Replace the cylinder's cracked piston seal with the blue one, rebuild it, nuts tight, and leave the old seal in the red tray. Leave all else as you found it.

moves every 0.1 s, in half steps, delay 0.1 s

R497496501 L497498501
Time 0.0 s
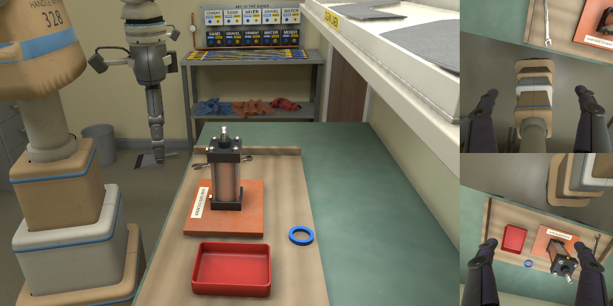C526 R470555385500600500482500598126t500426646i500574647e437452354 L447559470500600500518500402126t500575646i500426647e438472520

hold
hold
R497498503
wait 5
R497492501
R497472501
R497446501
R497418503e467478491
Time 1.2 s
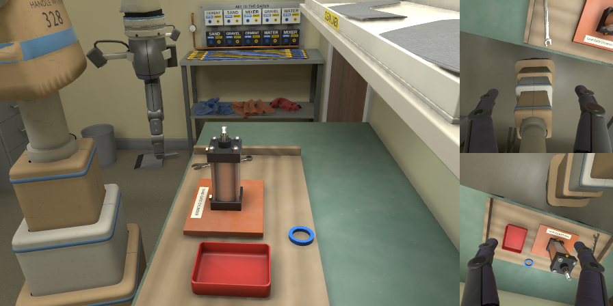C526 R470552385500600500482500598126t500426646i500574647e436451353 L447559470500600500518500402126t500575646i500426647e438472520

R495400502e462474494
R495410502e469472503
R499428502
R499460502
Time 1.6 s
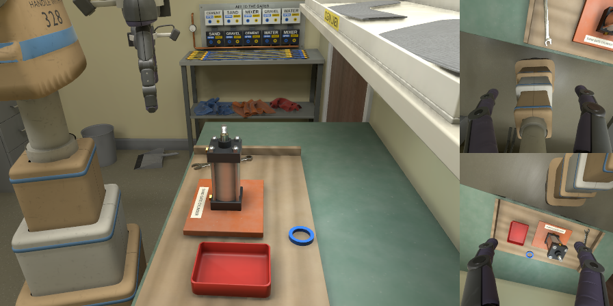C526 R469533385500600501482500598126t500426646i500574647e428445352 L447559470500600500518500402126t500575646i500426647e438472520

hold
hold
hold
hold
hold
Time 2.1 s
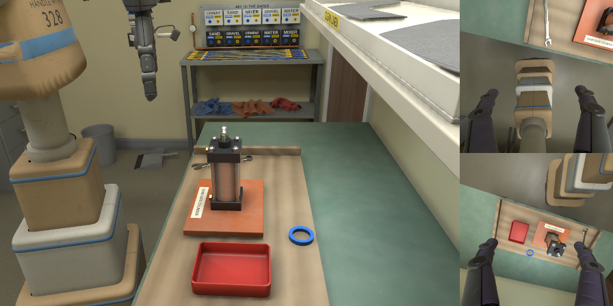C526 R469530385500600500482500598126t500426646i500574647e426443353 L447559470500600500518500402126t500575646i500426647e438472520

R494496504
R494494504
hold
hold
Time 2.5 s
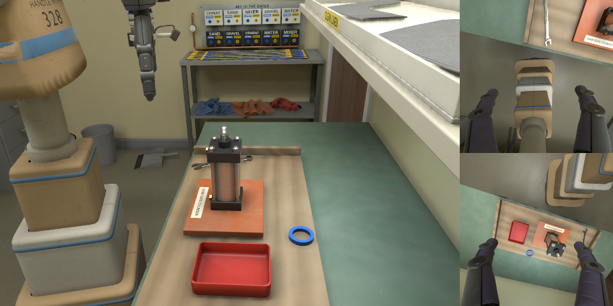C526 R469530385500600500482500598126t500426646i500574647e426443353 L447559470500600500518500402126t500575646i500426647e438472520

hold
B502499493
B508497479
R497498501 B514494461
B519491447
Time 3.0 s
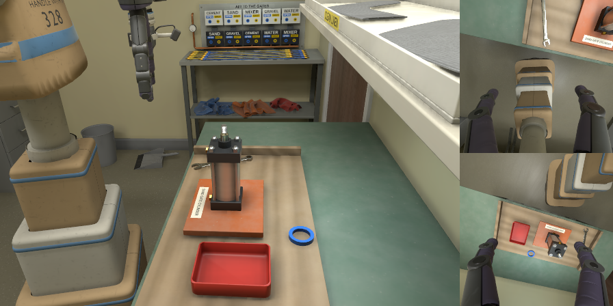C526 R468530383500600500485500599126t500426646i500574647e424443352 L448559468500600500515500401126t500575646i500426647e441472518

L500498500 B521490441
B521490441
B518492449
B513494462
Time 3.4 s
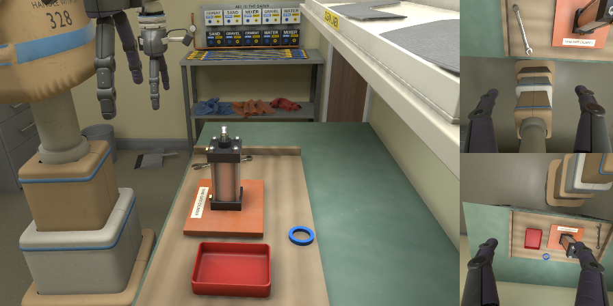C526 R463530365500600500501500600126t500426646i500574647e414443343 L458559453499600500499500400126t500575646i500426647e458472504

B507497481
hold
hold
hold
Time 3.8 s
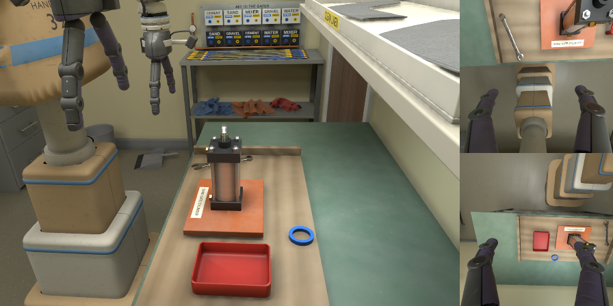C526 R459530359500600500508500600126t500426646i500574647e409443339 L460559447500600500491500400126t500575646i500426647e465472498

hold
hold
hold
hold
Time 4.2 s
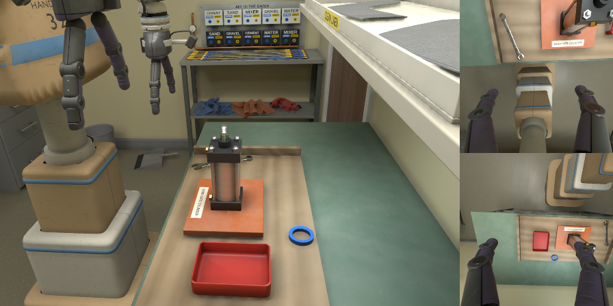C526 R459530359500600500508500600126t500426646i500574647e409443339 L460559447500600500491500400126t500575646i500426647e464472497

hold
R497504503e503504503 L497504503e501510498
R497518501e502514507 L497520501e501526498
R499534502e503528510 L499536502e501542496
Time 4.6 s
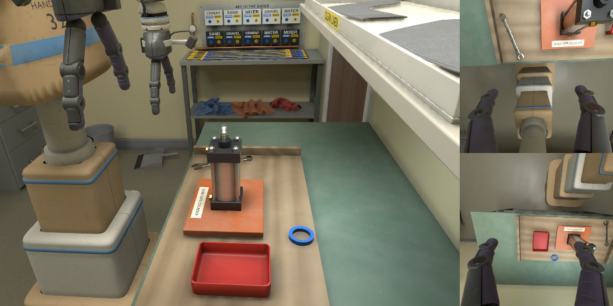C526 R459531359500600500508500600126t500426646i500574647e409443340 L460559447500600500492500400126t500575646i500426647e464472498

R499546504e504538506 L499546504e503552497
R499550504e507540505 L499550504e503554497
R497542503e503540503 L497544503e503550499
R497538501e501540503 L497540503e501548498
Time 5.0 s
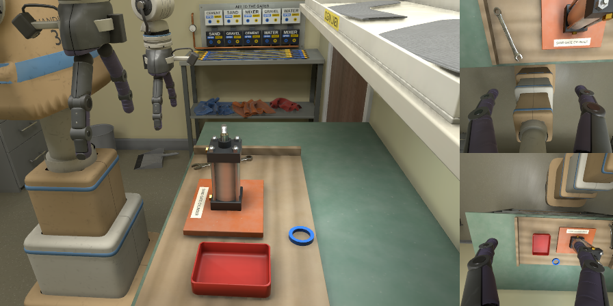C526 R459541359500600500508500600126t500426646i500574647e410450341 L460569447499600500492500400126t500575646i500426647e465483497

R497538501e503540503 L497538503e503546499
R497536503e502538505 L499536502e501544498
R499524504e497534507 L499526502e500538500
Re497516507 Le500520500
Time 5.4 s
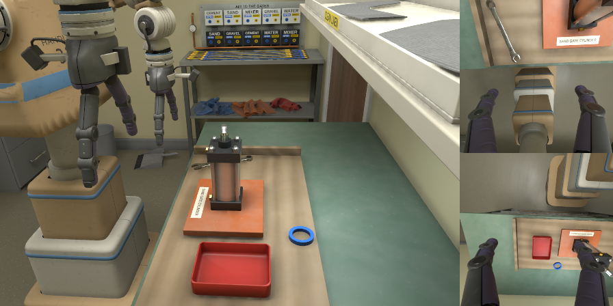C526 R459549359500600500508500600126t500426646i500574647e409458342 L460578447499600500492500400126t500575646i500426647e466492497

hold
hold
hold
R497500501
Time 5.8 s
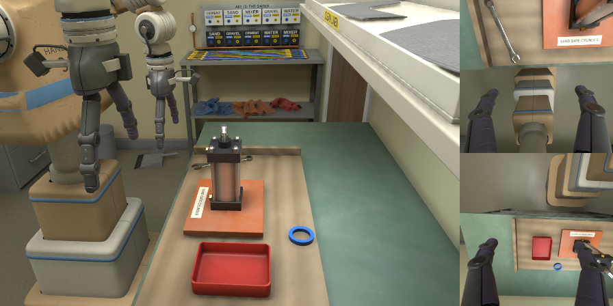C526 R459550359500600500508500600126t500426646i500574647e408460343 L460579447500600500492500400126t500575646i500426647e466495498

R497498501501500498500t500507500i500493500 L499492502t500493500i500507500
R493496502507498494500t500512500i500488500e482520474 L501468503496496500500t500491502i500506502e499470513
R487496501513496488500t500511500i500489500 L506438502490492503500t500484504i500525505e491438529
R483496500522494481500t500509499i500490499 L507408503484490502500t500498499i500503499e483414545
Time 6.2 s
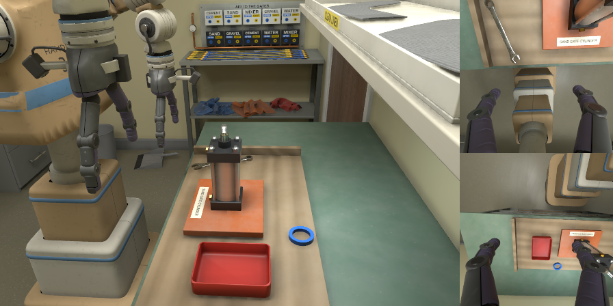C526 R459551359502600502508498600119t500432647i500567647e407462340 L461577447499600499493499400121t500569647i500431647e466492499

R482496502526494476500t500507500i500489500 L511392504481486504500t500501498e484422558
R483498506529492475500t500506500i500489500 L516400508479476509500t500504497i500494496e496452567
R487500512526492476500t500506500i500488500 L524424516479466515500t500499499i500498498
R494502517526490476500t500506500i500489498 L531458525478456519500t500487502i500520502
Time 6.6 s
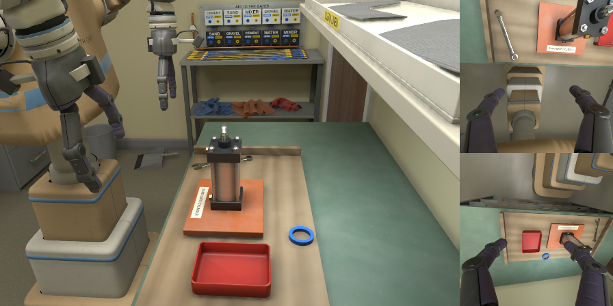C526 R456550359517596521501478598095t500442646i500554647e391475327 L463557447497599486504486401113t500566646i500436647e463477511

R500504523526488476500t500507500i500489494 L535486531478448524500t500498500i500501500
R509506538526486478500t500507500i500488488e493614469 L535496533479446526500
R519504550523482479500t500508499i500487486e504572484 L536496533479444526500
R525502557517480485500t500508496i500489489e534558490 L534496535479446526500i500495499
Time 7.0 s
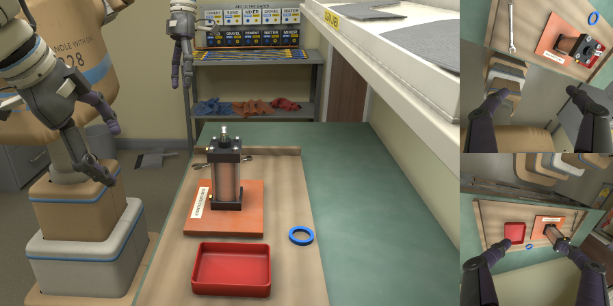C526 R457552365531585542487460591072t500450646i500539641e384500317 L471551452490594467543475413102t500561647i500442648e469483529

R528500560511478489500t500508492i500489494e580594492 L535498537479444526500t500501500
R535498561505478493500t500509490i500490498e616604504 L536496535479446526500
R536496563500476496500t500512488i500489500e620564516 L536496535481446527500
R535494561492478499500t500510491i500495500e605504521 L533496536482450525500
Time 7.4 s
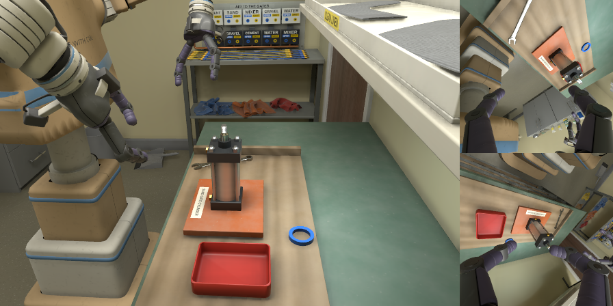C526 R464552378530578555469453583048t500461639i500526631e399517316 L479551458489585449578475443109t500563646i500438647e470493547

R533494560487478501500t500508495i500495500e598468525 L531494538482450525500
R531492557481478505500t500506498e598444536 L532494538482450525500
R533492553476476508500t500505500e599426545 L534494539484448526500
R530492544469478507500t500505500i500499500e588412555 L532512523487454523500
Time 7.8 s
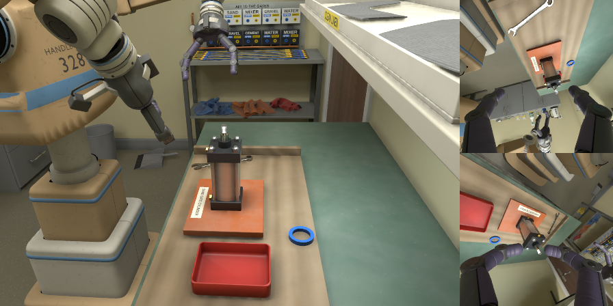C526 R471552390519583553456459580030t500472630i500519631e420513322 L487550466496576435597487479109t500563646i500438647e467502561

R526490538465482508500t500504499i500498499e579406567 L526532499495466518500
R520488531465484508500t500506497i500492496e567406577 L515552472503482510500
R515488527466484506500t500502500i500499500e554412583 L507566449509492504500
R515486527464484505500t500504498i500494497e548416593 L505574438513498501500
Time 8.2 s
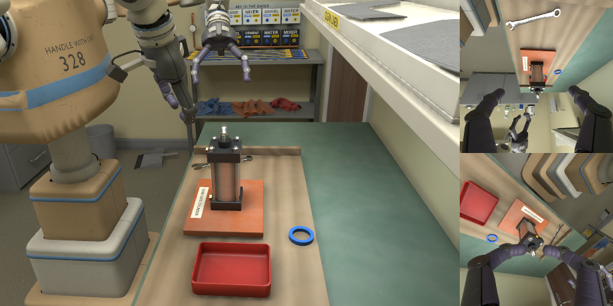C526 R477550398507594534446475580021t500478629i500516630e437494336 L493556466503573432600500505109t500563646i500437647e467508563

R514488525466486506500t500501501i500504502e538424601 L504572439511500498500
R515494527466488504500e533438603 L502574439511500498500
R517500528470488501500t500500502i500505502e528454601 L502574439511500498500
R520518525480492501500e522476577 L502572439511500498500
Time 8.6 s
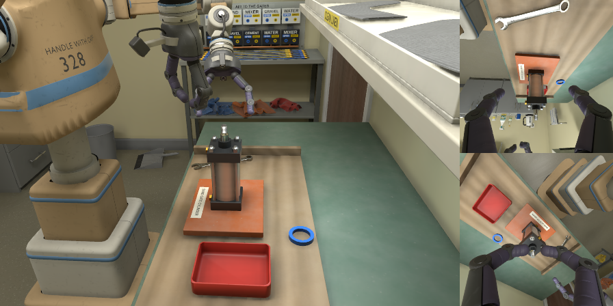C526 R481549403500600509438493578018t500481629i500515630e445478357 L495573453503579439600501506109t500563646i500437647e473513547

R524536520e517492551 L504574439511500500500
R526544516e515502538 L507576438509500499500
R526544516e518512531 L506574440505500498500
R522538515e518518524 L504562450
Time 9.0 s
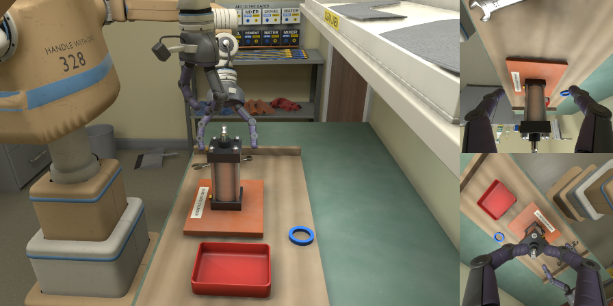C526 R487556407499600500435500576020t500481630i500518630e449474370 L496590440502583445600501506109t500563646i500437647e475520529

R516528513 L503548465
R507514509 L501528481
R500504504 L500508494
hold
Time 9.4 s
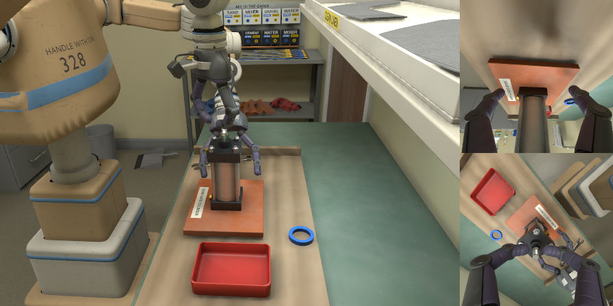C526 R491562409499600500435500576020t500481630i500518630e452477373 L497601432503584445600501506109t500563646i500437647e474526518

L497496501
hold
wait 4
R496496499 L495494502
hold
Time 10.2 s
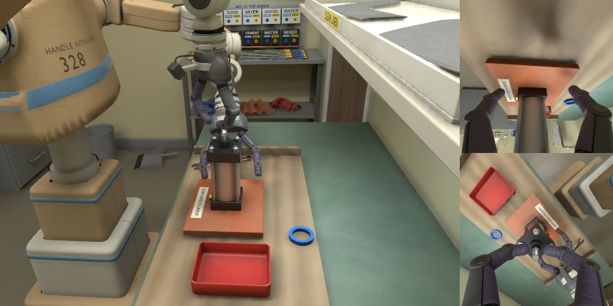C526 R491563409500600500435500576020t500481630i500518630e452477373 L498601431503584445600500506109t500563646i500437647e474526518

hold
hold
R499522502 L499510502
R500548504498500499500 L500524500
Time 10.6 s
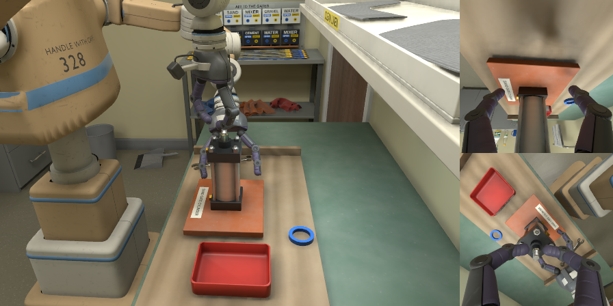C526 R491562409500600500435500576020t500481630i500518630e452477373 L497600431503584445600500506109t500563646i500437647e474526518

R499556502 L500524500
R497548501 L499516502
R496528500 L497510503
L497508501
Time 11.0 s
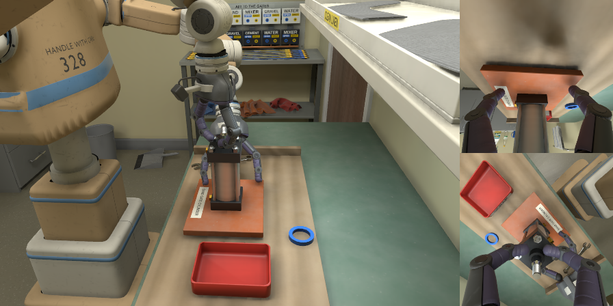C526 R491573409500600500435500576020t500481630i500518630e455484373 L498605431503584445600500505109t500563646i500437647e473529517

L497506501
L497506503
hold
hold
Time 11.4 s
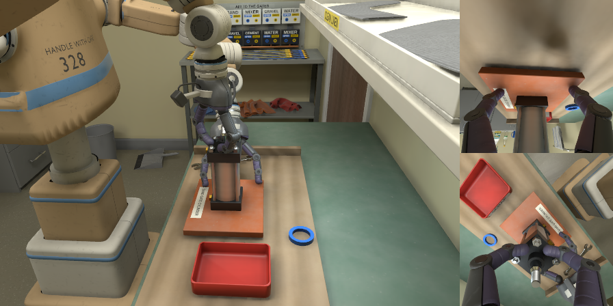C526 R491575409500600500435500576020t500481630i500518630e456484373 L498606431503583445600500505110t500564646i500437646e473530517

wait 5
R505498493 Li500501501
R508498484
R492498476
R471496476
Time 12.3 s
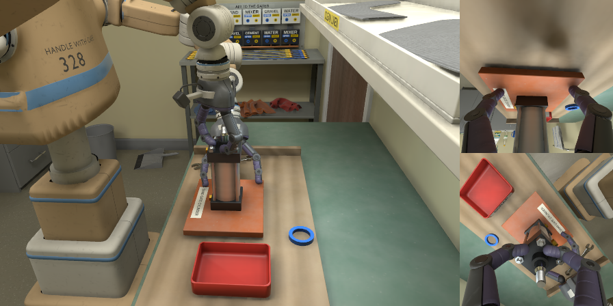C526 R492575408500600500435500576020t500481630i500518630e456485372 L498606431503583445600500505110t500564646i500437646e473530517

R459498490
R465498519i500496499
R494498536 L497506503503500499500
R522498532i500499500
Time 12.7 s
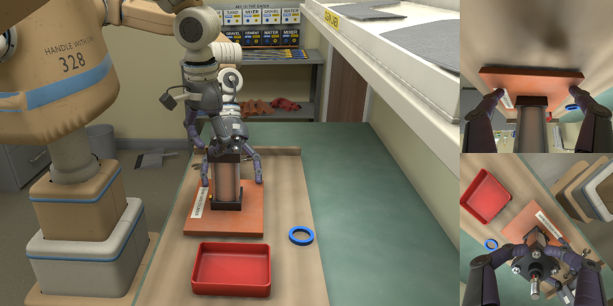C526 R486575407500600500435500576021t500481630i500519631e454484368 L498606431503583445600500505110t500564646i500437647e473530517

R535498509t500502499
R529498481
R500496466
R474496468
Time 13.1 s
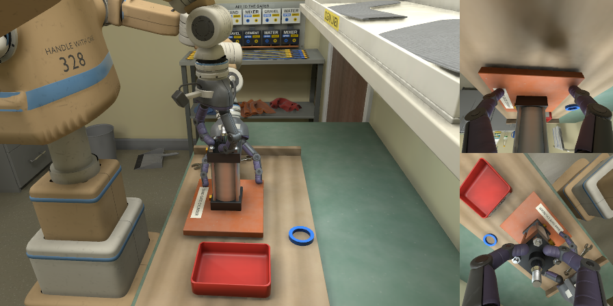C526 R492575408500600500435500576020t500481630i500518631e456485372 L498606431503584445600500505111t500563646i500436647e473530517

R459498490e491492479
R465498519e499492504 Li500502500
R494498536
R524498533
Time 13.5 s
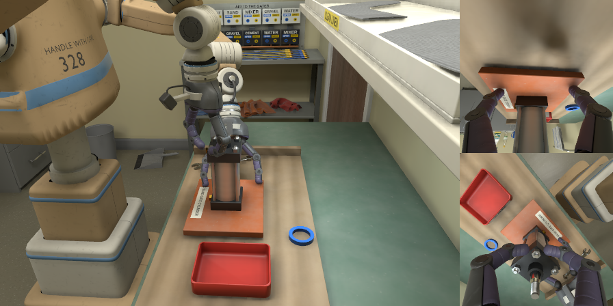C526 R486575407500600500435500576020t500481630i500518631e454483368 L498606431503584445600500505111t500564646i500437647e473529517

R535498509 Lt500499500
R527498480 Li500502501
R500498466
R473498470
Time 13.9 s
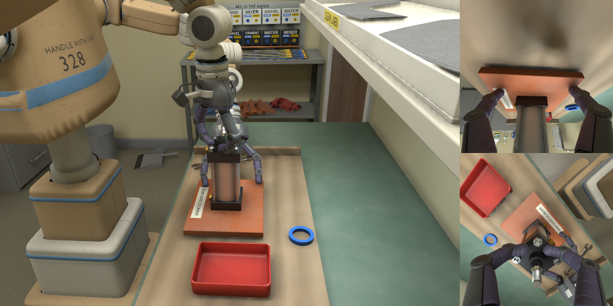C526 R492575408500600500435500576020t500481630i500518631e456484372 L498606431503584445600500506111t500564646i500436646e473529517

R459498490
R467498519
R494498536 L497506503
R522498532
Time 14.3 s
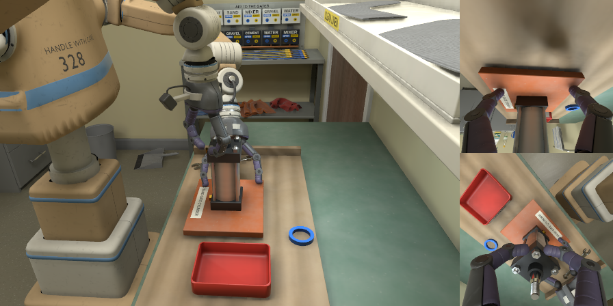C526 R486575407500600500435500576020t500481630i500518631e454484368 L498606431503584445600500505111t500564646i500437646e473529517

R535496509 Li500503501
R527498480
R500498466
R474498468
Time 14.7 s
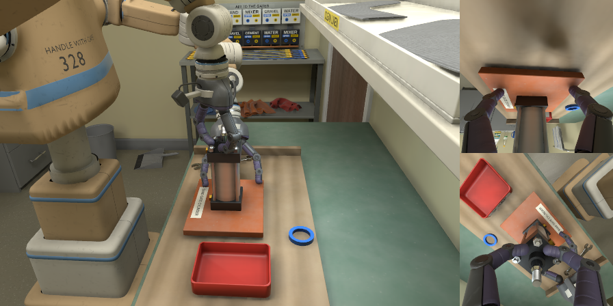C526 R492575408500600500435500576020t500481630i500518631e456485372 L498606431503584445600500505111t500564646i500436646e473529516

R461498491
R467498519e498494506
R495498535
R522498532
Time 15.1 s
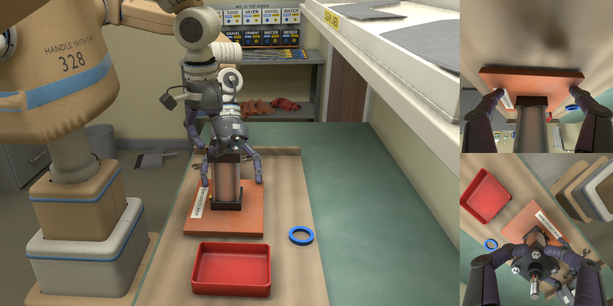C526 R486575407500600500435500576020t500481630i500518631e454484368 L498606431503584445600500505111t500564646i500437646e473529517

R532496510
R527498480
R503498465 Lt500499501
R475498469
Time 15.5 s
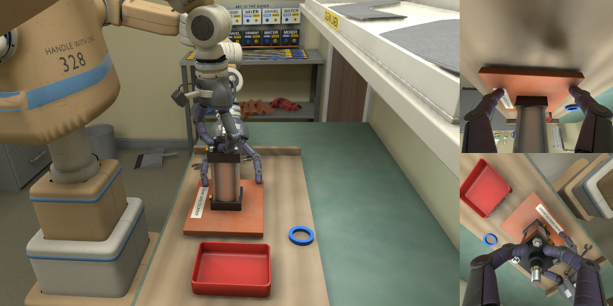C526 R492575408500600500435500576020t500481630i500518631e456484372 L498606431503584445600500505111t500564646i500437646e473530517

R460498493
R465498519 Li500504501
R493498536
R522498532 Lt500498500
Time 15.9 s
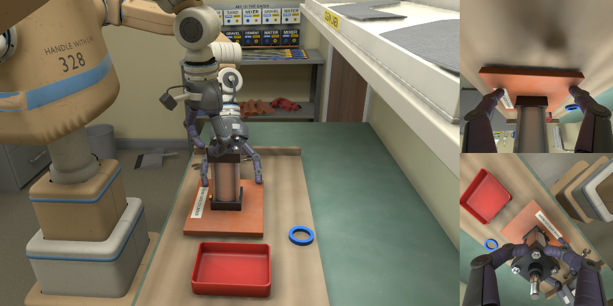C526 R486575407500600500435500576020t500481630i500518631e454484368 L498606431503584445600500506111t500564646i500437646e473530517

R533496509
R529498481
R502498467
R474498468
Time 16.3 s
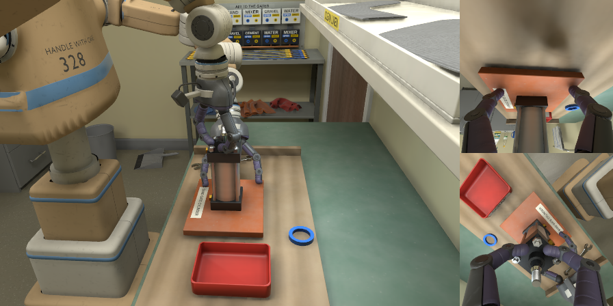C526 R492575408500600500435500576020t500481630i500518631e456485372 L498606431503584445600500506111t500563646i500436646e473530517

R459498490
R466498517e497492501
R494498536 Li500505502
R521498534
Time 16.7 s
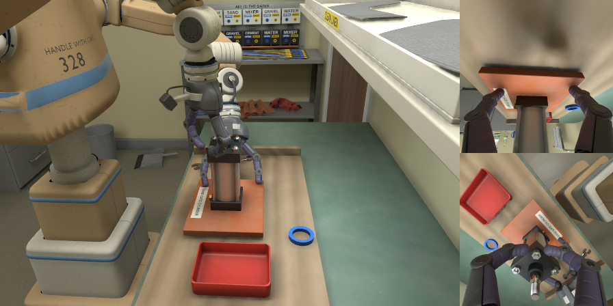C526 R486575407500600500435500576020t500481630i500518631e454484368 L498606431503584445600500505111t500564646i500437646e473529517

R533498509
R529498481
R502496467
R473496470 Li500505501
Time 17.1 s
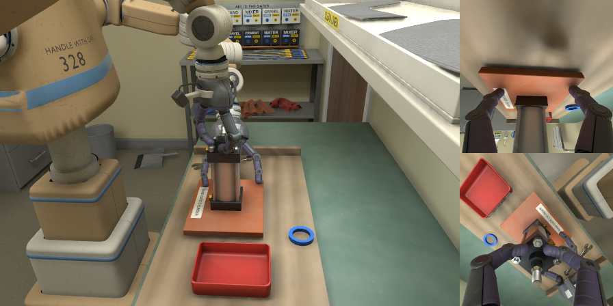C526 R492575408500600500435500576020t500481630i500518631e456484372 L498606431503584445600500505110t500564646i500437647e473529516

R461498491
R468498517
R497498535
R526498534
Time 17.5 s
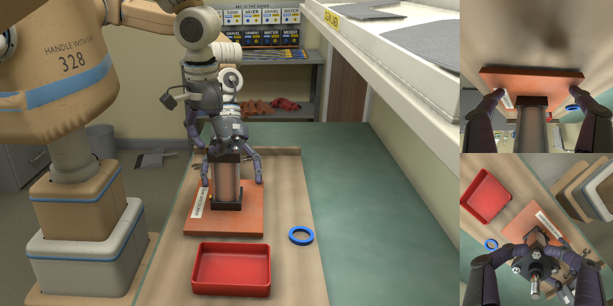C526 R486575407500600500435500576020t500481630i500518631e454484368 L498606431502584445600501505110t500564646i500437647e473529517

R524498522
hold
Li500505501
hold
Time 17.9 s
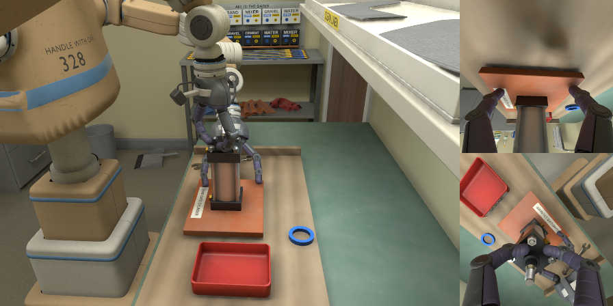C526 R490575411500600500435500576020t500481630i500518631e456485374 L498606431503584445600500505110t500564646i500437647e473529517

hold
R510496487
R515496472 Lt500498501
R497498464
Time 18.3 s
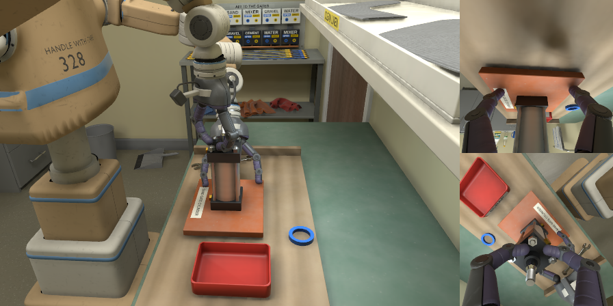C526 R491575410500600500435500576020t500481630i500518631e456485373 L498606431503584445600500505110t500564646i500437647e473529517

R473498470
R459500490500500500500
R466498517 Li500505501
R493498534
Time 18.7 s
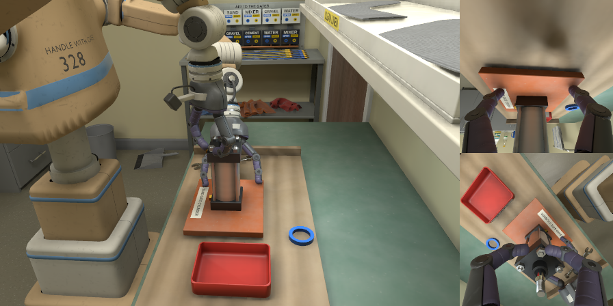C526 R488575405500600500435500576021t500481630i500519631e454484367 L498606431503584445600500506110t500564646i500437647e473529517

R521498534e513500544
R535498509
R529496481 Lt500498500
R501496464
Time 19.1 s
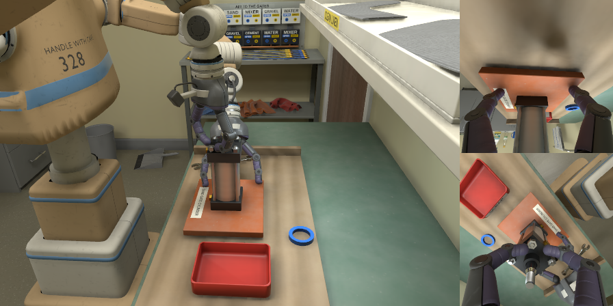C526 R490575410500600500435500576021t500481630i500518631e456484373 L498606431503584445600500505110t500564646i500437647e473529517

R474498468 Li500505501
R462500492
R467498519
R494498536 Li500505501
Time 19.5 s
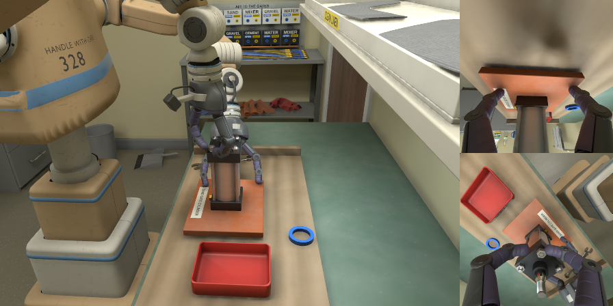C526 R488575405500600500435500576021t500481630i500519631e454484367 L498606431503584445600500505110t500564646i500437646e473529517

R521498534
R533498509
R529496481
R502496467
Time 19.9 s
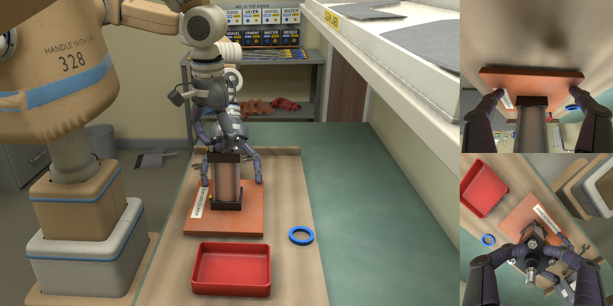C526 R490575410500600500435500576020t500481630i500518631e456485372 L498606431503584445600500505110t500564646i500437646e473529517

R473498470
R461500491
R467498519
R494496536 Li500505502
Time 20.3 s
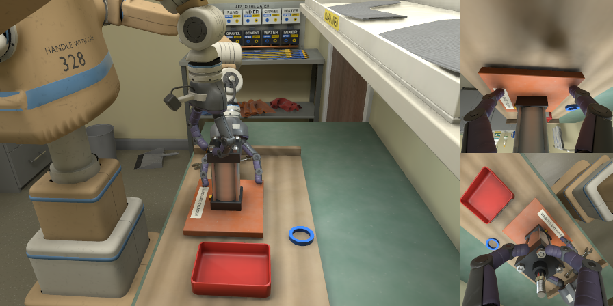C526 R488575405500600500435500576021t500481630i500519631e454484367 L498606431503584445600500505110t500564646i500437646e473529517

R519498533
R533498509 Lt500497501
R529498481e502500507
R501498464
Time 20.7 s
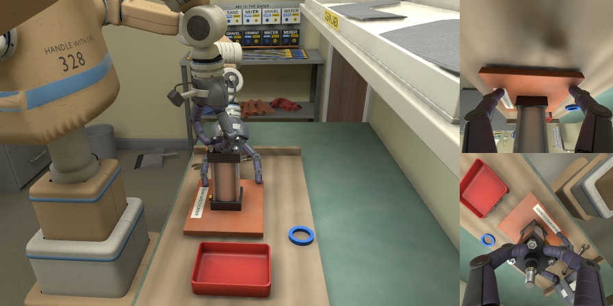C526 R490575410500600500435500576021t500481630i500518631e456485372 L498606431503584445600500505110t500563646i500437647e473529516

R474496468
R461498491 Li500506501
R469498520 Lt500498500
R494498536
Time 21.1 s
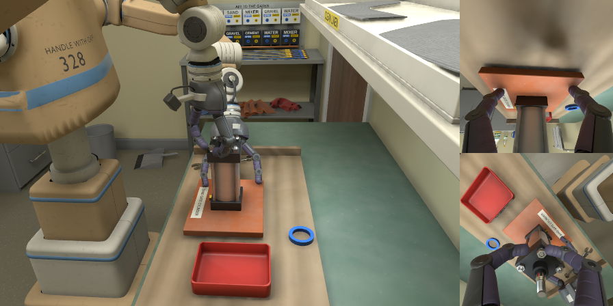C526 R488575405500600500435500576021t500481630i500519631e454484367 L498606431503584445600500505110t500563646i500437647e473529517

R521498534
R533498509
R527496480
R500496466
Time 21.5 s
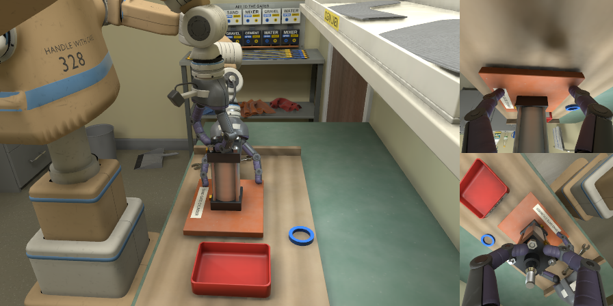C526 R490575410500600500435500576020t500481630i500518631e456484372 L498606431503584445600500505110t500563646i500437646e473529517

R474498468
R462498492
R467498519
R494498536 Lt500498501
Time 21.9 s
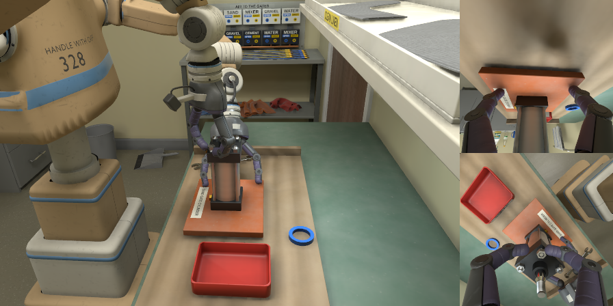C526 R488575405500600500435500576021t500481630i500519631e454484367 L498606431503584445600500505110t500563646i500437646e473529517

R522498532
R533496509
R529498481
R503498465
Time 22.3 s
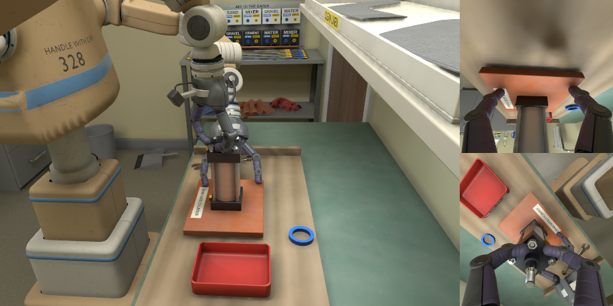C526 R490575410500600500435500576021t500481630i500518631e456485372 L498606431503584445600500505110t500563646i500437646e473529517

R474498468e486492469
R461498491
R467498519
R494498536 Li500505502
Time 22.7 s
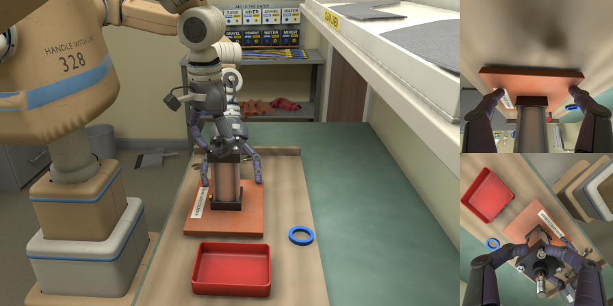C526 R488575405500600500435500576021t500481630i500519631e454484367 L498606431503584445600500505110t500563646i500437646e473530517

R521498534
R533496509 Lt500499500
R527498480
R501498464
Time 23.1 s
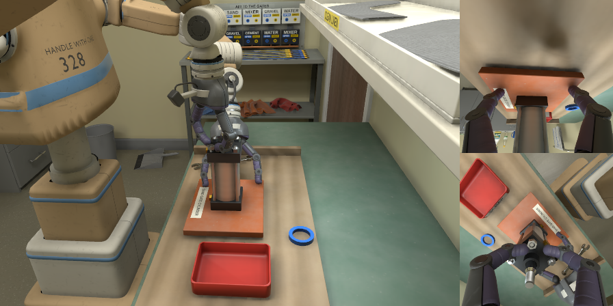C526 R490575410500600500435500576020t500481630i500518631e455484373 L498606431503584445600500505110t500563646i500437647e473529517

R474498468
R462496492
R469498520
R494498536 Li500505501
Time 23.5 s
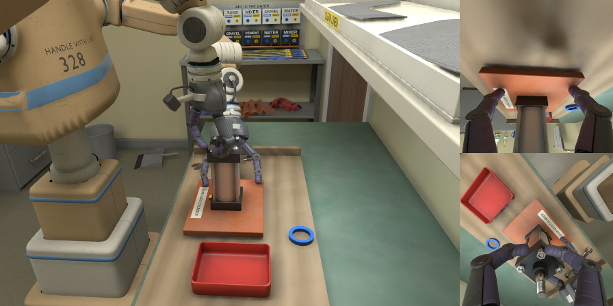C526 R487575405500600500435500576021t500481630i500519631e454484367 L498606431502584445600501505110t500563646i500437647e473529517

R521498534
R533498509
R528498479
R501496464
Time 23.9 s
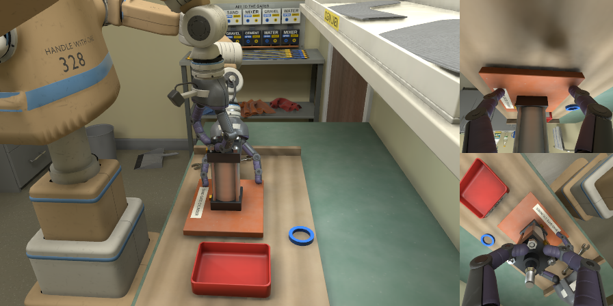C526 R490575410500600500435500576020t500481630i500518631e456485372 L498606431502584445600500505110t500563646i500437647e473529517

R476496467
R475498475 Li500505500
Ri500495498
Lt500499500
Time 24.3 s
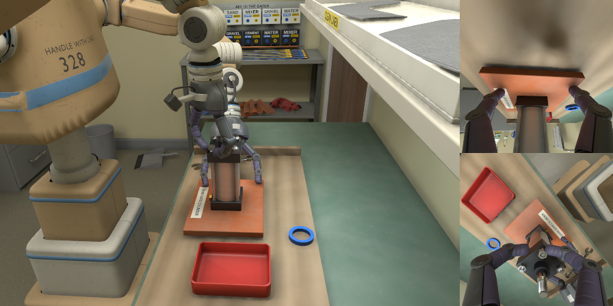C526 R489575404500600500435500576022t500481630i500520632e454484367 L498606431503584445600500505110t500564646i500438647e473530517

hold
Ri500498499
R489496511e502494511 Li500505502
R477496527 Lt500499501
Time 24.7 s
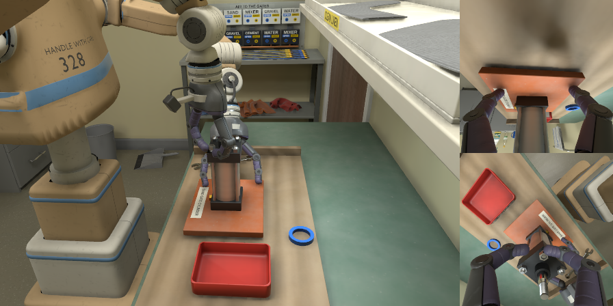C526 R489575404500600500435500576020t500481630i500518631e454484366 L498606431503584445600500505110t500564646i500437646e473530517

R484496537
R509498538i500501500
R525498525
R523498507
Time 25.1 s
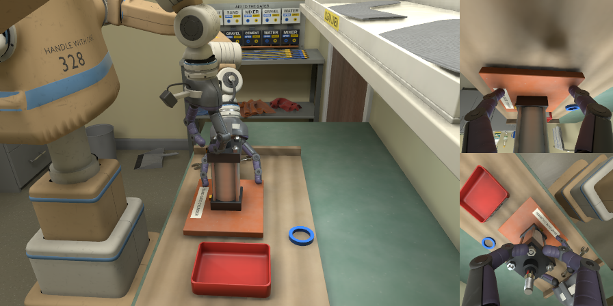C526 R487574409500600500436500576021t500479631i500517630e455483371 L498606431503584445600500505110t500563646i500437647e473529517

R514498492t500502499
R505498493
hold
R498498499498500499500
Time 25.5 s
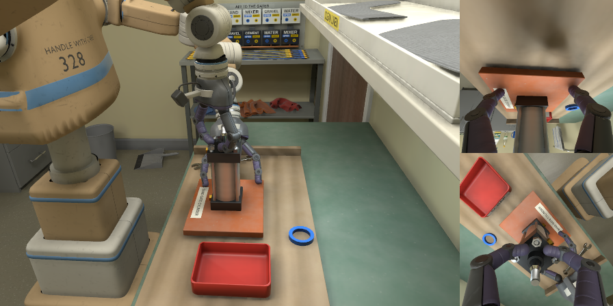C526 R491575410500600500435500576020t500482630i500518630e456484373 L498606431503584445600500505110t500563646i500437647e473529517

hold
hold
R496498499500506500500 Lt500500499
R493498497500512500500 Li500504501
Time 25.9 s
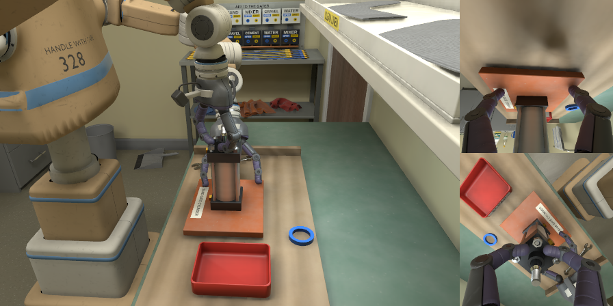C526 R491575410500600500435500576020t500482630i500518630e456484373 L498606431503584445600500505110t500563646i500437647e473529517

R489498496500516500500
R490498494500520500500
R490500494500518500500
R491500496500514500500 Lt500500501
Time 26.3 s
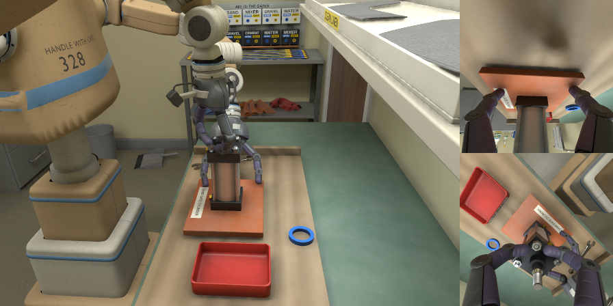C526 R490575408500600500444500583020t500482630i500518630e455485371 L498606431502584445600501505110t500564645i500437647e473529517

hold
hold
hold
Rt500504500i500496500
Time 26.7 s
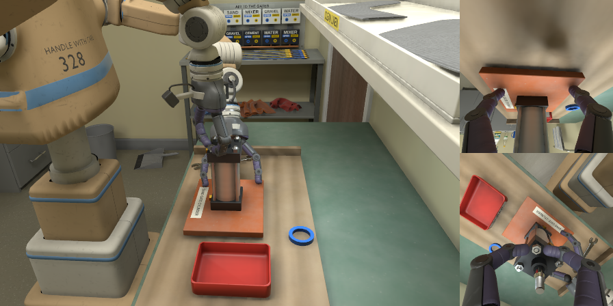C526 R489575408500600500450500586020t500482630i500518630e455485370 L498606431503584445600500505110t500564646i500437647e473529517

hold
Rt500504500i500496500
Rt500503500i500495500
Rt500503500
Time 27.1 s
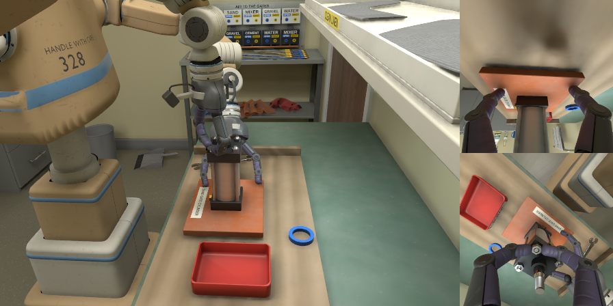C526 R489575408500600500450500586012t500486630i500514630e455485370 L498606431503584445600500505110t500564646i500437647e473529517

Rt500498500i500499500
Rt500503497i500493496
Rt500508494i500487491
Rt500512492i500482488
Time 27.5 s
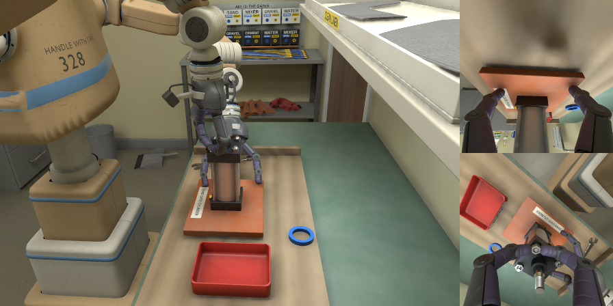C526 R489575408500600500450500586009t500486629i500512630e455485370 L498606431503584445600500505110t500564646i500437647e473529517

Rt500510494i500484490 Li500503502
Rt500511495i500483491
hold
R496496499500498500500 Li500503501
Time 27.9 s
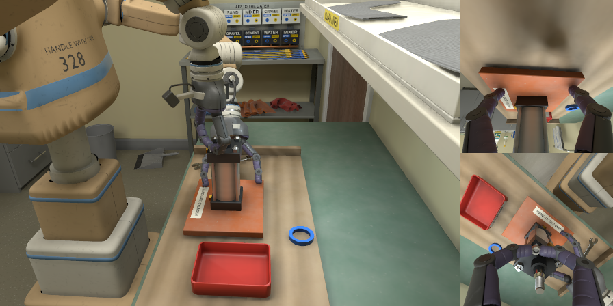C526 R489575408500600500450500586007t500488628i500511629e455485370 L498606431503584445600500505110t500563646i500437647e473529517

R496496499502490501500t500511494i500483490 Lt500499500i500502501
R496494499502484501500 Lt500495501i500506501
R498494499500482500500 Lt500491501i500512502
R497496501500484500500 Lt500489502i500515502
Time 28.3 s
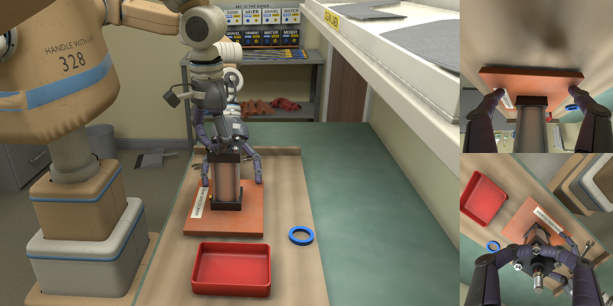C526 R489575408500600501443499582007t500488629i500511630e455485369 L498606431502584445600500505109t500563646i500437647e473529517

R497496501500490500500 Lt500490501
R497486501500494500500 Lt500494501i500512502
R498472499 Lt500498500i500507501
R486460497500508500500 Lt500501500i500504500
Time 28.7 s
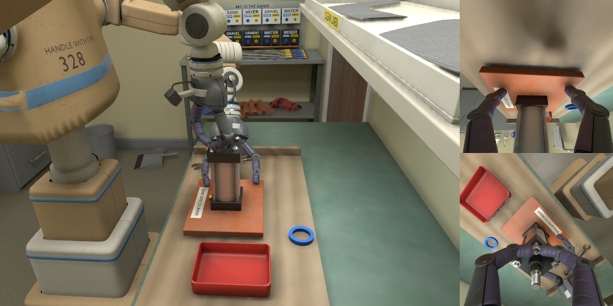C526 R489573408499600500437499578007t500488629i500511630e455484370 L498606431503584445600500505100t500557647i500441648e473529517

R462456492500526500500 Lt500502500i500503500
R439470487498542499500e476480463 Lt500503500i500501500
R421498482500554500500e479496455 Lt500504499
R425534484499556502500 Li500499500
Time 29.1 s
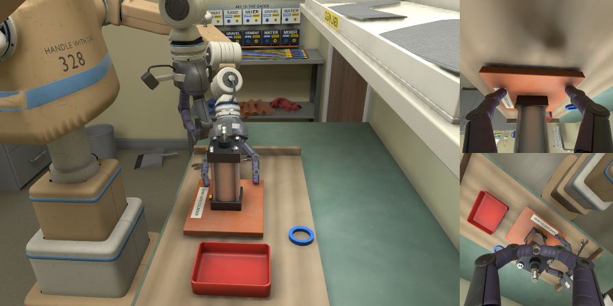C526 R480566405501600500456500590007t500488629i500511630e450479365 L498606431503584445600500505101t500558647i500441647e473529517

R443570487499552502500
R463594490499542502500 Lt500502500i500499500
R479604492500532500500
R490606494500524500500 Li500499500
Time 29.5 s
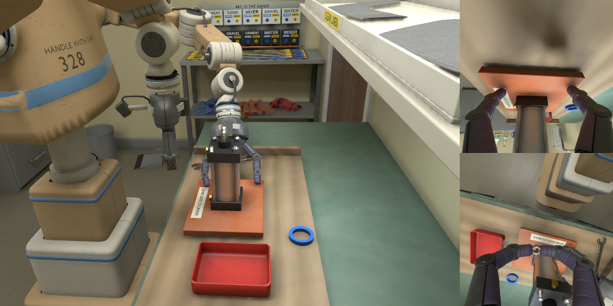C526 R469582402500600500489500599007t500488629i500511630e451487358 L498606431503584445600500505104t500561646i500440647e473529516

R493608495502522501500e522576504
R493602497501520498500
R494594498501516498500 Li500499500
R496572499501510498500
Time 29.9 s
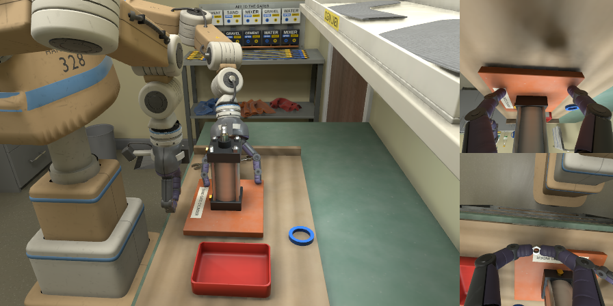C526 R468605401499600500505500600007t500488629i500511630e456503358 L498606431503584445600500506105t500562646i500440647e473529517

R498544499 Lt500501500
R497524501
R497506501500500500500
hold
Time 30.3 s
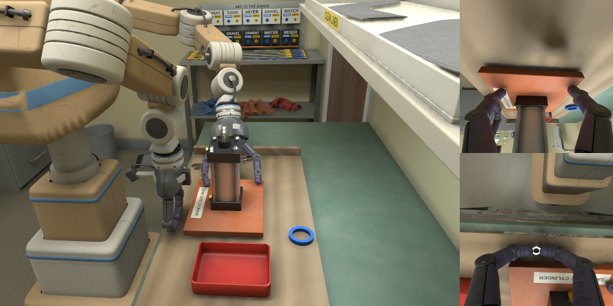C526 R468615401500600500508500600007t500488629i500511630e457513359 L498606431503584445600500506106t500562646i500440647e473529517

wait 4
R499498502
hold
R499498502
hold
hold
Rt500508495i500486492
Rt500503499i500495498
Rt500499500i500501500
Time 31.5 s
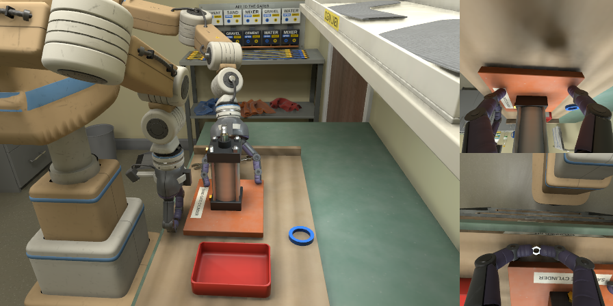C526 R468615401499600500508500600007t500488629i500511630e457513359 L498606431503584445600500506106t500562646i500440647e473529517

Rt500497500i500503500
Rt500495500i500504500
hold
Ri500503500
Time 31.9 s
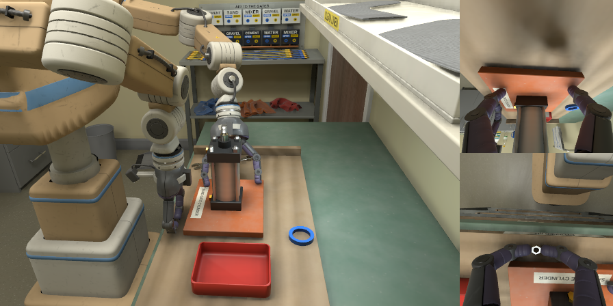C526 R468615401499600500508500600014t500484629i500515630e457513359 L498606431503584445600500506106t500562646i500440647e473529517

hold
Ri500502500
hold
R499494502
R499476502
R499452502
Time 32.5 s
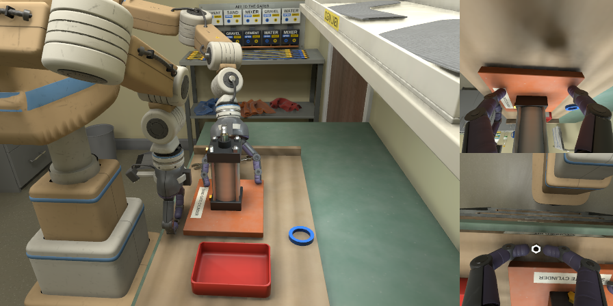C526 R468614401499600500508500600019t500482630i500518630e457513359 L498606431503584445600500506106t500562646i500440647e473529517

R500422506500492500500e494442500
R504402512500482500500e491426501
R506390517500474500500e487422506
R508386518497470501500e485422511
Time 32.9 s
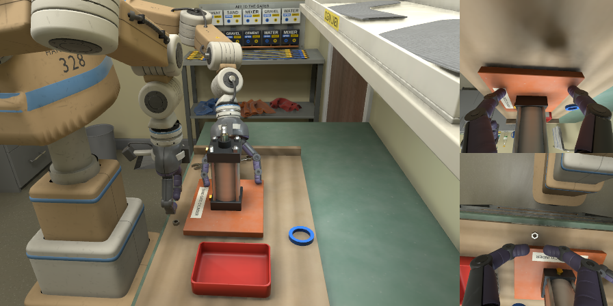C526 R469600402500600501502499600019t500482630i500518630e456501358 L498606431503584445600500506106t500562646i500440647e473530517

R508388518497470501500e482426514
R509386521499470502500e477426515
R515388523500468500500e475428520
R527396525500466500500e475426537
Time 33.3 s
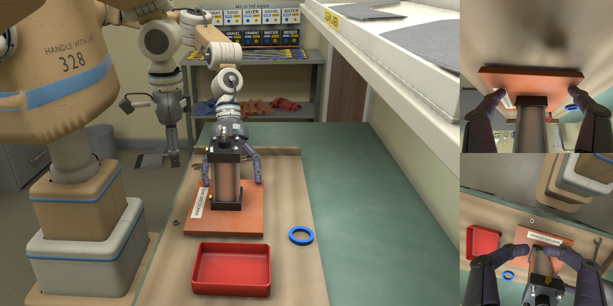C526 R471576406500600500480500598019t500482630i500518630e451485360 L498606431503584445600500506106t500562646i500440646e473529517

R554416534499462502500e488440560
R579446539499462502500e508470578
R597472542500464500500e522496592
R600496541499468497500
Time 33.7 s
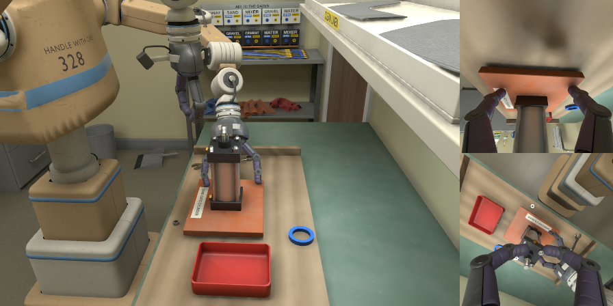C526 R482558412499600500454499589019t500482630i500518630e449473372 L498606431503584445600500505106t500562646i500440647e473529516

R593518536499472497500
R576536530499478497500
R547556518499486497500
R517568506
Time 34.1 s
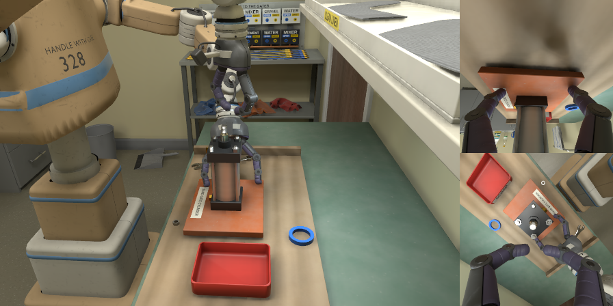C526 R502561420499600500437499578019t500482630i500518630e455478391 L498606431503584445600500506106t500562646i500440646e473529516

R500562500
R496546499
R496522499
R496508500501500498500
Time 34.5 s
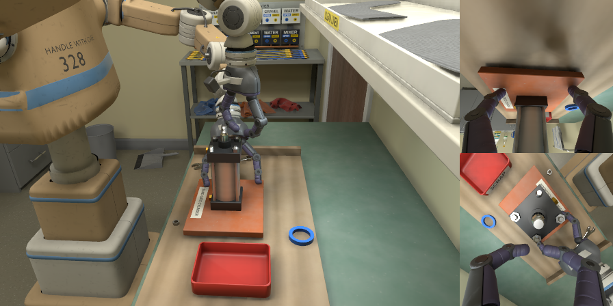C526 R504573421500600499435500576019t500482630i500518630e458486393 L498606431503584445600500506106t500562646i500440646e473529517

hold
hold
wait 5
R496498499
hold
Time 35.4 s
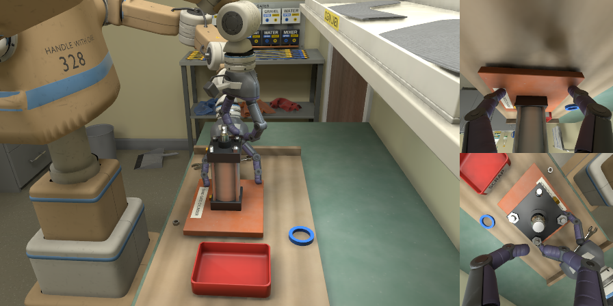C526 R504575421500600500435500576019t500482630i500518630e459487392 L498606431503584445600500506106t500562646i500440646e473529517

R496498499
hold
hold
R503498493
R505498482
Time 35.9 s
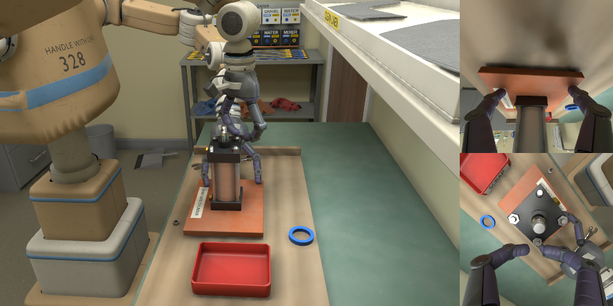C526 R504575420500600500435500576019t500482630i500518630e459487391 L498606431503584445600500506106t500562646i500440646e473529517

R489498474
R470498473
R461498491500500500500
R467500519i500497499
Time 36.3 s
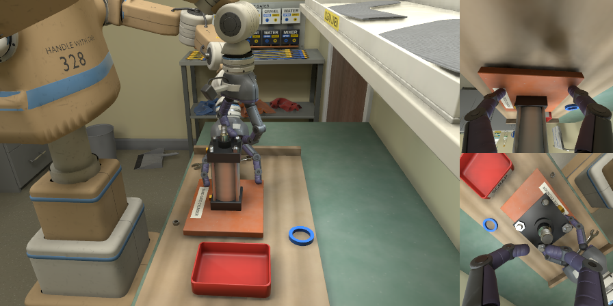C526 R502575416500600500435500576022t500482630i500521631e458485386 L498606431503583445600500506106t500562646i500439646e473529517

R493498536
R519498533
R534498511t500501500
R529500481
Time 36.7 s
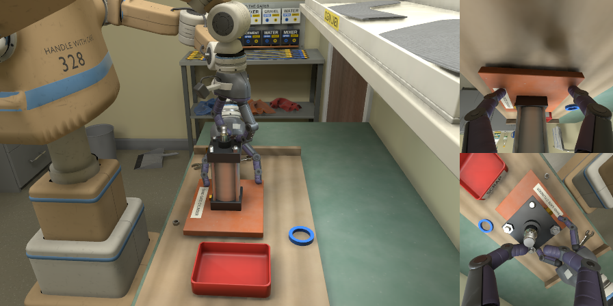C526 R501575421500600500435500576022t500480630i500518630e458486389 L498606431503584445600500506107t500563646i500440646e473529517

R503498465
R474496468500500500500
R459498489
R467498519
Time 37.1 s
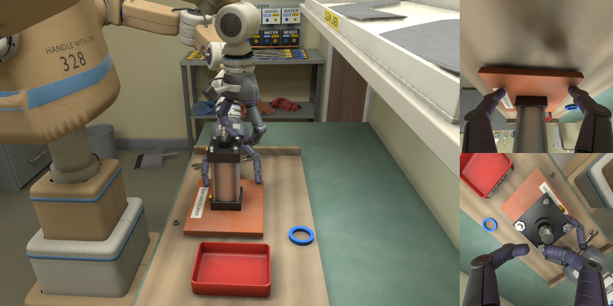C526 R502575416500600500435500576023t500481630i500521631e458486386 L498606431503584445600500506107t500562646i500439646e473529517

R493498536i500499500
R519498533
R532498510
R529498481
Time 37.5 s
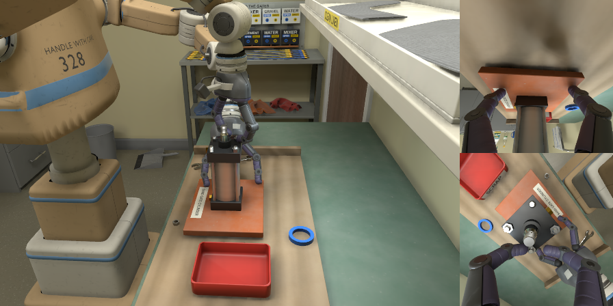C526 R501575421500600500435500576022t500479631i500518630e458486389 L498606431503584445600500506107t500563646i500439646e473529517

R501498464
R474498468
R461498489
R467496519i500496499
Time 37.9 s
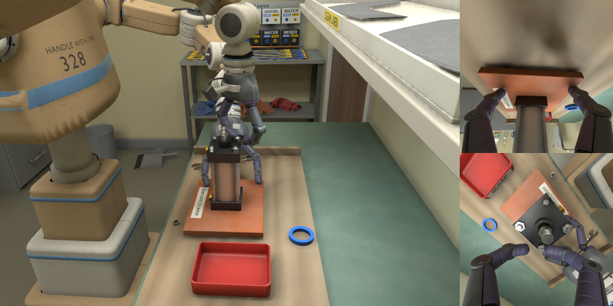C526 R502575416500600500435500576023t500481630i500521631e458486386 L498606431503584445600500506107t500562646i500439646e473529517

R493496536i500499500
R520498531
R532498510
R529498481
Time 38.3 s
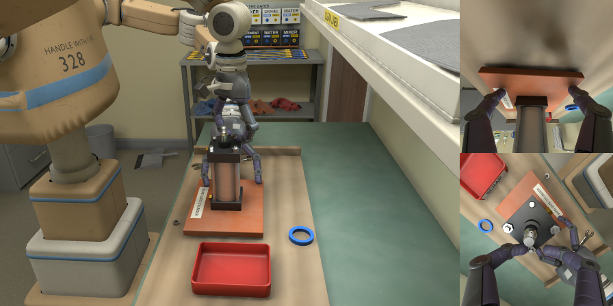C526 R501575421500600500435500576022t500479631i500518631e459486389 L498606431503584445600500506107t500563646i500439646e473529517

R503498465
R474498468
R459498490i500497499
R467498519
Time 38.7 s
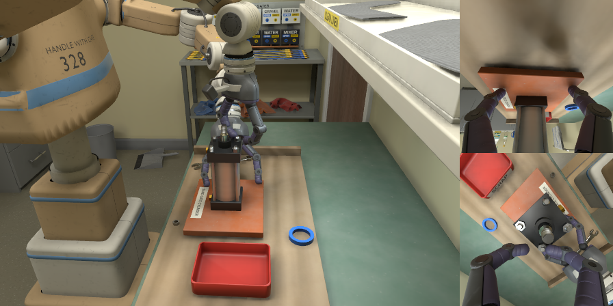C526 R502575416500600500435500576023t500481630i500521632e458486386 L498606431503583445600500506107t500562646i500439646e473529517

R493498536
R520498531
R533498509
R527498480t500503499
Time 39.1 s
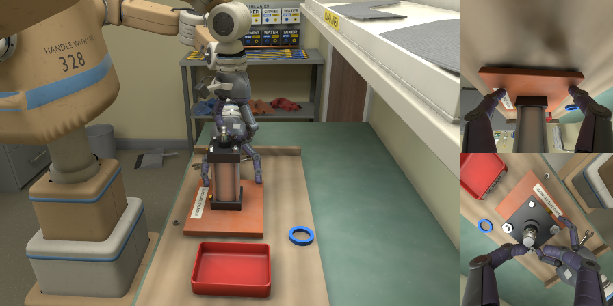C526 R501575421500600500435500576022t500479631i500518631e459487389 L498606431503584445600500506107t500563646i500439646e473529517

R502498467
R474498468
R461498491
R465498519
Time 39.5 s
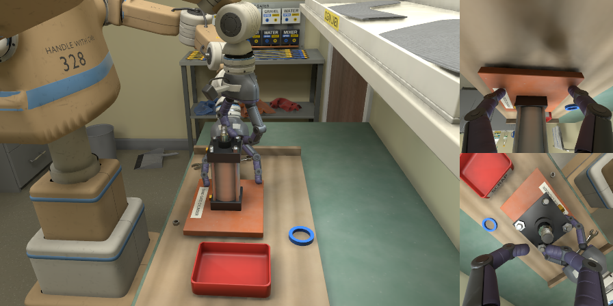C526 R502575416500600500435500576023t500482630i500521632e459487386 L498606431503584445600500506107t500563646i500439646e473529517

R493498534
R520496531t500499500
R535496509
R528498483t500502499
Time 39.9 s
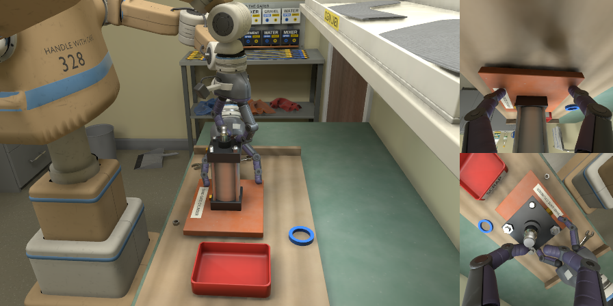C526 R501575420500600500435500576022t500480631i500518631e459487389 L498606431503584445600500506107t500563646i500439646e473529517

R501500464e497494480
R474498468e494488459
R461498491e494490470
R467496519
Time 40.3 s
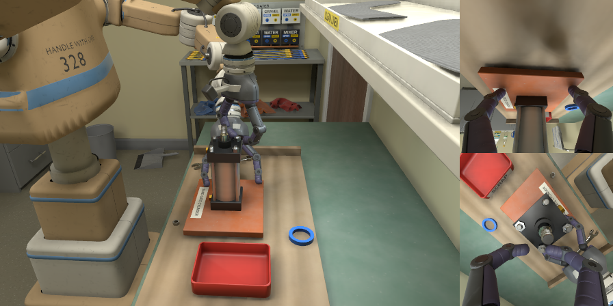C526 R502575416500600500435500576023t500481630i500521632e458486386 L498606431503584445600500506107t500563646i500439646e473530517

R493498536
R519498533
R533498509
R529498481
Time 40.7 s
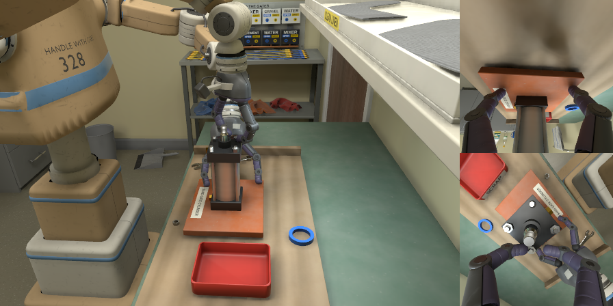C526 R501575421500600500436500576022t500479631i500518631e459487389 L498606431503584445600500506107t500563646i500439646e473529517

R501498464
R474498468
R461498491
R467496519
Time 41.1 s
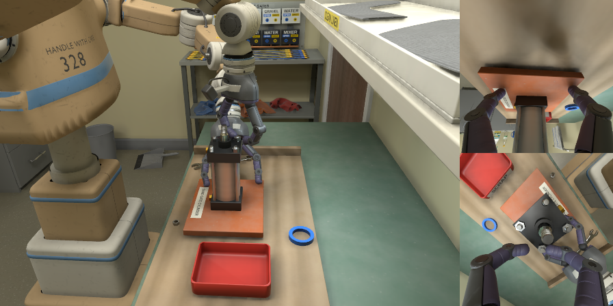C526 R502575416500600500435500576023t500481630i500521632e458487386 L498606431503584445600500506107t500563646i500439646e473530517

R495496535
R524498533
R524498522
R508498512
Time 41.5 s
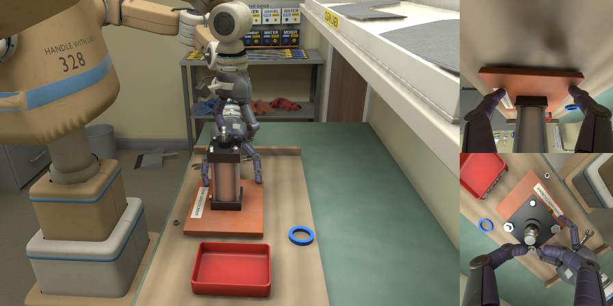C526 R501575421500600500435500576022t500480631i500518631e459487390 L498606431503584445600500506107t500563646i500439646e473529517

hold
hold
hold
R508498484
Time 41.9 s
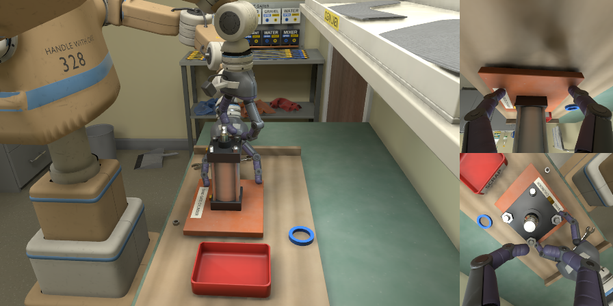C526 R503575422500600500435500576020t500481630i500518631e459488392 L498606431503584445600500506107t500563646i500439646e473529517

R515498467
R495498462
R470498471
R461498491
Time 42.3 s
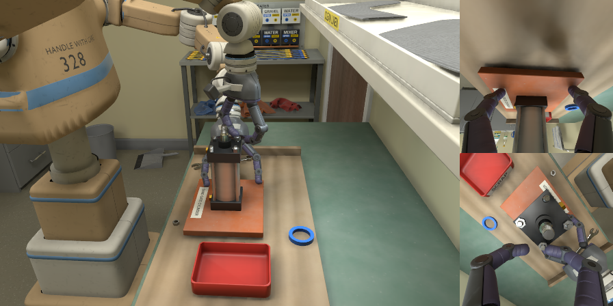C526 R503575417500600500435500576023t500481630i500522632e459487388 L498606431503584445600500506107t500563646i500439646e473530517

R467498519
R493498536
R522498532500500500500
R534498507
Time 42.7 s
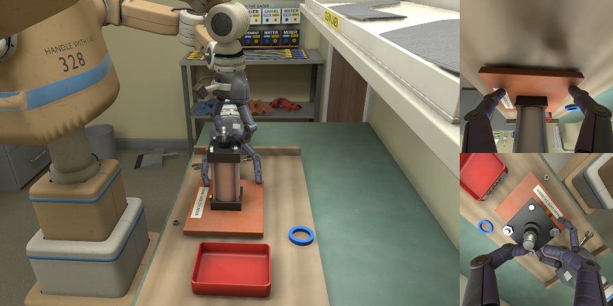C526 R500575420500600500436500576022t500479631i500518631e458486387 L498606431503584445600500506107t500563646i500439646e473529517

R527498480
R500498466
R474498468
R461498491
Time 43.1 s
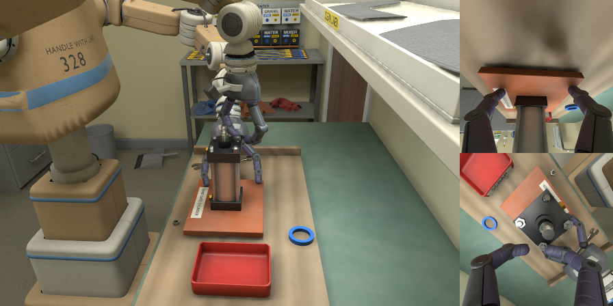C526 R503575417500600500435500576024t500481630i500522632e459488388 L498606431503584445600500506107t500563646i500439646e473530517

R467496519i500496498
R493496536
R520498531
R532498506
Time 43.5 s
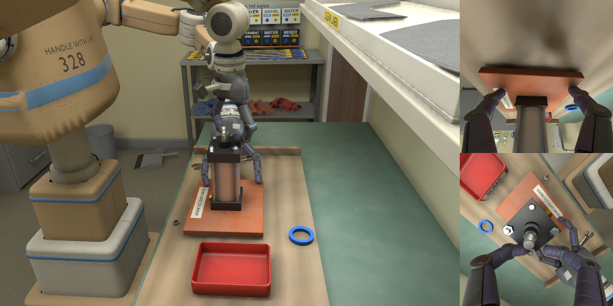C526 R500575420500600500436500576022t500479631i500518630e459487386 L498606431503584445600500506107t500563646i500439646e473529517

R527500480
R502498467i500500501
R473498470e494486461
R461498491
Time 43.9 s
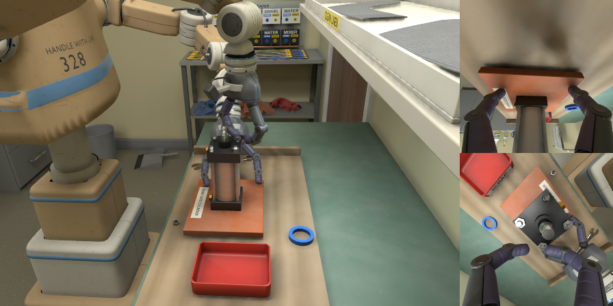C526 R503575417500600500435500576023t500482630i500521632e459488388 L498606431503584445600500506107t500563646i500439646e473530517

R465498519
R493496534
R520496531
R533498509
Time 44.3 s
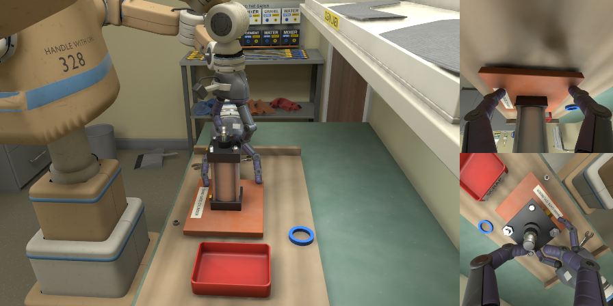C526 R500575420500600500436500576022t500480631i500518631e458486386 L498606431503584445600500506107t500563646i500439646e473529517

R529498481
R500498466
R474498468
R461498491i500497498
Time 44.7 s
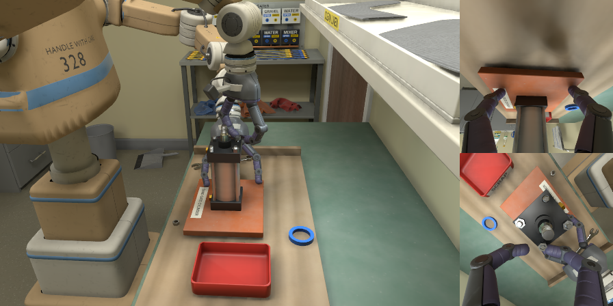C526 R503575417500600500435500576023t500481630i500521632e459487388 L498606431503584445600500506107t500563646i500439646e473530517

R467498519
R493498534
R520496531
R533496509
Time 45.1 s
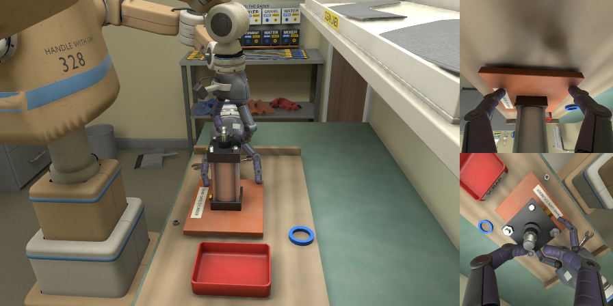C526 R500575420500600500436500576022t500480631i500518630e458486386 L498606431503584445600500506107t500563646i500439646e473529517

R528498483
R500498466i500500501
R474498468
R461498489i500498500
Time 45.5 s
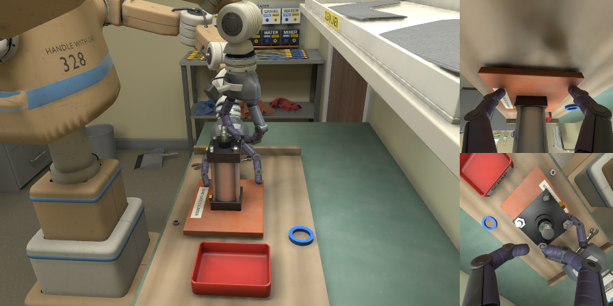C526 R503575417500600500435500576023t500481630i500521632e459488388 L498606431503584445600500506107t500563646i500439646e473530517

R466498517
R493498536
R522498532
R533498509
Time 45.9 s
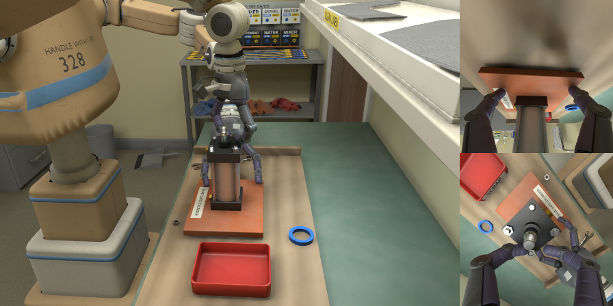C526 R500575420500600500436500576022t500479631i500518631e459487386 L498606431503584445600500506107t500563646i500439646e473529517

R527498480
R501498464
R474498468
R461498491
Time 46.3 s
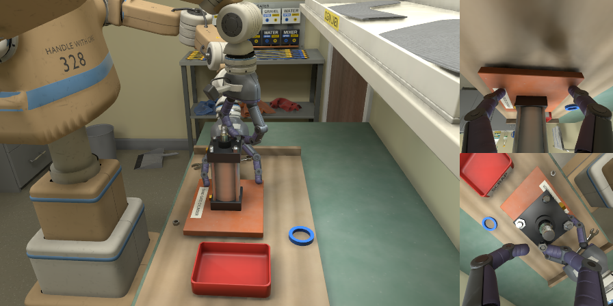C526 R503575417500600500435500576024t500481630i500522632e459488388 L498606431503584445600500506107t500563646i500439646e473530517

R467498519i500496498
R492496538
R521496534
R531498508
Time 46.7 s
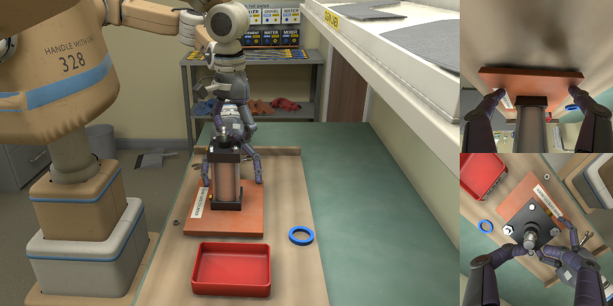C526 R500575420500600500435500576022t500479631i500518630e459487386 L498606431503584445600500506107t500563646i500439646e473529517

R528498479
R502498462
R474498468e494486459
R462498492
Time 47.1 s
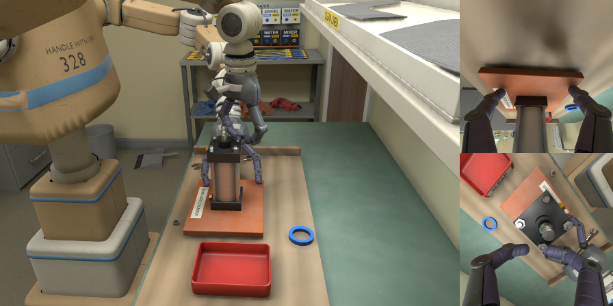C526 R503575417500600500435500576024t500481630i500522631e459488388 L498606431503584445600500506107t500563646i500439646e473530517

R467498519
R493498536i500499500
R521496534
R531498508
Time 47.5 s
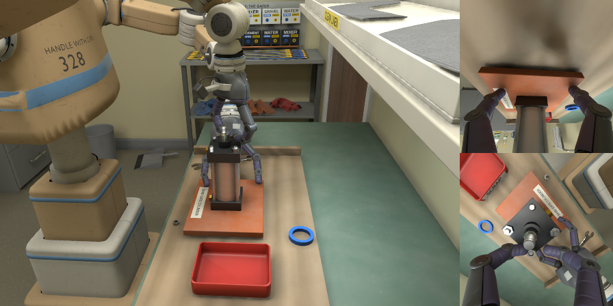C526 R500575420500600500435500576022t500479631i500518630e459486386 L498606431503584445600500506107t500563646i500439646e473529517

R525498480
R501498464
R477498465
R475498475
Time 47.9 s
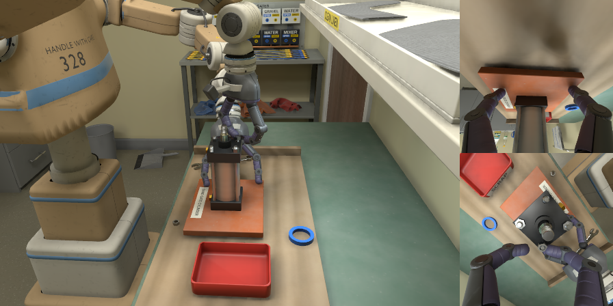C526 R503575417500600500435500576024t500481630i500522632e459488388 L498606431503584445600500506107t500563646i500439646e473529517

Ri500495498
hold
Ri500499500
R495498502
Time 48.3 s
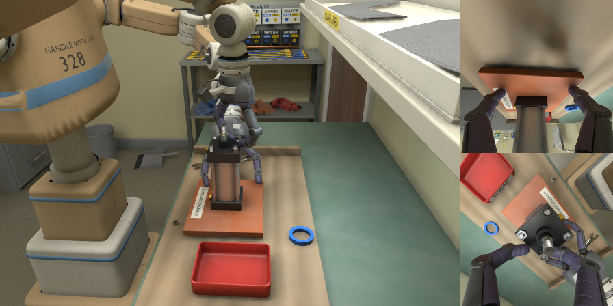C526 R501575415500600500435500576019t500482630i500518630e458487383 L498606431503584445600500506107t500563646i500439646e473529517

R483496517500502500500
R476496534
R496496539
R520496531
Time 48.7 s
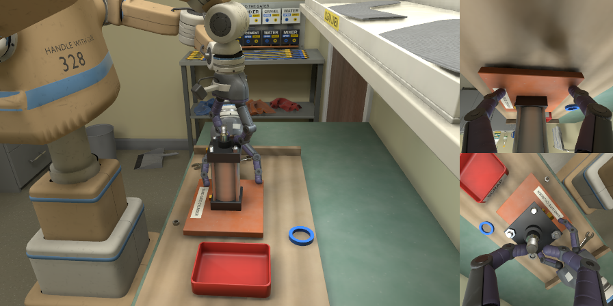C526 R499575419500600500436500577019t500482630i500518631e458486384 L498606431503584445600500506107t500563646i500439646e473529517

R526498516
R518498498
R508498490
hold
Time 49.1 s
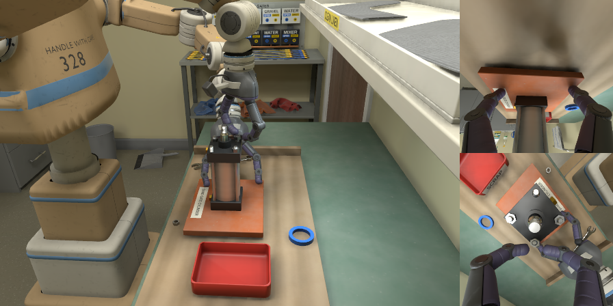C526 R504575421500600500436500577020t500481630i500518631e459488391 L498606431503584445600500506107t500563646i500439646e473529517

R498498499
hold
hold
R494498498
R491498496500502500500
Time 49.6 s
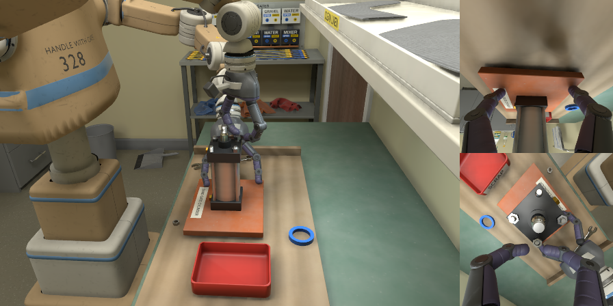C526 R504575421500600500436500577020t500481630i500518631e459488391 L498606431503584445600500506107t500563646i500439646e473529517

R490498494
R488500493500502500500
R488500493500502500500
R491500495500502500500
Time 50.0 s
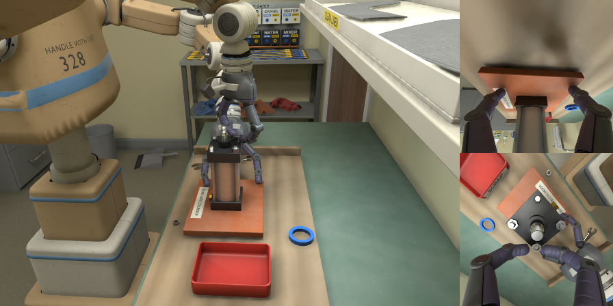C526 R502575419500600500437500578020t500481630i500518631e459488388 L498606431503584445600500506107t500563646i500439646e473529517

R494498498500502500500
hold
hold
Rt500505500i500495500
hold
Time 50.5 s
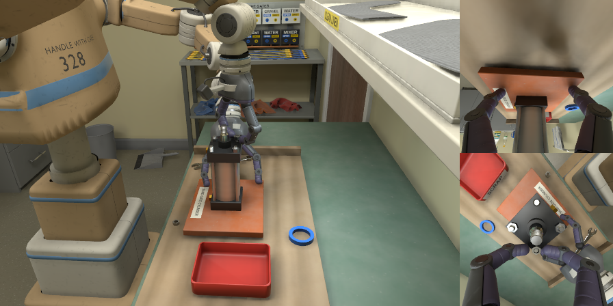C526 R502575419500600500438500578020t500481630i500518631e459488387 L498606431503584445600500506107t500563646i500439646e473529517

Ri500495500
Rt500503500i500495500
Rt500500499i500497498
Rt500505496i500490494
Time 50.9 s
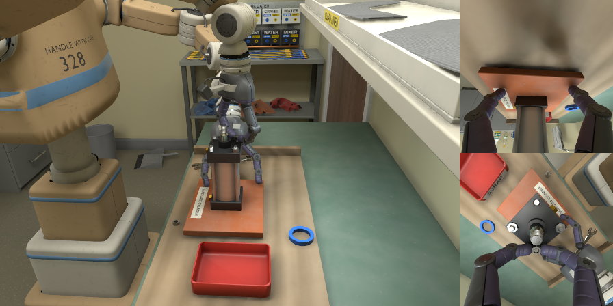C526 R502575419500600500438500578011t500486630i500513631e459488387 L498606431503584445600500506107t500563646i500439646e473529517

Rt500509493i500484489
Rt500511493i500483489
Rt500511494i500482490
hold
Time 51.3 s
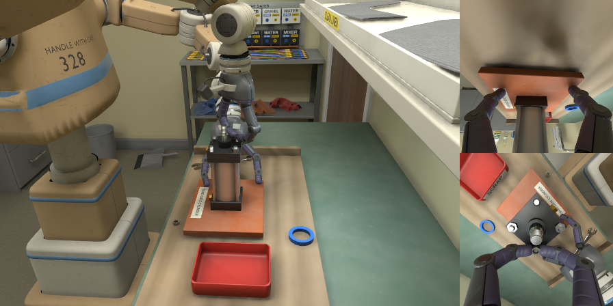C526 R502575419500600500438500578007t500487628i500511629e459488387 L498606431503584445600500506107t500563646i500439646e473529517

hold
R496496499500492500500t500511494
R496496499498484499500
R498496499498482499500
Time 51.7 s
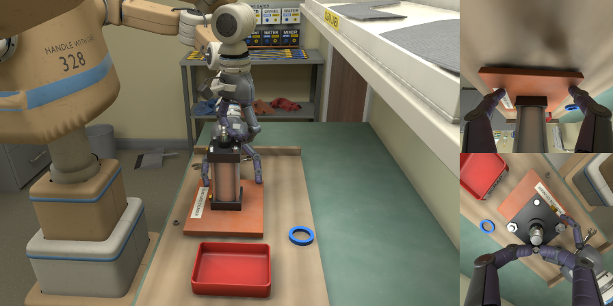C526 R502575419500600500436500577007t500487629i500511630e459488387 L498606431503584445600500506107t500563646i500439646e473529517

R497496501500482500500
R496494500500488500500
R496492499500494500500
R496480499500496500500
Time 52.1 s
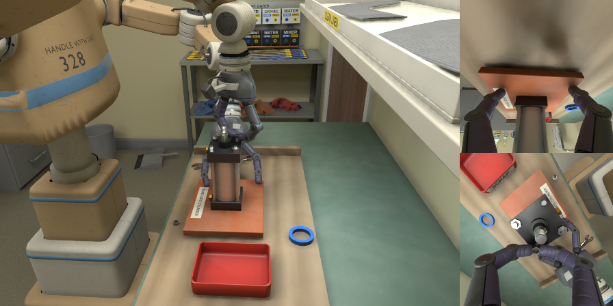C526 R502574419500600500427500569007t500487629i500511630e459487388 L498606431503584445600500506107t500563646i500439646e473529517

R498464499
R497444501500500500500
R491434501500504500500
R464442499500518500500
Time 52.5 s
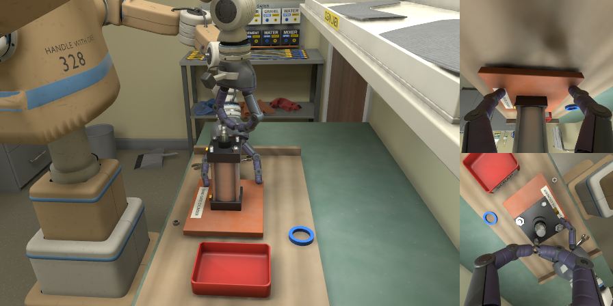C526 R502568419500600500426500567007t500487629i500511630e457483388 L498606431503584445600500506107t500563646i500439646e473529517

R432458497500532500500e478466457
R408480494500544500500e475468443
R393502493499552502500e481484439
R397530495501556503500e496512445
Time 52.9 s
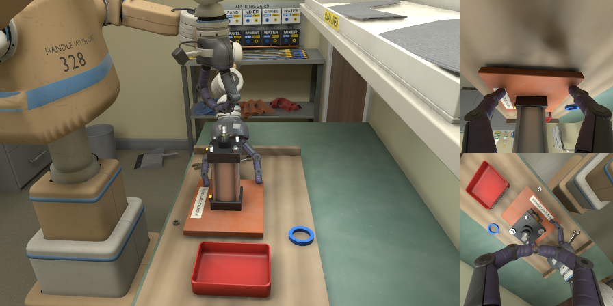C526 R490559418501600500442501582007t500487629i500511630e452475380 L498606431503584445600500506107t500563646i500439646e473529517

R408556494501556503500e509534454
R438582495501546503500e525554475
R465602497501538503500e533568491
R484612496499530502500e535576503
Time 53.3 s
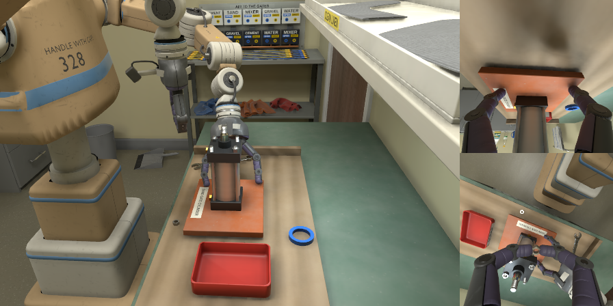C526 R472570417501600500476500597007t500487629i500511630e453480370 L498606431503584445600500506107t500563646i500439646e473529517

R491608496500526500500e530578505
R493608497501524498500e526588504
R494606498501524498500
R494600498500520500500
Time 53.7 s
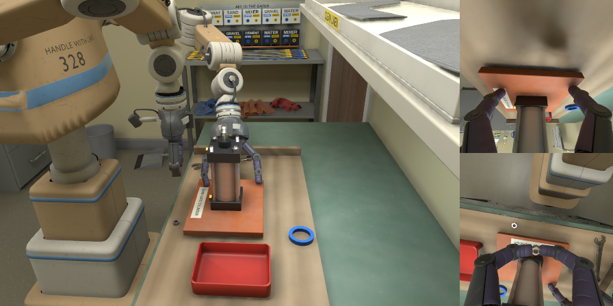C526 R470594416500600500497500600007t500487629i500511630e460497371 L498606431503584445600500506107t500563646i500439646e473529517

R494586498500514500500
R496560499501508498500
R498534499
R498514499
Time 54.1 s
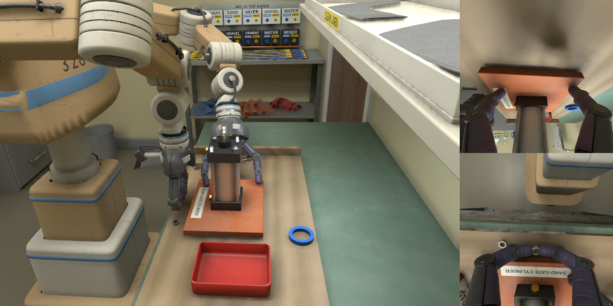C526 R469613415499600500509500600007t500487629i500511630e462512372 L498606431503584445600500506107t500563646i500439646e473529517

hold
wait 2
Ri500482488
R499498502
hold
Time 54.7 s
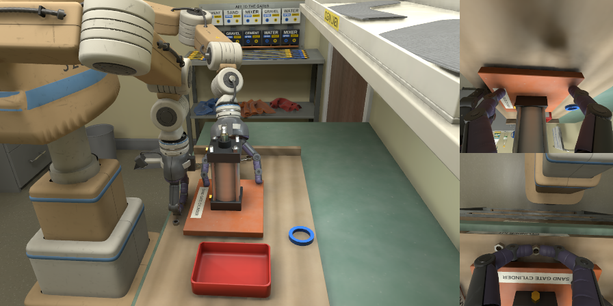C526 R469615415500600500509500600007t500487629i500511630e462514372 L498606431503584445600500506107t500563646i500439646e473529517

hold
R499496502
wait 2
Rt500505498i500490495
Rt500500499i500499500
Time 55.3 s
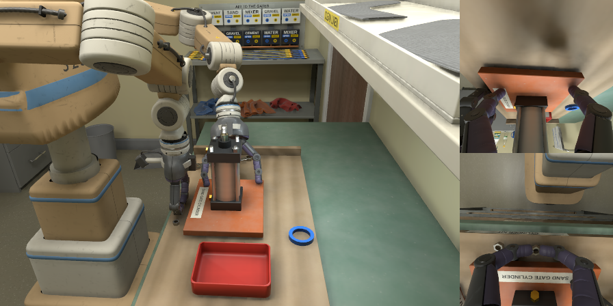C526 R469615415500600500509500600007t500487629i500511630e462514373 L498606431503584445600500506107t500563646i500439646e473529517

Rt500498500i500502500
Rt500496500i500504500
Rt500496500i500504499
hold
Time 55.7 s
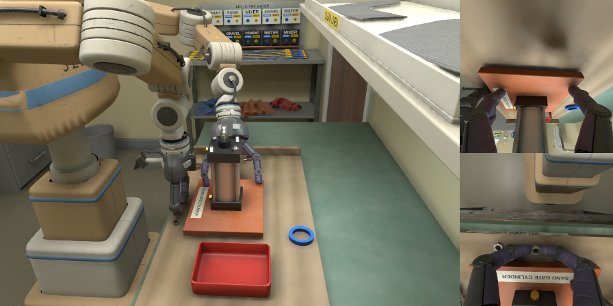C526 R469615415500600500509500600012t500485629i500513630e462514373 L498606431503584445600500506107t500563646i500439646e473529517

Rt500499500i500503500
hold
R497488501t500500501i500502501
R497470501
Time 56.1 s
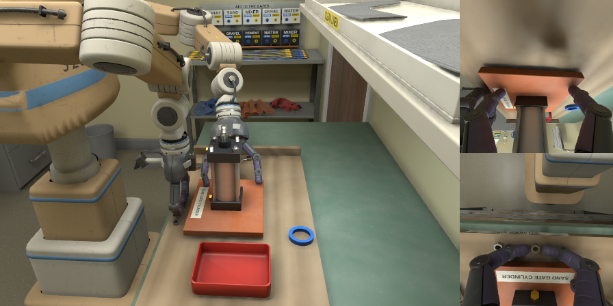C526 R469614415500600500509500600018t500482629i500517630e462514373 L498606431503584445600500506108t500563646i500439646e473529517

R500446500500504500500
R501420503500512500500
R505404504500522500500e490434492
R507398505500530500500e487430495
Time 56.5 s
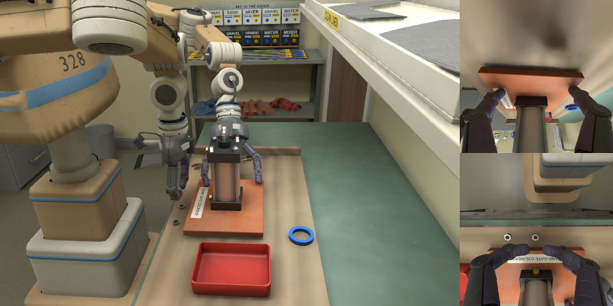C526 R470601416500600500515500599019t500482630i500517631e461507371 L498606431503584445600500506108t500563646i500439646e473529517

R509398505499532502500e485434501
R508396507499534502500e478420507
R512400507499534502500e475424510
R519402505498538499500e472428511
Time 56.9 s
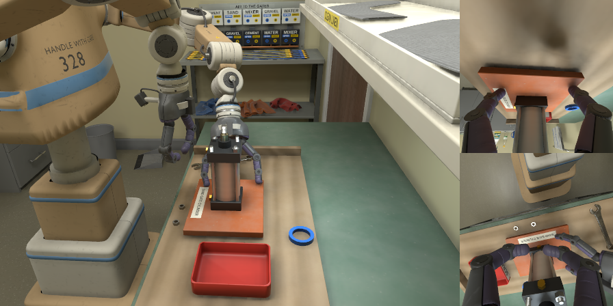C526 R472580417500600500538500592019t500482630i500517631e457490370 L498606431503584445600500506108t500563646i500439646e473529517

R541420505500544500500e479446520
R569450503500550500500e495474535
R579490501500546500500
R570520501500538500500
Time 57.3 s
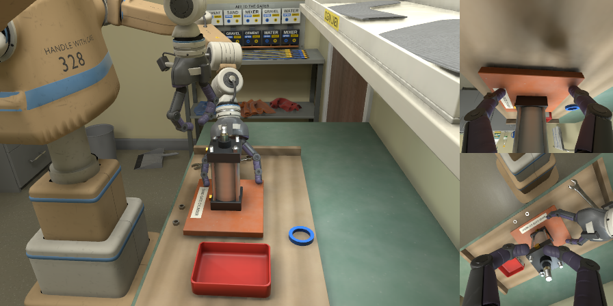C526 R484566417500600500567500574019t500482630i500517631e453479374 L498606431503584445600500506108t500563646i500439646e473529516

R545536500500522500500
R520540499499510497500
R502530501
hold
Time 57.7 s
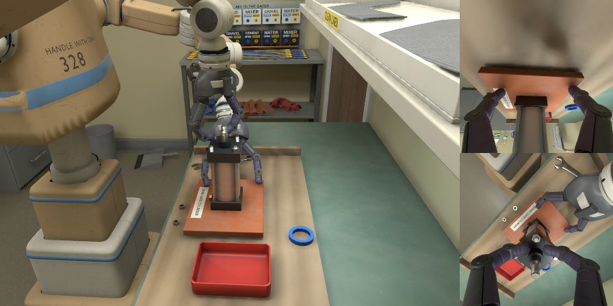C526 R492573418499600500577501564019t500482630i500517631e457485379 L498606431503584445600500506108t500563646i500439646e473529517

R496502500
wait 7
R498498499
hold
hold
hold
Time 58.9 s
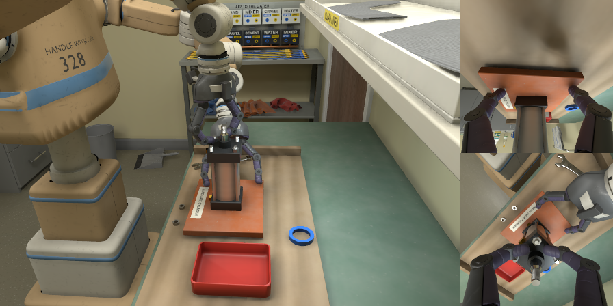C526 R492575417500600500577500564019t500482630i500517631e458486379 L498606431503584445600500506108t500563646i500439646e473529517

R488498493
R478500491
R471498508
R472498528
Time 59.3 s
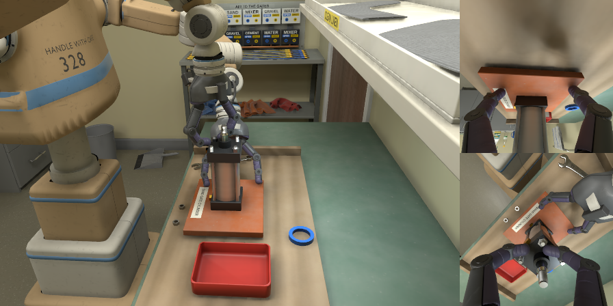C526 R489575416501600500577500564020t500482630i500519631e457486377 L498606431503584445600500506108t500563646i500439646e473529517

R487498544501498503500
R514498535
R532498506i500498499
R528500477
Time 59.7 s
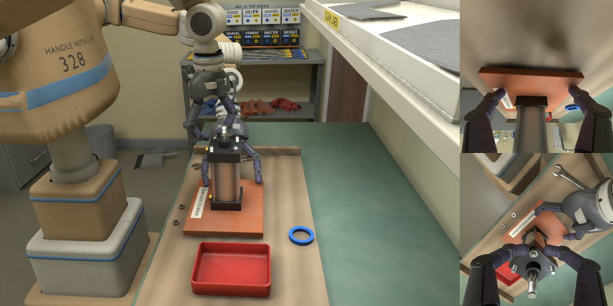C526 R490575423500600500577500564020t500482630i500518631e458486382 L498606431503584445600500506108t500563646i500439646e473530517

R506498464t500502499
R477498470e492492465
R463498496
R467498524
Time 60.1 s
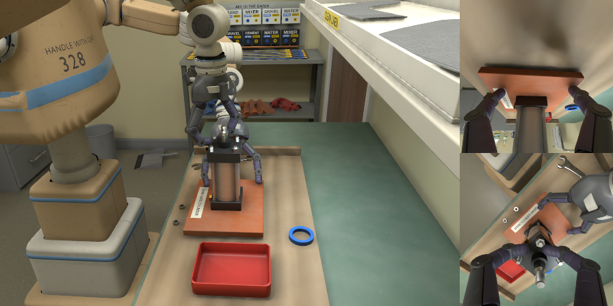C526 R489575417500600500577500564021t500481630i500519631e457486378 L498606431503584445600500506108t500563646i500439646e473529517

R489498539i500497499
R517498532i500496499
R532498506
R528498477
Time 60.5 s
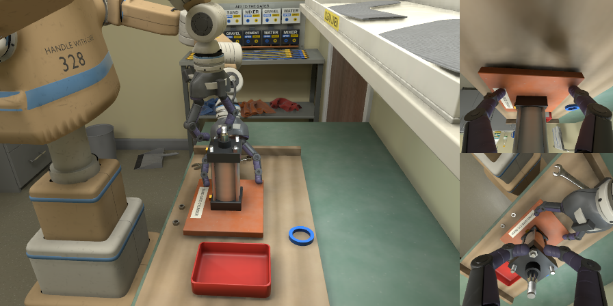C526 R490575423500600500577500564021t500481630i500518631e458486382 L498606431503584445600500506108t500563646i500439646e473529517

R504498461
R478498468t500503499
R463498496
R467498524
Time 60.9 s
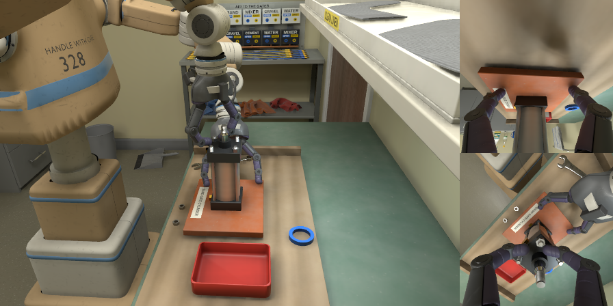C526 R490575416500600500577500564020t500482630i500518631e458486377 L498606431503584445600500506108t500563646i500439646e473529517

R489498539i500497499
R517498532
R532498506
R526498478e499498502
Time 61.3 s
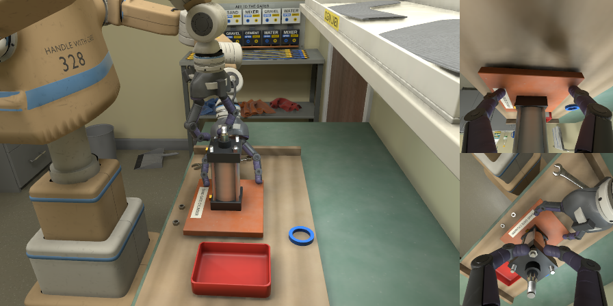C526 R490575423499600500577501564020t500481630i500518631e458487382 L498606431503584445600500506108t500563646i500439646e473529517

R506498464t500502499
R477498470t500503499
R463498496
R466496521t500500499
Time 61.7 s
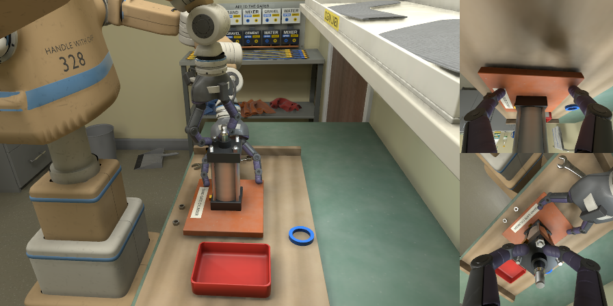C526 R489575417500600500577500564021t500482630i500519631e457486378 L498606431503584445600500506108t500563646i500439646e473529517

R490498537t500499500
R517498532t500499500i500495498
R532498506i500498499
R528498477
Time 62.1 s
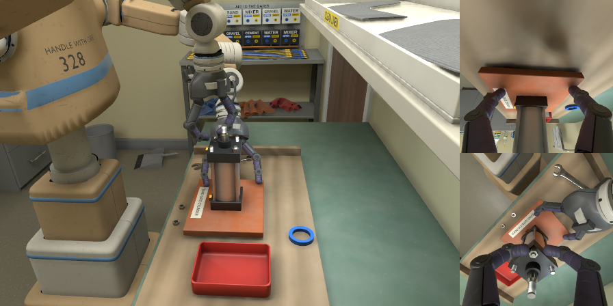C526 R490575423500600500577500564021t500481630i500518631e458486382 L498606431503584445600500506108t500563646i500439646e473529517

R504498463t500503499
R478498468
R463498496
R467498524
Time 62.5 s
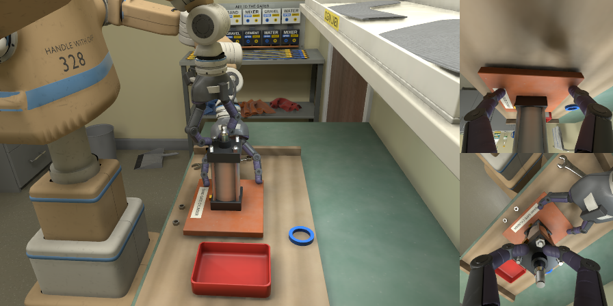C526 R490575417500600500577500564020t500481630i500518631e458486377 L498606431503584445600500506108t500563646i500439646e473529517

R489498539
R515498534
R530498505
R528498477
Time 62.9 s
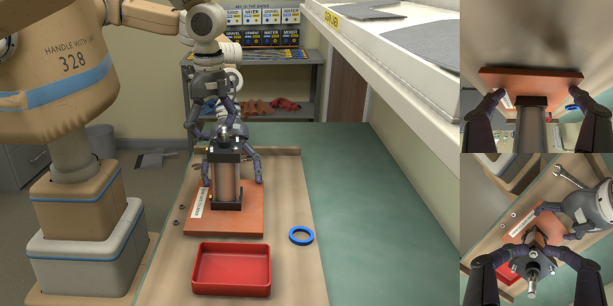C526 R490575423499600500577501564020t500481630i500518630e458487382 L498606431503584445600500506108t500563646i500439646e473529517

R506498462e495494474
R478498468
R463498496
R467498524
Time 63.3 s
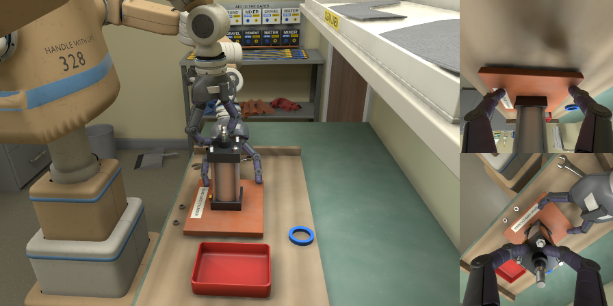C526 R489575416500600500577500564020t500482630i500519631e457486377 L498606431503584445600500506108t500563646i500439646e473529517

R489498539
R516498532
R532498506
R528498477
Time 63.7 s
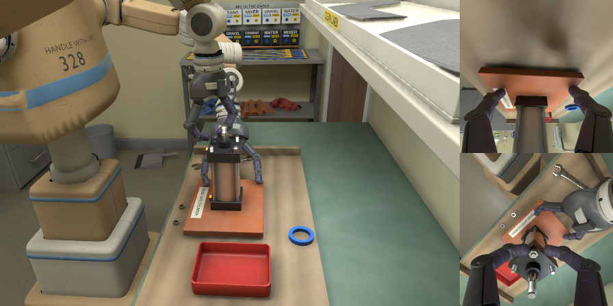C526 R490575423500600500577500564020t500481630i500518630e458486382 L498606431503584445600500506108t500563646i500439646e473529517

R504498463
R477498470
R463498496
R467496524
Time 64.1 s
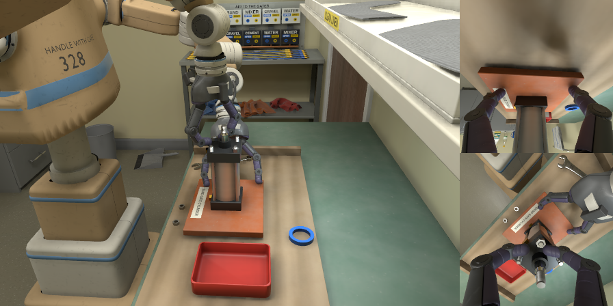C526 R489575417500600500577500564020t500482630i500518631e458486377 L498606431503584445600500506108t500563646i500439646e473529517

R490498537
R517498532
R531498503
R529498475e498498499
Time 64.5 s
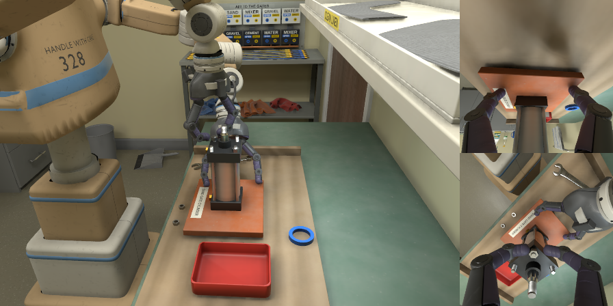C526 R490575423499600500577501564020t500481630i500518630e458487381 L498606431503584445600500506108t500563646i500439646e473529517

R520498471t500501500
R508498486
hold
hold
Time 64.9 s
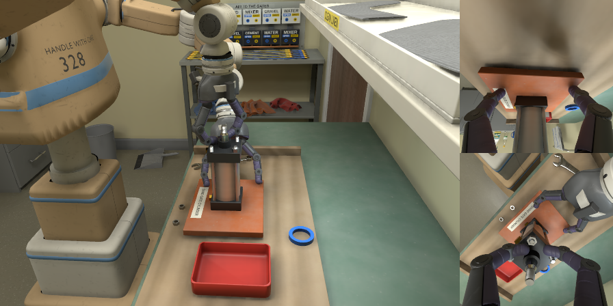C526 R493575418500600500577500564020t500481630i500518630e458486381 L498606431503584445600500506108t500563646i500439646e473529517

hold
R482496491
R467496485
R463496503
R468498526
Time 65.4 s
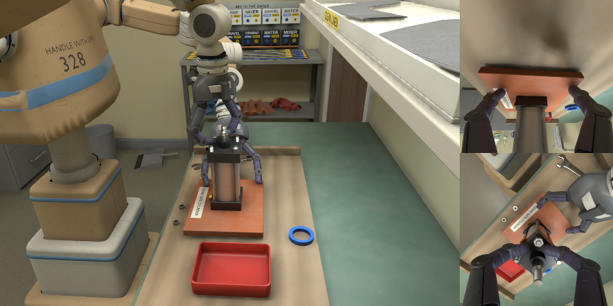C526 R490575417500600500577500564020t500481630i500518630e457486377 L498606431503584445600500506108t500563646i500439646e473529517

R491498539
R517498532
R531498503
R526500476
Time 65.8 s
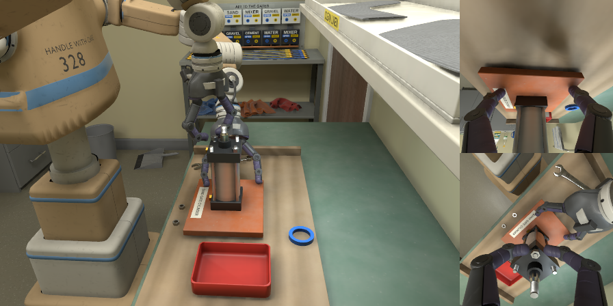C526 R489574423500600500577500564020t500481630i500518631e458486382 L498606431503584445600500506108t500563646i500439646e473529517

R504498463
R478500468t500503499
R463498496
R467496524
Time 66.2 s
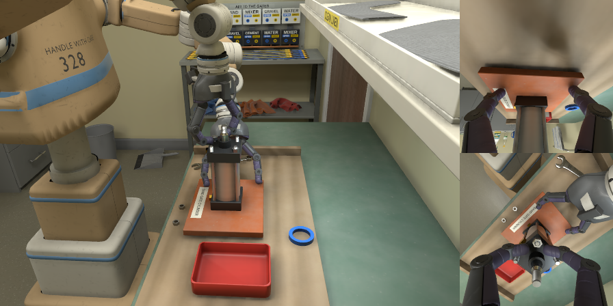C526 R490575417500600500577500564020t500481630i500518630e457486377 L498606431503584445600500506108t500563646i500439646e473529517

R492498538
R517498532
R532498506
R528498477
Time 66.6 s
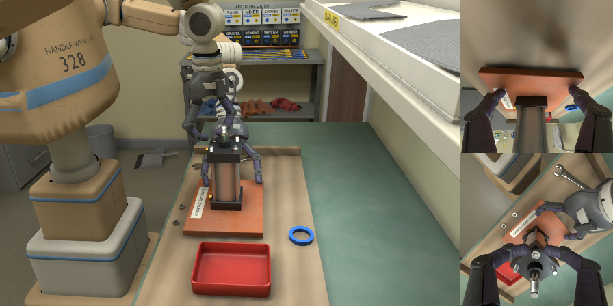C526 R489575422500600500577500564020t500482630i500518631e458487382 L498606431503584445600500506108t500563646i500439646e473529517

R506498464e495494474
R477498470
R461498496
R467498524
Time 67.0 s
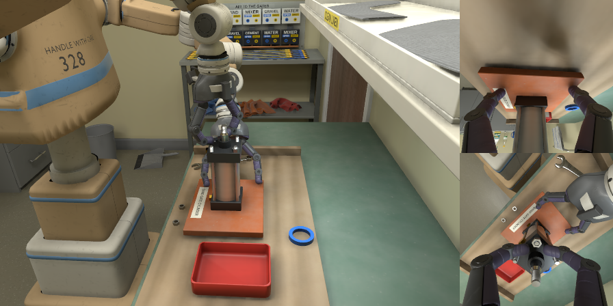C526 R490575417500600500577500564020t500482630i500518630e457486378 L498606431503584445600500506108t500563646i500439646e473529517

R492498538
R517498532
R530498505
R528498477
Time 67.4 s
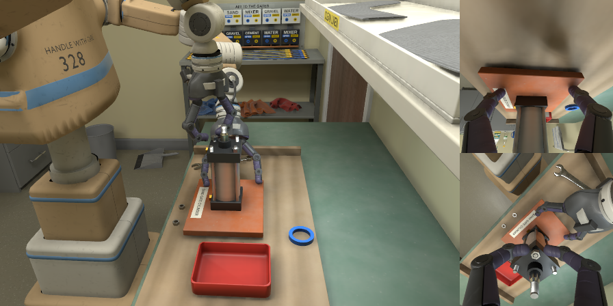C526 R489575423500600500577500564020t500482630i500518631e458486382 L498606431503584445600500506108t500563646i500439646e473529517

R506496462
R478498468
R463498496
R467496524
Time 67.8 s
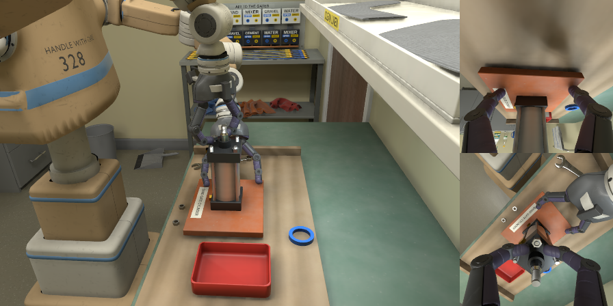C526 R490575417500600500577500564020t500481630i500518630e458486378 L498606431503584445600500506108t500563646i500439646e473529517

R489498539
R515498534
R533498504e503500527
R528498477
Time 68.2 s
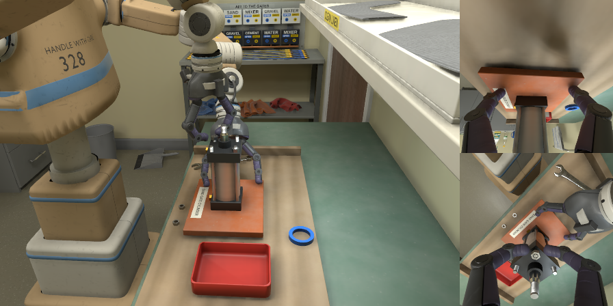C526 R489575423500600500577500564020t500482630i500518631e458487382 L498606431503584445600500506108t500563646i500439646e473529517

R506496464
R478498468
R463498496
R467498524
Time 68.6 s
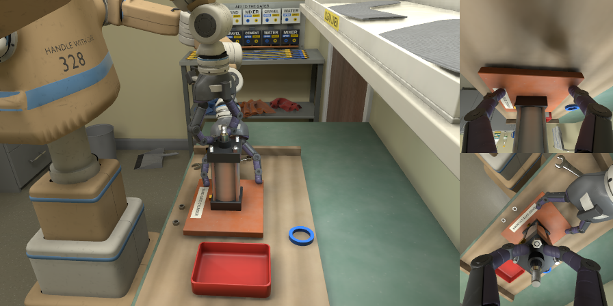C526 R490575417500600500577500564020t500481630i500518630e457486378 L498606431503584445600500506108t500563646i500439646e473529517

R490498537
R516498532
R533498504
R528498477
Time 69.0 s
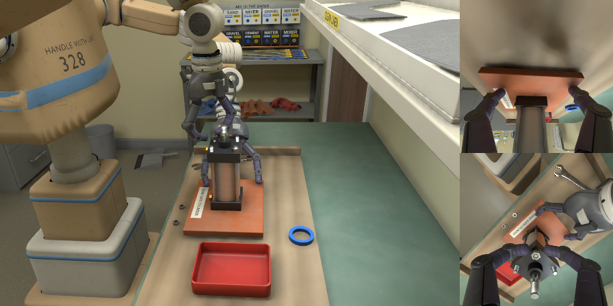C526 R489575423500600500577500564020t500482630i500518630e458486382 L498606431503584445600500506108t500563646i500439646e473529517

R504496463
R477498470
R463498496
R467496524
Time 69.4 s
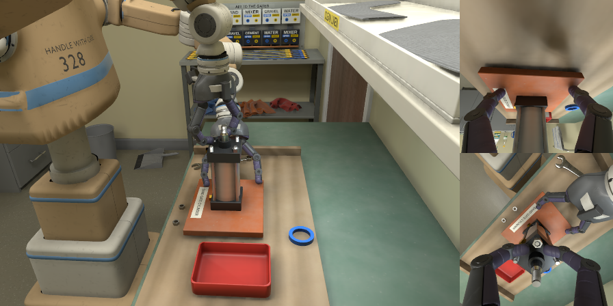C526 R490575417500600500577500564020t500482630i500518630e457486378 L498606431503584445600500506108t500563646i500439646e473529517

R490498537
R518498531
R533498504
R528498477
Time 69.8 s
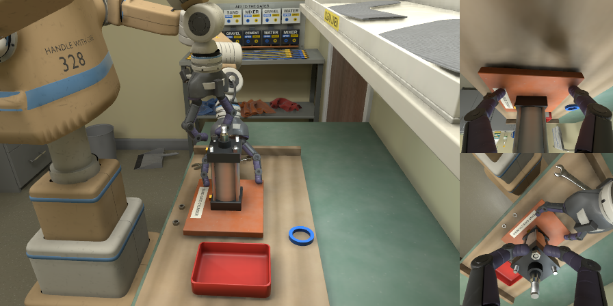C526 R489575422500600500577500564020t500482630i500518630e458487382 L498606431503584445600500506108t500563646i500439646e473529517

R506498464e495494474
R477498472
R462498498
R467496524
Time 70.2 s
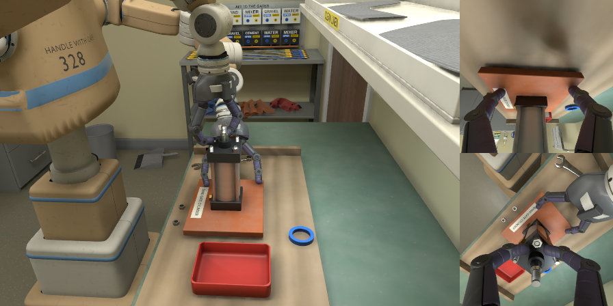C526 R490575417500600500577500564020t500482630i500518630e457486378 L498606431503584445600500506108t500563646i500439646e473529517

R491498535
R519498529
R533498504
R528498477
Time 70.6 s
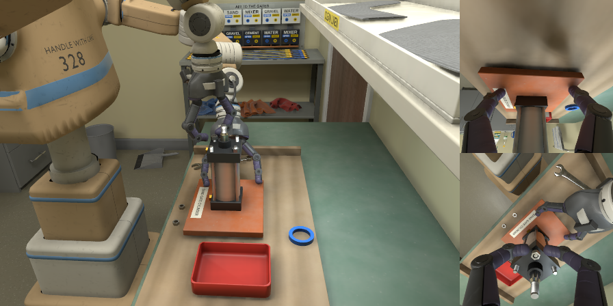C526 R489575422500600500577500564020t500482630i500518630e458486382 L498606431503584445600500506108t500563646i500439646e473529517

R503496465t500502499
R477498472
R463498496
R464498520
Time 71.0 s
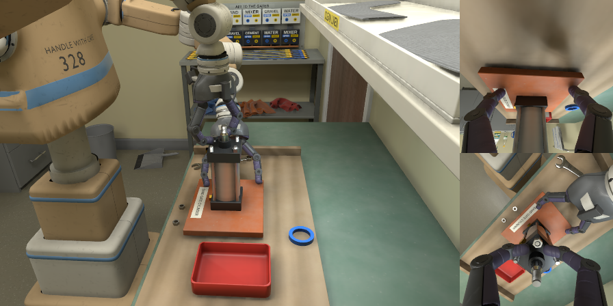C526 R490575417500600500577500564020t500481630i500518630e458486377 L498606431503584445600500506108t500563646i500439646e473529517

R474498522
hold
Ri500497499
hold
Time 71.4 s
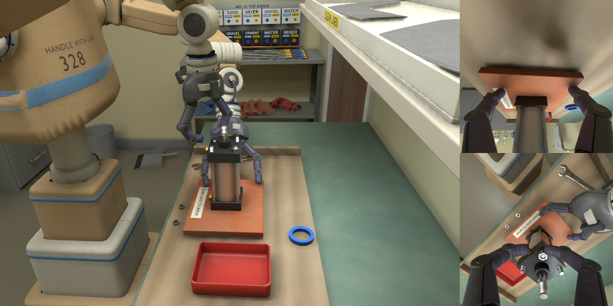C526 R486575420500600500577500564021t500481630i500519631e458486378 L498606431503584445600500506108t500563646i500439646e473529517

R499498502i500498499
R514498514i500498499
R530498522i500498499
R535498505i500499500
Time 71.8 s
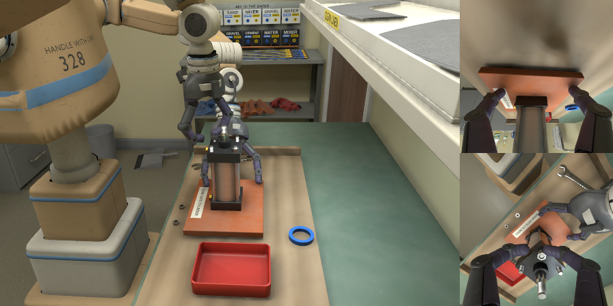C526 R487575421500600500577500564019t500482630i500518630e458486379 L498606431503584445600500506108t500563646i500439646e473529517

R529496479i500501500e499498502
R512496470i500501501e496496483
R493496478t500504499e495496479
hold
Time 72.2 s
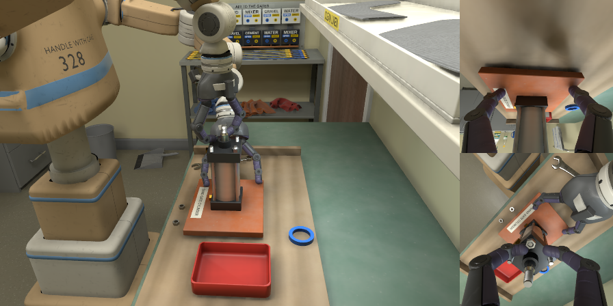C526 R493575419500600500577500564020t500481630i500517630e458486381 L498606431503584445600500506108t500563646i500439646e473529517

R493496497t500501500
R496498499t500499500
Rt500499500
hold
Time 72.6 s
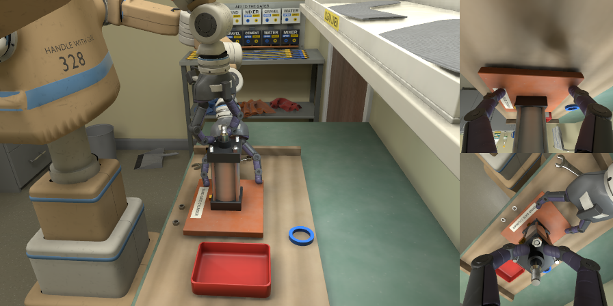C526 R492575417500600500577500564019t500482630i500518631e458486379 L498606431503584445600500506108t500563646i500439646e473529517

R497498501
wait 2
R495498502500504500500
R493498506500510500500
R490500509501516498500
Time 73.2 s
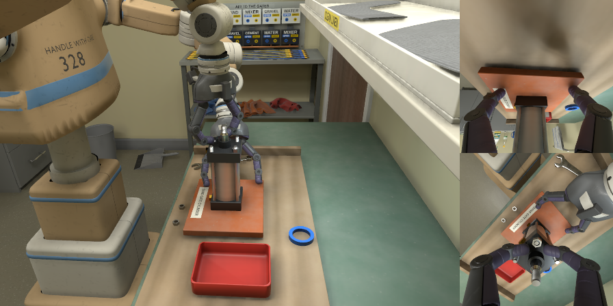C526 R491575418500600500578500562020t500481630i500518631e458486379 L498606431503584445600500506108t500563646i500439646e473529517

R489500511501520498500
R492500510500518500500
R493500506500514500500
R494498504
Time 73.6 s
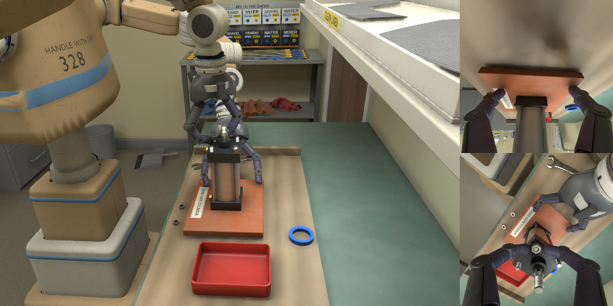C526 R490575420500600500585500552020t500481630i500518631e458487379 L498606431503584445600500506108t500563646i500439646e473529517

hold
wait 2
Rt500505500i500495500
hold
Rt500505500i500495500
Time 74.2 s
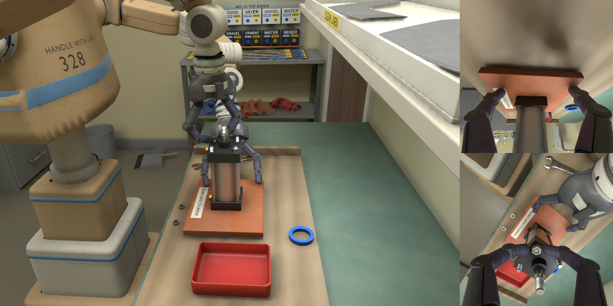C526 R490575420500600500586499550019t500482630i500517631e458487379 L498606431503584445600500506108t500563646i500439646e473529517

Rt500503500i500495500
Rt500498500i500499500
Rt500503497i500492495
Rt500508494i500486490
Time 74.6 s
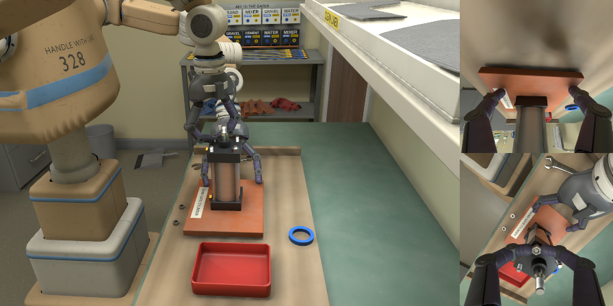C526 R490575420501600500586499550010t500486630i500513631e458487379 L498606431503584445600500506108t500563646i500439646e473529517

Rt500512492i500482487
Rt500510494i500483490
Rt500511494i500483491
R498496499500496500500
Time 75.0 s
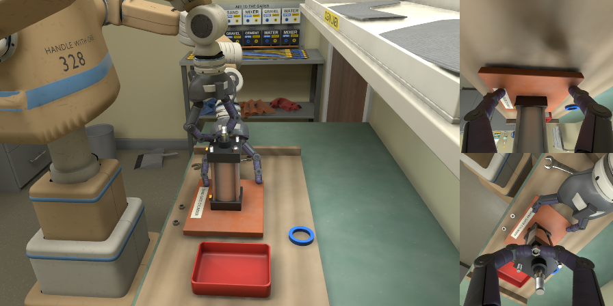C526 R490575420500600500586499550007t500487628i500511628e458487379 L498606431503584445600500506108t500563646i500439646e473529517

R498494499499490502500
R500494500499484502500i500483490
R497496501500482500500
R497496501500484500500
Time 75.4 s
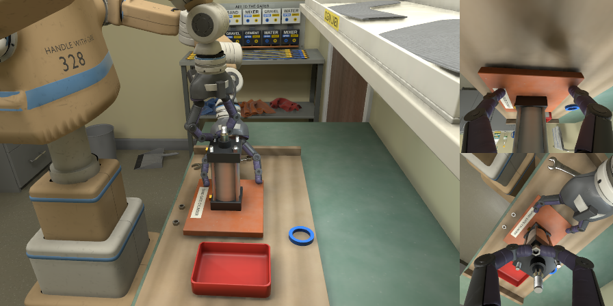C526 R490575420500600500583500556007t500487629i500511630e458487380 L498606431503584445600500506108t500563646i500439646e473529517

R498496499500490500500
R498488499
R498472499500498500500
R485460505500492500500
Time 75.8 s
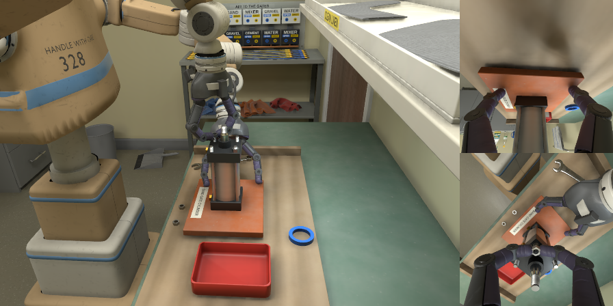C526 R490574420500600500578500562007t500487629i500511630e458486380 L498606431503584445600500506108t500563646i500439646e473529517

R462454515500482500500
R439472526500468500500e485472499
R421502534500456500500e493486502
R423540532500450500500e506510507
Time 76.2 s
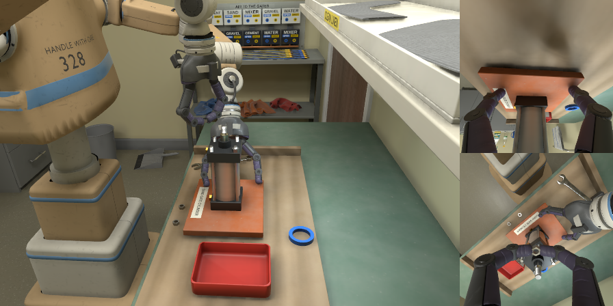C526 R483566423500600500569500572007t500487629i500511630e455480379 L498606431503584445600500506108t500563646i500439646e473529517

R450574524500454500500
R470596516499456502500
R485604511501460503500
R493604508502466501500
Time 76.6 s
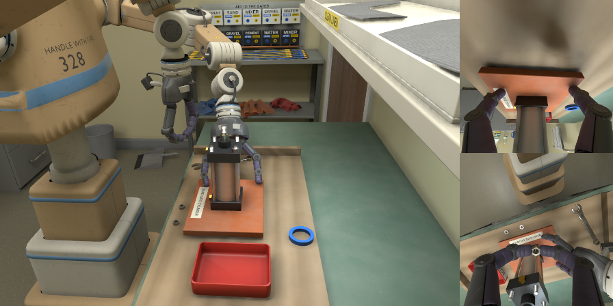C526 R472581428500600499540500592007t500487629i500511630e458486382 L498606431503584445600500506108t500563646i500439646e473529517

R495604507501466498500
R495600507501468498500e515562527
R496588505501476498500e510558523
R497566501501484498500e506550511
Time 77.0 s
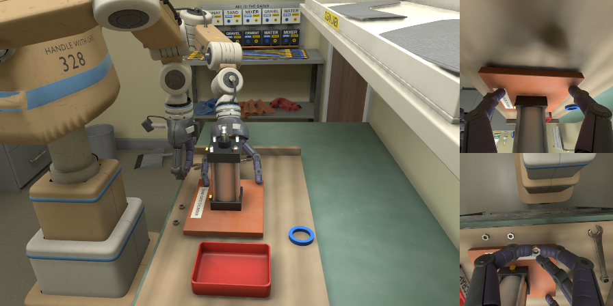C526 R471604430499600500516500599007t500487629i500511630e463501387 L498606431503584445600500506108t500563646i500439646e473529517

R496544500e504538506
R497522501e503518503
hold
hold
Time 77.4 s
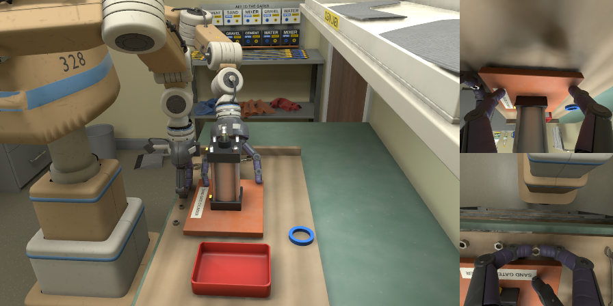C526 R471614430500600500508500600007t500487629i500511630e464509389 L498606431503584445600500506108t500563646i500438646e473529516

hold
hold
R498498499t500508496i500486493
Rt500503499i500495498
Rt500499500i500501500
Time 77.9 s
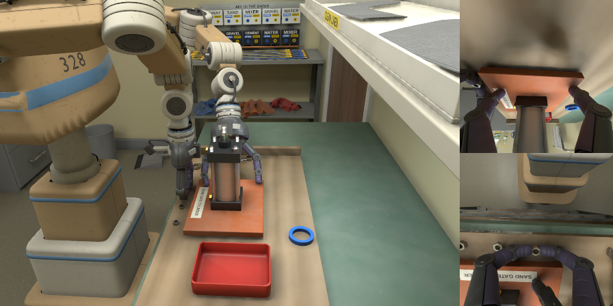C526 R471615430500600500509500600007t500487629i500511630e464509389 L498606431503584445600500506108t500563646i500439646e473530517

Rt500497500i500503500
Rt500495500i500504499
hold
Rt500498500i500503500
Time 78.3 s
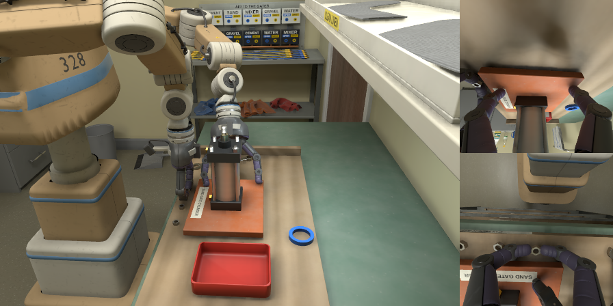C526 R471615430500600500509500600013t500484629i500514630e464509389 L498606431503584445600500506108t500563646i500439646e473530517

Ri500503500
R497494501i500502501
R497476501t500500501i500502501
R498452499500502500500
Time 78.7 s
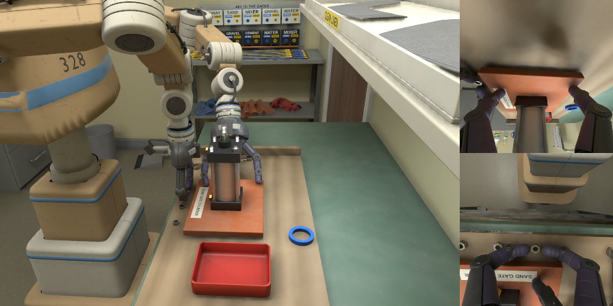C526 R471614430500600500509500600018t500482629i500517630e464509389 L498606431503584445600500505108t500563646i500439646e473530517

R500424494500510500500
R504402489500518500500
R504390484499526502500e482424469
R505388482499530502500
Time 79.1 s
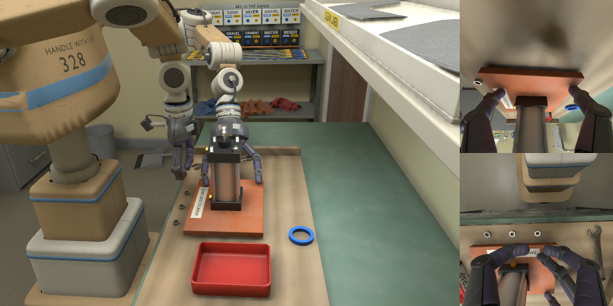C526 R471597428500600500518500598019t500482630i500518631e462499385 L498606431503584445600500506108t500563646i500439646e473530517

R505384481499530502500
R508384479500532500500
R513386477500534500500
R522396472497534501500e466444483
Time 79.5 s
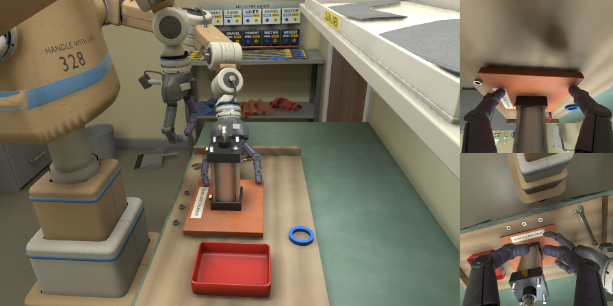C526 R473573424501600501540499592019t500482630i500518631e456483377 L498606431503584445600500506108t500563646i500439646e473529517

R545420462497536501500e473456492
R571444450499538502500e480468503
R587474446499536502500e497490514
R593496444498532499500e513512522
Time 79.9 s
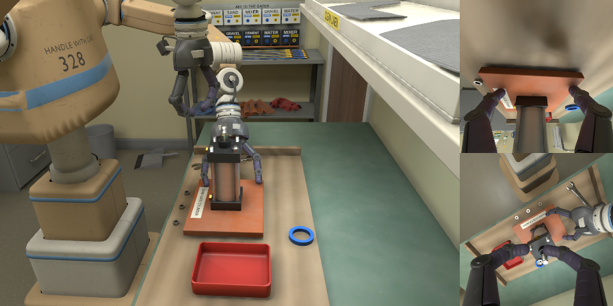C526 R485558415499600500563500578019t500482630i500518631e450473375 L498606431503584445600500506108t500563646i500439646e473529516

R587518448499528497500
R570534458499522497500
R540554475
R513566490498504499500
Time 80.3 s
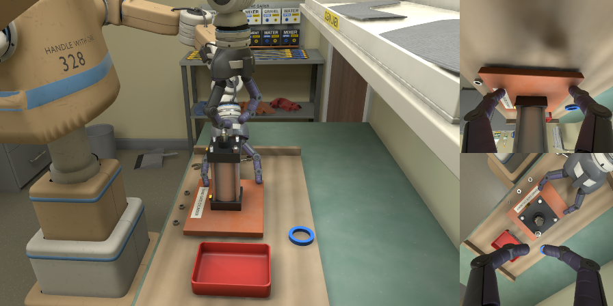C526 R502563405499600500576500565019t500482630i500518631e454478378 L498606431503584445600500506108t500563646i500438646e473529517

R500560500
R497546501
R497524501
R496506500501500498500
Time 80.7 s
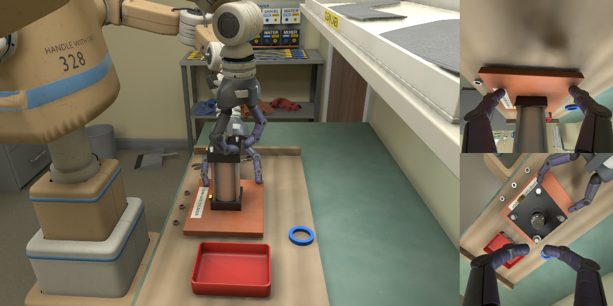C526 R503574404499600500577501564019t500482630i500518631e457486378 L498606431503584445600500506108t500563646i500438646e473529517

hold
R497498501
hold
R497498501
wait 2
R487498495
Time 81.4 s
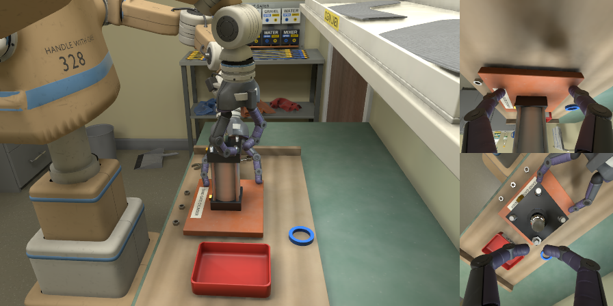C526 R503575404500600500577500564019t500482630i500518631e458487377 L498606431503584445600500506108t500563646i500438646e473529517

R477498493
R469498507
R472496528
R488498542i500497499
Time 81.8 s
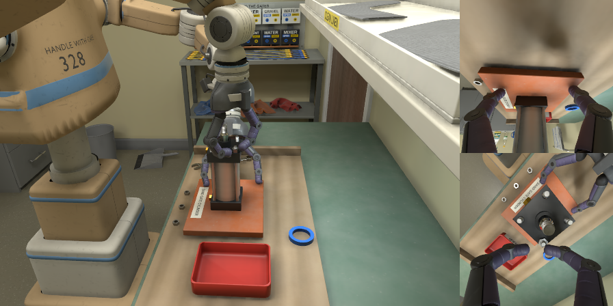C526 R500575403501600500577499563022t500482630i500521632e457486374 L498606431503584445600500505108t500563646i500438646e473529517

R517500534i500496498
R532500506i500498499
R528498479500498500500
R506496464
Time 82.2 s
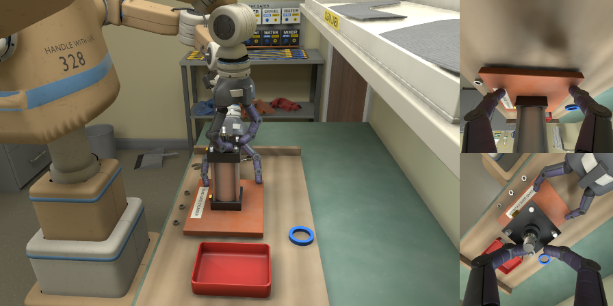C526 R501575409499600500577501564022t500479631i500518630e458487380 L498606431503584445600500505108t500564646i500439646e473529516

R477498470
R462498494
R465498523
R489498539i500497499
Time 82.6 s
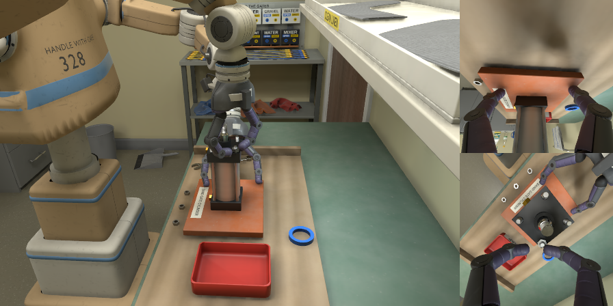C526 R500575404501600500577500564022t500482630i500521631e457486374 L498606431503584445600500506108t500563646i500438646e473529517

R517498532i500496499
R532498506
R528498479
R506498464
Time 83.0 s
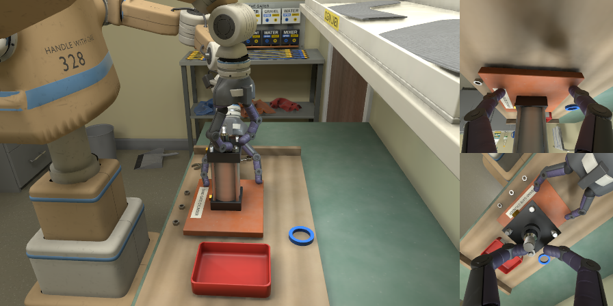C526 R501575409499600500576501564022t500479631i500518631e458487380 L498606431503584445600500506108t500563646i500439646e473529516

R475500469t500503498
R463498496t500501499
R467496524
R489498539i500497499e505498532
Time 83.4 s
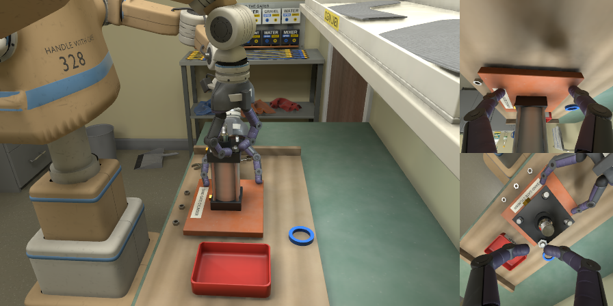C526 R500575404501600500577500564022t500482630i500521632e457487374 L498606431503584445600500506108t500563646i500438646e473529517

R517498532
R532496506
R528498479
R506498462
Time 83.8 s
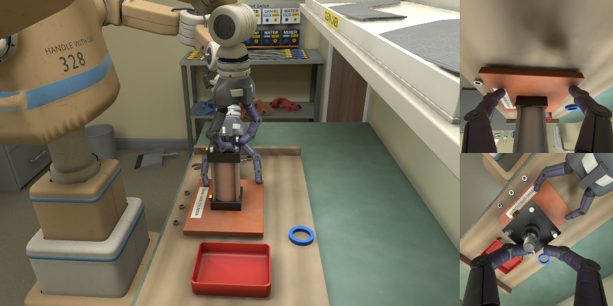C526 R501575410499600500576501564022t500479631i500518631e458487380 L498606431503584445600500506108t500563646i500439646e473529516

R478500468
R461498496
R465496523
R489498539
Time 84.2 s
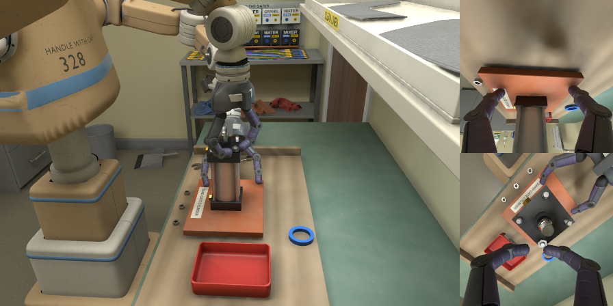C526 R500575404500600500577500564022t500482630i500521632e457486374 L498606431503584445600500506108t500563646i500438646e473529517

R517498532
R532498506
R526498478
R506498464
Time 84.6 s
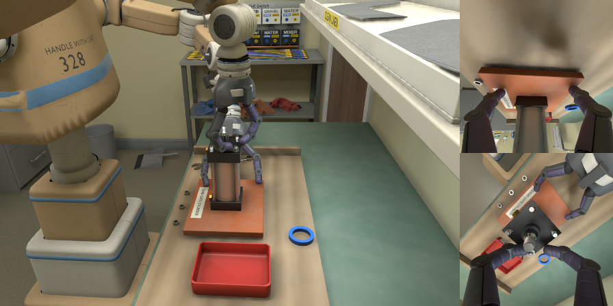C526 R501575409499600500576501564022t500479631i500518631e458487380 L498606431503584445600500506108t500563646i500439646e473529517

R477500470
R461498496
R465496523
R490498537
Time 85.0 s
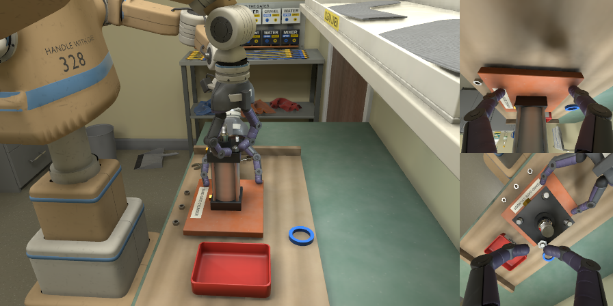C526 R500575404500600500577500564022t500482630i500520632e457487374 L498606431503584445600500506108t500563646i500438646e473529517

R517498534
R532498506
R528498477
R506496462e496494483
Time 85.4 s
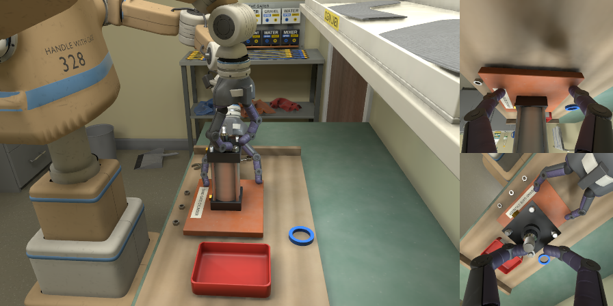C526 R501575410499600500576501565022t500480631i500518631e458488380 L498606431503584445600500506108t500563646i500439646e473529517

R478498468
R463498496
R465496523
R489498539
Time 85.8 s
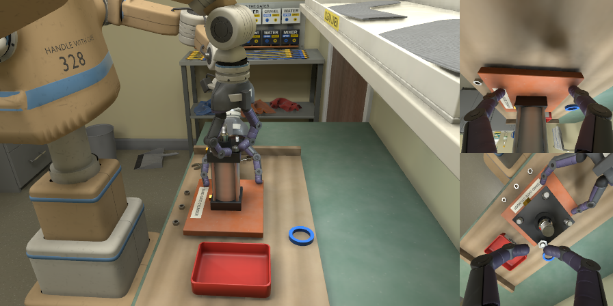C526 R500575404500600500577500564022t500482630i500520631e457486374 L498606431503584445600500506108t500563646i500438646e473529517

R517498532
R533498504
R528498477
R503498465
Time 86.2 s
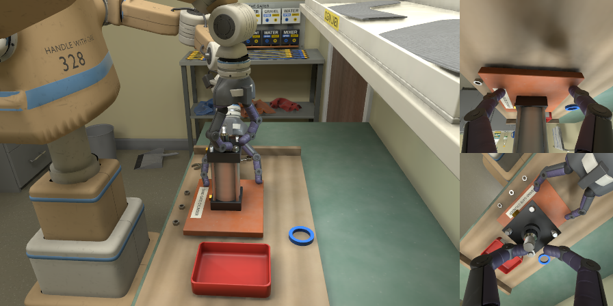C526 R501575409499600500576501564022t500480630i500518631e458487380 L498606431503584445600500506108t500563646i500439646e473529516

R475500469
R463498496
R467496524
R489498539
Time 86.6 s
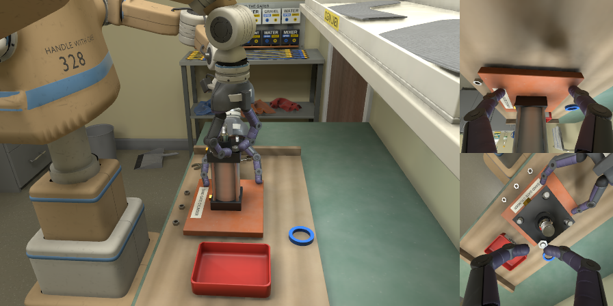C526 R500575404500600500577500564022t500482630i500520632e457487374 L498606431503584445600500506108t500563646i500438646e473529517

R516498532i500495498
R532498501i500498499
R529498475
R519496473t500501500
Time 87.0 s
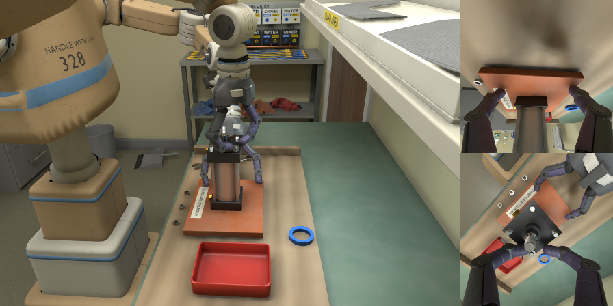C526 R501575409499600500576501564021t500480630i500518630e458488379 L498606431503584445600500506108t500563646i500439646e473529516

hold
R499498497
hold
hold
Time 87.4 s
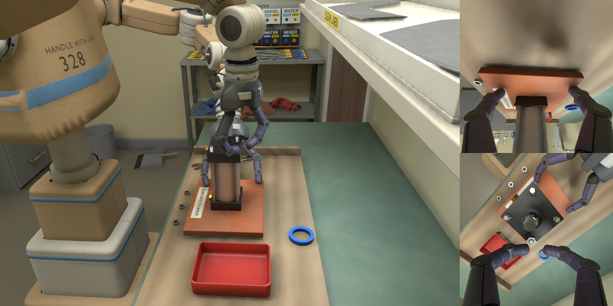C526 R504575405500600500576500565020t500481630i500518630e459488379 L498606431503584445600500506108t500563646i500438646e473529517

hold
R482496491
R467496485e489488468
R461496502
R466498526
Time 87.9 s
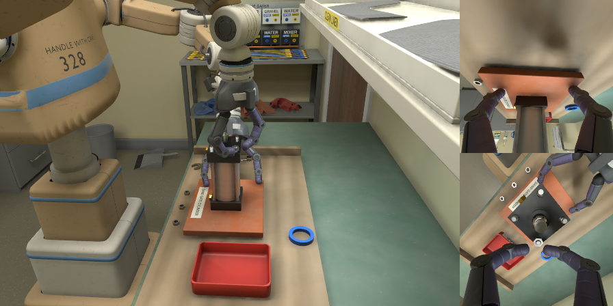C526 R501575404500600500576500565020t500481630i500518630e457487375 L498606431503584445600500506108t500563646i500438646e473529517

R489498539
R517498532
R532498506
R528498479
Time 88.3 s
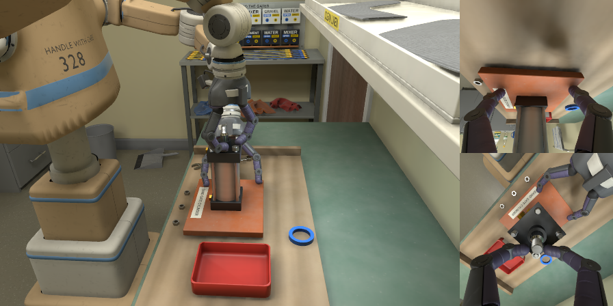C526 R500574410500600500576500564020t500481630i500518631e458487379 L498606431503584445600500506108t500563646i500439646e473529517

R504498463
R478500468t500503499
R463498496
R467496524
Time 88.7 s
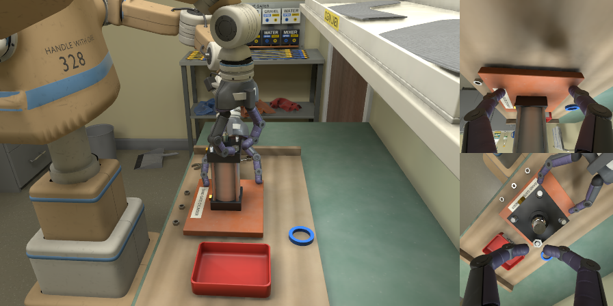C526 R501575404500600500576500565020t500481630i500518630e457487375 L498606431503584445600500506108t500563646i500438646e473529517

R490498537
R515498534
R532498506
R528498477
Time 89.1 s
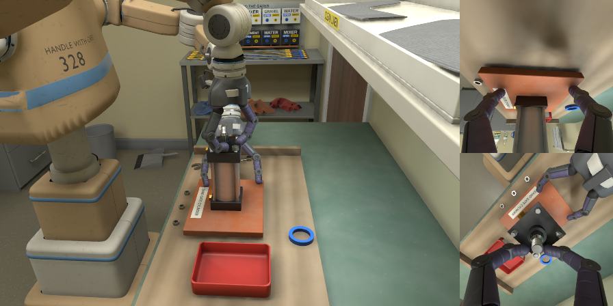C526 R500574410500600500576500564020t500482630i500518631e458487378 L498606431503584445600500506108t500563646i500438646e473529517

R504498463
R477500470e490490464
R463498496
R467496524
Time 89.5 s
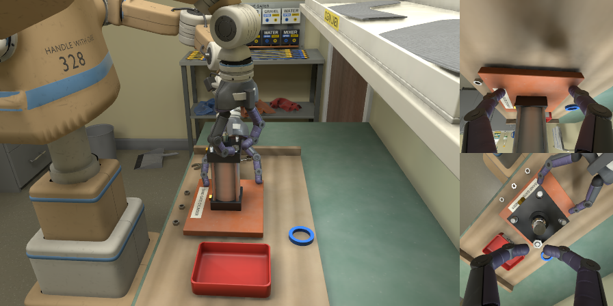C526 R501575404500600500576500565020t500481630i500518630e457487375 L498606431503584445600500506108t500563646i500438646e473529517

R490498537
R518498531
R532498506
R526498478
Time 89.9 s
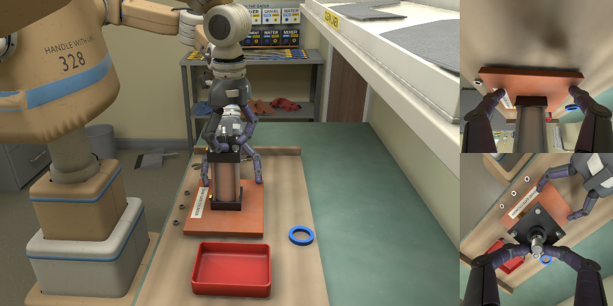C526 R500575410500600500576500564020t500482630i500518630e458487379 L498606431503584445600500506108t500563646i500439646e473529517

R506496464
R477498470
R463498496
R467496524
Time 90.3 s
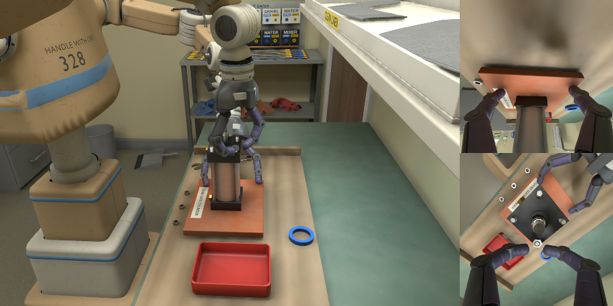C526 R501575404500600500576500565020t500481630i500518630e457487375 L498606431503584445600500506108t500563646i500438646e473529517

R490498537
R517498532
R532498506
R528498479
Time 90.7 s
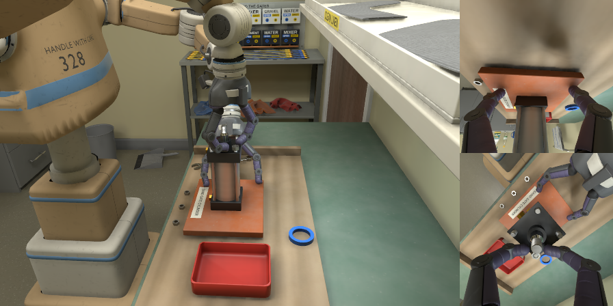C526 R500575410500600500576500564020t500482630i500518631e458487378 L498606431503584445600500506108t500563646i500439646e473529517

R504496463
R478498468
R464498494e489488472
R465496523
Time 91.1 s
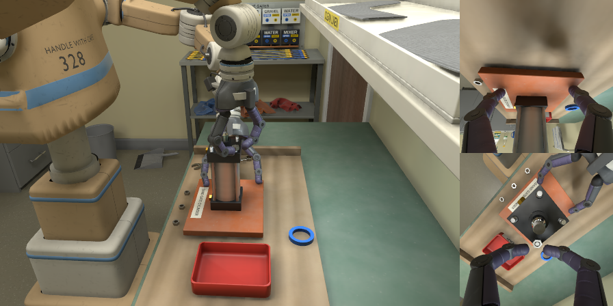C526 R501575404500600500576500564020t500481630i500518630e458487375 L498606431503584445600500506108t500563646i500438646e473529517

R489498539
R517498532
R532498506
R528498479
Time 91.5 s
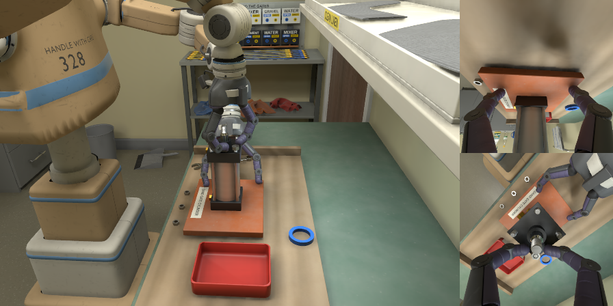C526 R500575410500600500576500564020t500482630i500518631e458487379 L498606431503584445600500506108t500563646i500438646e473529517

R503496465
R475498469
R462498494
R467498524
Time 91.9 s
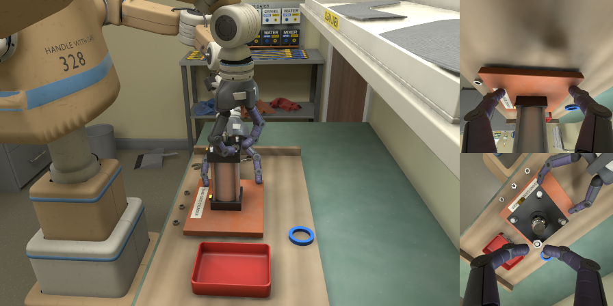C526 R501575404500600500576500565020t500481630i500518630e457487375 L498606431503584445600500506108t500563646i500438646e473529517

R490498537
R517498532
R532498506
R528498479
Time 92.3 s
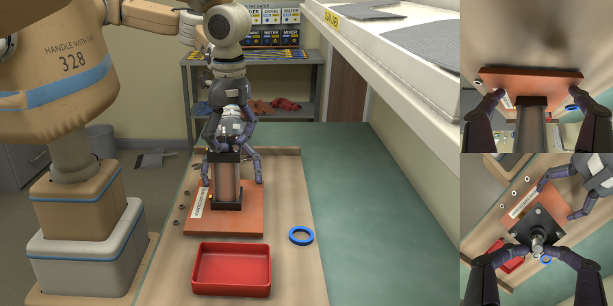C526 R500575410500600500576500564020t500482630i500518630e458487378 L498606431503584445600500506108t500563646i500438646e473529517

R504496463
R477498470
R463498496
R467498524
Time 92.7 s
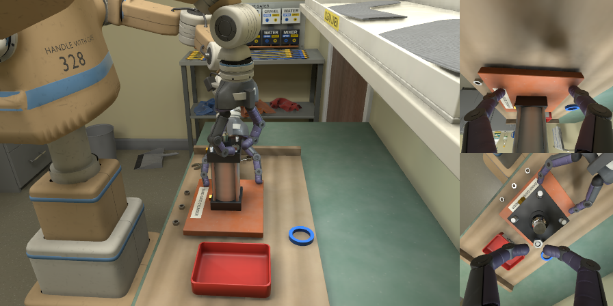C526 R501575404500600500576500565020t500481630i500518630e457487375 L498606431503584445600500506108t500563646i500438646e473529517

R490498537i500498499
R518498531i500496499
R532498506
R528498479i500499500
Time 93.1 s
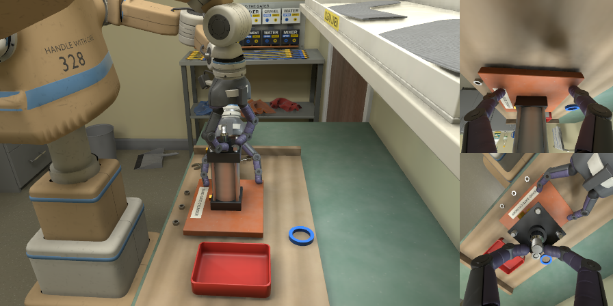C526 R500575410500600500576500564020t500482630i500518631e458488378 L498606431503584445600500506108t500563646i500438646e473529517

R503496465e494492483
R477498470e488488463
R463496496
R464496520
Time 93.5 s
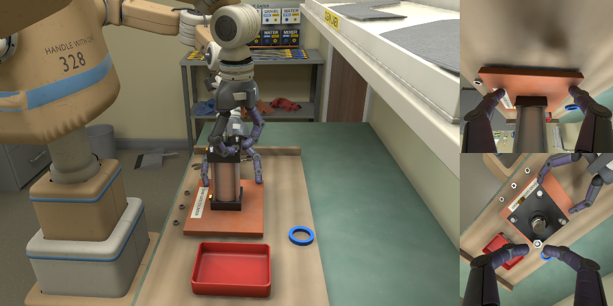C526 R501575404500600500576500565020t500481630i500518631e457487375 L498606431503584445600500506108t500563646i500438646e473529517

R474498522i500498499
Ri500495498
hold
R497498501
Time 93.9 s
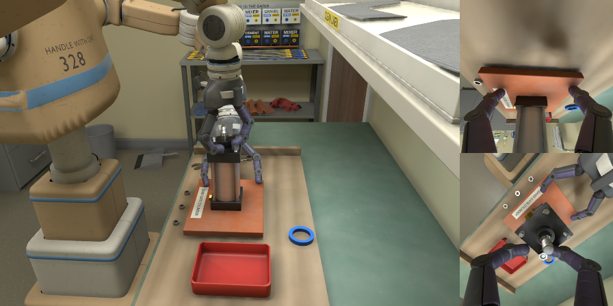C526 R497575407500600500576500565021t500482630i500519631e457486374 L498606431503584445600500506108t500563646i500438646e473529517

R499498504i500498499
R514498514
R528498522
R535496505i500501500
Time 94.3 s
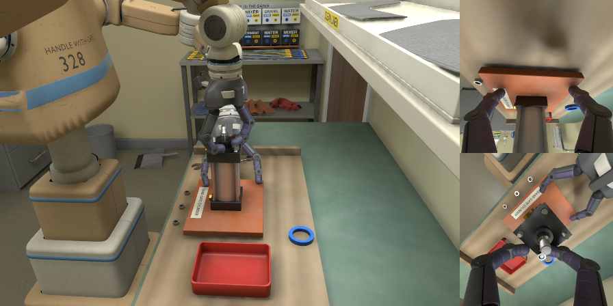C526 R498575408500600500576500564019t500482630i500517630e457487376 L498606431503584445600500506108t500563646i500438646e473529517

R529496479
R511496472i500501501
R495498479501498498500
R489498489
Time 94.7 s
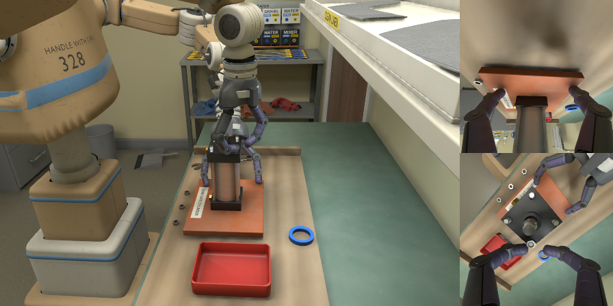C526 R504575406500600500576500565021t500481630i500518630e458488379 L498606431503584445600500505108t500563646i500439646e473529517

hold
hold
hold
hold
R495498502500504500500
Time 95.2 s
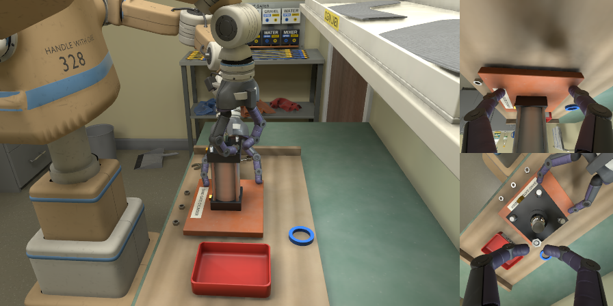C526 R503575405500600500576500565020t500482630i500518631e458487377 L498606431503584445600500506108t500563646i500438646e473529517

R492500503500510500500
R491500507500514500500
R490500509500516500500
R490500509498514499500
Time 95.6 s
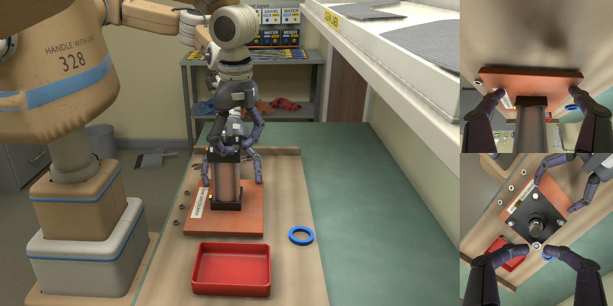C526 R502575406500600500581500559020t500482630i500518631e458488376 L498606431503584445600500506108t500563646i500438646e473529517

R491498507500512500500
hold
R496498500500502500500
hold
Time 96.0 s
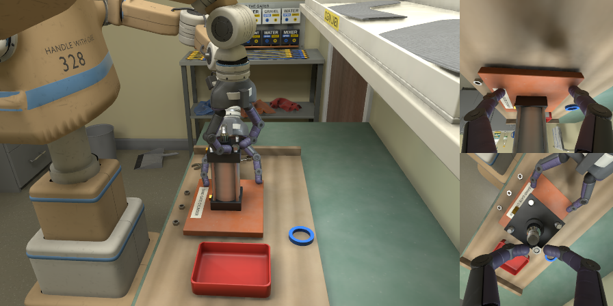C526 R501575407500600500585500553020t500482630i500518631e458488376 L498606431503584445600500506108t500563646i500438646e473529517

R497498501
Rt500505500i500495500
hold
Ri500495500
Rt500503500i500495500
Rt500498500i500499499
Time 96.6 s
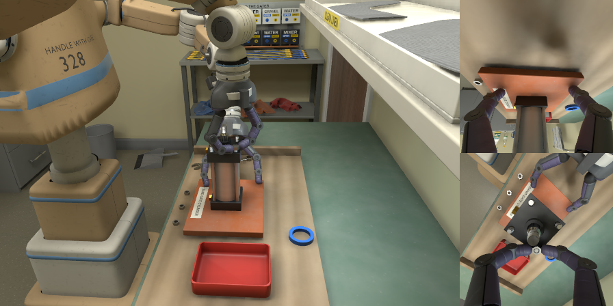C526 R501575407500600500585500553012t500486630i500514631e458488376 L498606431503584445600500506108t500563646i500438646e473529517

Rt500503497i500492495
Rt500508494i500486490
Rt500512493i500482488
Rt500510494i500483490
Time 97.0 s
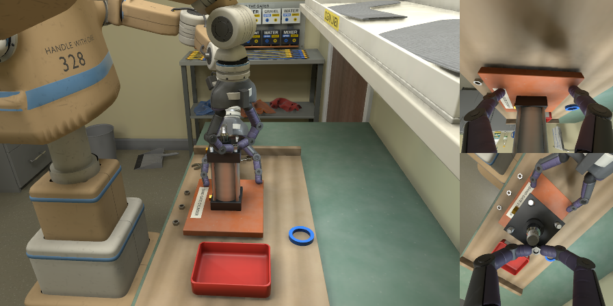C526 R501575407500600500585500553008t500487629i500512629e458488376 L498606431503584445600500506108t500563646i500438646e473529517

Rt500511494i500483491
hold
R497496501500492500500
R497494501500484500500
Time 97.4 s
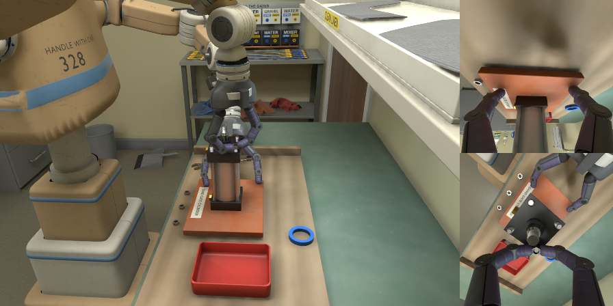C526 R501575407500600500585500553007t500488629i500511629e458488376 L498606431503584445600500506108t500563646i500438646e473529517

R497494501500482500500
R497496501500482500500
R497496501500486500500
R497492501
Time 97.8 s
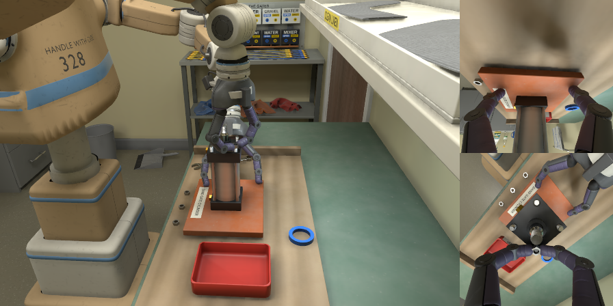C526 R501575407500600500577500563007t500488629i500511630e458488377 L498606431503584445600500506108t500563646i500438646e473529517

R497480501500498500500
R497466501
R497448501
R494436498500498500500e484462513
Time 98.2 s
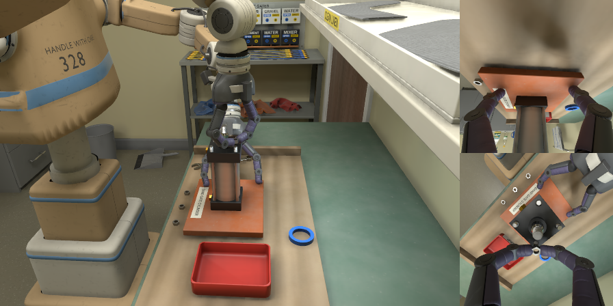C526 R501571407500600500575500566007t500488629i500511630e457485377 L498606431503584445600500506108t500563646i500438646e473529517

R474440490500494500500
R450454481500488500500e470458467
R425474471500480500500e461460444
R407494464499474502500e459474428
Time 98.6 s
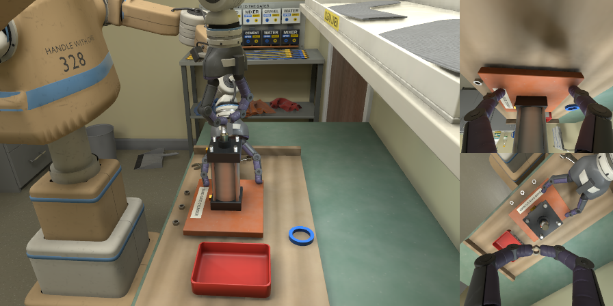C526 R496559405500600500572500569007t500488629i500511630e452476373 L498606431503584445600500506108t500563646i500438646e473529517

R400510459499472502500e461490423
R404520459499470502500
R421544465499468502500
R441570471499468502500
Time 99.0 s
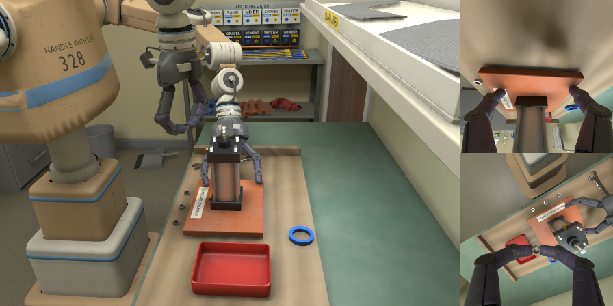C526 R477561397501600500557500582007t500488629i500511630e442473357 L498606431503584445600500506108t500563646i500438646e473529517

R466588478499468502500
R483598483501470503500
R491598486500472500500
R492604486500472500500
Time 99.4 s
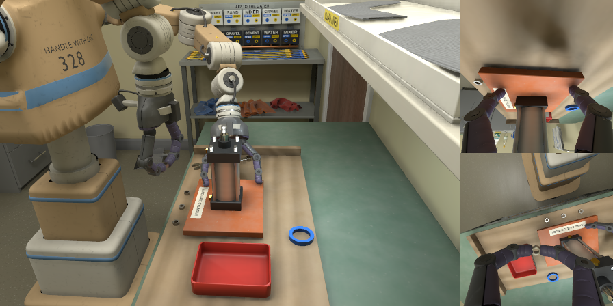C526 R468579391500600500536500593007t500488629i500511630e445483350 L498606431503584445600500505108t500563646i500439646e473529517

R494600489500472500500
R494600489500472500500e521588491
R494588489501478498500e511588489
R495578492501484498500e505580491
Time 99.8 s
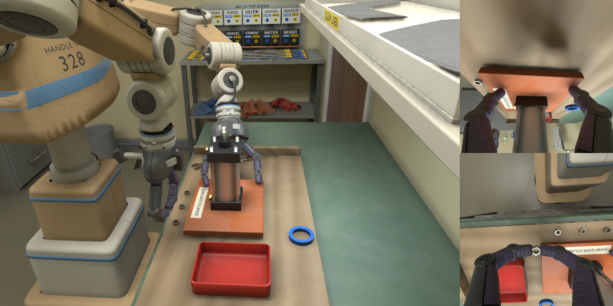C526 R467601388499600500516500599007t500488629i500511630e450499349 L498606431503584445600500506108t500563646i500438646e473529517

R497552497e504556495
R497528501499498497500e501536498
R497514501
hold
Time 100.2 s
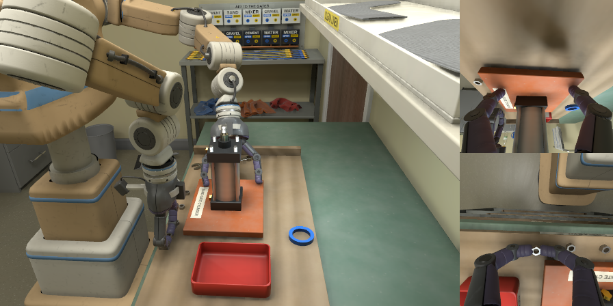C526 R467614387500600500508500600007t500488629i500511630e451512347 L498606431503584446600500506109t500563646i500438646e473529517

hold
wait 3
R499496504
hold
hold
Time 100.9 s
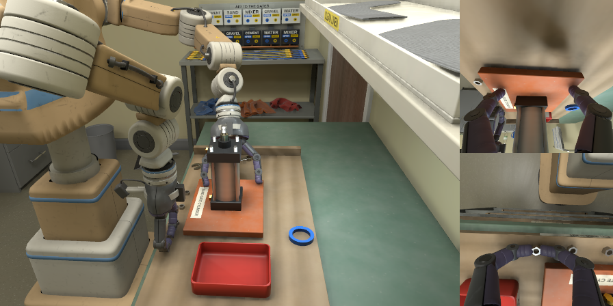C526 R467615387500600500508500600007t500488629i500511630e451513347 L498606431503584445600500506109t500563646i500438646e473529517

R499496502
hold
Rt500508495i500486492
Rt500503499i500495498
Rt500499500i500501500
Rt500497500i500503500
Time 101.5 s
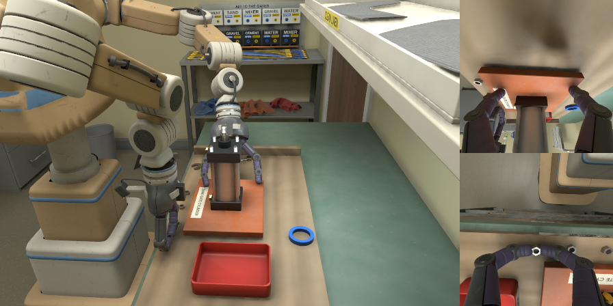C526 R467614387500600500508500600007t500487629i500511630e451513347 L498606431503584445600500506109t500563646i500438646e473529517

Rt500495500i500504499
hold
Rt500498500i500503500
hold
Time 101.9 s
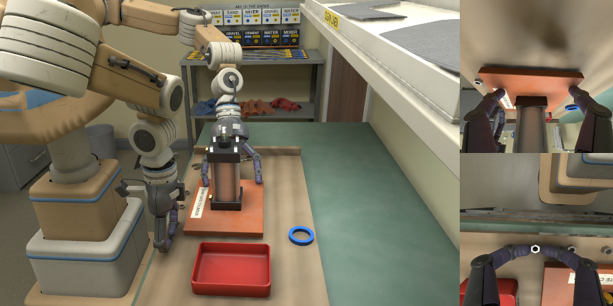C526 R467614387500600500508500600016t500483629i500515630e451513347 L498606431503584445600500506109t500563646i500438646e473529517

R497492501t500500501i500502501
R497464501t500499501
R497438501
R499450502
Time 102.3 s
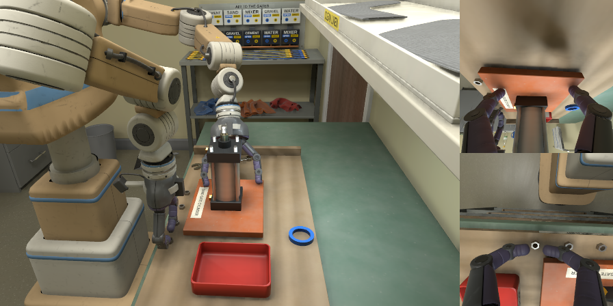C526 R467610387500600500508500600019t500482630i500517630e450511347 L498606431503584445600500506109t500563646i500438646e473529517

hold
R499496502
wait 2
Rt500494506i500507506
Rt500477516i500524516
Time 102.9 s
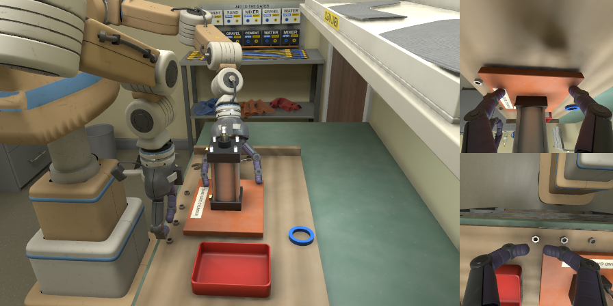C526 R467606387500600500508500600019t500481630i500517630e449507346 L498606431503584445600500506109t500563646i500438646e473529517

Rt500457517i500544517
Rt500453510i500549510
hold
Rt500483498i500518498
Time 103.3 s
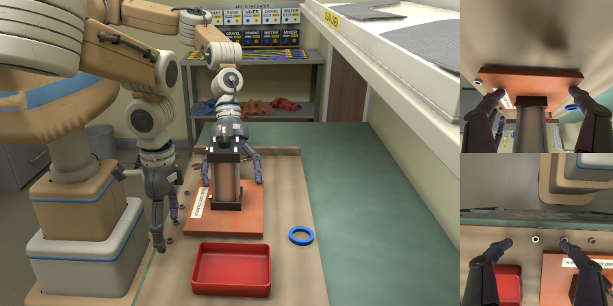C526 R467606387500600500508500600097t500443649i500556649e449507346 L498606431503584445600500506109t500563646i500438646e473529517

Rt500494498
Ri500502499
R499494504t500504499i500495499
R502474507t500513500i500488500
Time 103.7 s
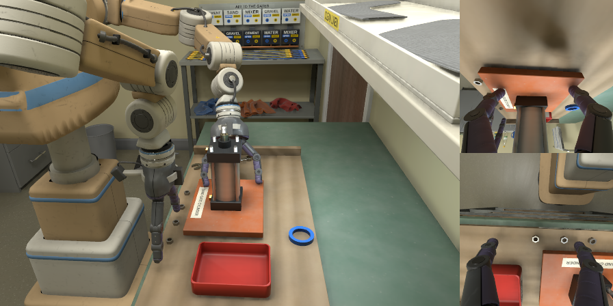C526 R467606387500600500508500600126t500426646i500574647e449507346 L498606431503584445600500506109t500563646i500438646e473529517

R505452510t500513500
R509426516t500510500i500489500
R510408523t500506500i500489500e497440514
R512400524t500505500i500490500e495432519
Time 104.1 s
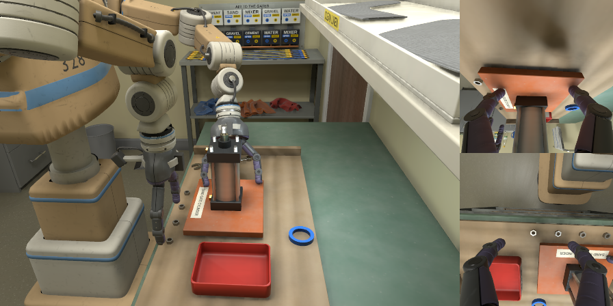C526 R468597389500600500508500600105t500439646i500561647e449501347 L498606431503584445600500506109t500563646i500438646e473529517

R514400525t500505500i500491500e491426524
R514402525t500506500i500496500e487424529
R515402527i500501500e485428533
R526412534t500502501i500491500e489432545
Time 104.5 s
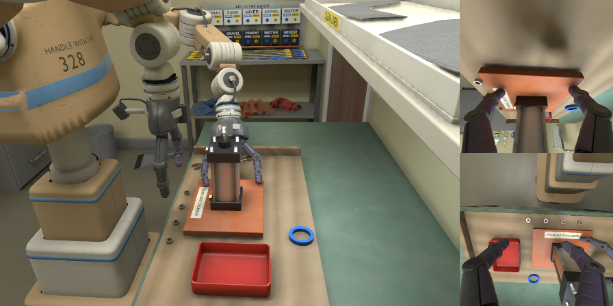C526 R471576394500600500508500600088t500446646i500551647e447486351 L498606431503584445600500505109t500563646i500438646e473529517

R538426540t500500499i500498500e500446556
R552450548t500502499e516472564
R560476551t500509499i500489499e528494571
R564496551t500502500i500502499e533508575
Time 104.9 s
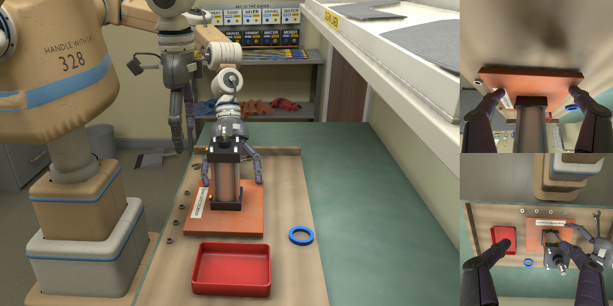C526 R479561402500600500508500600082t500448646i500547647e446474362 L498606431503584445600500506109t500563646i500438646e473529516

R563504548e533514575
R551508539i500507500
R538506530501500498500
R518502515
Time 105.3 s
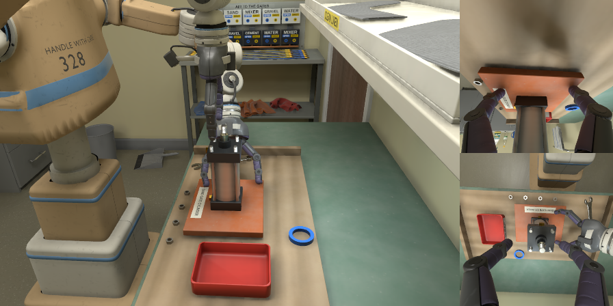C526 R493561412499600499508501600080t500451646i500548646e452476377 L498606431503584445600500506109t500563646i500438646e473529516

R504500506
hold
hold
hold
hold
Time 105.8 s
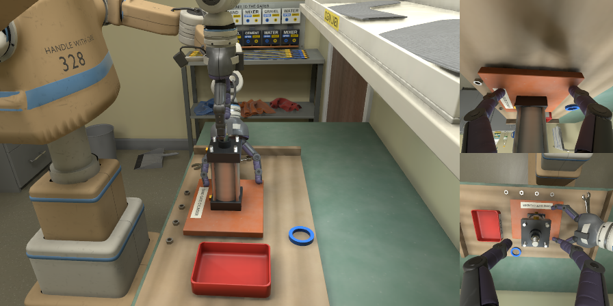C526 R495562414500600500508500600082t500450646i500549647e454477380 L498606431503584445600500506109t500563646i500438646e473529517

R498498499
R497498497
hold
hold
R497498501
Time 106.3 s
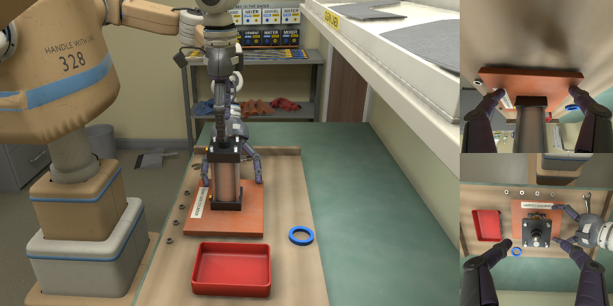C526 R495562413500600500508500600082t500450646i500549647e454477380 L498606431503584445600500506109t500563646i500438646e473529517

hold
R497504501
R496526500
R496552500
R496564500
R497562501
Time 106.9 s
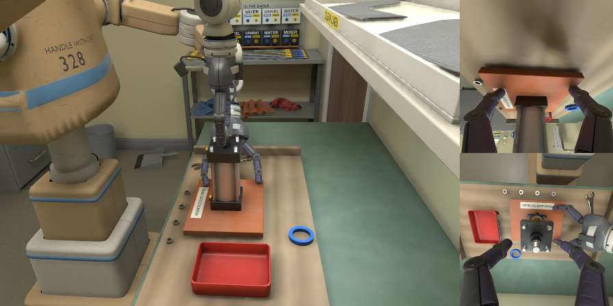C526 R495568413500600500508500600082t500450646i500549647e455481379 L498606431503584445600500506109t500563646i500438646e473529517

R497538501
R497510501
hold
hold
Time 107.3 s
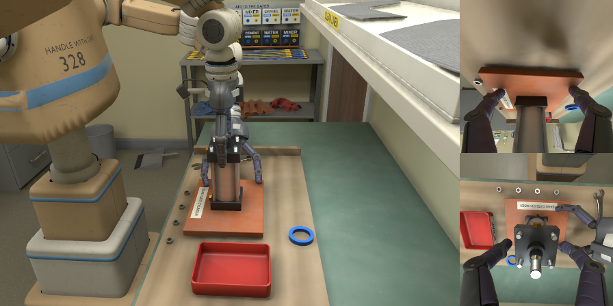C526 R495577413500600500508500600082t500450646i500549647e458486378 L498606431503584445600500506109t500563646i500438646e473529517

Rt500506500i500495500
hold
Ri500495500
Ri500495500
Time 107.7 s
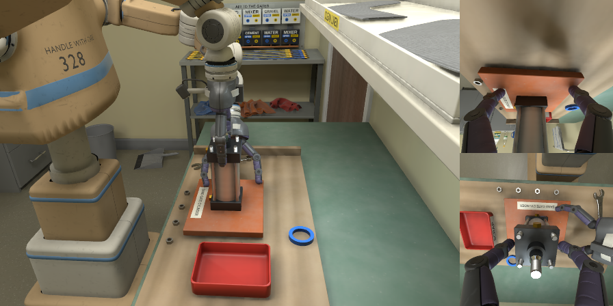C526 R495577413500600500508500600073t500455646i500545647e458486378 L498606431503584445600500506109t500563646i500438646e473529517

Rt500501500i500495500
Rt500504500i500495500
Ri500495500
Rt500505500i500495500
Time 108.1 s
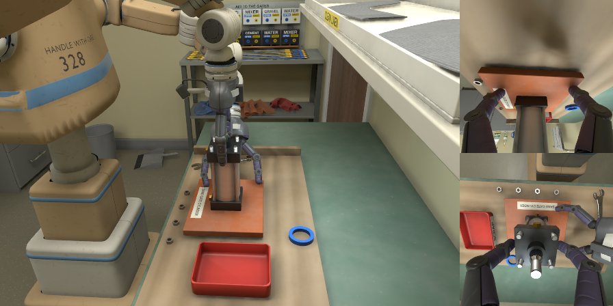C526 R495577413500600500508500600066t500458646i500540647e458486378 L498606431503584445600500506109t500563646i500438646e473529517

Rt500501500i500499500
Rt500510499i500485498
Rt500521496i500470493
Rt500529492i500458486
hold
Rt500530492i500458485
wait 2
R497490501i500457485
R498478499
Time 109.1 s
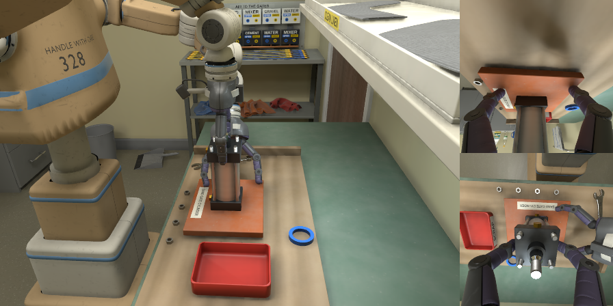C526 R495577413500600500508500600059t500462646i500538646e458486378 L498606431503584445600500506109t500563646i500438646e473529517

R498454499
R497432501
R497416501e477452510
R494412498e474452511
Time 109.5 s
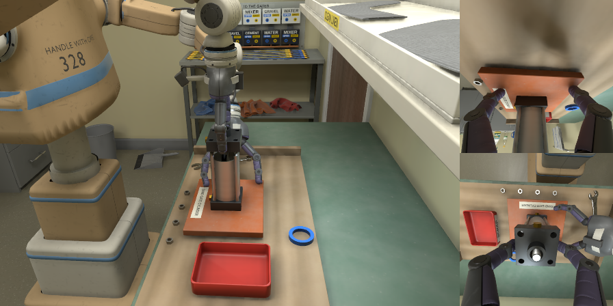C526 R495568413500600500508500600059t500462646i500538647e456482378 L498606431503584445600500506109t500563646i500438646e473529517

R487414484500500500500e470454499
R479428466e469462480
R466460438e470476445
R455496416e470494418
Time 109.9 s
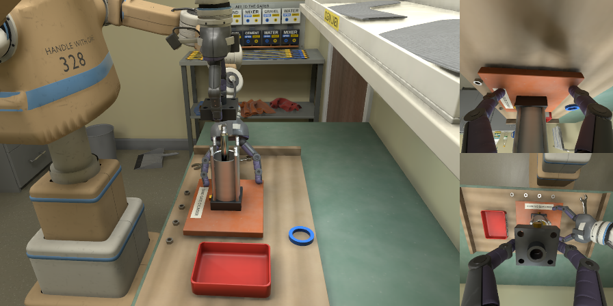C526 R493551410500600500508500600059t500462646i500538647e449471376 L498606431503584445600500506109t500563646i500438646e473530517

R449512405e465504407
R449516405e461508412
R449520410
R450530414
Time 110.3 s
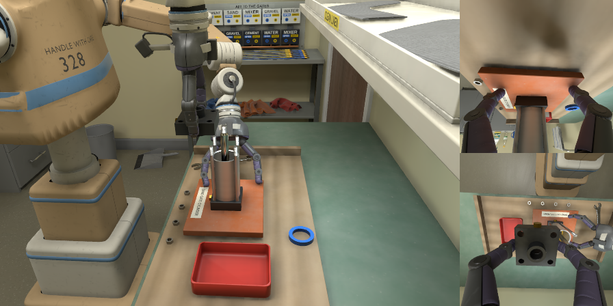C526 R484553391501600501508499600059t500462646i500538647e441471357 L498606431503584445600500506109t500563646i500438646e473529517

R456550425
R463568441
R472584457
R479594472e509550476
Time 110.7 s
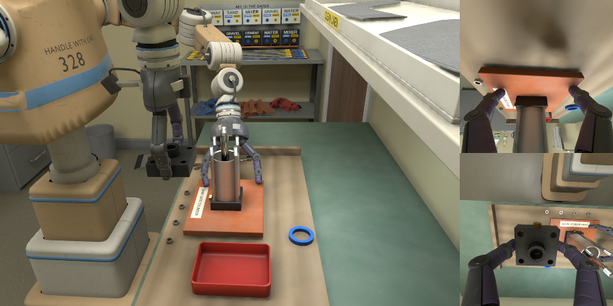C526 R475564374500600501508499600059t500462646i500538647e434478341 L498606431503584445600500505109t500563646i500438646e473529517

R485596483e516558480
R484600485e517572479
R488598487e515578482
R489598489e515578489
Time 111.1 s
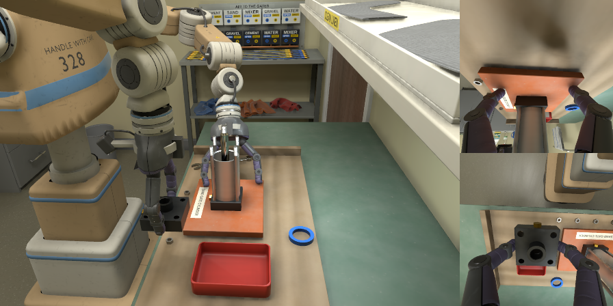C526 R471586369500600500508500600059t500462646i500538647e436492336 L498606431503584445600500506109t500563646i500438646e473529517

R493586495e516568498
R496570499e513558501
R497546503e508540501
R497522503
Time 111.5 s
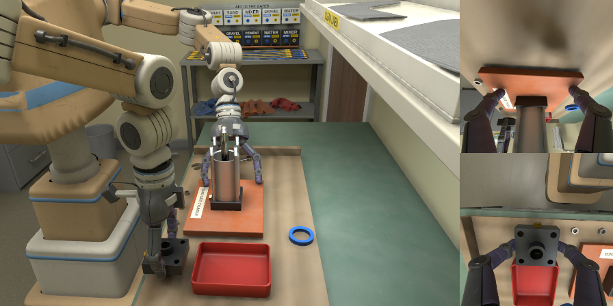C526 R470605367500600500508500600059t500462646i500538647e439506334 L498606431503584445600500506109t500563646i500438646e473529517

R499504502
R499498502
hold
hold
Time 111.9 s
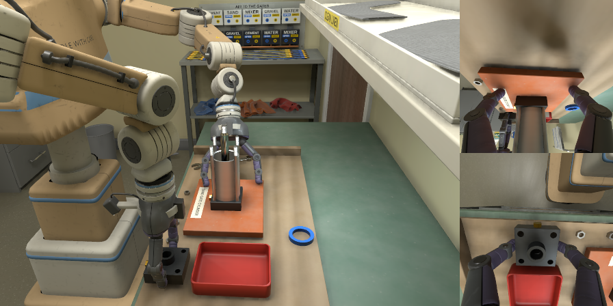C526 R470609367500600500508500600059t500462646i500538646e439509334 L498606431503584445600500505109t500563646i500438646e473529517

R499498502t500515497i500477495
Rt500500499i500499500
Rt500498500i500502500
Rt500496500i500504500
Rt500493500i500508500
Rt500493500i500508500
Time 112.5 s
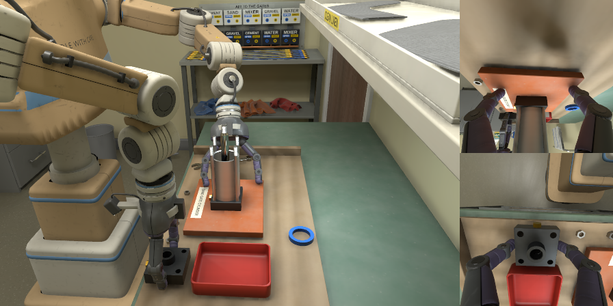C526 R470609367500600500508500600066t500458646i500541647e439509334 L498606431503584445600500505109t500563646i500438646e473529517

Rt500496500i500505500
Ri500501500
R497478503
R497446503
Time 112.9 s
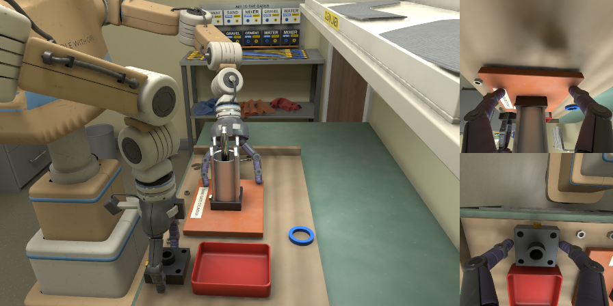C526 R470609367500600500508500600077t500453646i500547647e439509334 L498606431503584445600500505109t500563646i500438646e473529517

R497440501
R497468501
hold
hold
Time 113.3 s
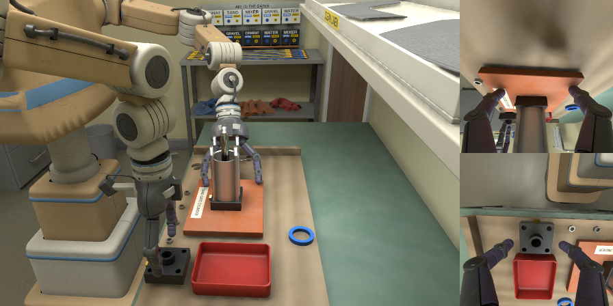C526 R470600367500600500508500600077t500453646i500546647e437504333 L498606431503584445600500505109t500563646i500438646e473529517

hold
R497496501
hold
R499494504
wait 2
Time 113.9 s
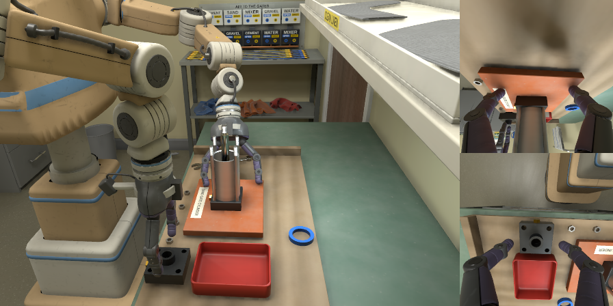C526 R470600367500600500508500600077t500453646i500546647e437504333 L498606431503584445600500505109t500563646i500438646e473529517

hold
R506478511500486500500t500513501i500488500
R515456523500470500500
R524434537500456500500t500512500i500488500
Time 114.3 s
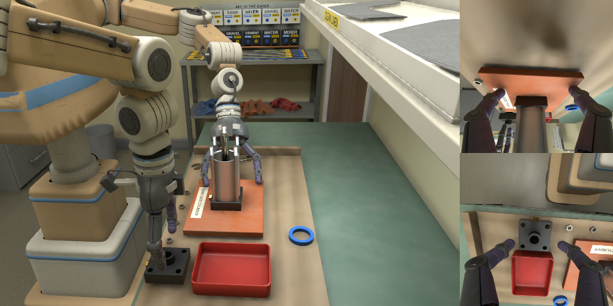C526 R471597368500600500501500600066t500459646i500542647e437503334 L498606431503584446600500505109t500563646i500438646e473529517

R530420544500444500500t500512500i500488500
R533412547500438500500t500511500i500488500
R533414547500438500500t500503499i500495499e519432550
R531416546500440500500t500512496i500482495e516424560
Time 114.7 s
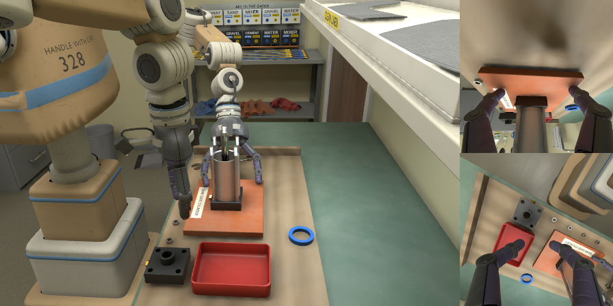C526 R477581377500600501461500592038t500474646i500528647e441494340 L498606431503584445600500505109t500563646i500438646e473529517

R531416546498440499500t500504499i500495499
R533422553500438500500t500514497i500483495
R534434562500436500500t500496502i500504502
R535452576500434500500t500496502
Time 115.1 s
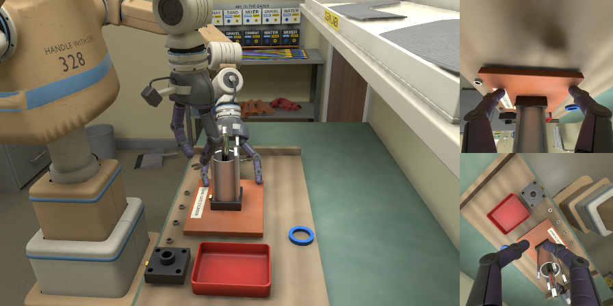C526 R485564388500600500424500565016t500483644i500516644e444480352 L498606431503584445600500505109t500563646i500438646e473529517

R533474586500436500500
R533492592500438500500
R530508589500444500500
R520530566501460498500
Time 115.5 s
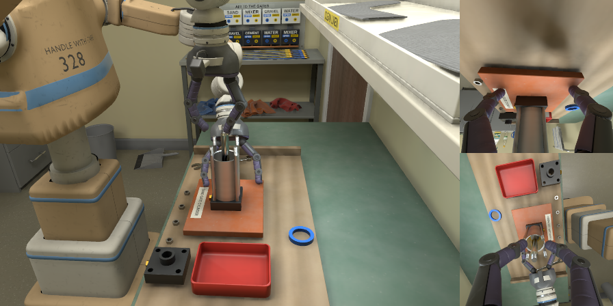C526 R493560406499600500403499524029t500477646i500522646e450476370 L498606431503584445600500505109t500563646i500438646e473529517

R510546540501476498500
R502544516501490498500
R500536504
R498518499
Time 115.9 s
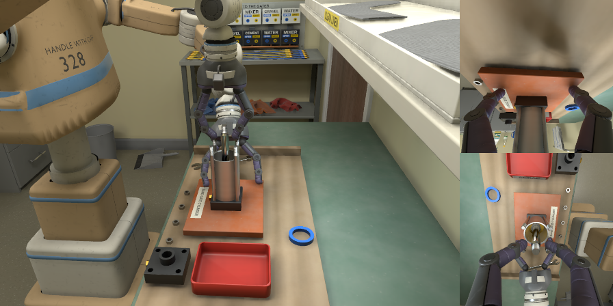C526 R495569414500600500400500508029t500477646i500522646e455480379 L498606431503584445600500505109t500563646i500438646e473529517

R496504499
hold
hold
hold
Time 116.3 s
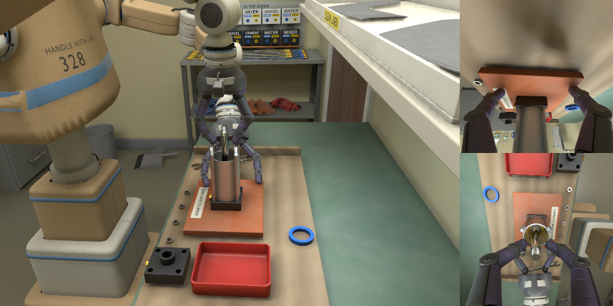C526 R495570413500600500400500508029t500477646i500522646e456482379 L498606431503584445600500505109t500563646i500438646e473529517

Rt500505500i500496501
hold
Rt500505500i500496500
Rt500505500i500494500
Rt500505500i500494500
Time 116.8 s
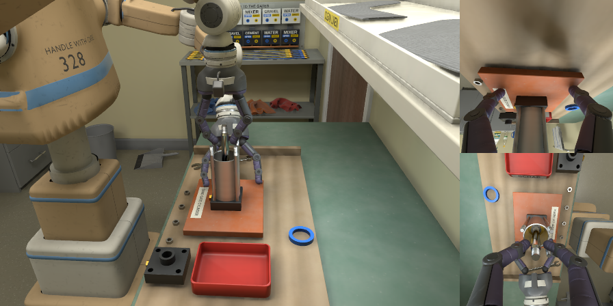C526 R495570413500600500400500508021t500482646i500519647e456482379 L498606431503584445600500505109t500563646i500438646e473529517

Rt500505500
R497498501t500501500i500494500
Rt500505498i500493497
Rt500513494i500481491
Rt500522489i500471483
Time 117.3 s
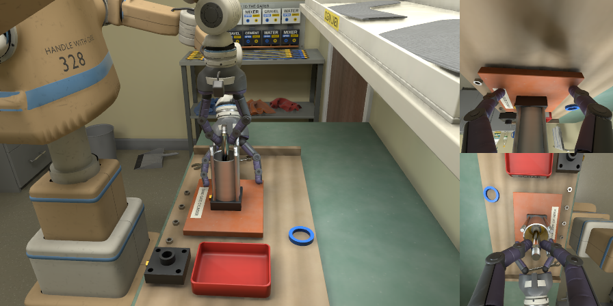C526 R495570413500600500400500508011t500485646i500513647e456482379 L498606431503584445600500505109t500563646i500438646e473529517

Rt500524487i500468481
hold
Rt500523488
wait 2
R497490501
R497478501
R497450501
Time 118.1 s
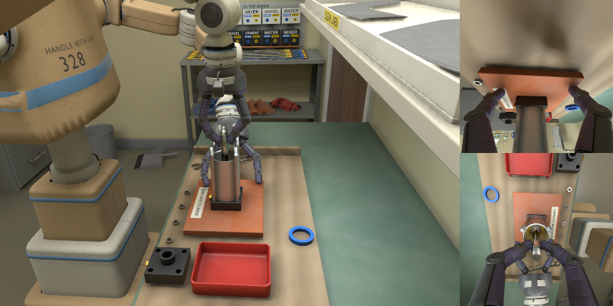C526 R495570413500600500400500508009t500487645i500513646e456482379 L498606431503584445600500505109t500563646i500438646e473529517

R497426501
R497410501
R497408501
R497408501e468450533
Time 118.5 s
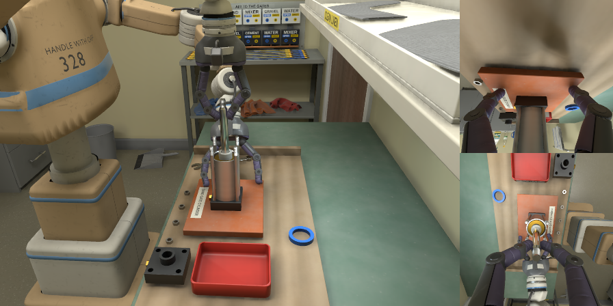C526 R495555413500600500400500508009t500487645i500513646e452475380 L498606431503584445600500505109t500563646i500438646e473529517

R497410501e466450538
R497426501e473466537
R497442501
R497468492
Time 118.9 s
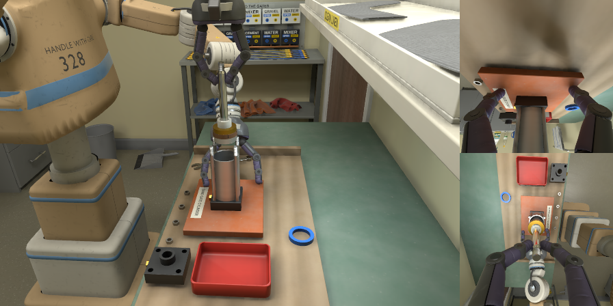C526 R495538413500600500400500508009t500487645i500513646e445465386 L498606431503584445600500505109t500563646i500438646e473529517

R495486481
R494496461
R491498445
R491498441
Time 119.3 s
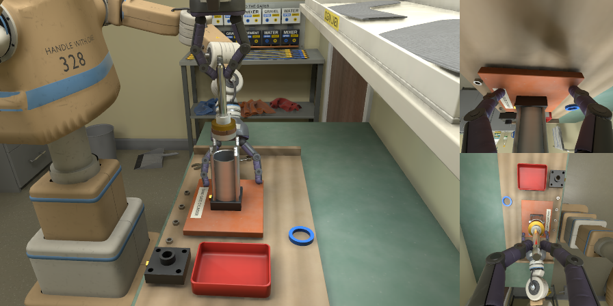C526 R495536408500600500400500508009t500487645i500513646e443463385 L498606431503584445600500505109t500563646i500438646e473529517

R492500443
R493516457
R495538474
R495562490
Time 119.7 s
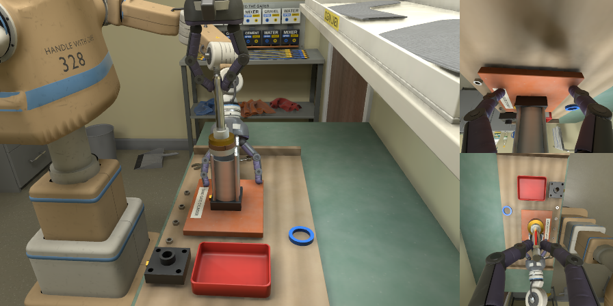C526 R494539397500600500400500508009t500487645i500513646e442463375 L498606431503584445600500505109t500563646i500438646e473529517

R496578499
R497588501
R497588501
R497588501
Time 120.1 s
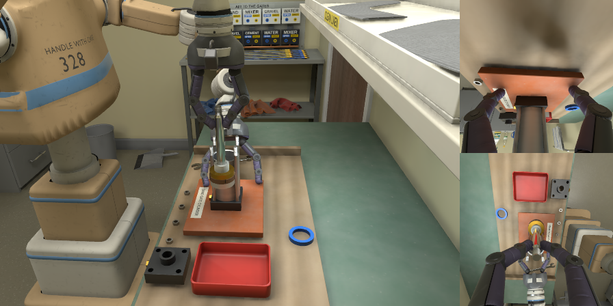C526 R494557396500600500400500508009t500487645i500513646e446471369 L498606431503584445600500505109t500563646i500438646e473529517

R497582503
R497566503
R497546501
R497526501
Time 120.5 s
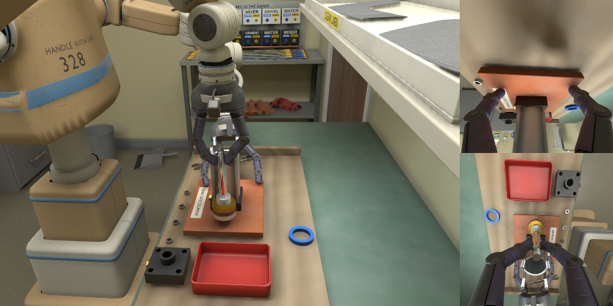C526 R494574396500600500400500508009t500487645i500513646e452481366 L498606431503584445600500505109t500563646i500438646e473529517

R497512501
R497502501
hold
hold
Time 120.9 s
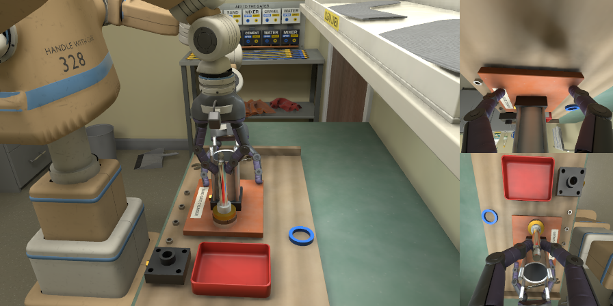C526 R494578396500600500400500508009t500487645i500513646e453484365 L498606431503584445600500505109t500563646i500438646e473529517

R497498501t500512495i500482492 L497496503i500500501
Rt500499500i500499500 L497484503t500501500i500498501
Rt500498500i500502500 L497470503500500500500t500502500i500497500
R496498500503500499500t500496500i500504500 L496462505t500503500i500497500
R495504496513500499500t500490500i500511500 L497456507
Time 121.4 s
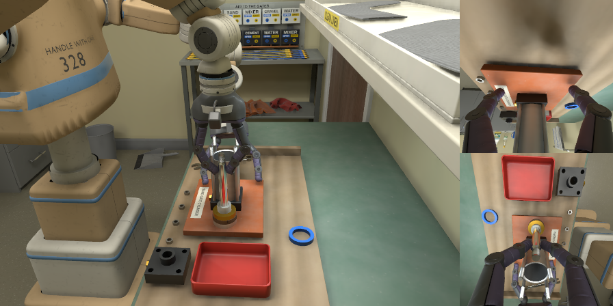C526 R494578396500600500400500508013t500484646i500514647e453484365 L498604432503584446600500506111t500564646i500436647e473528517

R495512492529500498500t500476500i500524500 L496454509
R495522485546500496500t500478500i500523500 L495448509
R496532483558500495500t500486500i500516500 L495448509
R495544485549500495500 L495450509
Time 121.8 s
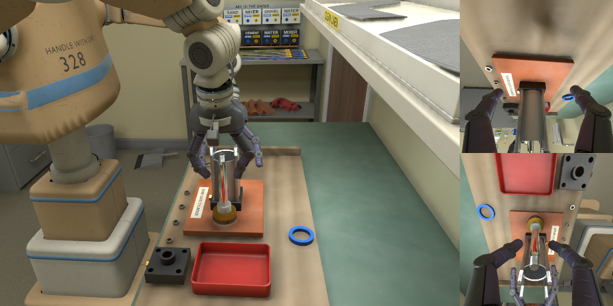C526 R494580395501598520400500508051t500465646i500532647e449489352 L498594433503584446600500506115t500566646i500434647e475523520

R495552490534500496500 L496452511
R499556497518500498500 L497458514
R499550502 L496468509
R497542503 L498482506
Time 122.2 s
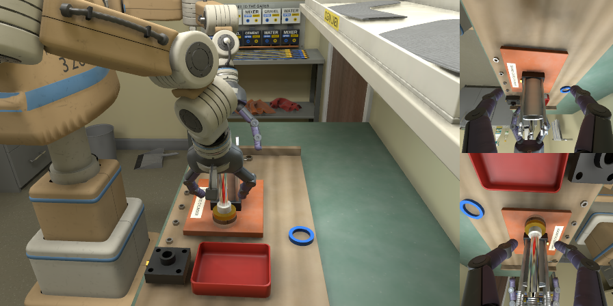C526 R493591393503589545400500508062t500460646i500539647e444503340 L497584435503584446600500506115t500566646i500434647e475517523

R497532501
R497514501
hold
L497498503
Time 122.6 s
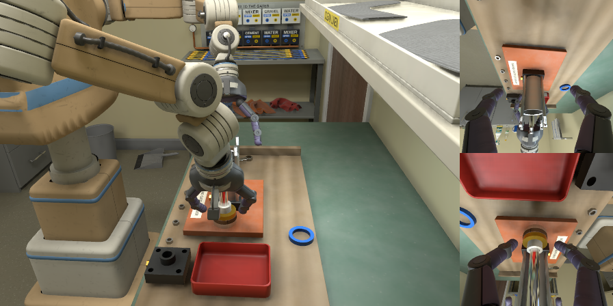C526 R493599393503589545400500508062t500460646i500539647e445507341 L497583435503584446600500505115t500566646i500434647e475516524

hold
hold
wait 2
R499504508t500503500i500496500
R501510513t500511499i500484498
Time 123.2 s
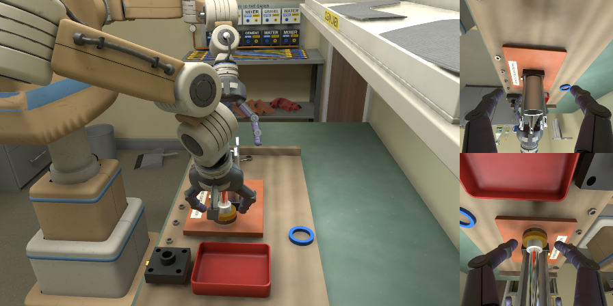C526 R493599393504589545400500508062t500460646i500539647e445507341 L497583435503584446600500505115t500566646i500434647e475516524

R502512516t500505499i500493499
R503510514501500498500t500499500i500501500
R501506509t500496501
Ri500506501
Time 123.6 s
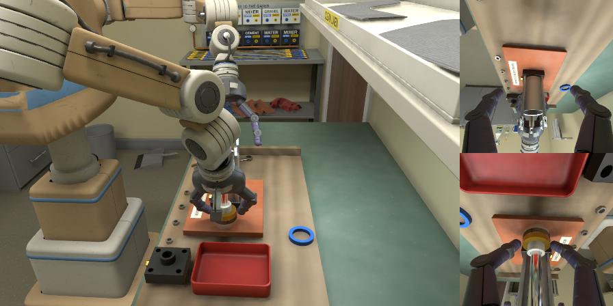C526 R494602395504589545400500508051t500465646i500532646e447509342 L497583435503584446600500505115t500566646i500434647e475516524

Ri500503500
Ri500501500
Rt500505500i500495500
Ri500495500
Rt500505500i500495500
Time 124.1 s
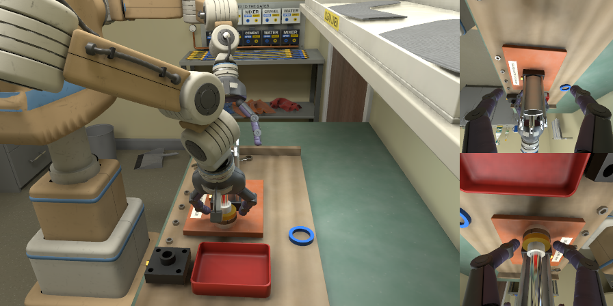C526 R494602396504589546400500508055t500464646i500536646e447509343 L497583435503584446600500505115t500566646i500434647e475516524

Rt500506500i500495500
Rt500506500i500495500
Rt500501500i500495500
Rt500505498i500493498
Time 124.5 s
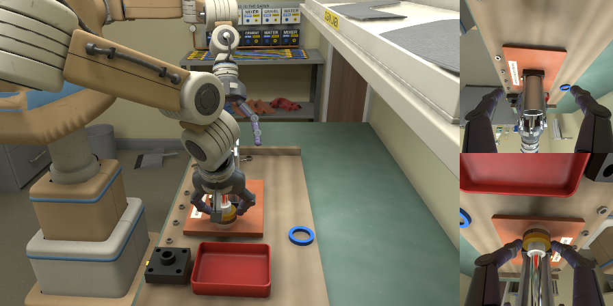C526 R494602396504589546400500508044t500470647i500530647e447509342 L497583435503584446600500505115t500566646i500434647e475516524

Rt500510497i500486496
Rt500515495i500480494
hold
Rt500515496i500480495
Rt500514497
hold
R497494503 Lt500494500i500505500
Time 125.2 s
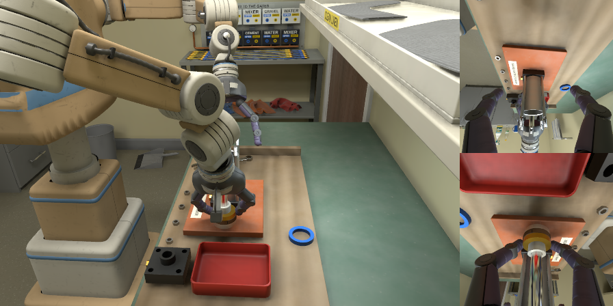C526 R494602396504589546400500508040t500472646i500529646e447509343 L497583435503584446600500505115t500566646i500434647e475516524

R499490504 L497494501498500499500
R499480502 L497490501494500500500
R497454501 L497486501492500499500t500498500i500504500
R497430503 L497484501492500499500t500499500i500504500
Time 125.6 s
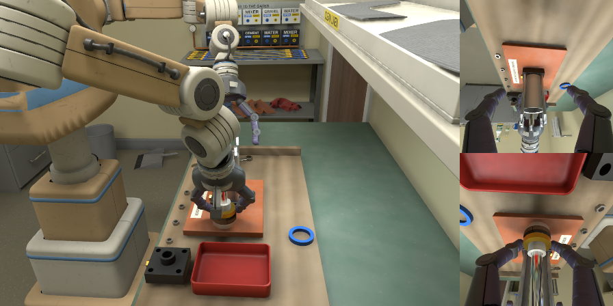C526 R494599395504589545400500508040t500472646i500529646e447509342 L497582435503582444600500505105t500560646i500439647e475516525

R497416503 L496484500489500500500t500499500i500505500
R499410502 L497484501489500500500t500498500i500505500
R499408502 L497484501489500500500t500497500i500505500
R497410503 L497484501490500498500t500497500i500505500
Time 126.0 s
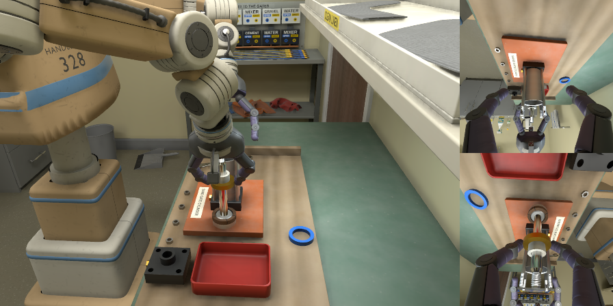C526 R494582396504589545400501508040t500472646i500529647e443500340 L497578434503578438600500505098t500559646i500445647e476517528

R497410501 L498484499488500498500t500497500i500505500
R497410501 L497484501487500499500t500497500i500505500
R488416491 L497484501489500500500t500497500i500505500
R476426478 L496484500489500500500t500499500i500505500
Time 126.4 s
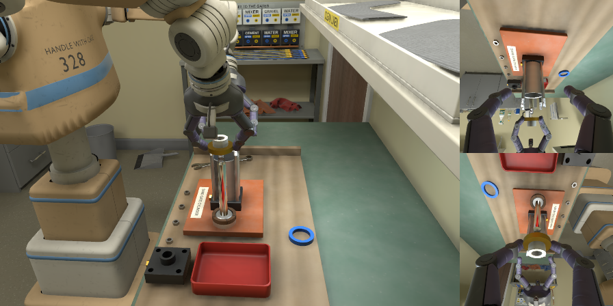C526 R494563395504589545400501508040t500472646i500529647e440491340 L497576434504573432600500505088t500555646i500450647e475519533

R455460450 L496484499490500498500t500502500i500505500
R434494427499500502500 L496484499490500498500i500505500
R427516418 L496484499489500500500i500505500
R428524419 L498484499487500499500i500505500
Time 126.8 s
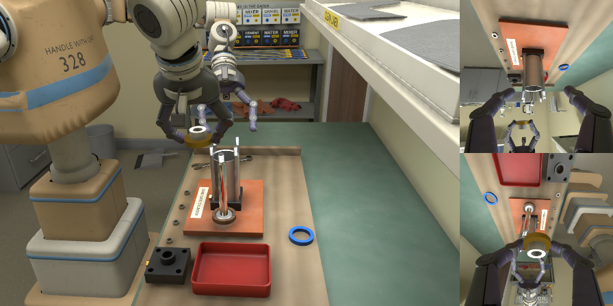C526 R484557383504589545400501509040t500472646i500529647e429488333 L497572433504568427600500506084t500556646i500456647e475521536

R436544428 L497486501489500500500i500505500
R444566440 L499484502489500500500i500505500
R461588461 L497484501489500500500i500505500
R477602481e497556486 L498484499488500498500i500505500
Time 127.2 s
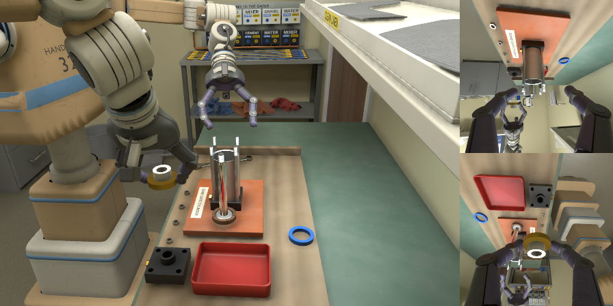C526 R471569368504589546400500508040t500472646i500529647e416496323 L497569432504562422600500506079t500556646i500461647e474523539

R490608492 L500484500488500498500i500505500
R496606499 L497484501489500500500i500505500
R497588501 L496486500489500500500i500505500
R497564501 L496484499490500498500i500505500
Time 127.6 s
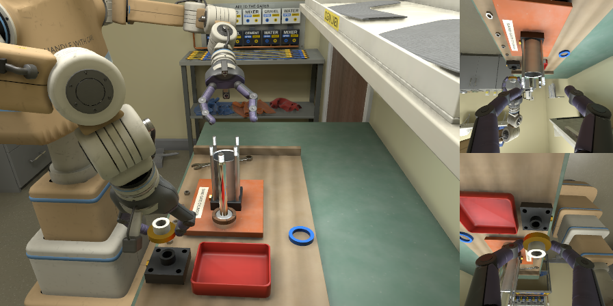C526 R469592366503589546400499508040t500472646i500529647e417507321 L497567432505556417600500506074t500557646i500466647e473526542

R499540502 L498482499490500498500i500505500
R499518504 L497484501489500500500i500505500
R499504504 L497488501489500500500i500505500e498506506
Re503510499 L497490501i500505500
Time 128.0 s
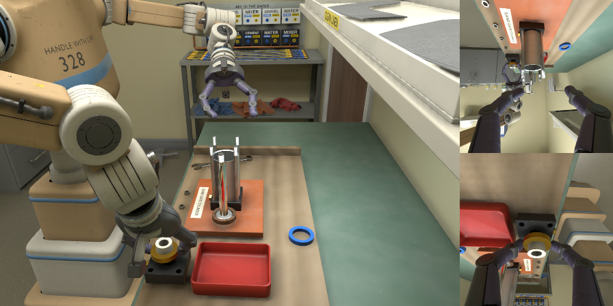C526 R469600366503589545400500508040t500472646i500529647e419511322 L497564431505549413600500506068t500557646i500472647e473528544

R497496501 L497492501496500499500i500505500
Li500505500
Li500505500
Li500505500
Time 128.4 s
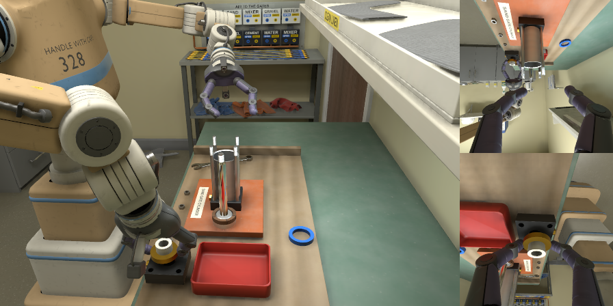C526 R469601366504589545400500508040t500472646i500529647e419512322 L497563431505547412600500506063t500557646i500477647e472528545

Li500505500
Rt500506498i500489497 Li500505500
Rt500499500i500499500 Li500505500
Rt500498500i500502500 Li500505500
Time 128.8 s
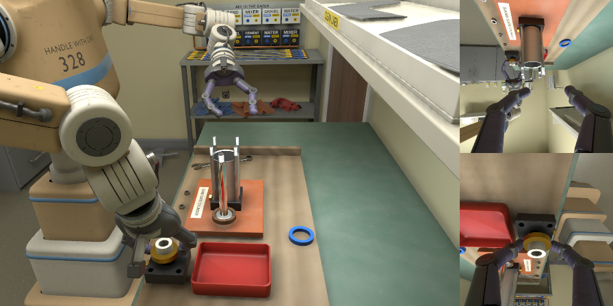C526 R469600366504589545400500508041t500472646i500529647e419512322 L497563431505547412600500506057t500557646i500483647e472528545

Rt500497500i500504500 Li500505500
Rt500490500i500510500 Li500505500
Rt500490500 Li500505500
Rt500493500i500506500 Li500505500
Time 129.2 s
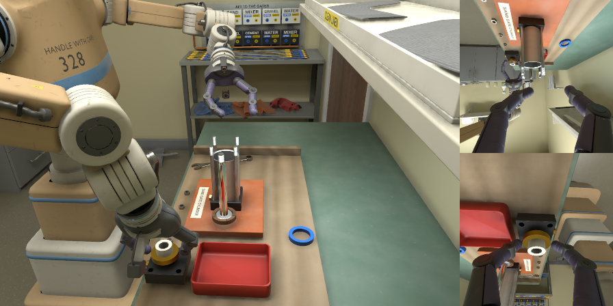C526 R469600366504589545400500508054t500465646i500535647e419512322 L497563431505547412600500506052t500557646i500488647e472528545

Li500506500
Lt500497500i500503500
Lt500484500i500512495
R499490504 L497496490t500490500i500503500
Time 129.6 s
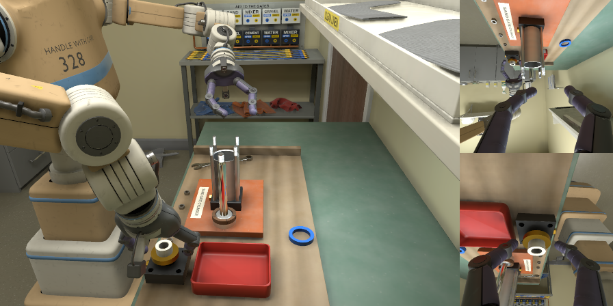C526 R469600366504589545400500508062t500461646i500539647e419512322 L497563431505547412600500506045t500555646i500494647e472528545

R499474504 L494496470t500492499
R511462511 L494496444t500496500i500497502
R535458526 L491494424500500500500t500495500
R558466544 L491492413t500495500
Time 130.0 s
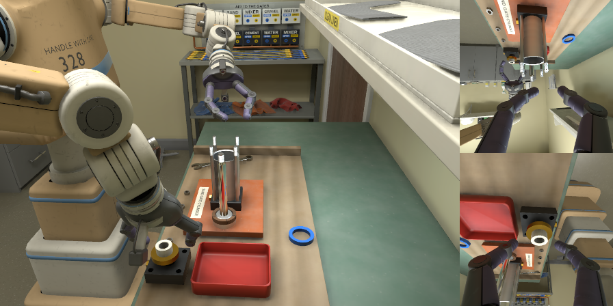C526 R472595368504589545400500508062t500461646i500539647e419510322 L496562422505547412600500505030t500543646i500497647e473528539

R576482557 L490492408t500495500
R575500566 L492498415500500500500t500495500
R564512568 L490508425t500495500
R546520565 L490516447t500495500
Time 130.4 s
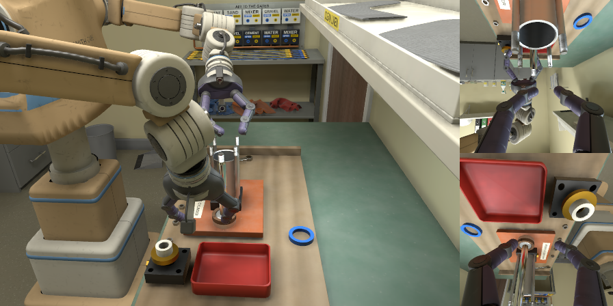C526 R487593380503589545400499508062t500461646i500539647e434509330 L495562403504547412600500505025t500537646i500496647e474527520

R530526561e545516543 L494518476t500495500
R516528553e536514533 L497512497t500495500
R508522542 Lt500495500
R503512525 L497500503t500495500
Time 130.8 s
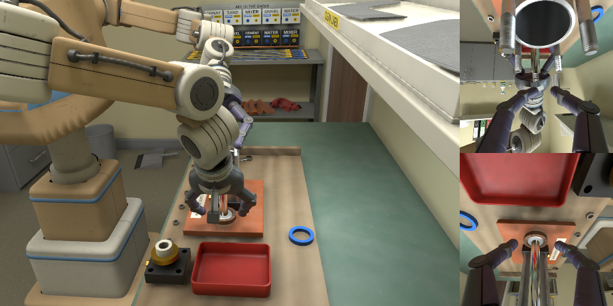C526 R493599392503589545400499508062t500461646i500539647e444511339 L494566397504547412600500505019t500531646i500496647e472529512

R500504511 Lt500495500
Lt500495500
Lt500495500
Lt500495500
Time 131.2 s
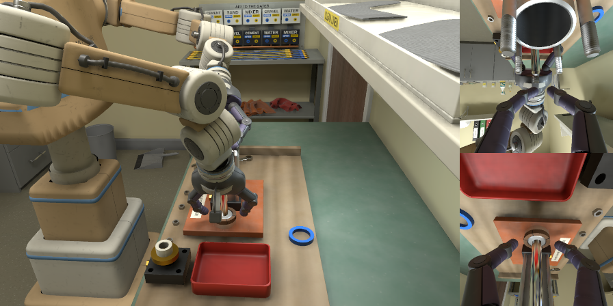C526 R494601394504589545400500508062t500461646i500539647e445513341 L494566397505547412600500505013t500525646i500496647e472529512

Lt500495500
Lt500495500
Lt500495500
Lt500495500
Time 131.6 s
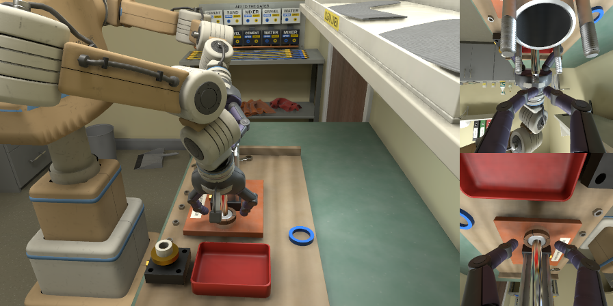C526 R494601394504589545400500508062t500461646i500539647e445513341 L494566397505547412600500505007t500519646i500496647e472529512

Lt500495500
Lt500495500
R499500504t500503500i500496500 L499498504t500495500
R498506506t500507499i500490499 L497502503t500495500
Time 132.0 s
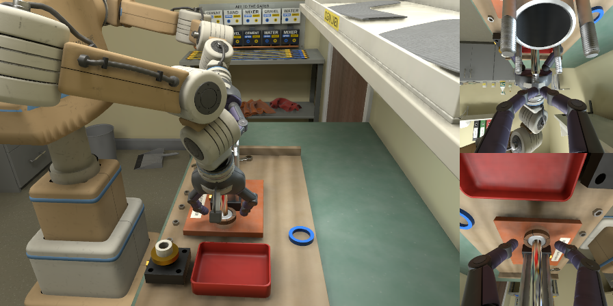C526 R494601394504589545400500508062t500461646i500539647e445513341 L494566397505547412600500505001t500513646i500496647e472529512

R497510507t500503500i500495500 L497506503t500495500
R496512509t500499500i500501500 L497508501t500494500
R497508507t500498500 L497508501t500496499i500504498
Ri500503500 L497506503t500493496i500512494
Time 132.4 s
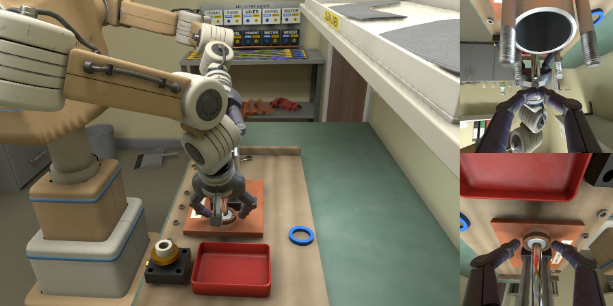C526 R494604395504589545400500508054t500464646i500534647e446514341 L494568397505547412600500505000t500508647i500495647e472530512

R497498503 L497506503t500491495i500514493
L497506503500498500500t500480489i500529482
Lt500470481i500541468
L499504504t500470480i500541466
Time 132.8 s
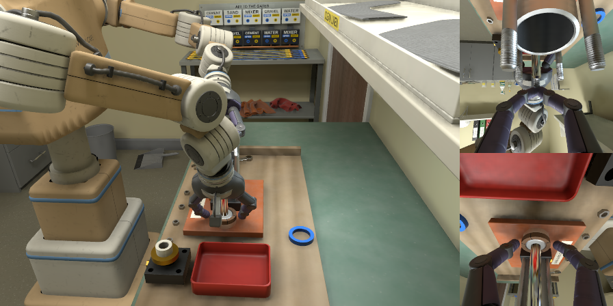C526 R494604395504589545400500508056t500463646i500536647e446515342 L494568397505546411600500506000t500507646i500497646e472531512

hold
Rt500505500i500495500
hold
Ri500495500
Rt500505500i500495500
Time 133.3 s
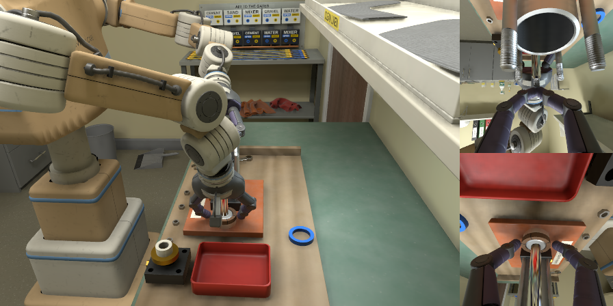C526 R494604395504589545400500508050t500467646i500533647e446515342 L494568397505546411600500506000t500506645i500497646e472531512

Rt500499500i500495500
Rt500500501i500499500
Rt500509498i500487497
Rt500520495i500474492
Rt500526491i500465486
hold
Rt500526491i500465485
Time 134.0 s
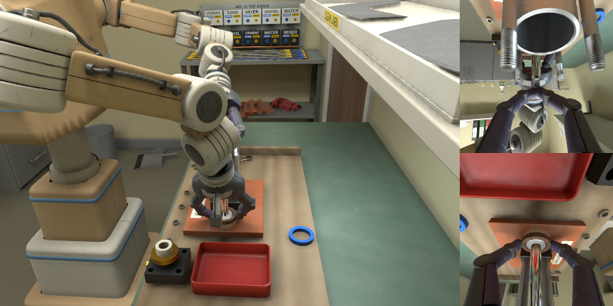C526 R494604395504589545400500508042t500470646i500529646e446515342 L494568397505546411600500506000t500506645i500497646e472531512

Ri500465486
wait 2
R498492499
R497486501
R497478501
R497472501
R499468502
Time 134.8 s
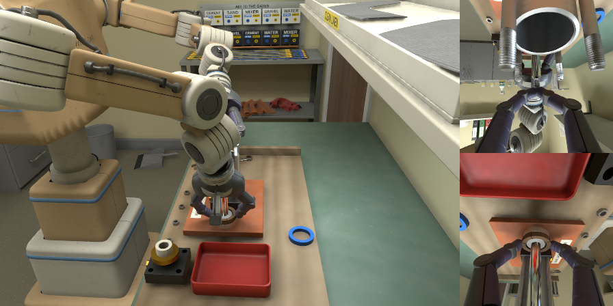C526 R494603395503589545400500508042t500470646i500529646e446514341 L494568397505546411600500506000t500506645i500497646e472531512

R497472501
R497478501
R497484501
R499490502
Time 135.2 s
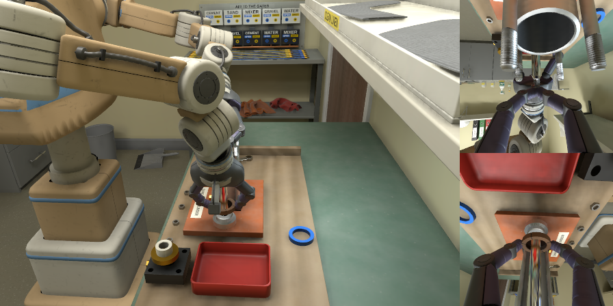C526 R494597395504589545400500508042t500470646i500529646e445511340 L494568397505546411600500506000t500506645i500497646e472531512

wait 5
R497498501
hold
hold
hold
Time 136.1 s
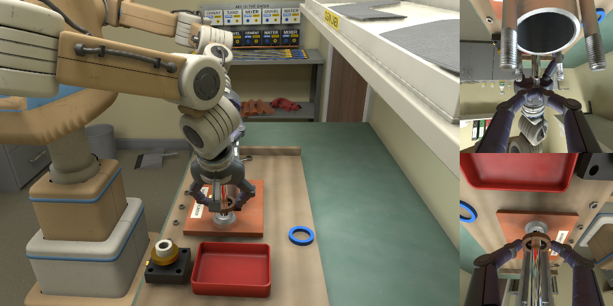C526 R494597395504589545400500508042t500470646i500529646e445511340 L494568397505546411600500506000t500506645i500497646e472531512

L499482515t500477486i500535474
R499494504 L497462531500500500500t500507501i500502497
R497488503 L496454576t500539504i500457504e516480575
R497480503 L494460620t500555502i500445503e513482621
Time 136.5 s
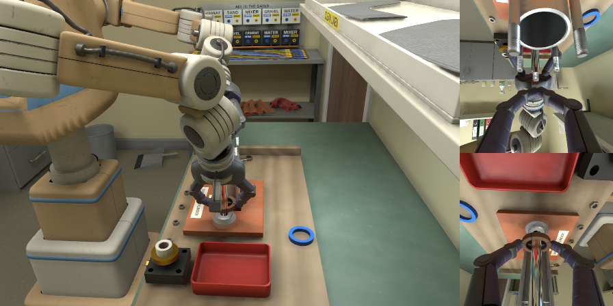C526 R494596395504589545400500508042t500470646i500529646e445511340 L494564401505546411600500506000t500510646i500497645e473529515

R497470503 L495464642t500548500i500444501
R497458503 L493464645t500526496
R497442501 L493466641
R497430501 L493468641
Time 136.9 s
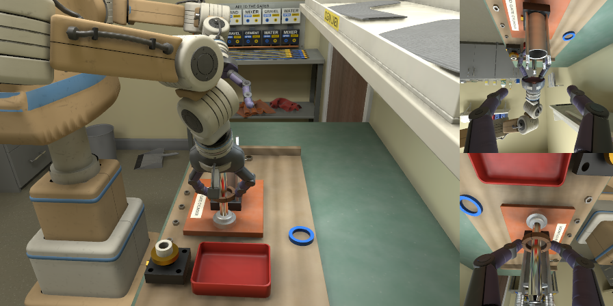C526 R494589395504589545400500508042t500470646i500529646e444508339 L493556431506546411600500507105t500562647i500441648e473526543

R497424501 L489470644
R497420503 L487474649
R497422503 L485478644
R498422499 L484480646e416478601
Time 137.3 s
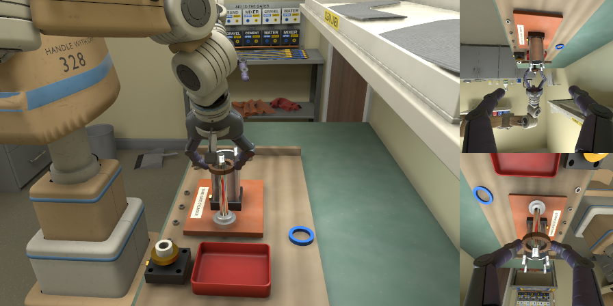C526 R494573395504589545400500509042t500470646i500529646e442500339 L491551462506546411600500507109t500563646i500438647e462523569

R499432487 L483482644e408474589
R501446470500500500500 L483482644e404474577
R504494446 L484484618
R506538423 L488486586
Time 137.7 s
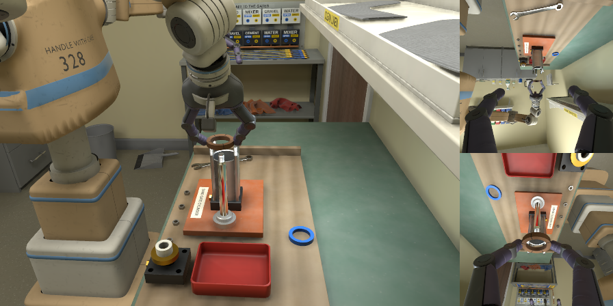C526 R494561391504589545400501509042t500470646i500529646e440493339 L488548492506546411600500507110t500564646i500437647e443518590

R509560411 L496492544
R509564411 L497496514
R507570421
R504574435
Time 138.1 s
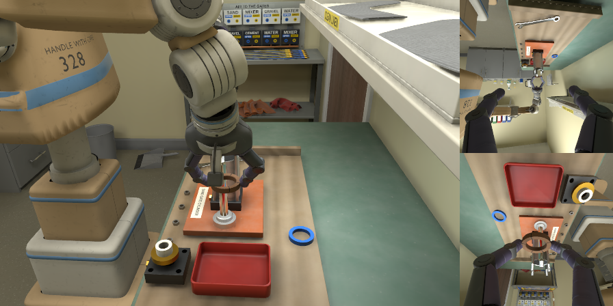C526 R497574373504589546400500508042t500470646i500529646e439498336 L487547500505546411600500506110t500564646i500437647e435516594

R500582455
R499582476
R499570491
R499552497
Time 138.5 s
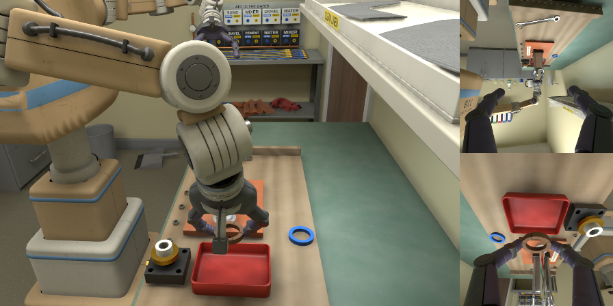C526 R497592364503589545400500508042t500470646i500529646e441507336 L487547500505546411600500506110t500564646i500437647e435516594

R497526501
R497506501
hold
hold
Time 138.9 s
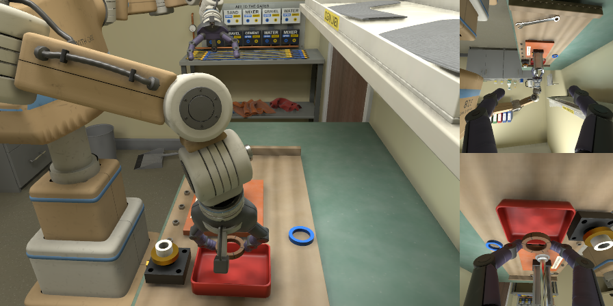C526 R497597364504589545400500508042t500470646i500529646e442511337 L487547500505546411600500506110t500564646i500437647e435516594

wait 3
L498498499
hold
L498498499
hold
hold
R498508499
R499520497
R499530497
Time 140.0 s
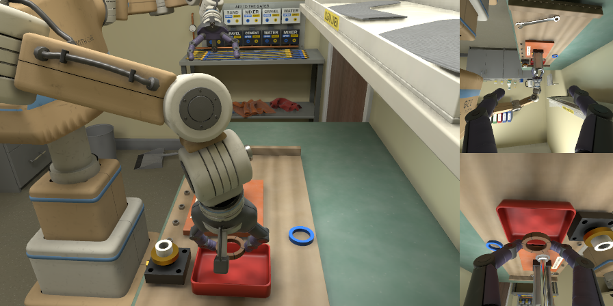C526 R497598364504589545400500509042t500470646i500529646e442511337 L487547500505546411600500506110t500564646i500437647e435516594

R499532497
R496532499
R498530499
R498524499
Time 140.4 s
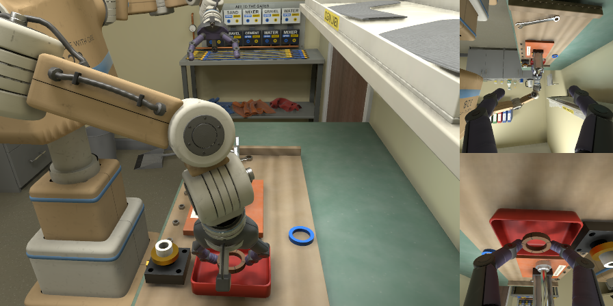C526 R498605363504589545400500508042t500470646i500529646e443516338 L487547500505546411600500506110t500564646i500437647e435516594

R497516501
R497508501
hold
hold
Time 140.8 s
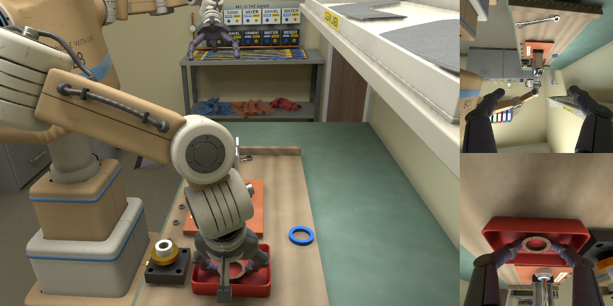C526 R498609363504589545400500508042t500470646i500529646e444519339 L487547500505546411600500506110t500564646i500437647e435516594

Rt500519494i500473491
Rt500507499i500490498
Rt500499500i500501500
Rt500497500i500503500
Rt500495500i500505500
Rt500494500i500508500
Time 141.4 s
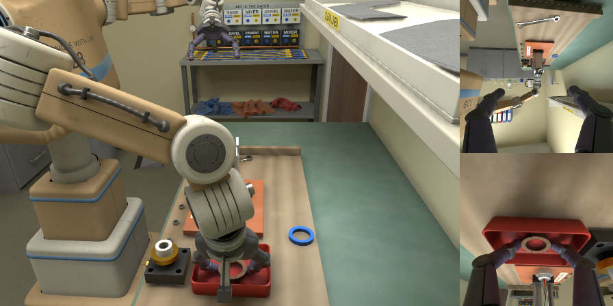C526 R498609363504589545400500508047t500467646i500531646e444519340 L487547500505546411600500506110t500564646i500437647e435516594

Rt500494500i500508500
Rt500495500i500508501
R496496500t500496500i500506501
R496482500t500499500i500505501
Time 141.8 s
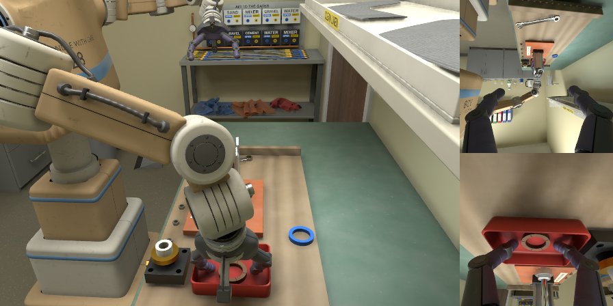C526 R498609363504589545400500508060t500461646i500537646e444519339 L487547500505546411600500506110t500564646i500437647e435516594

R497464501t500502500
R501442503i500499500e499462497
R510432508500502500500i500497500
R535444526500508500500
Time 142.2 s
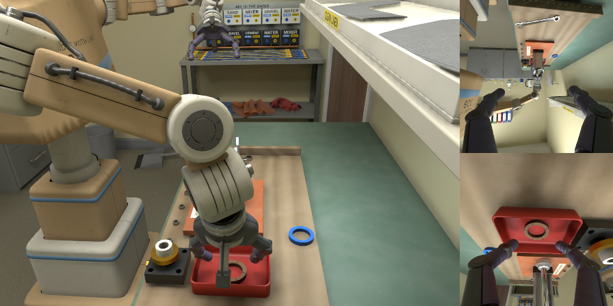C526 R498601364504589545400500509062t500462646i500540647e443514338 L487547500505546411600500506110t500564646i500437647e435516594

R559466546500514500500i500497500
R576484557500518500500
R582496560500520500500
R581498561500520500500
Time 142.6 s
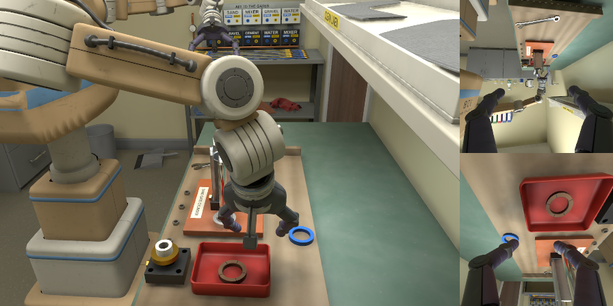C526 R512595373509589544402500519059t500462646i500537647e450511346 L487547500505546411600500506110t500564646i500437647e435516594

R579502561501520498500
R569518550501518498500
R556532539501514498500
R529536524499506497500
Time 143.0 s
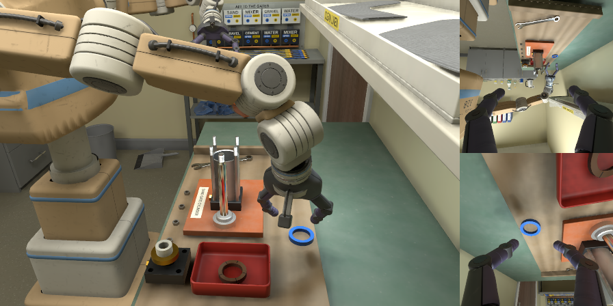C526 R529598385514589543405499532058t500462646i500537647e461519368 L487547500505546411600500506110t500564646i500437647e435516594

R507536509
R496522499
hold
R494498498
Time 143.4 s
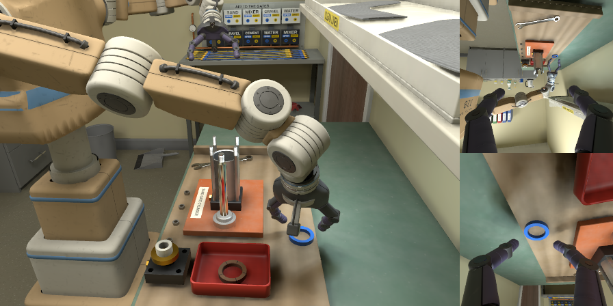C526 R532604387515589543406500534058t500462646i500537647e461529377 L487547500505546411600500506110t500564646i500437647e435516594

hold
hold
hold
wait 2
R492512499i500499499
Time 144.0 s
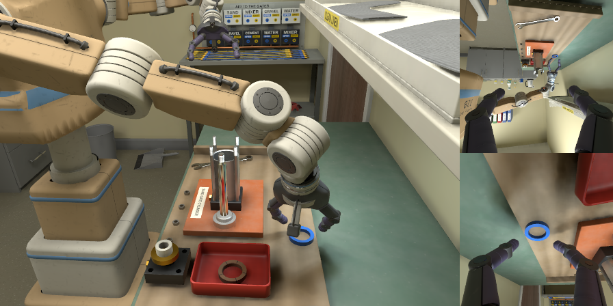C526 R532604387515589543406500534058t500462646i500537647e461529376 L487547500505546411600500506110t500564646i500437647e435516594

R490526498t500505500i500493499
R492528499t500501500i500499500
R492520499t500506499i500492499
R492510499t500499500i500502500
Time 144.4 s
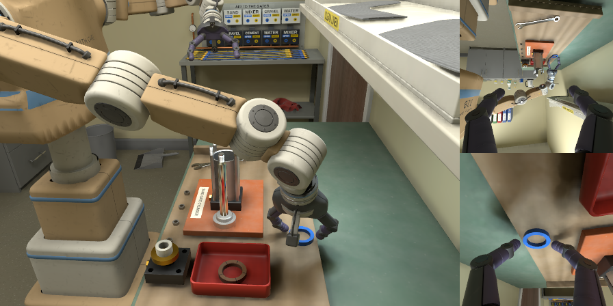C526 R532609387515589542406500534053t500464646i500534646e460534376 L487547500505546411600500506110t500564646i500437647e435516594

hold
Ri500504501
hold
Rt500505500i500497501
Rt500505500i500496501
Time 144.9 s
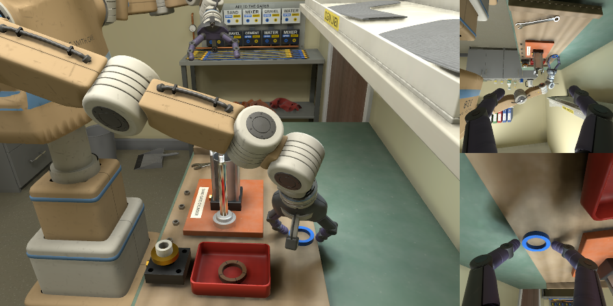C526 R531610387515589543406500534053t500464646i500533646e459535376 L487547500505546411600500506110t500564646i500437647e435516594

Rt500505500
Rt500505500i500495500
Rt500505500i500495500
Rt500502499i500496499
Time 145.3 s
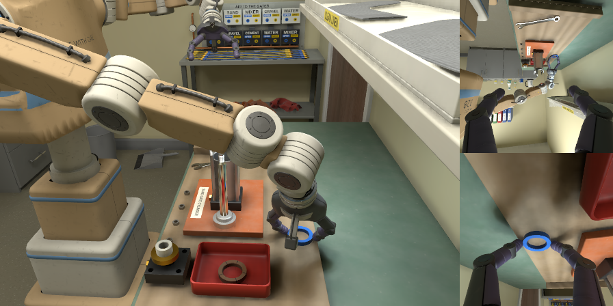C526 R531610387515589543406500534046t500470646i500532647e459535376 L487547500505546411600500506110t500564646i500437647e435516594

Rt500504499i500491498
hold
Rt500505499i500490498
Ri500491499
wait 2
R496488499501502498500e505484498
R494474498e509460493
R483450500500498500500
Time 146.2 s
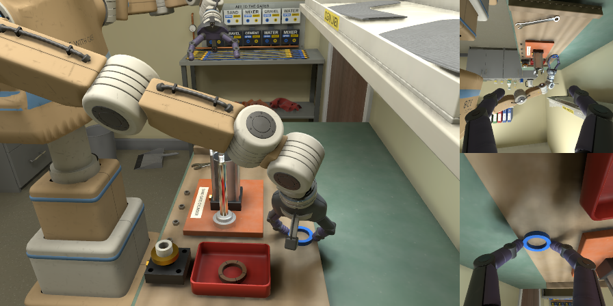C526 R532610387516589543406500534044t500470646i500530646e460534376 L487547500505546411600500506110t500564646i500437647e435516594

R467432502499494502500
R446422507499490502500
R431416507500486500500
R427416506500486500500
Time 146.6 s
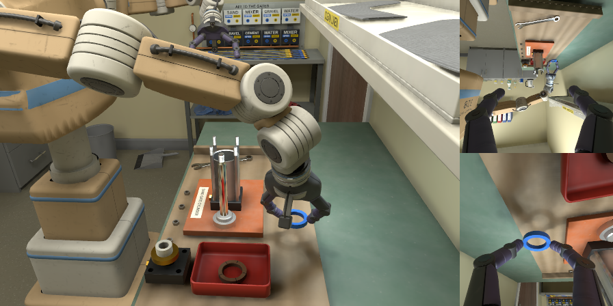C526 R526598387515589543405500531044t500470646i500530646e459516364 L487547500505546411600500506110t500564646i500437647e435516594

R431416507499486502500
R440412507501484503500
R448408506501484503500
R454408508501484503500
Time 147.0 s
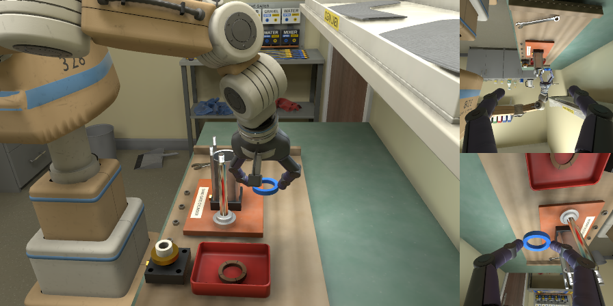C526 R513580389511589544402501521044t500470646i500530647e450501348 L487547500505546411600500506110t500564646i500437647e435516594

R455412511501484503500
R445438515501488503500
R434470520501492503500
R441492520
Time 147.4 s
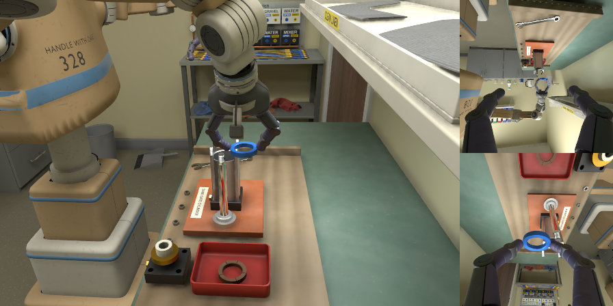C526 R503563391506589545401501511044t500470646i500530647e444492344 L487547500505546411600500506110t500564646i500437647e435516594

R457502516
R477504508
hold
hold
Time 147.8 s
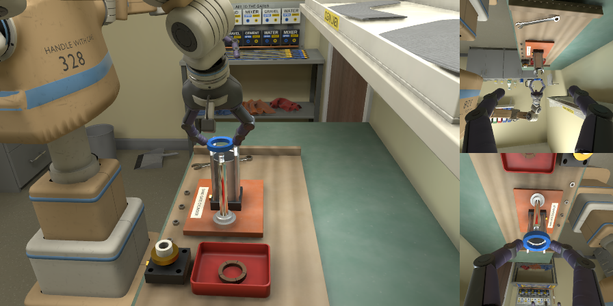C526 R494563395505589545400501509044t500470646i500530647e440492339 L487547500505546411600500506110t500564646i500437647e435516594

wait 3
R496498499
hold
R497498497
hold
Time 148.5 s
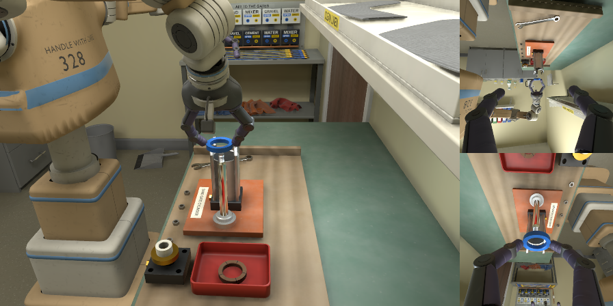C526 R494563395504589546400500509044t500470646i500530647e440492339 L487547500505546411600500506110t500564646i500437647e435516594

R496498499
hold
hold
R498504499
R499516497498498499500
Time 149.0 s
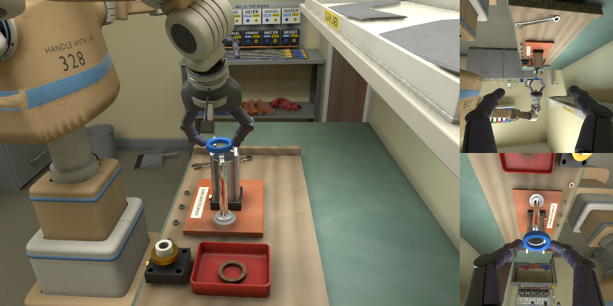C526 R493563394504589546400500509044t500470646i500530647e440492339 L487547500505546411600500506110t500564646i500437647e435516594

R499542497
R501564498500500500500
R500576500
R498578499
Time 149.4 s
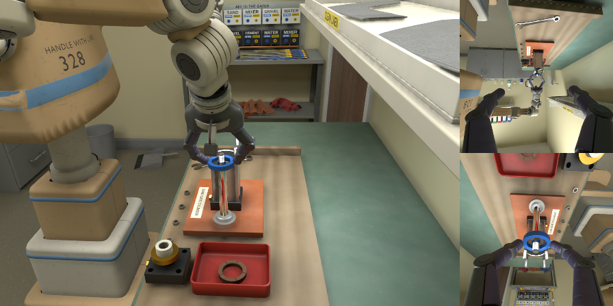C526 R494574394503589545400500508044t500470646i500530647e441497339 L487547500505546411600500506110t500564646i500437647e435516594

R496580499
R496578499e513540510
R496566499e512530507
R498544499
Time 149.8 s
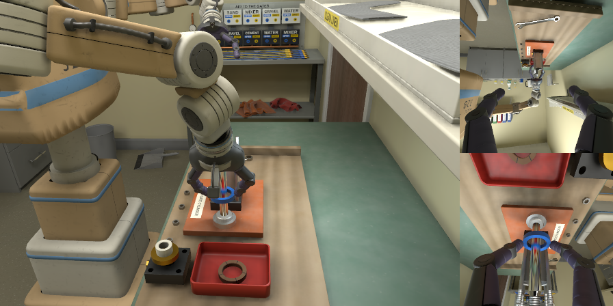C526 R494591394503589545400500508044t500470646i500530647e444506340 L487547500505546411600500506110t500564646i500437647e435516594

R498524499
R498506499
hold
hold
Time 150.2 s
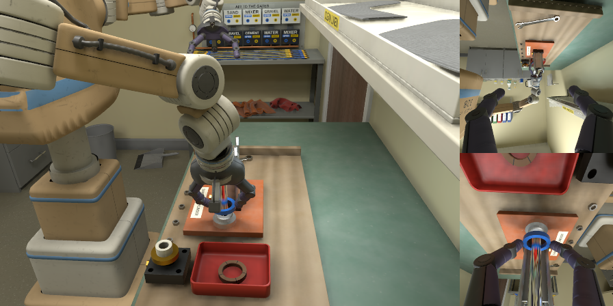C526 R494596394504589545400500508044t500470646i500530647e445509340 L487547500505546411600500506110t500564646i500437647e435516594

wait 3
R497504501
R499510502
R499514502
R497516501
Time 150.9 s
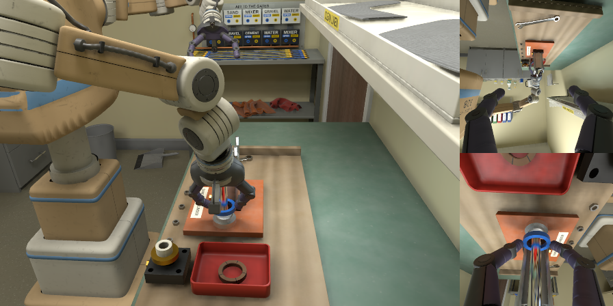C526 R494598394504589545400500508044t500470646i500530647e445510341 L487547500505546411600500506110t500564646i500437647e435516594

R497514501
R498510499
hold
hold
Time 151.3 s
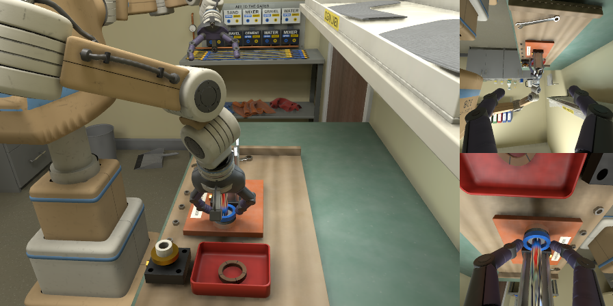C526 R494601395504589545400500508044t500470646i500530646e446512341 L487547500505546411600500506110t500564646i500437647e435516594

R498498499
hold
Rt500504499i500494499
Rt500501500i500498500
Rt500499500i500501500
Rt500497500i500502500
Rt500498500
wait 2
R497492501
R498488499
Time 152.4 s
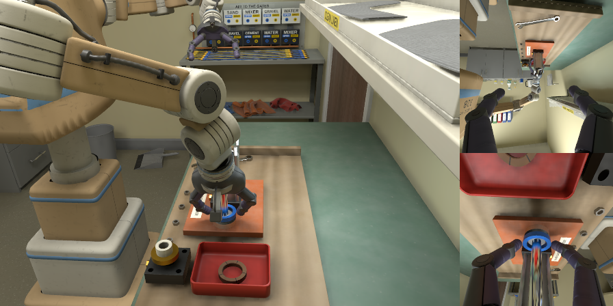C526 R494601395504589545400500508049t500467646i500533647e446512341 L487547500505546411600500506110t500564646i500437647e435516594

R498484499
R496484500t500499500
R496488500
hold
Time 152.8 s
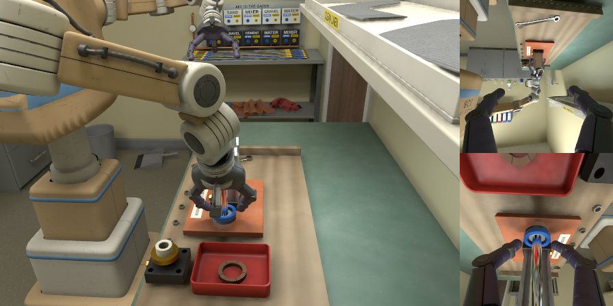C526 R494599395504589545400500508049t500467646i500533647e446511341 L487547500505546411600500506110t500564646i500437647e435516594

hold
hold
Rt500511500i500489500
Rt500508499i500488498
Rt500503500i500496500
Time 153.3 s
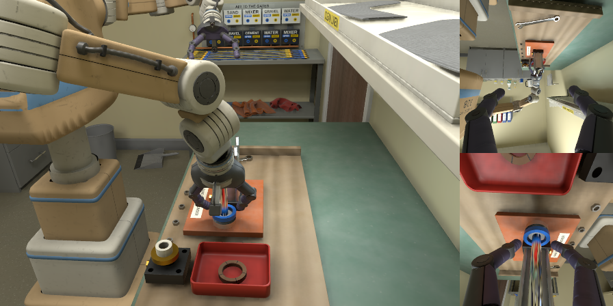C526 R494598395504589545400500508047t500468646i500531647e445510341 L487547500505546411600500506110t500564646i500437647e435516594

Rt500502500i500498500
Rt500513497i500483495
Rt500504500i500497500
Rt500508498i500487496
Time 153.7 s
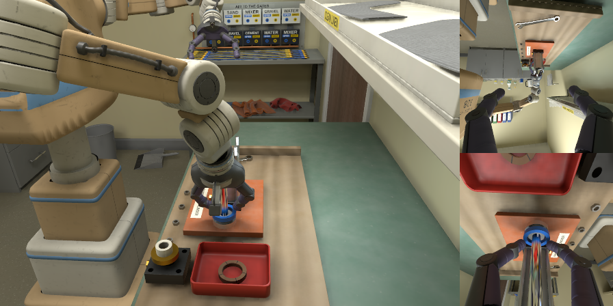C526 R494598395504589545400500508029t500476645i500522646e445510341 L487547500505546411600500506110t500564646i500437647e435516594

Rt500496502i500507503
hold
hold
R498504499
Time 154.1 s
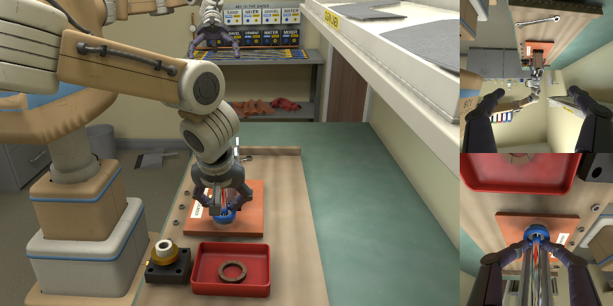C526 R494598395504589545400500508023t500479646i500519646e445510341 L487547500505546411600500506110t500564646i500437647e435516594

R496510499i500501500
R496512499
R496514499
R496516499
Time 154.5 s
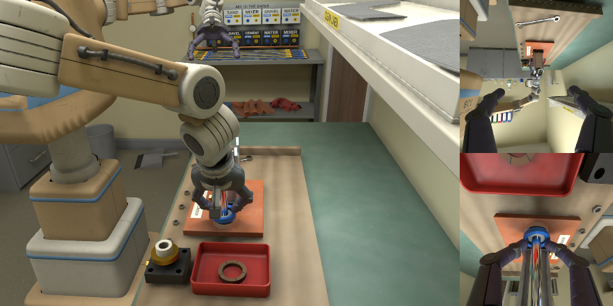C526 R494600395504589545400500508027t500478646i500522647e446511341 L487547500505546411600500506110t500564646i500437647e435516594

R496520499
R496524499
R497528497
R497528497t500503499i500498501
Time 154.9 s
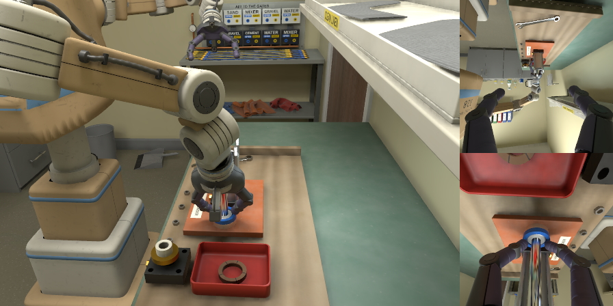C526 R494601395504589546400500508028t500477646i500522645e446512341 L487547500505546411600500506110t500564646i500437647e435516594

Rt500508498i500491500
Rt500514495i500483496
Rt500521492i500473491
L499496497
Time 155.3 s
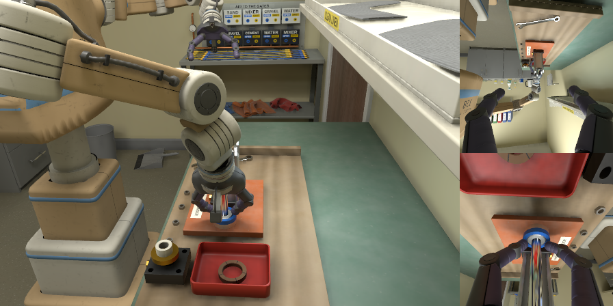C526 R494602395504589546400500508024t500479645i500519643e446513342 L487547500505546411600500506110t500564646i500437647e436516594

Rt500515495i500481495
R493522495t500512496i500484497
R493514495t500508498i500490499
R493506495t500499500i500500502
R493496497t500494501i500507503
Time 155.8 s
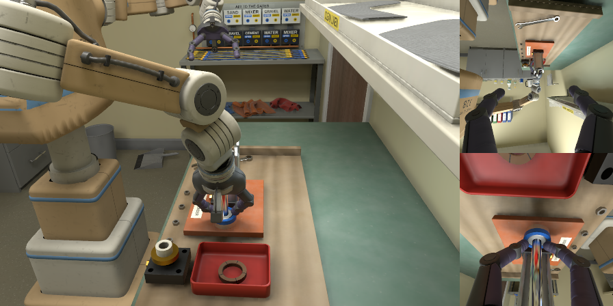C526 R494601395504589546400500508023t500479645i500519644e446513342 L487547500505546411600500506110t500564646i500437647e436516594

R494486498t500493501i500509503
R494478498t500493501i500511503
R496474499t500497500
Ri500502500
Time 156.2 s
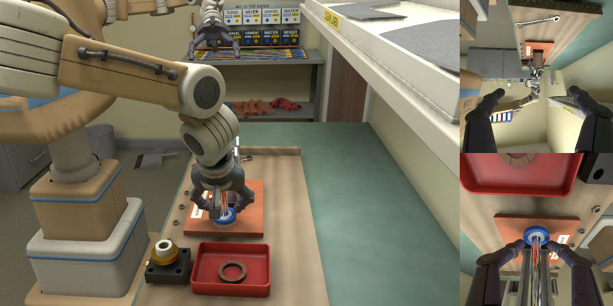C526 R494599394504589545400500508038t500472646i500527647e445511341 L487547500505546411600500506110t500564646i500437647e435516594

hold
Rt500501500i500499500
Ri500499500
R497496501
hold
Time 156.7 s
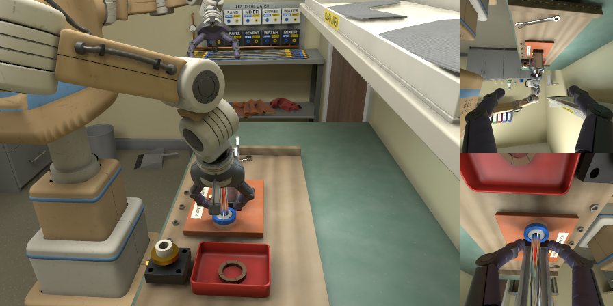C526 R494598394504589545400500508038t500473646i500527647e445510340 L487547500505546411600500506110t500564646i500437647e435516594

R497496497t500494500i500506500
R497490486t500489500i500511500
R495482474
R490472460
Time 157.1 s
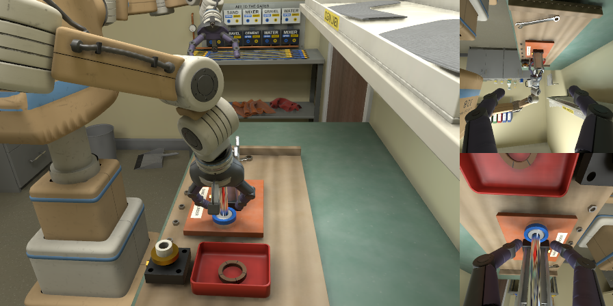C526 R494596393504589545400500508051t500466646i500533647e445510340 L487547500505546411600500506110t500564646i500437647e435516594

R480468445
R459472435t500499500
R436482432
R422486431e425490445
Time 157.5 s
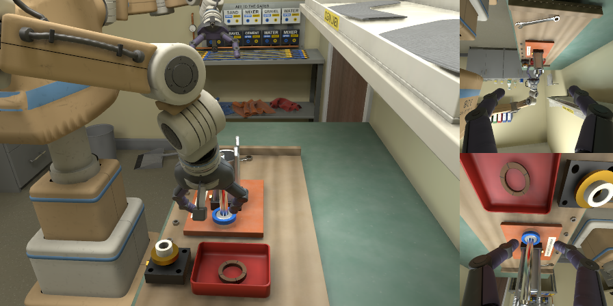C526 R488591381504589545400500508059t500462646i500538647e437507333 L487547500505546411600500506110t500564646i500437647e435516594

R423490434502500501500e427494457
R434506442
R448522452
R465530467
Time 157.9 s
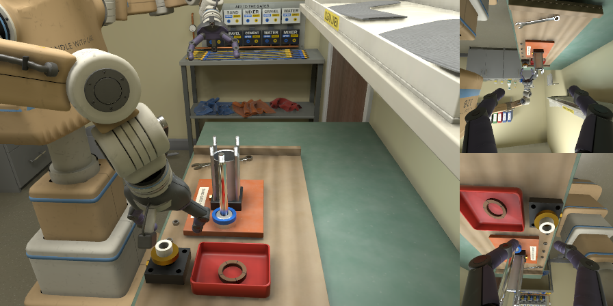C526 R473591367505589546400501509060t500462646i500538647e421506323 L487546500505546411600500506110t500564646i500437647e435516594

R479528481e491520495
R491514495e500516496
R496504499
hold
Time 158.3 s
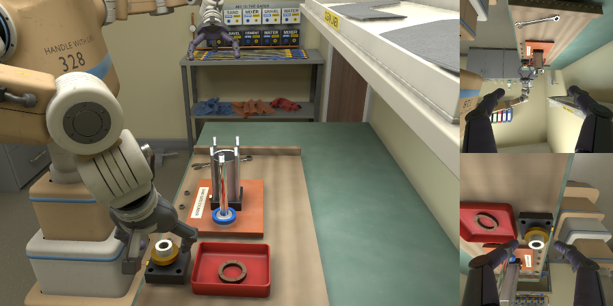C526 R469596364504589546400500508060t500462646i500538647e417510321 L487547500505546411600500506110t500564646i500437647e435516594

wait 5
R499496502
hold
R499496502
hold
hold
R497510503i500499500
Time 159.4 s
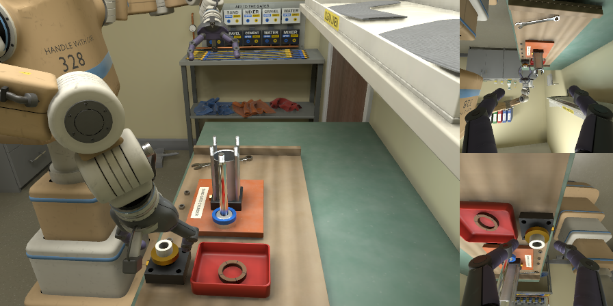C526 R470596364504589546400500508060t500462646i500538647e417510321 L487547500505546411600500506110t500564646i500437647e435516594

R496520505498500499500t500506499i500491499
R498520506t500503500i500497500
R499516508t500509499i500487498
R498508506t500499500i500502500
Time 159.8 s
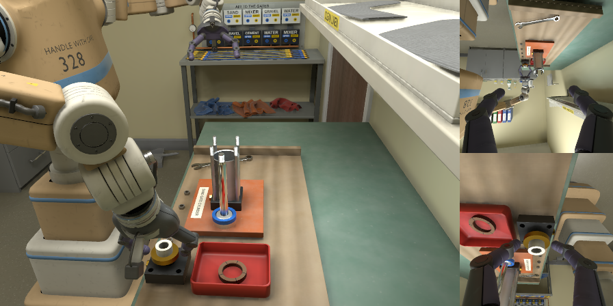C526 R469600365504589545400500508051t500465646i500533646e418511321 L487547500505546411600500506110t500564646i500437647e435516594

hold
Rt500496501i500506501
hold
Rt500504500i500495500
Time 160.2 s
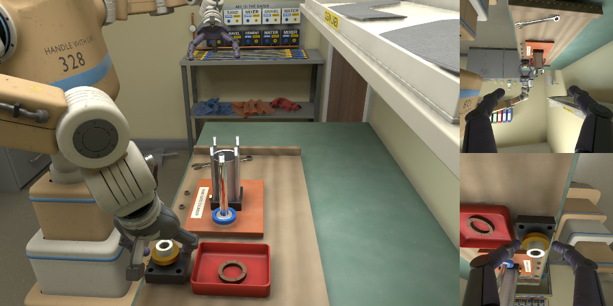C526 R469601365504589545400500508054t500464646i500535646e418512321 L487547500505546411600500506110t500564646i500437647e435516594

Rt500505500i500495500
Rt500505500i500495500
Rt500505500i500495500
Rt500502500i500495500
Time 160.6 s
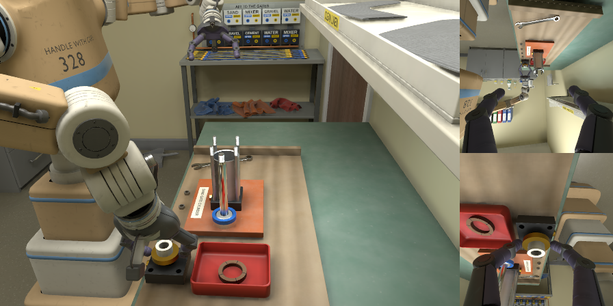C526 R469601365504589545400500508045t500469646i500531647e418512321 L487547500505546411600500506110t500564646i500437647e435516594

Ri500498500
Rt500505499i500492498
Rt500510497i500486496
Rt500512497i500483495
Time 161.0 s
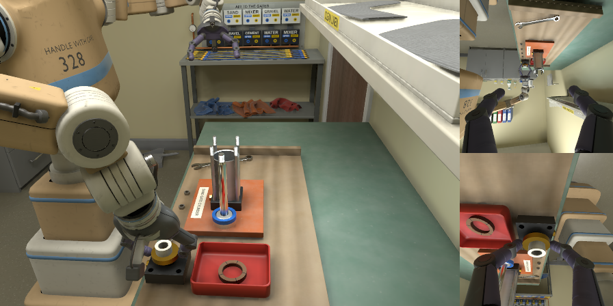C526 R469601365504589545400500508043t500470646i500529647e418512321 L487547500505546411600500506110t500564646i500437647e435516594

R497490501
R499476502t500511497i500483495
R505448508
R512420518
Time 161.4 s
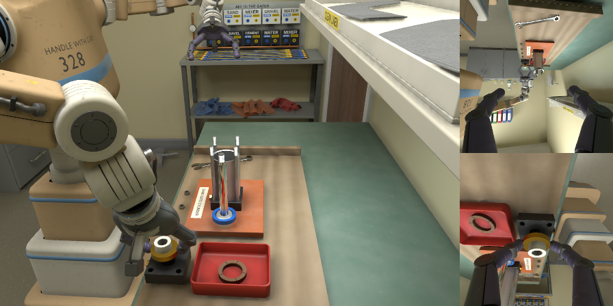C526 R469598365504589545400500509041t500471646i500528646e418511321 L487547500505546411600500506110t500564646i500437647e435516594

R518402524
R521398528
R521396529e521452517
R522402532
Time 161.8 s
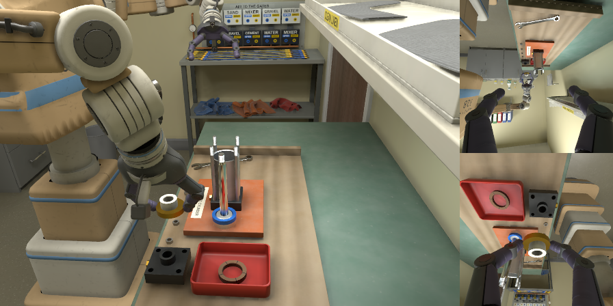C526 R474578370504589545400501509041t500471646i500528646e419505322 L487547500505546411600500506110t500564646i500437647e435516594

R530414539
R537432549
R545450556
R548468559
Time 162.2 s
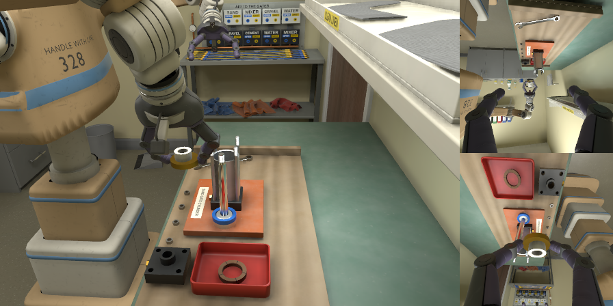C526 R481561379504589545400500508041t500471646i500528646e425496327 L487547500505546411600500506110t500564646i500437647e435516594

R544486558
R543494555
R536498546
R524500533
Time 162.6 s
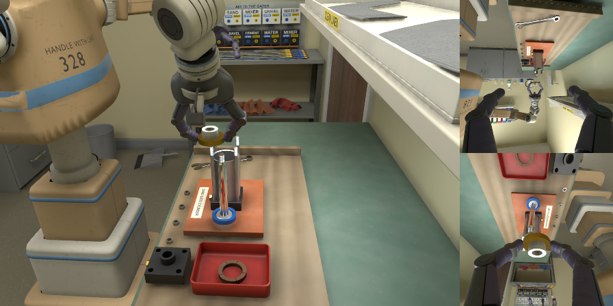C526 R491559392503589545400500508041t500471646i500528646e437492336 L487547500505546411600500506110t500564646i500437647e435516594

R512498518
hold
hold
R496498499
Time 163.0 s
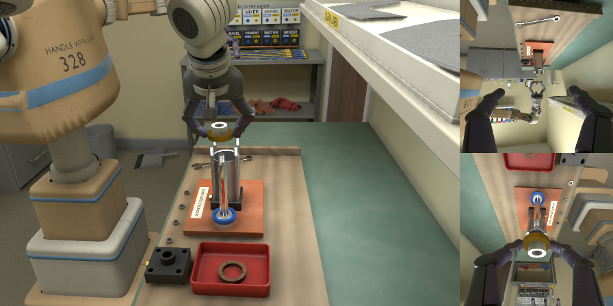C526 R494559395504589545400500508041t500471646i500528646e440492340 L487547500505546411600500506110t500564646i500437647e435516594

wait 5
R496496499
hold
hold
R496498499
hold
R496500499
R498508499
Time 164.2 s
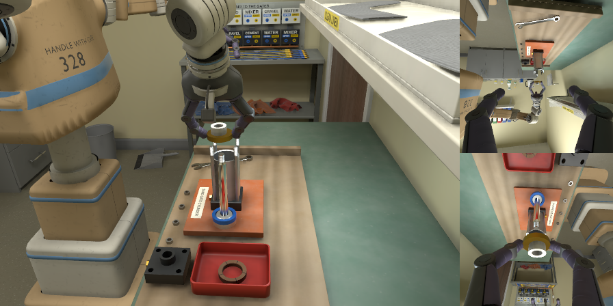C526 R494559395504589545400500508041t500471646i500528646e440492340 L487547500505546411600500506110t500564646i500437647e435516594

R498522499
R499534497
R499540497
R499534497
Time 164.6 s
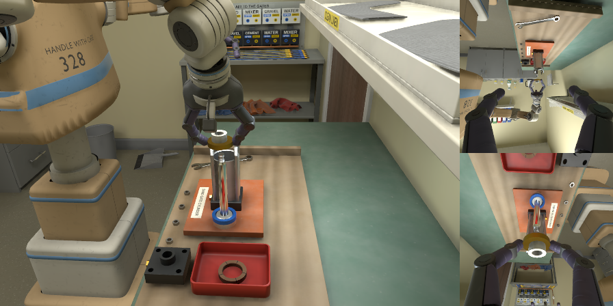C526 R494564395504589545400500508041t500471646i500528646e441495339 L487547500505546411600500506110t500564646i500437647e435516594

R498524499
R498520499e507508505
R496522500e505504504
R496522499e504508501
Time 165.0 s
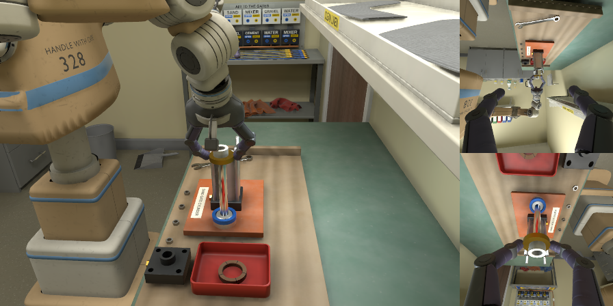C526 R494571395504589545400500508041t500471646i500528646e442498339 L487547500505546411600500506110t500564646i500437647e435516594

R496524499
R496528499
R498536499
R498552499
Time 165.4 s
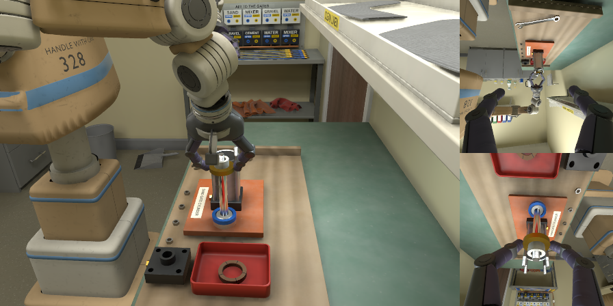C526 R494577395504589545400500508041t500471646i500528646e442500339 L487547500505546411600500506110t500564646i500437647e435516594

R496568499
R496574499
R496572499
R496556499
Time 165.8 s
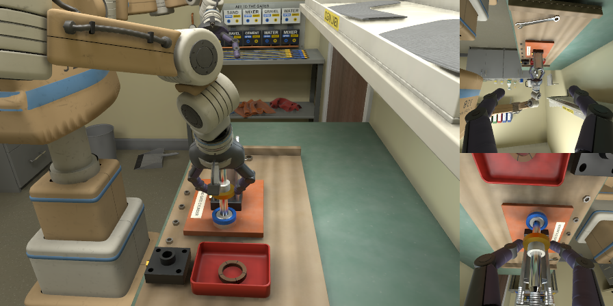C526 R494591395504589545400500508041t500471646i500528646e444508339 L487547500505546411600500506110t500564646i500437647e435516594

R496540499
R498522499
R498512499
R498504499
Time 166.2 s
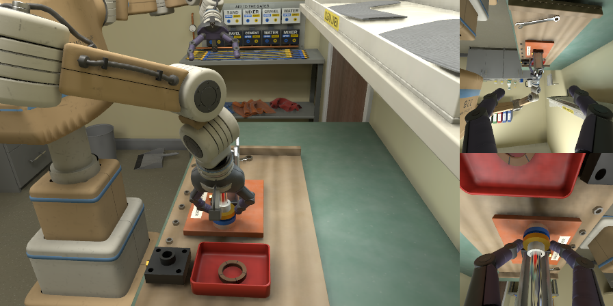C526 R494601395504589545400500508041t500471646i500528646e445514340 L487547500505546411600500506110t500564646i500437647e435516594

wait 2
Rt500505499i500491498
Rt500501500i500499500
Rt500498500i500502500
Rt500496500i500504500
Rt500496500i500504500
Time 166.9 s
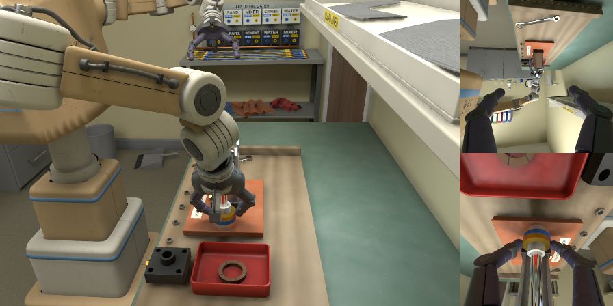C526 R494602395504589545400500508043t500470646i500530646e445514341 L487547500505546411600500506110t500564646i500437647e435516594

hold
Rt500498500i500503500
hold
R496486499t500499500
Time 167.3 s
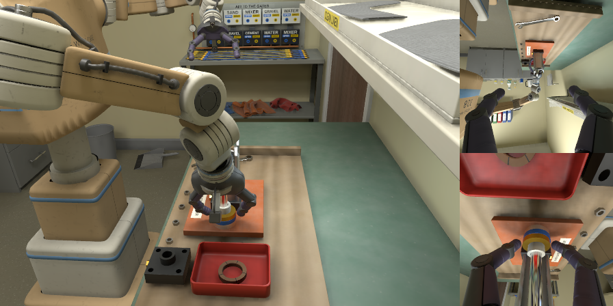C526 R494602395504589545400500508051t500466646i500534646e445514341 L487547500505546411600500506110t500564646i500437647e435516594

R497468497t500499500
R498444495495500502500
R499424497484500502500
R498418506467500502500
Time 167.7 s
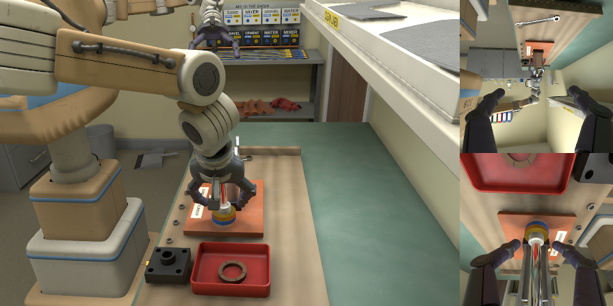C526 R494593394503591542400500509053t500465646i500534646e445511340 L487547500505546411600500506110t500564646i500437647e435516594

R498424512451500505500e545414584
R499434513446500507500
R500448511453500505500
R500466506469498503500
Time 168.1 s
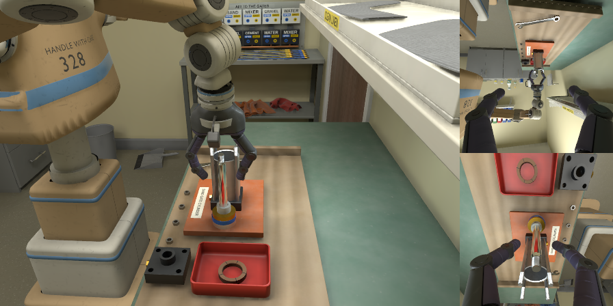C526 R494579395501599511400500509053t500465646i500534646e451494353 L487547500505546411600500506110t500564646i500437647e435516594

R497484501485498501500
R496496499496500500500
R497498497
hold
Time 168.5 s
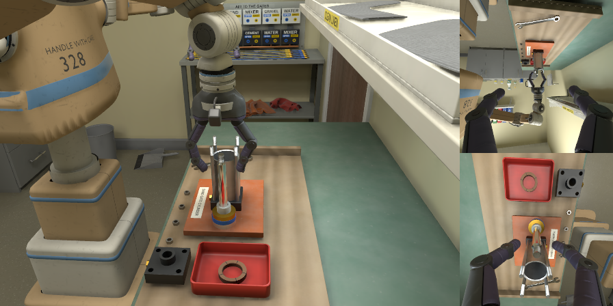C526 R494576395500600500400500509053t500465646i500534646e454490362 L487547500505546411600500506110t500564646i500437647e435516594

hold
hold
hold
R496500499t500506500i500494500
R496502499t500512500i500488500
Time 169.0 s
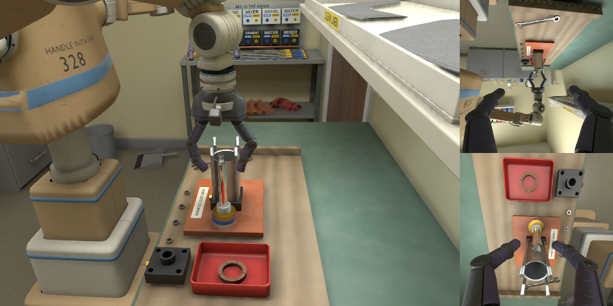C526 R494576395500600500400500509053t500465646i500534646e454490362 L487547500505546411600500506110t500564646i500437647e435516594

R496502499t500512500e502496507
R497504497t500502500i500496500
R498502499t500506499i500491498
R498502499t500501500i500498500
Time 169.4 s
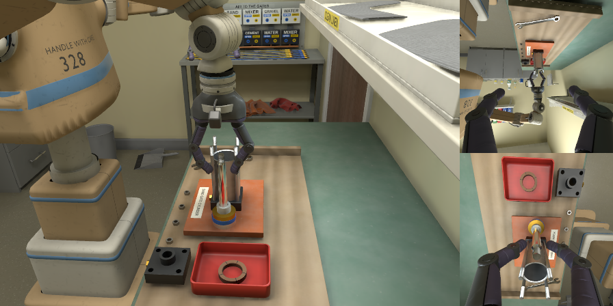C526 R494577395499600500400499509033t500475646i500524646e454489363 L487547500505546411600500506110t500564646i500437647e435516594

Rt500507498i500492498
Rt500499501i500502501
Rt500503499i500496499
Rt500498501i500503501
Rt500504501i500497501
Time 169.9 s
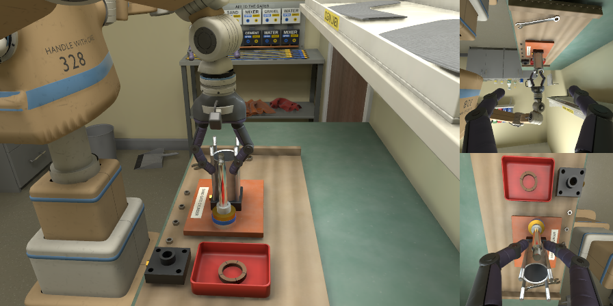C526 R494578395500600500400500509023t500479645i500519645e454489363 L487547500505546411600500506110t500564646i500437647e435516594

Rt500503501
Rt500504501
Rt500505500i500495500
Rt500505500i500495500
Rt500506500i500495500
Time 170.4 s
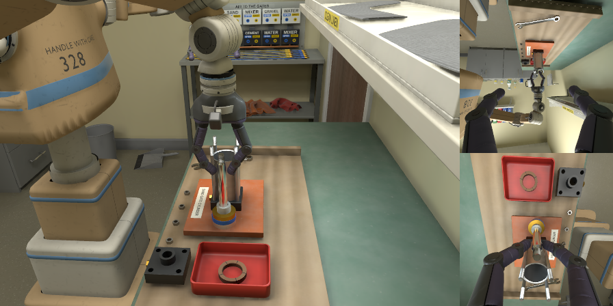C526 R494578395500600500400500509017t500483646i500517647e454489363 L487547500505546411600500506110t500564646i500437647e435516594

Rt500501500i500499500
Rt500509496i500487495
Rt500517491i500475487
Rt500523487i500466480
hold
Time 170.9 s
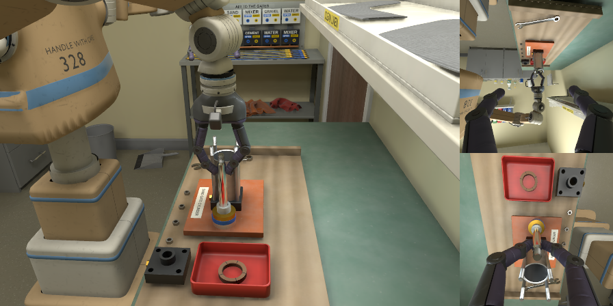C526 R494578395500600500400500509010t500487646i500514646e454489363 L487547500505546411600500506110t500564646i500437647e435516594

Rt500522488
hold
Rt500522489
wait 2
R496488499
R496474499
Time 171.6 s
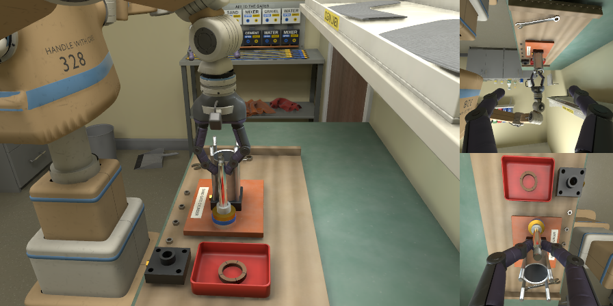C526 R494578395499600500400499509009t500488645i500514646e454489363 L487547500505546411600500506110t500564646i500437647e435516594

R496442499e487462510
R496410499e478440517
R496392499e473428526
R496394499e471432530
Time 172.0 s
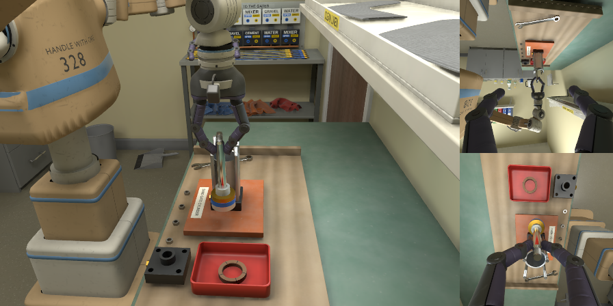C526 R494564395500600500400500508009t500488645i500514646e451482364 L487547500505546411600500506110t500564646i500437647e435516594

R498396499e470436538
R498396499e467438545
R497412507e475454548
R497434518e488472547
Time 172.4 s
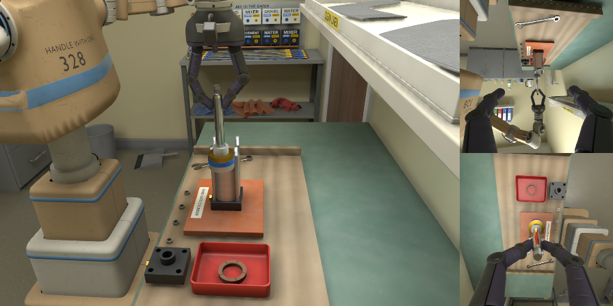C526 R494543396500600501400500509009t500488645i500514646e444468370 L487547500505546411600500506110t500564646i500437647e435516594

R499464536e498486549
R499488551e504492551
R500496560e508500552
R499496558e509504549
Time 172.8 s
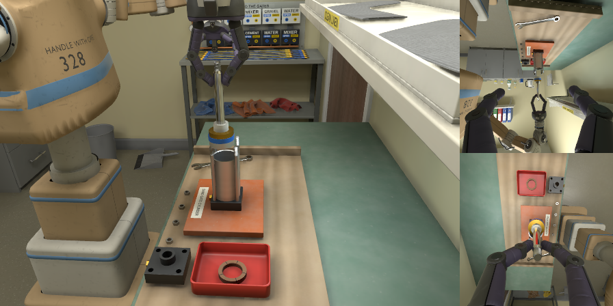C526 R494537405500600500400500508009t500488645i500514646e442463380 L487547500505546411600500506110t500564646i500437647e435516594

R498498544
R498498527
hold
hold
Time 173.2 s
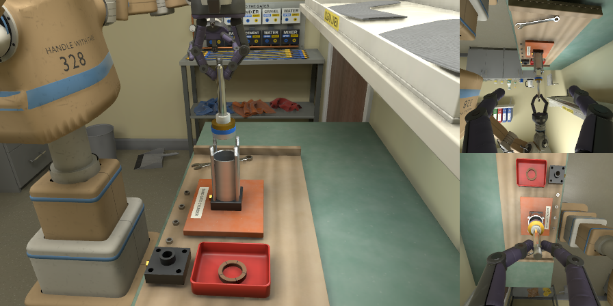C526 R495537413499600500400499508009t500488645i500514646e444463387 L487547500505546411600500506110t500564646i500437647e435516594

hold
hold
hold
hold
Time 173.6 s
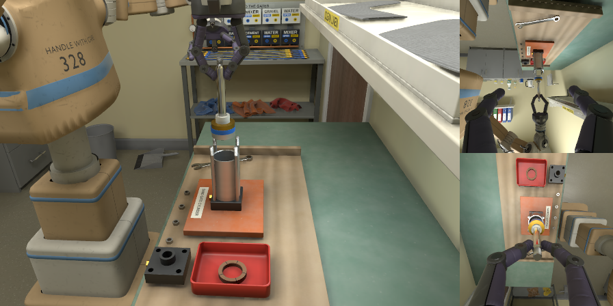C526 R495537413500600500400500508009t500488645i500514646e444464387 L487547500505546411600500506110t500564646i500437647e435516594

R496496499
hold
hold
hold
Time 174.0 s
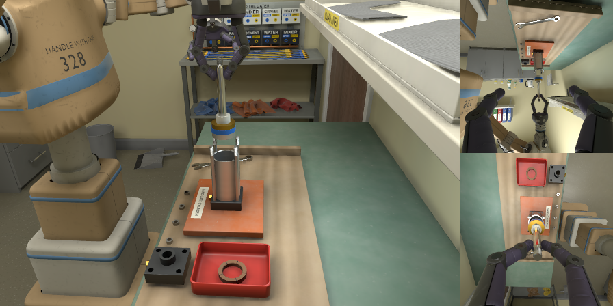C526 R495537413500600500400500508009t500488645i500514646e444464387 L487547500505546411600500506110t500564646i500437647e435516594

hold
hold
hold
hold
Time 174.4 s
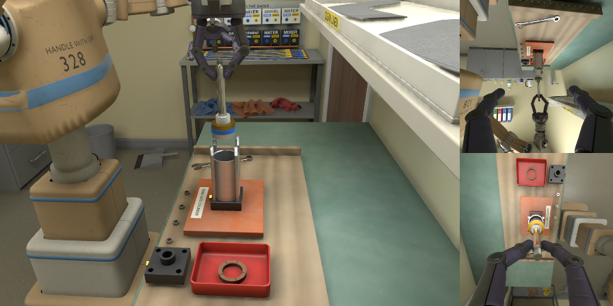C526 R495537413500600500400500508009t500488645i500514646e444464387 L487547500505546411600500506110t500564646i500437647e435516594

hold
hold
hold
R496504499
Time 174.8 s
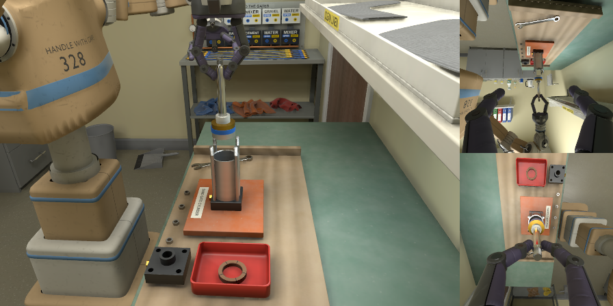C526 R495537413500600500400500508009t500488645i500514646e444464387 L487547500505546411600500506110t500564646i500437647e435516594

R496516499
R497528497
R497536497
R499536497
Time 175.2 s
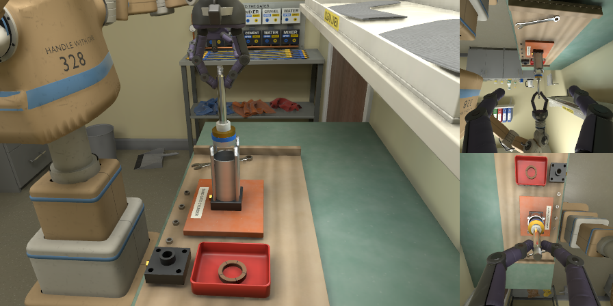C526 R495542413500600500400499509009t500488645i500514646e445465385 L487547500505546411600500506110t500564646i500437647e435516594

R496532499
R496524499
R496520499
R496518499
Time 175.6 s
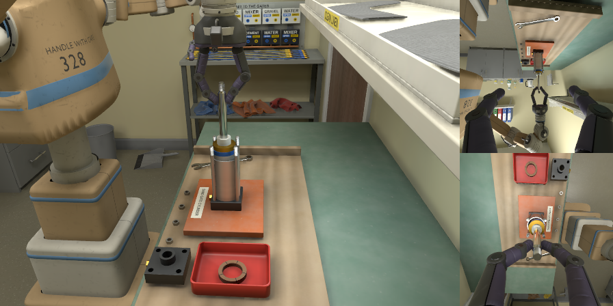C526 R495550413500600500400499509009t500488645i500514646e448469383 L487547500505546411600500506110t500564646i500437647e435516594

R497520497
R497530497
R497542497
R496552499
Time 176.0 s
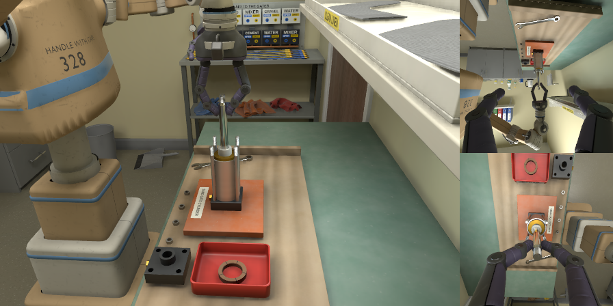C526 R495556413499600500400499509009t500488645i500514646e450472381 L487547500505546411600500506110t500564646i500437647e435516594

R496554499
R496548499
R496536499
R496522499
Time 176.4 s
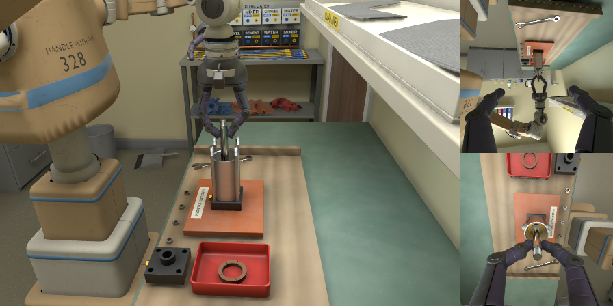C526 R495568413499600500400499508009t500488645i500514646e454479379 L487547500505546411600500506110t500564646i500437647e435516594

R496512499
hold
hold
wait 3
R497498497t500511495i500482492 L500510478504500500500
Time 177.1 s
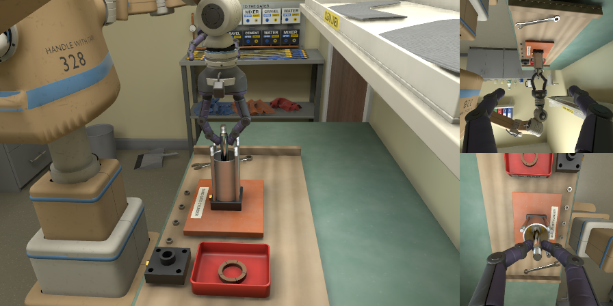C526 R495571413500600500400500509009t500488645i500514646e455481379 L487547500505546411600500506110t500564646i500437647e435516594

Rt500500499i500499500 L504526456510500502500
Rt500498500i500502500 L508542435516498502500
R499494497t500497500i500504500 L508552417521498502500
R496480499t500489500i500510500 L509556409523500500500
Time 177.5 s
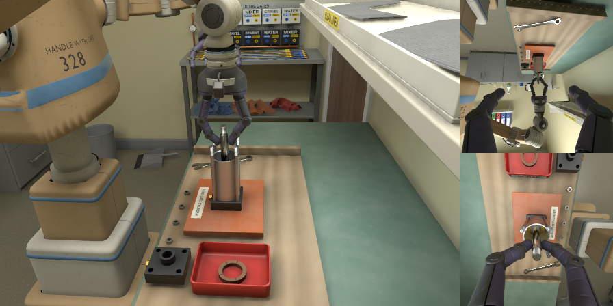C526 R495571413500600500400500509013t500486646i500515646e455481379 L489552492505552415600501506110t500564646i500437647e443518590

R494462498t500475500i500525500 L509556409523500500500
R493442491500508500500t500468500i500533500 L509556409522498500500e579504413
R486432480500518500500i500525500 L509554411522498500500
R474448458500540500500e473470464 L509556409523498500500
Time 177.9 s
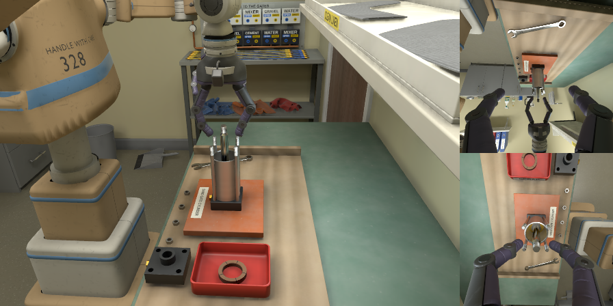C526 R495564413500600500401500511055t500464646i500535647e453477379 L491566473504565424600501506110t500564646i500437647e460520574

R461476434500562500500 L510556407523498500500
R456494421500574500500 L511556406524498499500
R456500421500574500500 L510558407522500500500
R456506425499572502500 L509562416519500501500
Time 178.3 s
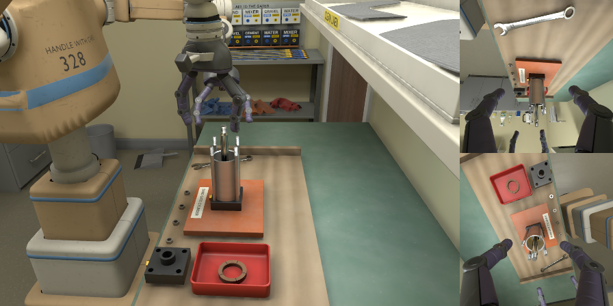C526 R488557400501600500413500549081t500451646i500549647e447473365 L494579454504577436600501506110t500564646i500437647e472521550

R455514427499574502500e466504438 L509568422515498499500
R456530430499570502500e467510442 L509574433510498497500
R459546433500568500500e474528441 L509580443
R466564444500558500500 L506572462
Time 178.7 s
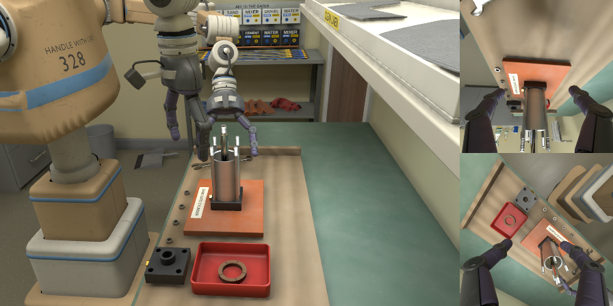C526 R480561384501600500450500586081t500451646i500549647e439475350 L496594437503584445600501506110t500564646i500437647e475525526

R474572458500544500500 L503550482
R478578468499536502500 L501532496500498500500
R481580471497532501500 L500518500
R481580471498528499500
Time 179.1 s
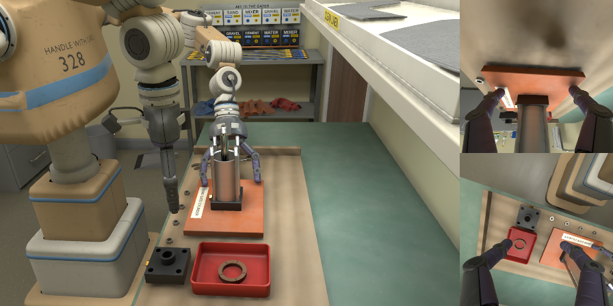C526 R474577374500600501484499599081t500451646i500549647e437485340 L497606431503584446600500507110t500564646i500437647e473531517

R480578473501526498500e500562477
R485566477501524498500e499556480
R489548483500518500500
R493524491498510499500
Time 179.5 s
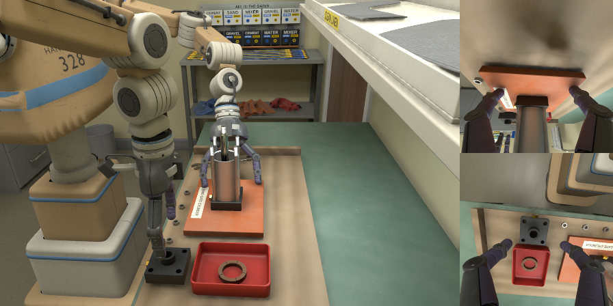C526 R470594368500600500504500600081t500451646i500549647e437497335 L497606431503584445600501507111t500564646i500437646e472531517

hold
hold
hold
Lt500499501i500501501
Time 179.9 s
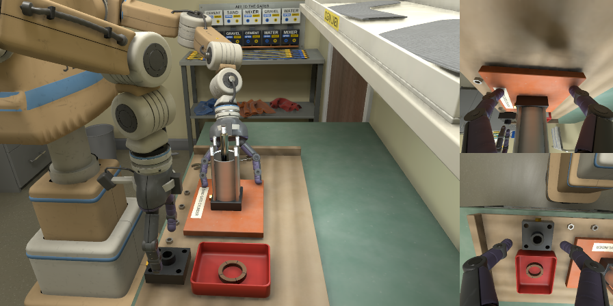C526 R470597366500600500508500600081t500451646i500549647e437500334 L498606431503584445600500507111t500564646i500436647e472531517

hold
Li500502501
Lt500499500
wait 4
R500498504 Li500503500
Lt500499501
R499496504
Lt500498501
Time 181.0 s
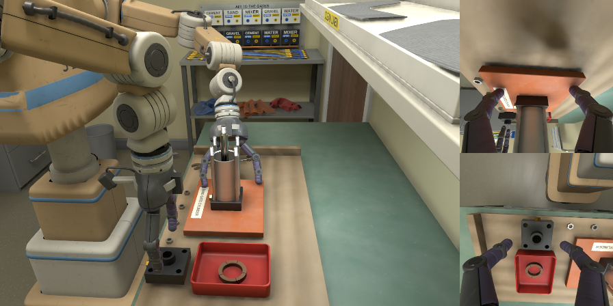C526 R470597367500600500508500600081t500451646i500549647e437500334 L498606431504584445600500507111t500564646i500436646e472531517

Li500503501
R499498502t500502500
R499508502t500506500i500493500
R499518502t500502500i500497500e506524500 Li500504501
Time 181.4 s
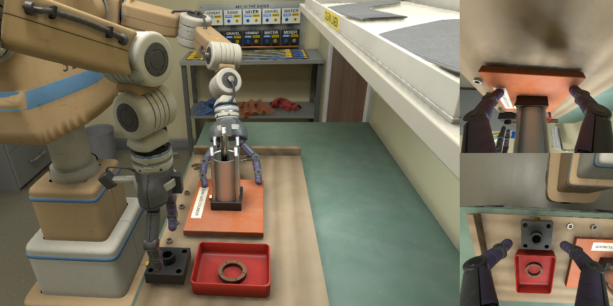C526 R470597367500600500508500600080t500452646i500549647e437499334 L498606431504584445600500507111t500564646i500436646e472531517

R499526504t500507500i500490500e507534498 Lt500498500
R497532503502502501500t500499500i500501500e505530498
R497530501 Li500504502
R497530501 L496506505t500497501
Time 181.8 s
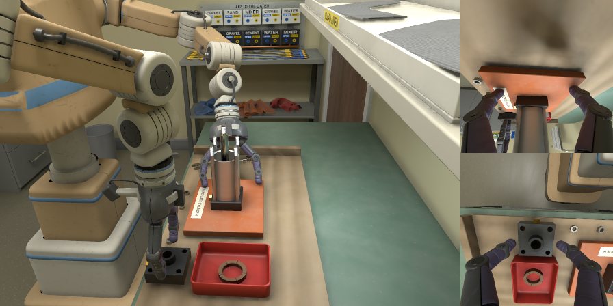C526 R470604367500600500509500600070t500456646i500543647e438505334 L498606431504584445600500507112t500564646i500436646e472531517

R499522502 Li500505502
R499516502
hold
R497500501
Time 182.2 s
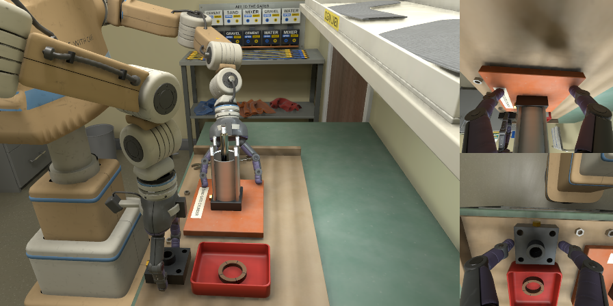C526 R470609367500600501509499600075t500454646i500546647e439508335 L498606431504584445600500507111t500564646i500436647e472531517

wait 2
Rt500505500i500495500 Lt500496500i500505501
hold
Rt500505500
Rt500505500i500495500
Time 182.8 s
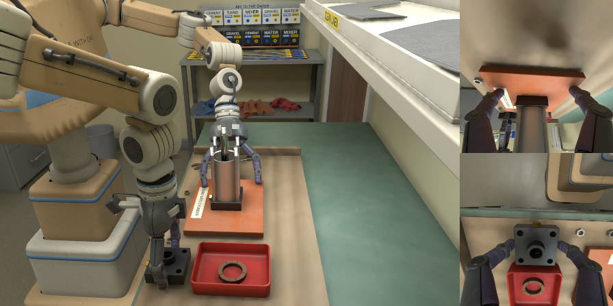C526 R470609367500600501509499600067t500458646i500542647e439508335 L498606431503584445600500507111t500564646i500436647e472531517

Rt500505500i500495500 Li500506501
Rt500499500i500495500 Lt500496501
Rt500504500i500493499
Rt500516497i500477495
Rt500527494i500464489 Lt500496502
Rt500530492i500459486
Rt500530492i500458486
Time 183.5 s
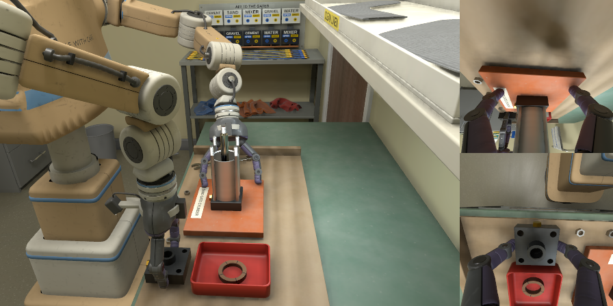C526 R470609367500600501509500600060t500461646i500538646e439508335 L497606431504584445600500507110t500564646i500437646e472531517

Li500506502
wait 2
R497490501
R497476503 Lt500497500
R499446504
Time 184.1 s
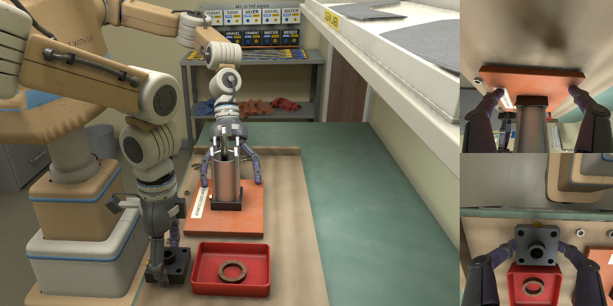C526 R470608367500600500509500600059t500462646i500538646e439508335 L498606431504584445600500507110t500563647i500436647e472531517

R502418507 Li500507501
R505398515
R508390524e497438514
R511390528498498499500e500434522
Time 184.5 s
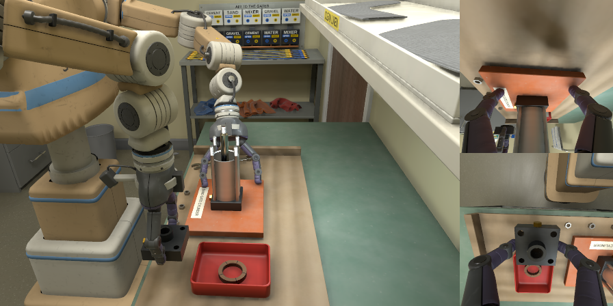C526 R471594368500600501509499600059t500462646i500538646e437501334 L497606431504584445600500507110t500563646i500437646e472531517

R513392528e501428530 Lt500497501
R514394531e497418540 Li500507502
R517396534e497418546
R523404545e507432554
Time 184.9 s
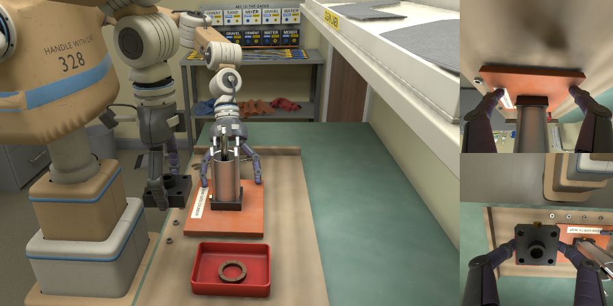C526 R473571374501600500508500600059t500462646i500538646e436485339 L497606431504584445600500507110t500564646i500437646e472531517

R530414561499498502500e514436570
R537436576e528450584
R544456586e537470587
R546478591e543490588
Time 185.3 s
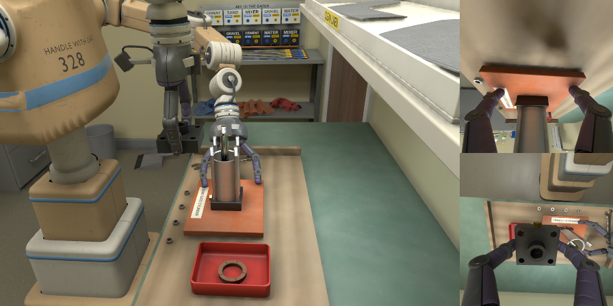C526 R480554386500600499507501600059t500462646i500538646e438471353 L497606431504584445600500507110t500564646i500437647e472531517

R548492593e546502591
R549498596e544510596
R545502588e536516591
R528512560e526520561
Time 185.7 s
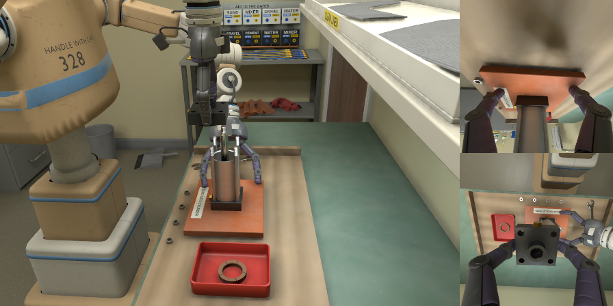C526 R491552405499600499507501600059t500462646i500538646e448470373 L497606431504584445600500507110t500563646i500437647e472531517

R513520528e516518525 Lt500497500
R502514505e507512503
Re503506499
R496496499501500498500
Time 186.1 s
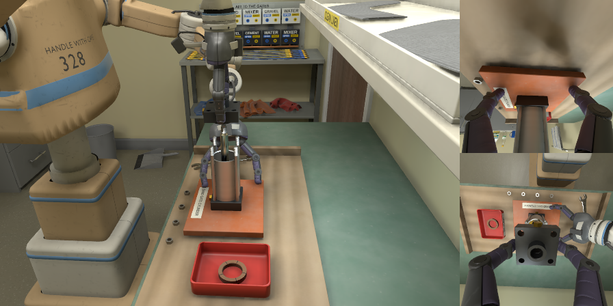C526 R495556414500600499507501600059t500462646i500538646e451474381 L497606431503584445600500507110t500563646i500437647e472531517

Li500507501
Lt500497501
hold
hold
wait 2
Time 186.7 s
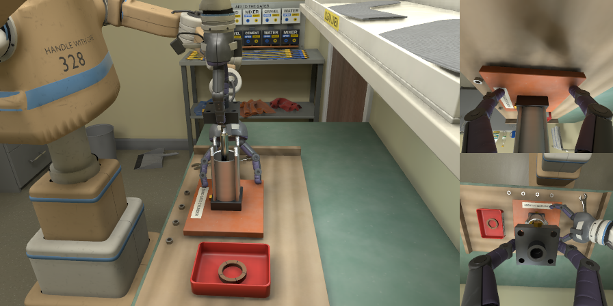C526 R495556413500600500507500600059t500462646i500538646e451474381 L497606431504584445600500507110t500564646i500437646e472531517

R496498499
hold
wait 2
R498502499
R498512499
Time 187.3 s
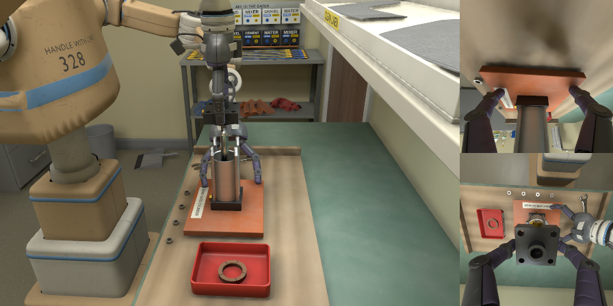C526 R495556413500600500507500600059t500462646i500538646e451474380 L497606431504584445600500507110t500564646i500437646e472531517

R498522499 Lt500497501
R500528500500502500500
R498530499
R497530501
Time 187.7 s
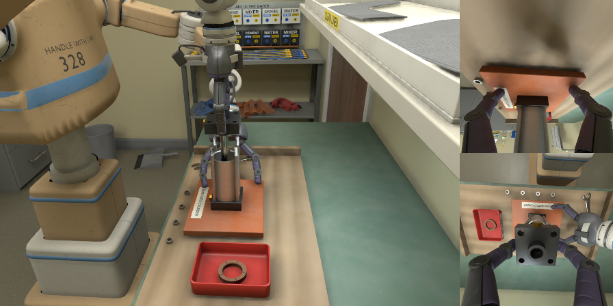C526 R495562413500600500508500600059t500462646i500538646e453477380 L497606431504584445600500507110t500564646i500437646e472531517

R497528501 Li500506502
R497526501
R496522500
R497518501
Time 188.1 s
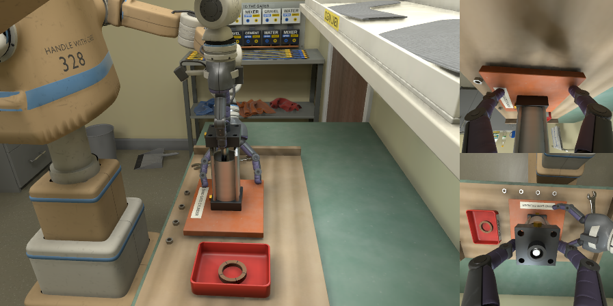C526 R495569413500600500508500600059t500462646i500538646e455481379 L497606431504584445600500507110t500563646i500437647e472531517

R497520501
R497522501
R496522499
R498516499
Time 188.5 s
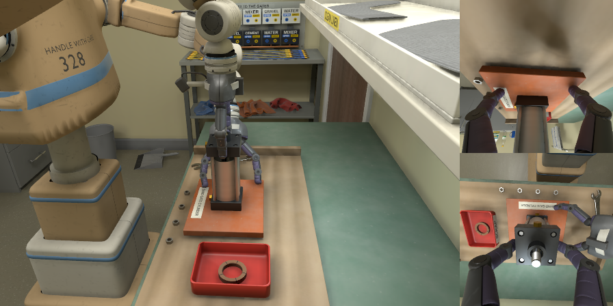C526 R495574413500600500508500600059t500462646i500538646e457484378 L497606431504584445600500507110t500563646i500437647e472531517

R497512501
R497508501
hold
R496500499
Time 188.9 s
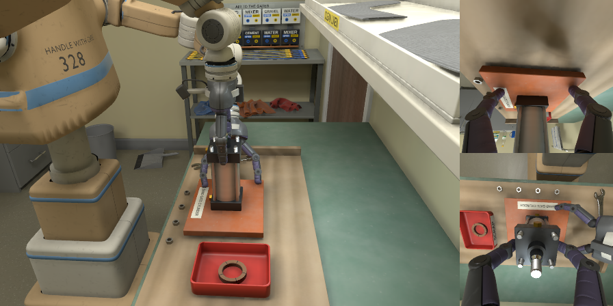C526 R495577413500600500508500600059t500462646i500538646e458486378 L497606431504584445600500507110t500563646i500437647e472531517

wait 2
R497502501t500520495i500461489
Rt500509501i500482499
Rt500489505i500503505 Li500506501
Rt500472503i500525503
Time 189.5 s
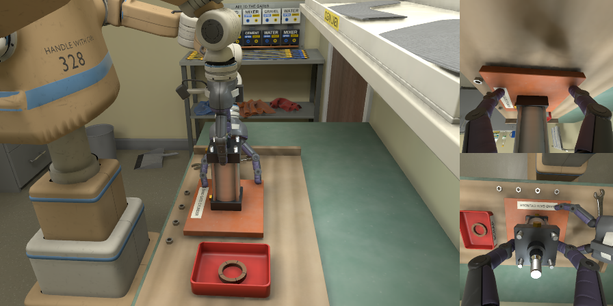C526 R495577413500600500508500600061t500461646i500538647e458486378 L497606431503584445600500507110t500563646i500437647e472531517

Rt500467499i500532500
Lt500498500
Rt500488497i500518496
hold
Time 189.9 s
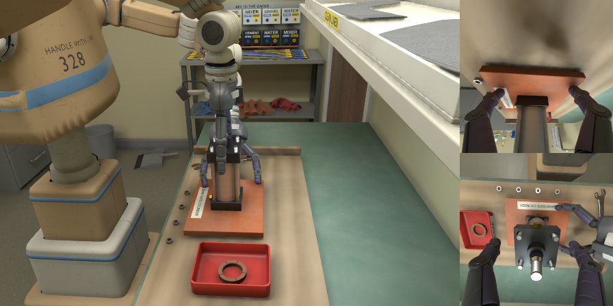C526 R495577413500600500508500600122t500428647i500567648e458486378 L497606431504584445600500507110t500563646i500437647e472531517

Rt500498499
Rt500501499i500499499
R489496500t500512500i500488500e498496499 Li500506501
R477496500t500512500e495490492
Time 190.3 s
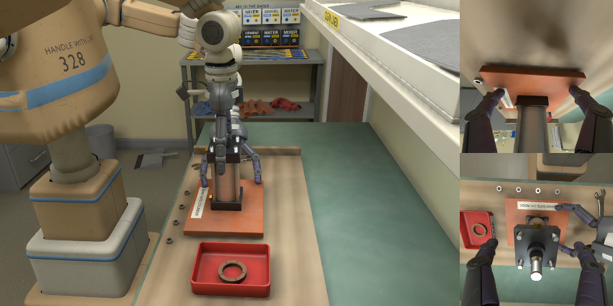C526 R495577413500600500508500600126t500427646i500572647e458486378 L497606431503584445600500507110t500564646i500437647e472531517

R463494501t500512500i500489500
R453492499t500507499i500489499
R445492498t500505500i500489500
R445492498t500505500i500489500 Lt500497501
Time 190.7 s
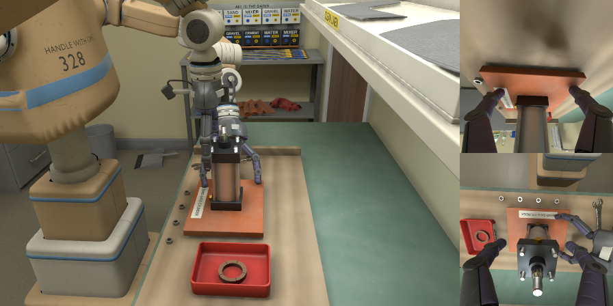C526 R487576413501600500508500600098t500441646i500556647e456484375 L497606431503584445600500507110t500564646i500437646e472531517

R447494499t500506500i500488498
R448498497t500507500i500488495
R455506495499498502500t500508500i500488490
R460514493499496502500t500508500i500487486
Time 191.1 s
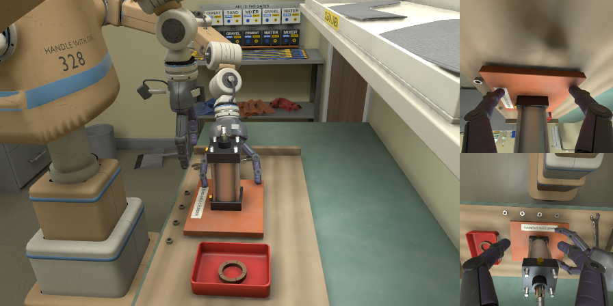C526 R476576412501600500508500600077t500448646i500542644e454483369 L497606431504584445600500507110t500564646i500437646e472531517

R468520490502494501500t500508497i500489489 Lt500497501
R475526486502494501500t500508493i500490493
R484530485500494500500t500508490i500490497e502512490
R488530487500494500500t500512487i500489499e503514497
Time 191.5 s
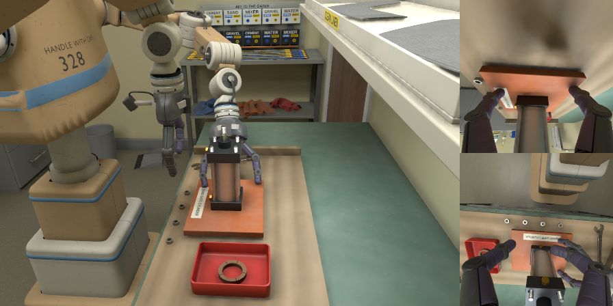C526 R470581409500600500504500600052t500459642i500528631e454485365 L497606431504584445600500507110t500564646i500437646e472531517

R492528488500494500500t500511490i500495500e505520493
R494530487500494500500t500509494i500495500 Li500505502
R497530486500494500500t500506498i500497500
R497528486500494500500t500505499
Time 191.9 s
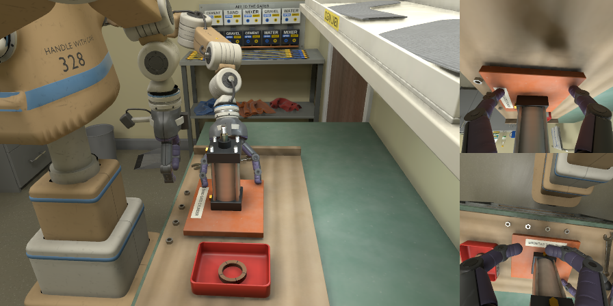C526 R469588406500600500499500600032t500471631i500520631e454489363 L497606431504584445600500507110t500563646i500437647e472532517

R496528488500494500500t500505500
R496530488500494500500t500504499i500499499
R496530488500494500500t500507498i500493497
R494530487500494500500t500504500i500500501
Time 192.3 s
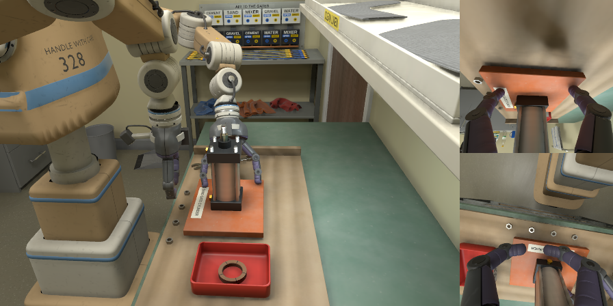C526 R469595404500600500495500600024t500477630i500518630e455494361 L497606431504584445600500507110t500563646i500437647e472531517

R496530488t500503499i500495498 Lt500498501
R497526492500496500500t500500501i500503501 Li500506501
R498524495t500501501
R497524497 Lt500498500
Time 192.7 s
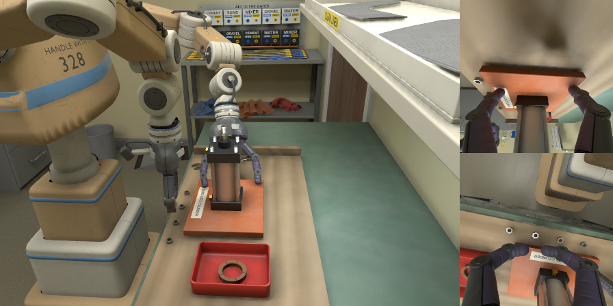C526 R468602401499600500491500600018t500481629i500515629e456499360 L497606431504584445600500507110t500563647i500437647e472531517

R498524499i500502501
R499522502 Lt500499500i500505501
R499518504
R497512501e501524496
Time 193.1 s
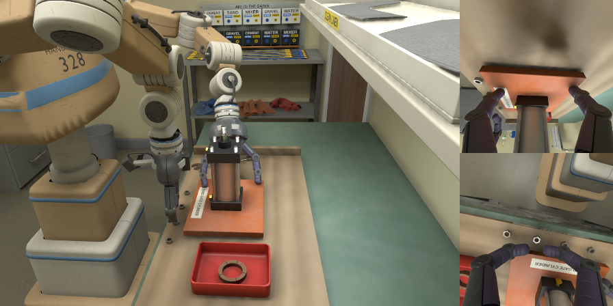C526 R468607401499600500491500600019t500482630i500518630e457503360 L497606431504584445600500507110t500564646i500437647e472531517

R497506501e500518494
Re501508498
hold
hold
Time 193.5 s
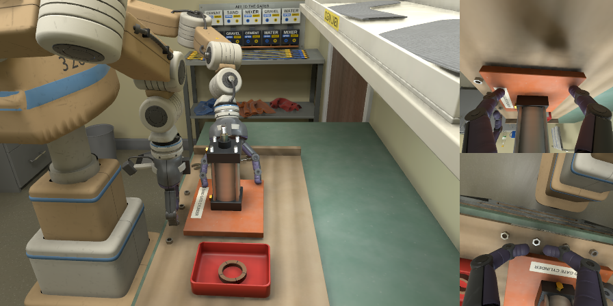C526 R468609401499600500491500600019t500482630i500518630e457506360 L497606431504584445600500507110t500564646i500437647e472531517

hold
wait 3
R497512501499514497500
R497524501499526497500 Li500504501
R498526499500522500500
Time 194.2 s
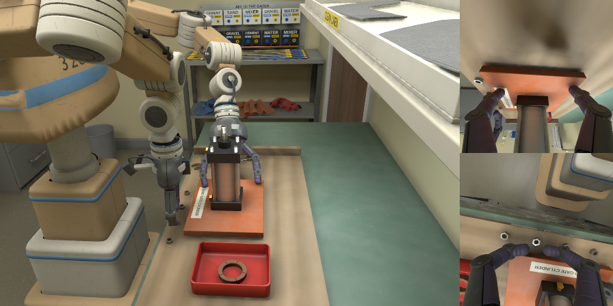C526 R468610401500600500495500600019t500482630i500518630e457507360 L497606431504584445600500507110t500564646i500437647e472531517

R500520500500510500500
R497510501 Lt500499500
R497502501
hold
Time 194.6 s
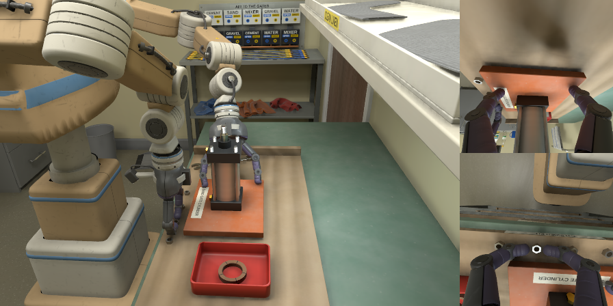C526 R468615401500600500505500600019t500482630i500518630e458511360 L497606431504584445600500507110t500564646i500437647e472531517

hold
Rt500505500i500495500
hold
hold
Rt500503500i500495500 Lt500498500
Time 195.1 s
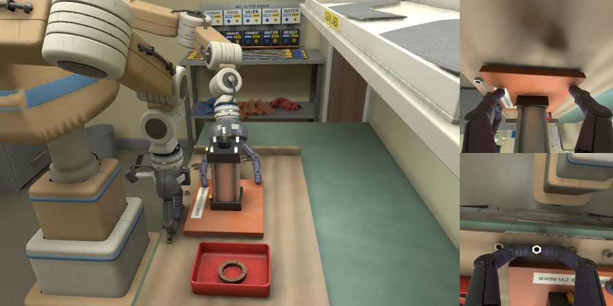C526 R468615401500600500505500600012t500486630i500514630e458511360 L497606431503584445600500507110t500564646i500437647e472531517

Rt500498500i500499500 Li500503500
Rt500502498i500494497
Rt500506496i500488493
Rt500510494i500485491
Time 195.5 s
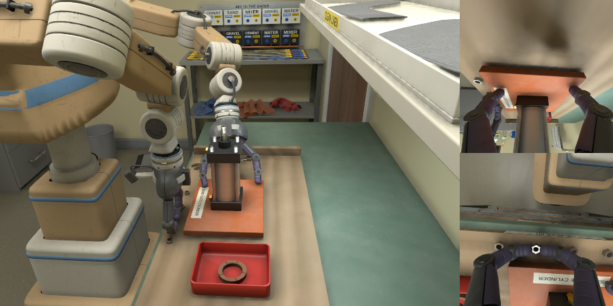C526 R468615401500600500505500600009t500486629i500512630e458511360 L497606431504584445600500507110t500564645i500437646e472531517

R499498502i500487492 Li500504501
Rt500510495i500485492 Lt500498501
Li500504502
hold
Ri500485491
R497488501
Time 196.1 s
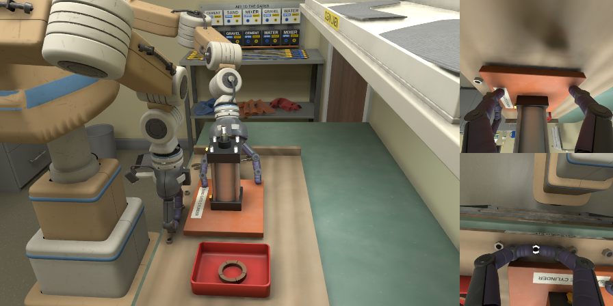C526 R468615401500600500505500600007t500487629i500511630e458511360 L497606431504584445600500507110t500563646i500437647e472531517

R497470501
R501444503500494500500
R503420503500486500500
R504406506500480500500
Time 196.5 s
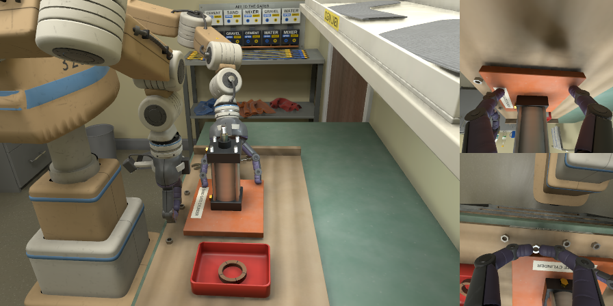C526 R468606401501600500502500600007t500487629i500511630e457507359 L497606431504584445600500507110t500563646i500437647e472531517

R507398509500474500500e482424502
R509396510499470502500
R510396508499468502500
R515400510500464500500
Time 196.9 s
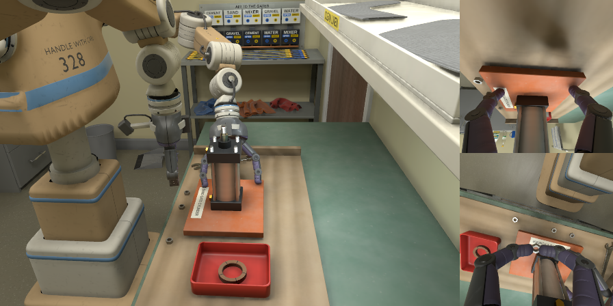C526 R470585402501600500482500598007t500487629i500511630e453491358 L497606431503584445600500507110t500563646i500437647e472532517

R525408512498460499500
R543426517497456501500 Lt500499501
R563458520499454502500
R567484520499458502500e517490551
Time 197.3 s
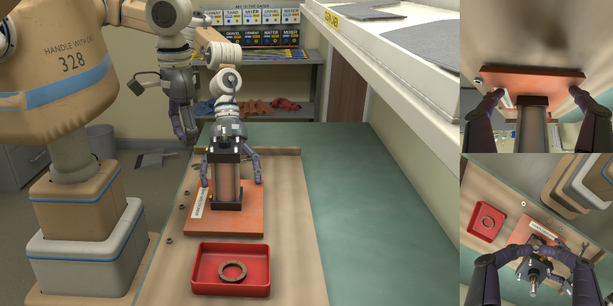C526 R478568405500600500453500588007t500487629i500511630e449480361 L497606431504584445600500507110t500564646i500437647e472532517

R556498515500468500500
R537502510499478497500
R514502503
R502498501501498498500
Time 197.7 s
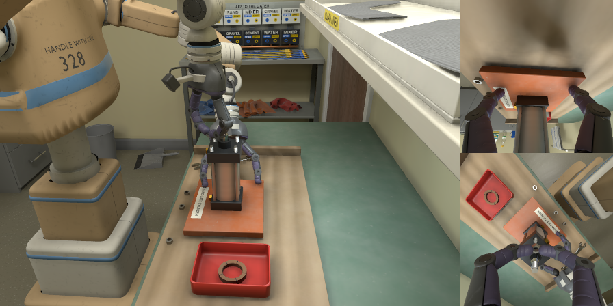C526 R489567408500600500435500576007t500487629i500511630e452479370 L497606431504584445600500507110t500563647i500437647e472531517

R497498501 Lt500499500
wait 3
Lt500499500
hold
hold
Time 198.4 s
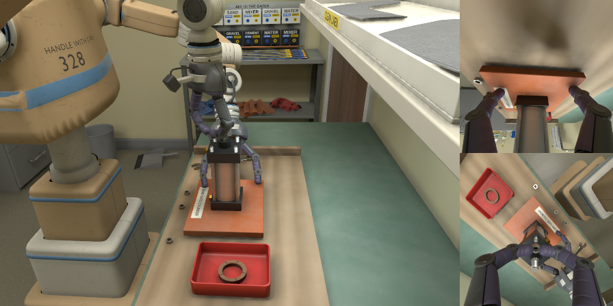C526 R489567408500600500435500576007t500487629i500511630e452479370 L497606431504584445600500507110t500563646i500437647e472531517

R498506499
R496512499
R496516500 Li500503500
R497516501
R497512501
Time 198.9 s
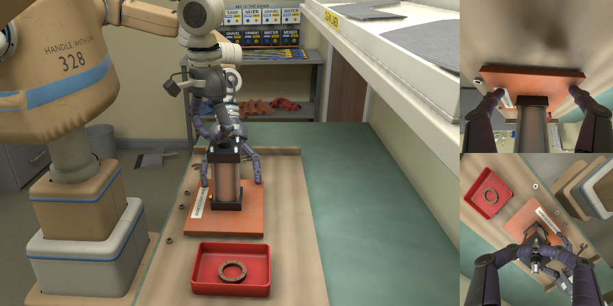C526 R489570408500600500435500576007t500487629i500511630e453480370 L497606431503584445600500507110t500564646i500437647e472531517

R497508501 Lt500499500i500503501
R497506501
R497506501
hold
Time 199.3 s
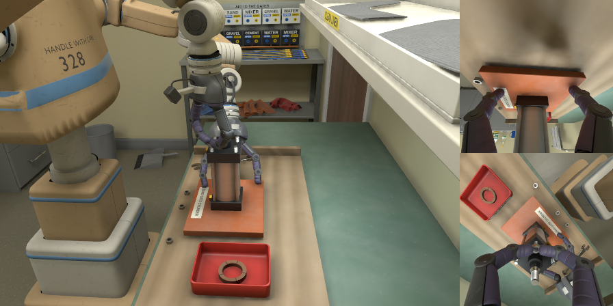C526 R489573408500600500435500576007t500487629i500511630e454482370 L497606431504584445600500507110t500563646i500437646e472531517

hold
hold
R498500499t500505497i500492496
R498502499t500501500i500499500
R497502501t500498500i500502500
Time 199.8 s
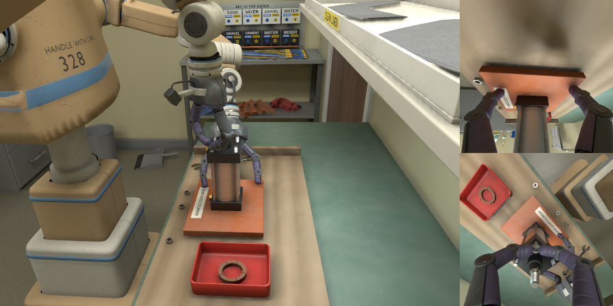C526 R489573408500600500435500576007t500487629i500511630e454482370 L497606431504584445600500507110t500564646i500437646e472531517

R497502501t500495500i500504500 Lt500499501
Rt500493501i500506500
Ri500506500
Rt500498500i500504500
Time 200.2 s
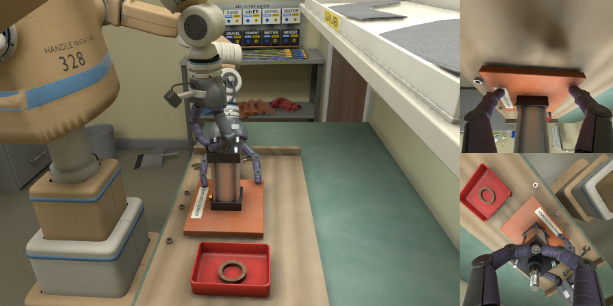C526 R488574408500600500435500576015t500483630i500515630e454483370 L497606431504584445600500507110t500564646i500437646e472531517

hold
Rt500501500
hold
Li500503502
hold
R499498502
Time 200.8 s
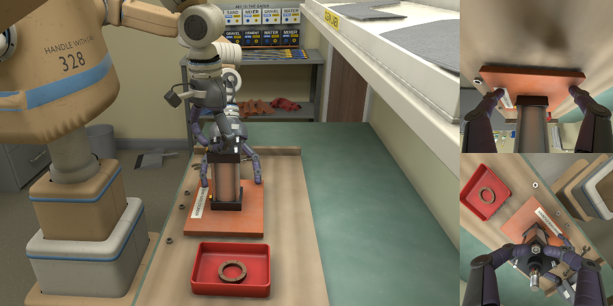C526 R488574408500600500435500576020t500482630i500518630e454483370 L497606431504584445600500507110t500563646i500437647e472531517

R508498507
R514500514 Li500502501
R504500519 Lt500495501i500506501
R487498516499498502500 Lt500491501i500512502
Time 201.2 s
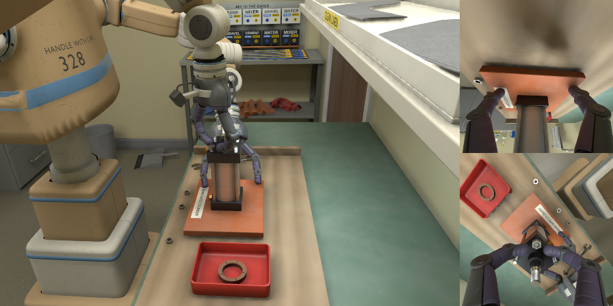C526 R491575409500600500435500576020t500482630i500518630e455483372 L497606431503584445600500507110t500563646i500437647e472531517

R473496498 Lt500488501i500517502
R468498477 Lt500489501i500516502
R484500464 Lt500493501i500513501
R513498466 Lt500498501i500507501
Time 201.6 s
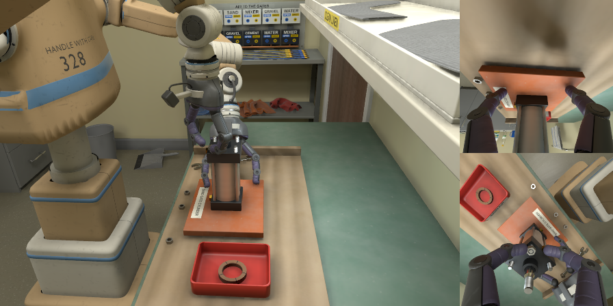C526 R486575408499600500435500576022t500480631i500518630e454483370 L498606431504583445600500507099t500557647i500442648e472531517

R531498491 Lt500501500i500503500
R533498519 Lt500502500i500501500
R510496536499500497500i500497500 Lt500503500i500499500
R483498534i500495499 Lt500504499i500498500
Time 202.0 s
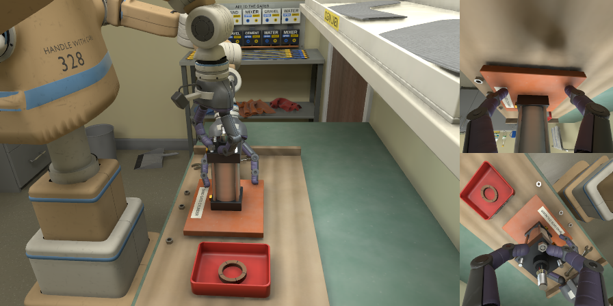C526 R492574407499600500435499576023t500481630i500521631e455484371 L497606431503584445600500507098t500557647i500443647e472531517

R463498512 Li500498500
R464496482i500499500e489492474 Lt500504499i500498500
R486498465e489494474 Li500498500
R511498466
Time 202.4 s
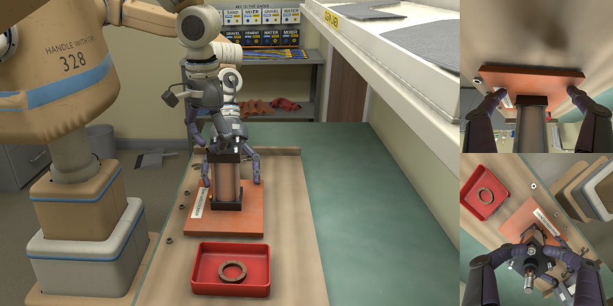C526 R486575408500600500434500576021t500480631i500518631e454483370 L498606431503583445600501507103t500560646i500441647e472531517

R531496493
R533496521 Li500497500
R512498537
R484500535i500495498
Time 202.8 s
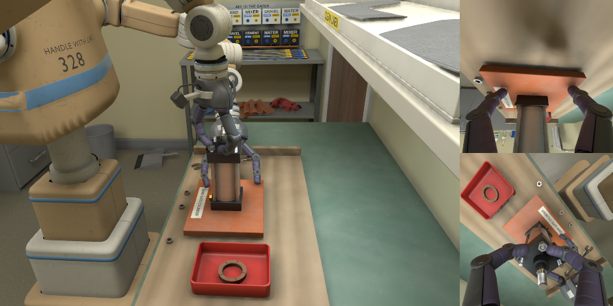C526 R492574407500600500434500576023t500481630i500521632e455483371 L497606431503584445600501507104t500562646i500442647e472531517

R464498510i500498499
R462496483 Lt500501500
R486498465
R513498466
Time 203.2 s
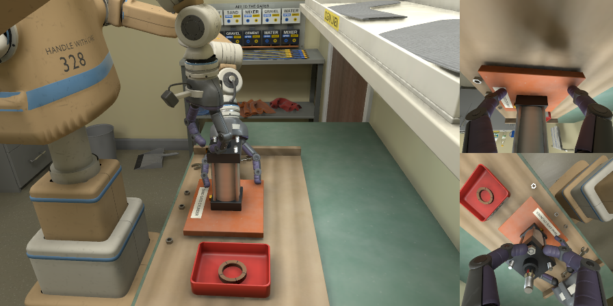C526 R486575408500600500434500576021t500480631i500518631e454483370 L498606431503583445600501507104t500562646i500441647e472531517

R531498493
R531498520
R512498537
R484498537
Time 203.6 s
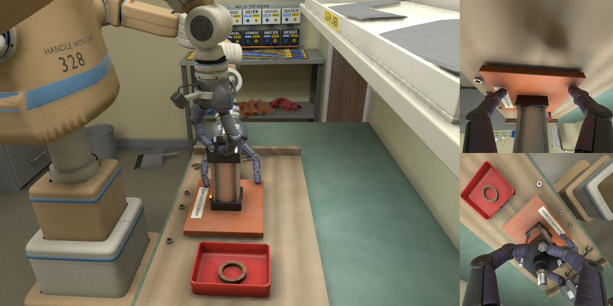C526 R492574407500600500435500576023t500481630i500521632e455484371 L497606431503584445600501507105t500563646i500441647e472532517

R463496512
R462496481
R486498465
R513498466
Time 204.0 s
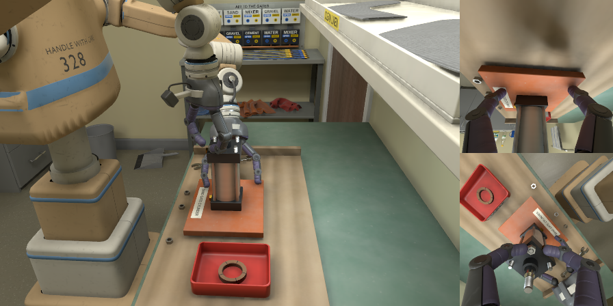C526 R486574408500600500434500576021t500480631i500518631e454483370 L498606431503583445600501507105t500562646i500440647e472532517

R531498493
R531498520
R512498537
R484498535e504496523
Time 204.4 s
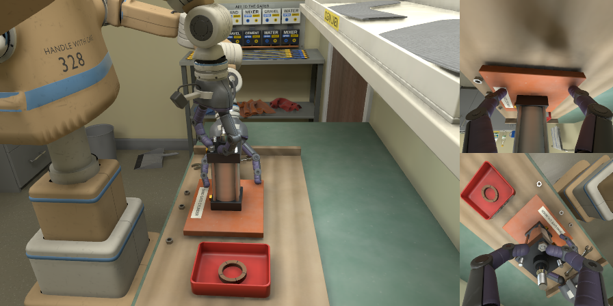C526 R492574407500600500434500576022t500481630i500521631e455484371 L498606431503584445600501507105t500563646i500441647e472532517

R463498512e494490493
R462496483
R484498464
R513498466
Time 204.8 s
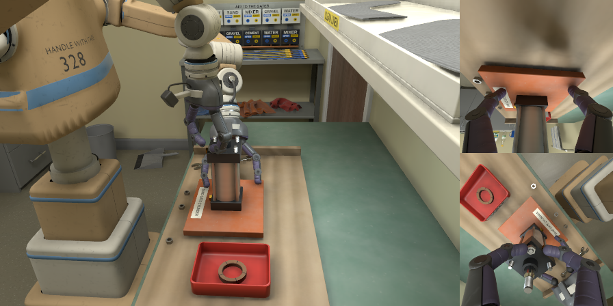C526 R486574408500600500434500576021t500480631i500518631e454483370 L498606431503584445600501507106t500562646i500440647e472531517

R533498491
R531498520
R511498539i500497499
R484500537
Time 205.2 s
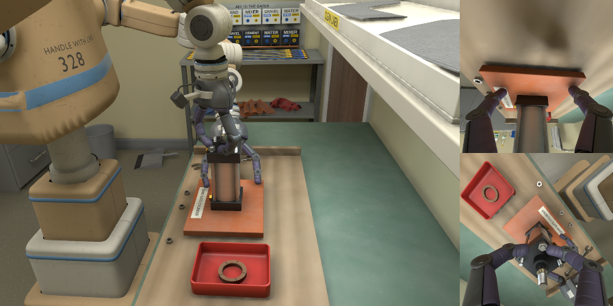C526 R492574407500600500434500576023t500481630i500521631e455484371 L498606431503584445600501507106t500563646i500441647e472531517

R464498510
R462496481
R483498466
R513498466
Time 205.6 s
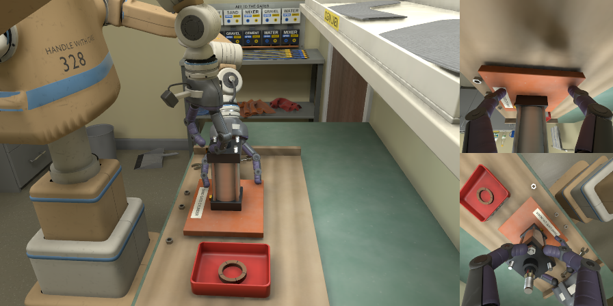C526 R486574408500600500434500576021t500480631i500518631e454483370 L498606431503584445600501507106t500562646i500440647e472531517

R533498491
R533498521
R511496539
R482498536
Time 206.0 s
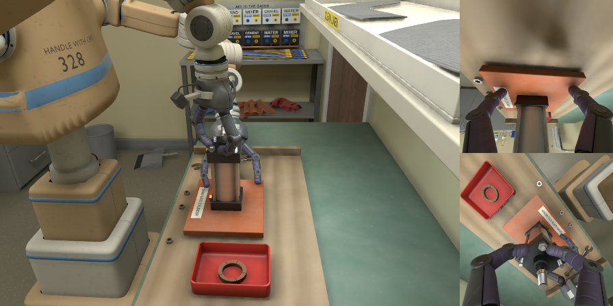C526 R492574407500600500434500576023t500481630i500521631e455484371 L498606431503584445600501507106t500563646i500441647e472531517

R464498510
R464496482
R484498464
R513498466
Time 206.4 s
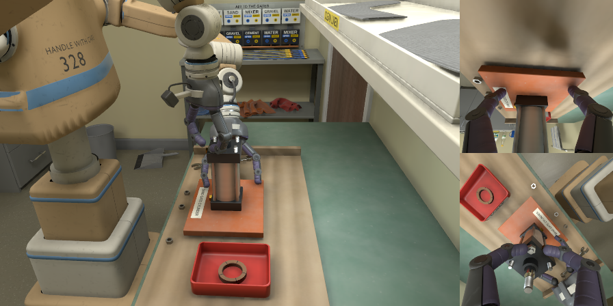C526 R486574408500600500434500576021t500480631i500518631e455484369 L498606431503584445600501507106t500562646i500440647e472531517

R531498497
R531498525
R526496527
hold
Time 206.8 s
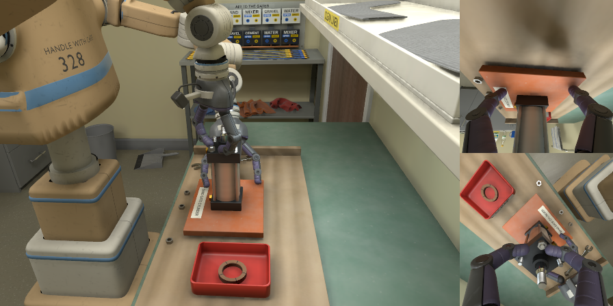C526 R492574408500600500434500575022t500481630i500520631e455485371 L498606431503584445600501507106t500563646i500441647e472531517

hold
R496498500
hold
hold
R484498513e499494508
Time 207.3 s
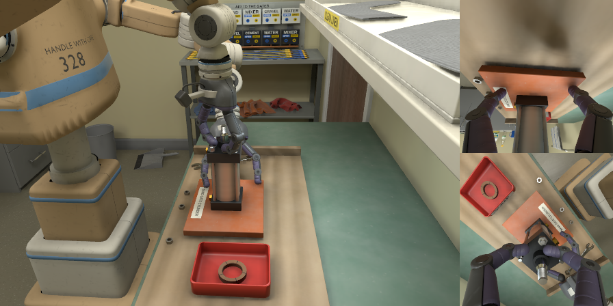C526 R493574408500600500435500576020t500481630i500518631e456485373 L498606431503584445600501507106t500562646i500440647e472531517

R470498523500502500500
R461498506
R464498482
R484500464
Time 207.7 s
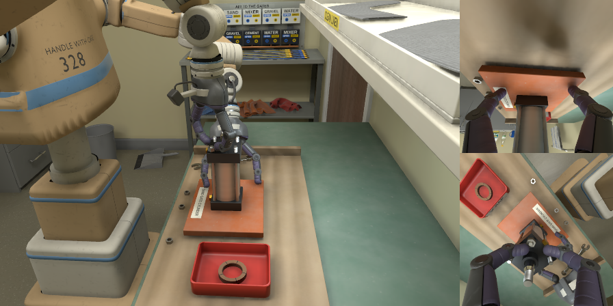C526 R489574411501600500435501576022t500479631i500518631e455484372 L498606431503583445600501507106t500562646i500440647e472532517

R513498466
R531498491
R531498520
R512496537
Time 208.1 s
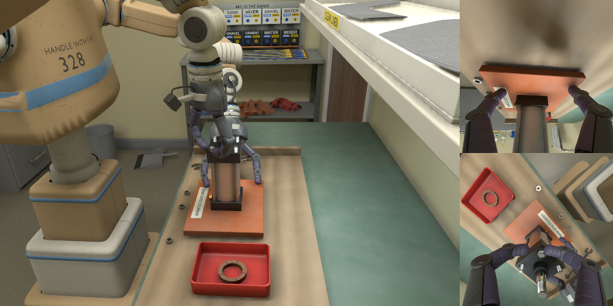C526 R489575405499600500435499576023t500481630i500521631e454484369 L498606431503584445600501507106t500563646i500441647e472531517

R484498535
R463498512
R464496482
R484498464
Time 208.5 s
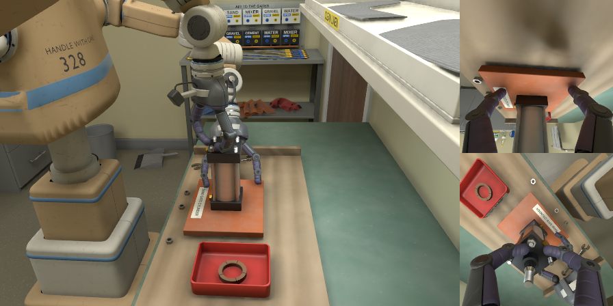C526 R489575411500600500435500576022t500479631i500518631e455484372 L498606431503583445600501507106t500562646i500440647e472532517

R513498466
R531498491
R531498520
R512496537
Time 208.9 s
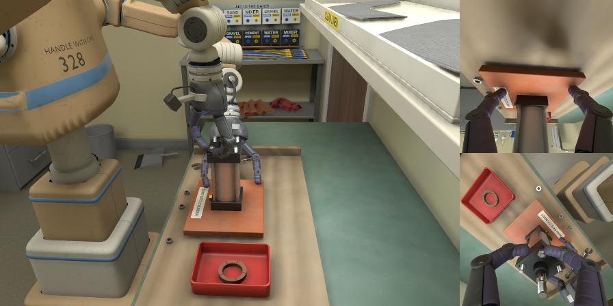C526 R489575405499600500435499576023t500481630i500521632e454485368 L498606431503584445600501507106t500563646i500441647e472531517

R484498537i500495498
R463498512i500498500
R464498482
R482500463
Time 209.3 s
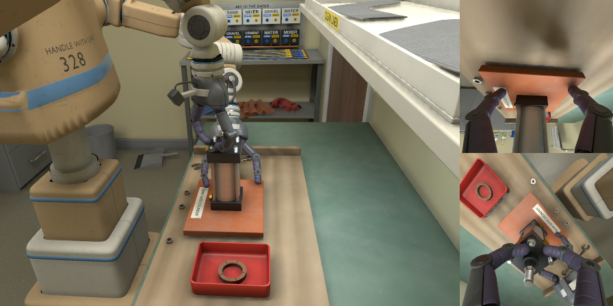C526 R489574410501600500435501576022t500479631i500518630e455485371 L498606431503583445600501507106t500562646i500440647e472532517

R513498466i500501500e496498488
R533496491
R533496521
R512498537i500496499
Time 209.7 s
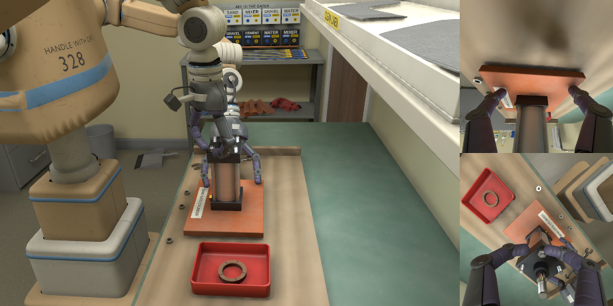C526 R489575405499600500435500576023t500481630i500521632e454484368 L498606431503584445600501507106t500563646i500440647e472531517

R482500536i500495498
R461498511i500498499
R462496483
R484498464
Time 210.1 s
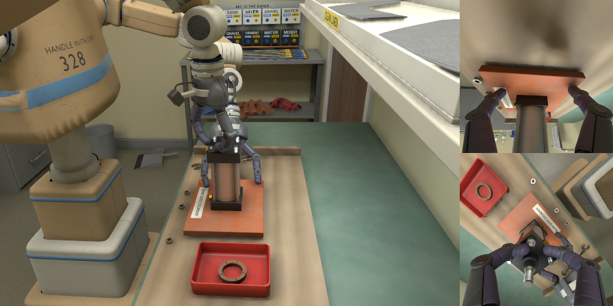C526 R489575410501600500435501576022t500479631i500518630e455484371 L498606431503583445600501507106t500562646i500440647e472531517

R513498466
R531498491
R531498520
R513496537
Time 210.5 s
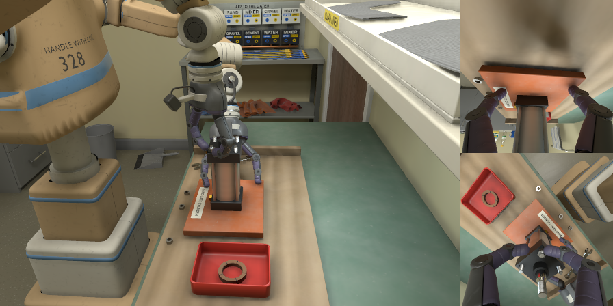C526 R489575405499600500435500576023t500481630i500521631e455485368 L498606431503584445600501507106t500563646i500441647e472531517

R484498537i500495499
R463498512i500498500
R462498481
R481500465
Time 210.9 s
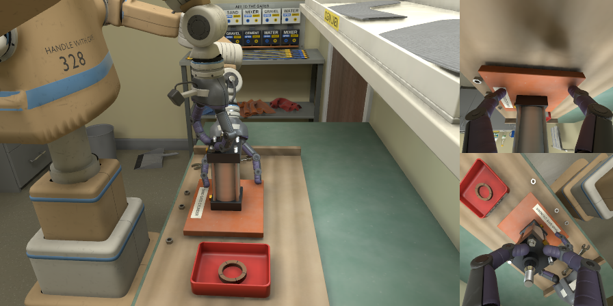C526 R489574410500600500435501576021t500480631i500518630e456485371 L498606431503583445600501507106t500562646i500440647e472531517

R513498466i500501500
R533498491
R533498521
R512496537i500497499e511500539
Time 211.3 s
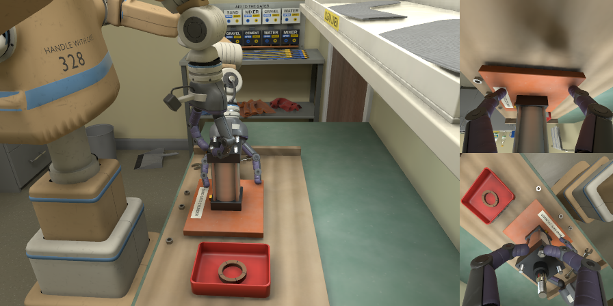C526 R489575405499600500435500576023t500481630i500521632e455485368 L498606431503584445600501507106t500563646i500441647e472531517

R483498534i500495499e503494520
R463498512i500498500
R464496482i500499500
R482498463
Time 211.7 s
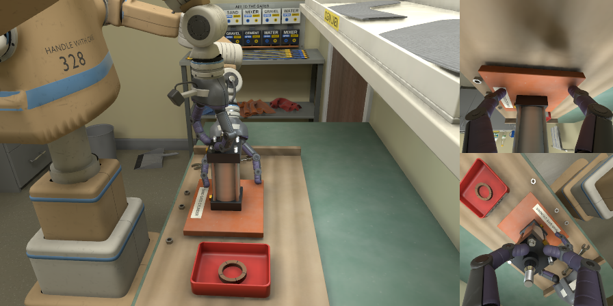C526 R489575411501600500435501576022t500480631i500518631e455484372 L498606431503583445600501507106t500562646i500440647e472531517

R511498466t500503499
R531498493t500501500
R531498520
R516498541
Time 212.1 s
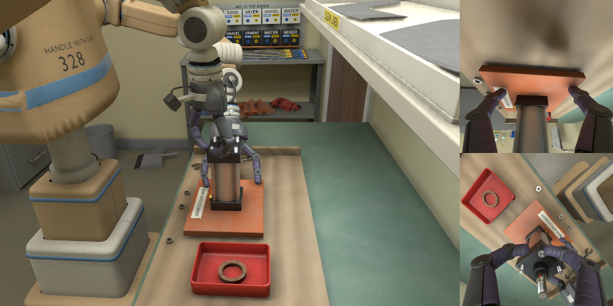C526 R489575404499600499435500576021t500482630i500519631e455485368 L498606431503584445600501507106t500563646i500441647e472531517

R488500536i500496499
R466498510
R462496481
R481498467t500501499i500500499
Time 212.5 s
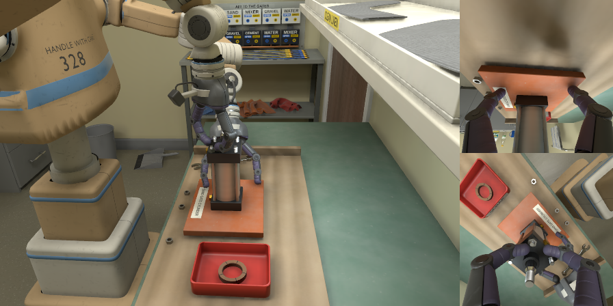C526 R489575410500600500435500576021t500480631i500518631e455485371 L498606431504583445600501507106t500562646i500439647e472531517

R511498472
R528498500i500501500
R530498529
R520498531i500498500
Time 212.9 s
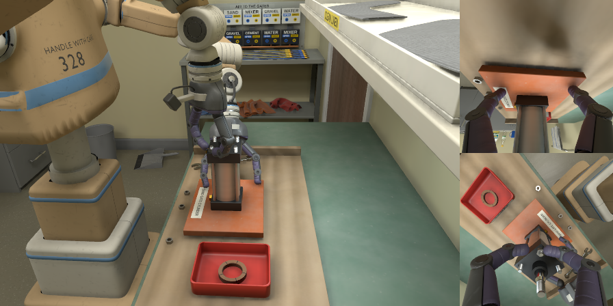C526 R489575405500600500435500576022t500481630i500520631e455485368 L497606431503584445600501507106t500562646i500439647e472531517

R505498515
hold
hold
hold
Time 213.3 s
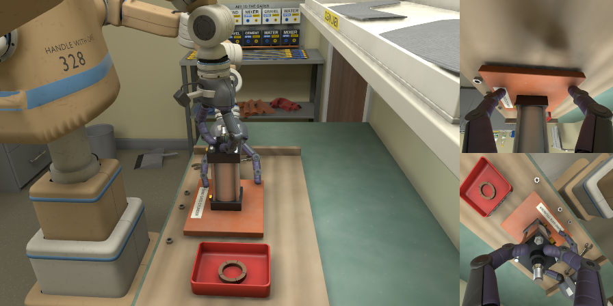C526 R492575409500600500435500576020t500481630i500518631e456486373 L498606431504583445600501507106t500562646i500439647e472531517

hold
R497484501
R496468500500502500500
R481454504500508500500
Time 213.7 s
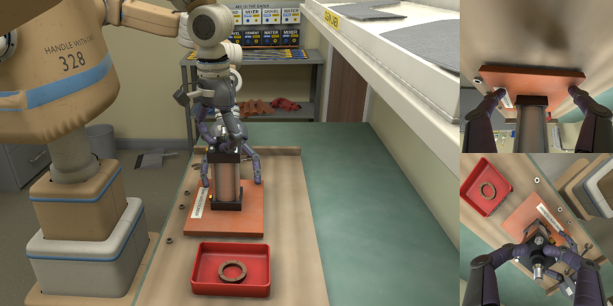C526 R492574409500600500435500576020t500481630i500518631e456485372 L498606431503584445600501507106t500562646i500439647e472531517

R462452509500520500500e481468493
R435474513500534500500e479468488
R416500517500548500500e486486480
R418532518499552502500e503516482
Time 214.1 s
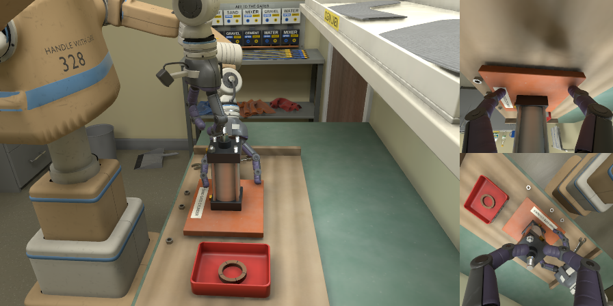C526 R484566411501600500447500585020t500481630i500518631e452479370 L498606431503583445600501507106t500562646i500439647e472531517

R433558517501552503500e516538491
R458578514501546503500
R479590509500538500500
R489594506500532500500
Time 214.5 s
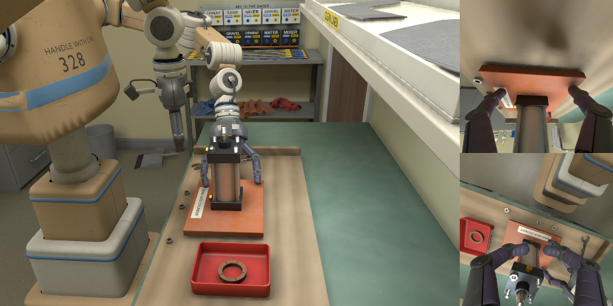C526 R471577414500600500481500598020t500481630i500518631e454485368 L497606431503584445600501507107t500563646i500440647e472532517

R493594506502532501500
R493594506500530500500
R496588505501524498500
R497564503501514498500
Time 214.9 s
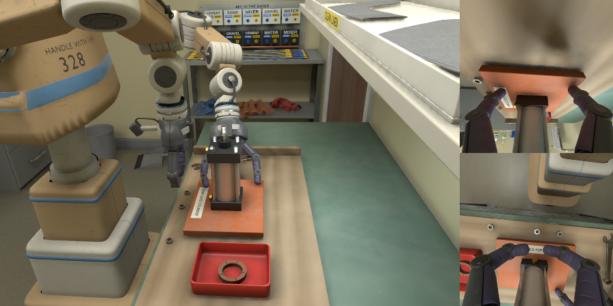C526 R469598415499600500505500600020t500481630i500518631e460500371 L498606431503584445600501507107t500562646i500439647e472532517

R497542501
R497520501
hold
R497498501
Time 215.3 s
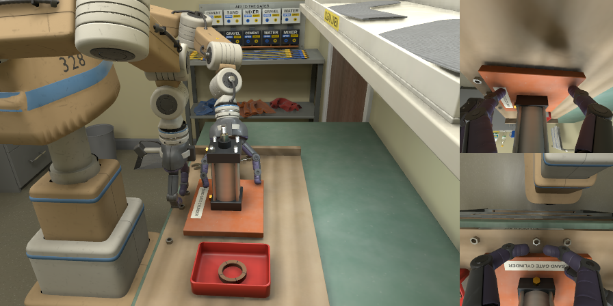C526 R469609415500600500511500599020t500481630i500518631e462509372 L498606431503584445600501507107t500562646i500439647e472532517

hold
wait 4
R499510502500496500500
R499524502500494500500
R498526499
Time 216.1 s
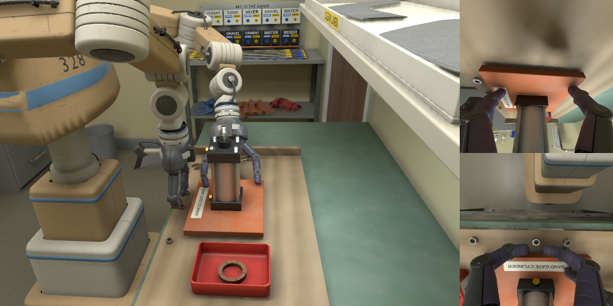C526 R469610415500600500510500599020t500481630i500518631e462510372 L498606431503584445600501507107t500562646i500439647e472532517

R498520499501498498500
R497510501
R497502501
hold
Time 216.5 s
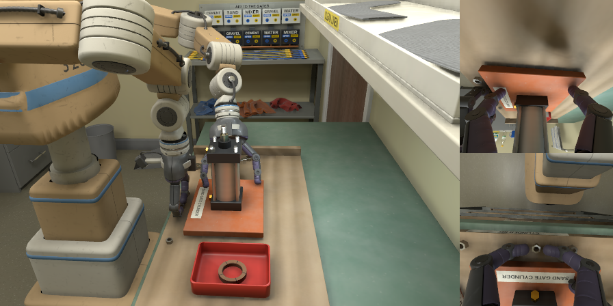C526 R469615415500600500508500600020t500481630i500518631e462513372 L498606431503584445600501507107t500562646i500439647e472532517

hold
Rt500504500i500495500
hold
Rt500504500i500495500
Rt500503500i500495500
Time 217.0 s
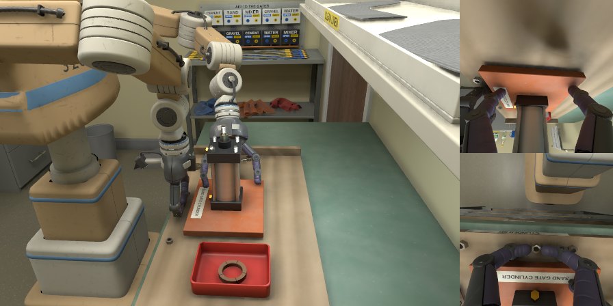C526 R469615415500600501508499600013t500485630i500514631e462513372 L498606431503583445600501507107t500562646i500439647e472532517

Rt500503500i500495500
Rt500500499i500498498
Rt500504497i500492495
Rt500508494i500486491
Rt500509494i500485491
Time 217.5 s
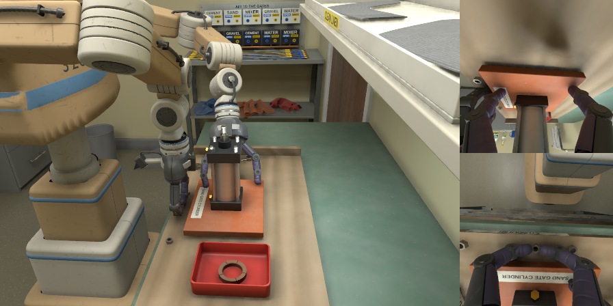C526 R469615415500600501508499600009t500486630i500511630e462513372 L498606431503583445600501507107t500562646i500439647e472532517

Rt500510495i500485492
Ri500484491
hold
hold
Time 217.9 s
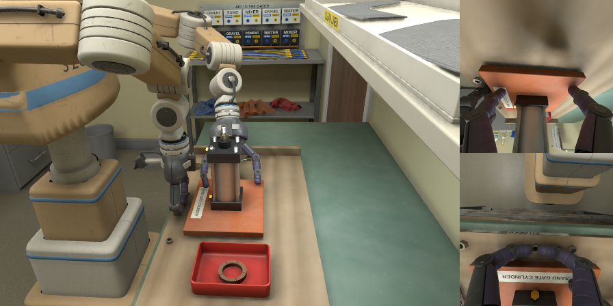C526 R469615415500600501508499600007t500486629i500511630e462513372 L498606431503584445600501507107t500562646i500439647e472532517

R499478502
R499454502
R501426503500492500500
R503408503498482499500
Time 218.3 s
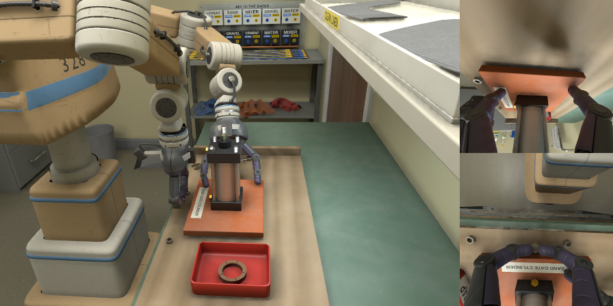C526 R469608415500600501507499600007t500486630i500510630e462510371 L498606431503583445600501507107t500562646i500439647e472532517

R505396504497476501500
R507394505499474502500e482422497
R506390507499472502500e477420498
R506392507499470502500e474426501
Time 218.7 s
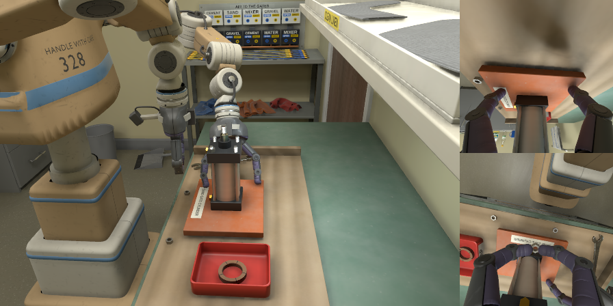C526 R471586416501600500489500599007t500486630i500510630e459495370 L498606431503584445600501507107t500562646i500439647e472532517

R510394506500468500500e470428506
R519396505500468500500e466424517
R542412508499464502500e473438532
R571430510499460502500e488460549
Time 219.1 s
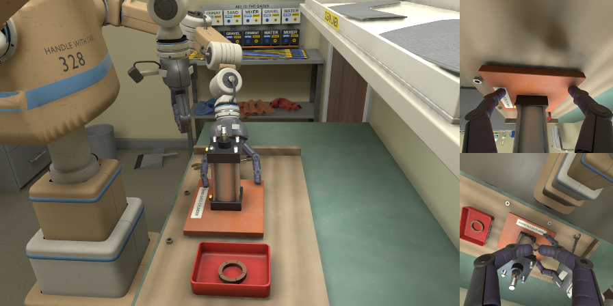C526 R475564417500600500466500594007t500486630i500510630e452478370 L498606431503584445600501507107t500562646i500439647e472531517

R591464509498462499500e506490562
R598492508499464497500
R588520506498468499500
R568538503499476497500
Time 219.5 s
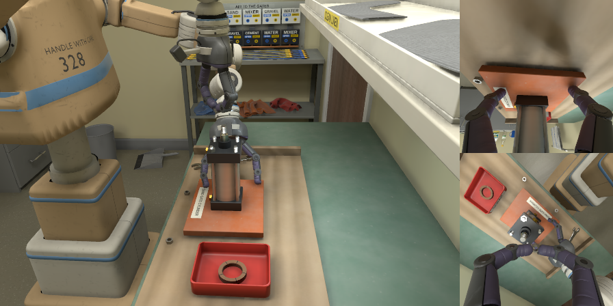C526 R494558419499600500442499581007t500486630i500510630e452474383 L498606431503583445600501507107t500562646i500439647e472532517

R536544501499488497500
R511540500
R500524500501498498500
hold
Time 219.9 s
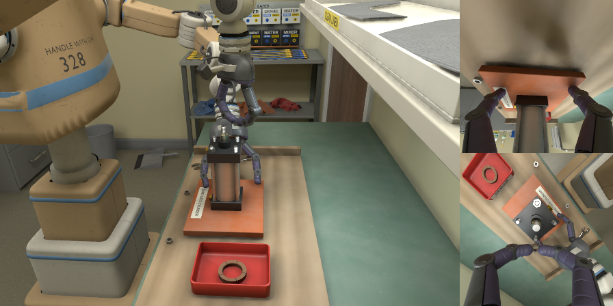C526 R501567419499600499435500576007t500486630i500510630e456481390 L498606431503583445600501507107t500562646i500439647e472532517

hold
hold
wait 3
R496506500
R496514500500502500500
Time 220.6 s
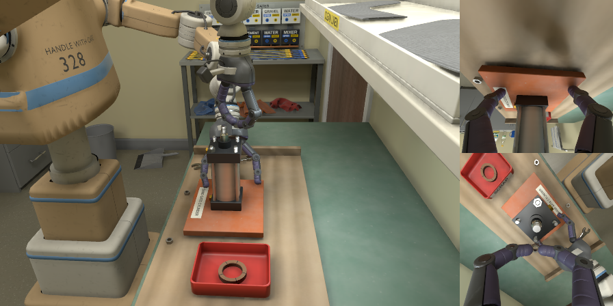C526 R502567419500600500435500576007t500486630i500510630e456481389 L498606431503583445600501507107t500562646i500439647e472532517

R496518500
R498516499
R498512499
R497508501
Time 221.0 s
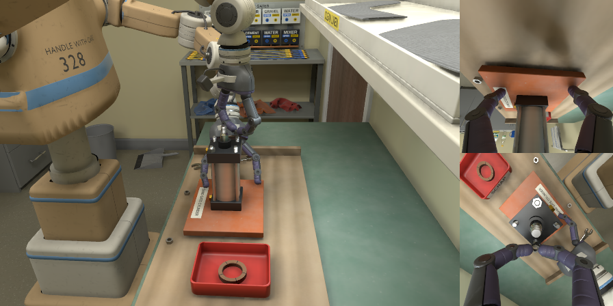C526 R502571419500600500435500576007t500486630i500510630e457483388 L498606431503583445600501507107t500562646i500439647e472532517

R497506501
R497504501
hold
hold
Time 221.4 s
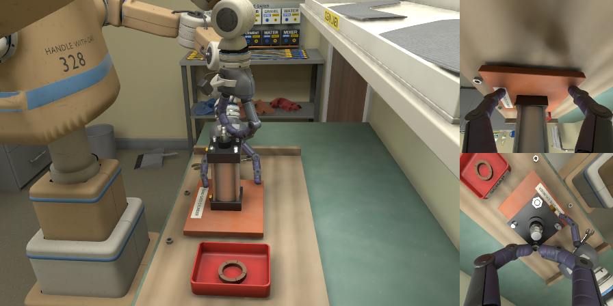C526 R501573419500600500435500576007t500486630i500510630e458485388 L498606431503583445600501507107t500562646i500439647e472532517

R496498499
hold
R497498501
hold
Rt500508496i500488493
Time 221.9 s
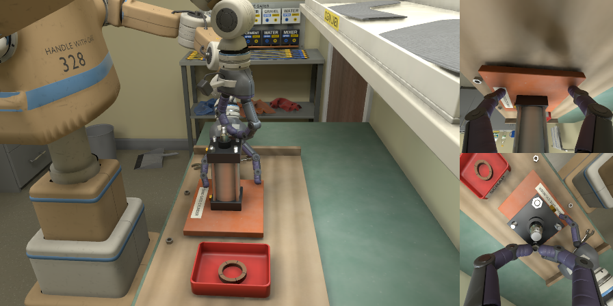C526 R501573419500600500435500576007t500486630i500510630e458485388 L498606431503583445600501507107t500562646i500439647e472532517

R498500499t500503499i500496498
R498504499t500499500i500501500
Rt500496500i500503500
R496502500t500494500i500505500
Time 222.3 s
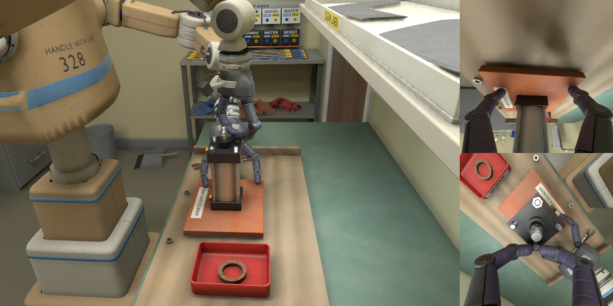C526 R502574419500600500435500576008t500486629i500511630e458485388 L498606431503583445600501507107t500562646i500439647e472532517

R496502500t500493500i500508500
Rt500498500
Ri500504500
Ri500501500
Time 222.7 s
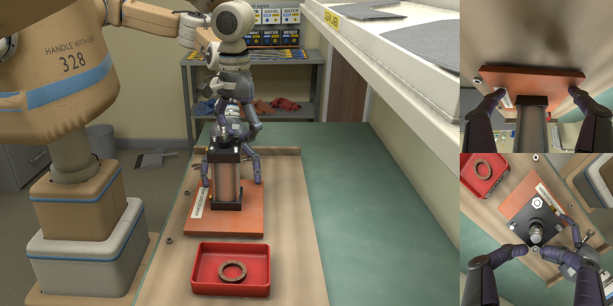C526 R501574419500600500435500576021t500480630i500518630e458485388 L498606431503583445600501507107t500562646i500439647e472532517

hold
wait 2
R509500505
R515500512
R504500519
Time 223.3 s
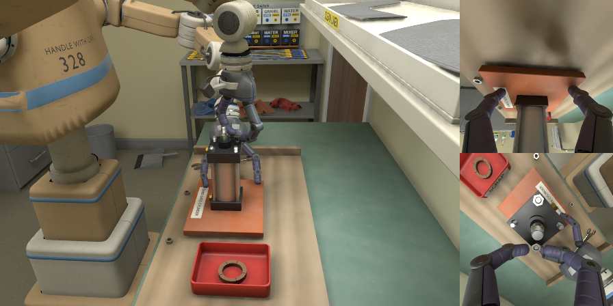C526 R503574420500600500435500576021t500481630i500518630e458486389 L498606431503584445600501507107t500562646i500439647e472532517

R487498516
R471498497
R468496477
R485498462
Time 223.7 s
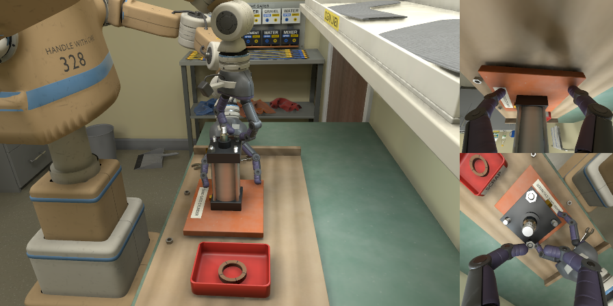C526 R501574421500600500435500576023t500479631i500518630e458486390 L498606431504583445600501507107t500562646i500439647e472532517

R511498466500500500500t500503499
R531498491
R531498520
R510498536i500497500
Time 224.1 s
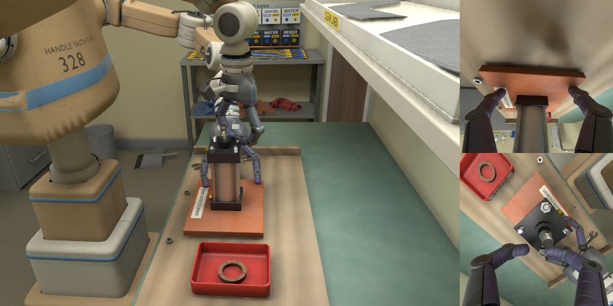C526 R503575417499600500435500576024t500482630i500522631e458486387 L497606431503584445600501507107t500563646i500439647e472532517

R483498534i500495499
R464498510
R462496481i500499500
R484498464t500501500
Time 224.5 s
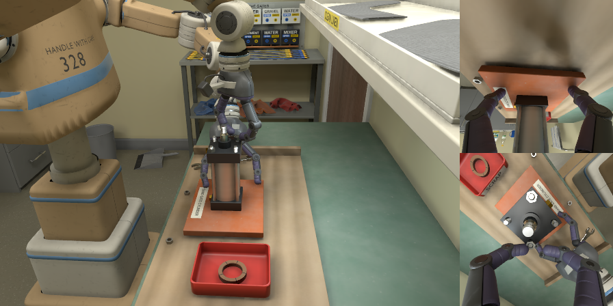C526 R501574421501600500435501576022t500479631i500518631e458486390 L498606431504583445600501507107t500562646i500439647e472532517

R511498466t500503499
R531498491t500501500
R531500520
R512498535
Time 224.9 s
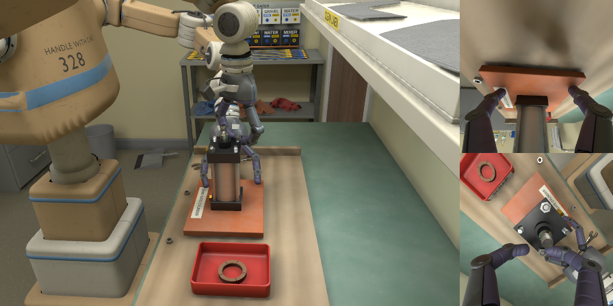C526 R503575417499600500435500576024t500482630i500522632e458486387 L497606431503584445600501507107t500563646i500439647e472532517

R483498534i500495498
R461498511i500498499
R462496481
R486498465
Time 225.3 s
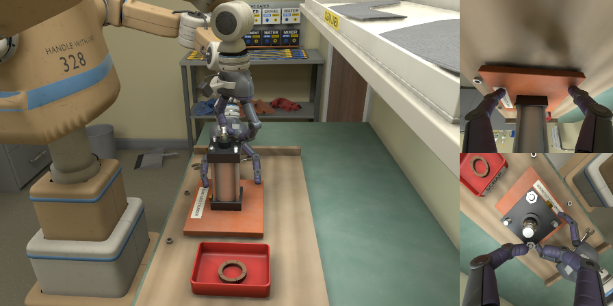C526 R501574421501600500435501576022t500479631i500518630e459487389 L498606431504583445600501507107t500562646i500439647e472532517

R513498466
R531498493
R531498519
R512496535i500498499
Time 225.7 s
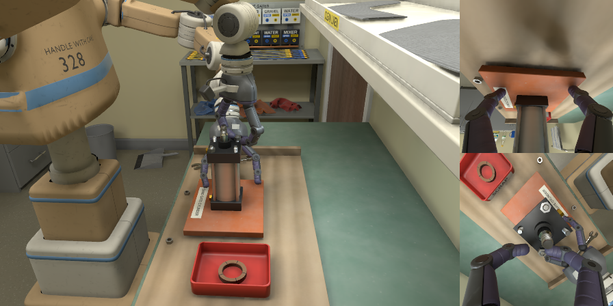C526 R503575417499600500435500576024t500482630i500522632e459487386 L497606431503584445600501507107t500563646i500439647e472532517

R483498534i500495498
R461498511
R462496481i500499500
R486498465
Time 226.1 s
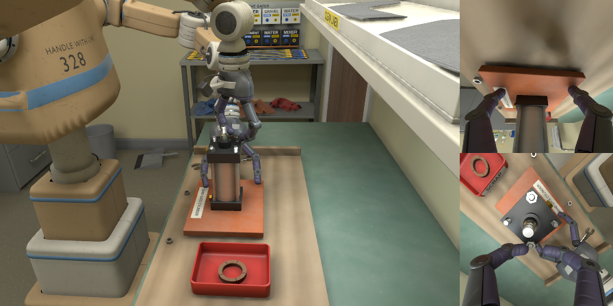C526 R501574421501600500435501576022t500479631i500518630e459487389 L498606431504583445600501507107t500562646i500439647e472532517

R513498466
R530498490
R531498519
R512498537
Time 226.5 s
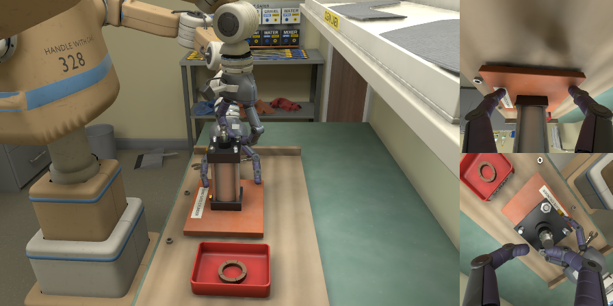C526 R503574416499600500435500576024t500482630i500522632e459487386 L497606431503584445600501507107t500563646i500440647e472532517

R483500534
R462498509
R462496483
R485498466e496492471
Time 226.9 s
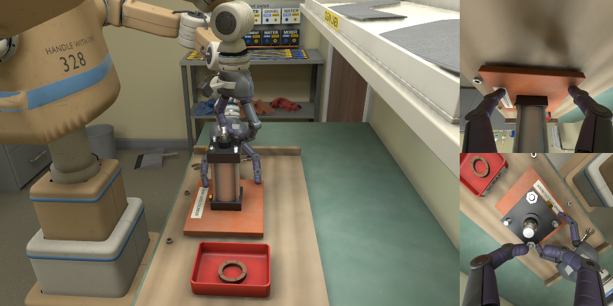C526 R501574421501600500435501576022t500479631i500518631e459487389 L498606431504583445600501507107t500562646i500439647e472532517

R513498466
R532496489
R531498519
R512498537
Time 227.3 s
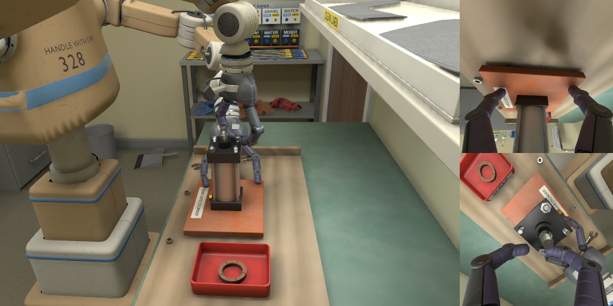C526 R503574416499600500435500576024t500482630i500522632e459487386 L497606431503584445600501507107t500563646i500439647e472531517

R484500535
R464498510
R462496481
R483498466
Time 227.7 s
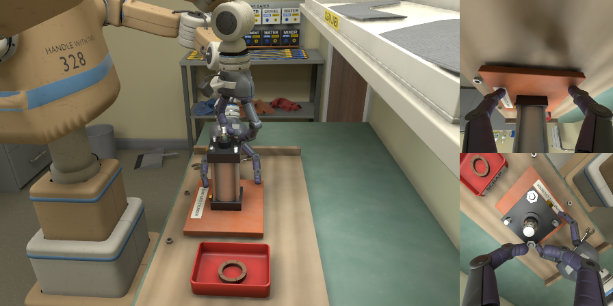C526 R501574421500600500435501576022t500479631i500518631e459487389 L498606431504583445600501507107t500562646i500439647e472532517

R511498466
R532498489
R531498519
R512498537
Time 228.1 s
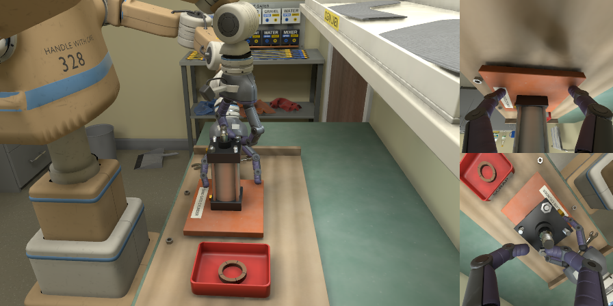C526 R503574416499600500435500576024t500482630i500522632e459487386 L497606431503584445600501507107t500563646i500440647e472531517

R483500534
R461498511
R462496483
R483498466
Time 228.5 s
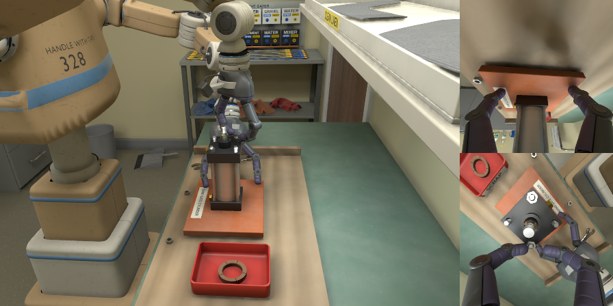C526 R501575420501600500435501576022t500479631i500518631e459487389 L498606431504583445600501507107t500562646i500439647e472532517

R513498466
R532498495
R534498524
R523496524
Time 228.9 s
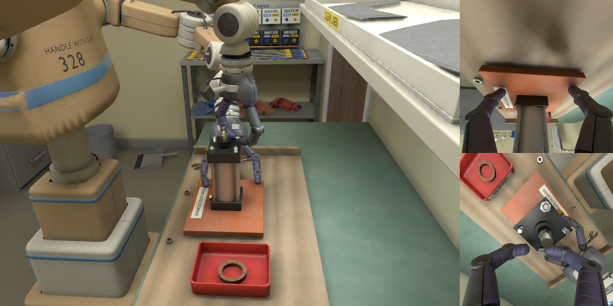C526 R503575417500600500435500576023t500482630i500521632e459488386 L497606431503584445600501507107t500563646i500439647e472531517

R508498512
R497498501
hold
hold
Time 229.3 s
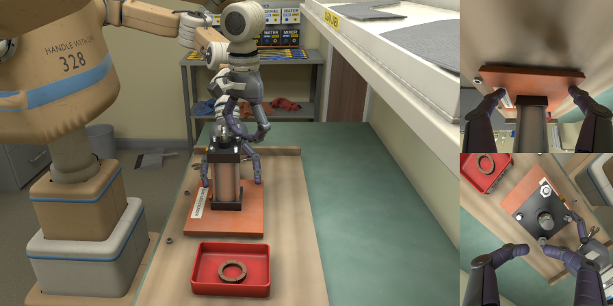C526 R506575419500600500435500576020t500482630i500518631e459489392 L498606431503583445600501507107t500562646i500439647e472531517

hold
R484498513
R469498520
R460498504
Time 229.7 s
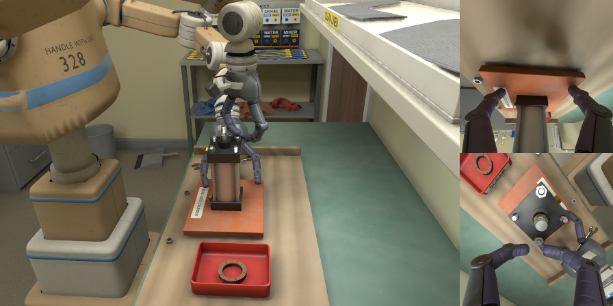C526 R504575421500600500435500576020t500482630i500518631e459489391 L498606431503583445600501507107t500562646i500439647e472531517

R463498479
R483500466
R513498466
R531498491
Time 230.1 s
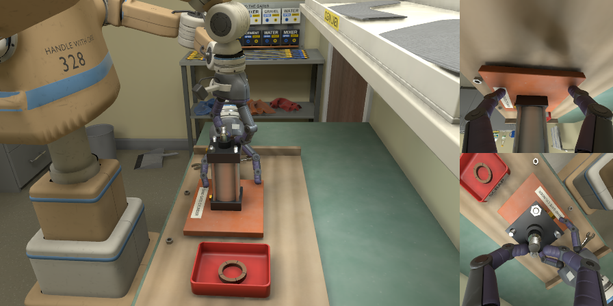C526 R500575417500600500435500576020t500481630i500518631e459487384 L498606431504584445600501507107t500563646i500439647e472532517

R531498519
R512498537i500497499
R483498534i500495498
R461498511i500498499
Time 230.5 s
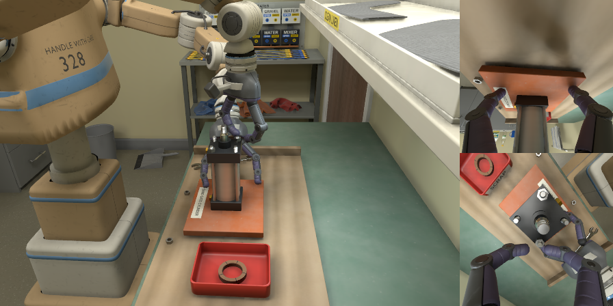C526 R504575420500600500435500576021t500482630i500519631e459489390 L498606431503583445600501507107t500563646i500439647e472531517

R462496483e494484461
R483498466
R513498466
R533498491
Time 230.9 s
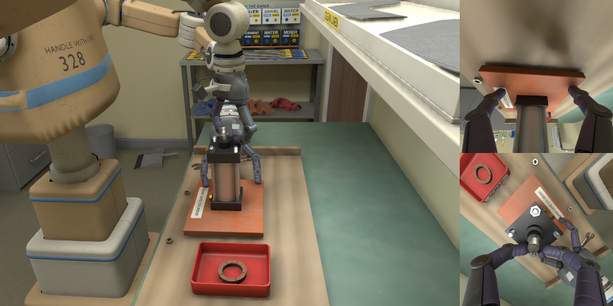C526 R500575417500600500435500576020t500481630i500518630e458486384 L498606431504584445600501507107t500563646i500439647e472531517

R531498519
R510498536i500497499
R483500534i500496499
R464498510
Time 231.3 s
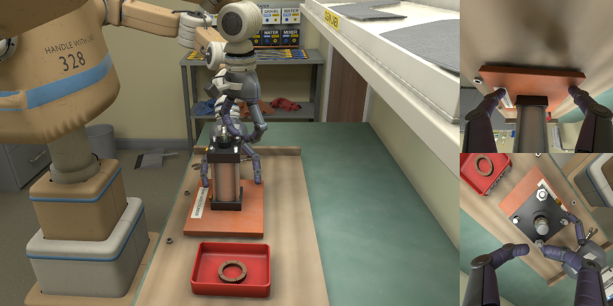C526 R504575420500600500435500576020t500482630i500519631e459488390 L498606431503583445600501507107t500563646i500439647e472531517

R464496482
R483498466
R511498466
R532498489
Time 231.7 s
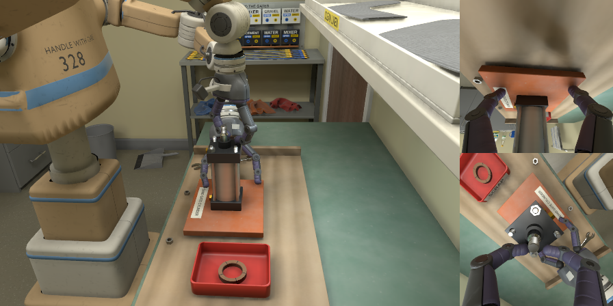C526 R500575417500600500435500576020t500481630i500518630e459487384 L498606431504584445600501507107t500563646i500439647e472531517

R531498519
R512496537
R482498536
R461498511
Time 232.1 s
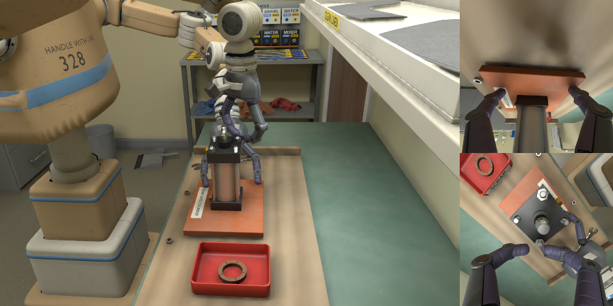C526 R504575421500600500435500576020t500482630i500519631e459489390 L498606431503583445600501507107t500563646i500439647e472531517

R462496481
R484498464
R513498466
R531500491
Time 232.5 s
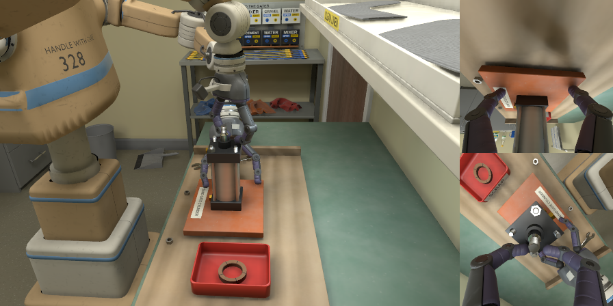C526 R500574417500600500435500576020t500481630i500518631e459487384 L498606431503584445600501507107t500563646i500439647e472531517

R531498519
R512496537i500497499
R482500536i500495499
R462500509i500498500
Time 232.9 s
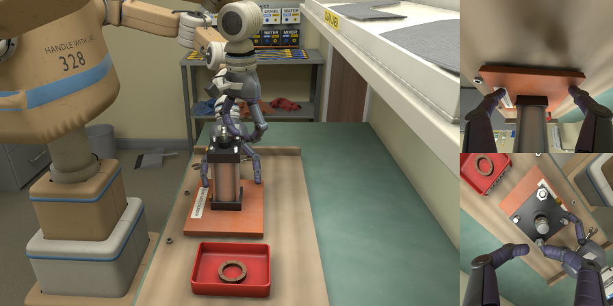C526 R504575420500600500435500576020t500482630i500519631e460489390 L498606431503583445600501507107t500563646i500439647e472531517

R462496481i500499500
R481498465i500501500
R511498466i500501500
R531498491
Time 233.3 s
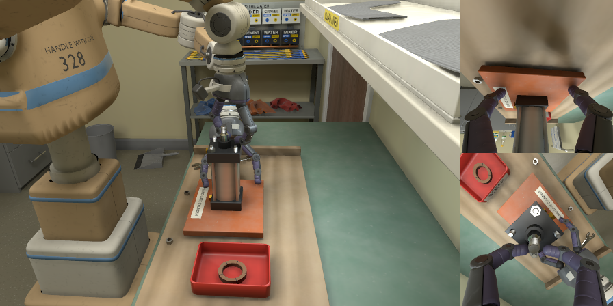C526 R500575417500600500435500576020t500481630i500518631e459488384 L498606431504584445600501507107t500563646i500439647e472531517

R531498519
R512496537i500497499
R484498535i500495498
R464498510i500498499
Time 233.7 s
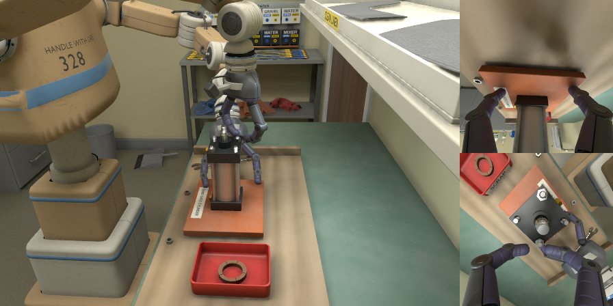C526 R504575420500600500435500576021t500482630i500519631e460489390 L498606431503583445600501507107t500563646i500439647e472531517

R462496481
R480500462
R510498468
R531498491
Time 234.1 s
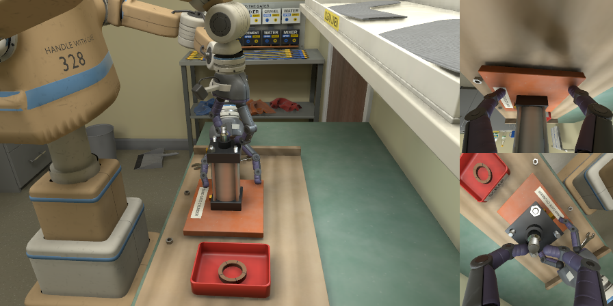C526 R500575416500600500435500576020t500481630i500518630e459488384 L498606431504584445600501507107t500563646i500439647e472531517

R531498520
R510498534
R483500532i500496499
R465498508
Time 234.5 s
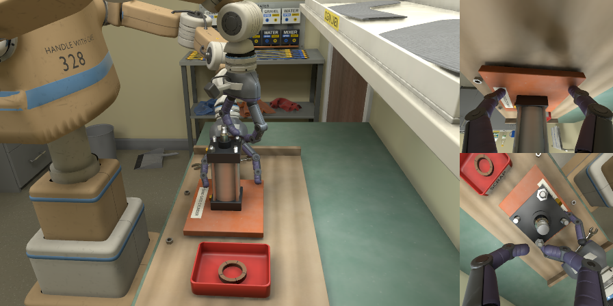C526 R504575420500600500435500576021t500482630i500519631e460490390 L498606431503583445600501507107t500563646i500439647e472531517

R465496480e494486461
R483498468
R509498471
R526498499
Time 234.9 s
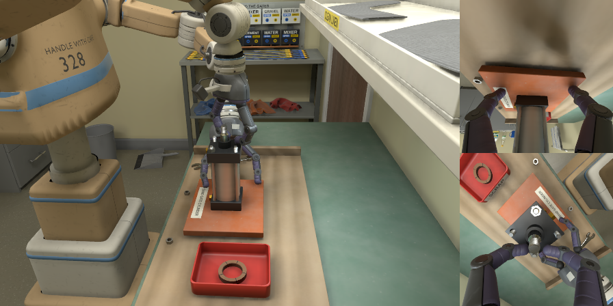C526 R500575417500600500435500576020t500481630i500518630e459488384 L498606431503584445600501507107t500563646i500439647e472532517

R528498528
R519496529
Ri500499500
R497498501
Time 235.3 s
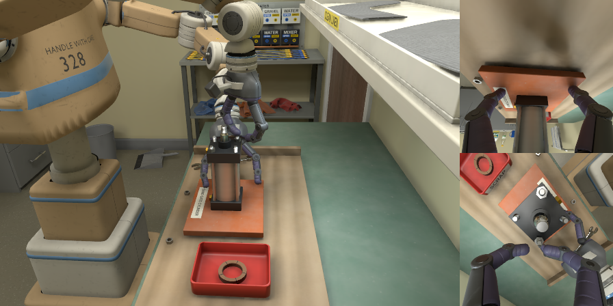C526 R505575420500600500435500576020t500482630i500518631e460489391 L498606431503583445600501507107t500563646i500439647e472532517

hold
hold
R497482501
R498464499
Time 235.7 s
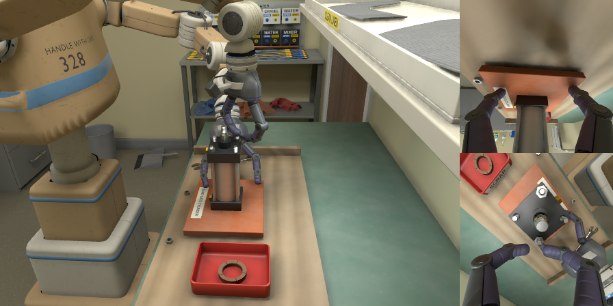C526 R505574420500600500435500576019t500482630i500518631e460489391 L498606431503583445600501507107t500563646i500439647e472532517

R496446499
R491436501
R472440506500508500500e480456501
R449452510500516500500e477454481
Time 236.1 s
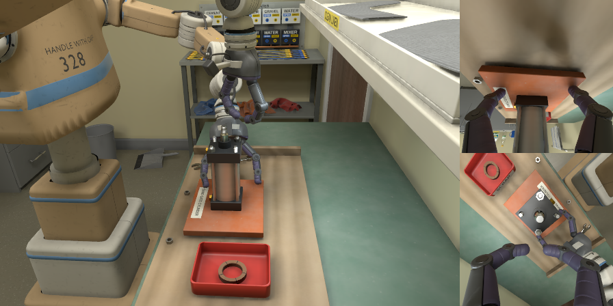C526 R504563420500600500436500577019t500482630i500518631e457484392 L498606431503583445600501507107t500563646i500439647e472532517

R421474515500526500500e480462462
R403494518500534500500e486478454
R398512520500536500500e490490460
R400524521501538503500e496498473
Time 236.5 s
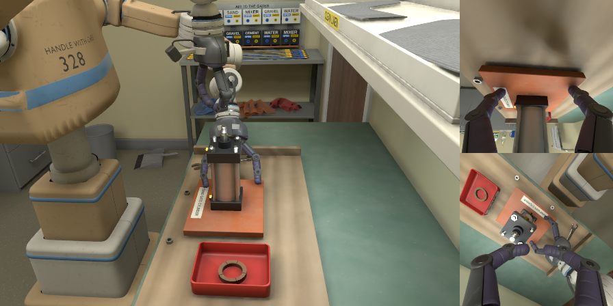C526 R487559424501600499453501588019t500482630i500518631e453475384 L498606431503583445600501507107t500563646i500439647e472531517

R416550519501540503500e510520485
R442576516501538503500e527546497
R465594512501534503500e536564507
R483600511502530501500e534570511
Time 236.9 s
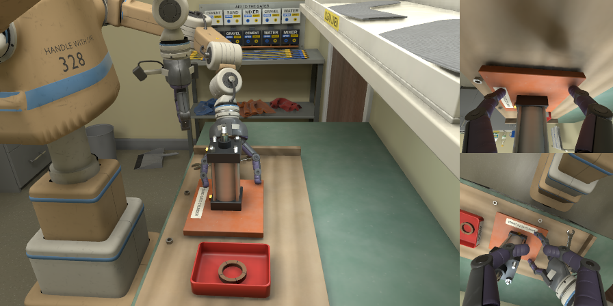C526 R472572427500600499479501598019t500482630i500518631e454479380 L498606431503584445600501507107t500563646i500439647e472532517

R493604508500528500500e534582513
R495602507500526500500
R495602507501526498500
R495596507501522498500
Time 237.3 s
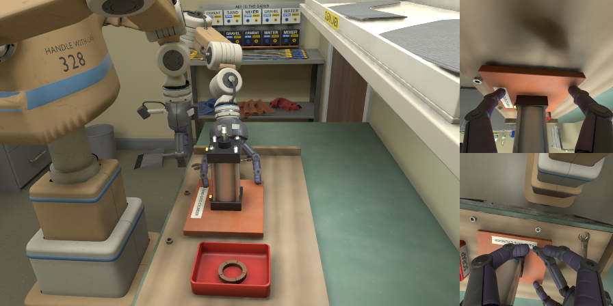C526 R471594429500600499499501600019t500482630i500518631e461495383 L498606431503584445600501507107t500563646i500439647e472532517

R497572503501514498500
R498546499
R498522499
hold
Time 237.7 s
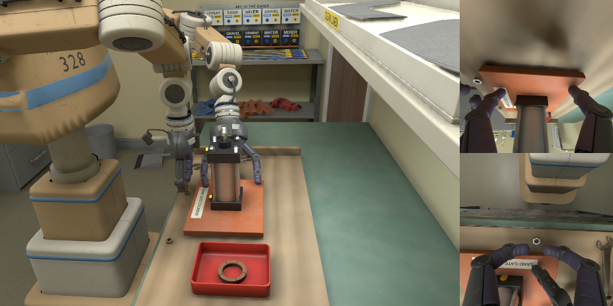C526 R471609429500600499508501600019t500482630i500518631e464508386 L498606431503584445600501507107t500563646i500439647e472532517

hold
hold
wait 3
R497510501
R497524501
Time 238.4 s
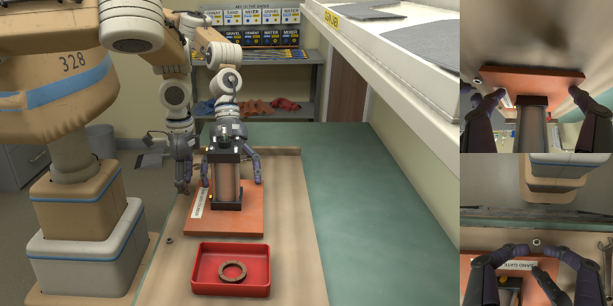C526 R471609429500600500508500600019t500482630i500518631e464509386 L498606431503583445600501507107t500563646i500439647e472532517

R497526501502500501500
R498520499
R498512499
hold
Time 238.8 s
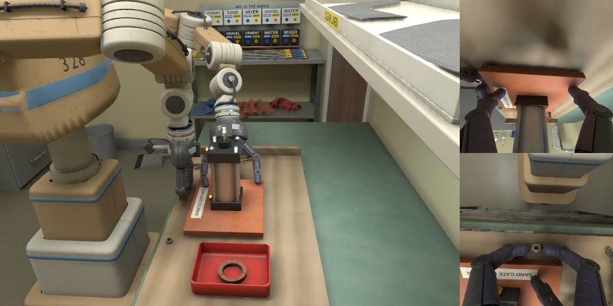C526 R471614429500600500508500600019t500482630i500518631e464513386 L498606431503583445600501507107t500563646i500439647e472532517

hold
Rt500504500i500495500
hold
Rt500504500
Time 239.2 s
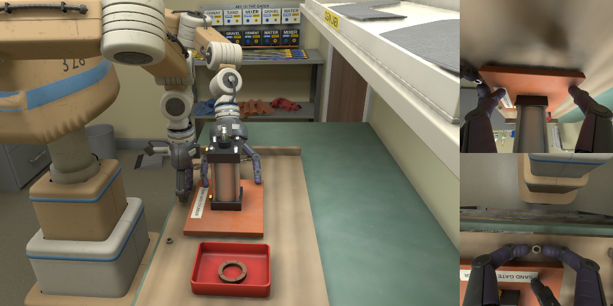C526 R471615429500600500508500600016t500483630i500516630e464513386 L498606431503583445600501507107t500563646i500439647e472532517

Rt500503500i500495500
Rt500503500i500495500
Rt500500499i500497499
Rt500504497i500492495
Rt500507495i500486491
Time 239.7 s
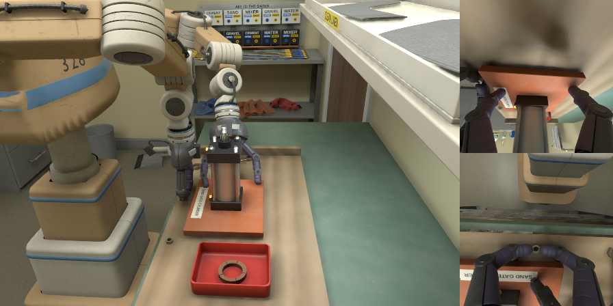C526 R471615429500600501508499600009t500486630i500512631e464513386 L498606431503583445600501507107t500563646i500439647e472532517

Rt500509495i500486491
Rt500510495i500485492
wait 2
Ri500484491
R497494501
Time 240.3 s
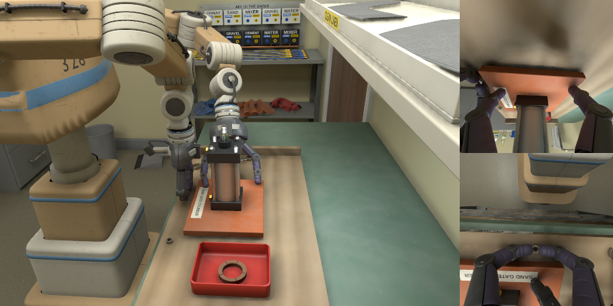C526 R471615429500600500508500600007t500487629i500511630e464513386 L498606431503583445600501507107t500563646i500439647e472532517

R498478499
R498458499
R501430498500508500500e497452486
R501410496500518500500e492438486
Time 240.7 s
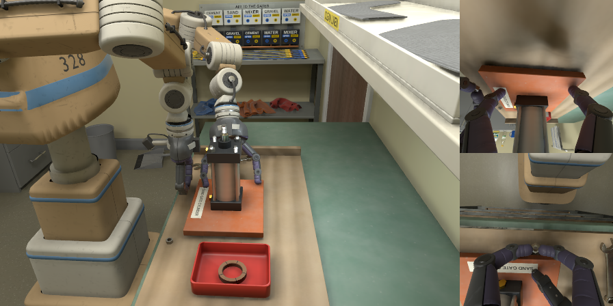C526 R471609429500600501509499600007t500487629i500511630e464510385 L498606431503583445600501507107t500563646i500439647e472532517

R505402493500526500500e488432480
R505398491499532502500
R505396491499534502500
R508398490499534502500e475428486
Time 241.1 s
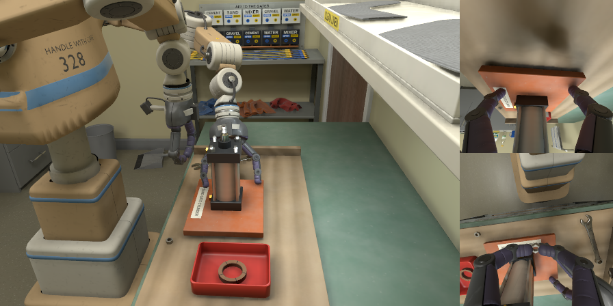C526 R472588428500600501529499596007t500487629i500511630e461496381 L498606431503583445600501507107t500563646i500439647e472532517

R518402488499538502500e471426493
R530412484499544502500e474442496
R551444479500548500500e484464502
R567472472498548499500e494484510
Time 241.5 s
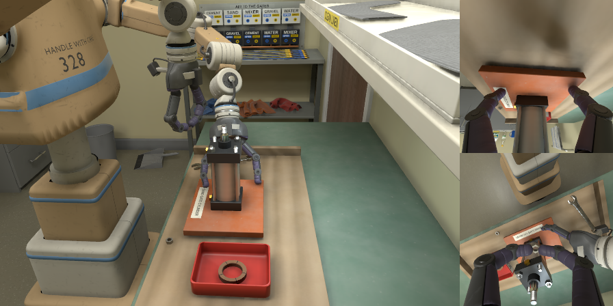C526 R477568425500600501556499583007t500487629i500511630e456482378 L498606431503583445600501507107t500563646i500439647e472532517

R563492475498540499500e503502514
R546500481500528500500e508512514
R523502490500516500500
R505500498
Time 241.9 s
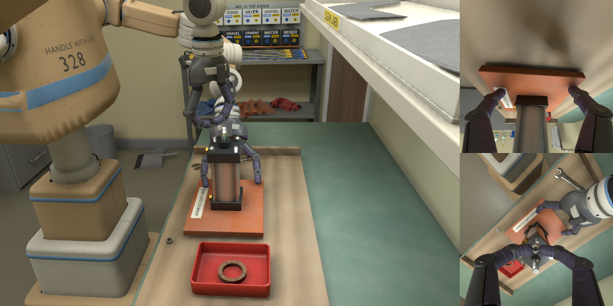C526 R490567420499600500575500566007t500487629i500511630e455480380 L498606431503583445600501507107t500563646i500439647e472532517

R497498501499500497500
hold
hold
hold
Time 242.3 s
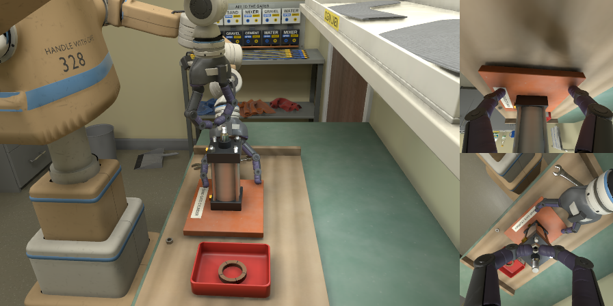C526 R490567420500600500576500565007t500487629i500511630e455481380 L498606431503584445600501507107t500563646i500439647e472532517

hold
R499506502
R499512504
R499516504
R497516501
R498512499
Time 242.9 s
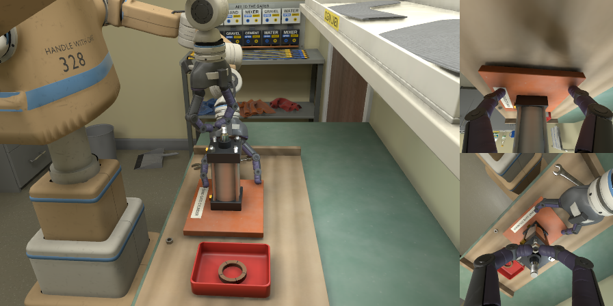C526 R490570420500600500576500565007t500487629i500511630e456482381 L498606431503584445600501507107t500563646i500439647e472532517

R498508499
R497506501
R497506501
hold
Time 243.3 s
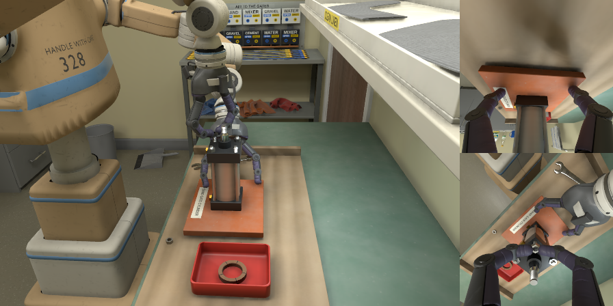C526 R490573420500600500576500565007t500487629i500511630e457484380 L498606431503584445600501507107t500563646i500439647e472532517

hold
hold
R497500501t500505497i500492495
R497502501t500501500i500499500
R497504501t500498500i500502500
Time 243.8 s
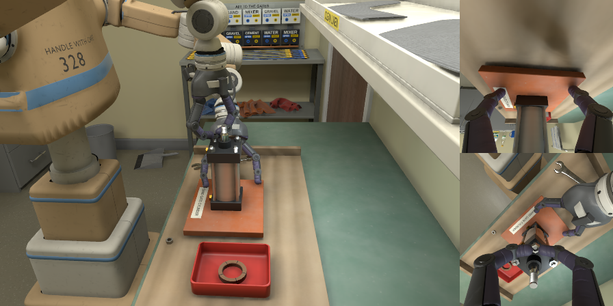C526 R490573420500600500576500565007t500486630i500510630e457485380 L498606431503584445600501507107t500563646i500439647e472532517

Rt500496500i500505500
Rt500493500i500508500
Rt500494501
Rt500498500
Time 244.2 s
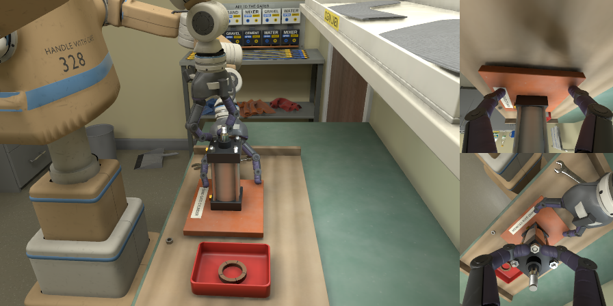C526 R490574420500600500576500565018t500481630i500516630e457485380 L498606431503584445600501507107t500563646i500439647e472532517

hold
Rt500502500
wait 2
R504500491
R508502484
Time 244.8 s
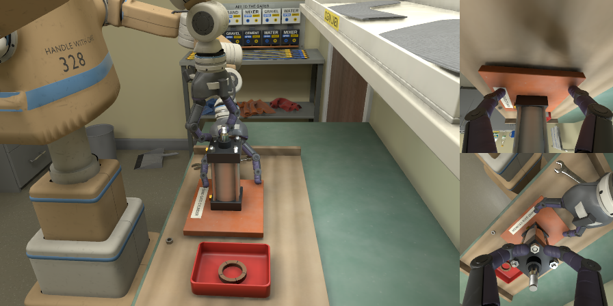C526 R490574420500600500576500565020t500482630i500518630e457485380 L498606431503584445600501507107t500563646i500439647e472532517

R514500492500502500500
R513498510
R494498526
R475498531500500500500
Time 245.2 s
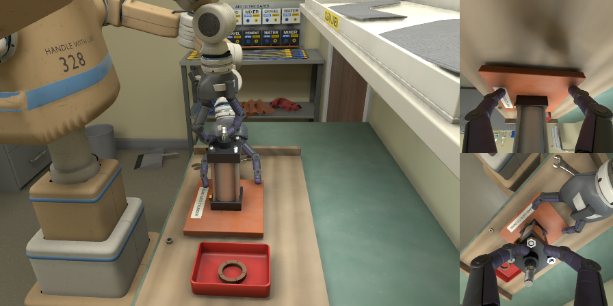C526 R493575419500600500576500564021t500481630i500518630e458486381 L498606431503584445600501507107t500563646i500439647e472532517

R462496515
R464496488
R487496467
R516498465
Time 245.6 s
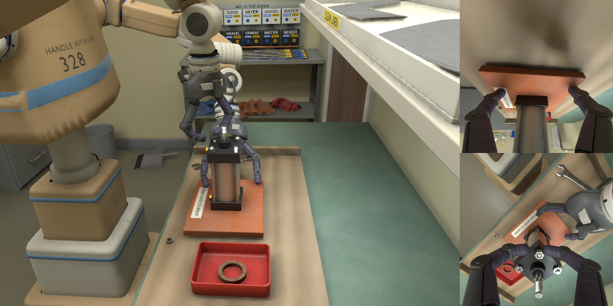C526 R487574420500600500576500565021t500481630i500519630e457486379 L498606431504583445600501507107t500563646i500439647e472532517

R533500487i500498500
R531500514i500496499
R506498534i500498500e505498538
R480496535
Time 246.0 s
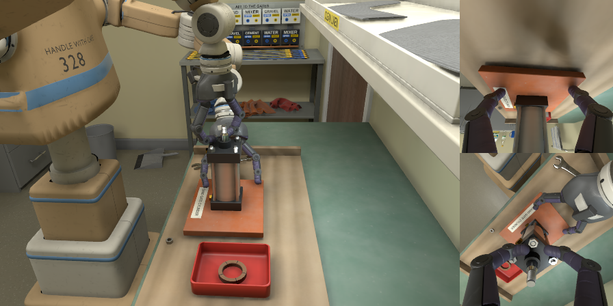C526 R493575419499600500576500564021t500481630i500519631e458486380 L498606431503584445600501507107t500563646i500439647e472532517

R463496513
R465496486
R490498466
R515498467
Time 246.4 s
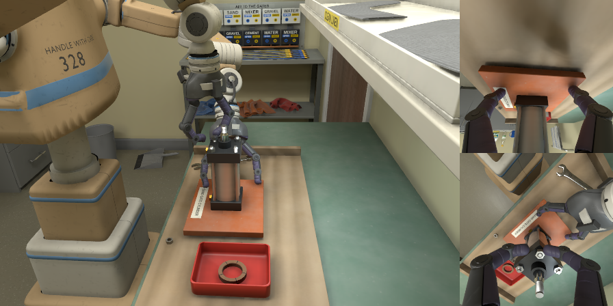C526 R487574420500600500576500565020t500481630i500518631e457485379 L498606431503583445600501507107t500563646i500439647e472531517

R531500486
R531500514
R508498535
R480496535
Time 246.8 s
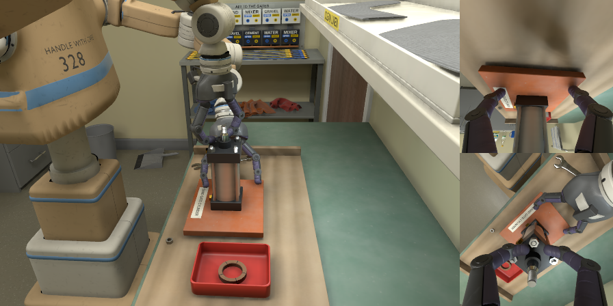C526 R493575419499600500576500564020t500481630i500518631e458486380 L498606431503584445600501507107t500563646i500439647e472531517

R463496513
R465496486t500503499
R489498468
R516498465
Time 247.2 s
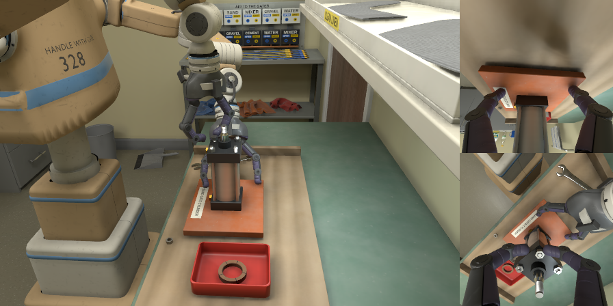C526 R487574420500600500576500565020t500482630i500519631e457486379 L498606431503583445600501507107t500563646i500439647e472531517

R531498486
R531500514
R508498535
R480498535
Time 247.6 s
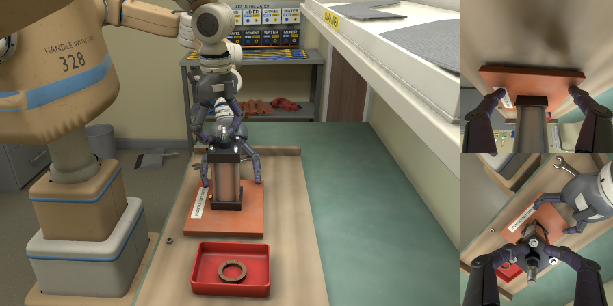C526 R493575419499600500576500564020t500482630i500518631e458486380 L498606431503584445600501507107t500563646i500439647e472531517

R463496513e496492494
R465498486
R487498467
R515498467
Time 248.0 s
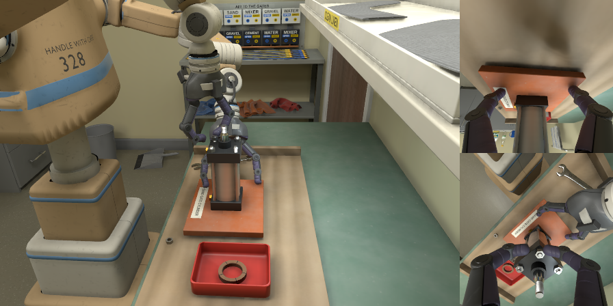C526 R487575420500600500576500565020t500482630i500519631e457485379 L498606431503583445600501507107t500563646i500439647e472532517

R533498487
R533498515
R506498534
R478498534
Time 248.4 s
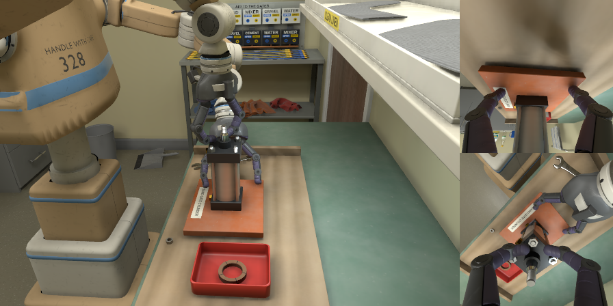C526 R493575419499600500576500564021t500481630i500518631e458486381 L498606431503584445600501507107t500563646i500439647e472531517

R463498513
R465498486
R488498465
R516498465
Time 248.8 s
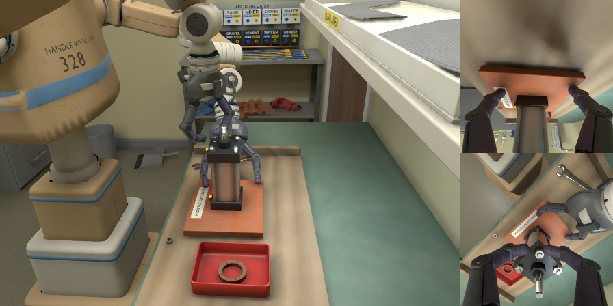C526 R487575420500600500576500565021t500482630i500519631e458486379 L498606431503583445600501507107t500563646i500439647e472532517

R533498487
R531498514i500496498
R508498535i500498499
R480498535
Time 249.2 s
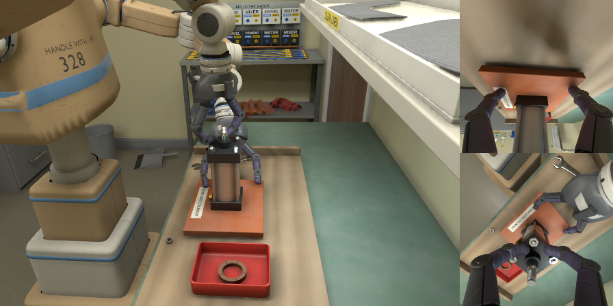C526 R493575419499600500576500564020t500481630i500518630e458487380 L498606431503584445600501507108t500563646i500439647e472531517

R462496515e496492494
R462498487
R488498465
R516498465
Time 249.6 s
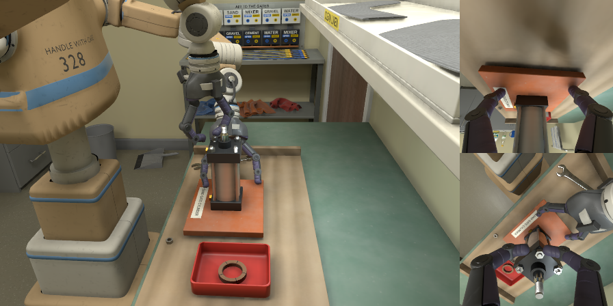C526 R487575420500600500576500565020t500482630i500518631e457486379 L498606431503583445600501507108t500563646i500439647e472532517

R534498485
R533498515
R508498535
R478498534
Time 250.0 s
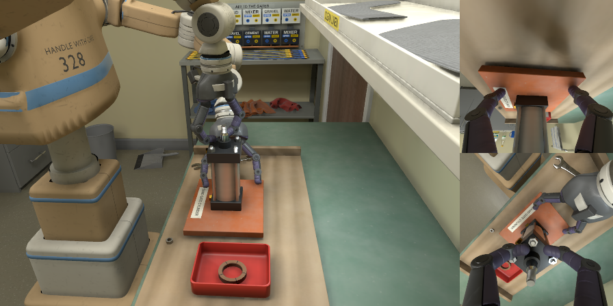C526 R493575419499600500576500564020t500481630i500518630e458486380 L498606431503584445600501507108t500563646i500439647e472532517

R462496515t500502499
R465498486t500503499
R491498467
R518498464
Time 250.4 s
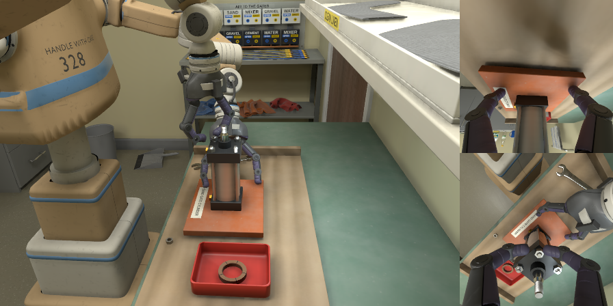C526 R487575420500600500576500565020t500482630i500518631e458486379 L498606431504583445600501507108t500563646i500439647e472532517

R522498472t500499500i500498499
Rt500499500i500497499
Ri500499500
hold
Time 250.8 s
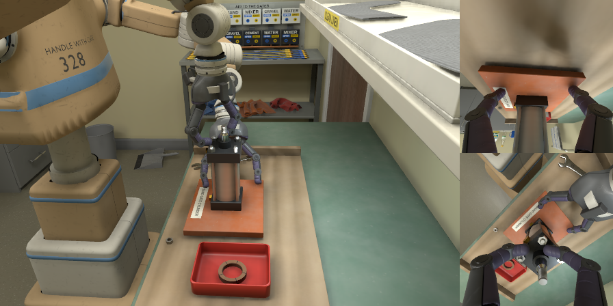C526 R490575416500600500576500564020t500481630i500518630e457486376 L498606431504584445600501507108t500563646i500439647e472532517

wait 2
R511498515
R519500529
R503500537
R476498534
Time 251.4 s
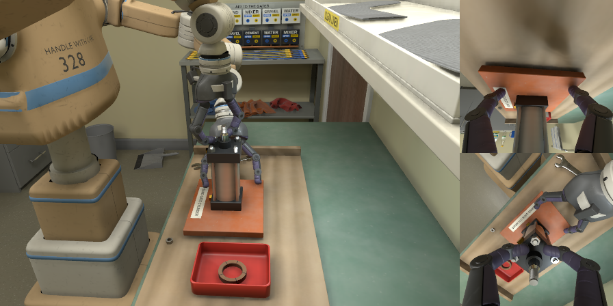C526 R493575419500600500576500564020t500481630i500518630e458487380 L498606431503584445600501507108t500563646i500439647e472532517

R461496513e497492492
R463498486t500504499
R489498468t500501500
R516498465
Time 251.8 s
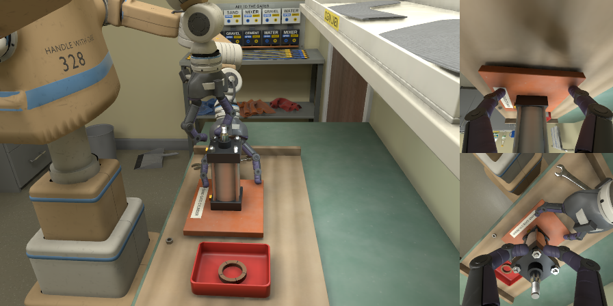C526 R487575421500600500576500565020t500481630i500518630e458486379 L498606431504583445600501507108t500563646i500439647e472531517

R532498484i500498499
R531498514i500497499
R508498535
R480498535
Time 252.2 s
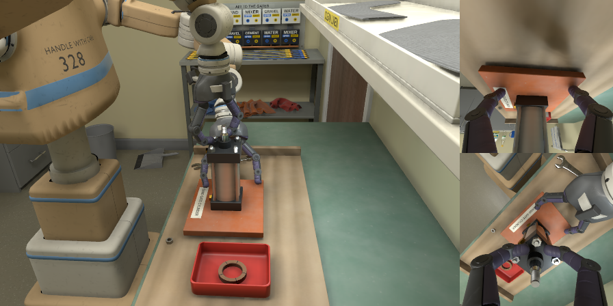C526 R492575419500600500576500565020t500481630i500518631e458487380 L498606431503584445600501507108t500563646i500439647e472531517

R462496515
R463496486t500503499
R488498465
R516498465
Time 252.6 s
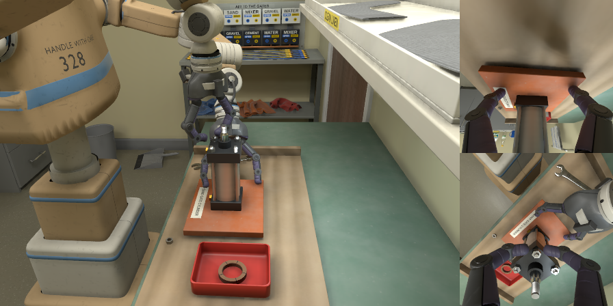C526 R487575421500600500576500565020t500481630i500518631e458486379 L498606431503583445600501507108t500563646i500439647e472531517

R533500487
R533500515
R508498535
R478496534
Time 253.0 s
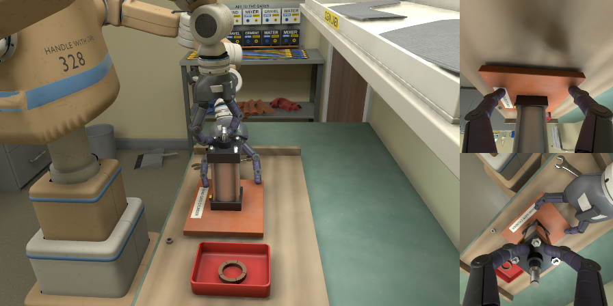C526 R492575419499600500576500564020t500482630i500519631e458487380 L498606431503584445600501507108t500563646i500439647e472531517

R462496515e497494492
R463496486e493492469
R487498467e494496470
R516498465
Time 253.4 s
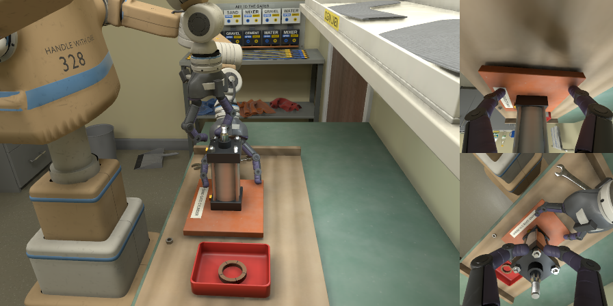C526 R487575421500600500576500565020t500481630i500518631e458486379 L498606431503583445600501507108t500563646i500439647e472531517

R534498485
R533500515i500496499
R508498535i500499499
R477498536
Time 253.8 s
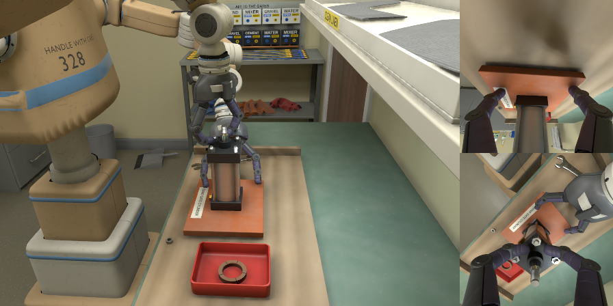C526 R493575418500600500576500565020t500482630i500518631e458487380 L498606431503584445600501507108t500563646i500439647e472531517

R461496517
R463498486
R488498465
R516498465
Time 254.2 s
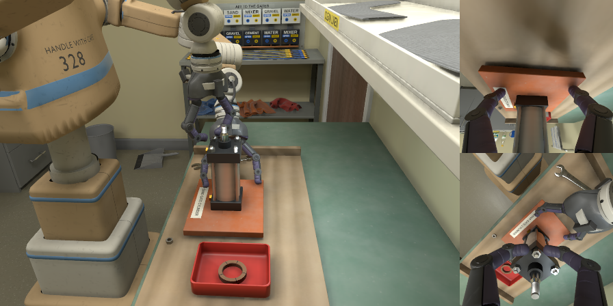C526 R487575421500600500576500565020t500481630i500518630e458487379 L498606431503583445600501507108t500563646i500439647e472531517

R533498487
R532498517i500496500
R508498535i500498500
R479498533i500499500
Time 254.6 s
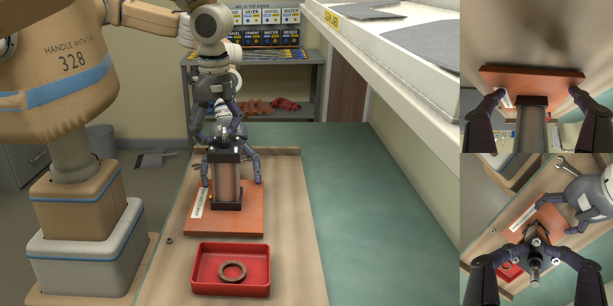C526 R492575419499600500576500564020t500482630i500519630e458487380 L498606431503584445600501507108t500563646i500439647e472531517

R462498515
R465496486
R487496467e492492471
R515498467
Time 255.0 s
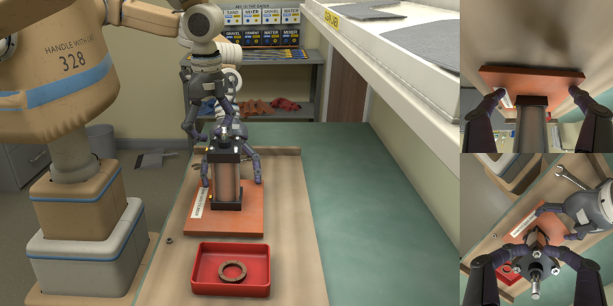C526 R487575421500600500576500564020t500481630i500518630e458487378 L498606431503583445600501507108t500563646i500439647e472531517

R531500486
R530500516
R507498533
R480496535
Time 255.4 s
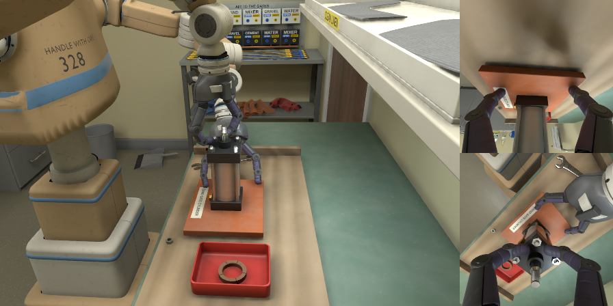C526 R492575419500600500576500565020t500482630i500518631e458487380 L498606431503584445600501507108t500563646i500439647e472531517

R464496516
R466498487
R489498468
R516498465
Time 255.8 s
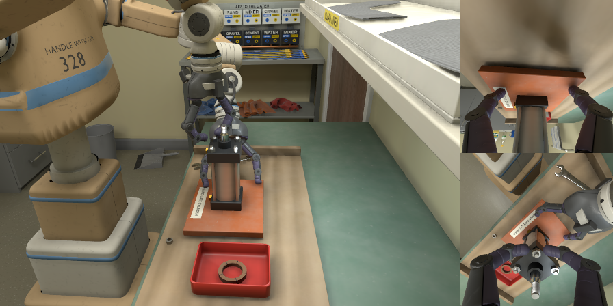C526 R487575421500600500576500565020t500481630i500518631e458487379 L498606431503583445600501507108t500563646i500439647e472532517

R533498481
R532500512
R504498534
R478496534
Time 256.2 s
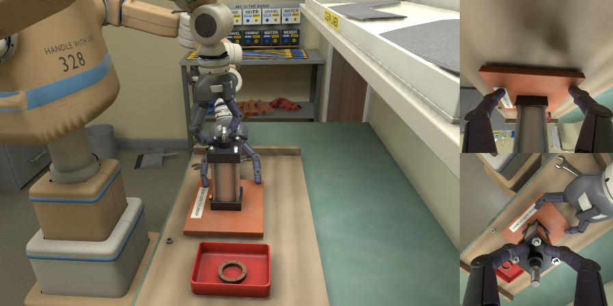C526 R492575419499600500576500564020t500482630i500518631e458488380 L498606431504584445600501507108t500563646i500438647e472531517

R464496516
R468498488
R496498471
R525498469
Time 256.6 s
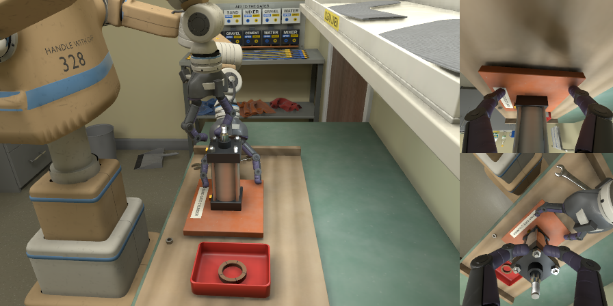C526 R487575421500600500576500564020t500481630i500518631e458487379 L498606431503583445600501507108t500563646i500438647e472532517

R526498478
hold
hold
hold
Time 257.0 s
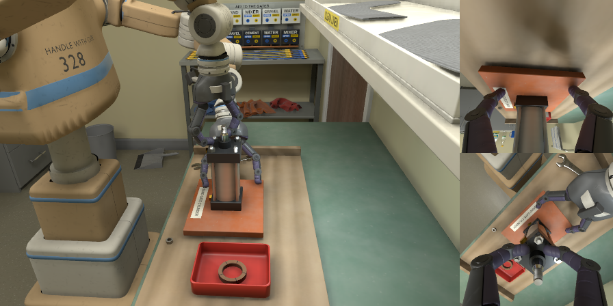C526 R491575417500600500576500564020t500482630i500518631e458488377 L498606431504584445600501507108t500563646i500438647e472531517

hold
R497482501e495484507
R494464498500498500500e487466506
R479452483500486500500e477454487
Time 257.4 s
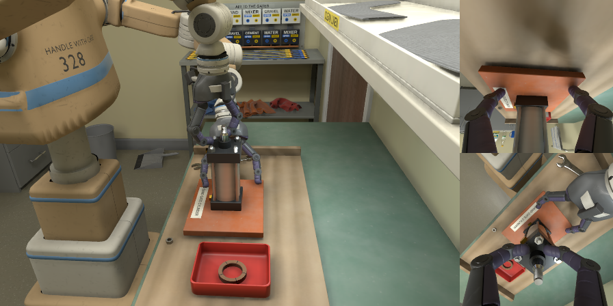C526 R491574417500600500576500565020t500482630i500518631e458486378 L498606431503584445600501507108t500563646i500438647e472531517

R459454467500472500500e469458462
R437474446500456500500e465470435
R423498432500444500500
R422520429499438502500
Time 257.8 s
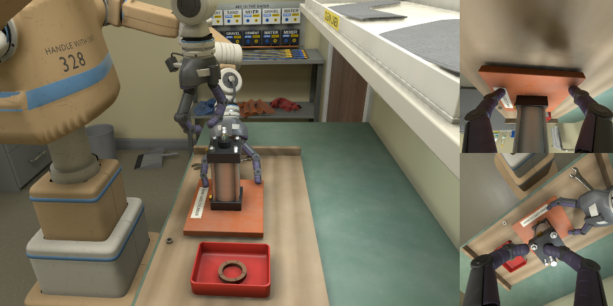C526 R484566410500600500562500578020t500482630i500518631e451478369 L498606431503583445600501507108t500563646i500439647e472532517

R433540434499438502500
R453564445499440502500
R466586455499442502500
R480600462500446500500
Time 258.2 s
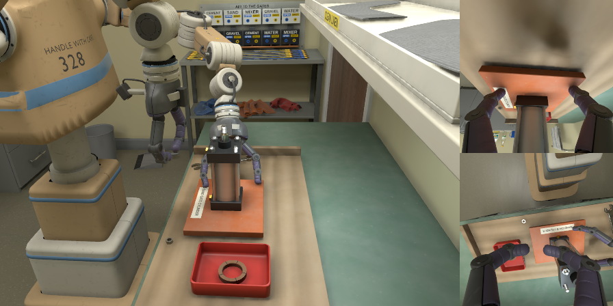C526 R470574396500600501522499598020t500482630i500518631e445481353 L497606431503584445600501507108t500563646i500439647e472531517

R488600470498452499500
R491600473498454499500e518576486
R492596477500460500500e512590481
R495576485501476498500e507576488
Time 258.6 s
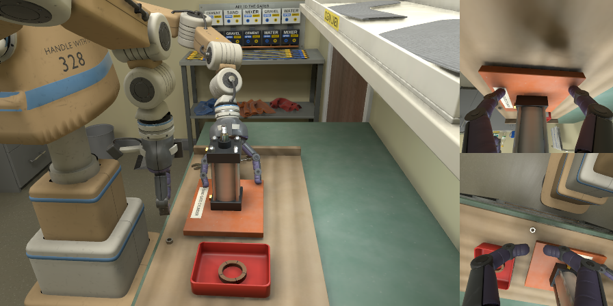C526 R467597388500600500484500599020t500482630i500518631e449496348 L498606431503584445600501507108t500563646i500438647e472531517

R498548495e505546498
R497522501499498497500
hold
R497498501500500500500
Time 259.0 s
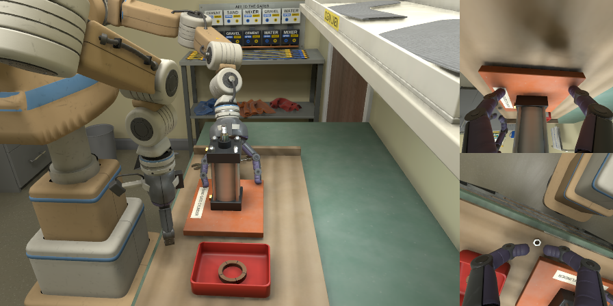C526 R467609386500600500473500596020t500482630i500518631e450507347 L498606431503584445600501507108t500563646i500438647e472531517

R499496502
hold
hold
hold
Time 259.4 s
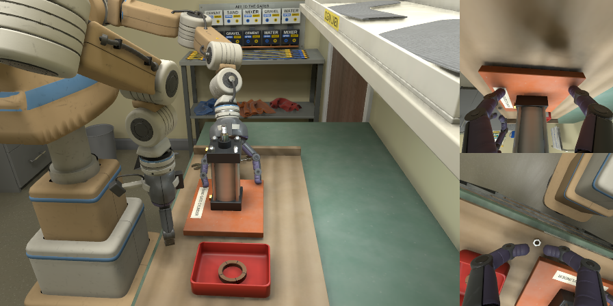C526 R467609386500600500473500596020t500482630i500518631e450507347 L498606431503584445600501507108t500563646i500438647e472531517

hold
hold
hold
R499496504
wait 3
R499500502500510500500
R499504502500522500500
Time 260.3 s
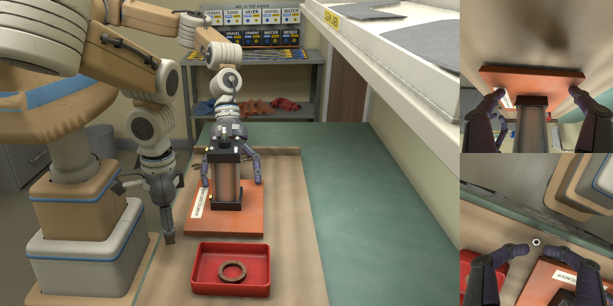C526 R467609387500600500473500596020t500482630i500518631e450507347 L498606431503584445600501507108t500563646i500438647e472531517

R499510502500534500500
R499512504500542500500
R499514504500536500500
R497518503498526499500
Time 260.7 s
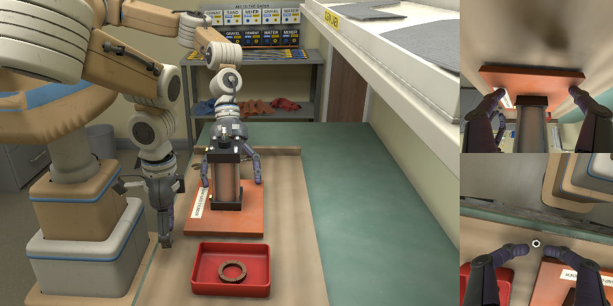C526 R467611387500600500496500600020t500482630i500518631e450509347 L498606431503584445600501507108t500563646i500438647e472531517

R499514502498514499500
R497510501
hold
hold
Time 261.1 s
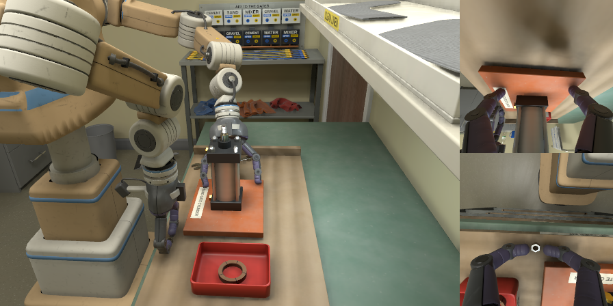C526 R467615387500600500508500600020t500482630i500518631e451512347 L498606431503584445600501507108t500563646i500438647e472531517

hold
R499498502t500504500i500495500
hold
Rt500504500
Rt500503500i500495500
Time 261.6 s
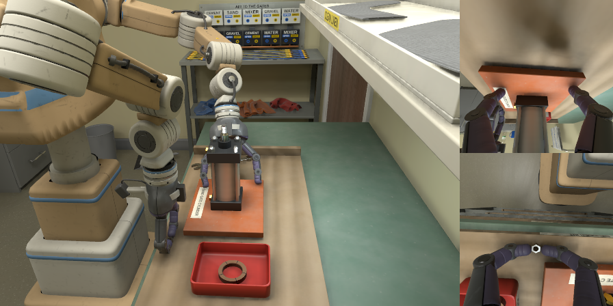C526 R467615387500600500508500600012t500485630i500514630e451512347 L498606431503584445600501507108t500563646i500438647e472531517

Rt500503500i500495500
Rt500500499i500497499
Rt500504497i500492495
Rt500508494i500486491
Rt500509494i500486491
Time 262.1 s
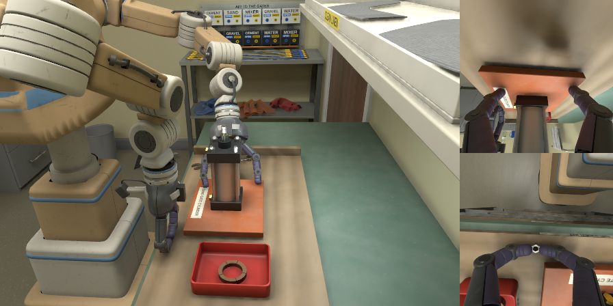C526 R467615387500600500508500600008t500486629i500511630e451512347 L498606431503584445600501507108t500563646i500438647e472531517

Rt500510494i500485491
Rt500510495
hold
hold
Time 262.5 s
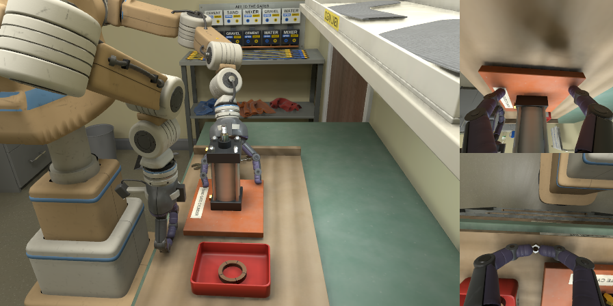C526 R467615387500600500508500600008t500487629i500511630e451512348 L498606431503584445600501507108t500563646i500438647e472531517

R497478501
R499452502
R502422507500508500500e494448500
R504402512500518500500e491434501
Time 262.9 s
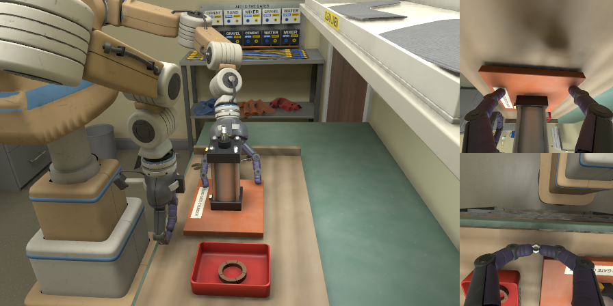C526 R467608387500600500508500600007t500487629i500511630e450509347 L498606431503584445600501507108t500563646i500438647e472531517

R508390518500526500500e490430505
R509386521500530500500e489434511
R508388523499530502500e488430515
R508386523499530502500e482418523
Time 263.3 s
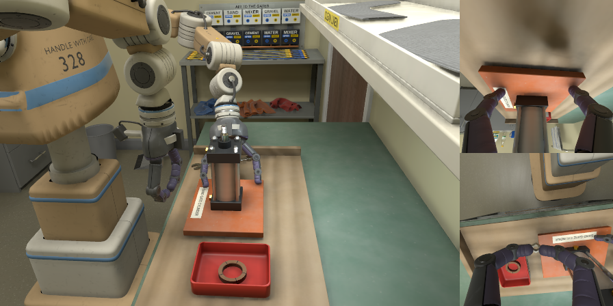C526 R469585390501600500527500596007t500487629i500511630e447495347 L498606431503584445600501507108t500563646i500438647e472531517

R514388525499532502500e480418531
R524396526500534500500e480424540
R549416534500536500500e500444556
R575440540500538500500e523470573
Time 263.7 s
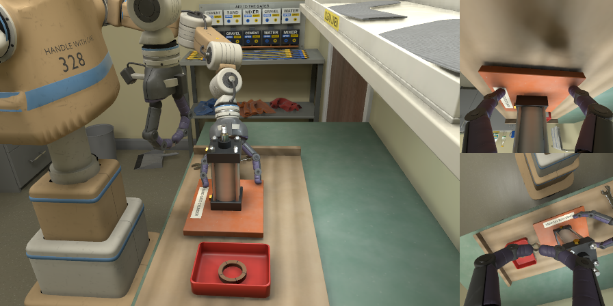C526 R474563395501600500550500587007t500487629i500511630e443478353 L498606431503584445600501507108t500563646i500438647e472532517

R593472542500538500500e540498584
R597496542500534500500e547516589
R589520536501528498500e547530583
R570538529501520498500
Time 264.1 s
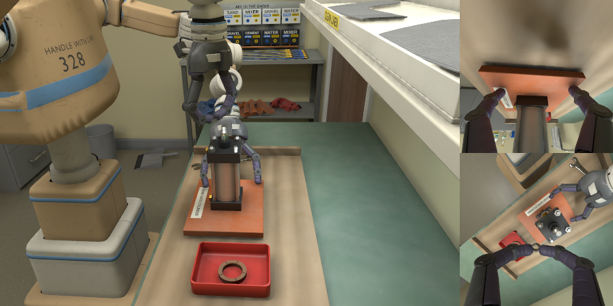C526 R494558404499600500571500570007t500487629i500511630e450475370 L498606431503584445600501507108t500563646i500438647e472531517

R539544515501512498500
R511540504
R498526499
hold
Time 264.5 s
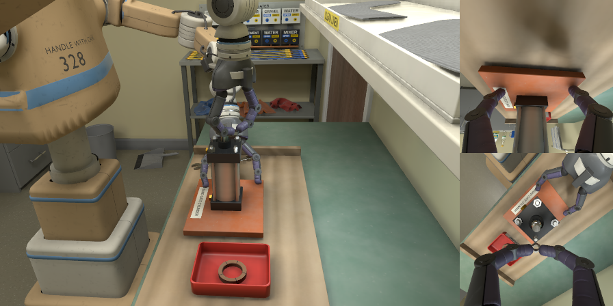C526 R501567407499600500576500565007t500487629i500511630e456482378 L498606431503584445600501507108t500563646i500438647e472531517

R497500501
hold
R497498501
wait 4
R496498499
hold
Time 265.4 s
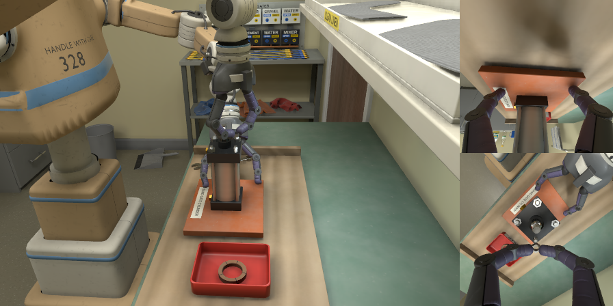C526 R501567407500600501576500565007t500487629i500511630e456483378 L498606431503584445600501507108t500563646i500438647e472531517

hold
hold
R499506497498500499500
R500514496
R499518497
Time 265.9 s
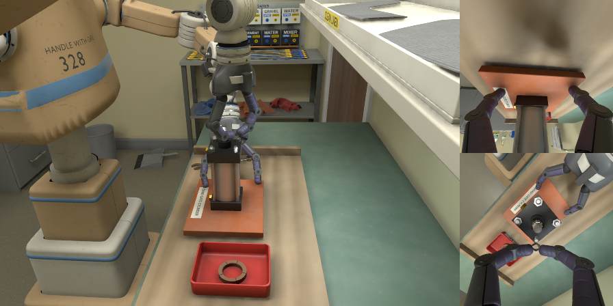C526 R501568406500600500576500565007t500487629i500511630e456483377 L498606431503584445600501507108t500563646i500438647e472531517

R498516499
R498512499
R496508500
R496506500
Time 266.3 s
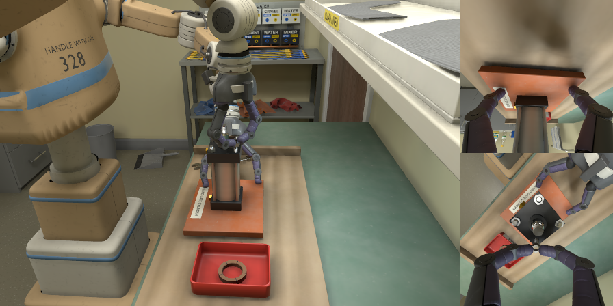C526 R501572406500600500576500565007t500487629i500511630e457485377 L498606431503584445600501507108t500563646i500438647e472531517

R497504501
hold
hold
hold
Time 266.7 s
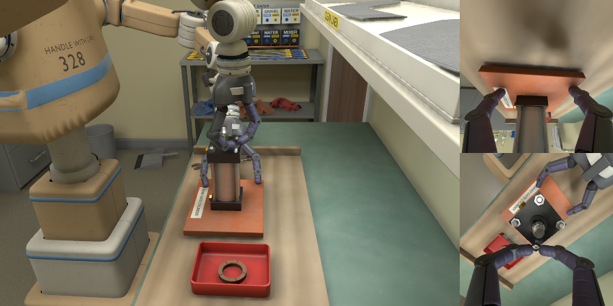C526 R501573406500600500576500565007t500487629i500511630e457486377 L498606431503584445600501507108t500563646i500438647e472531517

R497490501
R497478501
R497470501
R497472501
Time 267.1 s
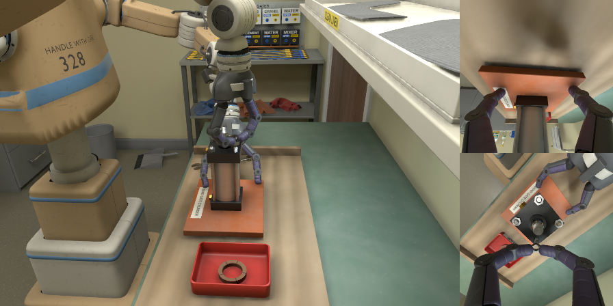C526 R501570406500600500576500565007t500487629i500511630e457485377 L498606431503584445600501507108t500563646i500438647e472531517

R497482501
hold
hold
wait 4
R497504501500502500500
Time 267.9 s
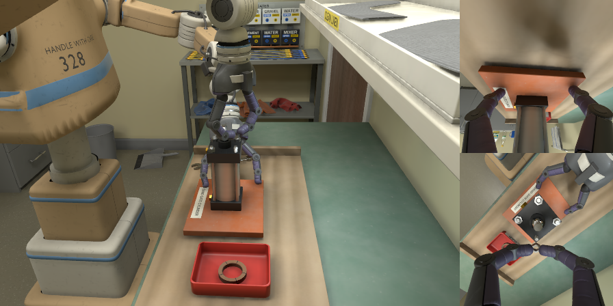C526 R501567406500600500576500565007t500487629i500511630e456483377 L498606431503584445600501507108t500563646i500438647e472531517

R500512500
R500516500
R497516501
R497512501
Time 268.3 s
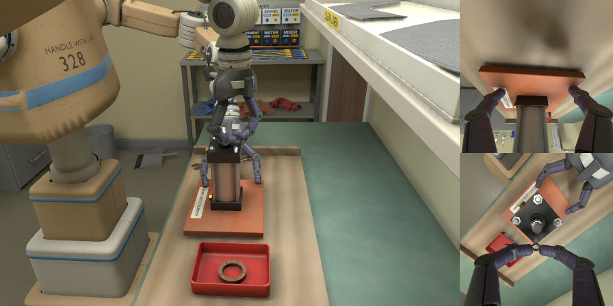C526 R502570406500600500577500564007t500487629i500511630e457485377 L498606431503584445600501507108t500563646i500438647e472531517

R497508501
R497506501
R497504501i500484490
R498502499
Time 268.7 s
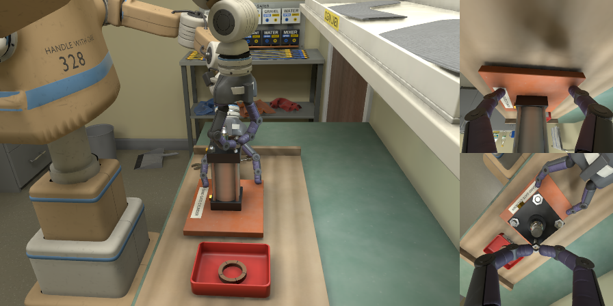C526 R502573406500600500577500564007t500487629i500511630e457486377 L498606431503584445600501507108t500563646i500438647e472531517

hold
hold
R496488500
R496478500
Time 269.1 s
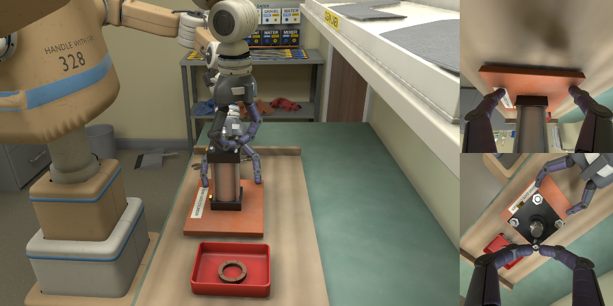C526 R502573406500600500577500564007t500487629i500511630e457486377 L498606431503584445600501507108t500563646i500438647e472531517

R497472501
R497472501
R497482501
hold
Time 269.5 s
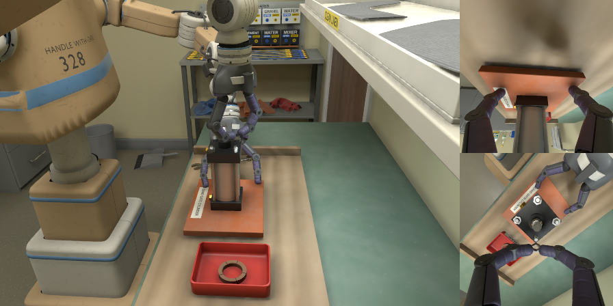C526 R502568406500600500577500564007t500487629i500511630e456484377 L498606431503584445600501507108t500563646i500438647e472531517

hold
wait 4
R496504500
R496512500
R498516499
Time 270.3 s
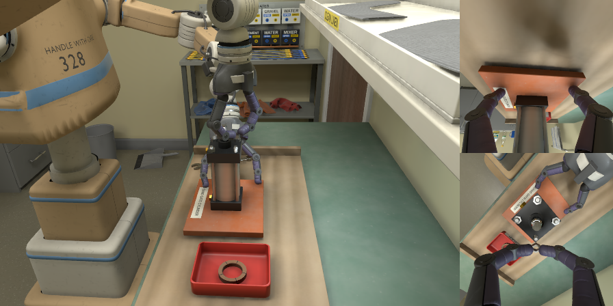C526 R501568406500600500577500564007t500487629i500511630e456484377 L498606431503584445600501507108t500563646i500438647e472531517

R498516499
R497512501e502506505
R497508501e502504505
R497506501e502504505
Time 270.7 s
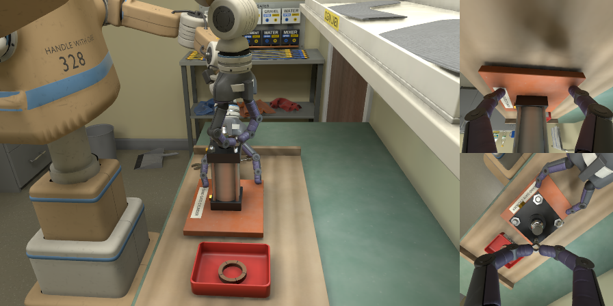C526 R502572406500600500577500564007t500487629i500511630e457486377 L498606431503584445600501507108t500563646i500438647e472531517

R497504501
R496502500
hold
hold
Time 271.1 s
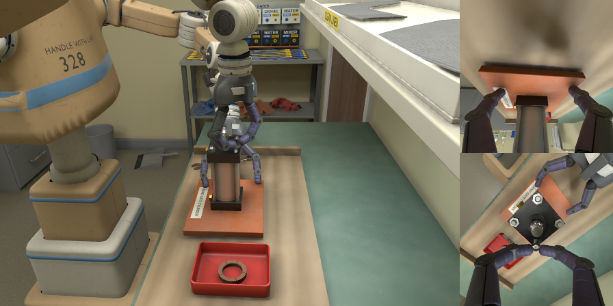C526 R502573406500600500577500564007t500487629i500511630e457486377 L498606431503584445600501507108t500563646i500438647e472532517

R497488501
R496476500
R497470501
R497474501
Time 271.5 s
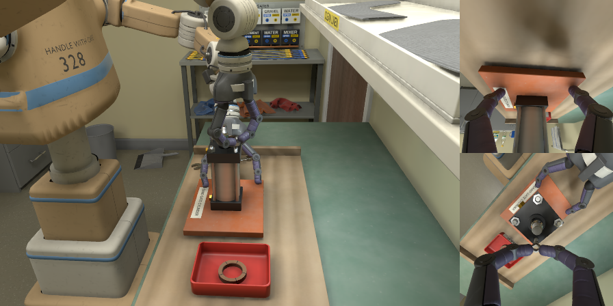C526 R501571406500600500577500564007t500487629i500511630e457485377 L498606431503584445600501507108t500563646i500438647e472532517

R497482501
hold
hold
hold
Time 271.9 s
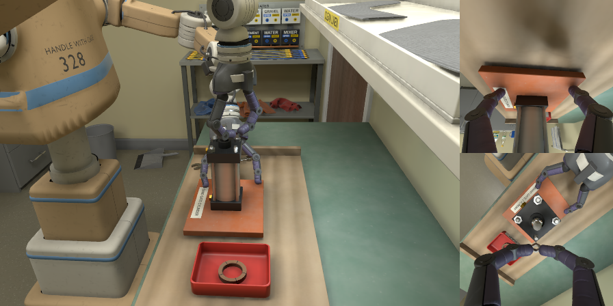C526 R502567406500600500577500564007t500487629i500511630e456483378 L498606431503584445600501507108t500563646i500438647e472532517

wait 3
R494506504
R493514506
R494516504
R495516502
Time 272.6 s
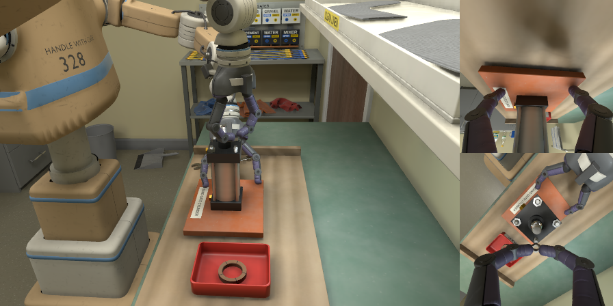C526 R501569407500600500577500564007t500487629i500511630e456484378 L498606431503584445600501507108t500563646i500438647e472532517

R497512501
R497510501
R497506501
R496504500
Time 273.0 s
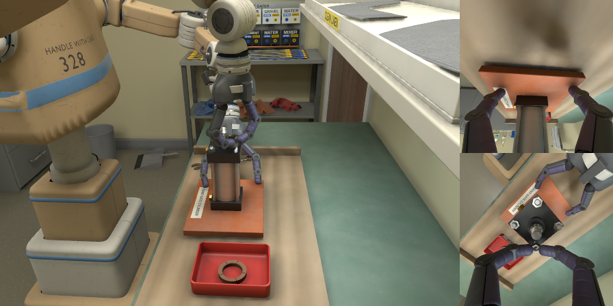C526 R501572407500600500577500564007t500487629i500511630e457486377 L498606431503584445600501507108t500563646i500438647e472532517

R498502499
hold
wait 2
R497500501t500505498i500491495
R497502501t500501500i500499500
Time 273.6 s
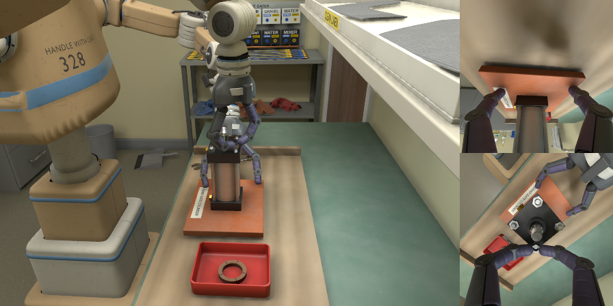C526 R501573407500600500577500564007t500487629i500511630e457486377 L498606431503584445600501507108t500563646i500438647e472532517

R497502501t500498500i500502500
R496502500t500496499i500505500
Rt500495500i500506500
Rt500496500
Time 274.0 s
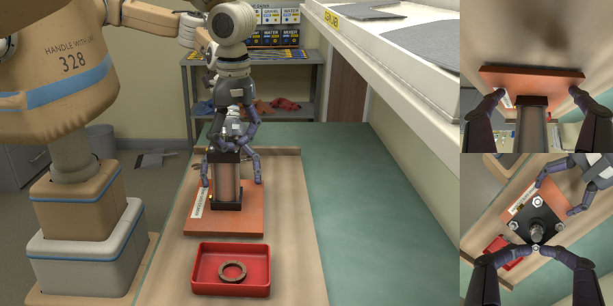C526 R501574407500600500577500564011t500485629i500513630e458487377 L498606431503584445600501507108t500563646i500438647e472532517

hold
hold
Ri500501501
Rt500500501
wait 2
R505498493
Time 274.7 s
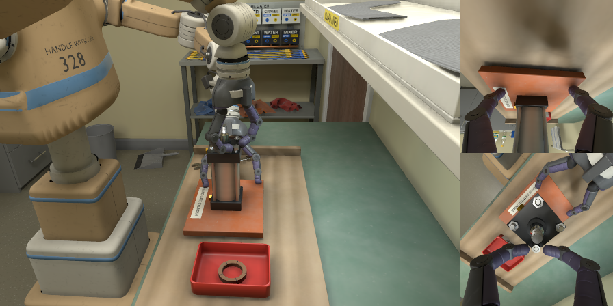C526 R501574407500600500577500564020t500481630i500518631e458487377 L498606431503584445600501507108t500563646i500438647e472532517

R511500487
R514500497
R511498511500502500500
R494498526
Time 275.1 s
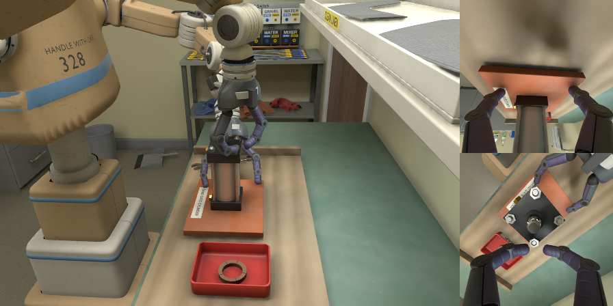C526 R504574406500600500577500564020t500481630i500518631e458488378 L498606431503584445600501507108t500563646i500438647e472531517

R475498531
R462498515
R462496487
R485496466t500501499
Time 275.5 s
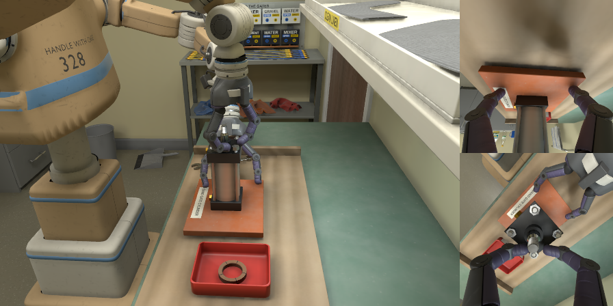C526 R499575409500600500577500564020t500481631i500518631e458487378 L498606431503584445600501507108t500563646i500438647e472532517

R514498465
R533500487i500498499
R532498517
R508496535500500500500
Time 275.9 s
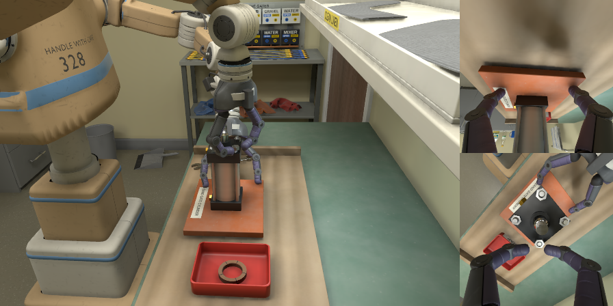C526 R503575405500600500577500564021t500482630i500519631e458488375 L498606431503584445600501507108t500563646i500438647e472532517

R480496535
R463498513e494490483
R462498487
R487498467t500501500
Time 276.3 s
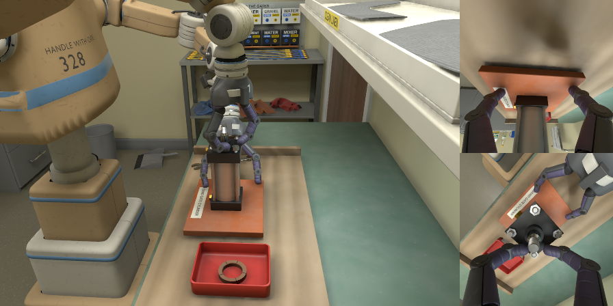C526 R499574409500600500577500564020t500481630i500518631e458487378 L498606431503584445600501507108t500563646i500438647e472531517

R516498465
R533498487
R530498516
R508498535
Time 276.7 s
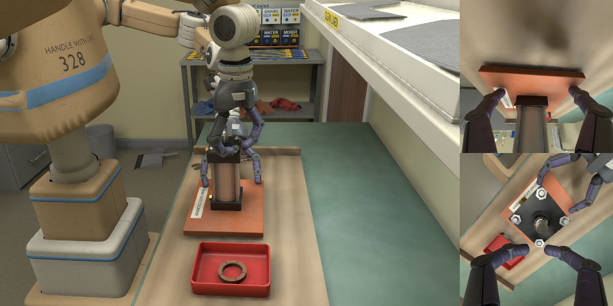C526 R503574405499600500577500564021t500482630i500519631e458487376 L498606431503584445600501507108t500563646i500438647e472531517

R480498535
R462496515
R462496487
R487498467
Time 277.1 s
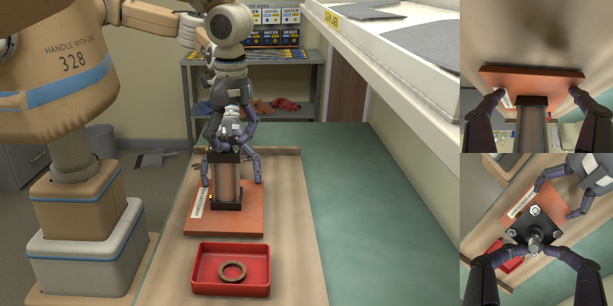C526 R499574409500600500577500564020t500481630i500518631e458487378 L498606431503584445600501507108t500563646i500438647e472531517

R514498465
R533498487
R530500516i500496499
R508498535
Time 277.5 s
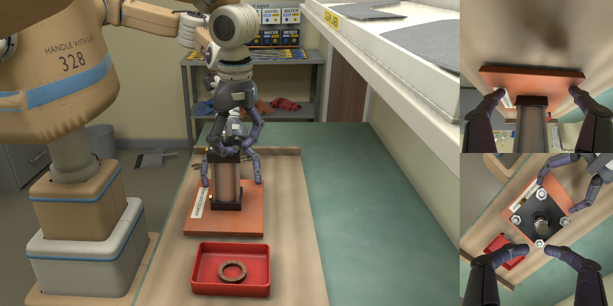C526 R503575405499600500577500564021t500482630i500519631e458488375 L498606431503584445600501507108t500563646i500438647e472531517

R480496535
R463496513
R465498486e490490466
R487498467
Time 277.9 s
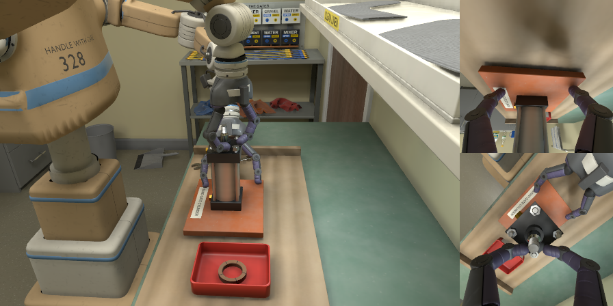C526 R499574409500600500577500564020t500481630i500518631e458488377 L498606431503584445600501507108t500563646i500438647e472531517

R515498467
R531498486i500498499
R531500514
R508498535
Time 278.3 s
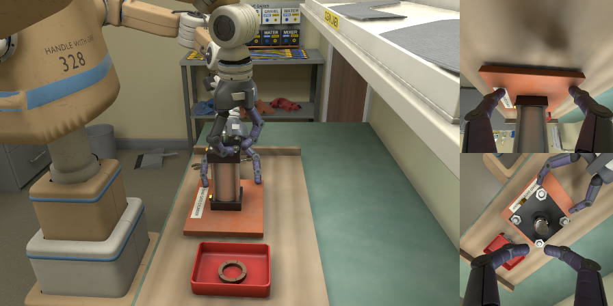C526 R502574405500600500577500564020t500482630i500519631e458487375 L498606431503584445600501507108t500563646i500438647e472531517

R480496535
R462496515
R463498486
R488498465
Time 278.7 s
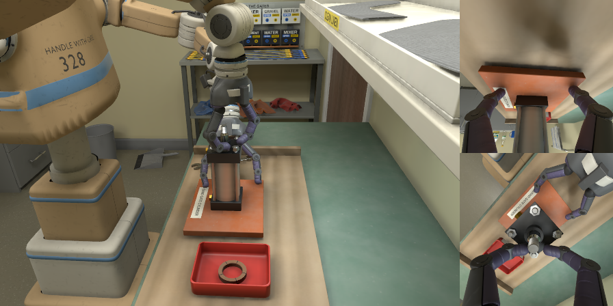C526 R499574409500600500577500564020t500481630i500518631e458488378 L498606431503584445600501507108t500563646i500438647e472531517

R515498467
R531498486
R530498516i500496498
R508498535i500498499
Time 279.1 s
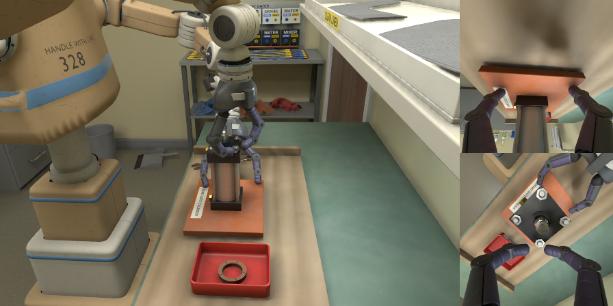C526 R502574405499600500577500564021t500482630i500519631e458488375 L498606431503584445600501507108t500563646i500438647e472531517

R480498535
R462498515
R465496486i500500501
R487498467
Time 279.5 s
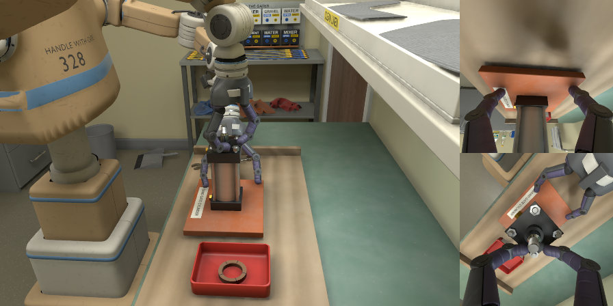C526 R499575409500600500577500564020t500481630i500518630e458488377 L498606431503584445600501507108t500563646i500438647e472531517

R514498465
R531498486i500498499
R530498516i500496498
R508498535
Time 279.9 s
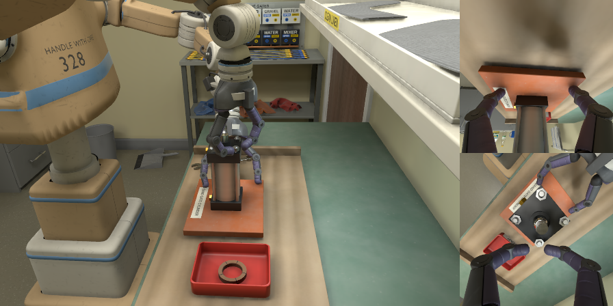C526 R503574405500600500577500564021t500482630i500519631e458489375 L498606431503584445600501507108t500563646i500438647e472531517

R480498535i500499500e501496515
R462498515e493488484
R463498486e490492464
R491498467
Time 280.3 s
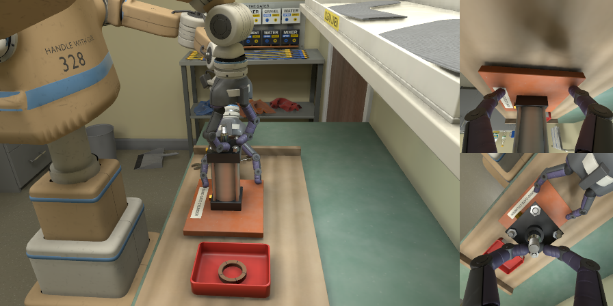C526 R499574409500600500577500564020t500481630i500518631e458488378 L498606431503584445600501507108t500563646i500438647e472531517

R519498467
R521498474
R506498490i500497498
Ri500499499
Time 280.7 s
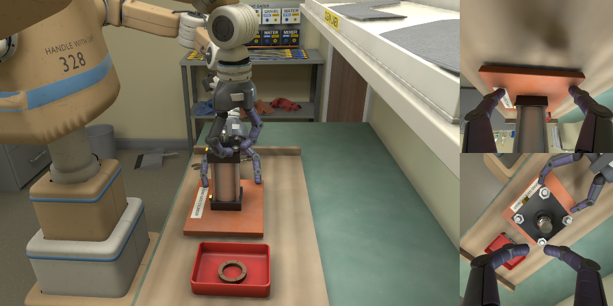C526 R501574403500600500577500564020t500482630i500518631e457488374 L498606431504584445600501507108t500563646i500438647e472532517

hold
R497498501
hold
R501498503
R511498515
R517500528500498500500
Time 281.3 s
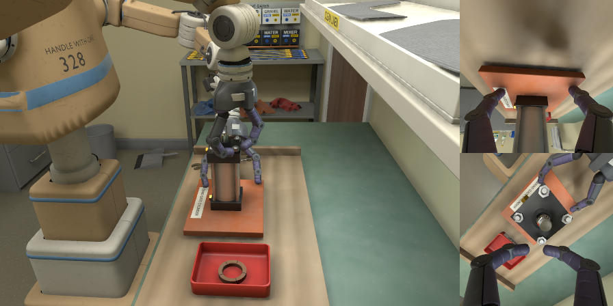C526 R502574403500600500577500564019t500482630i500517630e457488374 L498606431504584445600501507108t500563646i500438647e472532517

R501500537
R478498534
R461498517
R462498487
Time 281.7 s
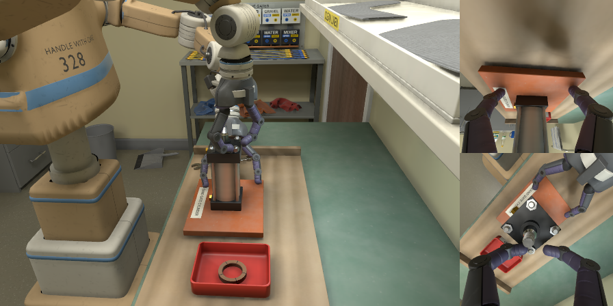C526 R501575410500600500576500565021t500480631i500518630e459489379 L498606431503584445600501507108t500563646i500438647e473531517

R487498467
R516496465
R531498486
R530498516
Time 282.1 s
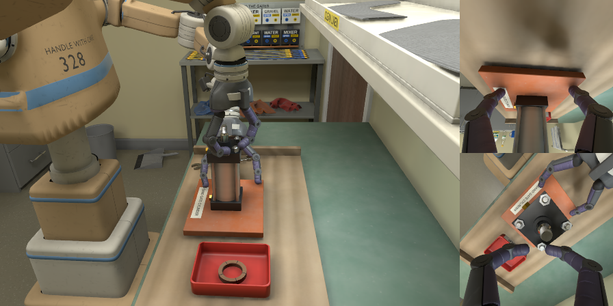C526 R501575404500600500576500564022t500482630i500520631e457488374 L498606431503584445600501507108t500563646i500438647e472532517

R508498535
R478498534
R461498517
R463498486
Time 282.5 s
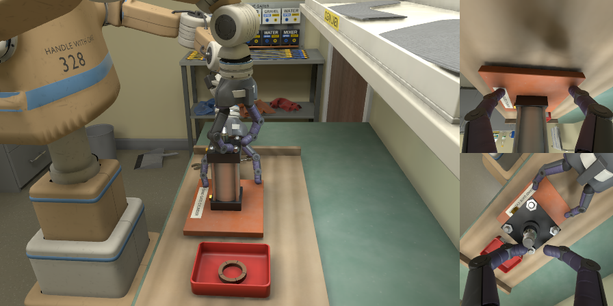C526 R501575410500600500576500565021t500480631i500518630e459489379 L498606431503584445600501507108t500563646i500438647e473531517

R487498467
R515498467
R533498487
R532498517
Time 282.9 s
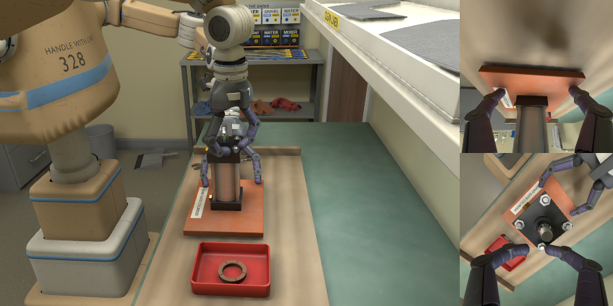C526 R501575404500600500576500564022t500482630i500520631e458489373 L498606431503584445600501507108t500563646i500438647e472532517

R508496535e508500542
R478498534
R462498515
R463498486
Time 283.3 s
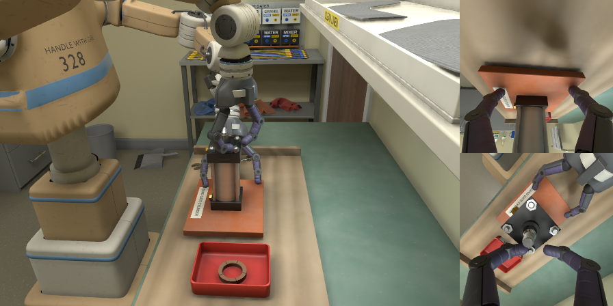C526 R501575410500600500576500565021t500480631i500518630e459489379 L498606431503584445600501507108t500563646i500438647e472531517

R487498467
R515498467
R531498486
R533498515
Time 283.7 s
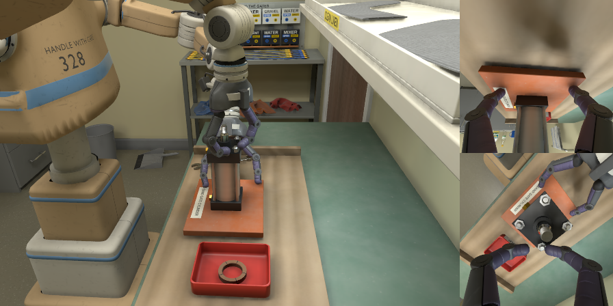C526 R501575404500600500577500564021t500482630i500520631e458488373 L498606431503584445600501507108t500563646i500438647e472531517

R508498535
R479498537
R461496517
R463496486
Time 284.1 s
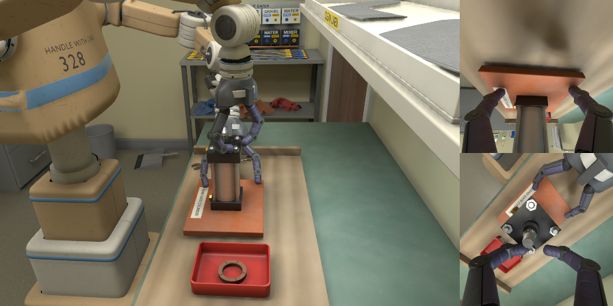C526 R501575410500600500576500565021t500480631i500518630e459489379 L498606431503584445600501507108t500563646i500438647e472531517

R487498467
R515498467
R533498487
R532500517
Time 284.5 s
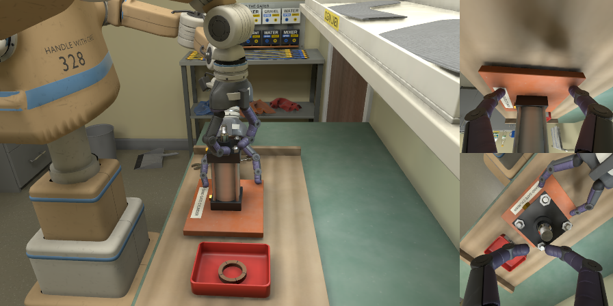C526 R501575404500600500576500564021t500482630i500520631e458489373 L498606431503584445600501507108t500563646i500438647e472531517

R508498535
R480496535
R461496517e494492483
R463498486e490490464
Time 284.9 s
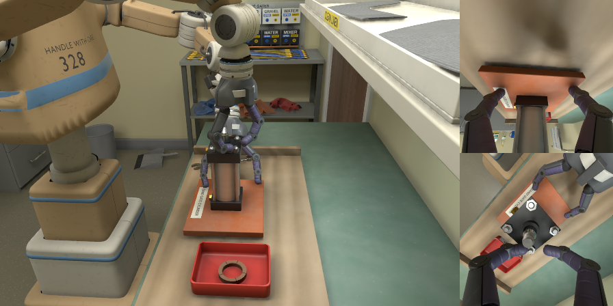C526 R501575410500600500576500565021t500480631i500518630e459490379 L498606431503584445600501507109t500563646i500438647e472531517

R487498467
R516498465
R531498486
R530498516
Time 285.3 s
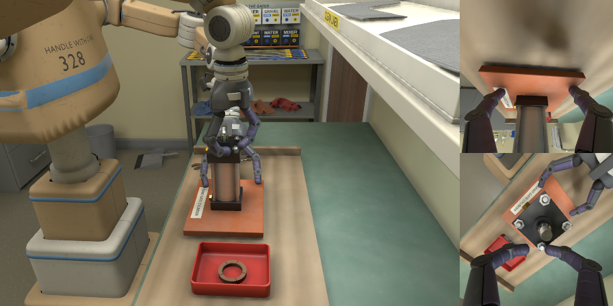C526 R501575404500600500577500564021t500482630i500519631e458488373 L498606431503584445600501507109t500563646i500438647e472531517

R506498534
R478498534
R461498517
R466498489
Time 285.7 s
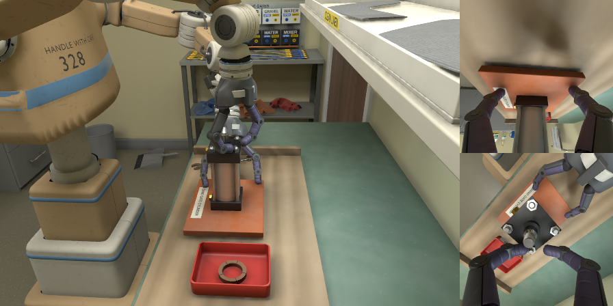C526 R501575410500600500576500565021t500480631i500518630e459489379 L498606431503584445600501507109t500563646i500438647e472531517

R489498468
R516498465
R530498488
R528498515
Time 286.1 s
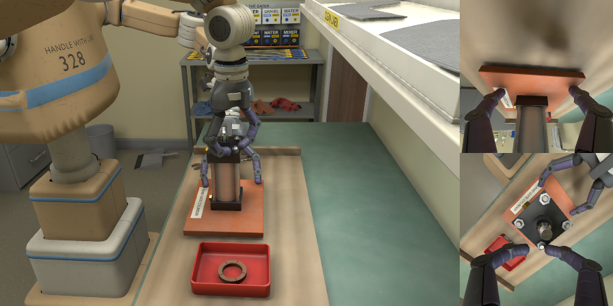C526 R501575404500600500577500564021t500482630i500519631e458489373 L498606431503584445600501507109t500563646i500438647e472531517

R504496534
R478496534
R465498514
R468500488
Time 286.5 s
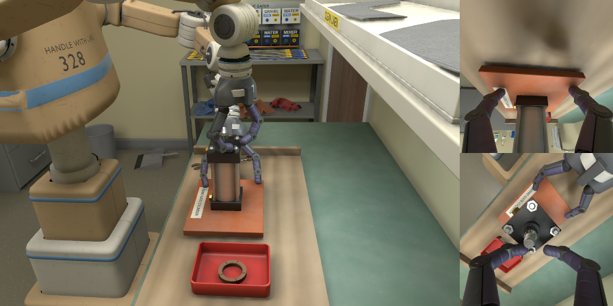C526 R501575410500600500576500565021t500480630i500518630e459490378 L498606431503584445600501507109t500563646i500438647e472531517

R496498471
R525496469
R524498482
hold
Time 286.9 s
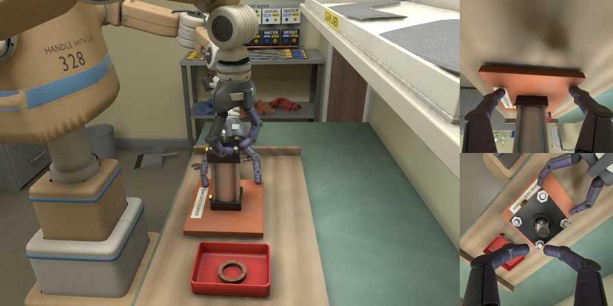C526 R502575404500600500577500564020t500482630i500518630e458490374 L498606431503584445600501507109t500563646i500438647e472531517

hold
R496496500
hold
hold
hold
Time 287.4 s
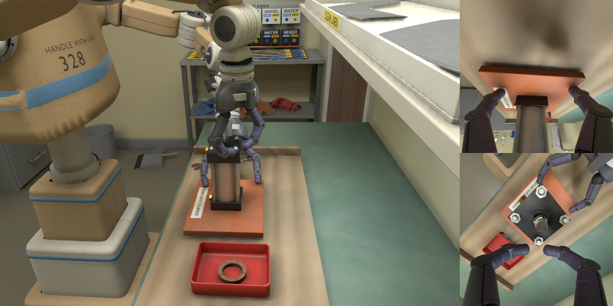C526 R502575404500600500576500564020t500482630i500518630e458490375 L498606431503584445600501507109t500563646i500438647e472531517

R497478501500494500500 L497492501500500500500
R497456501498482499500e490470513 L499476504t500501500i500498500
R496444505498460499500e486458520 L498456516498500499500t500502500i500497500
R492446510500440500500 L494446536496500500500t500503500i500496500
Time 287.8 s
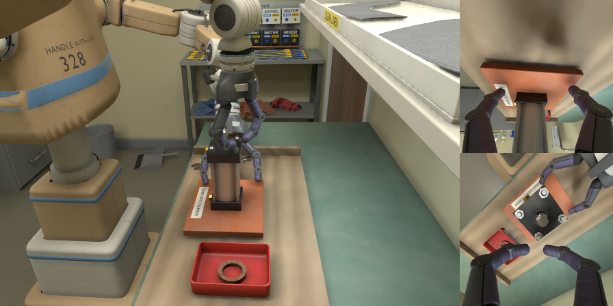C526 R502569404500600500570500572020t500482630i500518630e457487376 L498603431503584445600501507109t500563646i500438647e473530517

R490458513500430500500 L493448562492500499500
R492470514500424500500 L495452580490500498500i500499500
R492478514500422500500 L495454590489502500500
R491482512500422500500 L495454590489502500500e486484604
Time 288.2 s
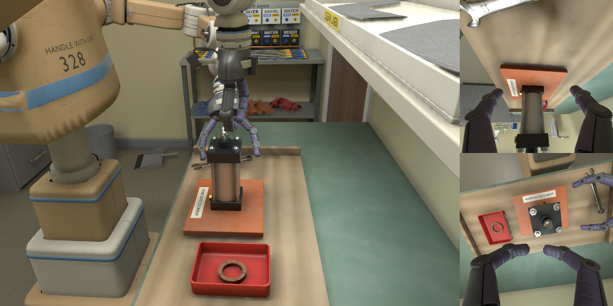C526 R501561406500600500524500597020t500482630i500518630e454479378 L497593445505580440600500508115t500566646i500434647e474527534

R491484512500420500500 L494454592487502499500e476484607
R491486512500422500500 L493456590489502500500e468484599
R491486512500424500500 L493456590489502500500
R492486510498422499500 L495456586489502500500
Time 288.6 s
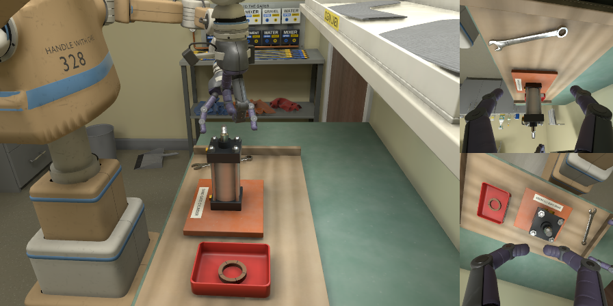C526 R500558409500600500467500594020t500482630i500518630e452475381 L496583464505575434600500507115t500566646i500435647e469524556

R492486510498422499500 L496462571491502501500
R492486510500426500500e501500513 L495472552493502502500
R493488508500438500500e503502510 L496484526
R494492504500452500500 L497494507
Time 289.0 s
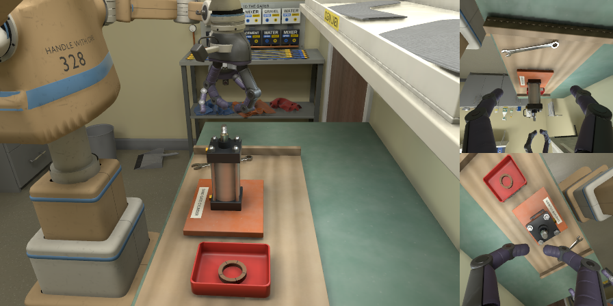C526 R499556411500600500422501563020t500482630i500518630e450472383 L496577478504571429600500506115t500566646i500435647e461521572

R496494500500472500500 L498496499500500500500
hold
hold
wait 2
L497498497
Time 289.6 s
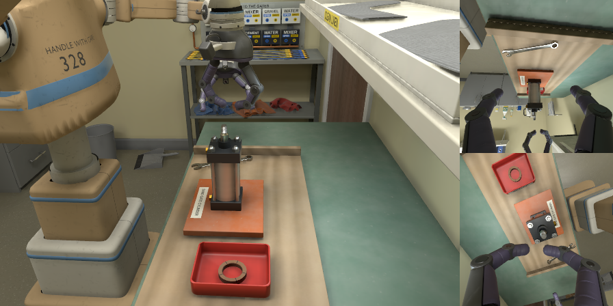C526 R499555412501600499412501548020t500482630i500518630e450471384 L496576479504570429600500506115t500566646i500435647e460521573

R497498497
L497498497
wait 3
B500504500
B500516500
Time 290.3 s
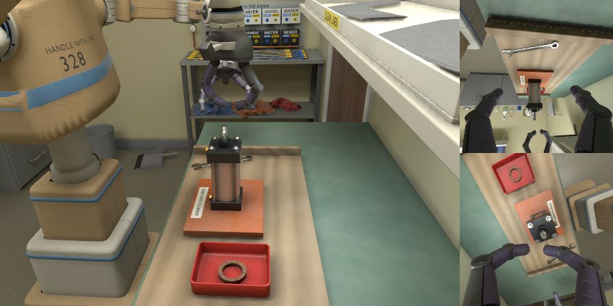C526 R499555412501600500412501548020t500482630i500518630e450471384 L495576478504571429600501506115t500566646i500435647e460521573

B500532500
B500545499
B500551499
L499498504 B500548500
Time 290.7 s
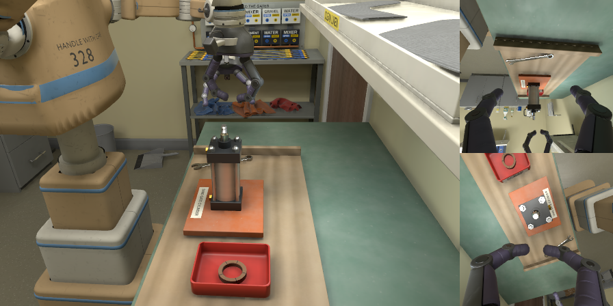C526 R500555427501600500413501549020t500482630i500518630e451471397 L497576493504570429600501506115t500566646i500435647e461521585

B500542500
B500528500
B500512500
hold
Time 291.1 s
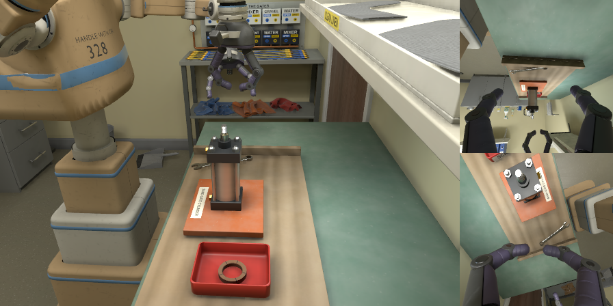C526 R502555442500600499413501549020t500482630i500518630e452471413 L498577509504570429600501506115t500566646i500435647e464521601

hold
hold
hold
hold
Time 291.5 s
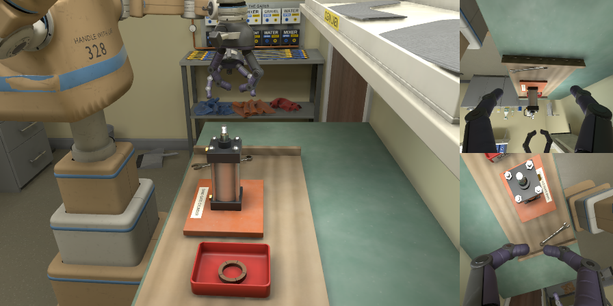C526 R501555441501600500413501549020t500482630i500518630e452471414 L498576507504571429600500506115t500566646i500435647e463521602

hold
hold
R494508504500482500500
R491518512500464500500
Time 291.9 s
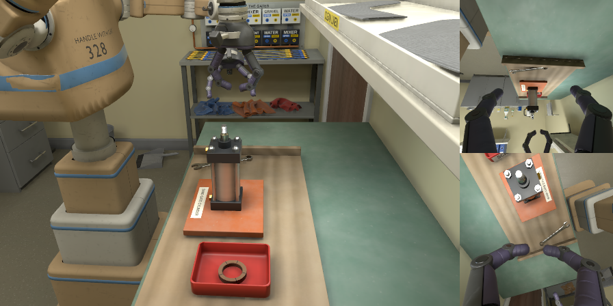C526 R501555442501600500412501547020t500482630i500518630e452471414 L498576508504570429600501506115t500566646i500435647e463521602

R488528519500446500500e512518507
R488534525500432500500
R488538525500426500500
R486538525500424500500e515522512
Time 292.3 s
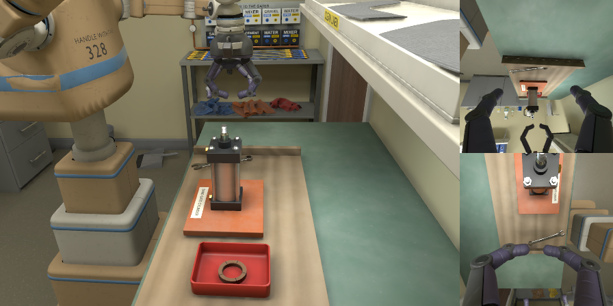C526 R500562446500600499400500506020t500482630i500518630e454473415 L498576508504570429600501506115t500566646i500435647e463521602

R486538525500426500500
R487538527502424501500e516524515
R485540527502424501500e516526515
R488538525501426498500
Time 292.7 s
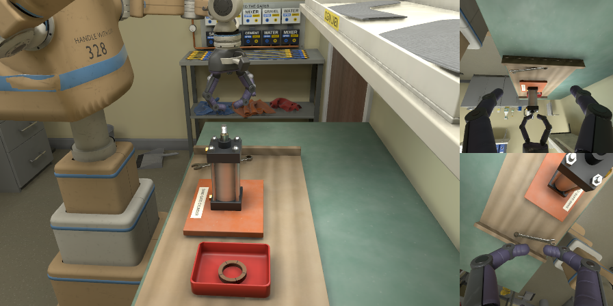C526 R498571452500600500412500452020t500482630i500518630e456477418 L498576508504570429600500506115t500566646i500435647e463521602

R488538525501426498500e512524520
R488536525500426500500e512526520
R485538527500424500500e514532520
R486538525500426500500e512530520
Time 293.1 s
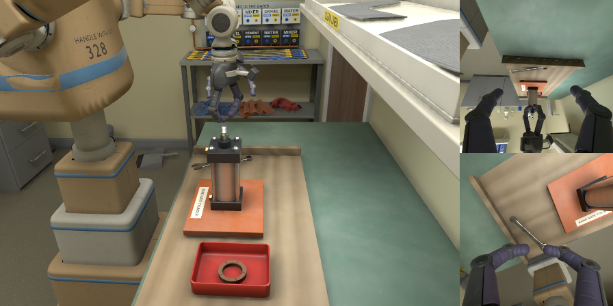C526 R495579458500600500451500413020t500482630i500518630e459482422 L498576508504570429600501506115t500566646i500435647e463521602

R488540525500424500500e512534518
R488542525500426500500e514540520
R488556525502428501500e517554517
R489564522503438499500e518564515
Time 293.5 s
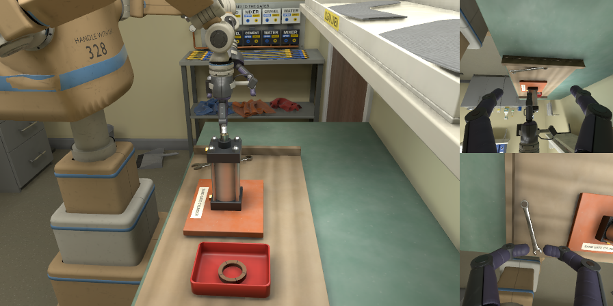C526 R493589464500600500505500400020t500482630i500518630e461489427 L498576508504570429600500506115t500566646i500435647e463521602

R491562512501462498500e515564512
R495550502501484498500
R498526499
hold
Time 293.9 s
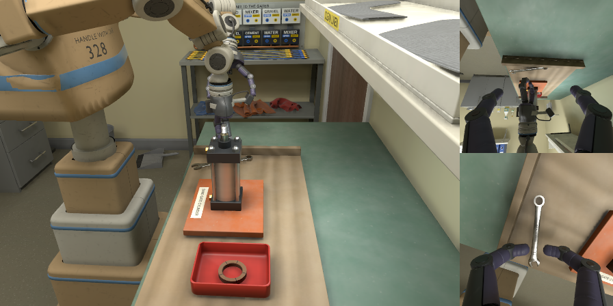C526 R492602467500600500529500404020t500482630i500518630e464501429 L498577508504570429600501506115t500566646i500435647e463521602

R497498497
hold
hold
hold
hold
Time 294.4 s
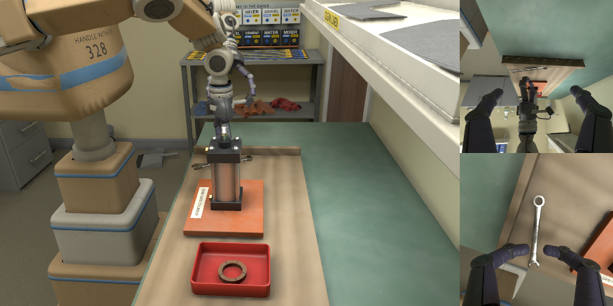C526 R492602467500600500529500404020t500482630i500518630e465501428 L498576508504570429600501506115t500566646i500435647e463521602

R494508498500502500500
R492522499500504500500
R490536498500506500500e506536502
R490542498500506500500e506548500
R490538498500506500500e502544501
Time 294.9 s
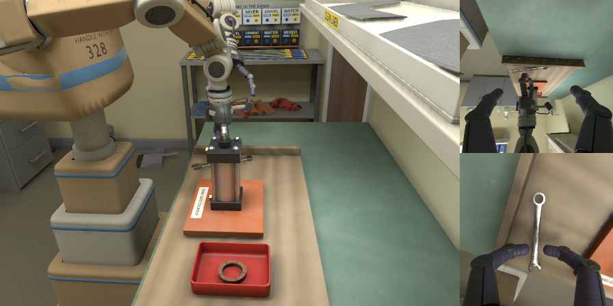C526 R491607467500600500526500403020t500482630i500518630e465505429 L498576508504570429600501506115t500566646i500435647e463521602

R493530497
R496520499
R498512499
R496506499
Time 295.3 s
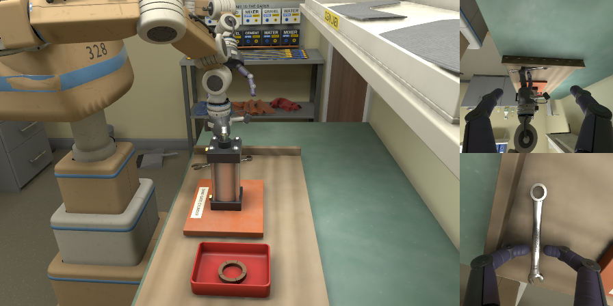C526 R490614467500600500523500403020t500482630i500518630e466512429 L498576508504570429600501506115t500566646i500435647e463521602

hold
Rt500499500
hold
Rt500504501i500496501
hold
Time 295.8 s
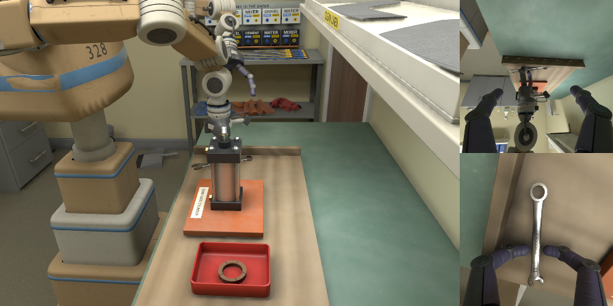C526 R490615467500600500523500403019t500482629i500518630e466513429 L498576508504570429600501506115t500566646i500435647e463521602

Ri500496501
Rt500503500i500495500
Rt500503500i500495500
Rt500501500i500500501
Rt500500499i500498499
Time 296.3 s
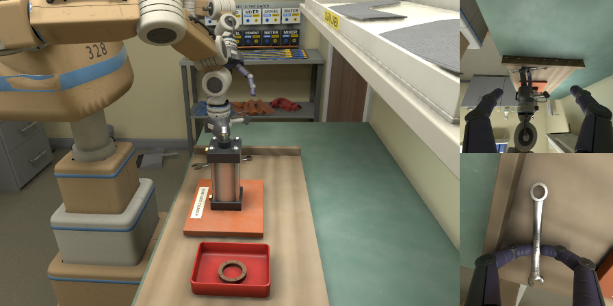C526 R490615467500600500523500403009t500487630i500513631e466513429 L498576508504570429600501506115t500566646i500435647e463521602

Rt500501498i500496497
hold
Rt500503499i500495498
Ri500496499
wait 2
R499490497
R499482497500504500500
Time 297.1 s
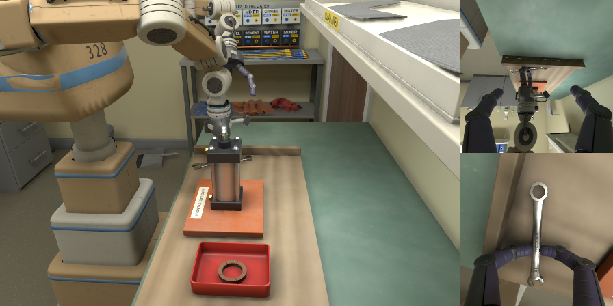C526 R490615467500600500523500403008t500487629i500512630e466513429 L498576508504570429600500506115t500566646i500435647e463521602

R500476494499522497500
R504474491499542497500
R505474487499554497500
R505478487500558496500t500503499i500495498
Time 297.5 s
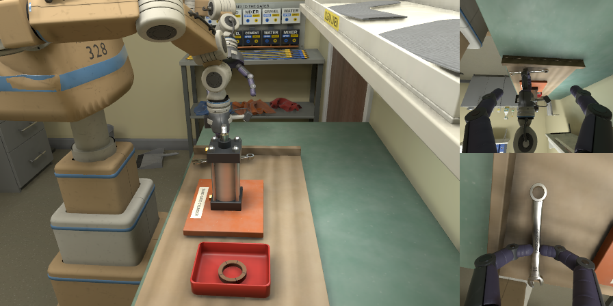C526 R491611466501600500507500400008t500487630i500512630e466511427 L498576508504570429600501506115t500566646i500435647e463521602

R506480485500560496500
R505482487500560496500
R507484488498558495500
R505486487497558497500
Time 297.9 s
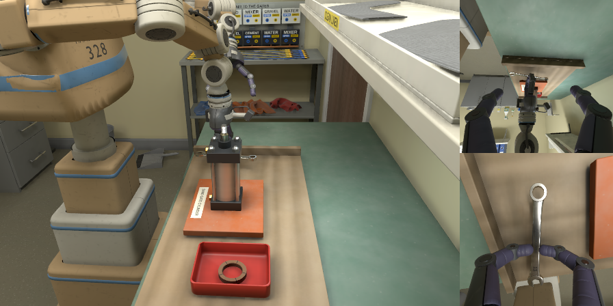C526 R493607463504600498465500406008t500487630i500511630e466511424 L498576508504570429600501506115t500566646i500435647e463521602

R506490485497558497500
R506494485497558497500
R505498487497558497500e499504513
R507500488496558499500e498502521
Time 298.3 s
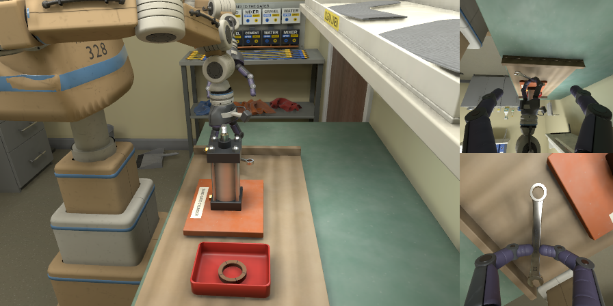C526 R495605460504600494428499431008t500487630i500511630e466512424 L498576508504570429600501506115t500566646i500435647e463521602

R507502488496558499500e498508521
R507504488497558497500e499508519
R506506485497558497500e501508520
R506508485496556499500e500514523
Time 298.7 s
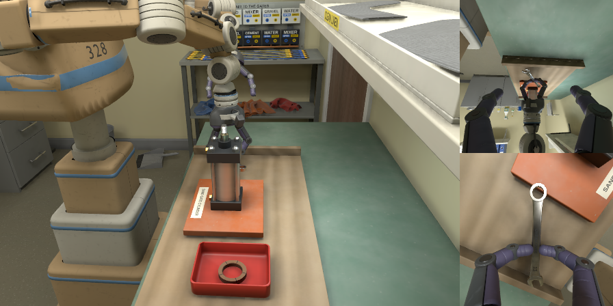C526 R497606458502599490405499468008t500487630i500511630e466513427 L498576508504570429600501506115t500566646i500435647e463521602

R504514489496550499500
R504518491496542499500
R503516493499524497500
R498514495
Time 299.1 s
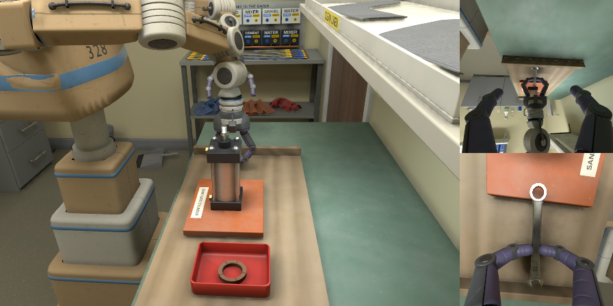C526 R499610456499599487400500504008t500487630i500511630e465516431 L498576508504570429600501506115t500566646i500435647e463521602

R497506497
R496500499500500500500t500504498i500494497
Rt500505498i500493497
Rt500505497i500492496
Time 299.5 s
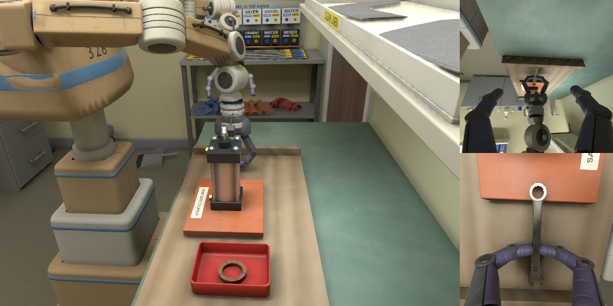C526 R499612456499599487400500508008t500487630i500511630e465518431 L498576508504570429600500506115t500566646i500435647e463521602

Rt500504498i500493497
Rt500501499i500498499
Rt500499500i500501500
Rt500496500i500503500
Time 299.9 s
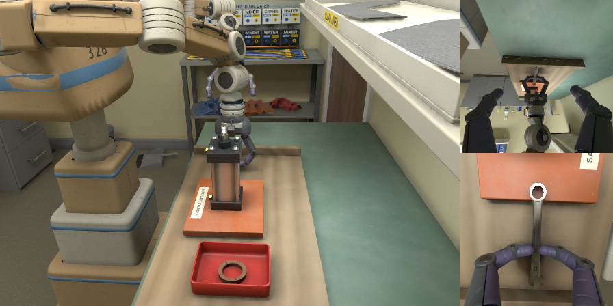C526 R499612456499599487400500508008t500487630i500512631e465518431 L498576508504570429600501506115t500566646i500435647e463521602

Rt500495500i500505500
Ri500504500
Ri500503500
hold
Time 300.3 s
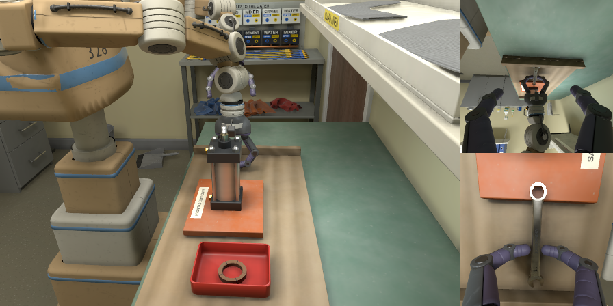C526 R499612456499599487400500508017t500483630i500516631e465518431 L498576508504570429600501506115t500566646i500435647e463521602

hold
R497502497
R497506497
R495506496
hold
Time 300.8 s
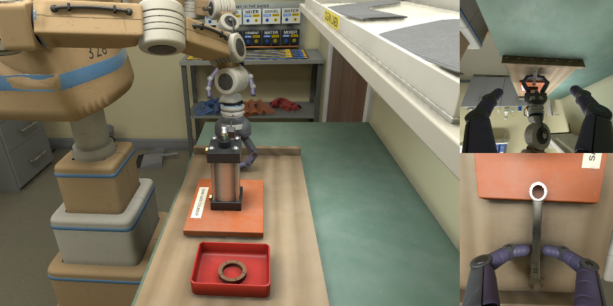C526 R499613455499599487400500508018t500482629i500517631e465519431 L498576508504570429600501506115t500566646i500435647e463521602

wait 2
R496496499
hold
R496494500
hold
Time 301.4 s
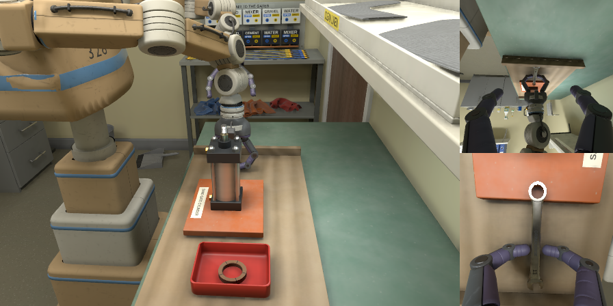C526 R499613455499599487400500508018t500482629i500517631e465519431 L498576508504570429600501506115t500566646i500435647e463521602

hold
R497498497
hold
Rt500506501i500495500
hold
Ri500495500
Rt500499500i500499500
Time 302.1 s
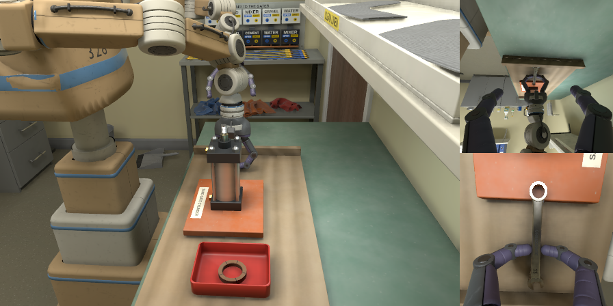C526 R499613456499599487400500508011t500486630i500514631e465519431 L498576508504570429600501506115t500566646i500435647e463521602

Rt500504496i500491494
Rt500510492i500482488
Rt500515490i500477484
Ri500479486
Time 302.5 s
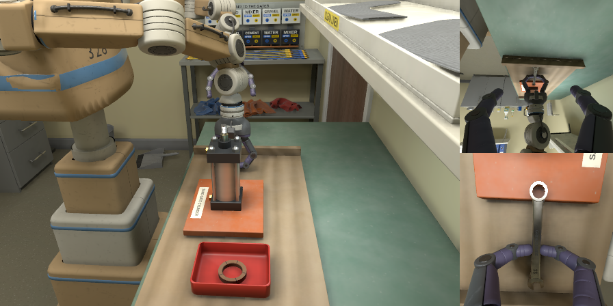C526 R499613455499599487400500508008t500487629i500512629e465519431 L498576508504570429600501506115t500566646i500435647e463521602

Ri500479487
Rt500514491
hold
R496494499 Lt500498500
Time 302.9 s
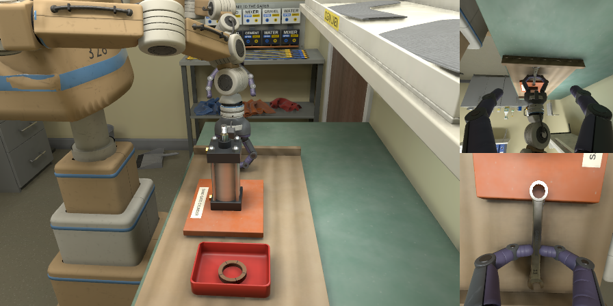C526 R499613455499599487400500508007t500488629i500511629e465519431 L498576508504570429600501506115t500566646i500435647e463521602

R496482499 Lt500493501i500508501
R497464497 Lt500498500i500503500
R497446497501500498500e504460491 Lt500493501i500510502
R497434497e499446491 Lt500502500i500498500
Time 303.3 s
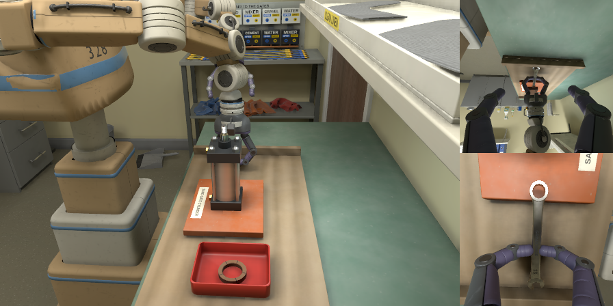C526 R499610456499599487400500508007t500488629i500511629e465517430 L498576508504570429600501506106t500562646i500439647e463521602

R497430497501500498500e498438495 Li500498499
R496426499e495440496
R496428499501500498500e491442501
R498430495501498498500e489444500
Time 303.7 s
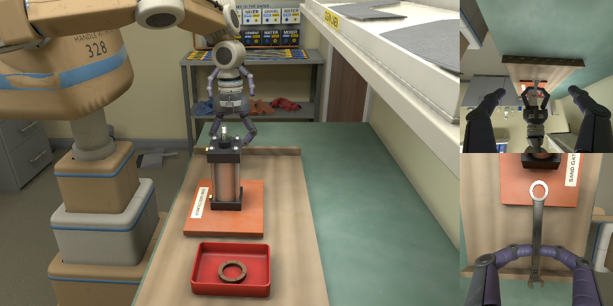C526 R499595456501599488400502508007t500488629i500511629e465504427 L498576508504570429600500506108t500563647i500438647e463521602

R507432488501486498500 Li500499500
R515442478501472498500 L498498495
R528458466499452497500 L497502473500498500500
R537476461499438497500 L494506448500496500500
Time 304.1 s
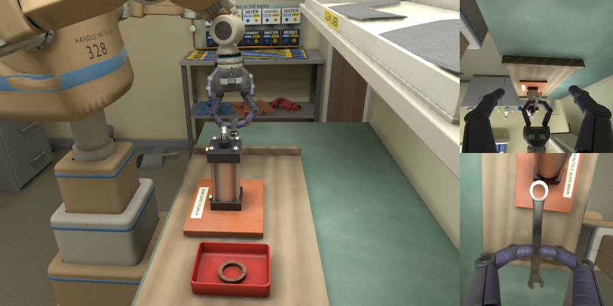C526 R501582454504599489400504497007t500488629i500511629e463492425 L498576508504570429600500506110t500564646i500437646e463521602

R542482463501430498500 L494512421500492500500
R541484466501430498500 L493514401501490498500
R537484471499430497500 L492516392501490498500
R533484476500430496500e500498483 L493516390501490498500
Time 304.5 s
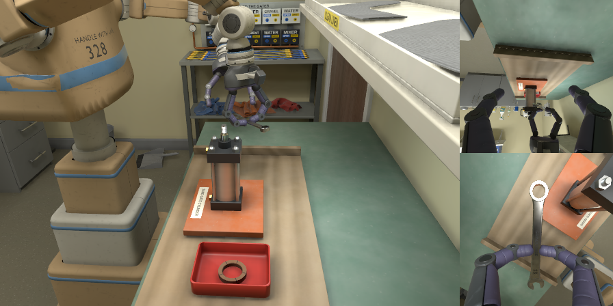C526 R510578446510599492413505451007t500488629i500511629e461488420 L498579492507571429599501510110t500564646i500437647e470525591

R528482483500430496500e502504479 L492516392500490500500
R525484486500430496500e503506482 L492516392500490500500
R522484487500428496500e500502483 L492516392501490498500
R514484491501430498500e499502485 L494516395501490498500
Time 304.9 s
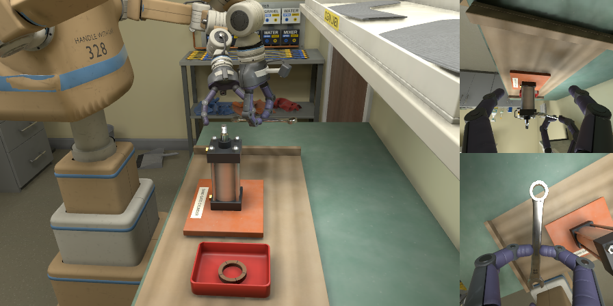C526 R517575442515599498449506414007t500488629i500511629e461487416 L497584469511571430599501517110t500564646i500437647e476529571

R509482493499430497500e499504485 L494518395499490497500
R504482495500430496500e499500485 L495524395499490497500
R498482495501430498500e500504483 L499542409501492498500
R493482495501430498500e499502485 L502560422500494500500
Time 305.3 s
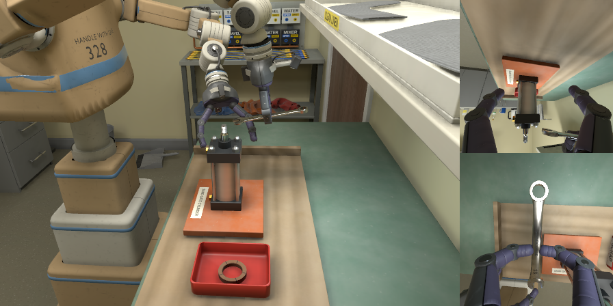C526 R520572441516598506499506400007t500488629i500511629e460486411 L496588446516571431597500524110t500564646i500437647e475532548

R490484494499428497500 L504574439
R483484494499430497500 L507570460499498497500
R478484491499430497500 L505554482
R476486491501436498500 L501532498
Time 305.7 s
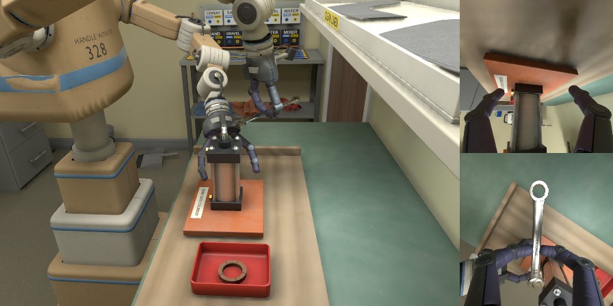C526 R518569439512598514549506413007t500488629i500511629e459484407 L497603432518571432597501526110t500564646i500437647e468539531

R481498493501452498500 L499522504
R491512496500472500500 L498518506
R498512499500488500500 L498518506
R499504502500496500500 Lt500499500
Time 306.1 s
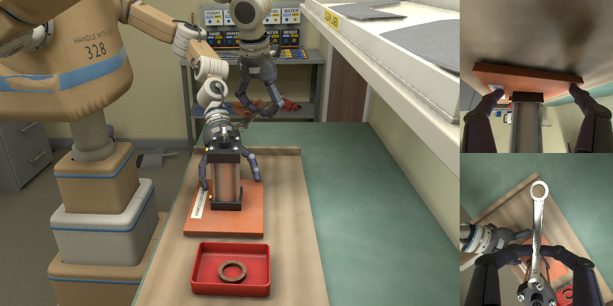C526 R515569438508598517576505436007t500488629i500511629e458482405 L497607431519570431596500526111t500564646i500437646e467541529

L500518506i500501501
hold
Lt500499500
hold
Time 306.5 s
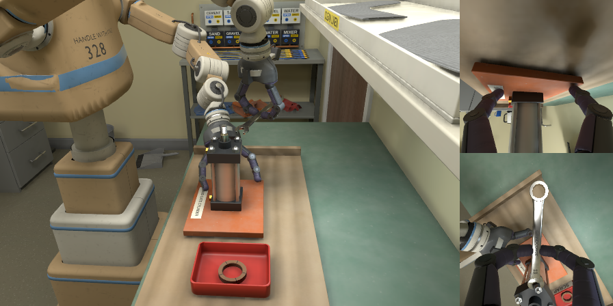C526 R515570438508598518578505437007t500488629i500511629e458483405 L498607431519570431596500526111t500564646i500436646e467541529

Li500502501
hold
Li500503501
Lt500499501
hold
Li500503502
R500498500 Lt500498501
R501498503 Li500503502
hold
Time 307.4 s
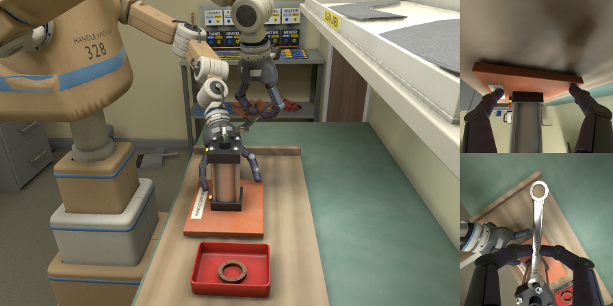C526 R515570438508598518577505437007t500488629i500511629e458483405 L498607431519569431596500526111t500564646i500436647e467541529

hold
Lt500495501i500508501
Lt500491501i500514502
R495500496 Lt500488501i500518502
R493504491500498500500 Li500517503
R492508488 Lt500491501i500514502
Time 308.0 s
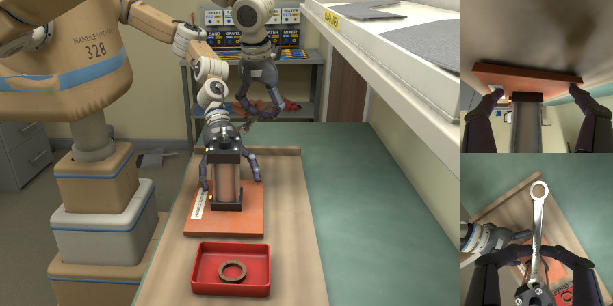C526 R515570438508598518577505437007t500488629i500511629e458483405 L498607430519569431596500526110t500563646i500436647e466541529

R492506488 Lt500495501i500510502
R492504488 Lt500497501i500508501
R492502486 Lt500498501i500506501
R492500488 Lt500499501i500504501
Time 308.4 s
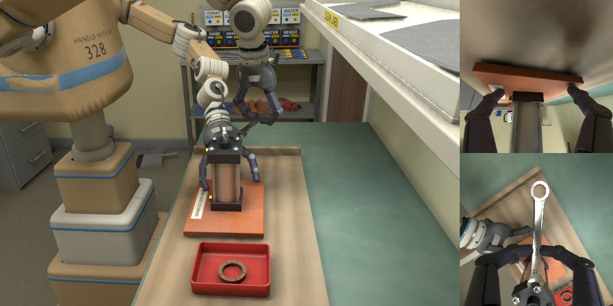C526 R514572435508598518578505438007t500488629i500511629e458484402 L497607430519569431597500526107t500561646i500437647e466541529

R494498489 Li500503501
Lt500500501
R497498497 Li500502501
Lt500501500
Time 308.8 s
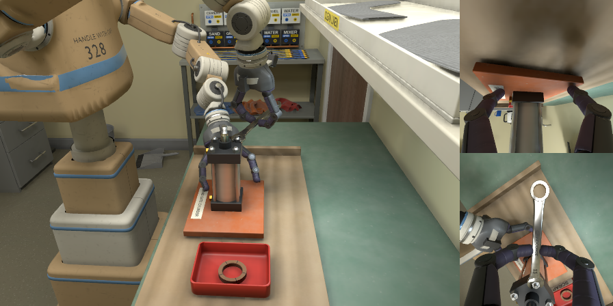C526 R513572433508598518578505438007t500488629i500511629e457483400 L497607430519569431596500526107t500561647i500438646e466541529

Li500501501
hold
R500496500500506500500
R504496495500516500500
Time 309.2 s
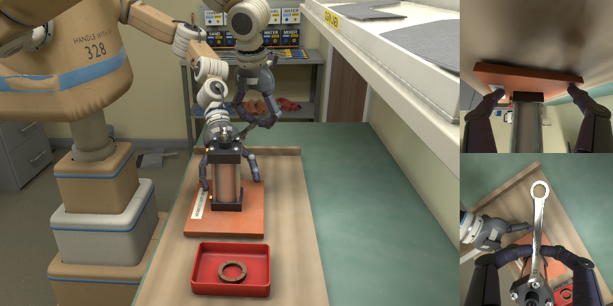C526 R513572433508598518578505437007t500488629i500511629e457483400 L498607430519569430597500526107t500562646i500438647e466541529

R511496489500528500500
R515498484498538499500
R514498480498544499500
R512498479500546500500
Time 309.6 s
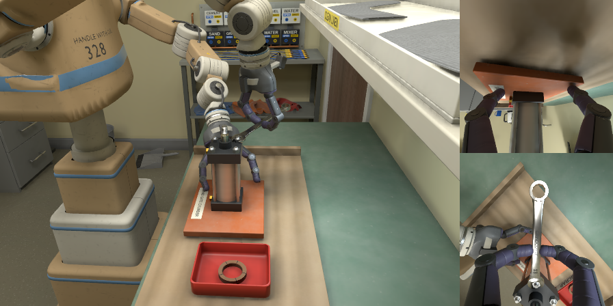C526 R516572430511598515561505421007t500488629i500511629e457484400 L498607430519569430597500526107t500562646i500438647e466541529

R511498476500544500500
R509498476500544500500
R508496475498544499500
R506496474498544499500e504518491
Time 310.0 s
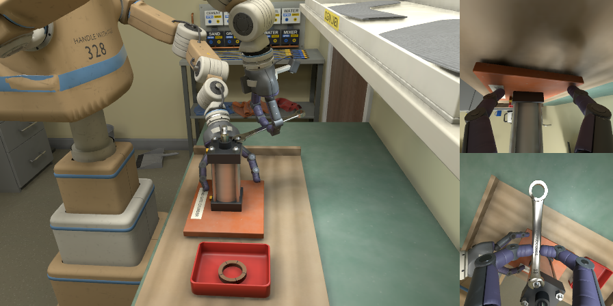C526 R519572425515598511532505405007t500488629i500511629e457486398 L498607430519569430597500526107t500561646i500438647e466541529

R504498474500544500500
R502498473500544500500
R497498473498544499500
R496498473498544499500
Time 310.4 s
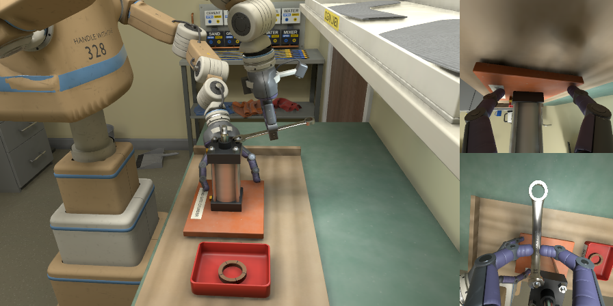C526 R520572419518598505500505400007t500488629i500511629e458488396 L498607430519569430597500526107t500561646i500438647e467541529

R494498472500546500500
R491498473500544500500
R490496477500540500500
R490496481500534500500
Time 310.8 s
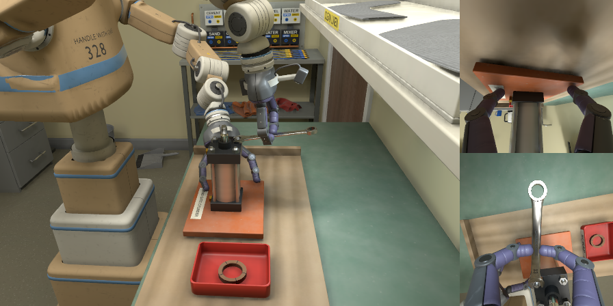C526 R519572413519598499468505405007t500488629i500511629e457489394 L497607430519569430597500526107t500561647i500438647e466541529

R491498486500522500500
R494498493498510499500
hold
R496496499500500500500
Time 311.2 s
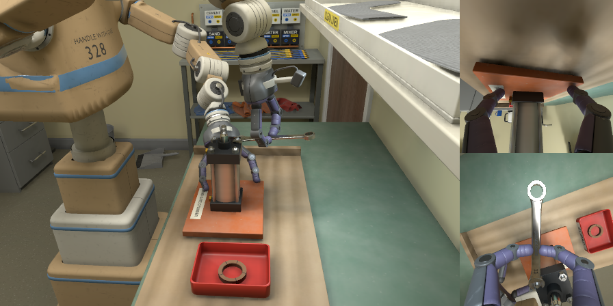C526 R518572411519598496455505411007t500488629i500511629e457490393 L497607430518569430597500526107t500561647i500437647e466541529

hold
hold
R497498501
R496498499500504500500
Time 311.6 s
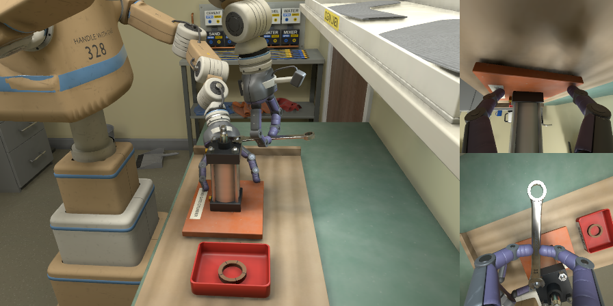C526 R518572410519598496455505411007t500488629i500511629e457490393 L497607430518569430597500525107t500561647i500437647e466541529

R494496493500514500500
R490496487500524500500
R485498483500532500500
R482498480500536500500
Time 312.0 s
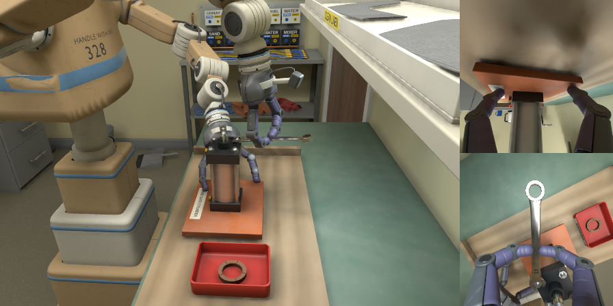C526 R517572409518598494443505418007t500488629i500511629e457490392 L497607430518569430597500525108t500561647i500437647e466541529

R479498481500538500500
R479498483500540500500
R477498482500540500500e498494499
R476498484500540500500e497490501
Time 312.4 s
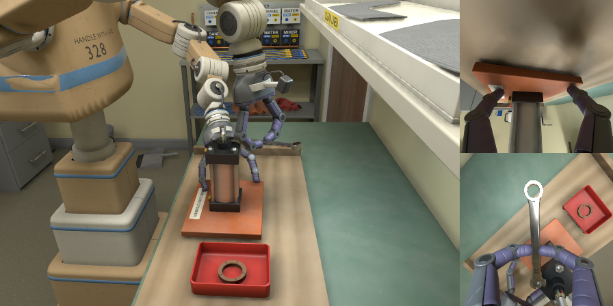C526 R514572405516598489422505437007t500487629i500511629e456490390 L497607430518569430597500525108t500561647i500437646e466541529

R473496485500540500500e499492502
R475498488499536502500e499492504
R478498491499530502500e498492506
R482498495500520500500
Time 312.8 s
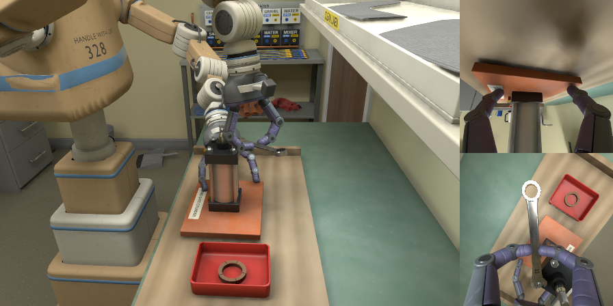C526 R510572402512598485408505460007t500487629i500510629e455488390 L497607430518569430597500525108t500561647i500436646e466541529

hold
R491498501499502502500
hold
hold
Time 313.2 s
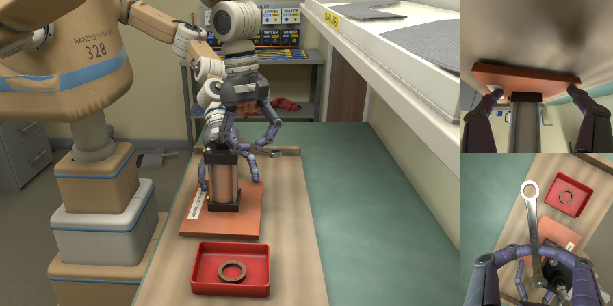C526 R509572401511598484406505467007t500487629i500510629e455487390 L497607430518569430597500525109t500561647i500435646e467541529

R500498504500482500500
R508498507500468500500
R511498504500476500500
R511496498500490500500
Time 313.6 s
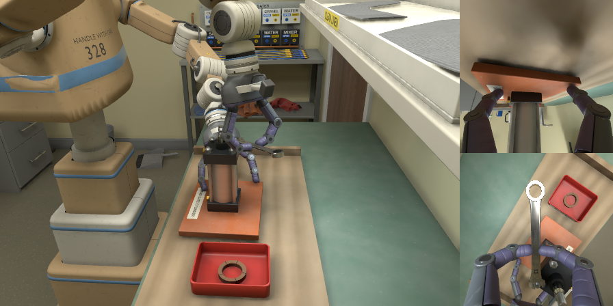C526 R510572402513598485411505454007t500487629i500511629e455487390 L497607430518569430597500525109t500561647i500435646e467541529

R512494492
R513490490
R510482491
R508474490502498501500
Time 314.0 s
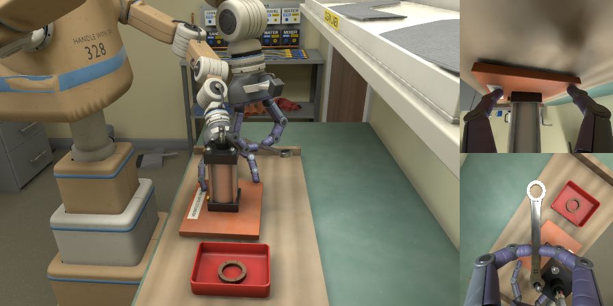C526 R513571400513598486412505452007t500487629i500511629e455487391 L497607430518569430597500525109t500561647i500435646e467541529

R509478478505488504500
R504490467509478510500
R479500466510472513500
R453506471510472513500
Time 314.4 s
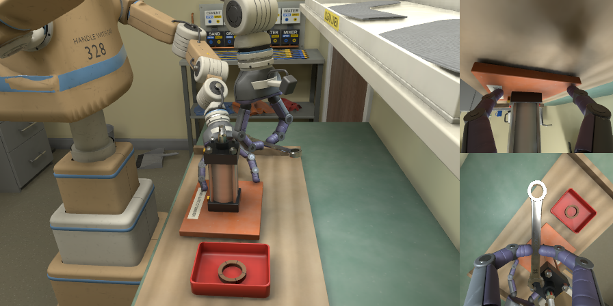C526 R514569394509599492418503443007t500487629i500511629e455487391 L497607430519569430597500525109t500561647i500435646e467541529

R451512481507480509500
R468518494504488506500
R486512503
R494502504
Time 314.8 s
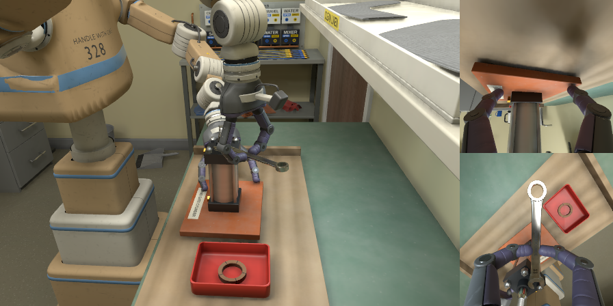C526 R506572391504600497426501433007t500487629i500511629e451487383 L497607430519569431597500526109t500561646i500436646e467541529

hold
hold
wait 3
R491504501500504500500
R484510502501508498500
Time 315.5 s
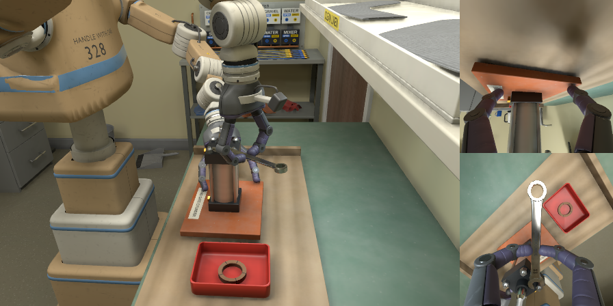C526 R505572391504600497426501433007t500487629i500511629e451487383 L497607430519569431597500526109t500561646i500436646e467541529

R481510505
R484504509
R487502510
R487500510
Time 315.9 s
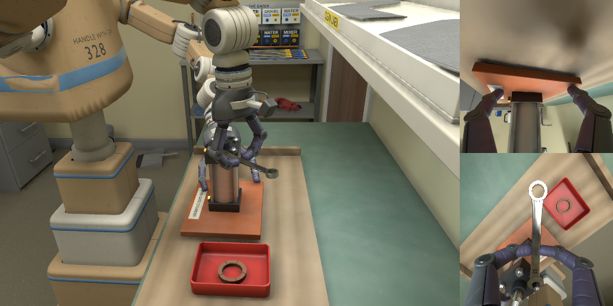C526 R502575391505600497423502436007t500487629i500511629e449488379 L497607430519569431597500526109t500562646i500436646e467541529

R486500508
R489498506
R493498506
hold
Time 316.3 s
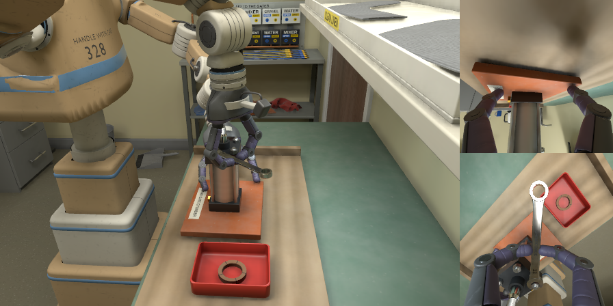C526 R500575393505600497423502436007t500487629i500511629e448488378 L497607430519569431597500526109t500562646i500436646e467541529

hold
R497496501
R497496501500502500500
R493496497498512499500
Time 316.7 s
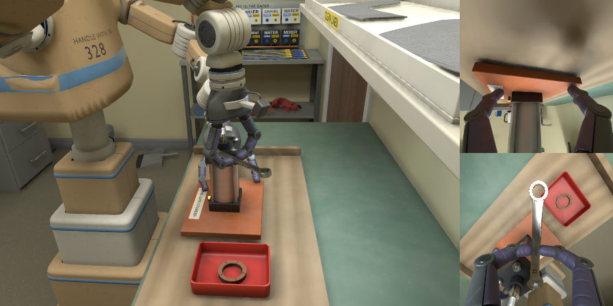C526 R500575393505600497423502436007t500487629i500511629e448488378 L497607430519569431597500526109t500562646i500436646e467541529

R485496494497522501500
R480496490499532502500
R475498488500540500500
R471498487500544500500
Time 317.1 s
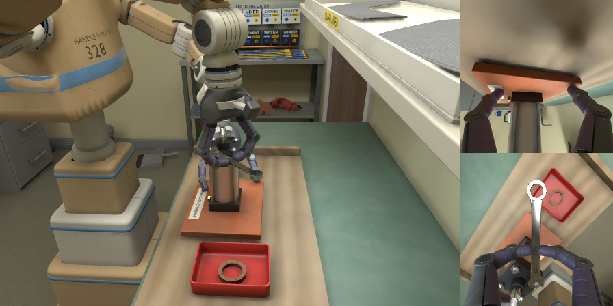C526 R498575391504600496413501451007t500487629i500510629e447488377 L497607430519569430597500526109t500561646i500436646e467541529

R470496488500546500500
R469498492500546500500
R466498493500546500500e488498487
R467498496499546502500e487494489
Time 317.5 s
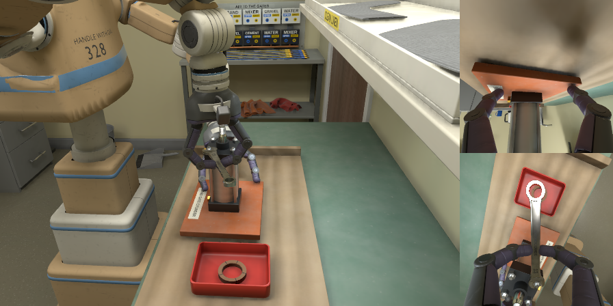C526 R492575389503600495402502482007t500487629i500510629e444489372 L497607430518569430597500525109t500561646i500436646e467541529

R467496498500544500500e488490493
R465498502500546500500e487494490
R466498504499546502500
R467498507499546502500
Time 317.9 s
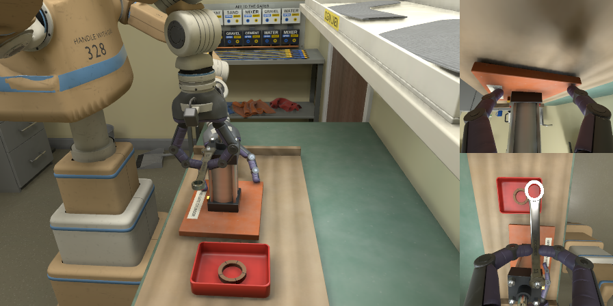C526 R486575389501600495401502515007t500487629i500510629e440488370 L497607430518569430597500525109t500561647i500435646e467541529

R467498509500546500500
R466498510500546500500e490492494
R467498513499544502500e492486499
R471496514499538502500e497494501
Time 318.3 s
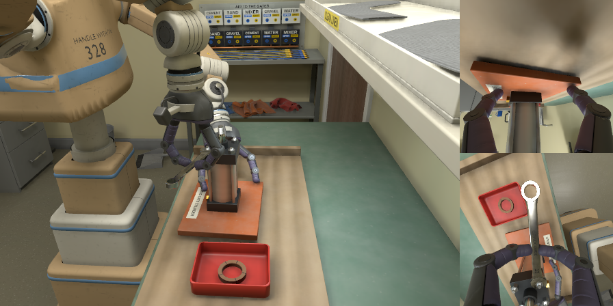C526 R480575390499600494411502546007t500487629i500510629e438488368 L497607430518569430597500525110t500561647i500435646e467541529

R477498515500530500500e497502497
R486498509500518500500e499502497
hold
hold
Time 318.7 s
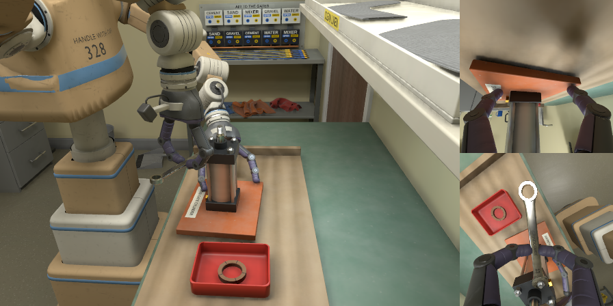C526 R478575392498600494421502561007t500486629i500510629e437487367 L497607430518569430597500525110t500561647i500435646e467541529

R494498504
hold
hold
R492498505500510500500
R487498510500520500500
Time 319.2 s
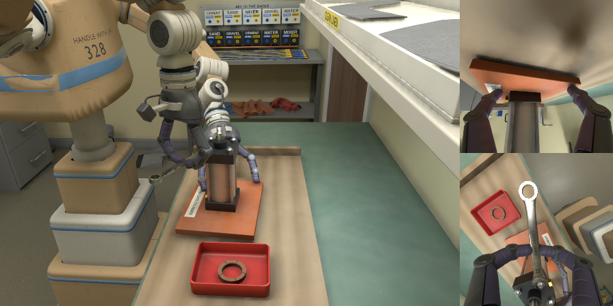C526 R477575392498600494421502562007t500486629i500510629e438487367 L497607430518569430597500525110t500561647i500434646e466541529

R482498514500528500500
R478496517500534500500
R479496522502536501500
R480498524502536501500e500492504
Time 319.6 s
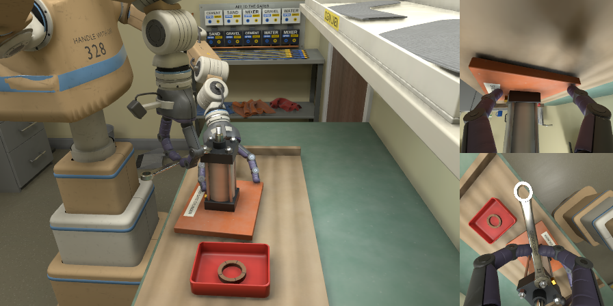C526 R475575394497600495436502577007t500486629i500510629e437487367 L497607430518569430597500525110t500561647i500434646e467541529

R482498525500536500500e502484511
R482498525499536502500t500518488i500483489e505490510
R486498525500532500500e506498507
R489498522500524500500
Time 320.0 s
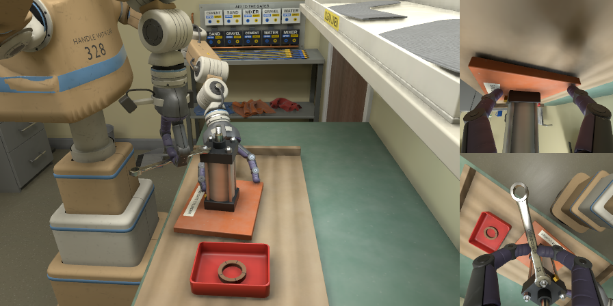C526 R472575397496600496457502590007t500484631i500508628e437485368 L497607430518569430597500525110t500561646i500434646e467541530

R493498519500514500500i500484490
hold
hold
hold
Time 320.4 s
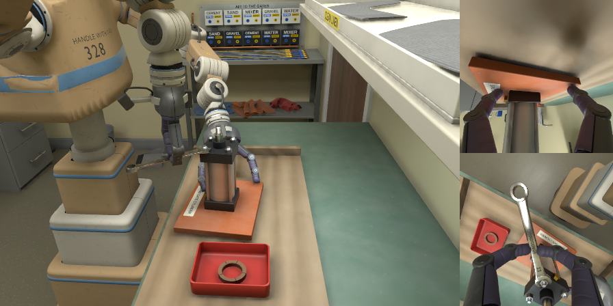C526 R471575399495600496465502594007t500484631i500508628e438485369 L497607430518569430597500525110t500561646i500434646e467541530

R502498501502470501500
R504498491502444501500
R498498489500458500500t500519487i500484490
R492498488498482499500t500512492i500485490
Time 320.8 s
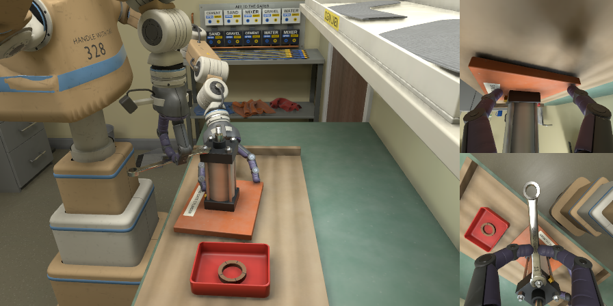C526 R472575397496600496444501583005t500488629i500509630e437485368 L497607430519569430597500525110t500561646i500434646e467541530

R487494489t500510493i500488492
R485490488t500507495i500492495
R487482489t500505496i500496497
R492472486500496500500t500502498i500500499
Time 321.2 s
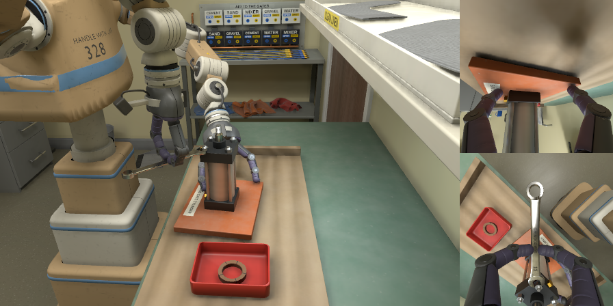C526 R469574395496600495441502581005t500488629i500509630e435485366 L497607430519569430597500525110t500561646i500434646e466541529

R511472478497476501500
R531478469495456502500
R548486471495444502500i500499500e519486522
R555494479496442500500e525488529
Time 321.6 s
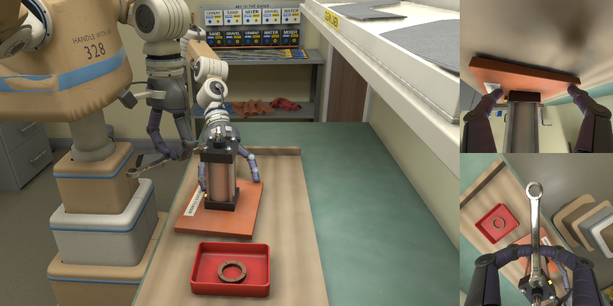C526 R473569389497600493425502566006t500488629i500510630e433483366 L497607430519569431597500526110t500562646i500435646e466541529

R560496483494440498500e527492530
R561494485494438498500e529494530
R564494490494438498500
R564494495494438498500
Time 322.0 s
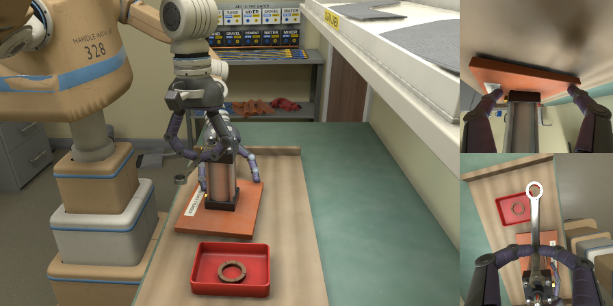C526 R487569385501599489404504527006t500488629i500510630e439481372 L497607430519570431597500526110t500562646i500435646e467541529

R565494499494438498500
R566494502496438499500e534510535
R564496506496440499500e533516532
R560498510496440499500e533520532
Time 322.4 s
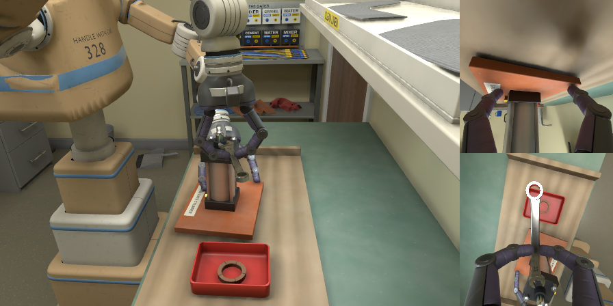C526 R501568384506599488402504482006t500488629i500510630e446481379 L497607430519569431597500526110t500562646i500435646e466541529

R542504512496456499500e526520523
R524512511496470499500
R510508508
R500502504499496497500
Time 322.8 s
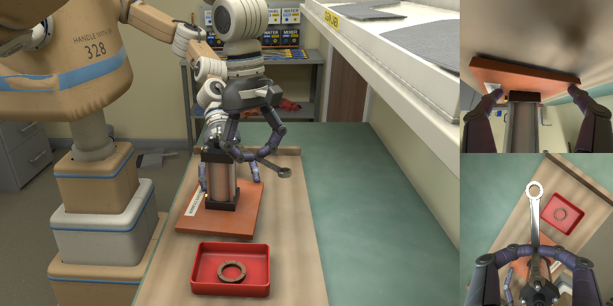C526 R510570386510599488411503454006t500488629i500510630e451485385 L497607430519569431597500526110t500562646i500435646e466541529

hold
hold
hold
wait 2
R491496490501508503500
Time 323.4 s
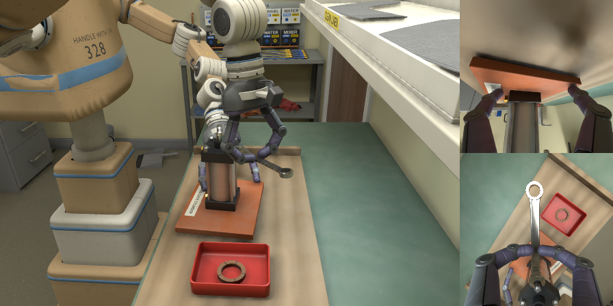C526 R510570386511599488411504454006t500488629i500510630e451485384 L497607430519569431597500526110t500562646i500435646e466541529

R485498477503520503500
R478502463504530506500
R472508455504538506500
R473518453505542504500
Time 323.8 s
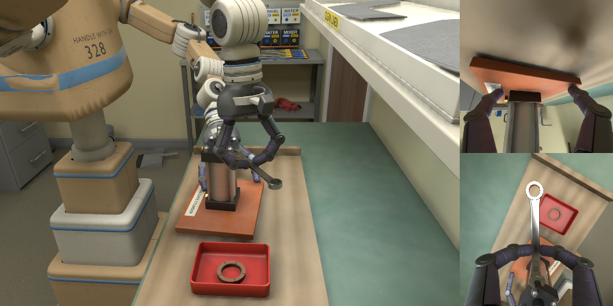C526 R506571380506599489405502469006t500488629i500510630e450486382 L497607430519569431597500526110t500562646i500435646e466541529

R472530455505544504500
R474540458505544504500
R478548463506540502500
R480554469504538500500
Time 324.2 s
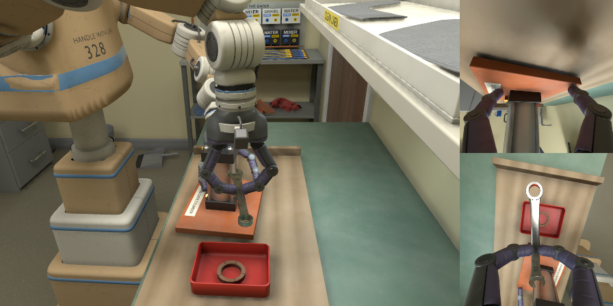C526 R501579371500600492400500501006t500488629i500510630e449492377 L497607430519569431597500526110t500562646i500435646e466541529

R482556474503532499500
R486558480503524499500
R490562487503516499500
R493564495500508500500e508554497
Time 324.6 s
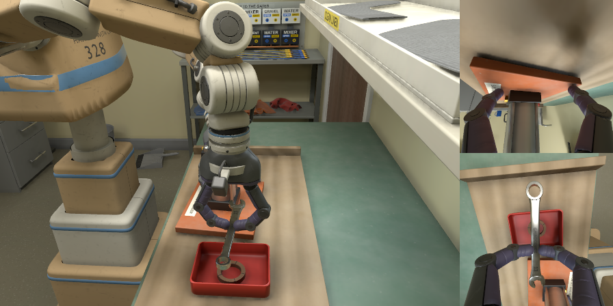C526 R498592365499600496403500522006t500488629i500510630e448500373 L497607430519569431597500526110t500562646i500435646e466541529

R496562499e510558502
R497550501
R499536502
R499520504501500498500
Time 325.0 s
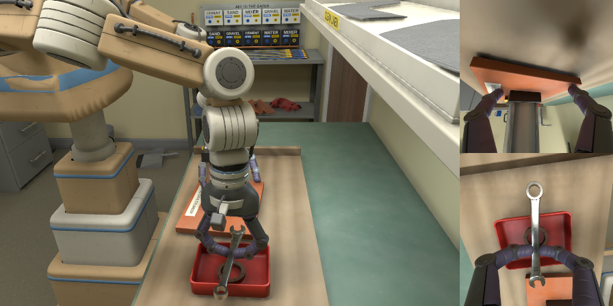C526 R498605364498600495403499524006t500488629i500510630e450511373 L498607430519569431597500526110t500562646i500435646e467541530

R497512503
hold
hold
R499498502
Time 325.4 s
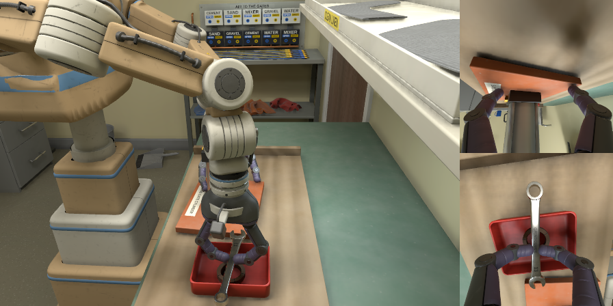C526 R498607364499600496403500525006t500488629i500511630e450513373 L498607430519569431597500526110t500563646i500436646e467541529

hold
hold
hold
Rt500501500i500499500
Rt500501500i500499500
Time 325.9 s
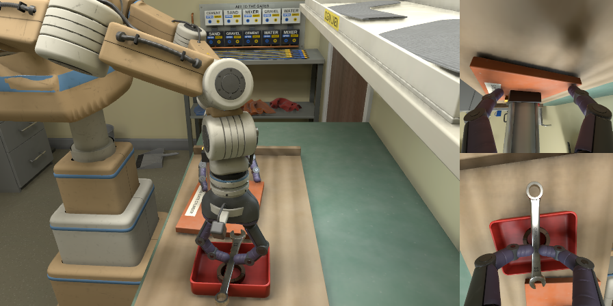C526 R498607364499600496403500525006t500488629i500511630e450513373 L498607430519569431597500526110t500563646i500436646e466541529

Rt500498500i500502500
Rt500495500i500505500
hold
hold
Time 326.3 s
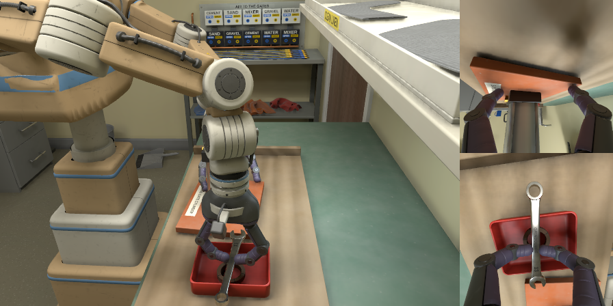C526 R498607364499600496403500524010t500486629i500512630e450513373 L498607430519569431597500526110t500563646i500436646e466541529

Ri500502500
hold
R497500501503498499500t500500501i500501501
R498504499507492498500t500500501
R499504497507490498500
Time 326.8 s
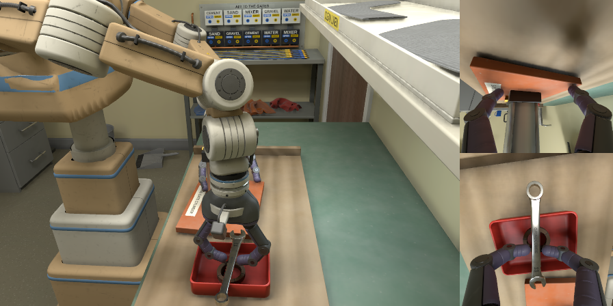C526 R498608364499600497403500524017t500483629i500516630e450513372 L498607430519569431597500526110t500563646i500436646e466541529

hold
R497498501501498498500
hold
hold
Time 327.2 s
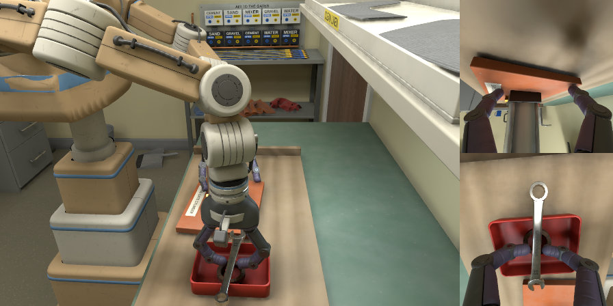C526 R498609364500600500402500519017t500483630i500517631e449514372 L498607430519569431596500526110t500563646i500436646e467541529

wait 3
R499498504
hold
hold
R497496503
hold
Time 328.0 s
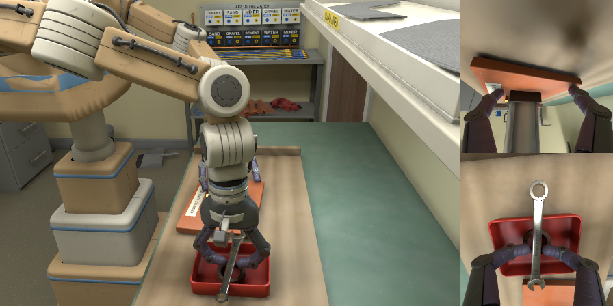C526 R498609364500600500402500519017t500483630i500517631e449514372 L498607430519569431596500526110t500563646i500436646e467541529

Rt500505500i500495500
hold
Rt500505500i500495500
Rt500499499i500499499
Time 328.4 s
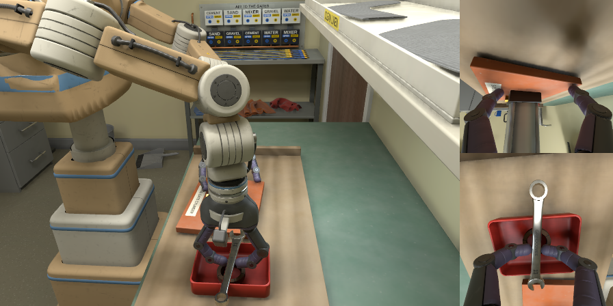C526 R498609364500600500402500519011t500486630i500514631e449514371 L498607430519569431596500526110t500563646i500436646e467541529

Rt500504496i500490494
Rt500510492i500482487
Rt500515490i500477484
Ri500479486
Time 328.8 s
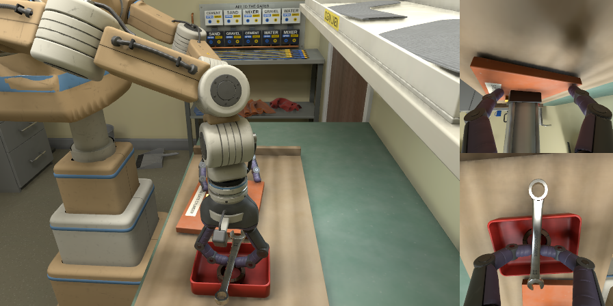C526 R498609364500600500402500519005t500488628i500509628e449514371 L498607430519569431596500526110t500563646i500436646e467541529

Rt500510495i500485491
Rt500510496i500484491
Rt500500505i500500505
Rt500501504
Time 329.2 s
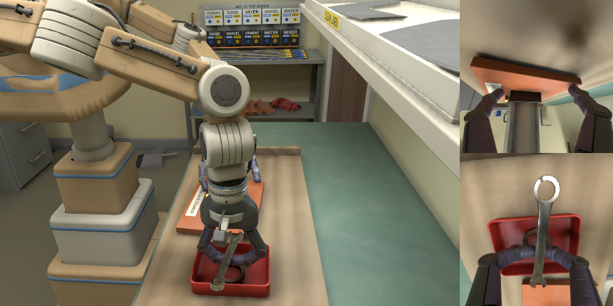C526 R498609364500600500402500519000t500493627i500504627e449514371 L498607430519569431596500526110t500563646i500436646e467541529

Rt500499502i500501502
Rt500507495i500489492
Rt500513490i500480484
Rt500516488i500476481
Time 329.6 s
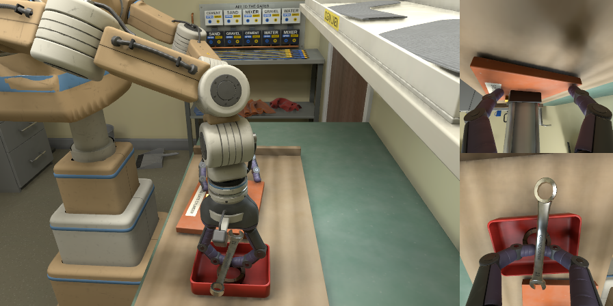C526 R498609364500600500402500519000t500493630i500505630e449514371 L498607430519569431596500526110t500563646i500436646e467541529

Rt500515490i500478483
R499498502t500513492i500480486
R499502502t500509494i500485490
R497504503t500506497i500489494
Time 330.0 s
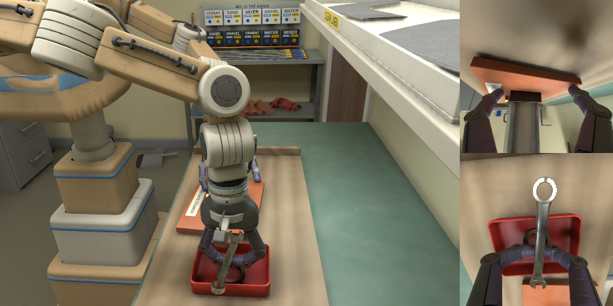C526 R498609364500600500402500519000t500494629i500504630e449514372 L498607430519569431596500526110t500563646i500436646e467541529

R497502503t500506496
R497502501
R497502501t500507495
R497502503i500488492
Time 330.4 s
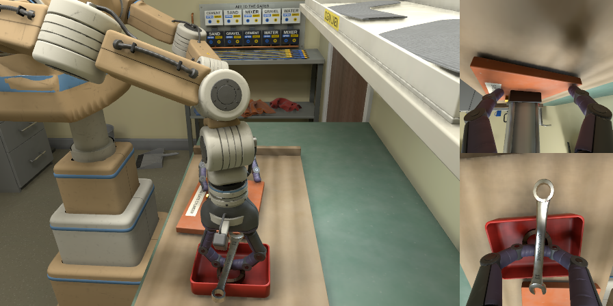C526 R498611364500600500402500519000t500493630i500504630e449515372 L498607430519569431596500526110t500563646i500436646e467541529

R499500504t500508495
R499498502i500487492
Rt500510494i500485490
Rt500512492i500482487
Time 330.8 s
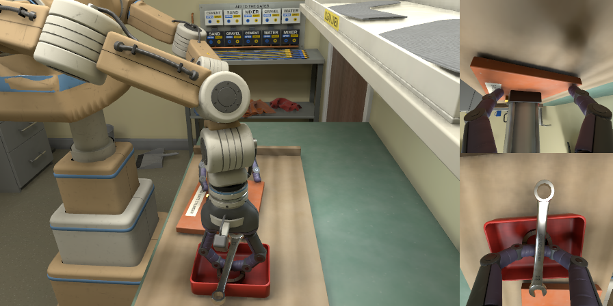C526 R498611364500600500402500519000t500494630i500504630e449515372 L498607430519569431596500526110t500563646i500436646e467541529

Rt500513491i500480485
Rt500514489i500478482
Rt500515489i500477482 L499498502500500500500
Rt500514489i500478482
Rt500513489i500479482 L499498502
Rt500512489 L496498505i500501500
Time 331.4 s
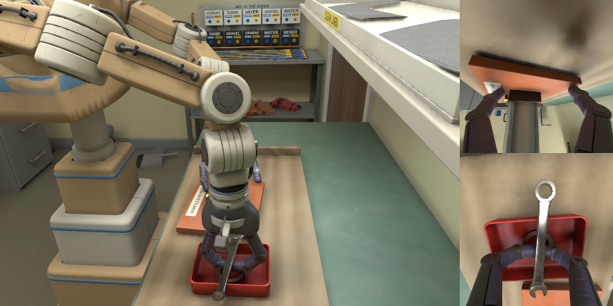C526 R498611364500600500402500519000t500494629i500504630e449515372 L498607430519569430596500526109t500563646i500437647e467541529

Ri500480483
Rt500510491i500482485
Rt500506494i500488490
Rt500507494
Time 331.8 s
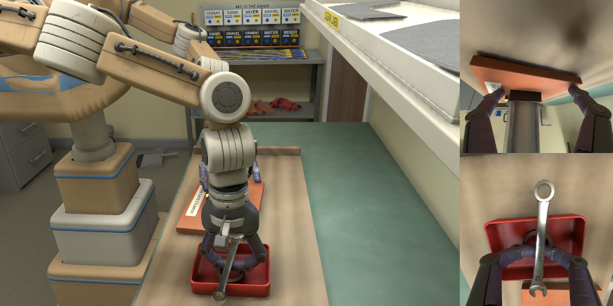C526 R498611364500600500402500519000t500493629i500504629e449515372 L498606430519569431596500526109t500563646i500438647e467541530

R494496504t500513490i500481484
R491498507t500513491
R489498506t500513491i500480485
Rt500514491
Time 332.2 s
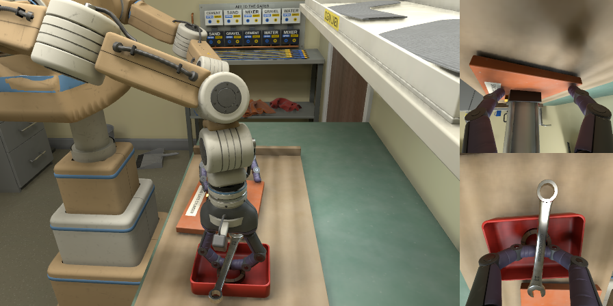C526 R497611365500600500402500519000t500493628i500504628e449515371 L498606430519569431596500526109t500563646i500438647e467541530

hold
Ri500479485
Ri500479484
hold
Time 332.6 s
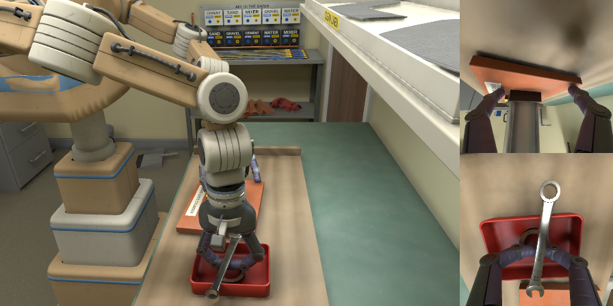C526 R497611365500600500402500519000t500494628i500504629e448515371 L498606430519569431596500526109t500563646i500438647e467541530

Rt500514491i500478484
hold
Rt500512491i500480485
R495496502t500508494i500486490
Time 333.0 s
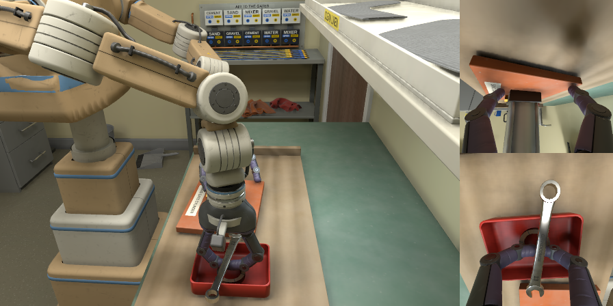C526 R497611365500600500402500519000t500494629i500504630e448515371 L498606430519569431596500526109t500563646i500438647e467541530

Rt500504496i500492494
Rt500500499i500498498
Rt500498500i500501500
hold
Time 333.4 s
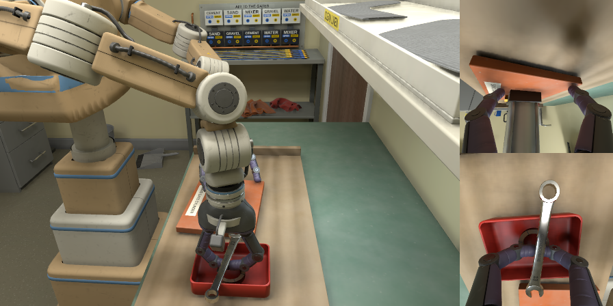C526 R497611365500600500402500519000t500492629i500504629e448515370 L498606430519569431596500526109t500563646i500438647e467541530

hold
Rt500497500i500503500
Rt500491501i500511501
Rt500487501i500516501
Ri500514501
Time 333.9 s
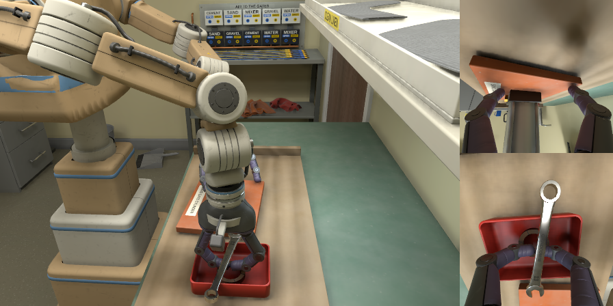C526 R497611365500600500402500519004t500488629i500508630e448515370 L498606430519569431596500526109t500563646i500438647e467541530

hold
hold
Rt500501500
Rt500501500
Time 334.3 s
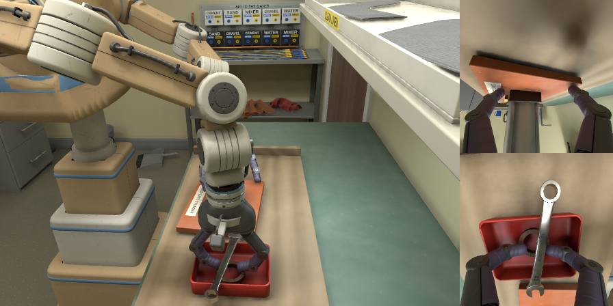C526 R497611365500600500402500519027t500477630i500521631e448515370 L498606430519569431596500526109t500563646i500438647e467541530

R497490503
R497484503i500499500
R497482501t500502499i500498499
R499482502t500504498i500494497
Rt500501499i500498499
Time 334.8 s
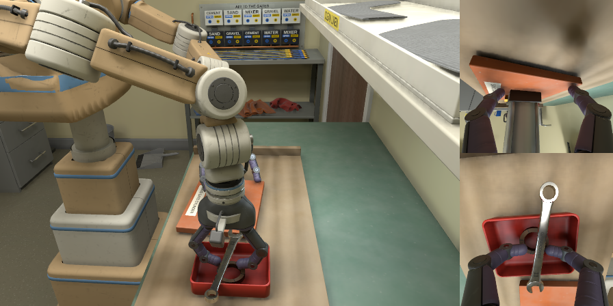C526 R497609365500600500402500519026t500479630i500521631e448514370 L498606430519569431596500526109t500563646i500438647e467541530

R497494503500498500500t500499501i500500501
hold
Rt500499501
hold
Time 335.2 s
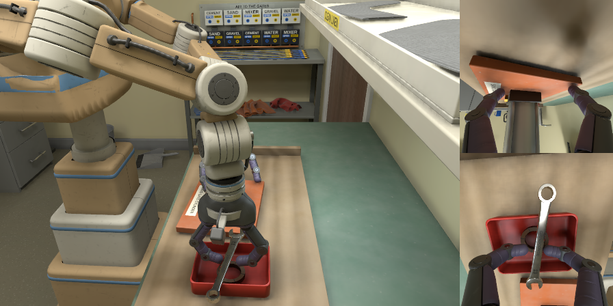C526 R497608365500600500402500518024t500479630i500519631e448513370 L498606430519569431596500526109t500563646i500438647e467541530

hold
R494496504500508500500t500502499i500498499
R492496505500514500500t500506498i500492497
R492496505500512500500t500503499i500496498
Rt500506498i500491496
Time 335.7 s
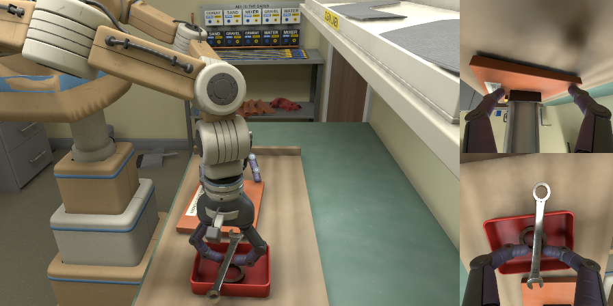C526 R496608365500600500403500524017t500483629i500516629e447513369 L498606430519569431596500526109t500563646i500438647e467541530

Rt500500501i500499500
Rt500499501i500503502
Rt500497502i500505503
hold
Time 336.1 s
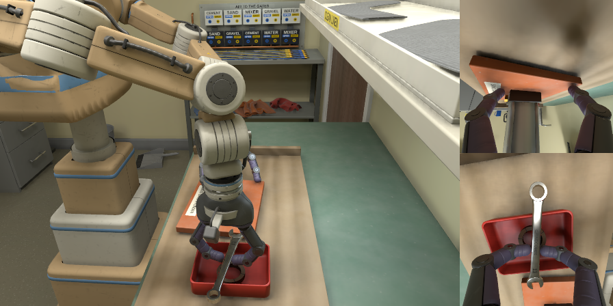C526 R496608365500600500403500526014t500483629i500514629e447513369 L498606430519569431596500526109t500563646i500438647e467541530

Rt500505500i500496501
Rt500506500i500496500
Rt500506500i500495500
Rt500499500i500499500
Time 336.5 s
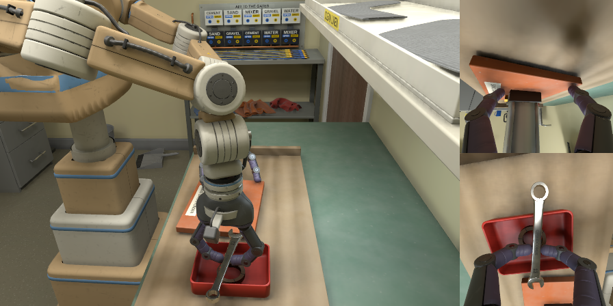C526 R496608365500600500403500526011t500486630i500514631e447513369 L498606430519569431596500526109t500563646i500438647e467541530

Rt500504496i500490494
Rt500510492i500482488
Rt500515490i500477484
Ri500479486
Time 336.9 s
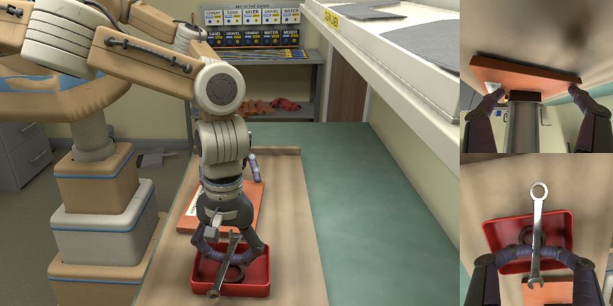C526 R496608365500600500403500526007t500487629i500511629e447513369 L498606430519569431596500526109t500563646i500438647e467541530

Ri500480489
Rt500509496i500483490
R497500501t500506498i500486492
Rt500504500i500489495
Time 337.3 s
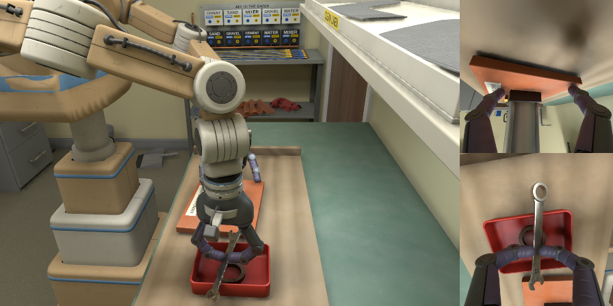C526 R496608365500600500403500526005t500490627i500511629e447513369 L498606430519569431596500526109t500563646i500438647e467541530

Rt500501501i500493497
R497496501t500500502i500497499
hold
Rt500501500
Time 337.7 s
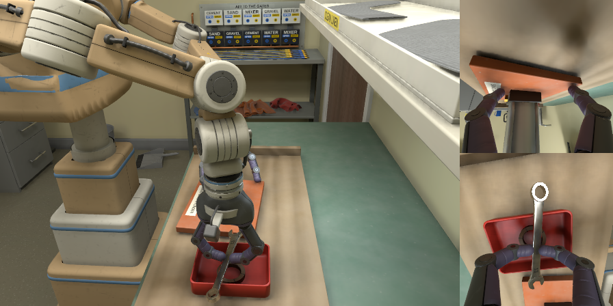C526 R496607365500600500403500526007t500488629i500511630e447513369 L498607430519569431596500526109t500563646i500438647e467541530

R497498503
R497496503
hold
hold
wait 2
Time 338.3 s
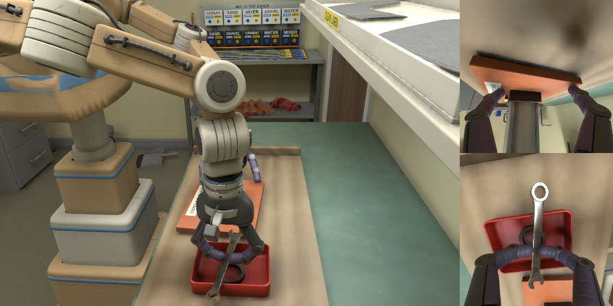C526 R496607365500600500403500526007t500488629i500511630e447513369 L498606430519569431596500526109t500563646i500438647e467541530

Ri500498499
Rt500499500i500501500
Rt500497500i500503500
Rt500495500i500505500
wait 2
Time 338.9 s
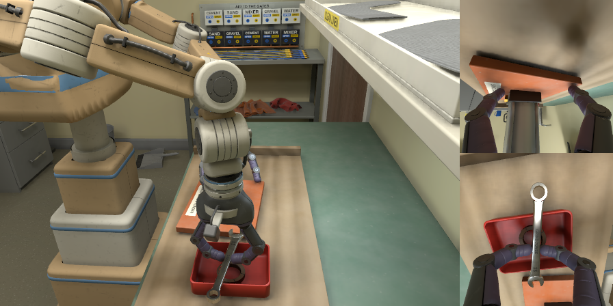C526 R496607365500600500403500526012t500485630i500513630e447513369 L498606430519569431596500526109t500563646i500438647e467541530

Ri500502500
hold
R497498501
R497502501
R497504503
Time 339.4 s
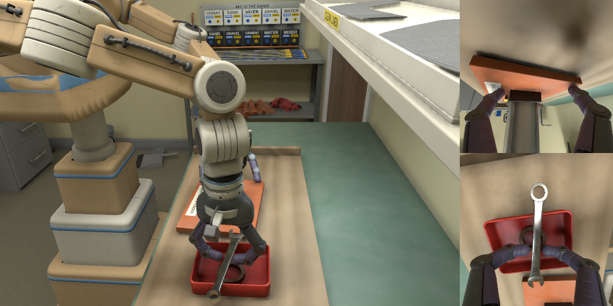C526 R496608365500600500403500526018t500482629i500517630e447513369 L498606430519569431596500526109t500563646i500438647e467541530

hold
hold
Rt500502501i500499501
Rt500505501i500496501
R497496501499498502500
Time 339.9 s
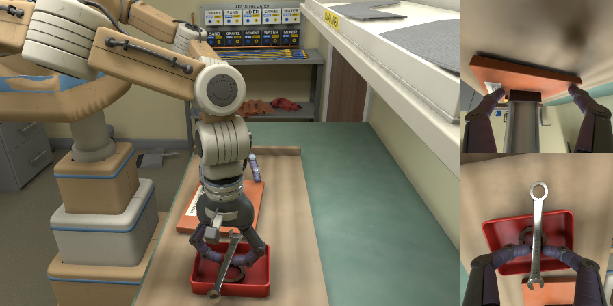C526 R496609365500600500403500526017t500483630i500517631e447513369 L498606430519569431596500526109t500563646i500438647e467541530

Rt500504500i500495500
R497496503500500500500t500501500i500499500
Rt500504496i500490494
Rt500510492i500482488
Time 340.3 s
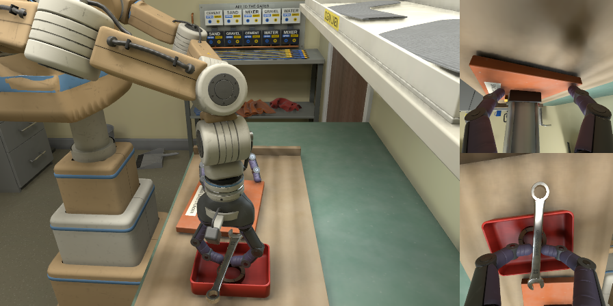C526 R496608365499600500403499525011t500487631i500514631e447513370 L498606430519569431596500526109t500563646i500438647e467541530

Rt500514490i500476483
Ri500479485
Rt500514492i500478486
hold
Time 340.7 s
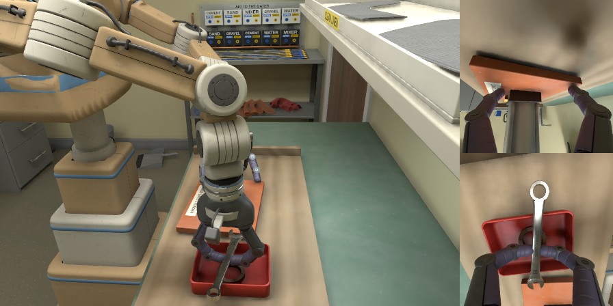C526 R496609365500600500403499525007t500488629i500511629e447513370 L498606430519569431596500526109t500563646i500438647e467541530

hold
Rt500514491
hold
R497488503 L497502503
R497472501 L497506503
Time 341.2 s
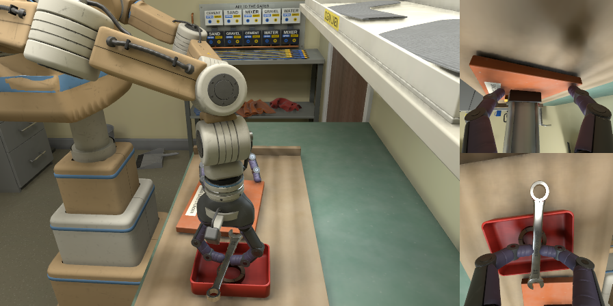C526 R496608365500600500403499525007t500488629i500512630e447513370 L498606430519569431596500526109t500563646i500438647e467541530

R499456502 L497510503
R499442502 L499516504
R497436501 L499518504
R497434503
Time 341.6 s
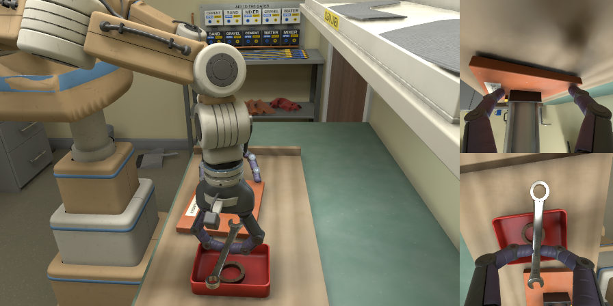C526 R496600365500600500403500525007t500488629i500512630e446509369 L498607430519569430596500526109t500563646i500437646e466542530

R499434504
R500434504499498502500
R512434520496482500500
R528438543491460496500
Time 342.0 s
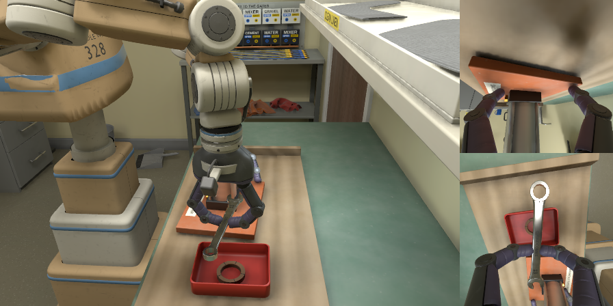C526 R496587365500600500403500525007t500488629i500512630e445501369 L498607430519568430597500526109t500563646i500437646e466542529

R539442560487446495500
R545446571487440495500
R544448575486438497500
R541452572487440495500
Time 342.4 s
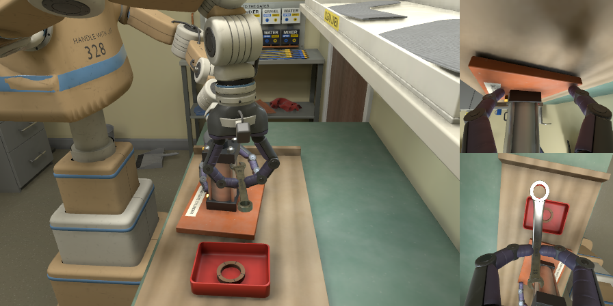C526 R504575376504600492401503489007t500488629i500512630e449493377 L498607430519568429597500526109t500563646i500437646e466542529

R529468552491450496500
R508496523496468499500
R497508503501484498500
R494506498
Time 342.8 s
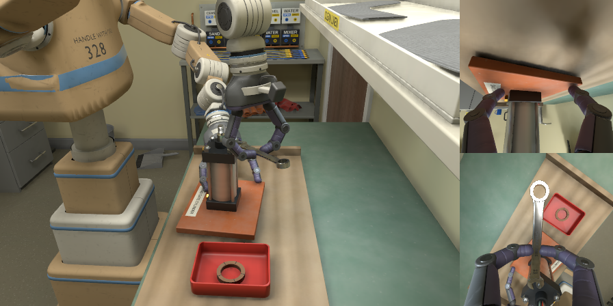C526 R511569387510599488411503455007t500488629i500512630e453489384 L498607430519568429597500526109t500563646i500437646e466542529

hold
R499498502500500500500
R499496502
hold
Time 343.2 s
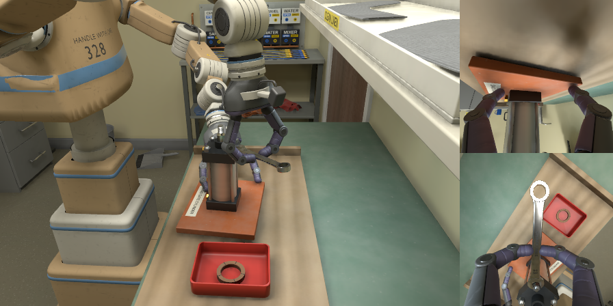C526 R510570386511599489412504452007t500488629i500512630e452490383 L498607430519568429597500526109t500563646i500437646e466542529

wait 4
R500498500
hold
hold
hold
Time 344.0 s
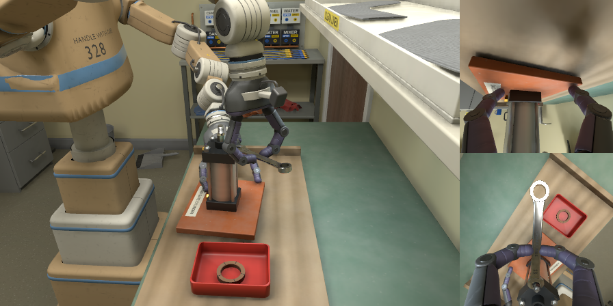C526 R511570386511599489412504452007t500488629i500512630e452490383 L498607430519568429597500526109t500563646i500437646e466542529

R500502506500498500500
R501506509
R496508511
R491506512
R489502513
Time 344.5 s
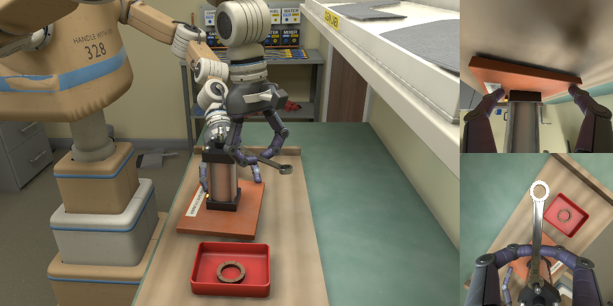C526 R511572387511599489413504451007t500488629i500512630e453490383 L498607430519568429597500526109t500563646i500437646e466542529

R487500512
R487498512
R490498509
hold
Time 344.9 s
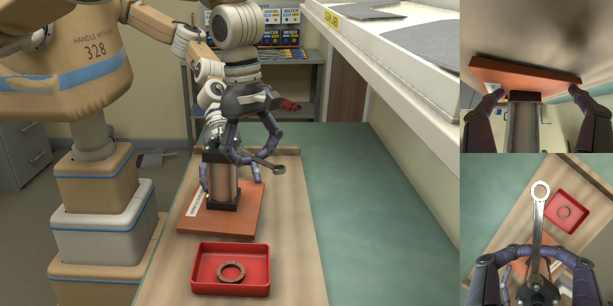C526 R509573389511599489413504451007t500488629i500512630e452490382 L498607430519568429597500526109t500563646i500437646e466542529

R496498505
hold
hold
R493496497498510499500
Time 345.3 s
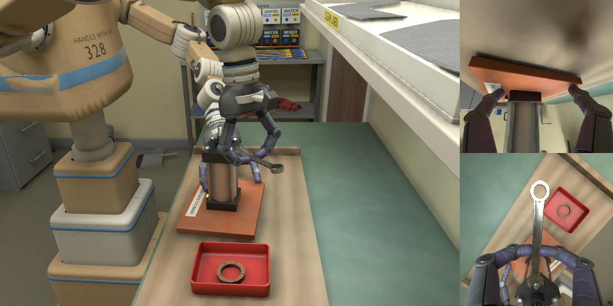C526 R508573390511599489413504451007t500488629i500512630e452490382 L498607430519568429597500526109t500563646i500437646e466542529

R485496494498522499500
R479496494500534500500e496494499
R475496492500540500500e497486503
R472496494500544500500e494488500
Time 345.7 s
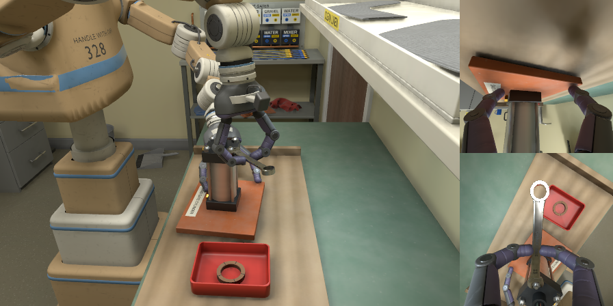C526 R506573389509599487407504465007t500488629i500512630e451490381 L498607430519568429597500526109t500563646i500437646e466542529

R471496497500544500500e494492498
R470498499500544500500e496490500
R470496501500544500500e497492501
R471496504499544502500e499492504
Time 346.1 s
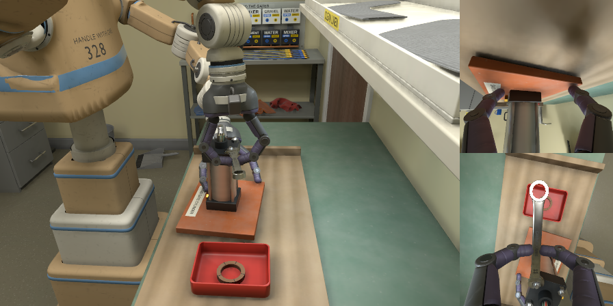C526 R500573387505599485400504497007t500488629i500511630e449487380 L498607430519568429597500526109t500563646i500437646e466542529

R470496506500546500500e500492504
R471498508500544500500
R470498510500544500500e499496502
R472498513499544502500e500492506
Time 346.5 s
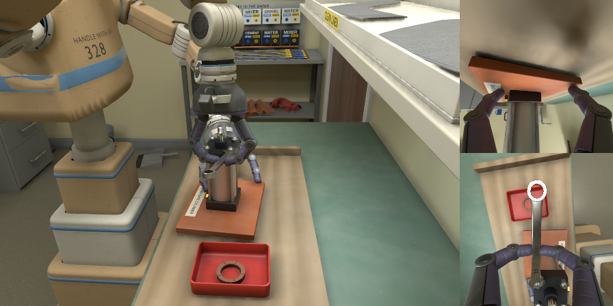C526 R494573388500599484404504529007t500488629i500511630e448486379 L498607430519568429597500526109t500563646i500437646e466542529

R473496515500544500500e500494504
R476496517500544500500e500492506
R476498518500544500500e502492507
R480498518500538500500e502498505
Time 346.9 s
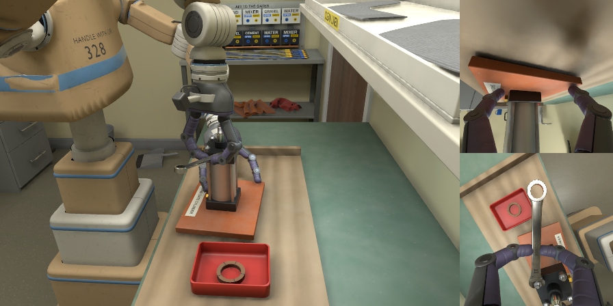C526 R488573390494599485419504559007t500488629i500511630e447484380 L498607430519568429597500526109t500563646i500437646e466542529

R485496516500528500500
R491496512500516500500
hold
hold
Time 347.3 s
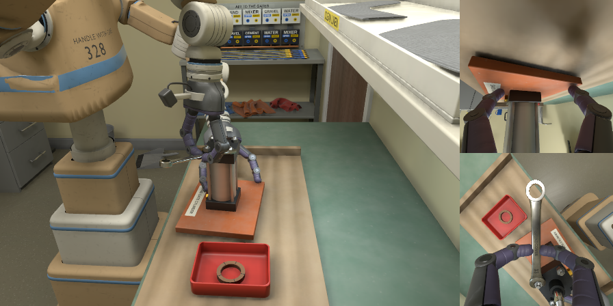C526 R485573393491599486433504574007t500488629i500511630e447483380 L498607430519568429597500526109t500563646i500437646e466542529

hold
R497498507500508500500
R493498512500518500500
R488498519500528500500e502496505
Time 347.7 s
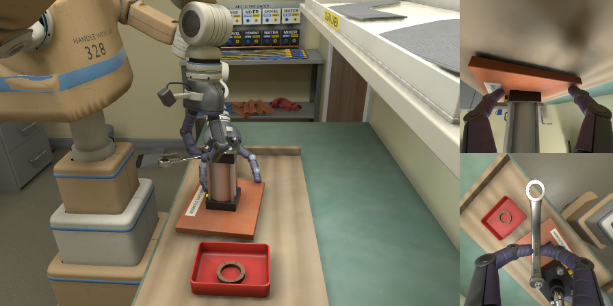C526 R485573393491599487436504577007t500488629i500511630e447483380 L498607430519568429597500526109t500563646i500437646e466542529

R487498523500534500500e501490509
R488496525500536500500
R490496526500536500500
R491498524500532500500
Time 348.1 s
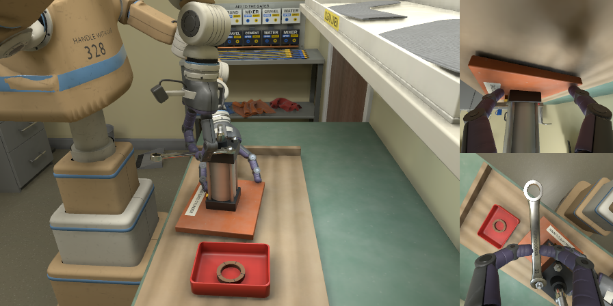C526 R482573396488599489455504589007t500488629i500511630e447482381 L498607430519568429597500526110t500563646i500437646e466542529

R494498521500524500500
R499498515501512498500
hold
Rt500515490i500480487
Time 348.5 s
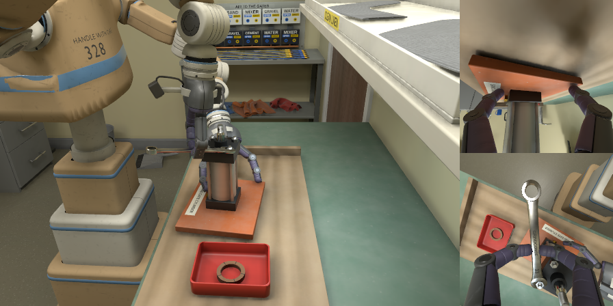C526 R481573399486599491472505596007t500487629i500511629e448483381 L498607430519568430597500526110t500564646i500437646e466542529

R502496507500500500500
hold
hold
R499498508500504500500
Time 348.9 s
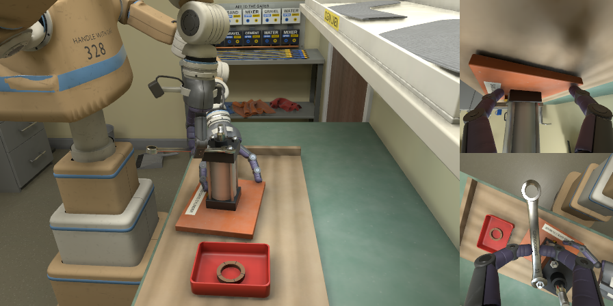C526 R481573400486599491472505596007t500487629i500511630e448483381 L498607430519568430597500526111t500564646i500437646e466542529

R498498510500508500500
R499498513500510500500
R499498513500508500500
R500498511501506498500
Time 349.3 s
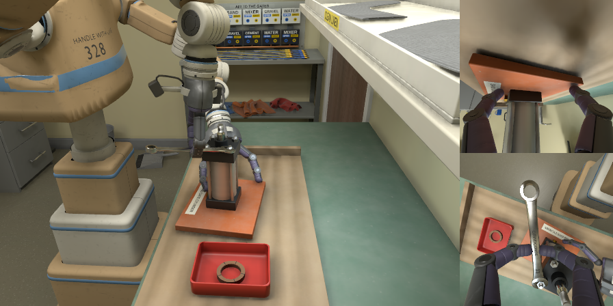C526 R481573400485599492478505597007t500487629i500511630e448484381 L498607430519568430597500526112t500564646i500436646e466542530

hold
hold
R504496500500482500500
R505496491500468500500
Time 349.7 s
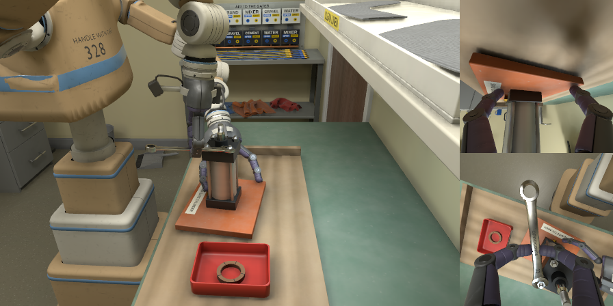C526 R481573401486599492478505598007t500487629i500511630e448484381 L498607430519568430597500526112t500565646i500436646e466542530

R500498489500476500500
R493498491500490500500
R487494490
R485490490
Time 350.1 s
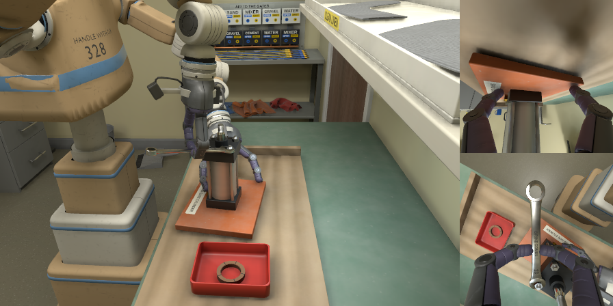C526 R480573399487599491465504593007t500488629i500511630e447483380 L498607430519568430597500526112t500565646i500436646e466542529

R485480490
R486474492500498500500e481476495
R474478494503486497500e470476484
R466488500507474494500e463488468
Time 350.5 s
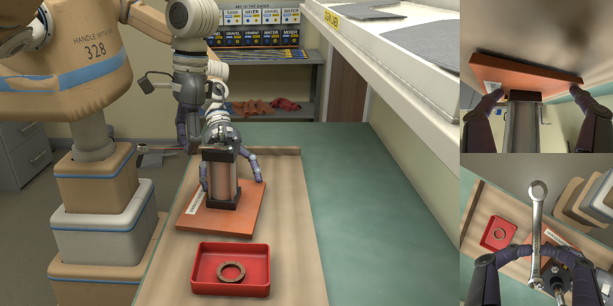C526 R477569396488599491463504593007t500488629i500511630e444481378 L498607430519568430597500526112t500565646i500436646e466542529

R467498524508468490500
R475504548507468492500
R486512548506478496500
R494518532503488497500
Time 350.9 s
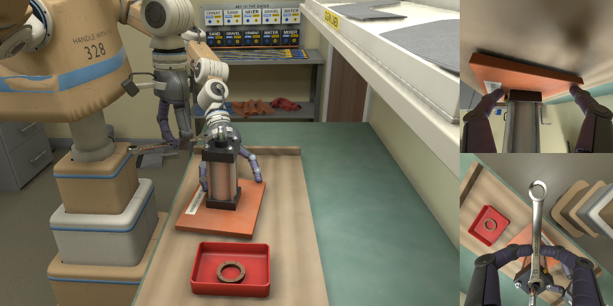C526 R471570402495600494444502583007t500488629i500511630e438479373 L498607430519568430596500526112t500565646i500436646e466542529

R499512515
R499502504502498501500
hold
R497498501
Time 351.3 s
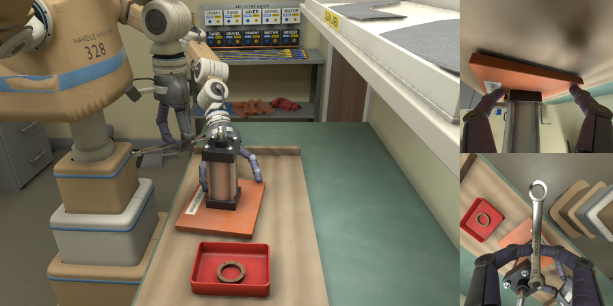C526 R471572405496600495441501580007t500488629i500511630e439480373 L498607430519568430596500526112t500565646i500436646e466542529

hold
hold
hold
R498502512501506498500
R498508521501510498500
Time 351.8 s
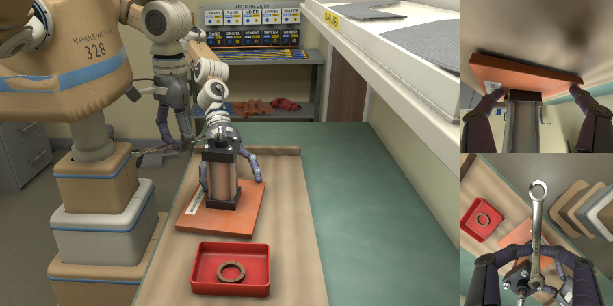C526 R471572405496600496441501580007t500488629i500511630e439481373 L498607430519568429596500526112t500565646i500436646e466542529

R503508520
R507506516
R508502514
R508500514
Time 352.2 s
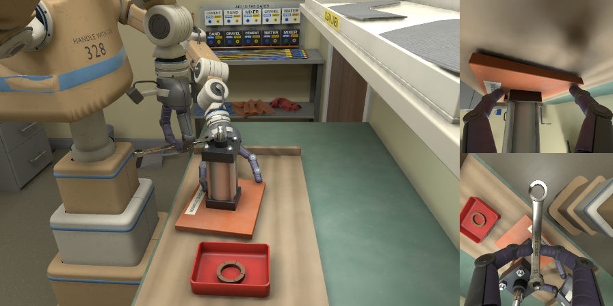C526 R472574408497600496444501583007t500488629i500511630e442482375 L498607430519568429596500526112t500565646i500436646e466542529

R506498511
R505498508
R502498507
hold
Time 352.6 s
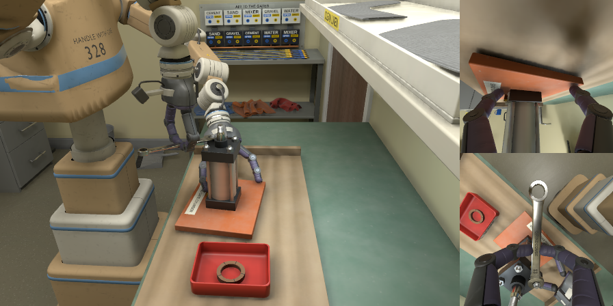C526 R474575410497600496444501583007t500488629i500511630e443482377 L498607430519568429596500526112t500565646i500436646e466542529

hold
hold
R497498507498512499500
R492498514498522499500
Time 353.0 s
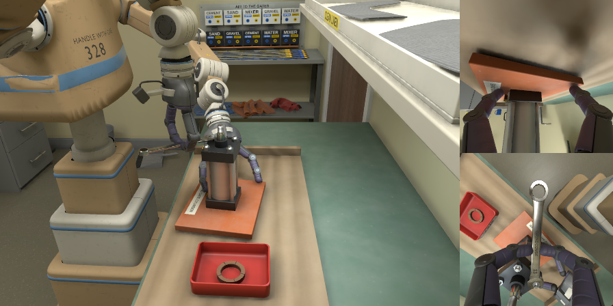C526 R474575411497600496445501584007t500488629i500511630e444482377 L498607430519568429596500526112t500565646i500436646e466542529

R490496520500532500500
R489496524501538498500e505498508
R488498525500542500500e508498512
R489498528500542500500e510500513
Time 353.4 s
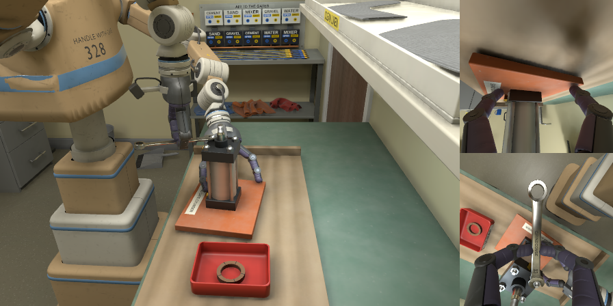C526 R472575414497600497467502594007t500488629i500511630e445482378 L498607430519568430597500526112t500565646i500436646e466542529

R493498529500544500500
R495498530500542500500
R497498529502542501500
R499496530502542501500
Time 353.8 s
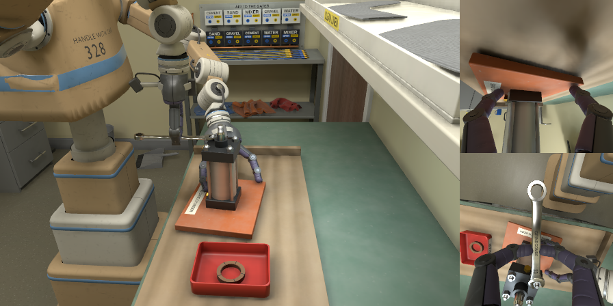C526 R470575420495600498498502600007t500488629i500511630e447482380 L498607430519568429597500526112t500565646i500436646e466542529

R502496529500542500500
R504498529500542500500
R506498528501542498500
R508498529501542498500
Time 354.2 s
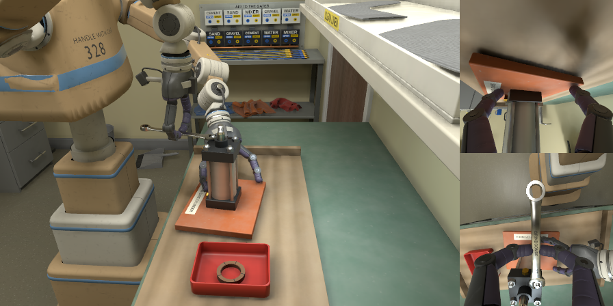C526 R471575426495600500530502595007t500487629i500511630e449483383 L498607430519568429597500526112t500565646i500436646e466542529

R511498528500542500500e513500522
R514496529500544500500
R517496528501542498500
R518498526501542498500
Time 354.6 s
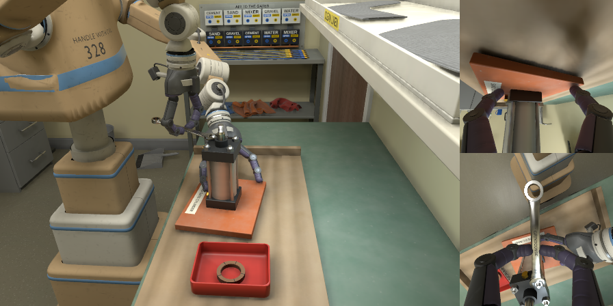C526 R473575431495600501558502582007t500487629i500511630e452484387 L498607430519568429597500525112t500565646i500436646e466541529

R520498525500542500500
R522496521500542500500
R521496519501536498500
R518498514501528498500
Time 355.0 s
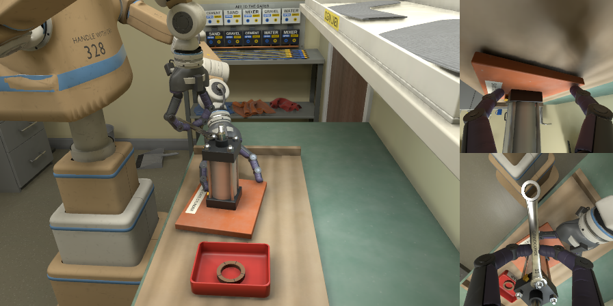C526 R476575435495600503580502560007t500487629i500510630e454486390 L498607430519568429597500526112t500566646i500437646e466541529

R513498510
R509496505498506499500
hold
R506496502501500498500
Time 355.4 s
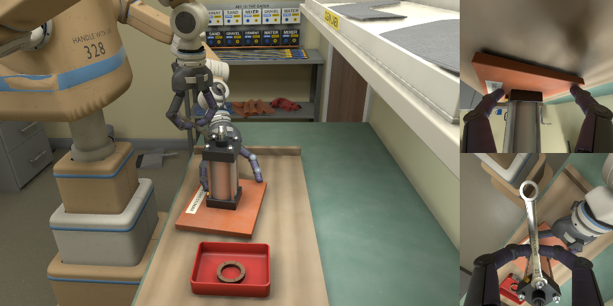C526 R478575436496600503585502552007t500486630i500510630e455486391 L498607430519568429597500526112t500566646i500437646e466541529

hold
hold
R498498499500484500500
R490498494498472499500
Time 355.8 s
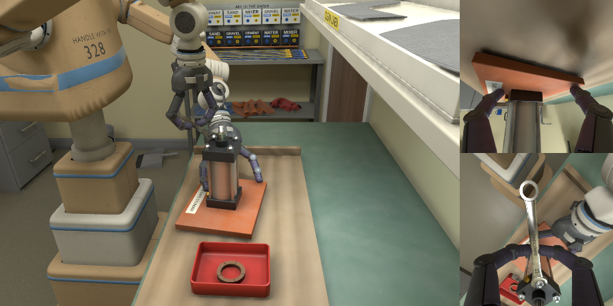C526 R478575436496600504585501553007t500486629i500510630e455486391 L498607430519568429597500526112t500565646i500437646e466541529

R486496497498478499500
R486496503
R484494509e497490503
R482490508500498500500
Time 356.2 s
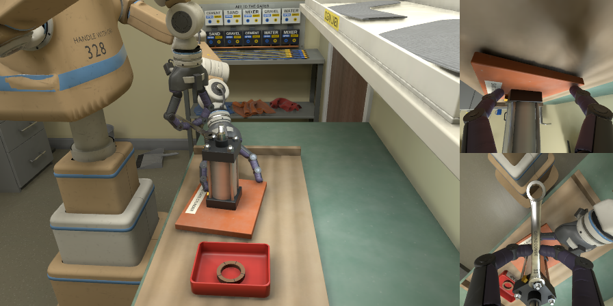C526 R475575436496600503577501563007t500487629i500511630e454486390 L498607430519568429597500526112t500565646i500436646e466541529

R481480504500494500500
R482472497499488502500
R479474477499466504500
R479482453498444506500
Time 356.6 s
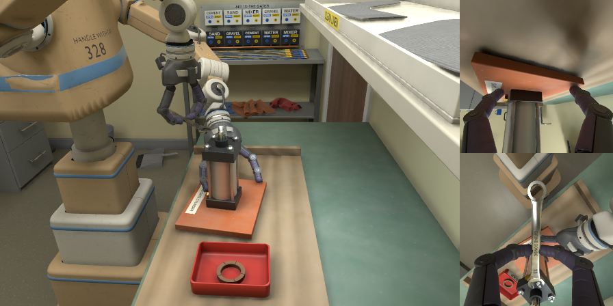C526 R472571436495600502572502569007t500487629i500511630e453483390 L498607430519568429597500526112t500565646i500436646e466542529

R481490439498434506500
R487492435498434506500
R491494430497432507500e476490474
R497494430497432507500e478488479
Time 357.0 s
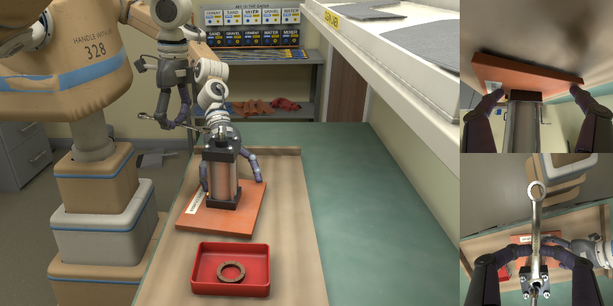C526 R468569423492600498532505595007t500487629i500511630e447481383 L498607430519568429596500526112t500565646i500436646e466542529

R503494432496434505500e481492482
R507494432496434505500e484494485
R514494435496434505500e485494488
R518492436496432505500e488494491
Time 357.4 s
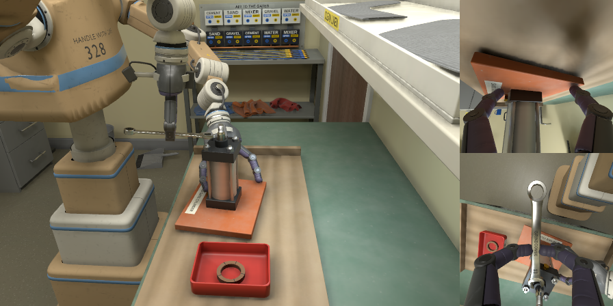C526 R470568408490599491483507598007t500487629i500511630e443479378 L498607430519568429596500526112t500565646i500436646e466542529

R523492440496432505500e493494495
R529494447497432503500e496494500
R534494455497432503500e500494506
R539494459497432503500e505496510
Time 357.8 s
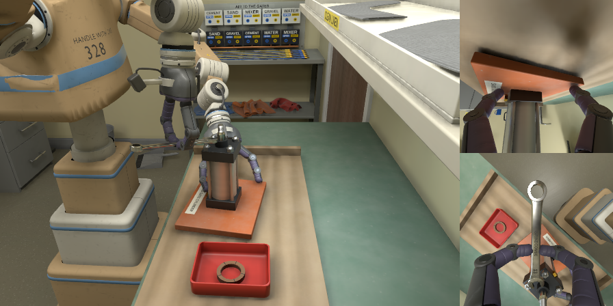C526 R475567395493599486439507579007t500487629i500511630e440477376 L498607430519568429596500526112t500565646i500436646e466542529

R545494468497432503500e510496513
R547494478497432501500e511498515
R550496487497432501500e514498520
R552496494497434501500e515500521
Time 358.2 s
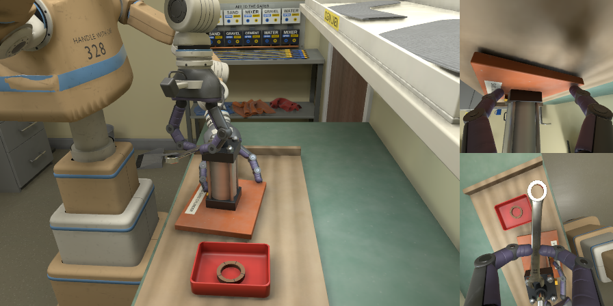C526 R486567388499598482408506539007t500487629i500511630e442477379 L498607430519568429596500526112t500565646i500436646e466542529

R556496505497432501500e521510517
R555496513498434499500e522516515
R559496520498432499500e524520516
R559496529500432500500e524516522
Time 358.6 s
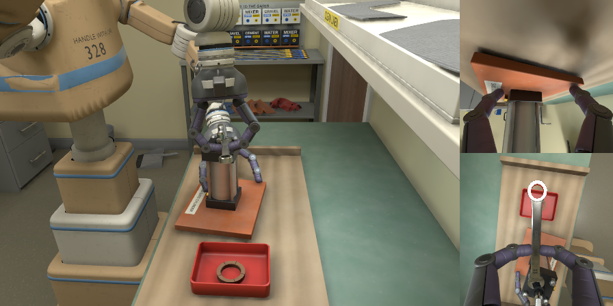C526 R498567389507598482401505491007t500487629i500511630e446478382 L498607430519568429596500526112t500565646i500436646e466542529

R557496537500432500500e526518523
R552498542501432498500e523516524
R550498547501434498500e524518526
R549496551501432498500e525518531
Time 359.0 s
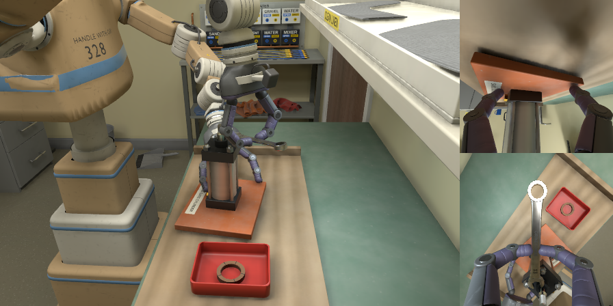C526 R511567397514598488417505444007t500487629i500511630e451482387 L498607430519568429596500526112t500565646i500436646e466542529

R546496554498432499500e524520533
R540496556498434499500e524518537
R536498561500434500500e523518541
R531500559501436498500e520516538
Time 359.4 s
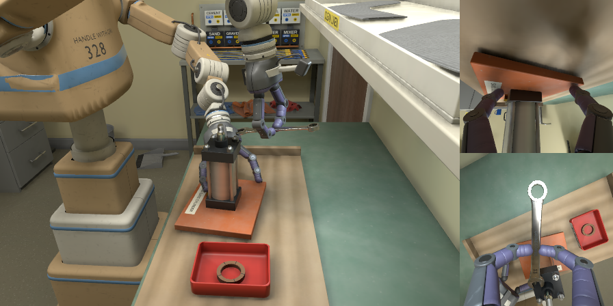C526 R521567408518598495454504411007t500487629i500511630e456485395 L498607430519568429596500526112t500564646i500436646e466542529

R520506548501448498500
R507512533500466500500
R500510517500482500500
R498502506
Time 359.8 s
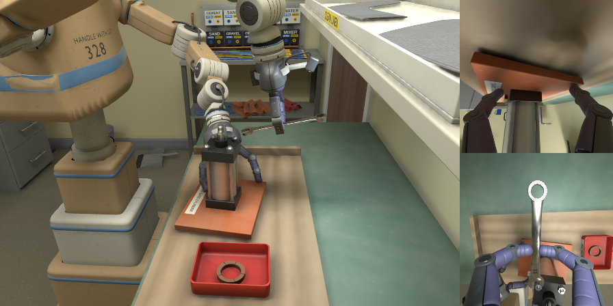C526 R525569417519598502486505401007t500487629i500511630e459488401 L498607430519568429596500526112t500564646i500436646e466542529

R496498499501500498500
hold
hold
hold
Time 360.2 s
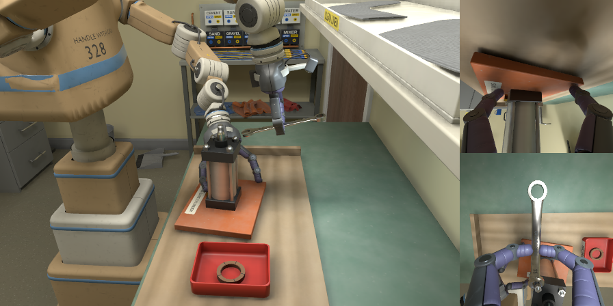C526 R525569417520598502487505401007t500487629i500511630e459488400 L498607430519568429596500526112t500564646i500436646e466542529

hold
R493506502500502500500
R487512499501504503500
R484512498
R484506498
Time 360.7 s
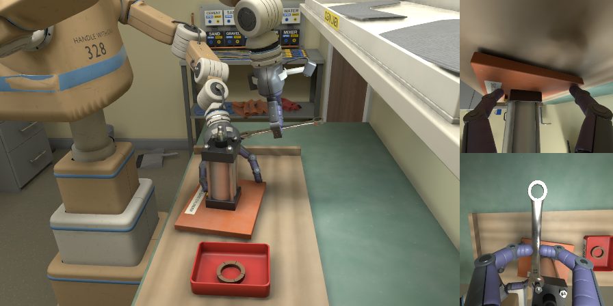C526 R523571417518598503485505401007t500487629i500511630e459488399 L498607430519568429596500526112t500564646i500436646e466542529

R483502500
R483500500
R485498499
R487498499
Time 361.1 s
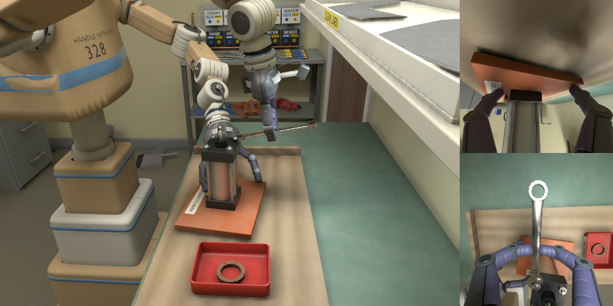C526 R520572417519598503485505401007t500487629i500511630e458488396 L498607430519568429596500526112t500564646i500436646e466542529

R489498500
hold
hold
hold
R496498494498510499500
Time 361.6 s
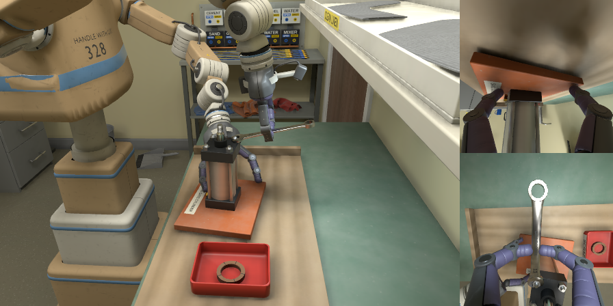C526 R519572417518598503485506401007t500487629i500511630e457488394 L498607430519568429597500526112t500564646i500436646e466542529

R492500486498522499500
R491500479500532500500
R489500472500538500500
R487500472500538500500
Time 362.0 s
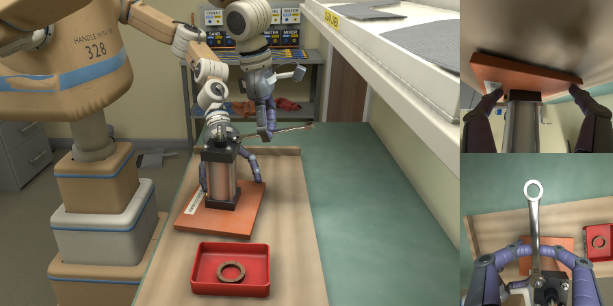C526 R519572415519598500472505404007t500487629i500510630e457488394 L498607430519568429597500526112t500564646i500435646e466542529

R488498476500530500500
R490500481498518499500
R492500488
hold
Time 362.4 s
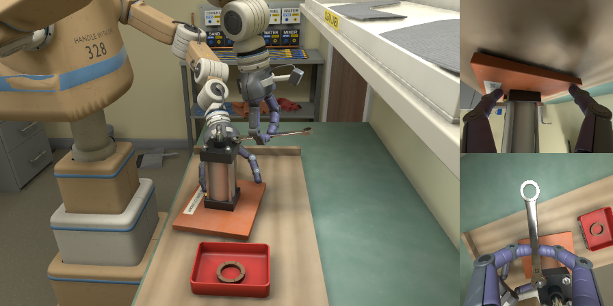C526 R518572412519598496453506412007t500486629i500510630e456489392 L498607429519568429597500526112t500564646i500435646e466542529

hold
hold
hold
R493498491500508500500
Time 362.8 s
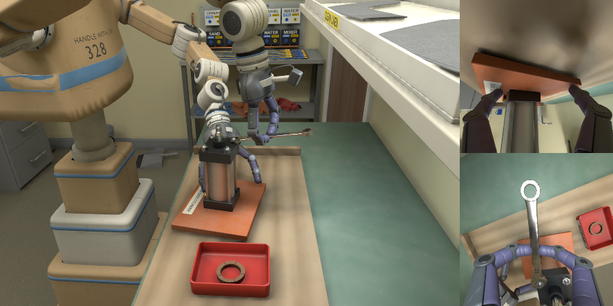C526 R517572411519598496453505412007t500487629i500510630e456489392 L498607429519568429597500526113t500564646i500435646e466542529

R492498488500516500500
R491500486499518502500
R489500485499518502500
R490500487500512500500
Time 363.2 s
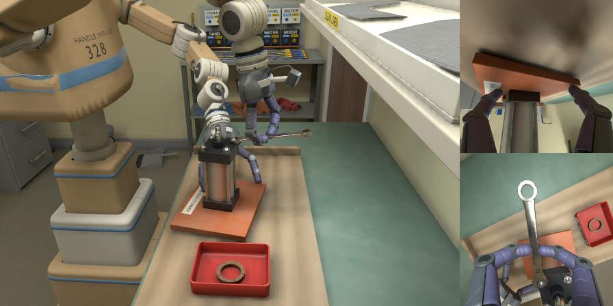C526 R517572410518598494446505416007t500486629i500510630e456489392 L498607429519568429597500525113t500563646i500434646e466542529

hold
hold
hold
hold
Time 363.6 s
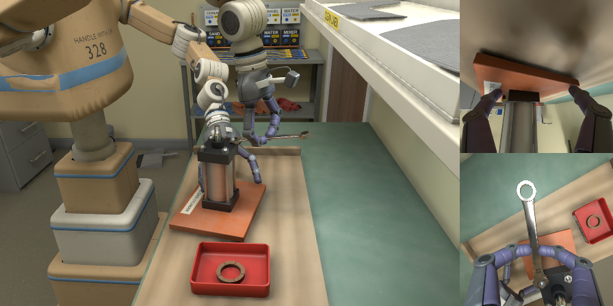C526 R516572409518598494442506419007t500486629i500510630e456489391 L498607429519568429597500525113t500563646i500434646e466542529

hold
R493498491500510500500
R489498489500516500500 Li500507502
R488498487500518500500 Lt500498500i500508502
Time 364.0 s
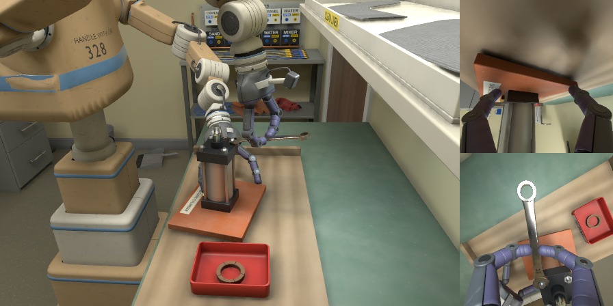C526 R516572409518598493440506420007t500486629i500510630e456489391 L498607430518568429596501526114t500563646i500433645e466542529

R488500487499518502500t500516489i500481488 Lt500497500i500509502
R490500487499512502500 Lt500494501i500514503
Lt500491502i500519504
R492498493500504500500
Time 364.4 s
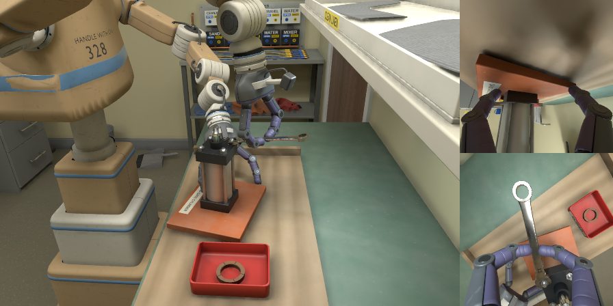C526 R515572408517598492433505426007t500486629i500510630e456489391 L498607430518568429596502527114t500563646i500432645e466542529

Li500517503
Lt500495501i500516503
hold
Lt500496500i500514503
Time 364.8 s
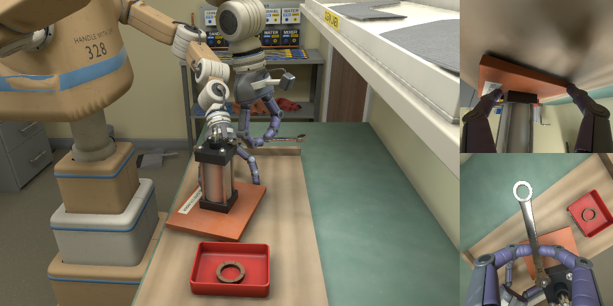C526 R515572407517598491432505427007t500487629i500510630e456489390 L498607430518568429596503527110t500560647i500434645e466542529

R491500495500510500500 Lt500498500i500512503
R488500491500518500500 Lt500499500i500510502
R485498490500522500500
R483498489500522500500 Li500509502
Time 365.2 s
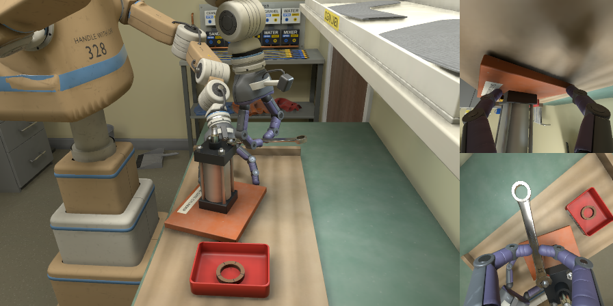C526 R514572406517598491428505431007t500486629i500510630e456489390 L498607430517568429596503527109t500559647i500434645e466542529

R487500490500516500500 Li500508502
Lt500503500i500507502
Lt500505499i500505502
R491498496 Lt500504499i500506502
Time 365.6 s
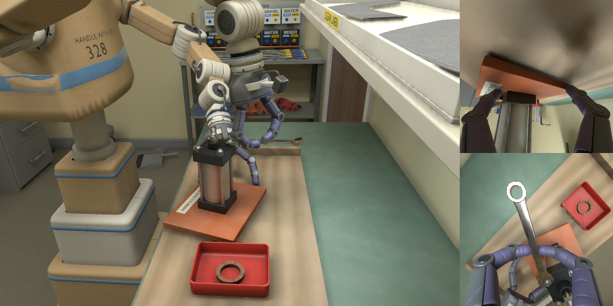C526 R513572405516598489422506438008t500486629i500510630e455489389 L498608430517568429596504527110t500559647i500433645e466542529

R493498497 Li500507502
Li500509503
R497496501500500500500 L497496501500500500500i500510503
Li500511503
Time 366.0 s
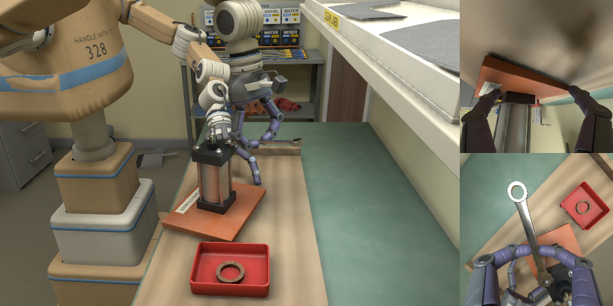C526 R513572405516598489422506438008t500486629i500511630e455489389 L498608430517569429596504527115t500563646i500432645e466542529

Li500509502
R497496503i500479486 Li500504501
hold
hold
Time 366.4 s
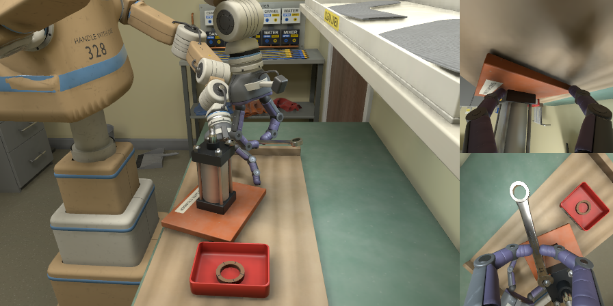C526 R513572405515598489422505438008t500487629i500511631e455489389 L497607429516568429596505526108t500563646i500439647e466542529

R497498503 Li500502500
R495498502500504500500 L499500504
hold
Li500502500
R497498503
Li500502501
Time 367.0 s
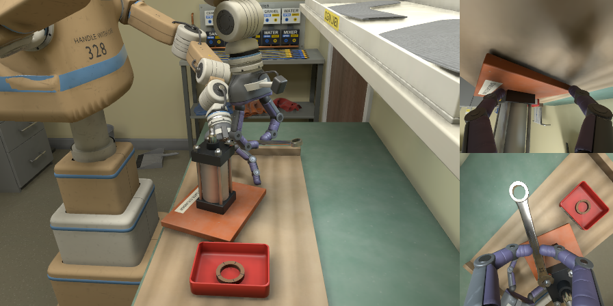C526 R513572405515598489421505439008t500487629i500511631e455489389 L497607429516568429596504526109t500563646i500438646e466542529

Li500501501
R493498502501510498500
R486496497501520498500e499494502
R479496492500530500500e499492504
R474498490500538500500e499496502
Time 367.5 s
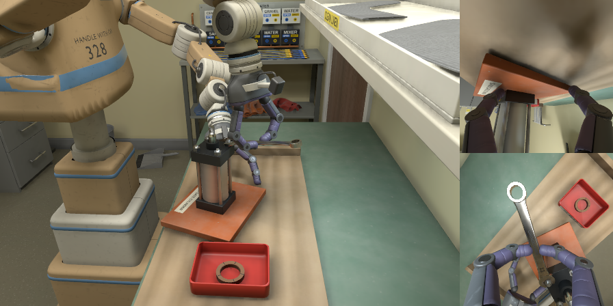C526 R512572404515598488417506444008t500487629i500511631e455489389 L498607430516568429596505526110t500563646i500437647e466542529

R471500487500540500500
R470498488499534502500e499496502
R475500492499524502500e502494507
R482500497 Li500504501
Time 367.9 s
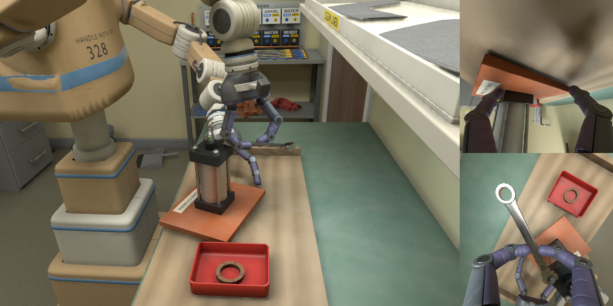C526 R509572402512598485406506466009t500484630i500510630e454487389 L498607430516568429596505526111t500563646i500435647e466542529

Ri500483489 Li500505501
hold
hold
Li500505501
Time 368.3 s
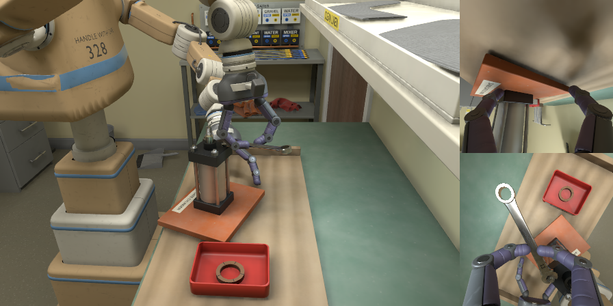C526 R508572402511598485405506470008t500484631i500508629e454486389 L497607429516568429596504526111t500563646i500436647e466542529

hold
Li500506501
hold
hold
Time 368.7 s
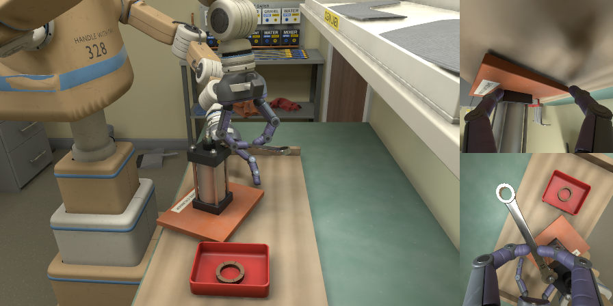C526 R507572402511598484405506470008t500484631i500509629e454486389 L497607429516568429596504526111t500563646i500436647e466542529

R497498503500494500500
R500496504501486498500
R500496504501480498500t500519487i500483490
R499498502500474500500t500513491i500485490
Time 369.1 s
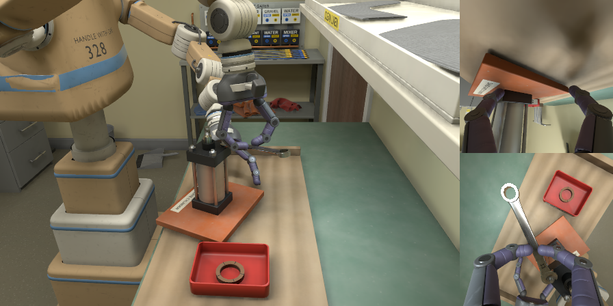C526 R508572402512598485407506465006t500487629i500510631e454486389 L497607429516568429596504526110t500563646i500437647e466542529

R499498502498472499500t500510493i500488492
R500496500498470499500t500507495i500492495
R500496500500470500500t500504497i500496497
R501496503501470498500t500502498i500499499
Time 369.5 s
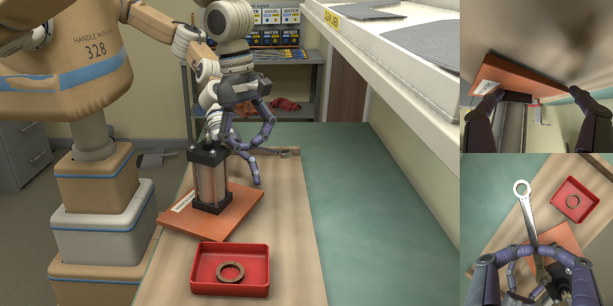C526 R508572402514598487416505446005t500488629i500510631e453485387 L497607429516568429596504526110t500563646i500437647e466542529

R499496502501476498500
R497496501500482500500
Li500505501
hold
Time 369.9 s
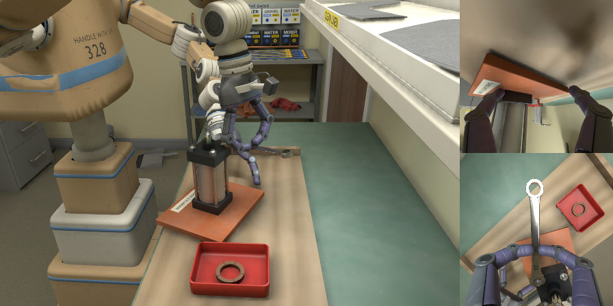C526 R508572402517598491427506432006t500488629i500511630e451485385 L497607429516568429596504526110t500563646i500437647e466542529

hold
R502498501 L499490508t500503500i500502501
R505498498 L496480516
R508496497 L494466526i500498500
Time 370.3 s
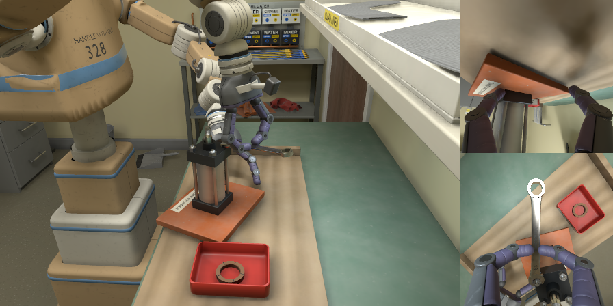C526 R509572402517598491427506431006t500488629i500511630e451485385 L497607430516569429596504527109t500564646i500439647e466542530

R508494497 L492454538i500496499
R510492497 L490442558
R510490497 L489436577
R507484498t500504498i500496498 L488432587i500498500
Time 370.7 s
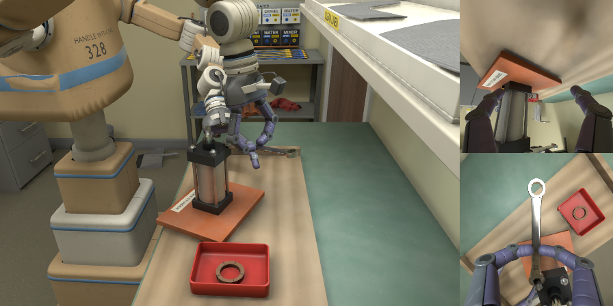C526 R511571401517598491427506431007t500488629i500511631e452485386 L496598438517569429596503527114t500566646i500436647e471539541

R504478501500496500500t500505498i500493497 L489432590
R500478523501486503500 L488434587
R498480549500474504500t500506497i500491495 L489432590498502499500
R496486567502468507500i500489494 L489436590496504500500e499464592
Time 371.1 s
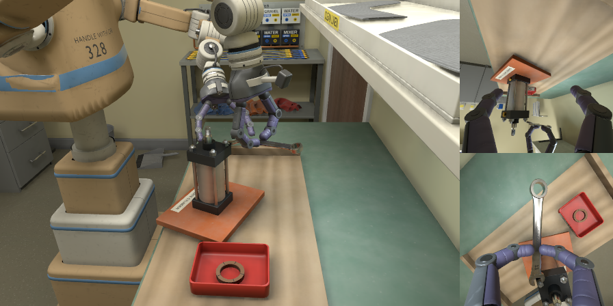C526 R513568402516598492431505428006t500489629i500512632e452484388 L494584456518568429596503527116t500566646i500434647e475533561

R493494574503464510500 L490438593494506500500
R490502576503462510500t500507497i500487493 L490440593492510499500
R488504575502464507500 L490442593488512498500
R485510578502464507500t500506497i500489493 L489442594486512497500
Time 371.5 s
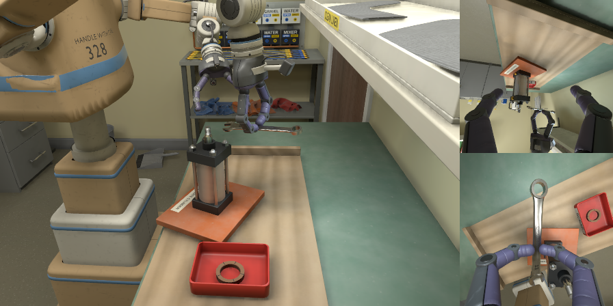C526 R512567417511599497451503413006t500489629i500512632e456483396 L492572475516565426597503523116t500566646i500434647e473527582

R480516578502466507500t500503499i500493496 L489444594486512497500
R477522575500468504500 L489444594487512495500
R474526573500470504500 L489442594487512495500
R474526572500470504500 L490442593486512497500
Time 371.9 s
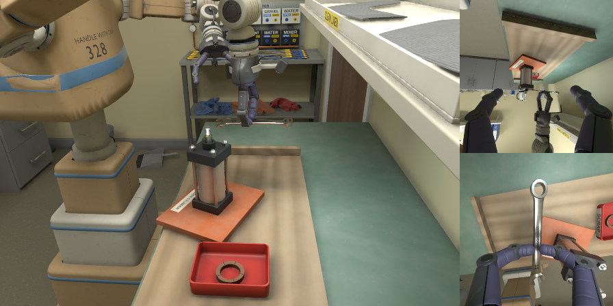C526 R508571434507600499475501403006t500489629i500512632e459484405 L491560496512557419599501516116t500566646i500434647e462524604

R474528572500470504500 L491444591486512497500
R472532566500472504500 L492454576488510498500
R472536562500474504500 L494464555490508498500
R470544555501478503500 L495478528
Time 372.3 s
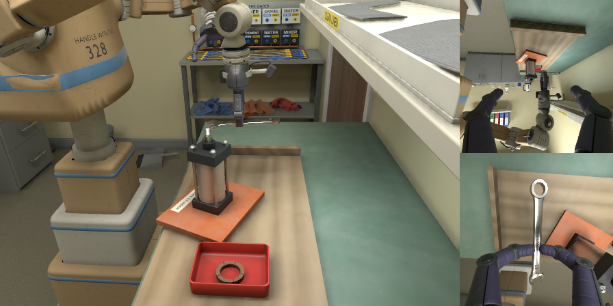C526 R503578449503600500496500400006t500489629i500512632e461487415 L489549514508549413600499508116t500566646i500434647e447520618

R469550548499482502500t500502499i500493495
R466556538499486502500 L499496497500502500500
R465558529499490502500e508532524
R466558526500492500500e507532522
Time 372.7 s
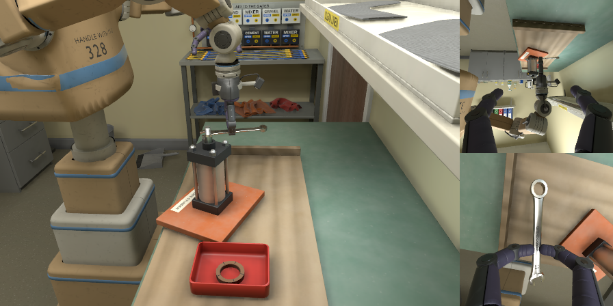C526 R497589460501600500511500401006t500489630i500512632e463494423 L488547518506547412600499506116t500566646i500434647e444519620

R466560526500492500500
R471560519500492500500
R480558514502494501500
R489548506
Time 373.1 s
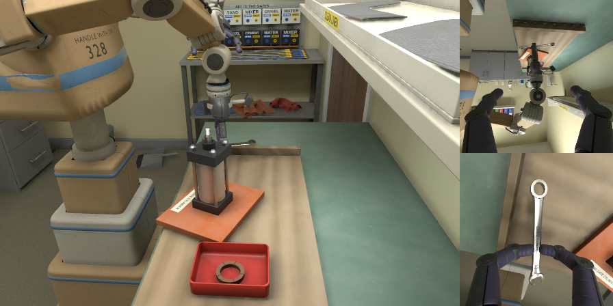C526 R491602466501600499516499401006t500489630i500512632e465502427 L488547518505547412600499506116t500566646i500434647e445519620

R496534500e504542501
R496524499
R497518497
R497514497
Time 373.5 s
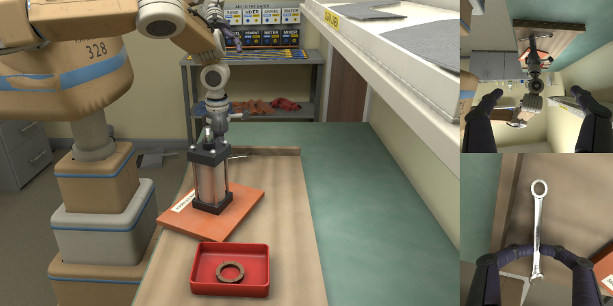C526 R490611467500600500517500402006t500489630i500512632e466510428 L488547518505547412600499506116t500566646i500434647e445519620

R498512499
R498508499
R497506497
R497504497
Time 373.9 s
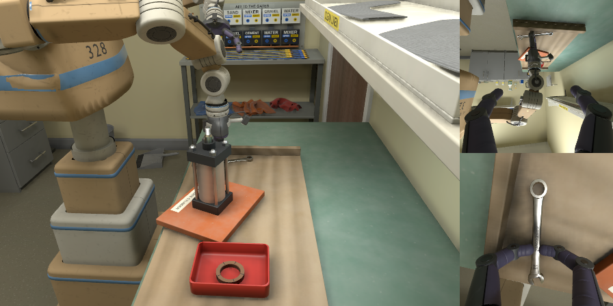C526 R490614467500600500518500402006t500488630i500511631e466512429 L488547518505547412600499506116t500566646i500434647e445519620

hold
hold
R499498497
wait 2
R496498499
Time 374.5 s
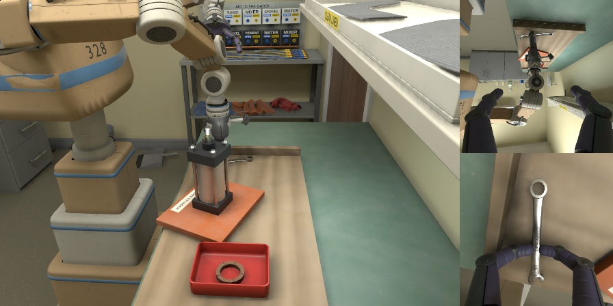C526 R490614467500600500518500402007t500488630i500511630e466512429 L488547518505547412600499506116t500566646i500434647e445519620

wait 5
Rt500501499i500496498
Rt500500499i500499500
Rt500498500i500502500
Rt500496500i500505500
Rt500492501i500508500
Rt500494500i500507500
R499496497t500496500
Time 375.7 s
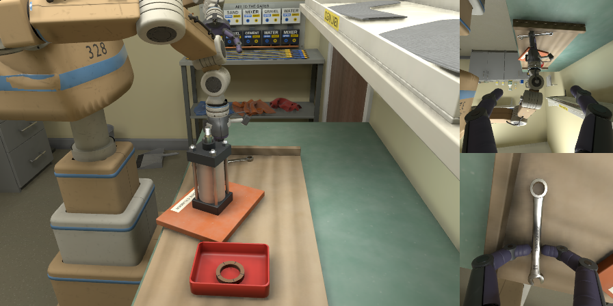C526 R490614467500600500518500402017t500483630i500516630e466512429 L488547518505547412600499506116t500566646i500434647e445519620

Ri500502500
hold
Rt500498501
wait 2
R497484501t500485501i500511500
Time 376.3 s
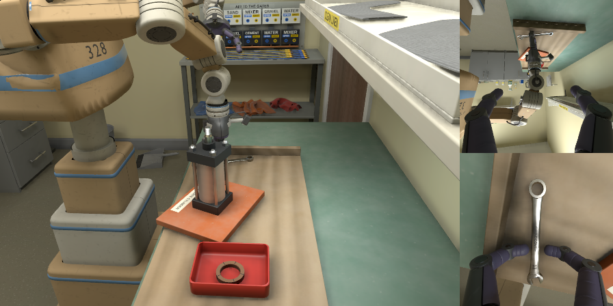C526 R490614467500600500518500402022t500481630i500519630e466512428 L488547518505547412600499506116t500566646i500434647e445519620

R497468501t500477507i500523514
R497448501t500462515i500528516
R497432501500502500500t500462513
R497418490498508499500t500485508
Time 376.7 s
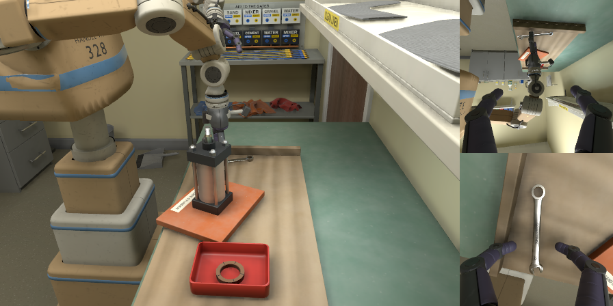C526 R490607467500600500517500402073t500453642i500543644e465508427 L488547518505547412600499506116t500566646i500434647e445519620

R498406484500516500500t500499502
R497398473500522500500t500511501
R498396467499526502500t500507500
R497396464499528502500t500504500
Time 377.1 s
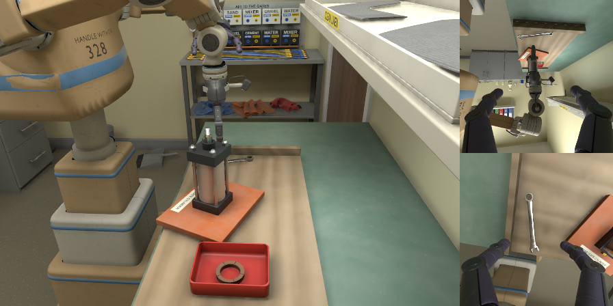C526 R490587463501600500505500400084t500448646i500549646e464495421 L488547518505547412600499506116t500566646i500434647e445519620

R497396463499528502500
R496402454500528500500e470436467
R496410438500528500500e464436460
R494430421499526502500e466454448
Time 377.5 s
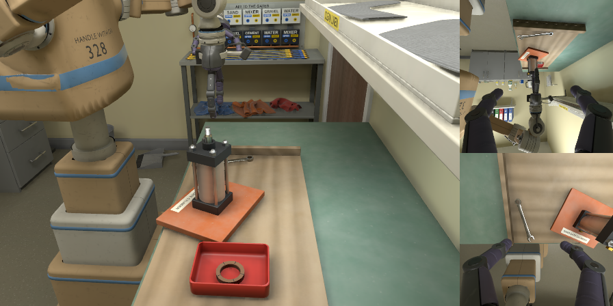C526 R490566454501600500484500401082t500450646i500549646e458481413 L488547518505547412600499506116t500566646i500434647e445519620

R493448407499524502500e465464439
R492466398499522502500e464470437
R492478394499520502500e465482435
R491484391499520502500
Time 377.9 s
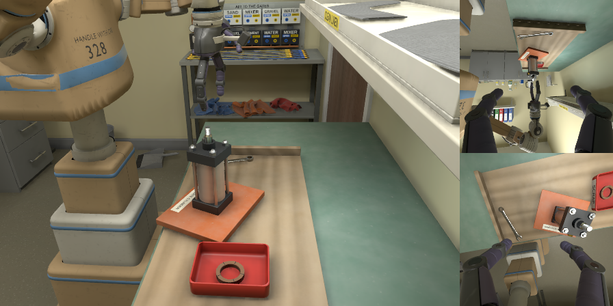C526 R489556434501600500467500406082t500450646i500549646e450472399 L488546518505547412600499506116t500566646i500434647e445519620

R491488396500518500500
R493508414498514499500
R493530435497512501500
R496540466
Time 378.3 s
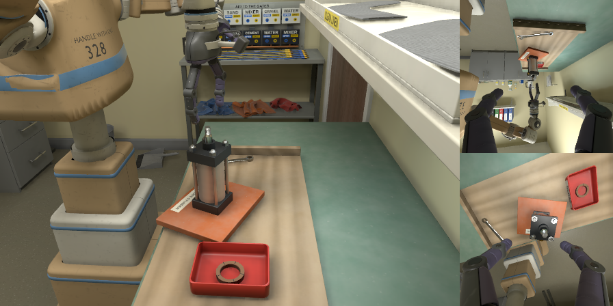C526 R487556414500600500456500410082t500450646i500549646e443472385 L488546518505547412600499506116t500566646i500434647e444519620

R497534490
R498518499
hold
hold
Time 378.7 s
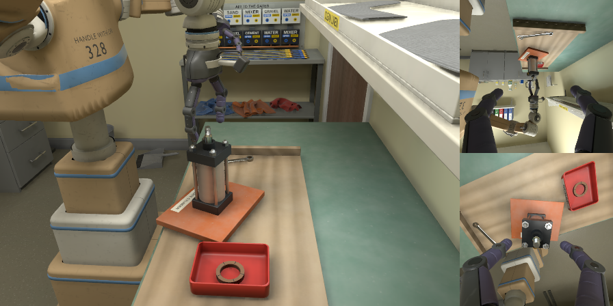C526 R487562412500600500454499411082t500450646i500549646e444476382 L488547518505547412600499506116t500566646i500434647e444519620

R496498500
hold
R498498499
hold
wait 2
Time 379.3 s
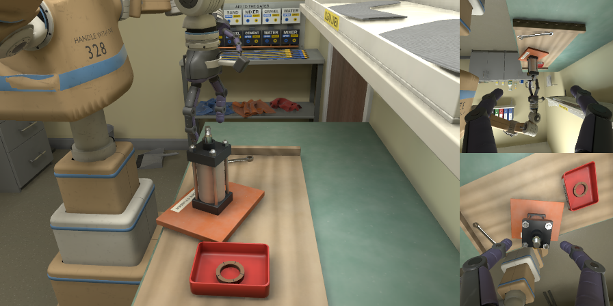C526 R487563412500600500454500411082t500450646i500549646e444476382 L488547518505547412600499506116t500566646i500434647e444519620

hold
R496498499
R497498497
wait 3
R496510499t500502500i500495500
R497522501501502498500t500512500i500480499
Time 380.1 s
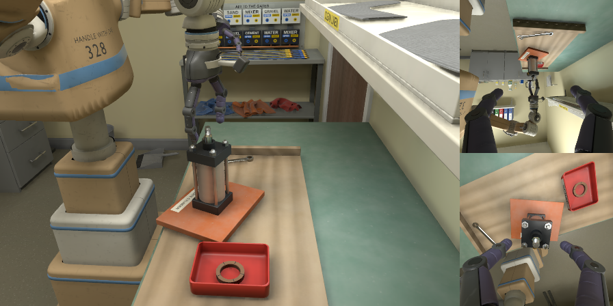C526 R487563412500600500454500411082t500450646i500549646e444476382 L488547518505547412600499506116t500566646i500434647e444519620

R497534501501504498500t500503500i500493500
R498542499t500515499i500479498
R498542499500502500500t500496500i500509500
R498534499
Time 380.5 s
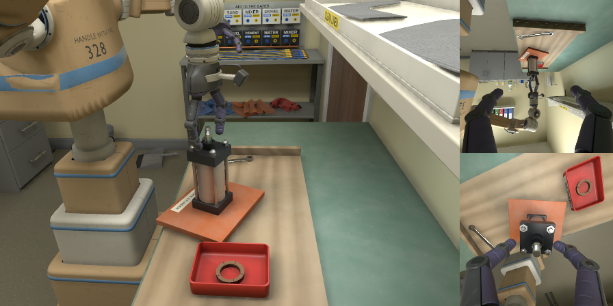C526 R487570412500600500453500412062t500458646i500536646e446480381 L488547518505547412600499506116t500566646i500434647e444519620

R497530501i500516501
R495534496i500516503
R494532493i500517505
Ri500519506
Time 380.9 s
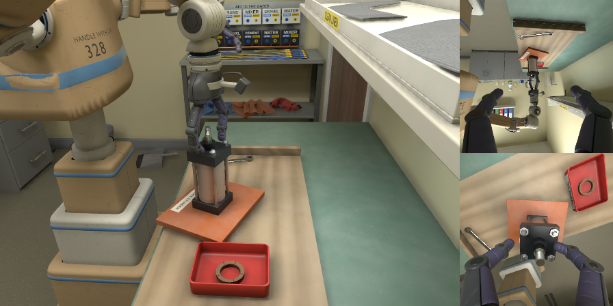C526 R488573413500600498452498412066t500454646i500536641e448482382 L488547519505547412600499506116t500566646i500434647e445519620

R494528493507502498500i500521507
Ri500523507
Ri500525507
Rt500505496i500508500
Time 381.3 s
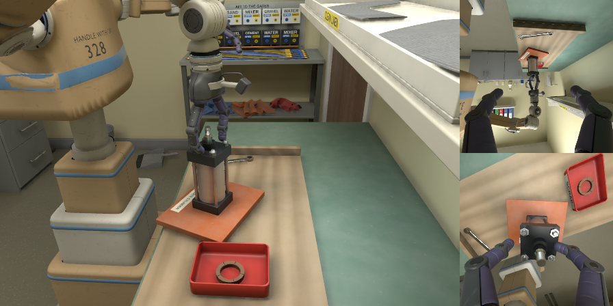C526 R488573413499600497452497412067t500454646i500537642e449482383 L488547518505547412600499506116t500566646i500434647e445519619

Ri500501495
Rt500506494i500500494
Rt500505493i500497494
Rt500504494i500495496
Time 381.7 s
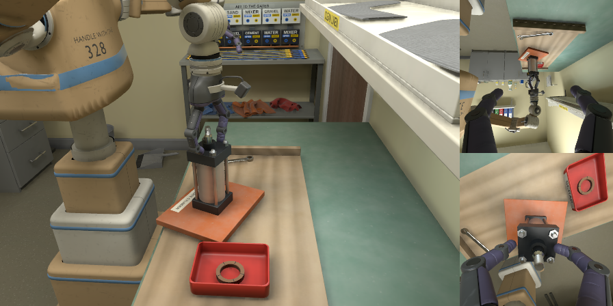C526 R488574412499600497452497412059t500459642i500535634e449483382 L488547518505547412600499506116t500566646i500434647e445519619

Rt500501500i500494498
Rt500499504i500493500
Rt500505501i500494500
Rt500518495i500482495
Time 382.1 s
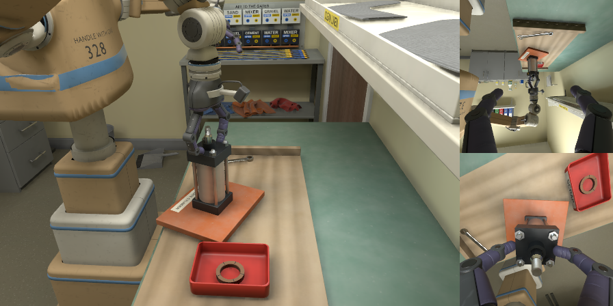C526 R487576411500600499451499413057t500459640i500533629e448484381 L488546518505547412600499506116t500566646i500434647e445519620

Rt500529489i500472489
Rt500532487i500469486
Rt500527488i500476488
Rt500525483
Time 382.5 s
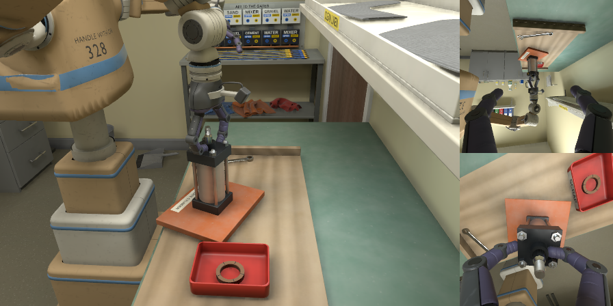C526 R488576412500600500452500412041t500466639i500523626e448484381 L489547518505547412600500506116t500566646i500434647e444519620

Ri500476489
hold
R496498499t500526486i500477491
hold
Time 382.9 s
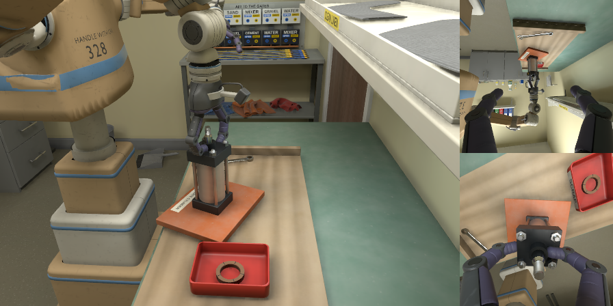C526 R488577412500600500452499412041t500465636i500522625e448484381 L489546518505547412600499506116t500566646i500434647e444519620

R496496499
hold
R496498499500500500500
hold
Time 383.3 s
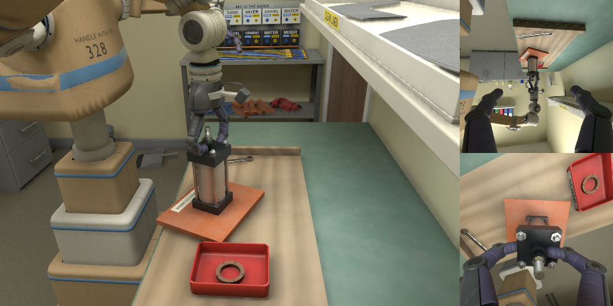C526 R488577412499600499452499412041t500465636i500522625e449484381 L488546518505547412600499506116t500566646i500434647e444519620

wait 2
Rt500524489
Rt500512495i500488496
Rt500499500i500499500
Rt500497503i500502500
R498498499t500497505i500504501
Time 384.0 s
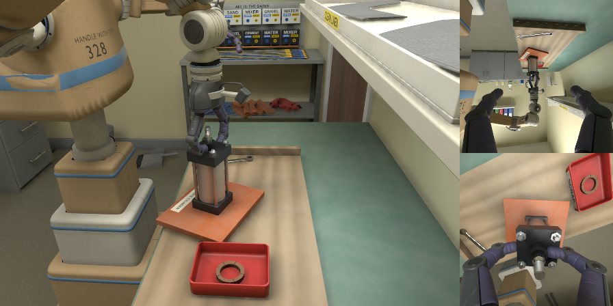C526 R488577412499600498452498412042t500463636i500522625e449484382 L488547518505547412600499506116t500566646i500434647e444519620

Rt500491510i500515515
Rt500486508i500525522
Rt500491505i500527522
Ri500527518
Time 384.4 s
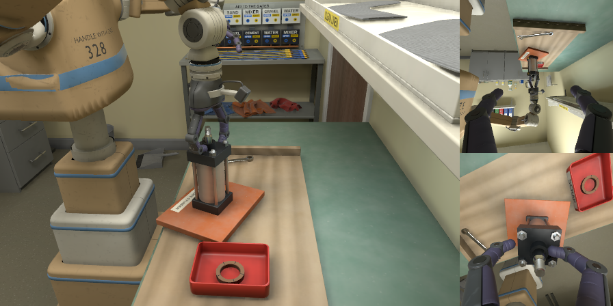C526 R488575412500600499452499412054t500454646i500525631e449484382 L488546518505547412600499506116t500566646i500434647e444519620

Rt500502500i500532513
Rt500500499i500533510
Rt500502498i500535508
Rt500501499i500537506
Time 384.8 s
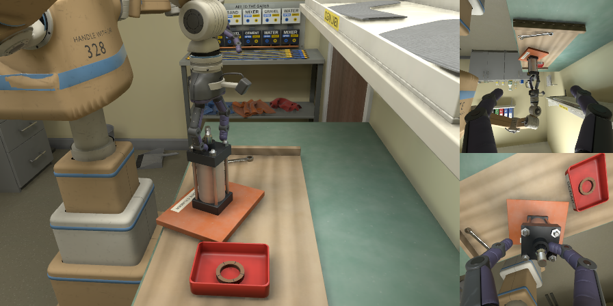C526 R488573413500600498452498412058t500451647i500526641e449482383 L488547518505547412600499506116t500566646i500434647e445519619

Ri500539506
R491526490i500541504
R490518487505500498500i500543503
R490510487i500544502
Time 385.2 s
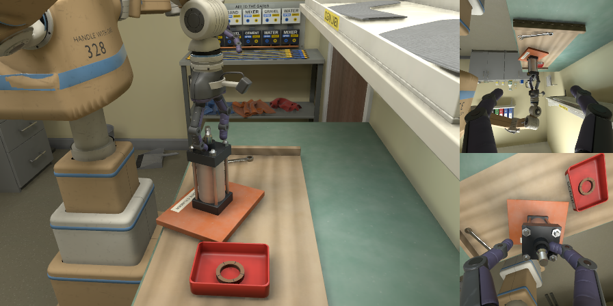C526 R488572413499600497452497412059t500452646i500528643e449482383 L488547518505547412600499506116t500566646i500434647e445519619

R490498487i500545500
R489490485i500546498
R492486493i500526496
R497482503i500488500
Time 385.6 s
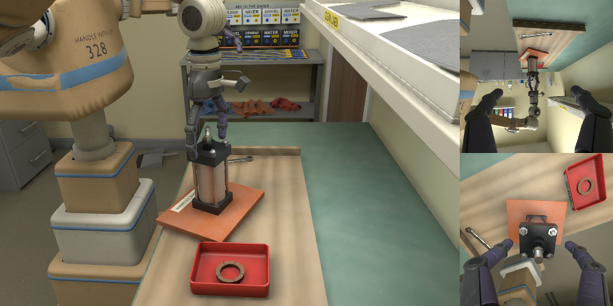C526 R488571412500600499452499413097t500452646i500565646e447482381 L489547518505547412600500506116t500566646i500434647e445519619

Ri500478503
R497496501i500479502
hold
hold
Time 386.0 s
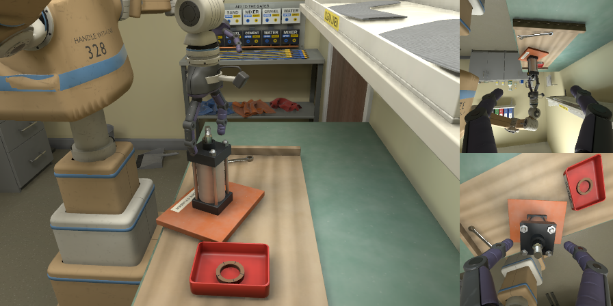C526 R487569412500600500452500412084t500452646i500552646e446481381 L488546518505547412600499506116t500566646i500434647e444519620

hold
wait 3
Rt500498501i500501501
Rt500491502i500508502
Rt500484502i500518502
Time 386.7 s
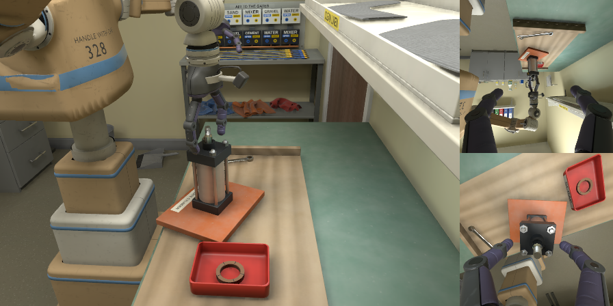C526 R487569412500600500452500412079t500452646i500548646e446481381 L488546518505547412600499506116t500566646i500434647e444519620

Rt500477499i500523500
Rt500484499i500519499
Rt500490498
Rt500496499
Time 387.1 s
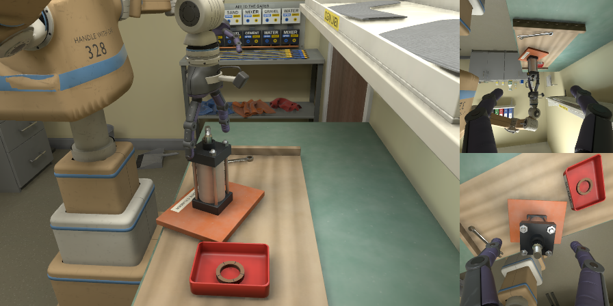C526 R487569412500600500452500412124t500429647i500570648e446481381 L488546518505547412600499506116t500566646i500434647e444519620

hold
Rt500500499i500498500
R498500499t500513500i500487500
R498502499
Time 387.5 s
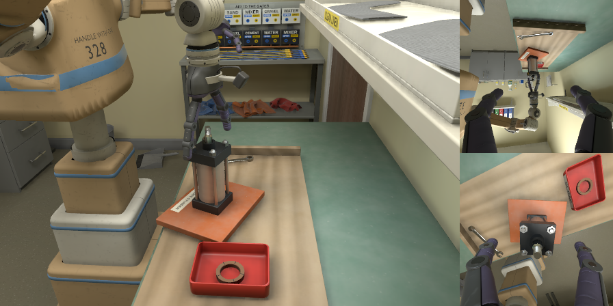C526 R487569412500600500452500412126t500426646i500574647e446481381 L488546518505547412600499506116t500566646i500434647e444519620

R498506499t500512500i500490499
R496510499t500507500i500491499
R496512499t500505500i500490499
R496512499t500505500i500489500
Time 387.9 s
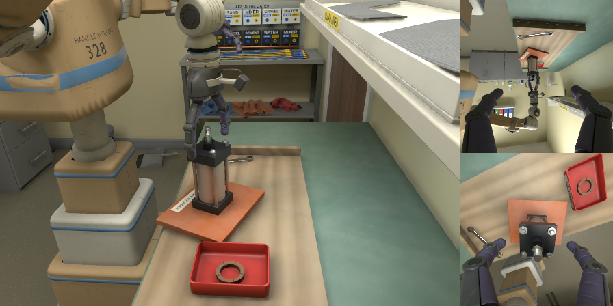C526 R488571412500600500452500412103t500441646i500560647e447481381 L488547518505547412600499506116t500566646i500434647e444519620

R498510499t500505500i500490500
R498510499t500507500i500495500
R498510499t500507500i500496500
R496512499502500501500t500500501i500493500
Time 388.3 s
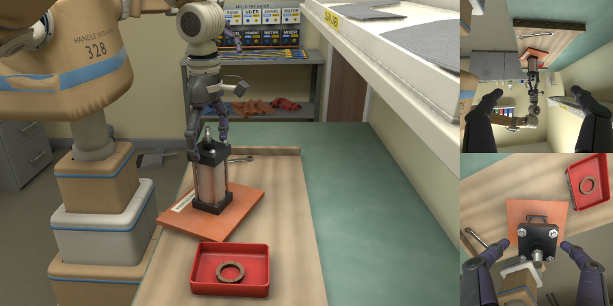C526 R488574412500600500452500412084t500447646i500548647e448483381 L488547518505547412600499506116t500566646i500434647e444519620

R496510499t500511500i500475497
R498506499t500502500i500499500
Rt500503499i500505500
R499500504i500508500
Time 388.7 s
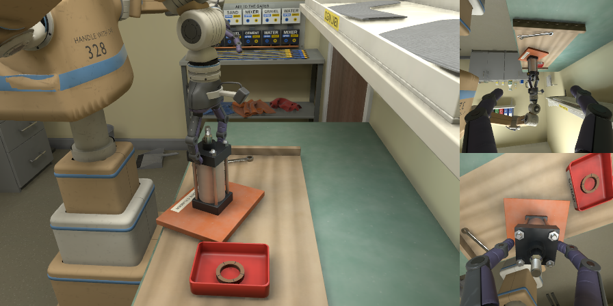C526 R487576411500600500452500413066t500456647i500539646e448485380 L488546518505547412600499506116t500566646i500434647e444519620

Ri500505500
Ri500502500
Rt500501500i500498500
Rt500505500i500495500
hold
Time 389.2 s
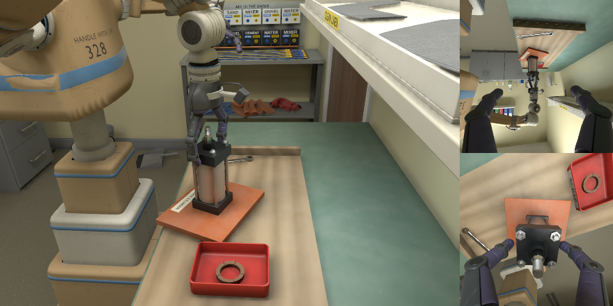C526 R487577412500600500452500412076t500454646i500546646e448485380 L488547518505547412600499506116t500566646i500434647e444519620

Rt500505500i500495500
Rt500505500i500495500
Rt500505500i500499500
Rt500505500
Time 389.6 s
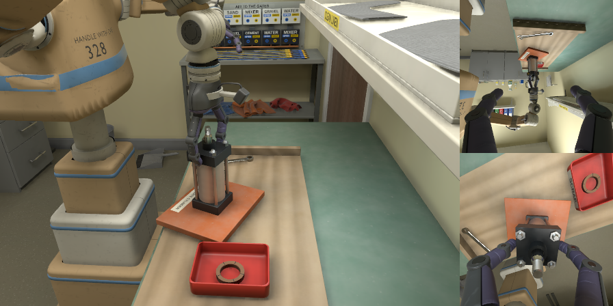C526 R487577412500600500452500412065t500460646i500542646e448485380 L488547518505547412600499506116t500566646i500434647e444519620

Rt500501500i500498500
Rt500513498i500478497
Rt500524494i500461490
Rt500531490i500453483
Rt500531490
Rt500533489i500453482
Rt500532490
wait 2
R500496500501498498500
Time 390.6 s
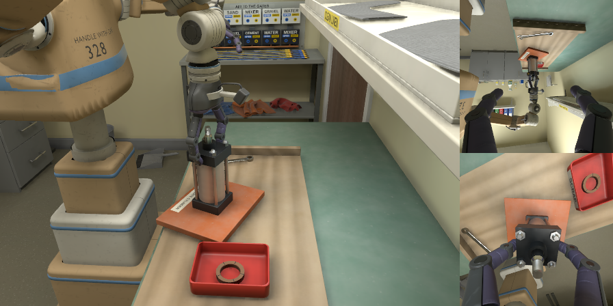C526 R487577412500600500452500412059t500464646i500539646e448485380 L488547518505547412600499506116t500566646i500434647e444519620

R503498499501494498500
R506496500500488500500
R513496501500482500500
R516496502501478498500
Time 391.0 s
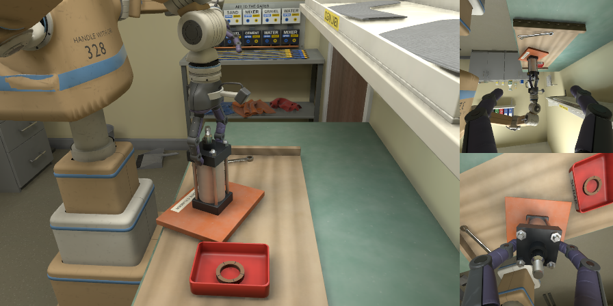C526 R488577412499600500456500410059t500464646i500540646e449485381 L488546518505547412600499506116t500566646i500434647e444519620

R520496503501476498500
R522496504501474496500
R525494503501474496500
R524494505501474496500e508502512
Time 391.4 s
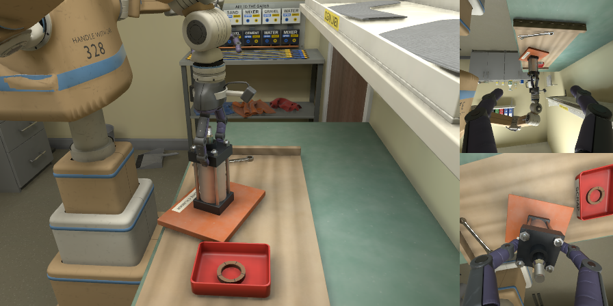C526 R490577412499600500469500405060t500465645i500542646e450485383 L488546518505547412600499506116t500566646i500434647e445519620

R519494505499472497500e509508510
R518494505501470498500e507504509
R516492504501470498500
R513492505501472496500
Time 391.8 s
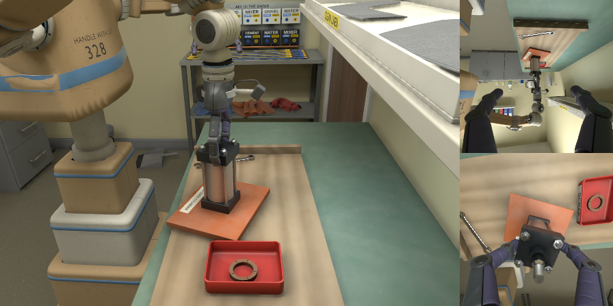C526 R494577413499600500481500402061t500465646i500542646e452486385 L489546518505547412600499506116t500566646i500434647e445519620

R511494504501476496500
R511494504501480496500
R509492505501484498500
hold
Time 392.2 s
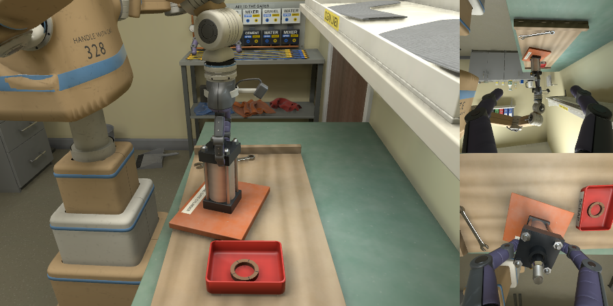C526 R495577413500600500489500401061t500465646i500543646e452486386 L488546518505547412600499506116t500566646i500434647e445519620

hold
hold
hold
hold
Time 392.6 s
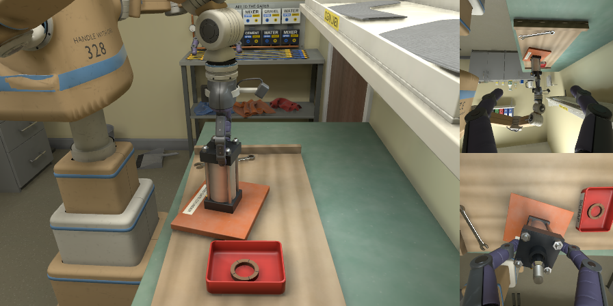C526 R495577413499600500491500400061t500465646i500543646e452486386 L488546518505547412600499506116t500566646i500434647e445519620

hold
hold
R503492503501488498500
R503492503501484498500
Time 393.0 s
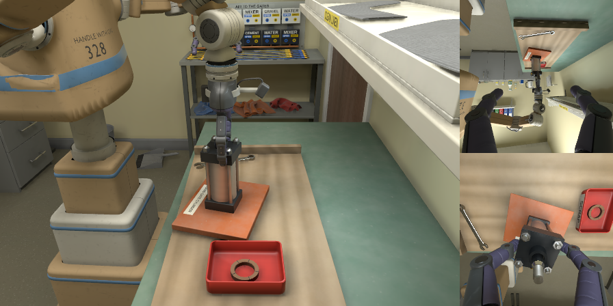C526 R495577413500600500492500400061t500465646i500543646e452485386 L488546518505547412600499506116t500566646i500434647e445519620

R505492504501480498500
R505492504501474498500
R505490504501470498500
R505490504503470499500
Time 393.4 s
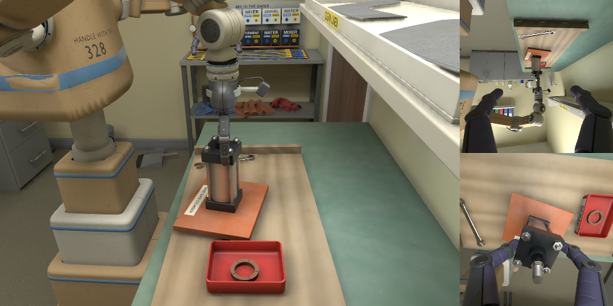C526 R496577413500600499501499400062t500464646i500543646e452485387 L488546518505547412600499506116t500566646i500434647e445519620

R504490506503468499500
R504490506501468498500e504506501
R504490506501470498500e504510500
R504490506503472499500e503502503
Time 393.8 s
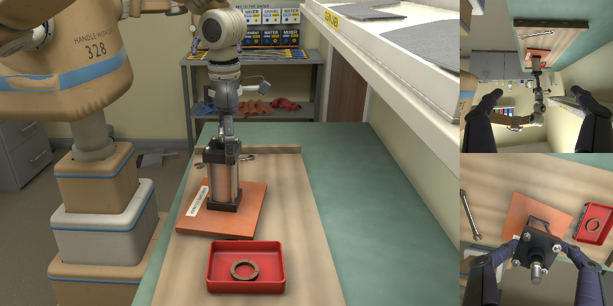C526 R496576413499600499513499401063t500463646i500543647e453486387 L488546518505547412600499506116t500566646i500434647e445519620

hold
hold
hold
hold
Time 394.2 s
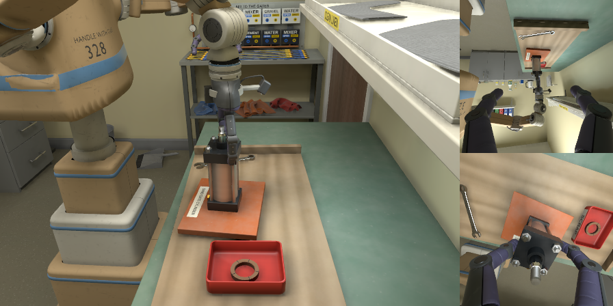C526 R497576413499600500518500402063t500463646i500543647e453486387 L488547518505547412600499506116t500566646i500434647e444519620

hold
hold
hold
hold
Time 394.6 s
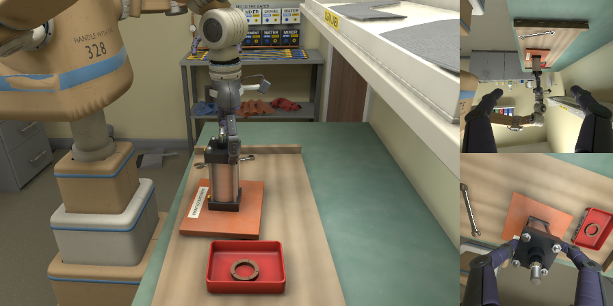C526 R497576413500600500520500402063t500463646i500543647e453486387 L488547518505547412600499506116t500566646i500434647e444519620

hold
R497492503501504498500t500525493i500460490
R493492502501516498500t500509499i500486499
R487494499503526499500t500499500i500501500
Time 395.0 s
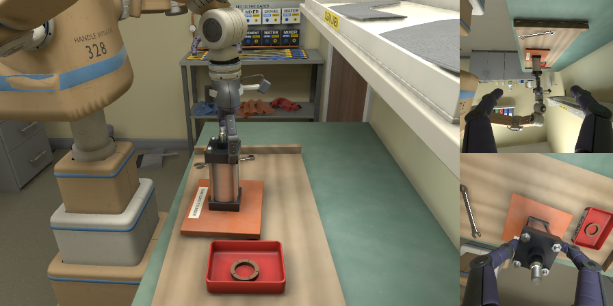C526 R497576413500600499516499401063t500464646i500543647e453486387 L489547518505547412600499506116t500566646i500434647e444519620

R486496497503530499500t500496500i500503500
R486498497502528501500t500494500i500506500
R489500496500524500500t500479500i500517500
R493500497500518500500t500482500i500512500
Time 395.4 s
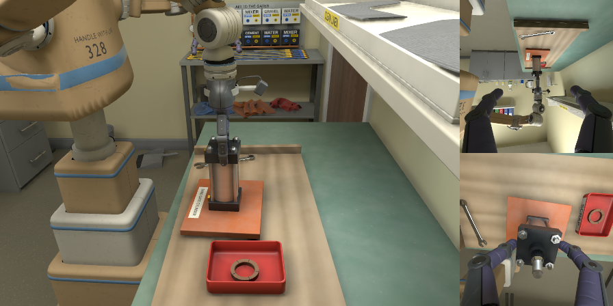C526 R495576413501600500496500400071t500458646i500546647e452487384 L488546518505547412600499506116t500566646i500434647e444519620

R494498498500514500500t500488500i500507500
R494488498
R496474499
R497450501
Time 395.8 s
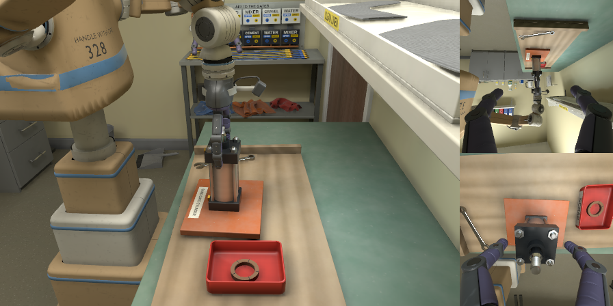C526 R494575413501600500488500401097t500443646i500556647e451487383 L489547518505547412600499506116t500566646i500434647e444519620

R496428500
R493408497e477440521
R484404492499504502500e467432519
R455422478500512500500e452442492
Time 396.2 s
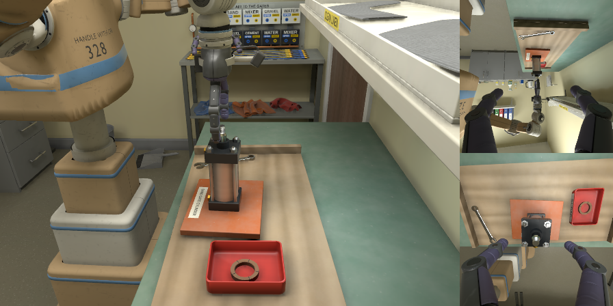C526 R494559412501600500488500401097t500443646i500556647e448479385 L488547518505547412600499506116t500566646i500434647e444519620

R424452464500520500500e437466457
R405474452501524503500e429484438
R405482452501524503500e427486444
R420488463499520502500e437490457
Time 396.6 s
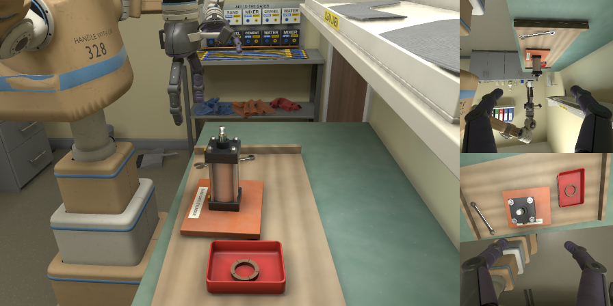C526 R478550405501600500474501404097t500443646i500556647e434470377 L488546518505547412600499506116t500566646i500434647e444519620

R438490472499516502500
R467494485
R489498496
hold
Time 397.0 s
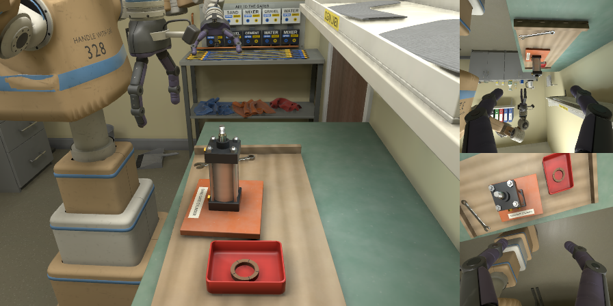C526 R467548400501600500465500406097t500443646i500556647e423469369 L488547518505547412600499506116t500566646i500434647e445519620

hold
hold
hold
hold
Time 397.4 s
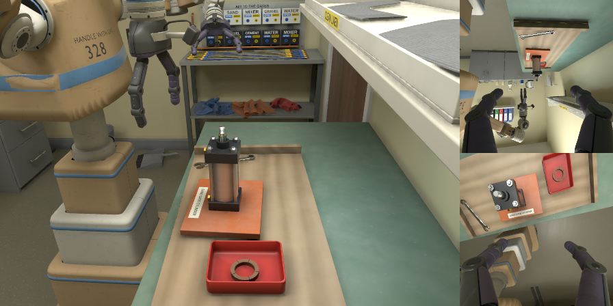C526 R467548400500600500465500406097t500443646i500556647e423469369 L488547518505547412600499506116t500566646i500434647e445519620

hold
hold
hold
hold
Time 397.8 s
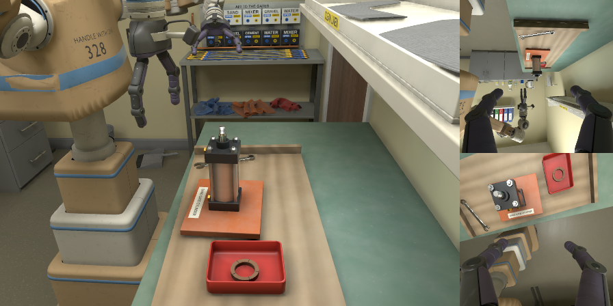C526 R467548400500600500465500406097t500443646i500556647e423469369 L488547518505547412600499506116t500566646i500434647e445519620

done
